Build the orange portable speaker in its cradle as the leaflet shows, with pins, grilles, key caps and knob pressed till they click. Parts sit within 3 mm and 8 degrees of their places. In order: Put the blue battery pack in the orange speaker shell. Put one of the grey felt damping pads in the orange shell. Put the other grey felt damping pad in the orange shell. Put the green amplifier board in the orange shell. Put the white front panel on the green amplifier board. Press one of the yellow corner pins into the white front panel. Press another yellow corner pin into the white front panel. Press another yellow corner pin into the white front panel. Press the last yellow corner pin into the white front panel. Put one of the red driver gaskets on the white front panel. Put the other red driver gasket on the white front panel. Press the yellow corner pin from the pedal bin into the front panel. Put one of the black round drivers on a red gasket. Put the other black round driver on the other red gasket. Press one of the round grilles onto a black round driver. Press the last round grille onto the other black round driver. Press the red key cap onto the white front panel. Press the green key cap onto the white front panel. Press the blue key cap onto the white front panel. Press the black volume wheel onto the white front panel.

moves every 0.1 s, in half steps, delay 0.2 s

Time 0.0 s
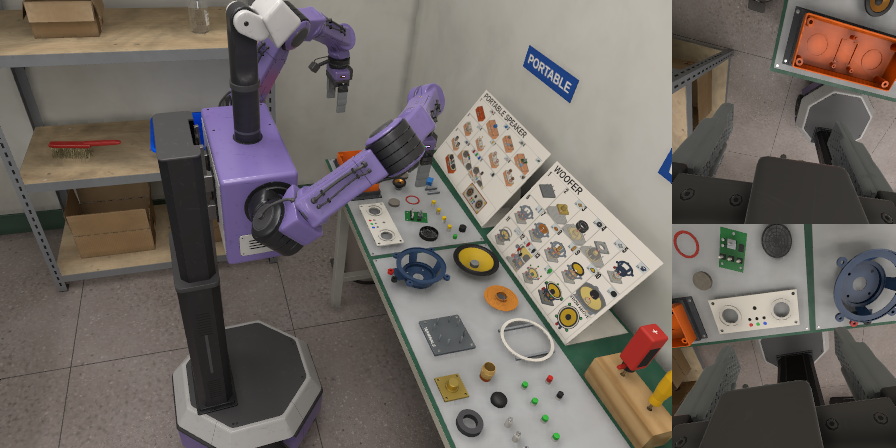C540 R559695537500600500529500404094e529626459 L508696637500600500529500404094e472610568

hold
R500496500 L500496500
R500486500e500486500 L500486500e500486500
R500470500e500470500 L500470500e500470500
R500454500e500456500 L500454500e500456500
R500442500e498450501 L499442498e497450499
R500440500e497448499 L499440498e495448497
R500444500e498448501 L500446500e497450499
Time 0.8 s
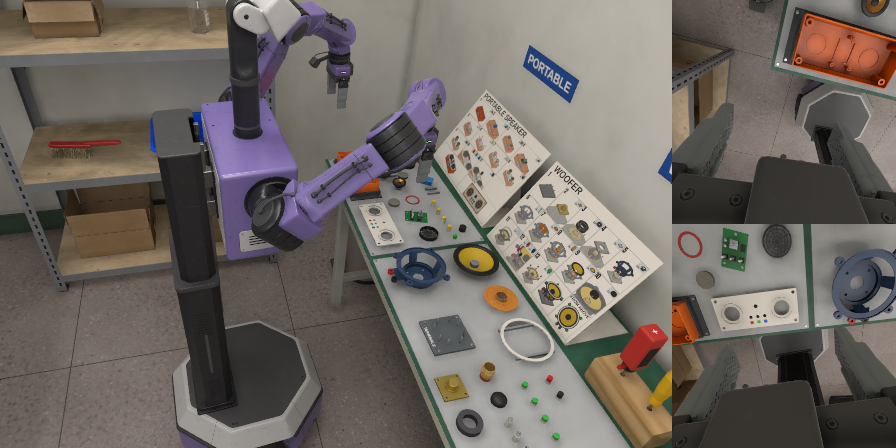C540 R559689537500600500529500404094e529619459 L509690637500600500529500404094e471603568

R499452498e500450500 L500450500e500452500
R500454500e500452500 L500452500e500452500
R500454500e500452500 L500454500e500452500
R500450500e500452500 L500452500e500452500
R499452498e500452500 L500454500e501452502
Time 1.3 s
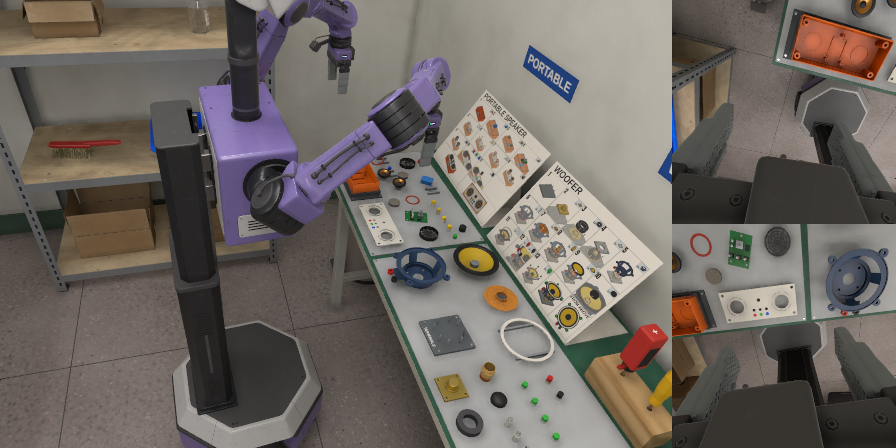C540 R559677537500600500529500404094e528610459 L509679637500600500529500404094e471594568

R498452501e502452499 L500452500e500452500
R500454500e500452500 L500452500e500452500
R500456500e502454499 L500456500e502452499
R500468500e504458499 L500468500e505456503
hold
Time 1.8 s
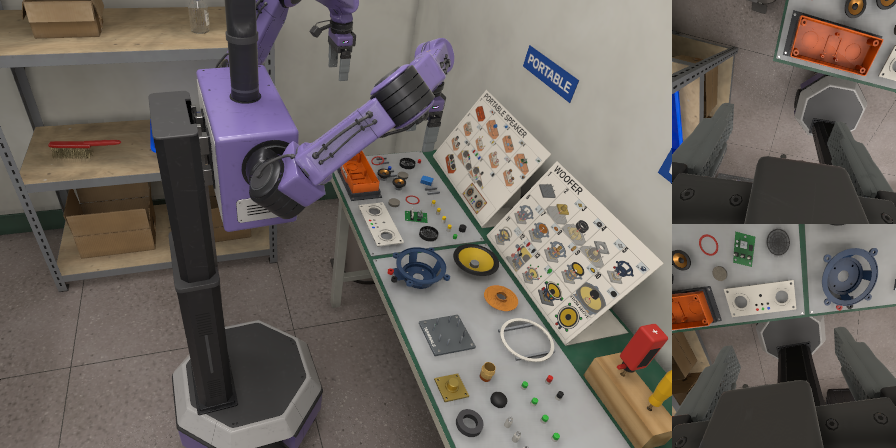C540 R559666537500600500529500404094e528599459 L509668637500600500529500404094e471583568

R500496500
L500500500
hold
hold
hold
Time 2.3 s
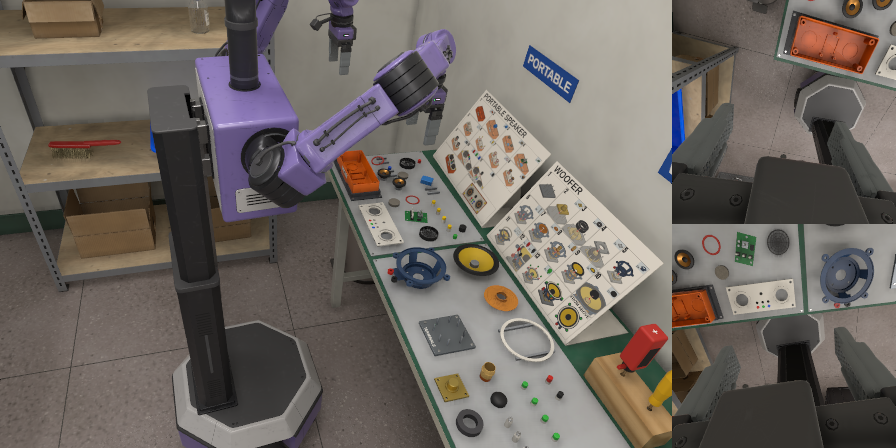C540 R559662537500600500529500404094e529594459 L509664637500600500529500404094e472577569

B500500503
B502500511
B504500523
L499500503 B506500535
R499500504 B508500546
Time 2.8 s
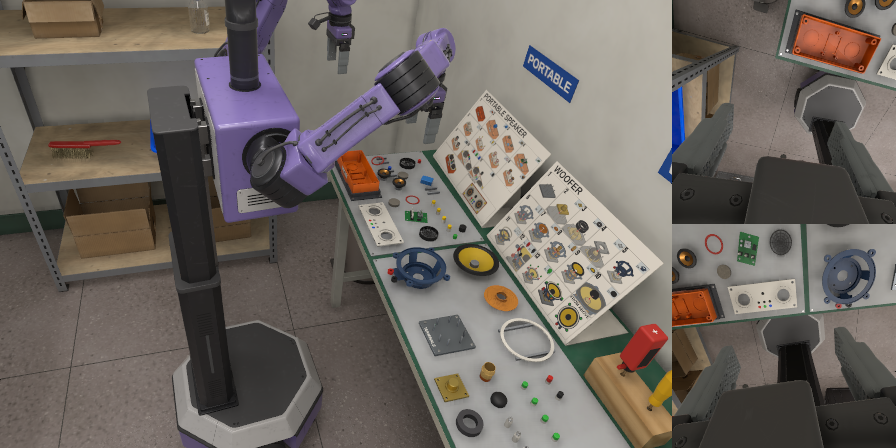C540 R558662539500600500531500405094e530594460 L506663638500600500531500405094e471577569

L497500503 B510500556
L497500503 B511501564
R499500503 L496500501 B512501570
B512501574
B513501577
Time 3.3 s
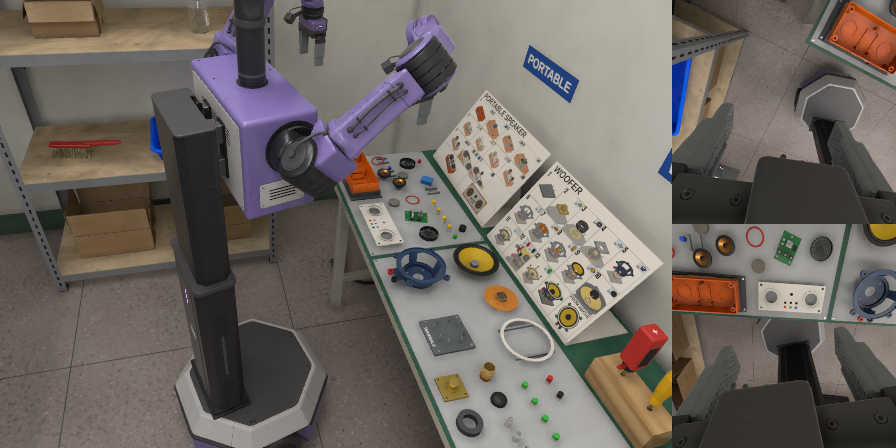C540 R553662567500600500552500415094e544594485 L480663653500600500552500414094e461577577

B513501579
B513501578
B513501574
B512501569
B511501562
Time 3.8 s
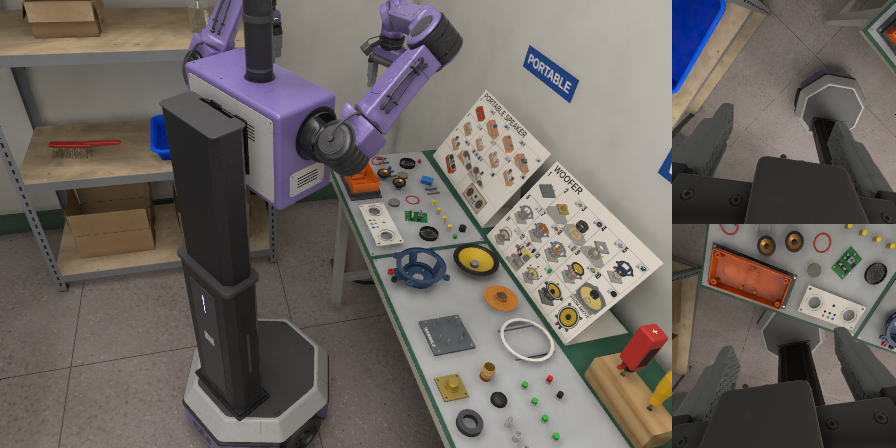C540 R539662598500600500572500431094e551594512 L446664661500600500572500431094e449577582

B509501554
B508501544
R501498497 B506500534
L504498499 B504500522
B501500510
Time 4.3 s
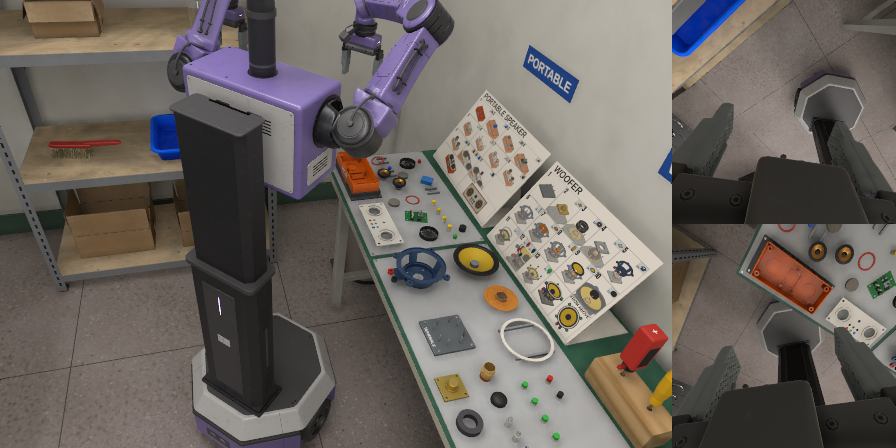C540 R523662618500600500585500447094e552594539 L419664661500600500585500447094e438577585

R503498497 L506498498
hold
hold
hold
hold
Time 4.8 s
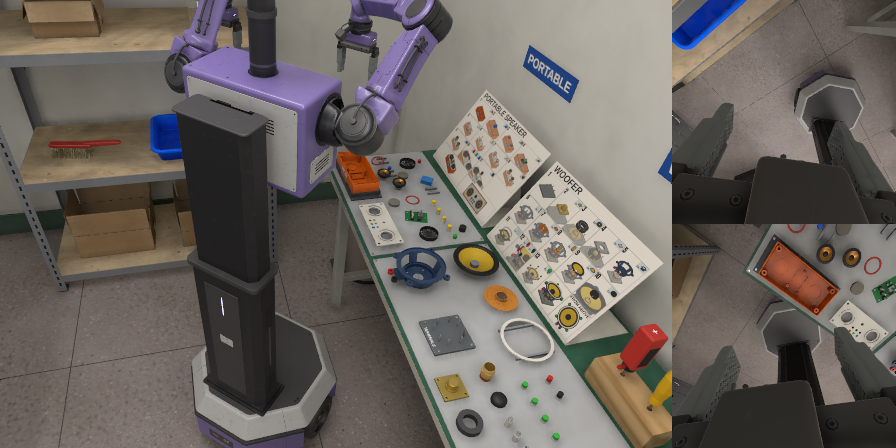C540 R521662620500600500586500450094e552594543 L416663660500600500586500449094e436577585

R515518499500510500497
R534538495500520500500
R556560492500532500495
R568574490500538500490
R575582490500542500500
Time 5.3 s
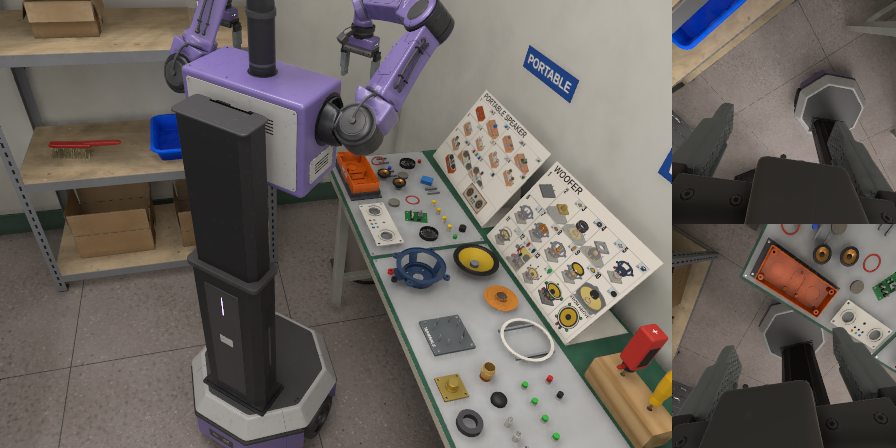C540 R525666620500600500582500443086e553595543 L416664660500600500586500449094e436577585

R577586490500544500496
R577584492500544500500
R577584492500544500495e530532496
R577584490500544500500
R575584490500544500495
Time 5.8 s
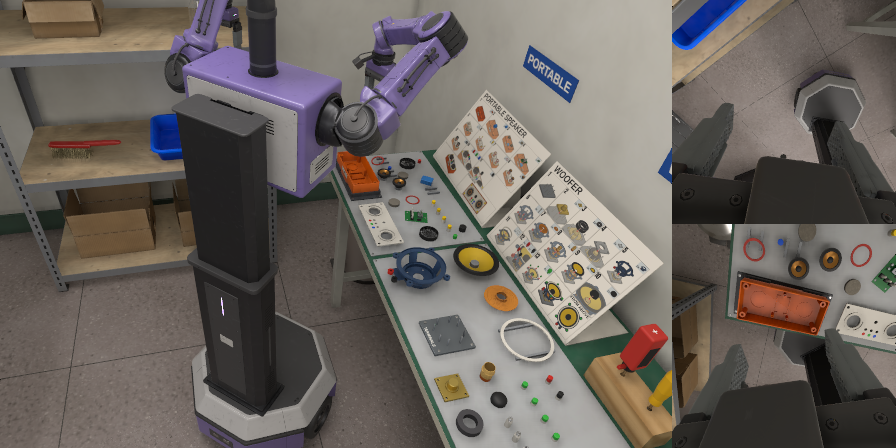C540 R542685618500600500559500419072e562602542 L416663660500600500586500449094e436577585

R575584492502544499500
R577584492501544497495
R577584490499544498500
R577582490500544500495
R575584490500544500500
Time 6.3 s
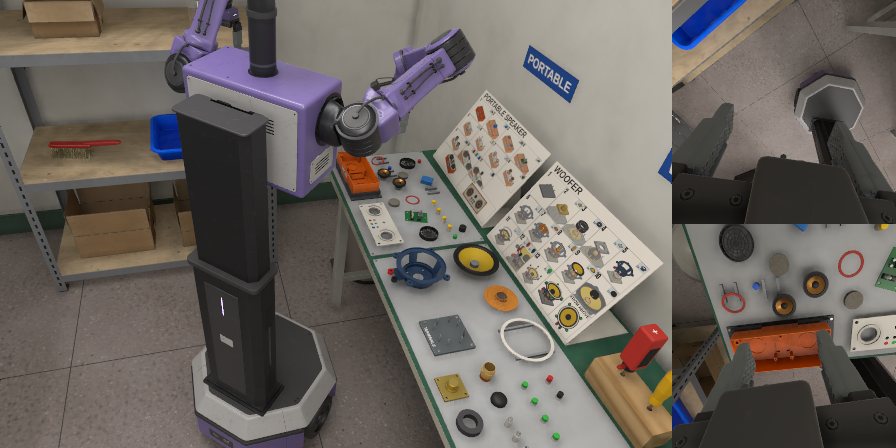C540 R559705616500600500527500404062e569611542 L416663660500600500586500449094e436577585

R575584490502544499495
R577584490501546497500
R575582492502544499496e510554511
R569578492500544500500
R563572492500542500497
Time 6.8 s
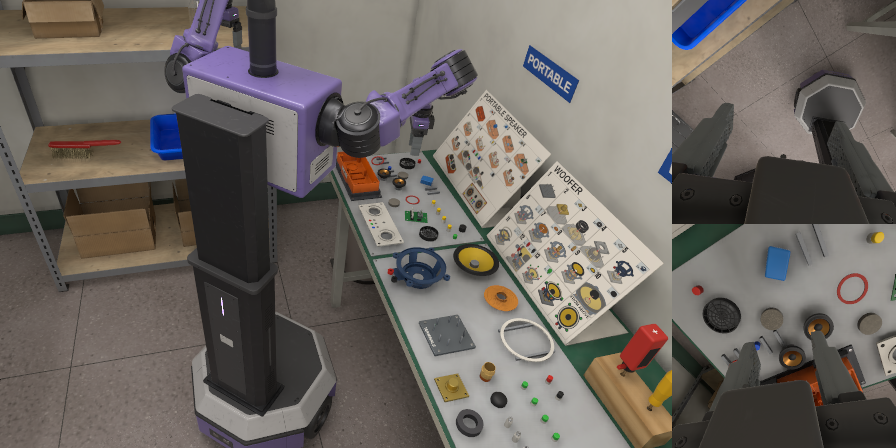C540 R577724614500600500491500400048e573623543 L416663660500600500586500449094e436577585

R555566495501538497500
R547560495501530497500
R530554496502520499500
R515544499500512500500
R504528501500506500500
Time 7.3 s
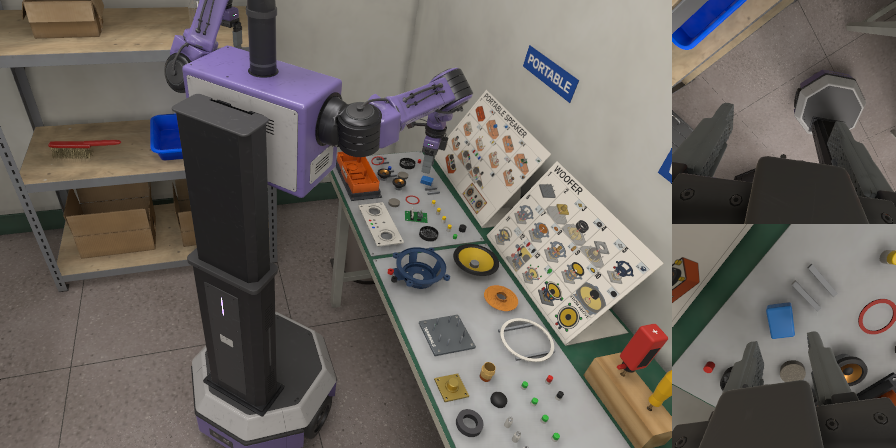C540 R590740612500600500462500407045e574636545 L416663660500600500586500449094e436577585

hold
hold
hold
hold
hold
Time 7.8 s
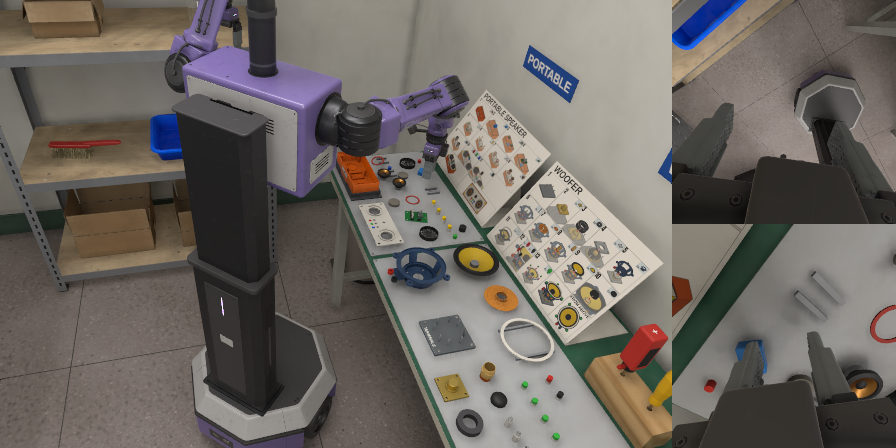C540 R591745612500600500459500409045e574641547 L416663660500600500586500449094e436577585

hold
R499482511500504500500
R499468523500506500500
R496472554502508499500
R496492573502510499500
R495516561500508500500
R496528533
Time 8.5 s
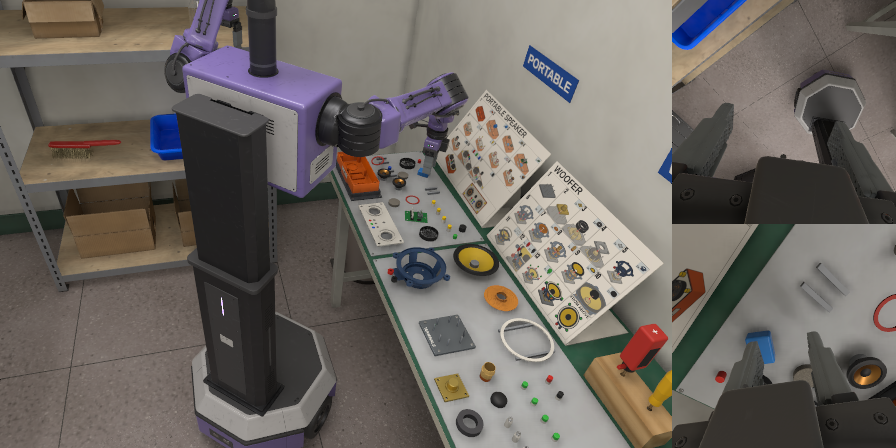C540 R591741616500600500456500410045e572640549 L416663660500600500586500449094e436577585

R499522509
R500510500
hold
hold
hold
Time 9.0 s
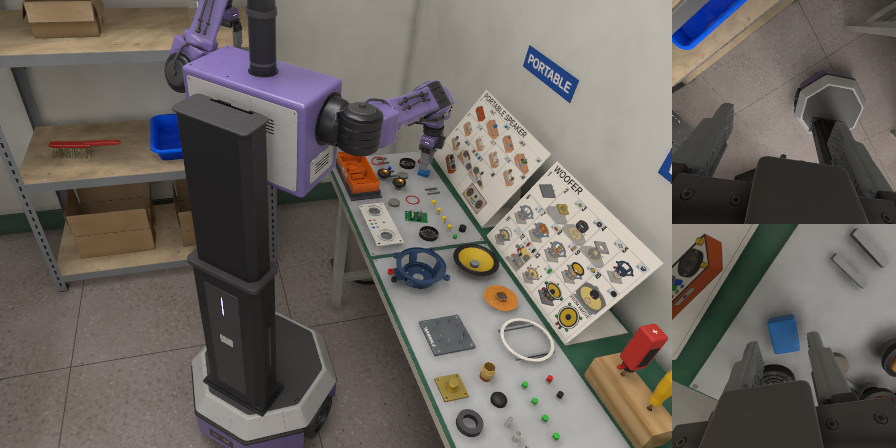C540 R591744624500600500453500412045e566649555 L417663660500600500586500449094e436577585

hold
hold
hold
R499514498500502500500
R499530498
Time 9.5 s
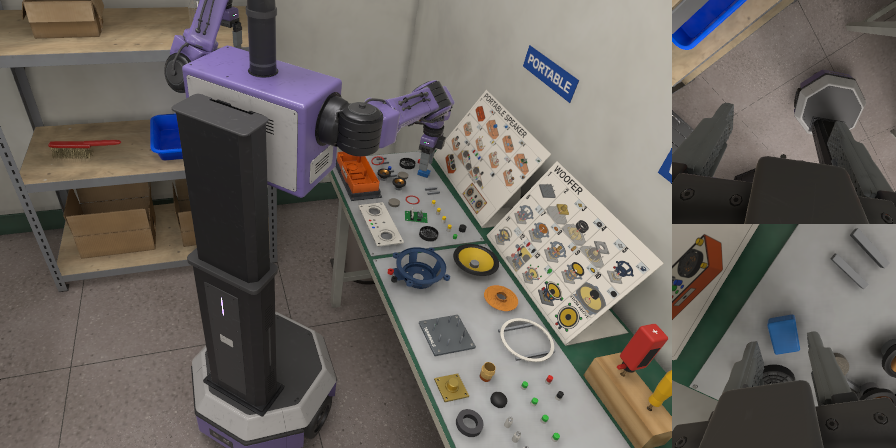C540 R591745624500600500453500412045e566649555 L416663660500600500586500449094e436577585

R498538501
R498534501
R500522500
hold
hold
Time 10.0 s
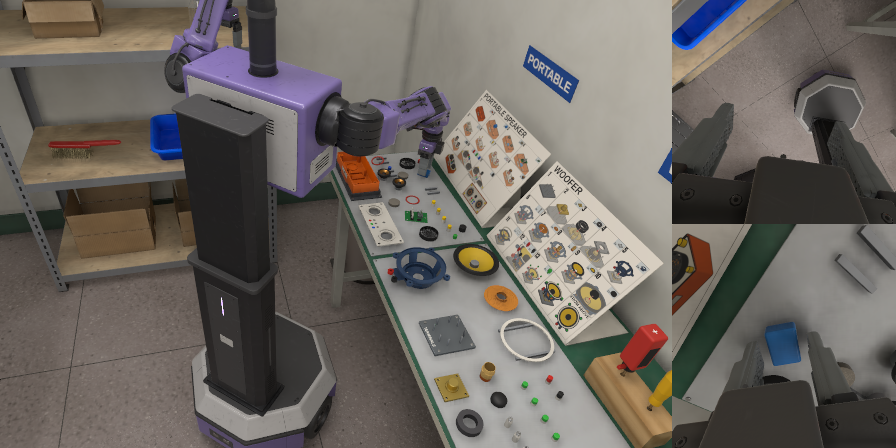C540 R590751624500600500452500412045e563655556 L416663660500600500586500449094e436577585

hold
R498500501500500500479
hold
hold
hold
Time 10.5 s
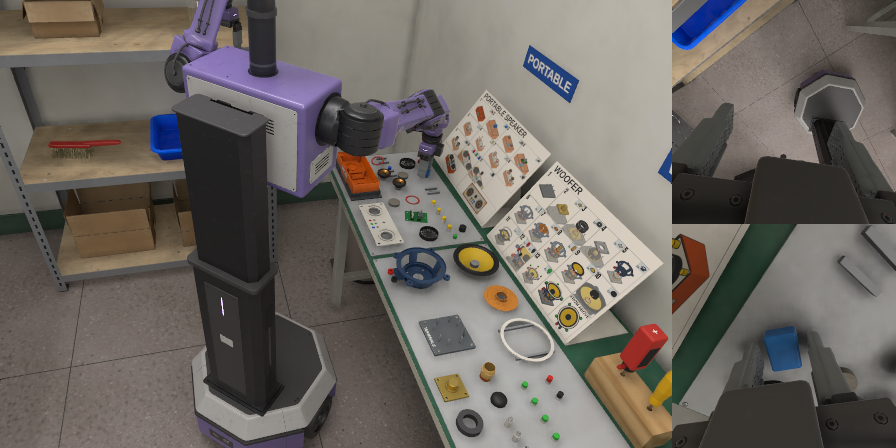C540 R591751624500600500452500412041e563656556 L416663660500600500586500449094e436577585

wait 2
R500478500500496500500
R497456499500492500500
R487428498502484499500
R468418493500478500500
R439430488500470500500e519408481
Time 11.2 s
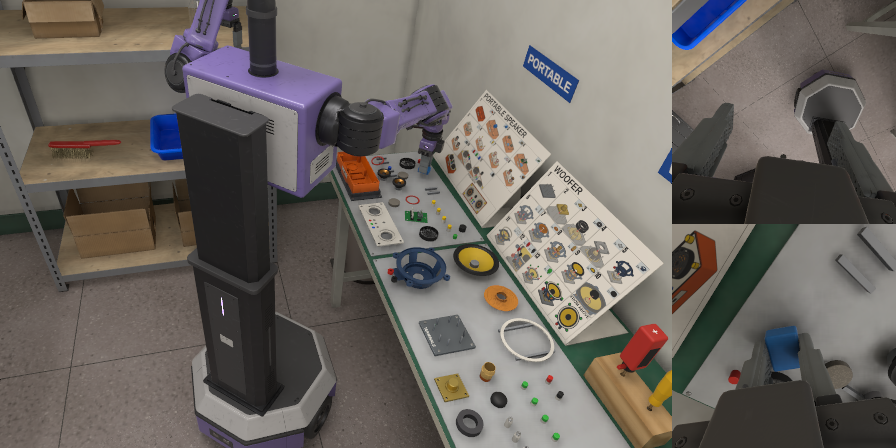C540 R590745624500600501456501410029e566649555 L417664660500600500586500449094e436577585

R412456482498466501500e508424487
R393480480498466501500
R384492481498468501500
R382498480498470501500
R379500478500470500500
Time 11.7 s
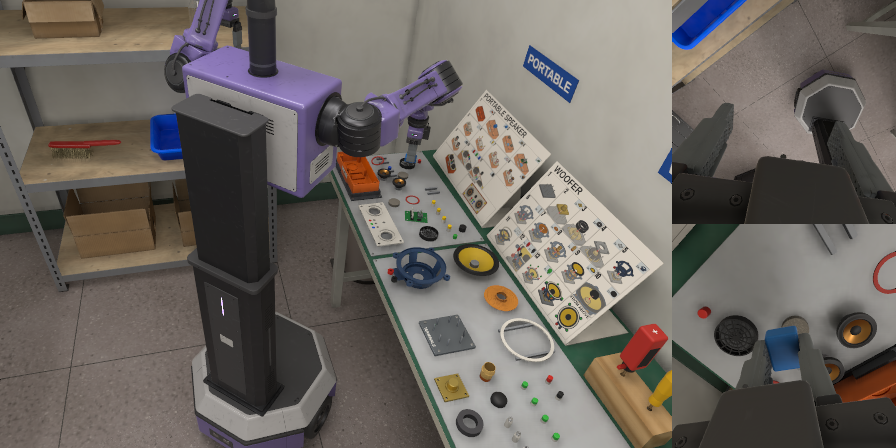C540 R571735621501600501480501402029e568632552 L416663660500600500586500449094e436577585

R381500478500470500500
R381500478501470502500
R384504481499468503500
R391514481498466501500e463490529
R413534486500468500500e462508533
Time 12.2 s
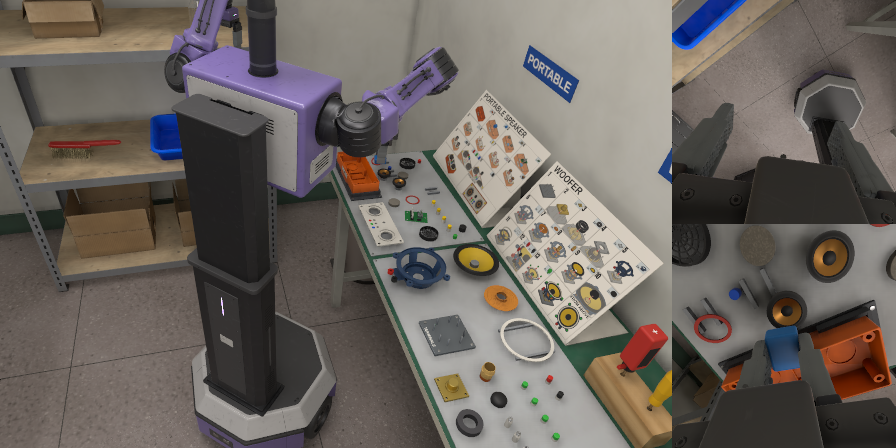C540 R546735617500600501501501400029e565627554 L416663660500600500586500449094e436577585

R437552489500474500500
R467556494501484502500
R486546496500490500500
R500526500
hold
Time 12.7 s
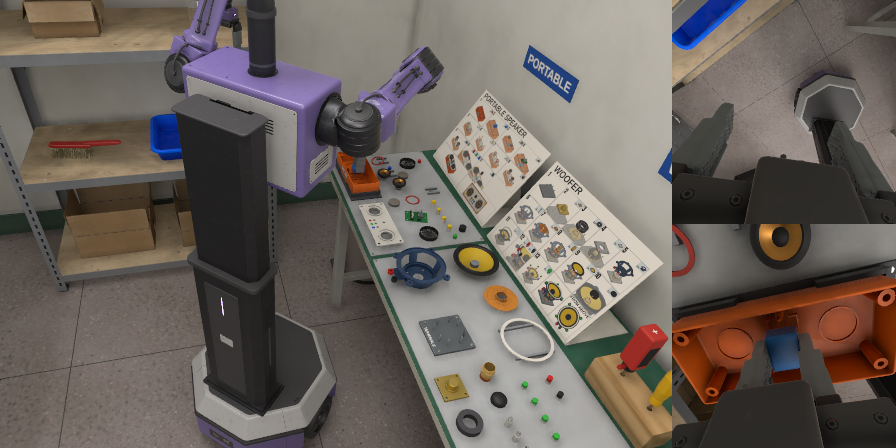C540 R530745614500600500522500403029e558631561 L416663660500600500586500449094e436577585

R500502500
hold
hold
hold
hold
R499500498501500502500
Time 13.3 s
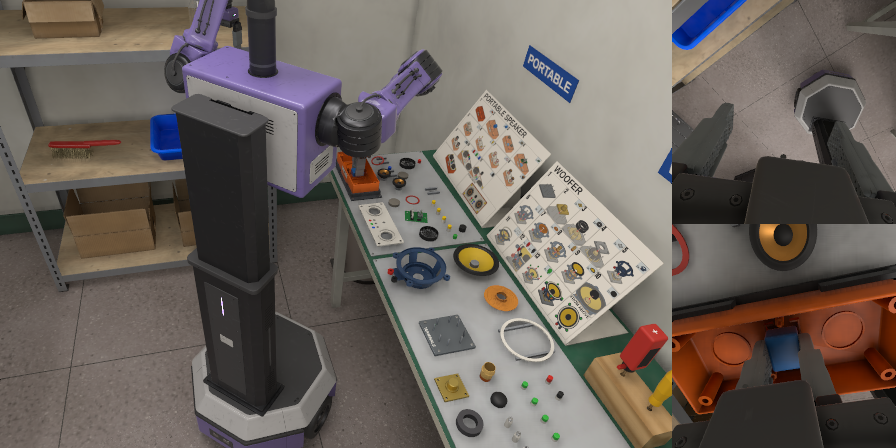C540 R530747614501600500523500403029e557632561 L416663660500600500586500449094e436577585

R499502498
R499506498499498503500
R499510498
R500512500
R500512500
hold
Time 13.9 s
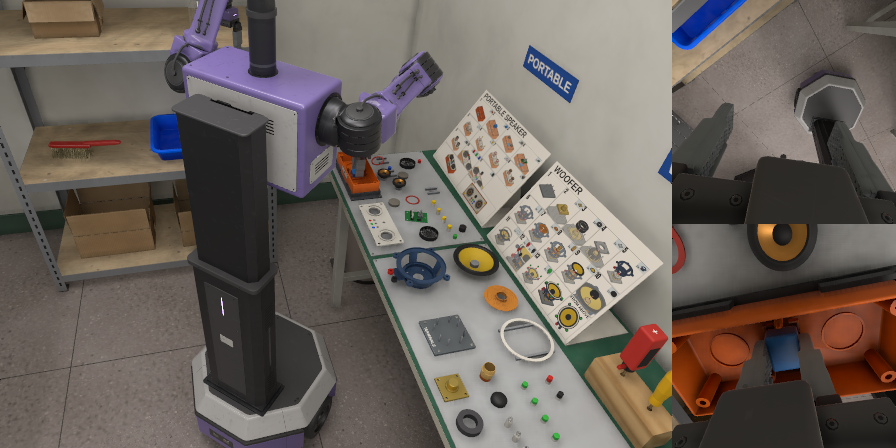C540 R530748614499600500524500403029e558634561 L416663660500600500586500449094e436577585

hold
hold
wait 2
R500502500500500500510
R500502500500500500508
hold
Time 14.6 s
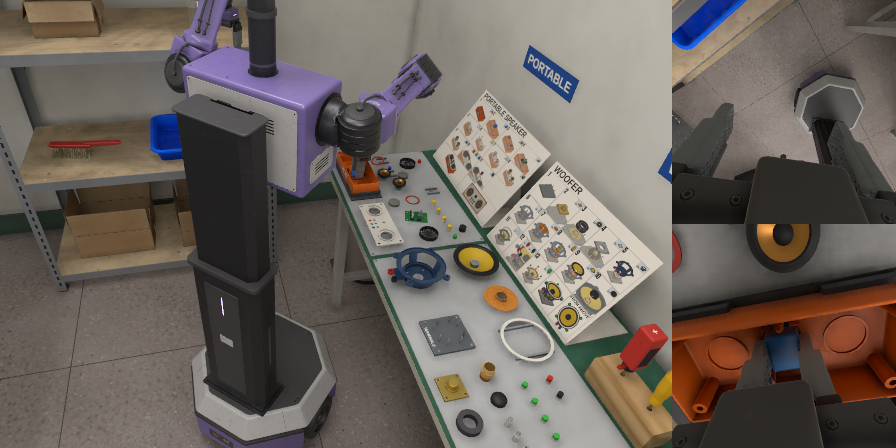C540 R530749614499600500524500403029e557634562 L416663660500600500586500449094e436577585

hold
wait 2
R502480499500502500500
R504460501500502500503
R522440503500506500500
R544434505500510500500
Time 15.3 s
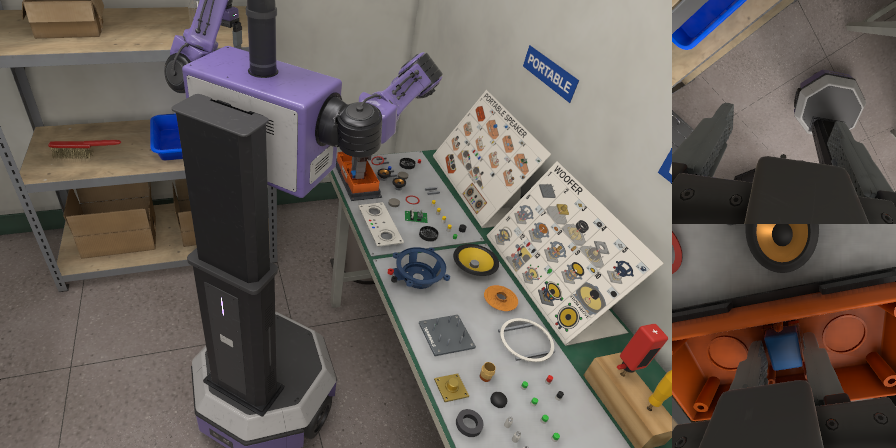C540 R530748614499600500523500403037e558634561 L416663660500600500586500449094e436577585

R575448509500516500500
R597470513500518500505
R610490515500518500500
R612500516499516498503
R612504516499516498500e519522487
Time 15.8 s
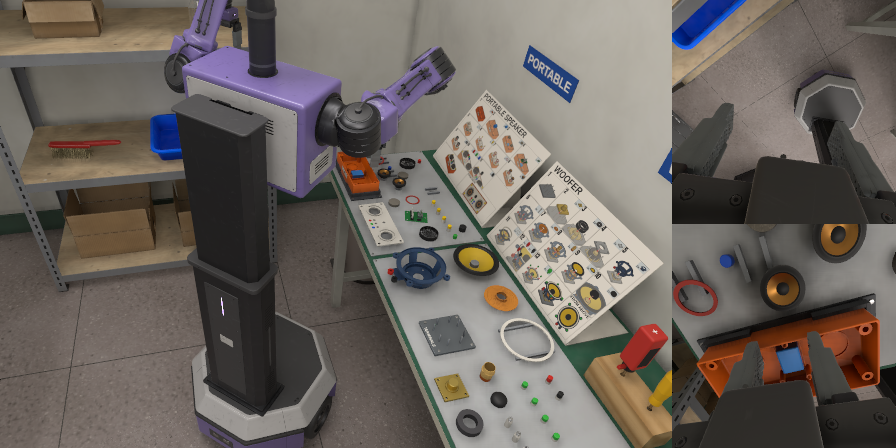C540 R544737616499600501513501401045e564627555 L416663660500600500586500449094e436577585

R608510515499518498500e514526491
R592528512500516500500
R568546509500514500500
R540550506
R516542503
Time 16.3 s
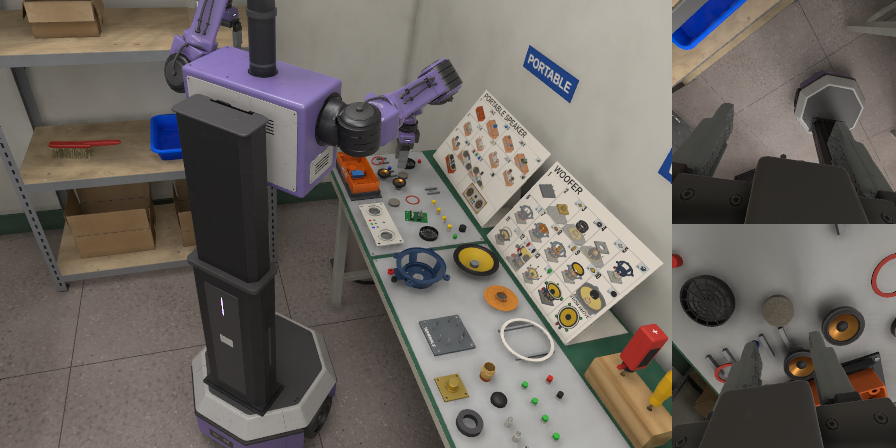C540 R568740619500600500500500400048e569633552 L416663660500600500586500449094e436577585

R503524501501502497500
hold
hold
R500500500500500500500
R500500500
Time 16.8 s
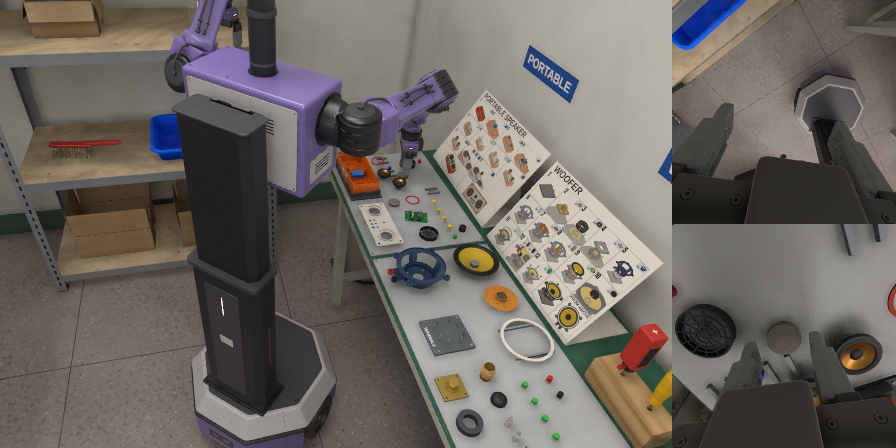C540 R572747620500600500497500400048e568640553 L416663660500600500586500449094e436577585

hold
hold
hold
R498514501
R498528501
R498536501
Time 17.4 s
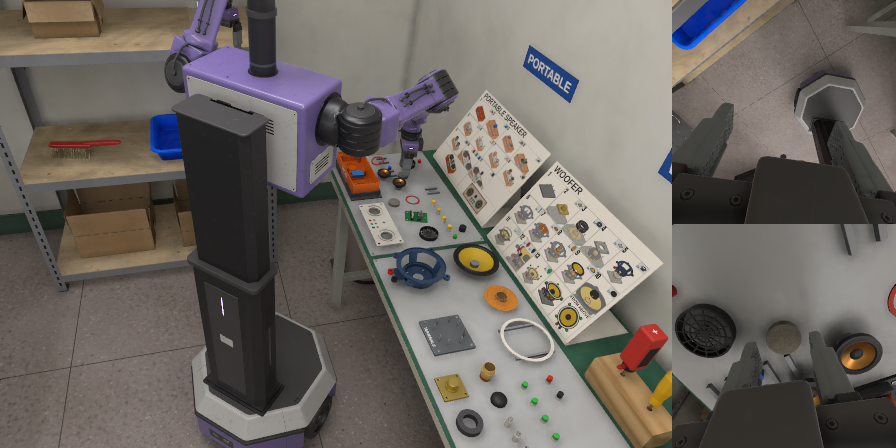C540 R572747620500600500497500400048e568641553 L416663660500600500586500449094e436577585

R498532501
R498520501
hold
hold
R499500498
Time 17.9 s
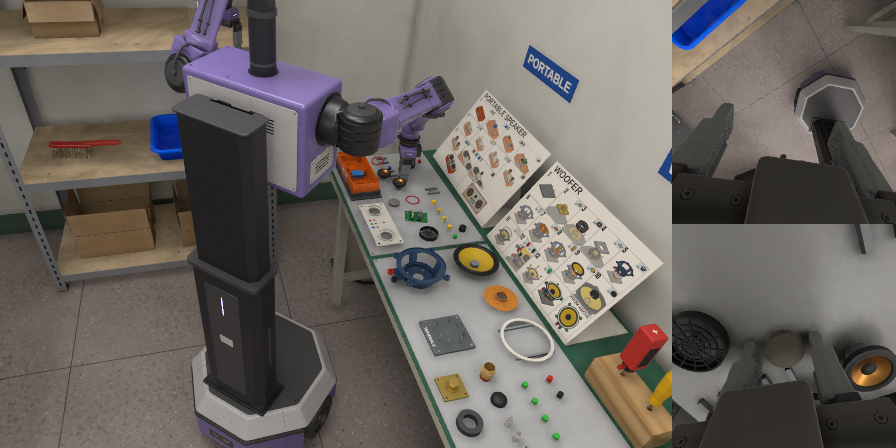C540 R571753620500600500497500400048e567646555 L416663660500600500586500449094e436577585

R500500500500500500478
R502500499
hold
hold
hold
hold
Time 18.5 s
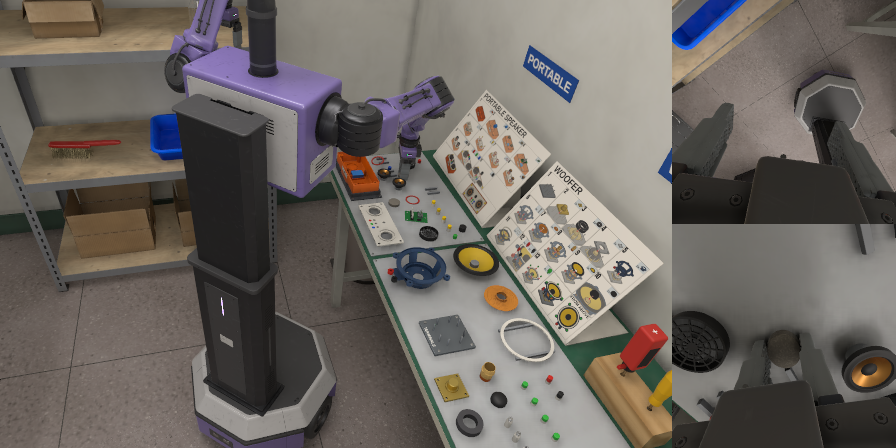C540 R571753620500600500497500400030e567646555 L416663660500600500586500449094e436577585

R500482500500498500500
R498460501
R494430502500494500500
R484414501500492500500
R454420507500488500500e497436497
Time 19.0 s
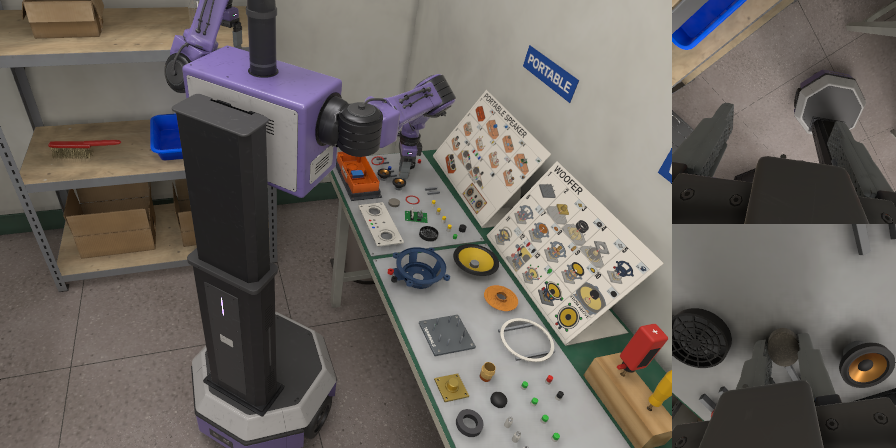C540 R571749620500600500498500400029e568641553 L417663660500600500586500449094e436577585

R420442513500486500500e479448513
R395468520498486501500e465468528
R387486522498486501500e461486534
R383496523498486501500e455492536
R385502521501488502500e452498539
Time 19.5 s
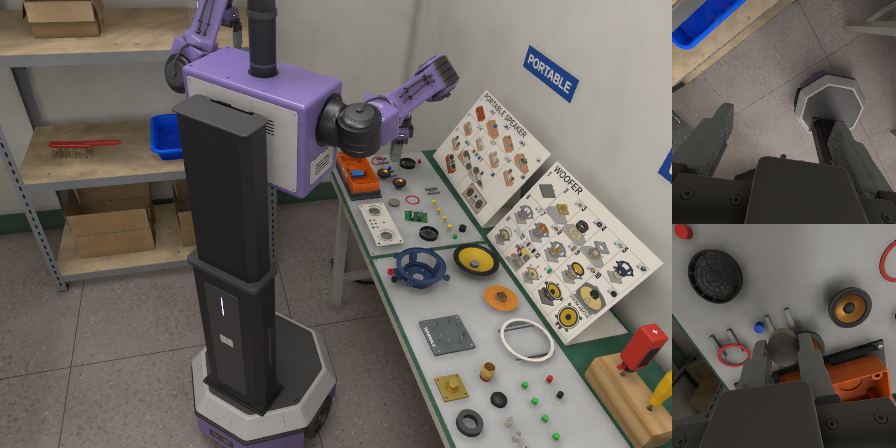C540 R559735622500600500507500400029e565631554 L417663660500600500586500449094e436577585

R385510521501486502500
R392522518501486502500
R416546515500486500500
R448566509500490500500
R476568504500492500500
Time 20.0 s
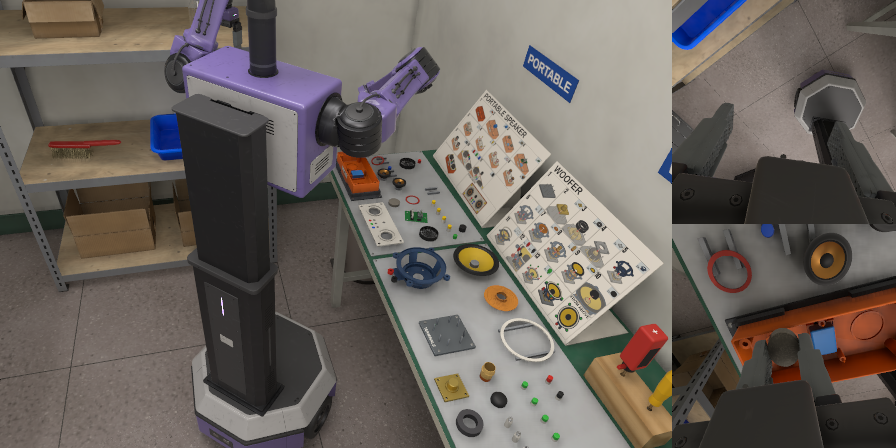C540 R531737627500600500519500402029e552633565 L416663660500600500586500449094e436577585

R494550500
R500526500
hold
R500502500
hold
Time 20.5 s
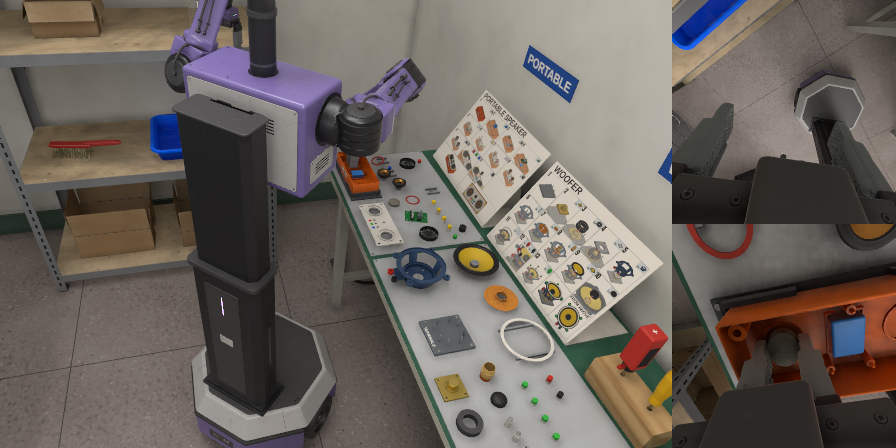C540 R526749628500600499523499403029e549641567 L417663660500600500586500449094e436577585

hold
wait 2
R500500500
R500502500502498499500
R500508500
R500512500
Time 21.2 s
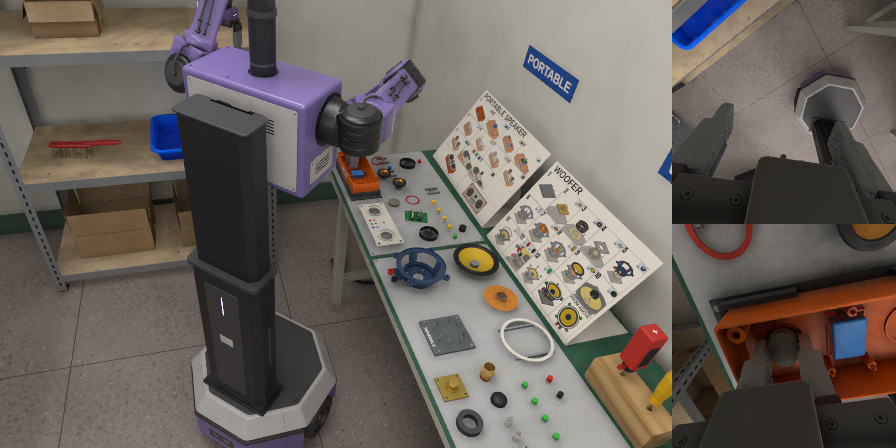C540 R526749628500600500523500403029e549641567 L416663660500600500586500449094e436577585

hold
hold
hold
hold
hold
hold
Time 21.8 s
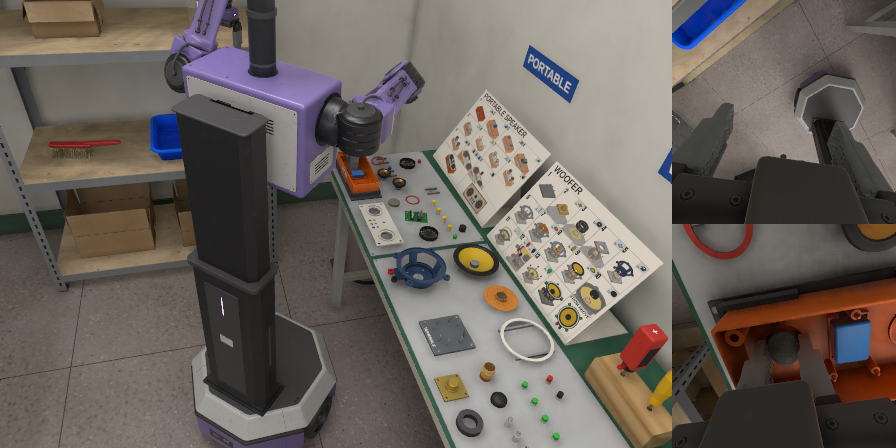C540 R526750628500600500524500403029e549642567 L416663660500600500586500449094e436577585

hold
R500502500500500500512
hold
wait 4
R500474500500504500500
R503452497500510500500
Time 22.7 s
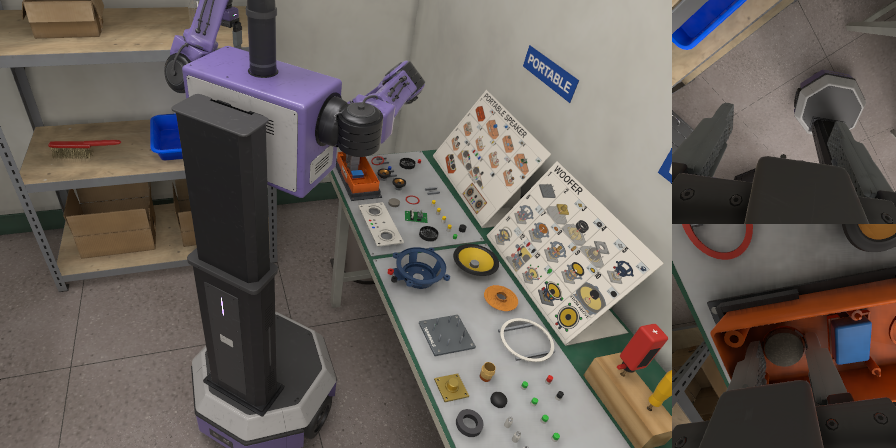C540 R526751628500600500524500403041e549642567 L416663660500600500586500449094e436577585

R515436480500518500500
R529442455500526500503
R547460430500534500500e550434459
R558478414498540501500e553442451
R567492402498542501500e557448442
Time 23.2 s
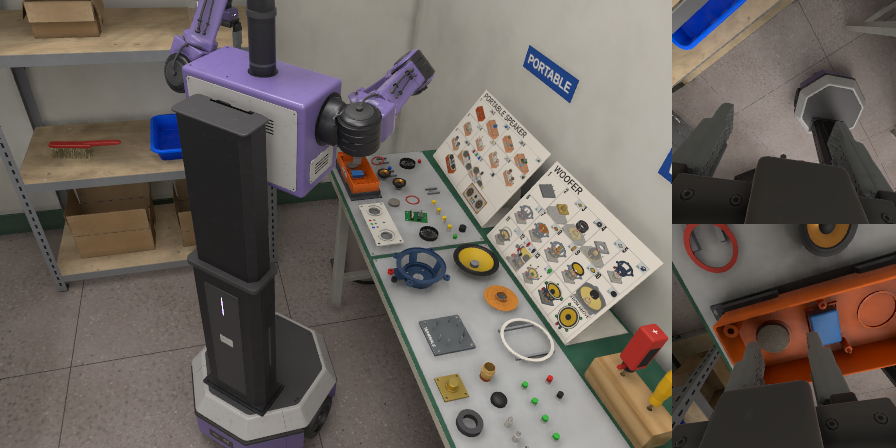C540 R529740623500600501512501401044e553633564 L416664660500600500586500449094e436577585

R572498397498542501500e557458437
R574500392498542501500e557462431
R572502390498540501504e552464428
R571502395500540500500e546470428
R566508401500542500500e539476433
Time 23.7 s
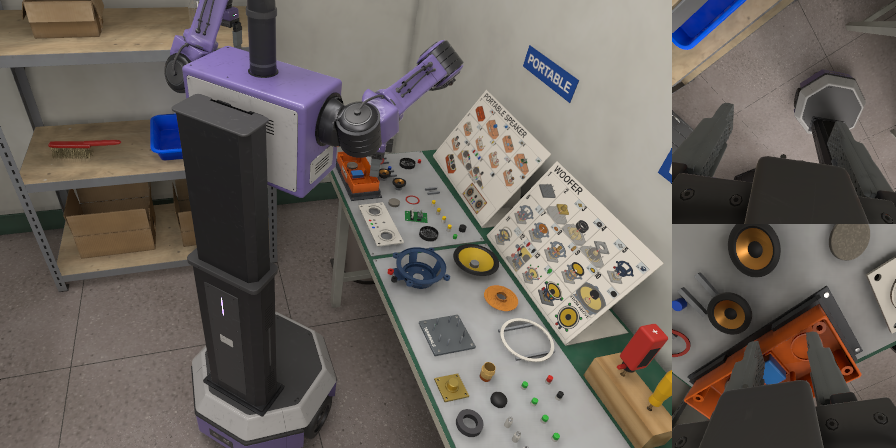C540 R547738598500600500476500403048e569620548 L416663660500600500586500449094e436577585

R557518416498538501500e531490448
R545530433498532501500
R529538459498522501500
R513540481498514501500
R503528495
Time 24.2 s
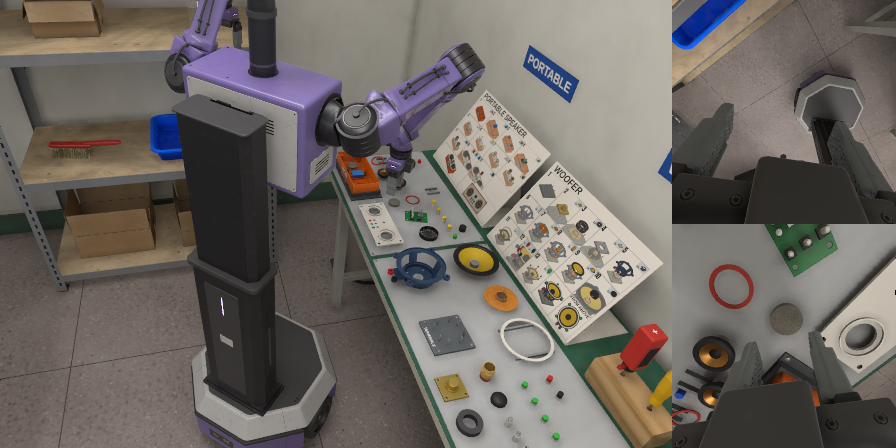C540 R558742581500600501452500412048e575617537 L416663660500600500586500449094e436577585

hold
hold
R500500500
hold
hold
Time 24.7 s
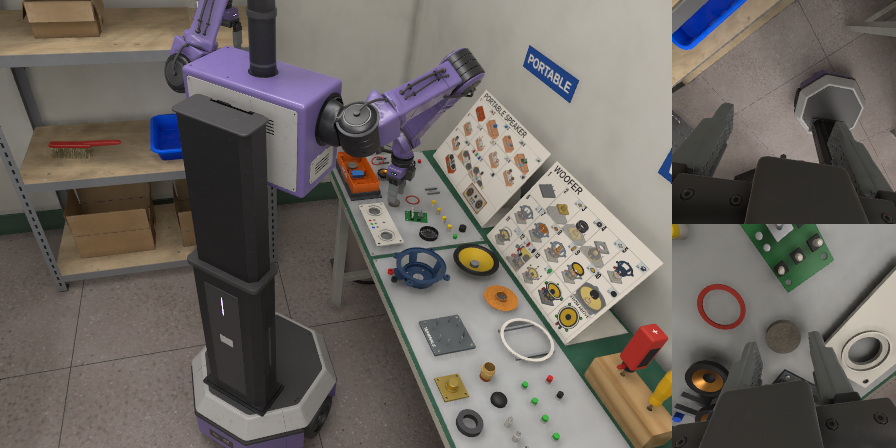C540 R559747580499600500448500415048e576621538 L416663660500600500586500449094e436577585

hold
R499514503501500497500
R499528503
R501536502
R501532502
R500520500
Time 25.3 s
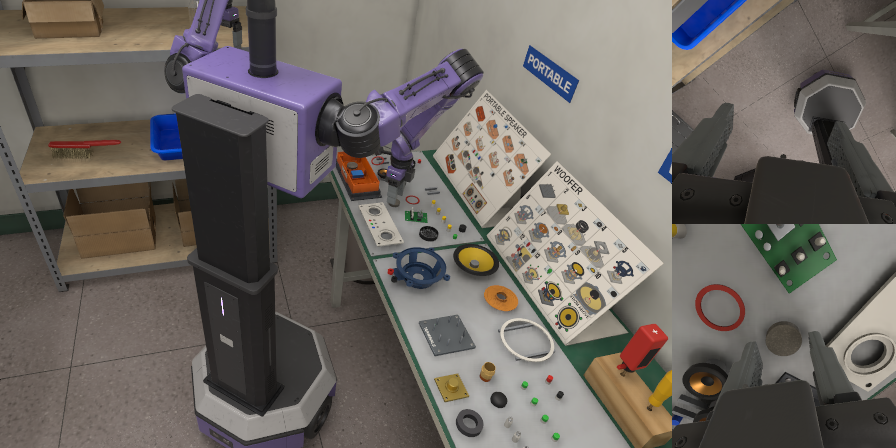C540 R559749580500600500448500415048e575622539 L416663660500600500586500449094e436577585

R500510500
hold
R500500500
hold
R500500500500500500479
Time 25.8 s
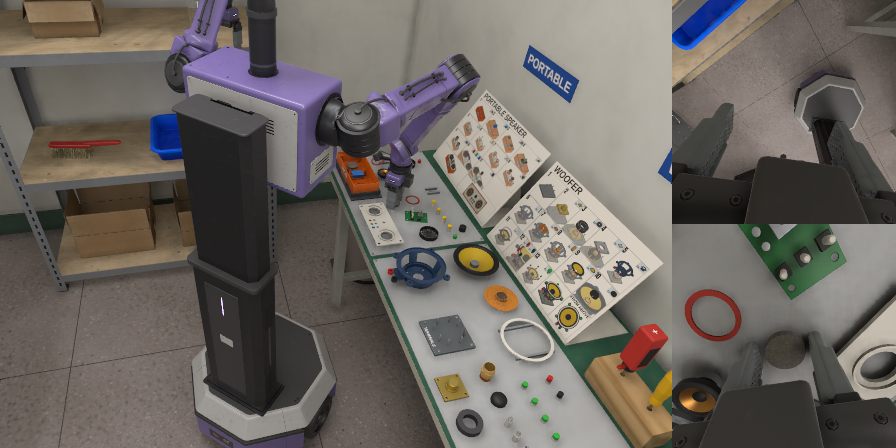C540 R559753580500600500448501415048e575626541 L416663660500600500586500449094e436577585

hold
hold
hold
hold
hold
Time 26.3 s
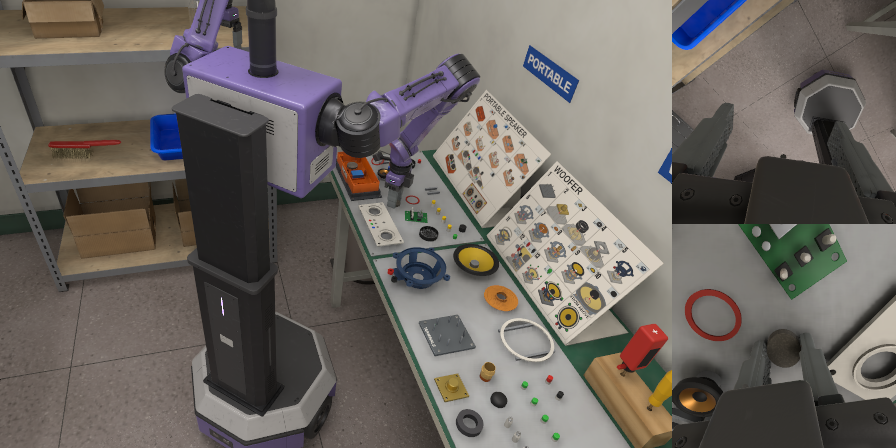C540 R559753580501600500448501415031e575626541 L416663660500600500586500449094e436577585

R499480498500506500500
R500458500500512500500
R493432504500522500500
R484422509500532500500
R471434520500536500500
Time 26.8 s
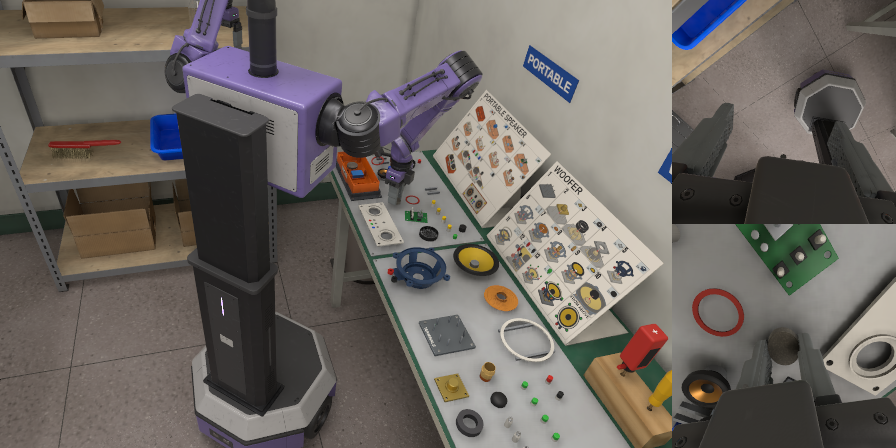C540 R559747581501600500442501418029e575621539 L417663660500600500586500449094e436577585

R459456530500536500500e480474515
R446478541498536501500e472488537
R436488550500538500500e466498549
R429498553501540502500e463508554
R429502553501540502500
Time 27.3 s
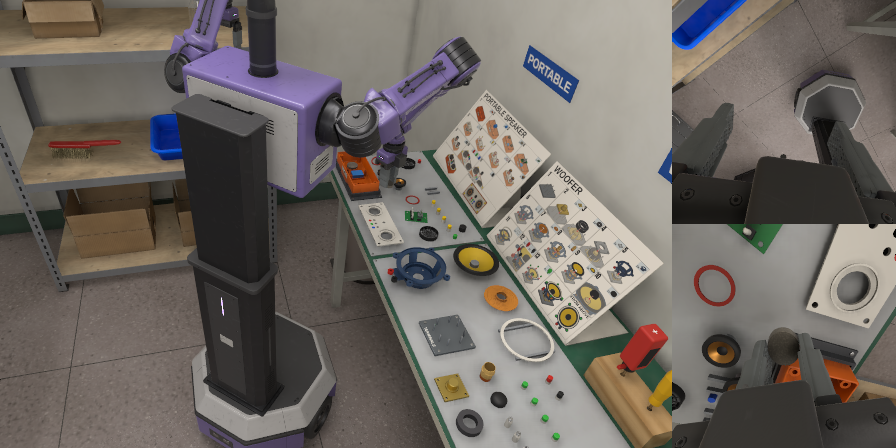C540 R549737588501600500421501438029e571615542 L416663660500600500586500449094e436577585

R435508546501538502500
R446516541500536500500
R460536532500534500500
R470556524502532499500
R483558514502524499500
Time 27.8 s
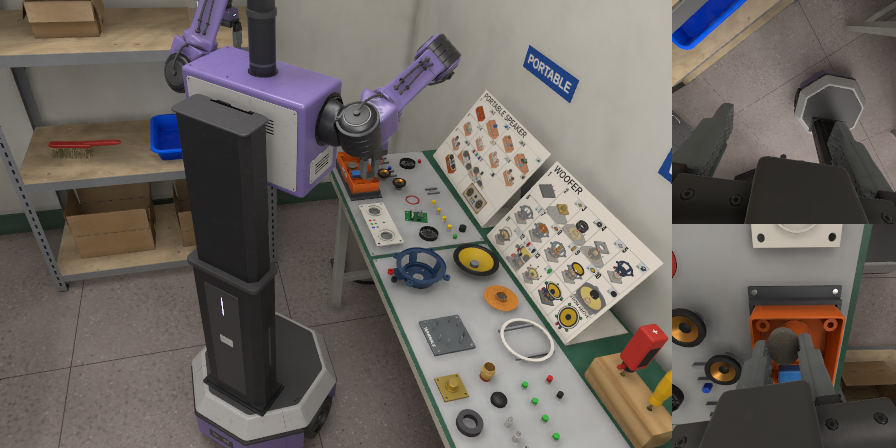C540 R536739597500600500407500462029e564618551 L416663660500600500586500449094e436577585

R493546504502516499500
R500526500
R501510497
hold
hold
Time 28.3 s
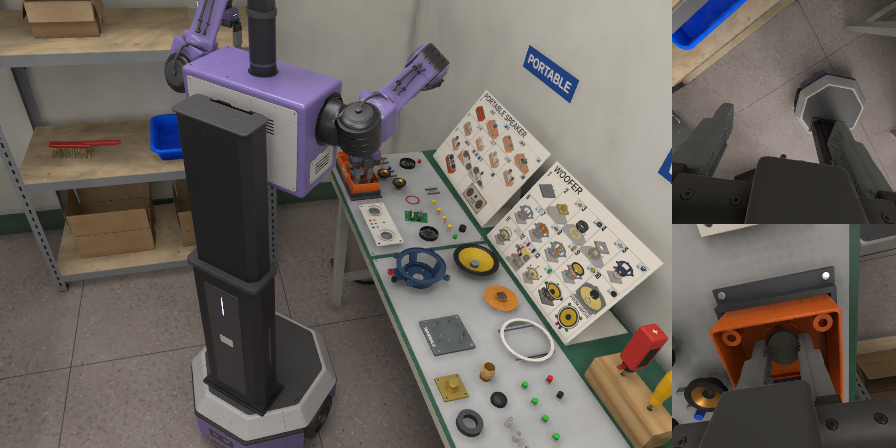C540 R533749600501600500403501477029e560627558 L416663660500600500586500449094e436577585

hold
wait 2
R499502498499500503500
hold
R499506498
R502508499
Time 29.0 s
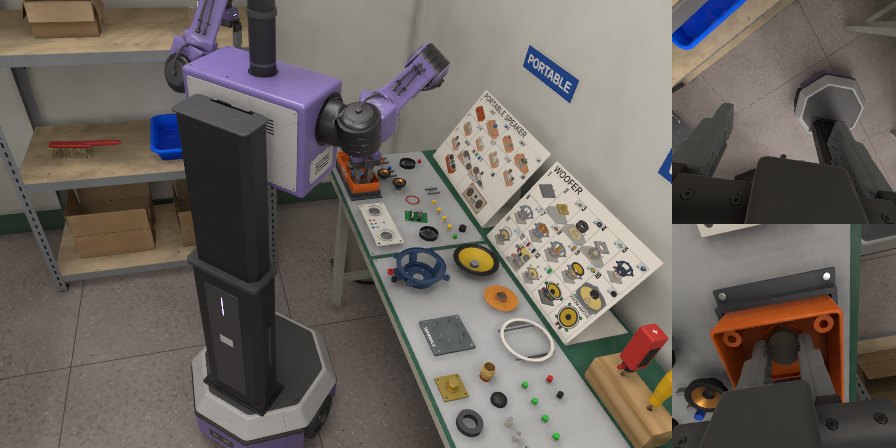C540 R533749600500600500403500476029e561627558 L416663660500600500586500449094e436577585

R502508499
hold
hold
hold
hold
hold
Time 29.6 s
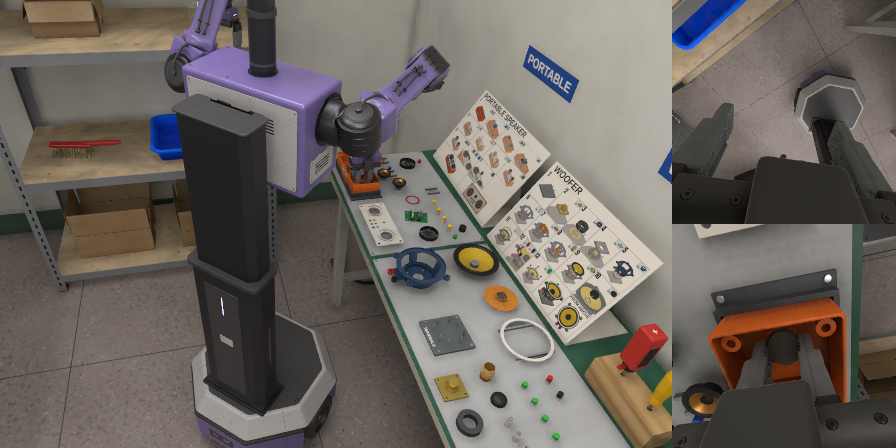C540 R533750600500600500403500476029e561628558 L416663660500600500586500449094e436577585

hold
R499502498
hold
R497502499
R497502499500500500512
hold
R500500500
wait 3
R500480500500502500500
R501456497500504500500
R510428492500508500500
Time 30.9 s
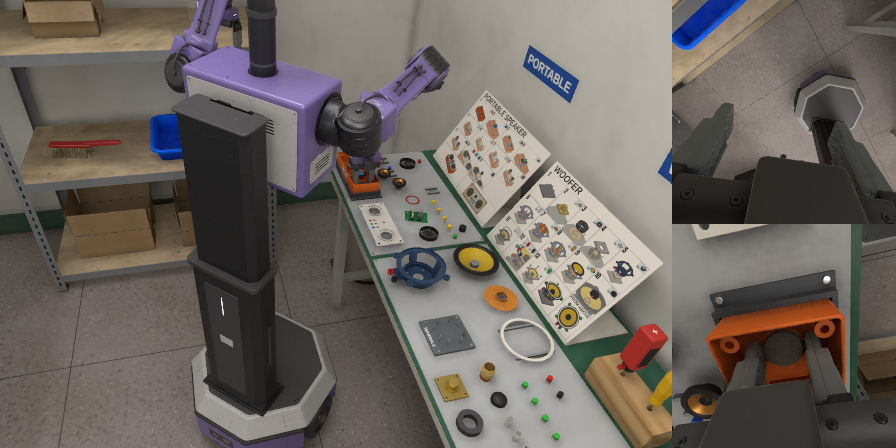C540 R533751599500600500403500476041e561628558 L416663660500600500586500449094e436577585

R524416482500512500503e517432456
R548428461500518500500
R572454443498520501500
R586478430498520501500
R594492427498518501500
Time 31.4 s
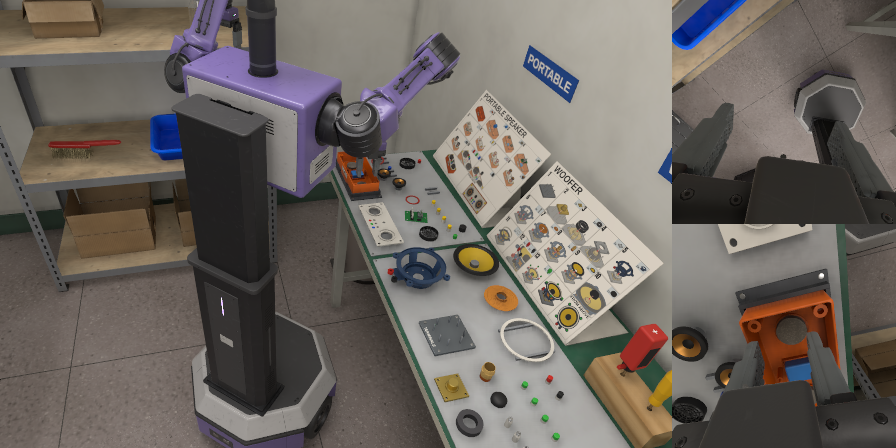C540 R539735595500600501401500485044e566614547 L416664660500600500586500449094e436577585

R593500425500516500500
R593502425500516500500e536486423
R593502425499516498500e530490425
R590506428497518499503e529496427
R580520436497518499500e527510441
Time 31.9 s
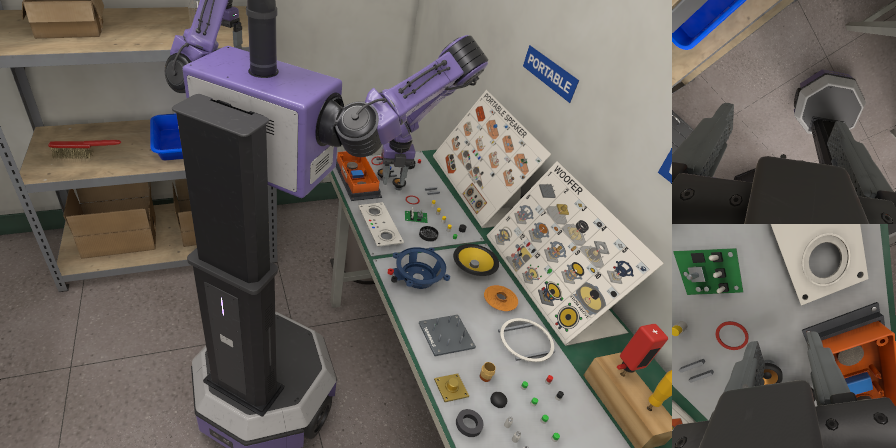C540 R558734580499600501400499498044e575611532 L417663660500600500586500449094e436577585

R567536447499516498500e522520463
R542542467499510498500e513524489
R518538486500506500500e507522508
R503524497e502514512
Re501506508
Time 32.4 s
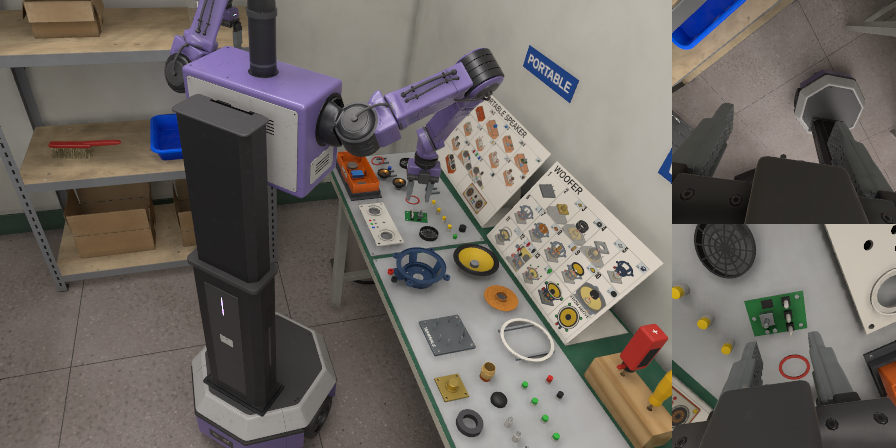C540 R575739567500600501401500511047e581614520 L417663660500600500586500449094e436577585

hold
hold
hold
hold
hold
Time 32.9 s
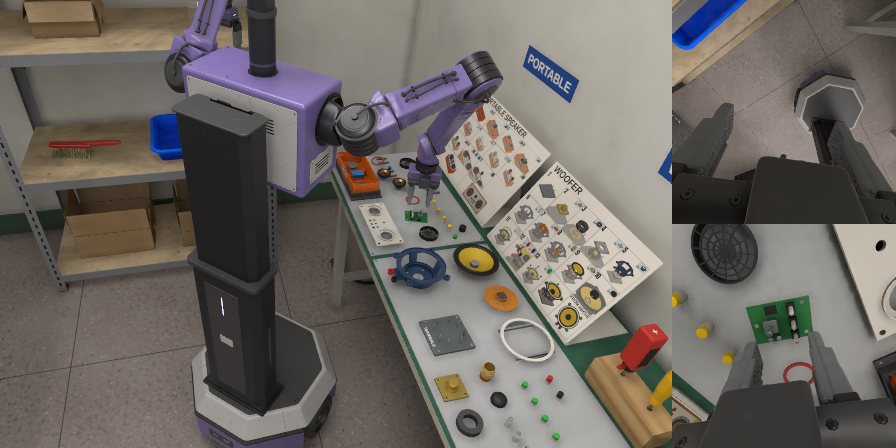C540 R575742566499600500401499512047e581616522 L416663660500600500586500449094e436577585

R500516500499500498500
R502534499
R501544497
R502540499
R500526500
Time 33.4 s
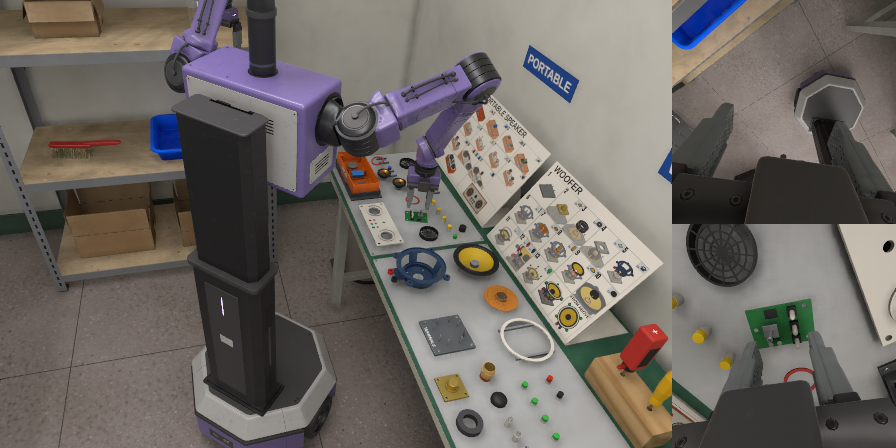C540 R575746566500600500401500512047e581617524 L416663660500600500586500449094e436577585

hold
hold
hold
R500500500500500500478
hold
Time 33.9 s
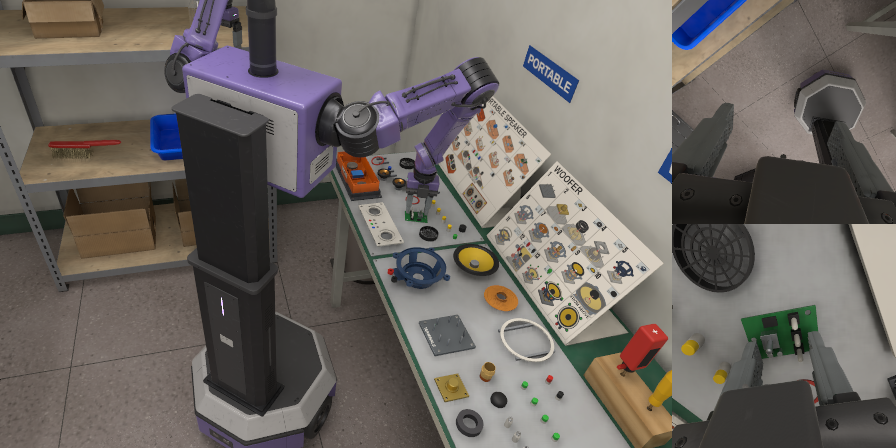C540 R575750566500600500401500512047e581621526 L416663660500600500586500449094e436577585

hold
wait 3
R500478500
R498454501500496500500
R489426510500492500500
R476414523500488500500
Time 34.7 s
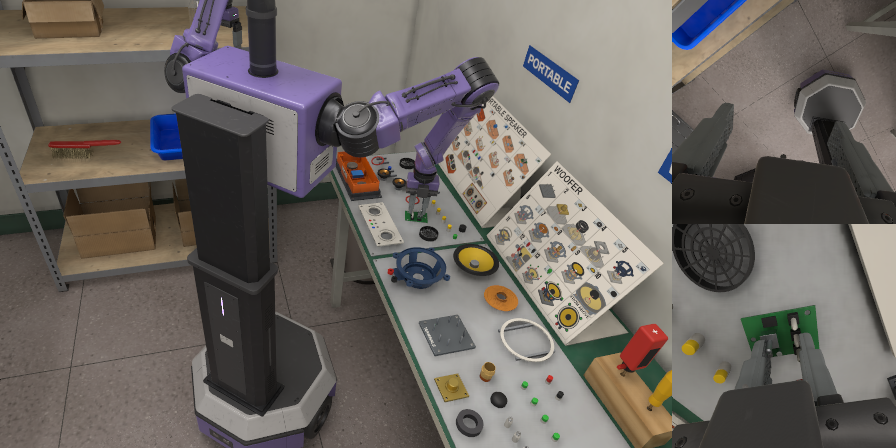C540 R576748566500600500401500511030e581619524 L417663660500600500586500449094e436577585

R455428548498486501500
R434454570498482501500
R422480584497482499500
R418494590500484500500e463504586
R416498591500486500500
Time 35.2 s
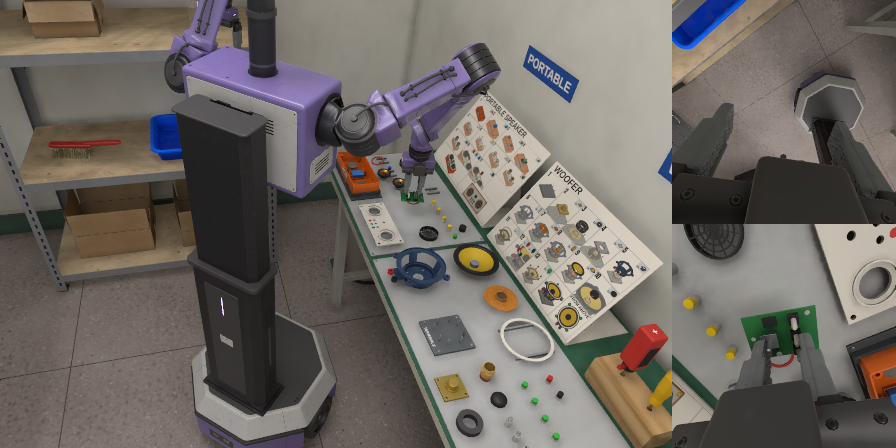C540 R568734573500600500400500502030e578611525 L416663660500600500586500449094e436577585

R416500591501486502500
R416500591503486501500
R418500590503486501500
R416500591502484499500
R417502588500484500500
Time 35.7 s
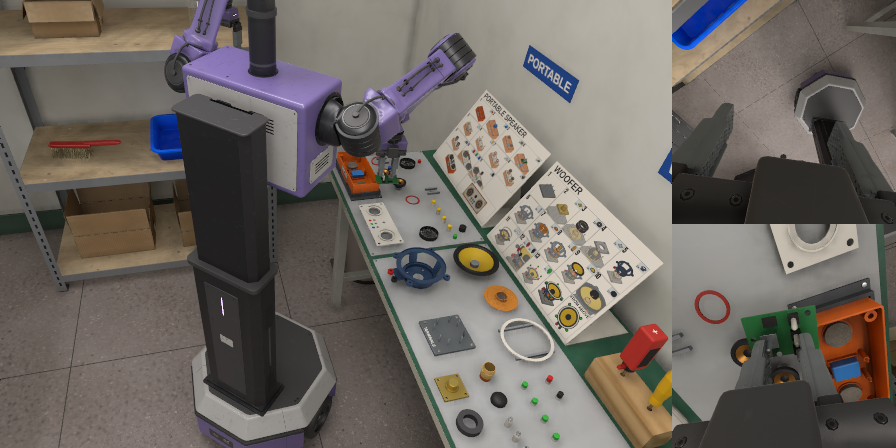C540 R549733594501600499400501490030e569614544 L416663660500600500586500449094e436577585

R424512582500486500500
R434520570501488502500
R460530545502492499500e461534540
R482532521
R499524504502498499500
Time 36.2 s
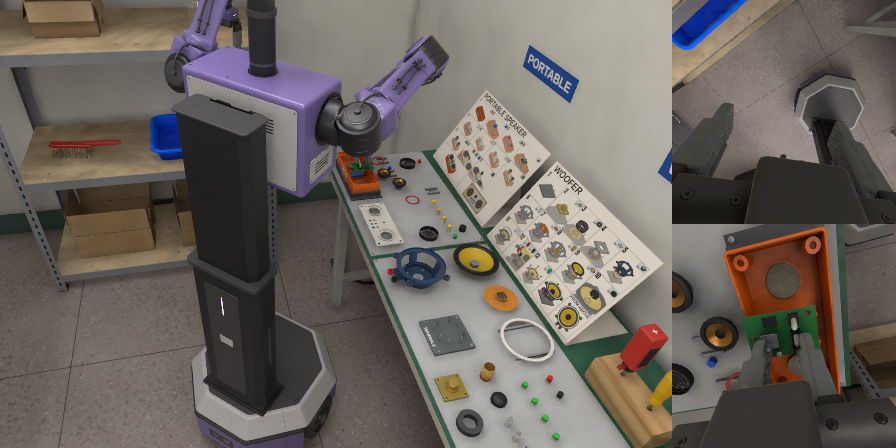C540 R530735615501600499402500478030e556624561 L416664660500600500586500449094e436577585

hold
hold
hold
R500500500
hold
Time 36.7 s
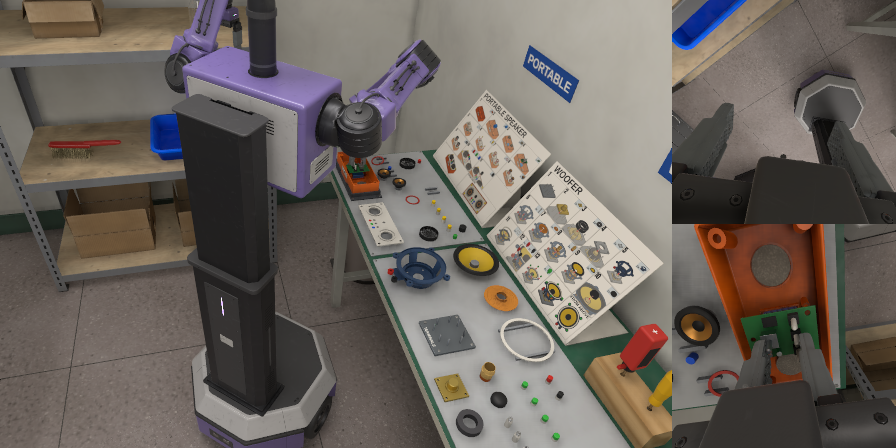C540 R529739616501600499403501476030e555626562 L417663660500600500586500449094e436577584

hold
R499502498
R499504496
R499508496501500502500
R499512498
R500514500
R500514500
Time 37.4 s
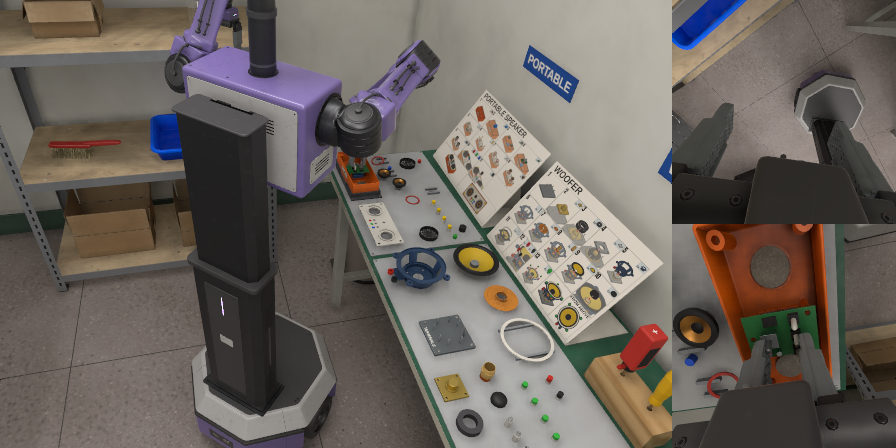C540 R529740616500600500403500477030e555627562 L416663660500600500586500449094e436577585

hold
hold
hold
hold
hold
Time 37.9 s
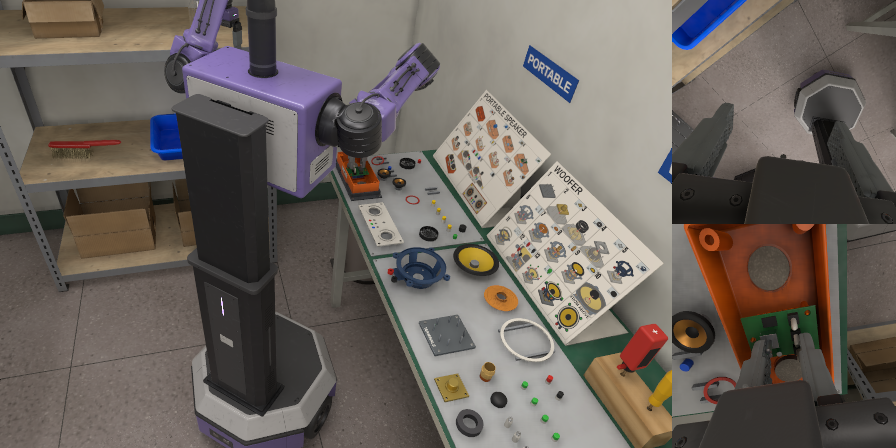C540 R529742616500600500403500477030e555628562 L416663660500600500586500449094e436577585

R500500500500500500510
R500500500500500500509
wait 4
R500478500
R501458491500500500509
R511456456
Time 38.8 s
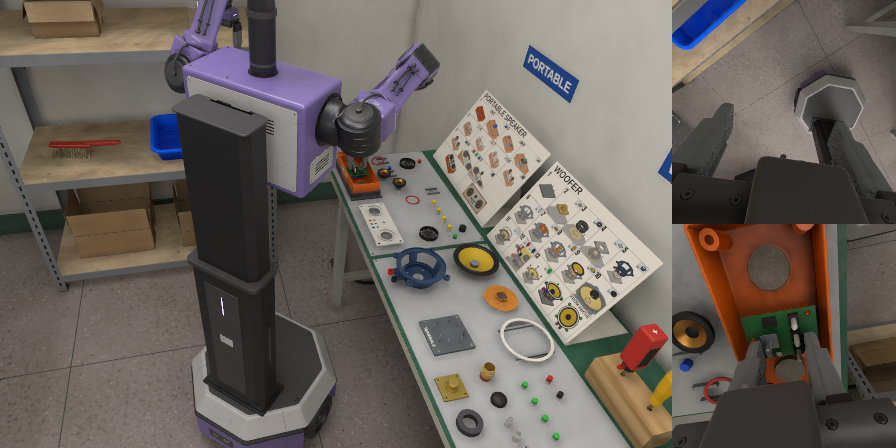C540 R529742616500600500403500477039e555628562 L416663660500600500586500449094e436577584

R523474415500500500518
R530490385
R531498374500500500526e535446445
R531500374e527450447
R531500374500500500518e524454446
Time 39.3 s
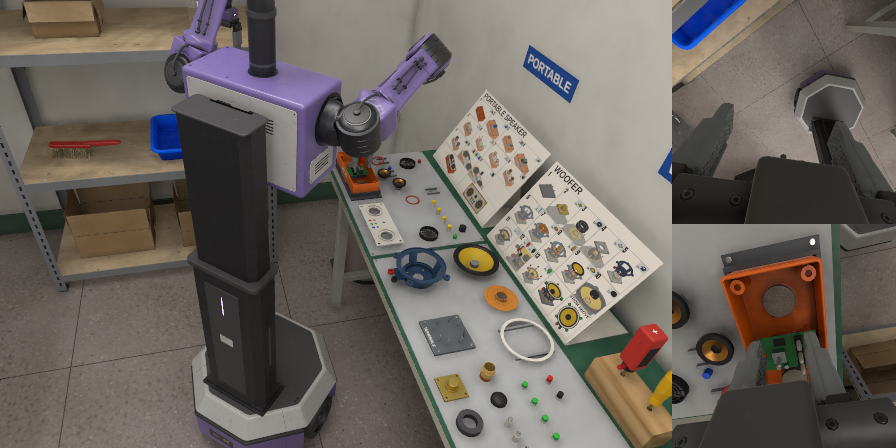C540 R532736603500600500403500477039e561618555 L416664660500600500586500449094e436577585

R531500374e522460446
R531502374498500501509e521464447
R532504374
R531508376498500501508
R525524391
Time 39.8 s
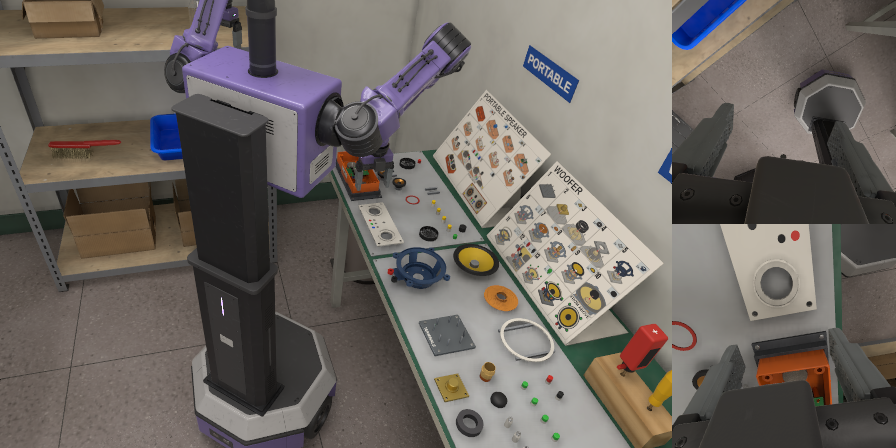C540 R539736575500600501403500476084e567608542 L416663660500600500586500449094e436577585

R520542412
R512550446
R507546477
R503528495
R500512500
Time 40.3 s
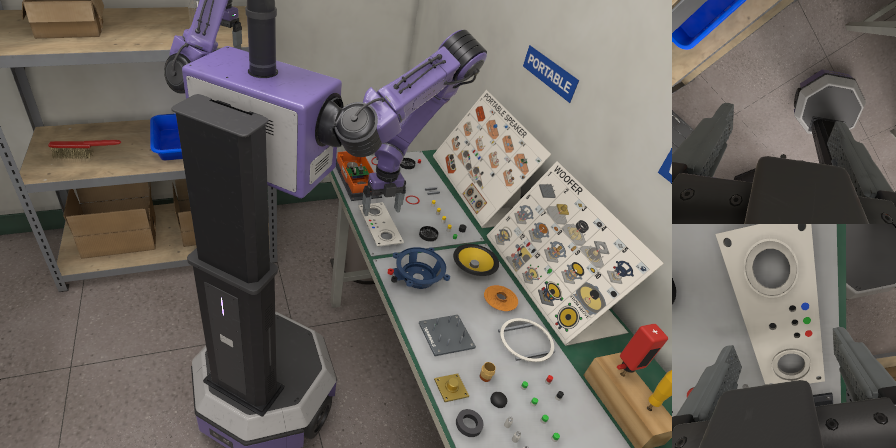C540 R545742552499600500403500476092e574610533 L416663660500600500586500449094e436577585

hold
R500500500
hold
hold
hold
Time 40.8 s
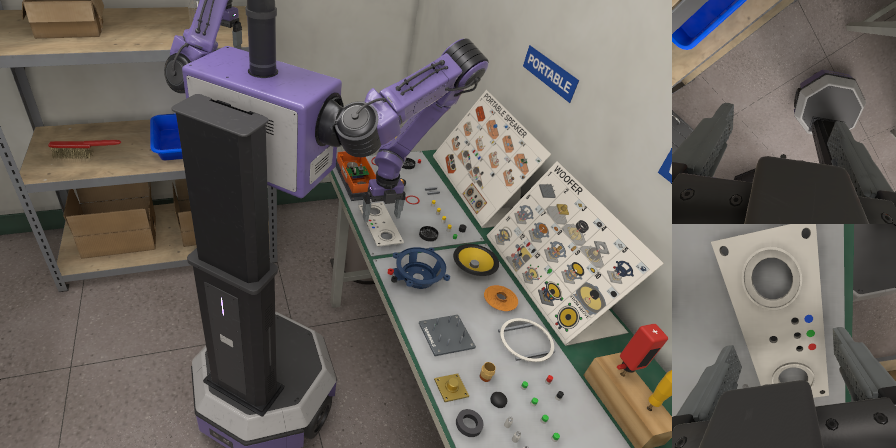C540 R545746551500600500403500476092e575614534 L416663660500600500586500449094e436577585

R500512500
R499524498
R499530498
R499526498
R500516500500500500500
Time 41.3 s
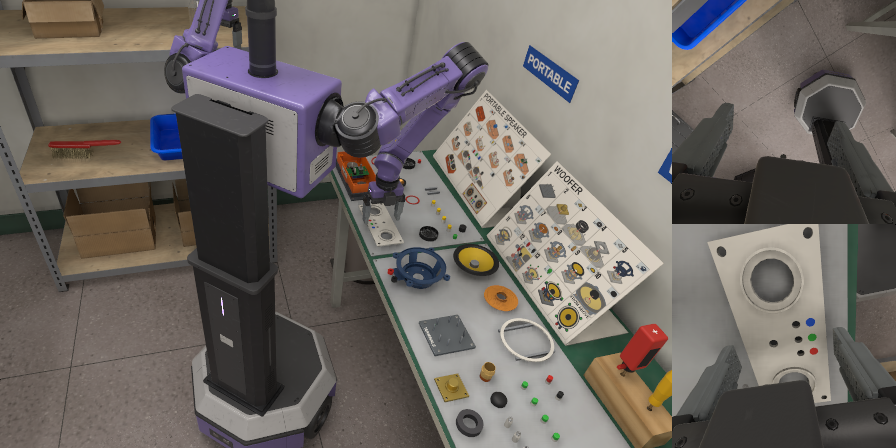C540 R545748551500600500403500476092e576616534 L416663660500600500586500449094e436577585

R500508500
hold
hold
hold
R500500500500500500487
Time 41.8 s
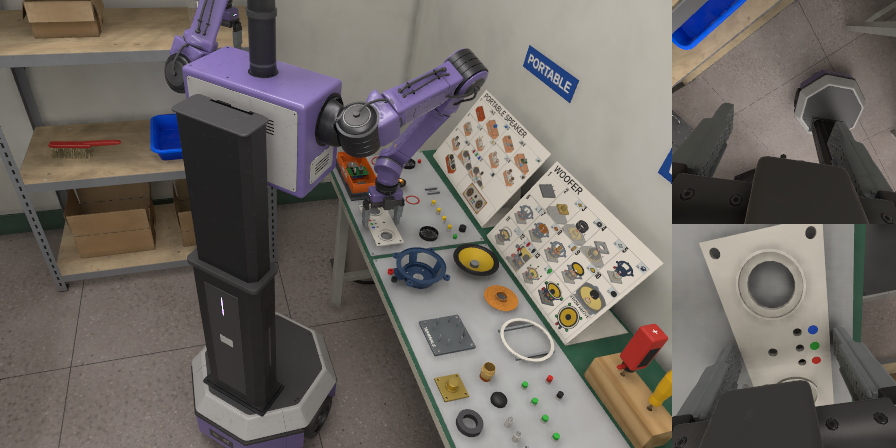C540 R545751551500600500403500477092e577620535 L416663660500600500586500449094e436577585

hold
hold
hold
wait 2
R500476500
R497448505
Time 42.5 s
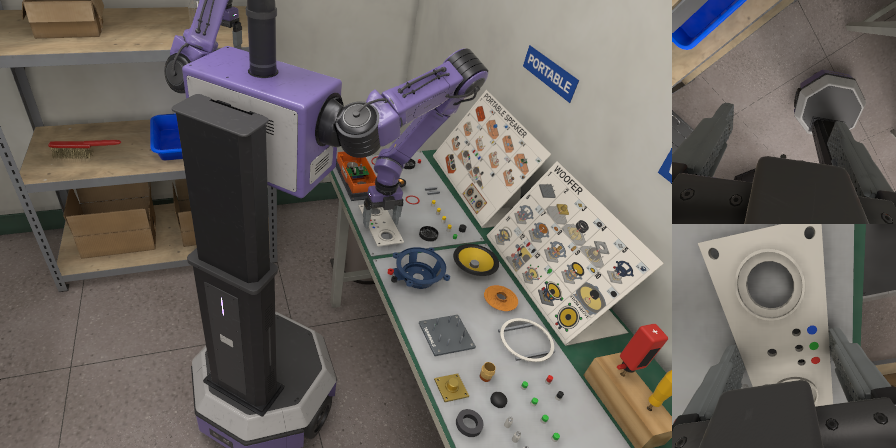C540 R545751551500600500403500476085e577620535 L416663660500600500586500449094e436577585

R493418523
R489406544
R482420575
R477446602
R471472619
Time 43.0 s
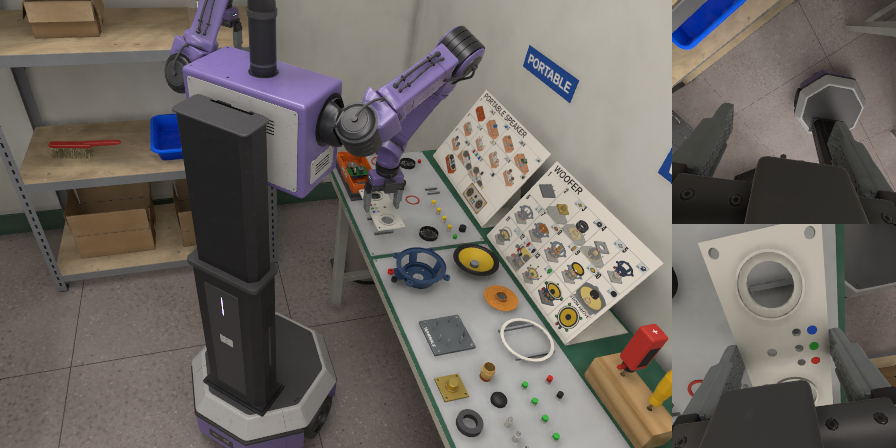C540 R544735558500600500403500476085e568603535 L416663660500600500586500449094e436577585

R469488626
R468498626
R468500626
R468500626
R469500626
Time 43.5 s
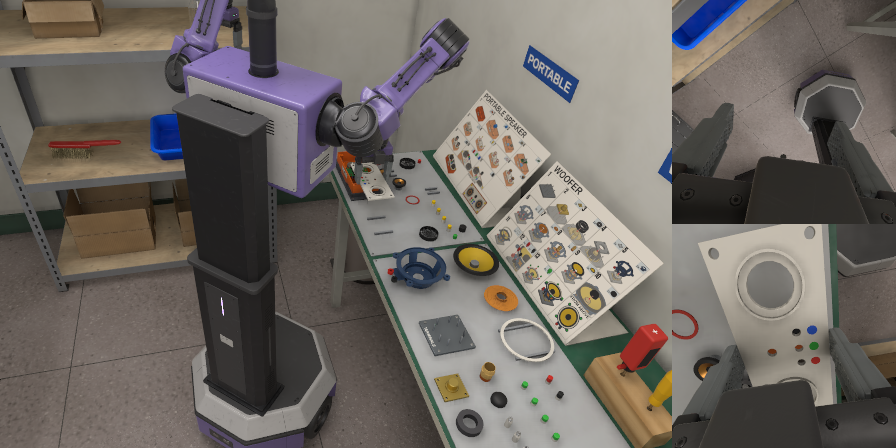C540 R537732586500600499403500476085e563608546 L417663660500600500586500449094e436577584

R470504621
R475510611
R483520577
R492528540
R499524511
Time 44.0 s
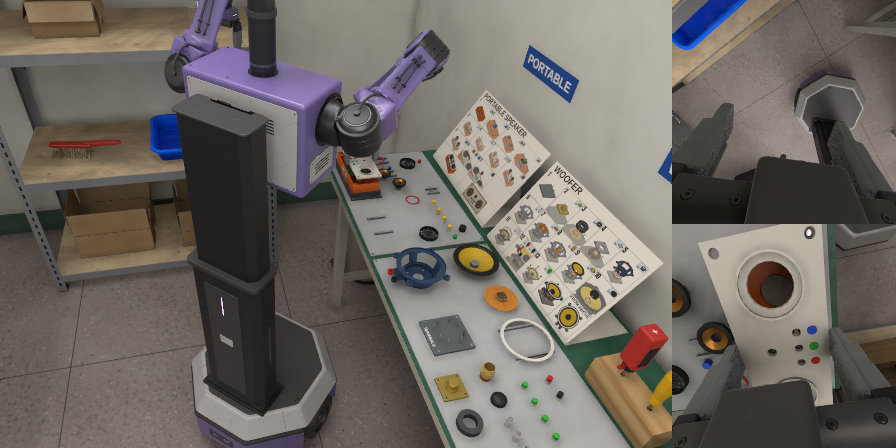C540 R530733611500600499403499476085e558618556 L416663660500600500586500449094e436577584

hold
hold
hold
hold
hold
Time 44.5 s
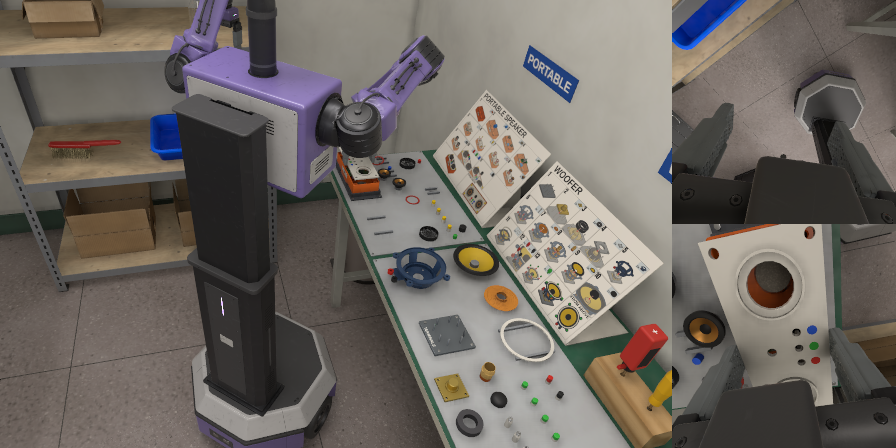C540 R530736614500600500403500476085e556623560 L417663660500600500586500449094e436577584

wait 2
R500500500
R500504500502500499500e493496504
R500510500
R500514500
R500516500
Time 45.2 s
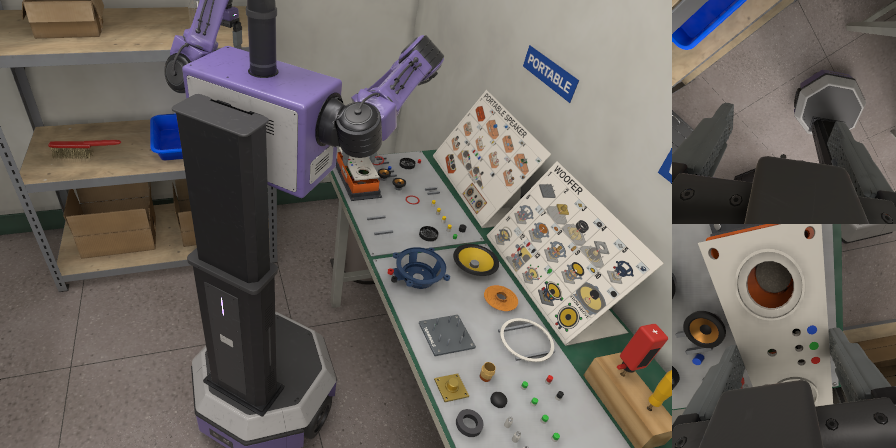C540 R530737614500600500403500477085e556622560 L416663660500600500586500449094e436577585

R499514498
R499510498
hold
R500500500
hold
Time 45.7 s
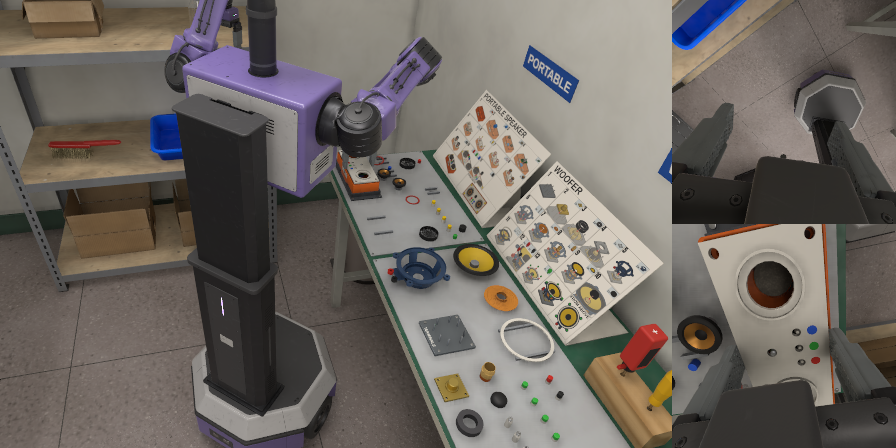C540 R530740614500600501403500476085e555624561 L416663660500600500586500449094e436577585

hold
hold
hold
R500500500
R498502501498502501500
R498504501
R498506501
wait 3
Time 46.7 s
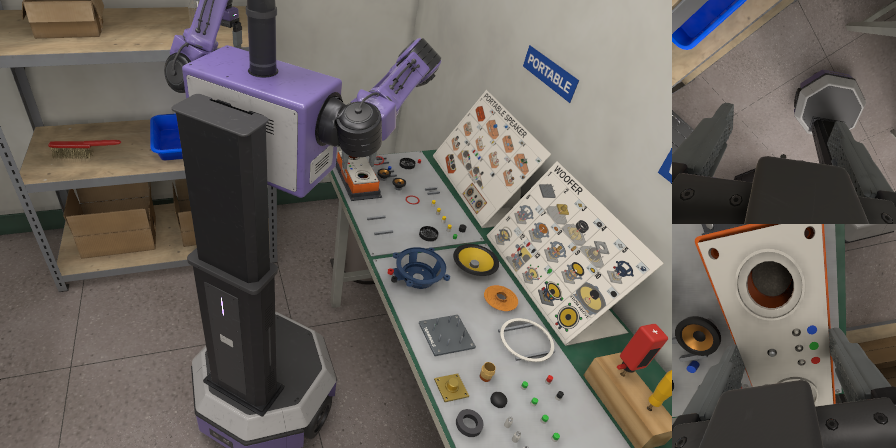C540 R530741614500600500403500477085e555625561 L416663660500600500586500449094e436577585

hold
hold
R500500500
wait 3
R500500500500500500510
R500500500500500500507
hold
hold
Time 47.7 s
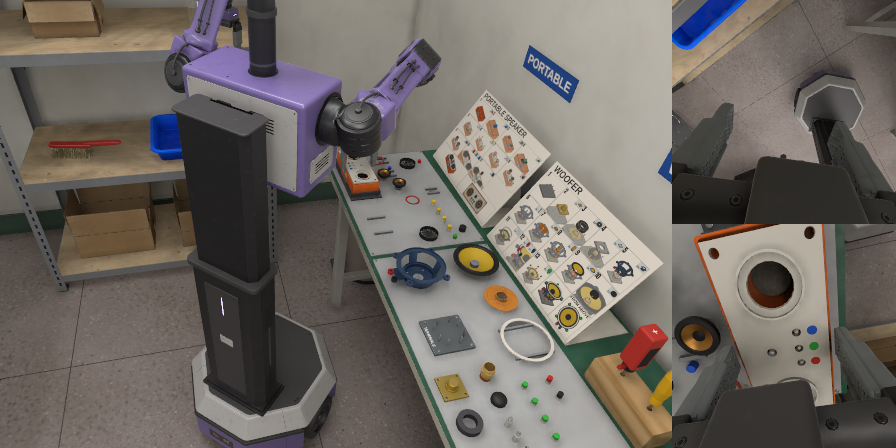C540 R530741614500600500403500477092e555625561 L416663660500600500586500449094e436577585

hold
hold
R500500500500500500487
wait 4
R501500497500498500500
R501500496502498499500
hold
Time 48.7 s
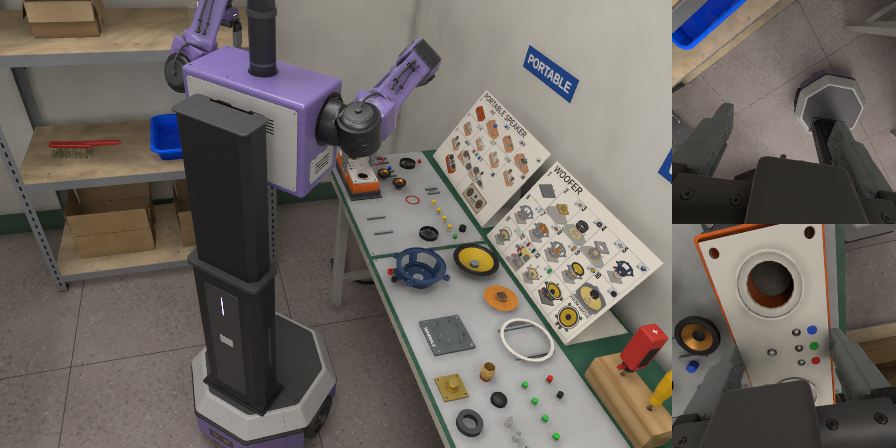C540 R530741614500600500403500477085e555625561 L416663660500600500586500449094e436577585

hold
hold
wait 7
R502500499499500498500
R502502499
hold
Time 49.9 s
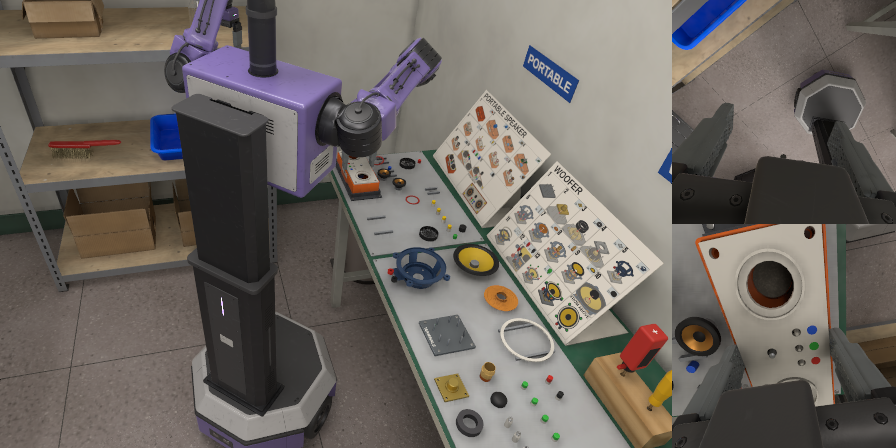C540 R530741613500600501403500476085e555625561 L416663660500600500586500449094e436577585

R500502500
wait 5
R498502501
hold
R498502501500500500510
R501502502500500500507
hold
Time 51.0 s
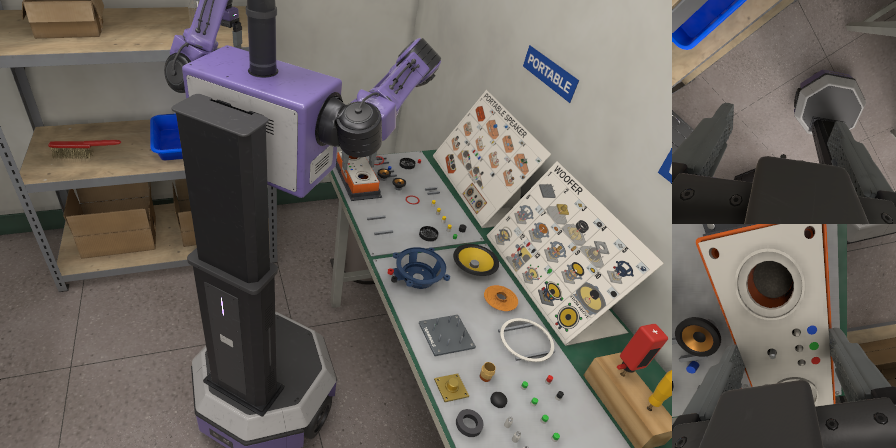C540 R530741613500600500403500476085e555625562 L416663660500600500586500449094e436577585

R501500502
hold
hold
R505480496
R513464487500500500490
R540464462
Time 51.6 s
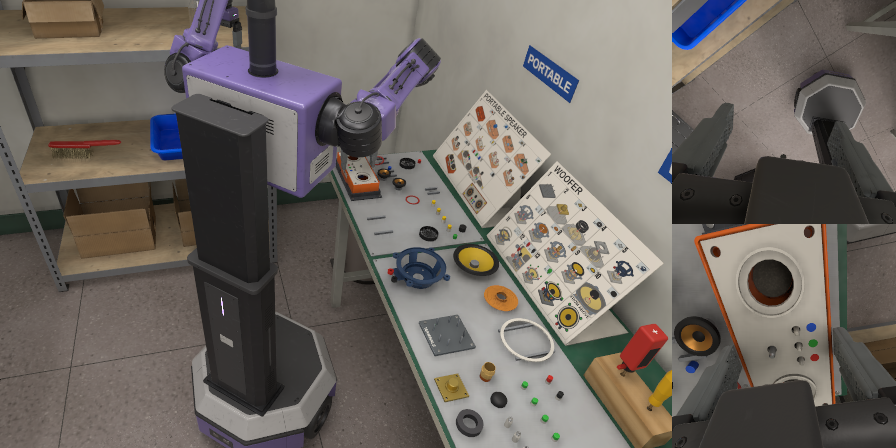C540 R530741614500600500403500476092e555625562 L416663660500600500586500449094e436577585

R569480433500500500490
R590492414
R595498410500500500493e554468432
R596500408
R594500408498500501492
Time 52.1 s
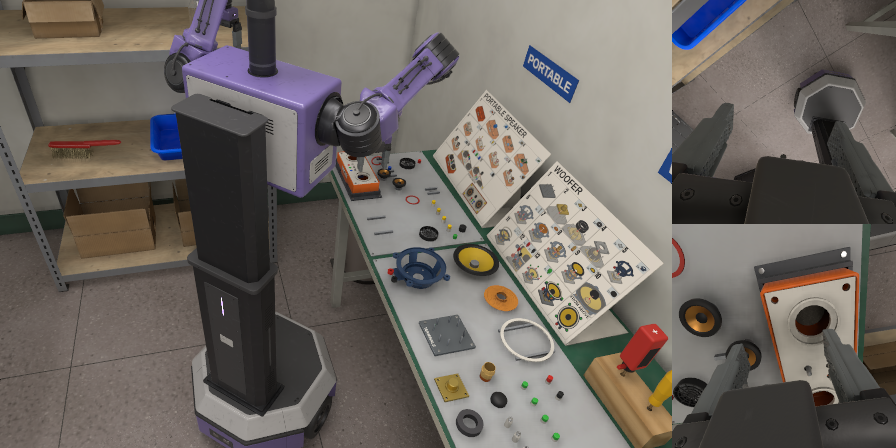C540 R543735602501600501403501476066e563618552 L416663660500600500586500449094e436577585

R593500411
R595500410499500498493
R597500410499500498500e536488417
R595500410500500500492e533490414
R595500410
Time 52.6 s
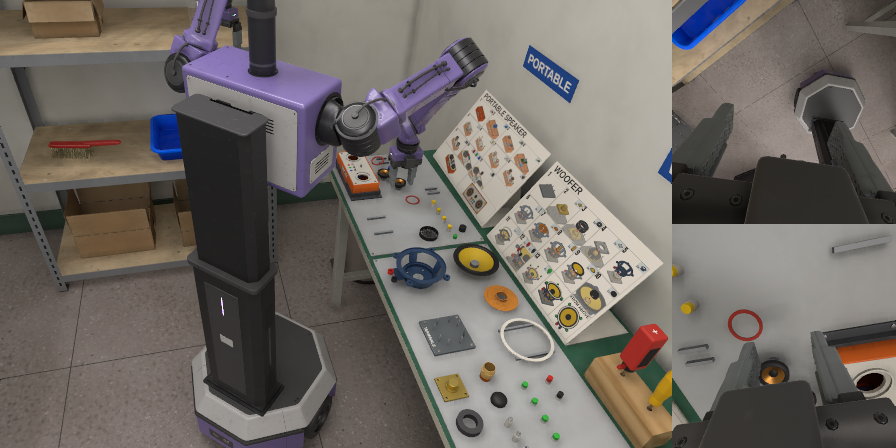C540 R565735581501600501403501476052e575613534 L416663660500600500586500449094e436577585

R594500408497500499492
R594502408497500499500
R595504410497500499492
R589516418
R578530428
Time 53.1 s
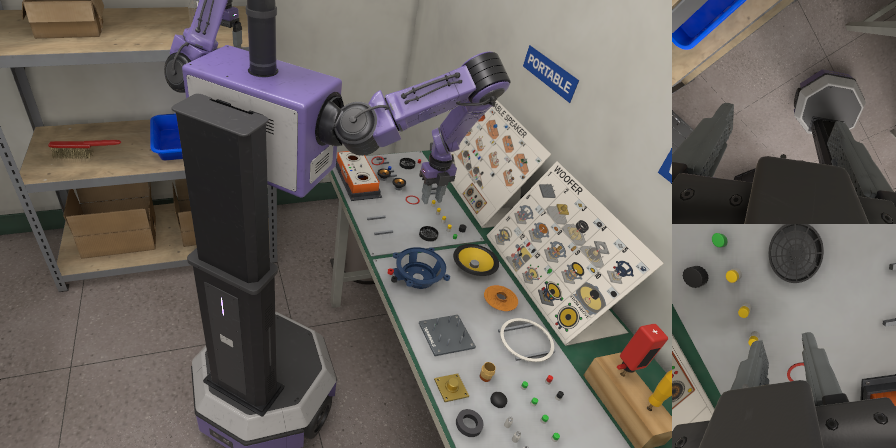C540 R586736560500600501403500476027e582612513 L416663660500600500586500449094e436577585

R550540454e511530482
R525542479e509526508
R507528496
hold
hold
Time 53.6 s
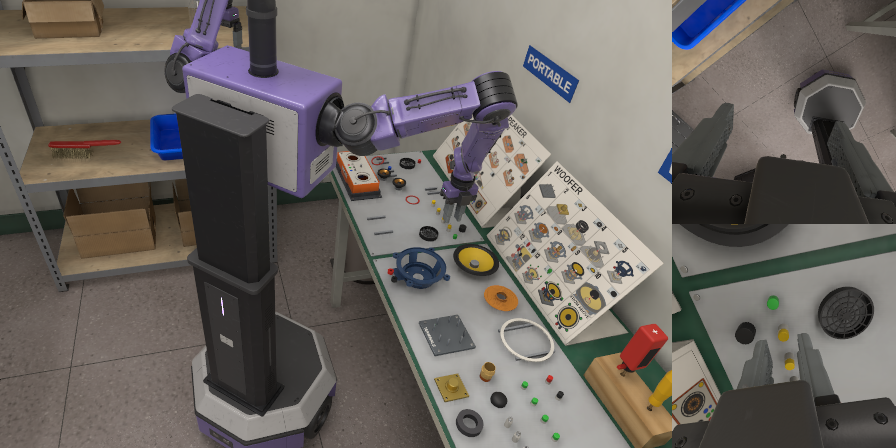C540 R599743548500600500403500476028e585618502 L417663660500600500586500449094e436577585

hold
hold
hold
hold
R499514503
R499526503501500502500
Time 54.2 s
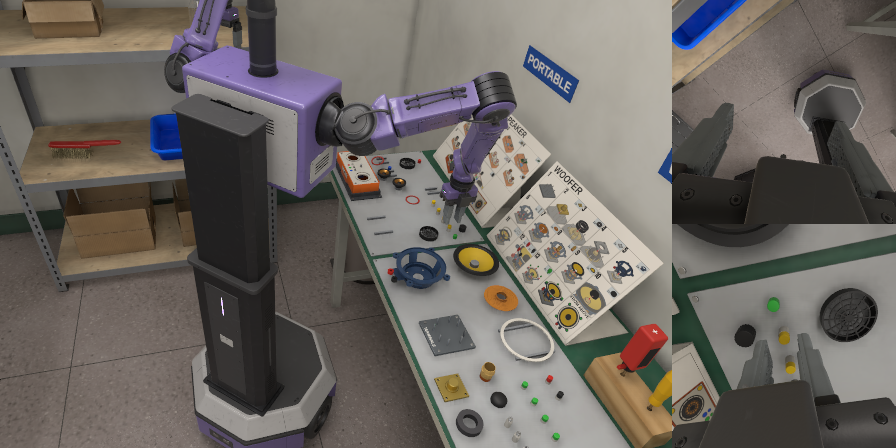C540 R599744548501600500403501476028e585619503 L417663660500600500586500449094e436577585

R500532500
R502528499
R500518500
hold
hold
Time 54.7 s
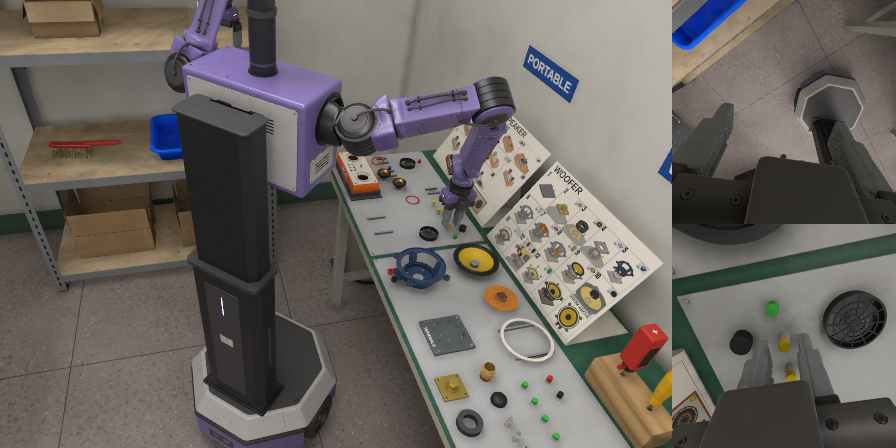C540 R599749549500600500403500476028e586624505 L417663660500600500586500449094e436577585

hold
R500500500500500500473
hold
hold
hold
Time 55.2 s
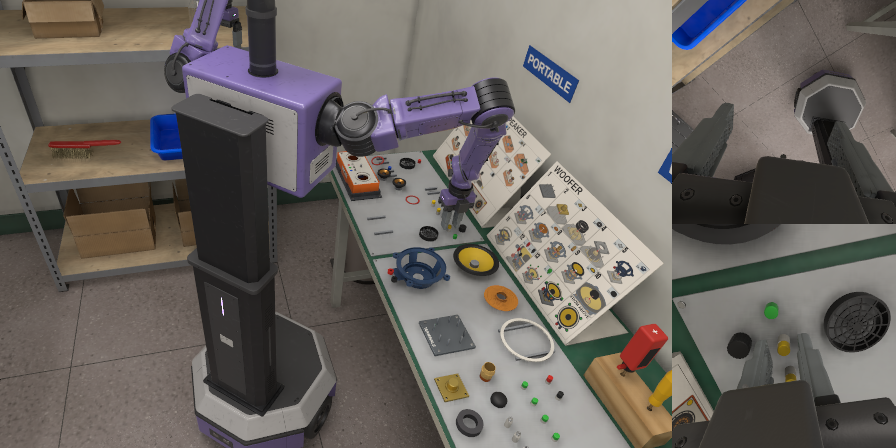C540 R599750549500600500403500476016e586624505 L416663660500600500586500449094e436577585

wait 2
R500480500
R498456501
R493424504
R478408511500500500500
R448420527e475436502
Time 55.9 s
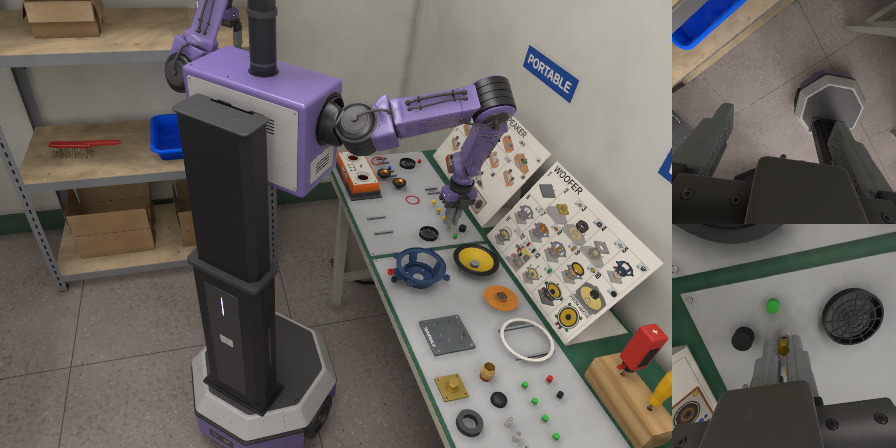C540 R599745549500600500403500476011e586622504 L417663660500600500586500449094e436577585

R418446546
R397474559
R390490563
R388498564
R390500563e477488583
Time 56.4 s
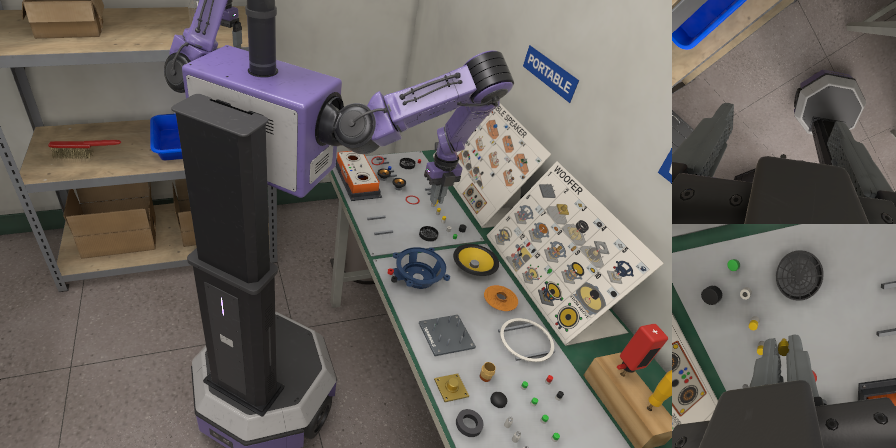C540 R581731559500600500403500476011e580608509 L416664660500600500586500450094e436577585

R388498564
R388498564
R388498564
R388500564
R388500564
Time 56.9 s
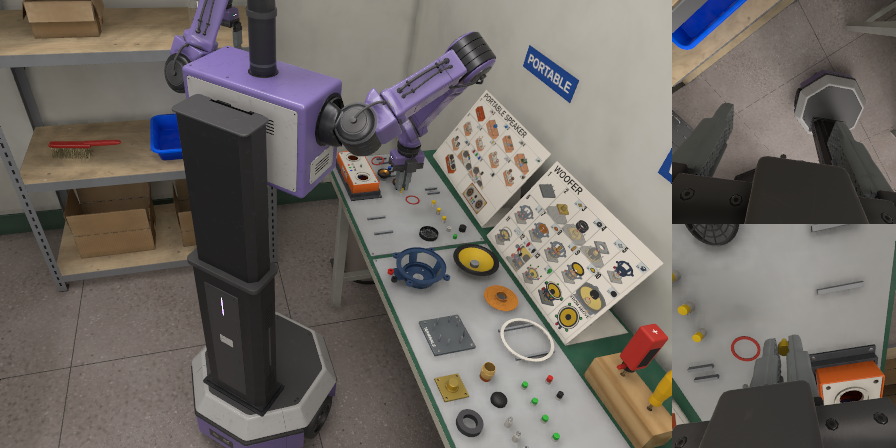C540 R558731572500600500403500476011e575607525 L416663660500600500586500449094e436577584

R388500564e449508584
R392504563
R403510557
R433520539
R466528519
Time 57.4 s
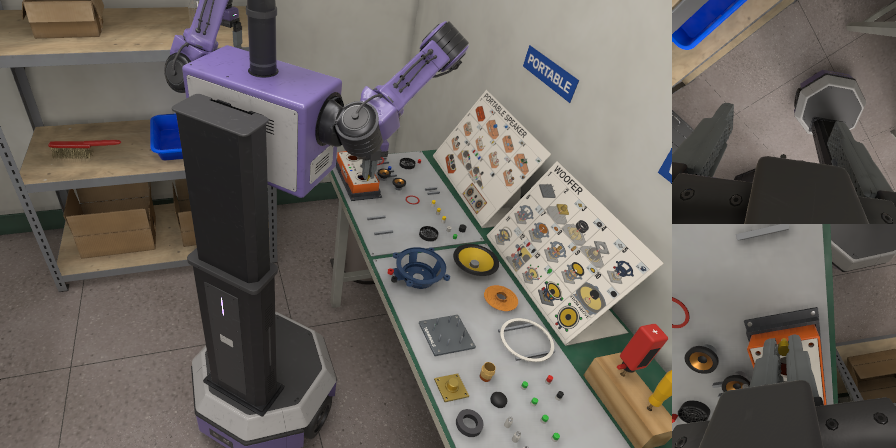C540 R533731586500600500403500476011e565608545 L416663660500600500586500449094e436577585

R492522507
hold
R502502499
hold
hold
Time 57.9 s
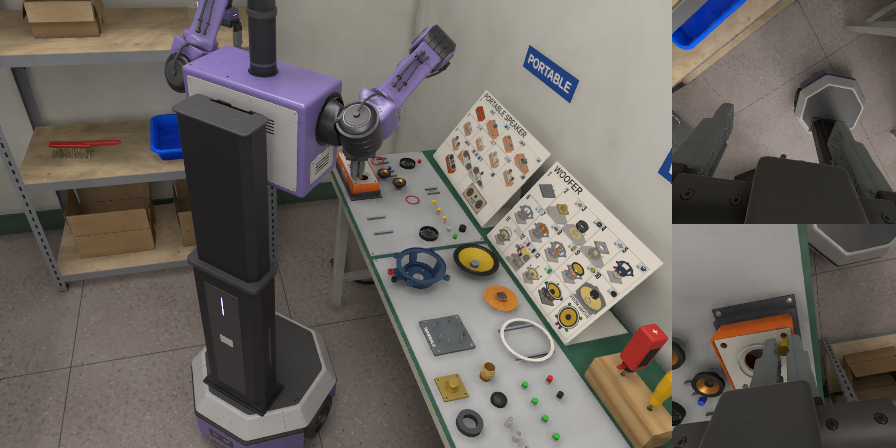C540 R527735590500600500403500476011e560613553 L417663660500600500586500449094e436577585

hold
hold
hold
R502502499
R502504499
R502508499
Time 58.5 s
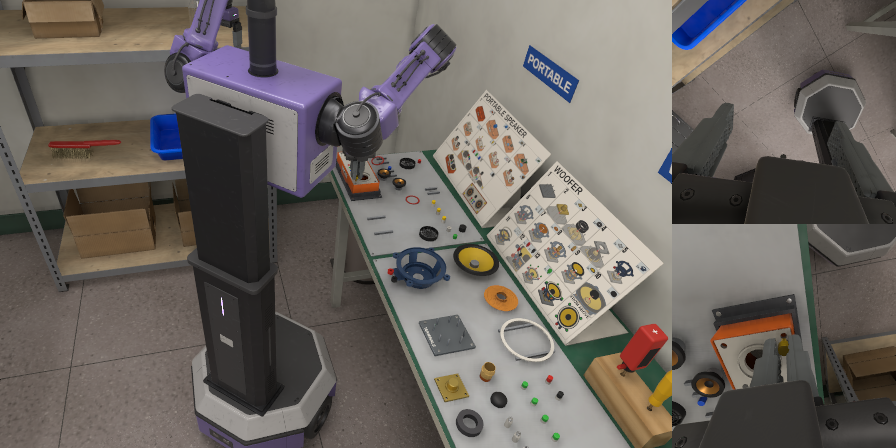C540 R527736590500600500403500476011e560613553 L416663660500600500586500449094e436577585

R500512500
R500514500
R500514500
R500512500
R500512500
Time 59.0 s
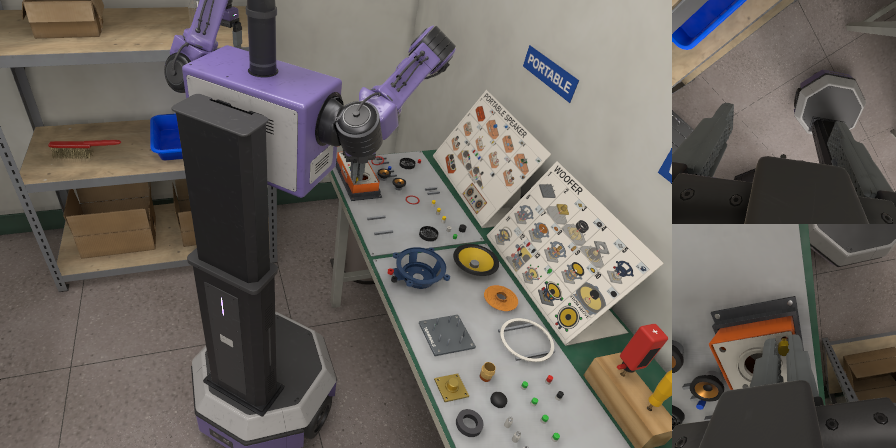C540 R527738590500600500403500476011e560615554 L416663660500600500586500449094e436577585

R500512500
R500514500
R500514500
R500518500
R500522500
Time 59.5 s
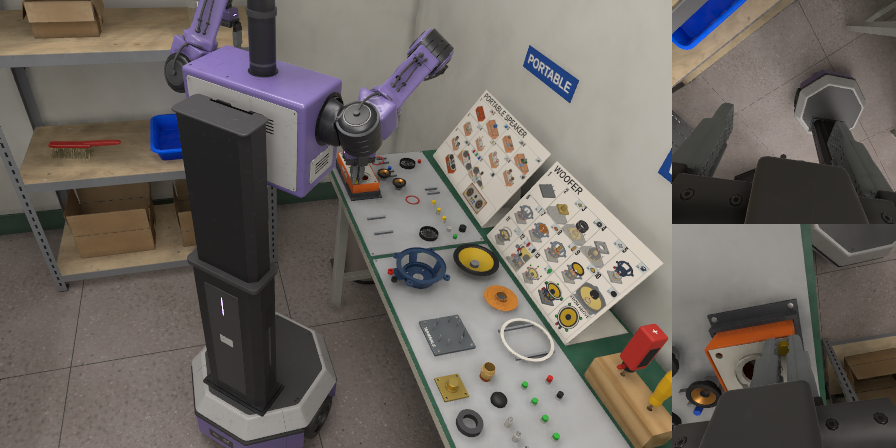C540 R527740590500600500403500476011e560616555 L416663660500600500586500449094e436577585

R500526500
R500530500
R503502501
hold
hold
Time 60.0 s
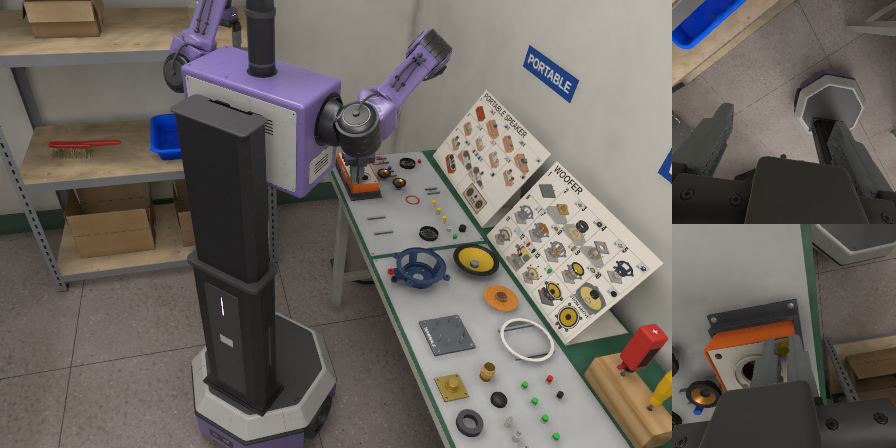C540 R527741590501600501403501477011e559617555 L416663659500600500586500449094e436577585

hold
hold
hold
R500500500498500501510
R500500500498500501509
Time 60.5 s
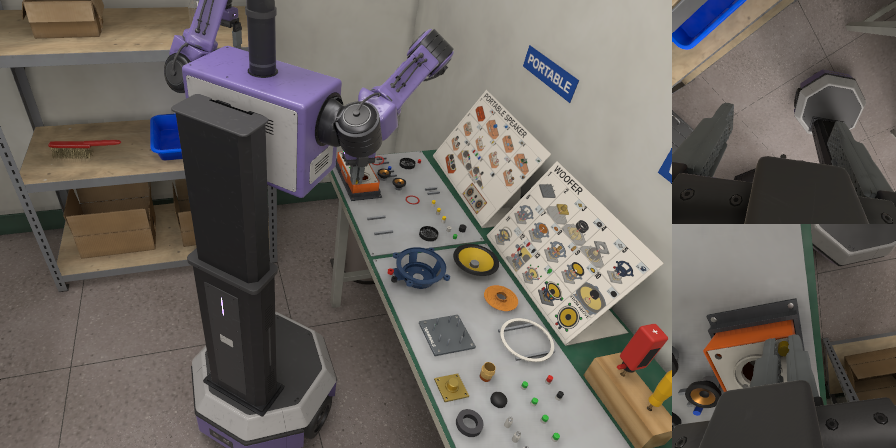C540 R527740590500600501403500476011e560617555 L416663660500600500586500449094e436577585

hold
R499502498
hold
hold
hold
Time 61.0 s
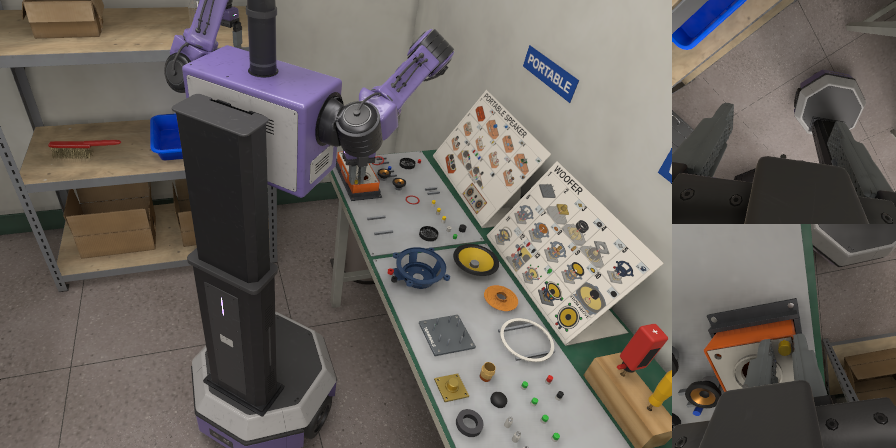C540 R527740590500600500403500476020e560617555 L416663660500600500586500449094e436577585

hold
R503482497
R513464494
R544460481
R579474464500500500503
R604490451e549480431
R614498448
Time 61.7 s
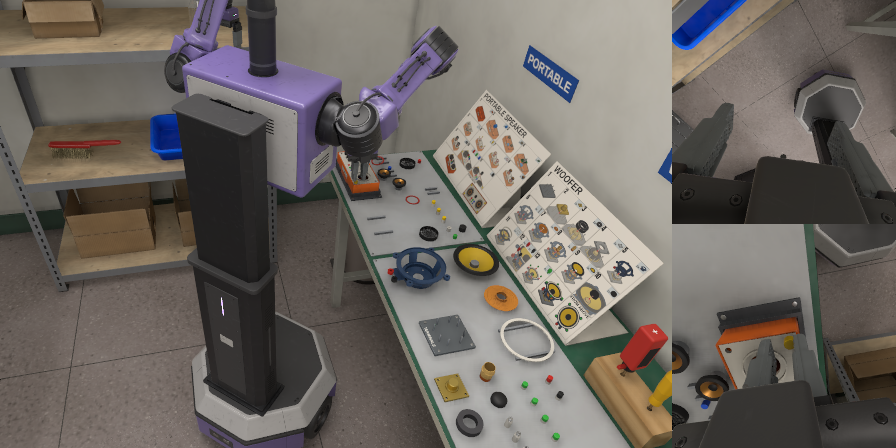C540 R530736589500600500403500476020e562613551 L416664660500600500586500449094e436577585

R614500448
R613500446
R612500449
R614500448
R614500448
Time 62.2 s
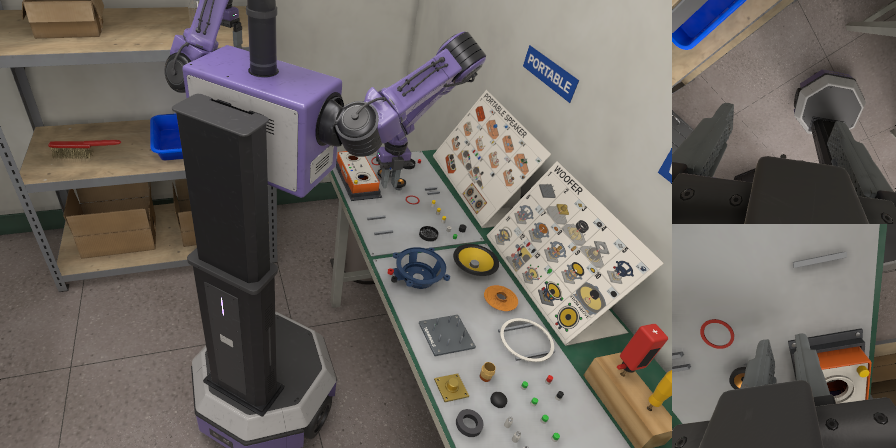C540 R557734576499600500403499476023e576611529 L416663660500600500586500449094e436577585

R614500448499500498503e525506427
R612502449e520510432
R610508449e518516439
R597524456
R579540464
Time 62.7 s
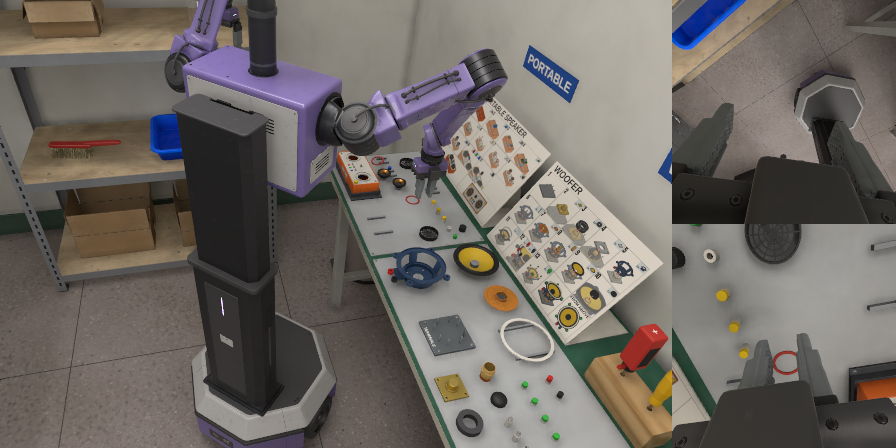C540 R583734565500600501403500476026e582613512 L417663660500600500586500449094e436577585

R548548478
R522544491
R504526501
hold
hold
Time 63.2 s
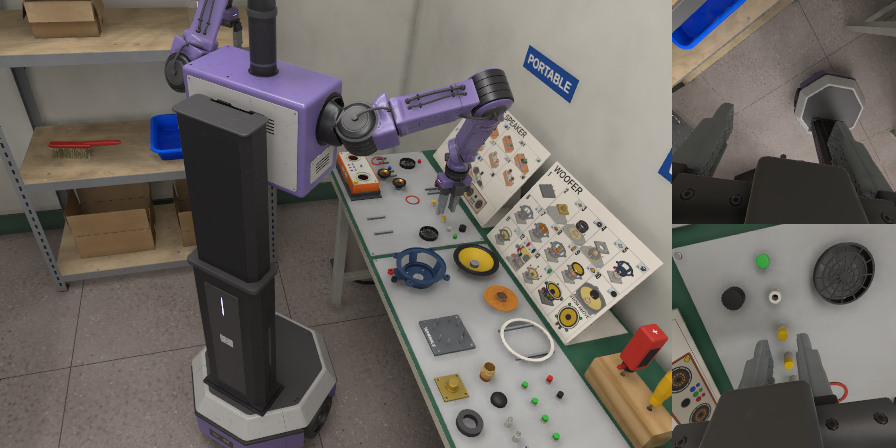C540 R596742558500600500403500476026e585620509 L417663660500600500586500449094e436577585

R500500500
hold
hold
hold
hold
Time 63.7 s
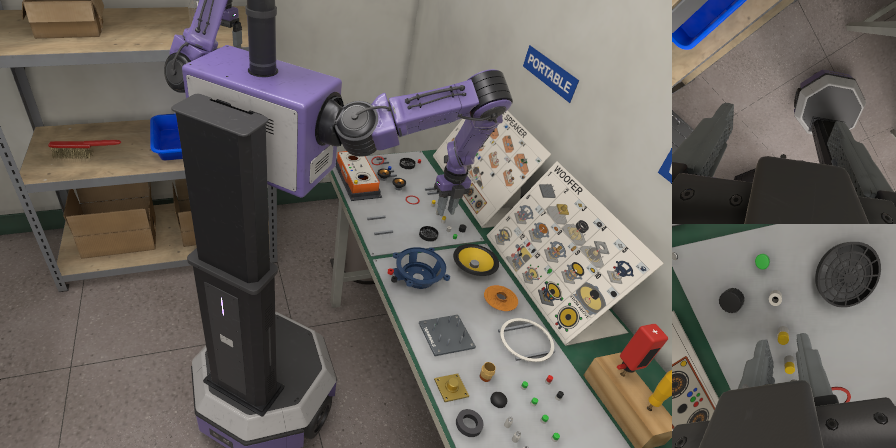C540 R596744559500600500403500476026e585621510 L416663660500600500586500449094e436577585

R500512500
R500524500
R500530500500502500500
R500526500
R501516502
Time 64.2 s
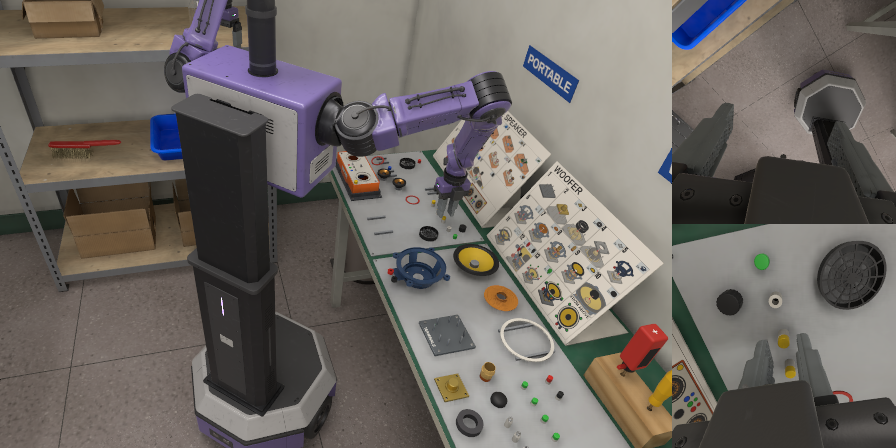C540 R596747559500600500403500476026e586623511 L416663660500600500586500449094e436577585

hold
hold
hold
R500500500500500500474
hold
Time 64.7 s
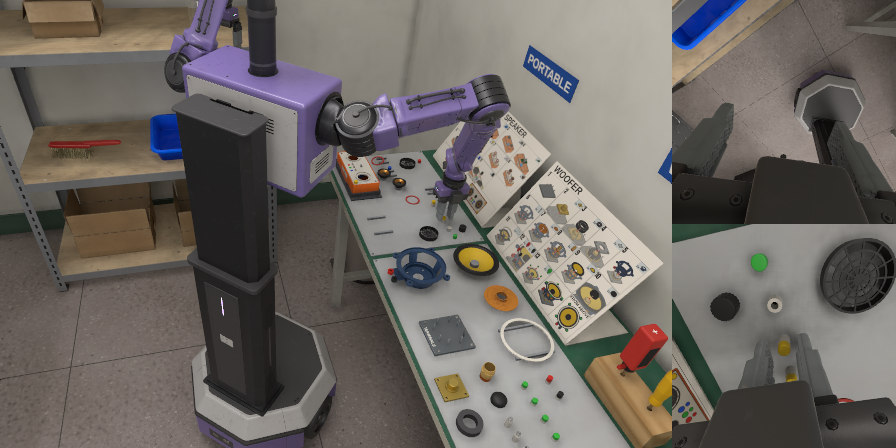C540 R596749559500600500403500477026e586625513 L416663660500600500586500449094e436577585

hold
hold
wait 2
R499478498
R498452501
R489420506e487446473
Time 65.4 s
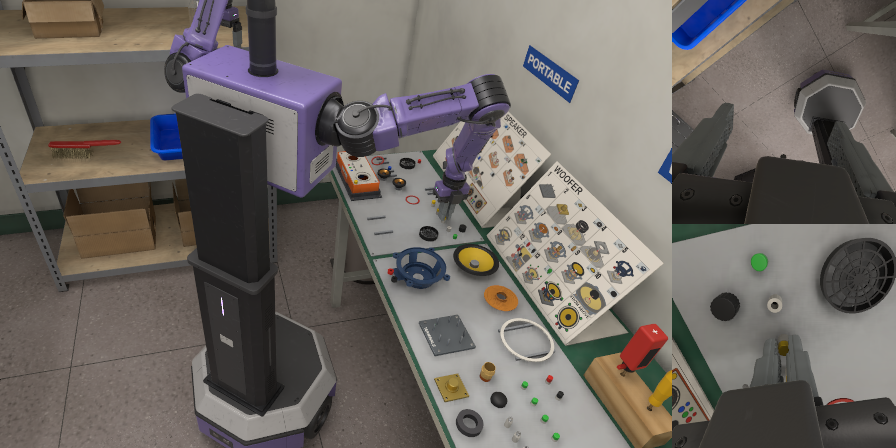C540 R596749559500600500403500477011e586625513 L416663660500600500586500449094e436577585

R475406514e480436477
R445420537
R417448556
R396476570
R391492573
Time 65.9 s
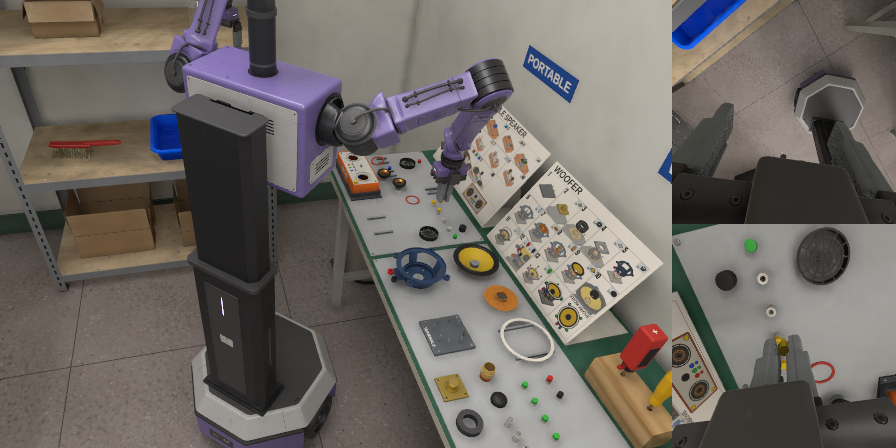C540 R588732564500600500403501477011e582612511 L416663660500600500586500449094e436577585

R387500573e472490587
R387500573e467494591
R387500573e462498590
R389500574e459504587
R391504573
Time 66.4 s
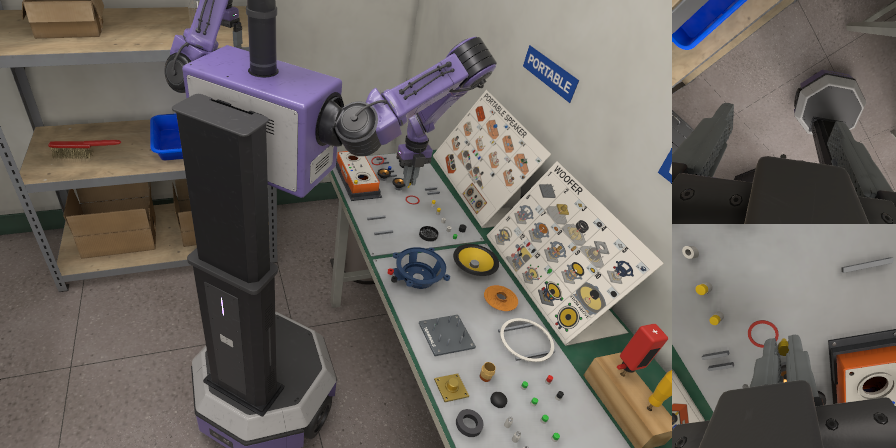C540 R563731581501600500403501477011e575610531 L416663660500600500586500449094e436577585

R400510566
R431520546
R464528524
R490524508
hold
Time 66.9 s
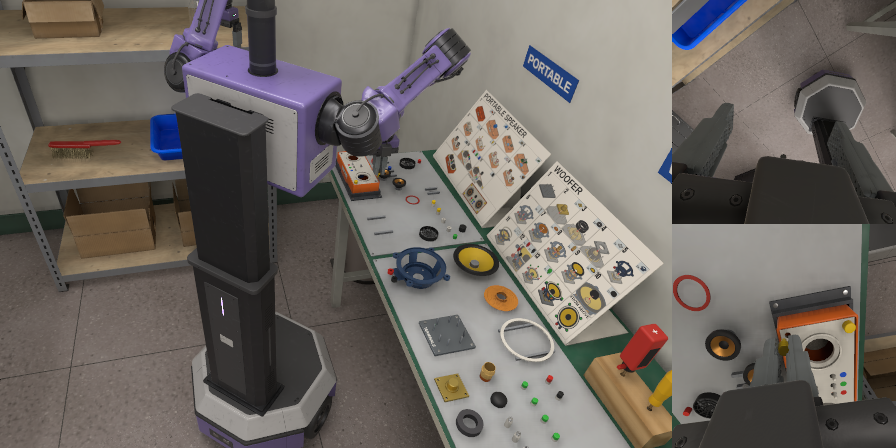C540 R544733593500600499403500477011e567612545 L416664660500600500586500449094e436577585

hold
hold
hold
hold
hold
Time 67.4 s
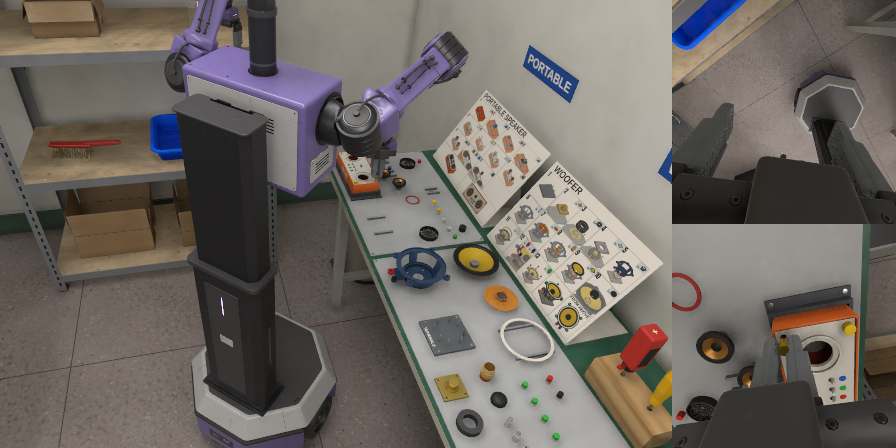C540 R543735594500600500403500477011e567615547 L416663660500600500586500449094e436577585

hold
R501500502
R501502502500498500500
R503506501
R503510501
R502512499
R500514500
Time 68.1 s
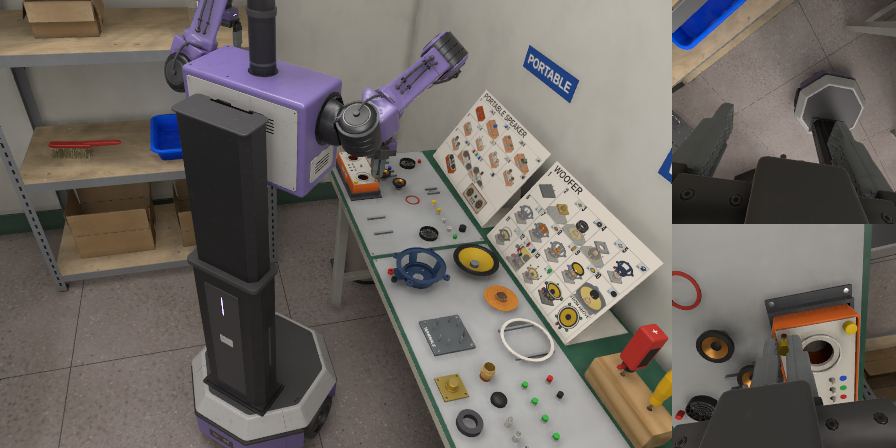C540 R544736594500600500403500476011e567615547 L416663660500600500586500449094e436577585

R499514498
R500514500
R500512500
R501514502
R500514500
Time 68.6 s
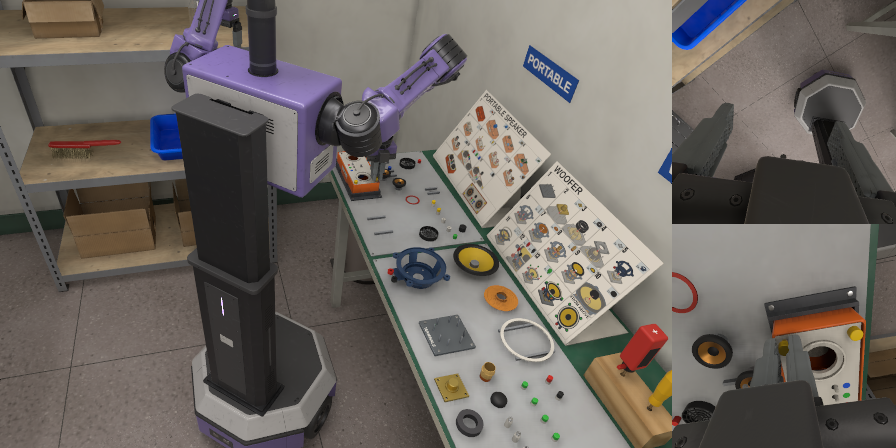C540 R544739594500600500403500476011e567618549 L416663660500600500586500449094e436577585

R500516500
R502520499
R502524499
R503528501
R503532501
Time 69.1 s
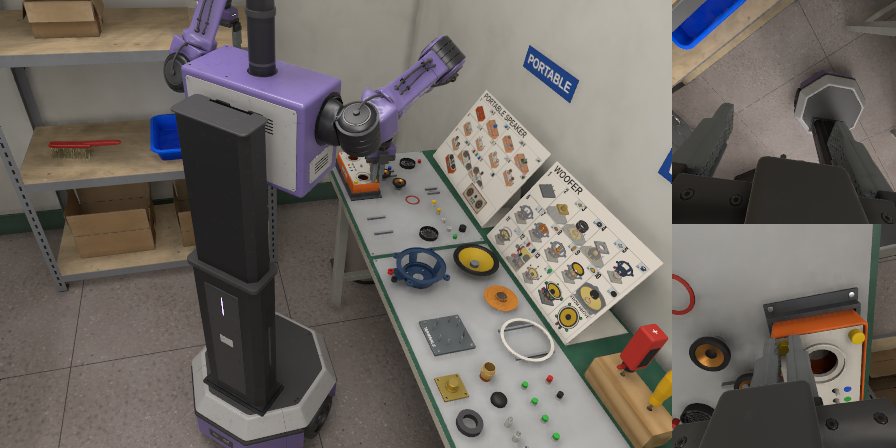C540 R543740594500600500403500476011e567618549 L416663660500600500586500449094e436577585

R503534501
R503502503
hold
hold
hold
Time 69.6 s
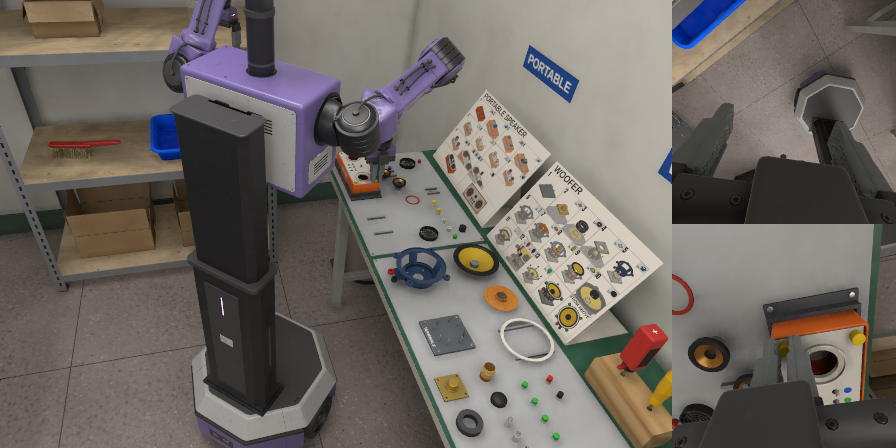C540 R543740594500600500403500476011e567619549 L416664660500600500586500449094e436577585

hold
hold
R503502501499500498510
R503502501500500500509
hold
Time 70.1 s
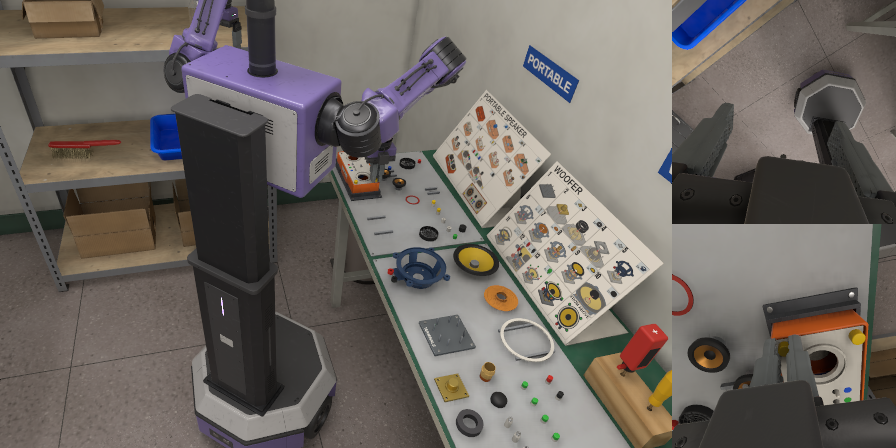C540 R543740594500600500403500476011e567619549 L416663660500600500586500450094e436577585

hold
hold
hold
R499486498
R499468498
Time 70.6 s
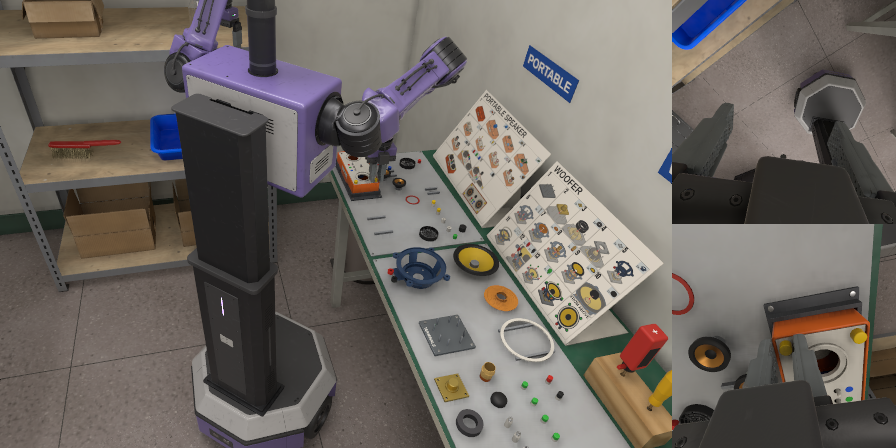C540 R544740594499600500403499476020e567619549 L416663660500600500586500449094e436577585

R500458500
R500460500
R500474500
hold
hold
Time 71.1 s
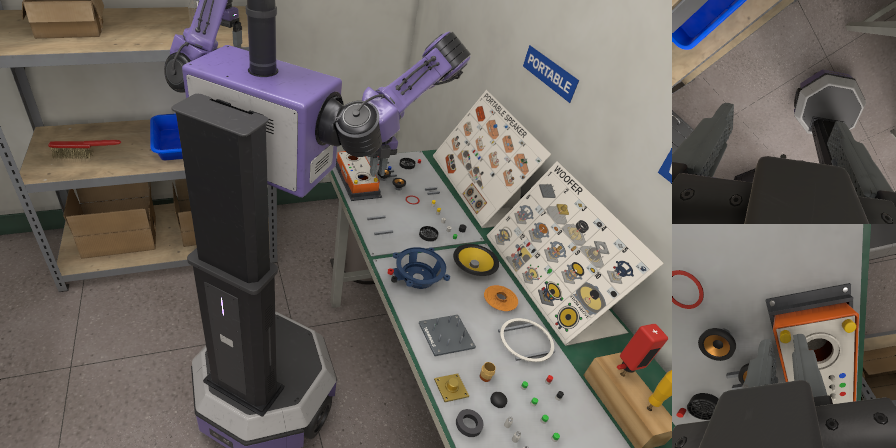C540 R544734594500600500403500476020e568615546 L416663660500600500586500449094e436577585

hold
B500500504
B500500515
B500500531
R496500501 L496502499 B500500547
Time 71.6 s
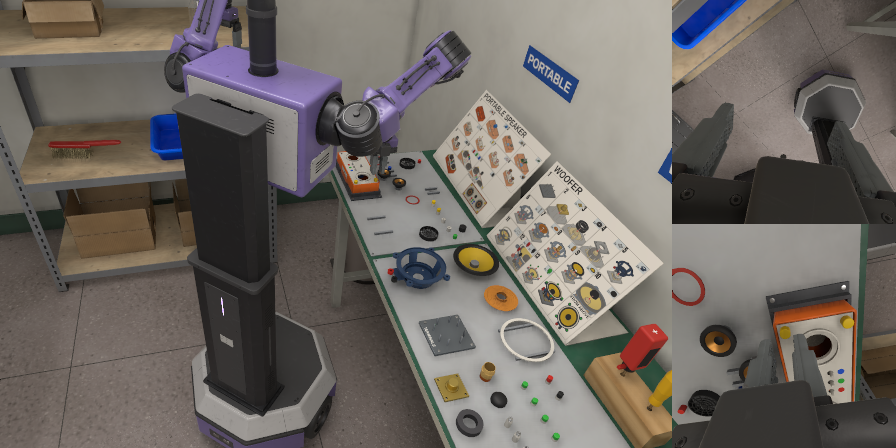C540 R543733595499600500403500476020e568614546 L416663660500600500587500450094e436577585

B500500559
L494502500 B500500567
B500500570
B500500568
R500500500502498499500 B500500563
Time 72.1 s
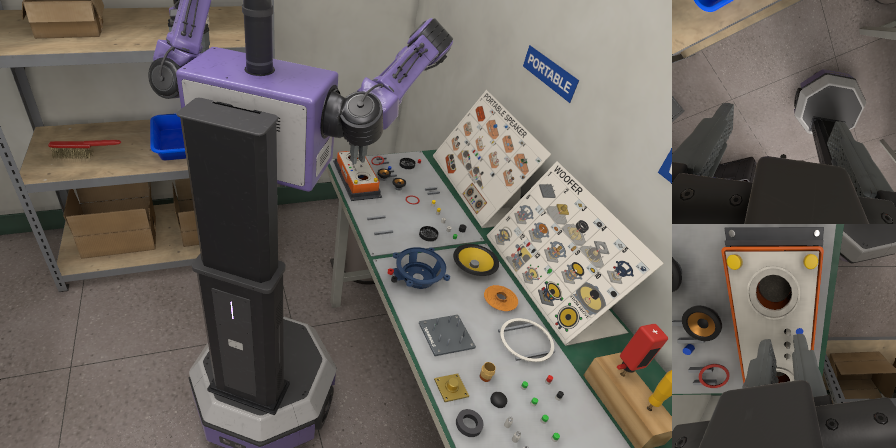C540 R523733613500600500411500454020e558614571 L384664648500600500596500471094e421577579

R500500500 B500500554
B500500541
B500500525
R504500499500502500500 L504498501 B500500510
R506500498 L507498502
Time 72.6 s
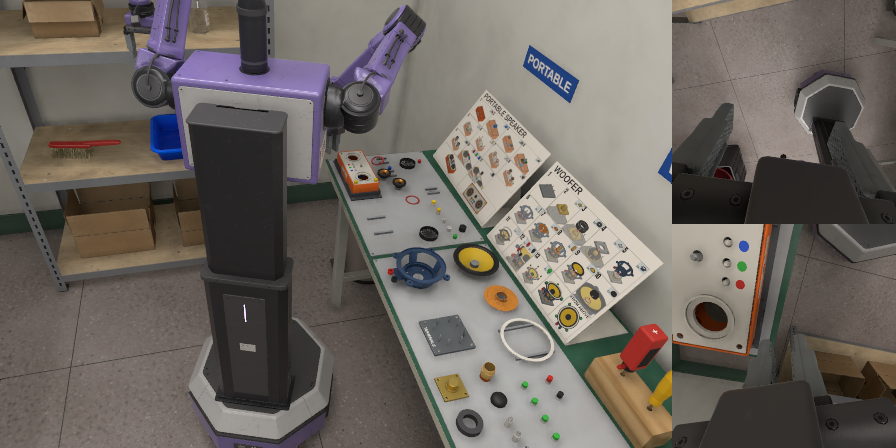C540 R505733624500600501421500439020e548614588 L362664633500600500599500488094e411577572

hold
hold
hold
hold
hold
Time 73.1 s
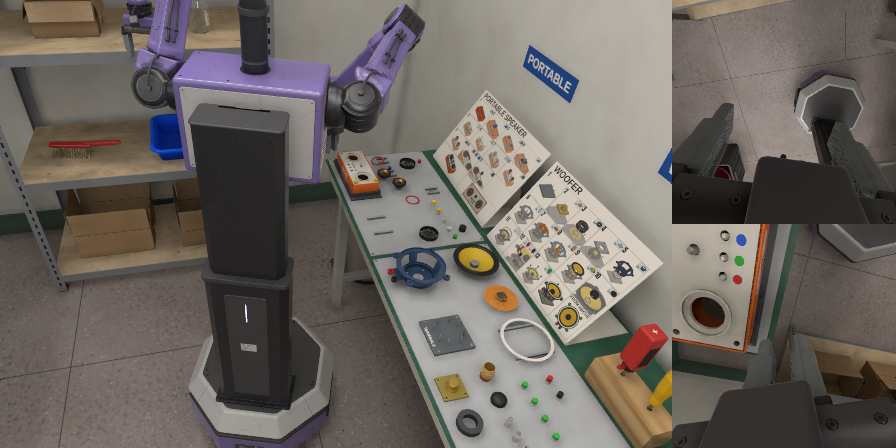C540 R505733624500600501421500439020e547614589 L362663633500600500599500489094e411577572

hold
R504500499
R517502488500498500500
R538502475
R567504459500496500500
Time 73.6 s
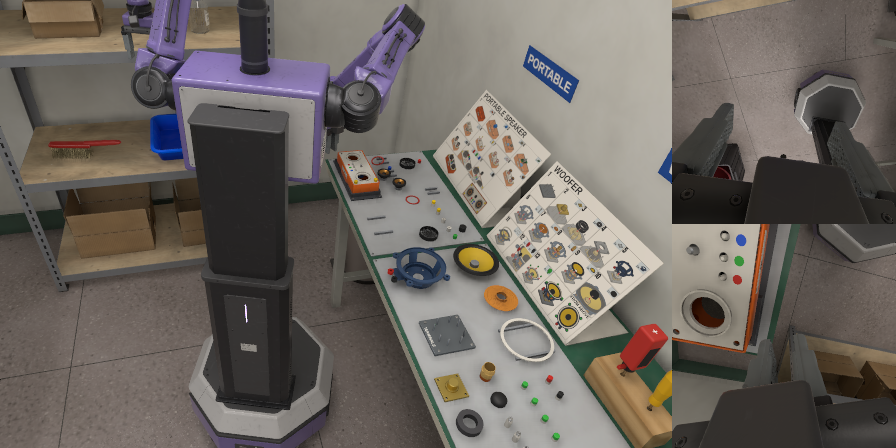C540 R506733624500600501421500439020e547613589 L362664633500600500599500489094e411577572

R588506446500494500500
R600508438500492500500
R603508435500492500503e557482443
R603506435500492500500
R601506436497492499500
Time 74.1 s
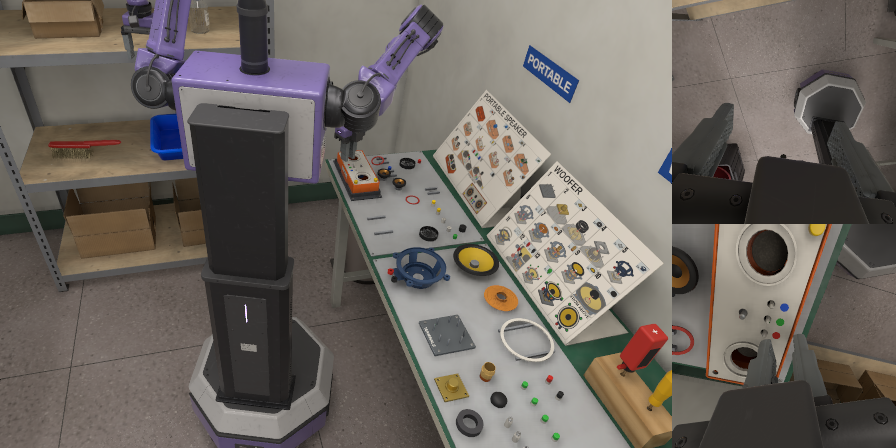C540 R523734613500600501424500435021e557611581 L362663633500600500599500489094e410577572

R601506436497492499500
R604508437499492498500
R604508437499492498500
R605508436499494498500e533490434
R603508435499494498500e528490436
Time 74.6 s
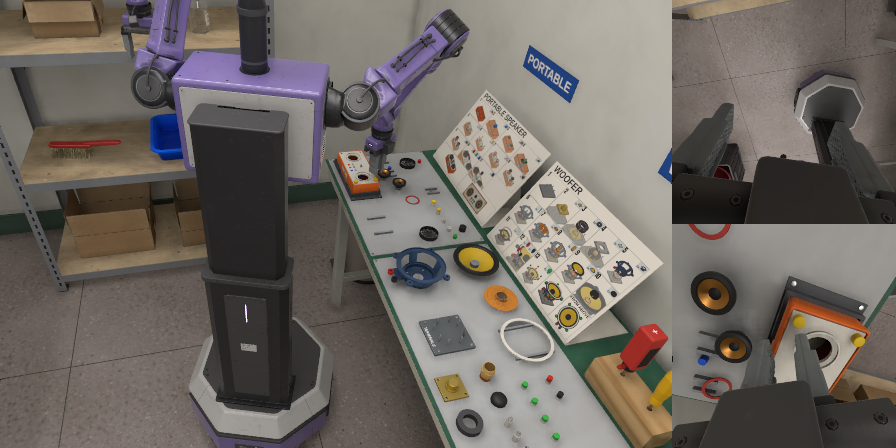C540 R546736599499600501428500431023e570608566 L362664633500600500599500489094e410577572

R605506434499492498503e524492438
R605506436499492498500e522494438
R605506436499492498500
R605508436497492499500e514500447
R604510437497492499500e508500461
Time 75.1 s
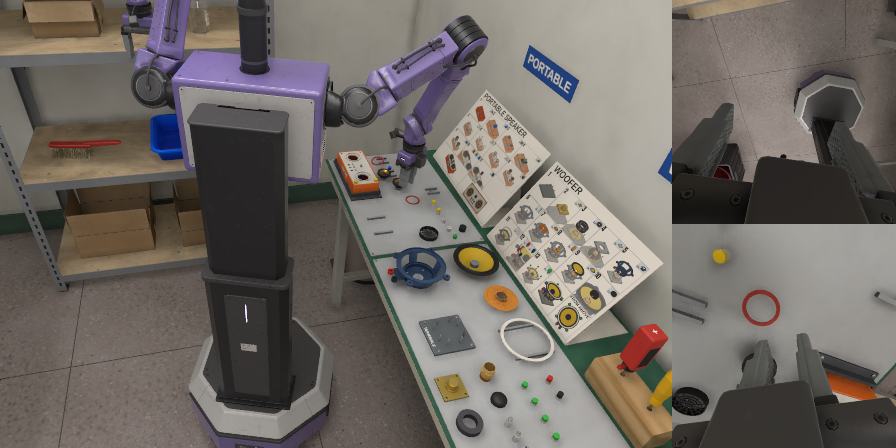C540 R572738583499600501433500426026e578606547 L362664633500600500599500489094e410577572

R600512440499492498500e506504475
R590516446499494498500e509510482
R562524463e513518494
R530528482500496500500e512522505
R509522495e507516508
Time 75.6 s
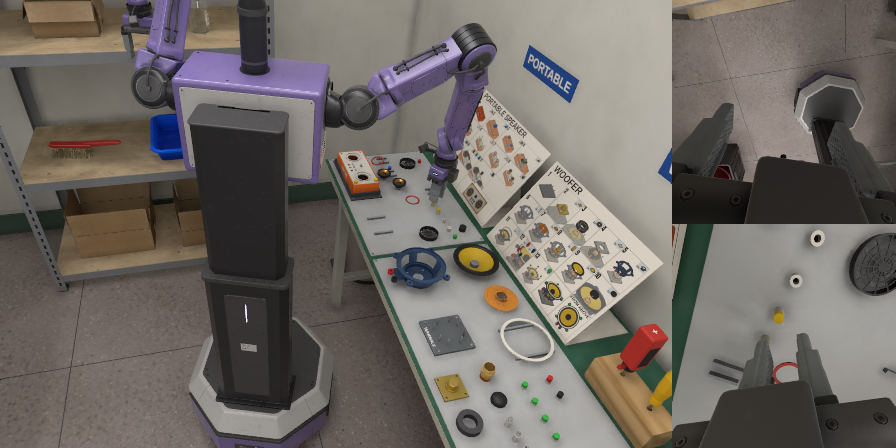C540 R592740570500600500436500423026e580607541 L362663633500600500599500489094e411577572

Re502508508
R498500501499500498500
R498498501
hold
hold
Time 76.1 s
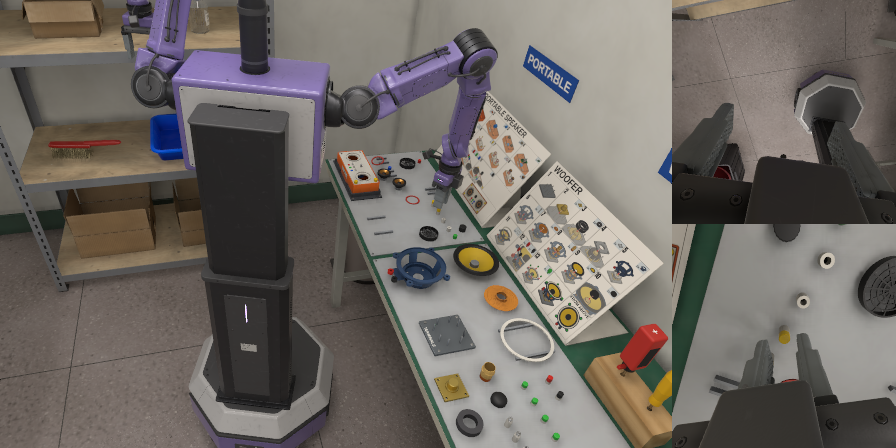C540 R594744569500600500437500422026e582610542 L362663633500600500599500489094e411577572

hold
R502512499
R502524499
R502532499
R500528500
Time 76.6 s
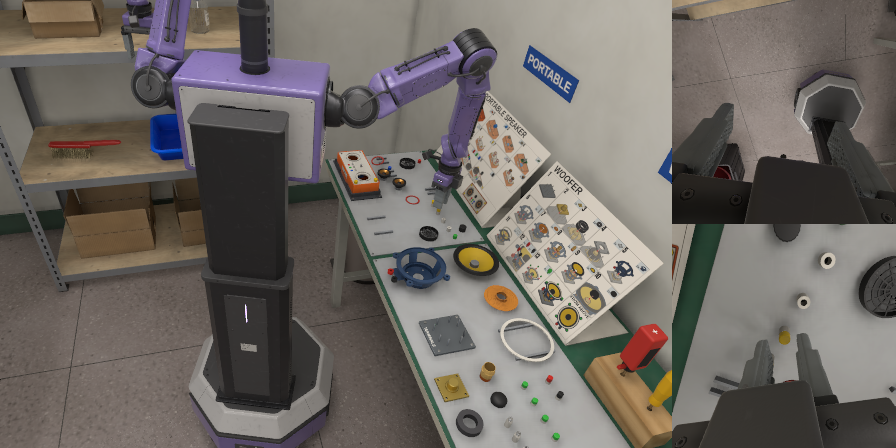C540 R594745569500600500437500422026e582611542 L362664633500600500599500489094e411577572

R500518500
hold
hold
hold
R499500498500500500474
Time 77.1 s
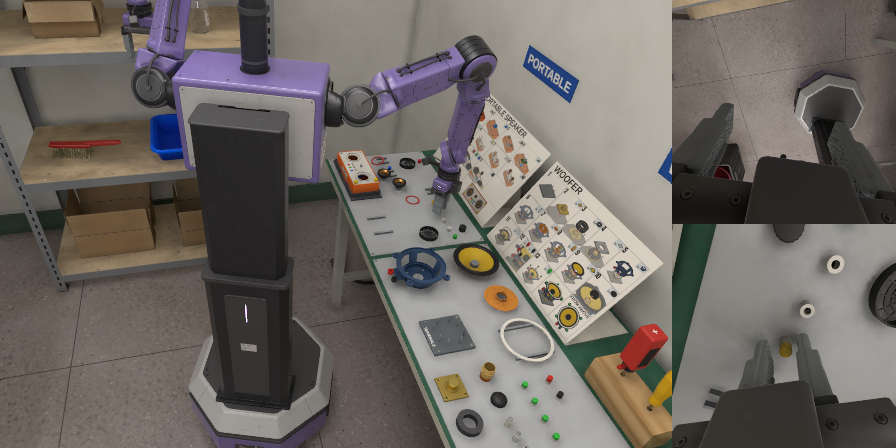C540 R594750569500600500437500422026e583615544 L362663633500600500599500489094e411577572

R500500500
hold
hold
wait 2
R500478500
R498456501500496500500
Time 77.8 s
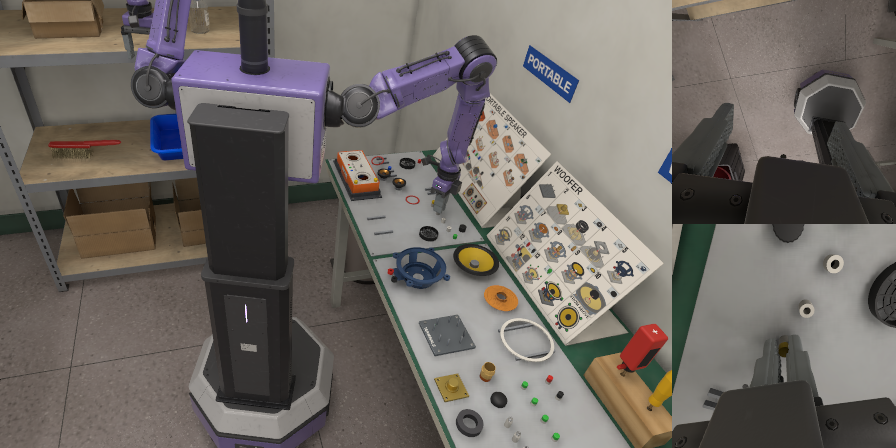C540 R594750569500600500437500422011e583615544 L362663633500600500599500489094e411577572

R496424506500488500500e474438477
R486408515500478500500e460424488
R466418538500470500500e456432514
R443444563498466501500e462454538
R425474581498466501500e468478557
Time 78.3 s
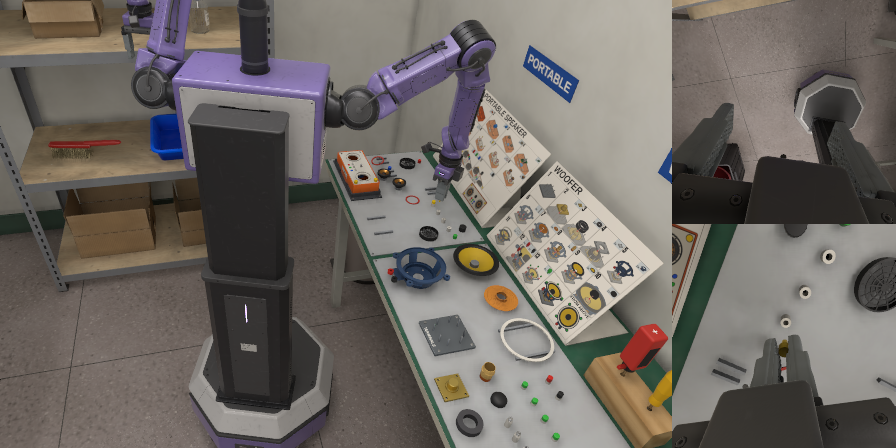C540 R592734572500600501447501415011e577602542 L362663633500600500599500489094e411577572

R418490592498466501500e471494566
R417498594501468502500e472502570
R415500595501470502500e477508564
R415500593503470501500e479514559
R415498595503470501500e477516558
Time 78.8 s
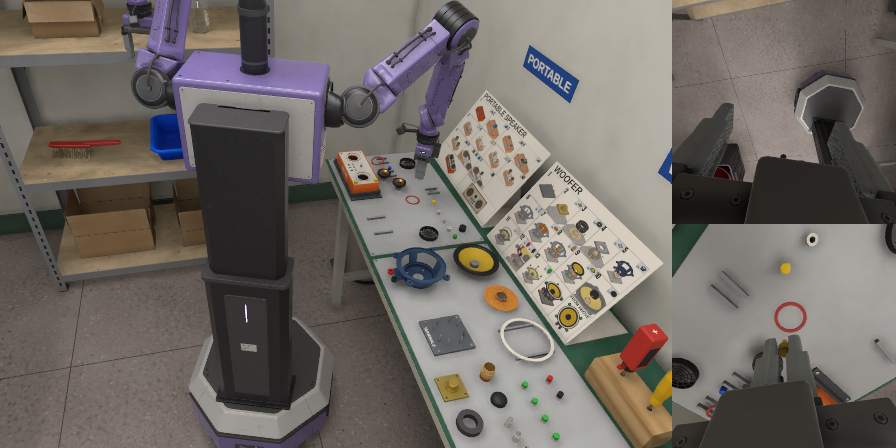C540 R576731590500600499468499405011e571599554 L362663633500600500599500489094e411577572

R415498595501470502500
R416500597500470500500
R416500597500470500500
R417500594503470501500
R417498594503468501500e460526557
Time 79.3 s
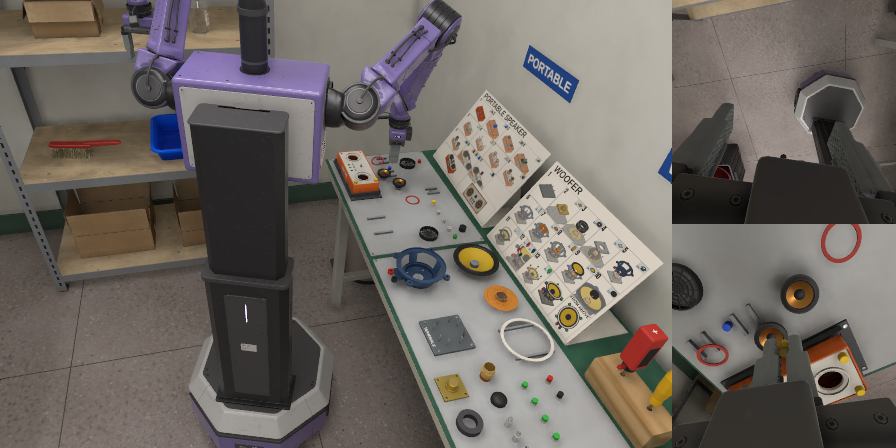C540 R554731614501600499494499400011e563604571 L362663633500600500599500489094e411577572

R419500594503468501500e456530559
R422504589501470502500e455534557
R431510579501474502500
R454520553502480499500
R477528526502488499500
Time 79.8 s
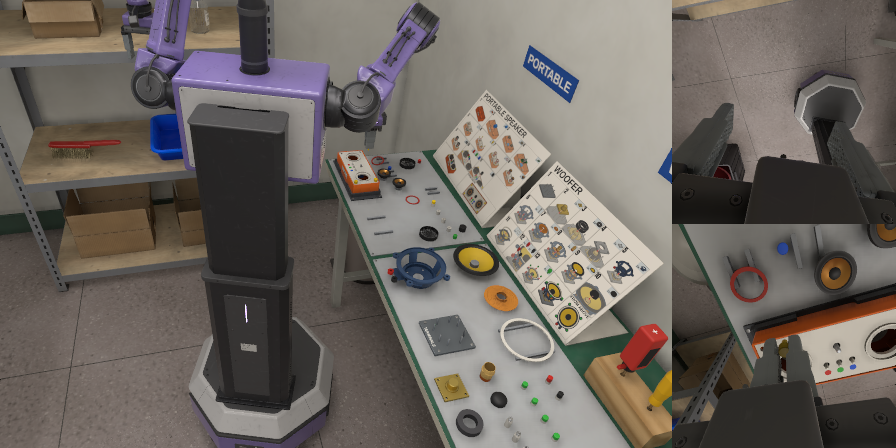C540 R536732634500600499518499402011e553612584 L362664633500600500599500489094e411577572

R494522506
hold
hold
R502500499
hold
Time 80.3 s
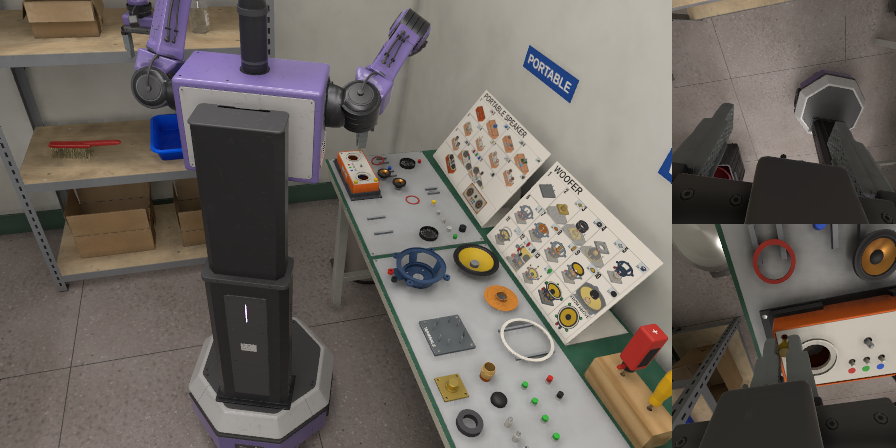C540 R533735638500600500523500403011e551615588 L362663633500600500599500489094e411577572

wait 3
R500502500
R500504500500498500500
R500508500
R500510500
R500512500
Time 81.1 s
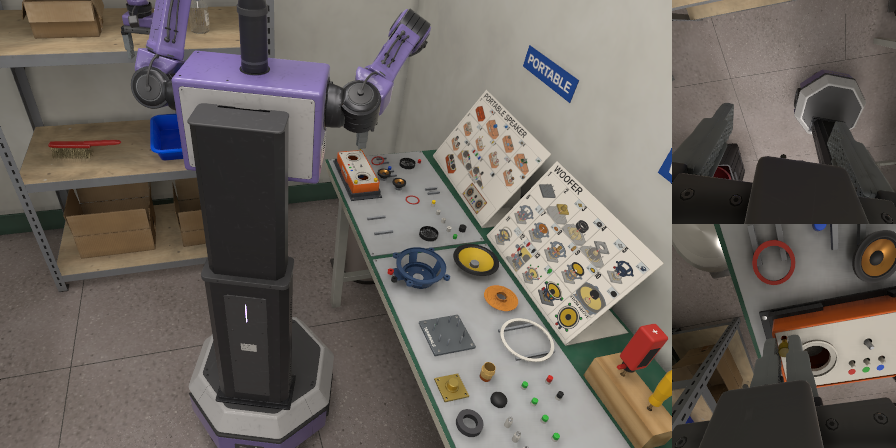C540 R533736638500600500523500403011e551616588 L362663633500600500599500489094e411577572

R500514500
R500514500
R499514498
R500512500
R502514499
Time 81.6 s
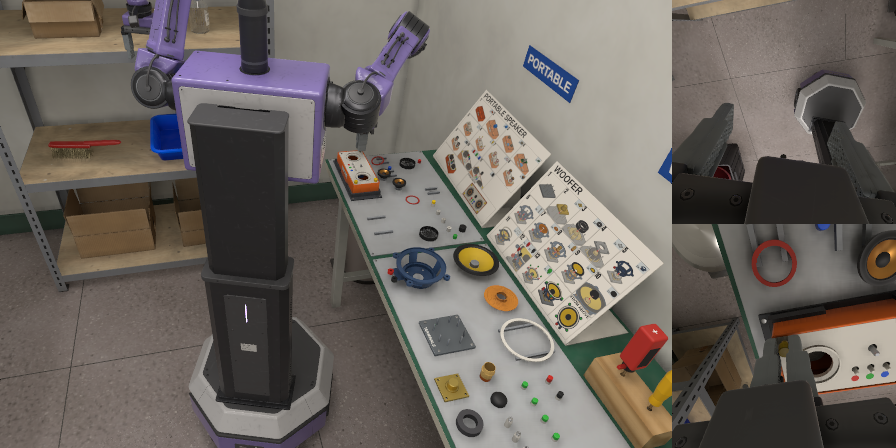C540 R533739638500600500524500403011e551618589 L362664633500600500599500489094e411577572

R500514500
R502516499
R502522499
R502526499
R502530499
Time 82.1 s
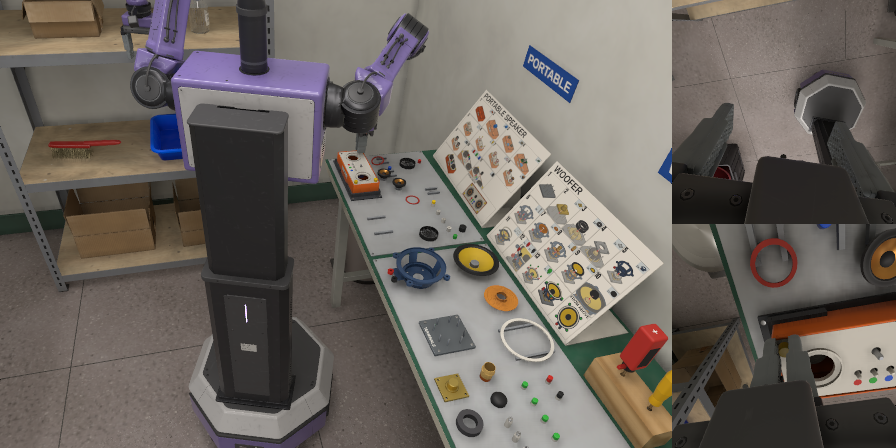C540 R533740638500600501524500403011e551619589 L362663632500600500599500489094e411577572

R502534499
R503504503
hold
hold
hold
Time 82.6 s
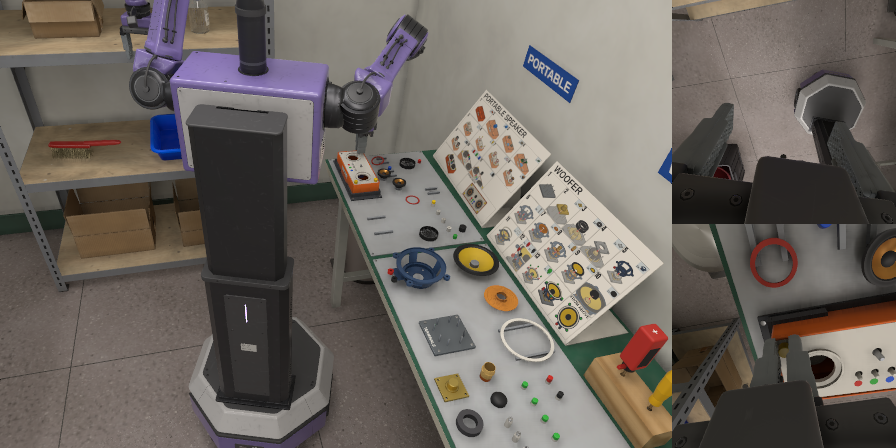C540 R533740638500600501524500403011e551620590 L362663632500600500599500489094e411577572

hold
hold
R501502502500500500500
hold
hold
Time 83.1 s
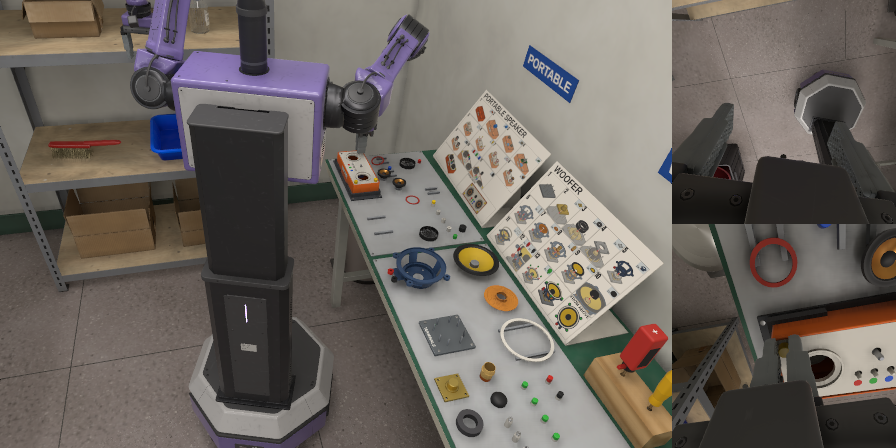C540 R533740638500600500524500403011e551620589 L362663632500600500599500489094e411577572

hold
hold
R501502502500500500510
R501502502500500500509
hold
hold
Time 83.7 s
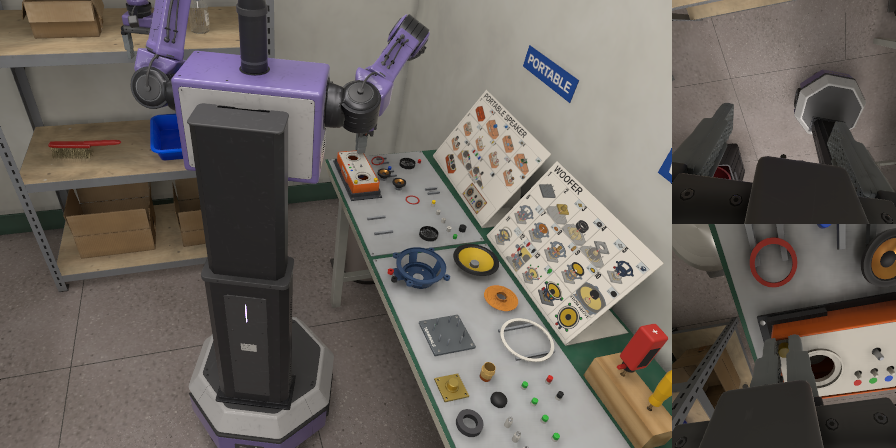C540 R533740638500600500524500403021e551620589 L362663633500600500599500489094e411577572

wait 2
R506482494
R516466484
R543464459502502499500
R568476432502500499503
R587490413e555466438
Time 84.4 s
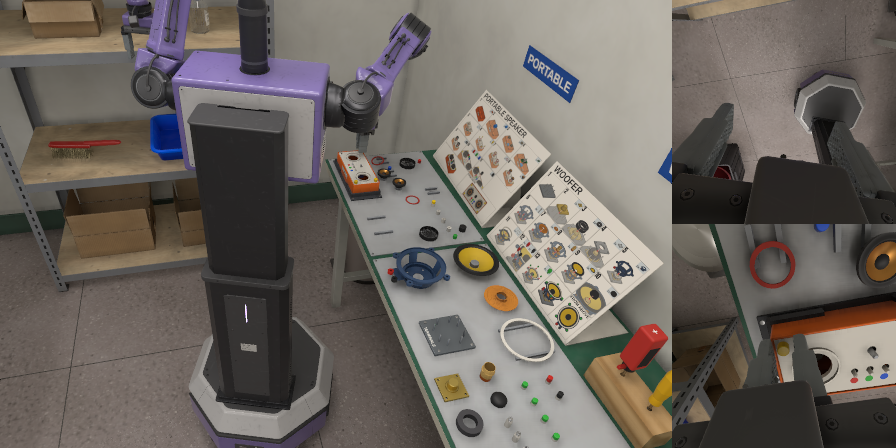C540 R534738637500600499524500403020e553617588 L362664633500600500599500489094e411577572

R592496407e555472436
R594500406e554478432
R594500406e552482428
R593502404e549486425
R593500404e545488424
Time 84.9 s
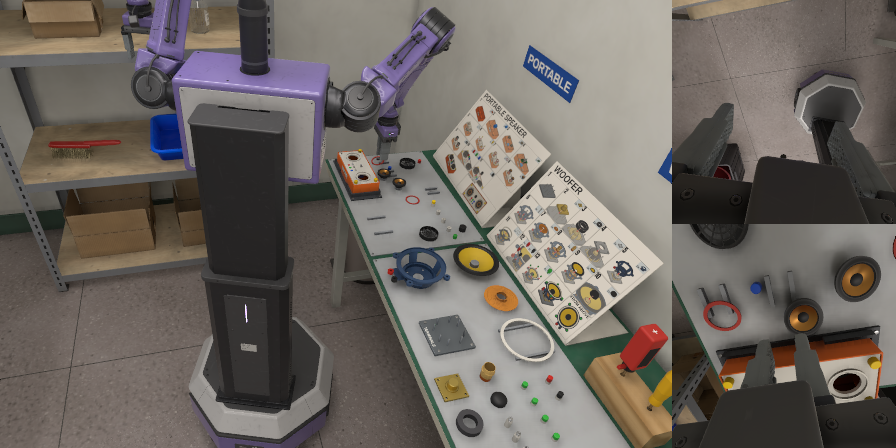C540 R555735617500600501524501403023e567609570 L362663633500600500599500489094e410577572

R594502406e542490421
R594502406497502499503e537494421
R594502406e531496421
R592506407e526500426
R584522416e525514441
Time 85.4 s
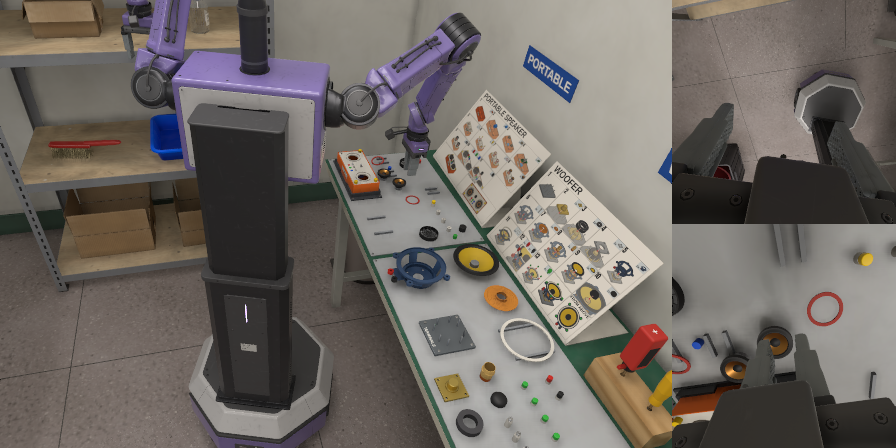C540 R574735597500600501524501403026e575607555 L362663633500600500599500489094e410577572

R571538428e525528460
R548548455e522536484
R523544480500500500500e515534501
R507528496
hold
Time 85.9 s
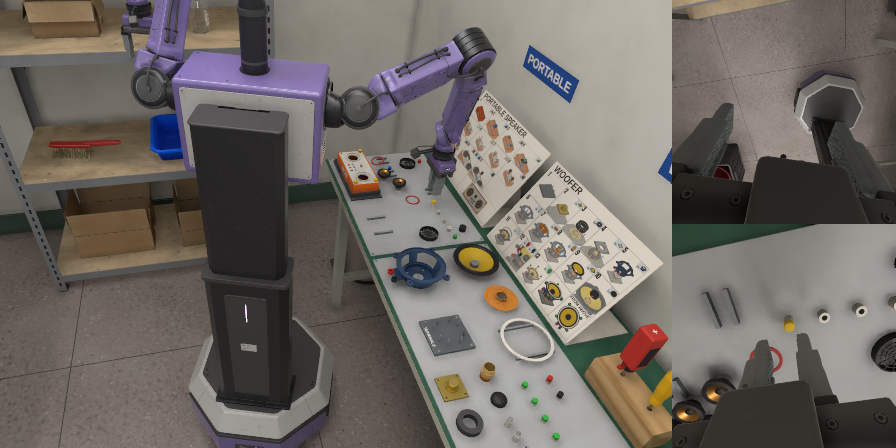C540 R591741580500600500523500403026e582611542 L362663633500600500599500489094e410577572

hold
R500500500
hold
hold
hold
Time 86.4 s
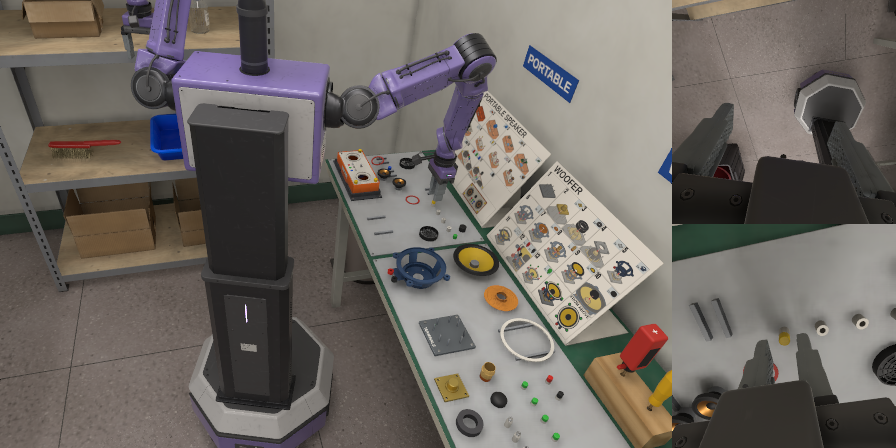C540 R592744579500600500524500403026e583614543 L362663633500600500599500489094e411577572

hold
hold
R497510499
R496520499499500498500
R496528499
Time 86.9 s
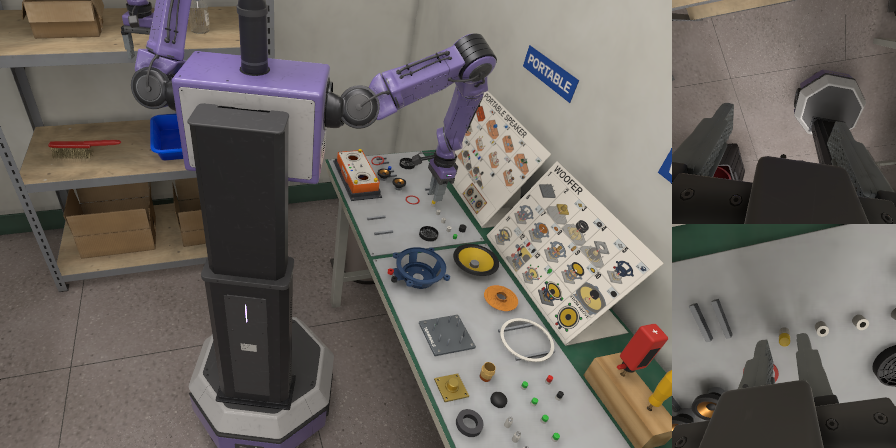C540 R592745579500600500523500403026e583614543 L362663633500600500599500489094e411577572

R498524501
R500516500
hold
hold
hold
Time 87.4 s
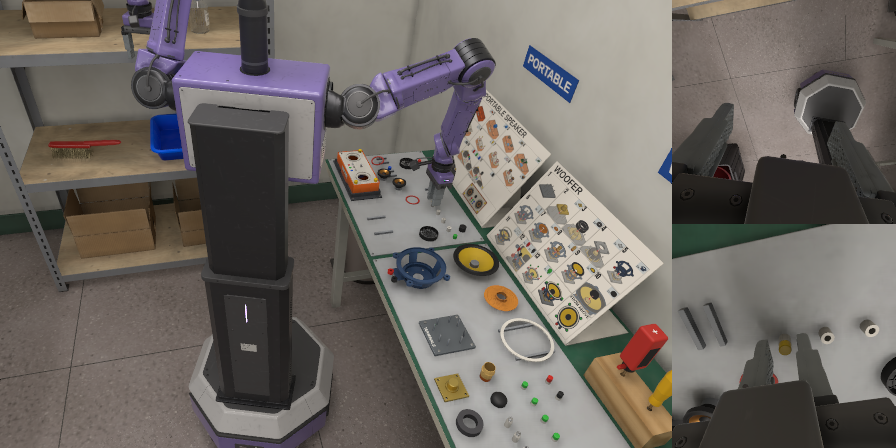C540 R591749579500600500524500403026e584618546 L362664633500600500599500489094e411577572

R500500500500500500474
hold
hold
hold
hold
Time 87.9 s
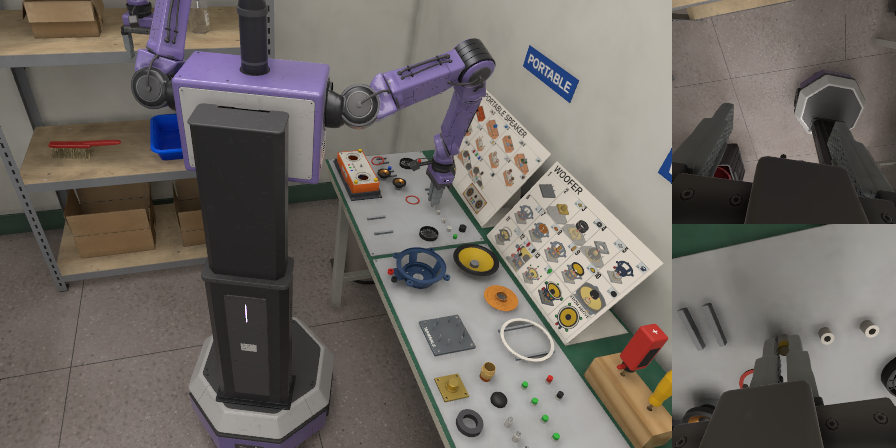C540 R591749579500600500524500403011e584618546 L362663633500600500599500489094e411577572

hold
R500480500
R498456501
R494424506
R481410513e467424488
R454420532e456428521
R426446551e455446548
R407474568e457470569
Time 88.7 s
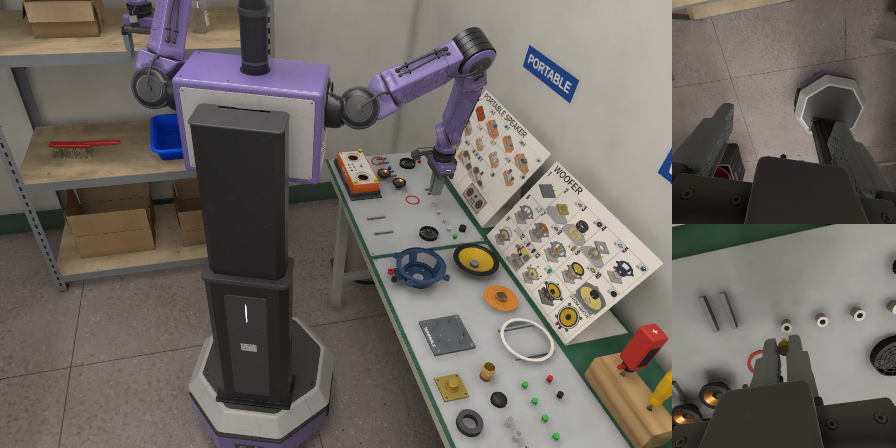C540 R590738580501600501523500403011e580608543 L362663633500600500599500489094e411577572

R400490573
R398498573
R397500571
R398500573
R396500574
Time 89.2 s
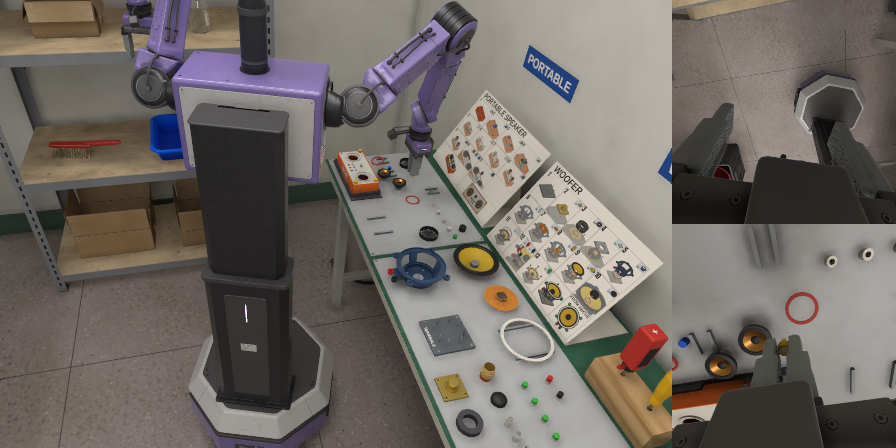C540 R571731594501600499523499403011e570600558 L362664633500600500599500489094e411577572

R396500576
R398500573
R398500573e446514560
R398500573e441516559
R398500575e440520555
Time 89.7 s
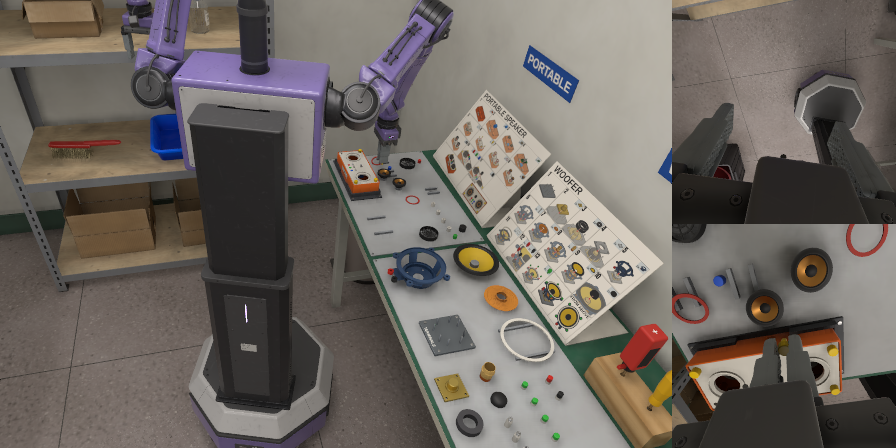C540 R545731613501600499524499403011e556603576 L362664633500600500599500489094e411577572

R400500575e443524552
R403504571e444528548
R412510565e447532545
R438522543e461532534
R469528523e478528524
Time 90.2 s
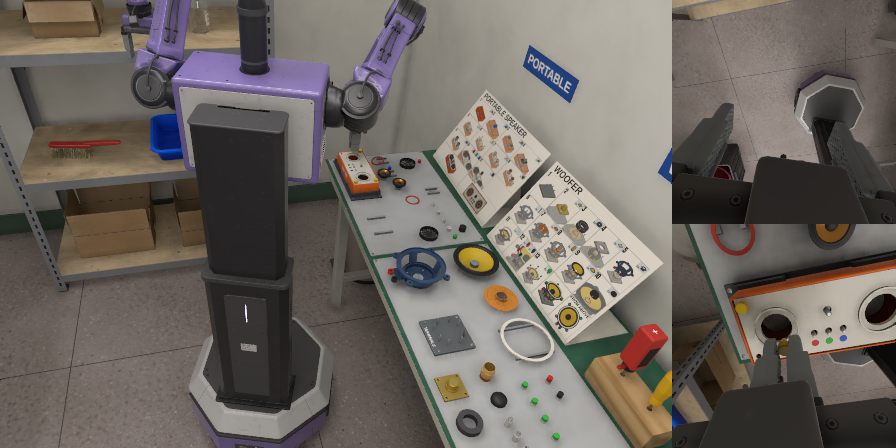C540 R522732629501600499524499403011e543609588 L362664633500600500599500489094e411577572

R494522506e491516511
hold
hold
hold
hold
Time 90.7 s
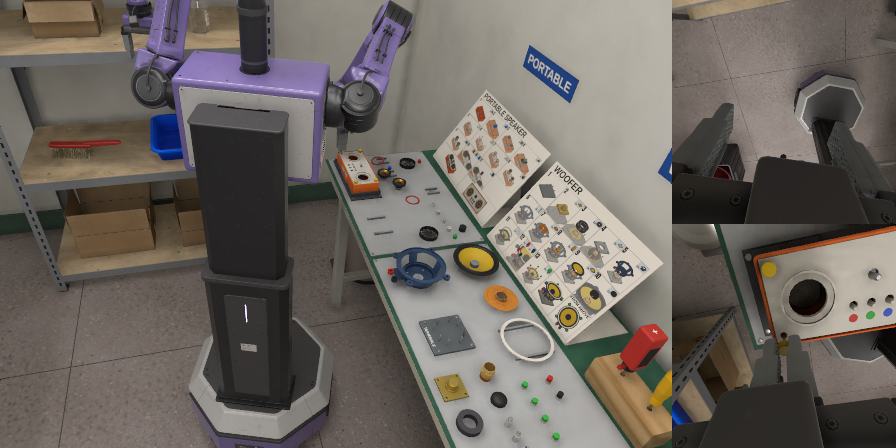C540 R516736633500600500524500403011e540612591 L362664633500600500599500489094e411577572

hold
R500500500
hold
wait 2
R502502499
R502506499
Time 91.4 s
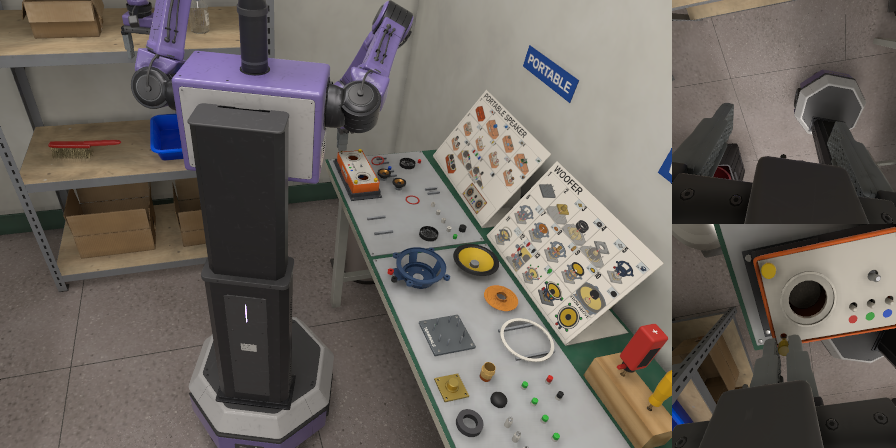C540 R516736633500600500524500403011e540612591 L362663633500600500599500489094e411577572

R502510499
R502512499
R502514499
R500514500
R500514500
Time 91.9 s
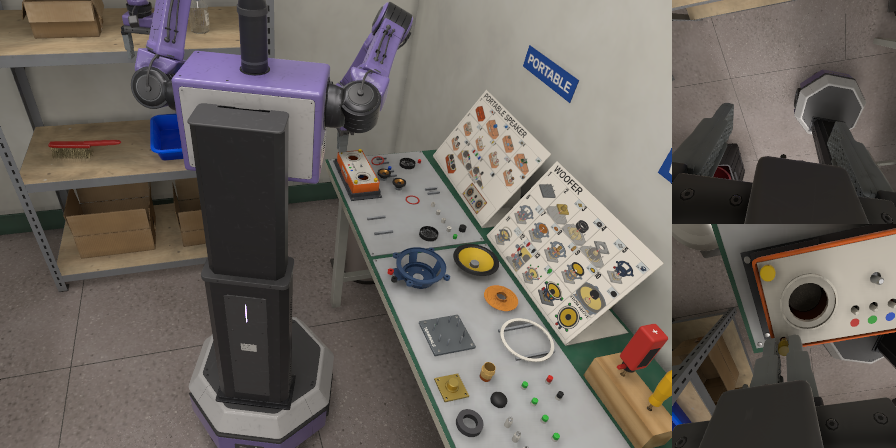C540 R516738633500600500524500403011e540614592 L362664633500600500599500489094e411577572

R500514500
R500514500
R500514500
R499520498
R501524497
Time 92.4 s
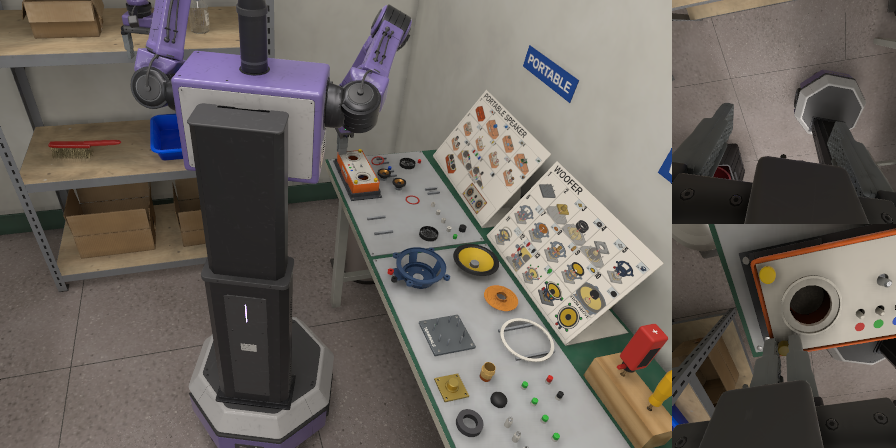C540 R516740634501600500523500403011e539615593 L362663632500600500599500489094e411577572

R501528497
R501532497
R501536497
R501536497
R501504504500500500500
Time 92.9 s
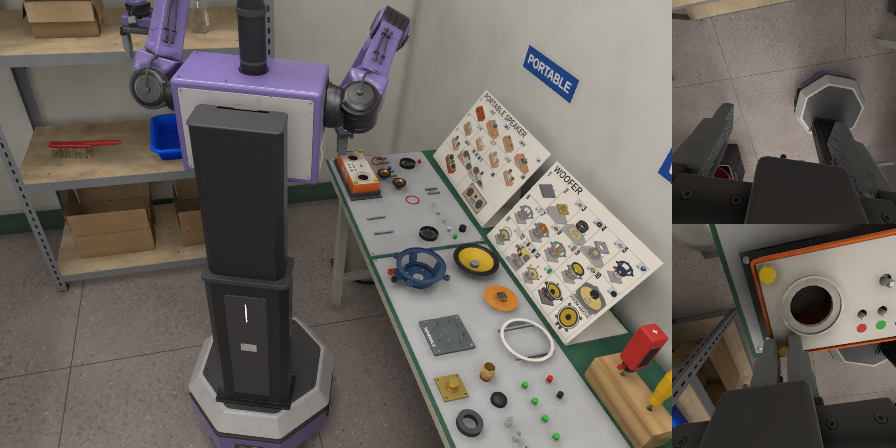C540 R516741634501600501524501403012e539616593 L362663632500600500599500489094e411577572

R503504501498500501500 L502502508
hold
hold
hold
hold
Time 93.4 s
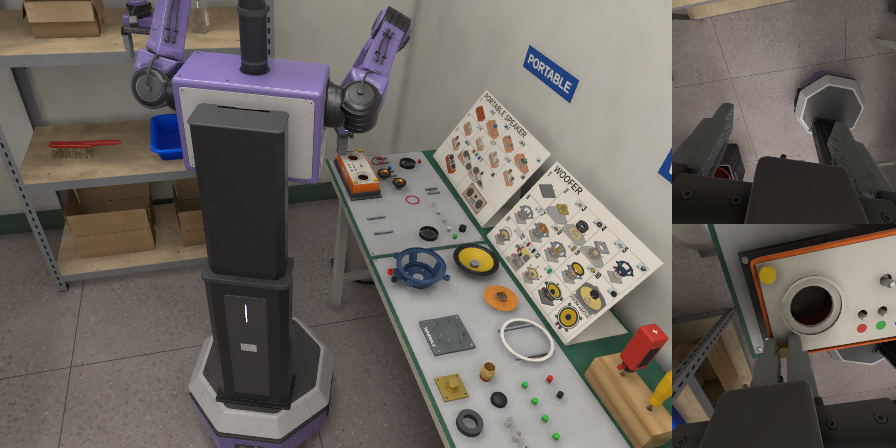C540 R516741634500600500524500403011e540616593 L362664633500600500599500489094e410577572

R501500502
hold
hold
hold
R500500500
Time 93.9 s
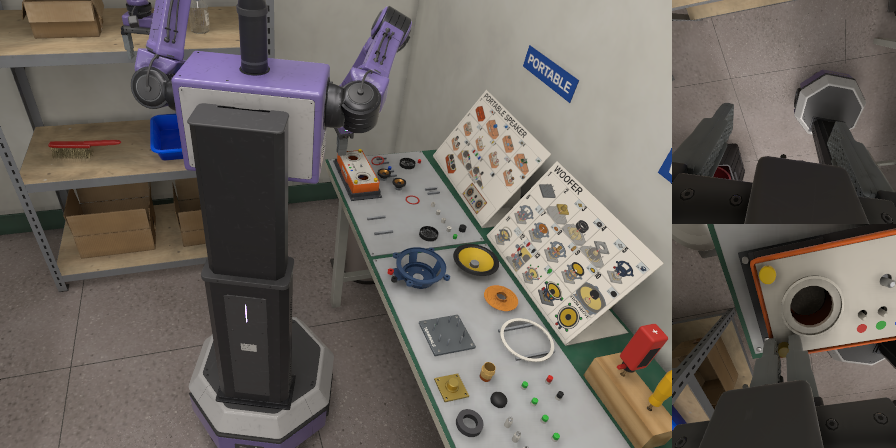C540 R516741634500600500524500403011e540616593 L362664633500600500599500489094e410577572

hold
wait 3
R500500500500500500510
R500500500500500500509
hold
hold
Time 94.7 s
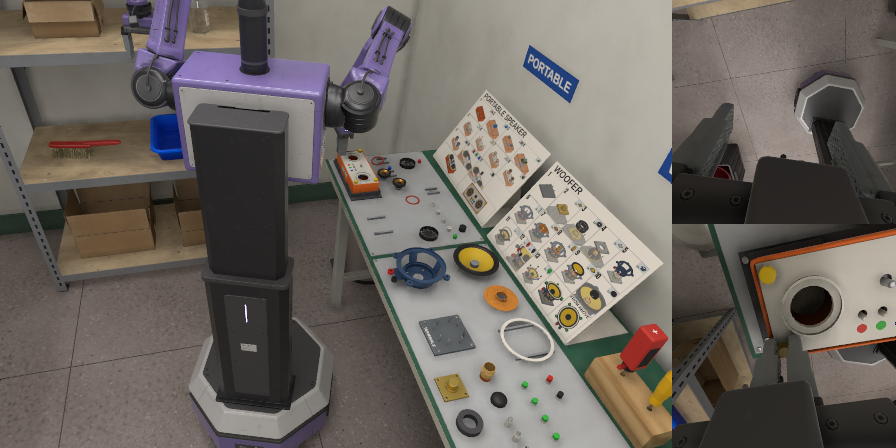C540 R516741634500600500524500403015e540616593 L362664633500600500599500489094e410577572

hold
hold
R506480498500498500503
R519462500501498497515
R559462506505494490500
R606478508506490481514
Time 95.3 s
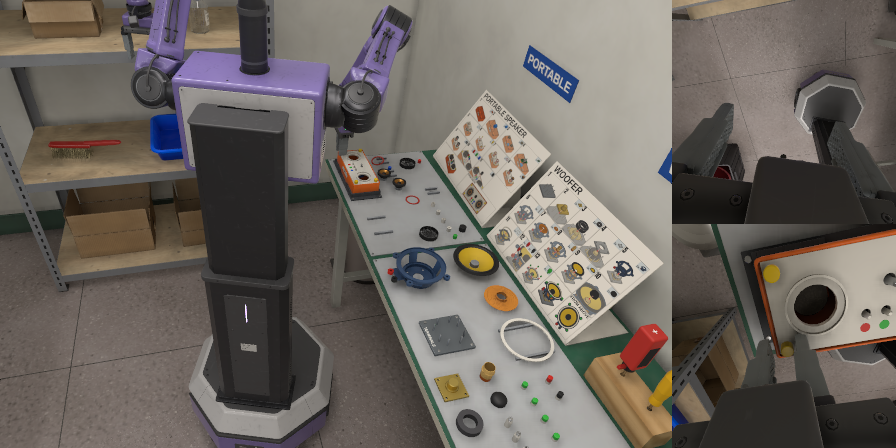C540 R516739635500600501525501403033e540616593 L362664633500600500599500489094e410577572

R633494515512488477500e513484487
R635508521512488477510e505498496
R614536526512488477500
R586560525510488480500
R552566519508492485500
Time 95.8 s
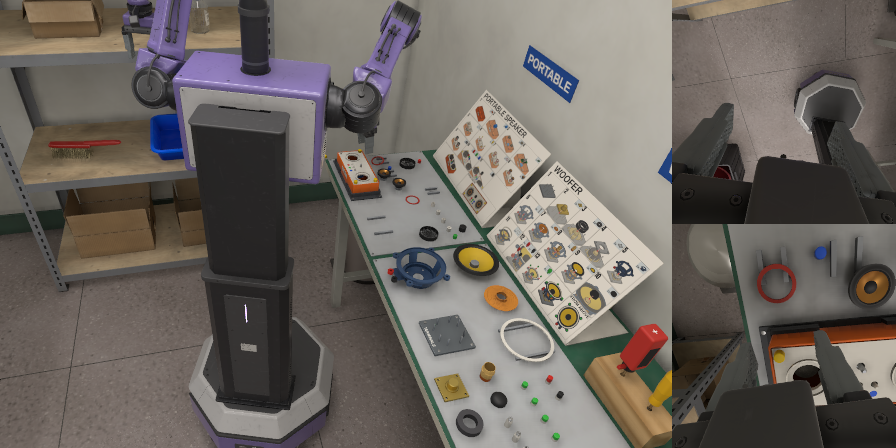C540 R543737638515599509533504406057e544612590 L363663633500600500599500489094e411577572

R529554512505494490500
R512530505
R503512501502500499503
R498502501
R497500499500500500500
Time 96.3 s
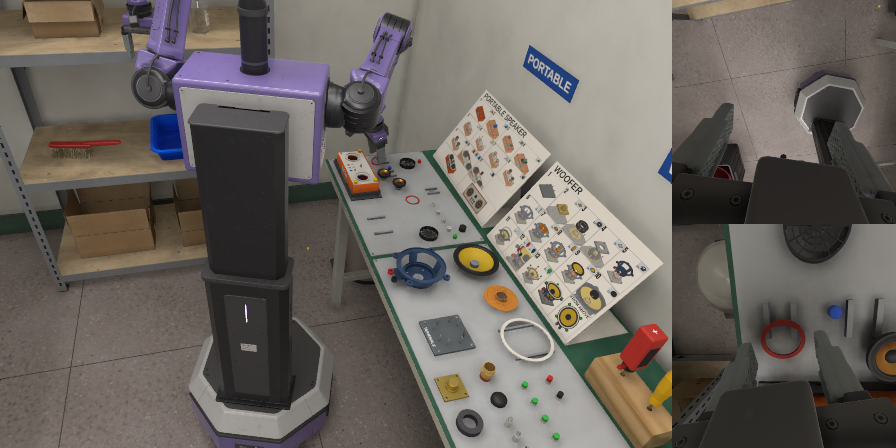C540 R550748640521597513537504407057e541620594 L362664633500600500599500489094e411577572

hold
R500500500
hold
hold
hold
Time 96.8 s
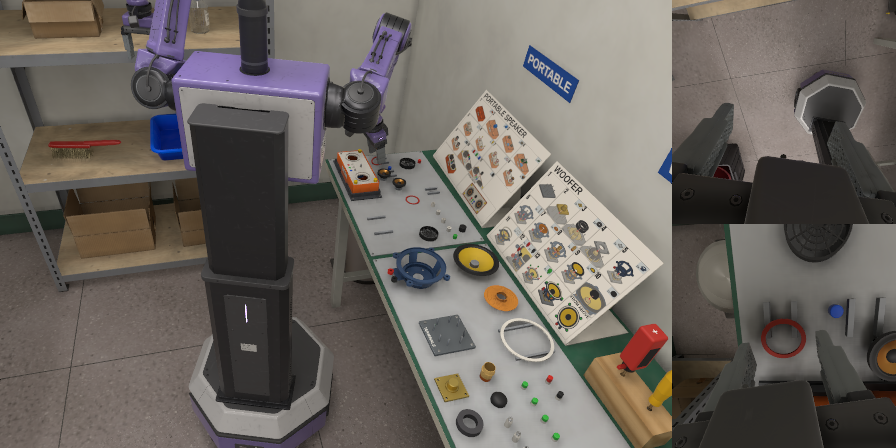C540 R550748641521597513537505407060e541620594 L362664633500600500599500489094e410577572

R503510501
R505520503500502500500
R506524504
R504520505
R503514501
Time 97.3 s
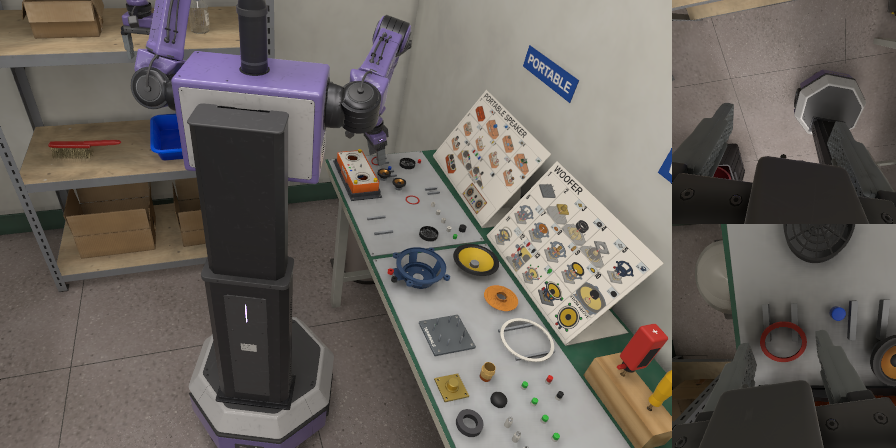C540 R550750641521597513536504407060e541622595 L362664633500600500599500489094e410577572

hold
hold
hold
R500500500500500500482
hold
hold
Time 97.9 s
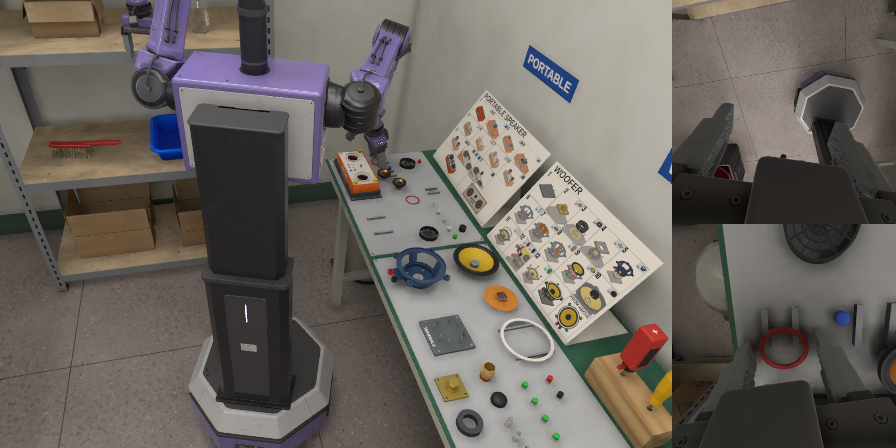C540 R551752641521597513536505407060e541625595 L362664633500600500599500489094e410577572

hold
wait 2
R495478497498500501500
R487452494497502505500
R474420485495506510500e526436469
R460406475490510516500e533428458
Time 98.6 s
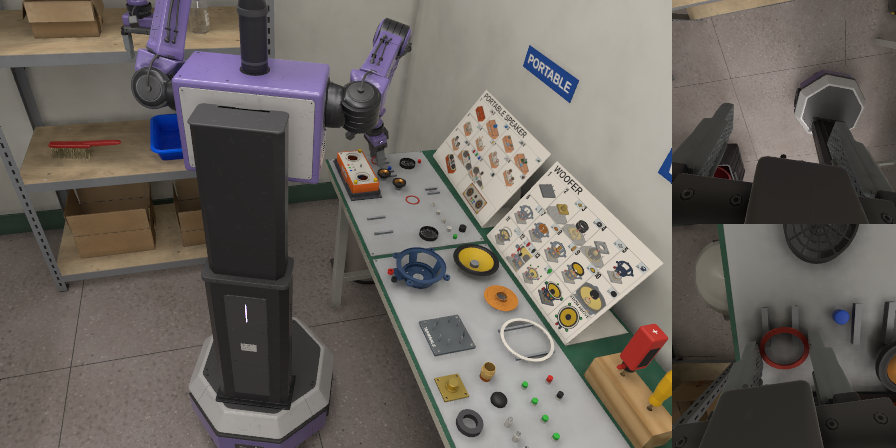C540 R550750641521597513536504407047e541624595 L362664633500600500599500489094e410577572

R435418462489512518500
R412444451488512521500
R401482448488512521500
R406510451488512521500
R436530466491508518500
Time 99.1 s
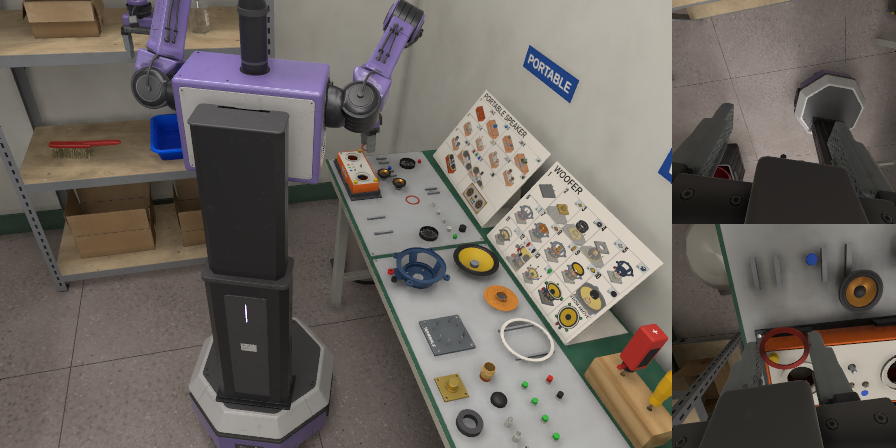C540 R535733633508600504527502404047e546609587 L362664633500600500599500489094e410577572

R470536485
R492526496
hold
hold
hold
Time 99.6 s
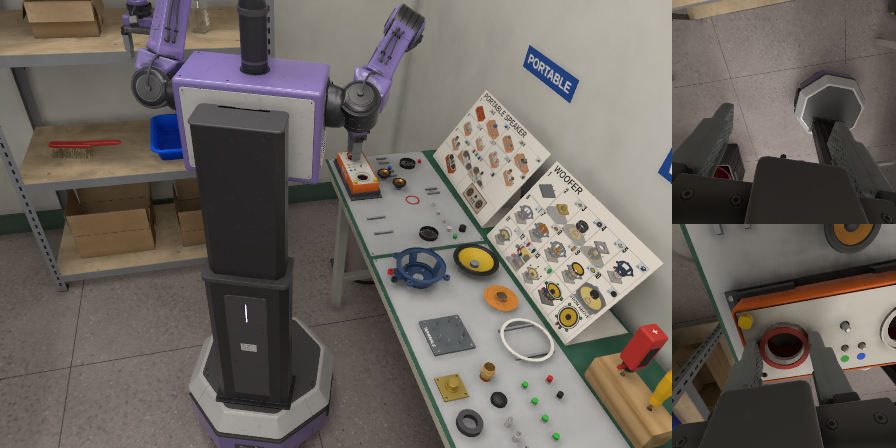C540 R527739628500600500524500403047e547613589 L362664633500600500599500489094e410577572

hold
hold
hold
R498502501500502500500
R496504499
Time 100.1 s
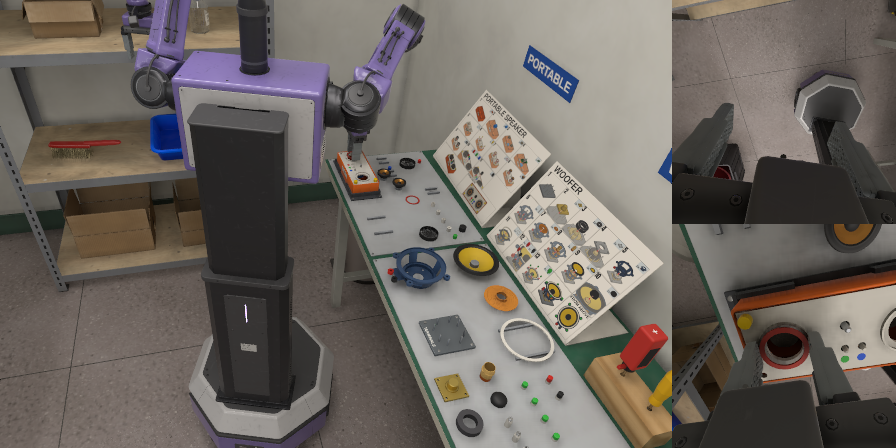C540 R527739628500600500524500403047e547613589 L362664633500600500599500489094e410577572

R496506499
R498506501e495504504
R500504500e497502503
Re498500501
hold
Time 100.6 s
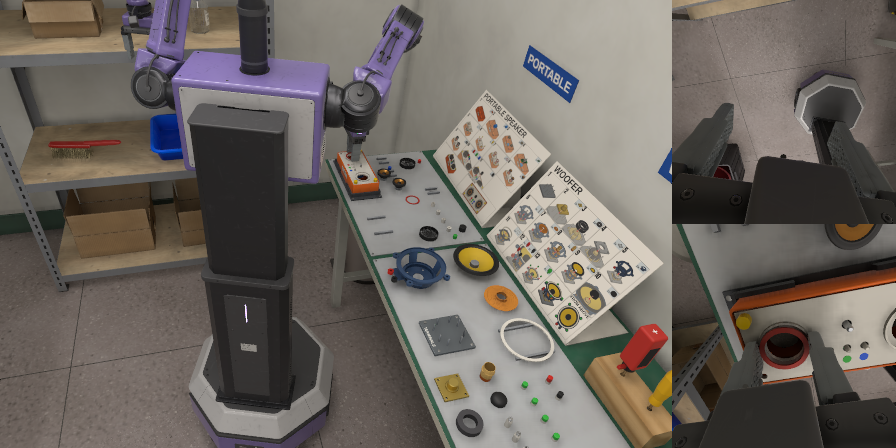C540 R526740628500600500523500403047e546614589 L362664633500600500599500489094e410577572

hold
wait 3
R500500500501500502510
R500500500501500502506
hold
hold
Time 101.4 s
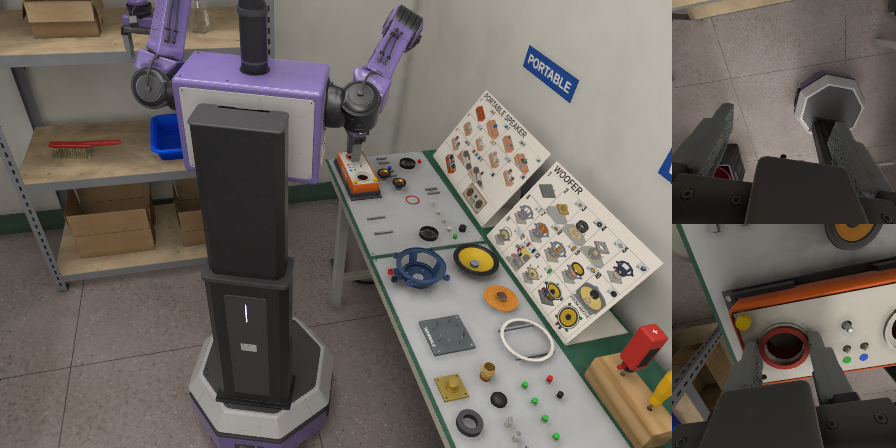C540 R526740628500600500523500403048e547614589 L362664633500600500599500489094e410577572

hold
hold
R503480497
R511460490500498500500
R541458465500496500500e524460465
R573474438497494499503
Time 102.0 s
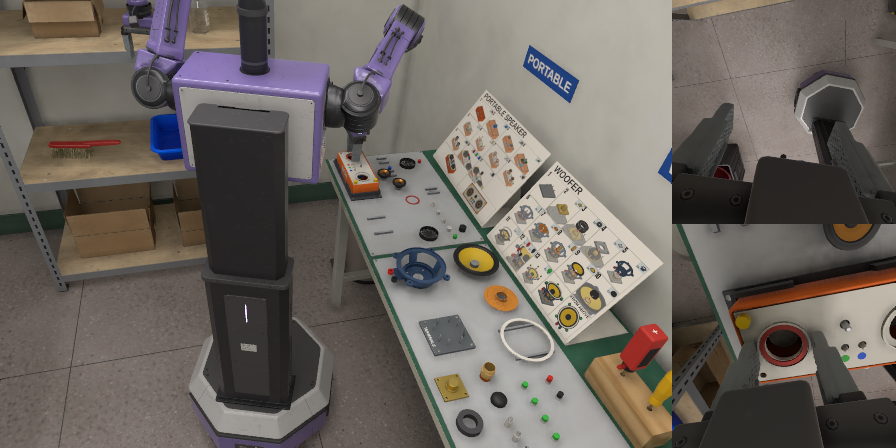C540 R527737628499600501523501403053e548611587 L362664633500600500599500489094e410577572

R593490419497494499500
R599496415500494500500
R600500415500494500500
R600500415499494498500e552484435
R599500415497494499500e548486434
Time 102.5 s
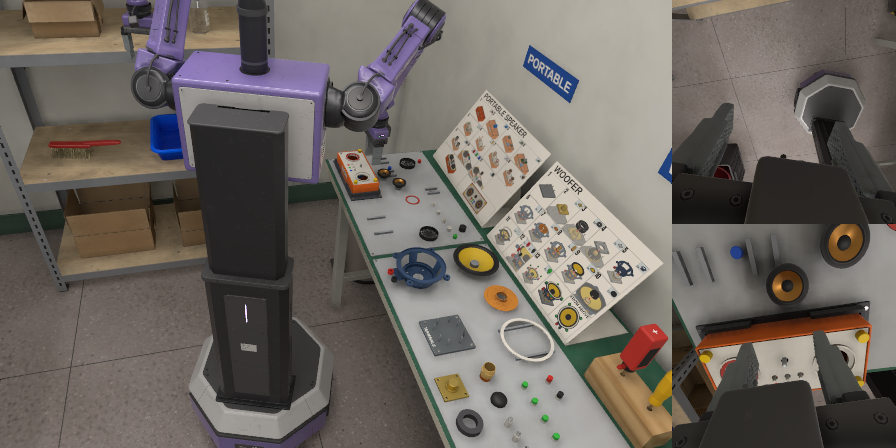C540 R546734611499600501528501404056e560604574 L362664633500600500599500489094e410577572

R599500415497494499503e547490430
R599506415497494499500e548498428
R595518418499492498500e545510437
R576548435499492498500e537532471
R555572455499494498500e528550508
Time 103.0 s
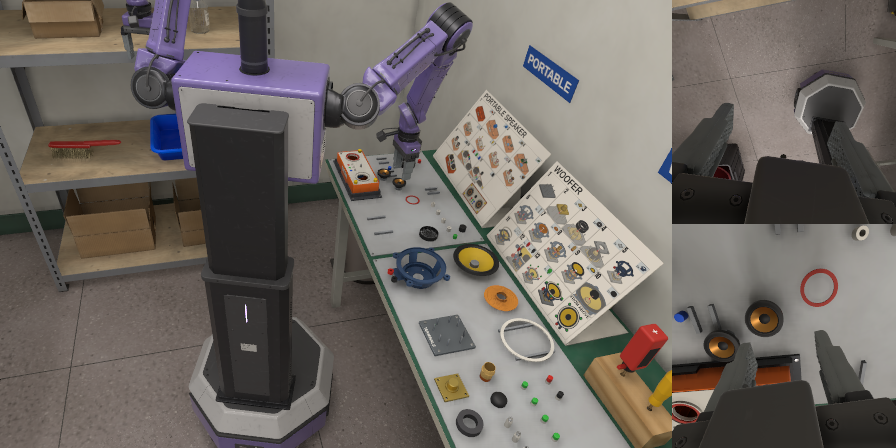C540 R566734594500600500532500405059e570603561 L362664633500600500599500489094e410577572

R528574476497496499500e516554530
R512556492
R502530499
R500512500
hold
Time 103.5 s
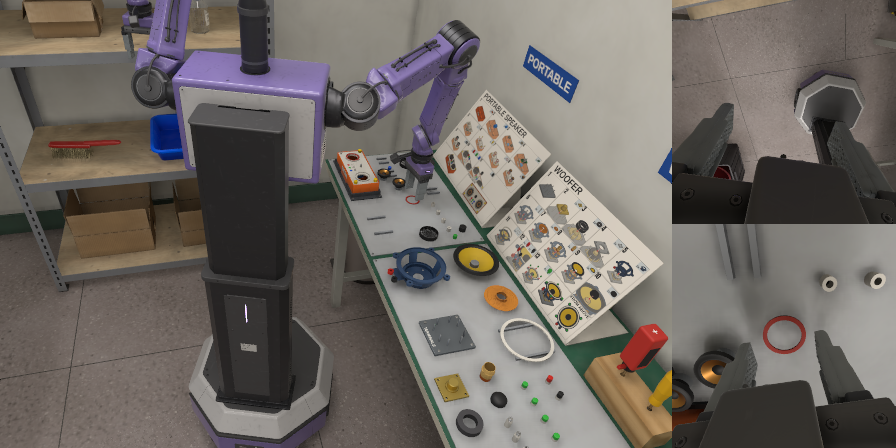C540 R576748586500600499536499407059e576613561 L362664633500600500599500489094e410577572

hold
hold
hold
R500500500
hold
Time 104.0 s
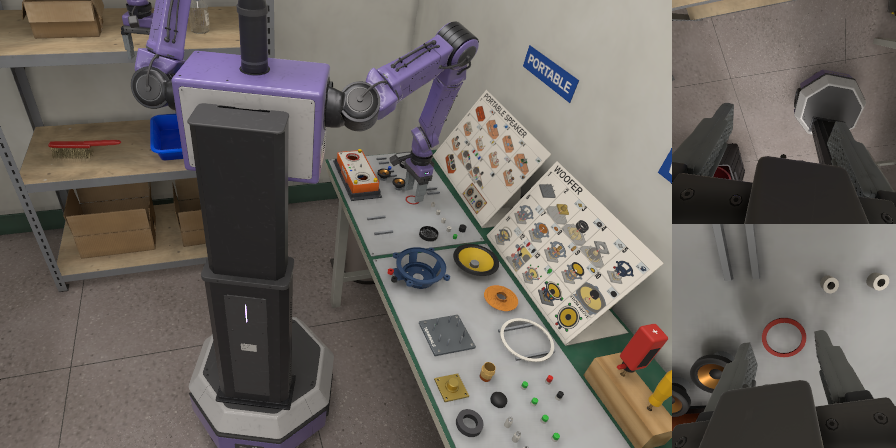C540 R576749586500600499536499407059e576614561 L362664633500600500599500489094e410577572

hold
R500512500502500499500
R500522500
R499528498
R500524500
R500516500501500502500
hold
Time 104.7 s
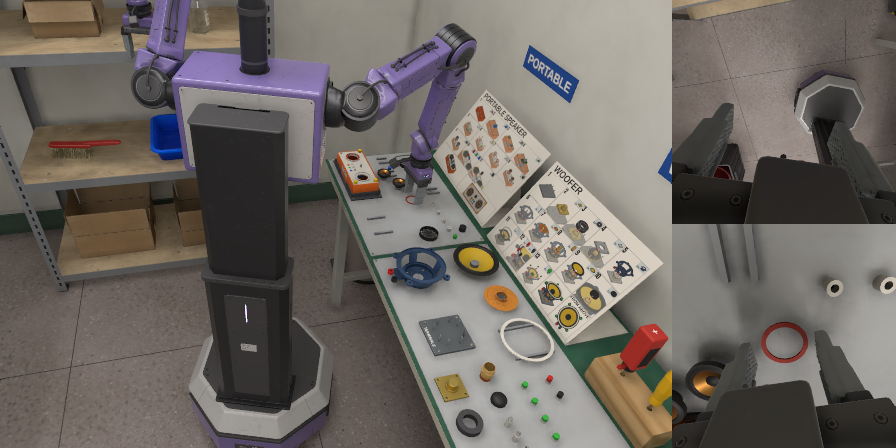C540 R576752586501600500536500407059e576616564 L362664633500600500599500489094e410577572

hold
hold
R499500498500500500484
hold
hold
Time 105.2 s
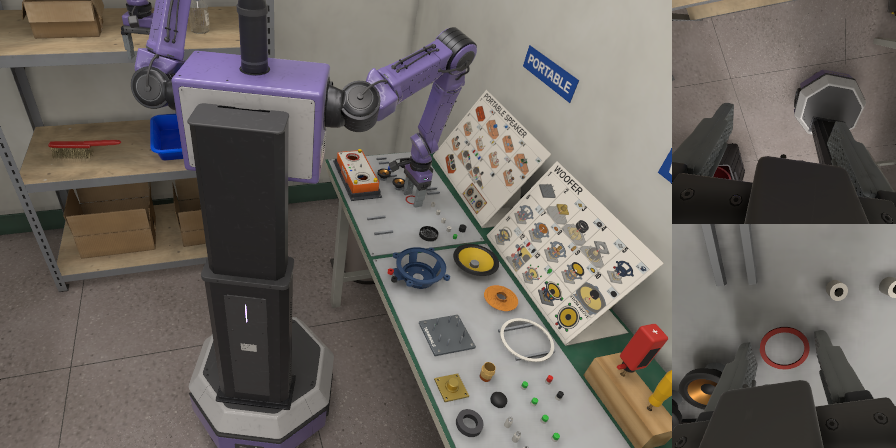C540 R576754586500600500536500407059e576618564 L362664633500600500599500489094e410577572

hold
hold
hold
R500478500
R500454500500502500500
R492424502500504500500e488436464
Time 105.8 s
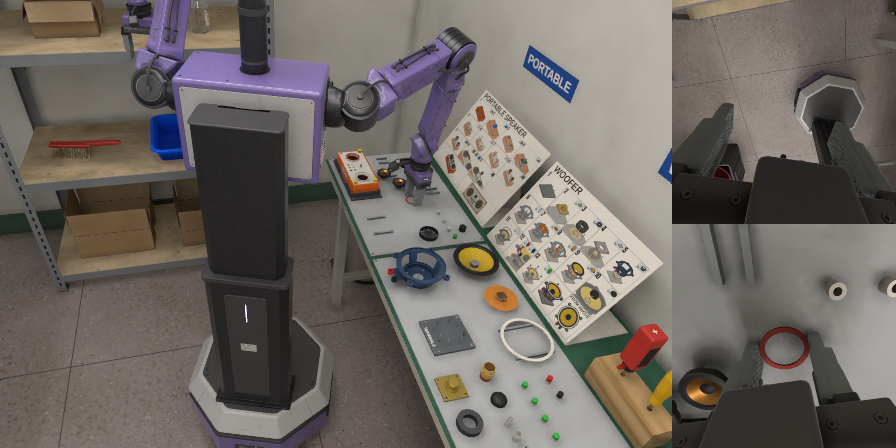C540 R575754586500600500536500407046e576618564 L362664633500600500599500489094e410577572

R478408505500506500500e477424463
R448418515500508500500e461428490
R418440525500508500500
R397470532497508499500
R387486535498508501500
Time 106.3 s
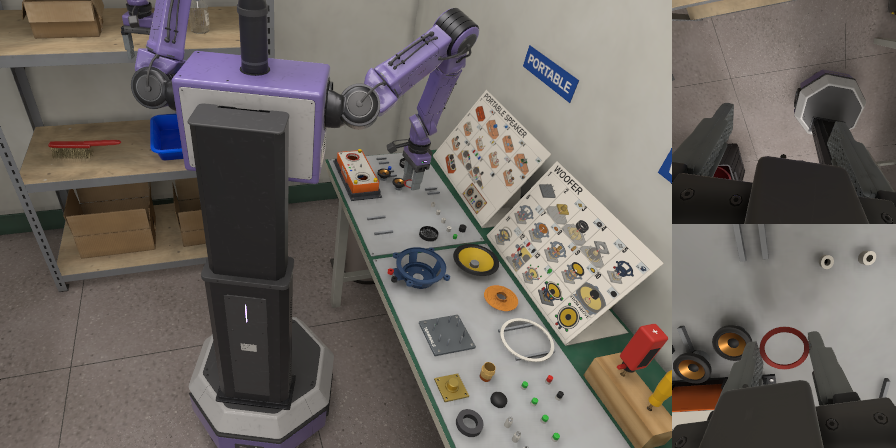C540 R570737588500600501532501405047e573605557 L362664633500600500599500489094e411577572

R383498534500508500500e413484583
R383502534501508502500e405490582
R388506530501506502500
R397512527501506502500
R430522519
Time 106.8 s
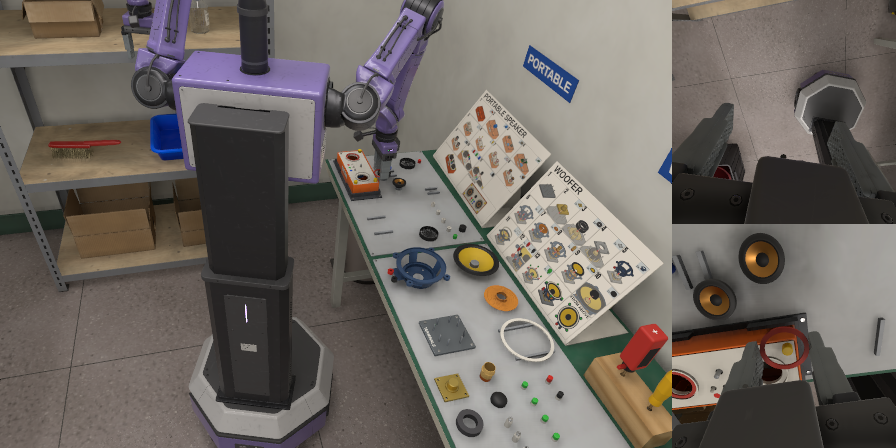C540 R544734596501600500526500403046e554598574 L362664633500600500599500489094e411577572

R467528509
R493522504
hold
hold
hold
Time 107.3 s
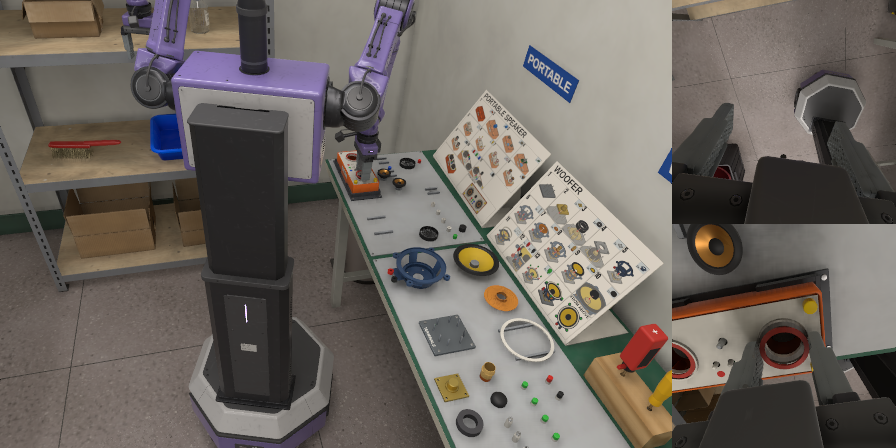C540 R533739599500600500524500403046e539601585 L362664633500600500599500489094e411577572

hold
hold
R500500500
hold
hold
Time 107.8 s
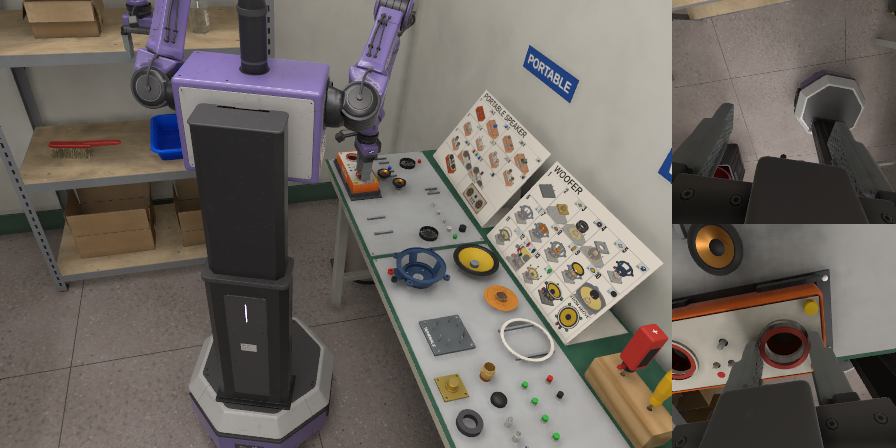C540 R533739599500600500524500403046e539601585 L362664633500600500599500489094e410577572

hold
R500502500500502500500
hold
R500506500
R500508500
hold
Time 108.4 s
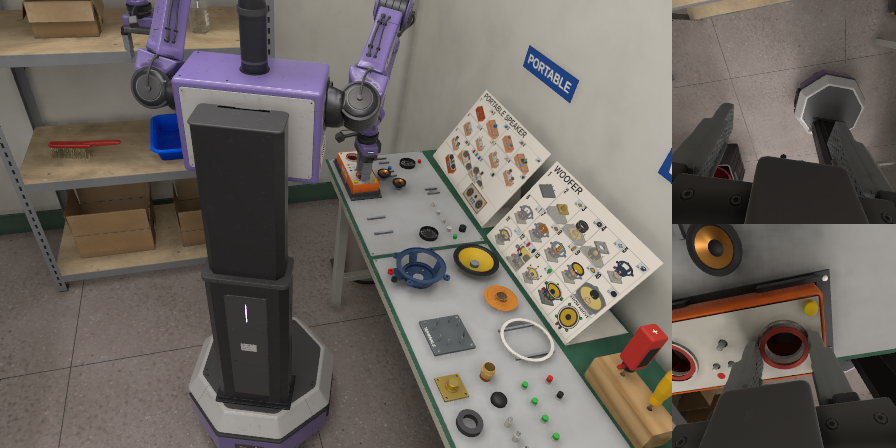C540 R533739599500600500523500403046e538602586 L362664633500600500599500489094e410577572

hold
hold
R500500500
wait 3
R500500500498500501510
R500500500498500501506
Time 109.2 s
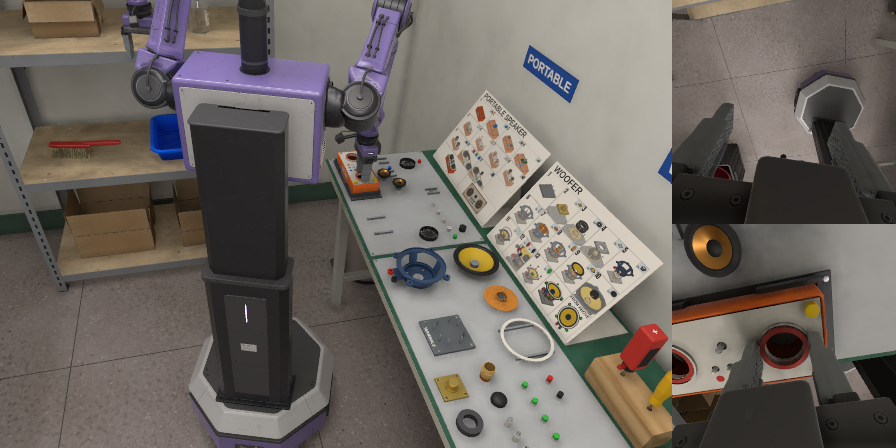C540 R533740599500600500523500403046e537602587 L362664633500600500599500489094e410577572

hold
hold
hold
hold
R500490500
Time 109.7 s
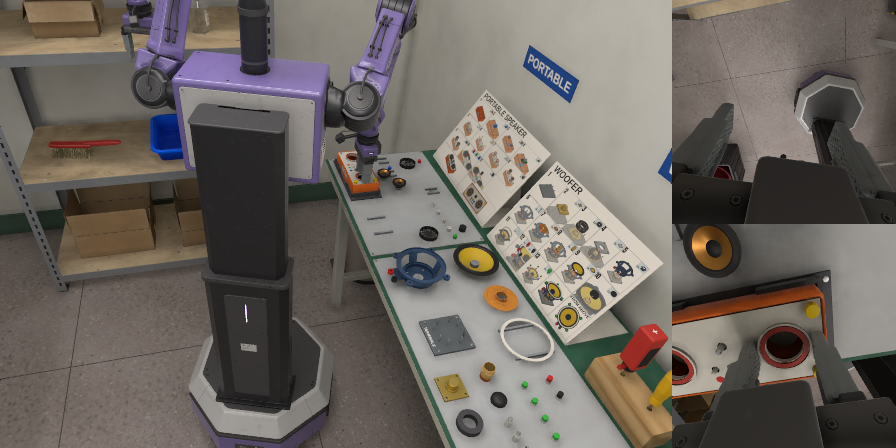C540 R533740599500600500523500403052e540603586 L362664633500600500599500489094e410577572

R500480500
R500474500
R500470500
R499464498
R499454498
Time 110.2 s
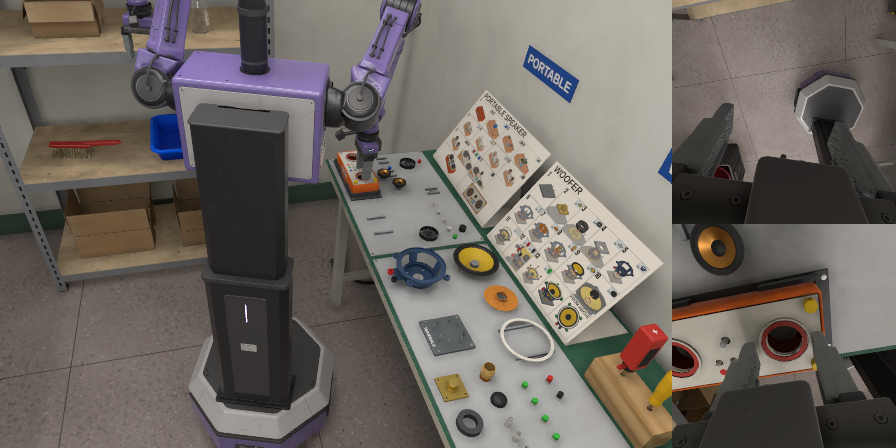C540 R533736599500600500523500403052e543600582 L362664633500600500599500489094e410577572

R500446500e526464450
R500438500e526462443
R500436500e526462439
R499436498e528466436
R499442498
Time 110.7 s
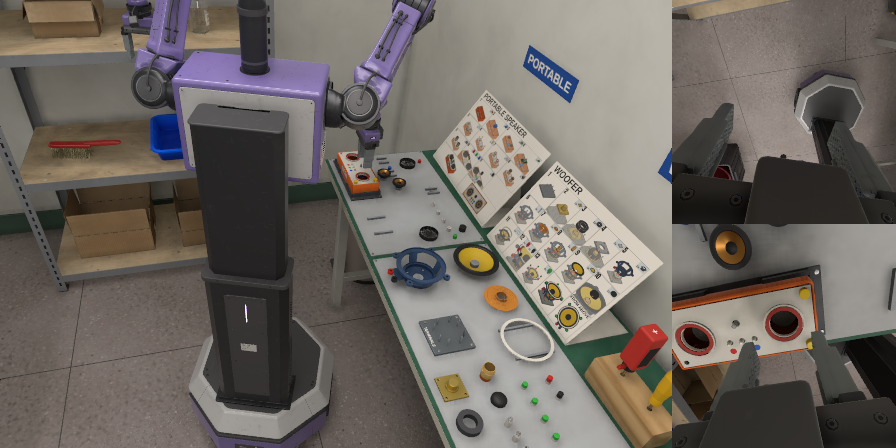C540 R533725599500600500523500403052e548593573 L362664633500600500599500489094e410577572

R499452498
R500470500
hold
hold
hold
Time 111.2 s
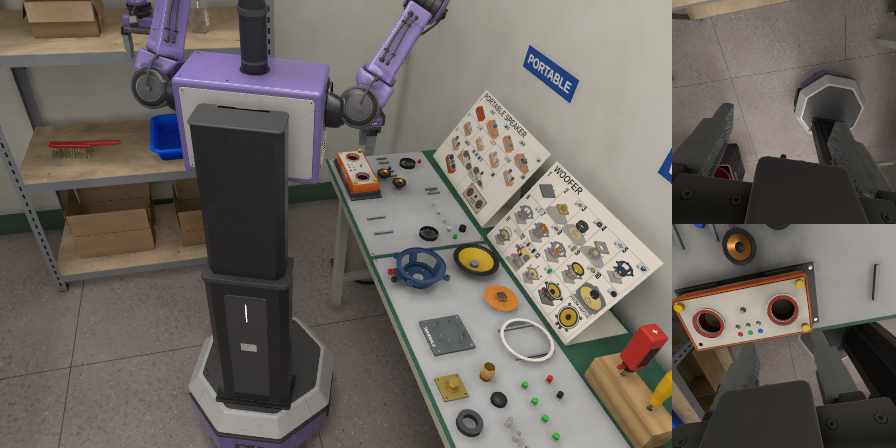C540 R533714599500600500523500403052e553587561 L362664633500600500599500489094e410577572

hold
B500500498
B500500493
B500500487
B500500482
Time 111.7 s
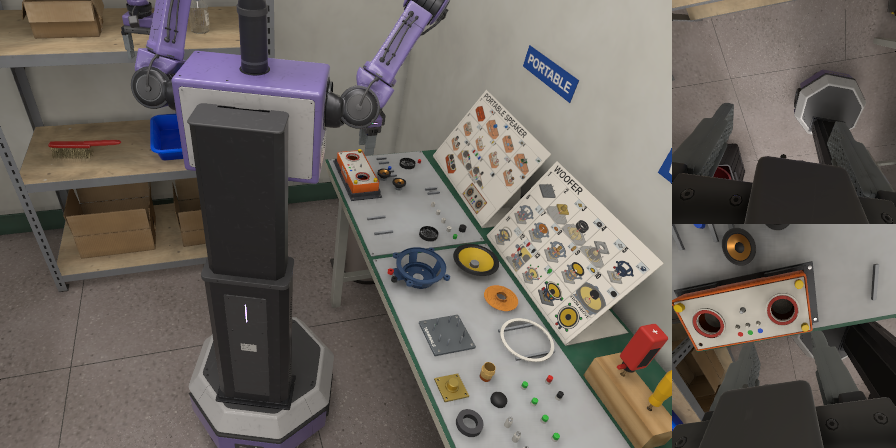C540 R533714599500600500523500403052e553587561 L363664633500600500599500488094e411577572

B500500477
R502500499 L503500501 B500500472
B500500467
L502500499 B500500462
B500500458
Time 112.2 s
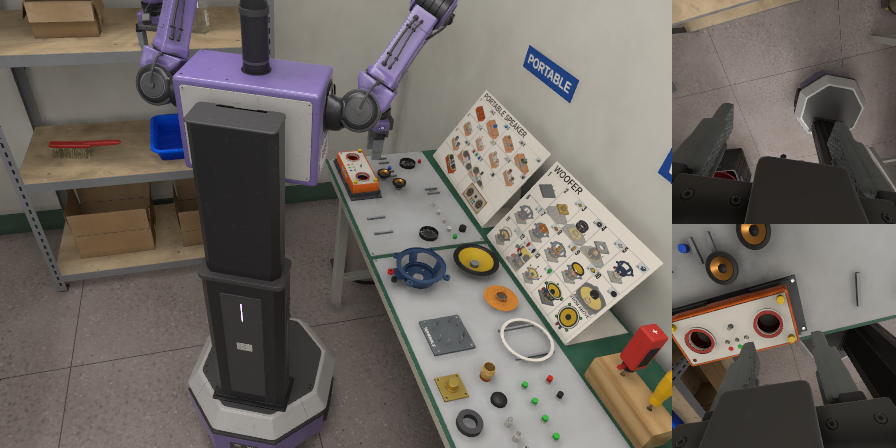C540 R540714592500600500515500401052e556587553 L372664640500600500598500480094e415577575

R501500497 B500500454
B500500450
B500500445
R500500500500502500500 L502498499 B500500441
B500500437
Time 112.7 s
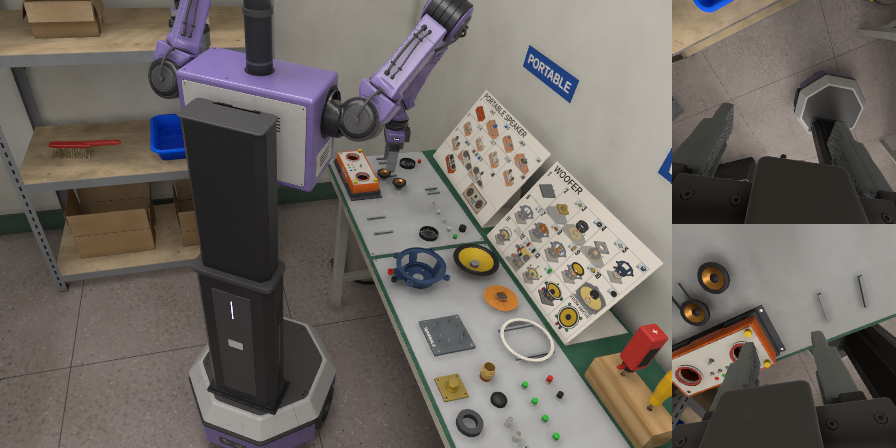C540 R552714574500600500496500400052e561587531 L397664654500600500592500462094e427577582

B500500434
L500500500 B500500431
L500500500 B500500428
R499500498 B500500425
B500500422
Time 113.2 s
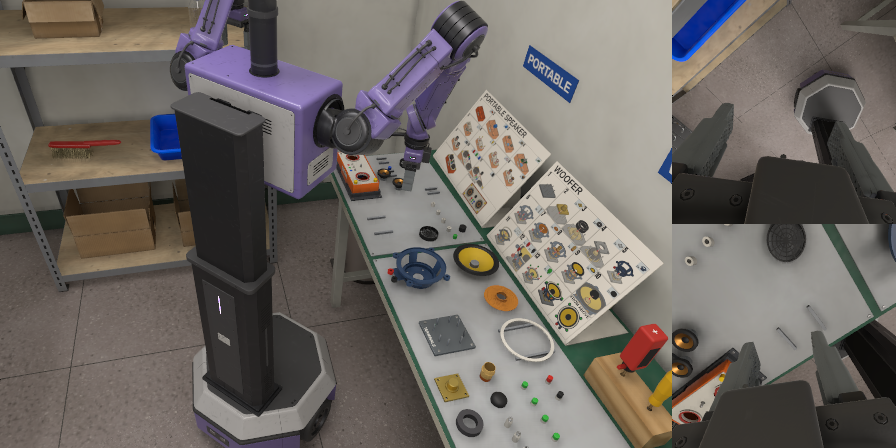C540 R562714551500600500473500404052e562587510 L429664663500600500582500442094e440577586

B500500420
B500500418
R499498498 B500500416
L500500500 B500500415
B500500414
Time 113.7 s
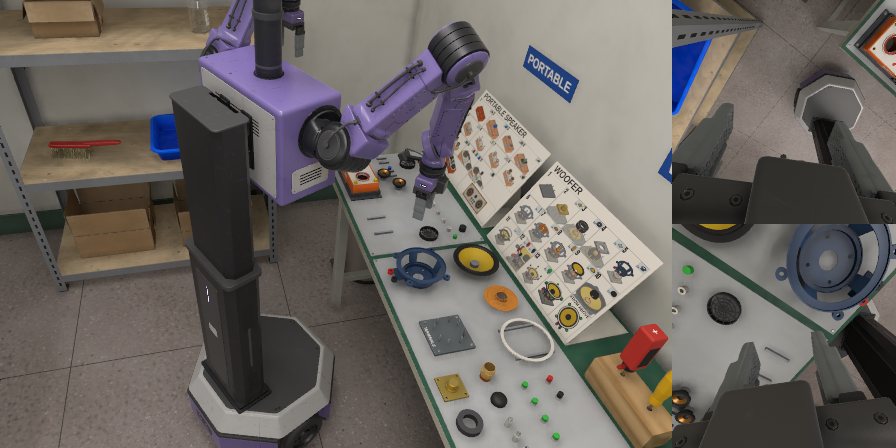C540 R567714517500600500446500416052e555587479 L473664664500600500561500421094e460577587

B500500413
R500500500 B500500412
B500500412
B500500412
B500500413
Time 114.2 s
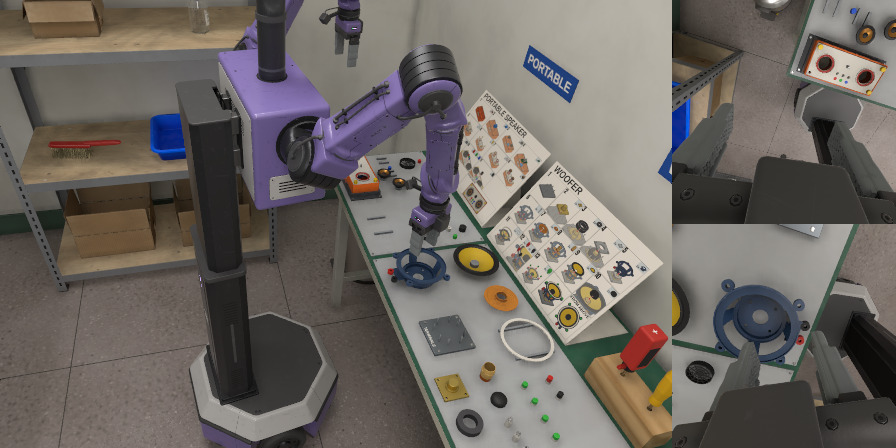C540 R560714481499600500422500438052e537587449 L519664650500600500532500405094e482577581

B500500414
B500500415
B500500416
B500500418
B500500420
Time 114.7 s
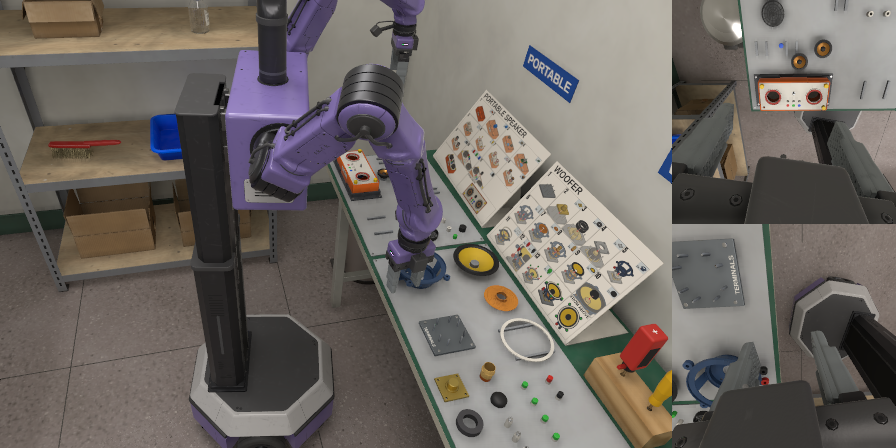C540 R543714449500600500406500466052e510587426 L557664623500600500501500400094e500577569

B500500422
B500500424
B500500427
B500500431
B500500434
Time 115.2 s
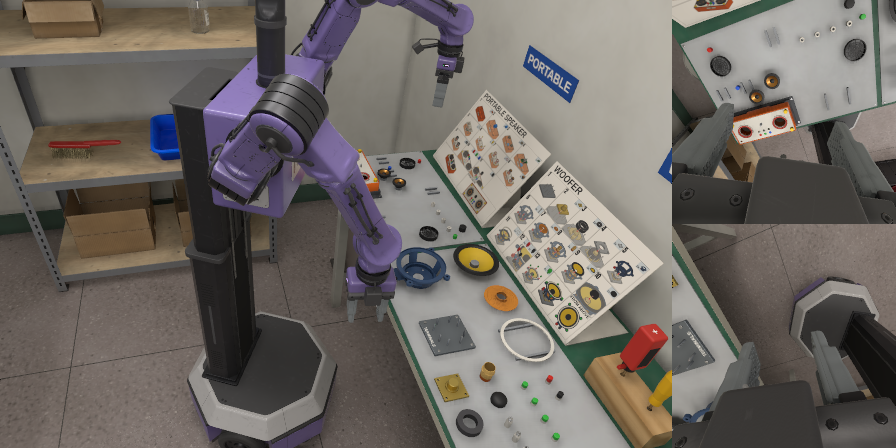C540 R519714426500600500400500495052e481587414 L583664588500600500471500404094e513577553

B500500437
B500500441
B500500446
L499500503 B500500450
B500500453
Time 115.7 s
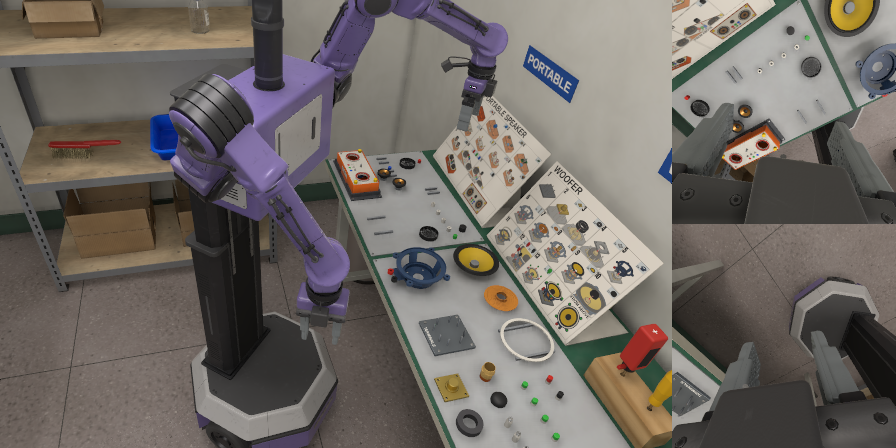C540 R495714413500600500402500519052e454587410 L596664555500600500450500414094e520577538

R503500501 B500500458
B500500463
B500500468
B500500472
B500500477
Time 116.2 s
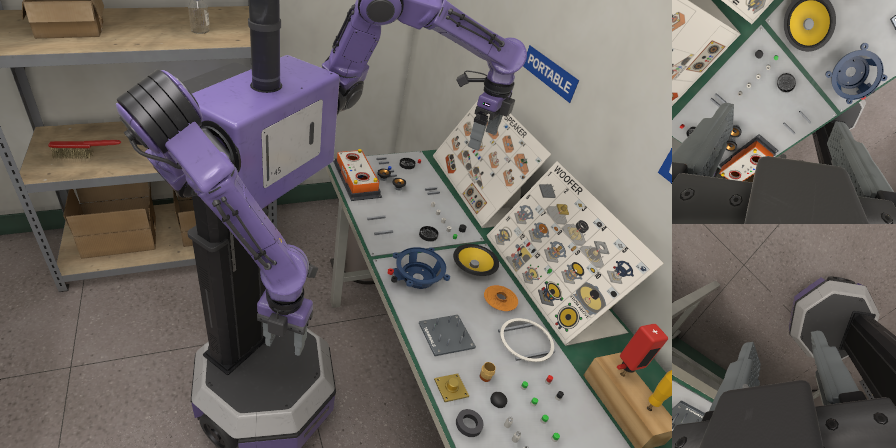C540 R478714408500600500406500534052e436587412 L600664532500600500437500423094e522577526

B500500482
L499500503 B500500488
B500500493
B500500499
B498500506
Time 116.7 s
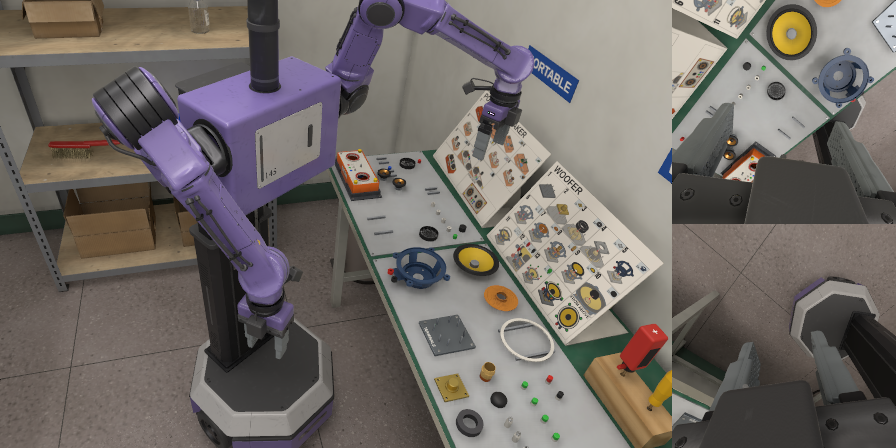C540 R470714407500600500409500541052e428587413 L600664522500600500431500427094e523577521

B494500516
R501498502 B490500527
R501498504499498498500 L498498507 B487500537
B484499546
B481499554
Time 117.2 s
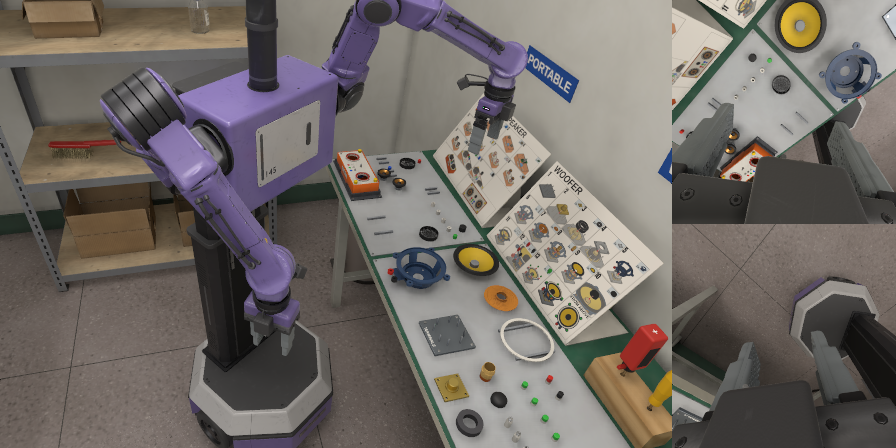C540 R474714409500600501407499536052e430587414 L598664532500600500435500424094e521577525

B478499561
L499500503 B476499567
B474498573
R499498503 B472498577
R501498502 B471498579
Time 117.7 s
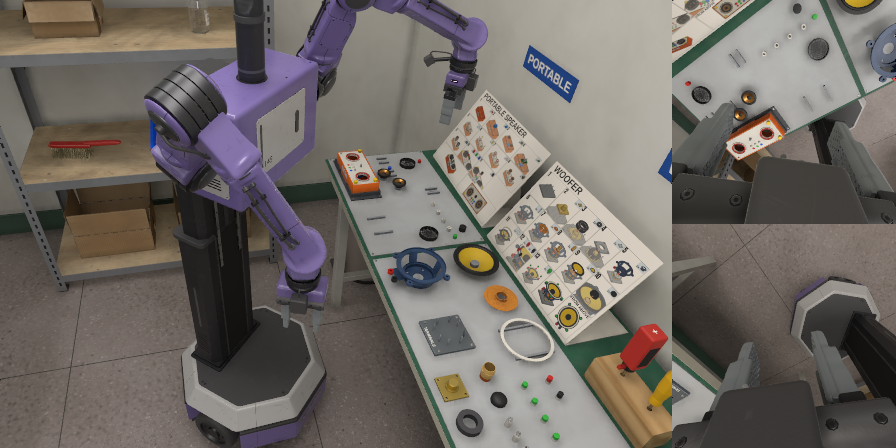C540 R489714424500600501401500514052e444587418 L582664571500600500453500411094e510577545

B471498580
B471498582
B471498581
B472498578
B473498574
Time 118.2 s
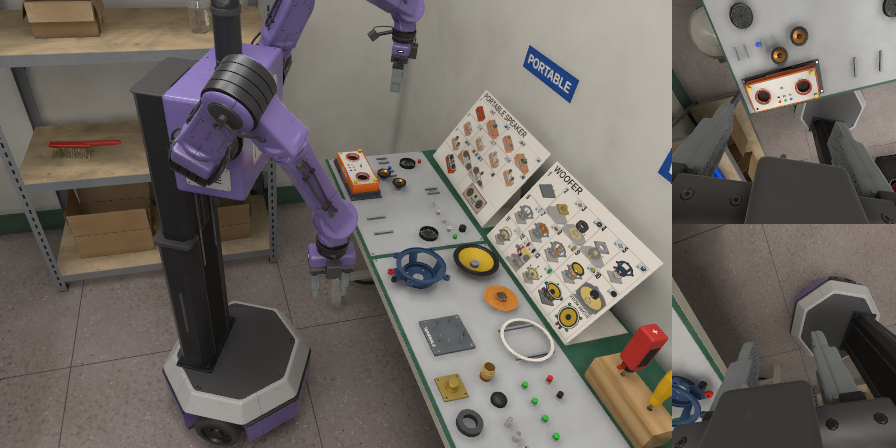C540 R503714448500600500401500484052e461587428 L548664616500600500482500402094e486577570

B475498570
B477498564
B479498556
B482499548
B485499539
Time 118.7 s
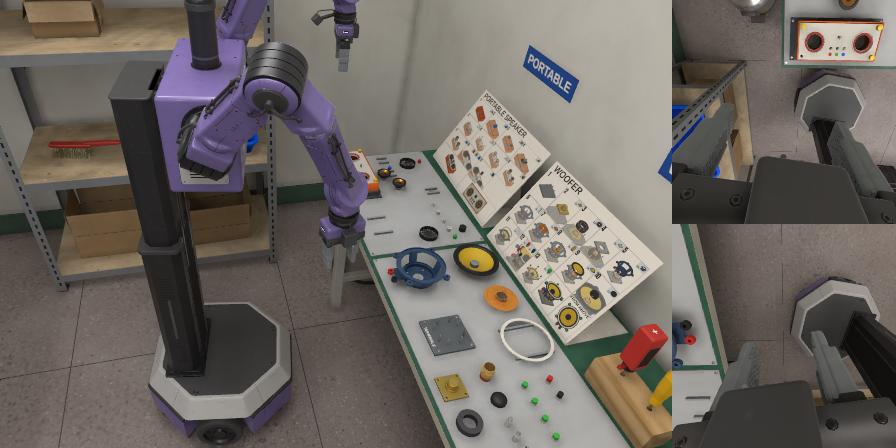C540 R509714471500600500409500458052e474587442 L508664645500600500509500400094e460577585

R499502498 L503500497 B489499531
B492499522
R501500497 L506500498 B496499511
R501500497
hold
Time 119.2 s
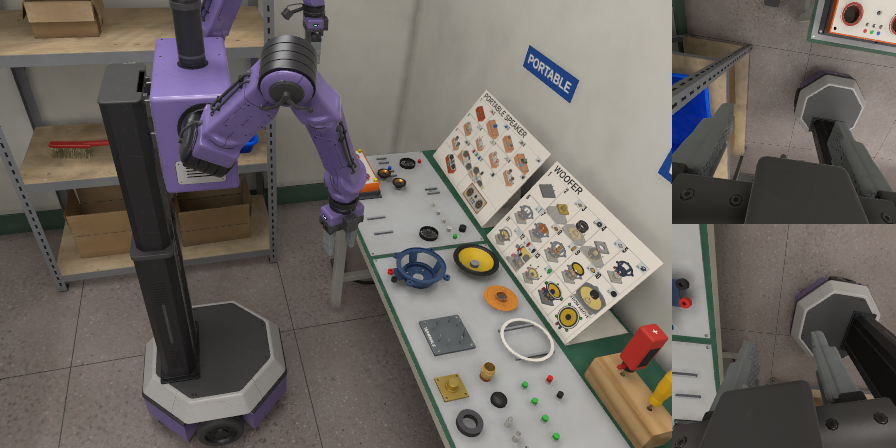C540 R509714482500600500415500447052e479587450 L487664655500600500521500402094e445577589

hold
hold
hold
B500500500
L498502501500498500500
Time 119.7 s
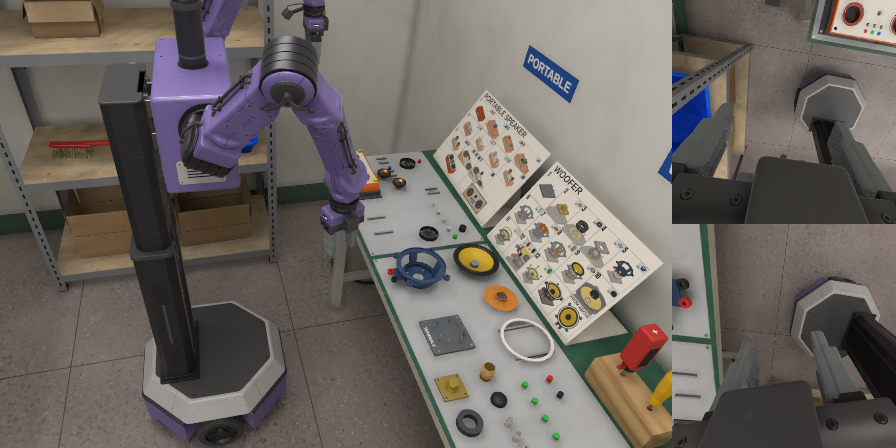C540 R509714482500600501415500447052e479587450 L487664655500600500521500402094e444577590

L497508503501494504500e502500508
L494516508502488506500e503500516
L490524514501482510500e504502526
L485534520504476513500e507502535
L481542525506472517500e508504544
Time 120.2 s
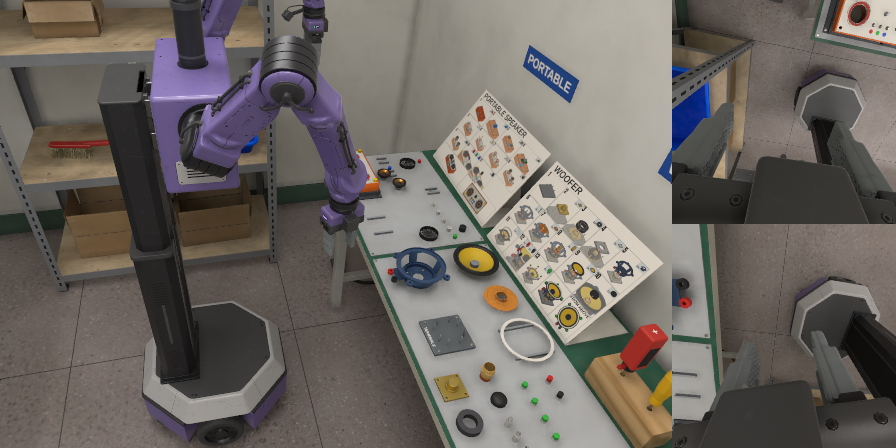C540 R509714482500600501415500447052e479587450 L486666656497600501527502404094e445577592

L480550528510466518500e509506552
L481556531512462517500e508510558
L482562535516458516500e508512565
L485566538519456513500e509516573
L488572542522454510500e508520577
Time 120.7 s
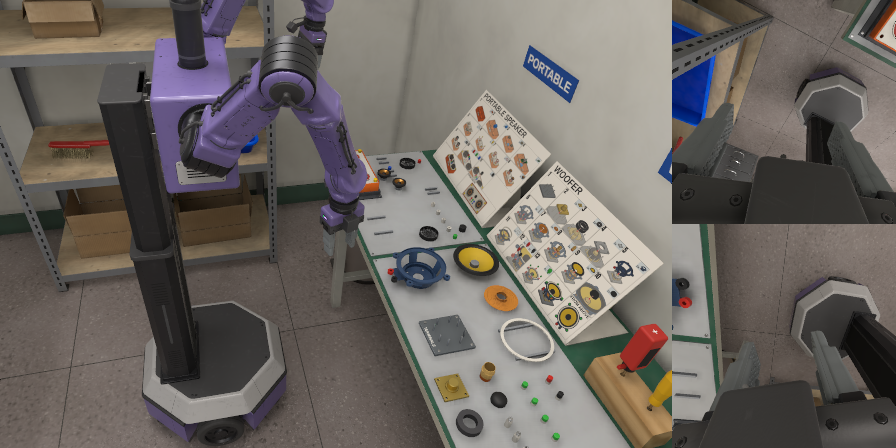C540 R509714482500600501415500447052e479587450 L482676661484599504548512413094e447578601

L495576544525454505500e505526580
L502580544527452498500e502532583
L509582541527450491500e499538587
L519584538527448485500e494542586
L524584536526448477500e492548585
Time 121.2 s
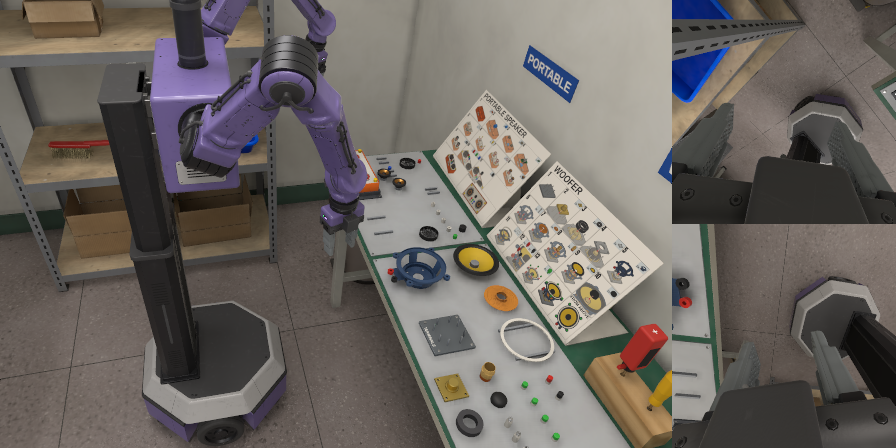C540 R509714482500600501415500447052e479587450 L481694671476596514575528440094e448584619

L531584532524448471500e487550582
L538580527518448465500e482554580
L541576522514446460500e479556576
L543572522509446457500e474558569
L544566517507446456500e472558564
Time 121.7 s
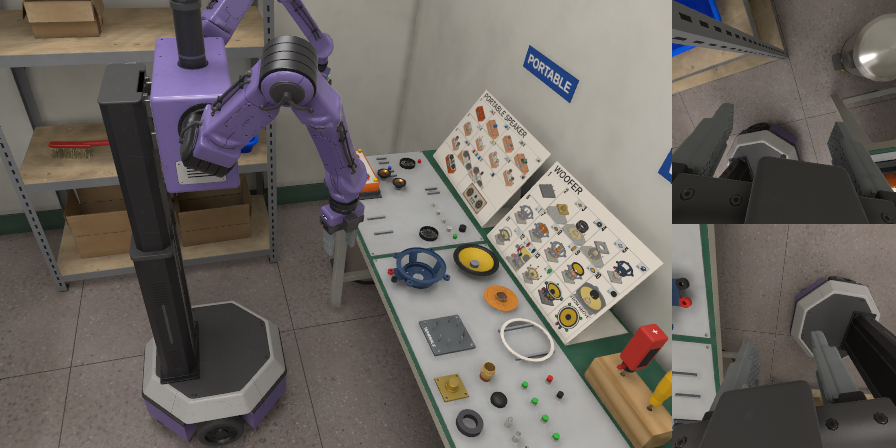C540 R509714482500600501415500447052e479587450 L487713679487596523597518481094e447595639

L543558515502448455500e469558559
L542550512498450456500e468554550
L537542509495452458500e470550543
L532534508491456461500e470546537
L528528508491460465500e470538531
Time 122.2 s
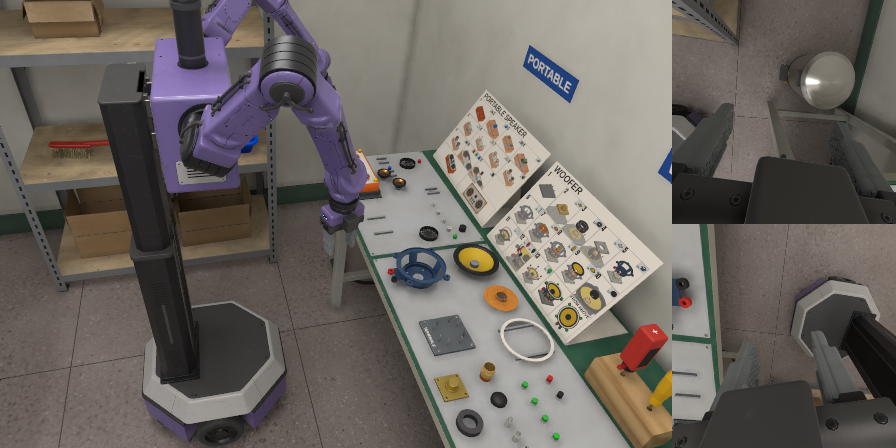C540 R509714482500600501415500447052e479587450 L497727683509597524596485523094e441608653

L522524510490466470500e473536526
L517518507492472475500e477530520
L513514506493476479500e480526517
L510508505495482485500e485518511
L505506503497490490500e490512508
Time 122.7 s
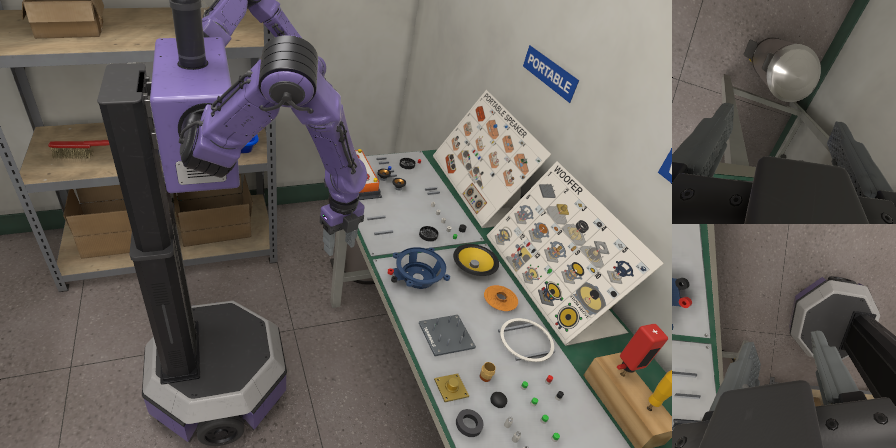C540 R509714482500600501415500447052e479587450 L503733685527594523578465552094e434618661

L503502501499496496500
hold
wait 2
R500504500 L500504500
R500512500e500512500 L500512500e500512500
R500520500e500520500 L500520500e498522501
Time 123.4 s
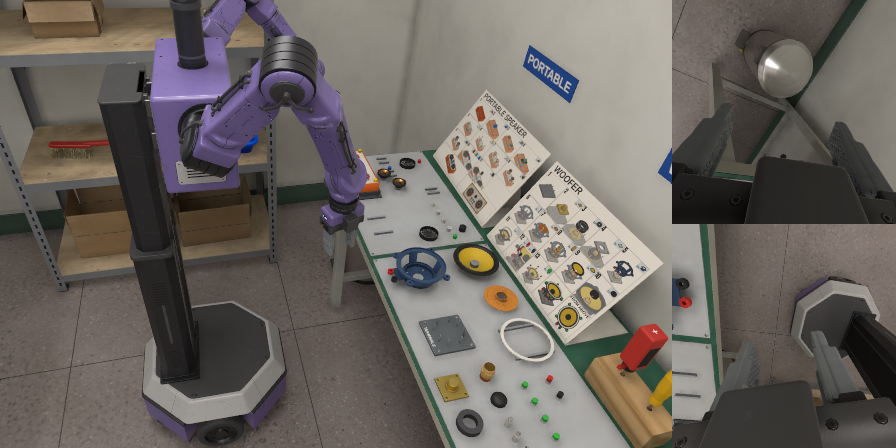C540 R509714482500600501415500447052e479587450 L503734685530593523574463556094e433620662

R500528500e497530499 L500526500e496530501
R500534500e497534499 L502532499e498534501
R500542500e497542499 L500540500e500542500
R500548500e500548500 L500548500e500548500
R500554500e503552501 L500556500e502552499
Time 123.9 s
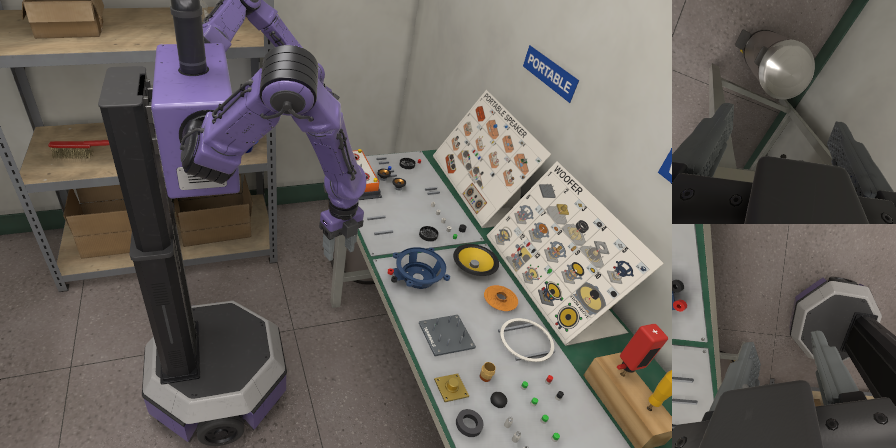C540 R509720482500600501415500447052e479594450 L504740685530593523574463556094e432627662

R500560500e508554504 L500562500e506556500
R500558500e508554504 L500558500e506554500
R500554500e505552503 L500554500e504550499
R500550500e501548502 L499550498e500548500
R499548498e500548500 L499548498e500548500
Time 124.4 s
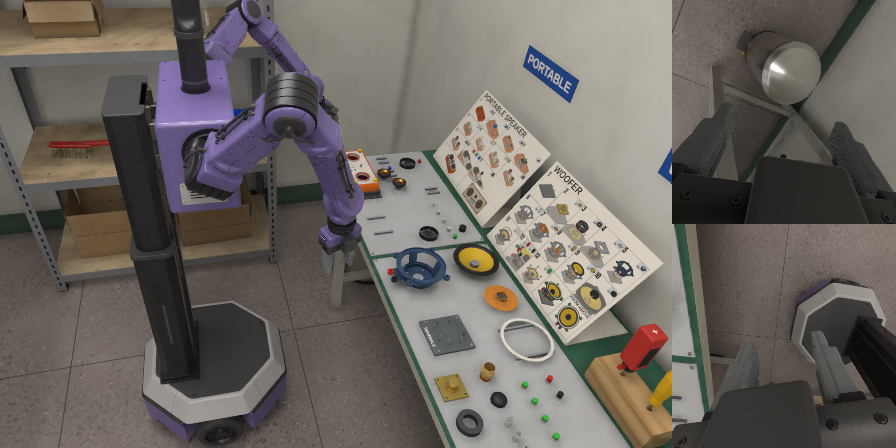C540 R509733482500600500415500447052e480606451 L504753685530593523574463556094e433639662

R500546500e497546499 L500544500e498546501
R500546500e497548499 L500546500e498548501
R500548500e500550500 L500550500e498550501
R500548500e500548500 L498550501e500548500
R500550500e503548501 L498550501e502548499
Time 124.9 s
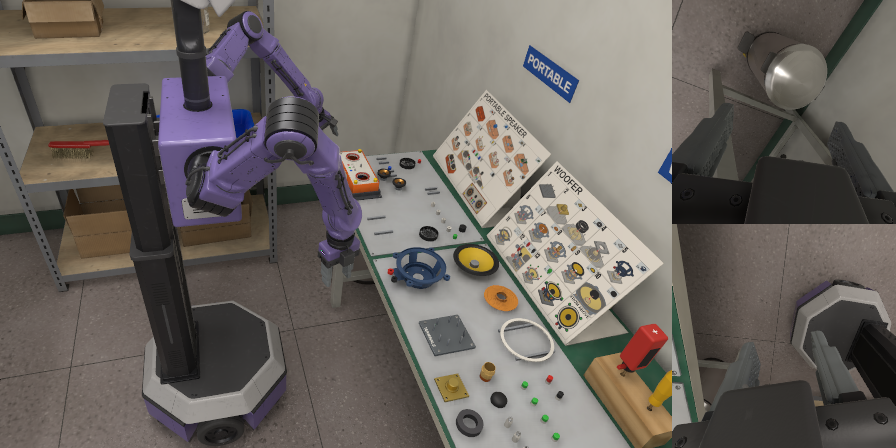C540 R509744482500600501415500447052e480617451 L504764685530593523574462556094e433650662

R500548500e500548500 L500546500e500546500
R500548500e499548498 L500546500e498548501
R500546500e497548499 L500546500e498548501
R500550500e500548500 L500550500e500550500
R500548500e500548500 L500550500e500548500
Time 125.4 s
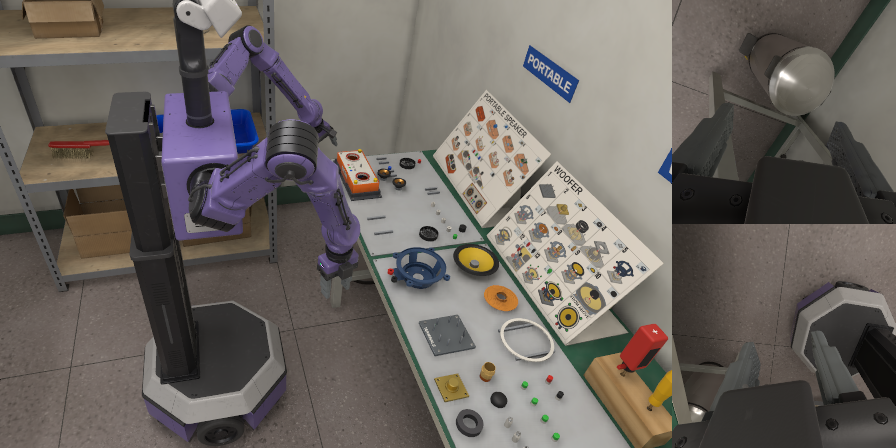C540 R509754482500600501415500447052e480626451 L504774685530593523574463556094e433659662

R500548500e500548500 L500548500e500548500
R500546500e497548499 L500546500e500546500
R500546500e497548499 L500546500e498548501
R499550498e500550500 L500550500e500550500
R500550500e500550500 L500550500e500550500
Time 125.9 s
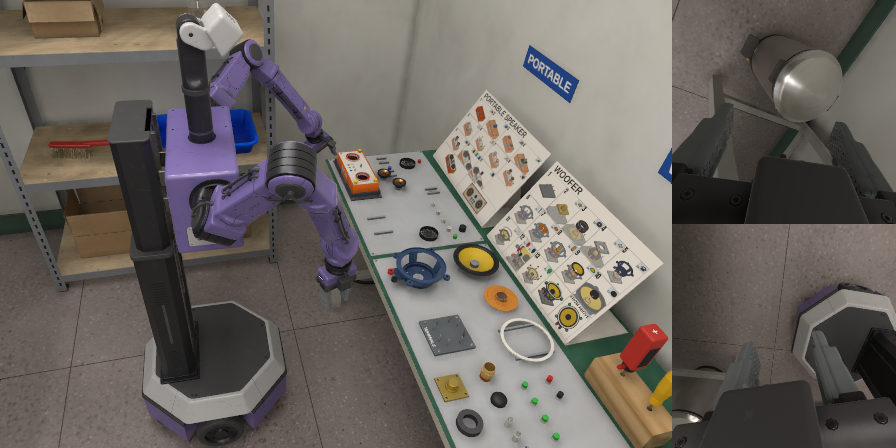C540 R509765482500600501415500447052e480638451 L504785685530593523574463556094e433670662

R500552500e503550501 L500552500e502550499
R500548500e500548500 L500548500e500548500
R500548500e500548500 L500546500e500546500
R500548500e500548500 L500548500e500548500
R498546501e498548501 L499546498e498548501
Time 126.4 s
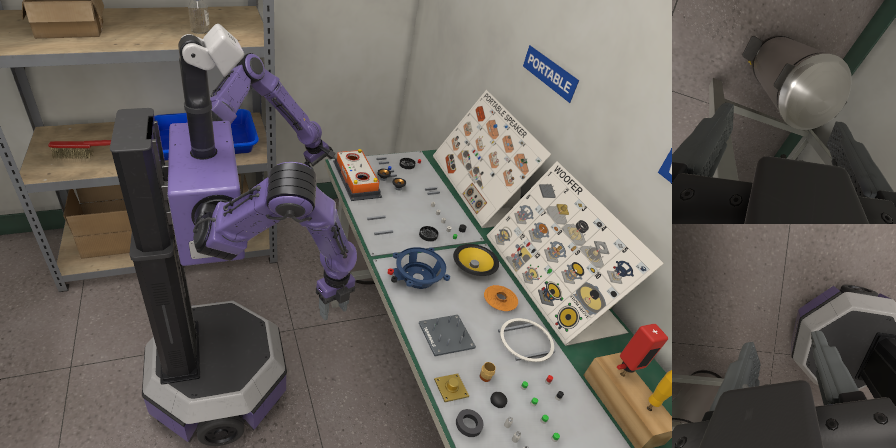C540 R509777482500600501415500447052e480649451 L504797685530593523574463556094e434682662

R500548500e498548501 L500548500e498548501
R500548500e497550499 L500548500e498548501
R500552500e500552500 L500552500e500550500
R500550500e499550498 L500550500e498550501
R500550500e500550500 L500550500e500550500
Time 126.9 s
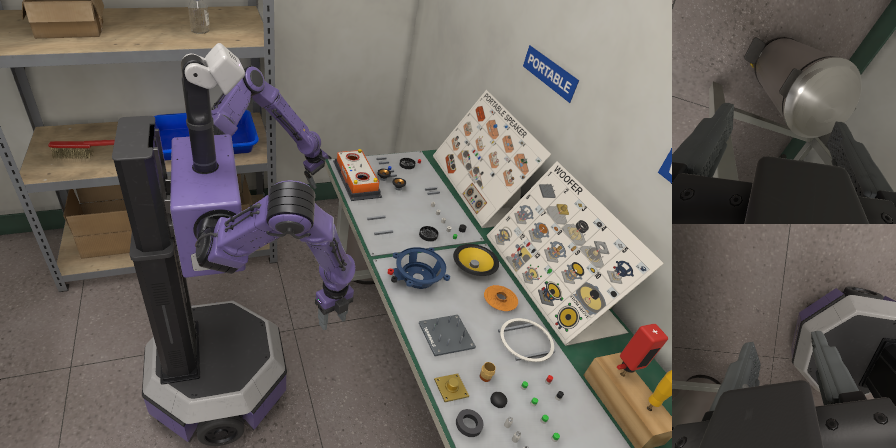C540 R509789482500600501415500447052e480662451 L504809685530593523574462556094e433695662

R500548500e499550498 L500548500e498548501
R500548500e498548501 L500548500e500548500
R500550500e500550500 L500550500e500550500
R499550498e500550500 L500550500e500550500
R499550498e500550500 L500550500e500550500
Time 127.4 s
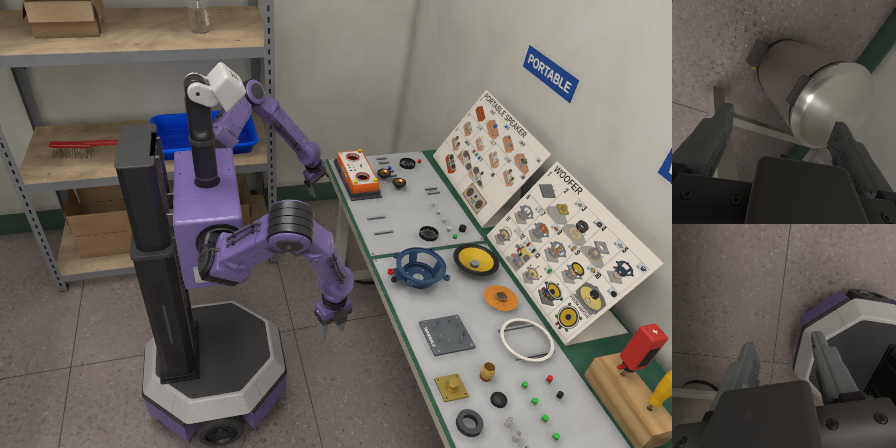C540 R509800482500600501415500447052e480674451 L504820685530593523574463556094e433707662

R500546500e497548499 L500546500e498548501
R500540500e492546496 L500540500e494544500
R500534500e489540493 L499532498e492540501
R500526500e492530496 L499526498e494530500
R498518501e497520499 L500518500
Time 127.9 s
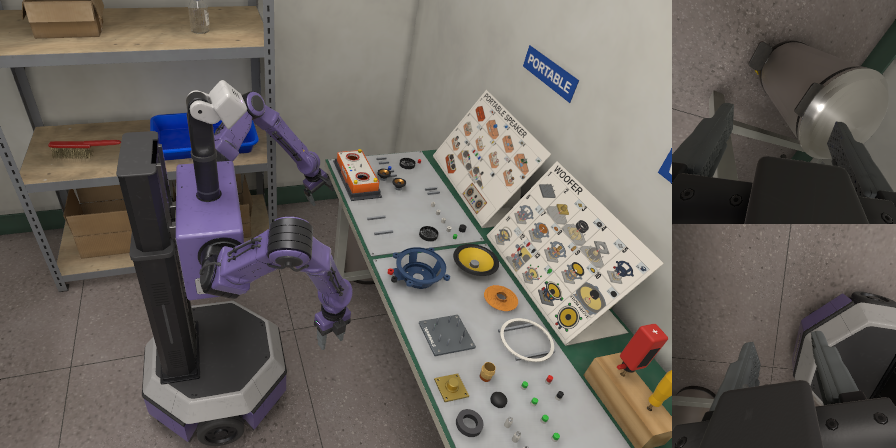C540 R509810482500600501415500447052e480683451 L504830685530593523574462556094e433716662

R500510500
hold
hold
hold
R500504500 L500504500
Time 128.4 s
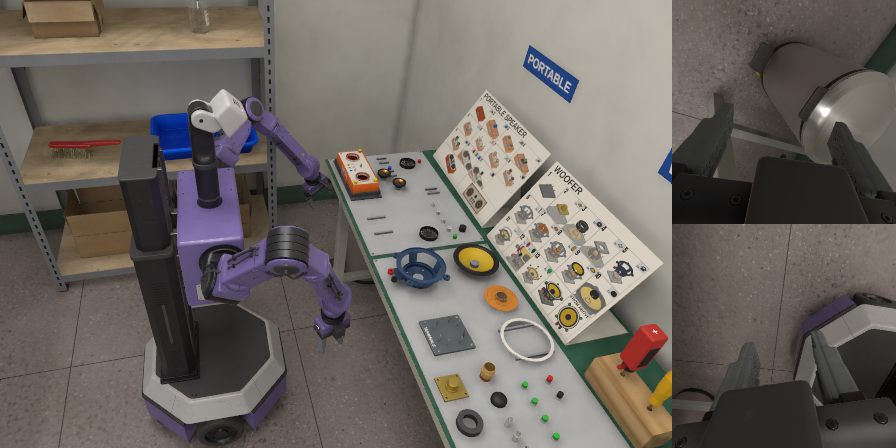C540 R509814482500600501415500447052e479687450 L504834685530593523574463556094e432720662

R500508500e500508500 L500508500e500508500
R500516500e500516500 L500516500e500516500
R498524501e498524501 L500524500e498524501
R498532501e498532501 L499532498e500532500
R500538500e498540501 L500538500e500538500
R500546500e500546500 L500546500e500546500
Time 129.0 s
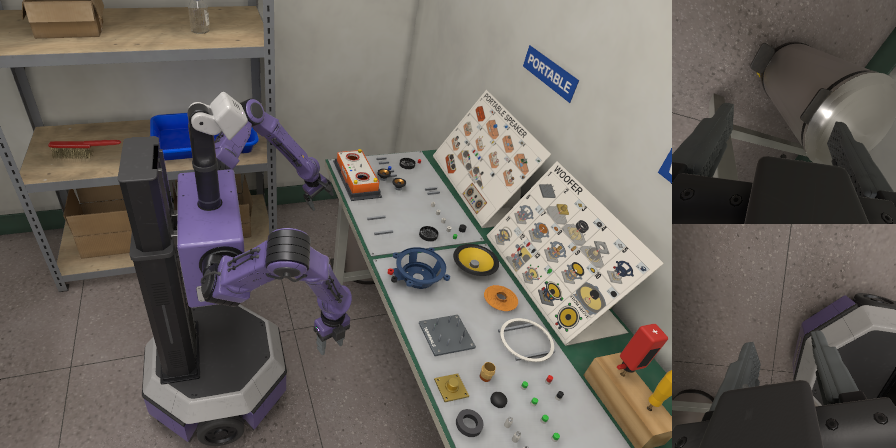C540 R509817482500600501415500447052e479690450 L504836685530593523574463556094e432723662

R500552500e504550501 L500552500e502550499
R500560500e510554505 L500560500e506554500
R500558500e508552506 L500558500e506552500
R500556500e506552504 L500556500e504552499
R500550500e500550500 L500550500e500550500
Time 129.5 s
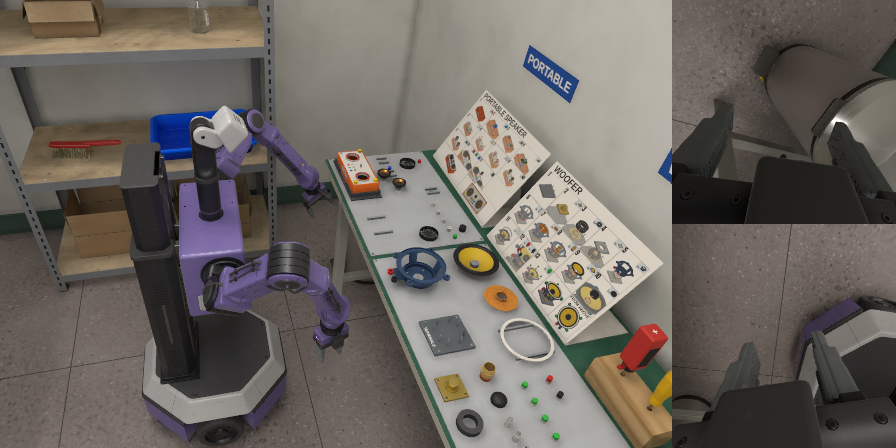C540 R509829482500600501415500447052e480703451 L504849685530593523574462556094e433735662

R500548500e499550498 L500548500e498550501
R500548500e499548498 L500548500e500548500
R500548500e500548500 L500550500e500548500
R500548500e500548500 L500548500e500548500
R500548500e500548500 L500548500e500548500
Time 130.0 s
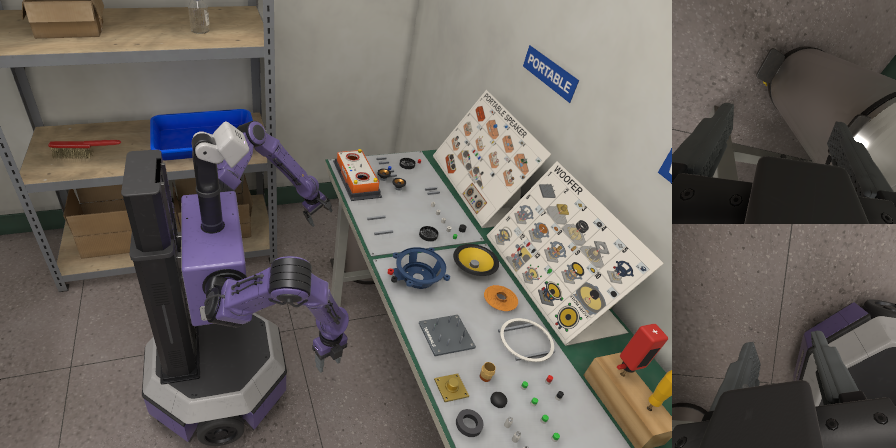C540 R509840482500600501415500447052e480712451 L504859685530593523574462556094e433745662

R500548500e500548500 L500546500e500546500
R500546500e498548501 L500546500e500546500
R500550500e500548500 L500548500e500548500
R499548498e500548500 L500548500e500548500
R500548500e500548500 L500548500e500548500
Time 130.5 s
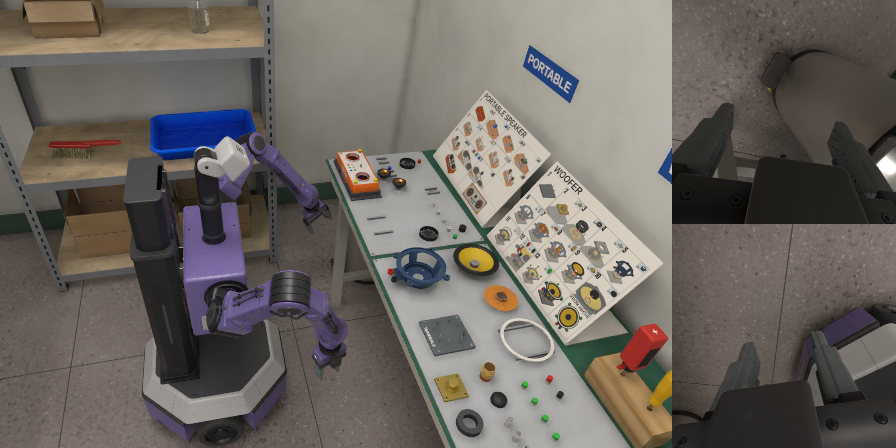C540 R509851482500600501415500447052e480723451 L504870685530593523574463556094e434756662

R500546500e497548499 L500546500e498548501
R500550500e500550500 L500550500e500550500
R500550500e500550500 L500550500e500550500
R500550500e500550500 L500550500e500550500
R500550500e500550500 L500550500e500550500
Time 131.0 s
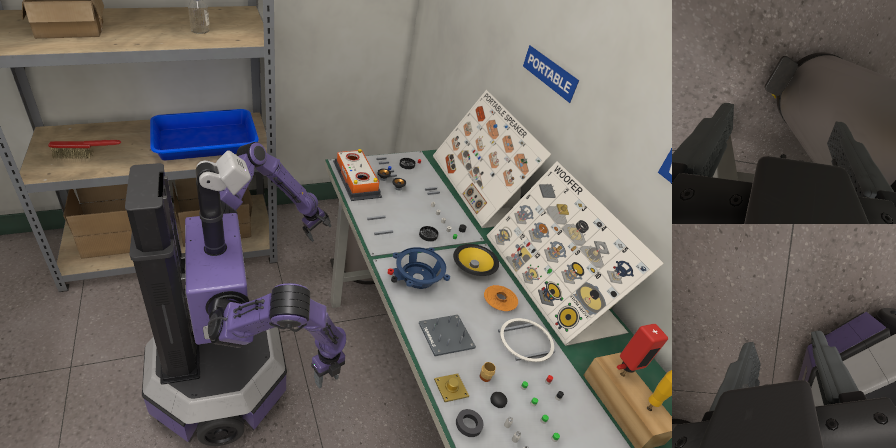C540 R509862482500600501415500447052e480734451 L504881685530593523574462556094e433767662

R500548500e500550500 L499548498e498550501
R500548500e499548498 L500548500e498548501
R500548500e500548500 L500548500e500548500
R500548500e498548501 L500548500e500548500
R500548500e498550501 L500548500e498548501
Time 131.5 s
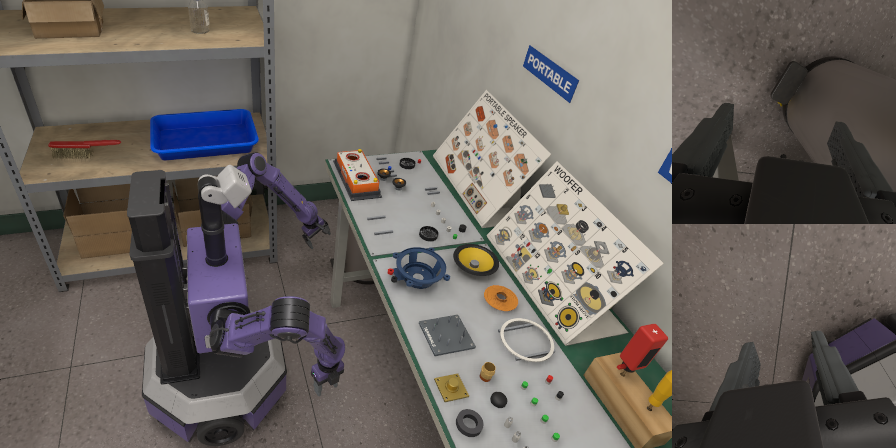C540 R509873482500600501415500447052e480745451 L504893685530593523574463556094e433778662

R500548500e497550499 L500548500e498548501
R500552500e502552499 L500552500e500550500
R500552500e502550499 L500552500e500550500
R500548500e500548500 L500548500e500548500
R500546500e500548500 L500546500e500546500
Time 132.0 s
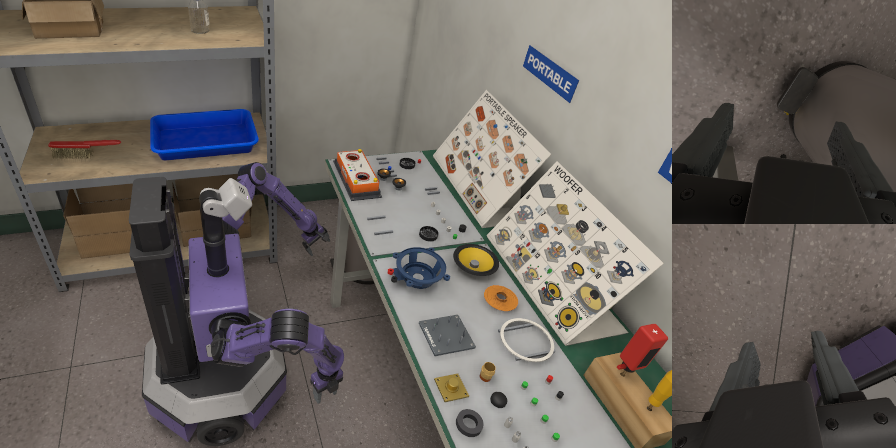C540 R509885482500600501415500447052e480757451 L504904685530593523574463556094e433790662

R500546500e500546500 L500546500e500546500
R500548500e500546500 L500548500e500546500
R500546500e498546501 L500546500e498546501
R500548500e500548500 L500548500e500548500
R500548500e500548500 L500546500e498548501
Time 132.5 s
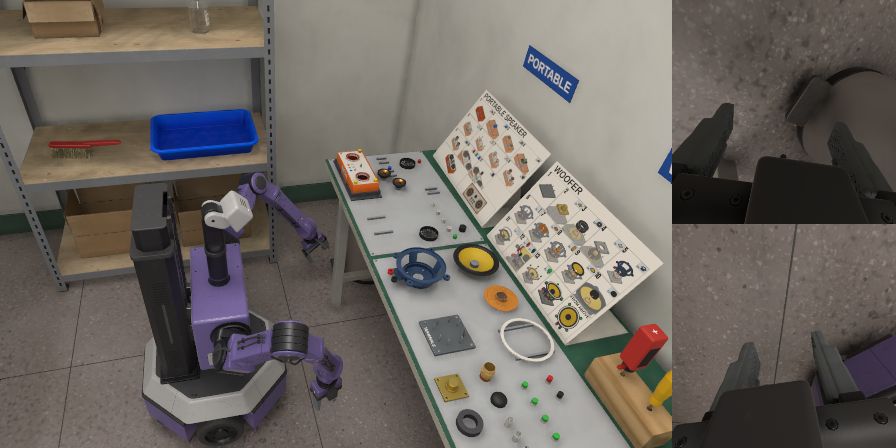C540 R509897482500600501415500447052e480770451 L504916685530593523574463556094e433803662

R500544500e497546497 L500544500e496546501
R500536500e490542495 L500536500e492542501
R500528500e490534495 L500528500e494534500
R500520500e492524496 L500520500e496524499
R499512498 L500512500
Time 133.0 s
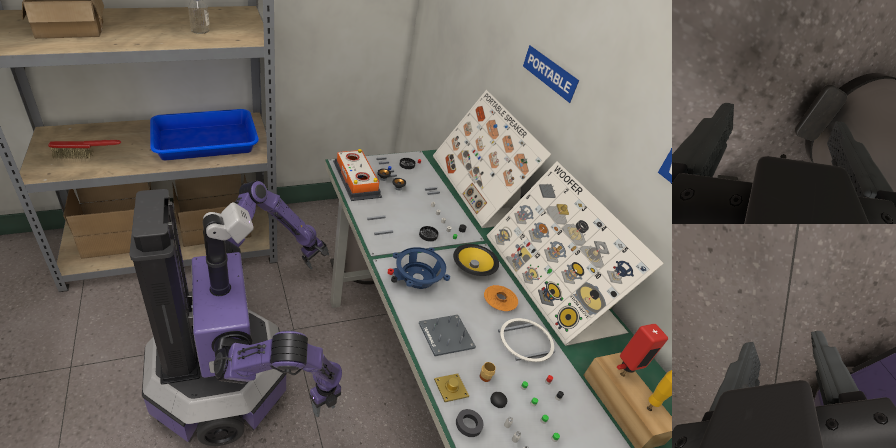C540 R509906482500600501415500447052e480779450 L504925685530593523574462556094e433811662

hold
R500502500
hold
hold
L520502496497500497481
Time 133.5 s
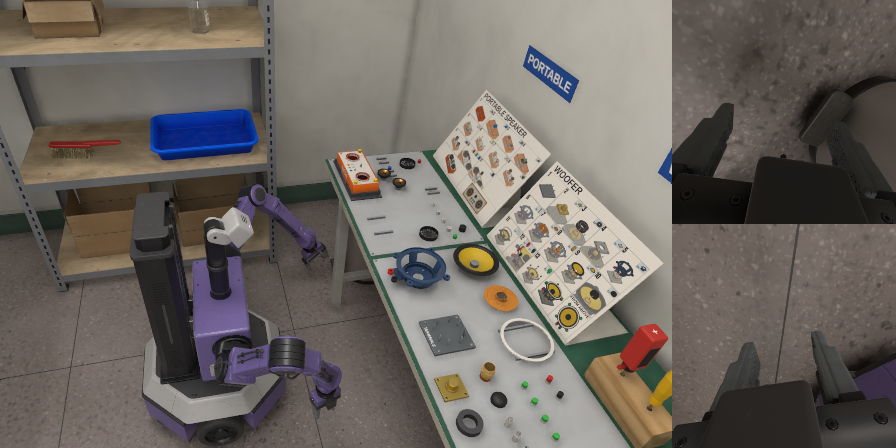C540 R509908482500600501415500447052e479782450 L503928685530593523574463556094e432814662

L542504493496502495460
L562506490496502493472
L568508490496502493474
L570510488496504493500
L565512485496504493500
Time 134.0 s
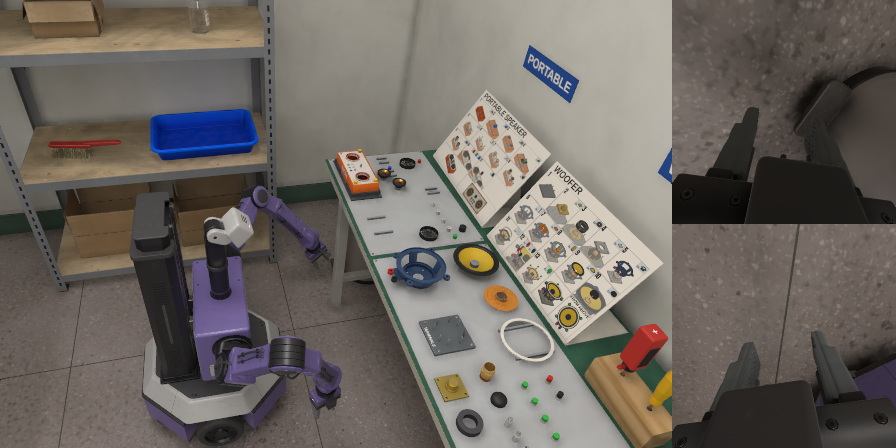C540 R509908482500600501415500447052e479782450 L510929684532592521574462556049e436817661

L556514486496504495500
L548514486496502495500
L542516486496502495500e522530495
L539516485496502495500
L536518486496502495500
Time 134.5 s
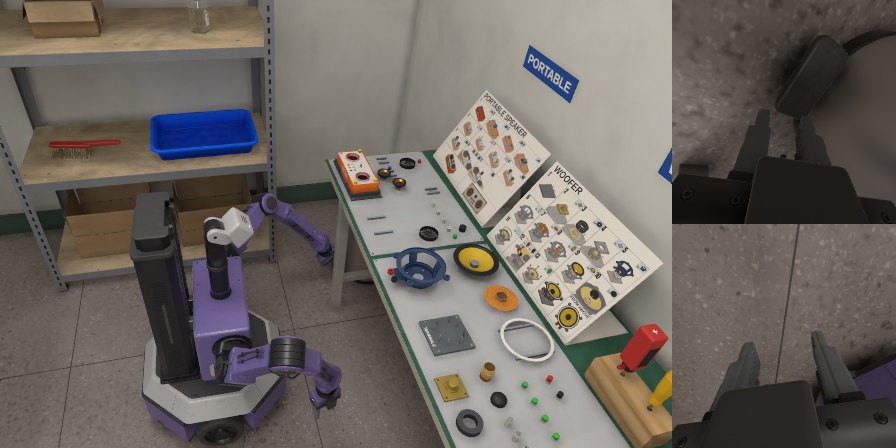C540 R509908482500600501415500447052e479782450 L524932681536592517573461555028e445823659

L532516488
L520510491
hold
hold
hold
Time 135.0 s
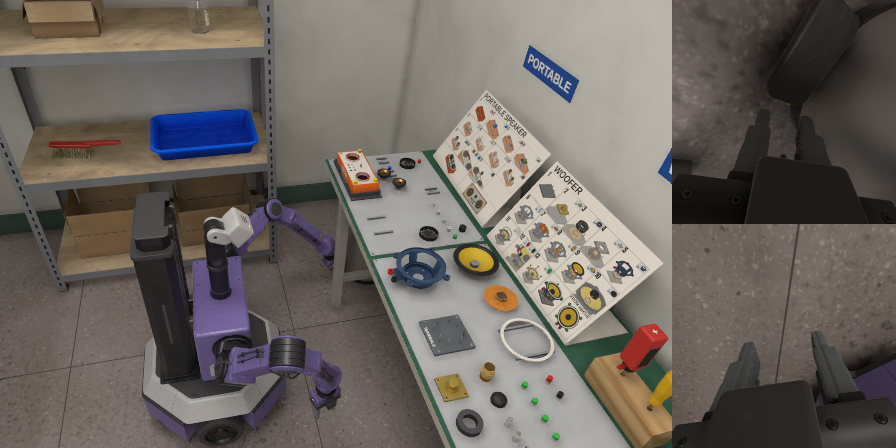C540 R509908482500600501415500447052e479782450 L531935678539591514573460556028e450828657

hold
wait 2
L506504498499500498488
L514508498499500498479
L520512496
L520512496502500499495
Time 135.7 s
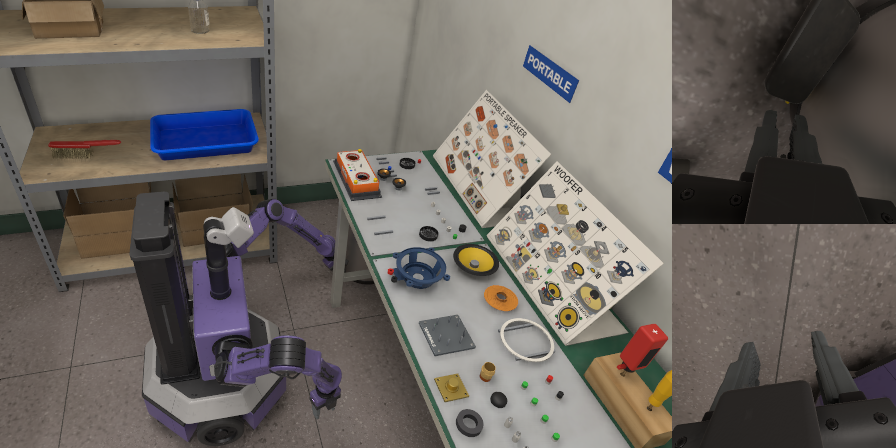C540 R509908482500600501415500447052e479782450 L533936678540591514572459556004e450829657

L516514499
L513516502
L510518505
L507518508
L508516506
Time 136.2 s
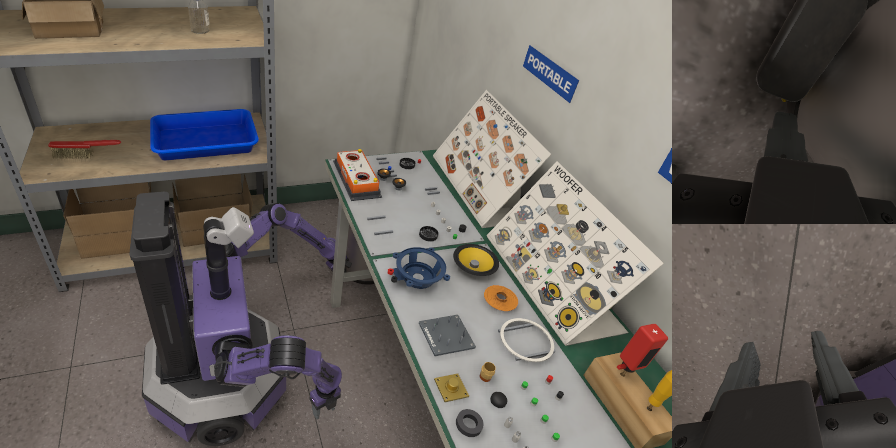C540 R509908482500600501415500447052e479782450 L536939678540590515572459555000e454832655

L506518506
L506516504
L504514505
L502512506
L503510503
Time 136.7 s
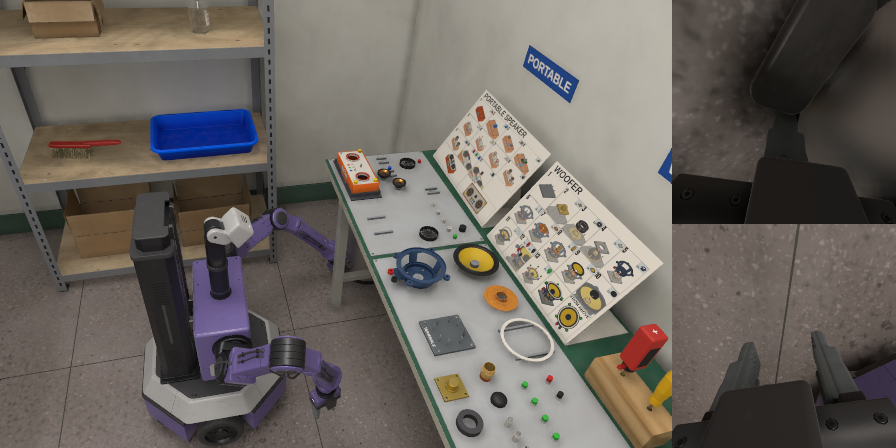C540 R509909482500600501415500447052e479782450 L538943679540590515572459555000e455837654

L501508504
hold
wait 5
L500502500
hold
L500504500
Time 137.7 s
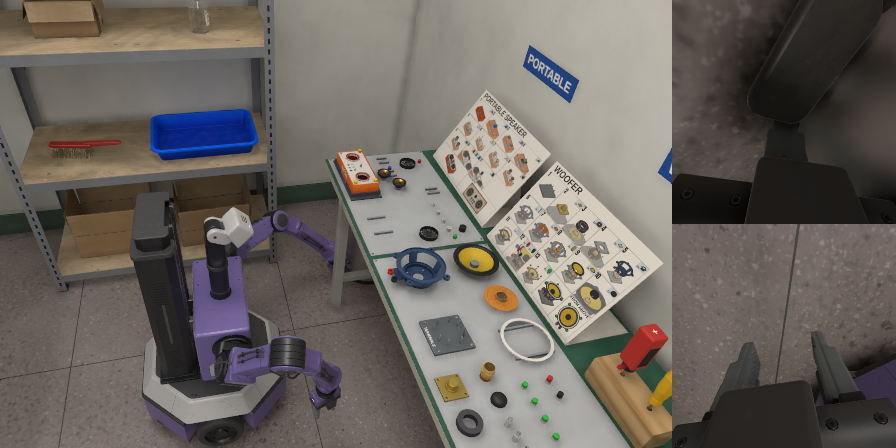C540 R509909482500600501415500447052e479782450 L538945680540590515572459555000e456840653

L502504499
L502506499
hold
L500502500
hold
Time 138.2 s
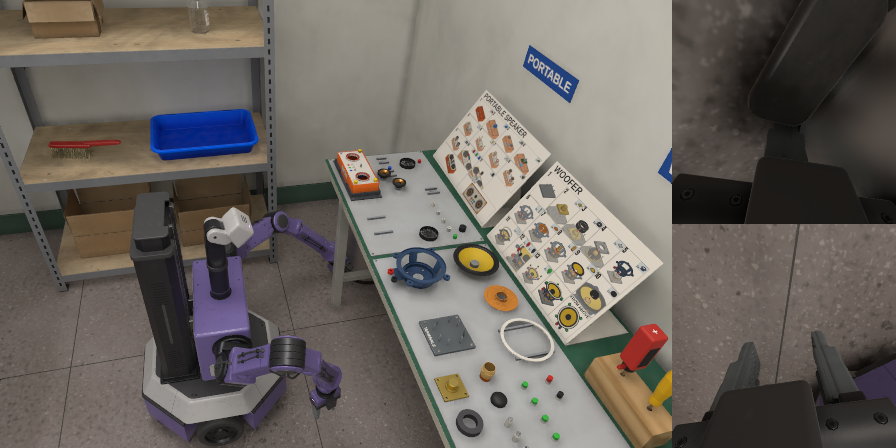C540 R509909482500600501415500447052e479782450 L538946680540590515572459555000e456840653

hold
hold
hold
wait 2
L497504497
L494504494
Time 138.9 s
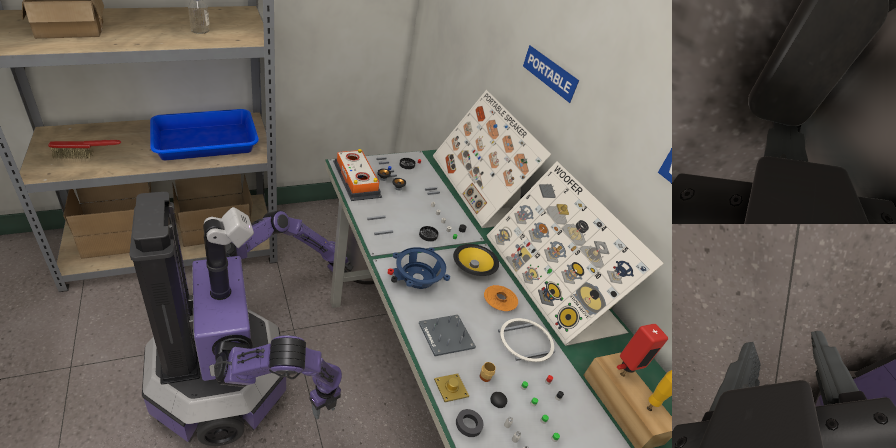C540 R509909482500600501415500447052e479782450 L538946680540590515572459555000e456840653

L491504492
L491506492
L491506492
L491506492
L489506493
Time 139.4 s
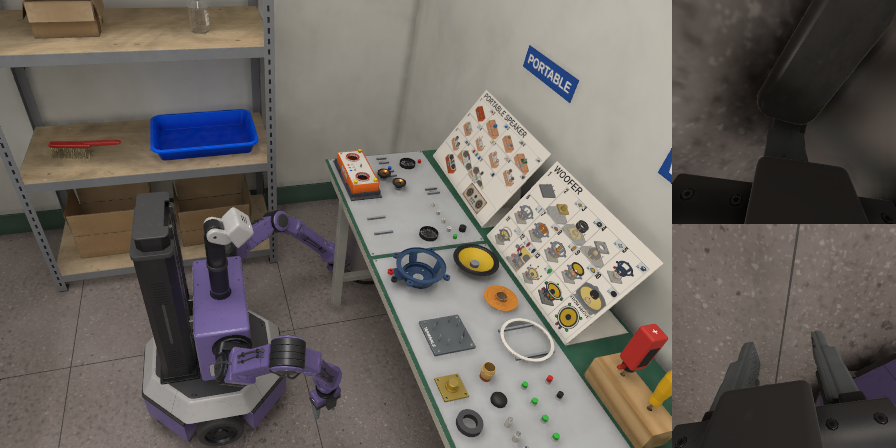C540 R509908482500600501415500447052e479782450 L537946678540590515572458555000e456839653

L489508491
L489508493
L491508492e495502504
L492508494e493502504
Le495504504
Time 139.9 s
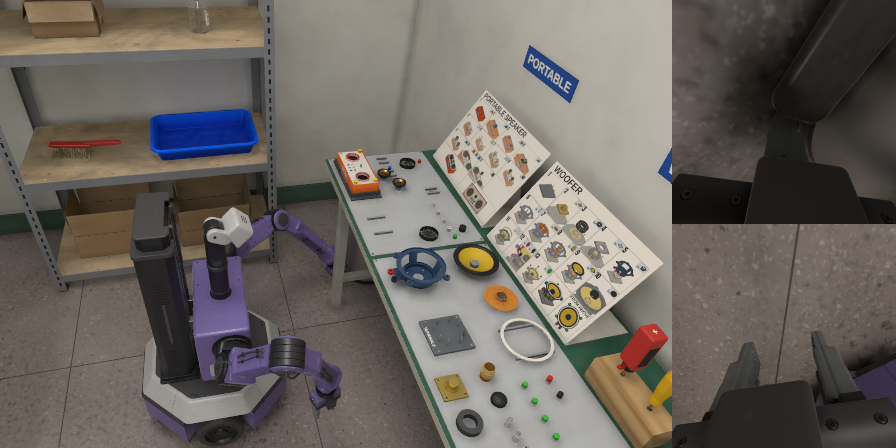C540 R509909482500600501415500447052e479782450 L535946677541590515572458555000e456837653

hold
hold
hold
hold
hold
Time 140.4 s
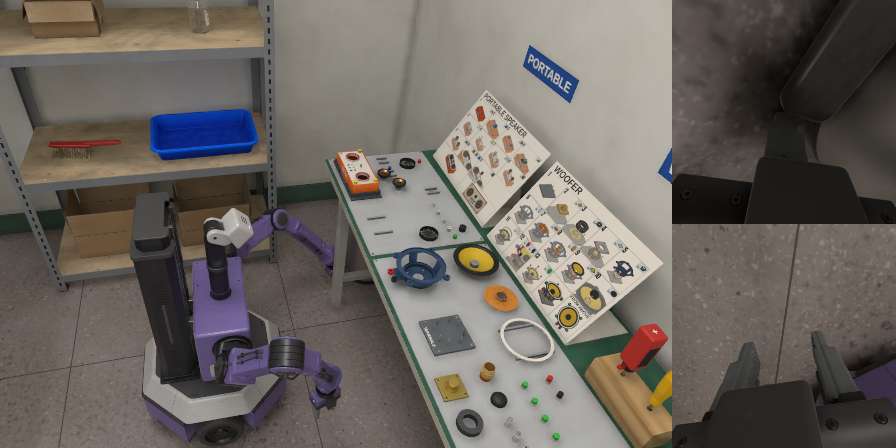C540 R509909482500600501415500447052e478782450 L535947676541590515572458555000e456837653

L498504501
L498502501
L498500501
L500498500
L500496500
L502494499
L500490500
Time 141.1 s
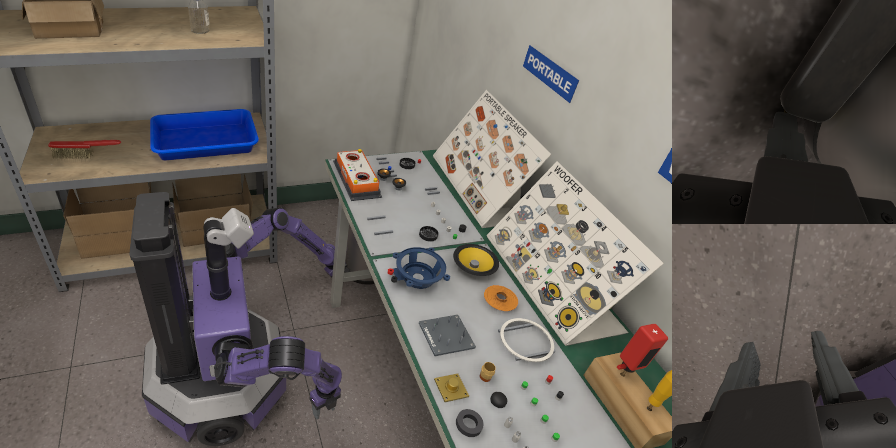C540 R509909482500600501415500447052e478782450 L535947676540590515572459555000e456837653

L499486503500502500524
L497482505
L497482505
L499486503
hold
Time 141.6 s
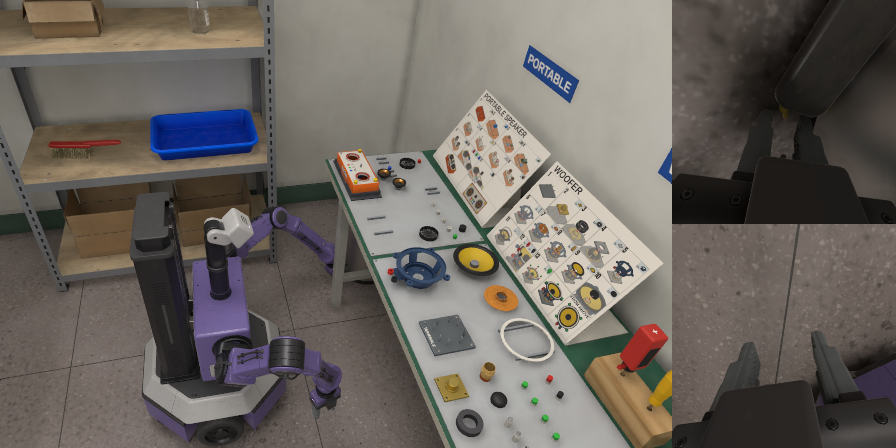C540 R509908482500600501415500447052e478782450 L534944676540590515573459555024e454835655

hold
hold
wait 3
L503508503499492511497
L504514505497484522495
L504518505497480530500
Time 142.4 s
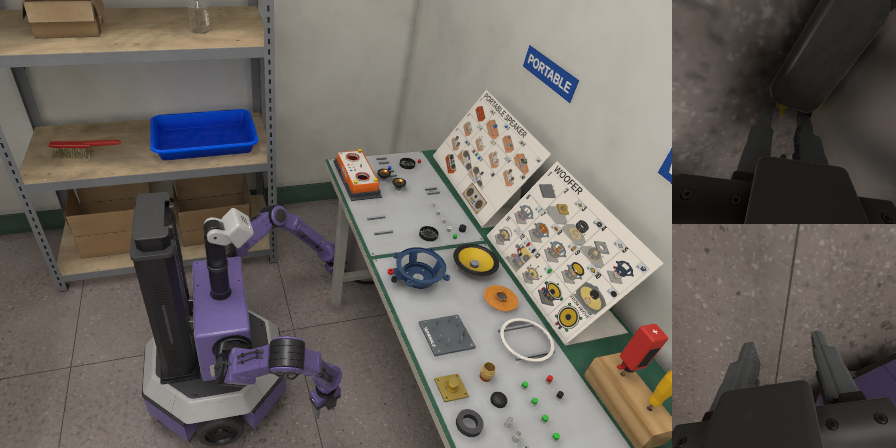C540 R509908482500600501415500447052e478782450 L534943677539591515573460556021e454834654

L503516503497482528500
L503510501498488520500
hold
hold
hold
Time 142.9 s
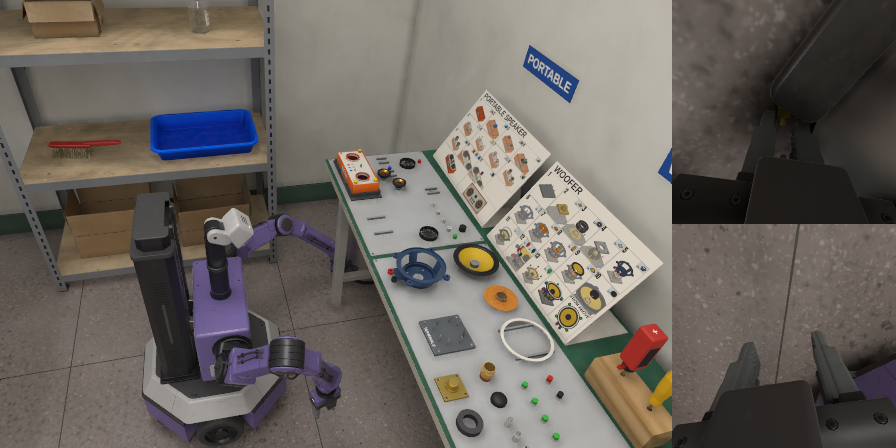C540 R509909482500600501415500447052e478782450 L535946678520597516572474565019e461841649

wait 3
L500506500
L501510502
L503514501
L503510501
L502508499
L500506500
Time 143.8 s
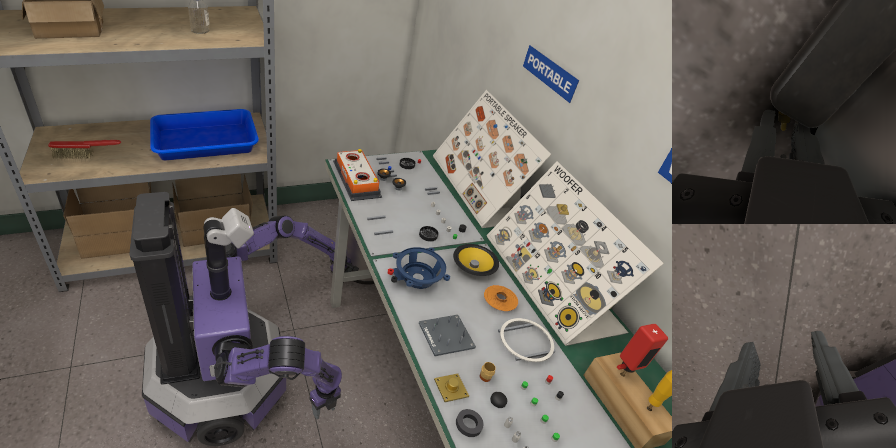C540 R509909482500600501415500447052e478782450 L535948678520597516572474565019e462843648

L501504502
hold
hold
hold
hold
hold
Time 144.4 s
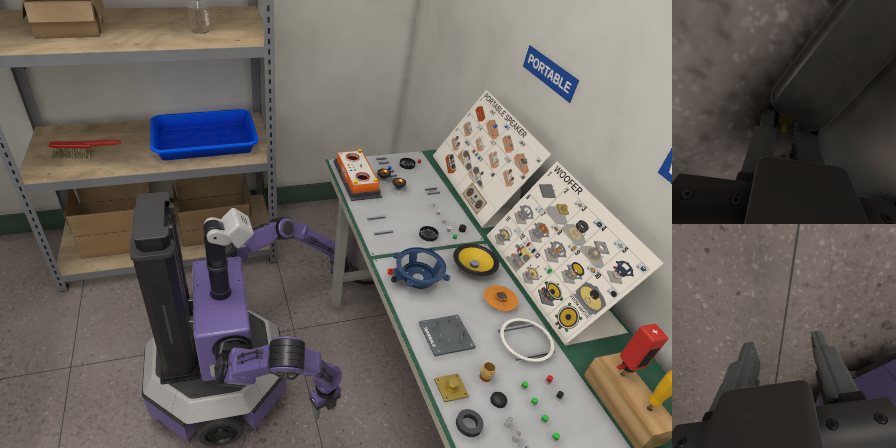C540 R509909482500600501415500447052e478782450 L536948678520597516572474565019e462844648

hold
L501502502500500500495
hold
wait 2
L500500500500500500494
hold
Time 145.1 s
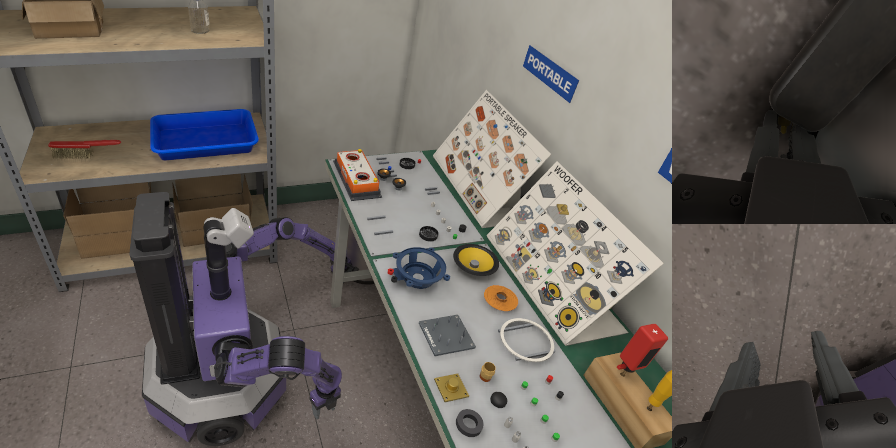C540 R509909482500600501415500447052e478782450 L536949678520597516572475565014e462844647

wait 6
L497492499501502497500
L497484497501506496500
L494476496500508494500
L494474494498508492500
L486470496497508490500
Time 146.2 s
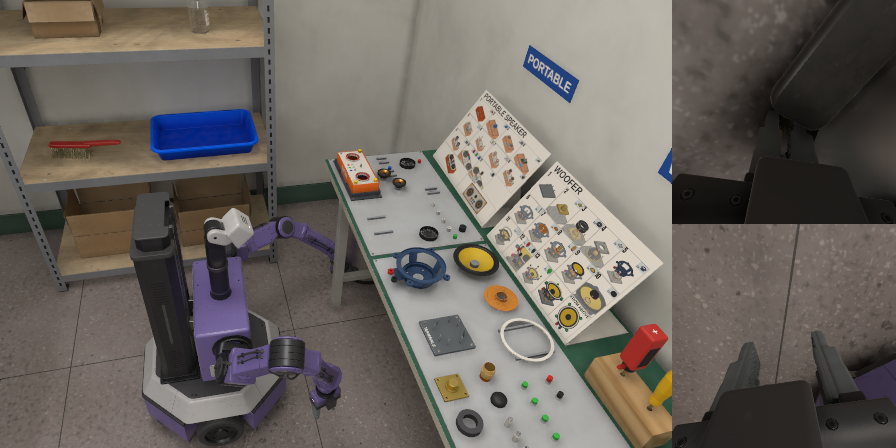C540 R509909482500600501415500447052e478782450 L535948678521596516572473564011e461842648

L479466494498510488500
L472462497498510488500e450456535
L464462499499510490500e446458534
L454462507500506494500e445456531
L443462512504502499500e447450524
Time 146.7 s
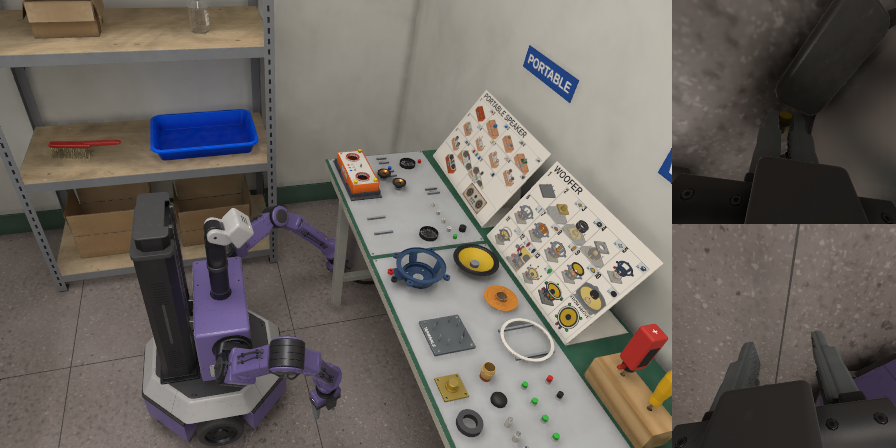C540 R509909482500600501415500447052e478782450 L532940677530595513574468559011e454833654

L433466520507498502500e447450519
L426474524509496501500e447456517
L420482526509496503500e446462515
L419490529509496503500
L428494525509496503500
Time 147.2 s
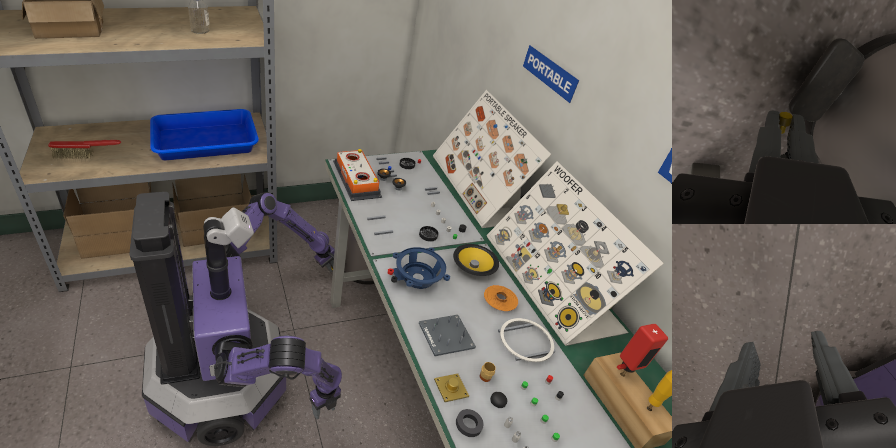C540 R509909482500600501415500447052e479782450 L518932680532593516575464556011e442822660

L444498521
L468498511
hold
hold
hold
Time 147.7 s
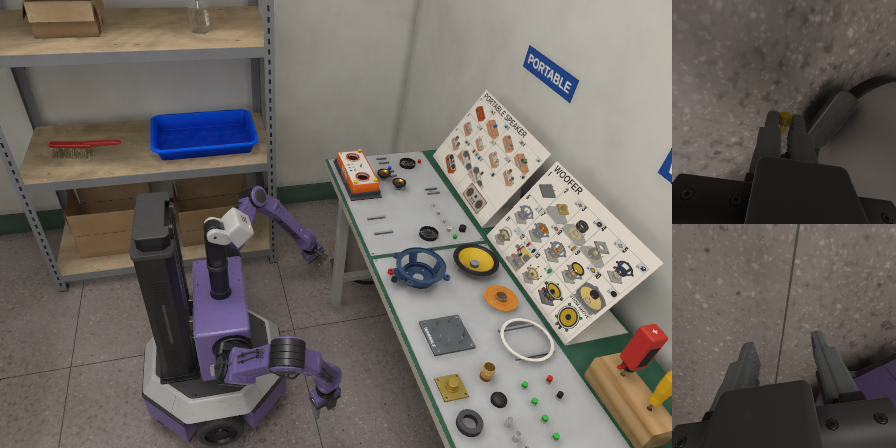C540 R509909482500600501415500447052e479782450 L504931685531593522574462556011e432817662

hold
R500496500 L500496500
R500490500e500490500 L500490500e500490500
R500482500e501480502 L500480500e500482500
R500472500e503472501 L500472500e500472500
R500466500e503464501 L500466500e500464500
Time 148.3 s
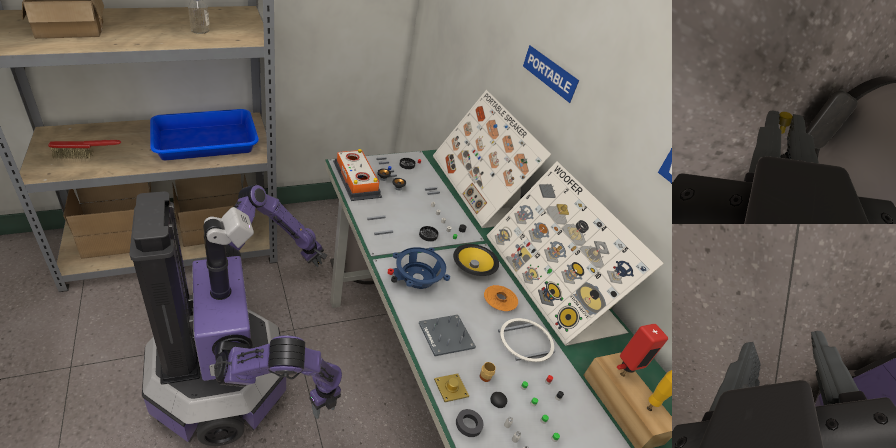C540 R509907482500600501415500447052e478781450 L503930685530593522574462556011e432816662

R500458500e502456499 L500458500e500458500
R500450500e499452498 L500450500e500450500
R500442500e494448496 L500442500e497446499
R500438500e489446493 L500438500e496444499
R500444500e495448497 L500444500e496448499
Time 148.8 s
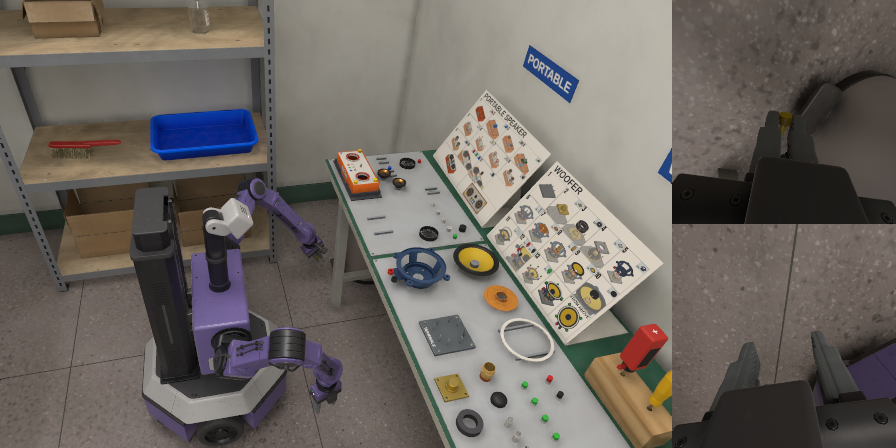C540 R509898482500600501415500447052e479773450 L503920685530593522574462556011e432808662

R500448500e497450499 L498448501e498450501
R500452500e500452500 L500452500e500450500
R500452500e499452498 L500450500e500450500
R500454500e502452499 L500454500e502452499
R500452500e502452499 L500452500e500452500
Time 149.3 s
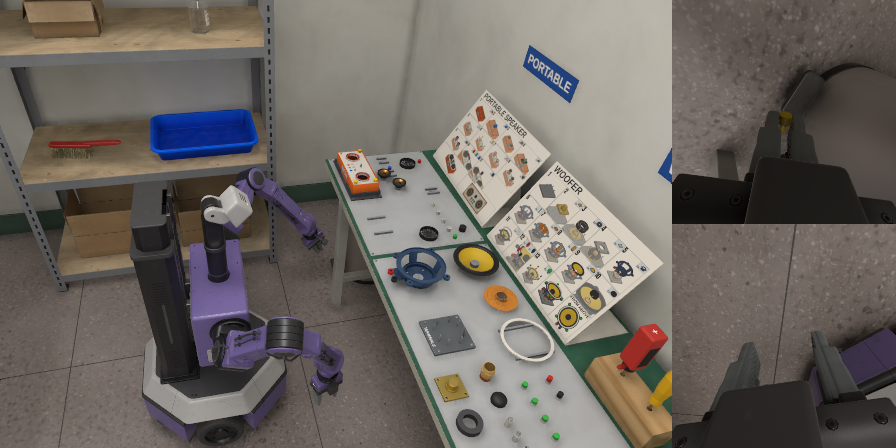C540 R509885482500600501415500447052e477761449 L503907685530593522574462556011e431795662

R500450500e500450500 L500450500e500450500
R500450500e501450502 L500450500502500499500e500450500
R500450500e500450500 L500450500e500450500
R500452500e501450502 L500452500e500452500
R500452500e500452500 L500452500e500452500
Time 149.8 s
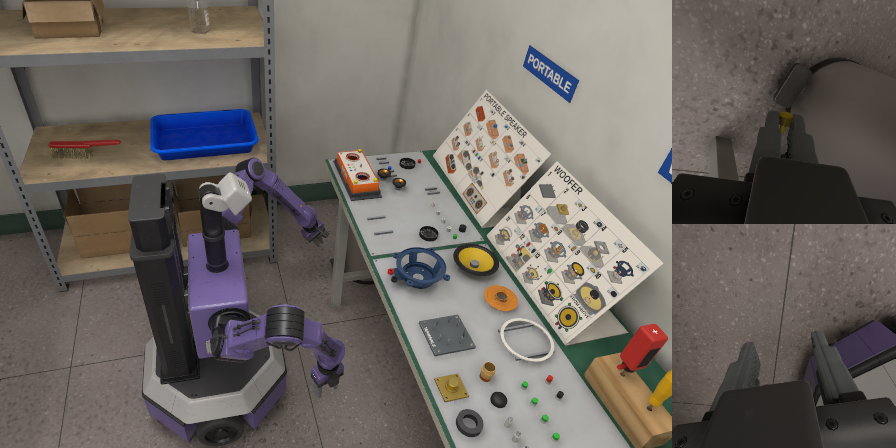C540 R509874482500600501415500447052e477750449 L503896685531592523574462556011e431784662

R500454500e501452502 L500452500e500452500
R499454498e502454499 L500454500e500454500
R499450498e499452498 L500450500e500450500
R500450500e500450500 L500450500e500450500
R500452500e501450502 L500450500e502450499
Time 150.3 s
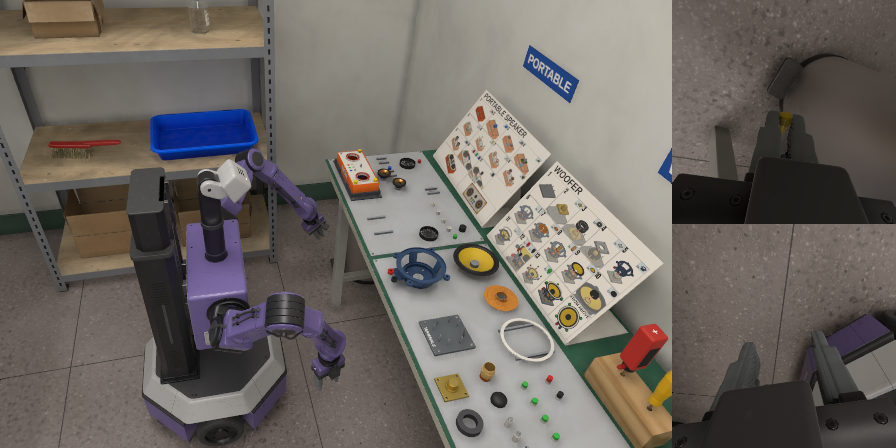C540 R509863482500600501415500447052e477738449 L504885685531592523574462556011e431773662

R500452500e500452500 L500450500e500452500
R500452500e500452500 L500452500e500452500
R500452500e500452500 L500452500e500454500
R500452500e500452500 L500452500e500452500
R500454500e502452499 L500454500e502454499
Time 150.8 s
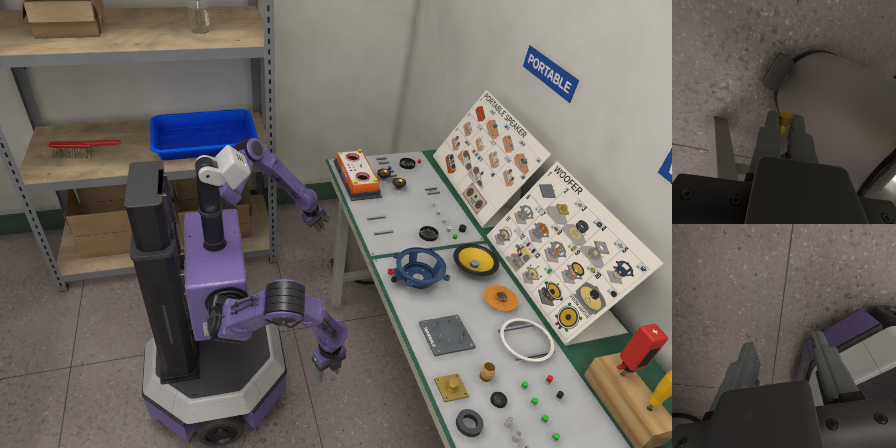C540 R509852482500600501415500447052e477727449 L504874685531592523574462556011e431762662

R500452500e502452499 L500452500e502452499
R500450500e500450500 L500450500e500450500
R500448500e498450501 L500448500e500450500
R500452500e500452500 L500452500e500452500
R500452500e500452500 L500452500e500452500
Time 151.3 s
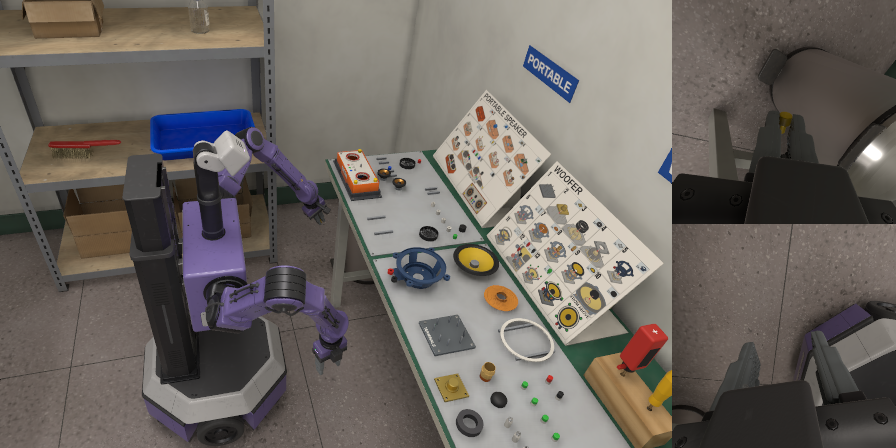C540 R509839482500600501415500447052e477714449 L504861685531592523574462556011e431748662

R500454500e500452500 L500452500e500452500
R500454500e500452500 L500452500e500452500
R500454500e503454501 L498454501e500454500
R500452500e500452500 L500454500e500454500
R500452500e500452500 L500454500e500454500
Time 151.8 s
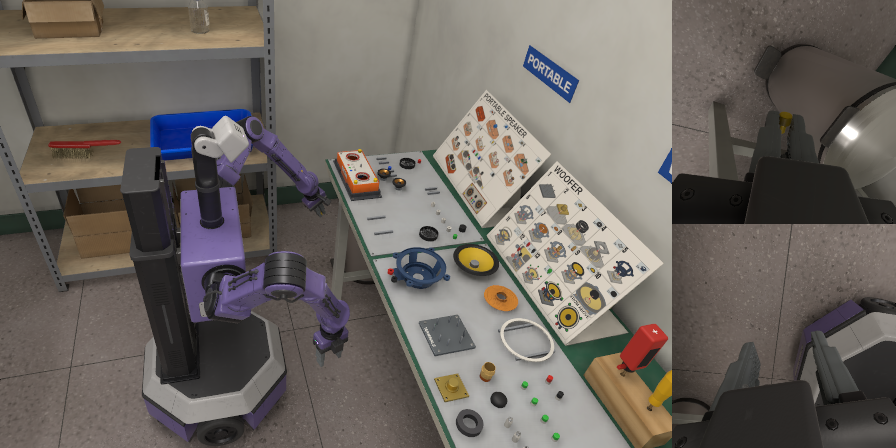C540 R509829482500600501415500447052e477703449 L503851685531592523574462556011e431737662

R498458501e505454503 L500458500e504456501
R500466500e511458507 L500464500e506460500
R500474500e509466508 L500474500e506468500
R500482500e503478503 L500482500e502480499
Re500490500
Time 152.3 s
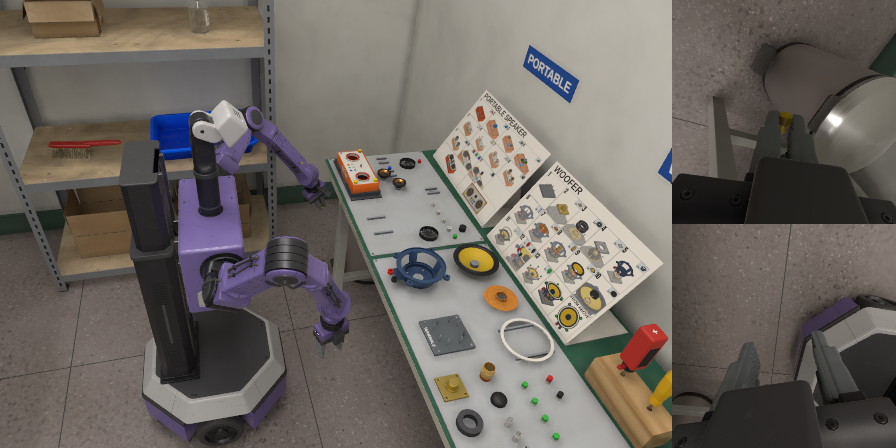C540 R509820482500600501415500447052e478694450 L503842685531592523574462556011e432729662

hold
hold
hold
R500496500
R500492500 L500492500
R500486500e500486500 L500486500e500486500
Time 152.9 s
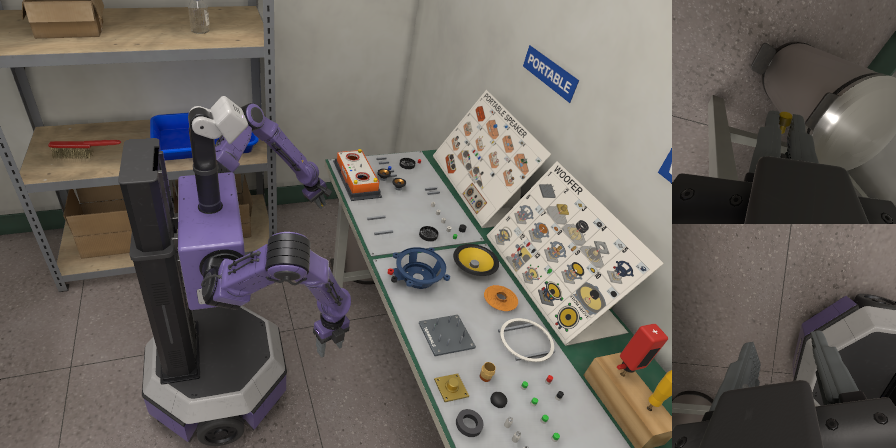C540 R509819482500600501415500447052e479692450 L503841685531592523574462556011e432727662

R500478500e503476501 L500476500e500476500
R502468499e503466503 L499470498e502468499
R500462500e501462502 L500462500e500462500
R500454500e497456499 L500454500e500456500
R500446500e494452496 L500446500e496450499
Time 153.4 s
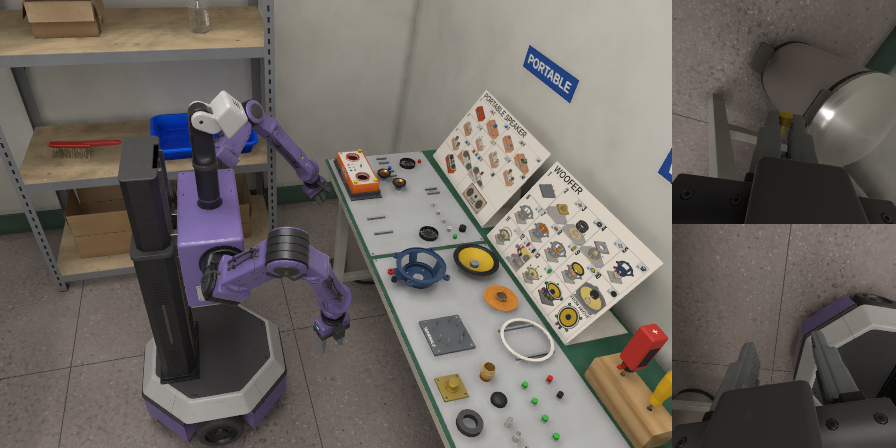C540 R509814482500600501415500447052e479688450 L503836685531592523574462556011e432723662

R500442500e491448492 L500442500e496446499
R500444500e494450496 L500444500e496448499
R499448498e497450497 L500446500e498448501
R500450500e500450500 L500450500e500450500
R500452500e500450500 L500452500e500450500
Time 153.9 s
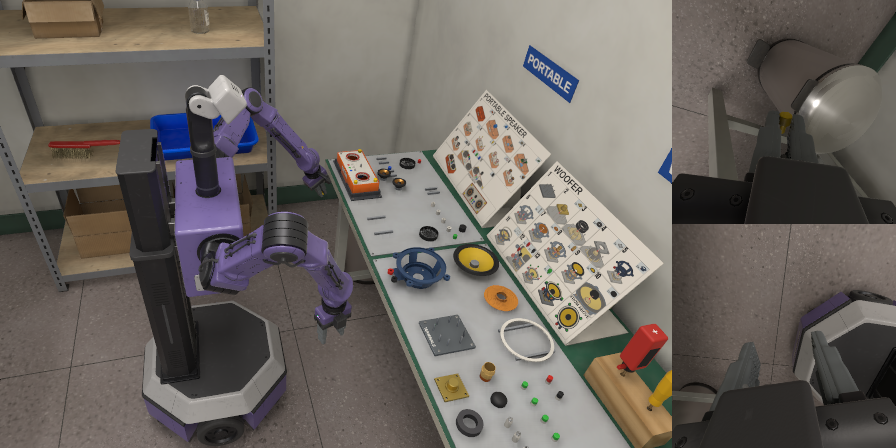C540 R509802482500600501415500447052e477677449 L504824685531592523574462556011e431712662

R500452500e500452500 L500452500e500452500
R500454500e502454499 L500452500e500452500
R500452500e500452500 L500450500e500452500
R500452500e501452502 L500452500e500452500
R500450500e498450501 L500450500e500452500
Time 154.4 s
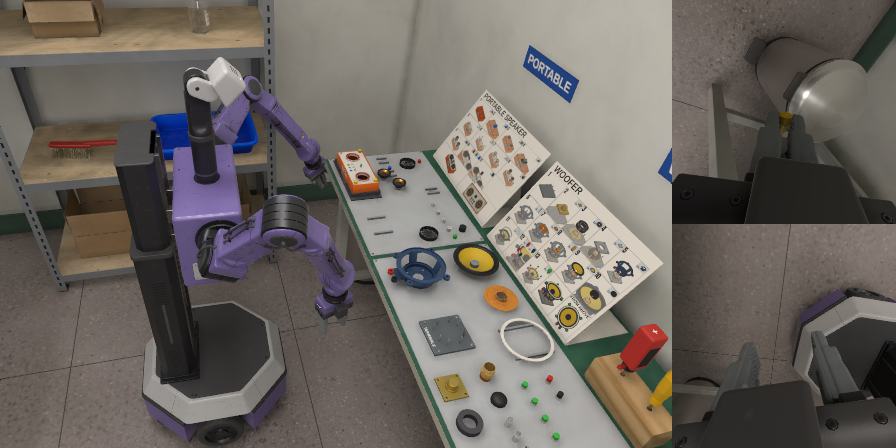C540 R509791482500600501415500447052e477666449 L504813685531592523574462556011e431701662

R500452500e500452500 L500452500e500452500
R500452500e500452500 L500452500e500452500
R500454500e502454499 L498454501e502454499
R500454500e502452499 L500454500e500454500
R499450498e499452498 L500450500e500452500
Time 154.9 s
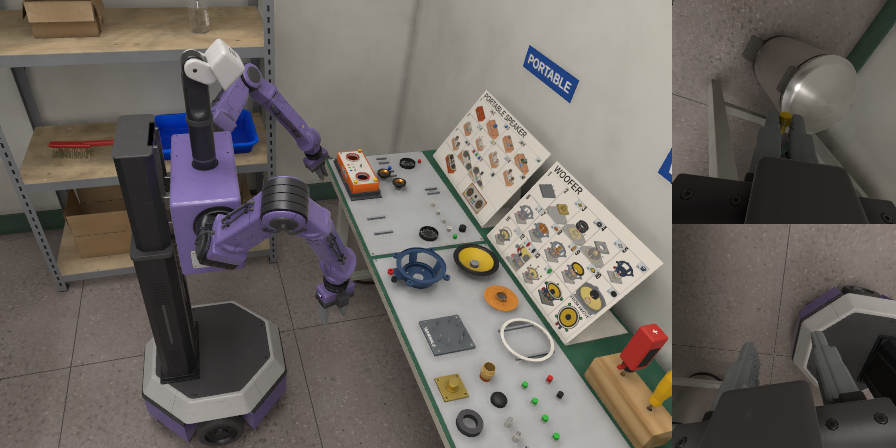C540 R509779482500600501415500447052e477655449 L504802685531592523574462556011e431690662

R499450498e500450500 L500450500e500450500
R500448500e497448499 L500448500e500448500
R500450500e500450500 L500450500e500450500
R500452500e501452502 L500452500e500452500
R500454500e503452501 L500454500e502454499
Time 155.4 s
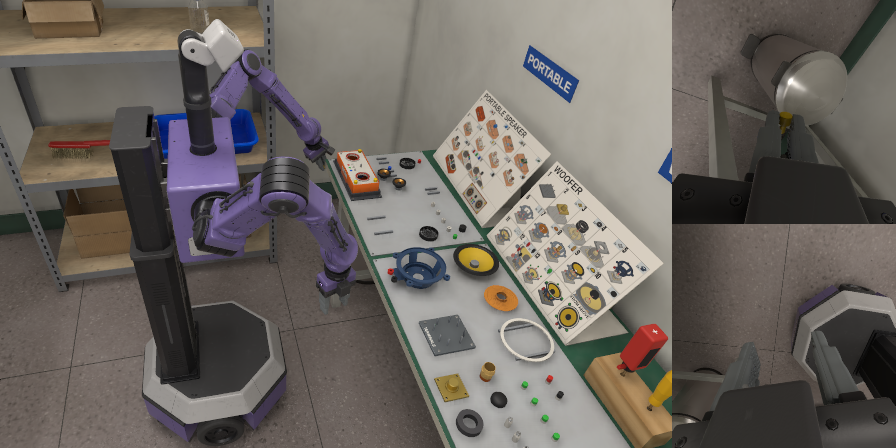C540 R509768482500600501415500447052e477644449 L504790685531592523574462556011e431678662

R500452500e501452502 L500452500e500452500
R500452500e502452499 L500452500e500452500
R500448500e497450499 L499448498e500448500
R498452501e500452500 L499450498e500450500
R500452500e500452500 L500450500e500452500
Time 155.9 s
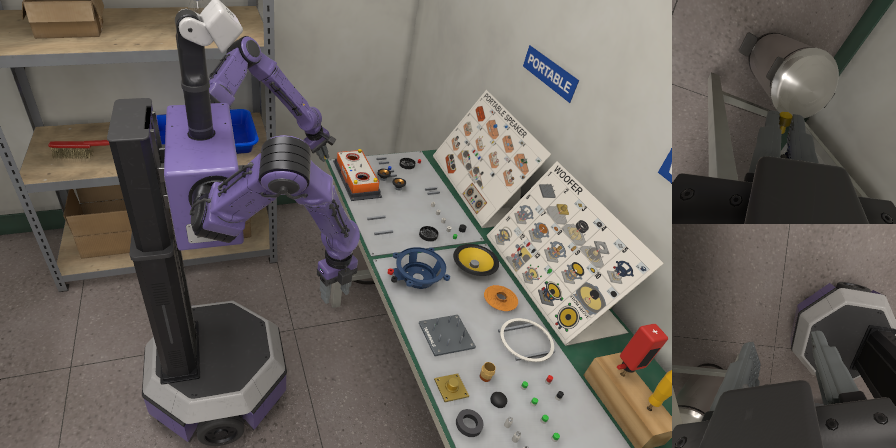C540 R509757482500600501415500447052e477632449 L504779685531592523574462556011e431667662

R500454500e503452501 L500454500e500454500
R500450500e500450500 L500452500e500452500
R500450500e500450500 L500450500e500450500
R500452500e500450500 L500450500e500450500
R500452500e500452500 L500452500e500452500
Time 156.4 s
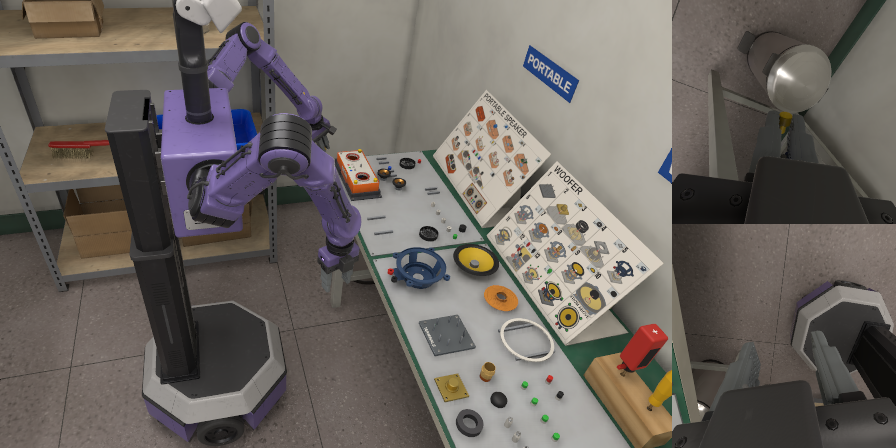C540 R509746482500600501415500447052e477621449 L504768685531592523574462556011e431656662

R500454500e500452500 L500454500e502452499
R500452500e499452498 L500452500e500452500
R499454498e503452501 L500454500e500452500
R499458498e508454506 L500458500e504456501
R500468500e511460507 L500466500e506462500
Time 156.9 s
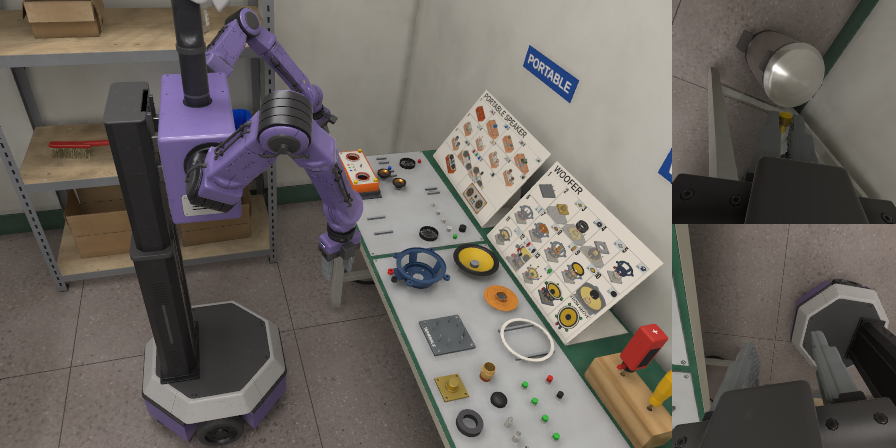C540 R509735482500600501415500447052e477610449 L504757685531592523574462556011e431645662

R500476500e508470506 L500476500e504472501
R500484500e503482501 L500484500e502484499
hold
hold
hold
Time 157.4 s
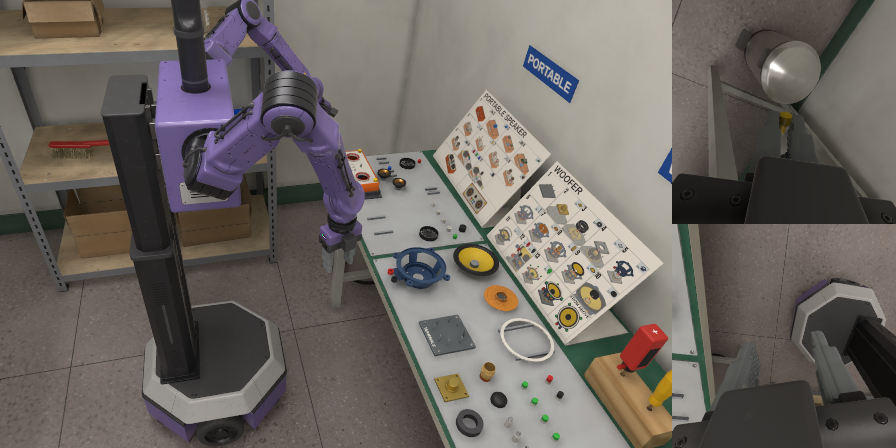C540 R509729482500600501415500447052e479602450 L503751685531592523574462556011e432637662

hold
B505500495
B518500481
L504500499 B534499465
L512504498 B545498455
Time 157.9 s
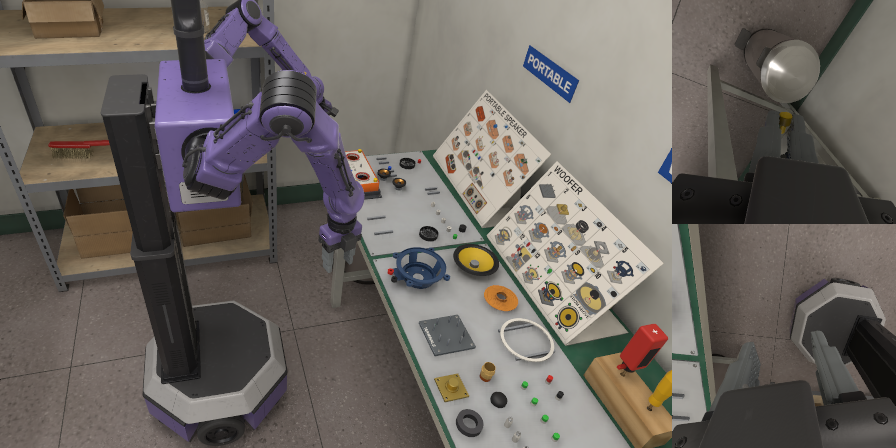C540 R509728481500600501414501448052e479602450 L506750685531592523574462555011e433637663

B545498455
B536499464
B520500480
hold
L484492503
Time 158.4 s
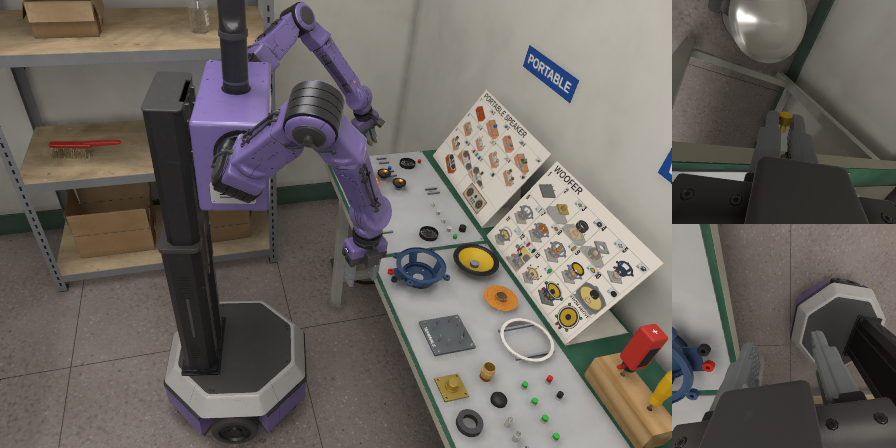C540 R524730469499600501408499461052e487602443 L550752671533593518582463544011e472637660

hold
hold
hold
hold
hold
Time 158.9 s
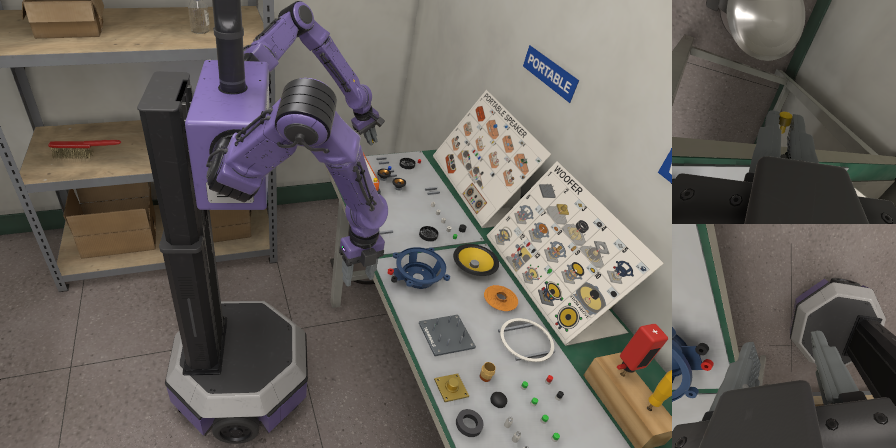C540 R522729469500600501408500461052e487602443 L548751671534592518582462543011e474637660

hold
hold
hold
hold
L500496500
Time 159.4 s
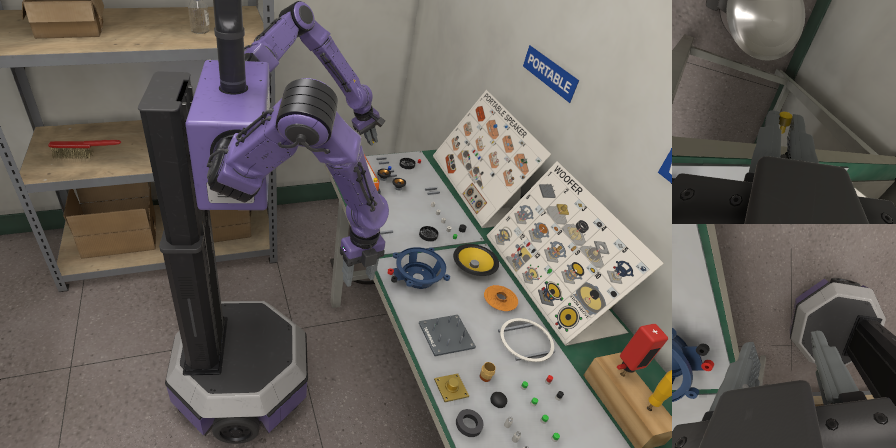C540 R522729469500600501408500461052e487602443 L548751671534592518582462543011e475637660

L495476497
L494454494
L490428476499506504500
L489414453499514509500e459450497
L493422420499520511500e475452489
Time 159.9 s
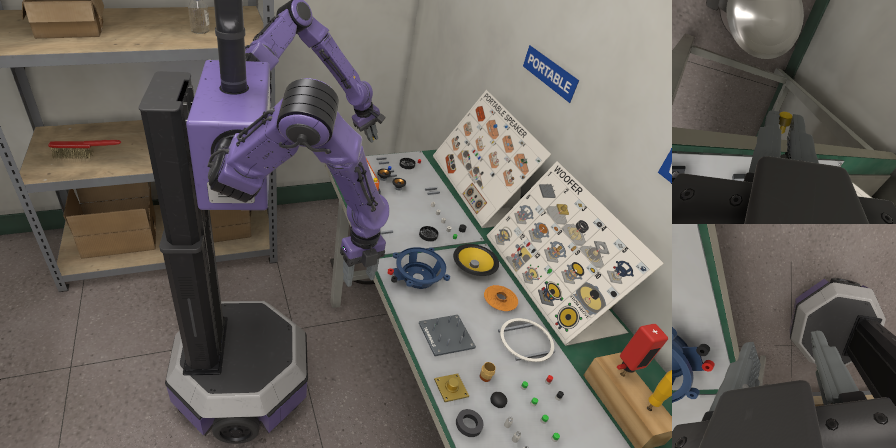C540 R522729469500600500408500461052e487602443 L548745670534592518582462543011e472634660

L500444397500522513500e502458480
L508472384498522513500e534468470
L515492377498520513500e553476462
L516502375498520513500e562486459
L518502374497520511500e565488454
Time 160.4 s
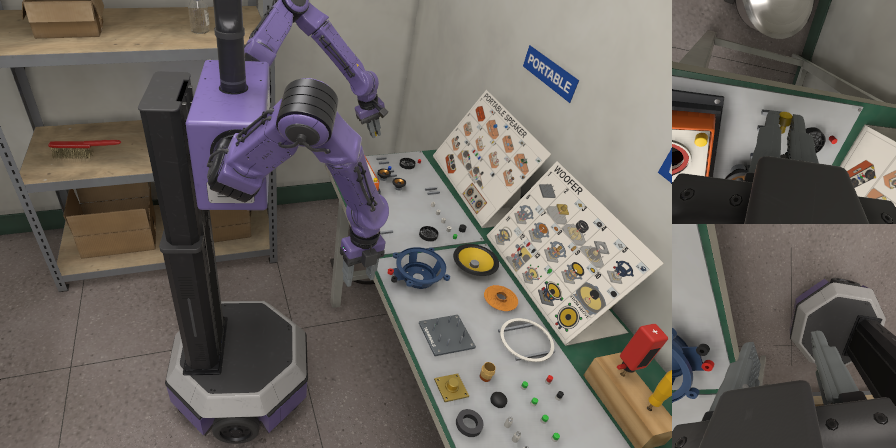C540 R522729469500600500408500461052e487602443 L548732647527595512591470529011e473623655

L518502374497520511500e564490452
L518502374497520511500e565494447
L518504374497520511500e562500446
L519504376497520511500e559504443
L519504376497520509500e558508439
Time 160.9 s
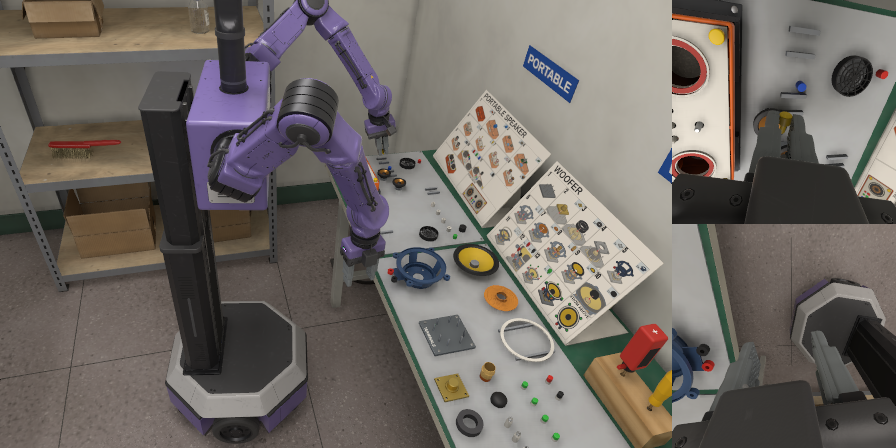C540 R522729469500600500408500461052e487602443 L552733619520598507597479515011e488621643

L519502376497520509500e555510438
L516502375497520509500e553514436
L517502377497520511500e552520435
L519504376497520511500e550526433
L519508378497520511500e549532429
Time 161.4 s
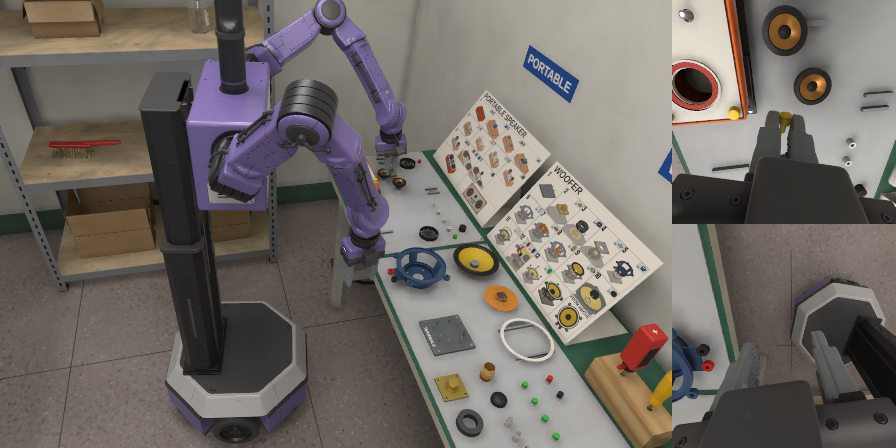C540 R522729469500600500408500461052e487602443 L556734593513599503599487501011e499623631

L518520381497520511500e548544428
L517534385499520511500e545556426
L516554400499520509500
L513568418499518509500
L510570448497512505500
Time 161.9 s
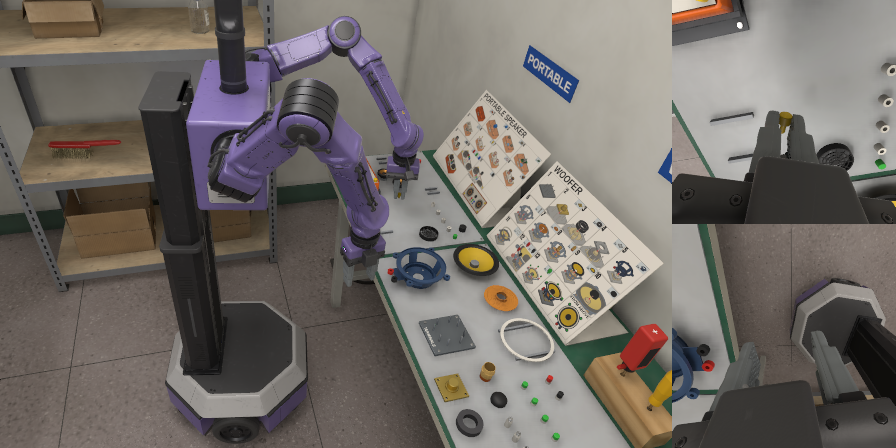C540 R522729469500600500408500461052e487602443 L560740563503600501599497484011e512634611

L506560473499506503500
L504542492
L500528500
L501514502
hold
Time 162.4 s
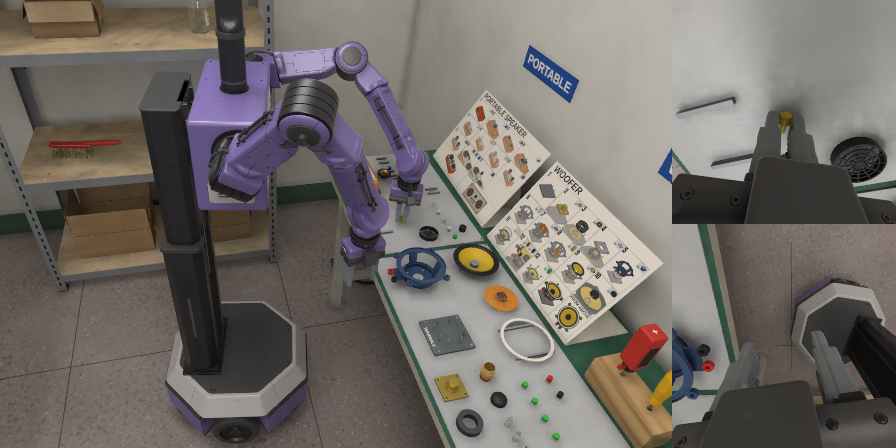C540 R522729469500600501408500461052e487602443 L562751556500600501598500478011e515644603

hold
hold
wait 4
L500500500498500501504
hold
L500502500500500500509
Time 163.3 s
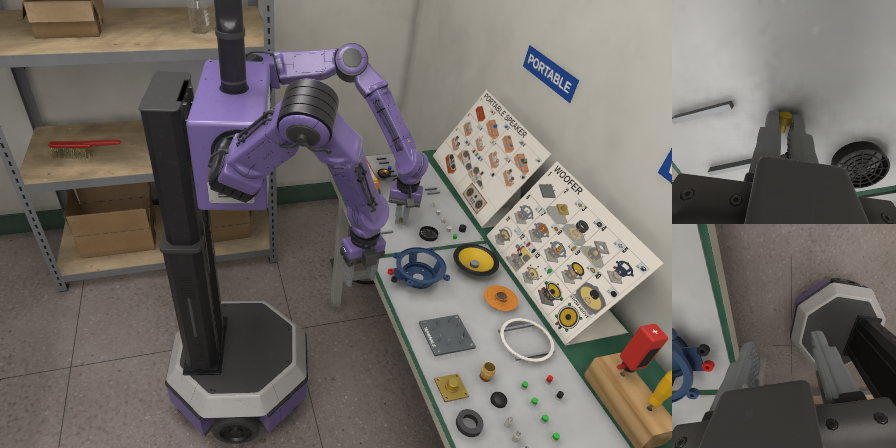C540 R522729469500600501408500461052e487602443 L562753556500600500598500478014e516646603

hold
hold
hold
hold
hold
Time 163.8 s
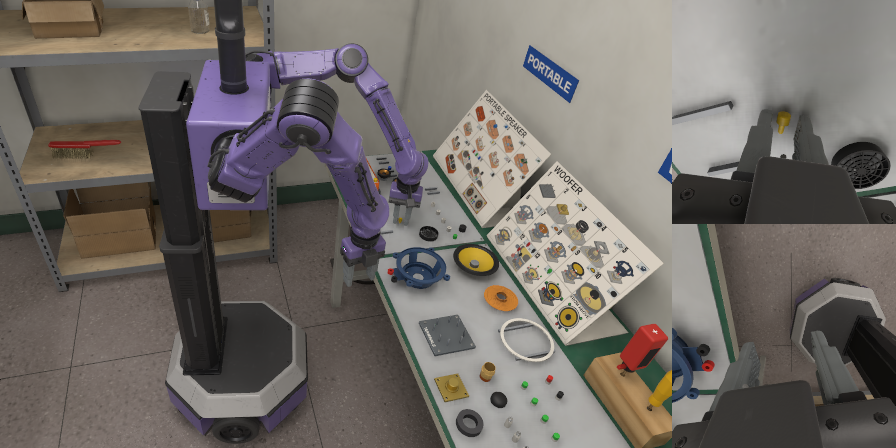C540 R522729469500600501408500461052e487602443 L562753556500600500598500478024e516646603

L498496501484502503500
L497492499471502507500e493520563
L497490499461500511500e490532579
L499492498459500509500e487538576
L499492498459500509500e486544568
L499490498461500509500
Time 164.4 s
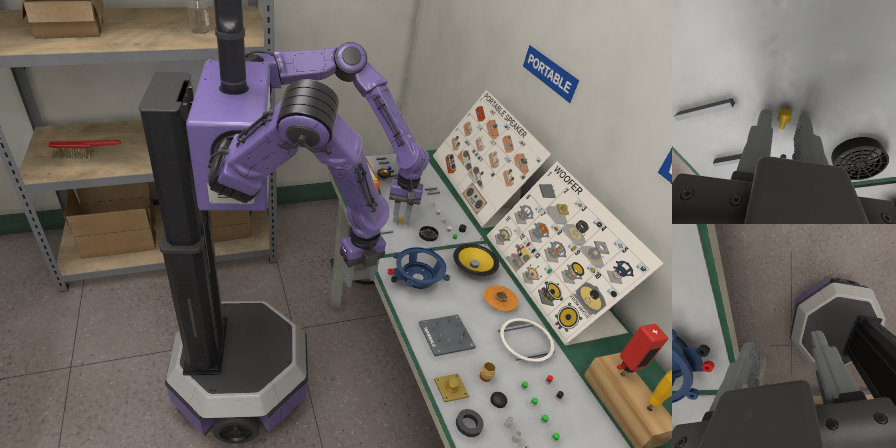C540 R522729469500600501408500461052e487602443 L561752556496598483597501477024e514650615

L499490498461500509500
L499490498459500509500
L500490500459502509500
L500490500459502511500
L501490502459500511500
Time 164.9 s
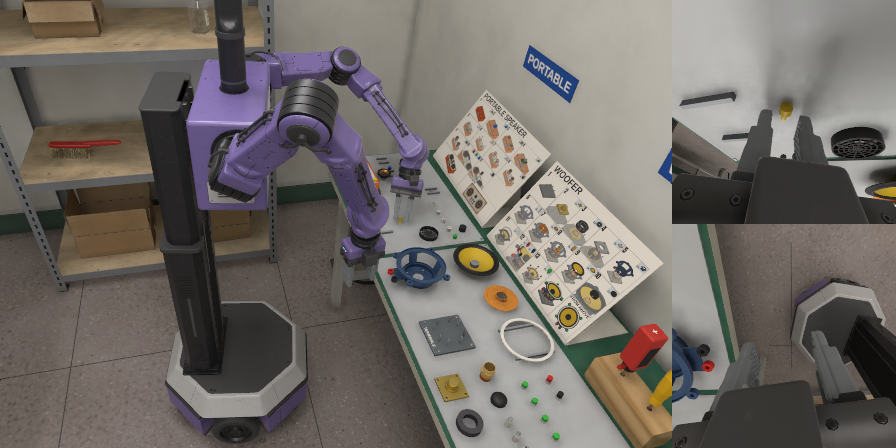C540 R522729469500600501408500461052e487602443 L561750555489588453597500477024e510661627

L499490503459500509500
L499488503459500509500
L499488504461500509500e482556510
L501490504461500509500
L500492506463500510500
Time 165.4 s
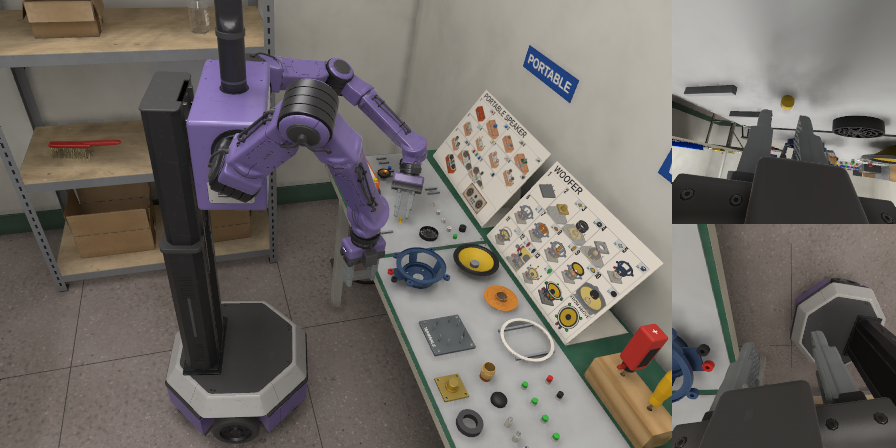C540 R522729469500600501408500461052e487602443 L561747556483570430597500476024e506670631

L499494504473500507500
hold
hold
L499500498
hold
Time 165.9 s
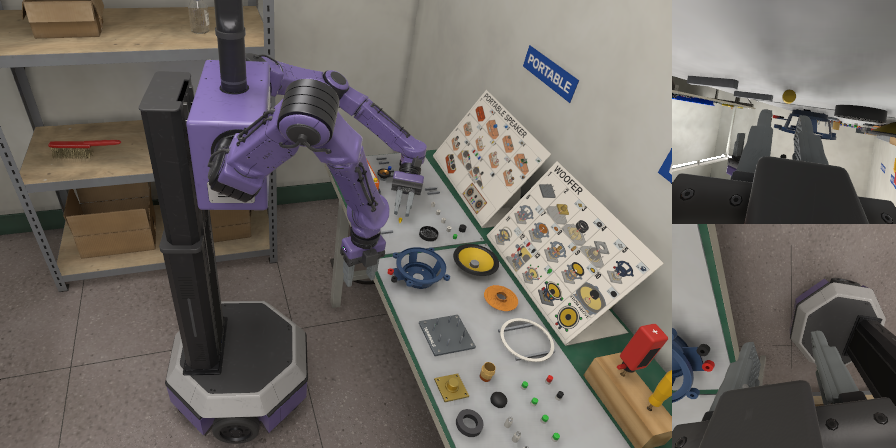C540 R522729469500600501408500461052e487602443 L561746557479550416597500476024e504679631

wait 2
L500510500
L500520500502500499500
L500528500
L500526500
hold
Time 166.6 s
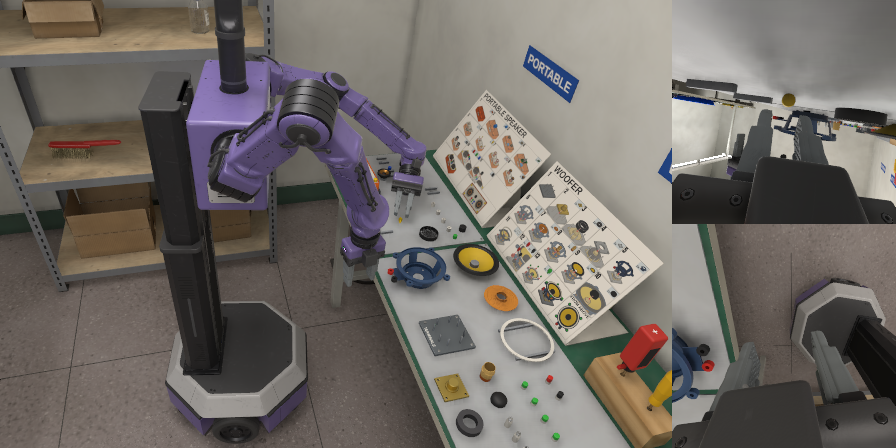C540 R522729469500600501408500461052e487602443 L561747556479550416597500476024e504680630

L500508500
hold
L500500500
hold
L500498500500500500483
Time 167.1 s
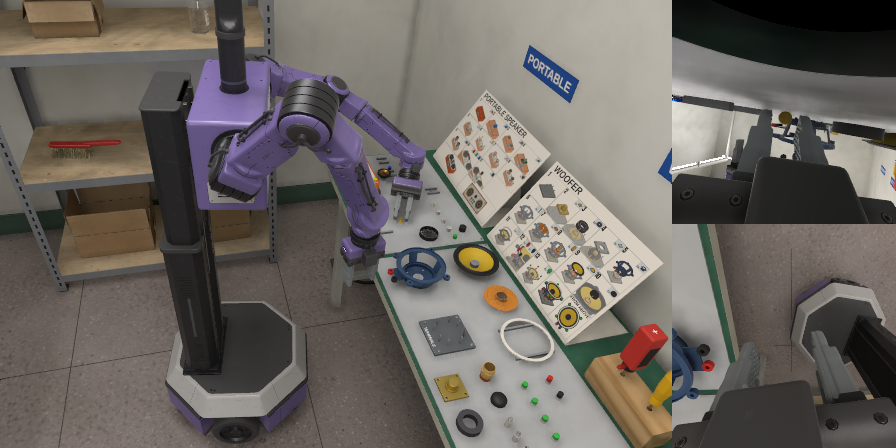C540 R522729469500600501408500461052e487602443 L562751556480550416597500476024e504682628

L500500500
hold
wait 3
L498492501503502497500
L498486501508504493500
L498486501518508486500
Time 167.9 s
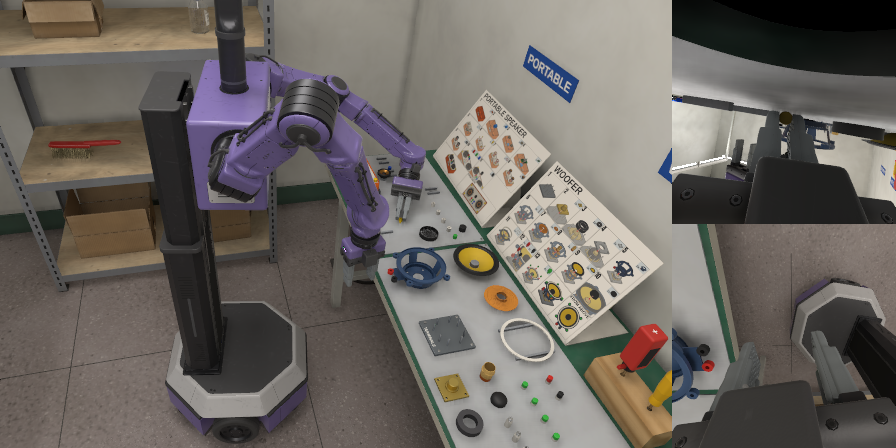C540 R522729469500600501408500461052e487602443 L562751556479550416597500476011e504681628

L497492499525512481500
L496496499531514477500
L496498499534516476500e512456505
L497498499534516476500
L498498501534516476500
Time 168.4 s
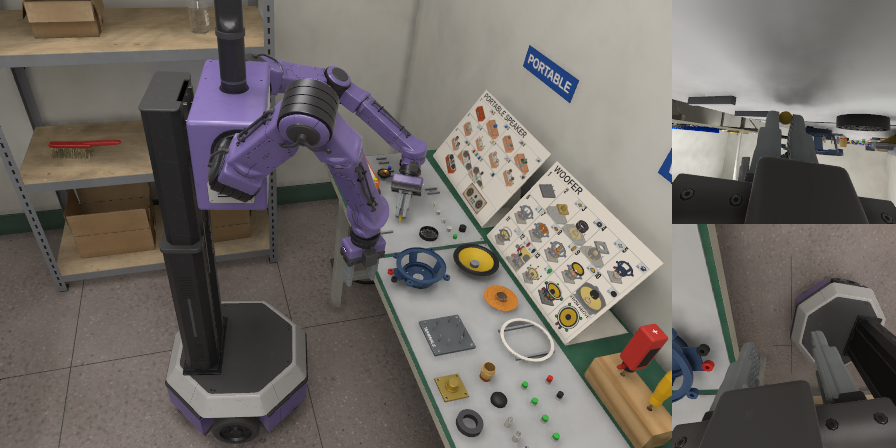C540 R522729469500600501408500461052e487602443 L561749556481566428594492468011e506672631

L498498501532516477500
L498498501534516476500
L498498501534516476500
L498498501534516476500
L498498501532516477500e512454477
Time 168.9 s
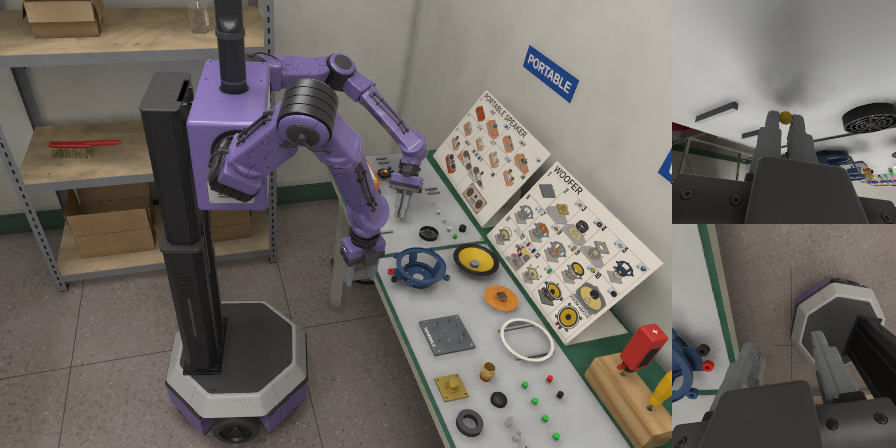C540 R522729469500600501408500461052e487602443 L560748556488586450587486453011e509661629

L499500503532516477500
L499500503534516476500
L500500500534516474500
L500500500534514474500
L500500500532514477500
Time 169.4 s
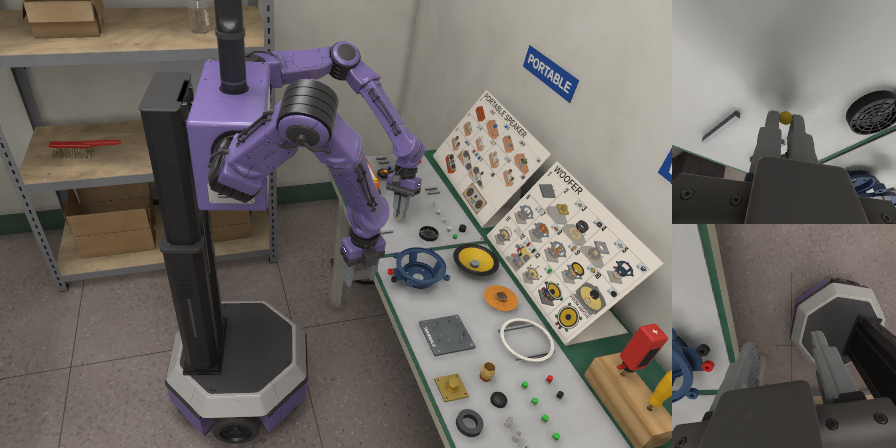C540 R522729469500600500408500461052e487602443 L560748557499596473578484440011e511652624

L500500500532516477500e509462444
L500502500534516476500
L500502500534516476500
L499502498534516476500
L499502498534516476500e502480430
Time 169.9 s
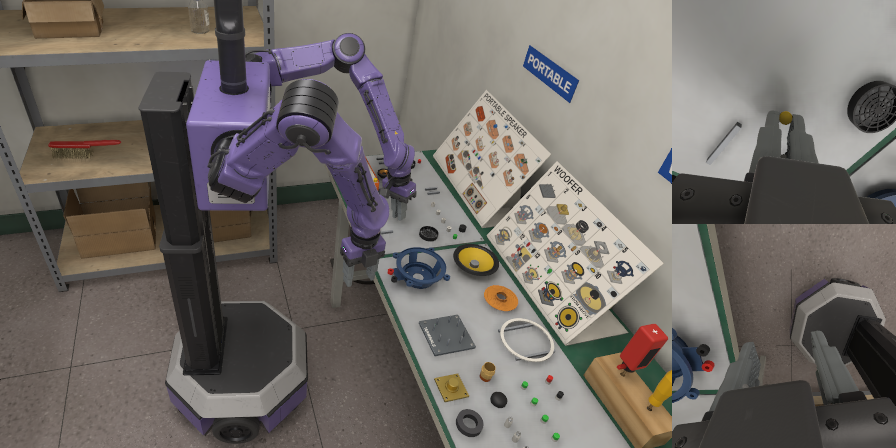C540 R522729469500600500408500461052e487602443 L560749557518598500566488426011e514640608

L499502498534516474500
L502502499532514475500
L502502499531514477500
L499508498520510485500
L499512498
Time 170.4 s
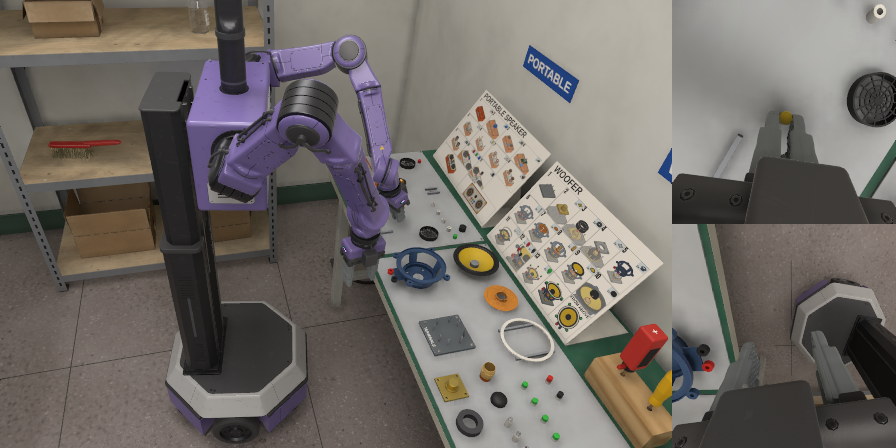C540 R522729469500600501408500461052e487602443 L560749556536591520556496417011e514637595

L500512500
hold
hold
hold
hold
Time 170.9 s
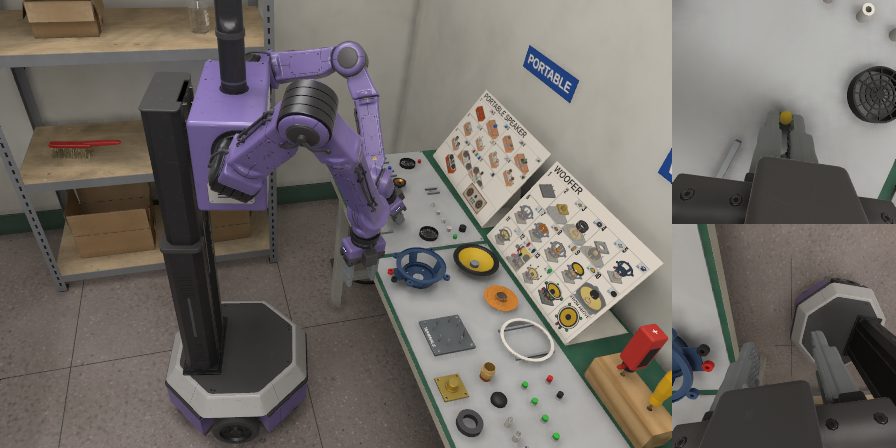C540 R522729469500600501408500461052e487602443 L560751556543586526552500415011e514638588

hold
hold
hold
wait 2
L500500500502500499510
L500500500502500499504
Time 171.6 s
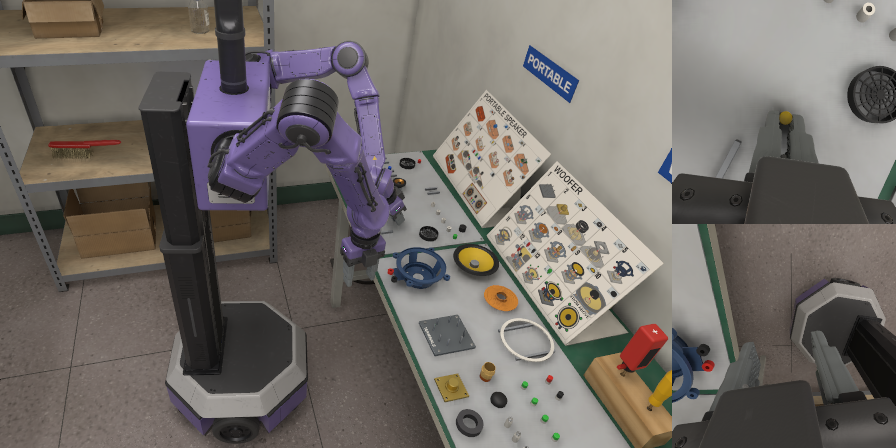C540 R522729469500600501408500461052e487602443 L560751556543586526552500415011e514638588

L500500500500500500508
hold
L500500500500500500507
hold
hold
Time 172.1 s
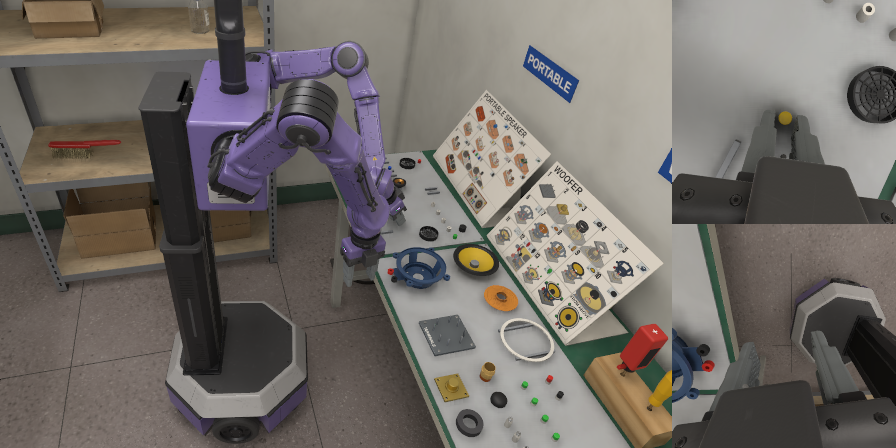C540 R522729469500600501408500461052e487602443 L560751556543586527552500415026e514638588

hold
hold
hold
hold
hold
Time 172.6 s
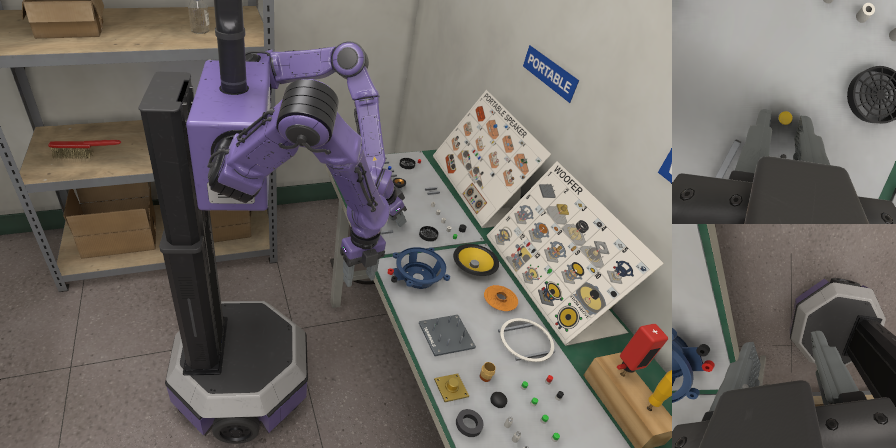C540 R522729469500600501408500461052e487602443 L560751556543586527552501415026e514638588

hold
hold
hold
L497492499492500513500
L496484499485502526500
L500480500480502534500e504502577
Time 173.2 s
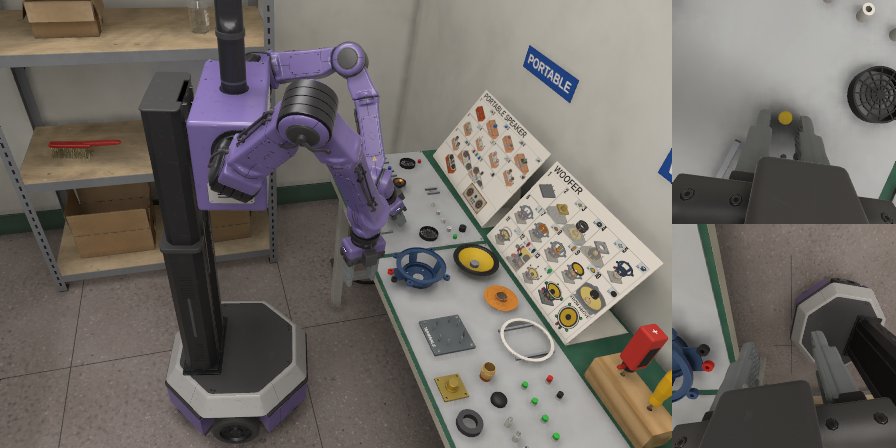C540 R522729469500600501408500461052e487602443 L560751556543586527552501415026e514638588

L501482502478504537500e505516578
L505482503476504537500e503526575
L508482504478504537500e502534565
L509482503478502537500
L508484504481502533500
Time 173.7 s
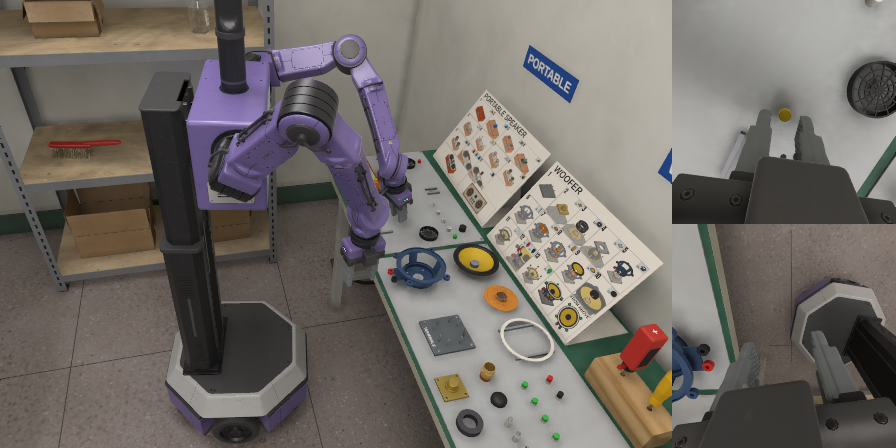C540 R522729469500600501408500461052e487602443 L560747556521597513550501414026e514639602

L506488504486502521500
hold
hold
hold
hold
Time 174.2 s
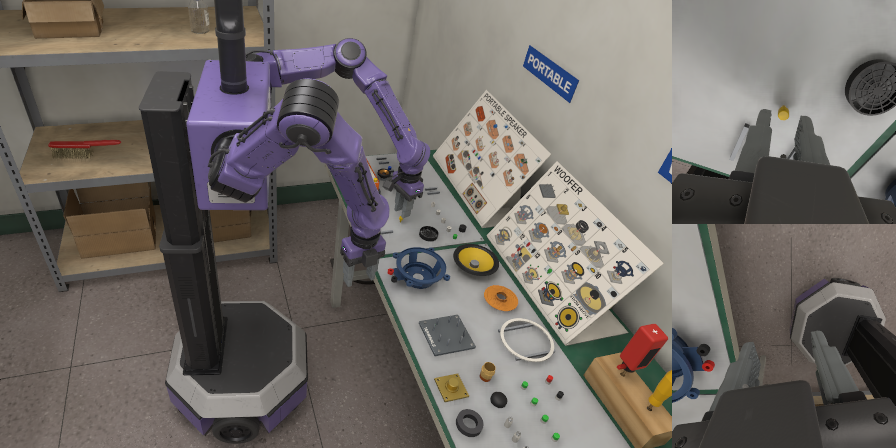C540 R522729469500600501408500461052e487602443 L562744557500600500549500413026e515646611

hold
hold
L500512500
L500524500
L500532500
L500528500
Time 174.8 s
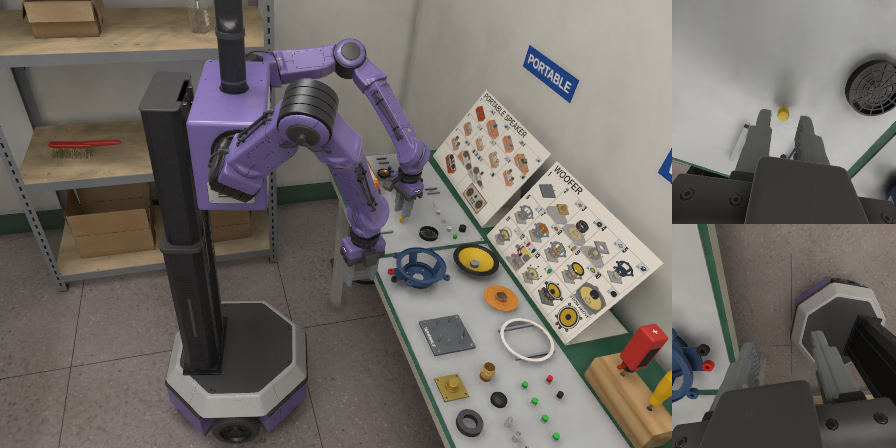C540 R522729469500600501408500461052e487602443 L562745557500600500549500413026e515646611

L500518500
hold
hold
hold
L500500500501500502474
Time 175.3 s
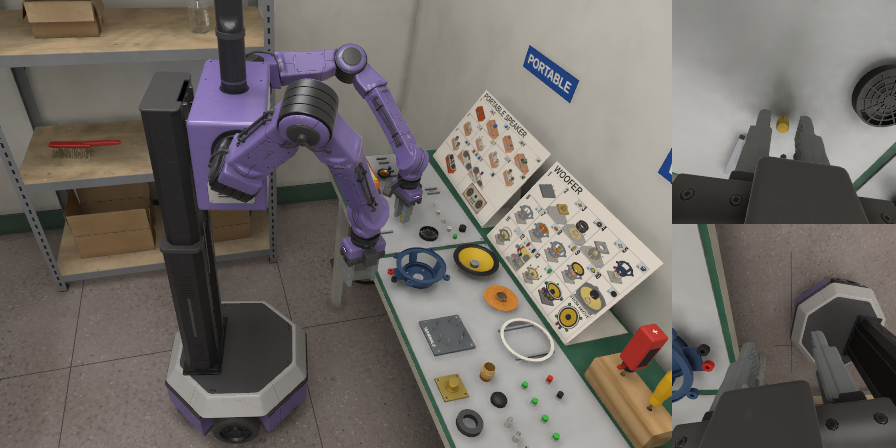C540 R522729469500600501408500461052e487602443 L562750557500600500549500413026e515649609

hold
hold
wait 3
L498474501
L497448503500502500500e493470517
L492416515499506498500e485448537
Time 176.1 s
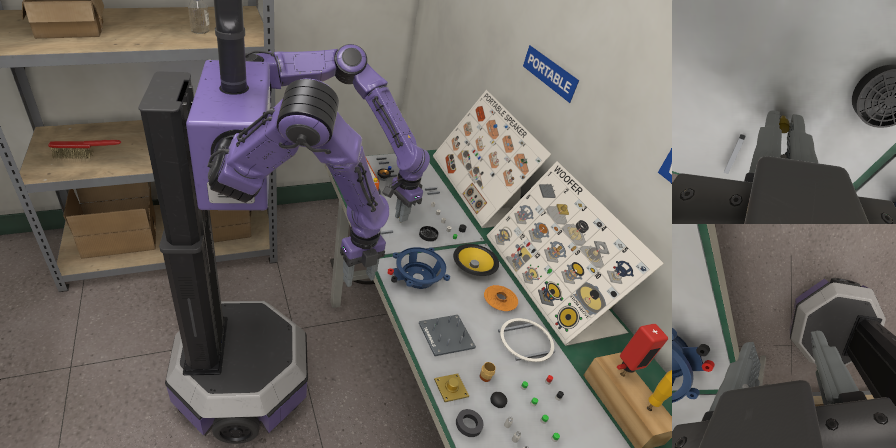C540 R522729469500600501408500461052e487602443 L562750557500600501549501413011e515649609

L481406533500510500500e476442554
L462422565500510500500e464440577
L446452591501512502500e453452593
L435478610501512502500e444468605
L432492615501510502500e437482605
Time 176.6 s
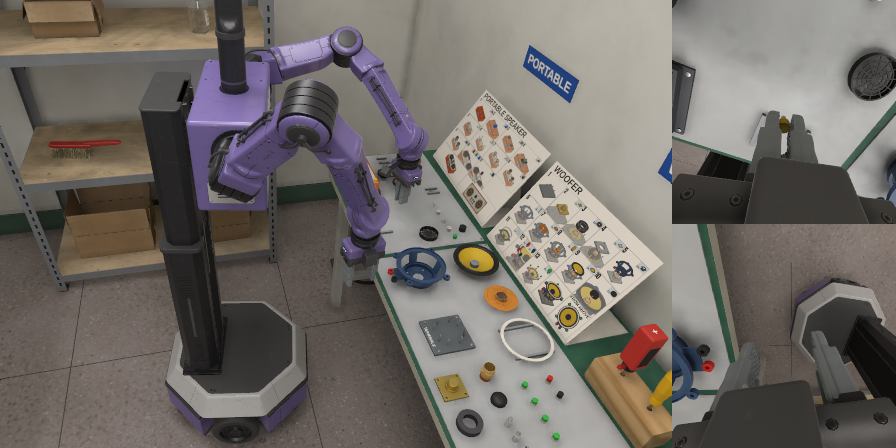C540 R522729469500600501408500461052e487602443 L558733564501600500544500410011e509636623

L431498617501510502500e429494605
L431502617501510502500
L431502617501510502500
L430500615501508502500e402514593
L430500615501508502500e391526590
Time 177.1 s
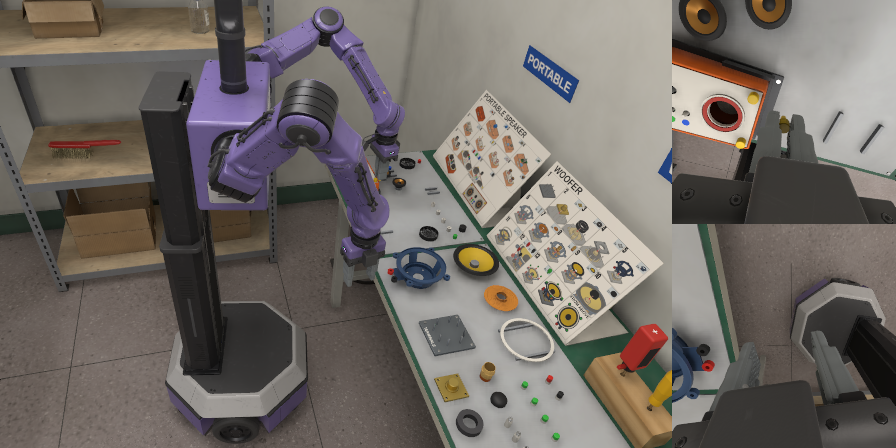C540 R522729469500600501408500461052e487602443 L543731590501600500536499407011e492634647

L430502615503510501500e382538583
L431502617503510501500e365556578
L430502615503510501500e355582566
L432506613501510502500e346616550
L436512601501510502500e355632526
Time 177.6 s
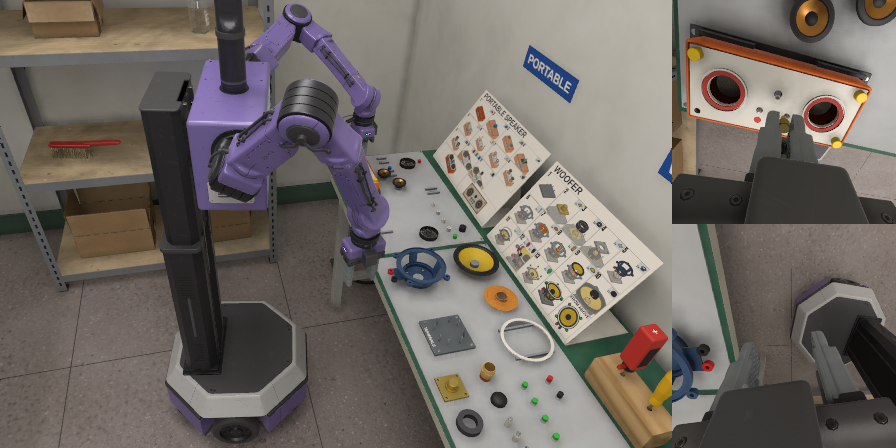C540 R522729469500600501408500461052e487602442 L529731614501600500530500404011e470640663

L456524571e403598506
L474532538503504501500e457548497
L492526513e491510499
Le500500500
hold
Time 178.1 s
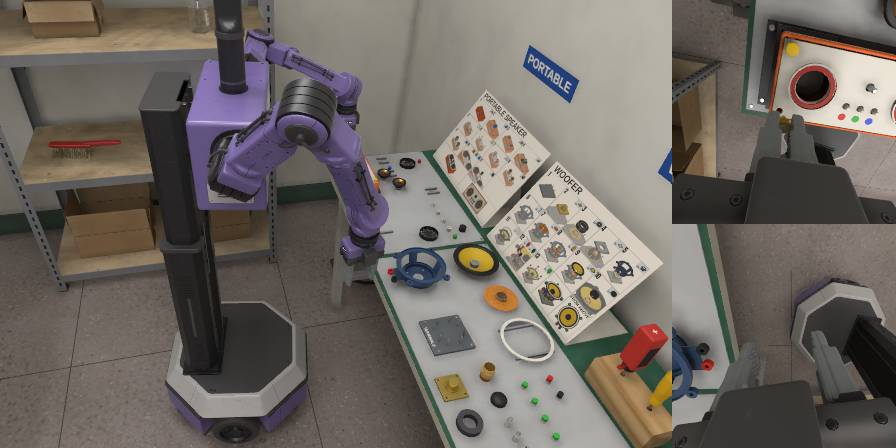C540 R521728470500600500408500461052e487602442 L517734633500600499524499403011e443663669

hold
hold
hold
hold
L500502500
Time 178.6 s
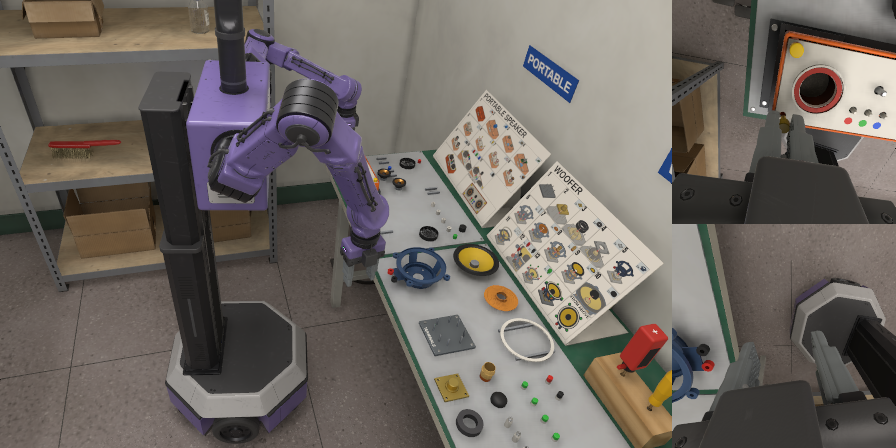C540 R522729469500600501408500461052e487602443 L517736634500600500523500403011e443663669

L498502501
L496504501501500502500
L498508501
L500512500
L500512500
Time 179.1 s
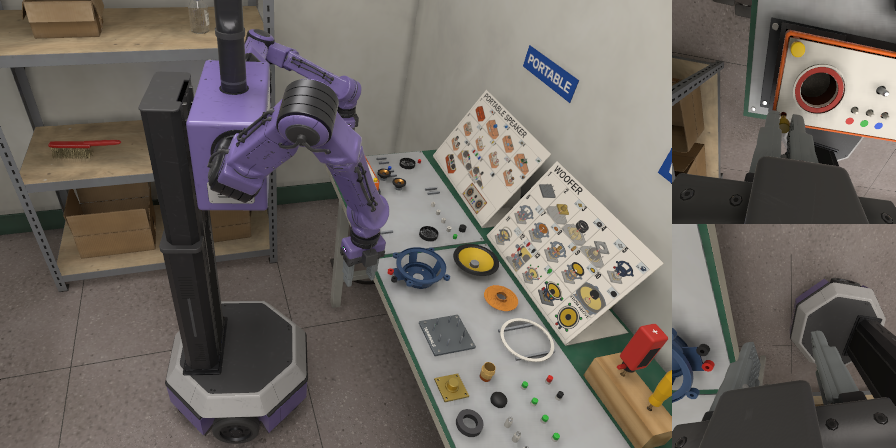C540 R522729469500600501408500461052e487602443 L516736634500600500523500403011e443663669

L500512500
L500512500
L500514500
L500514500
L500514500
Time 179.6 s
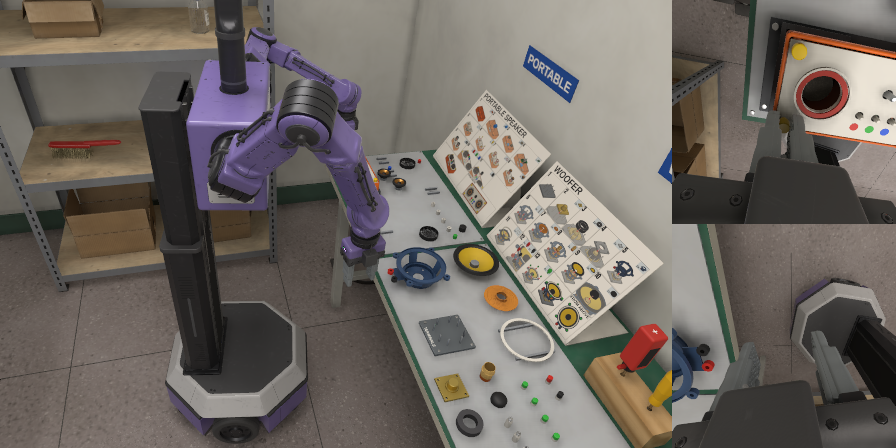C540 R522729469500600501408500461052e487602443 L516739634499600500523500403011e444661669

L500512500
L498518501
L498522501500500500500
L498526501
L498530501
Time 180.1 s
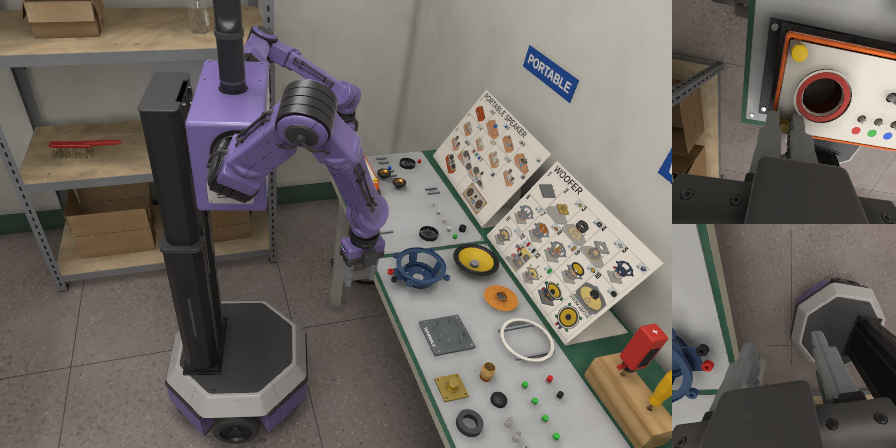C540 R521728469500600501408501461052e487602443 L516740634500600501523501403011e445660669

L503504503500500500500
L501502502499500503500
hold
hold
hold
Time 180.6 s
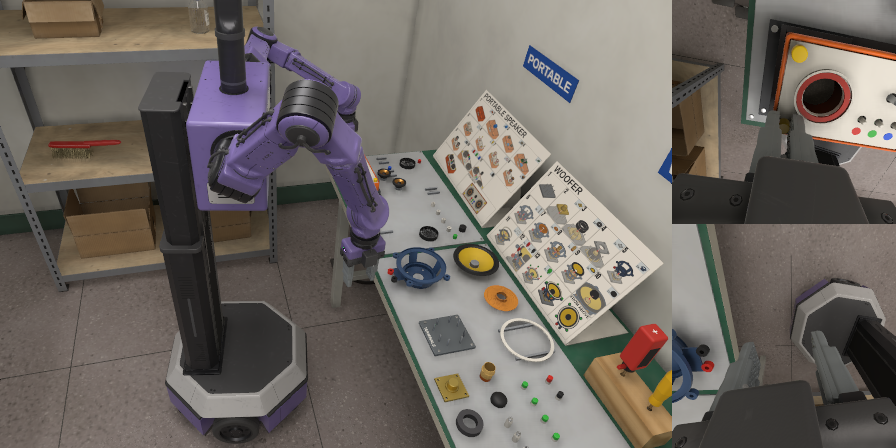C540 R522729469500600500408500461052e487602443 L517740634500600501523501403011e445661669

hold
L500504500
L499504498
L497508499
L497510499
L497514499
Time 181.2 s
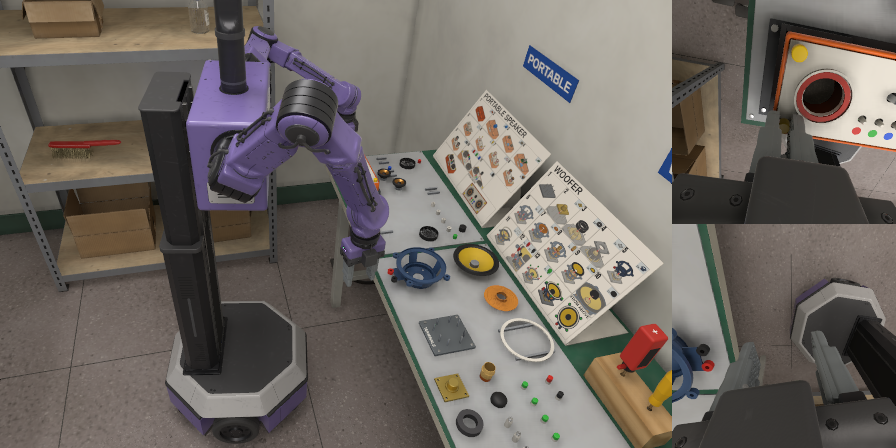C540 R522728469500600501408500461052e487602443 L517740634500600501523501403011e445661669

L497516499
L497518499
hold
L497520499
L497522499
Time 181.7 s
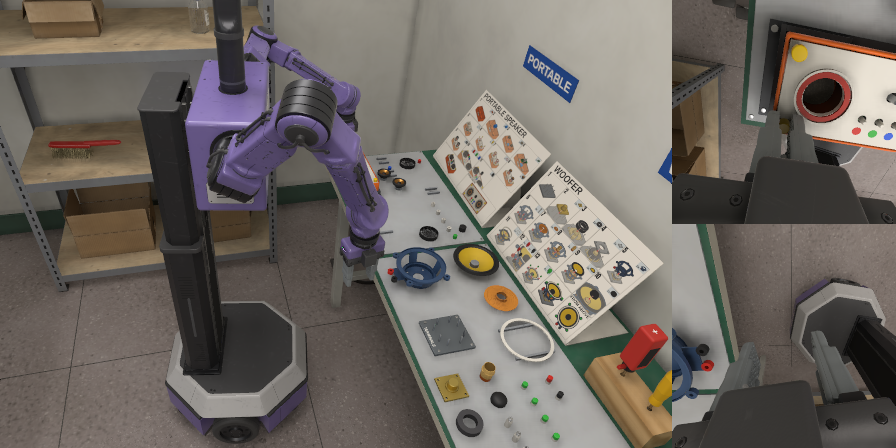C540 R521728469500600501408501461052e487602443 L517741634501600501523501403011e445660669

L498524501
hold
L498526501
L498528501
L498530501
L505504503500500500500
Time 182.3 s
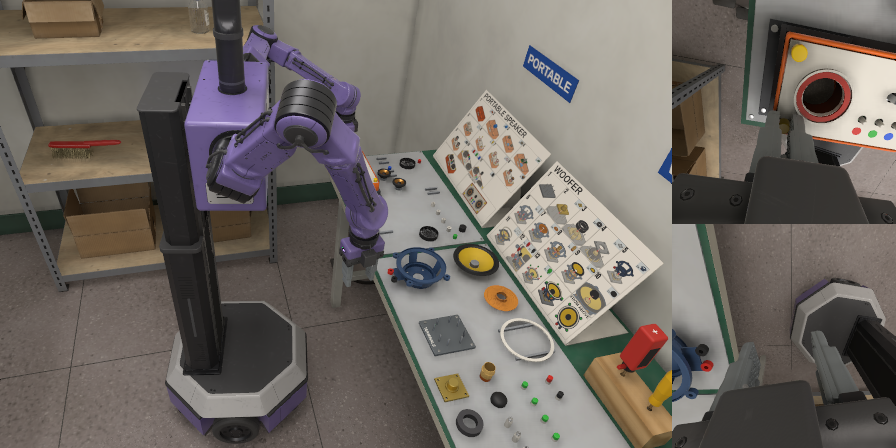C540 R521728469500600501408501461052e487602443 L517741634501600502523501403011e446660669

hold
hold
hold
L505504503
hold
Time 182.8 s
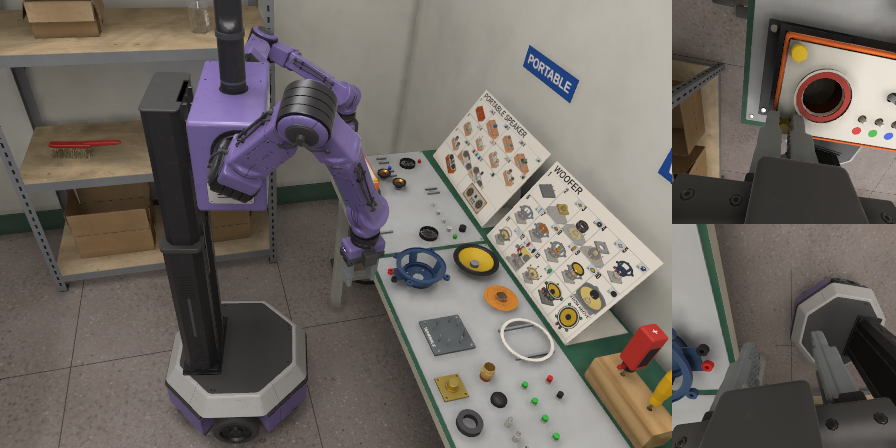C540 R521728469500600501408500461052e487602443 L517740634500600501523501403011e446660669

L503502501500500500500
hold
hold
hold
L500500500500500500500
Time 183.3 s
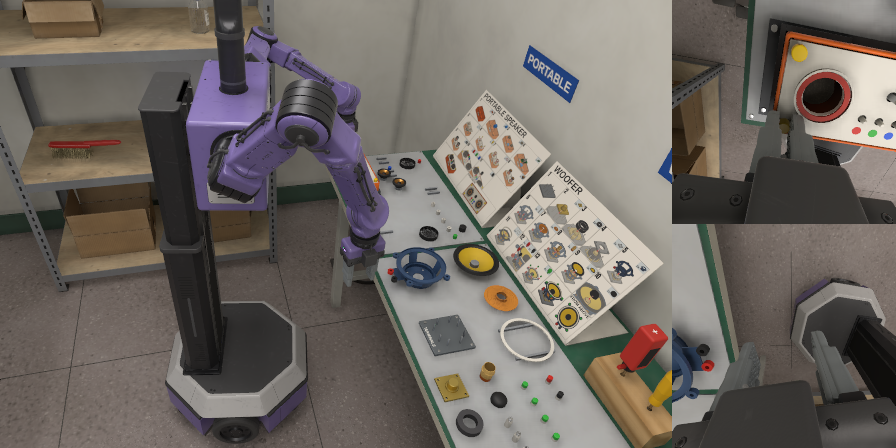C540 R522728469500600501408500461052e487602443 L517740634500600501523501403011e445661669

hold
hold
hold
L500500500500500500515
hold
hold
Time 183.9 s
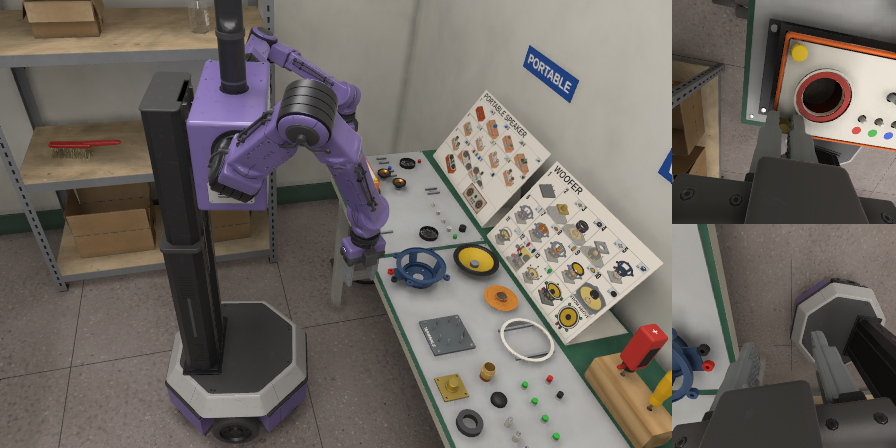C540 R522728469500600501408500461052e487602443 L517740634500600501523501403011e445661669

hold
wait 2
L500500500
R500490500e500490500 L500490500e502486499
R500472500e500472500 L500472500e502470499
R500454500e497456499 L500454500e500458500
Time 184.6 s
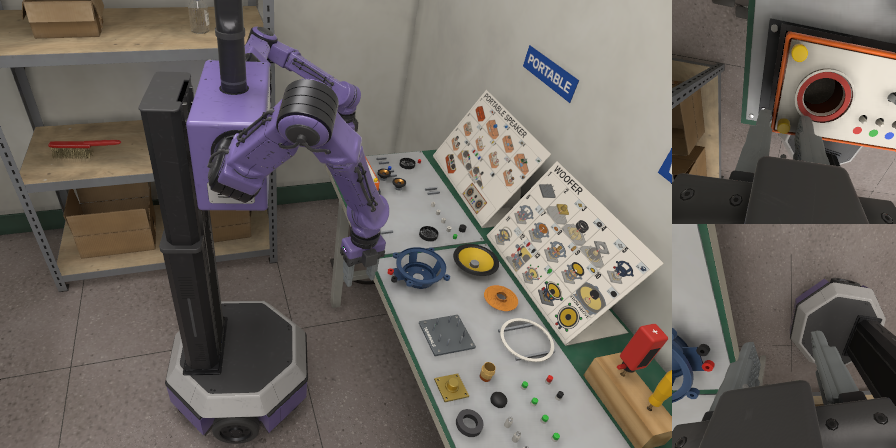C540 R522728469500600501408500461052e487602443 L517740634500600501523501403026e445661669

R500442500e492448496 L500442500e497454499
R500442500e492448494 L500440500e496456499
R500448500e497450497 L500448500e498452501
R500462500e510456505 L500462500e506446500
Re513472506 Le506460500
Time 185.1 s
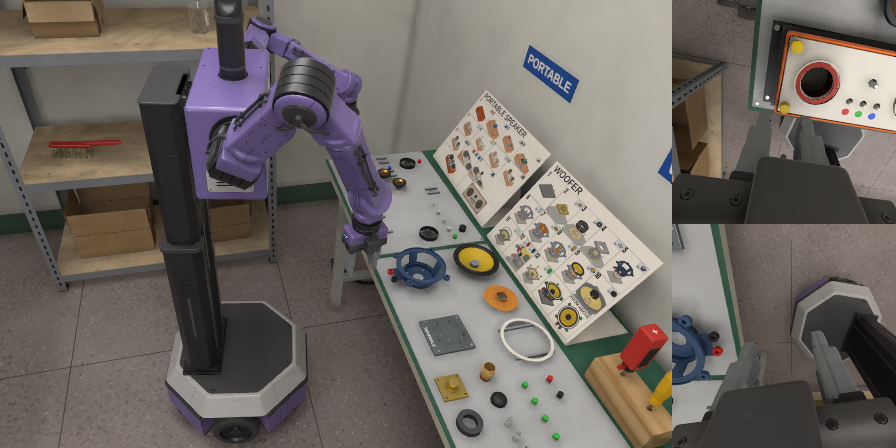C540 R522717469500600501408500461052e486593442 L517729634500600501523501403026e444653669

hold
R500500500
hold
hold
hold
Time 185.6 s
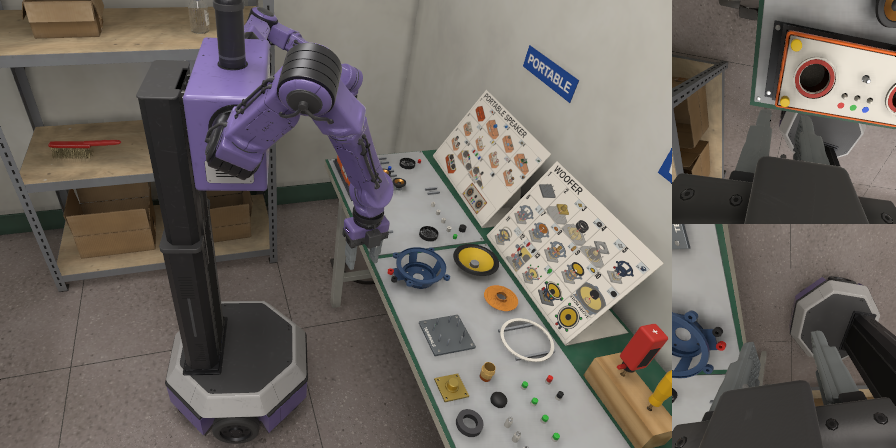C540 R522714469500600501408500461052e487587443 L517726634500600501523501403026e445646669

hold
L503498495
L508492487499502498500
L514486472497504499500
L520480458497506497500e539462496
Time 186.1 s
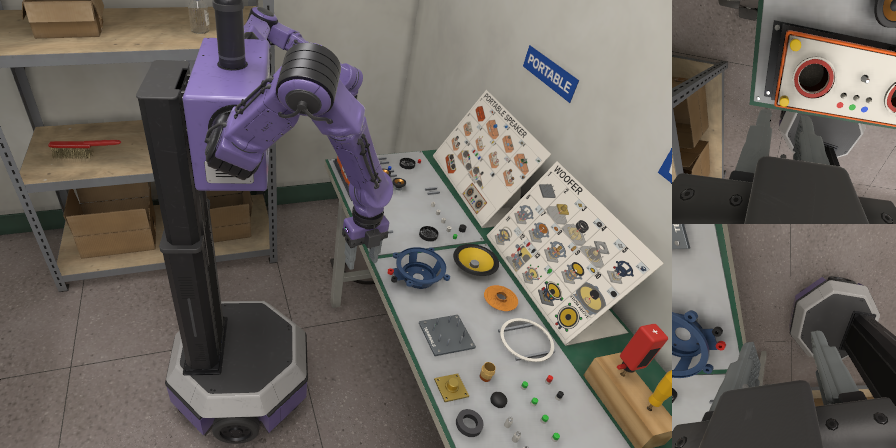C540 R522714469500600501408500461052e487587443 L517725633500600501523501403026e446645669

L524476444495506497500e556444492
L524472433494508496500e563432488
L522470426495506497500e573422478
L515470417493506498500e574414469
L506474414494506500500e578408456
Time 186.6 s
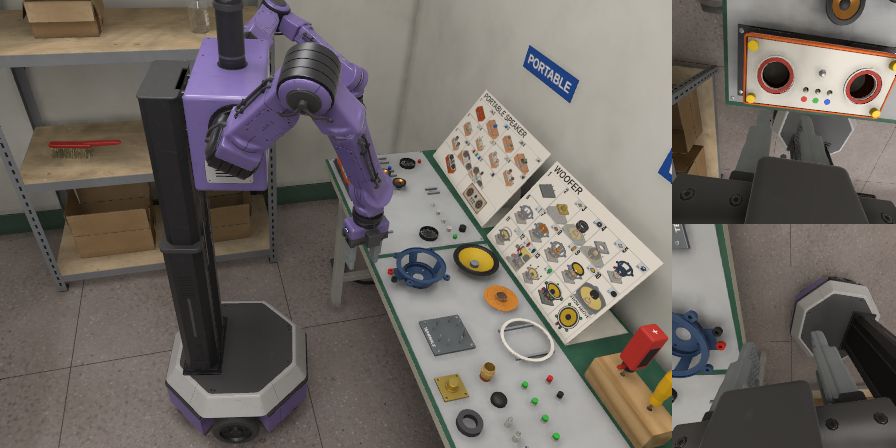C540 R522714469500600500408500461052e487587443 L522721622503600498518498402026e455636668

L500478416496504501500e576402444
L494482422499502503500e573402432
L487486428499500504500e567406421
L482490439501496504500e557412416
L479496450501494504500e547420411
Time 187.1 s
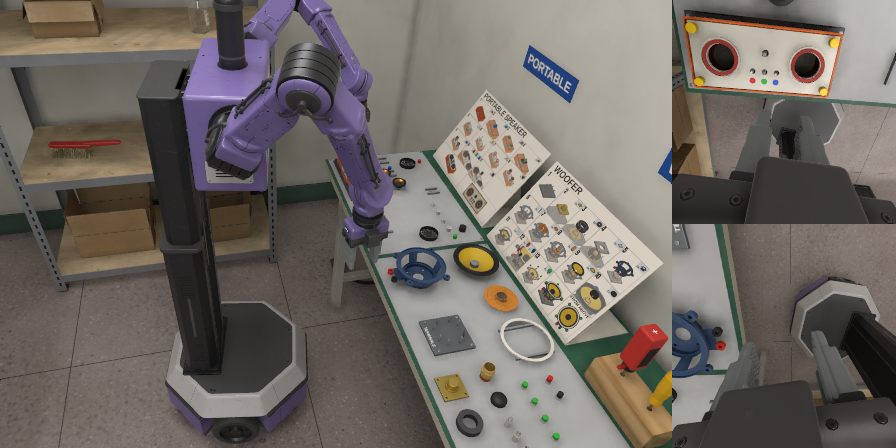C540 R522714469500600500408500461052e487587443 L523715603502600496515496401026e473614658

L479500461503494501500e539430412
L482502470504494501500e529442415
L484502478504492501500e523454423
L489502487504492501500e515464436
L491502492504494501500e510474453
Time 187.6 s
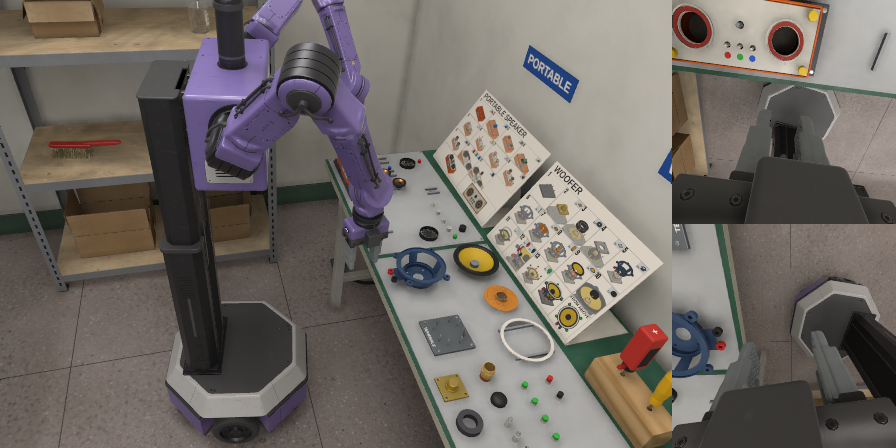C540 R522714469500600500408500461052e487587443 L518715593500600499519499402026e484596638

Le507486470
hold
hold
hold
L499500498 B500500501
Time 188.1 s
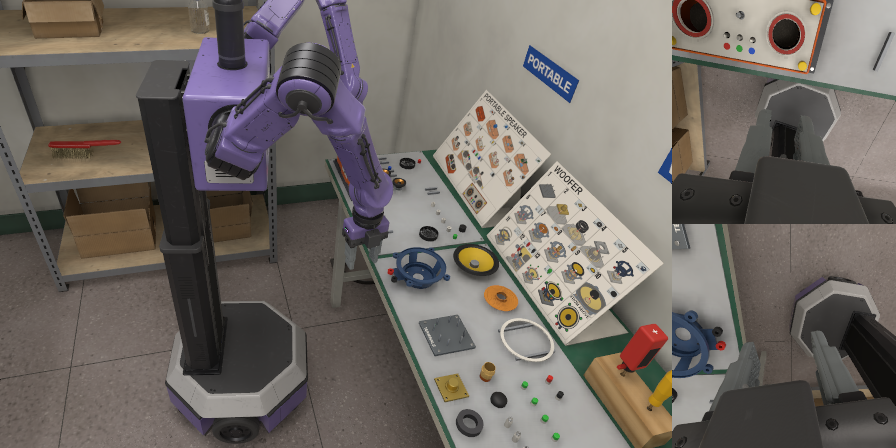C540 R522714469500600501408500461052e487587443 L517715592500600501523501403026e487591627

B501500507
B503500516
B505500526
L499502504 B506500534
B507500543
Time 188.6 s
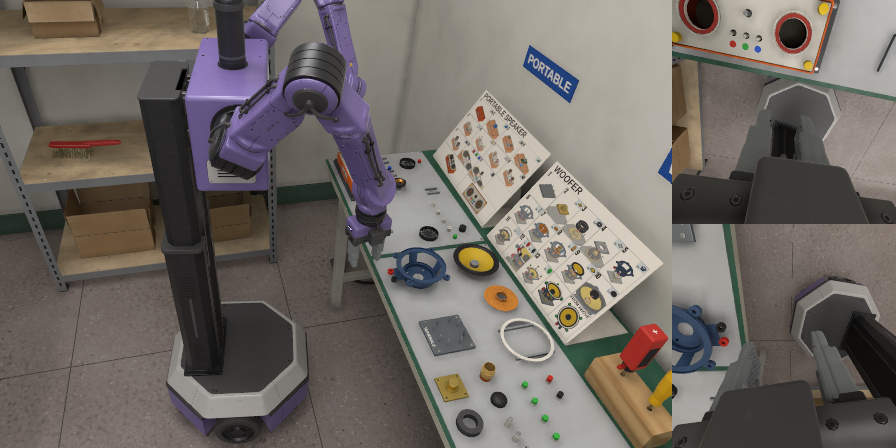C540 R524714472500600501409501458052e490587444 L516715594500600501526501403026e485591628

R501500502 L499500503 B509500551
B510501558
R501500502 B511501564
L501500502500498500500 B512501569
B513501573
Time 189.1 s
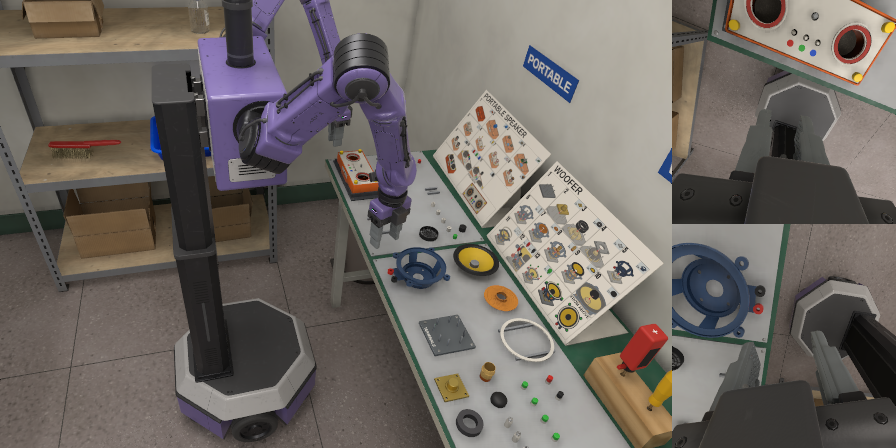C540 R539714492500600501418500442052e509587456 L507715610500600501543501410026e472591637

B513501577
B513501580
L498500501 B513501581
B514501581
R499500503 B514501580
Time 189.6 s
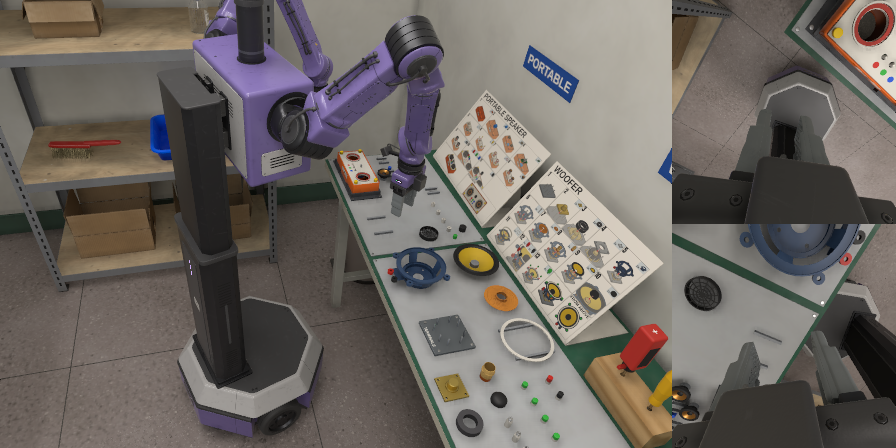C540 R555714531500600500441500419052e539587490 L487715633499600501570501429026e443591647

B513501578
B512501575
R499498498 B511501570
B511501565
B510501558
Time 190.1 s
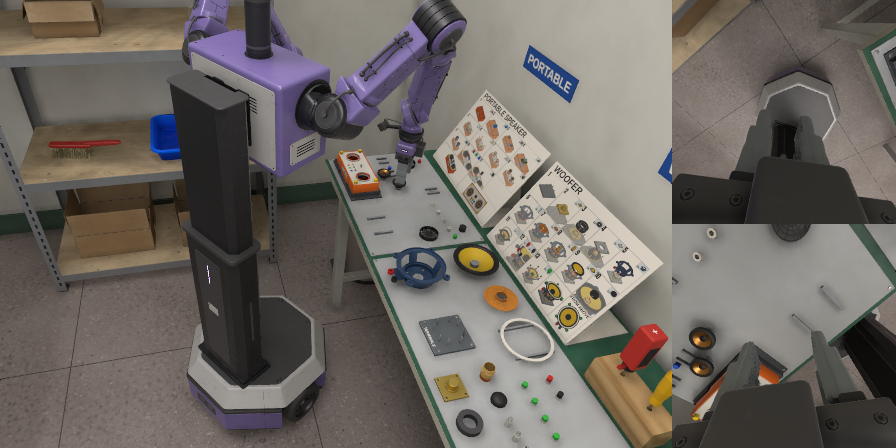C540 R558714568500600500466500406052e554587524 L464715647499600501588501452026e418591648

B508501551
B507501543
L501498497 B505501535
R499500496 B504501526
R501500496 B502501517
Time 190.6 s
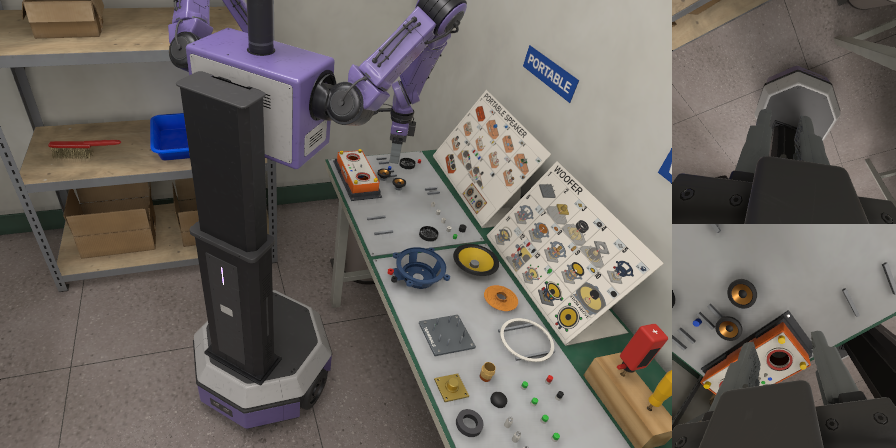C540 R555714590500600500483500402052e558587544 L449715651499600500594501467026e404591645

L502500499500502500500
hold
hold
hold
L500500500
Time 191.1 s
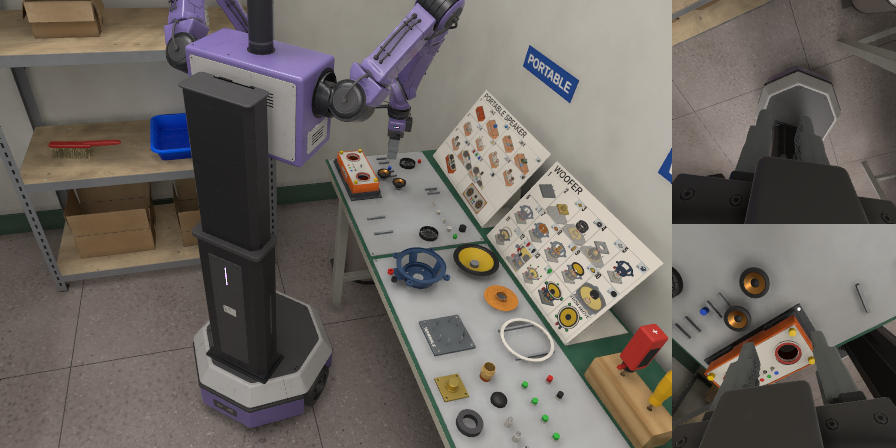C540 R553714594500600500486500401052e559587551 L446715652499600500595501470026e400591644

hold
hold
hold
hold
R496504501499498503500
R488512508497490505500e524522503
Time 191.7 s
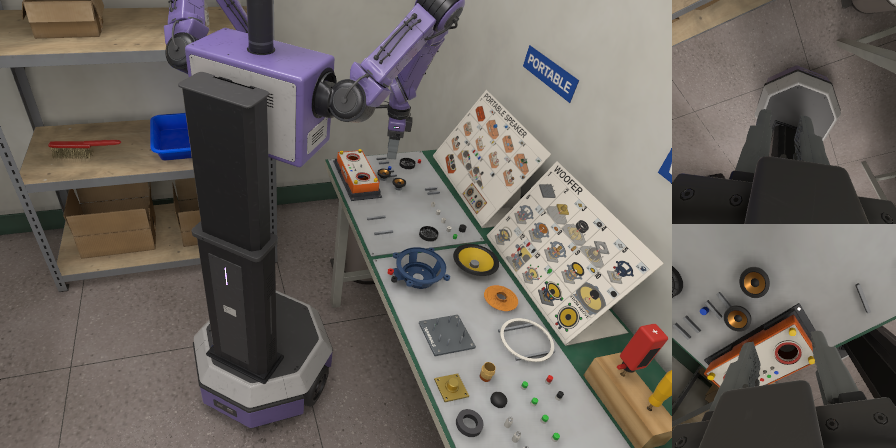C540 R553714594500600500486500401052e559587551 L446715652499600500595501470026e400591644

R476526516496482508500e547546503
R473536526497476509500e569572499
R477544533499476511500e581596490
R492546539502478508500e585616477
R514546536505486503500e580626461
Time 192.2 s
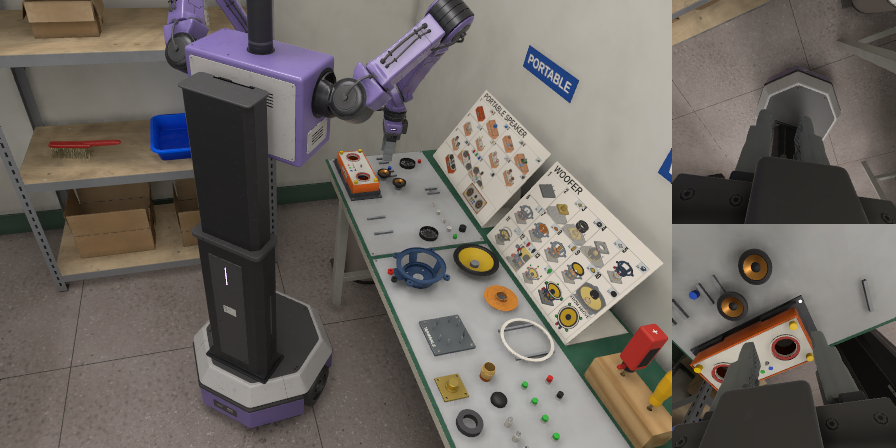C540 R549720598494600497500497400052e570599551 L445715652499600500595501470026e399591644

R541544529506496498500e567626447
R566540516504506492500e550614440
R578536502503512489500e533596434
R573530491503514489500e519570443
R553520489501512491500e510544459
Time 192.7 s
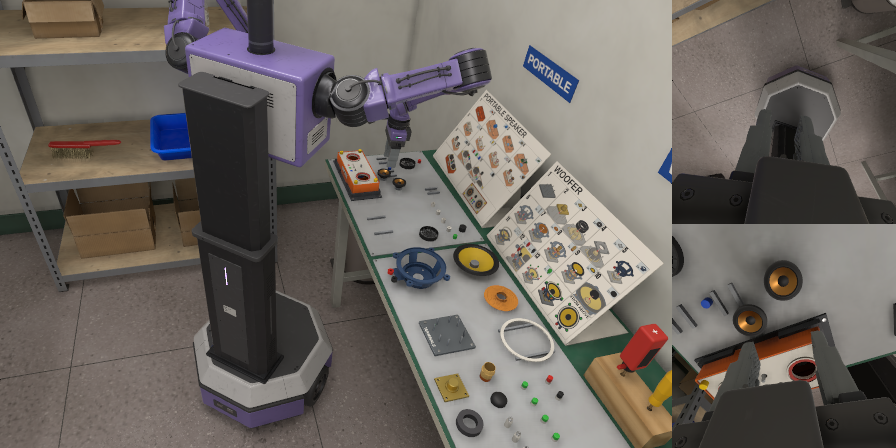C540 R556729604495600499504500400052e583621543 L446715652499600500595501470026e400591644

R527508493e504520480
R510502499e501508491
R500500500499500498500
hold
hold
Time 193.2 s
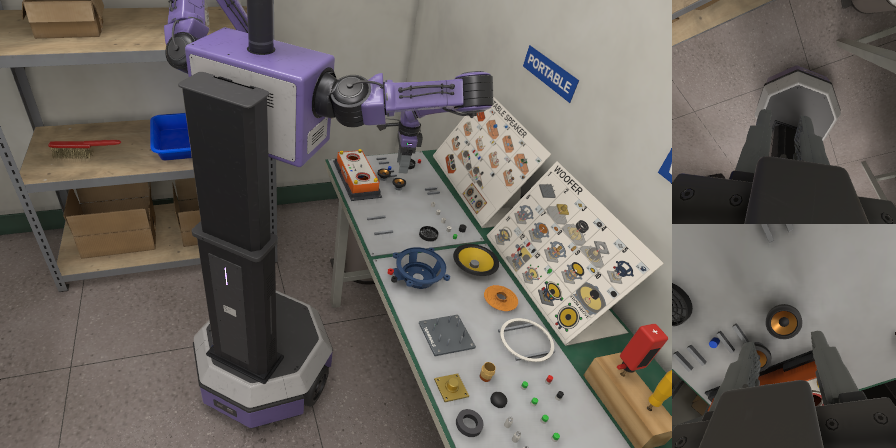C540 R565732602500600500498500400052e585631535 L446715652499600500595501470026e400591644

R500524500500500500506
R500546500500500500509
R500556500
R500546500
R500528500
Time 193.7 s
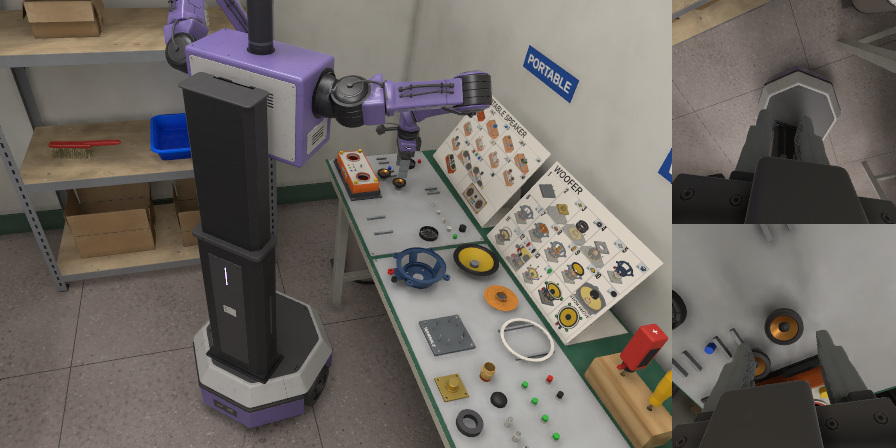C540 R565737602500600500498500400061e585632537 L445715652499600500595501470026e399591644

hold
hold
hold
hold
hold
hold
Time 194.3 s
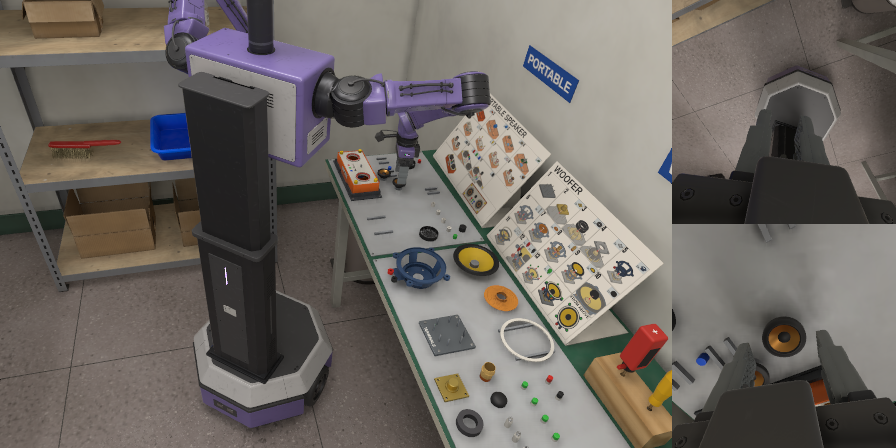C540 R565742602500600500498500400061e585634540 L446715652499600500595501470026e400591644

R500512500
R500524500
R500530500
R499528498
hold
R499508498
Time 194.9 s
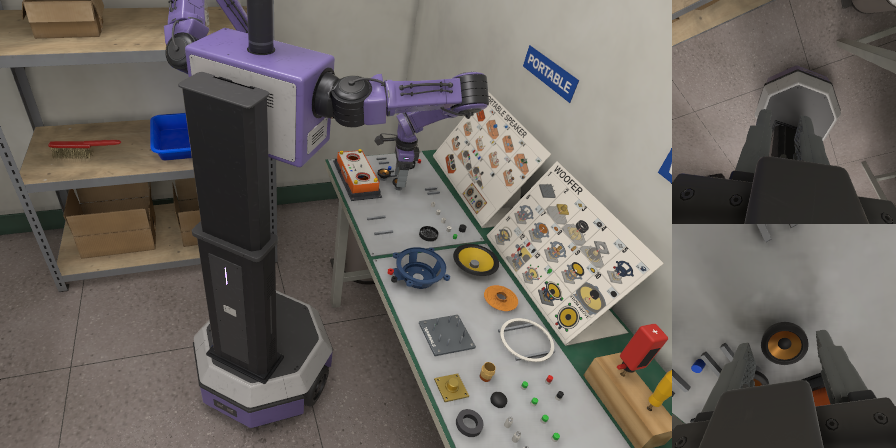C540 R565747602500600500498500400061e585636543 L446715652499600500595501470026e400591644

hold
hold
hold
R498500501500500500480
hold
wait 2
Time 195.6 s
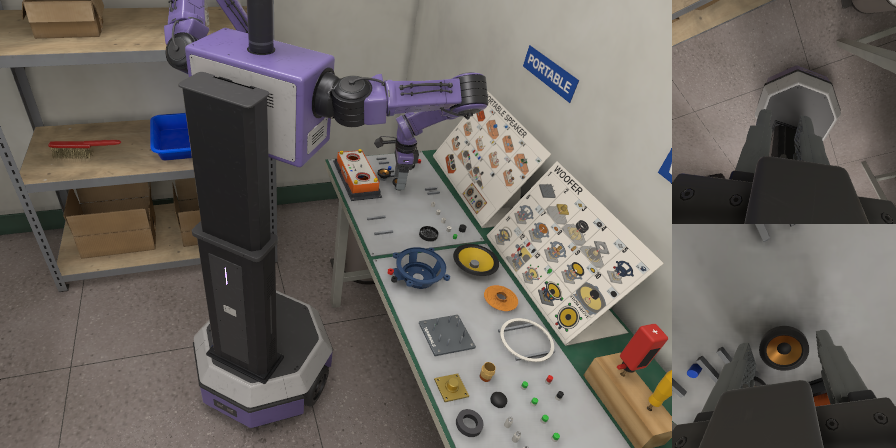C540 R565748602500600500498500400061e585636543 L446715652499600500595501470026e400591644

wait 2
R500478500500498500500
R500454500500496500500
R494422500500492500500
R480408498500486500500
R449416493498482501500
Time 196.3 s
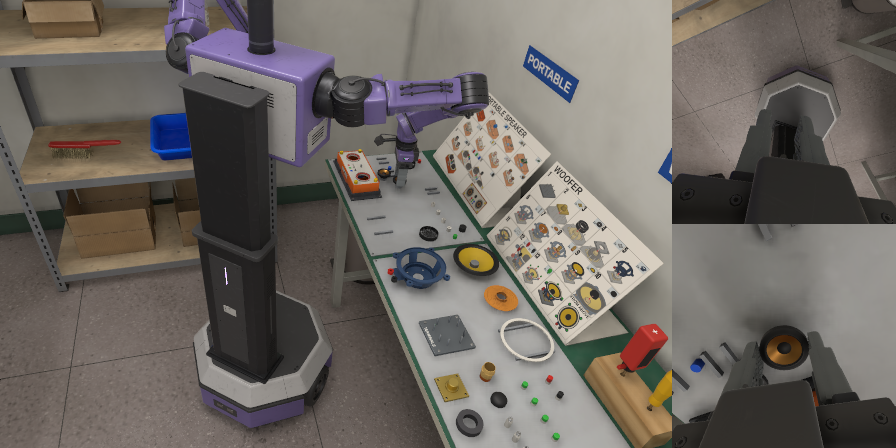C540 R565744602500600500499500400046e585635541 L446715652499600500595501470026e400591644

R417440491498480501500
R393468489498478501500
R385488489500480500500
R387502489500482500500e495496561
R398510489501484502500e491506564
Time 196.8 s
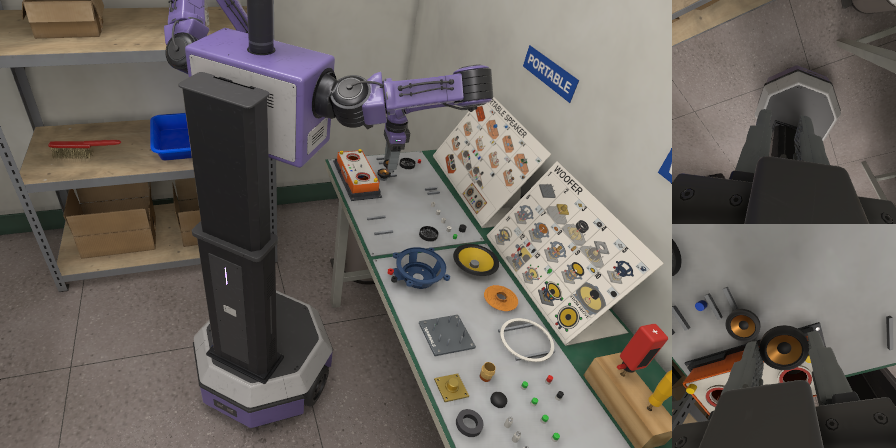C540 R552728601500600500512500401046e585628538 L446715652499600500595501470026e400591644

R432520493501488502500
R467528496
R491522499501498502500
hold
hold
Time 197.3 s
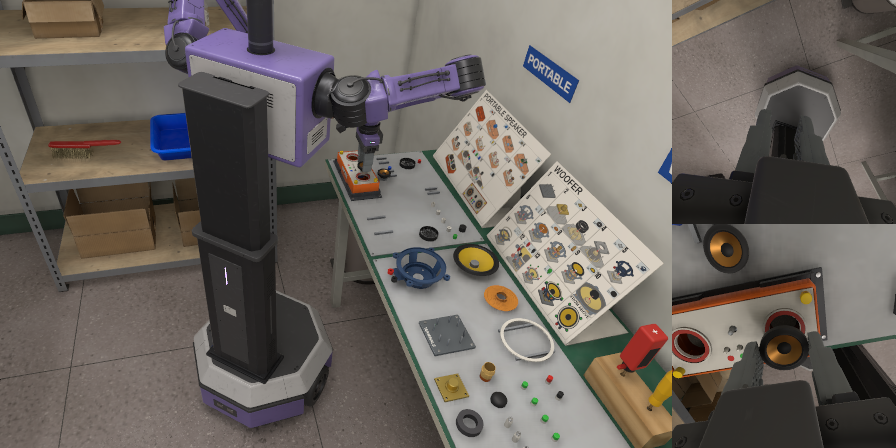C540 R533732599500600500523500403046e583629552 L445715652499600500595501470026e399591644

hold
hold
hold
hold
R502502499
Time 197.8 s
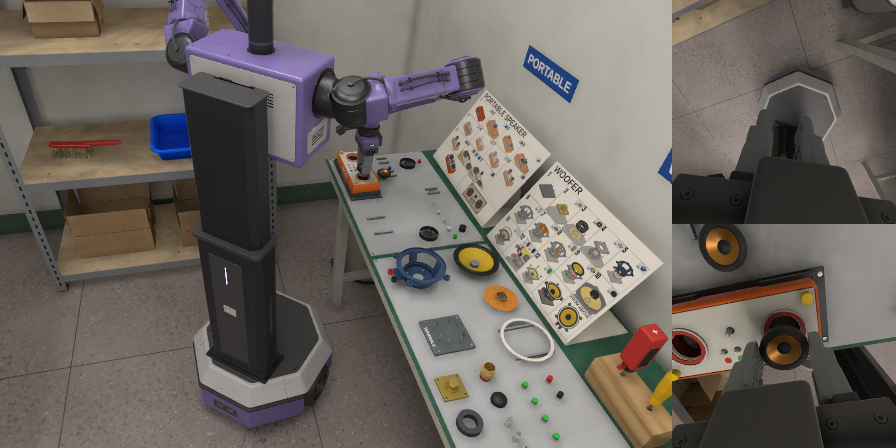C540 R533733599500600500523500403046e583629552 L445715652499600500595501470026e399591644

R504504499
R502514499
R500524500
R500530500
R500530500
R500524500
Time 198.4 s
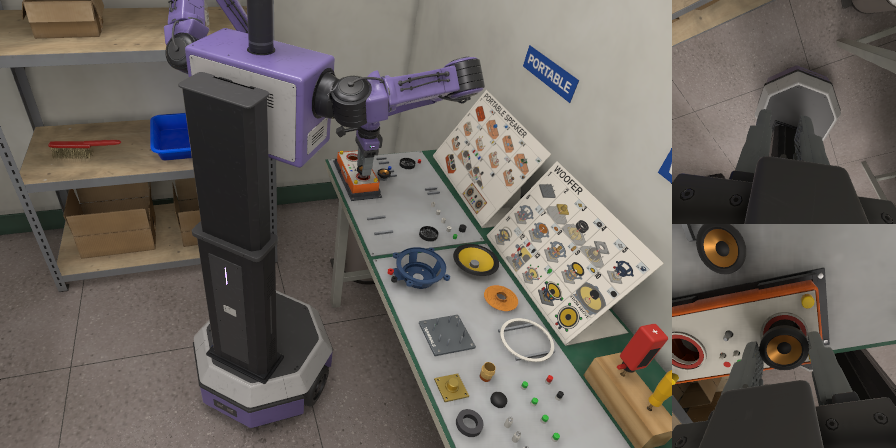C540 R533736599500600500523500403046e583631553 L446715652499600500595501470026e399591644

R500520500
hold
hold
hold
hold
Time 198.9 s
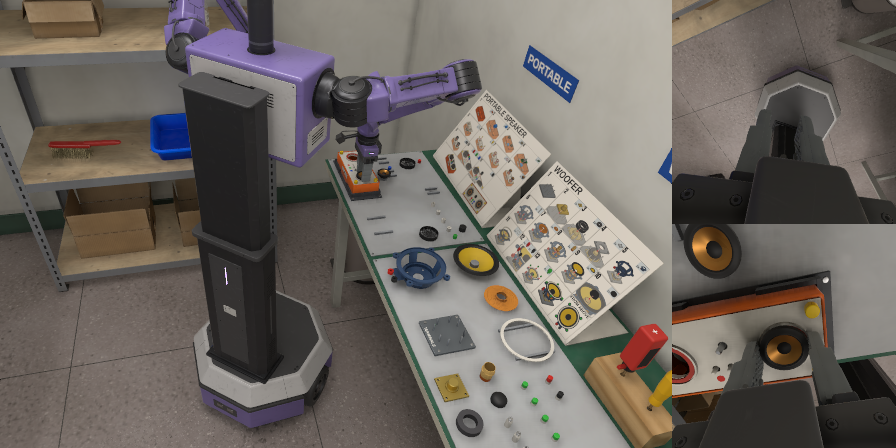C540 R533740599500600500523500403046e583633555 L446715652499600500595501470026e399591644

hold
R499500498499500498510
R499500498499500498508
R500500500
hold
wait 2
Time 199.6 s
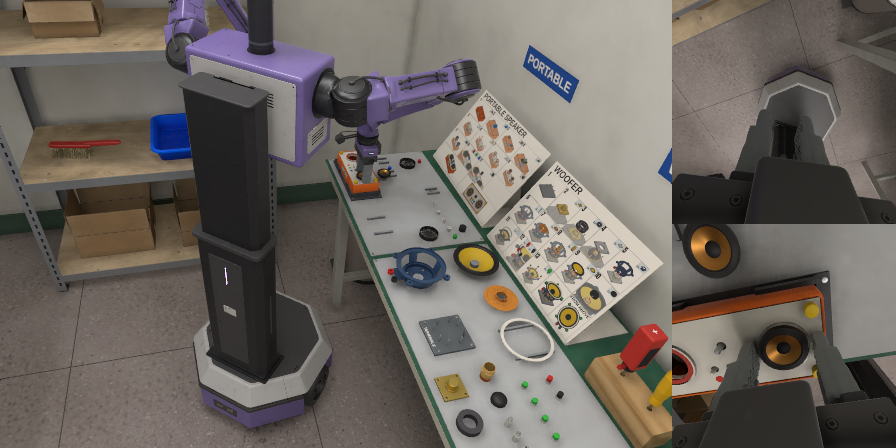C540 R533740599501600500523500403054e582633556 L446715652499600500595501470026e399591644

R502484499
R508468506500500500503
R531468526
R555482547
R575494562501500502500
R581502566501498502504
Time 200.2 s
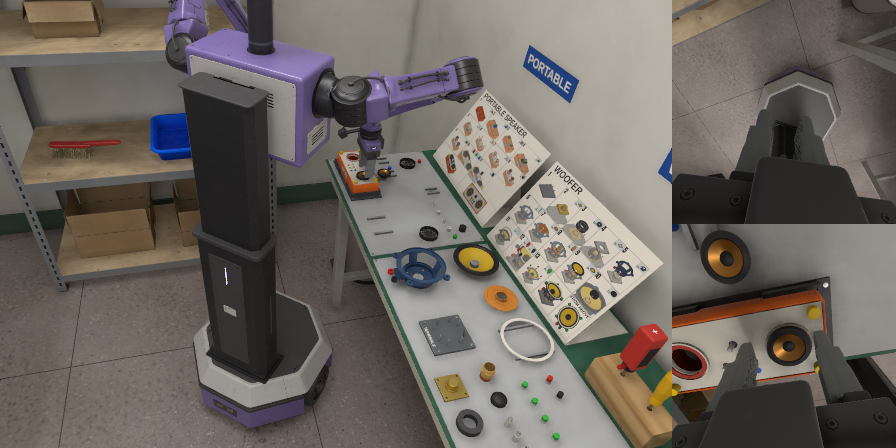C540 R538736603501600500523500403057e583630553 L445715652499600500595501470026e399591644

R574514560
R558528548
R535534529
R514532512
R503520503
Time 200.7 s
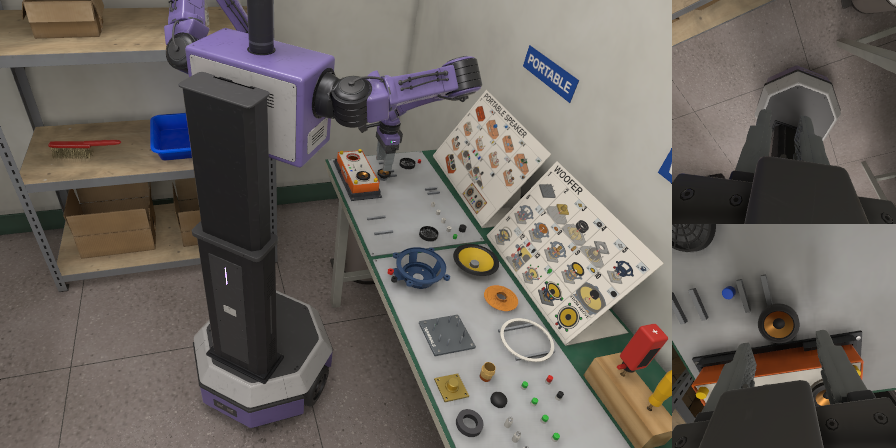C540 R552739615499600500524500403061e582631555 L446715652499600500595501470026e399591644

hold
hold
hold
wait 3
R500512500500502500500
R500522500
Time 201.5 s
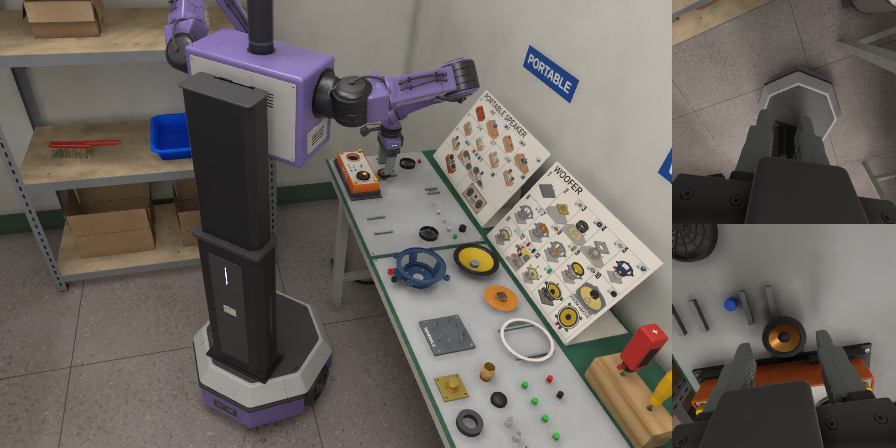C540 R553742615500600500524500403061e582633557 L446715652499600500595501470026e399591644

R500530500
R500526500
R500516500
R500506500
hold
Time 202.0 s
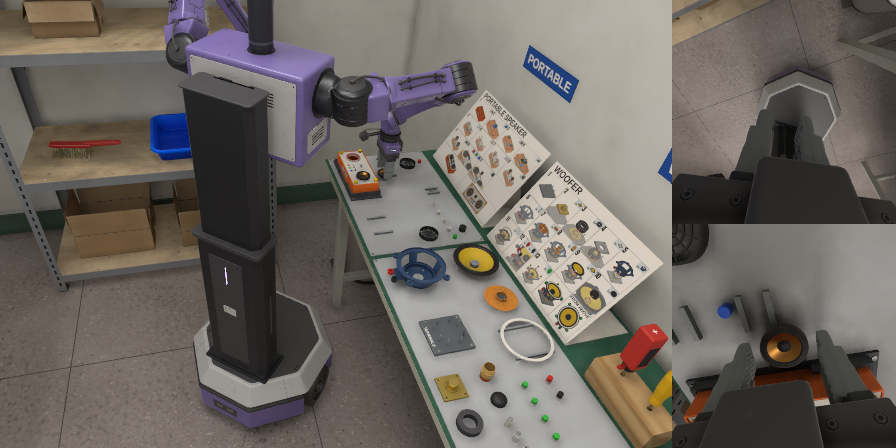C540 R554748615500600500523500403061e581636560 L446715652499600500595501470026e399591644

R500500500500500500480
hold
R500500500
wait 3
R500482500
R500460500
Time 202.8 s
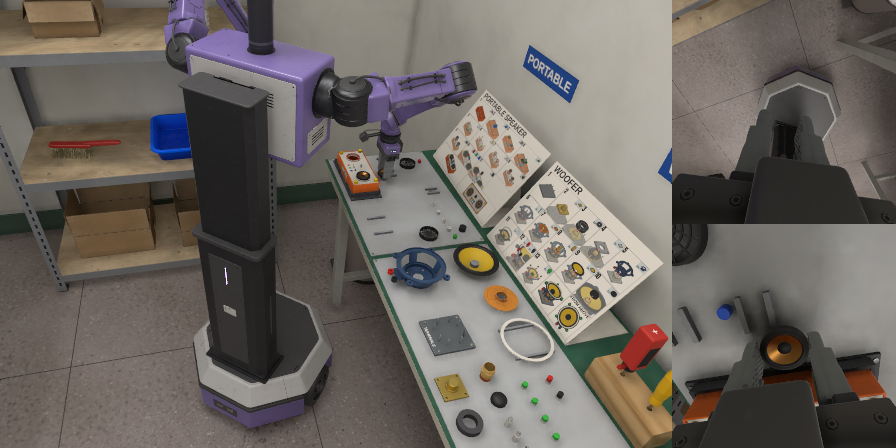C540 R554748615500600500523500403046e581636560 L446715652499600500595501470026e399591644

R498428501e507468468
R490410503
R463414516
R434432530
R409462542
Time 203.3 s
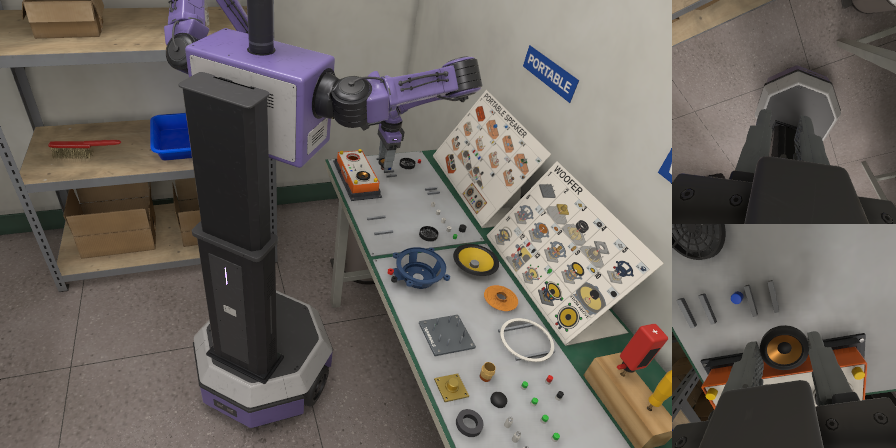C540 R551733616500600501523501403046e582629555 L446715652499600500595501470026e399591644

R398484550
R398502548
R409510542
R440520528
R473526513
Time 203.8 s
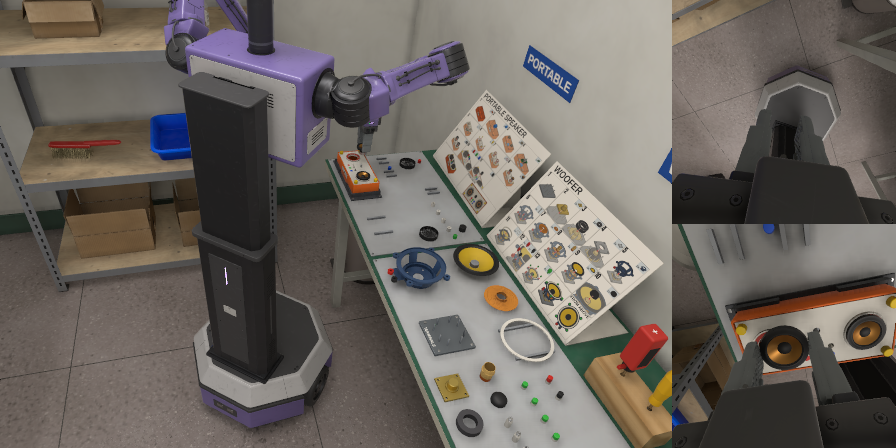C540 R532728626500600499523499403046e576627568 L445715652499600500595501470026e399591644

R494522502
hold
hold
hold
R500500500
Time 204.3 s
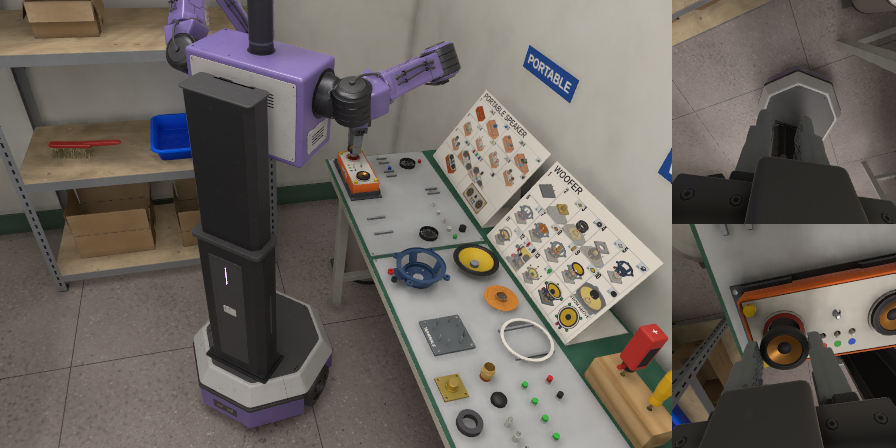C540 R526732628500600500523500403046e572630576 L446715652499600500595501470026e399591644

hold
hold
R500502500
R500504500
R500514500
R500524500
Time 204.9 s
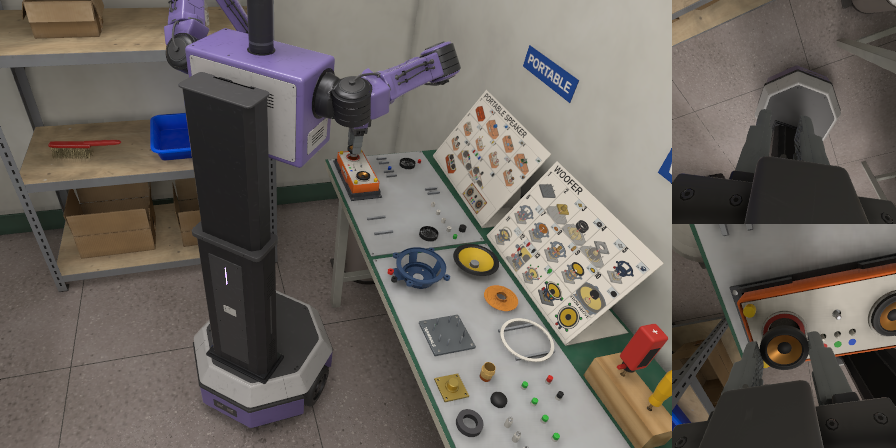C540 R526733628500600500523500403046e572630576 L446715652499600500595501470026e399591644

R499530498
R499530498
R500526500
R500520500
hold
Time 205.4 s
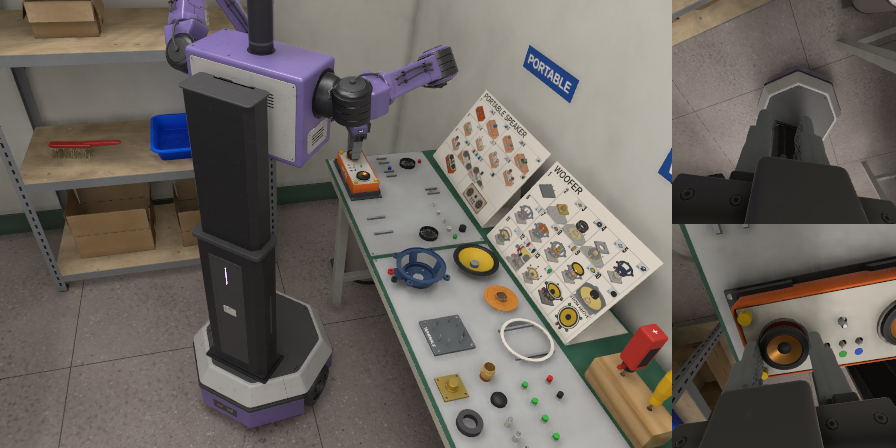C540 R526738628500600500523500403046e572633577 L446715652499600500595501470026e399591644

hold
hold
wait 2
R500502500499500498510
R500502500499500498508
hold
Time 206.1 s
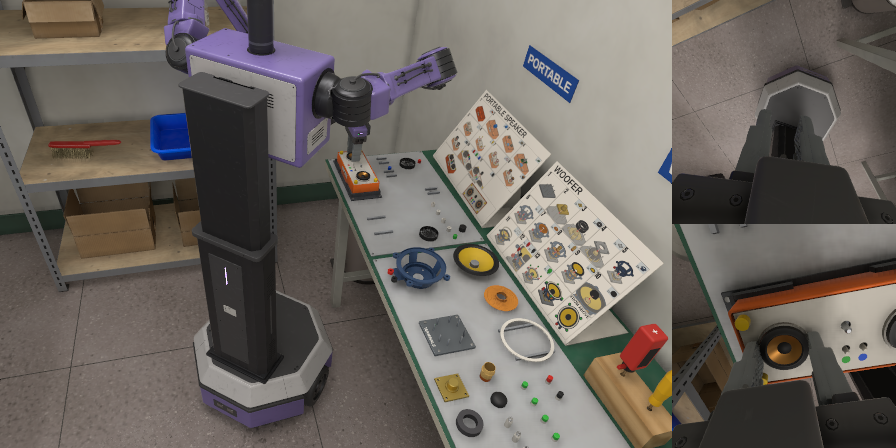C540 R526740628500600500523500403047e571635578 L446715652499600500595501470026e399591644

hold
hold
R500498500
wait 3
R504480501500504500500
R511460501500508500503
R532460507501516502500
R557474513501522502505
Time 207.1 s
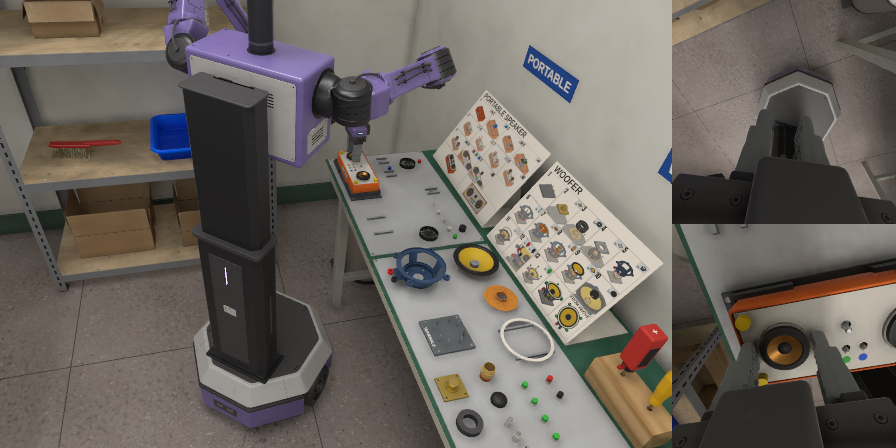C540 R527738628501600500522500402054e572633577 L446715652499600500595501470026e399591644

R583490517500532500500
R602496522500538500503
R613500524500542500500
R617500525500542500503
R619500524500542500500
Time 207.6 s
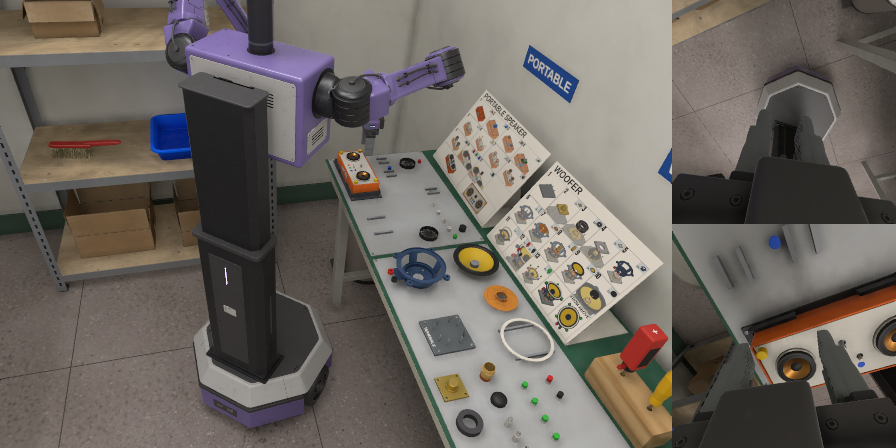C540 R540734631500600500503500400063e576632571 L445715652499600500595501470026e399591644

R617502525500542500503
R606506522500542500500
R590514519501542497500
R570536515501538497500
R550556511501532497503
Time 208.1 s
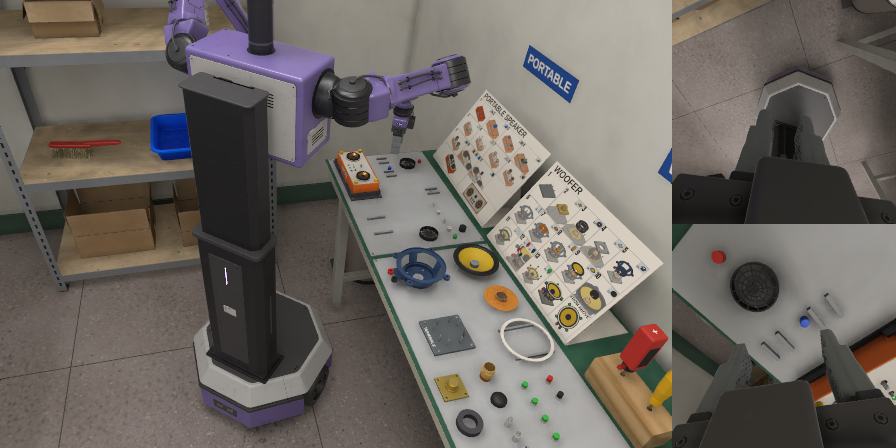C540 R569734637499600500467499406069e579636566 L446715652499600500595501470026e399591644

R528560508500522500500
R511548503500514500500
R503528501
hold
hold
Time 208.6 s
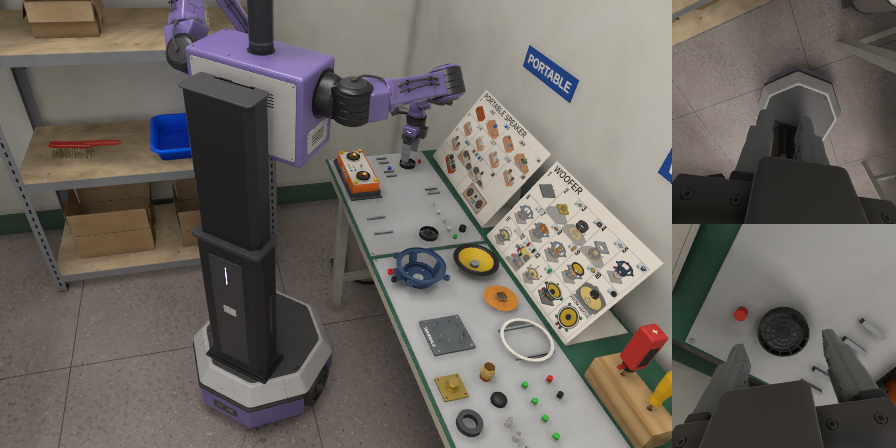C540 R578745639499600500448499414072e577643570 L446715652499600500595501470026e399591644

hold
hold
hold
hold
R500514500
R498528501
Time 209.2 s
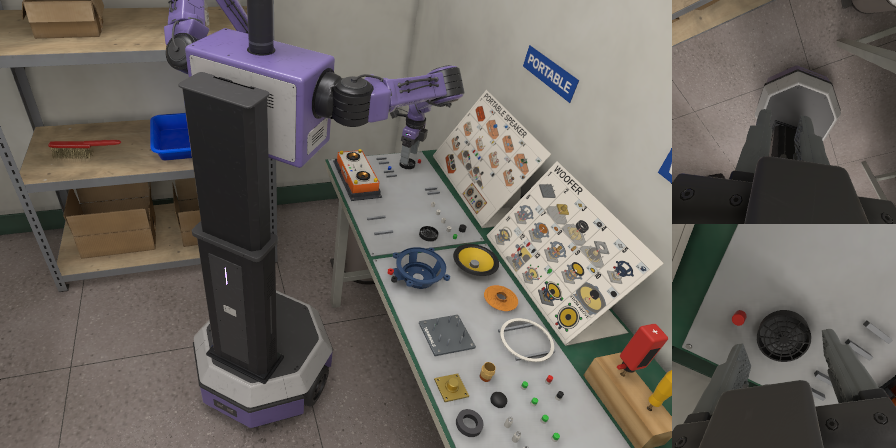C540 R578746639500600500448500415072e577644570 L446715652499600500595501470026e399591644

R498538501
R501532502
R500522500
hold
hold
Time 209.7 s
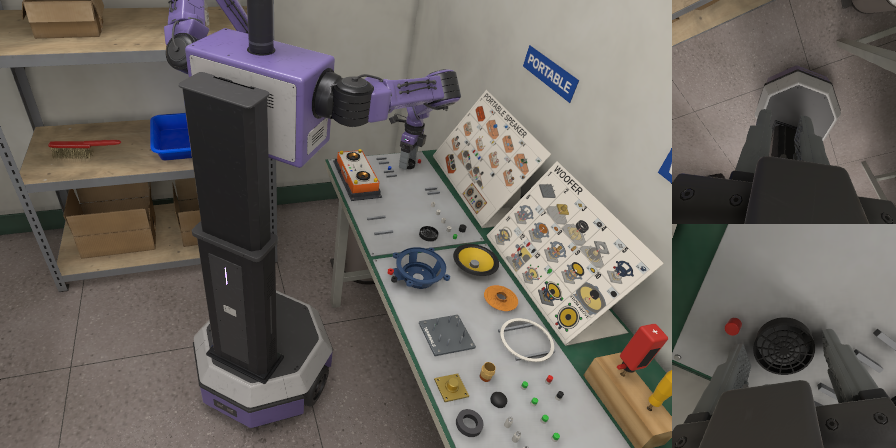C540 R578752639500600500448500415072e576647571 L446715652499600500595501470026e399591644

hold
R500500500500502500474
hold
hold
hold
hold
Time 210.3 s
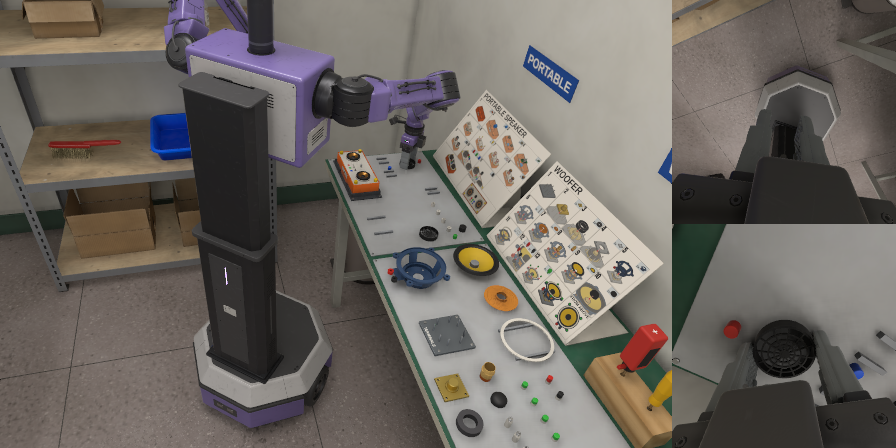C540 R578753639500600500447500415057e576648572 L446715652499600500595501470026e399591644

hold
R500478500
R498452501500506500500
R496418499500518500500
R486402496500528500500
R461412490500536500500
R434438486500538500500
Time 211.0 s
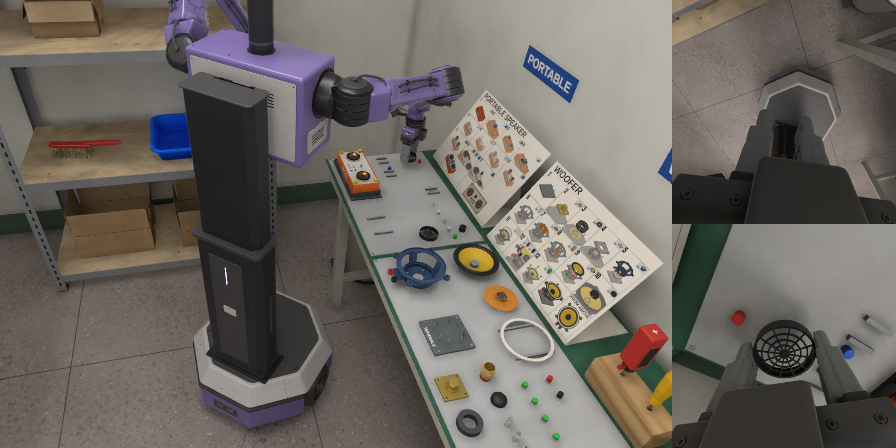C540 R577743639500600501442500419057e577643570 L446715652499600500595501470026e399591644

R407466480498540501500
R389482477498542501500
R378494475498542501500
R376498473500542500500
R375500471500542500500e488502523
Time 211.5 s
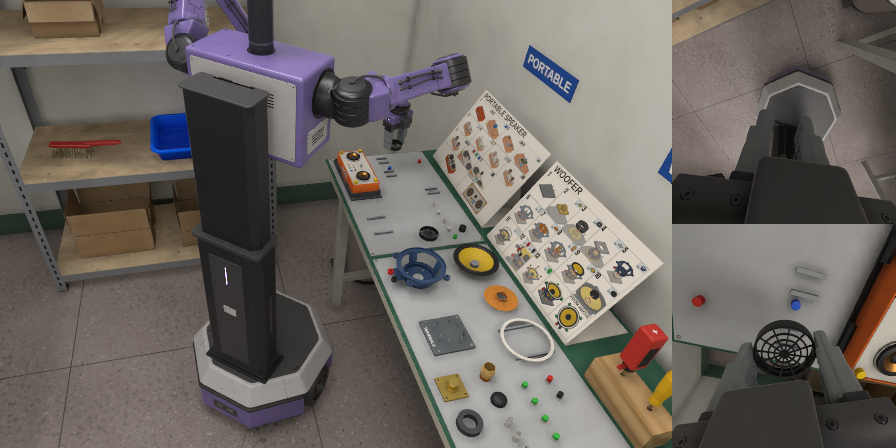C540 R559732635500600500420500441057e579634566 L446715652499600500595501470026e399591644

R379502472501542502500e486508528
R391506477501538502500e485512530
R408510482501532502500
R439520488500522500500
R468528493500514500500
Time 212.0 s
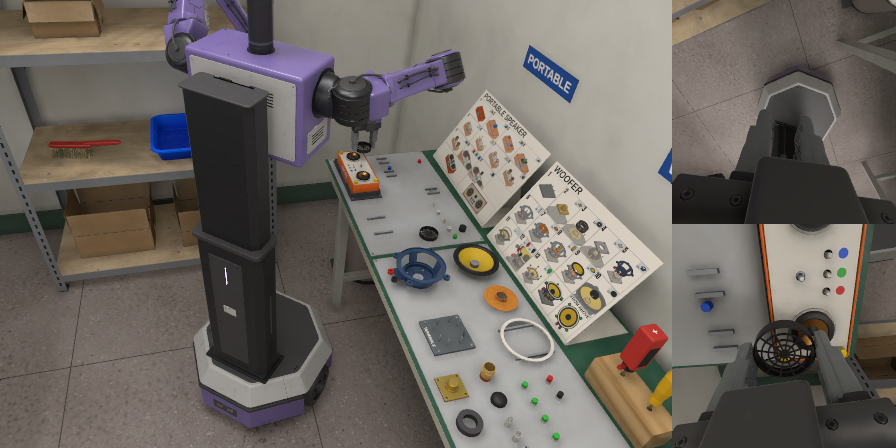C540 R532732629500600500405501469057e576634571 L446715652499600500595501470026e399591644

R491524497
hold
hold
hold
hold
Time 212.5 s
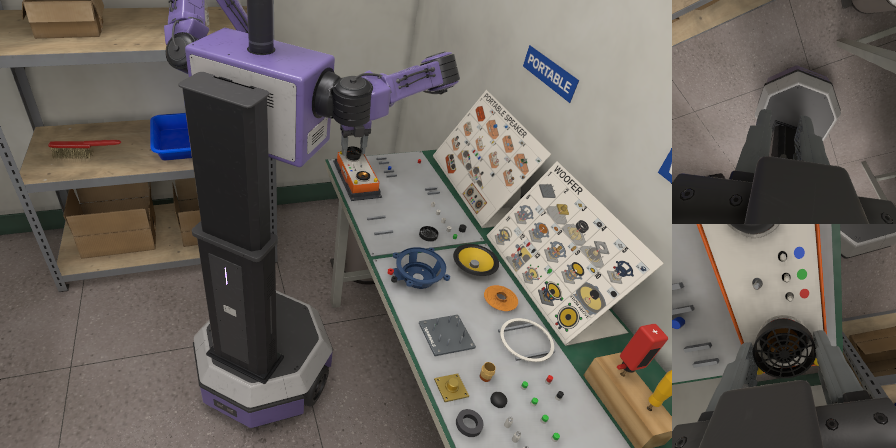C540 R526737628500600501403500477057e574637575 L446715652499600500595501470026e400591644

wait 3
R500502500
R500506500498500501500
R499510498
R499512498
R500514500
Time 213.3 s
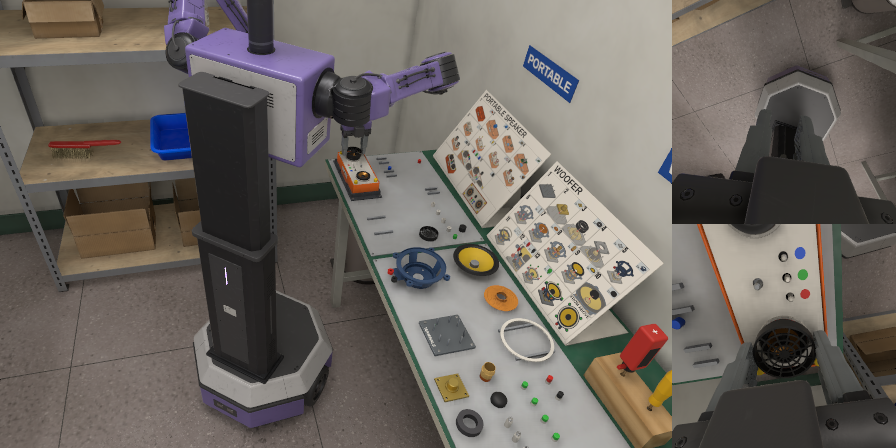C540 R526737628500600500403500477057e573637576 L446715652499600500595501470026e400591644

R500514500
R500514500
R500512500
R500514500
R500518500
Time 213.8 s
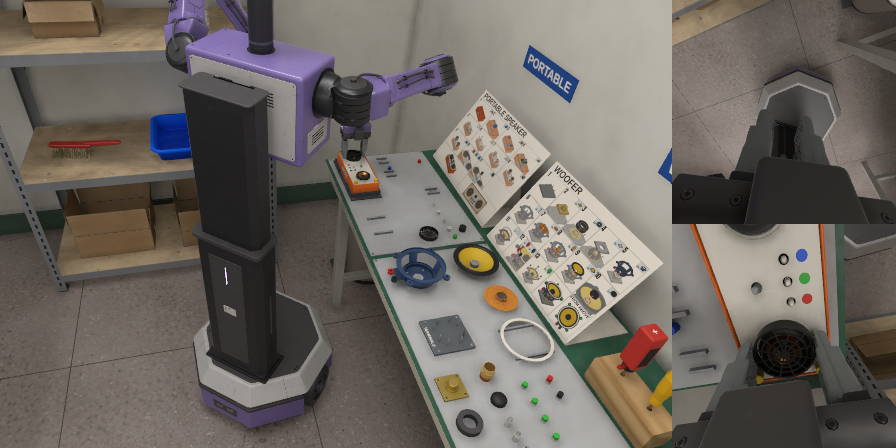C540 R526740628500600500403500477057e573639576 L446715652499600500595501470026e400591644

R502524499
R502528499
R500530500
R500536500
R501502504 B500500500
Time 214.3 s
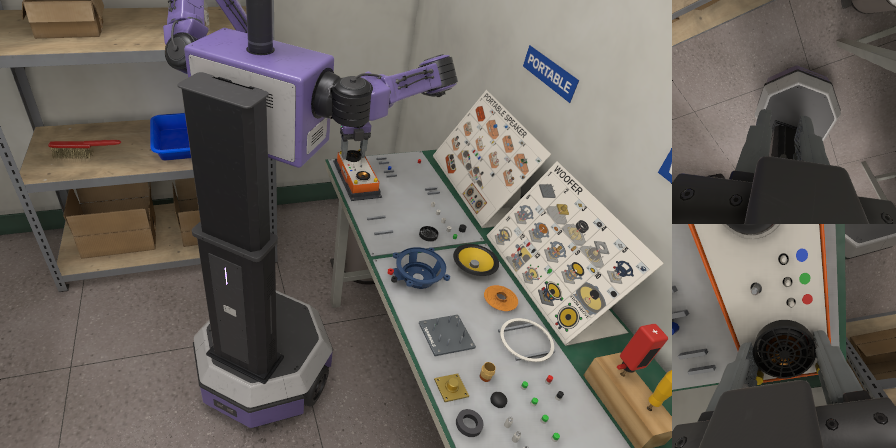C540 R526740628500600500403500477057e573639576 L445715651499600501595501470026e400591644

R502496499
hold
hold
hold
hold
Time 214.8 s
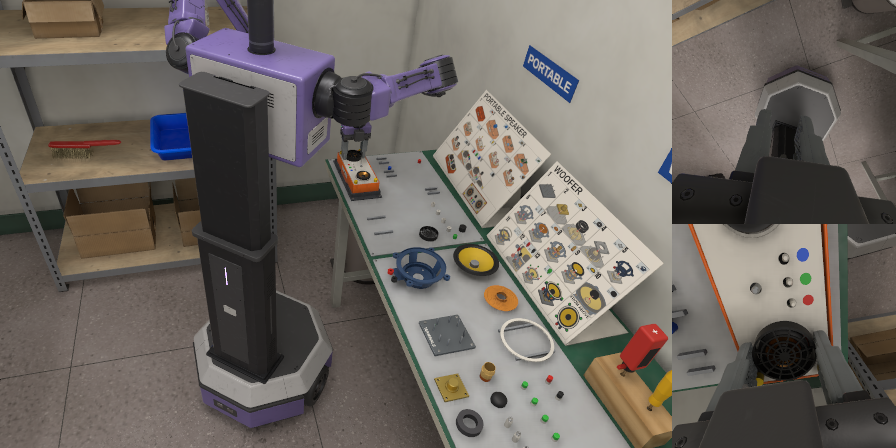C540 R527741629500600500403500477057e573639576 L446715652499600500595501470026e399591644

R499498498500500500510
R499498498500500500508
hold
hold
hold
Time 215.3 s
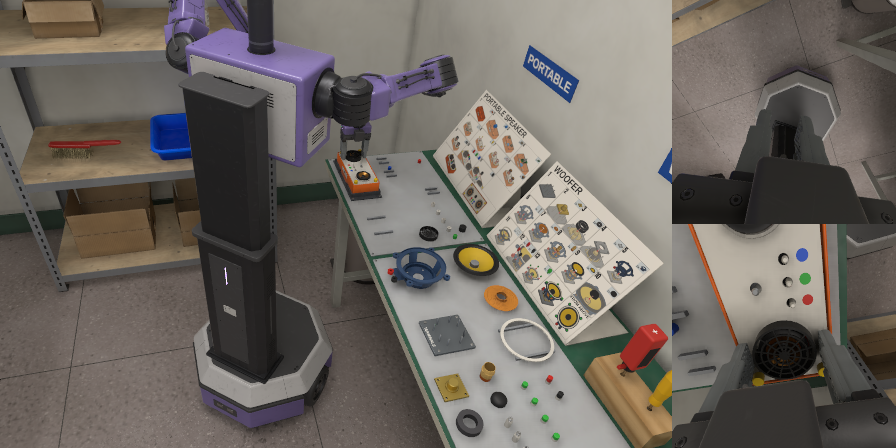C540 R526741628500600500403500477065e573639576 L446715652499600500595501470026e400591644

hold
R500476500
R503454495
R524452463
R549468423498500501503
R567486396
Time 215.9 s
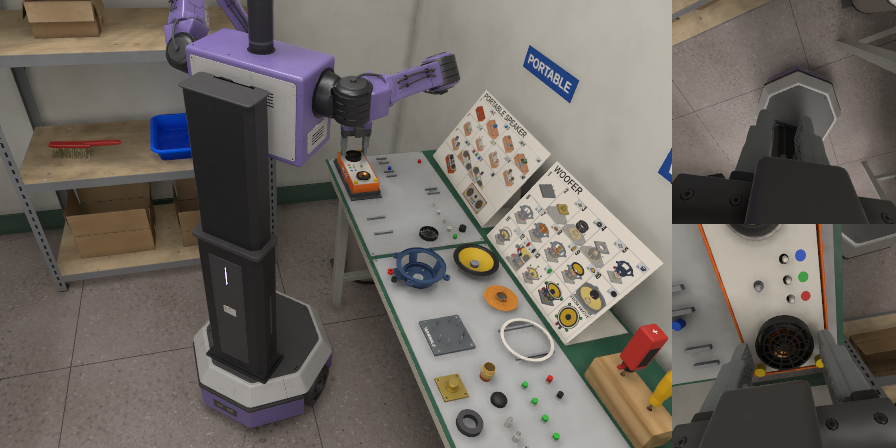C540 R527736627500600500403500477065e574637575 L446715652499600500595501470026e400591644

R572494390
R573500388500500500500
R571500389
R570500387
R570500387
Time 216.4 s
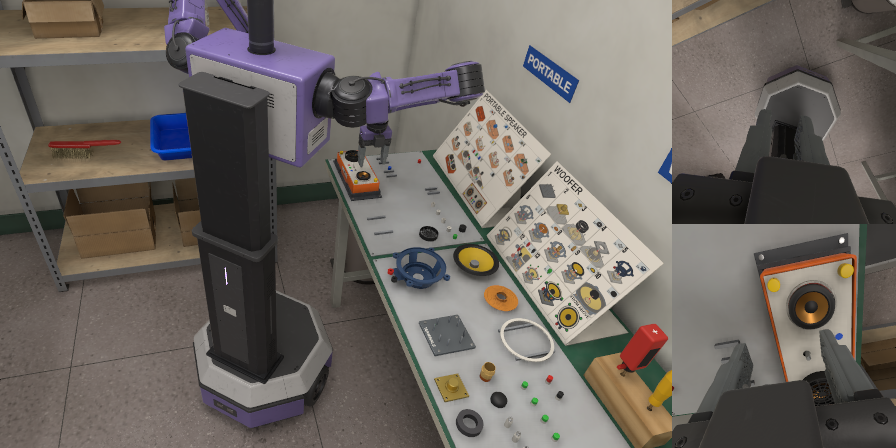C540 R544733602500600501403500477068e585632544 L446715652499600500595501470026e400591644

R568502392
R561502398498500501503e449602304
R560504400e411624306
R565502395e386604325
R570502387
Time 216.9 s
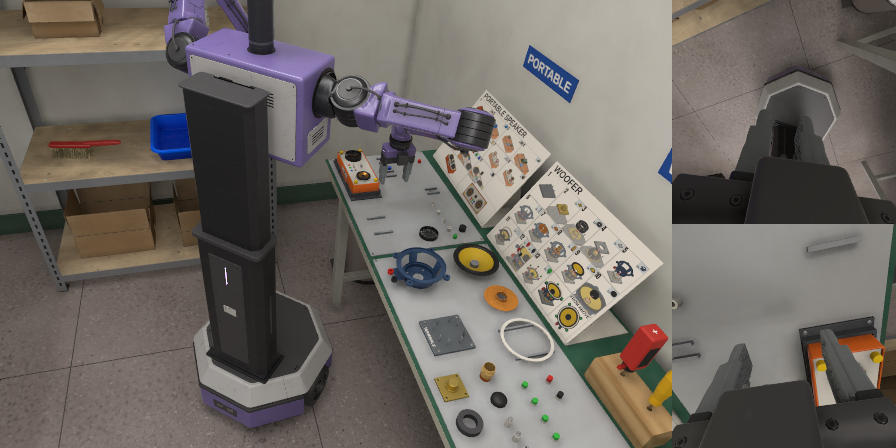C540 R557732581499600501403499476071e582643510 L446715652499600500595501470026e400591644

R573502383
R575506381
R575510383
R566530399
R552556420
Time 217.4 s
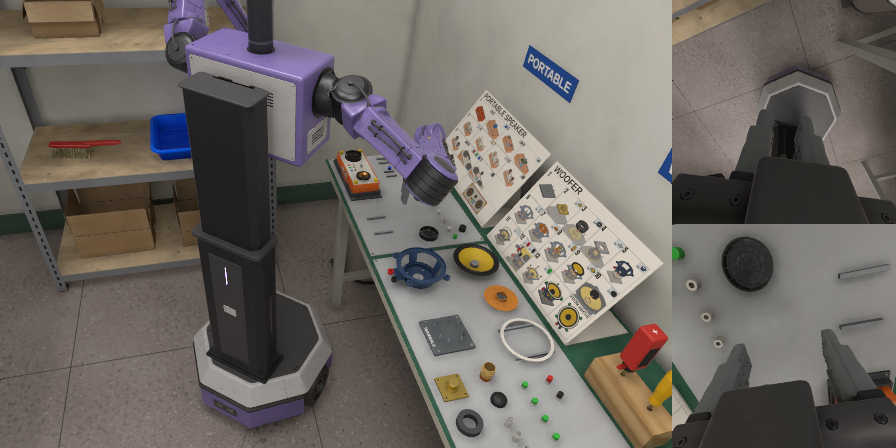C540 R573733556499600501403499477071e556657478 L445715652499600500595501470026e400591644

R534566449
R517560475
R506538492e501514504
hold
hold
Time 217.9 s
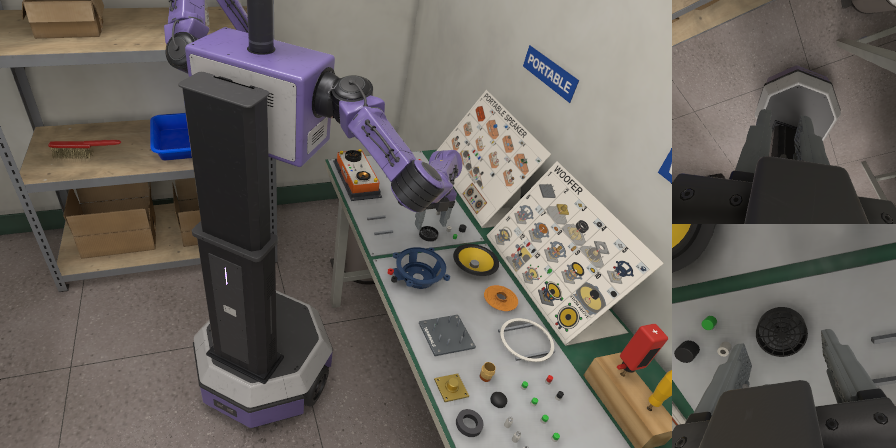C540 R582745542499600500403499477071e547658472 L446715652499600500595501470026e400591644

hold
R500500500
hold
hold
hold
R501514502
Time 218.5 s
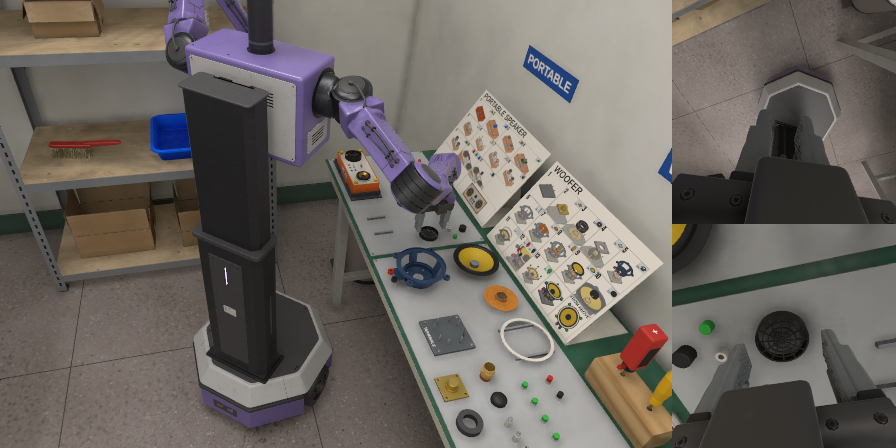C540 R582746542500600500403500477071e547659473 L446715652499600500595501470026e400591644

R503528503499500498500
R503536503
R503534501
R500522500
hold
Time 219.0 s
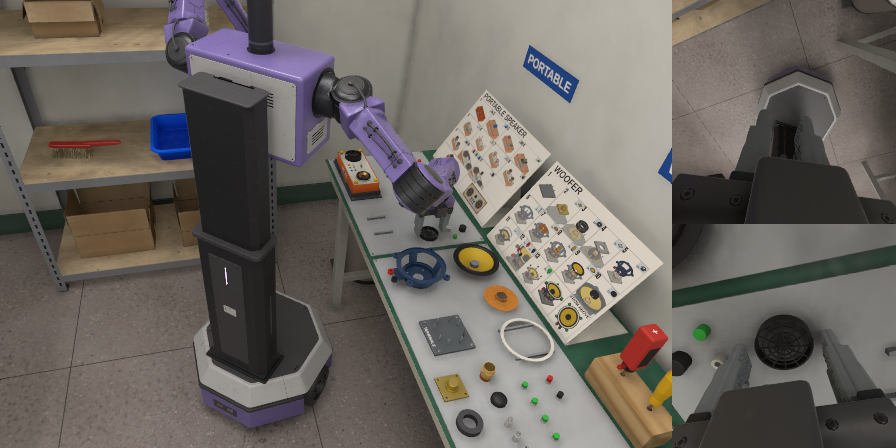C540 R582751543500600500403500477071e548660474 L446715652499600500595501470026e400591644

hold
hold
R500500500500500500475
hold
hold
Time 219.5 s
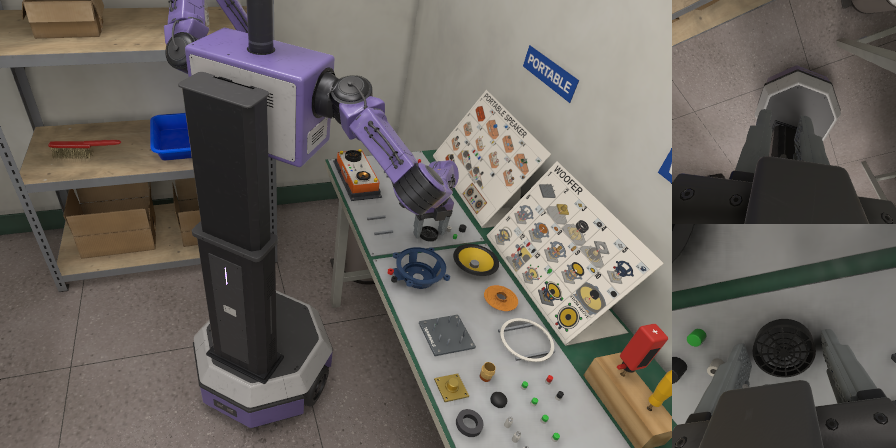C540 R582753543500600500403500477071e549661475 L446715652499600500595501470026e400591644

hold
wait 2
R500476500
R498448501
R492414507
R483398518e484478484
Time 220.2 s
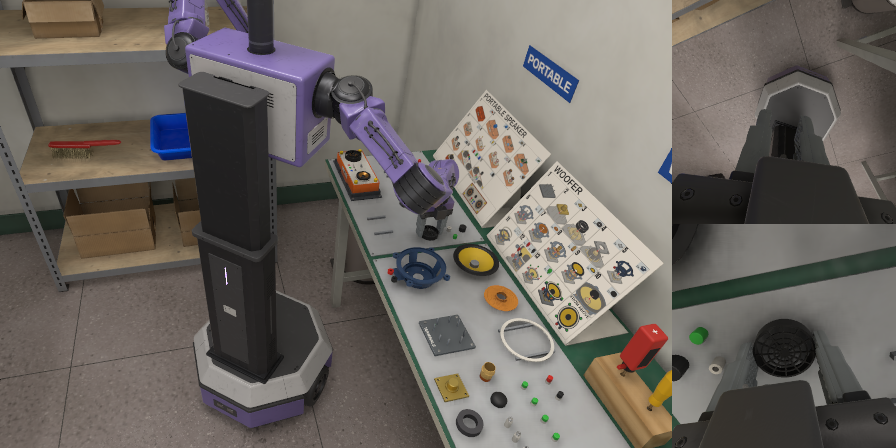C540 R582750543500600500403500477057e549661474 L446715652499600500595501470026e400591644

R460410547e506488500
R438438573e536496520
R421468593
R415488601
R413498602503498501500
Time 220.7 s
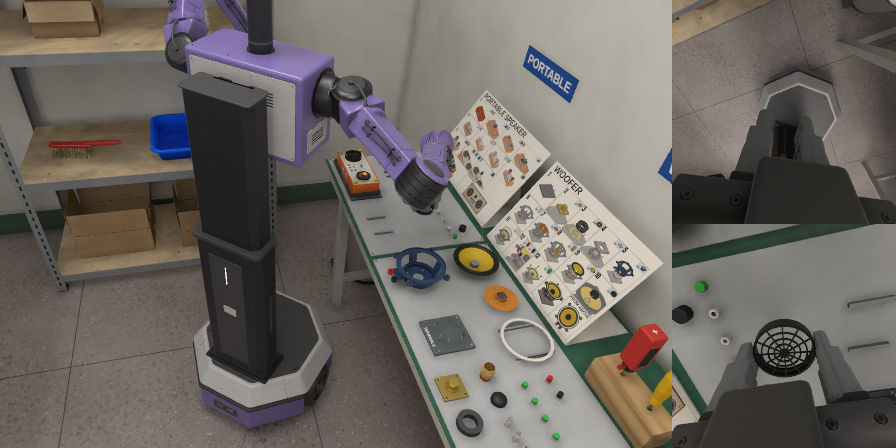C540 R572732554501600499403501477057e552656475 L445715652499600500595501470026e400591644

R413498600
R420498591
R428498582
R437500577e595386675
R432500581500502500500e570374709
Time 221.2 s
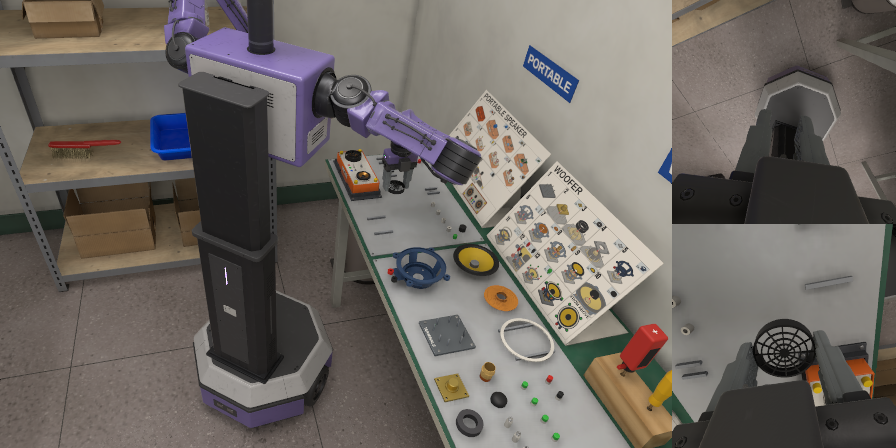C540 R555731574501600500403501476057e571654493 L446715652499600500595501470026e400591644

R422502589
R413506596
R419512587
R443522558
R471528528503500503500
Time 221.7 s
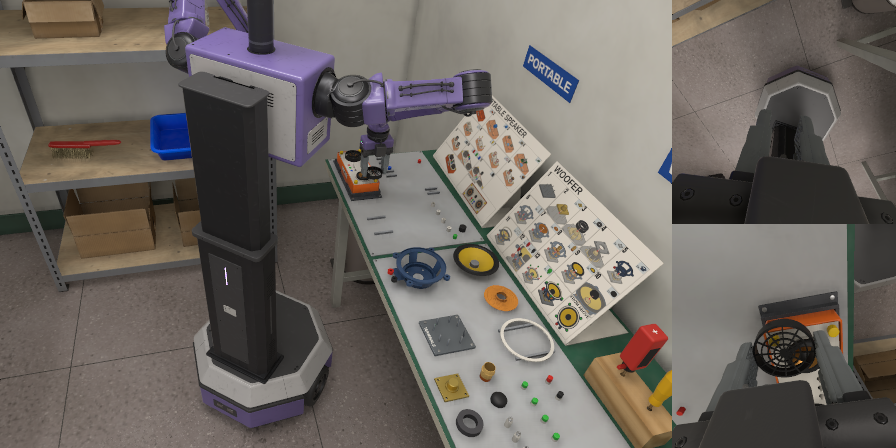C540 R539732593502600499403502477057e585632538 L446715652499600500595501470026e400591644

R492522509
hold
hold
hold
hold
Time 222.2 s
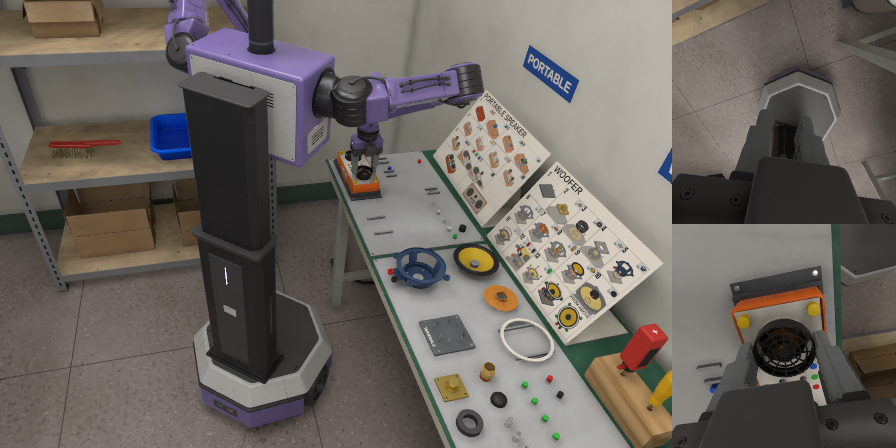C540 R533736599500600500403501477057e584633552 L446715652499600500595501470026e400591644

hold
hold
hold
R503502501499498503500
R503504503
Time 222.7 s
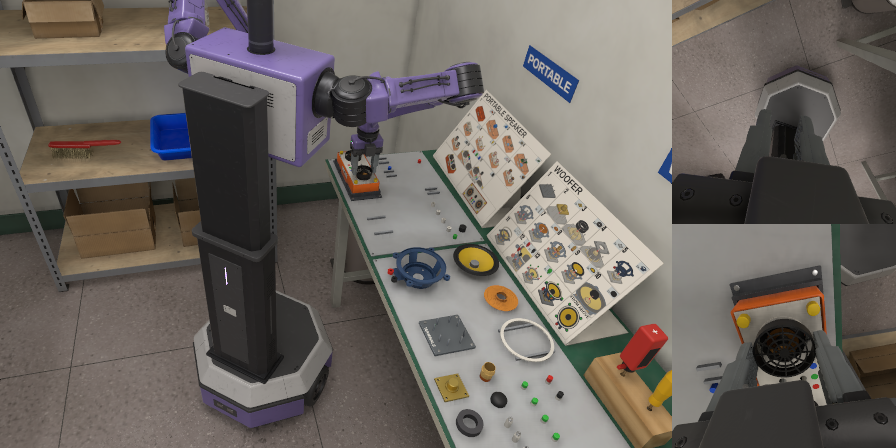C540 R533736599501600500403501477057e584633552 L446715652499600500595501470026e400591644

R503508501
R500512500
R500514500
R500514500
R500514500
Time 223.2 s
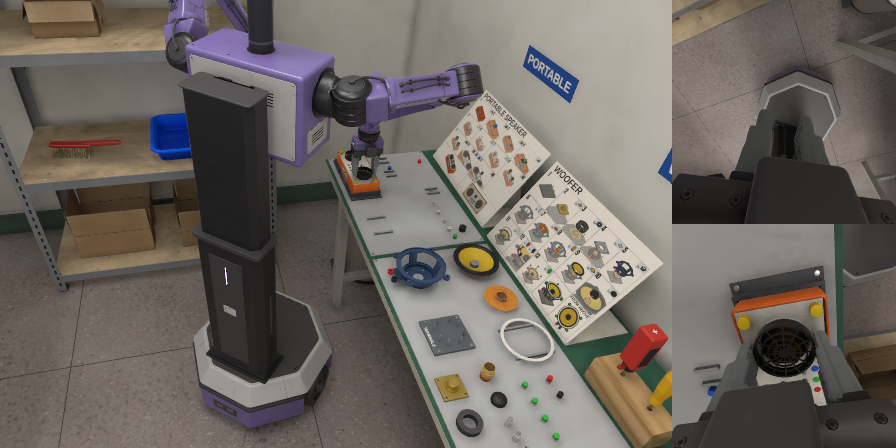C540 R534738599499600500403499476057e584634552 L446715652499600500595501470026e400591644

R500512500
R500512500
R500516500
R500520500
R500524500
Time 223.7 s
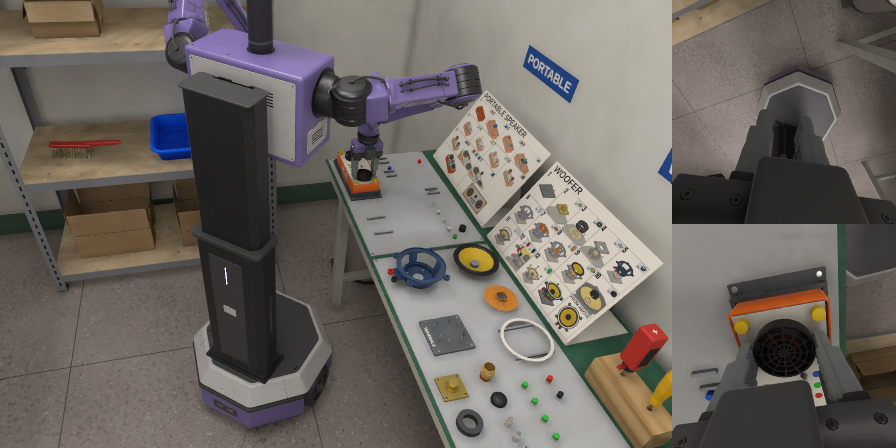C540 R534740599500600500403500476057e583635554 L445715652499600500595501470026e400591644

R502530499
R502534499
R502534499
R503498501500502500500
L503502503
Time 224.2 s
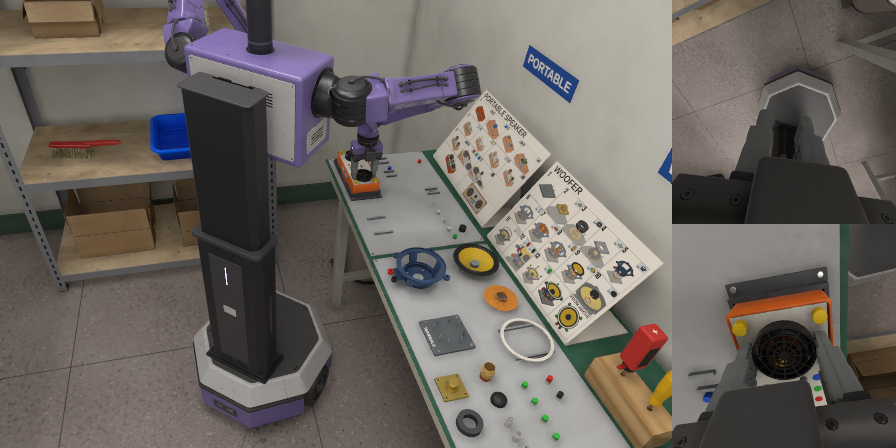C540 R534741599500600500403500475057e583636554 L445715651499600501595501470026e400591644

hold
R500498500
hold
hold
R500498500500500500510
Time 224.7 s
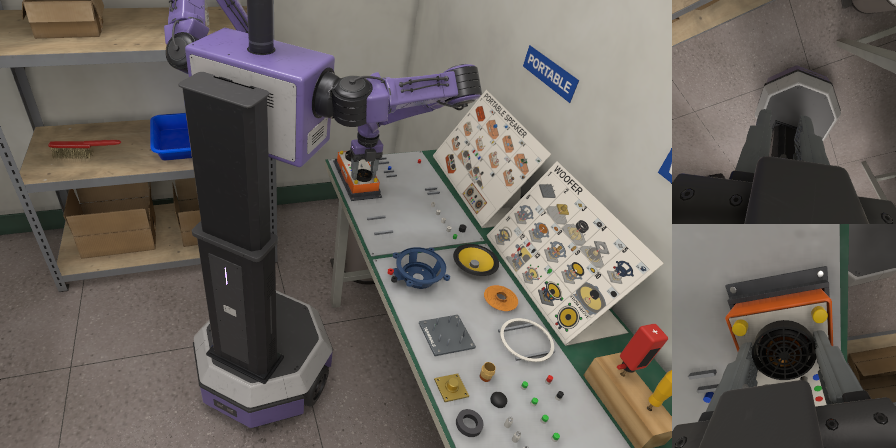C540 R534741599500600500403500475056e583636554 L445715652499600500595501470026e400591644

R500498500500500500509
hold
hold
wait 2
R500480500
R506460504500500500494
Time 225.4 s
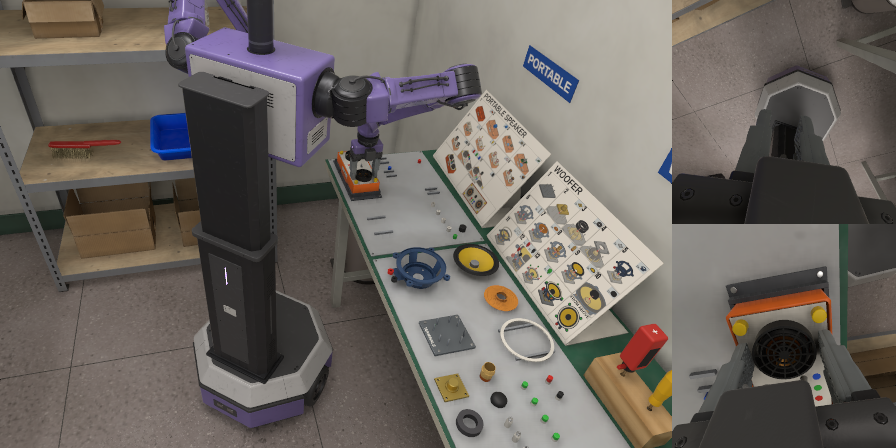C540 R534741599500600500403500475065e583636554 L446715652499600500595501470026e400591644

R533460525
R562476549500500500493
R587492568
R594498575500500500495
R596500576
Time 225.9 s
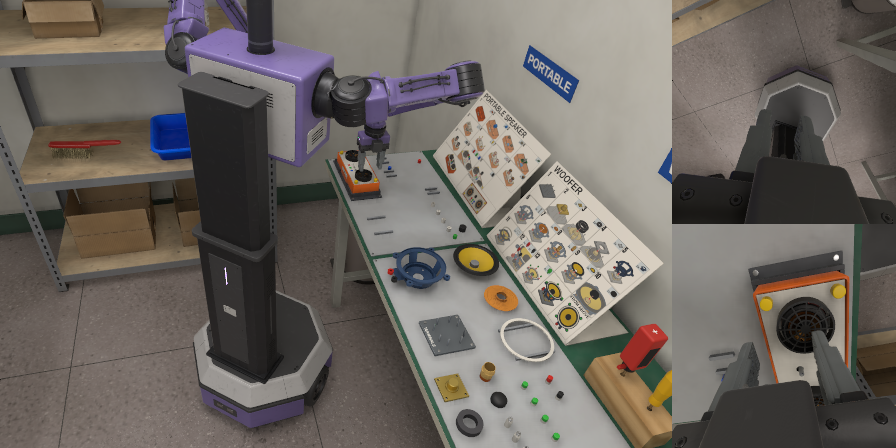C540 R541735605500600500403500475054e584632551 L445715652499600500595501470026e400591644

R594500575500500500495
R594498575
R594498575500502500495
R596500574
R596502574502500499493
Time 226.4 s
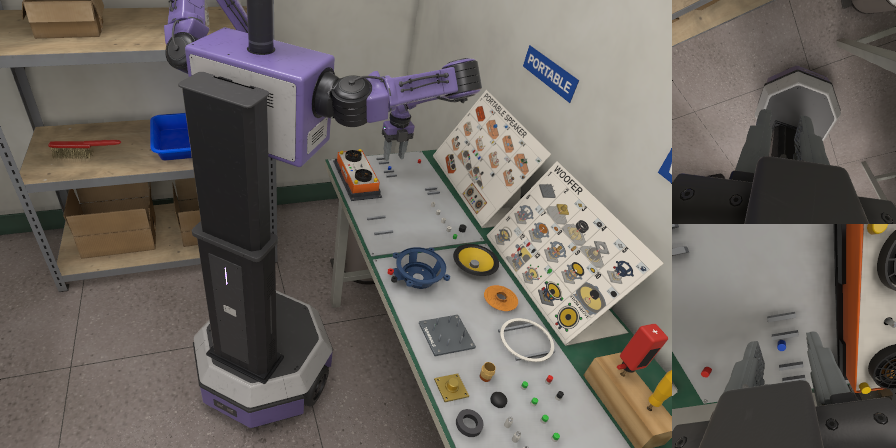C540 R565735624499600499403499476039e582633557 L446715652499600500595501470026e400591644

R594504575
R591512571501500497496
R574532560
R556554543
R531558524
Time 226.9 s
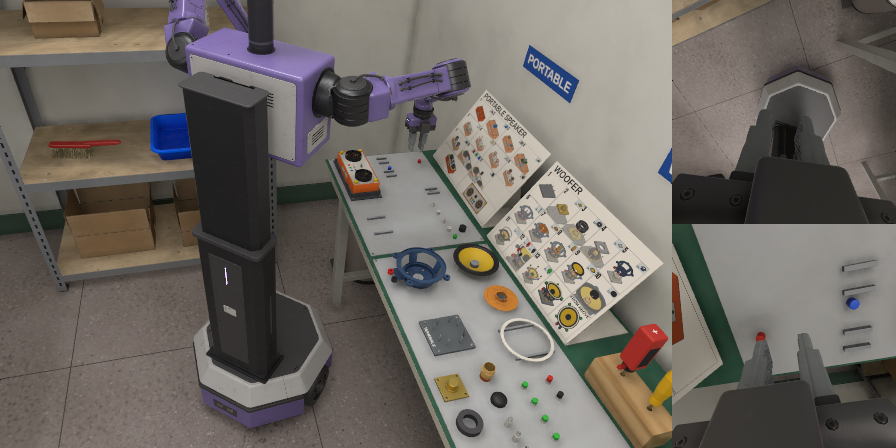C540 R585737640499600500403499476028e578639569 L446715652499600500595501470026e400591644

R514548510
R503528501
hold
hold
hold
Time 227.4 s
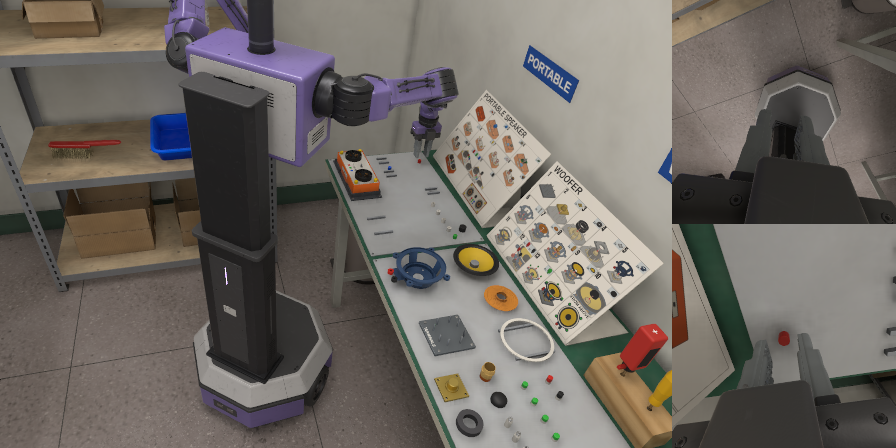C540 R590746643500600500403500476028e574647574 L446715652499600500595501470026e400591644

hold
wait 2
R500514500
R503528501
R501536502
R501532502
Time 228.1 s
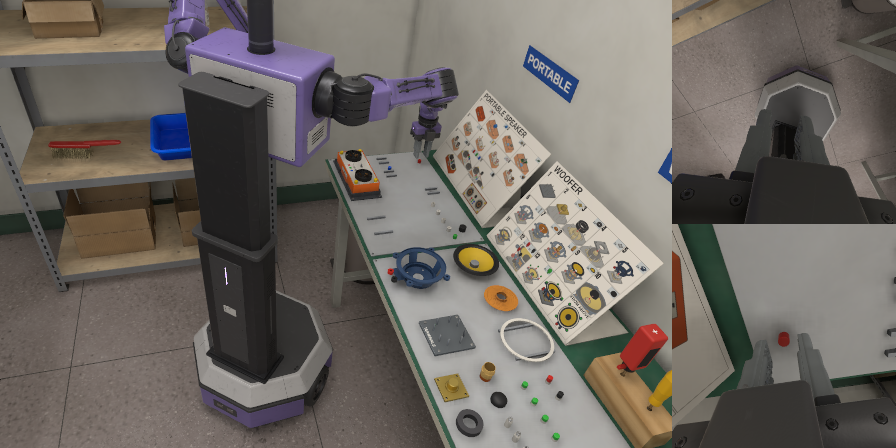C540 R590747643500600500403500476028e574648574 L446715652499600500595501470026e400591644

R500520500
hold
hold
hold
R500500500500502500472
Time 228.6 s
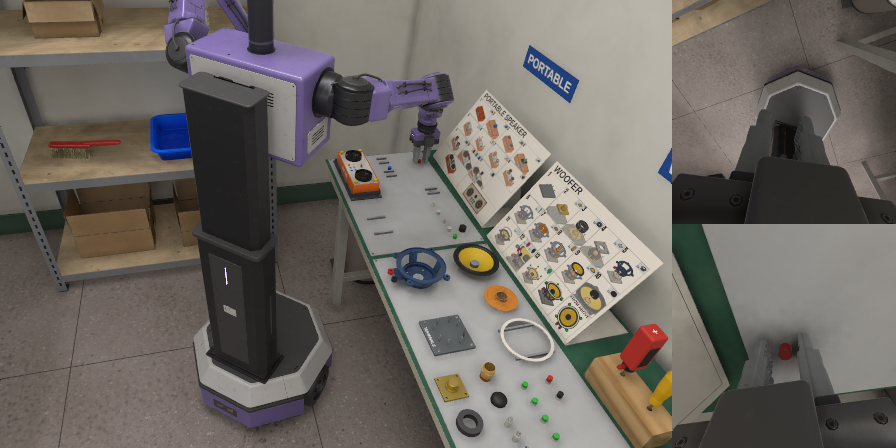C540 R590753643500600500403500476028e573651575 L446715652499600500595501470026e400591644

hold
hold
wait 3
R500478500
R499452498
R495416497
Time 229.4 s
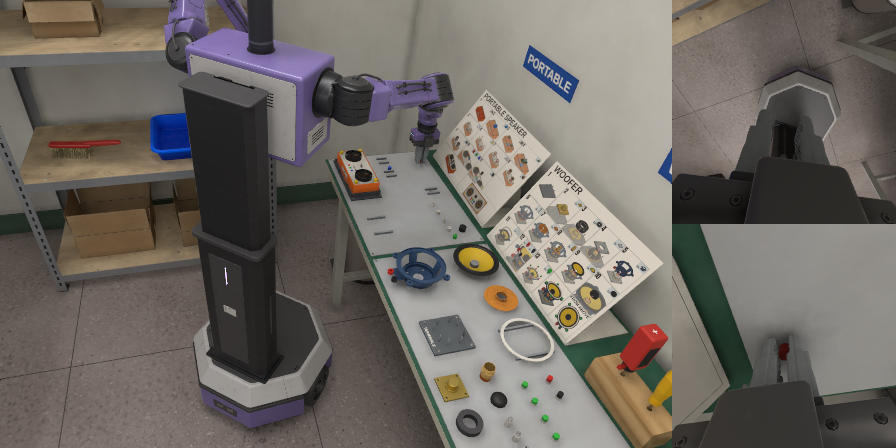C540 R590753643500600500403500477012e573651575 L446715652499600500595501470026e400591644

R482398491
R453408479
R421432465
R397462456
R385482451
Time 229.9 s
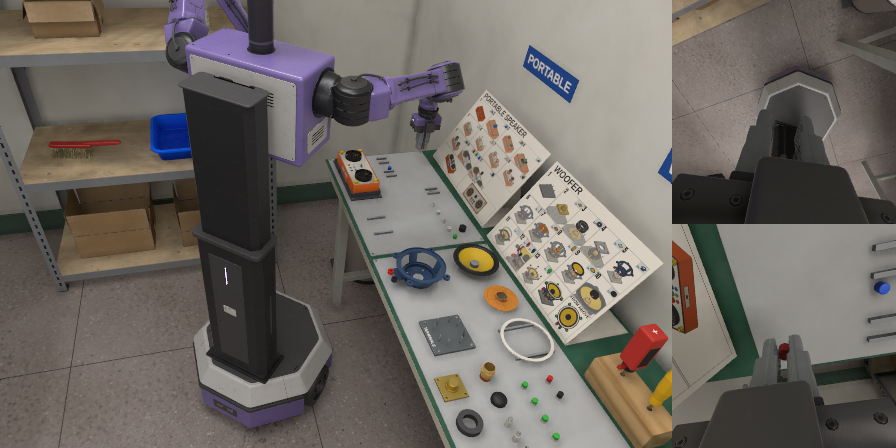C540 R587736642500600501403501477012e577639569 L446715652499600500595501470026e400591644

R381496451
R380500449
R380500449
R380500449
R383500450
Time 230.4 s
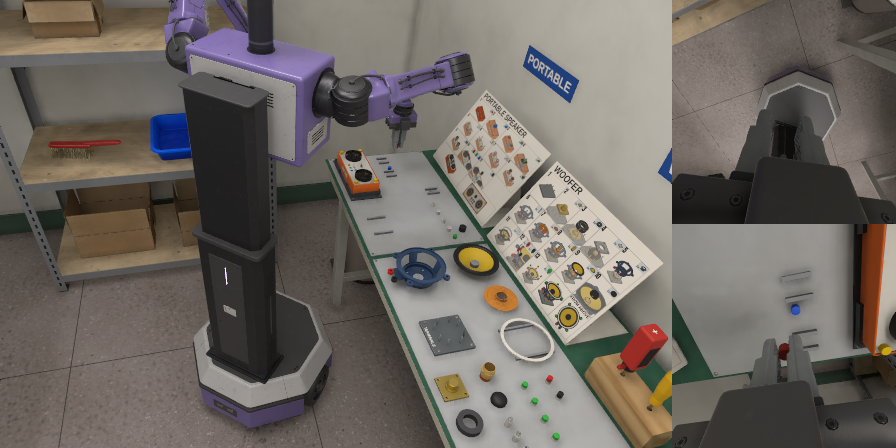C540 R562731631501600500403501477012e580631563 L446715652499600500595501470026e400591644

R383502450
R388506452
R397510456
R429520470
R463528485
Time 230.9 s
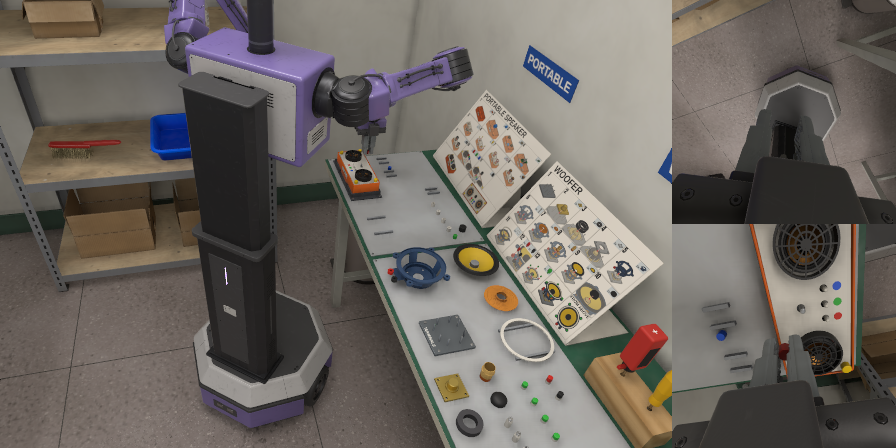C540 R532731619501600500403501477012e577629567 L446715652499600500595501470026e400591644

R491524497501500502500
hold
hold
hold
hold
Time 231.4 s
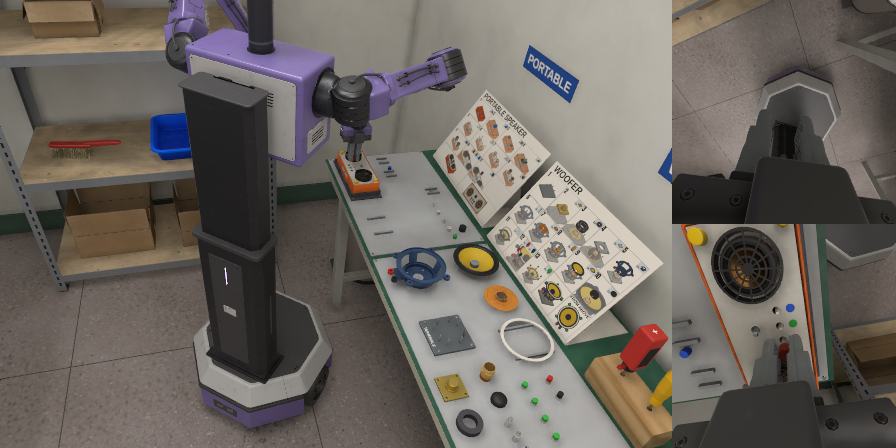C540 R526736616500600500403500477012e576632570 L446715652499600500595501470026e400591644

hold
hold
hold
R500502500
R500504500
R500508500
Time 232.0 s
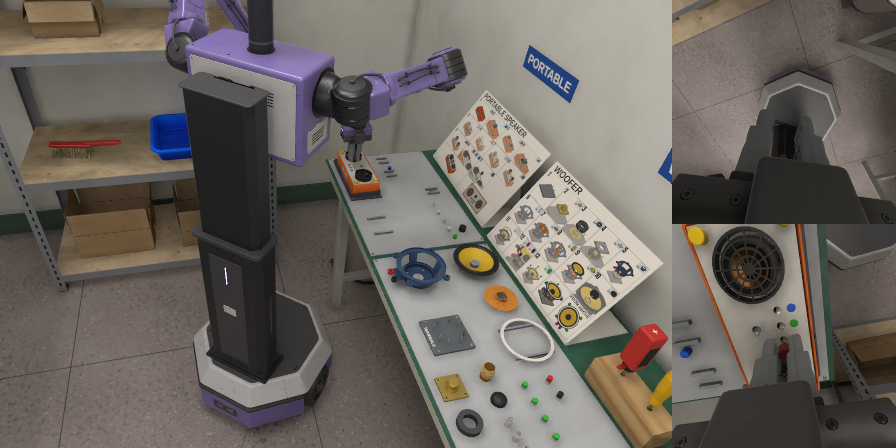C540 R526736616500600500403500477012e576632570 L446715652499600500595501470026e400591644

R500510500
R500512500
R500514500500498500500
R499514498
R499514498
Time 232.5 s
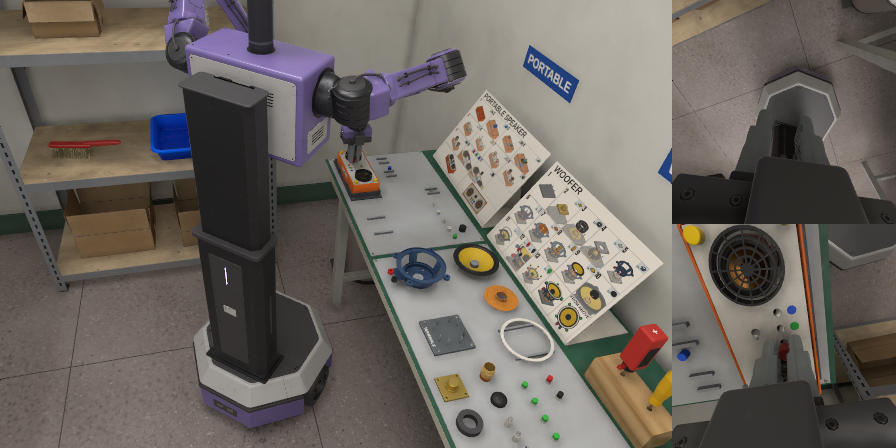C540 R526738616500600500403500477012e576633571 L446715652499600500595501470026e400591644

R500512500
R500514500
R500516500
R499520498
R500524500
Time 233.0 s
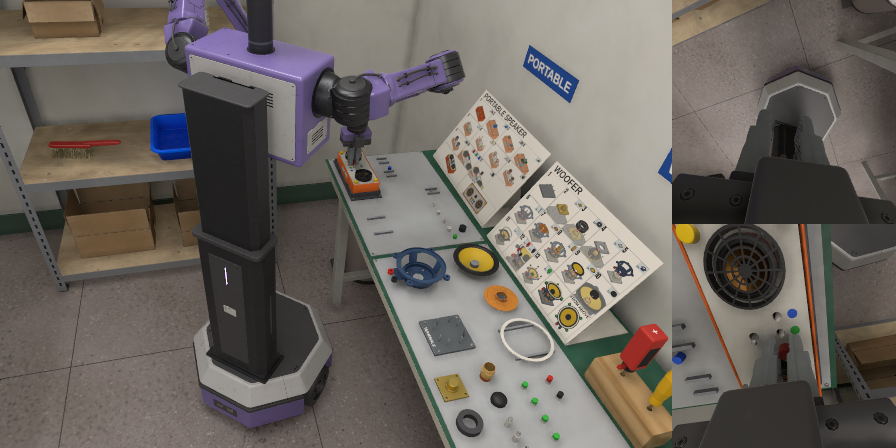C540 R526740616500600500403500476012e576634572 L445715652499600500595501470026e400591644

R501528497
R501534497
R501536496498500501500
hold
R503500501500500500500
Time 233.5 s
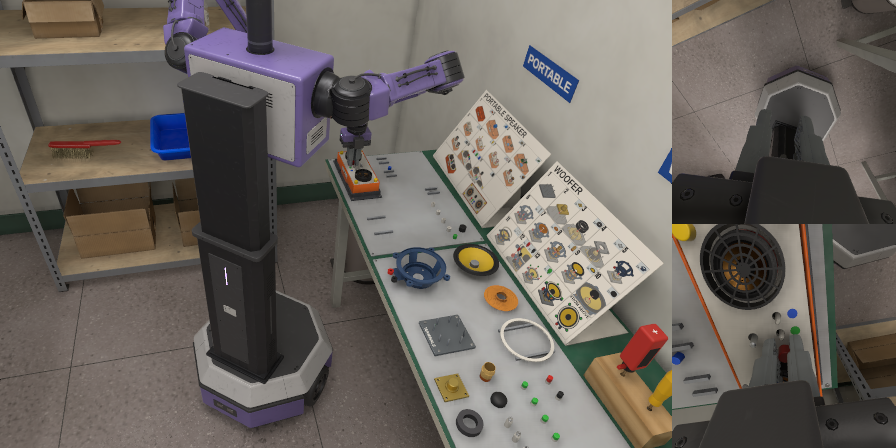C540 R526741617500600501403500476012e575635572 L445715652499600501595501470026e400591644

hold
hold
hold
hold
hold
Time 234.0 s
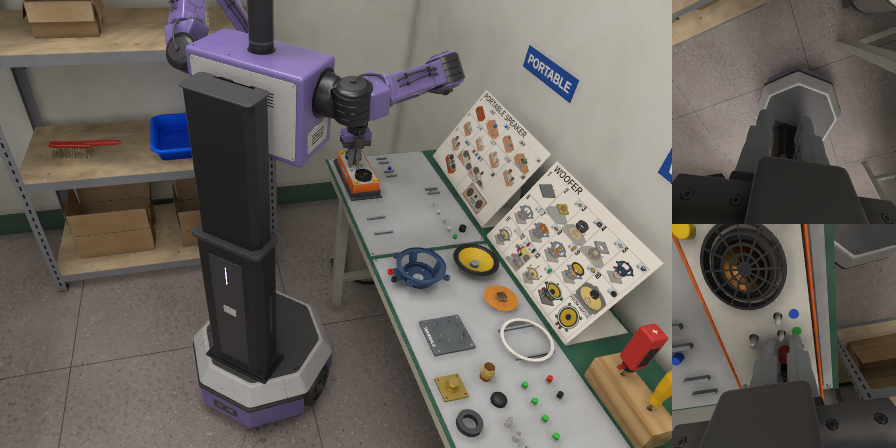C540 R526741617500600501403500476012e576635572 L446715652499600500595501470026e400591644

R501500502500500500510
R501500502500500500507
hold
hold
hold
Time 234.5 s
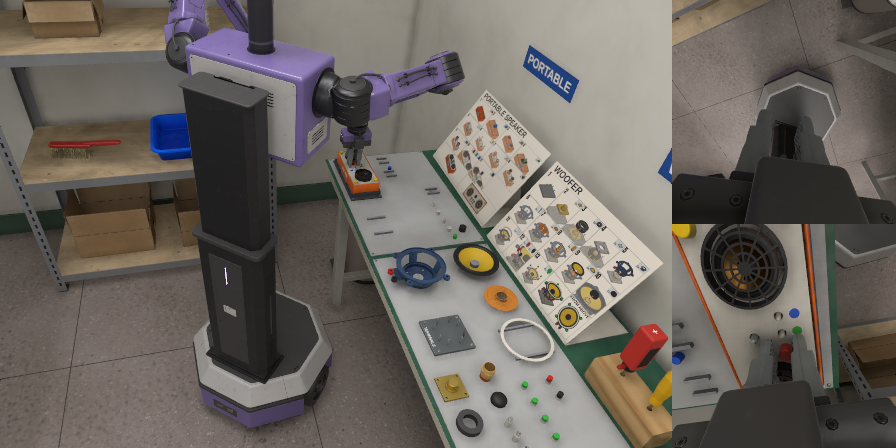C540 R526741617500600501403500476019e575635572 L446715652499600500595501470026e400591644

hold
R501478497
R506460492
R533460466
R562478438
R583492418
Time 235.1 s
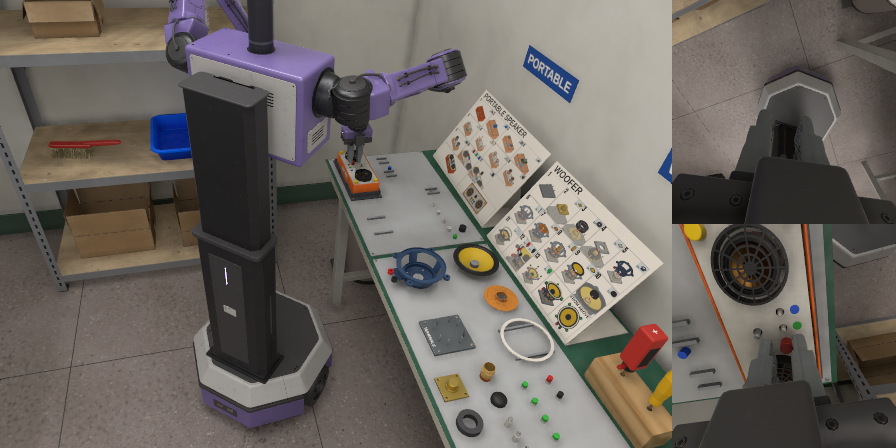C540 R527737616500600502403501476019e576633570 L446715652499600500595501470026e400591644

R587500413498500501503
R588502410
R588502410
R588500408
R587500411499500498500
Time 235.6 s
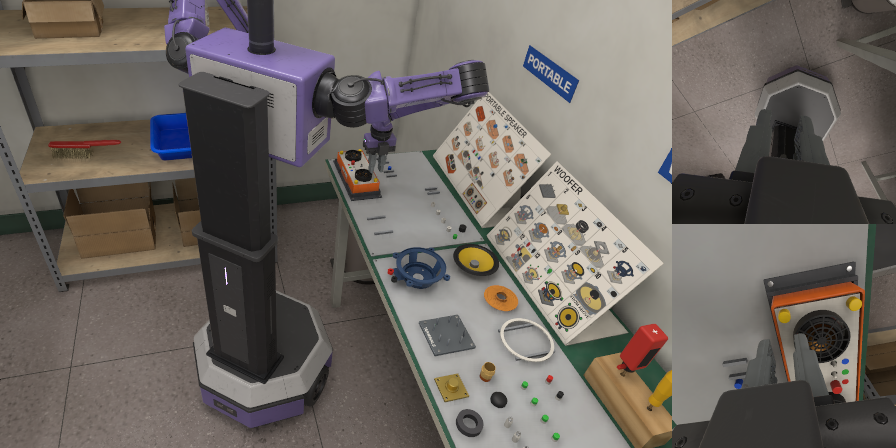C540 R545735598500600501403500476022e584629546 L446715652499600500595501470026e400591644

R572502424e474574338
R553504443e455618349
R542504455e439634371
R540504455498500501503e432610396
R558502439e425574407
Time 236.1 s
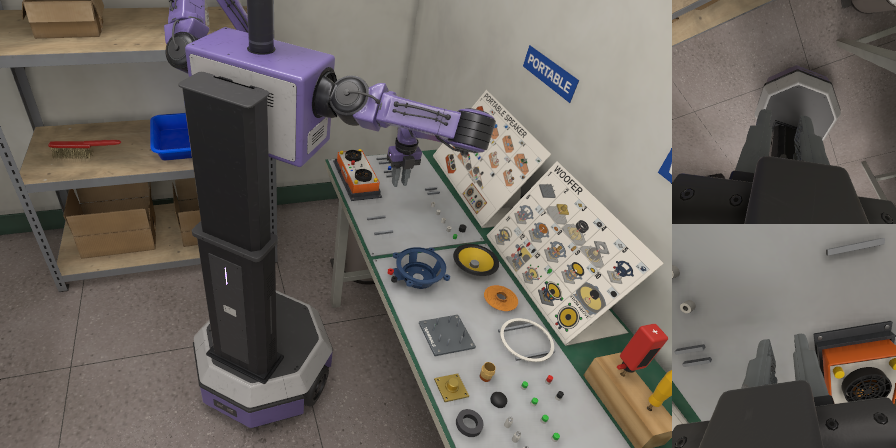C540 R562735581500600502403500476022e581643509 L446715652499600500595501470026e400591644

R576502423497500499500
R588502410
R593502404
R593502404
R592502407
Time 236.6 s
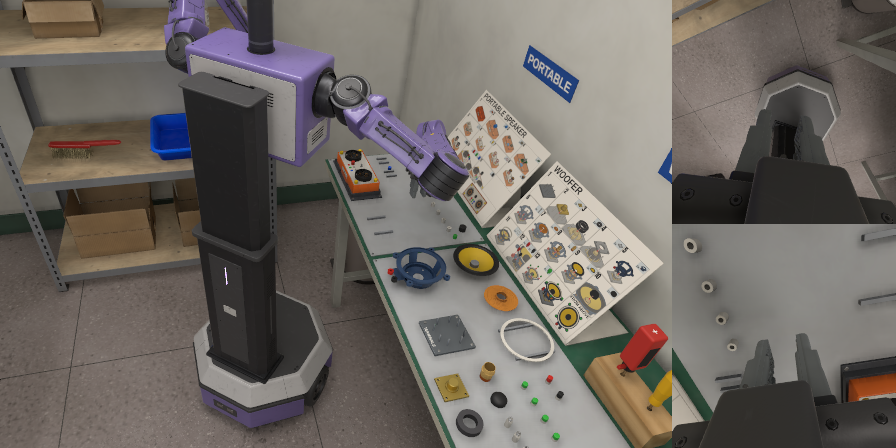C540 R578735564499600502403499476025e561661484 L446715652499600500595501470026e400591644

R592504407
R588510410497500499503
R576530423e482506489
R559552441
R535558465
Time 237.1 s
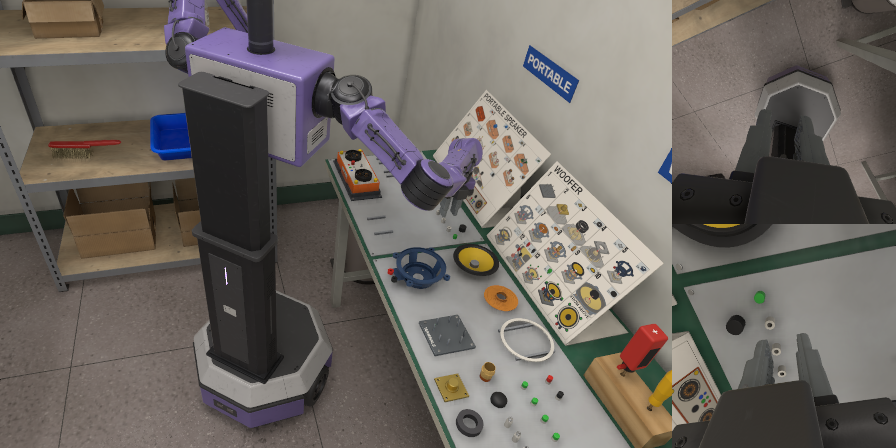C540 R596737546499600502403500476028e553660477 L446715652499600500595501470026e400591644

R516550484
R505530496
hold
hold
hold
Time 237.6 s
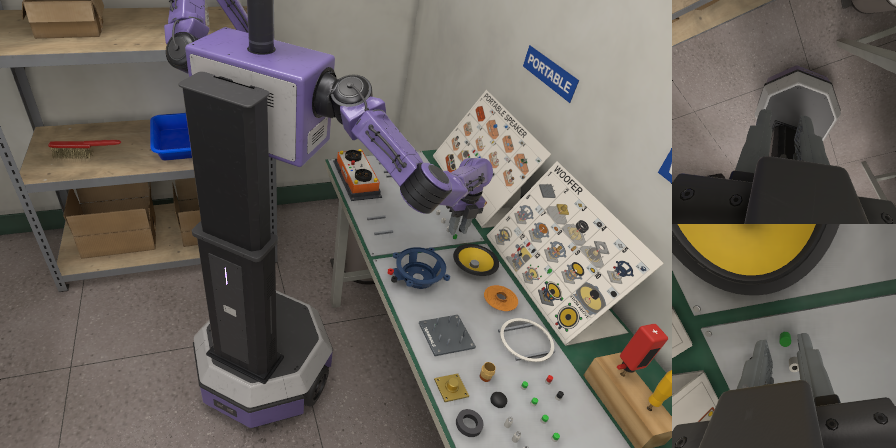C540 R603747540499600501403500476028e553663478 L446715652499600500595501470026e400591644

hold
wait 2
R497512499
R497524499499502498500
R499530498
R499526498
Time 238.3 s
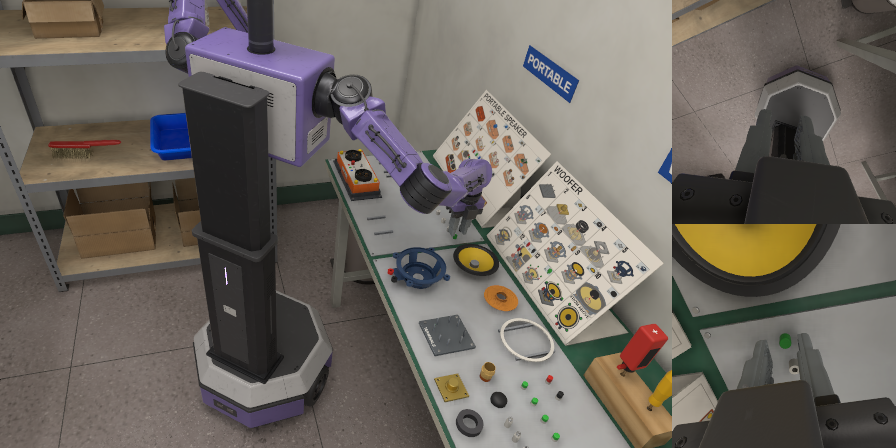C540 R602748540500600501403500476028e553663478 L446715652499600500595501470026e400591644

R499518498
R500508500
hold
hold
R500500500498500501473
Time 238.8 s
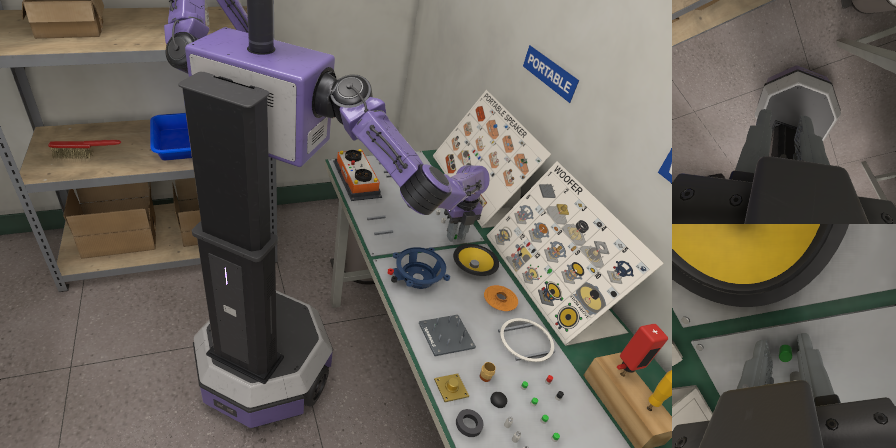C540 R602753539500600501403501477028e554665479 L446715652499600500595501470026e400591644

hold
hold
hold
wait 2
R500476500
R498450501
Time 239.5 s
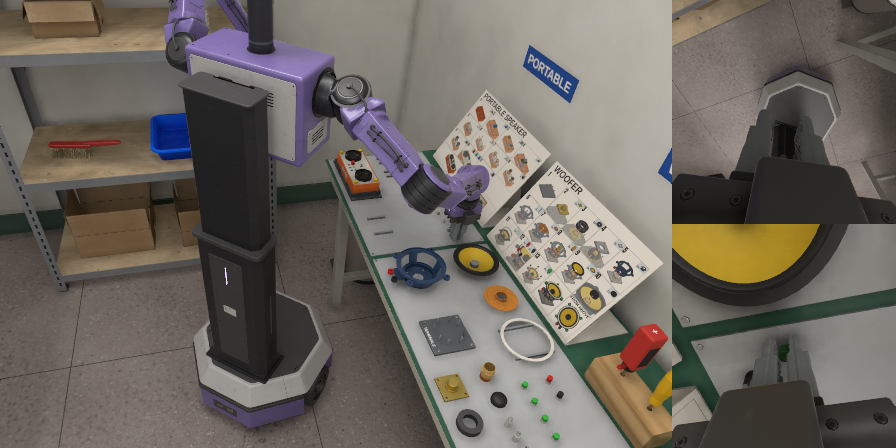C540 R602753539500600500403500477012e554664479 L446715652499600500595501470026e400591644

R493416504
R483400514500500500500
R461410536
R438434560e504490499
R420464579e516502511
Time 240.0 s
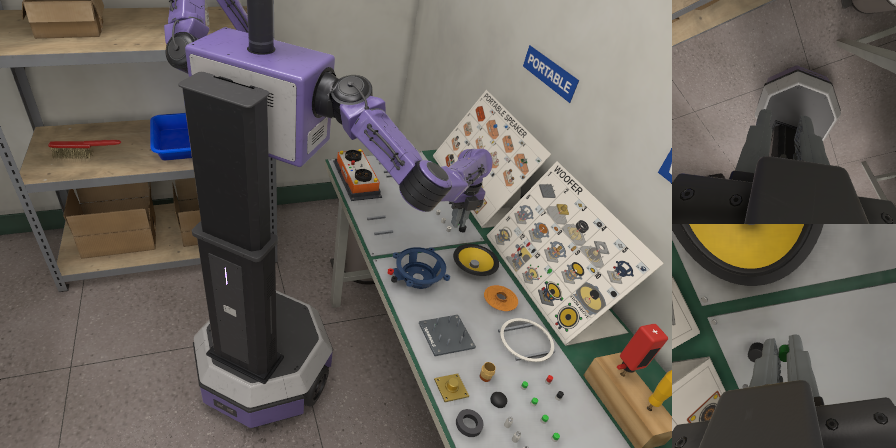C540 R601738541501600500403501477012e552660476 L446715652499600500595501470026e400591644

R413484587
R409494589
R406498587
R407500589
R407500589
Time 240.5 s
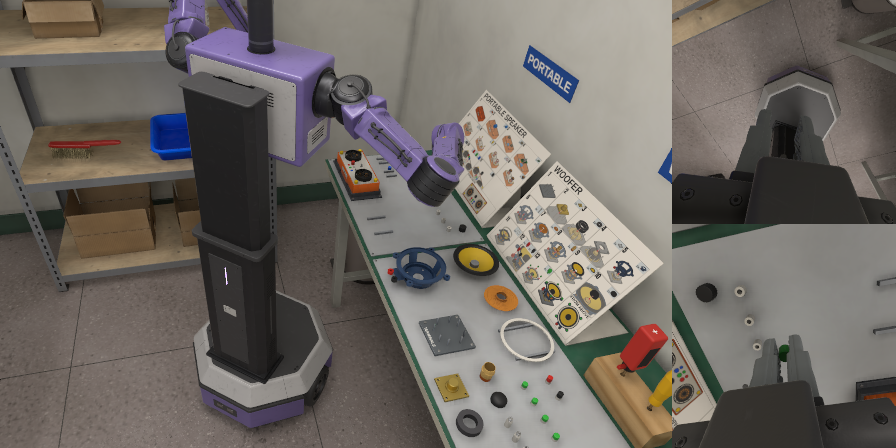C540 R582731559501600500403501477012e557659480 L446715652499600500595501470026e400591644

R408500591
R409500589503500501500
R420498579e592384647
R430498569e570370662
R429500567e542392667
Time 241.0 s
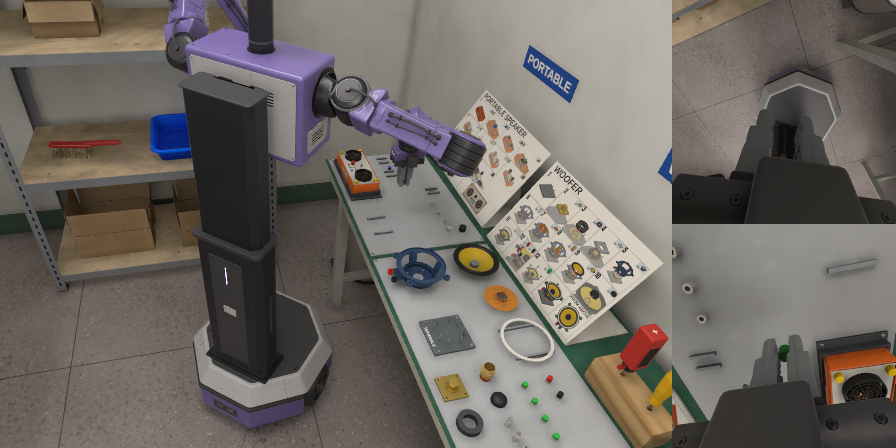C540 R559731581501600500403501476012e580646506 L446715652499600500595501470026e400590644

R418502577e520432670
R408502587e502464668
R406500592
R405502590
R408506587
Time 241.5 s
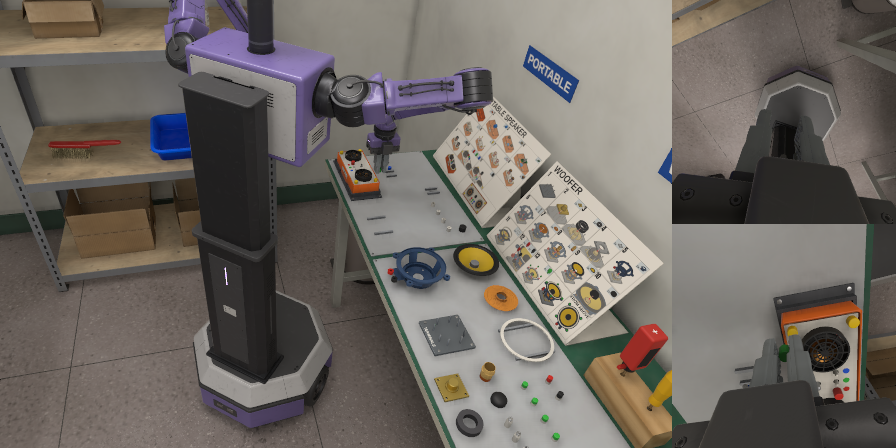C540 R541731598501600500403501477012e584629544 L446715652499600500595501470026e400591644

R421512574
R448522548
R478526524
R496520508
hold
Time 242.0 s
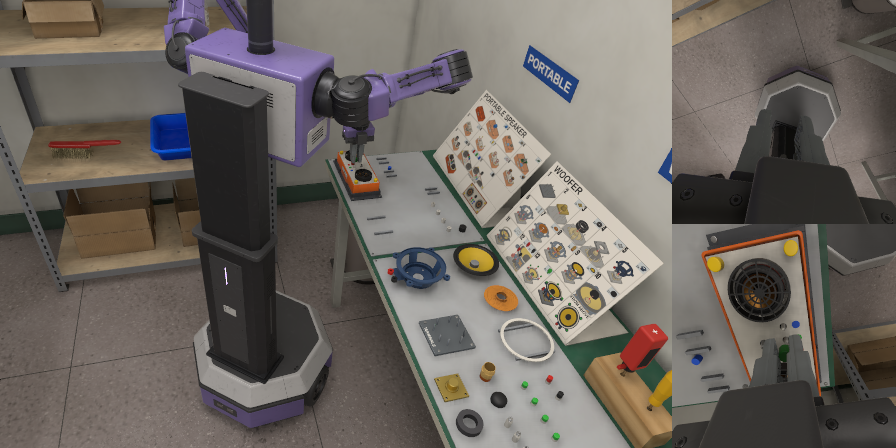C540 R527735612501600500403501477012e578632566 L445716652499600500595501470026e400591644

hold
hold
hold
hold
R500500500
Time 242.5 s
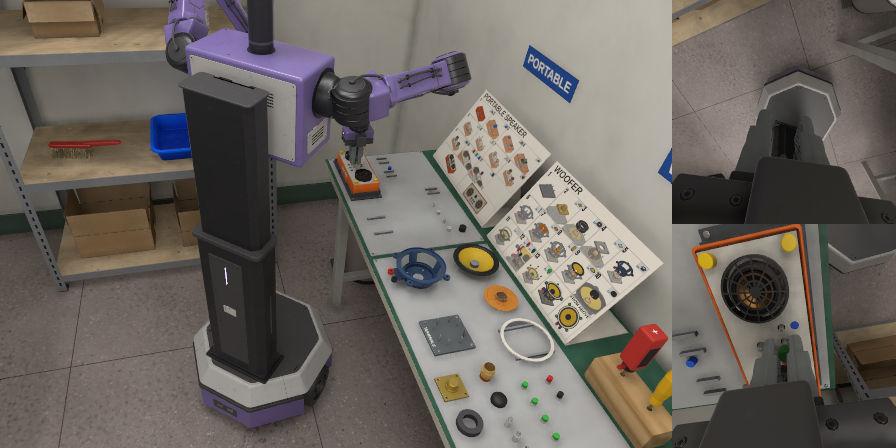C540 R527736612500600500403500477012e578633566 L446715652499600500595501470026e400591644

hold
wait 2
R500502500
R500504500498500501500
R500508500
R500510500
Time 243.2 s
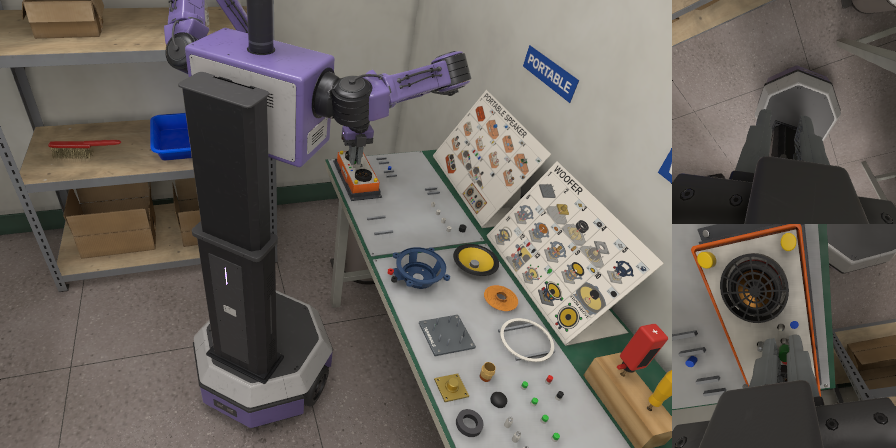C540 R527736612500600500403500477012e578633567 L446715652499600500595501470026e400591644

R500512500
R500512500
R500514500
R500514500
R500514500
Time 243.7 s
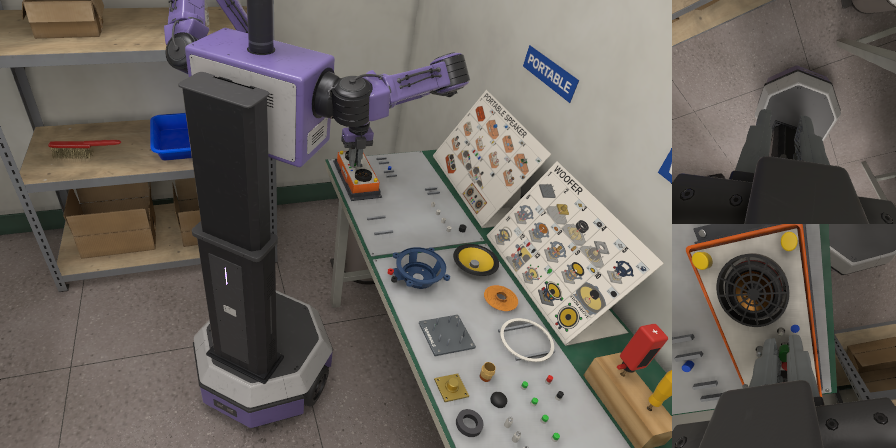C540 R527739612500600500403500477012e578634568 L446715652499600500595501470026e400591644

R500512500
R499516498
R500520500
R500524500 L501502502
R500530500
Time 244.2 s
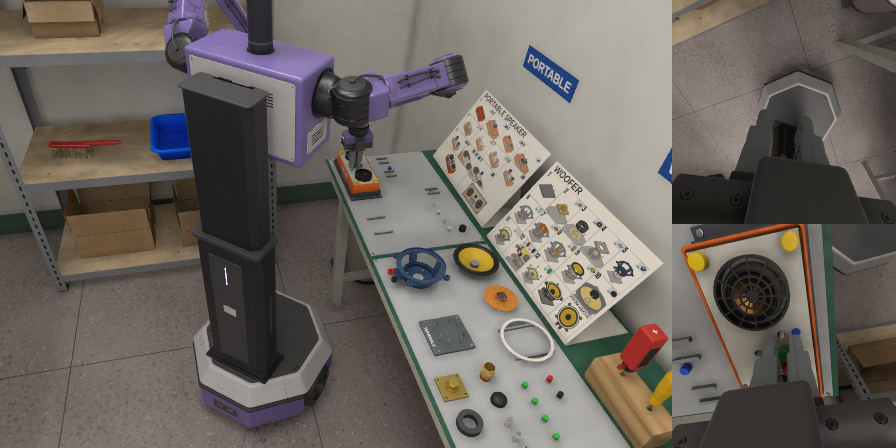C540 R527740612501600500403501477012e578635568 L445715652499600501595501470026e400591644

R500534500
R501500502
hold
R503496501500500500500
hold
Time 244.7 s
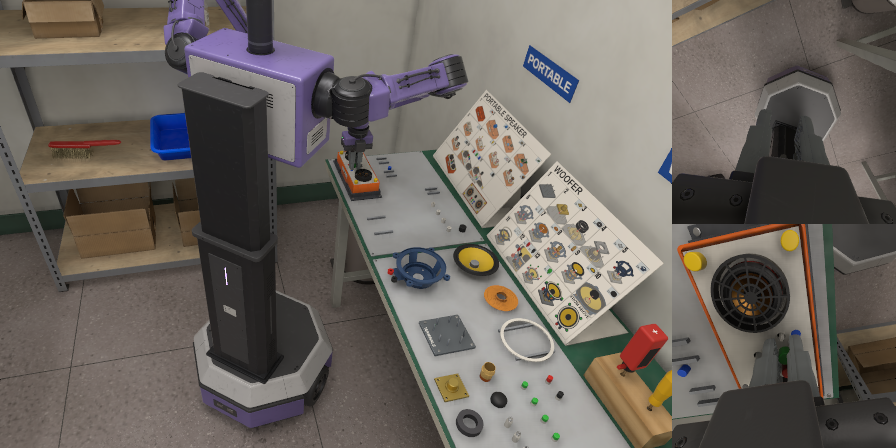C540 R527741612500600500403500477012e577636568 L445716652499600500595501470026e400591644

R500496500
hold
R499500498500500500510
R499500498500500500507
hold
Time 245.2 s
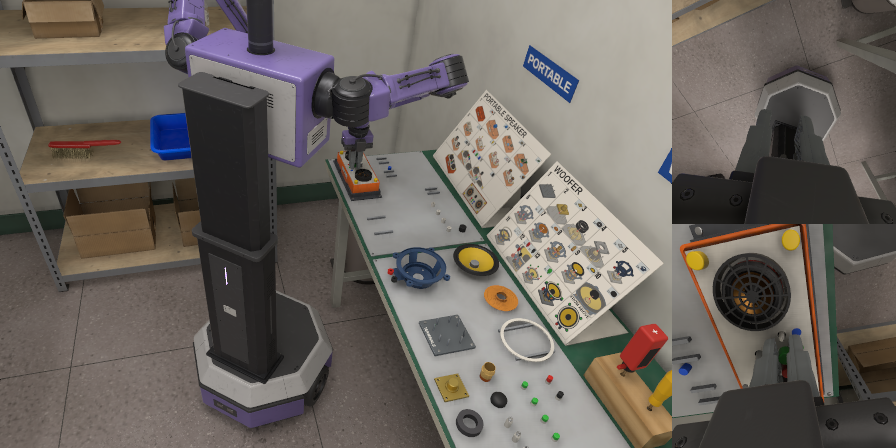C540 R527741612500600500403500477020e578635568 L446716652499600500595501470026e400591644

hold
hold
hold
R500480500
R508462504
R538462521500500500503
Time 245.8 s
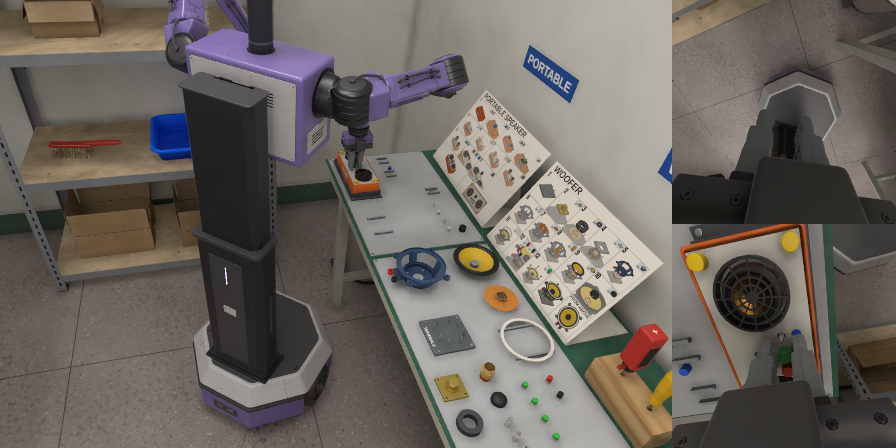C540 R527741612500600500403500477019e578635568 L446716652499600500595501470026e400591644

R574478539498500501504
R598492550
R607498556
R607504556
R602512555502500499504
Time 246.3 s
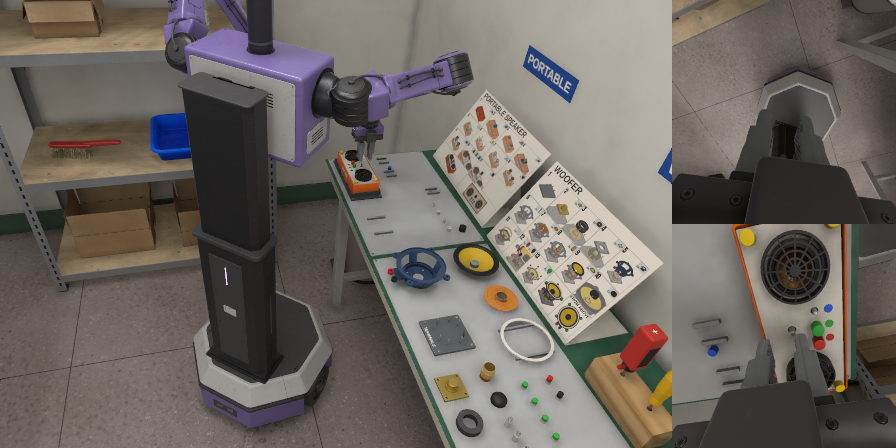C540 R537735618500600500403500477023e579632563 L445715652499600500595501470026e400591644

R584532544
R563552532
R535556516
R515546508
R503526501
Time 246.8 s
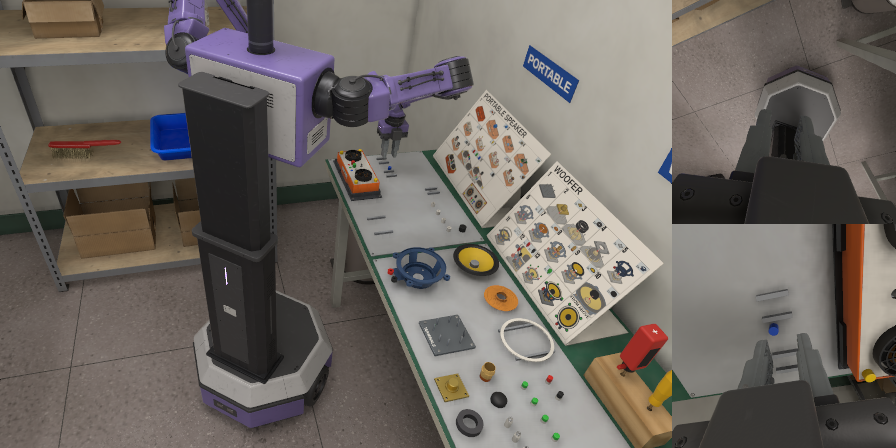C540 R559740629499600500403499477027e580636564 L445715652499600500595501470026e400591644

R498512501
hold
hold
hold
hold
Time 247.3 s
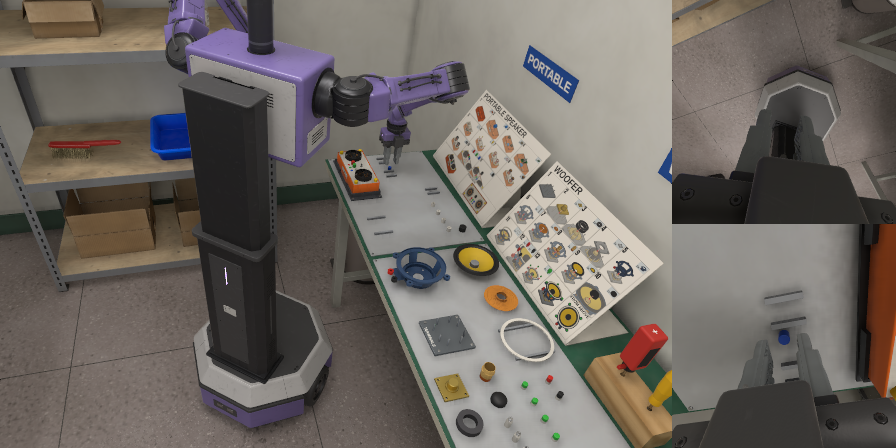C540 R560746630500600500403500477027e579639566 L446716652499600500595501470026e400591644

hold
R500510500
R500522500
R500530500
R500526500
R500516500
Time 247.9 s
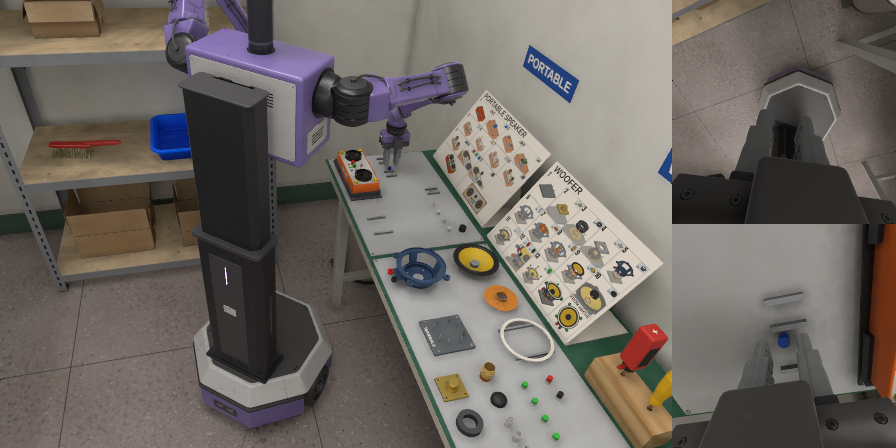C540 R560749630500600500403500477027e579640567 L445716652499600500595501470026e400591644

hold
R500502500
hold
R500500500500500500474
hold
hold
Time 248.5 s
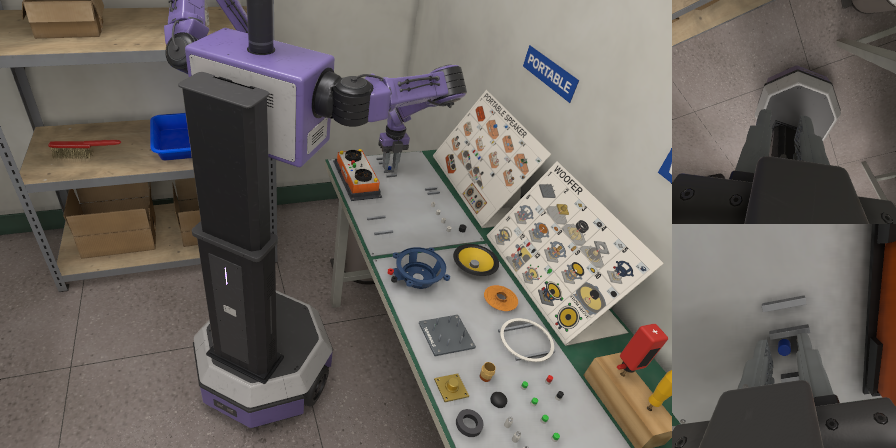C540 R560751630500600500403500477027e578642568 L445716652499600500595501470026e400591644

hold
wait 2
R500482500
R500460500
R500430500
R494410496
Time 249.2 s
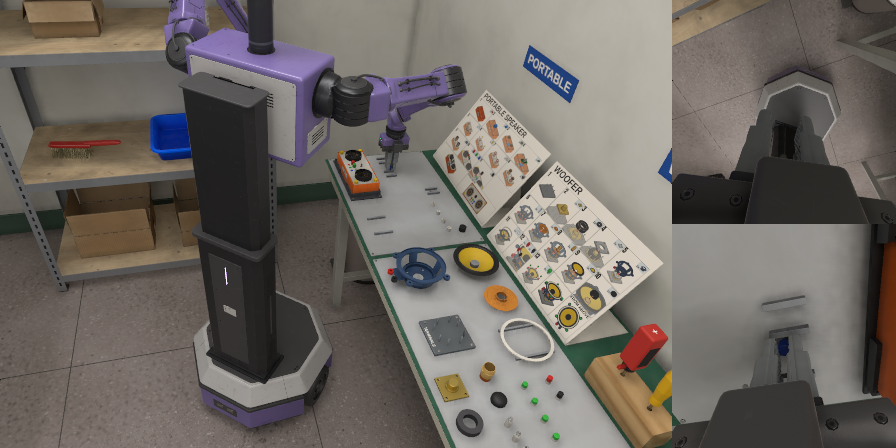C540 R560751630500600500403500477011e578642568 L446716652499600500595501470026e400591644

R471410482
R446424463
R422452448
R409474439
R402492437
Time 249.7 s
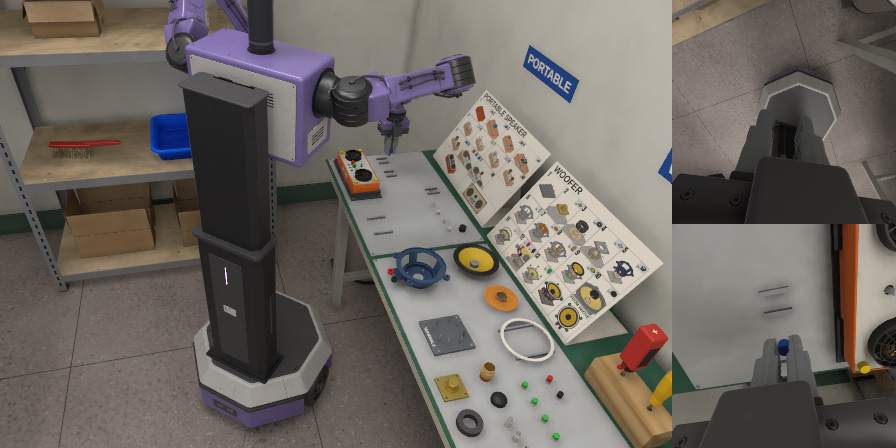C540 R554732626500600501403500477011e581630560 L446716652499600500595501470026e400591644

R402500437
R407506440
R417512445
R446520463
R473528481
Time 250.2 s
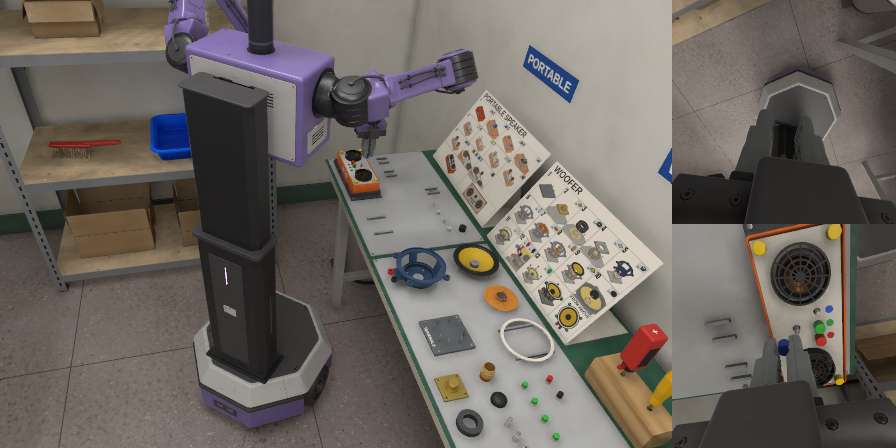C540 R535730613500600500403500477011e580628560 L446716652499600500595501470026e400591644

R494522496
R500512500
hold
hold
hold
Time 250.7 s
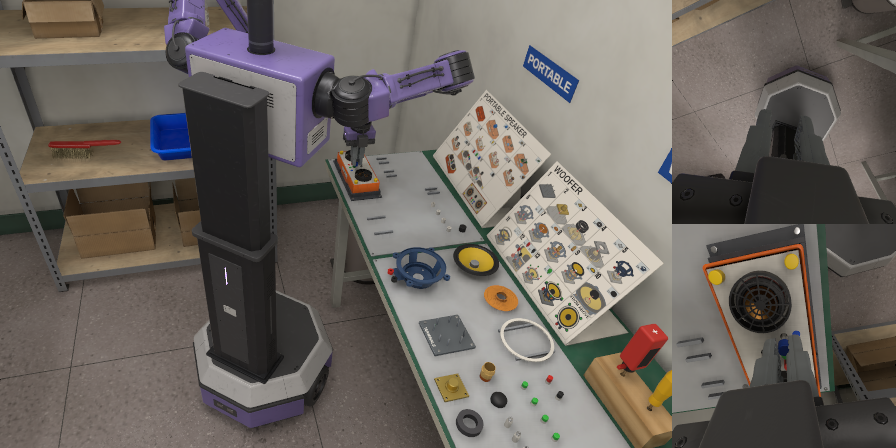C540 R528734609500600500403500477011e579631564 L446716652499600500595501470026e400591644

hold
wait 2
R500502500
R500508500
R500512500
R500514500
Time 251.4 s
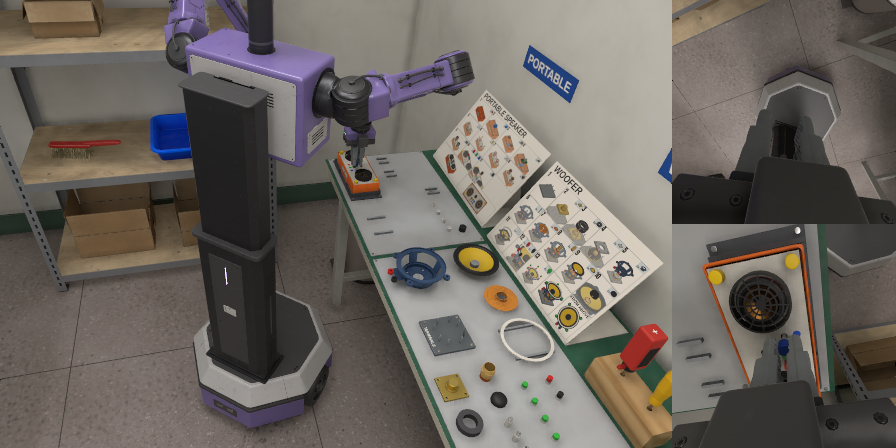C540 R528735609500600500403500477011e579631564 L446716652499600500595501470026e400591644

R500512500
R500508500
hold
hold
hold
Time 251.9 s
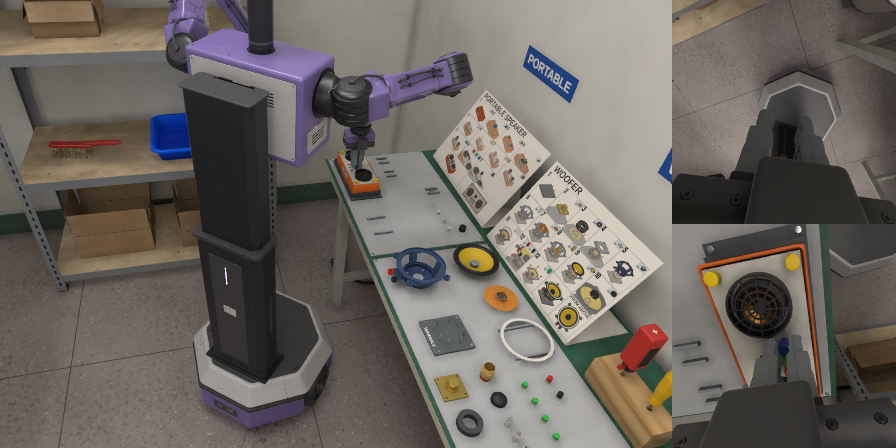C540 R528737609500600500403500477011e579632565 L446716652499600500595501470026e400591644

hold
R500500500499498498510
R500500500499498498508
R500500500500500500500
hold
hold
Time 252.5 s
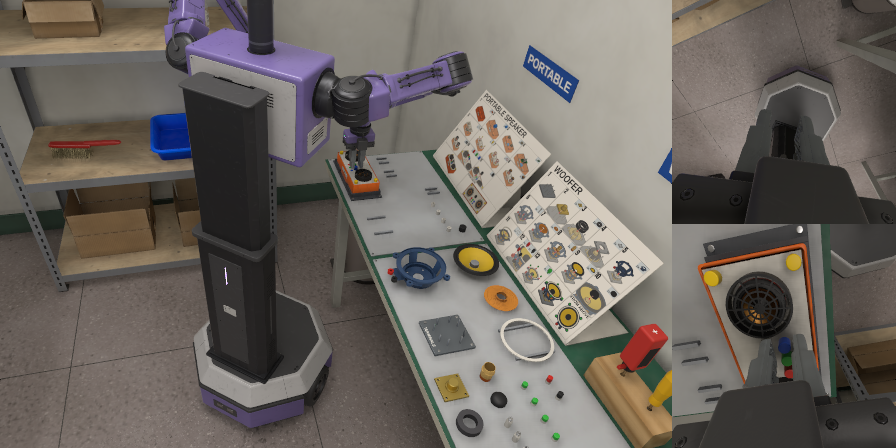C540 R528737609501600500403501476019e579632565 L445716652499600500595501470026e400591644

hold
R500494500
R500490500500500500481
hold
R500496500
hold
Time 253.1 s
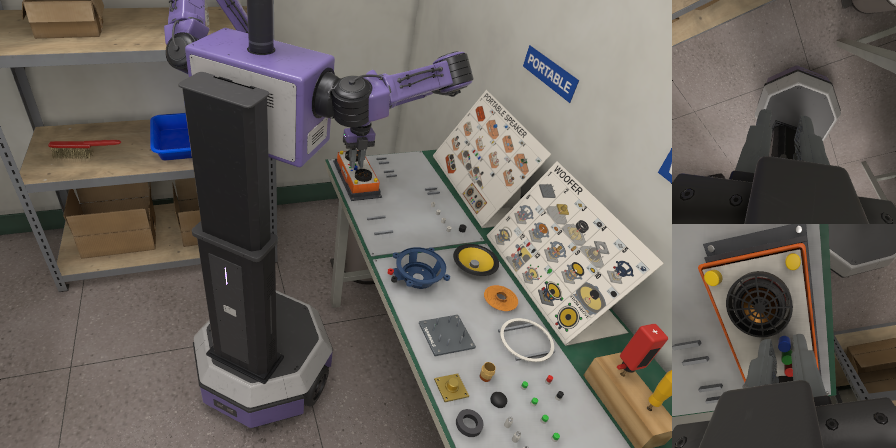C540 R528736609500600500403500476019e579632564 L446716652499600500595501470026e400591644

hold
hold
hold
hold
R500502500
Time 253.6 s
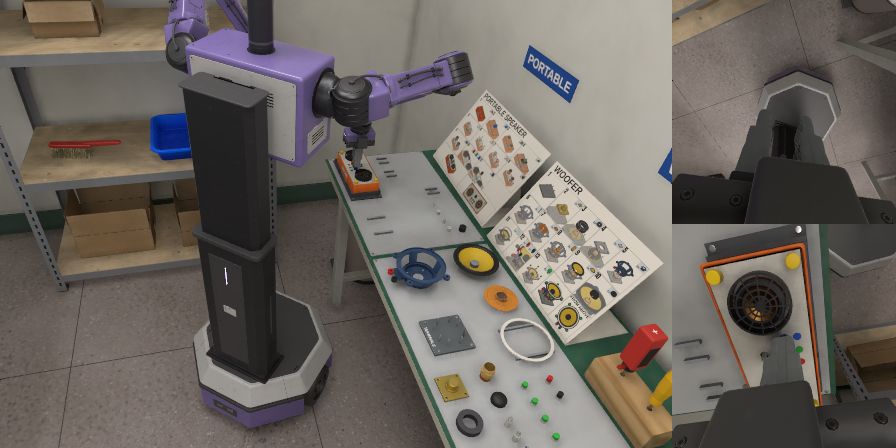C540 R528736609500600500403500476000e579632564 L446716652499600500595501470026e400591644

R500508500
R500512500
R500514500
R500512500
R500514500
R500518500
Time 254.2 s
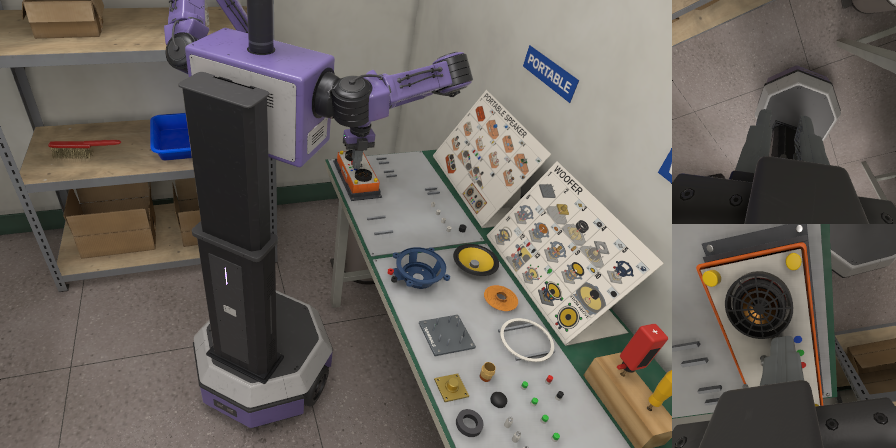C540 R528738609500600500403500476000e579633565 L445715652499600500595501470026e400591644

R500522500
R500526500
R500532500
R501502502
hold
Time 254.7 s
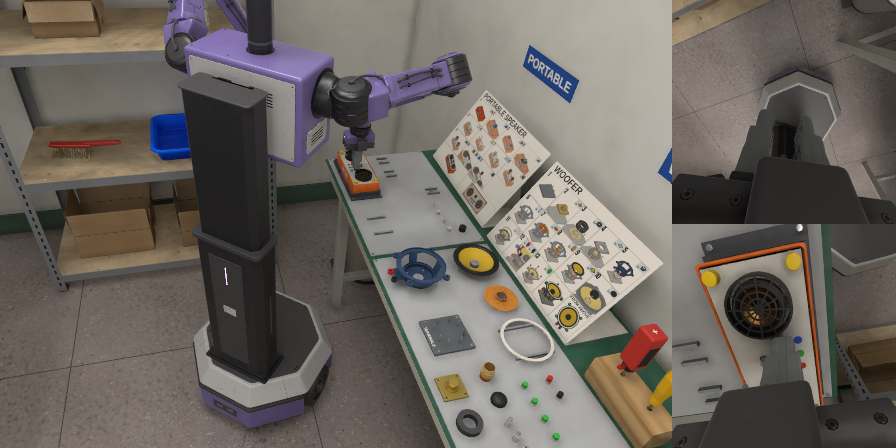C540 R528738609501600501403501477000e579633565 L445715651499600501595501470026e400591644

hold
R500502500
hold
hold
R508486493
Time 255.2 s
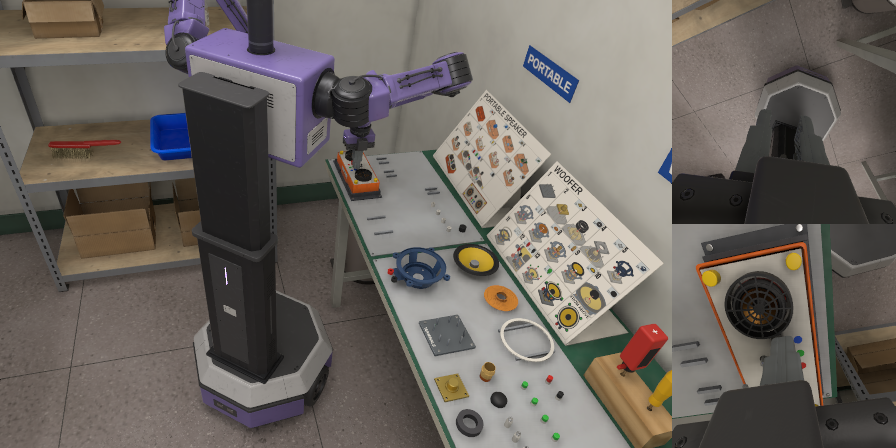C540 R528738609500600500403500476000e579633565 L445716652499600500595501470026e400591644

R520472485500498500510
R549470463500494500508
R578480443500492500507
R597492429500492500500
R602498425500492500504
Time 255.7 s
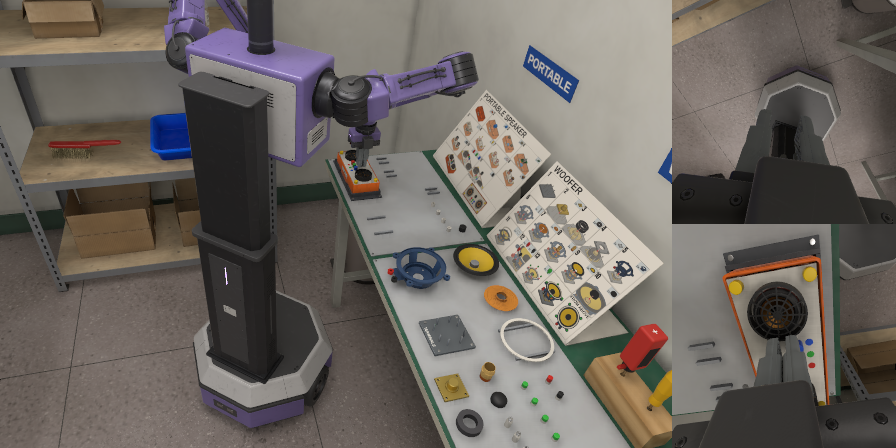C540 R533734605500600500403500474006e581630559 L445716652499600500595501470026e400591644

R604500424499490498500
R602500427499492498504
R586500436497492499500
R571500445e477576371
R557502456497494499500e458622371
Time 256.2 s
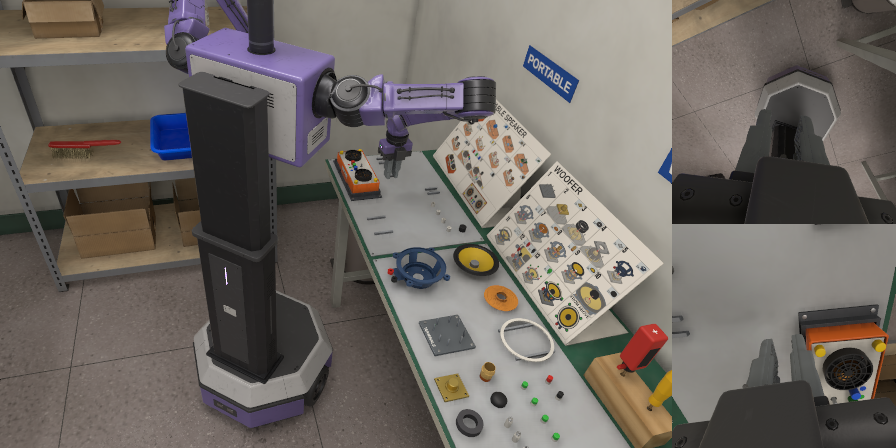C540 R557733588500600501405500468017e585631527 L446716652499600500595501470026e400591644

R561502455500494500503e435642372
R576502444500494500500e424616388
R598502426497494499504e426572408
R606500419497492497500
R606500419497492497504
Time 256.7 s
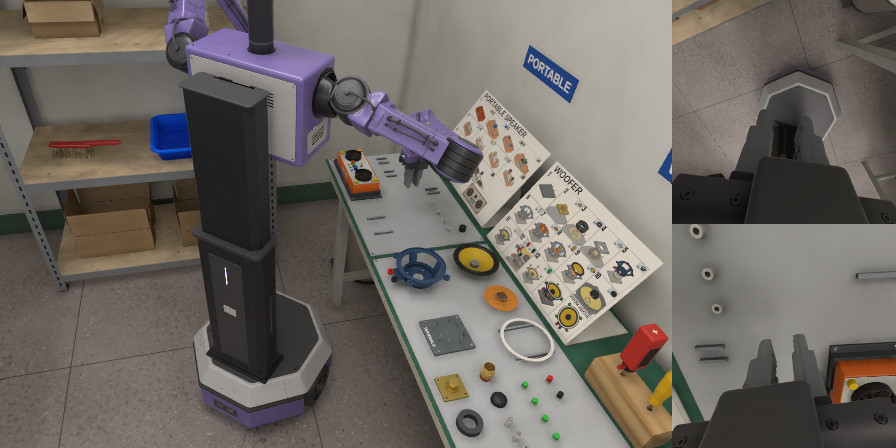C540 R574733576499600501407500463024e571659493 L446715652499600500595501470026e400591644

R607500421497492499500
R607502423497492499504
R607506423499490498500
R597518429499490498504
R578542441499492498500
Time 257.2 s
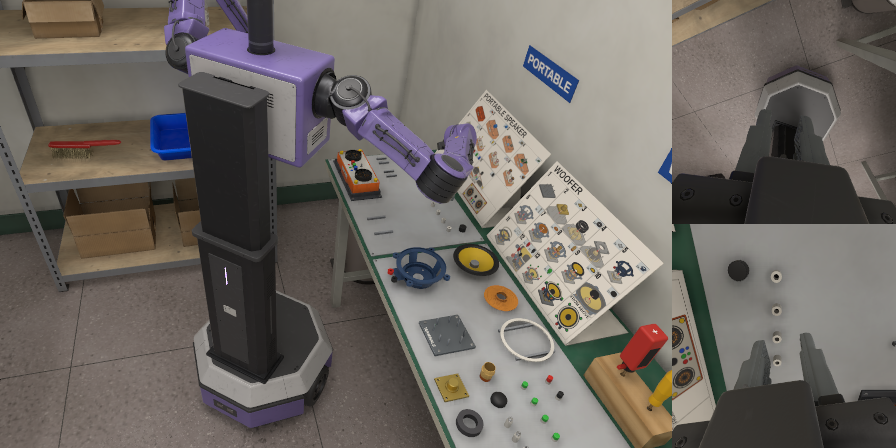C540 R598734558499600501410500456032e562661484 L446716652499600500595501470026e400591644

R555558461497494499500
R529558480e506512511
R513542494499498498500
R502520499
hold
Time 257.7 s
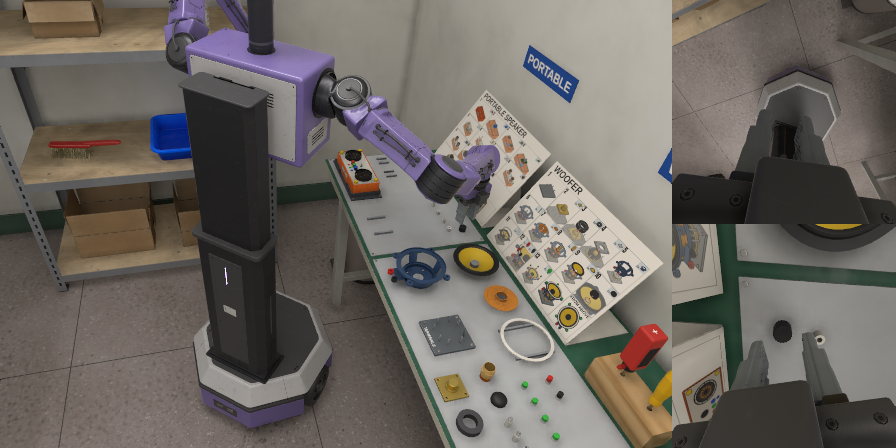C540 R610744550499600500412499452036e563661485 L446715652499600500595501470026e400591644

hold
hold
hold
hold
R500500500
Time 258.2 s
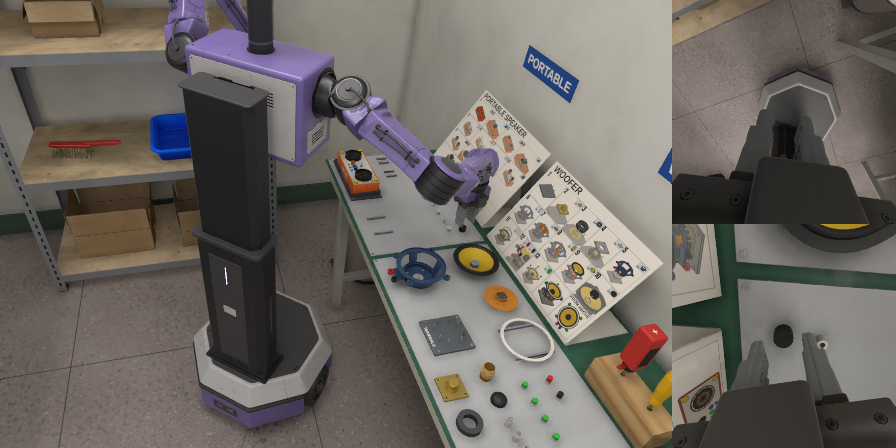C540 R610745550500600500412500452036e562663486 L446716652499600500595501470026e400591644

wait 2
R500516500
R500530500500498500500
R500540500
R501536502
R500524500
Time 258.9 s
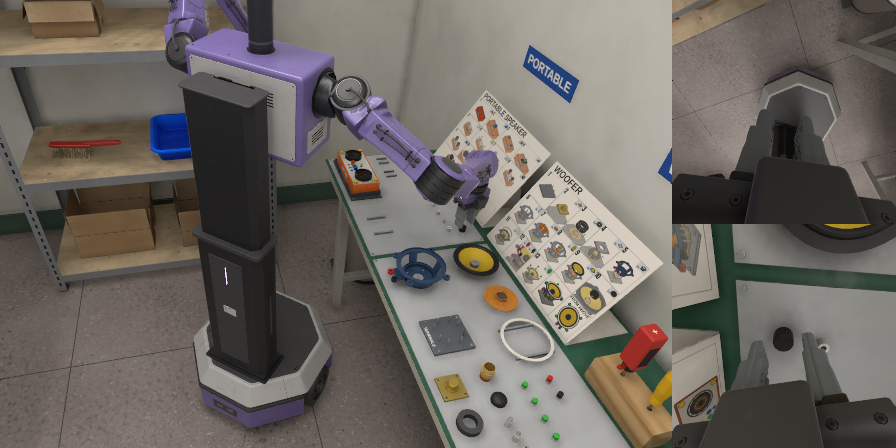C540 R610748550500600500412500452036e563663486 L445716652499600500595501470026e400591644

hold
hold
hold
R500500500500500500474
hold
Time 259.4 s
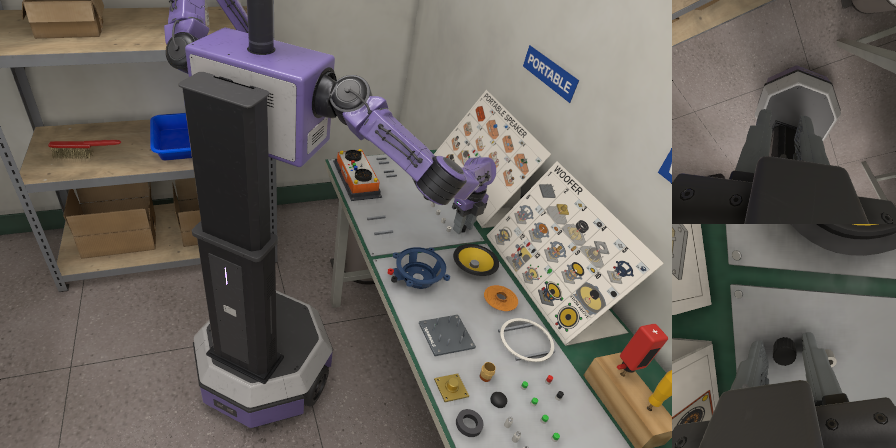C540 R610753550500600500412500452036e564664488 L446716652499600500595501470026e400591644

hold
hold
hold
hold
R500476500500496500500
R498448501500488500500
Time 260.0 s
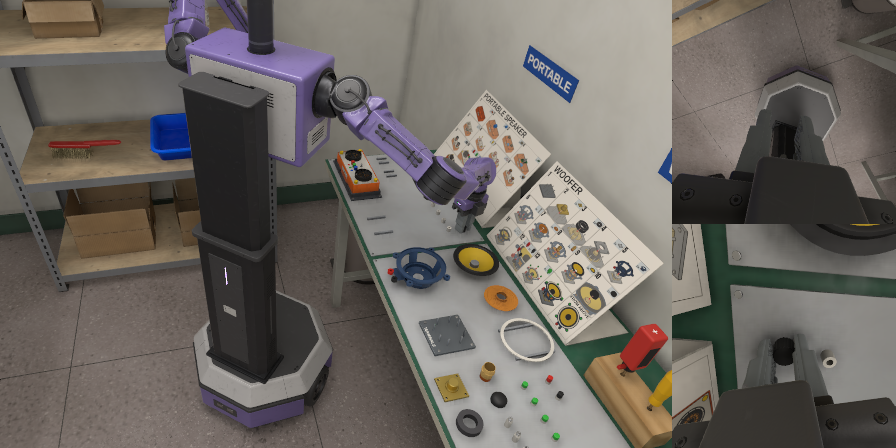C540 R610753550500600500412500452021e564664488 L446716652499600500595501470026e400591644

R493414504498478501500
R485398511498468501500
R467410528498462501500
R447436545501460502500
R426464564501458502500
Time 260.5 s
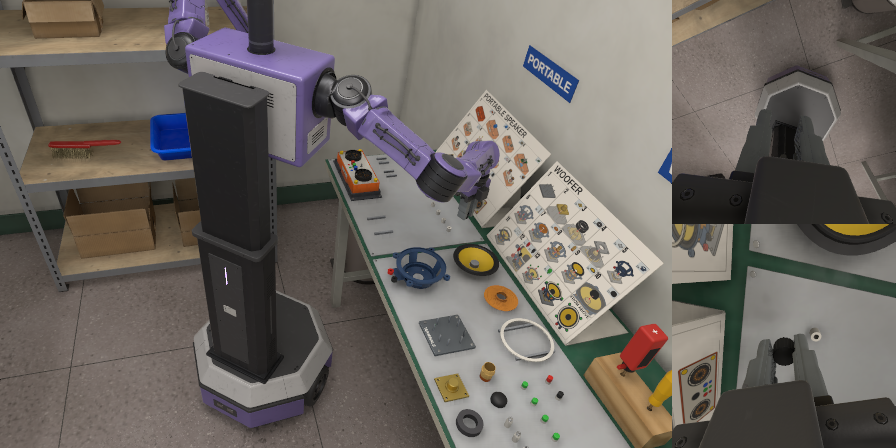C540 R608737551501600500421501439021e563660485 L446716652499600500595501470026e400591644

R413480575501458502500
R404492580498458501500
R401498583500460500500e541484543
R399500583501460502500
R401500585503462501500
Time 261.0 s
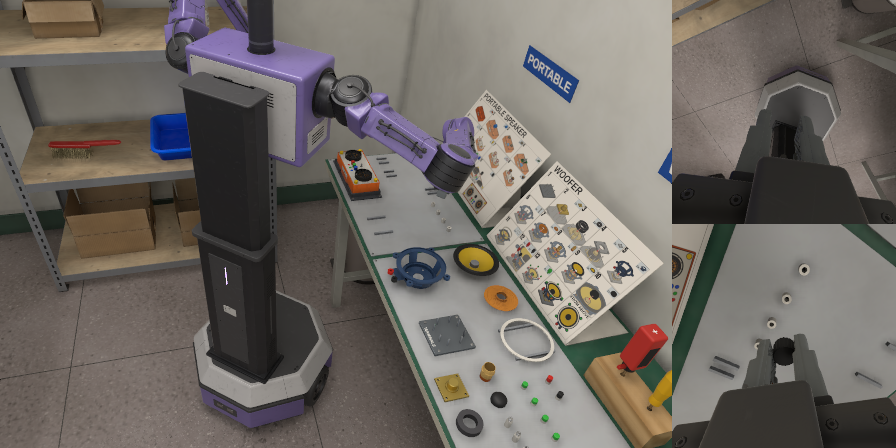C540 R590730566500600499445500417021e567655487 L446716652499600500595501470026e400591644

R401500585501462502500
R401498585501462502500
R401498583501460502500
R401498583503460501500
R401500583503462501500
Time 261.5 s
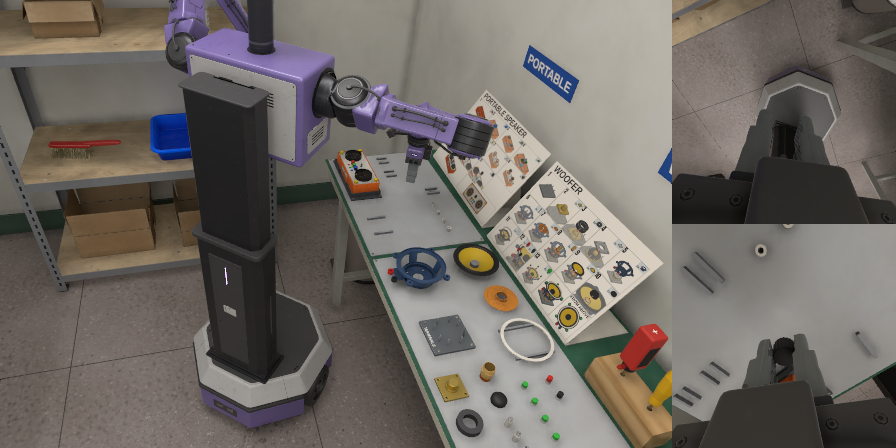C540 R568730585500600499473499404021e580645506 L446715652499600500595501470026e400591644

R399500583501462502500
R401500583501460502500
R403502582501460502500e483486636
R413504575503464501500
R424508563503468501500
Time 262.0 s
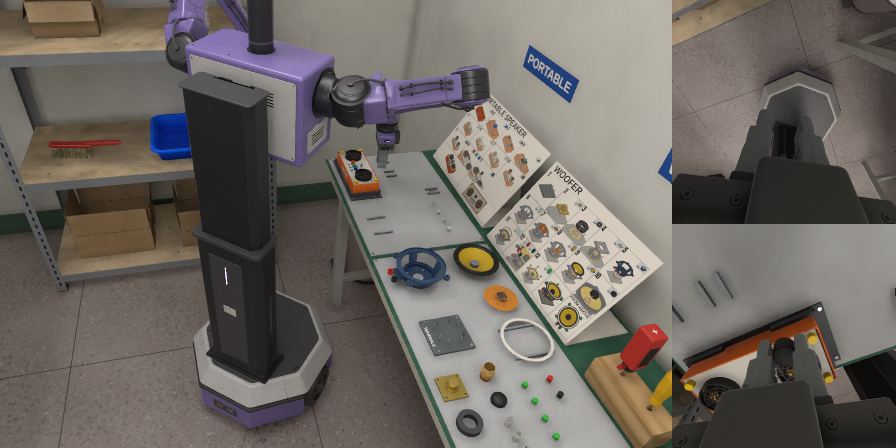C540 R543731605501600499507499400021e584631548 L446716652499600500595501470026e400591644

R450518541503478501500
R476528523503486501500
R494524508
hold
hold
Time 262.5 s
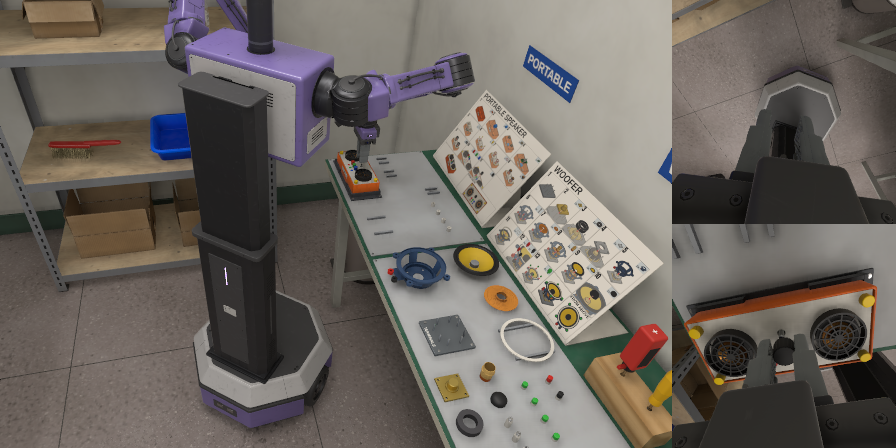C540 R533735614500600500524500403021e580633563 L445716652499600500595501470026e400591644

hold
hold
hold
hold
hold
R501502502
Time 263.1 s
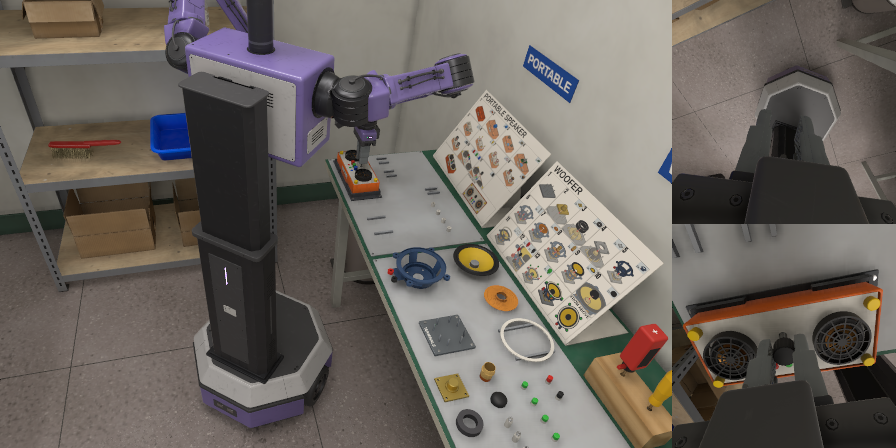C540 R533735614500600500524500403021e580633563 L445716652499600500595501470026e400591644

R501506504
R501510502
R501512502
R500514500
R500514500
R499514498
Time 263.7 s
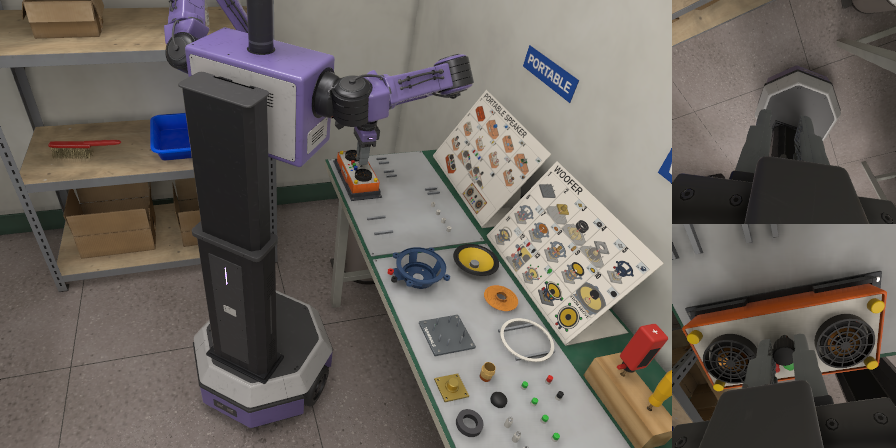C540 R533737615500600500524500403021e579634564 L446716652499600500595501470026e400591644

R500512500
R500512500
R500514500
R500516500
R502520499498500501500
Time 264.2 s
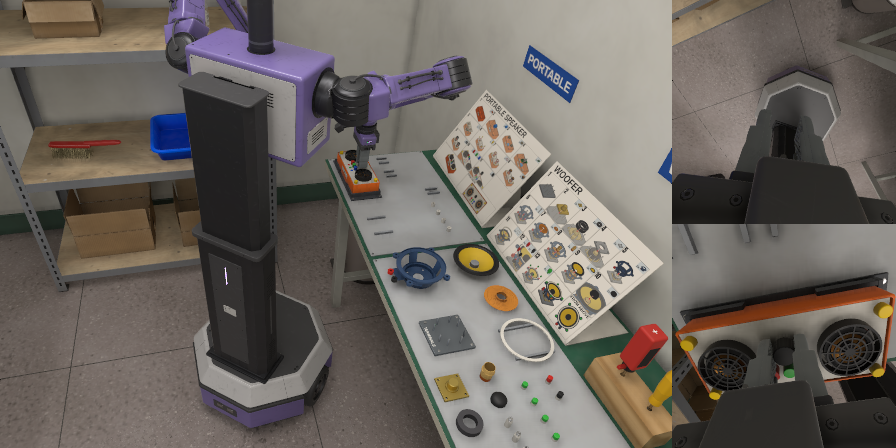C540 R533740615500600500524500403021e579635565 L446716652499600500595501470026e400591644

R502526499
R500528500
R500534500
R503500501
R503496501
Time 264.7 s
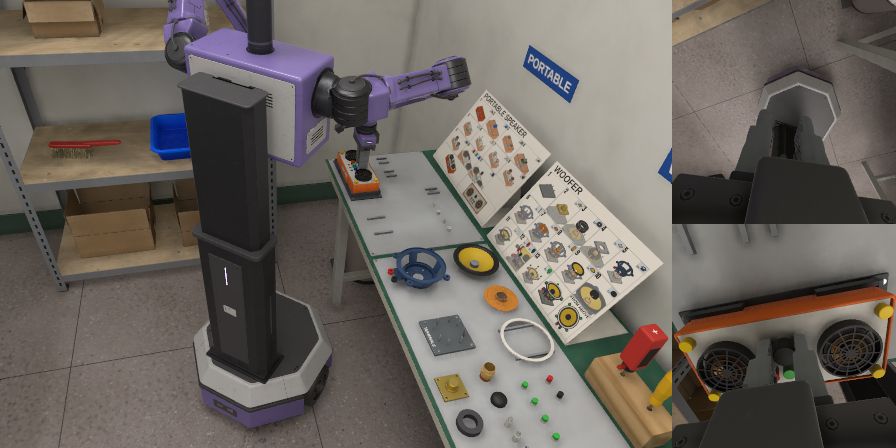C540 R533740615500600500524500403022e579636566 L445715651499600501595501470026e400591644

hold
hold
hold
hold
R500498500500500500510
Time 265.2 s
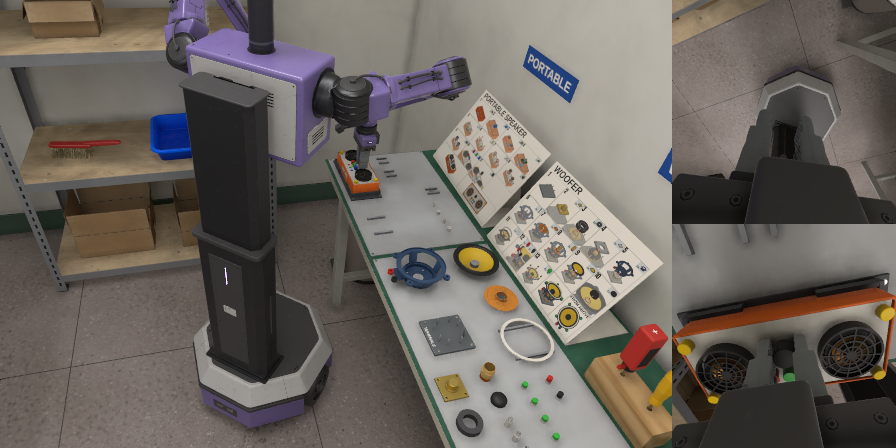C540 R533740615500600499524499403021e579636565 L446716652499600500595501470026e400591644

R500498500500500500508
hold
hold
hold
hold
R500482500
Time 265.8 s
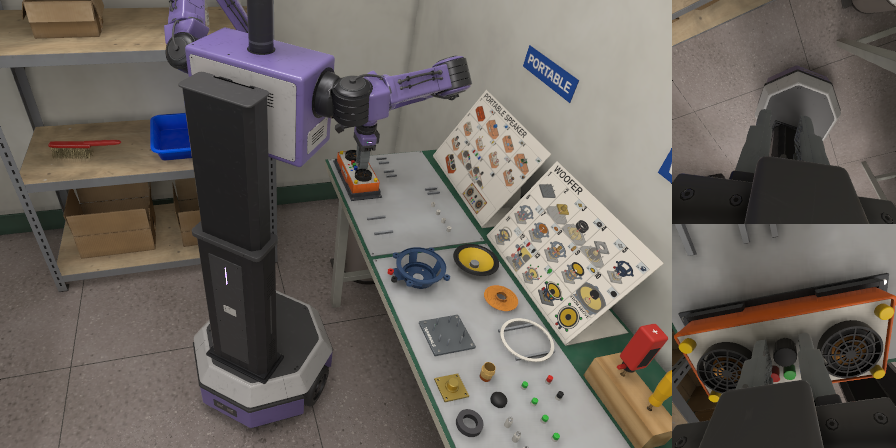C540 R533740615500600499524500403029e579635565 L445716652499600500595501470026e400591644

R500460500500500500507
R499428498
R503408495500500500511
R515400480
R531406465500500500510
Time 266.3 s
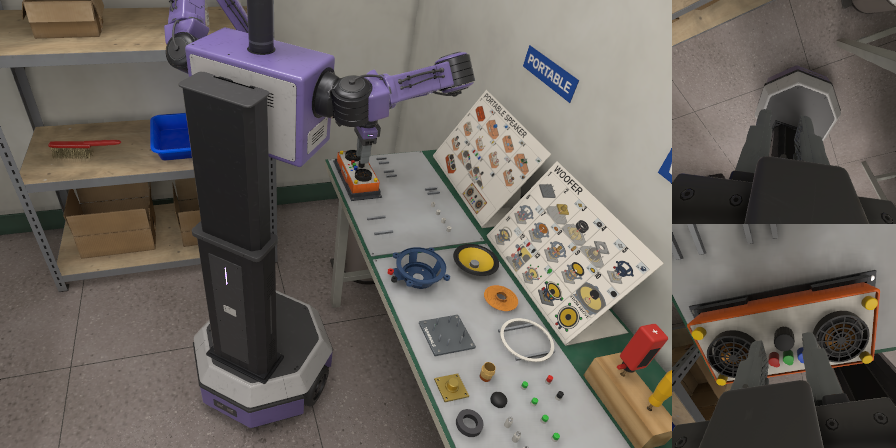C540 R533729614500600500524500403047e580629561 L446716652499600500595501470026e400591644

R543416450
R545426445498500501503
R539442452
R527460466
R515480480
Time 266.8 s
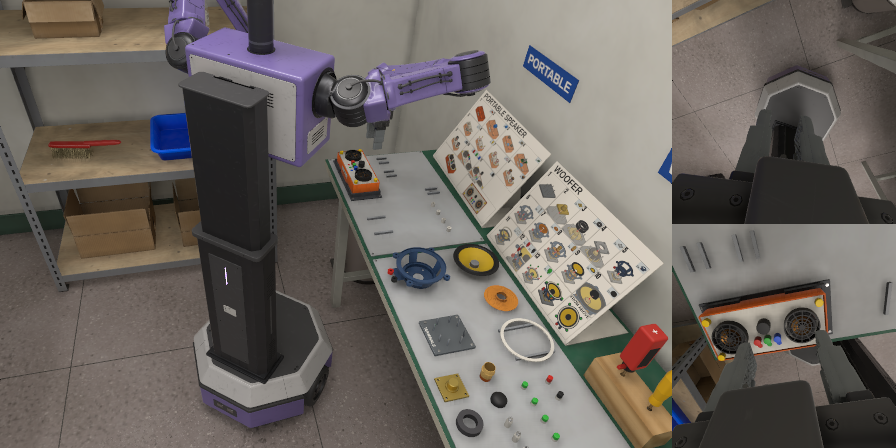C540 R541711606499600500524500403060e583623544 L446716652499600500595501470026e400591644

hold
hold
hold
hold
hold
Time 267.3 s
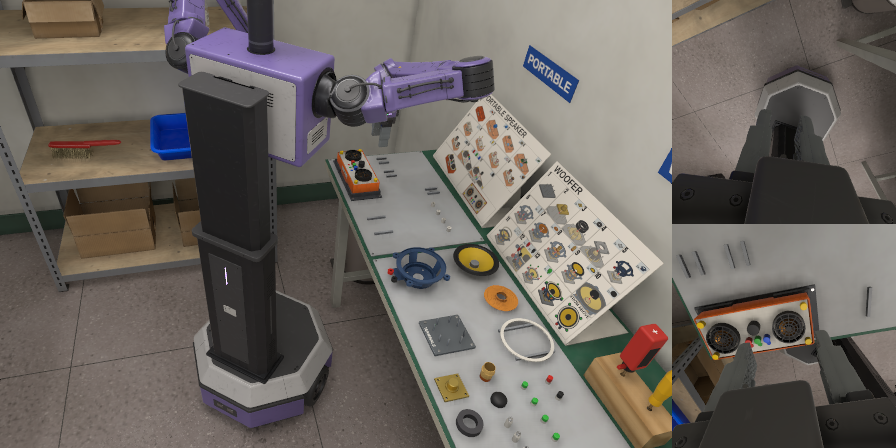C540 R543708602500600500524500403060e584623535 L445716652499600500595501470026e400591644

hold
hold
hold
hold
hold
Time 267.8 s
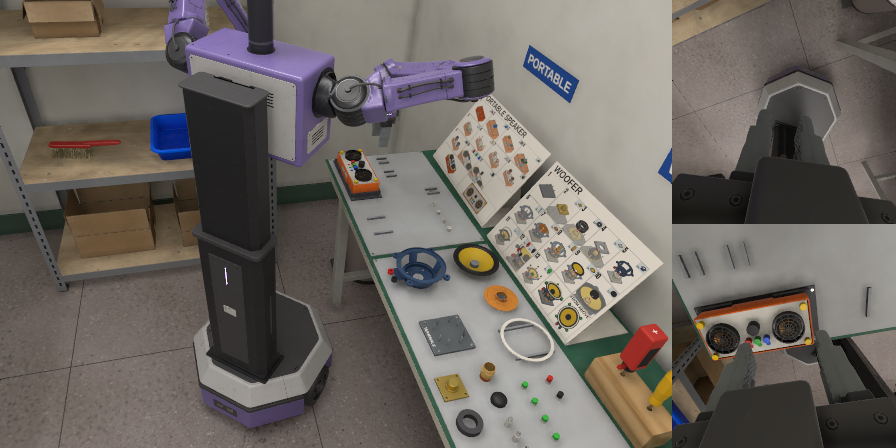C540 R543708602500600499524499403060e584623535 L446716652499600500595501470026e400591644

hold
hold
hold
hold
hold
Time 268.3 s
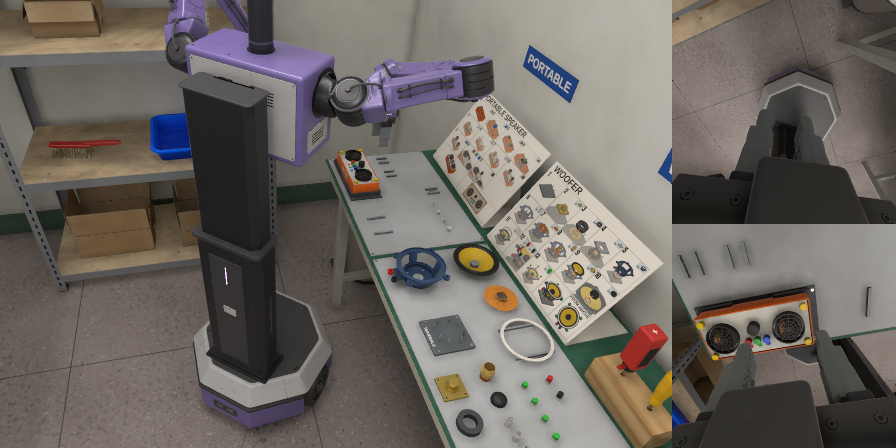C540 R543708602500600499524499403060e584623535 L446716652499600500595501470026e400591644

done
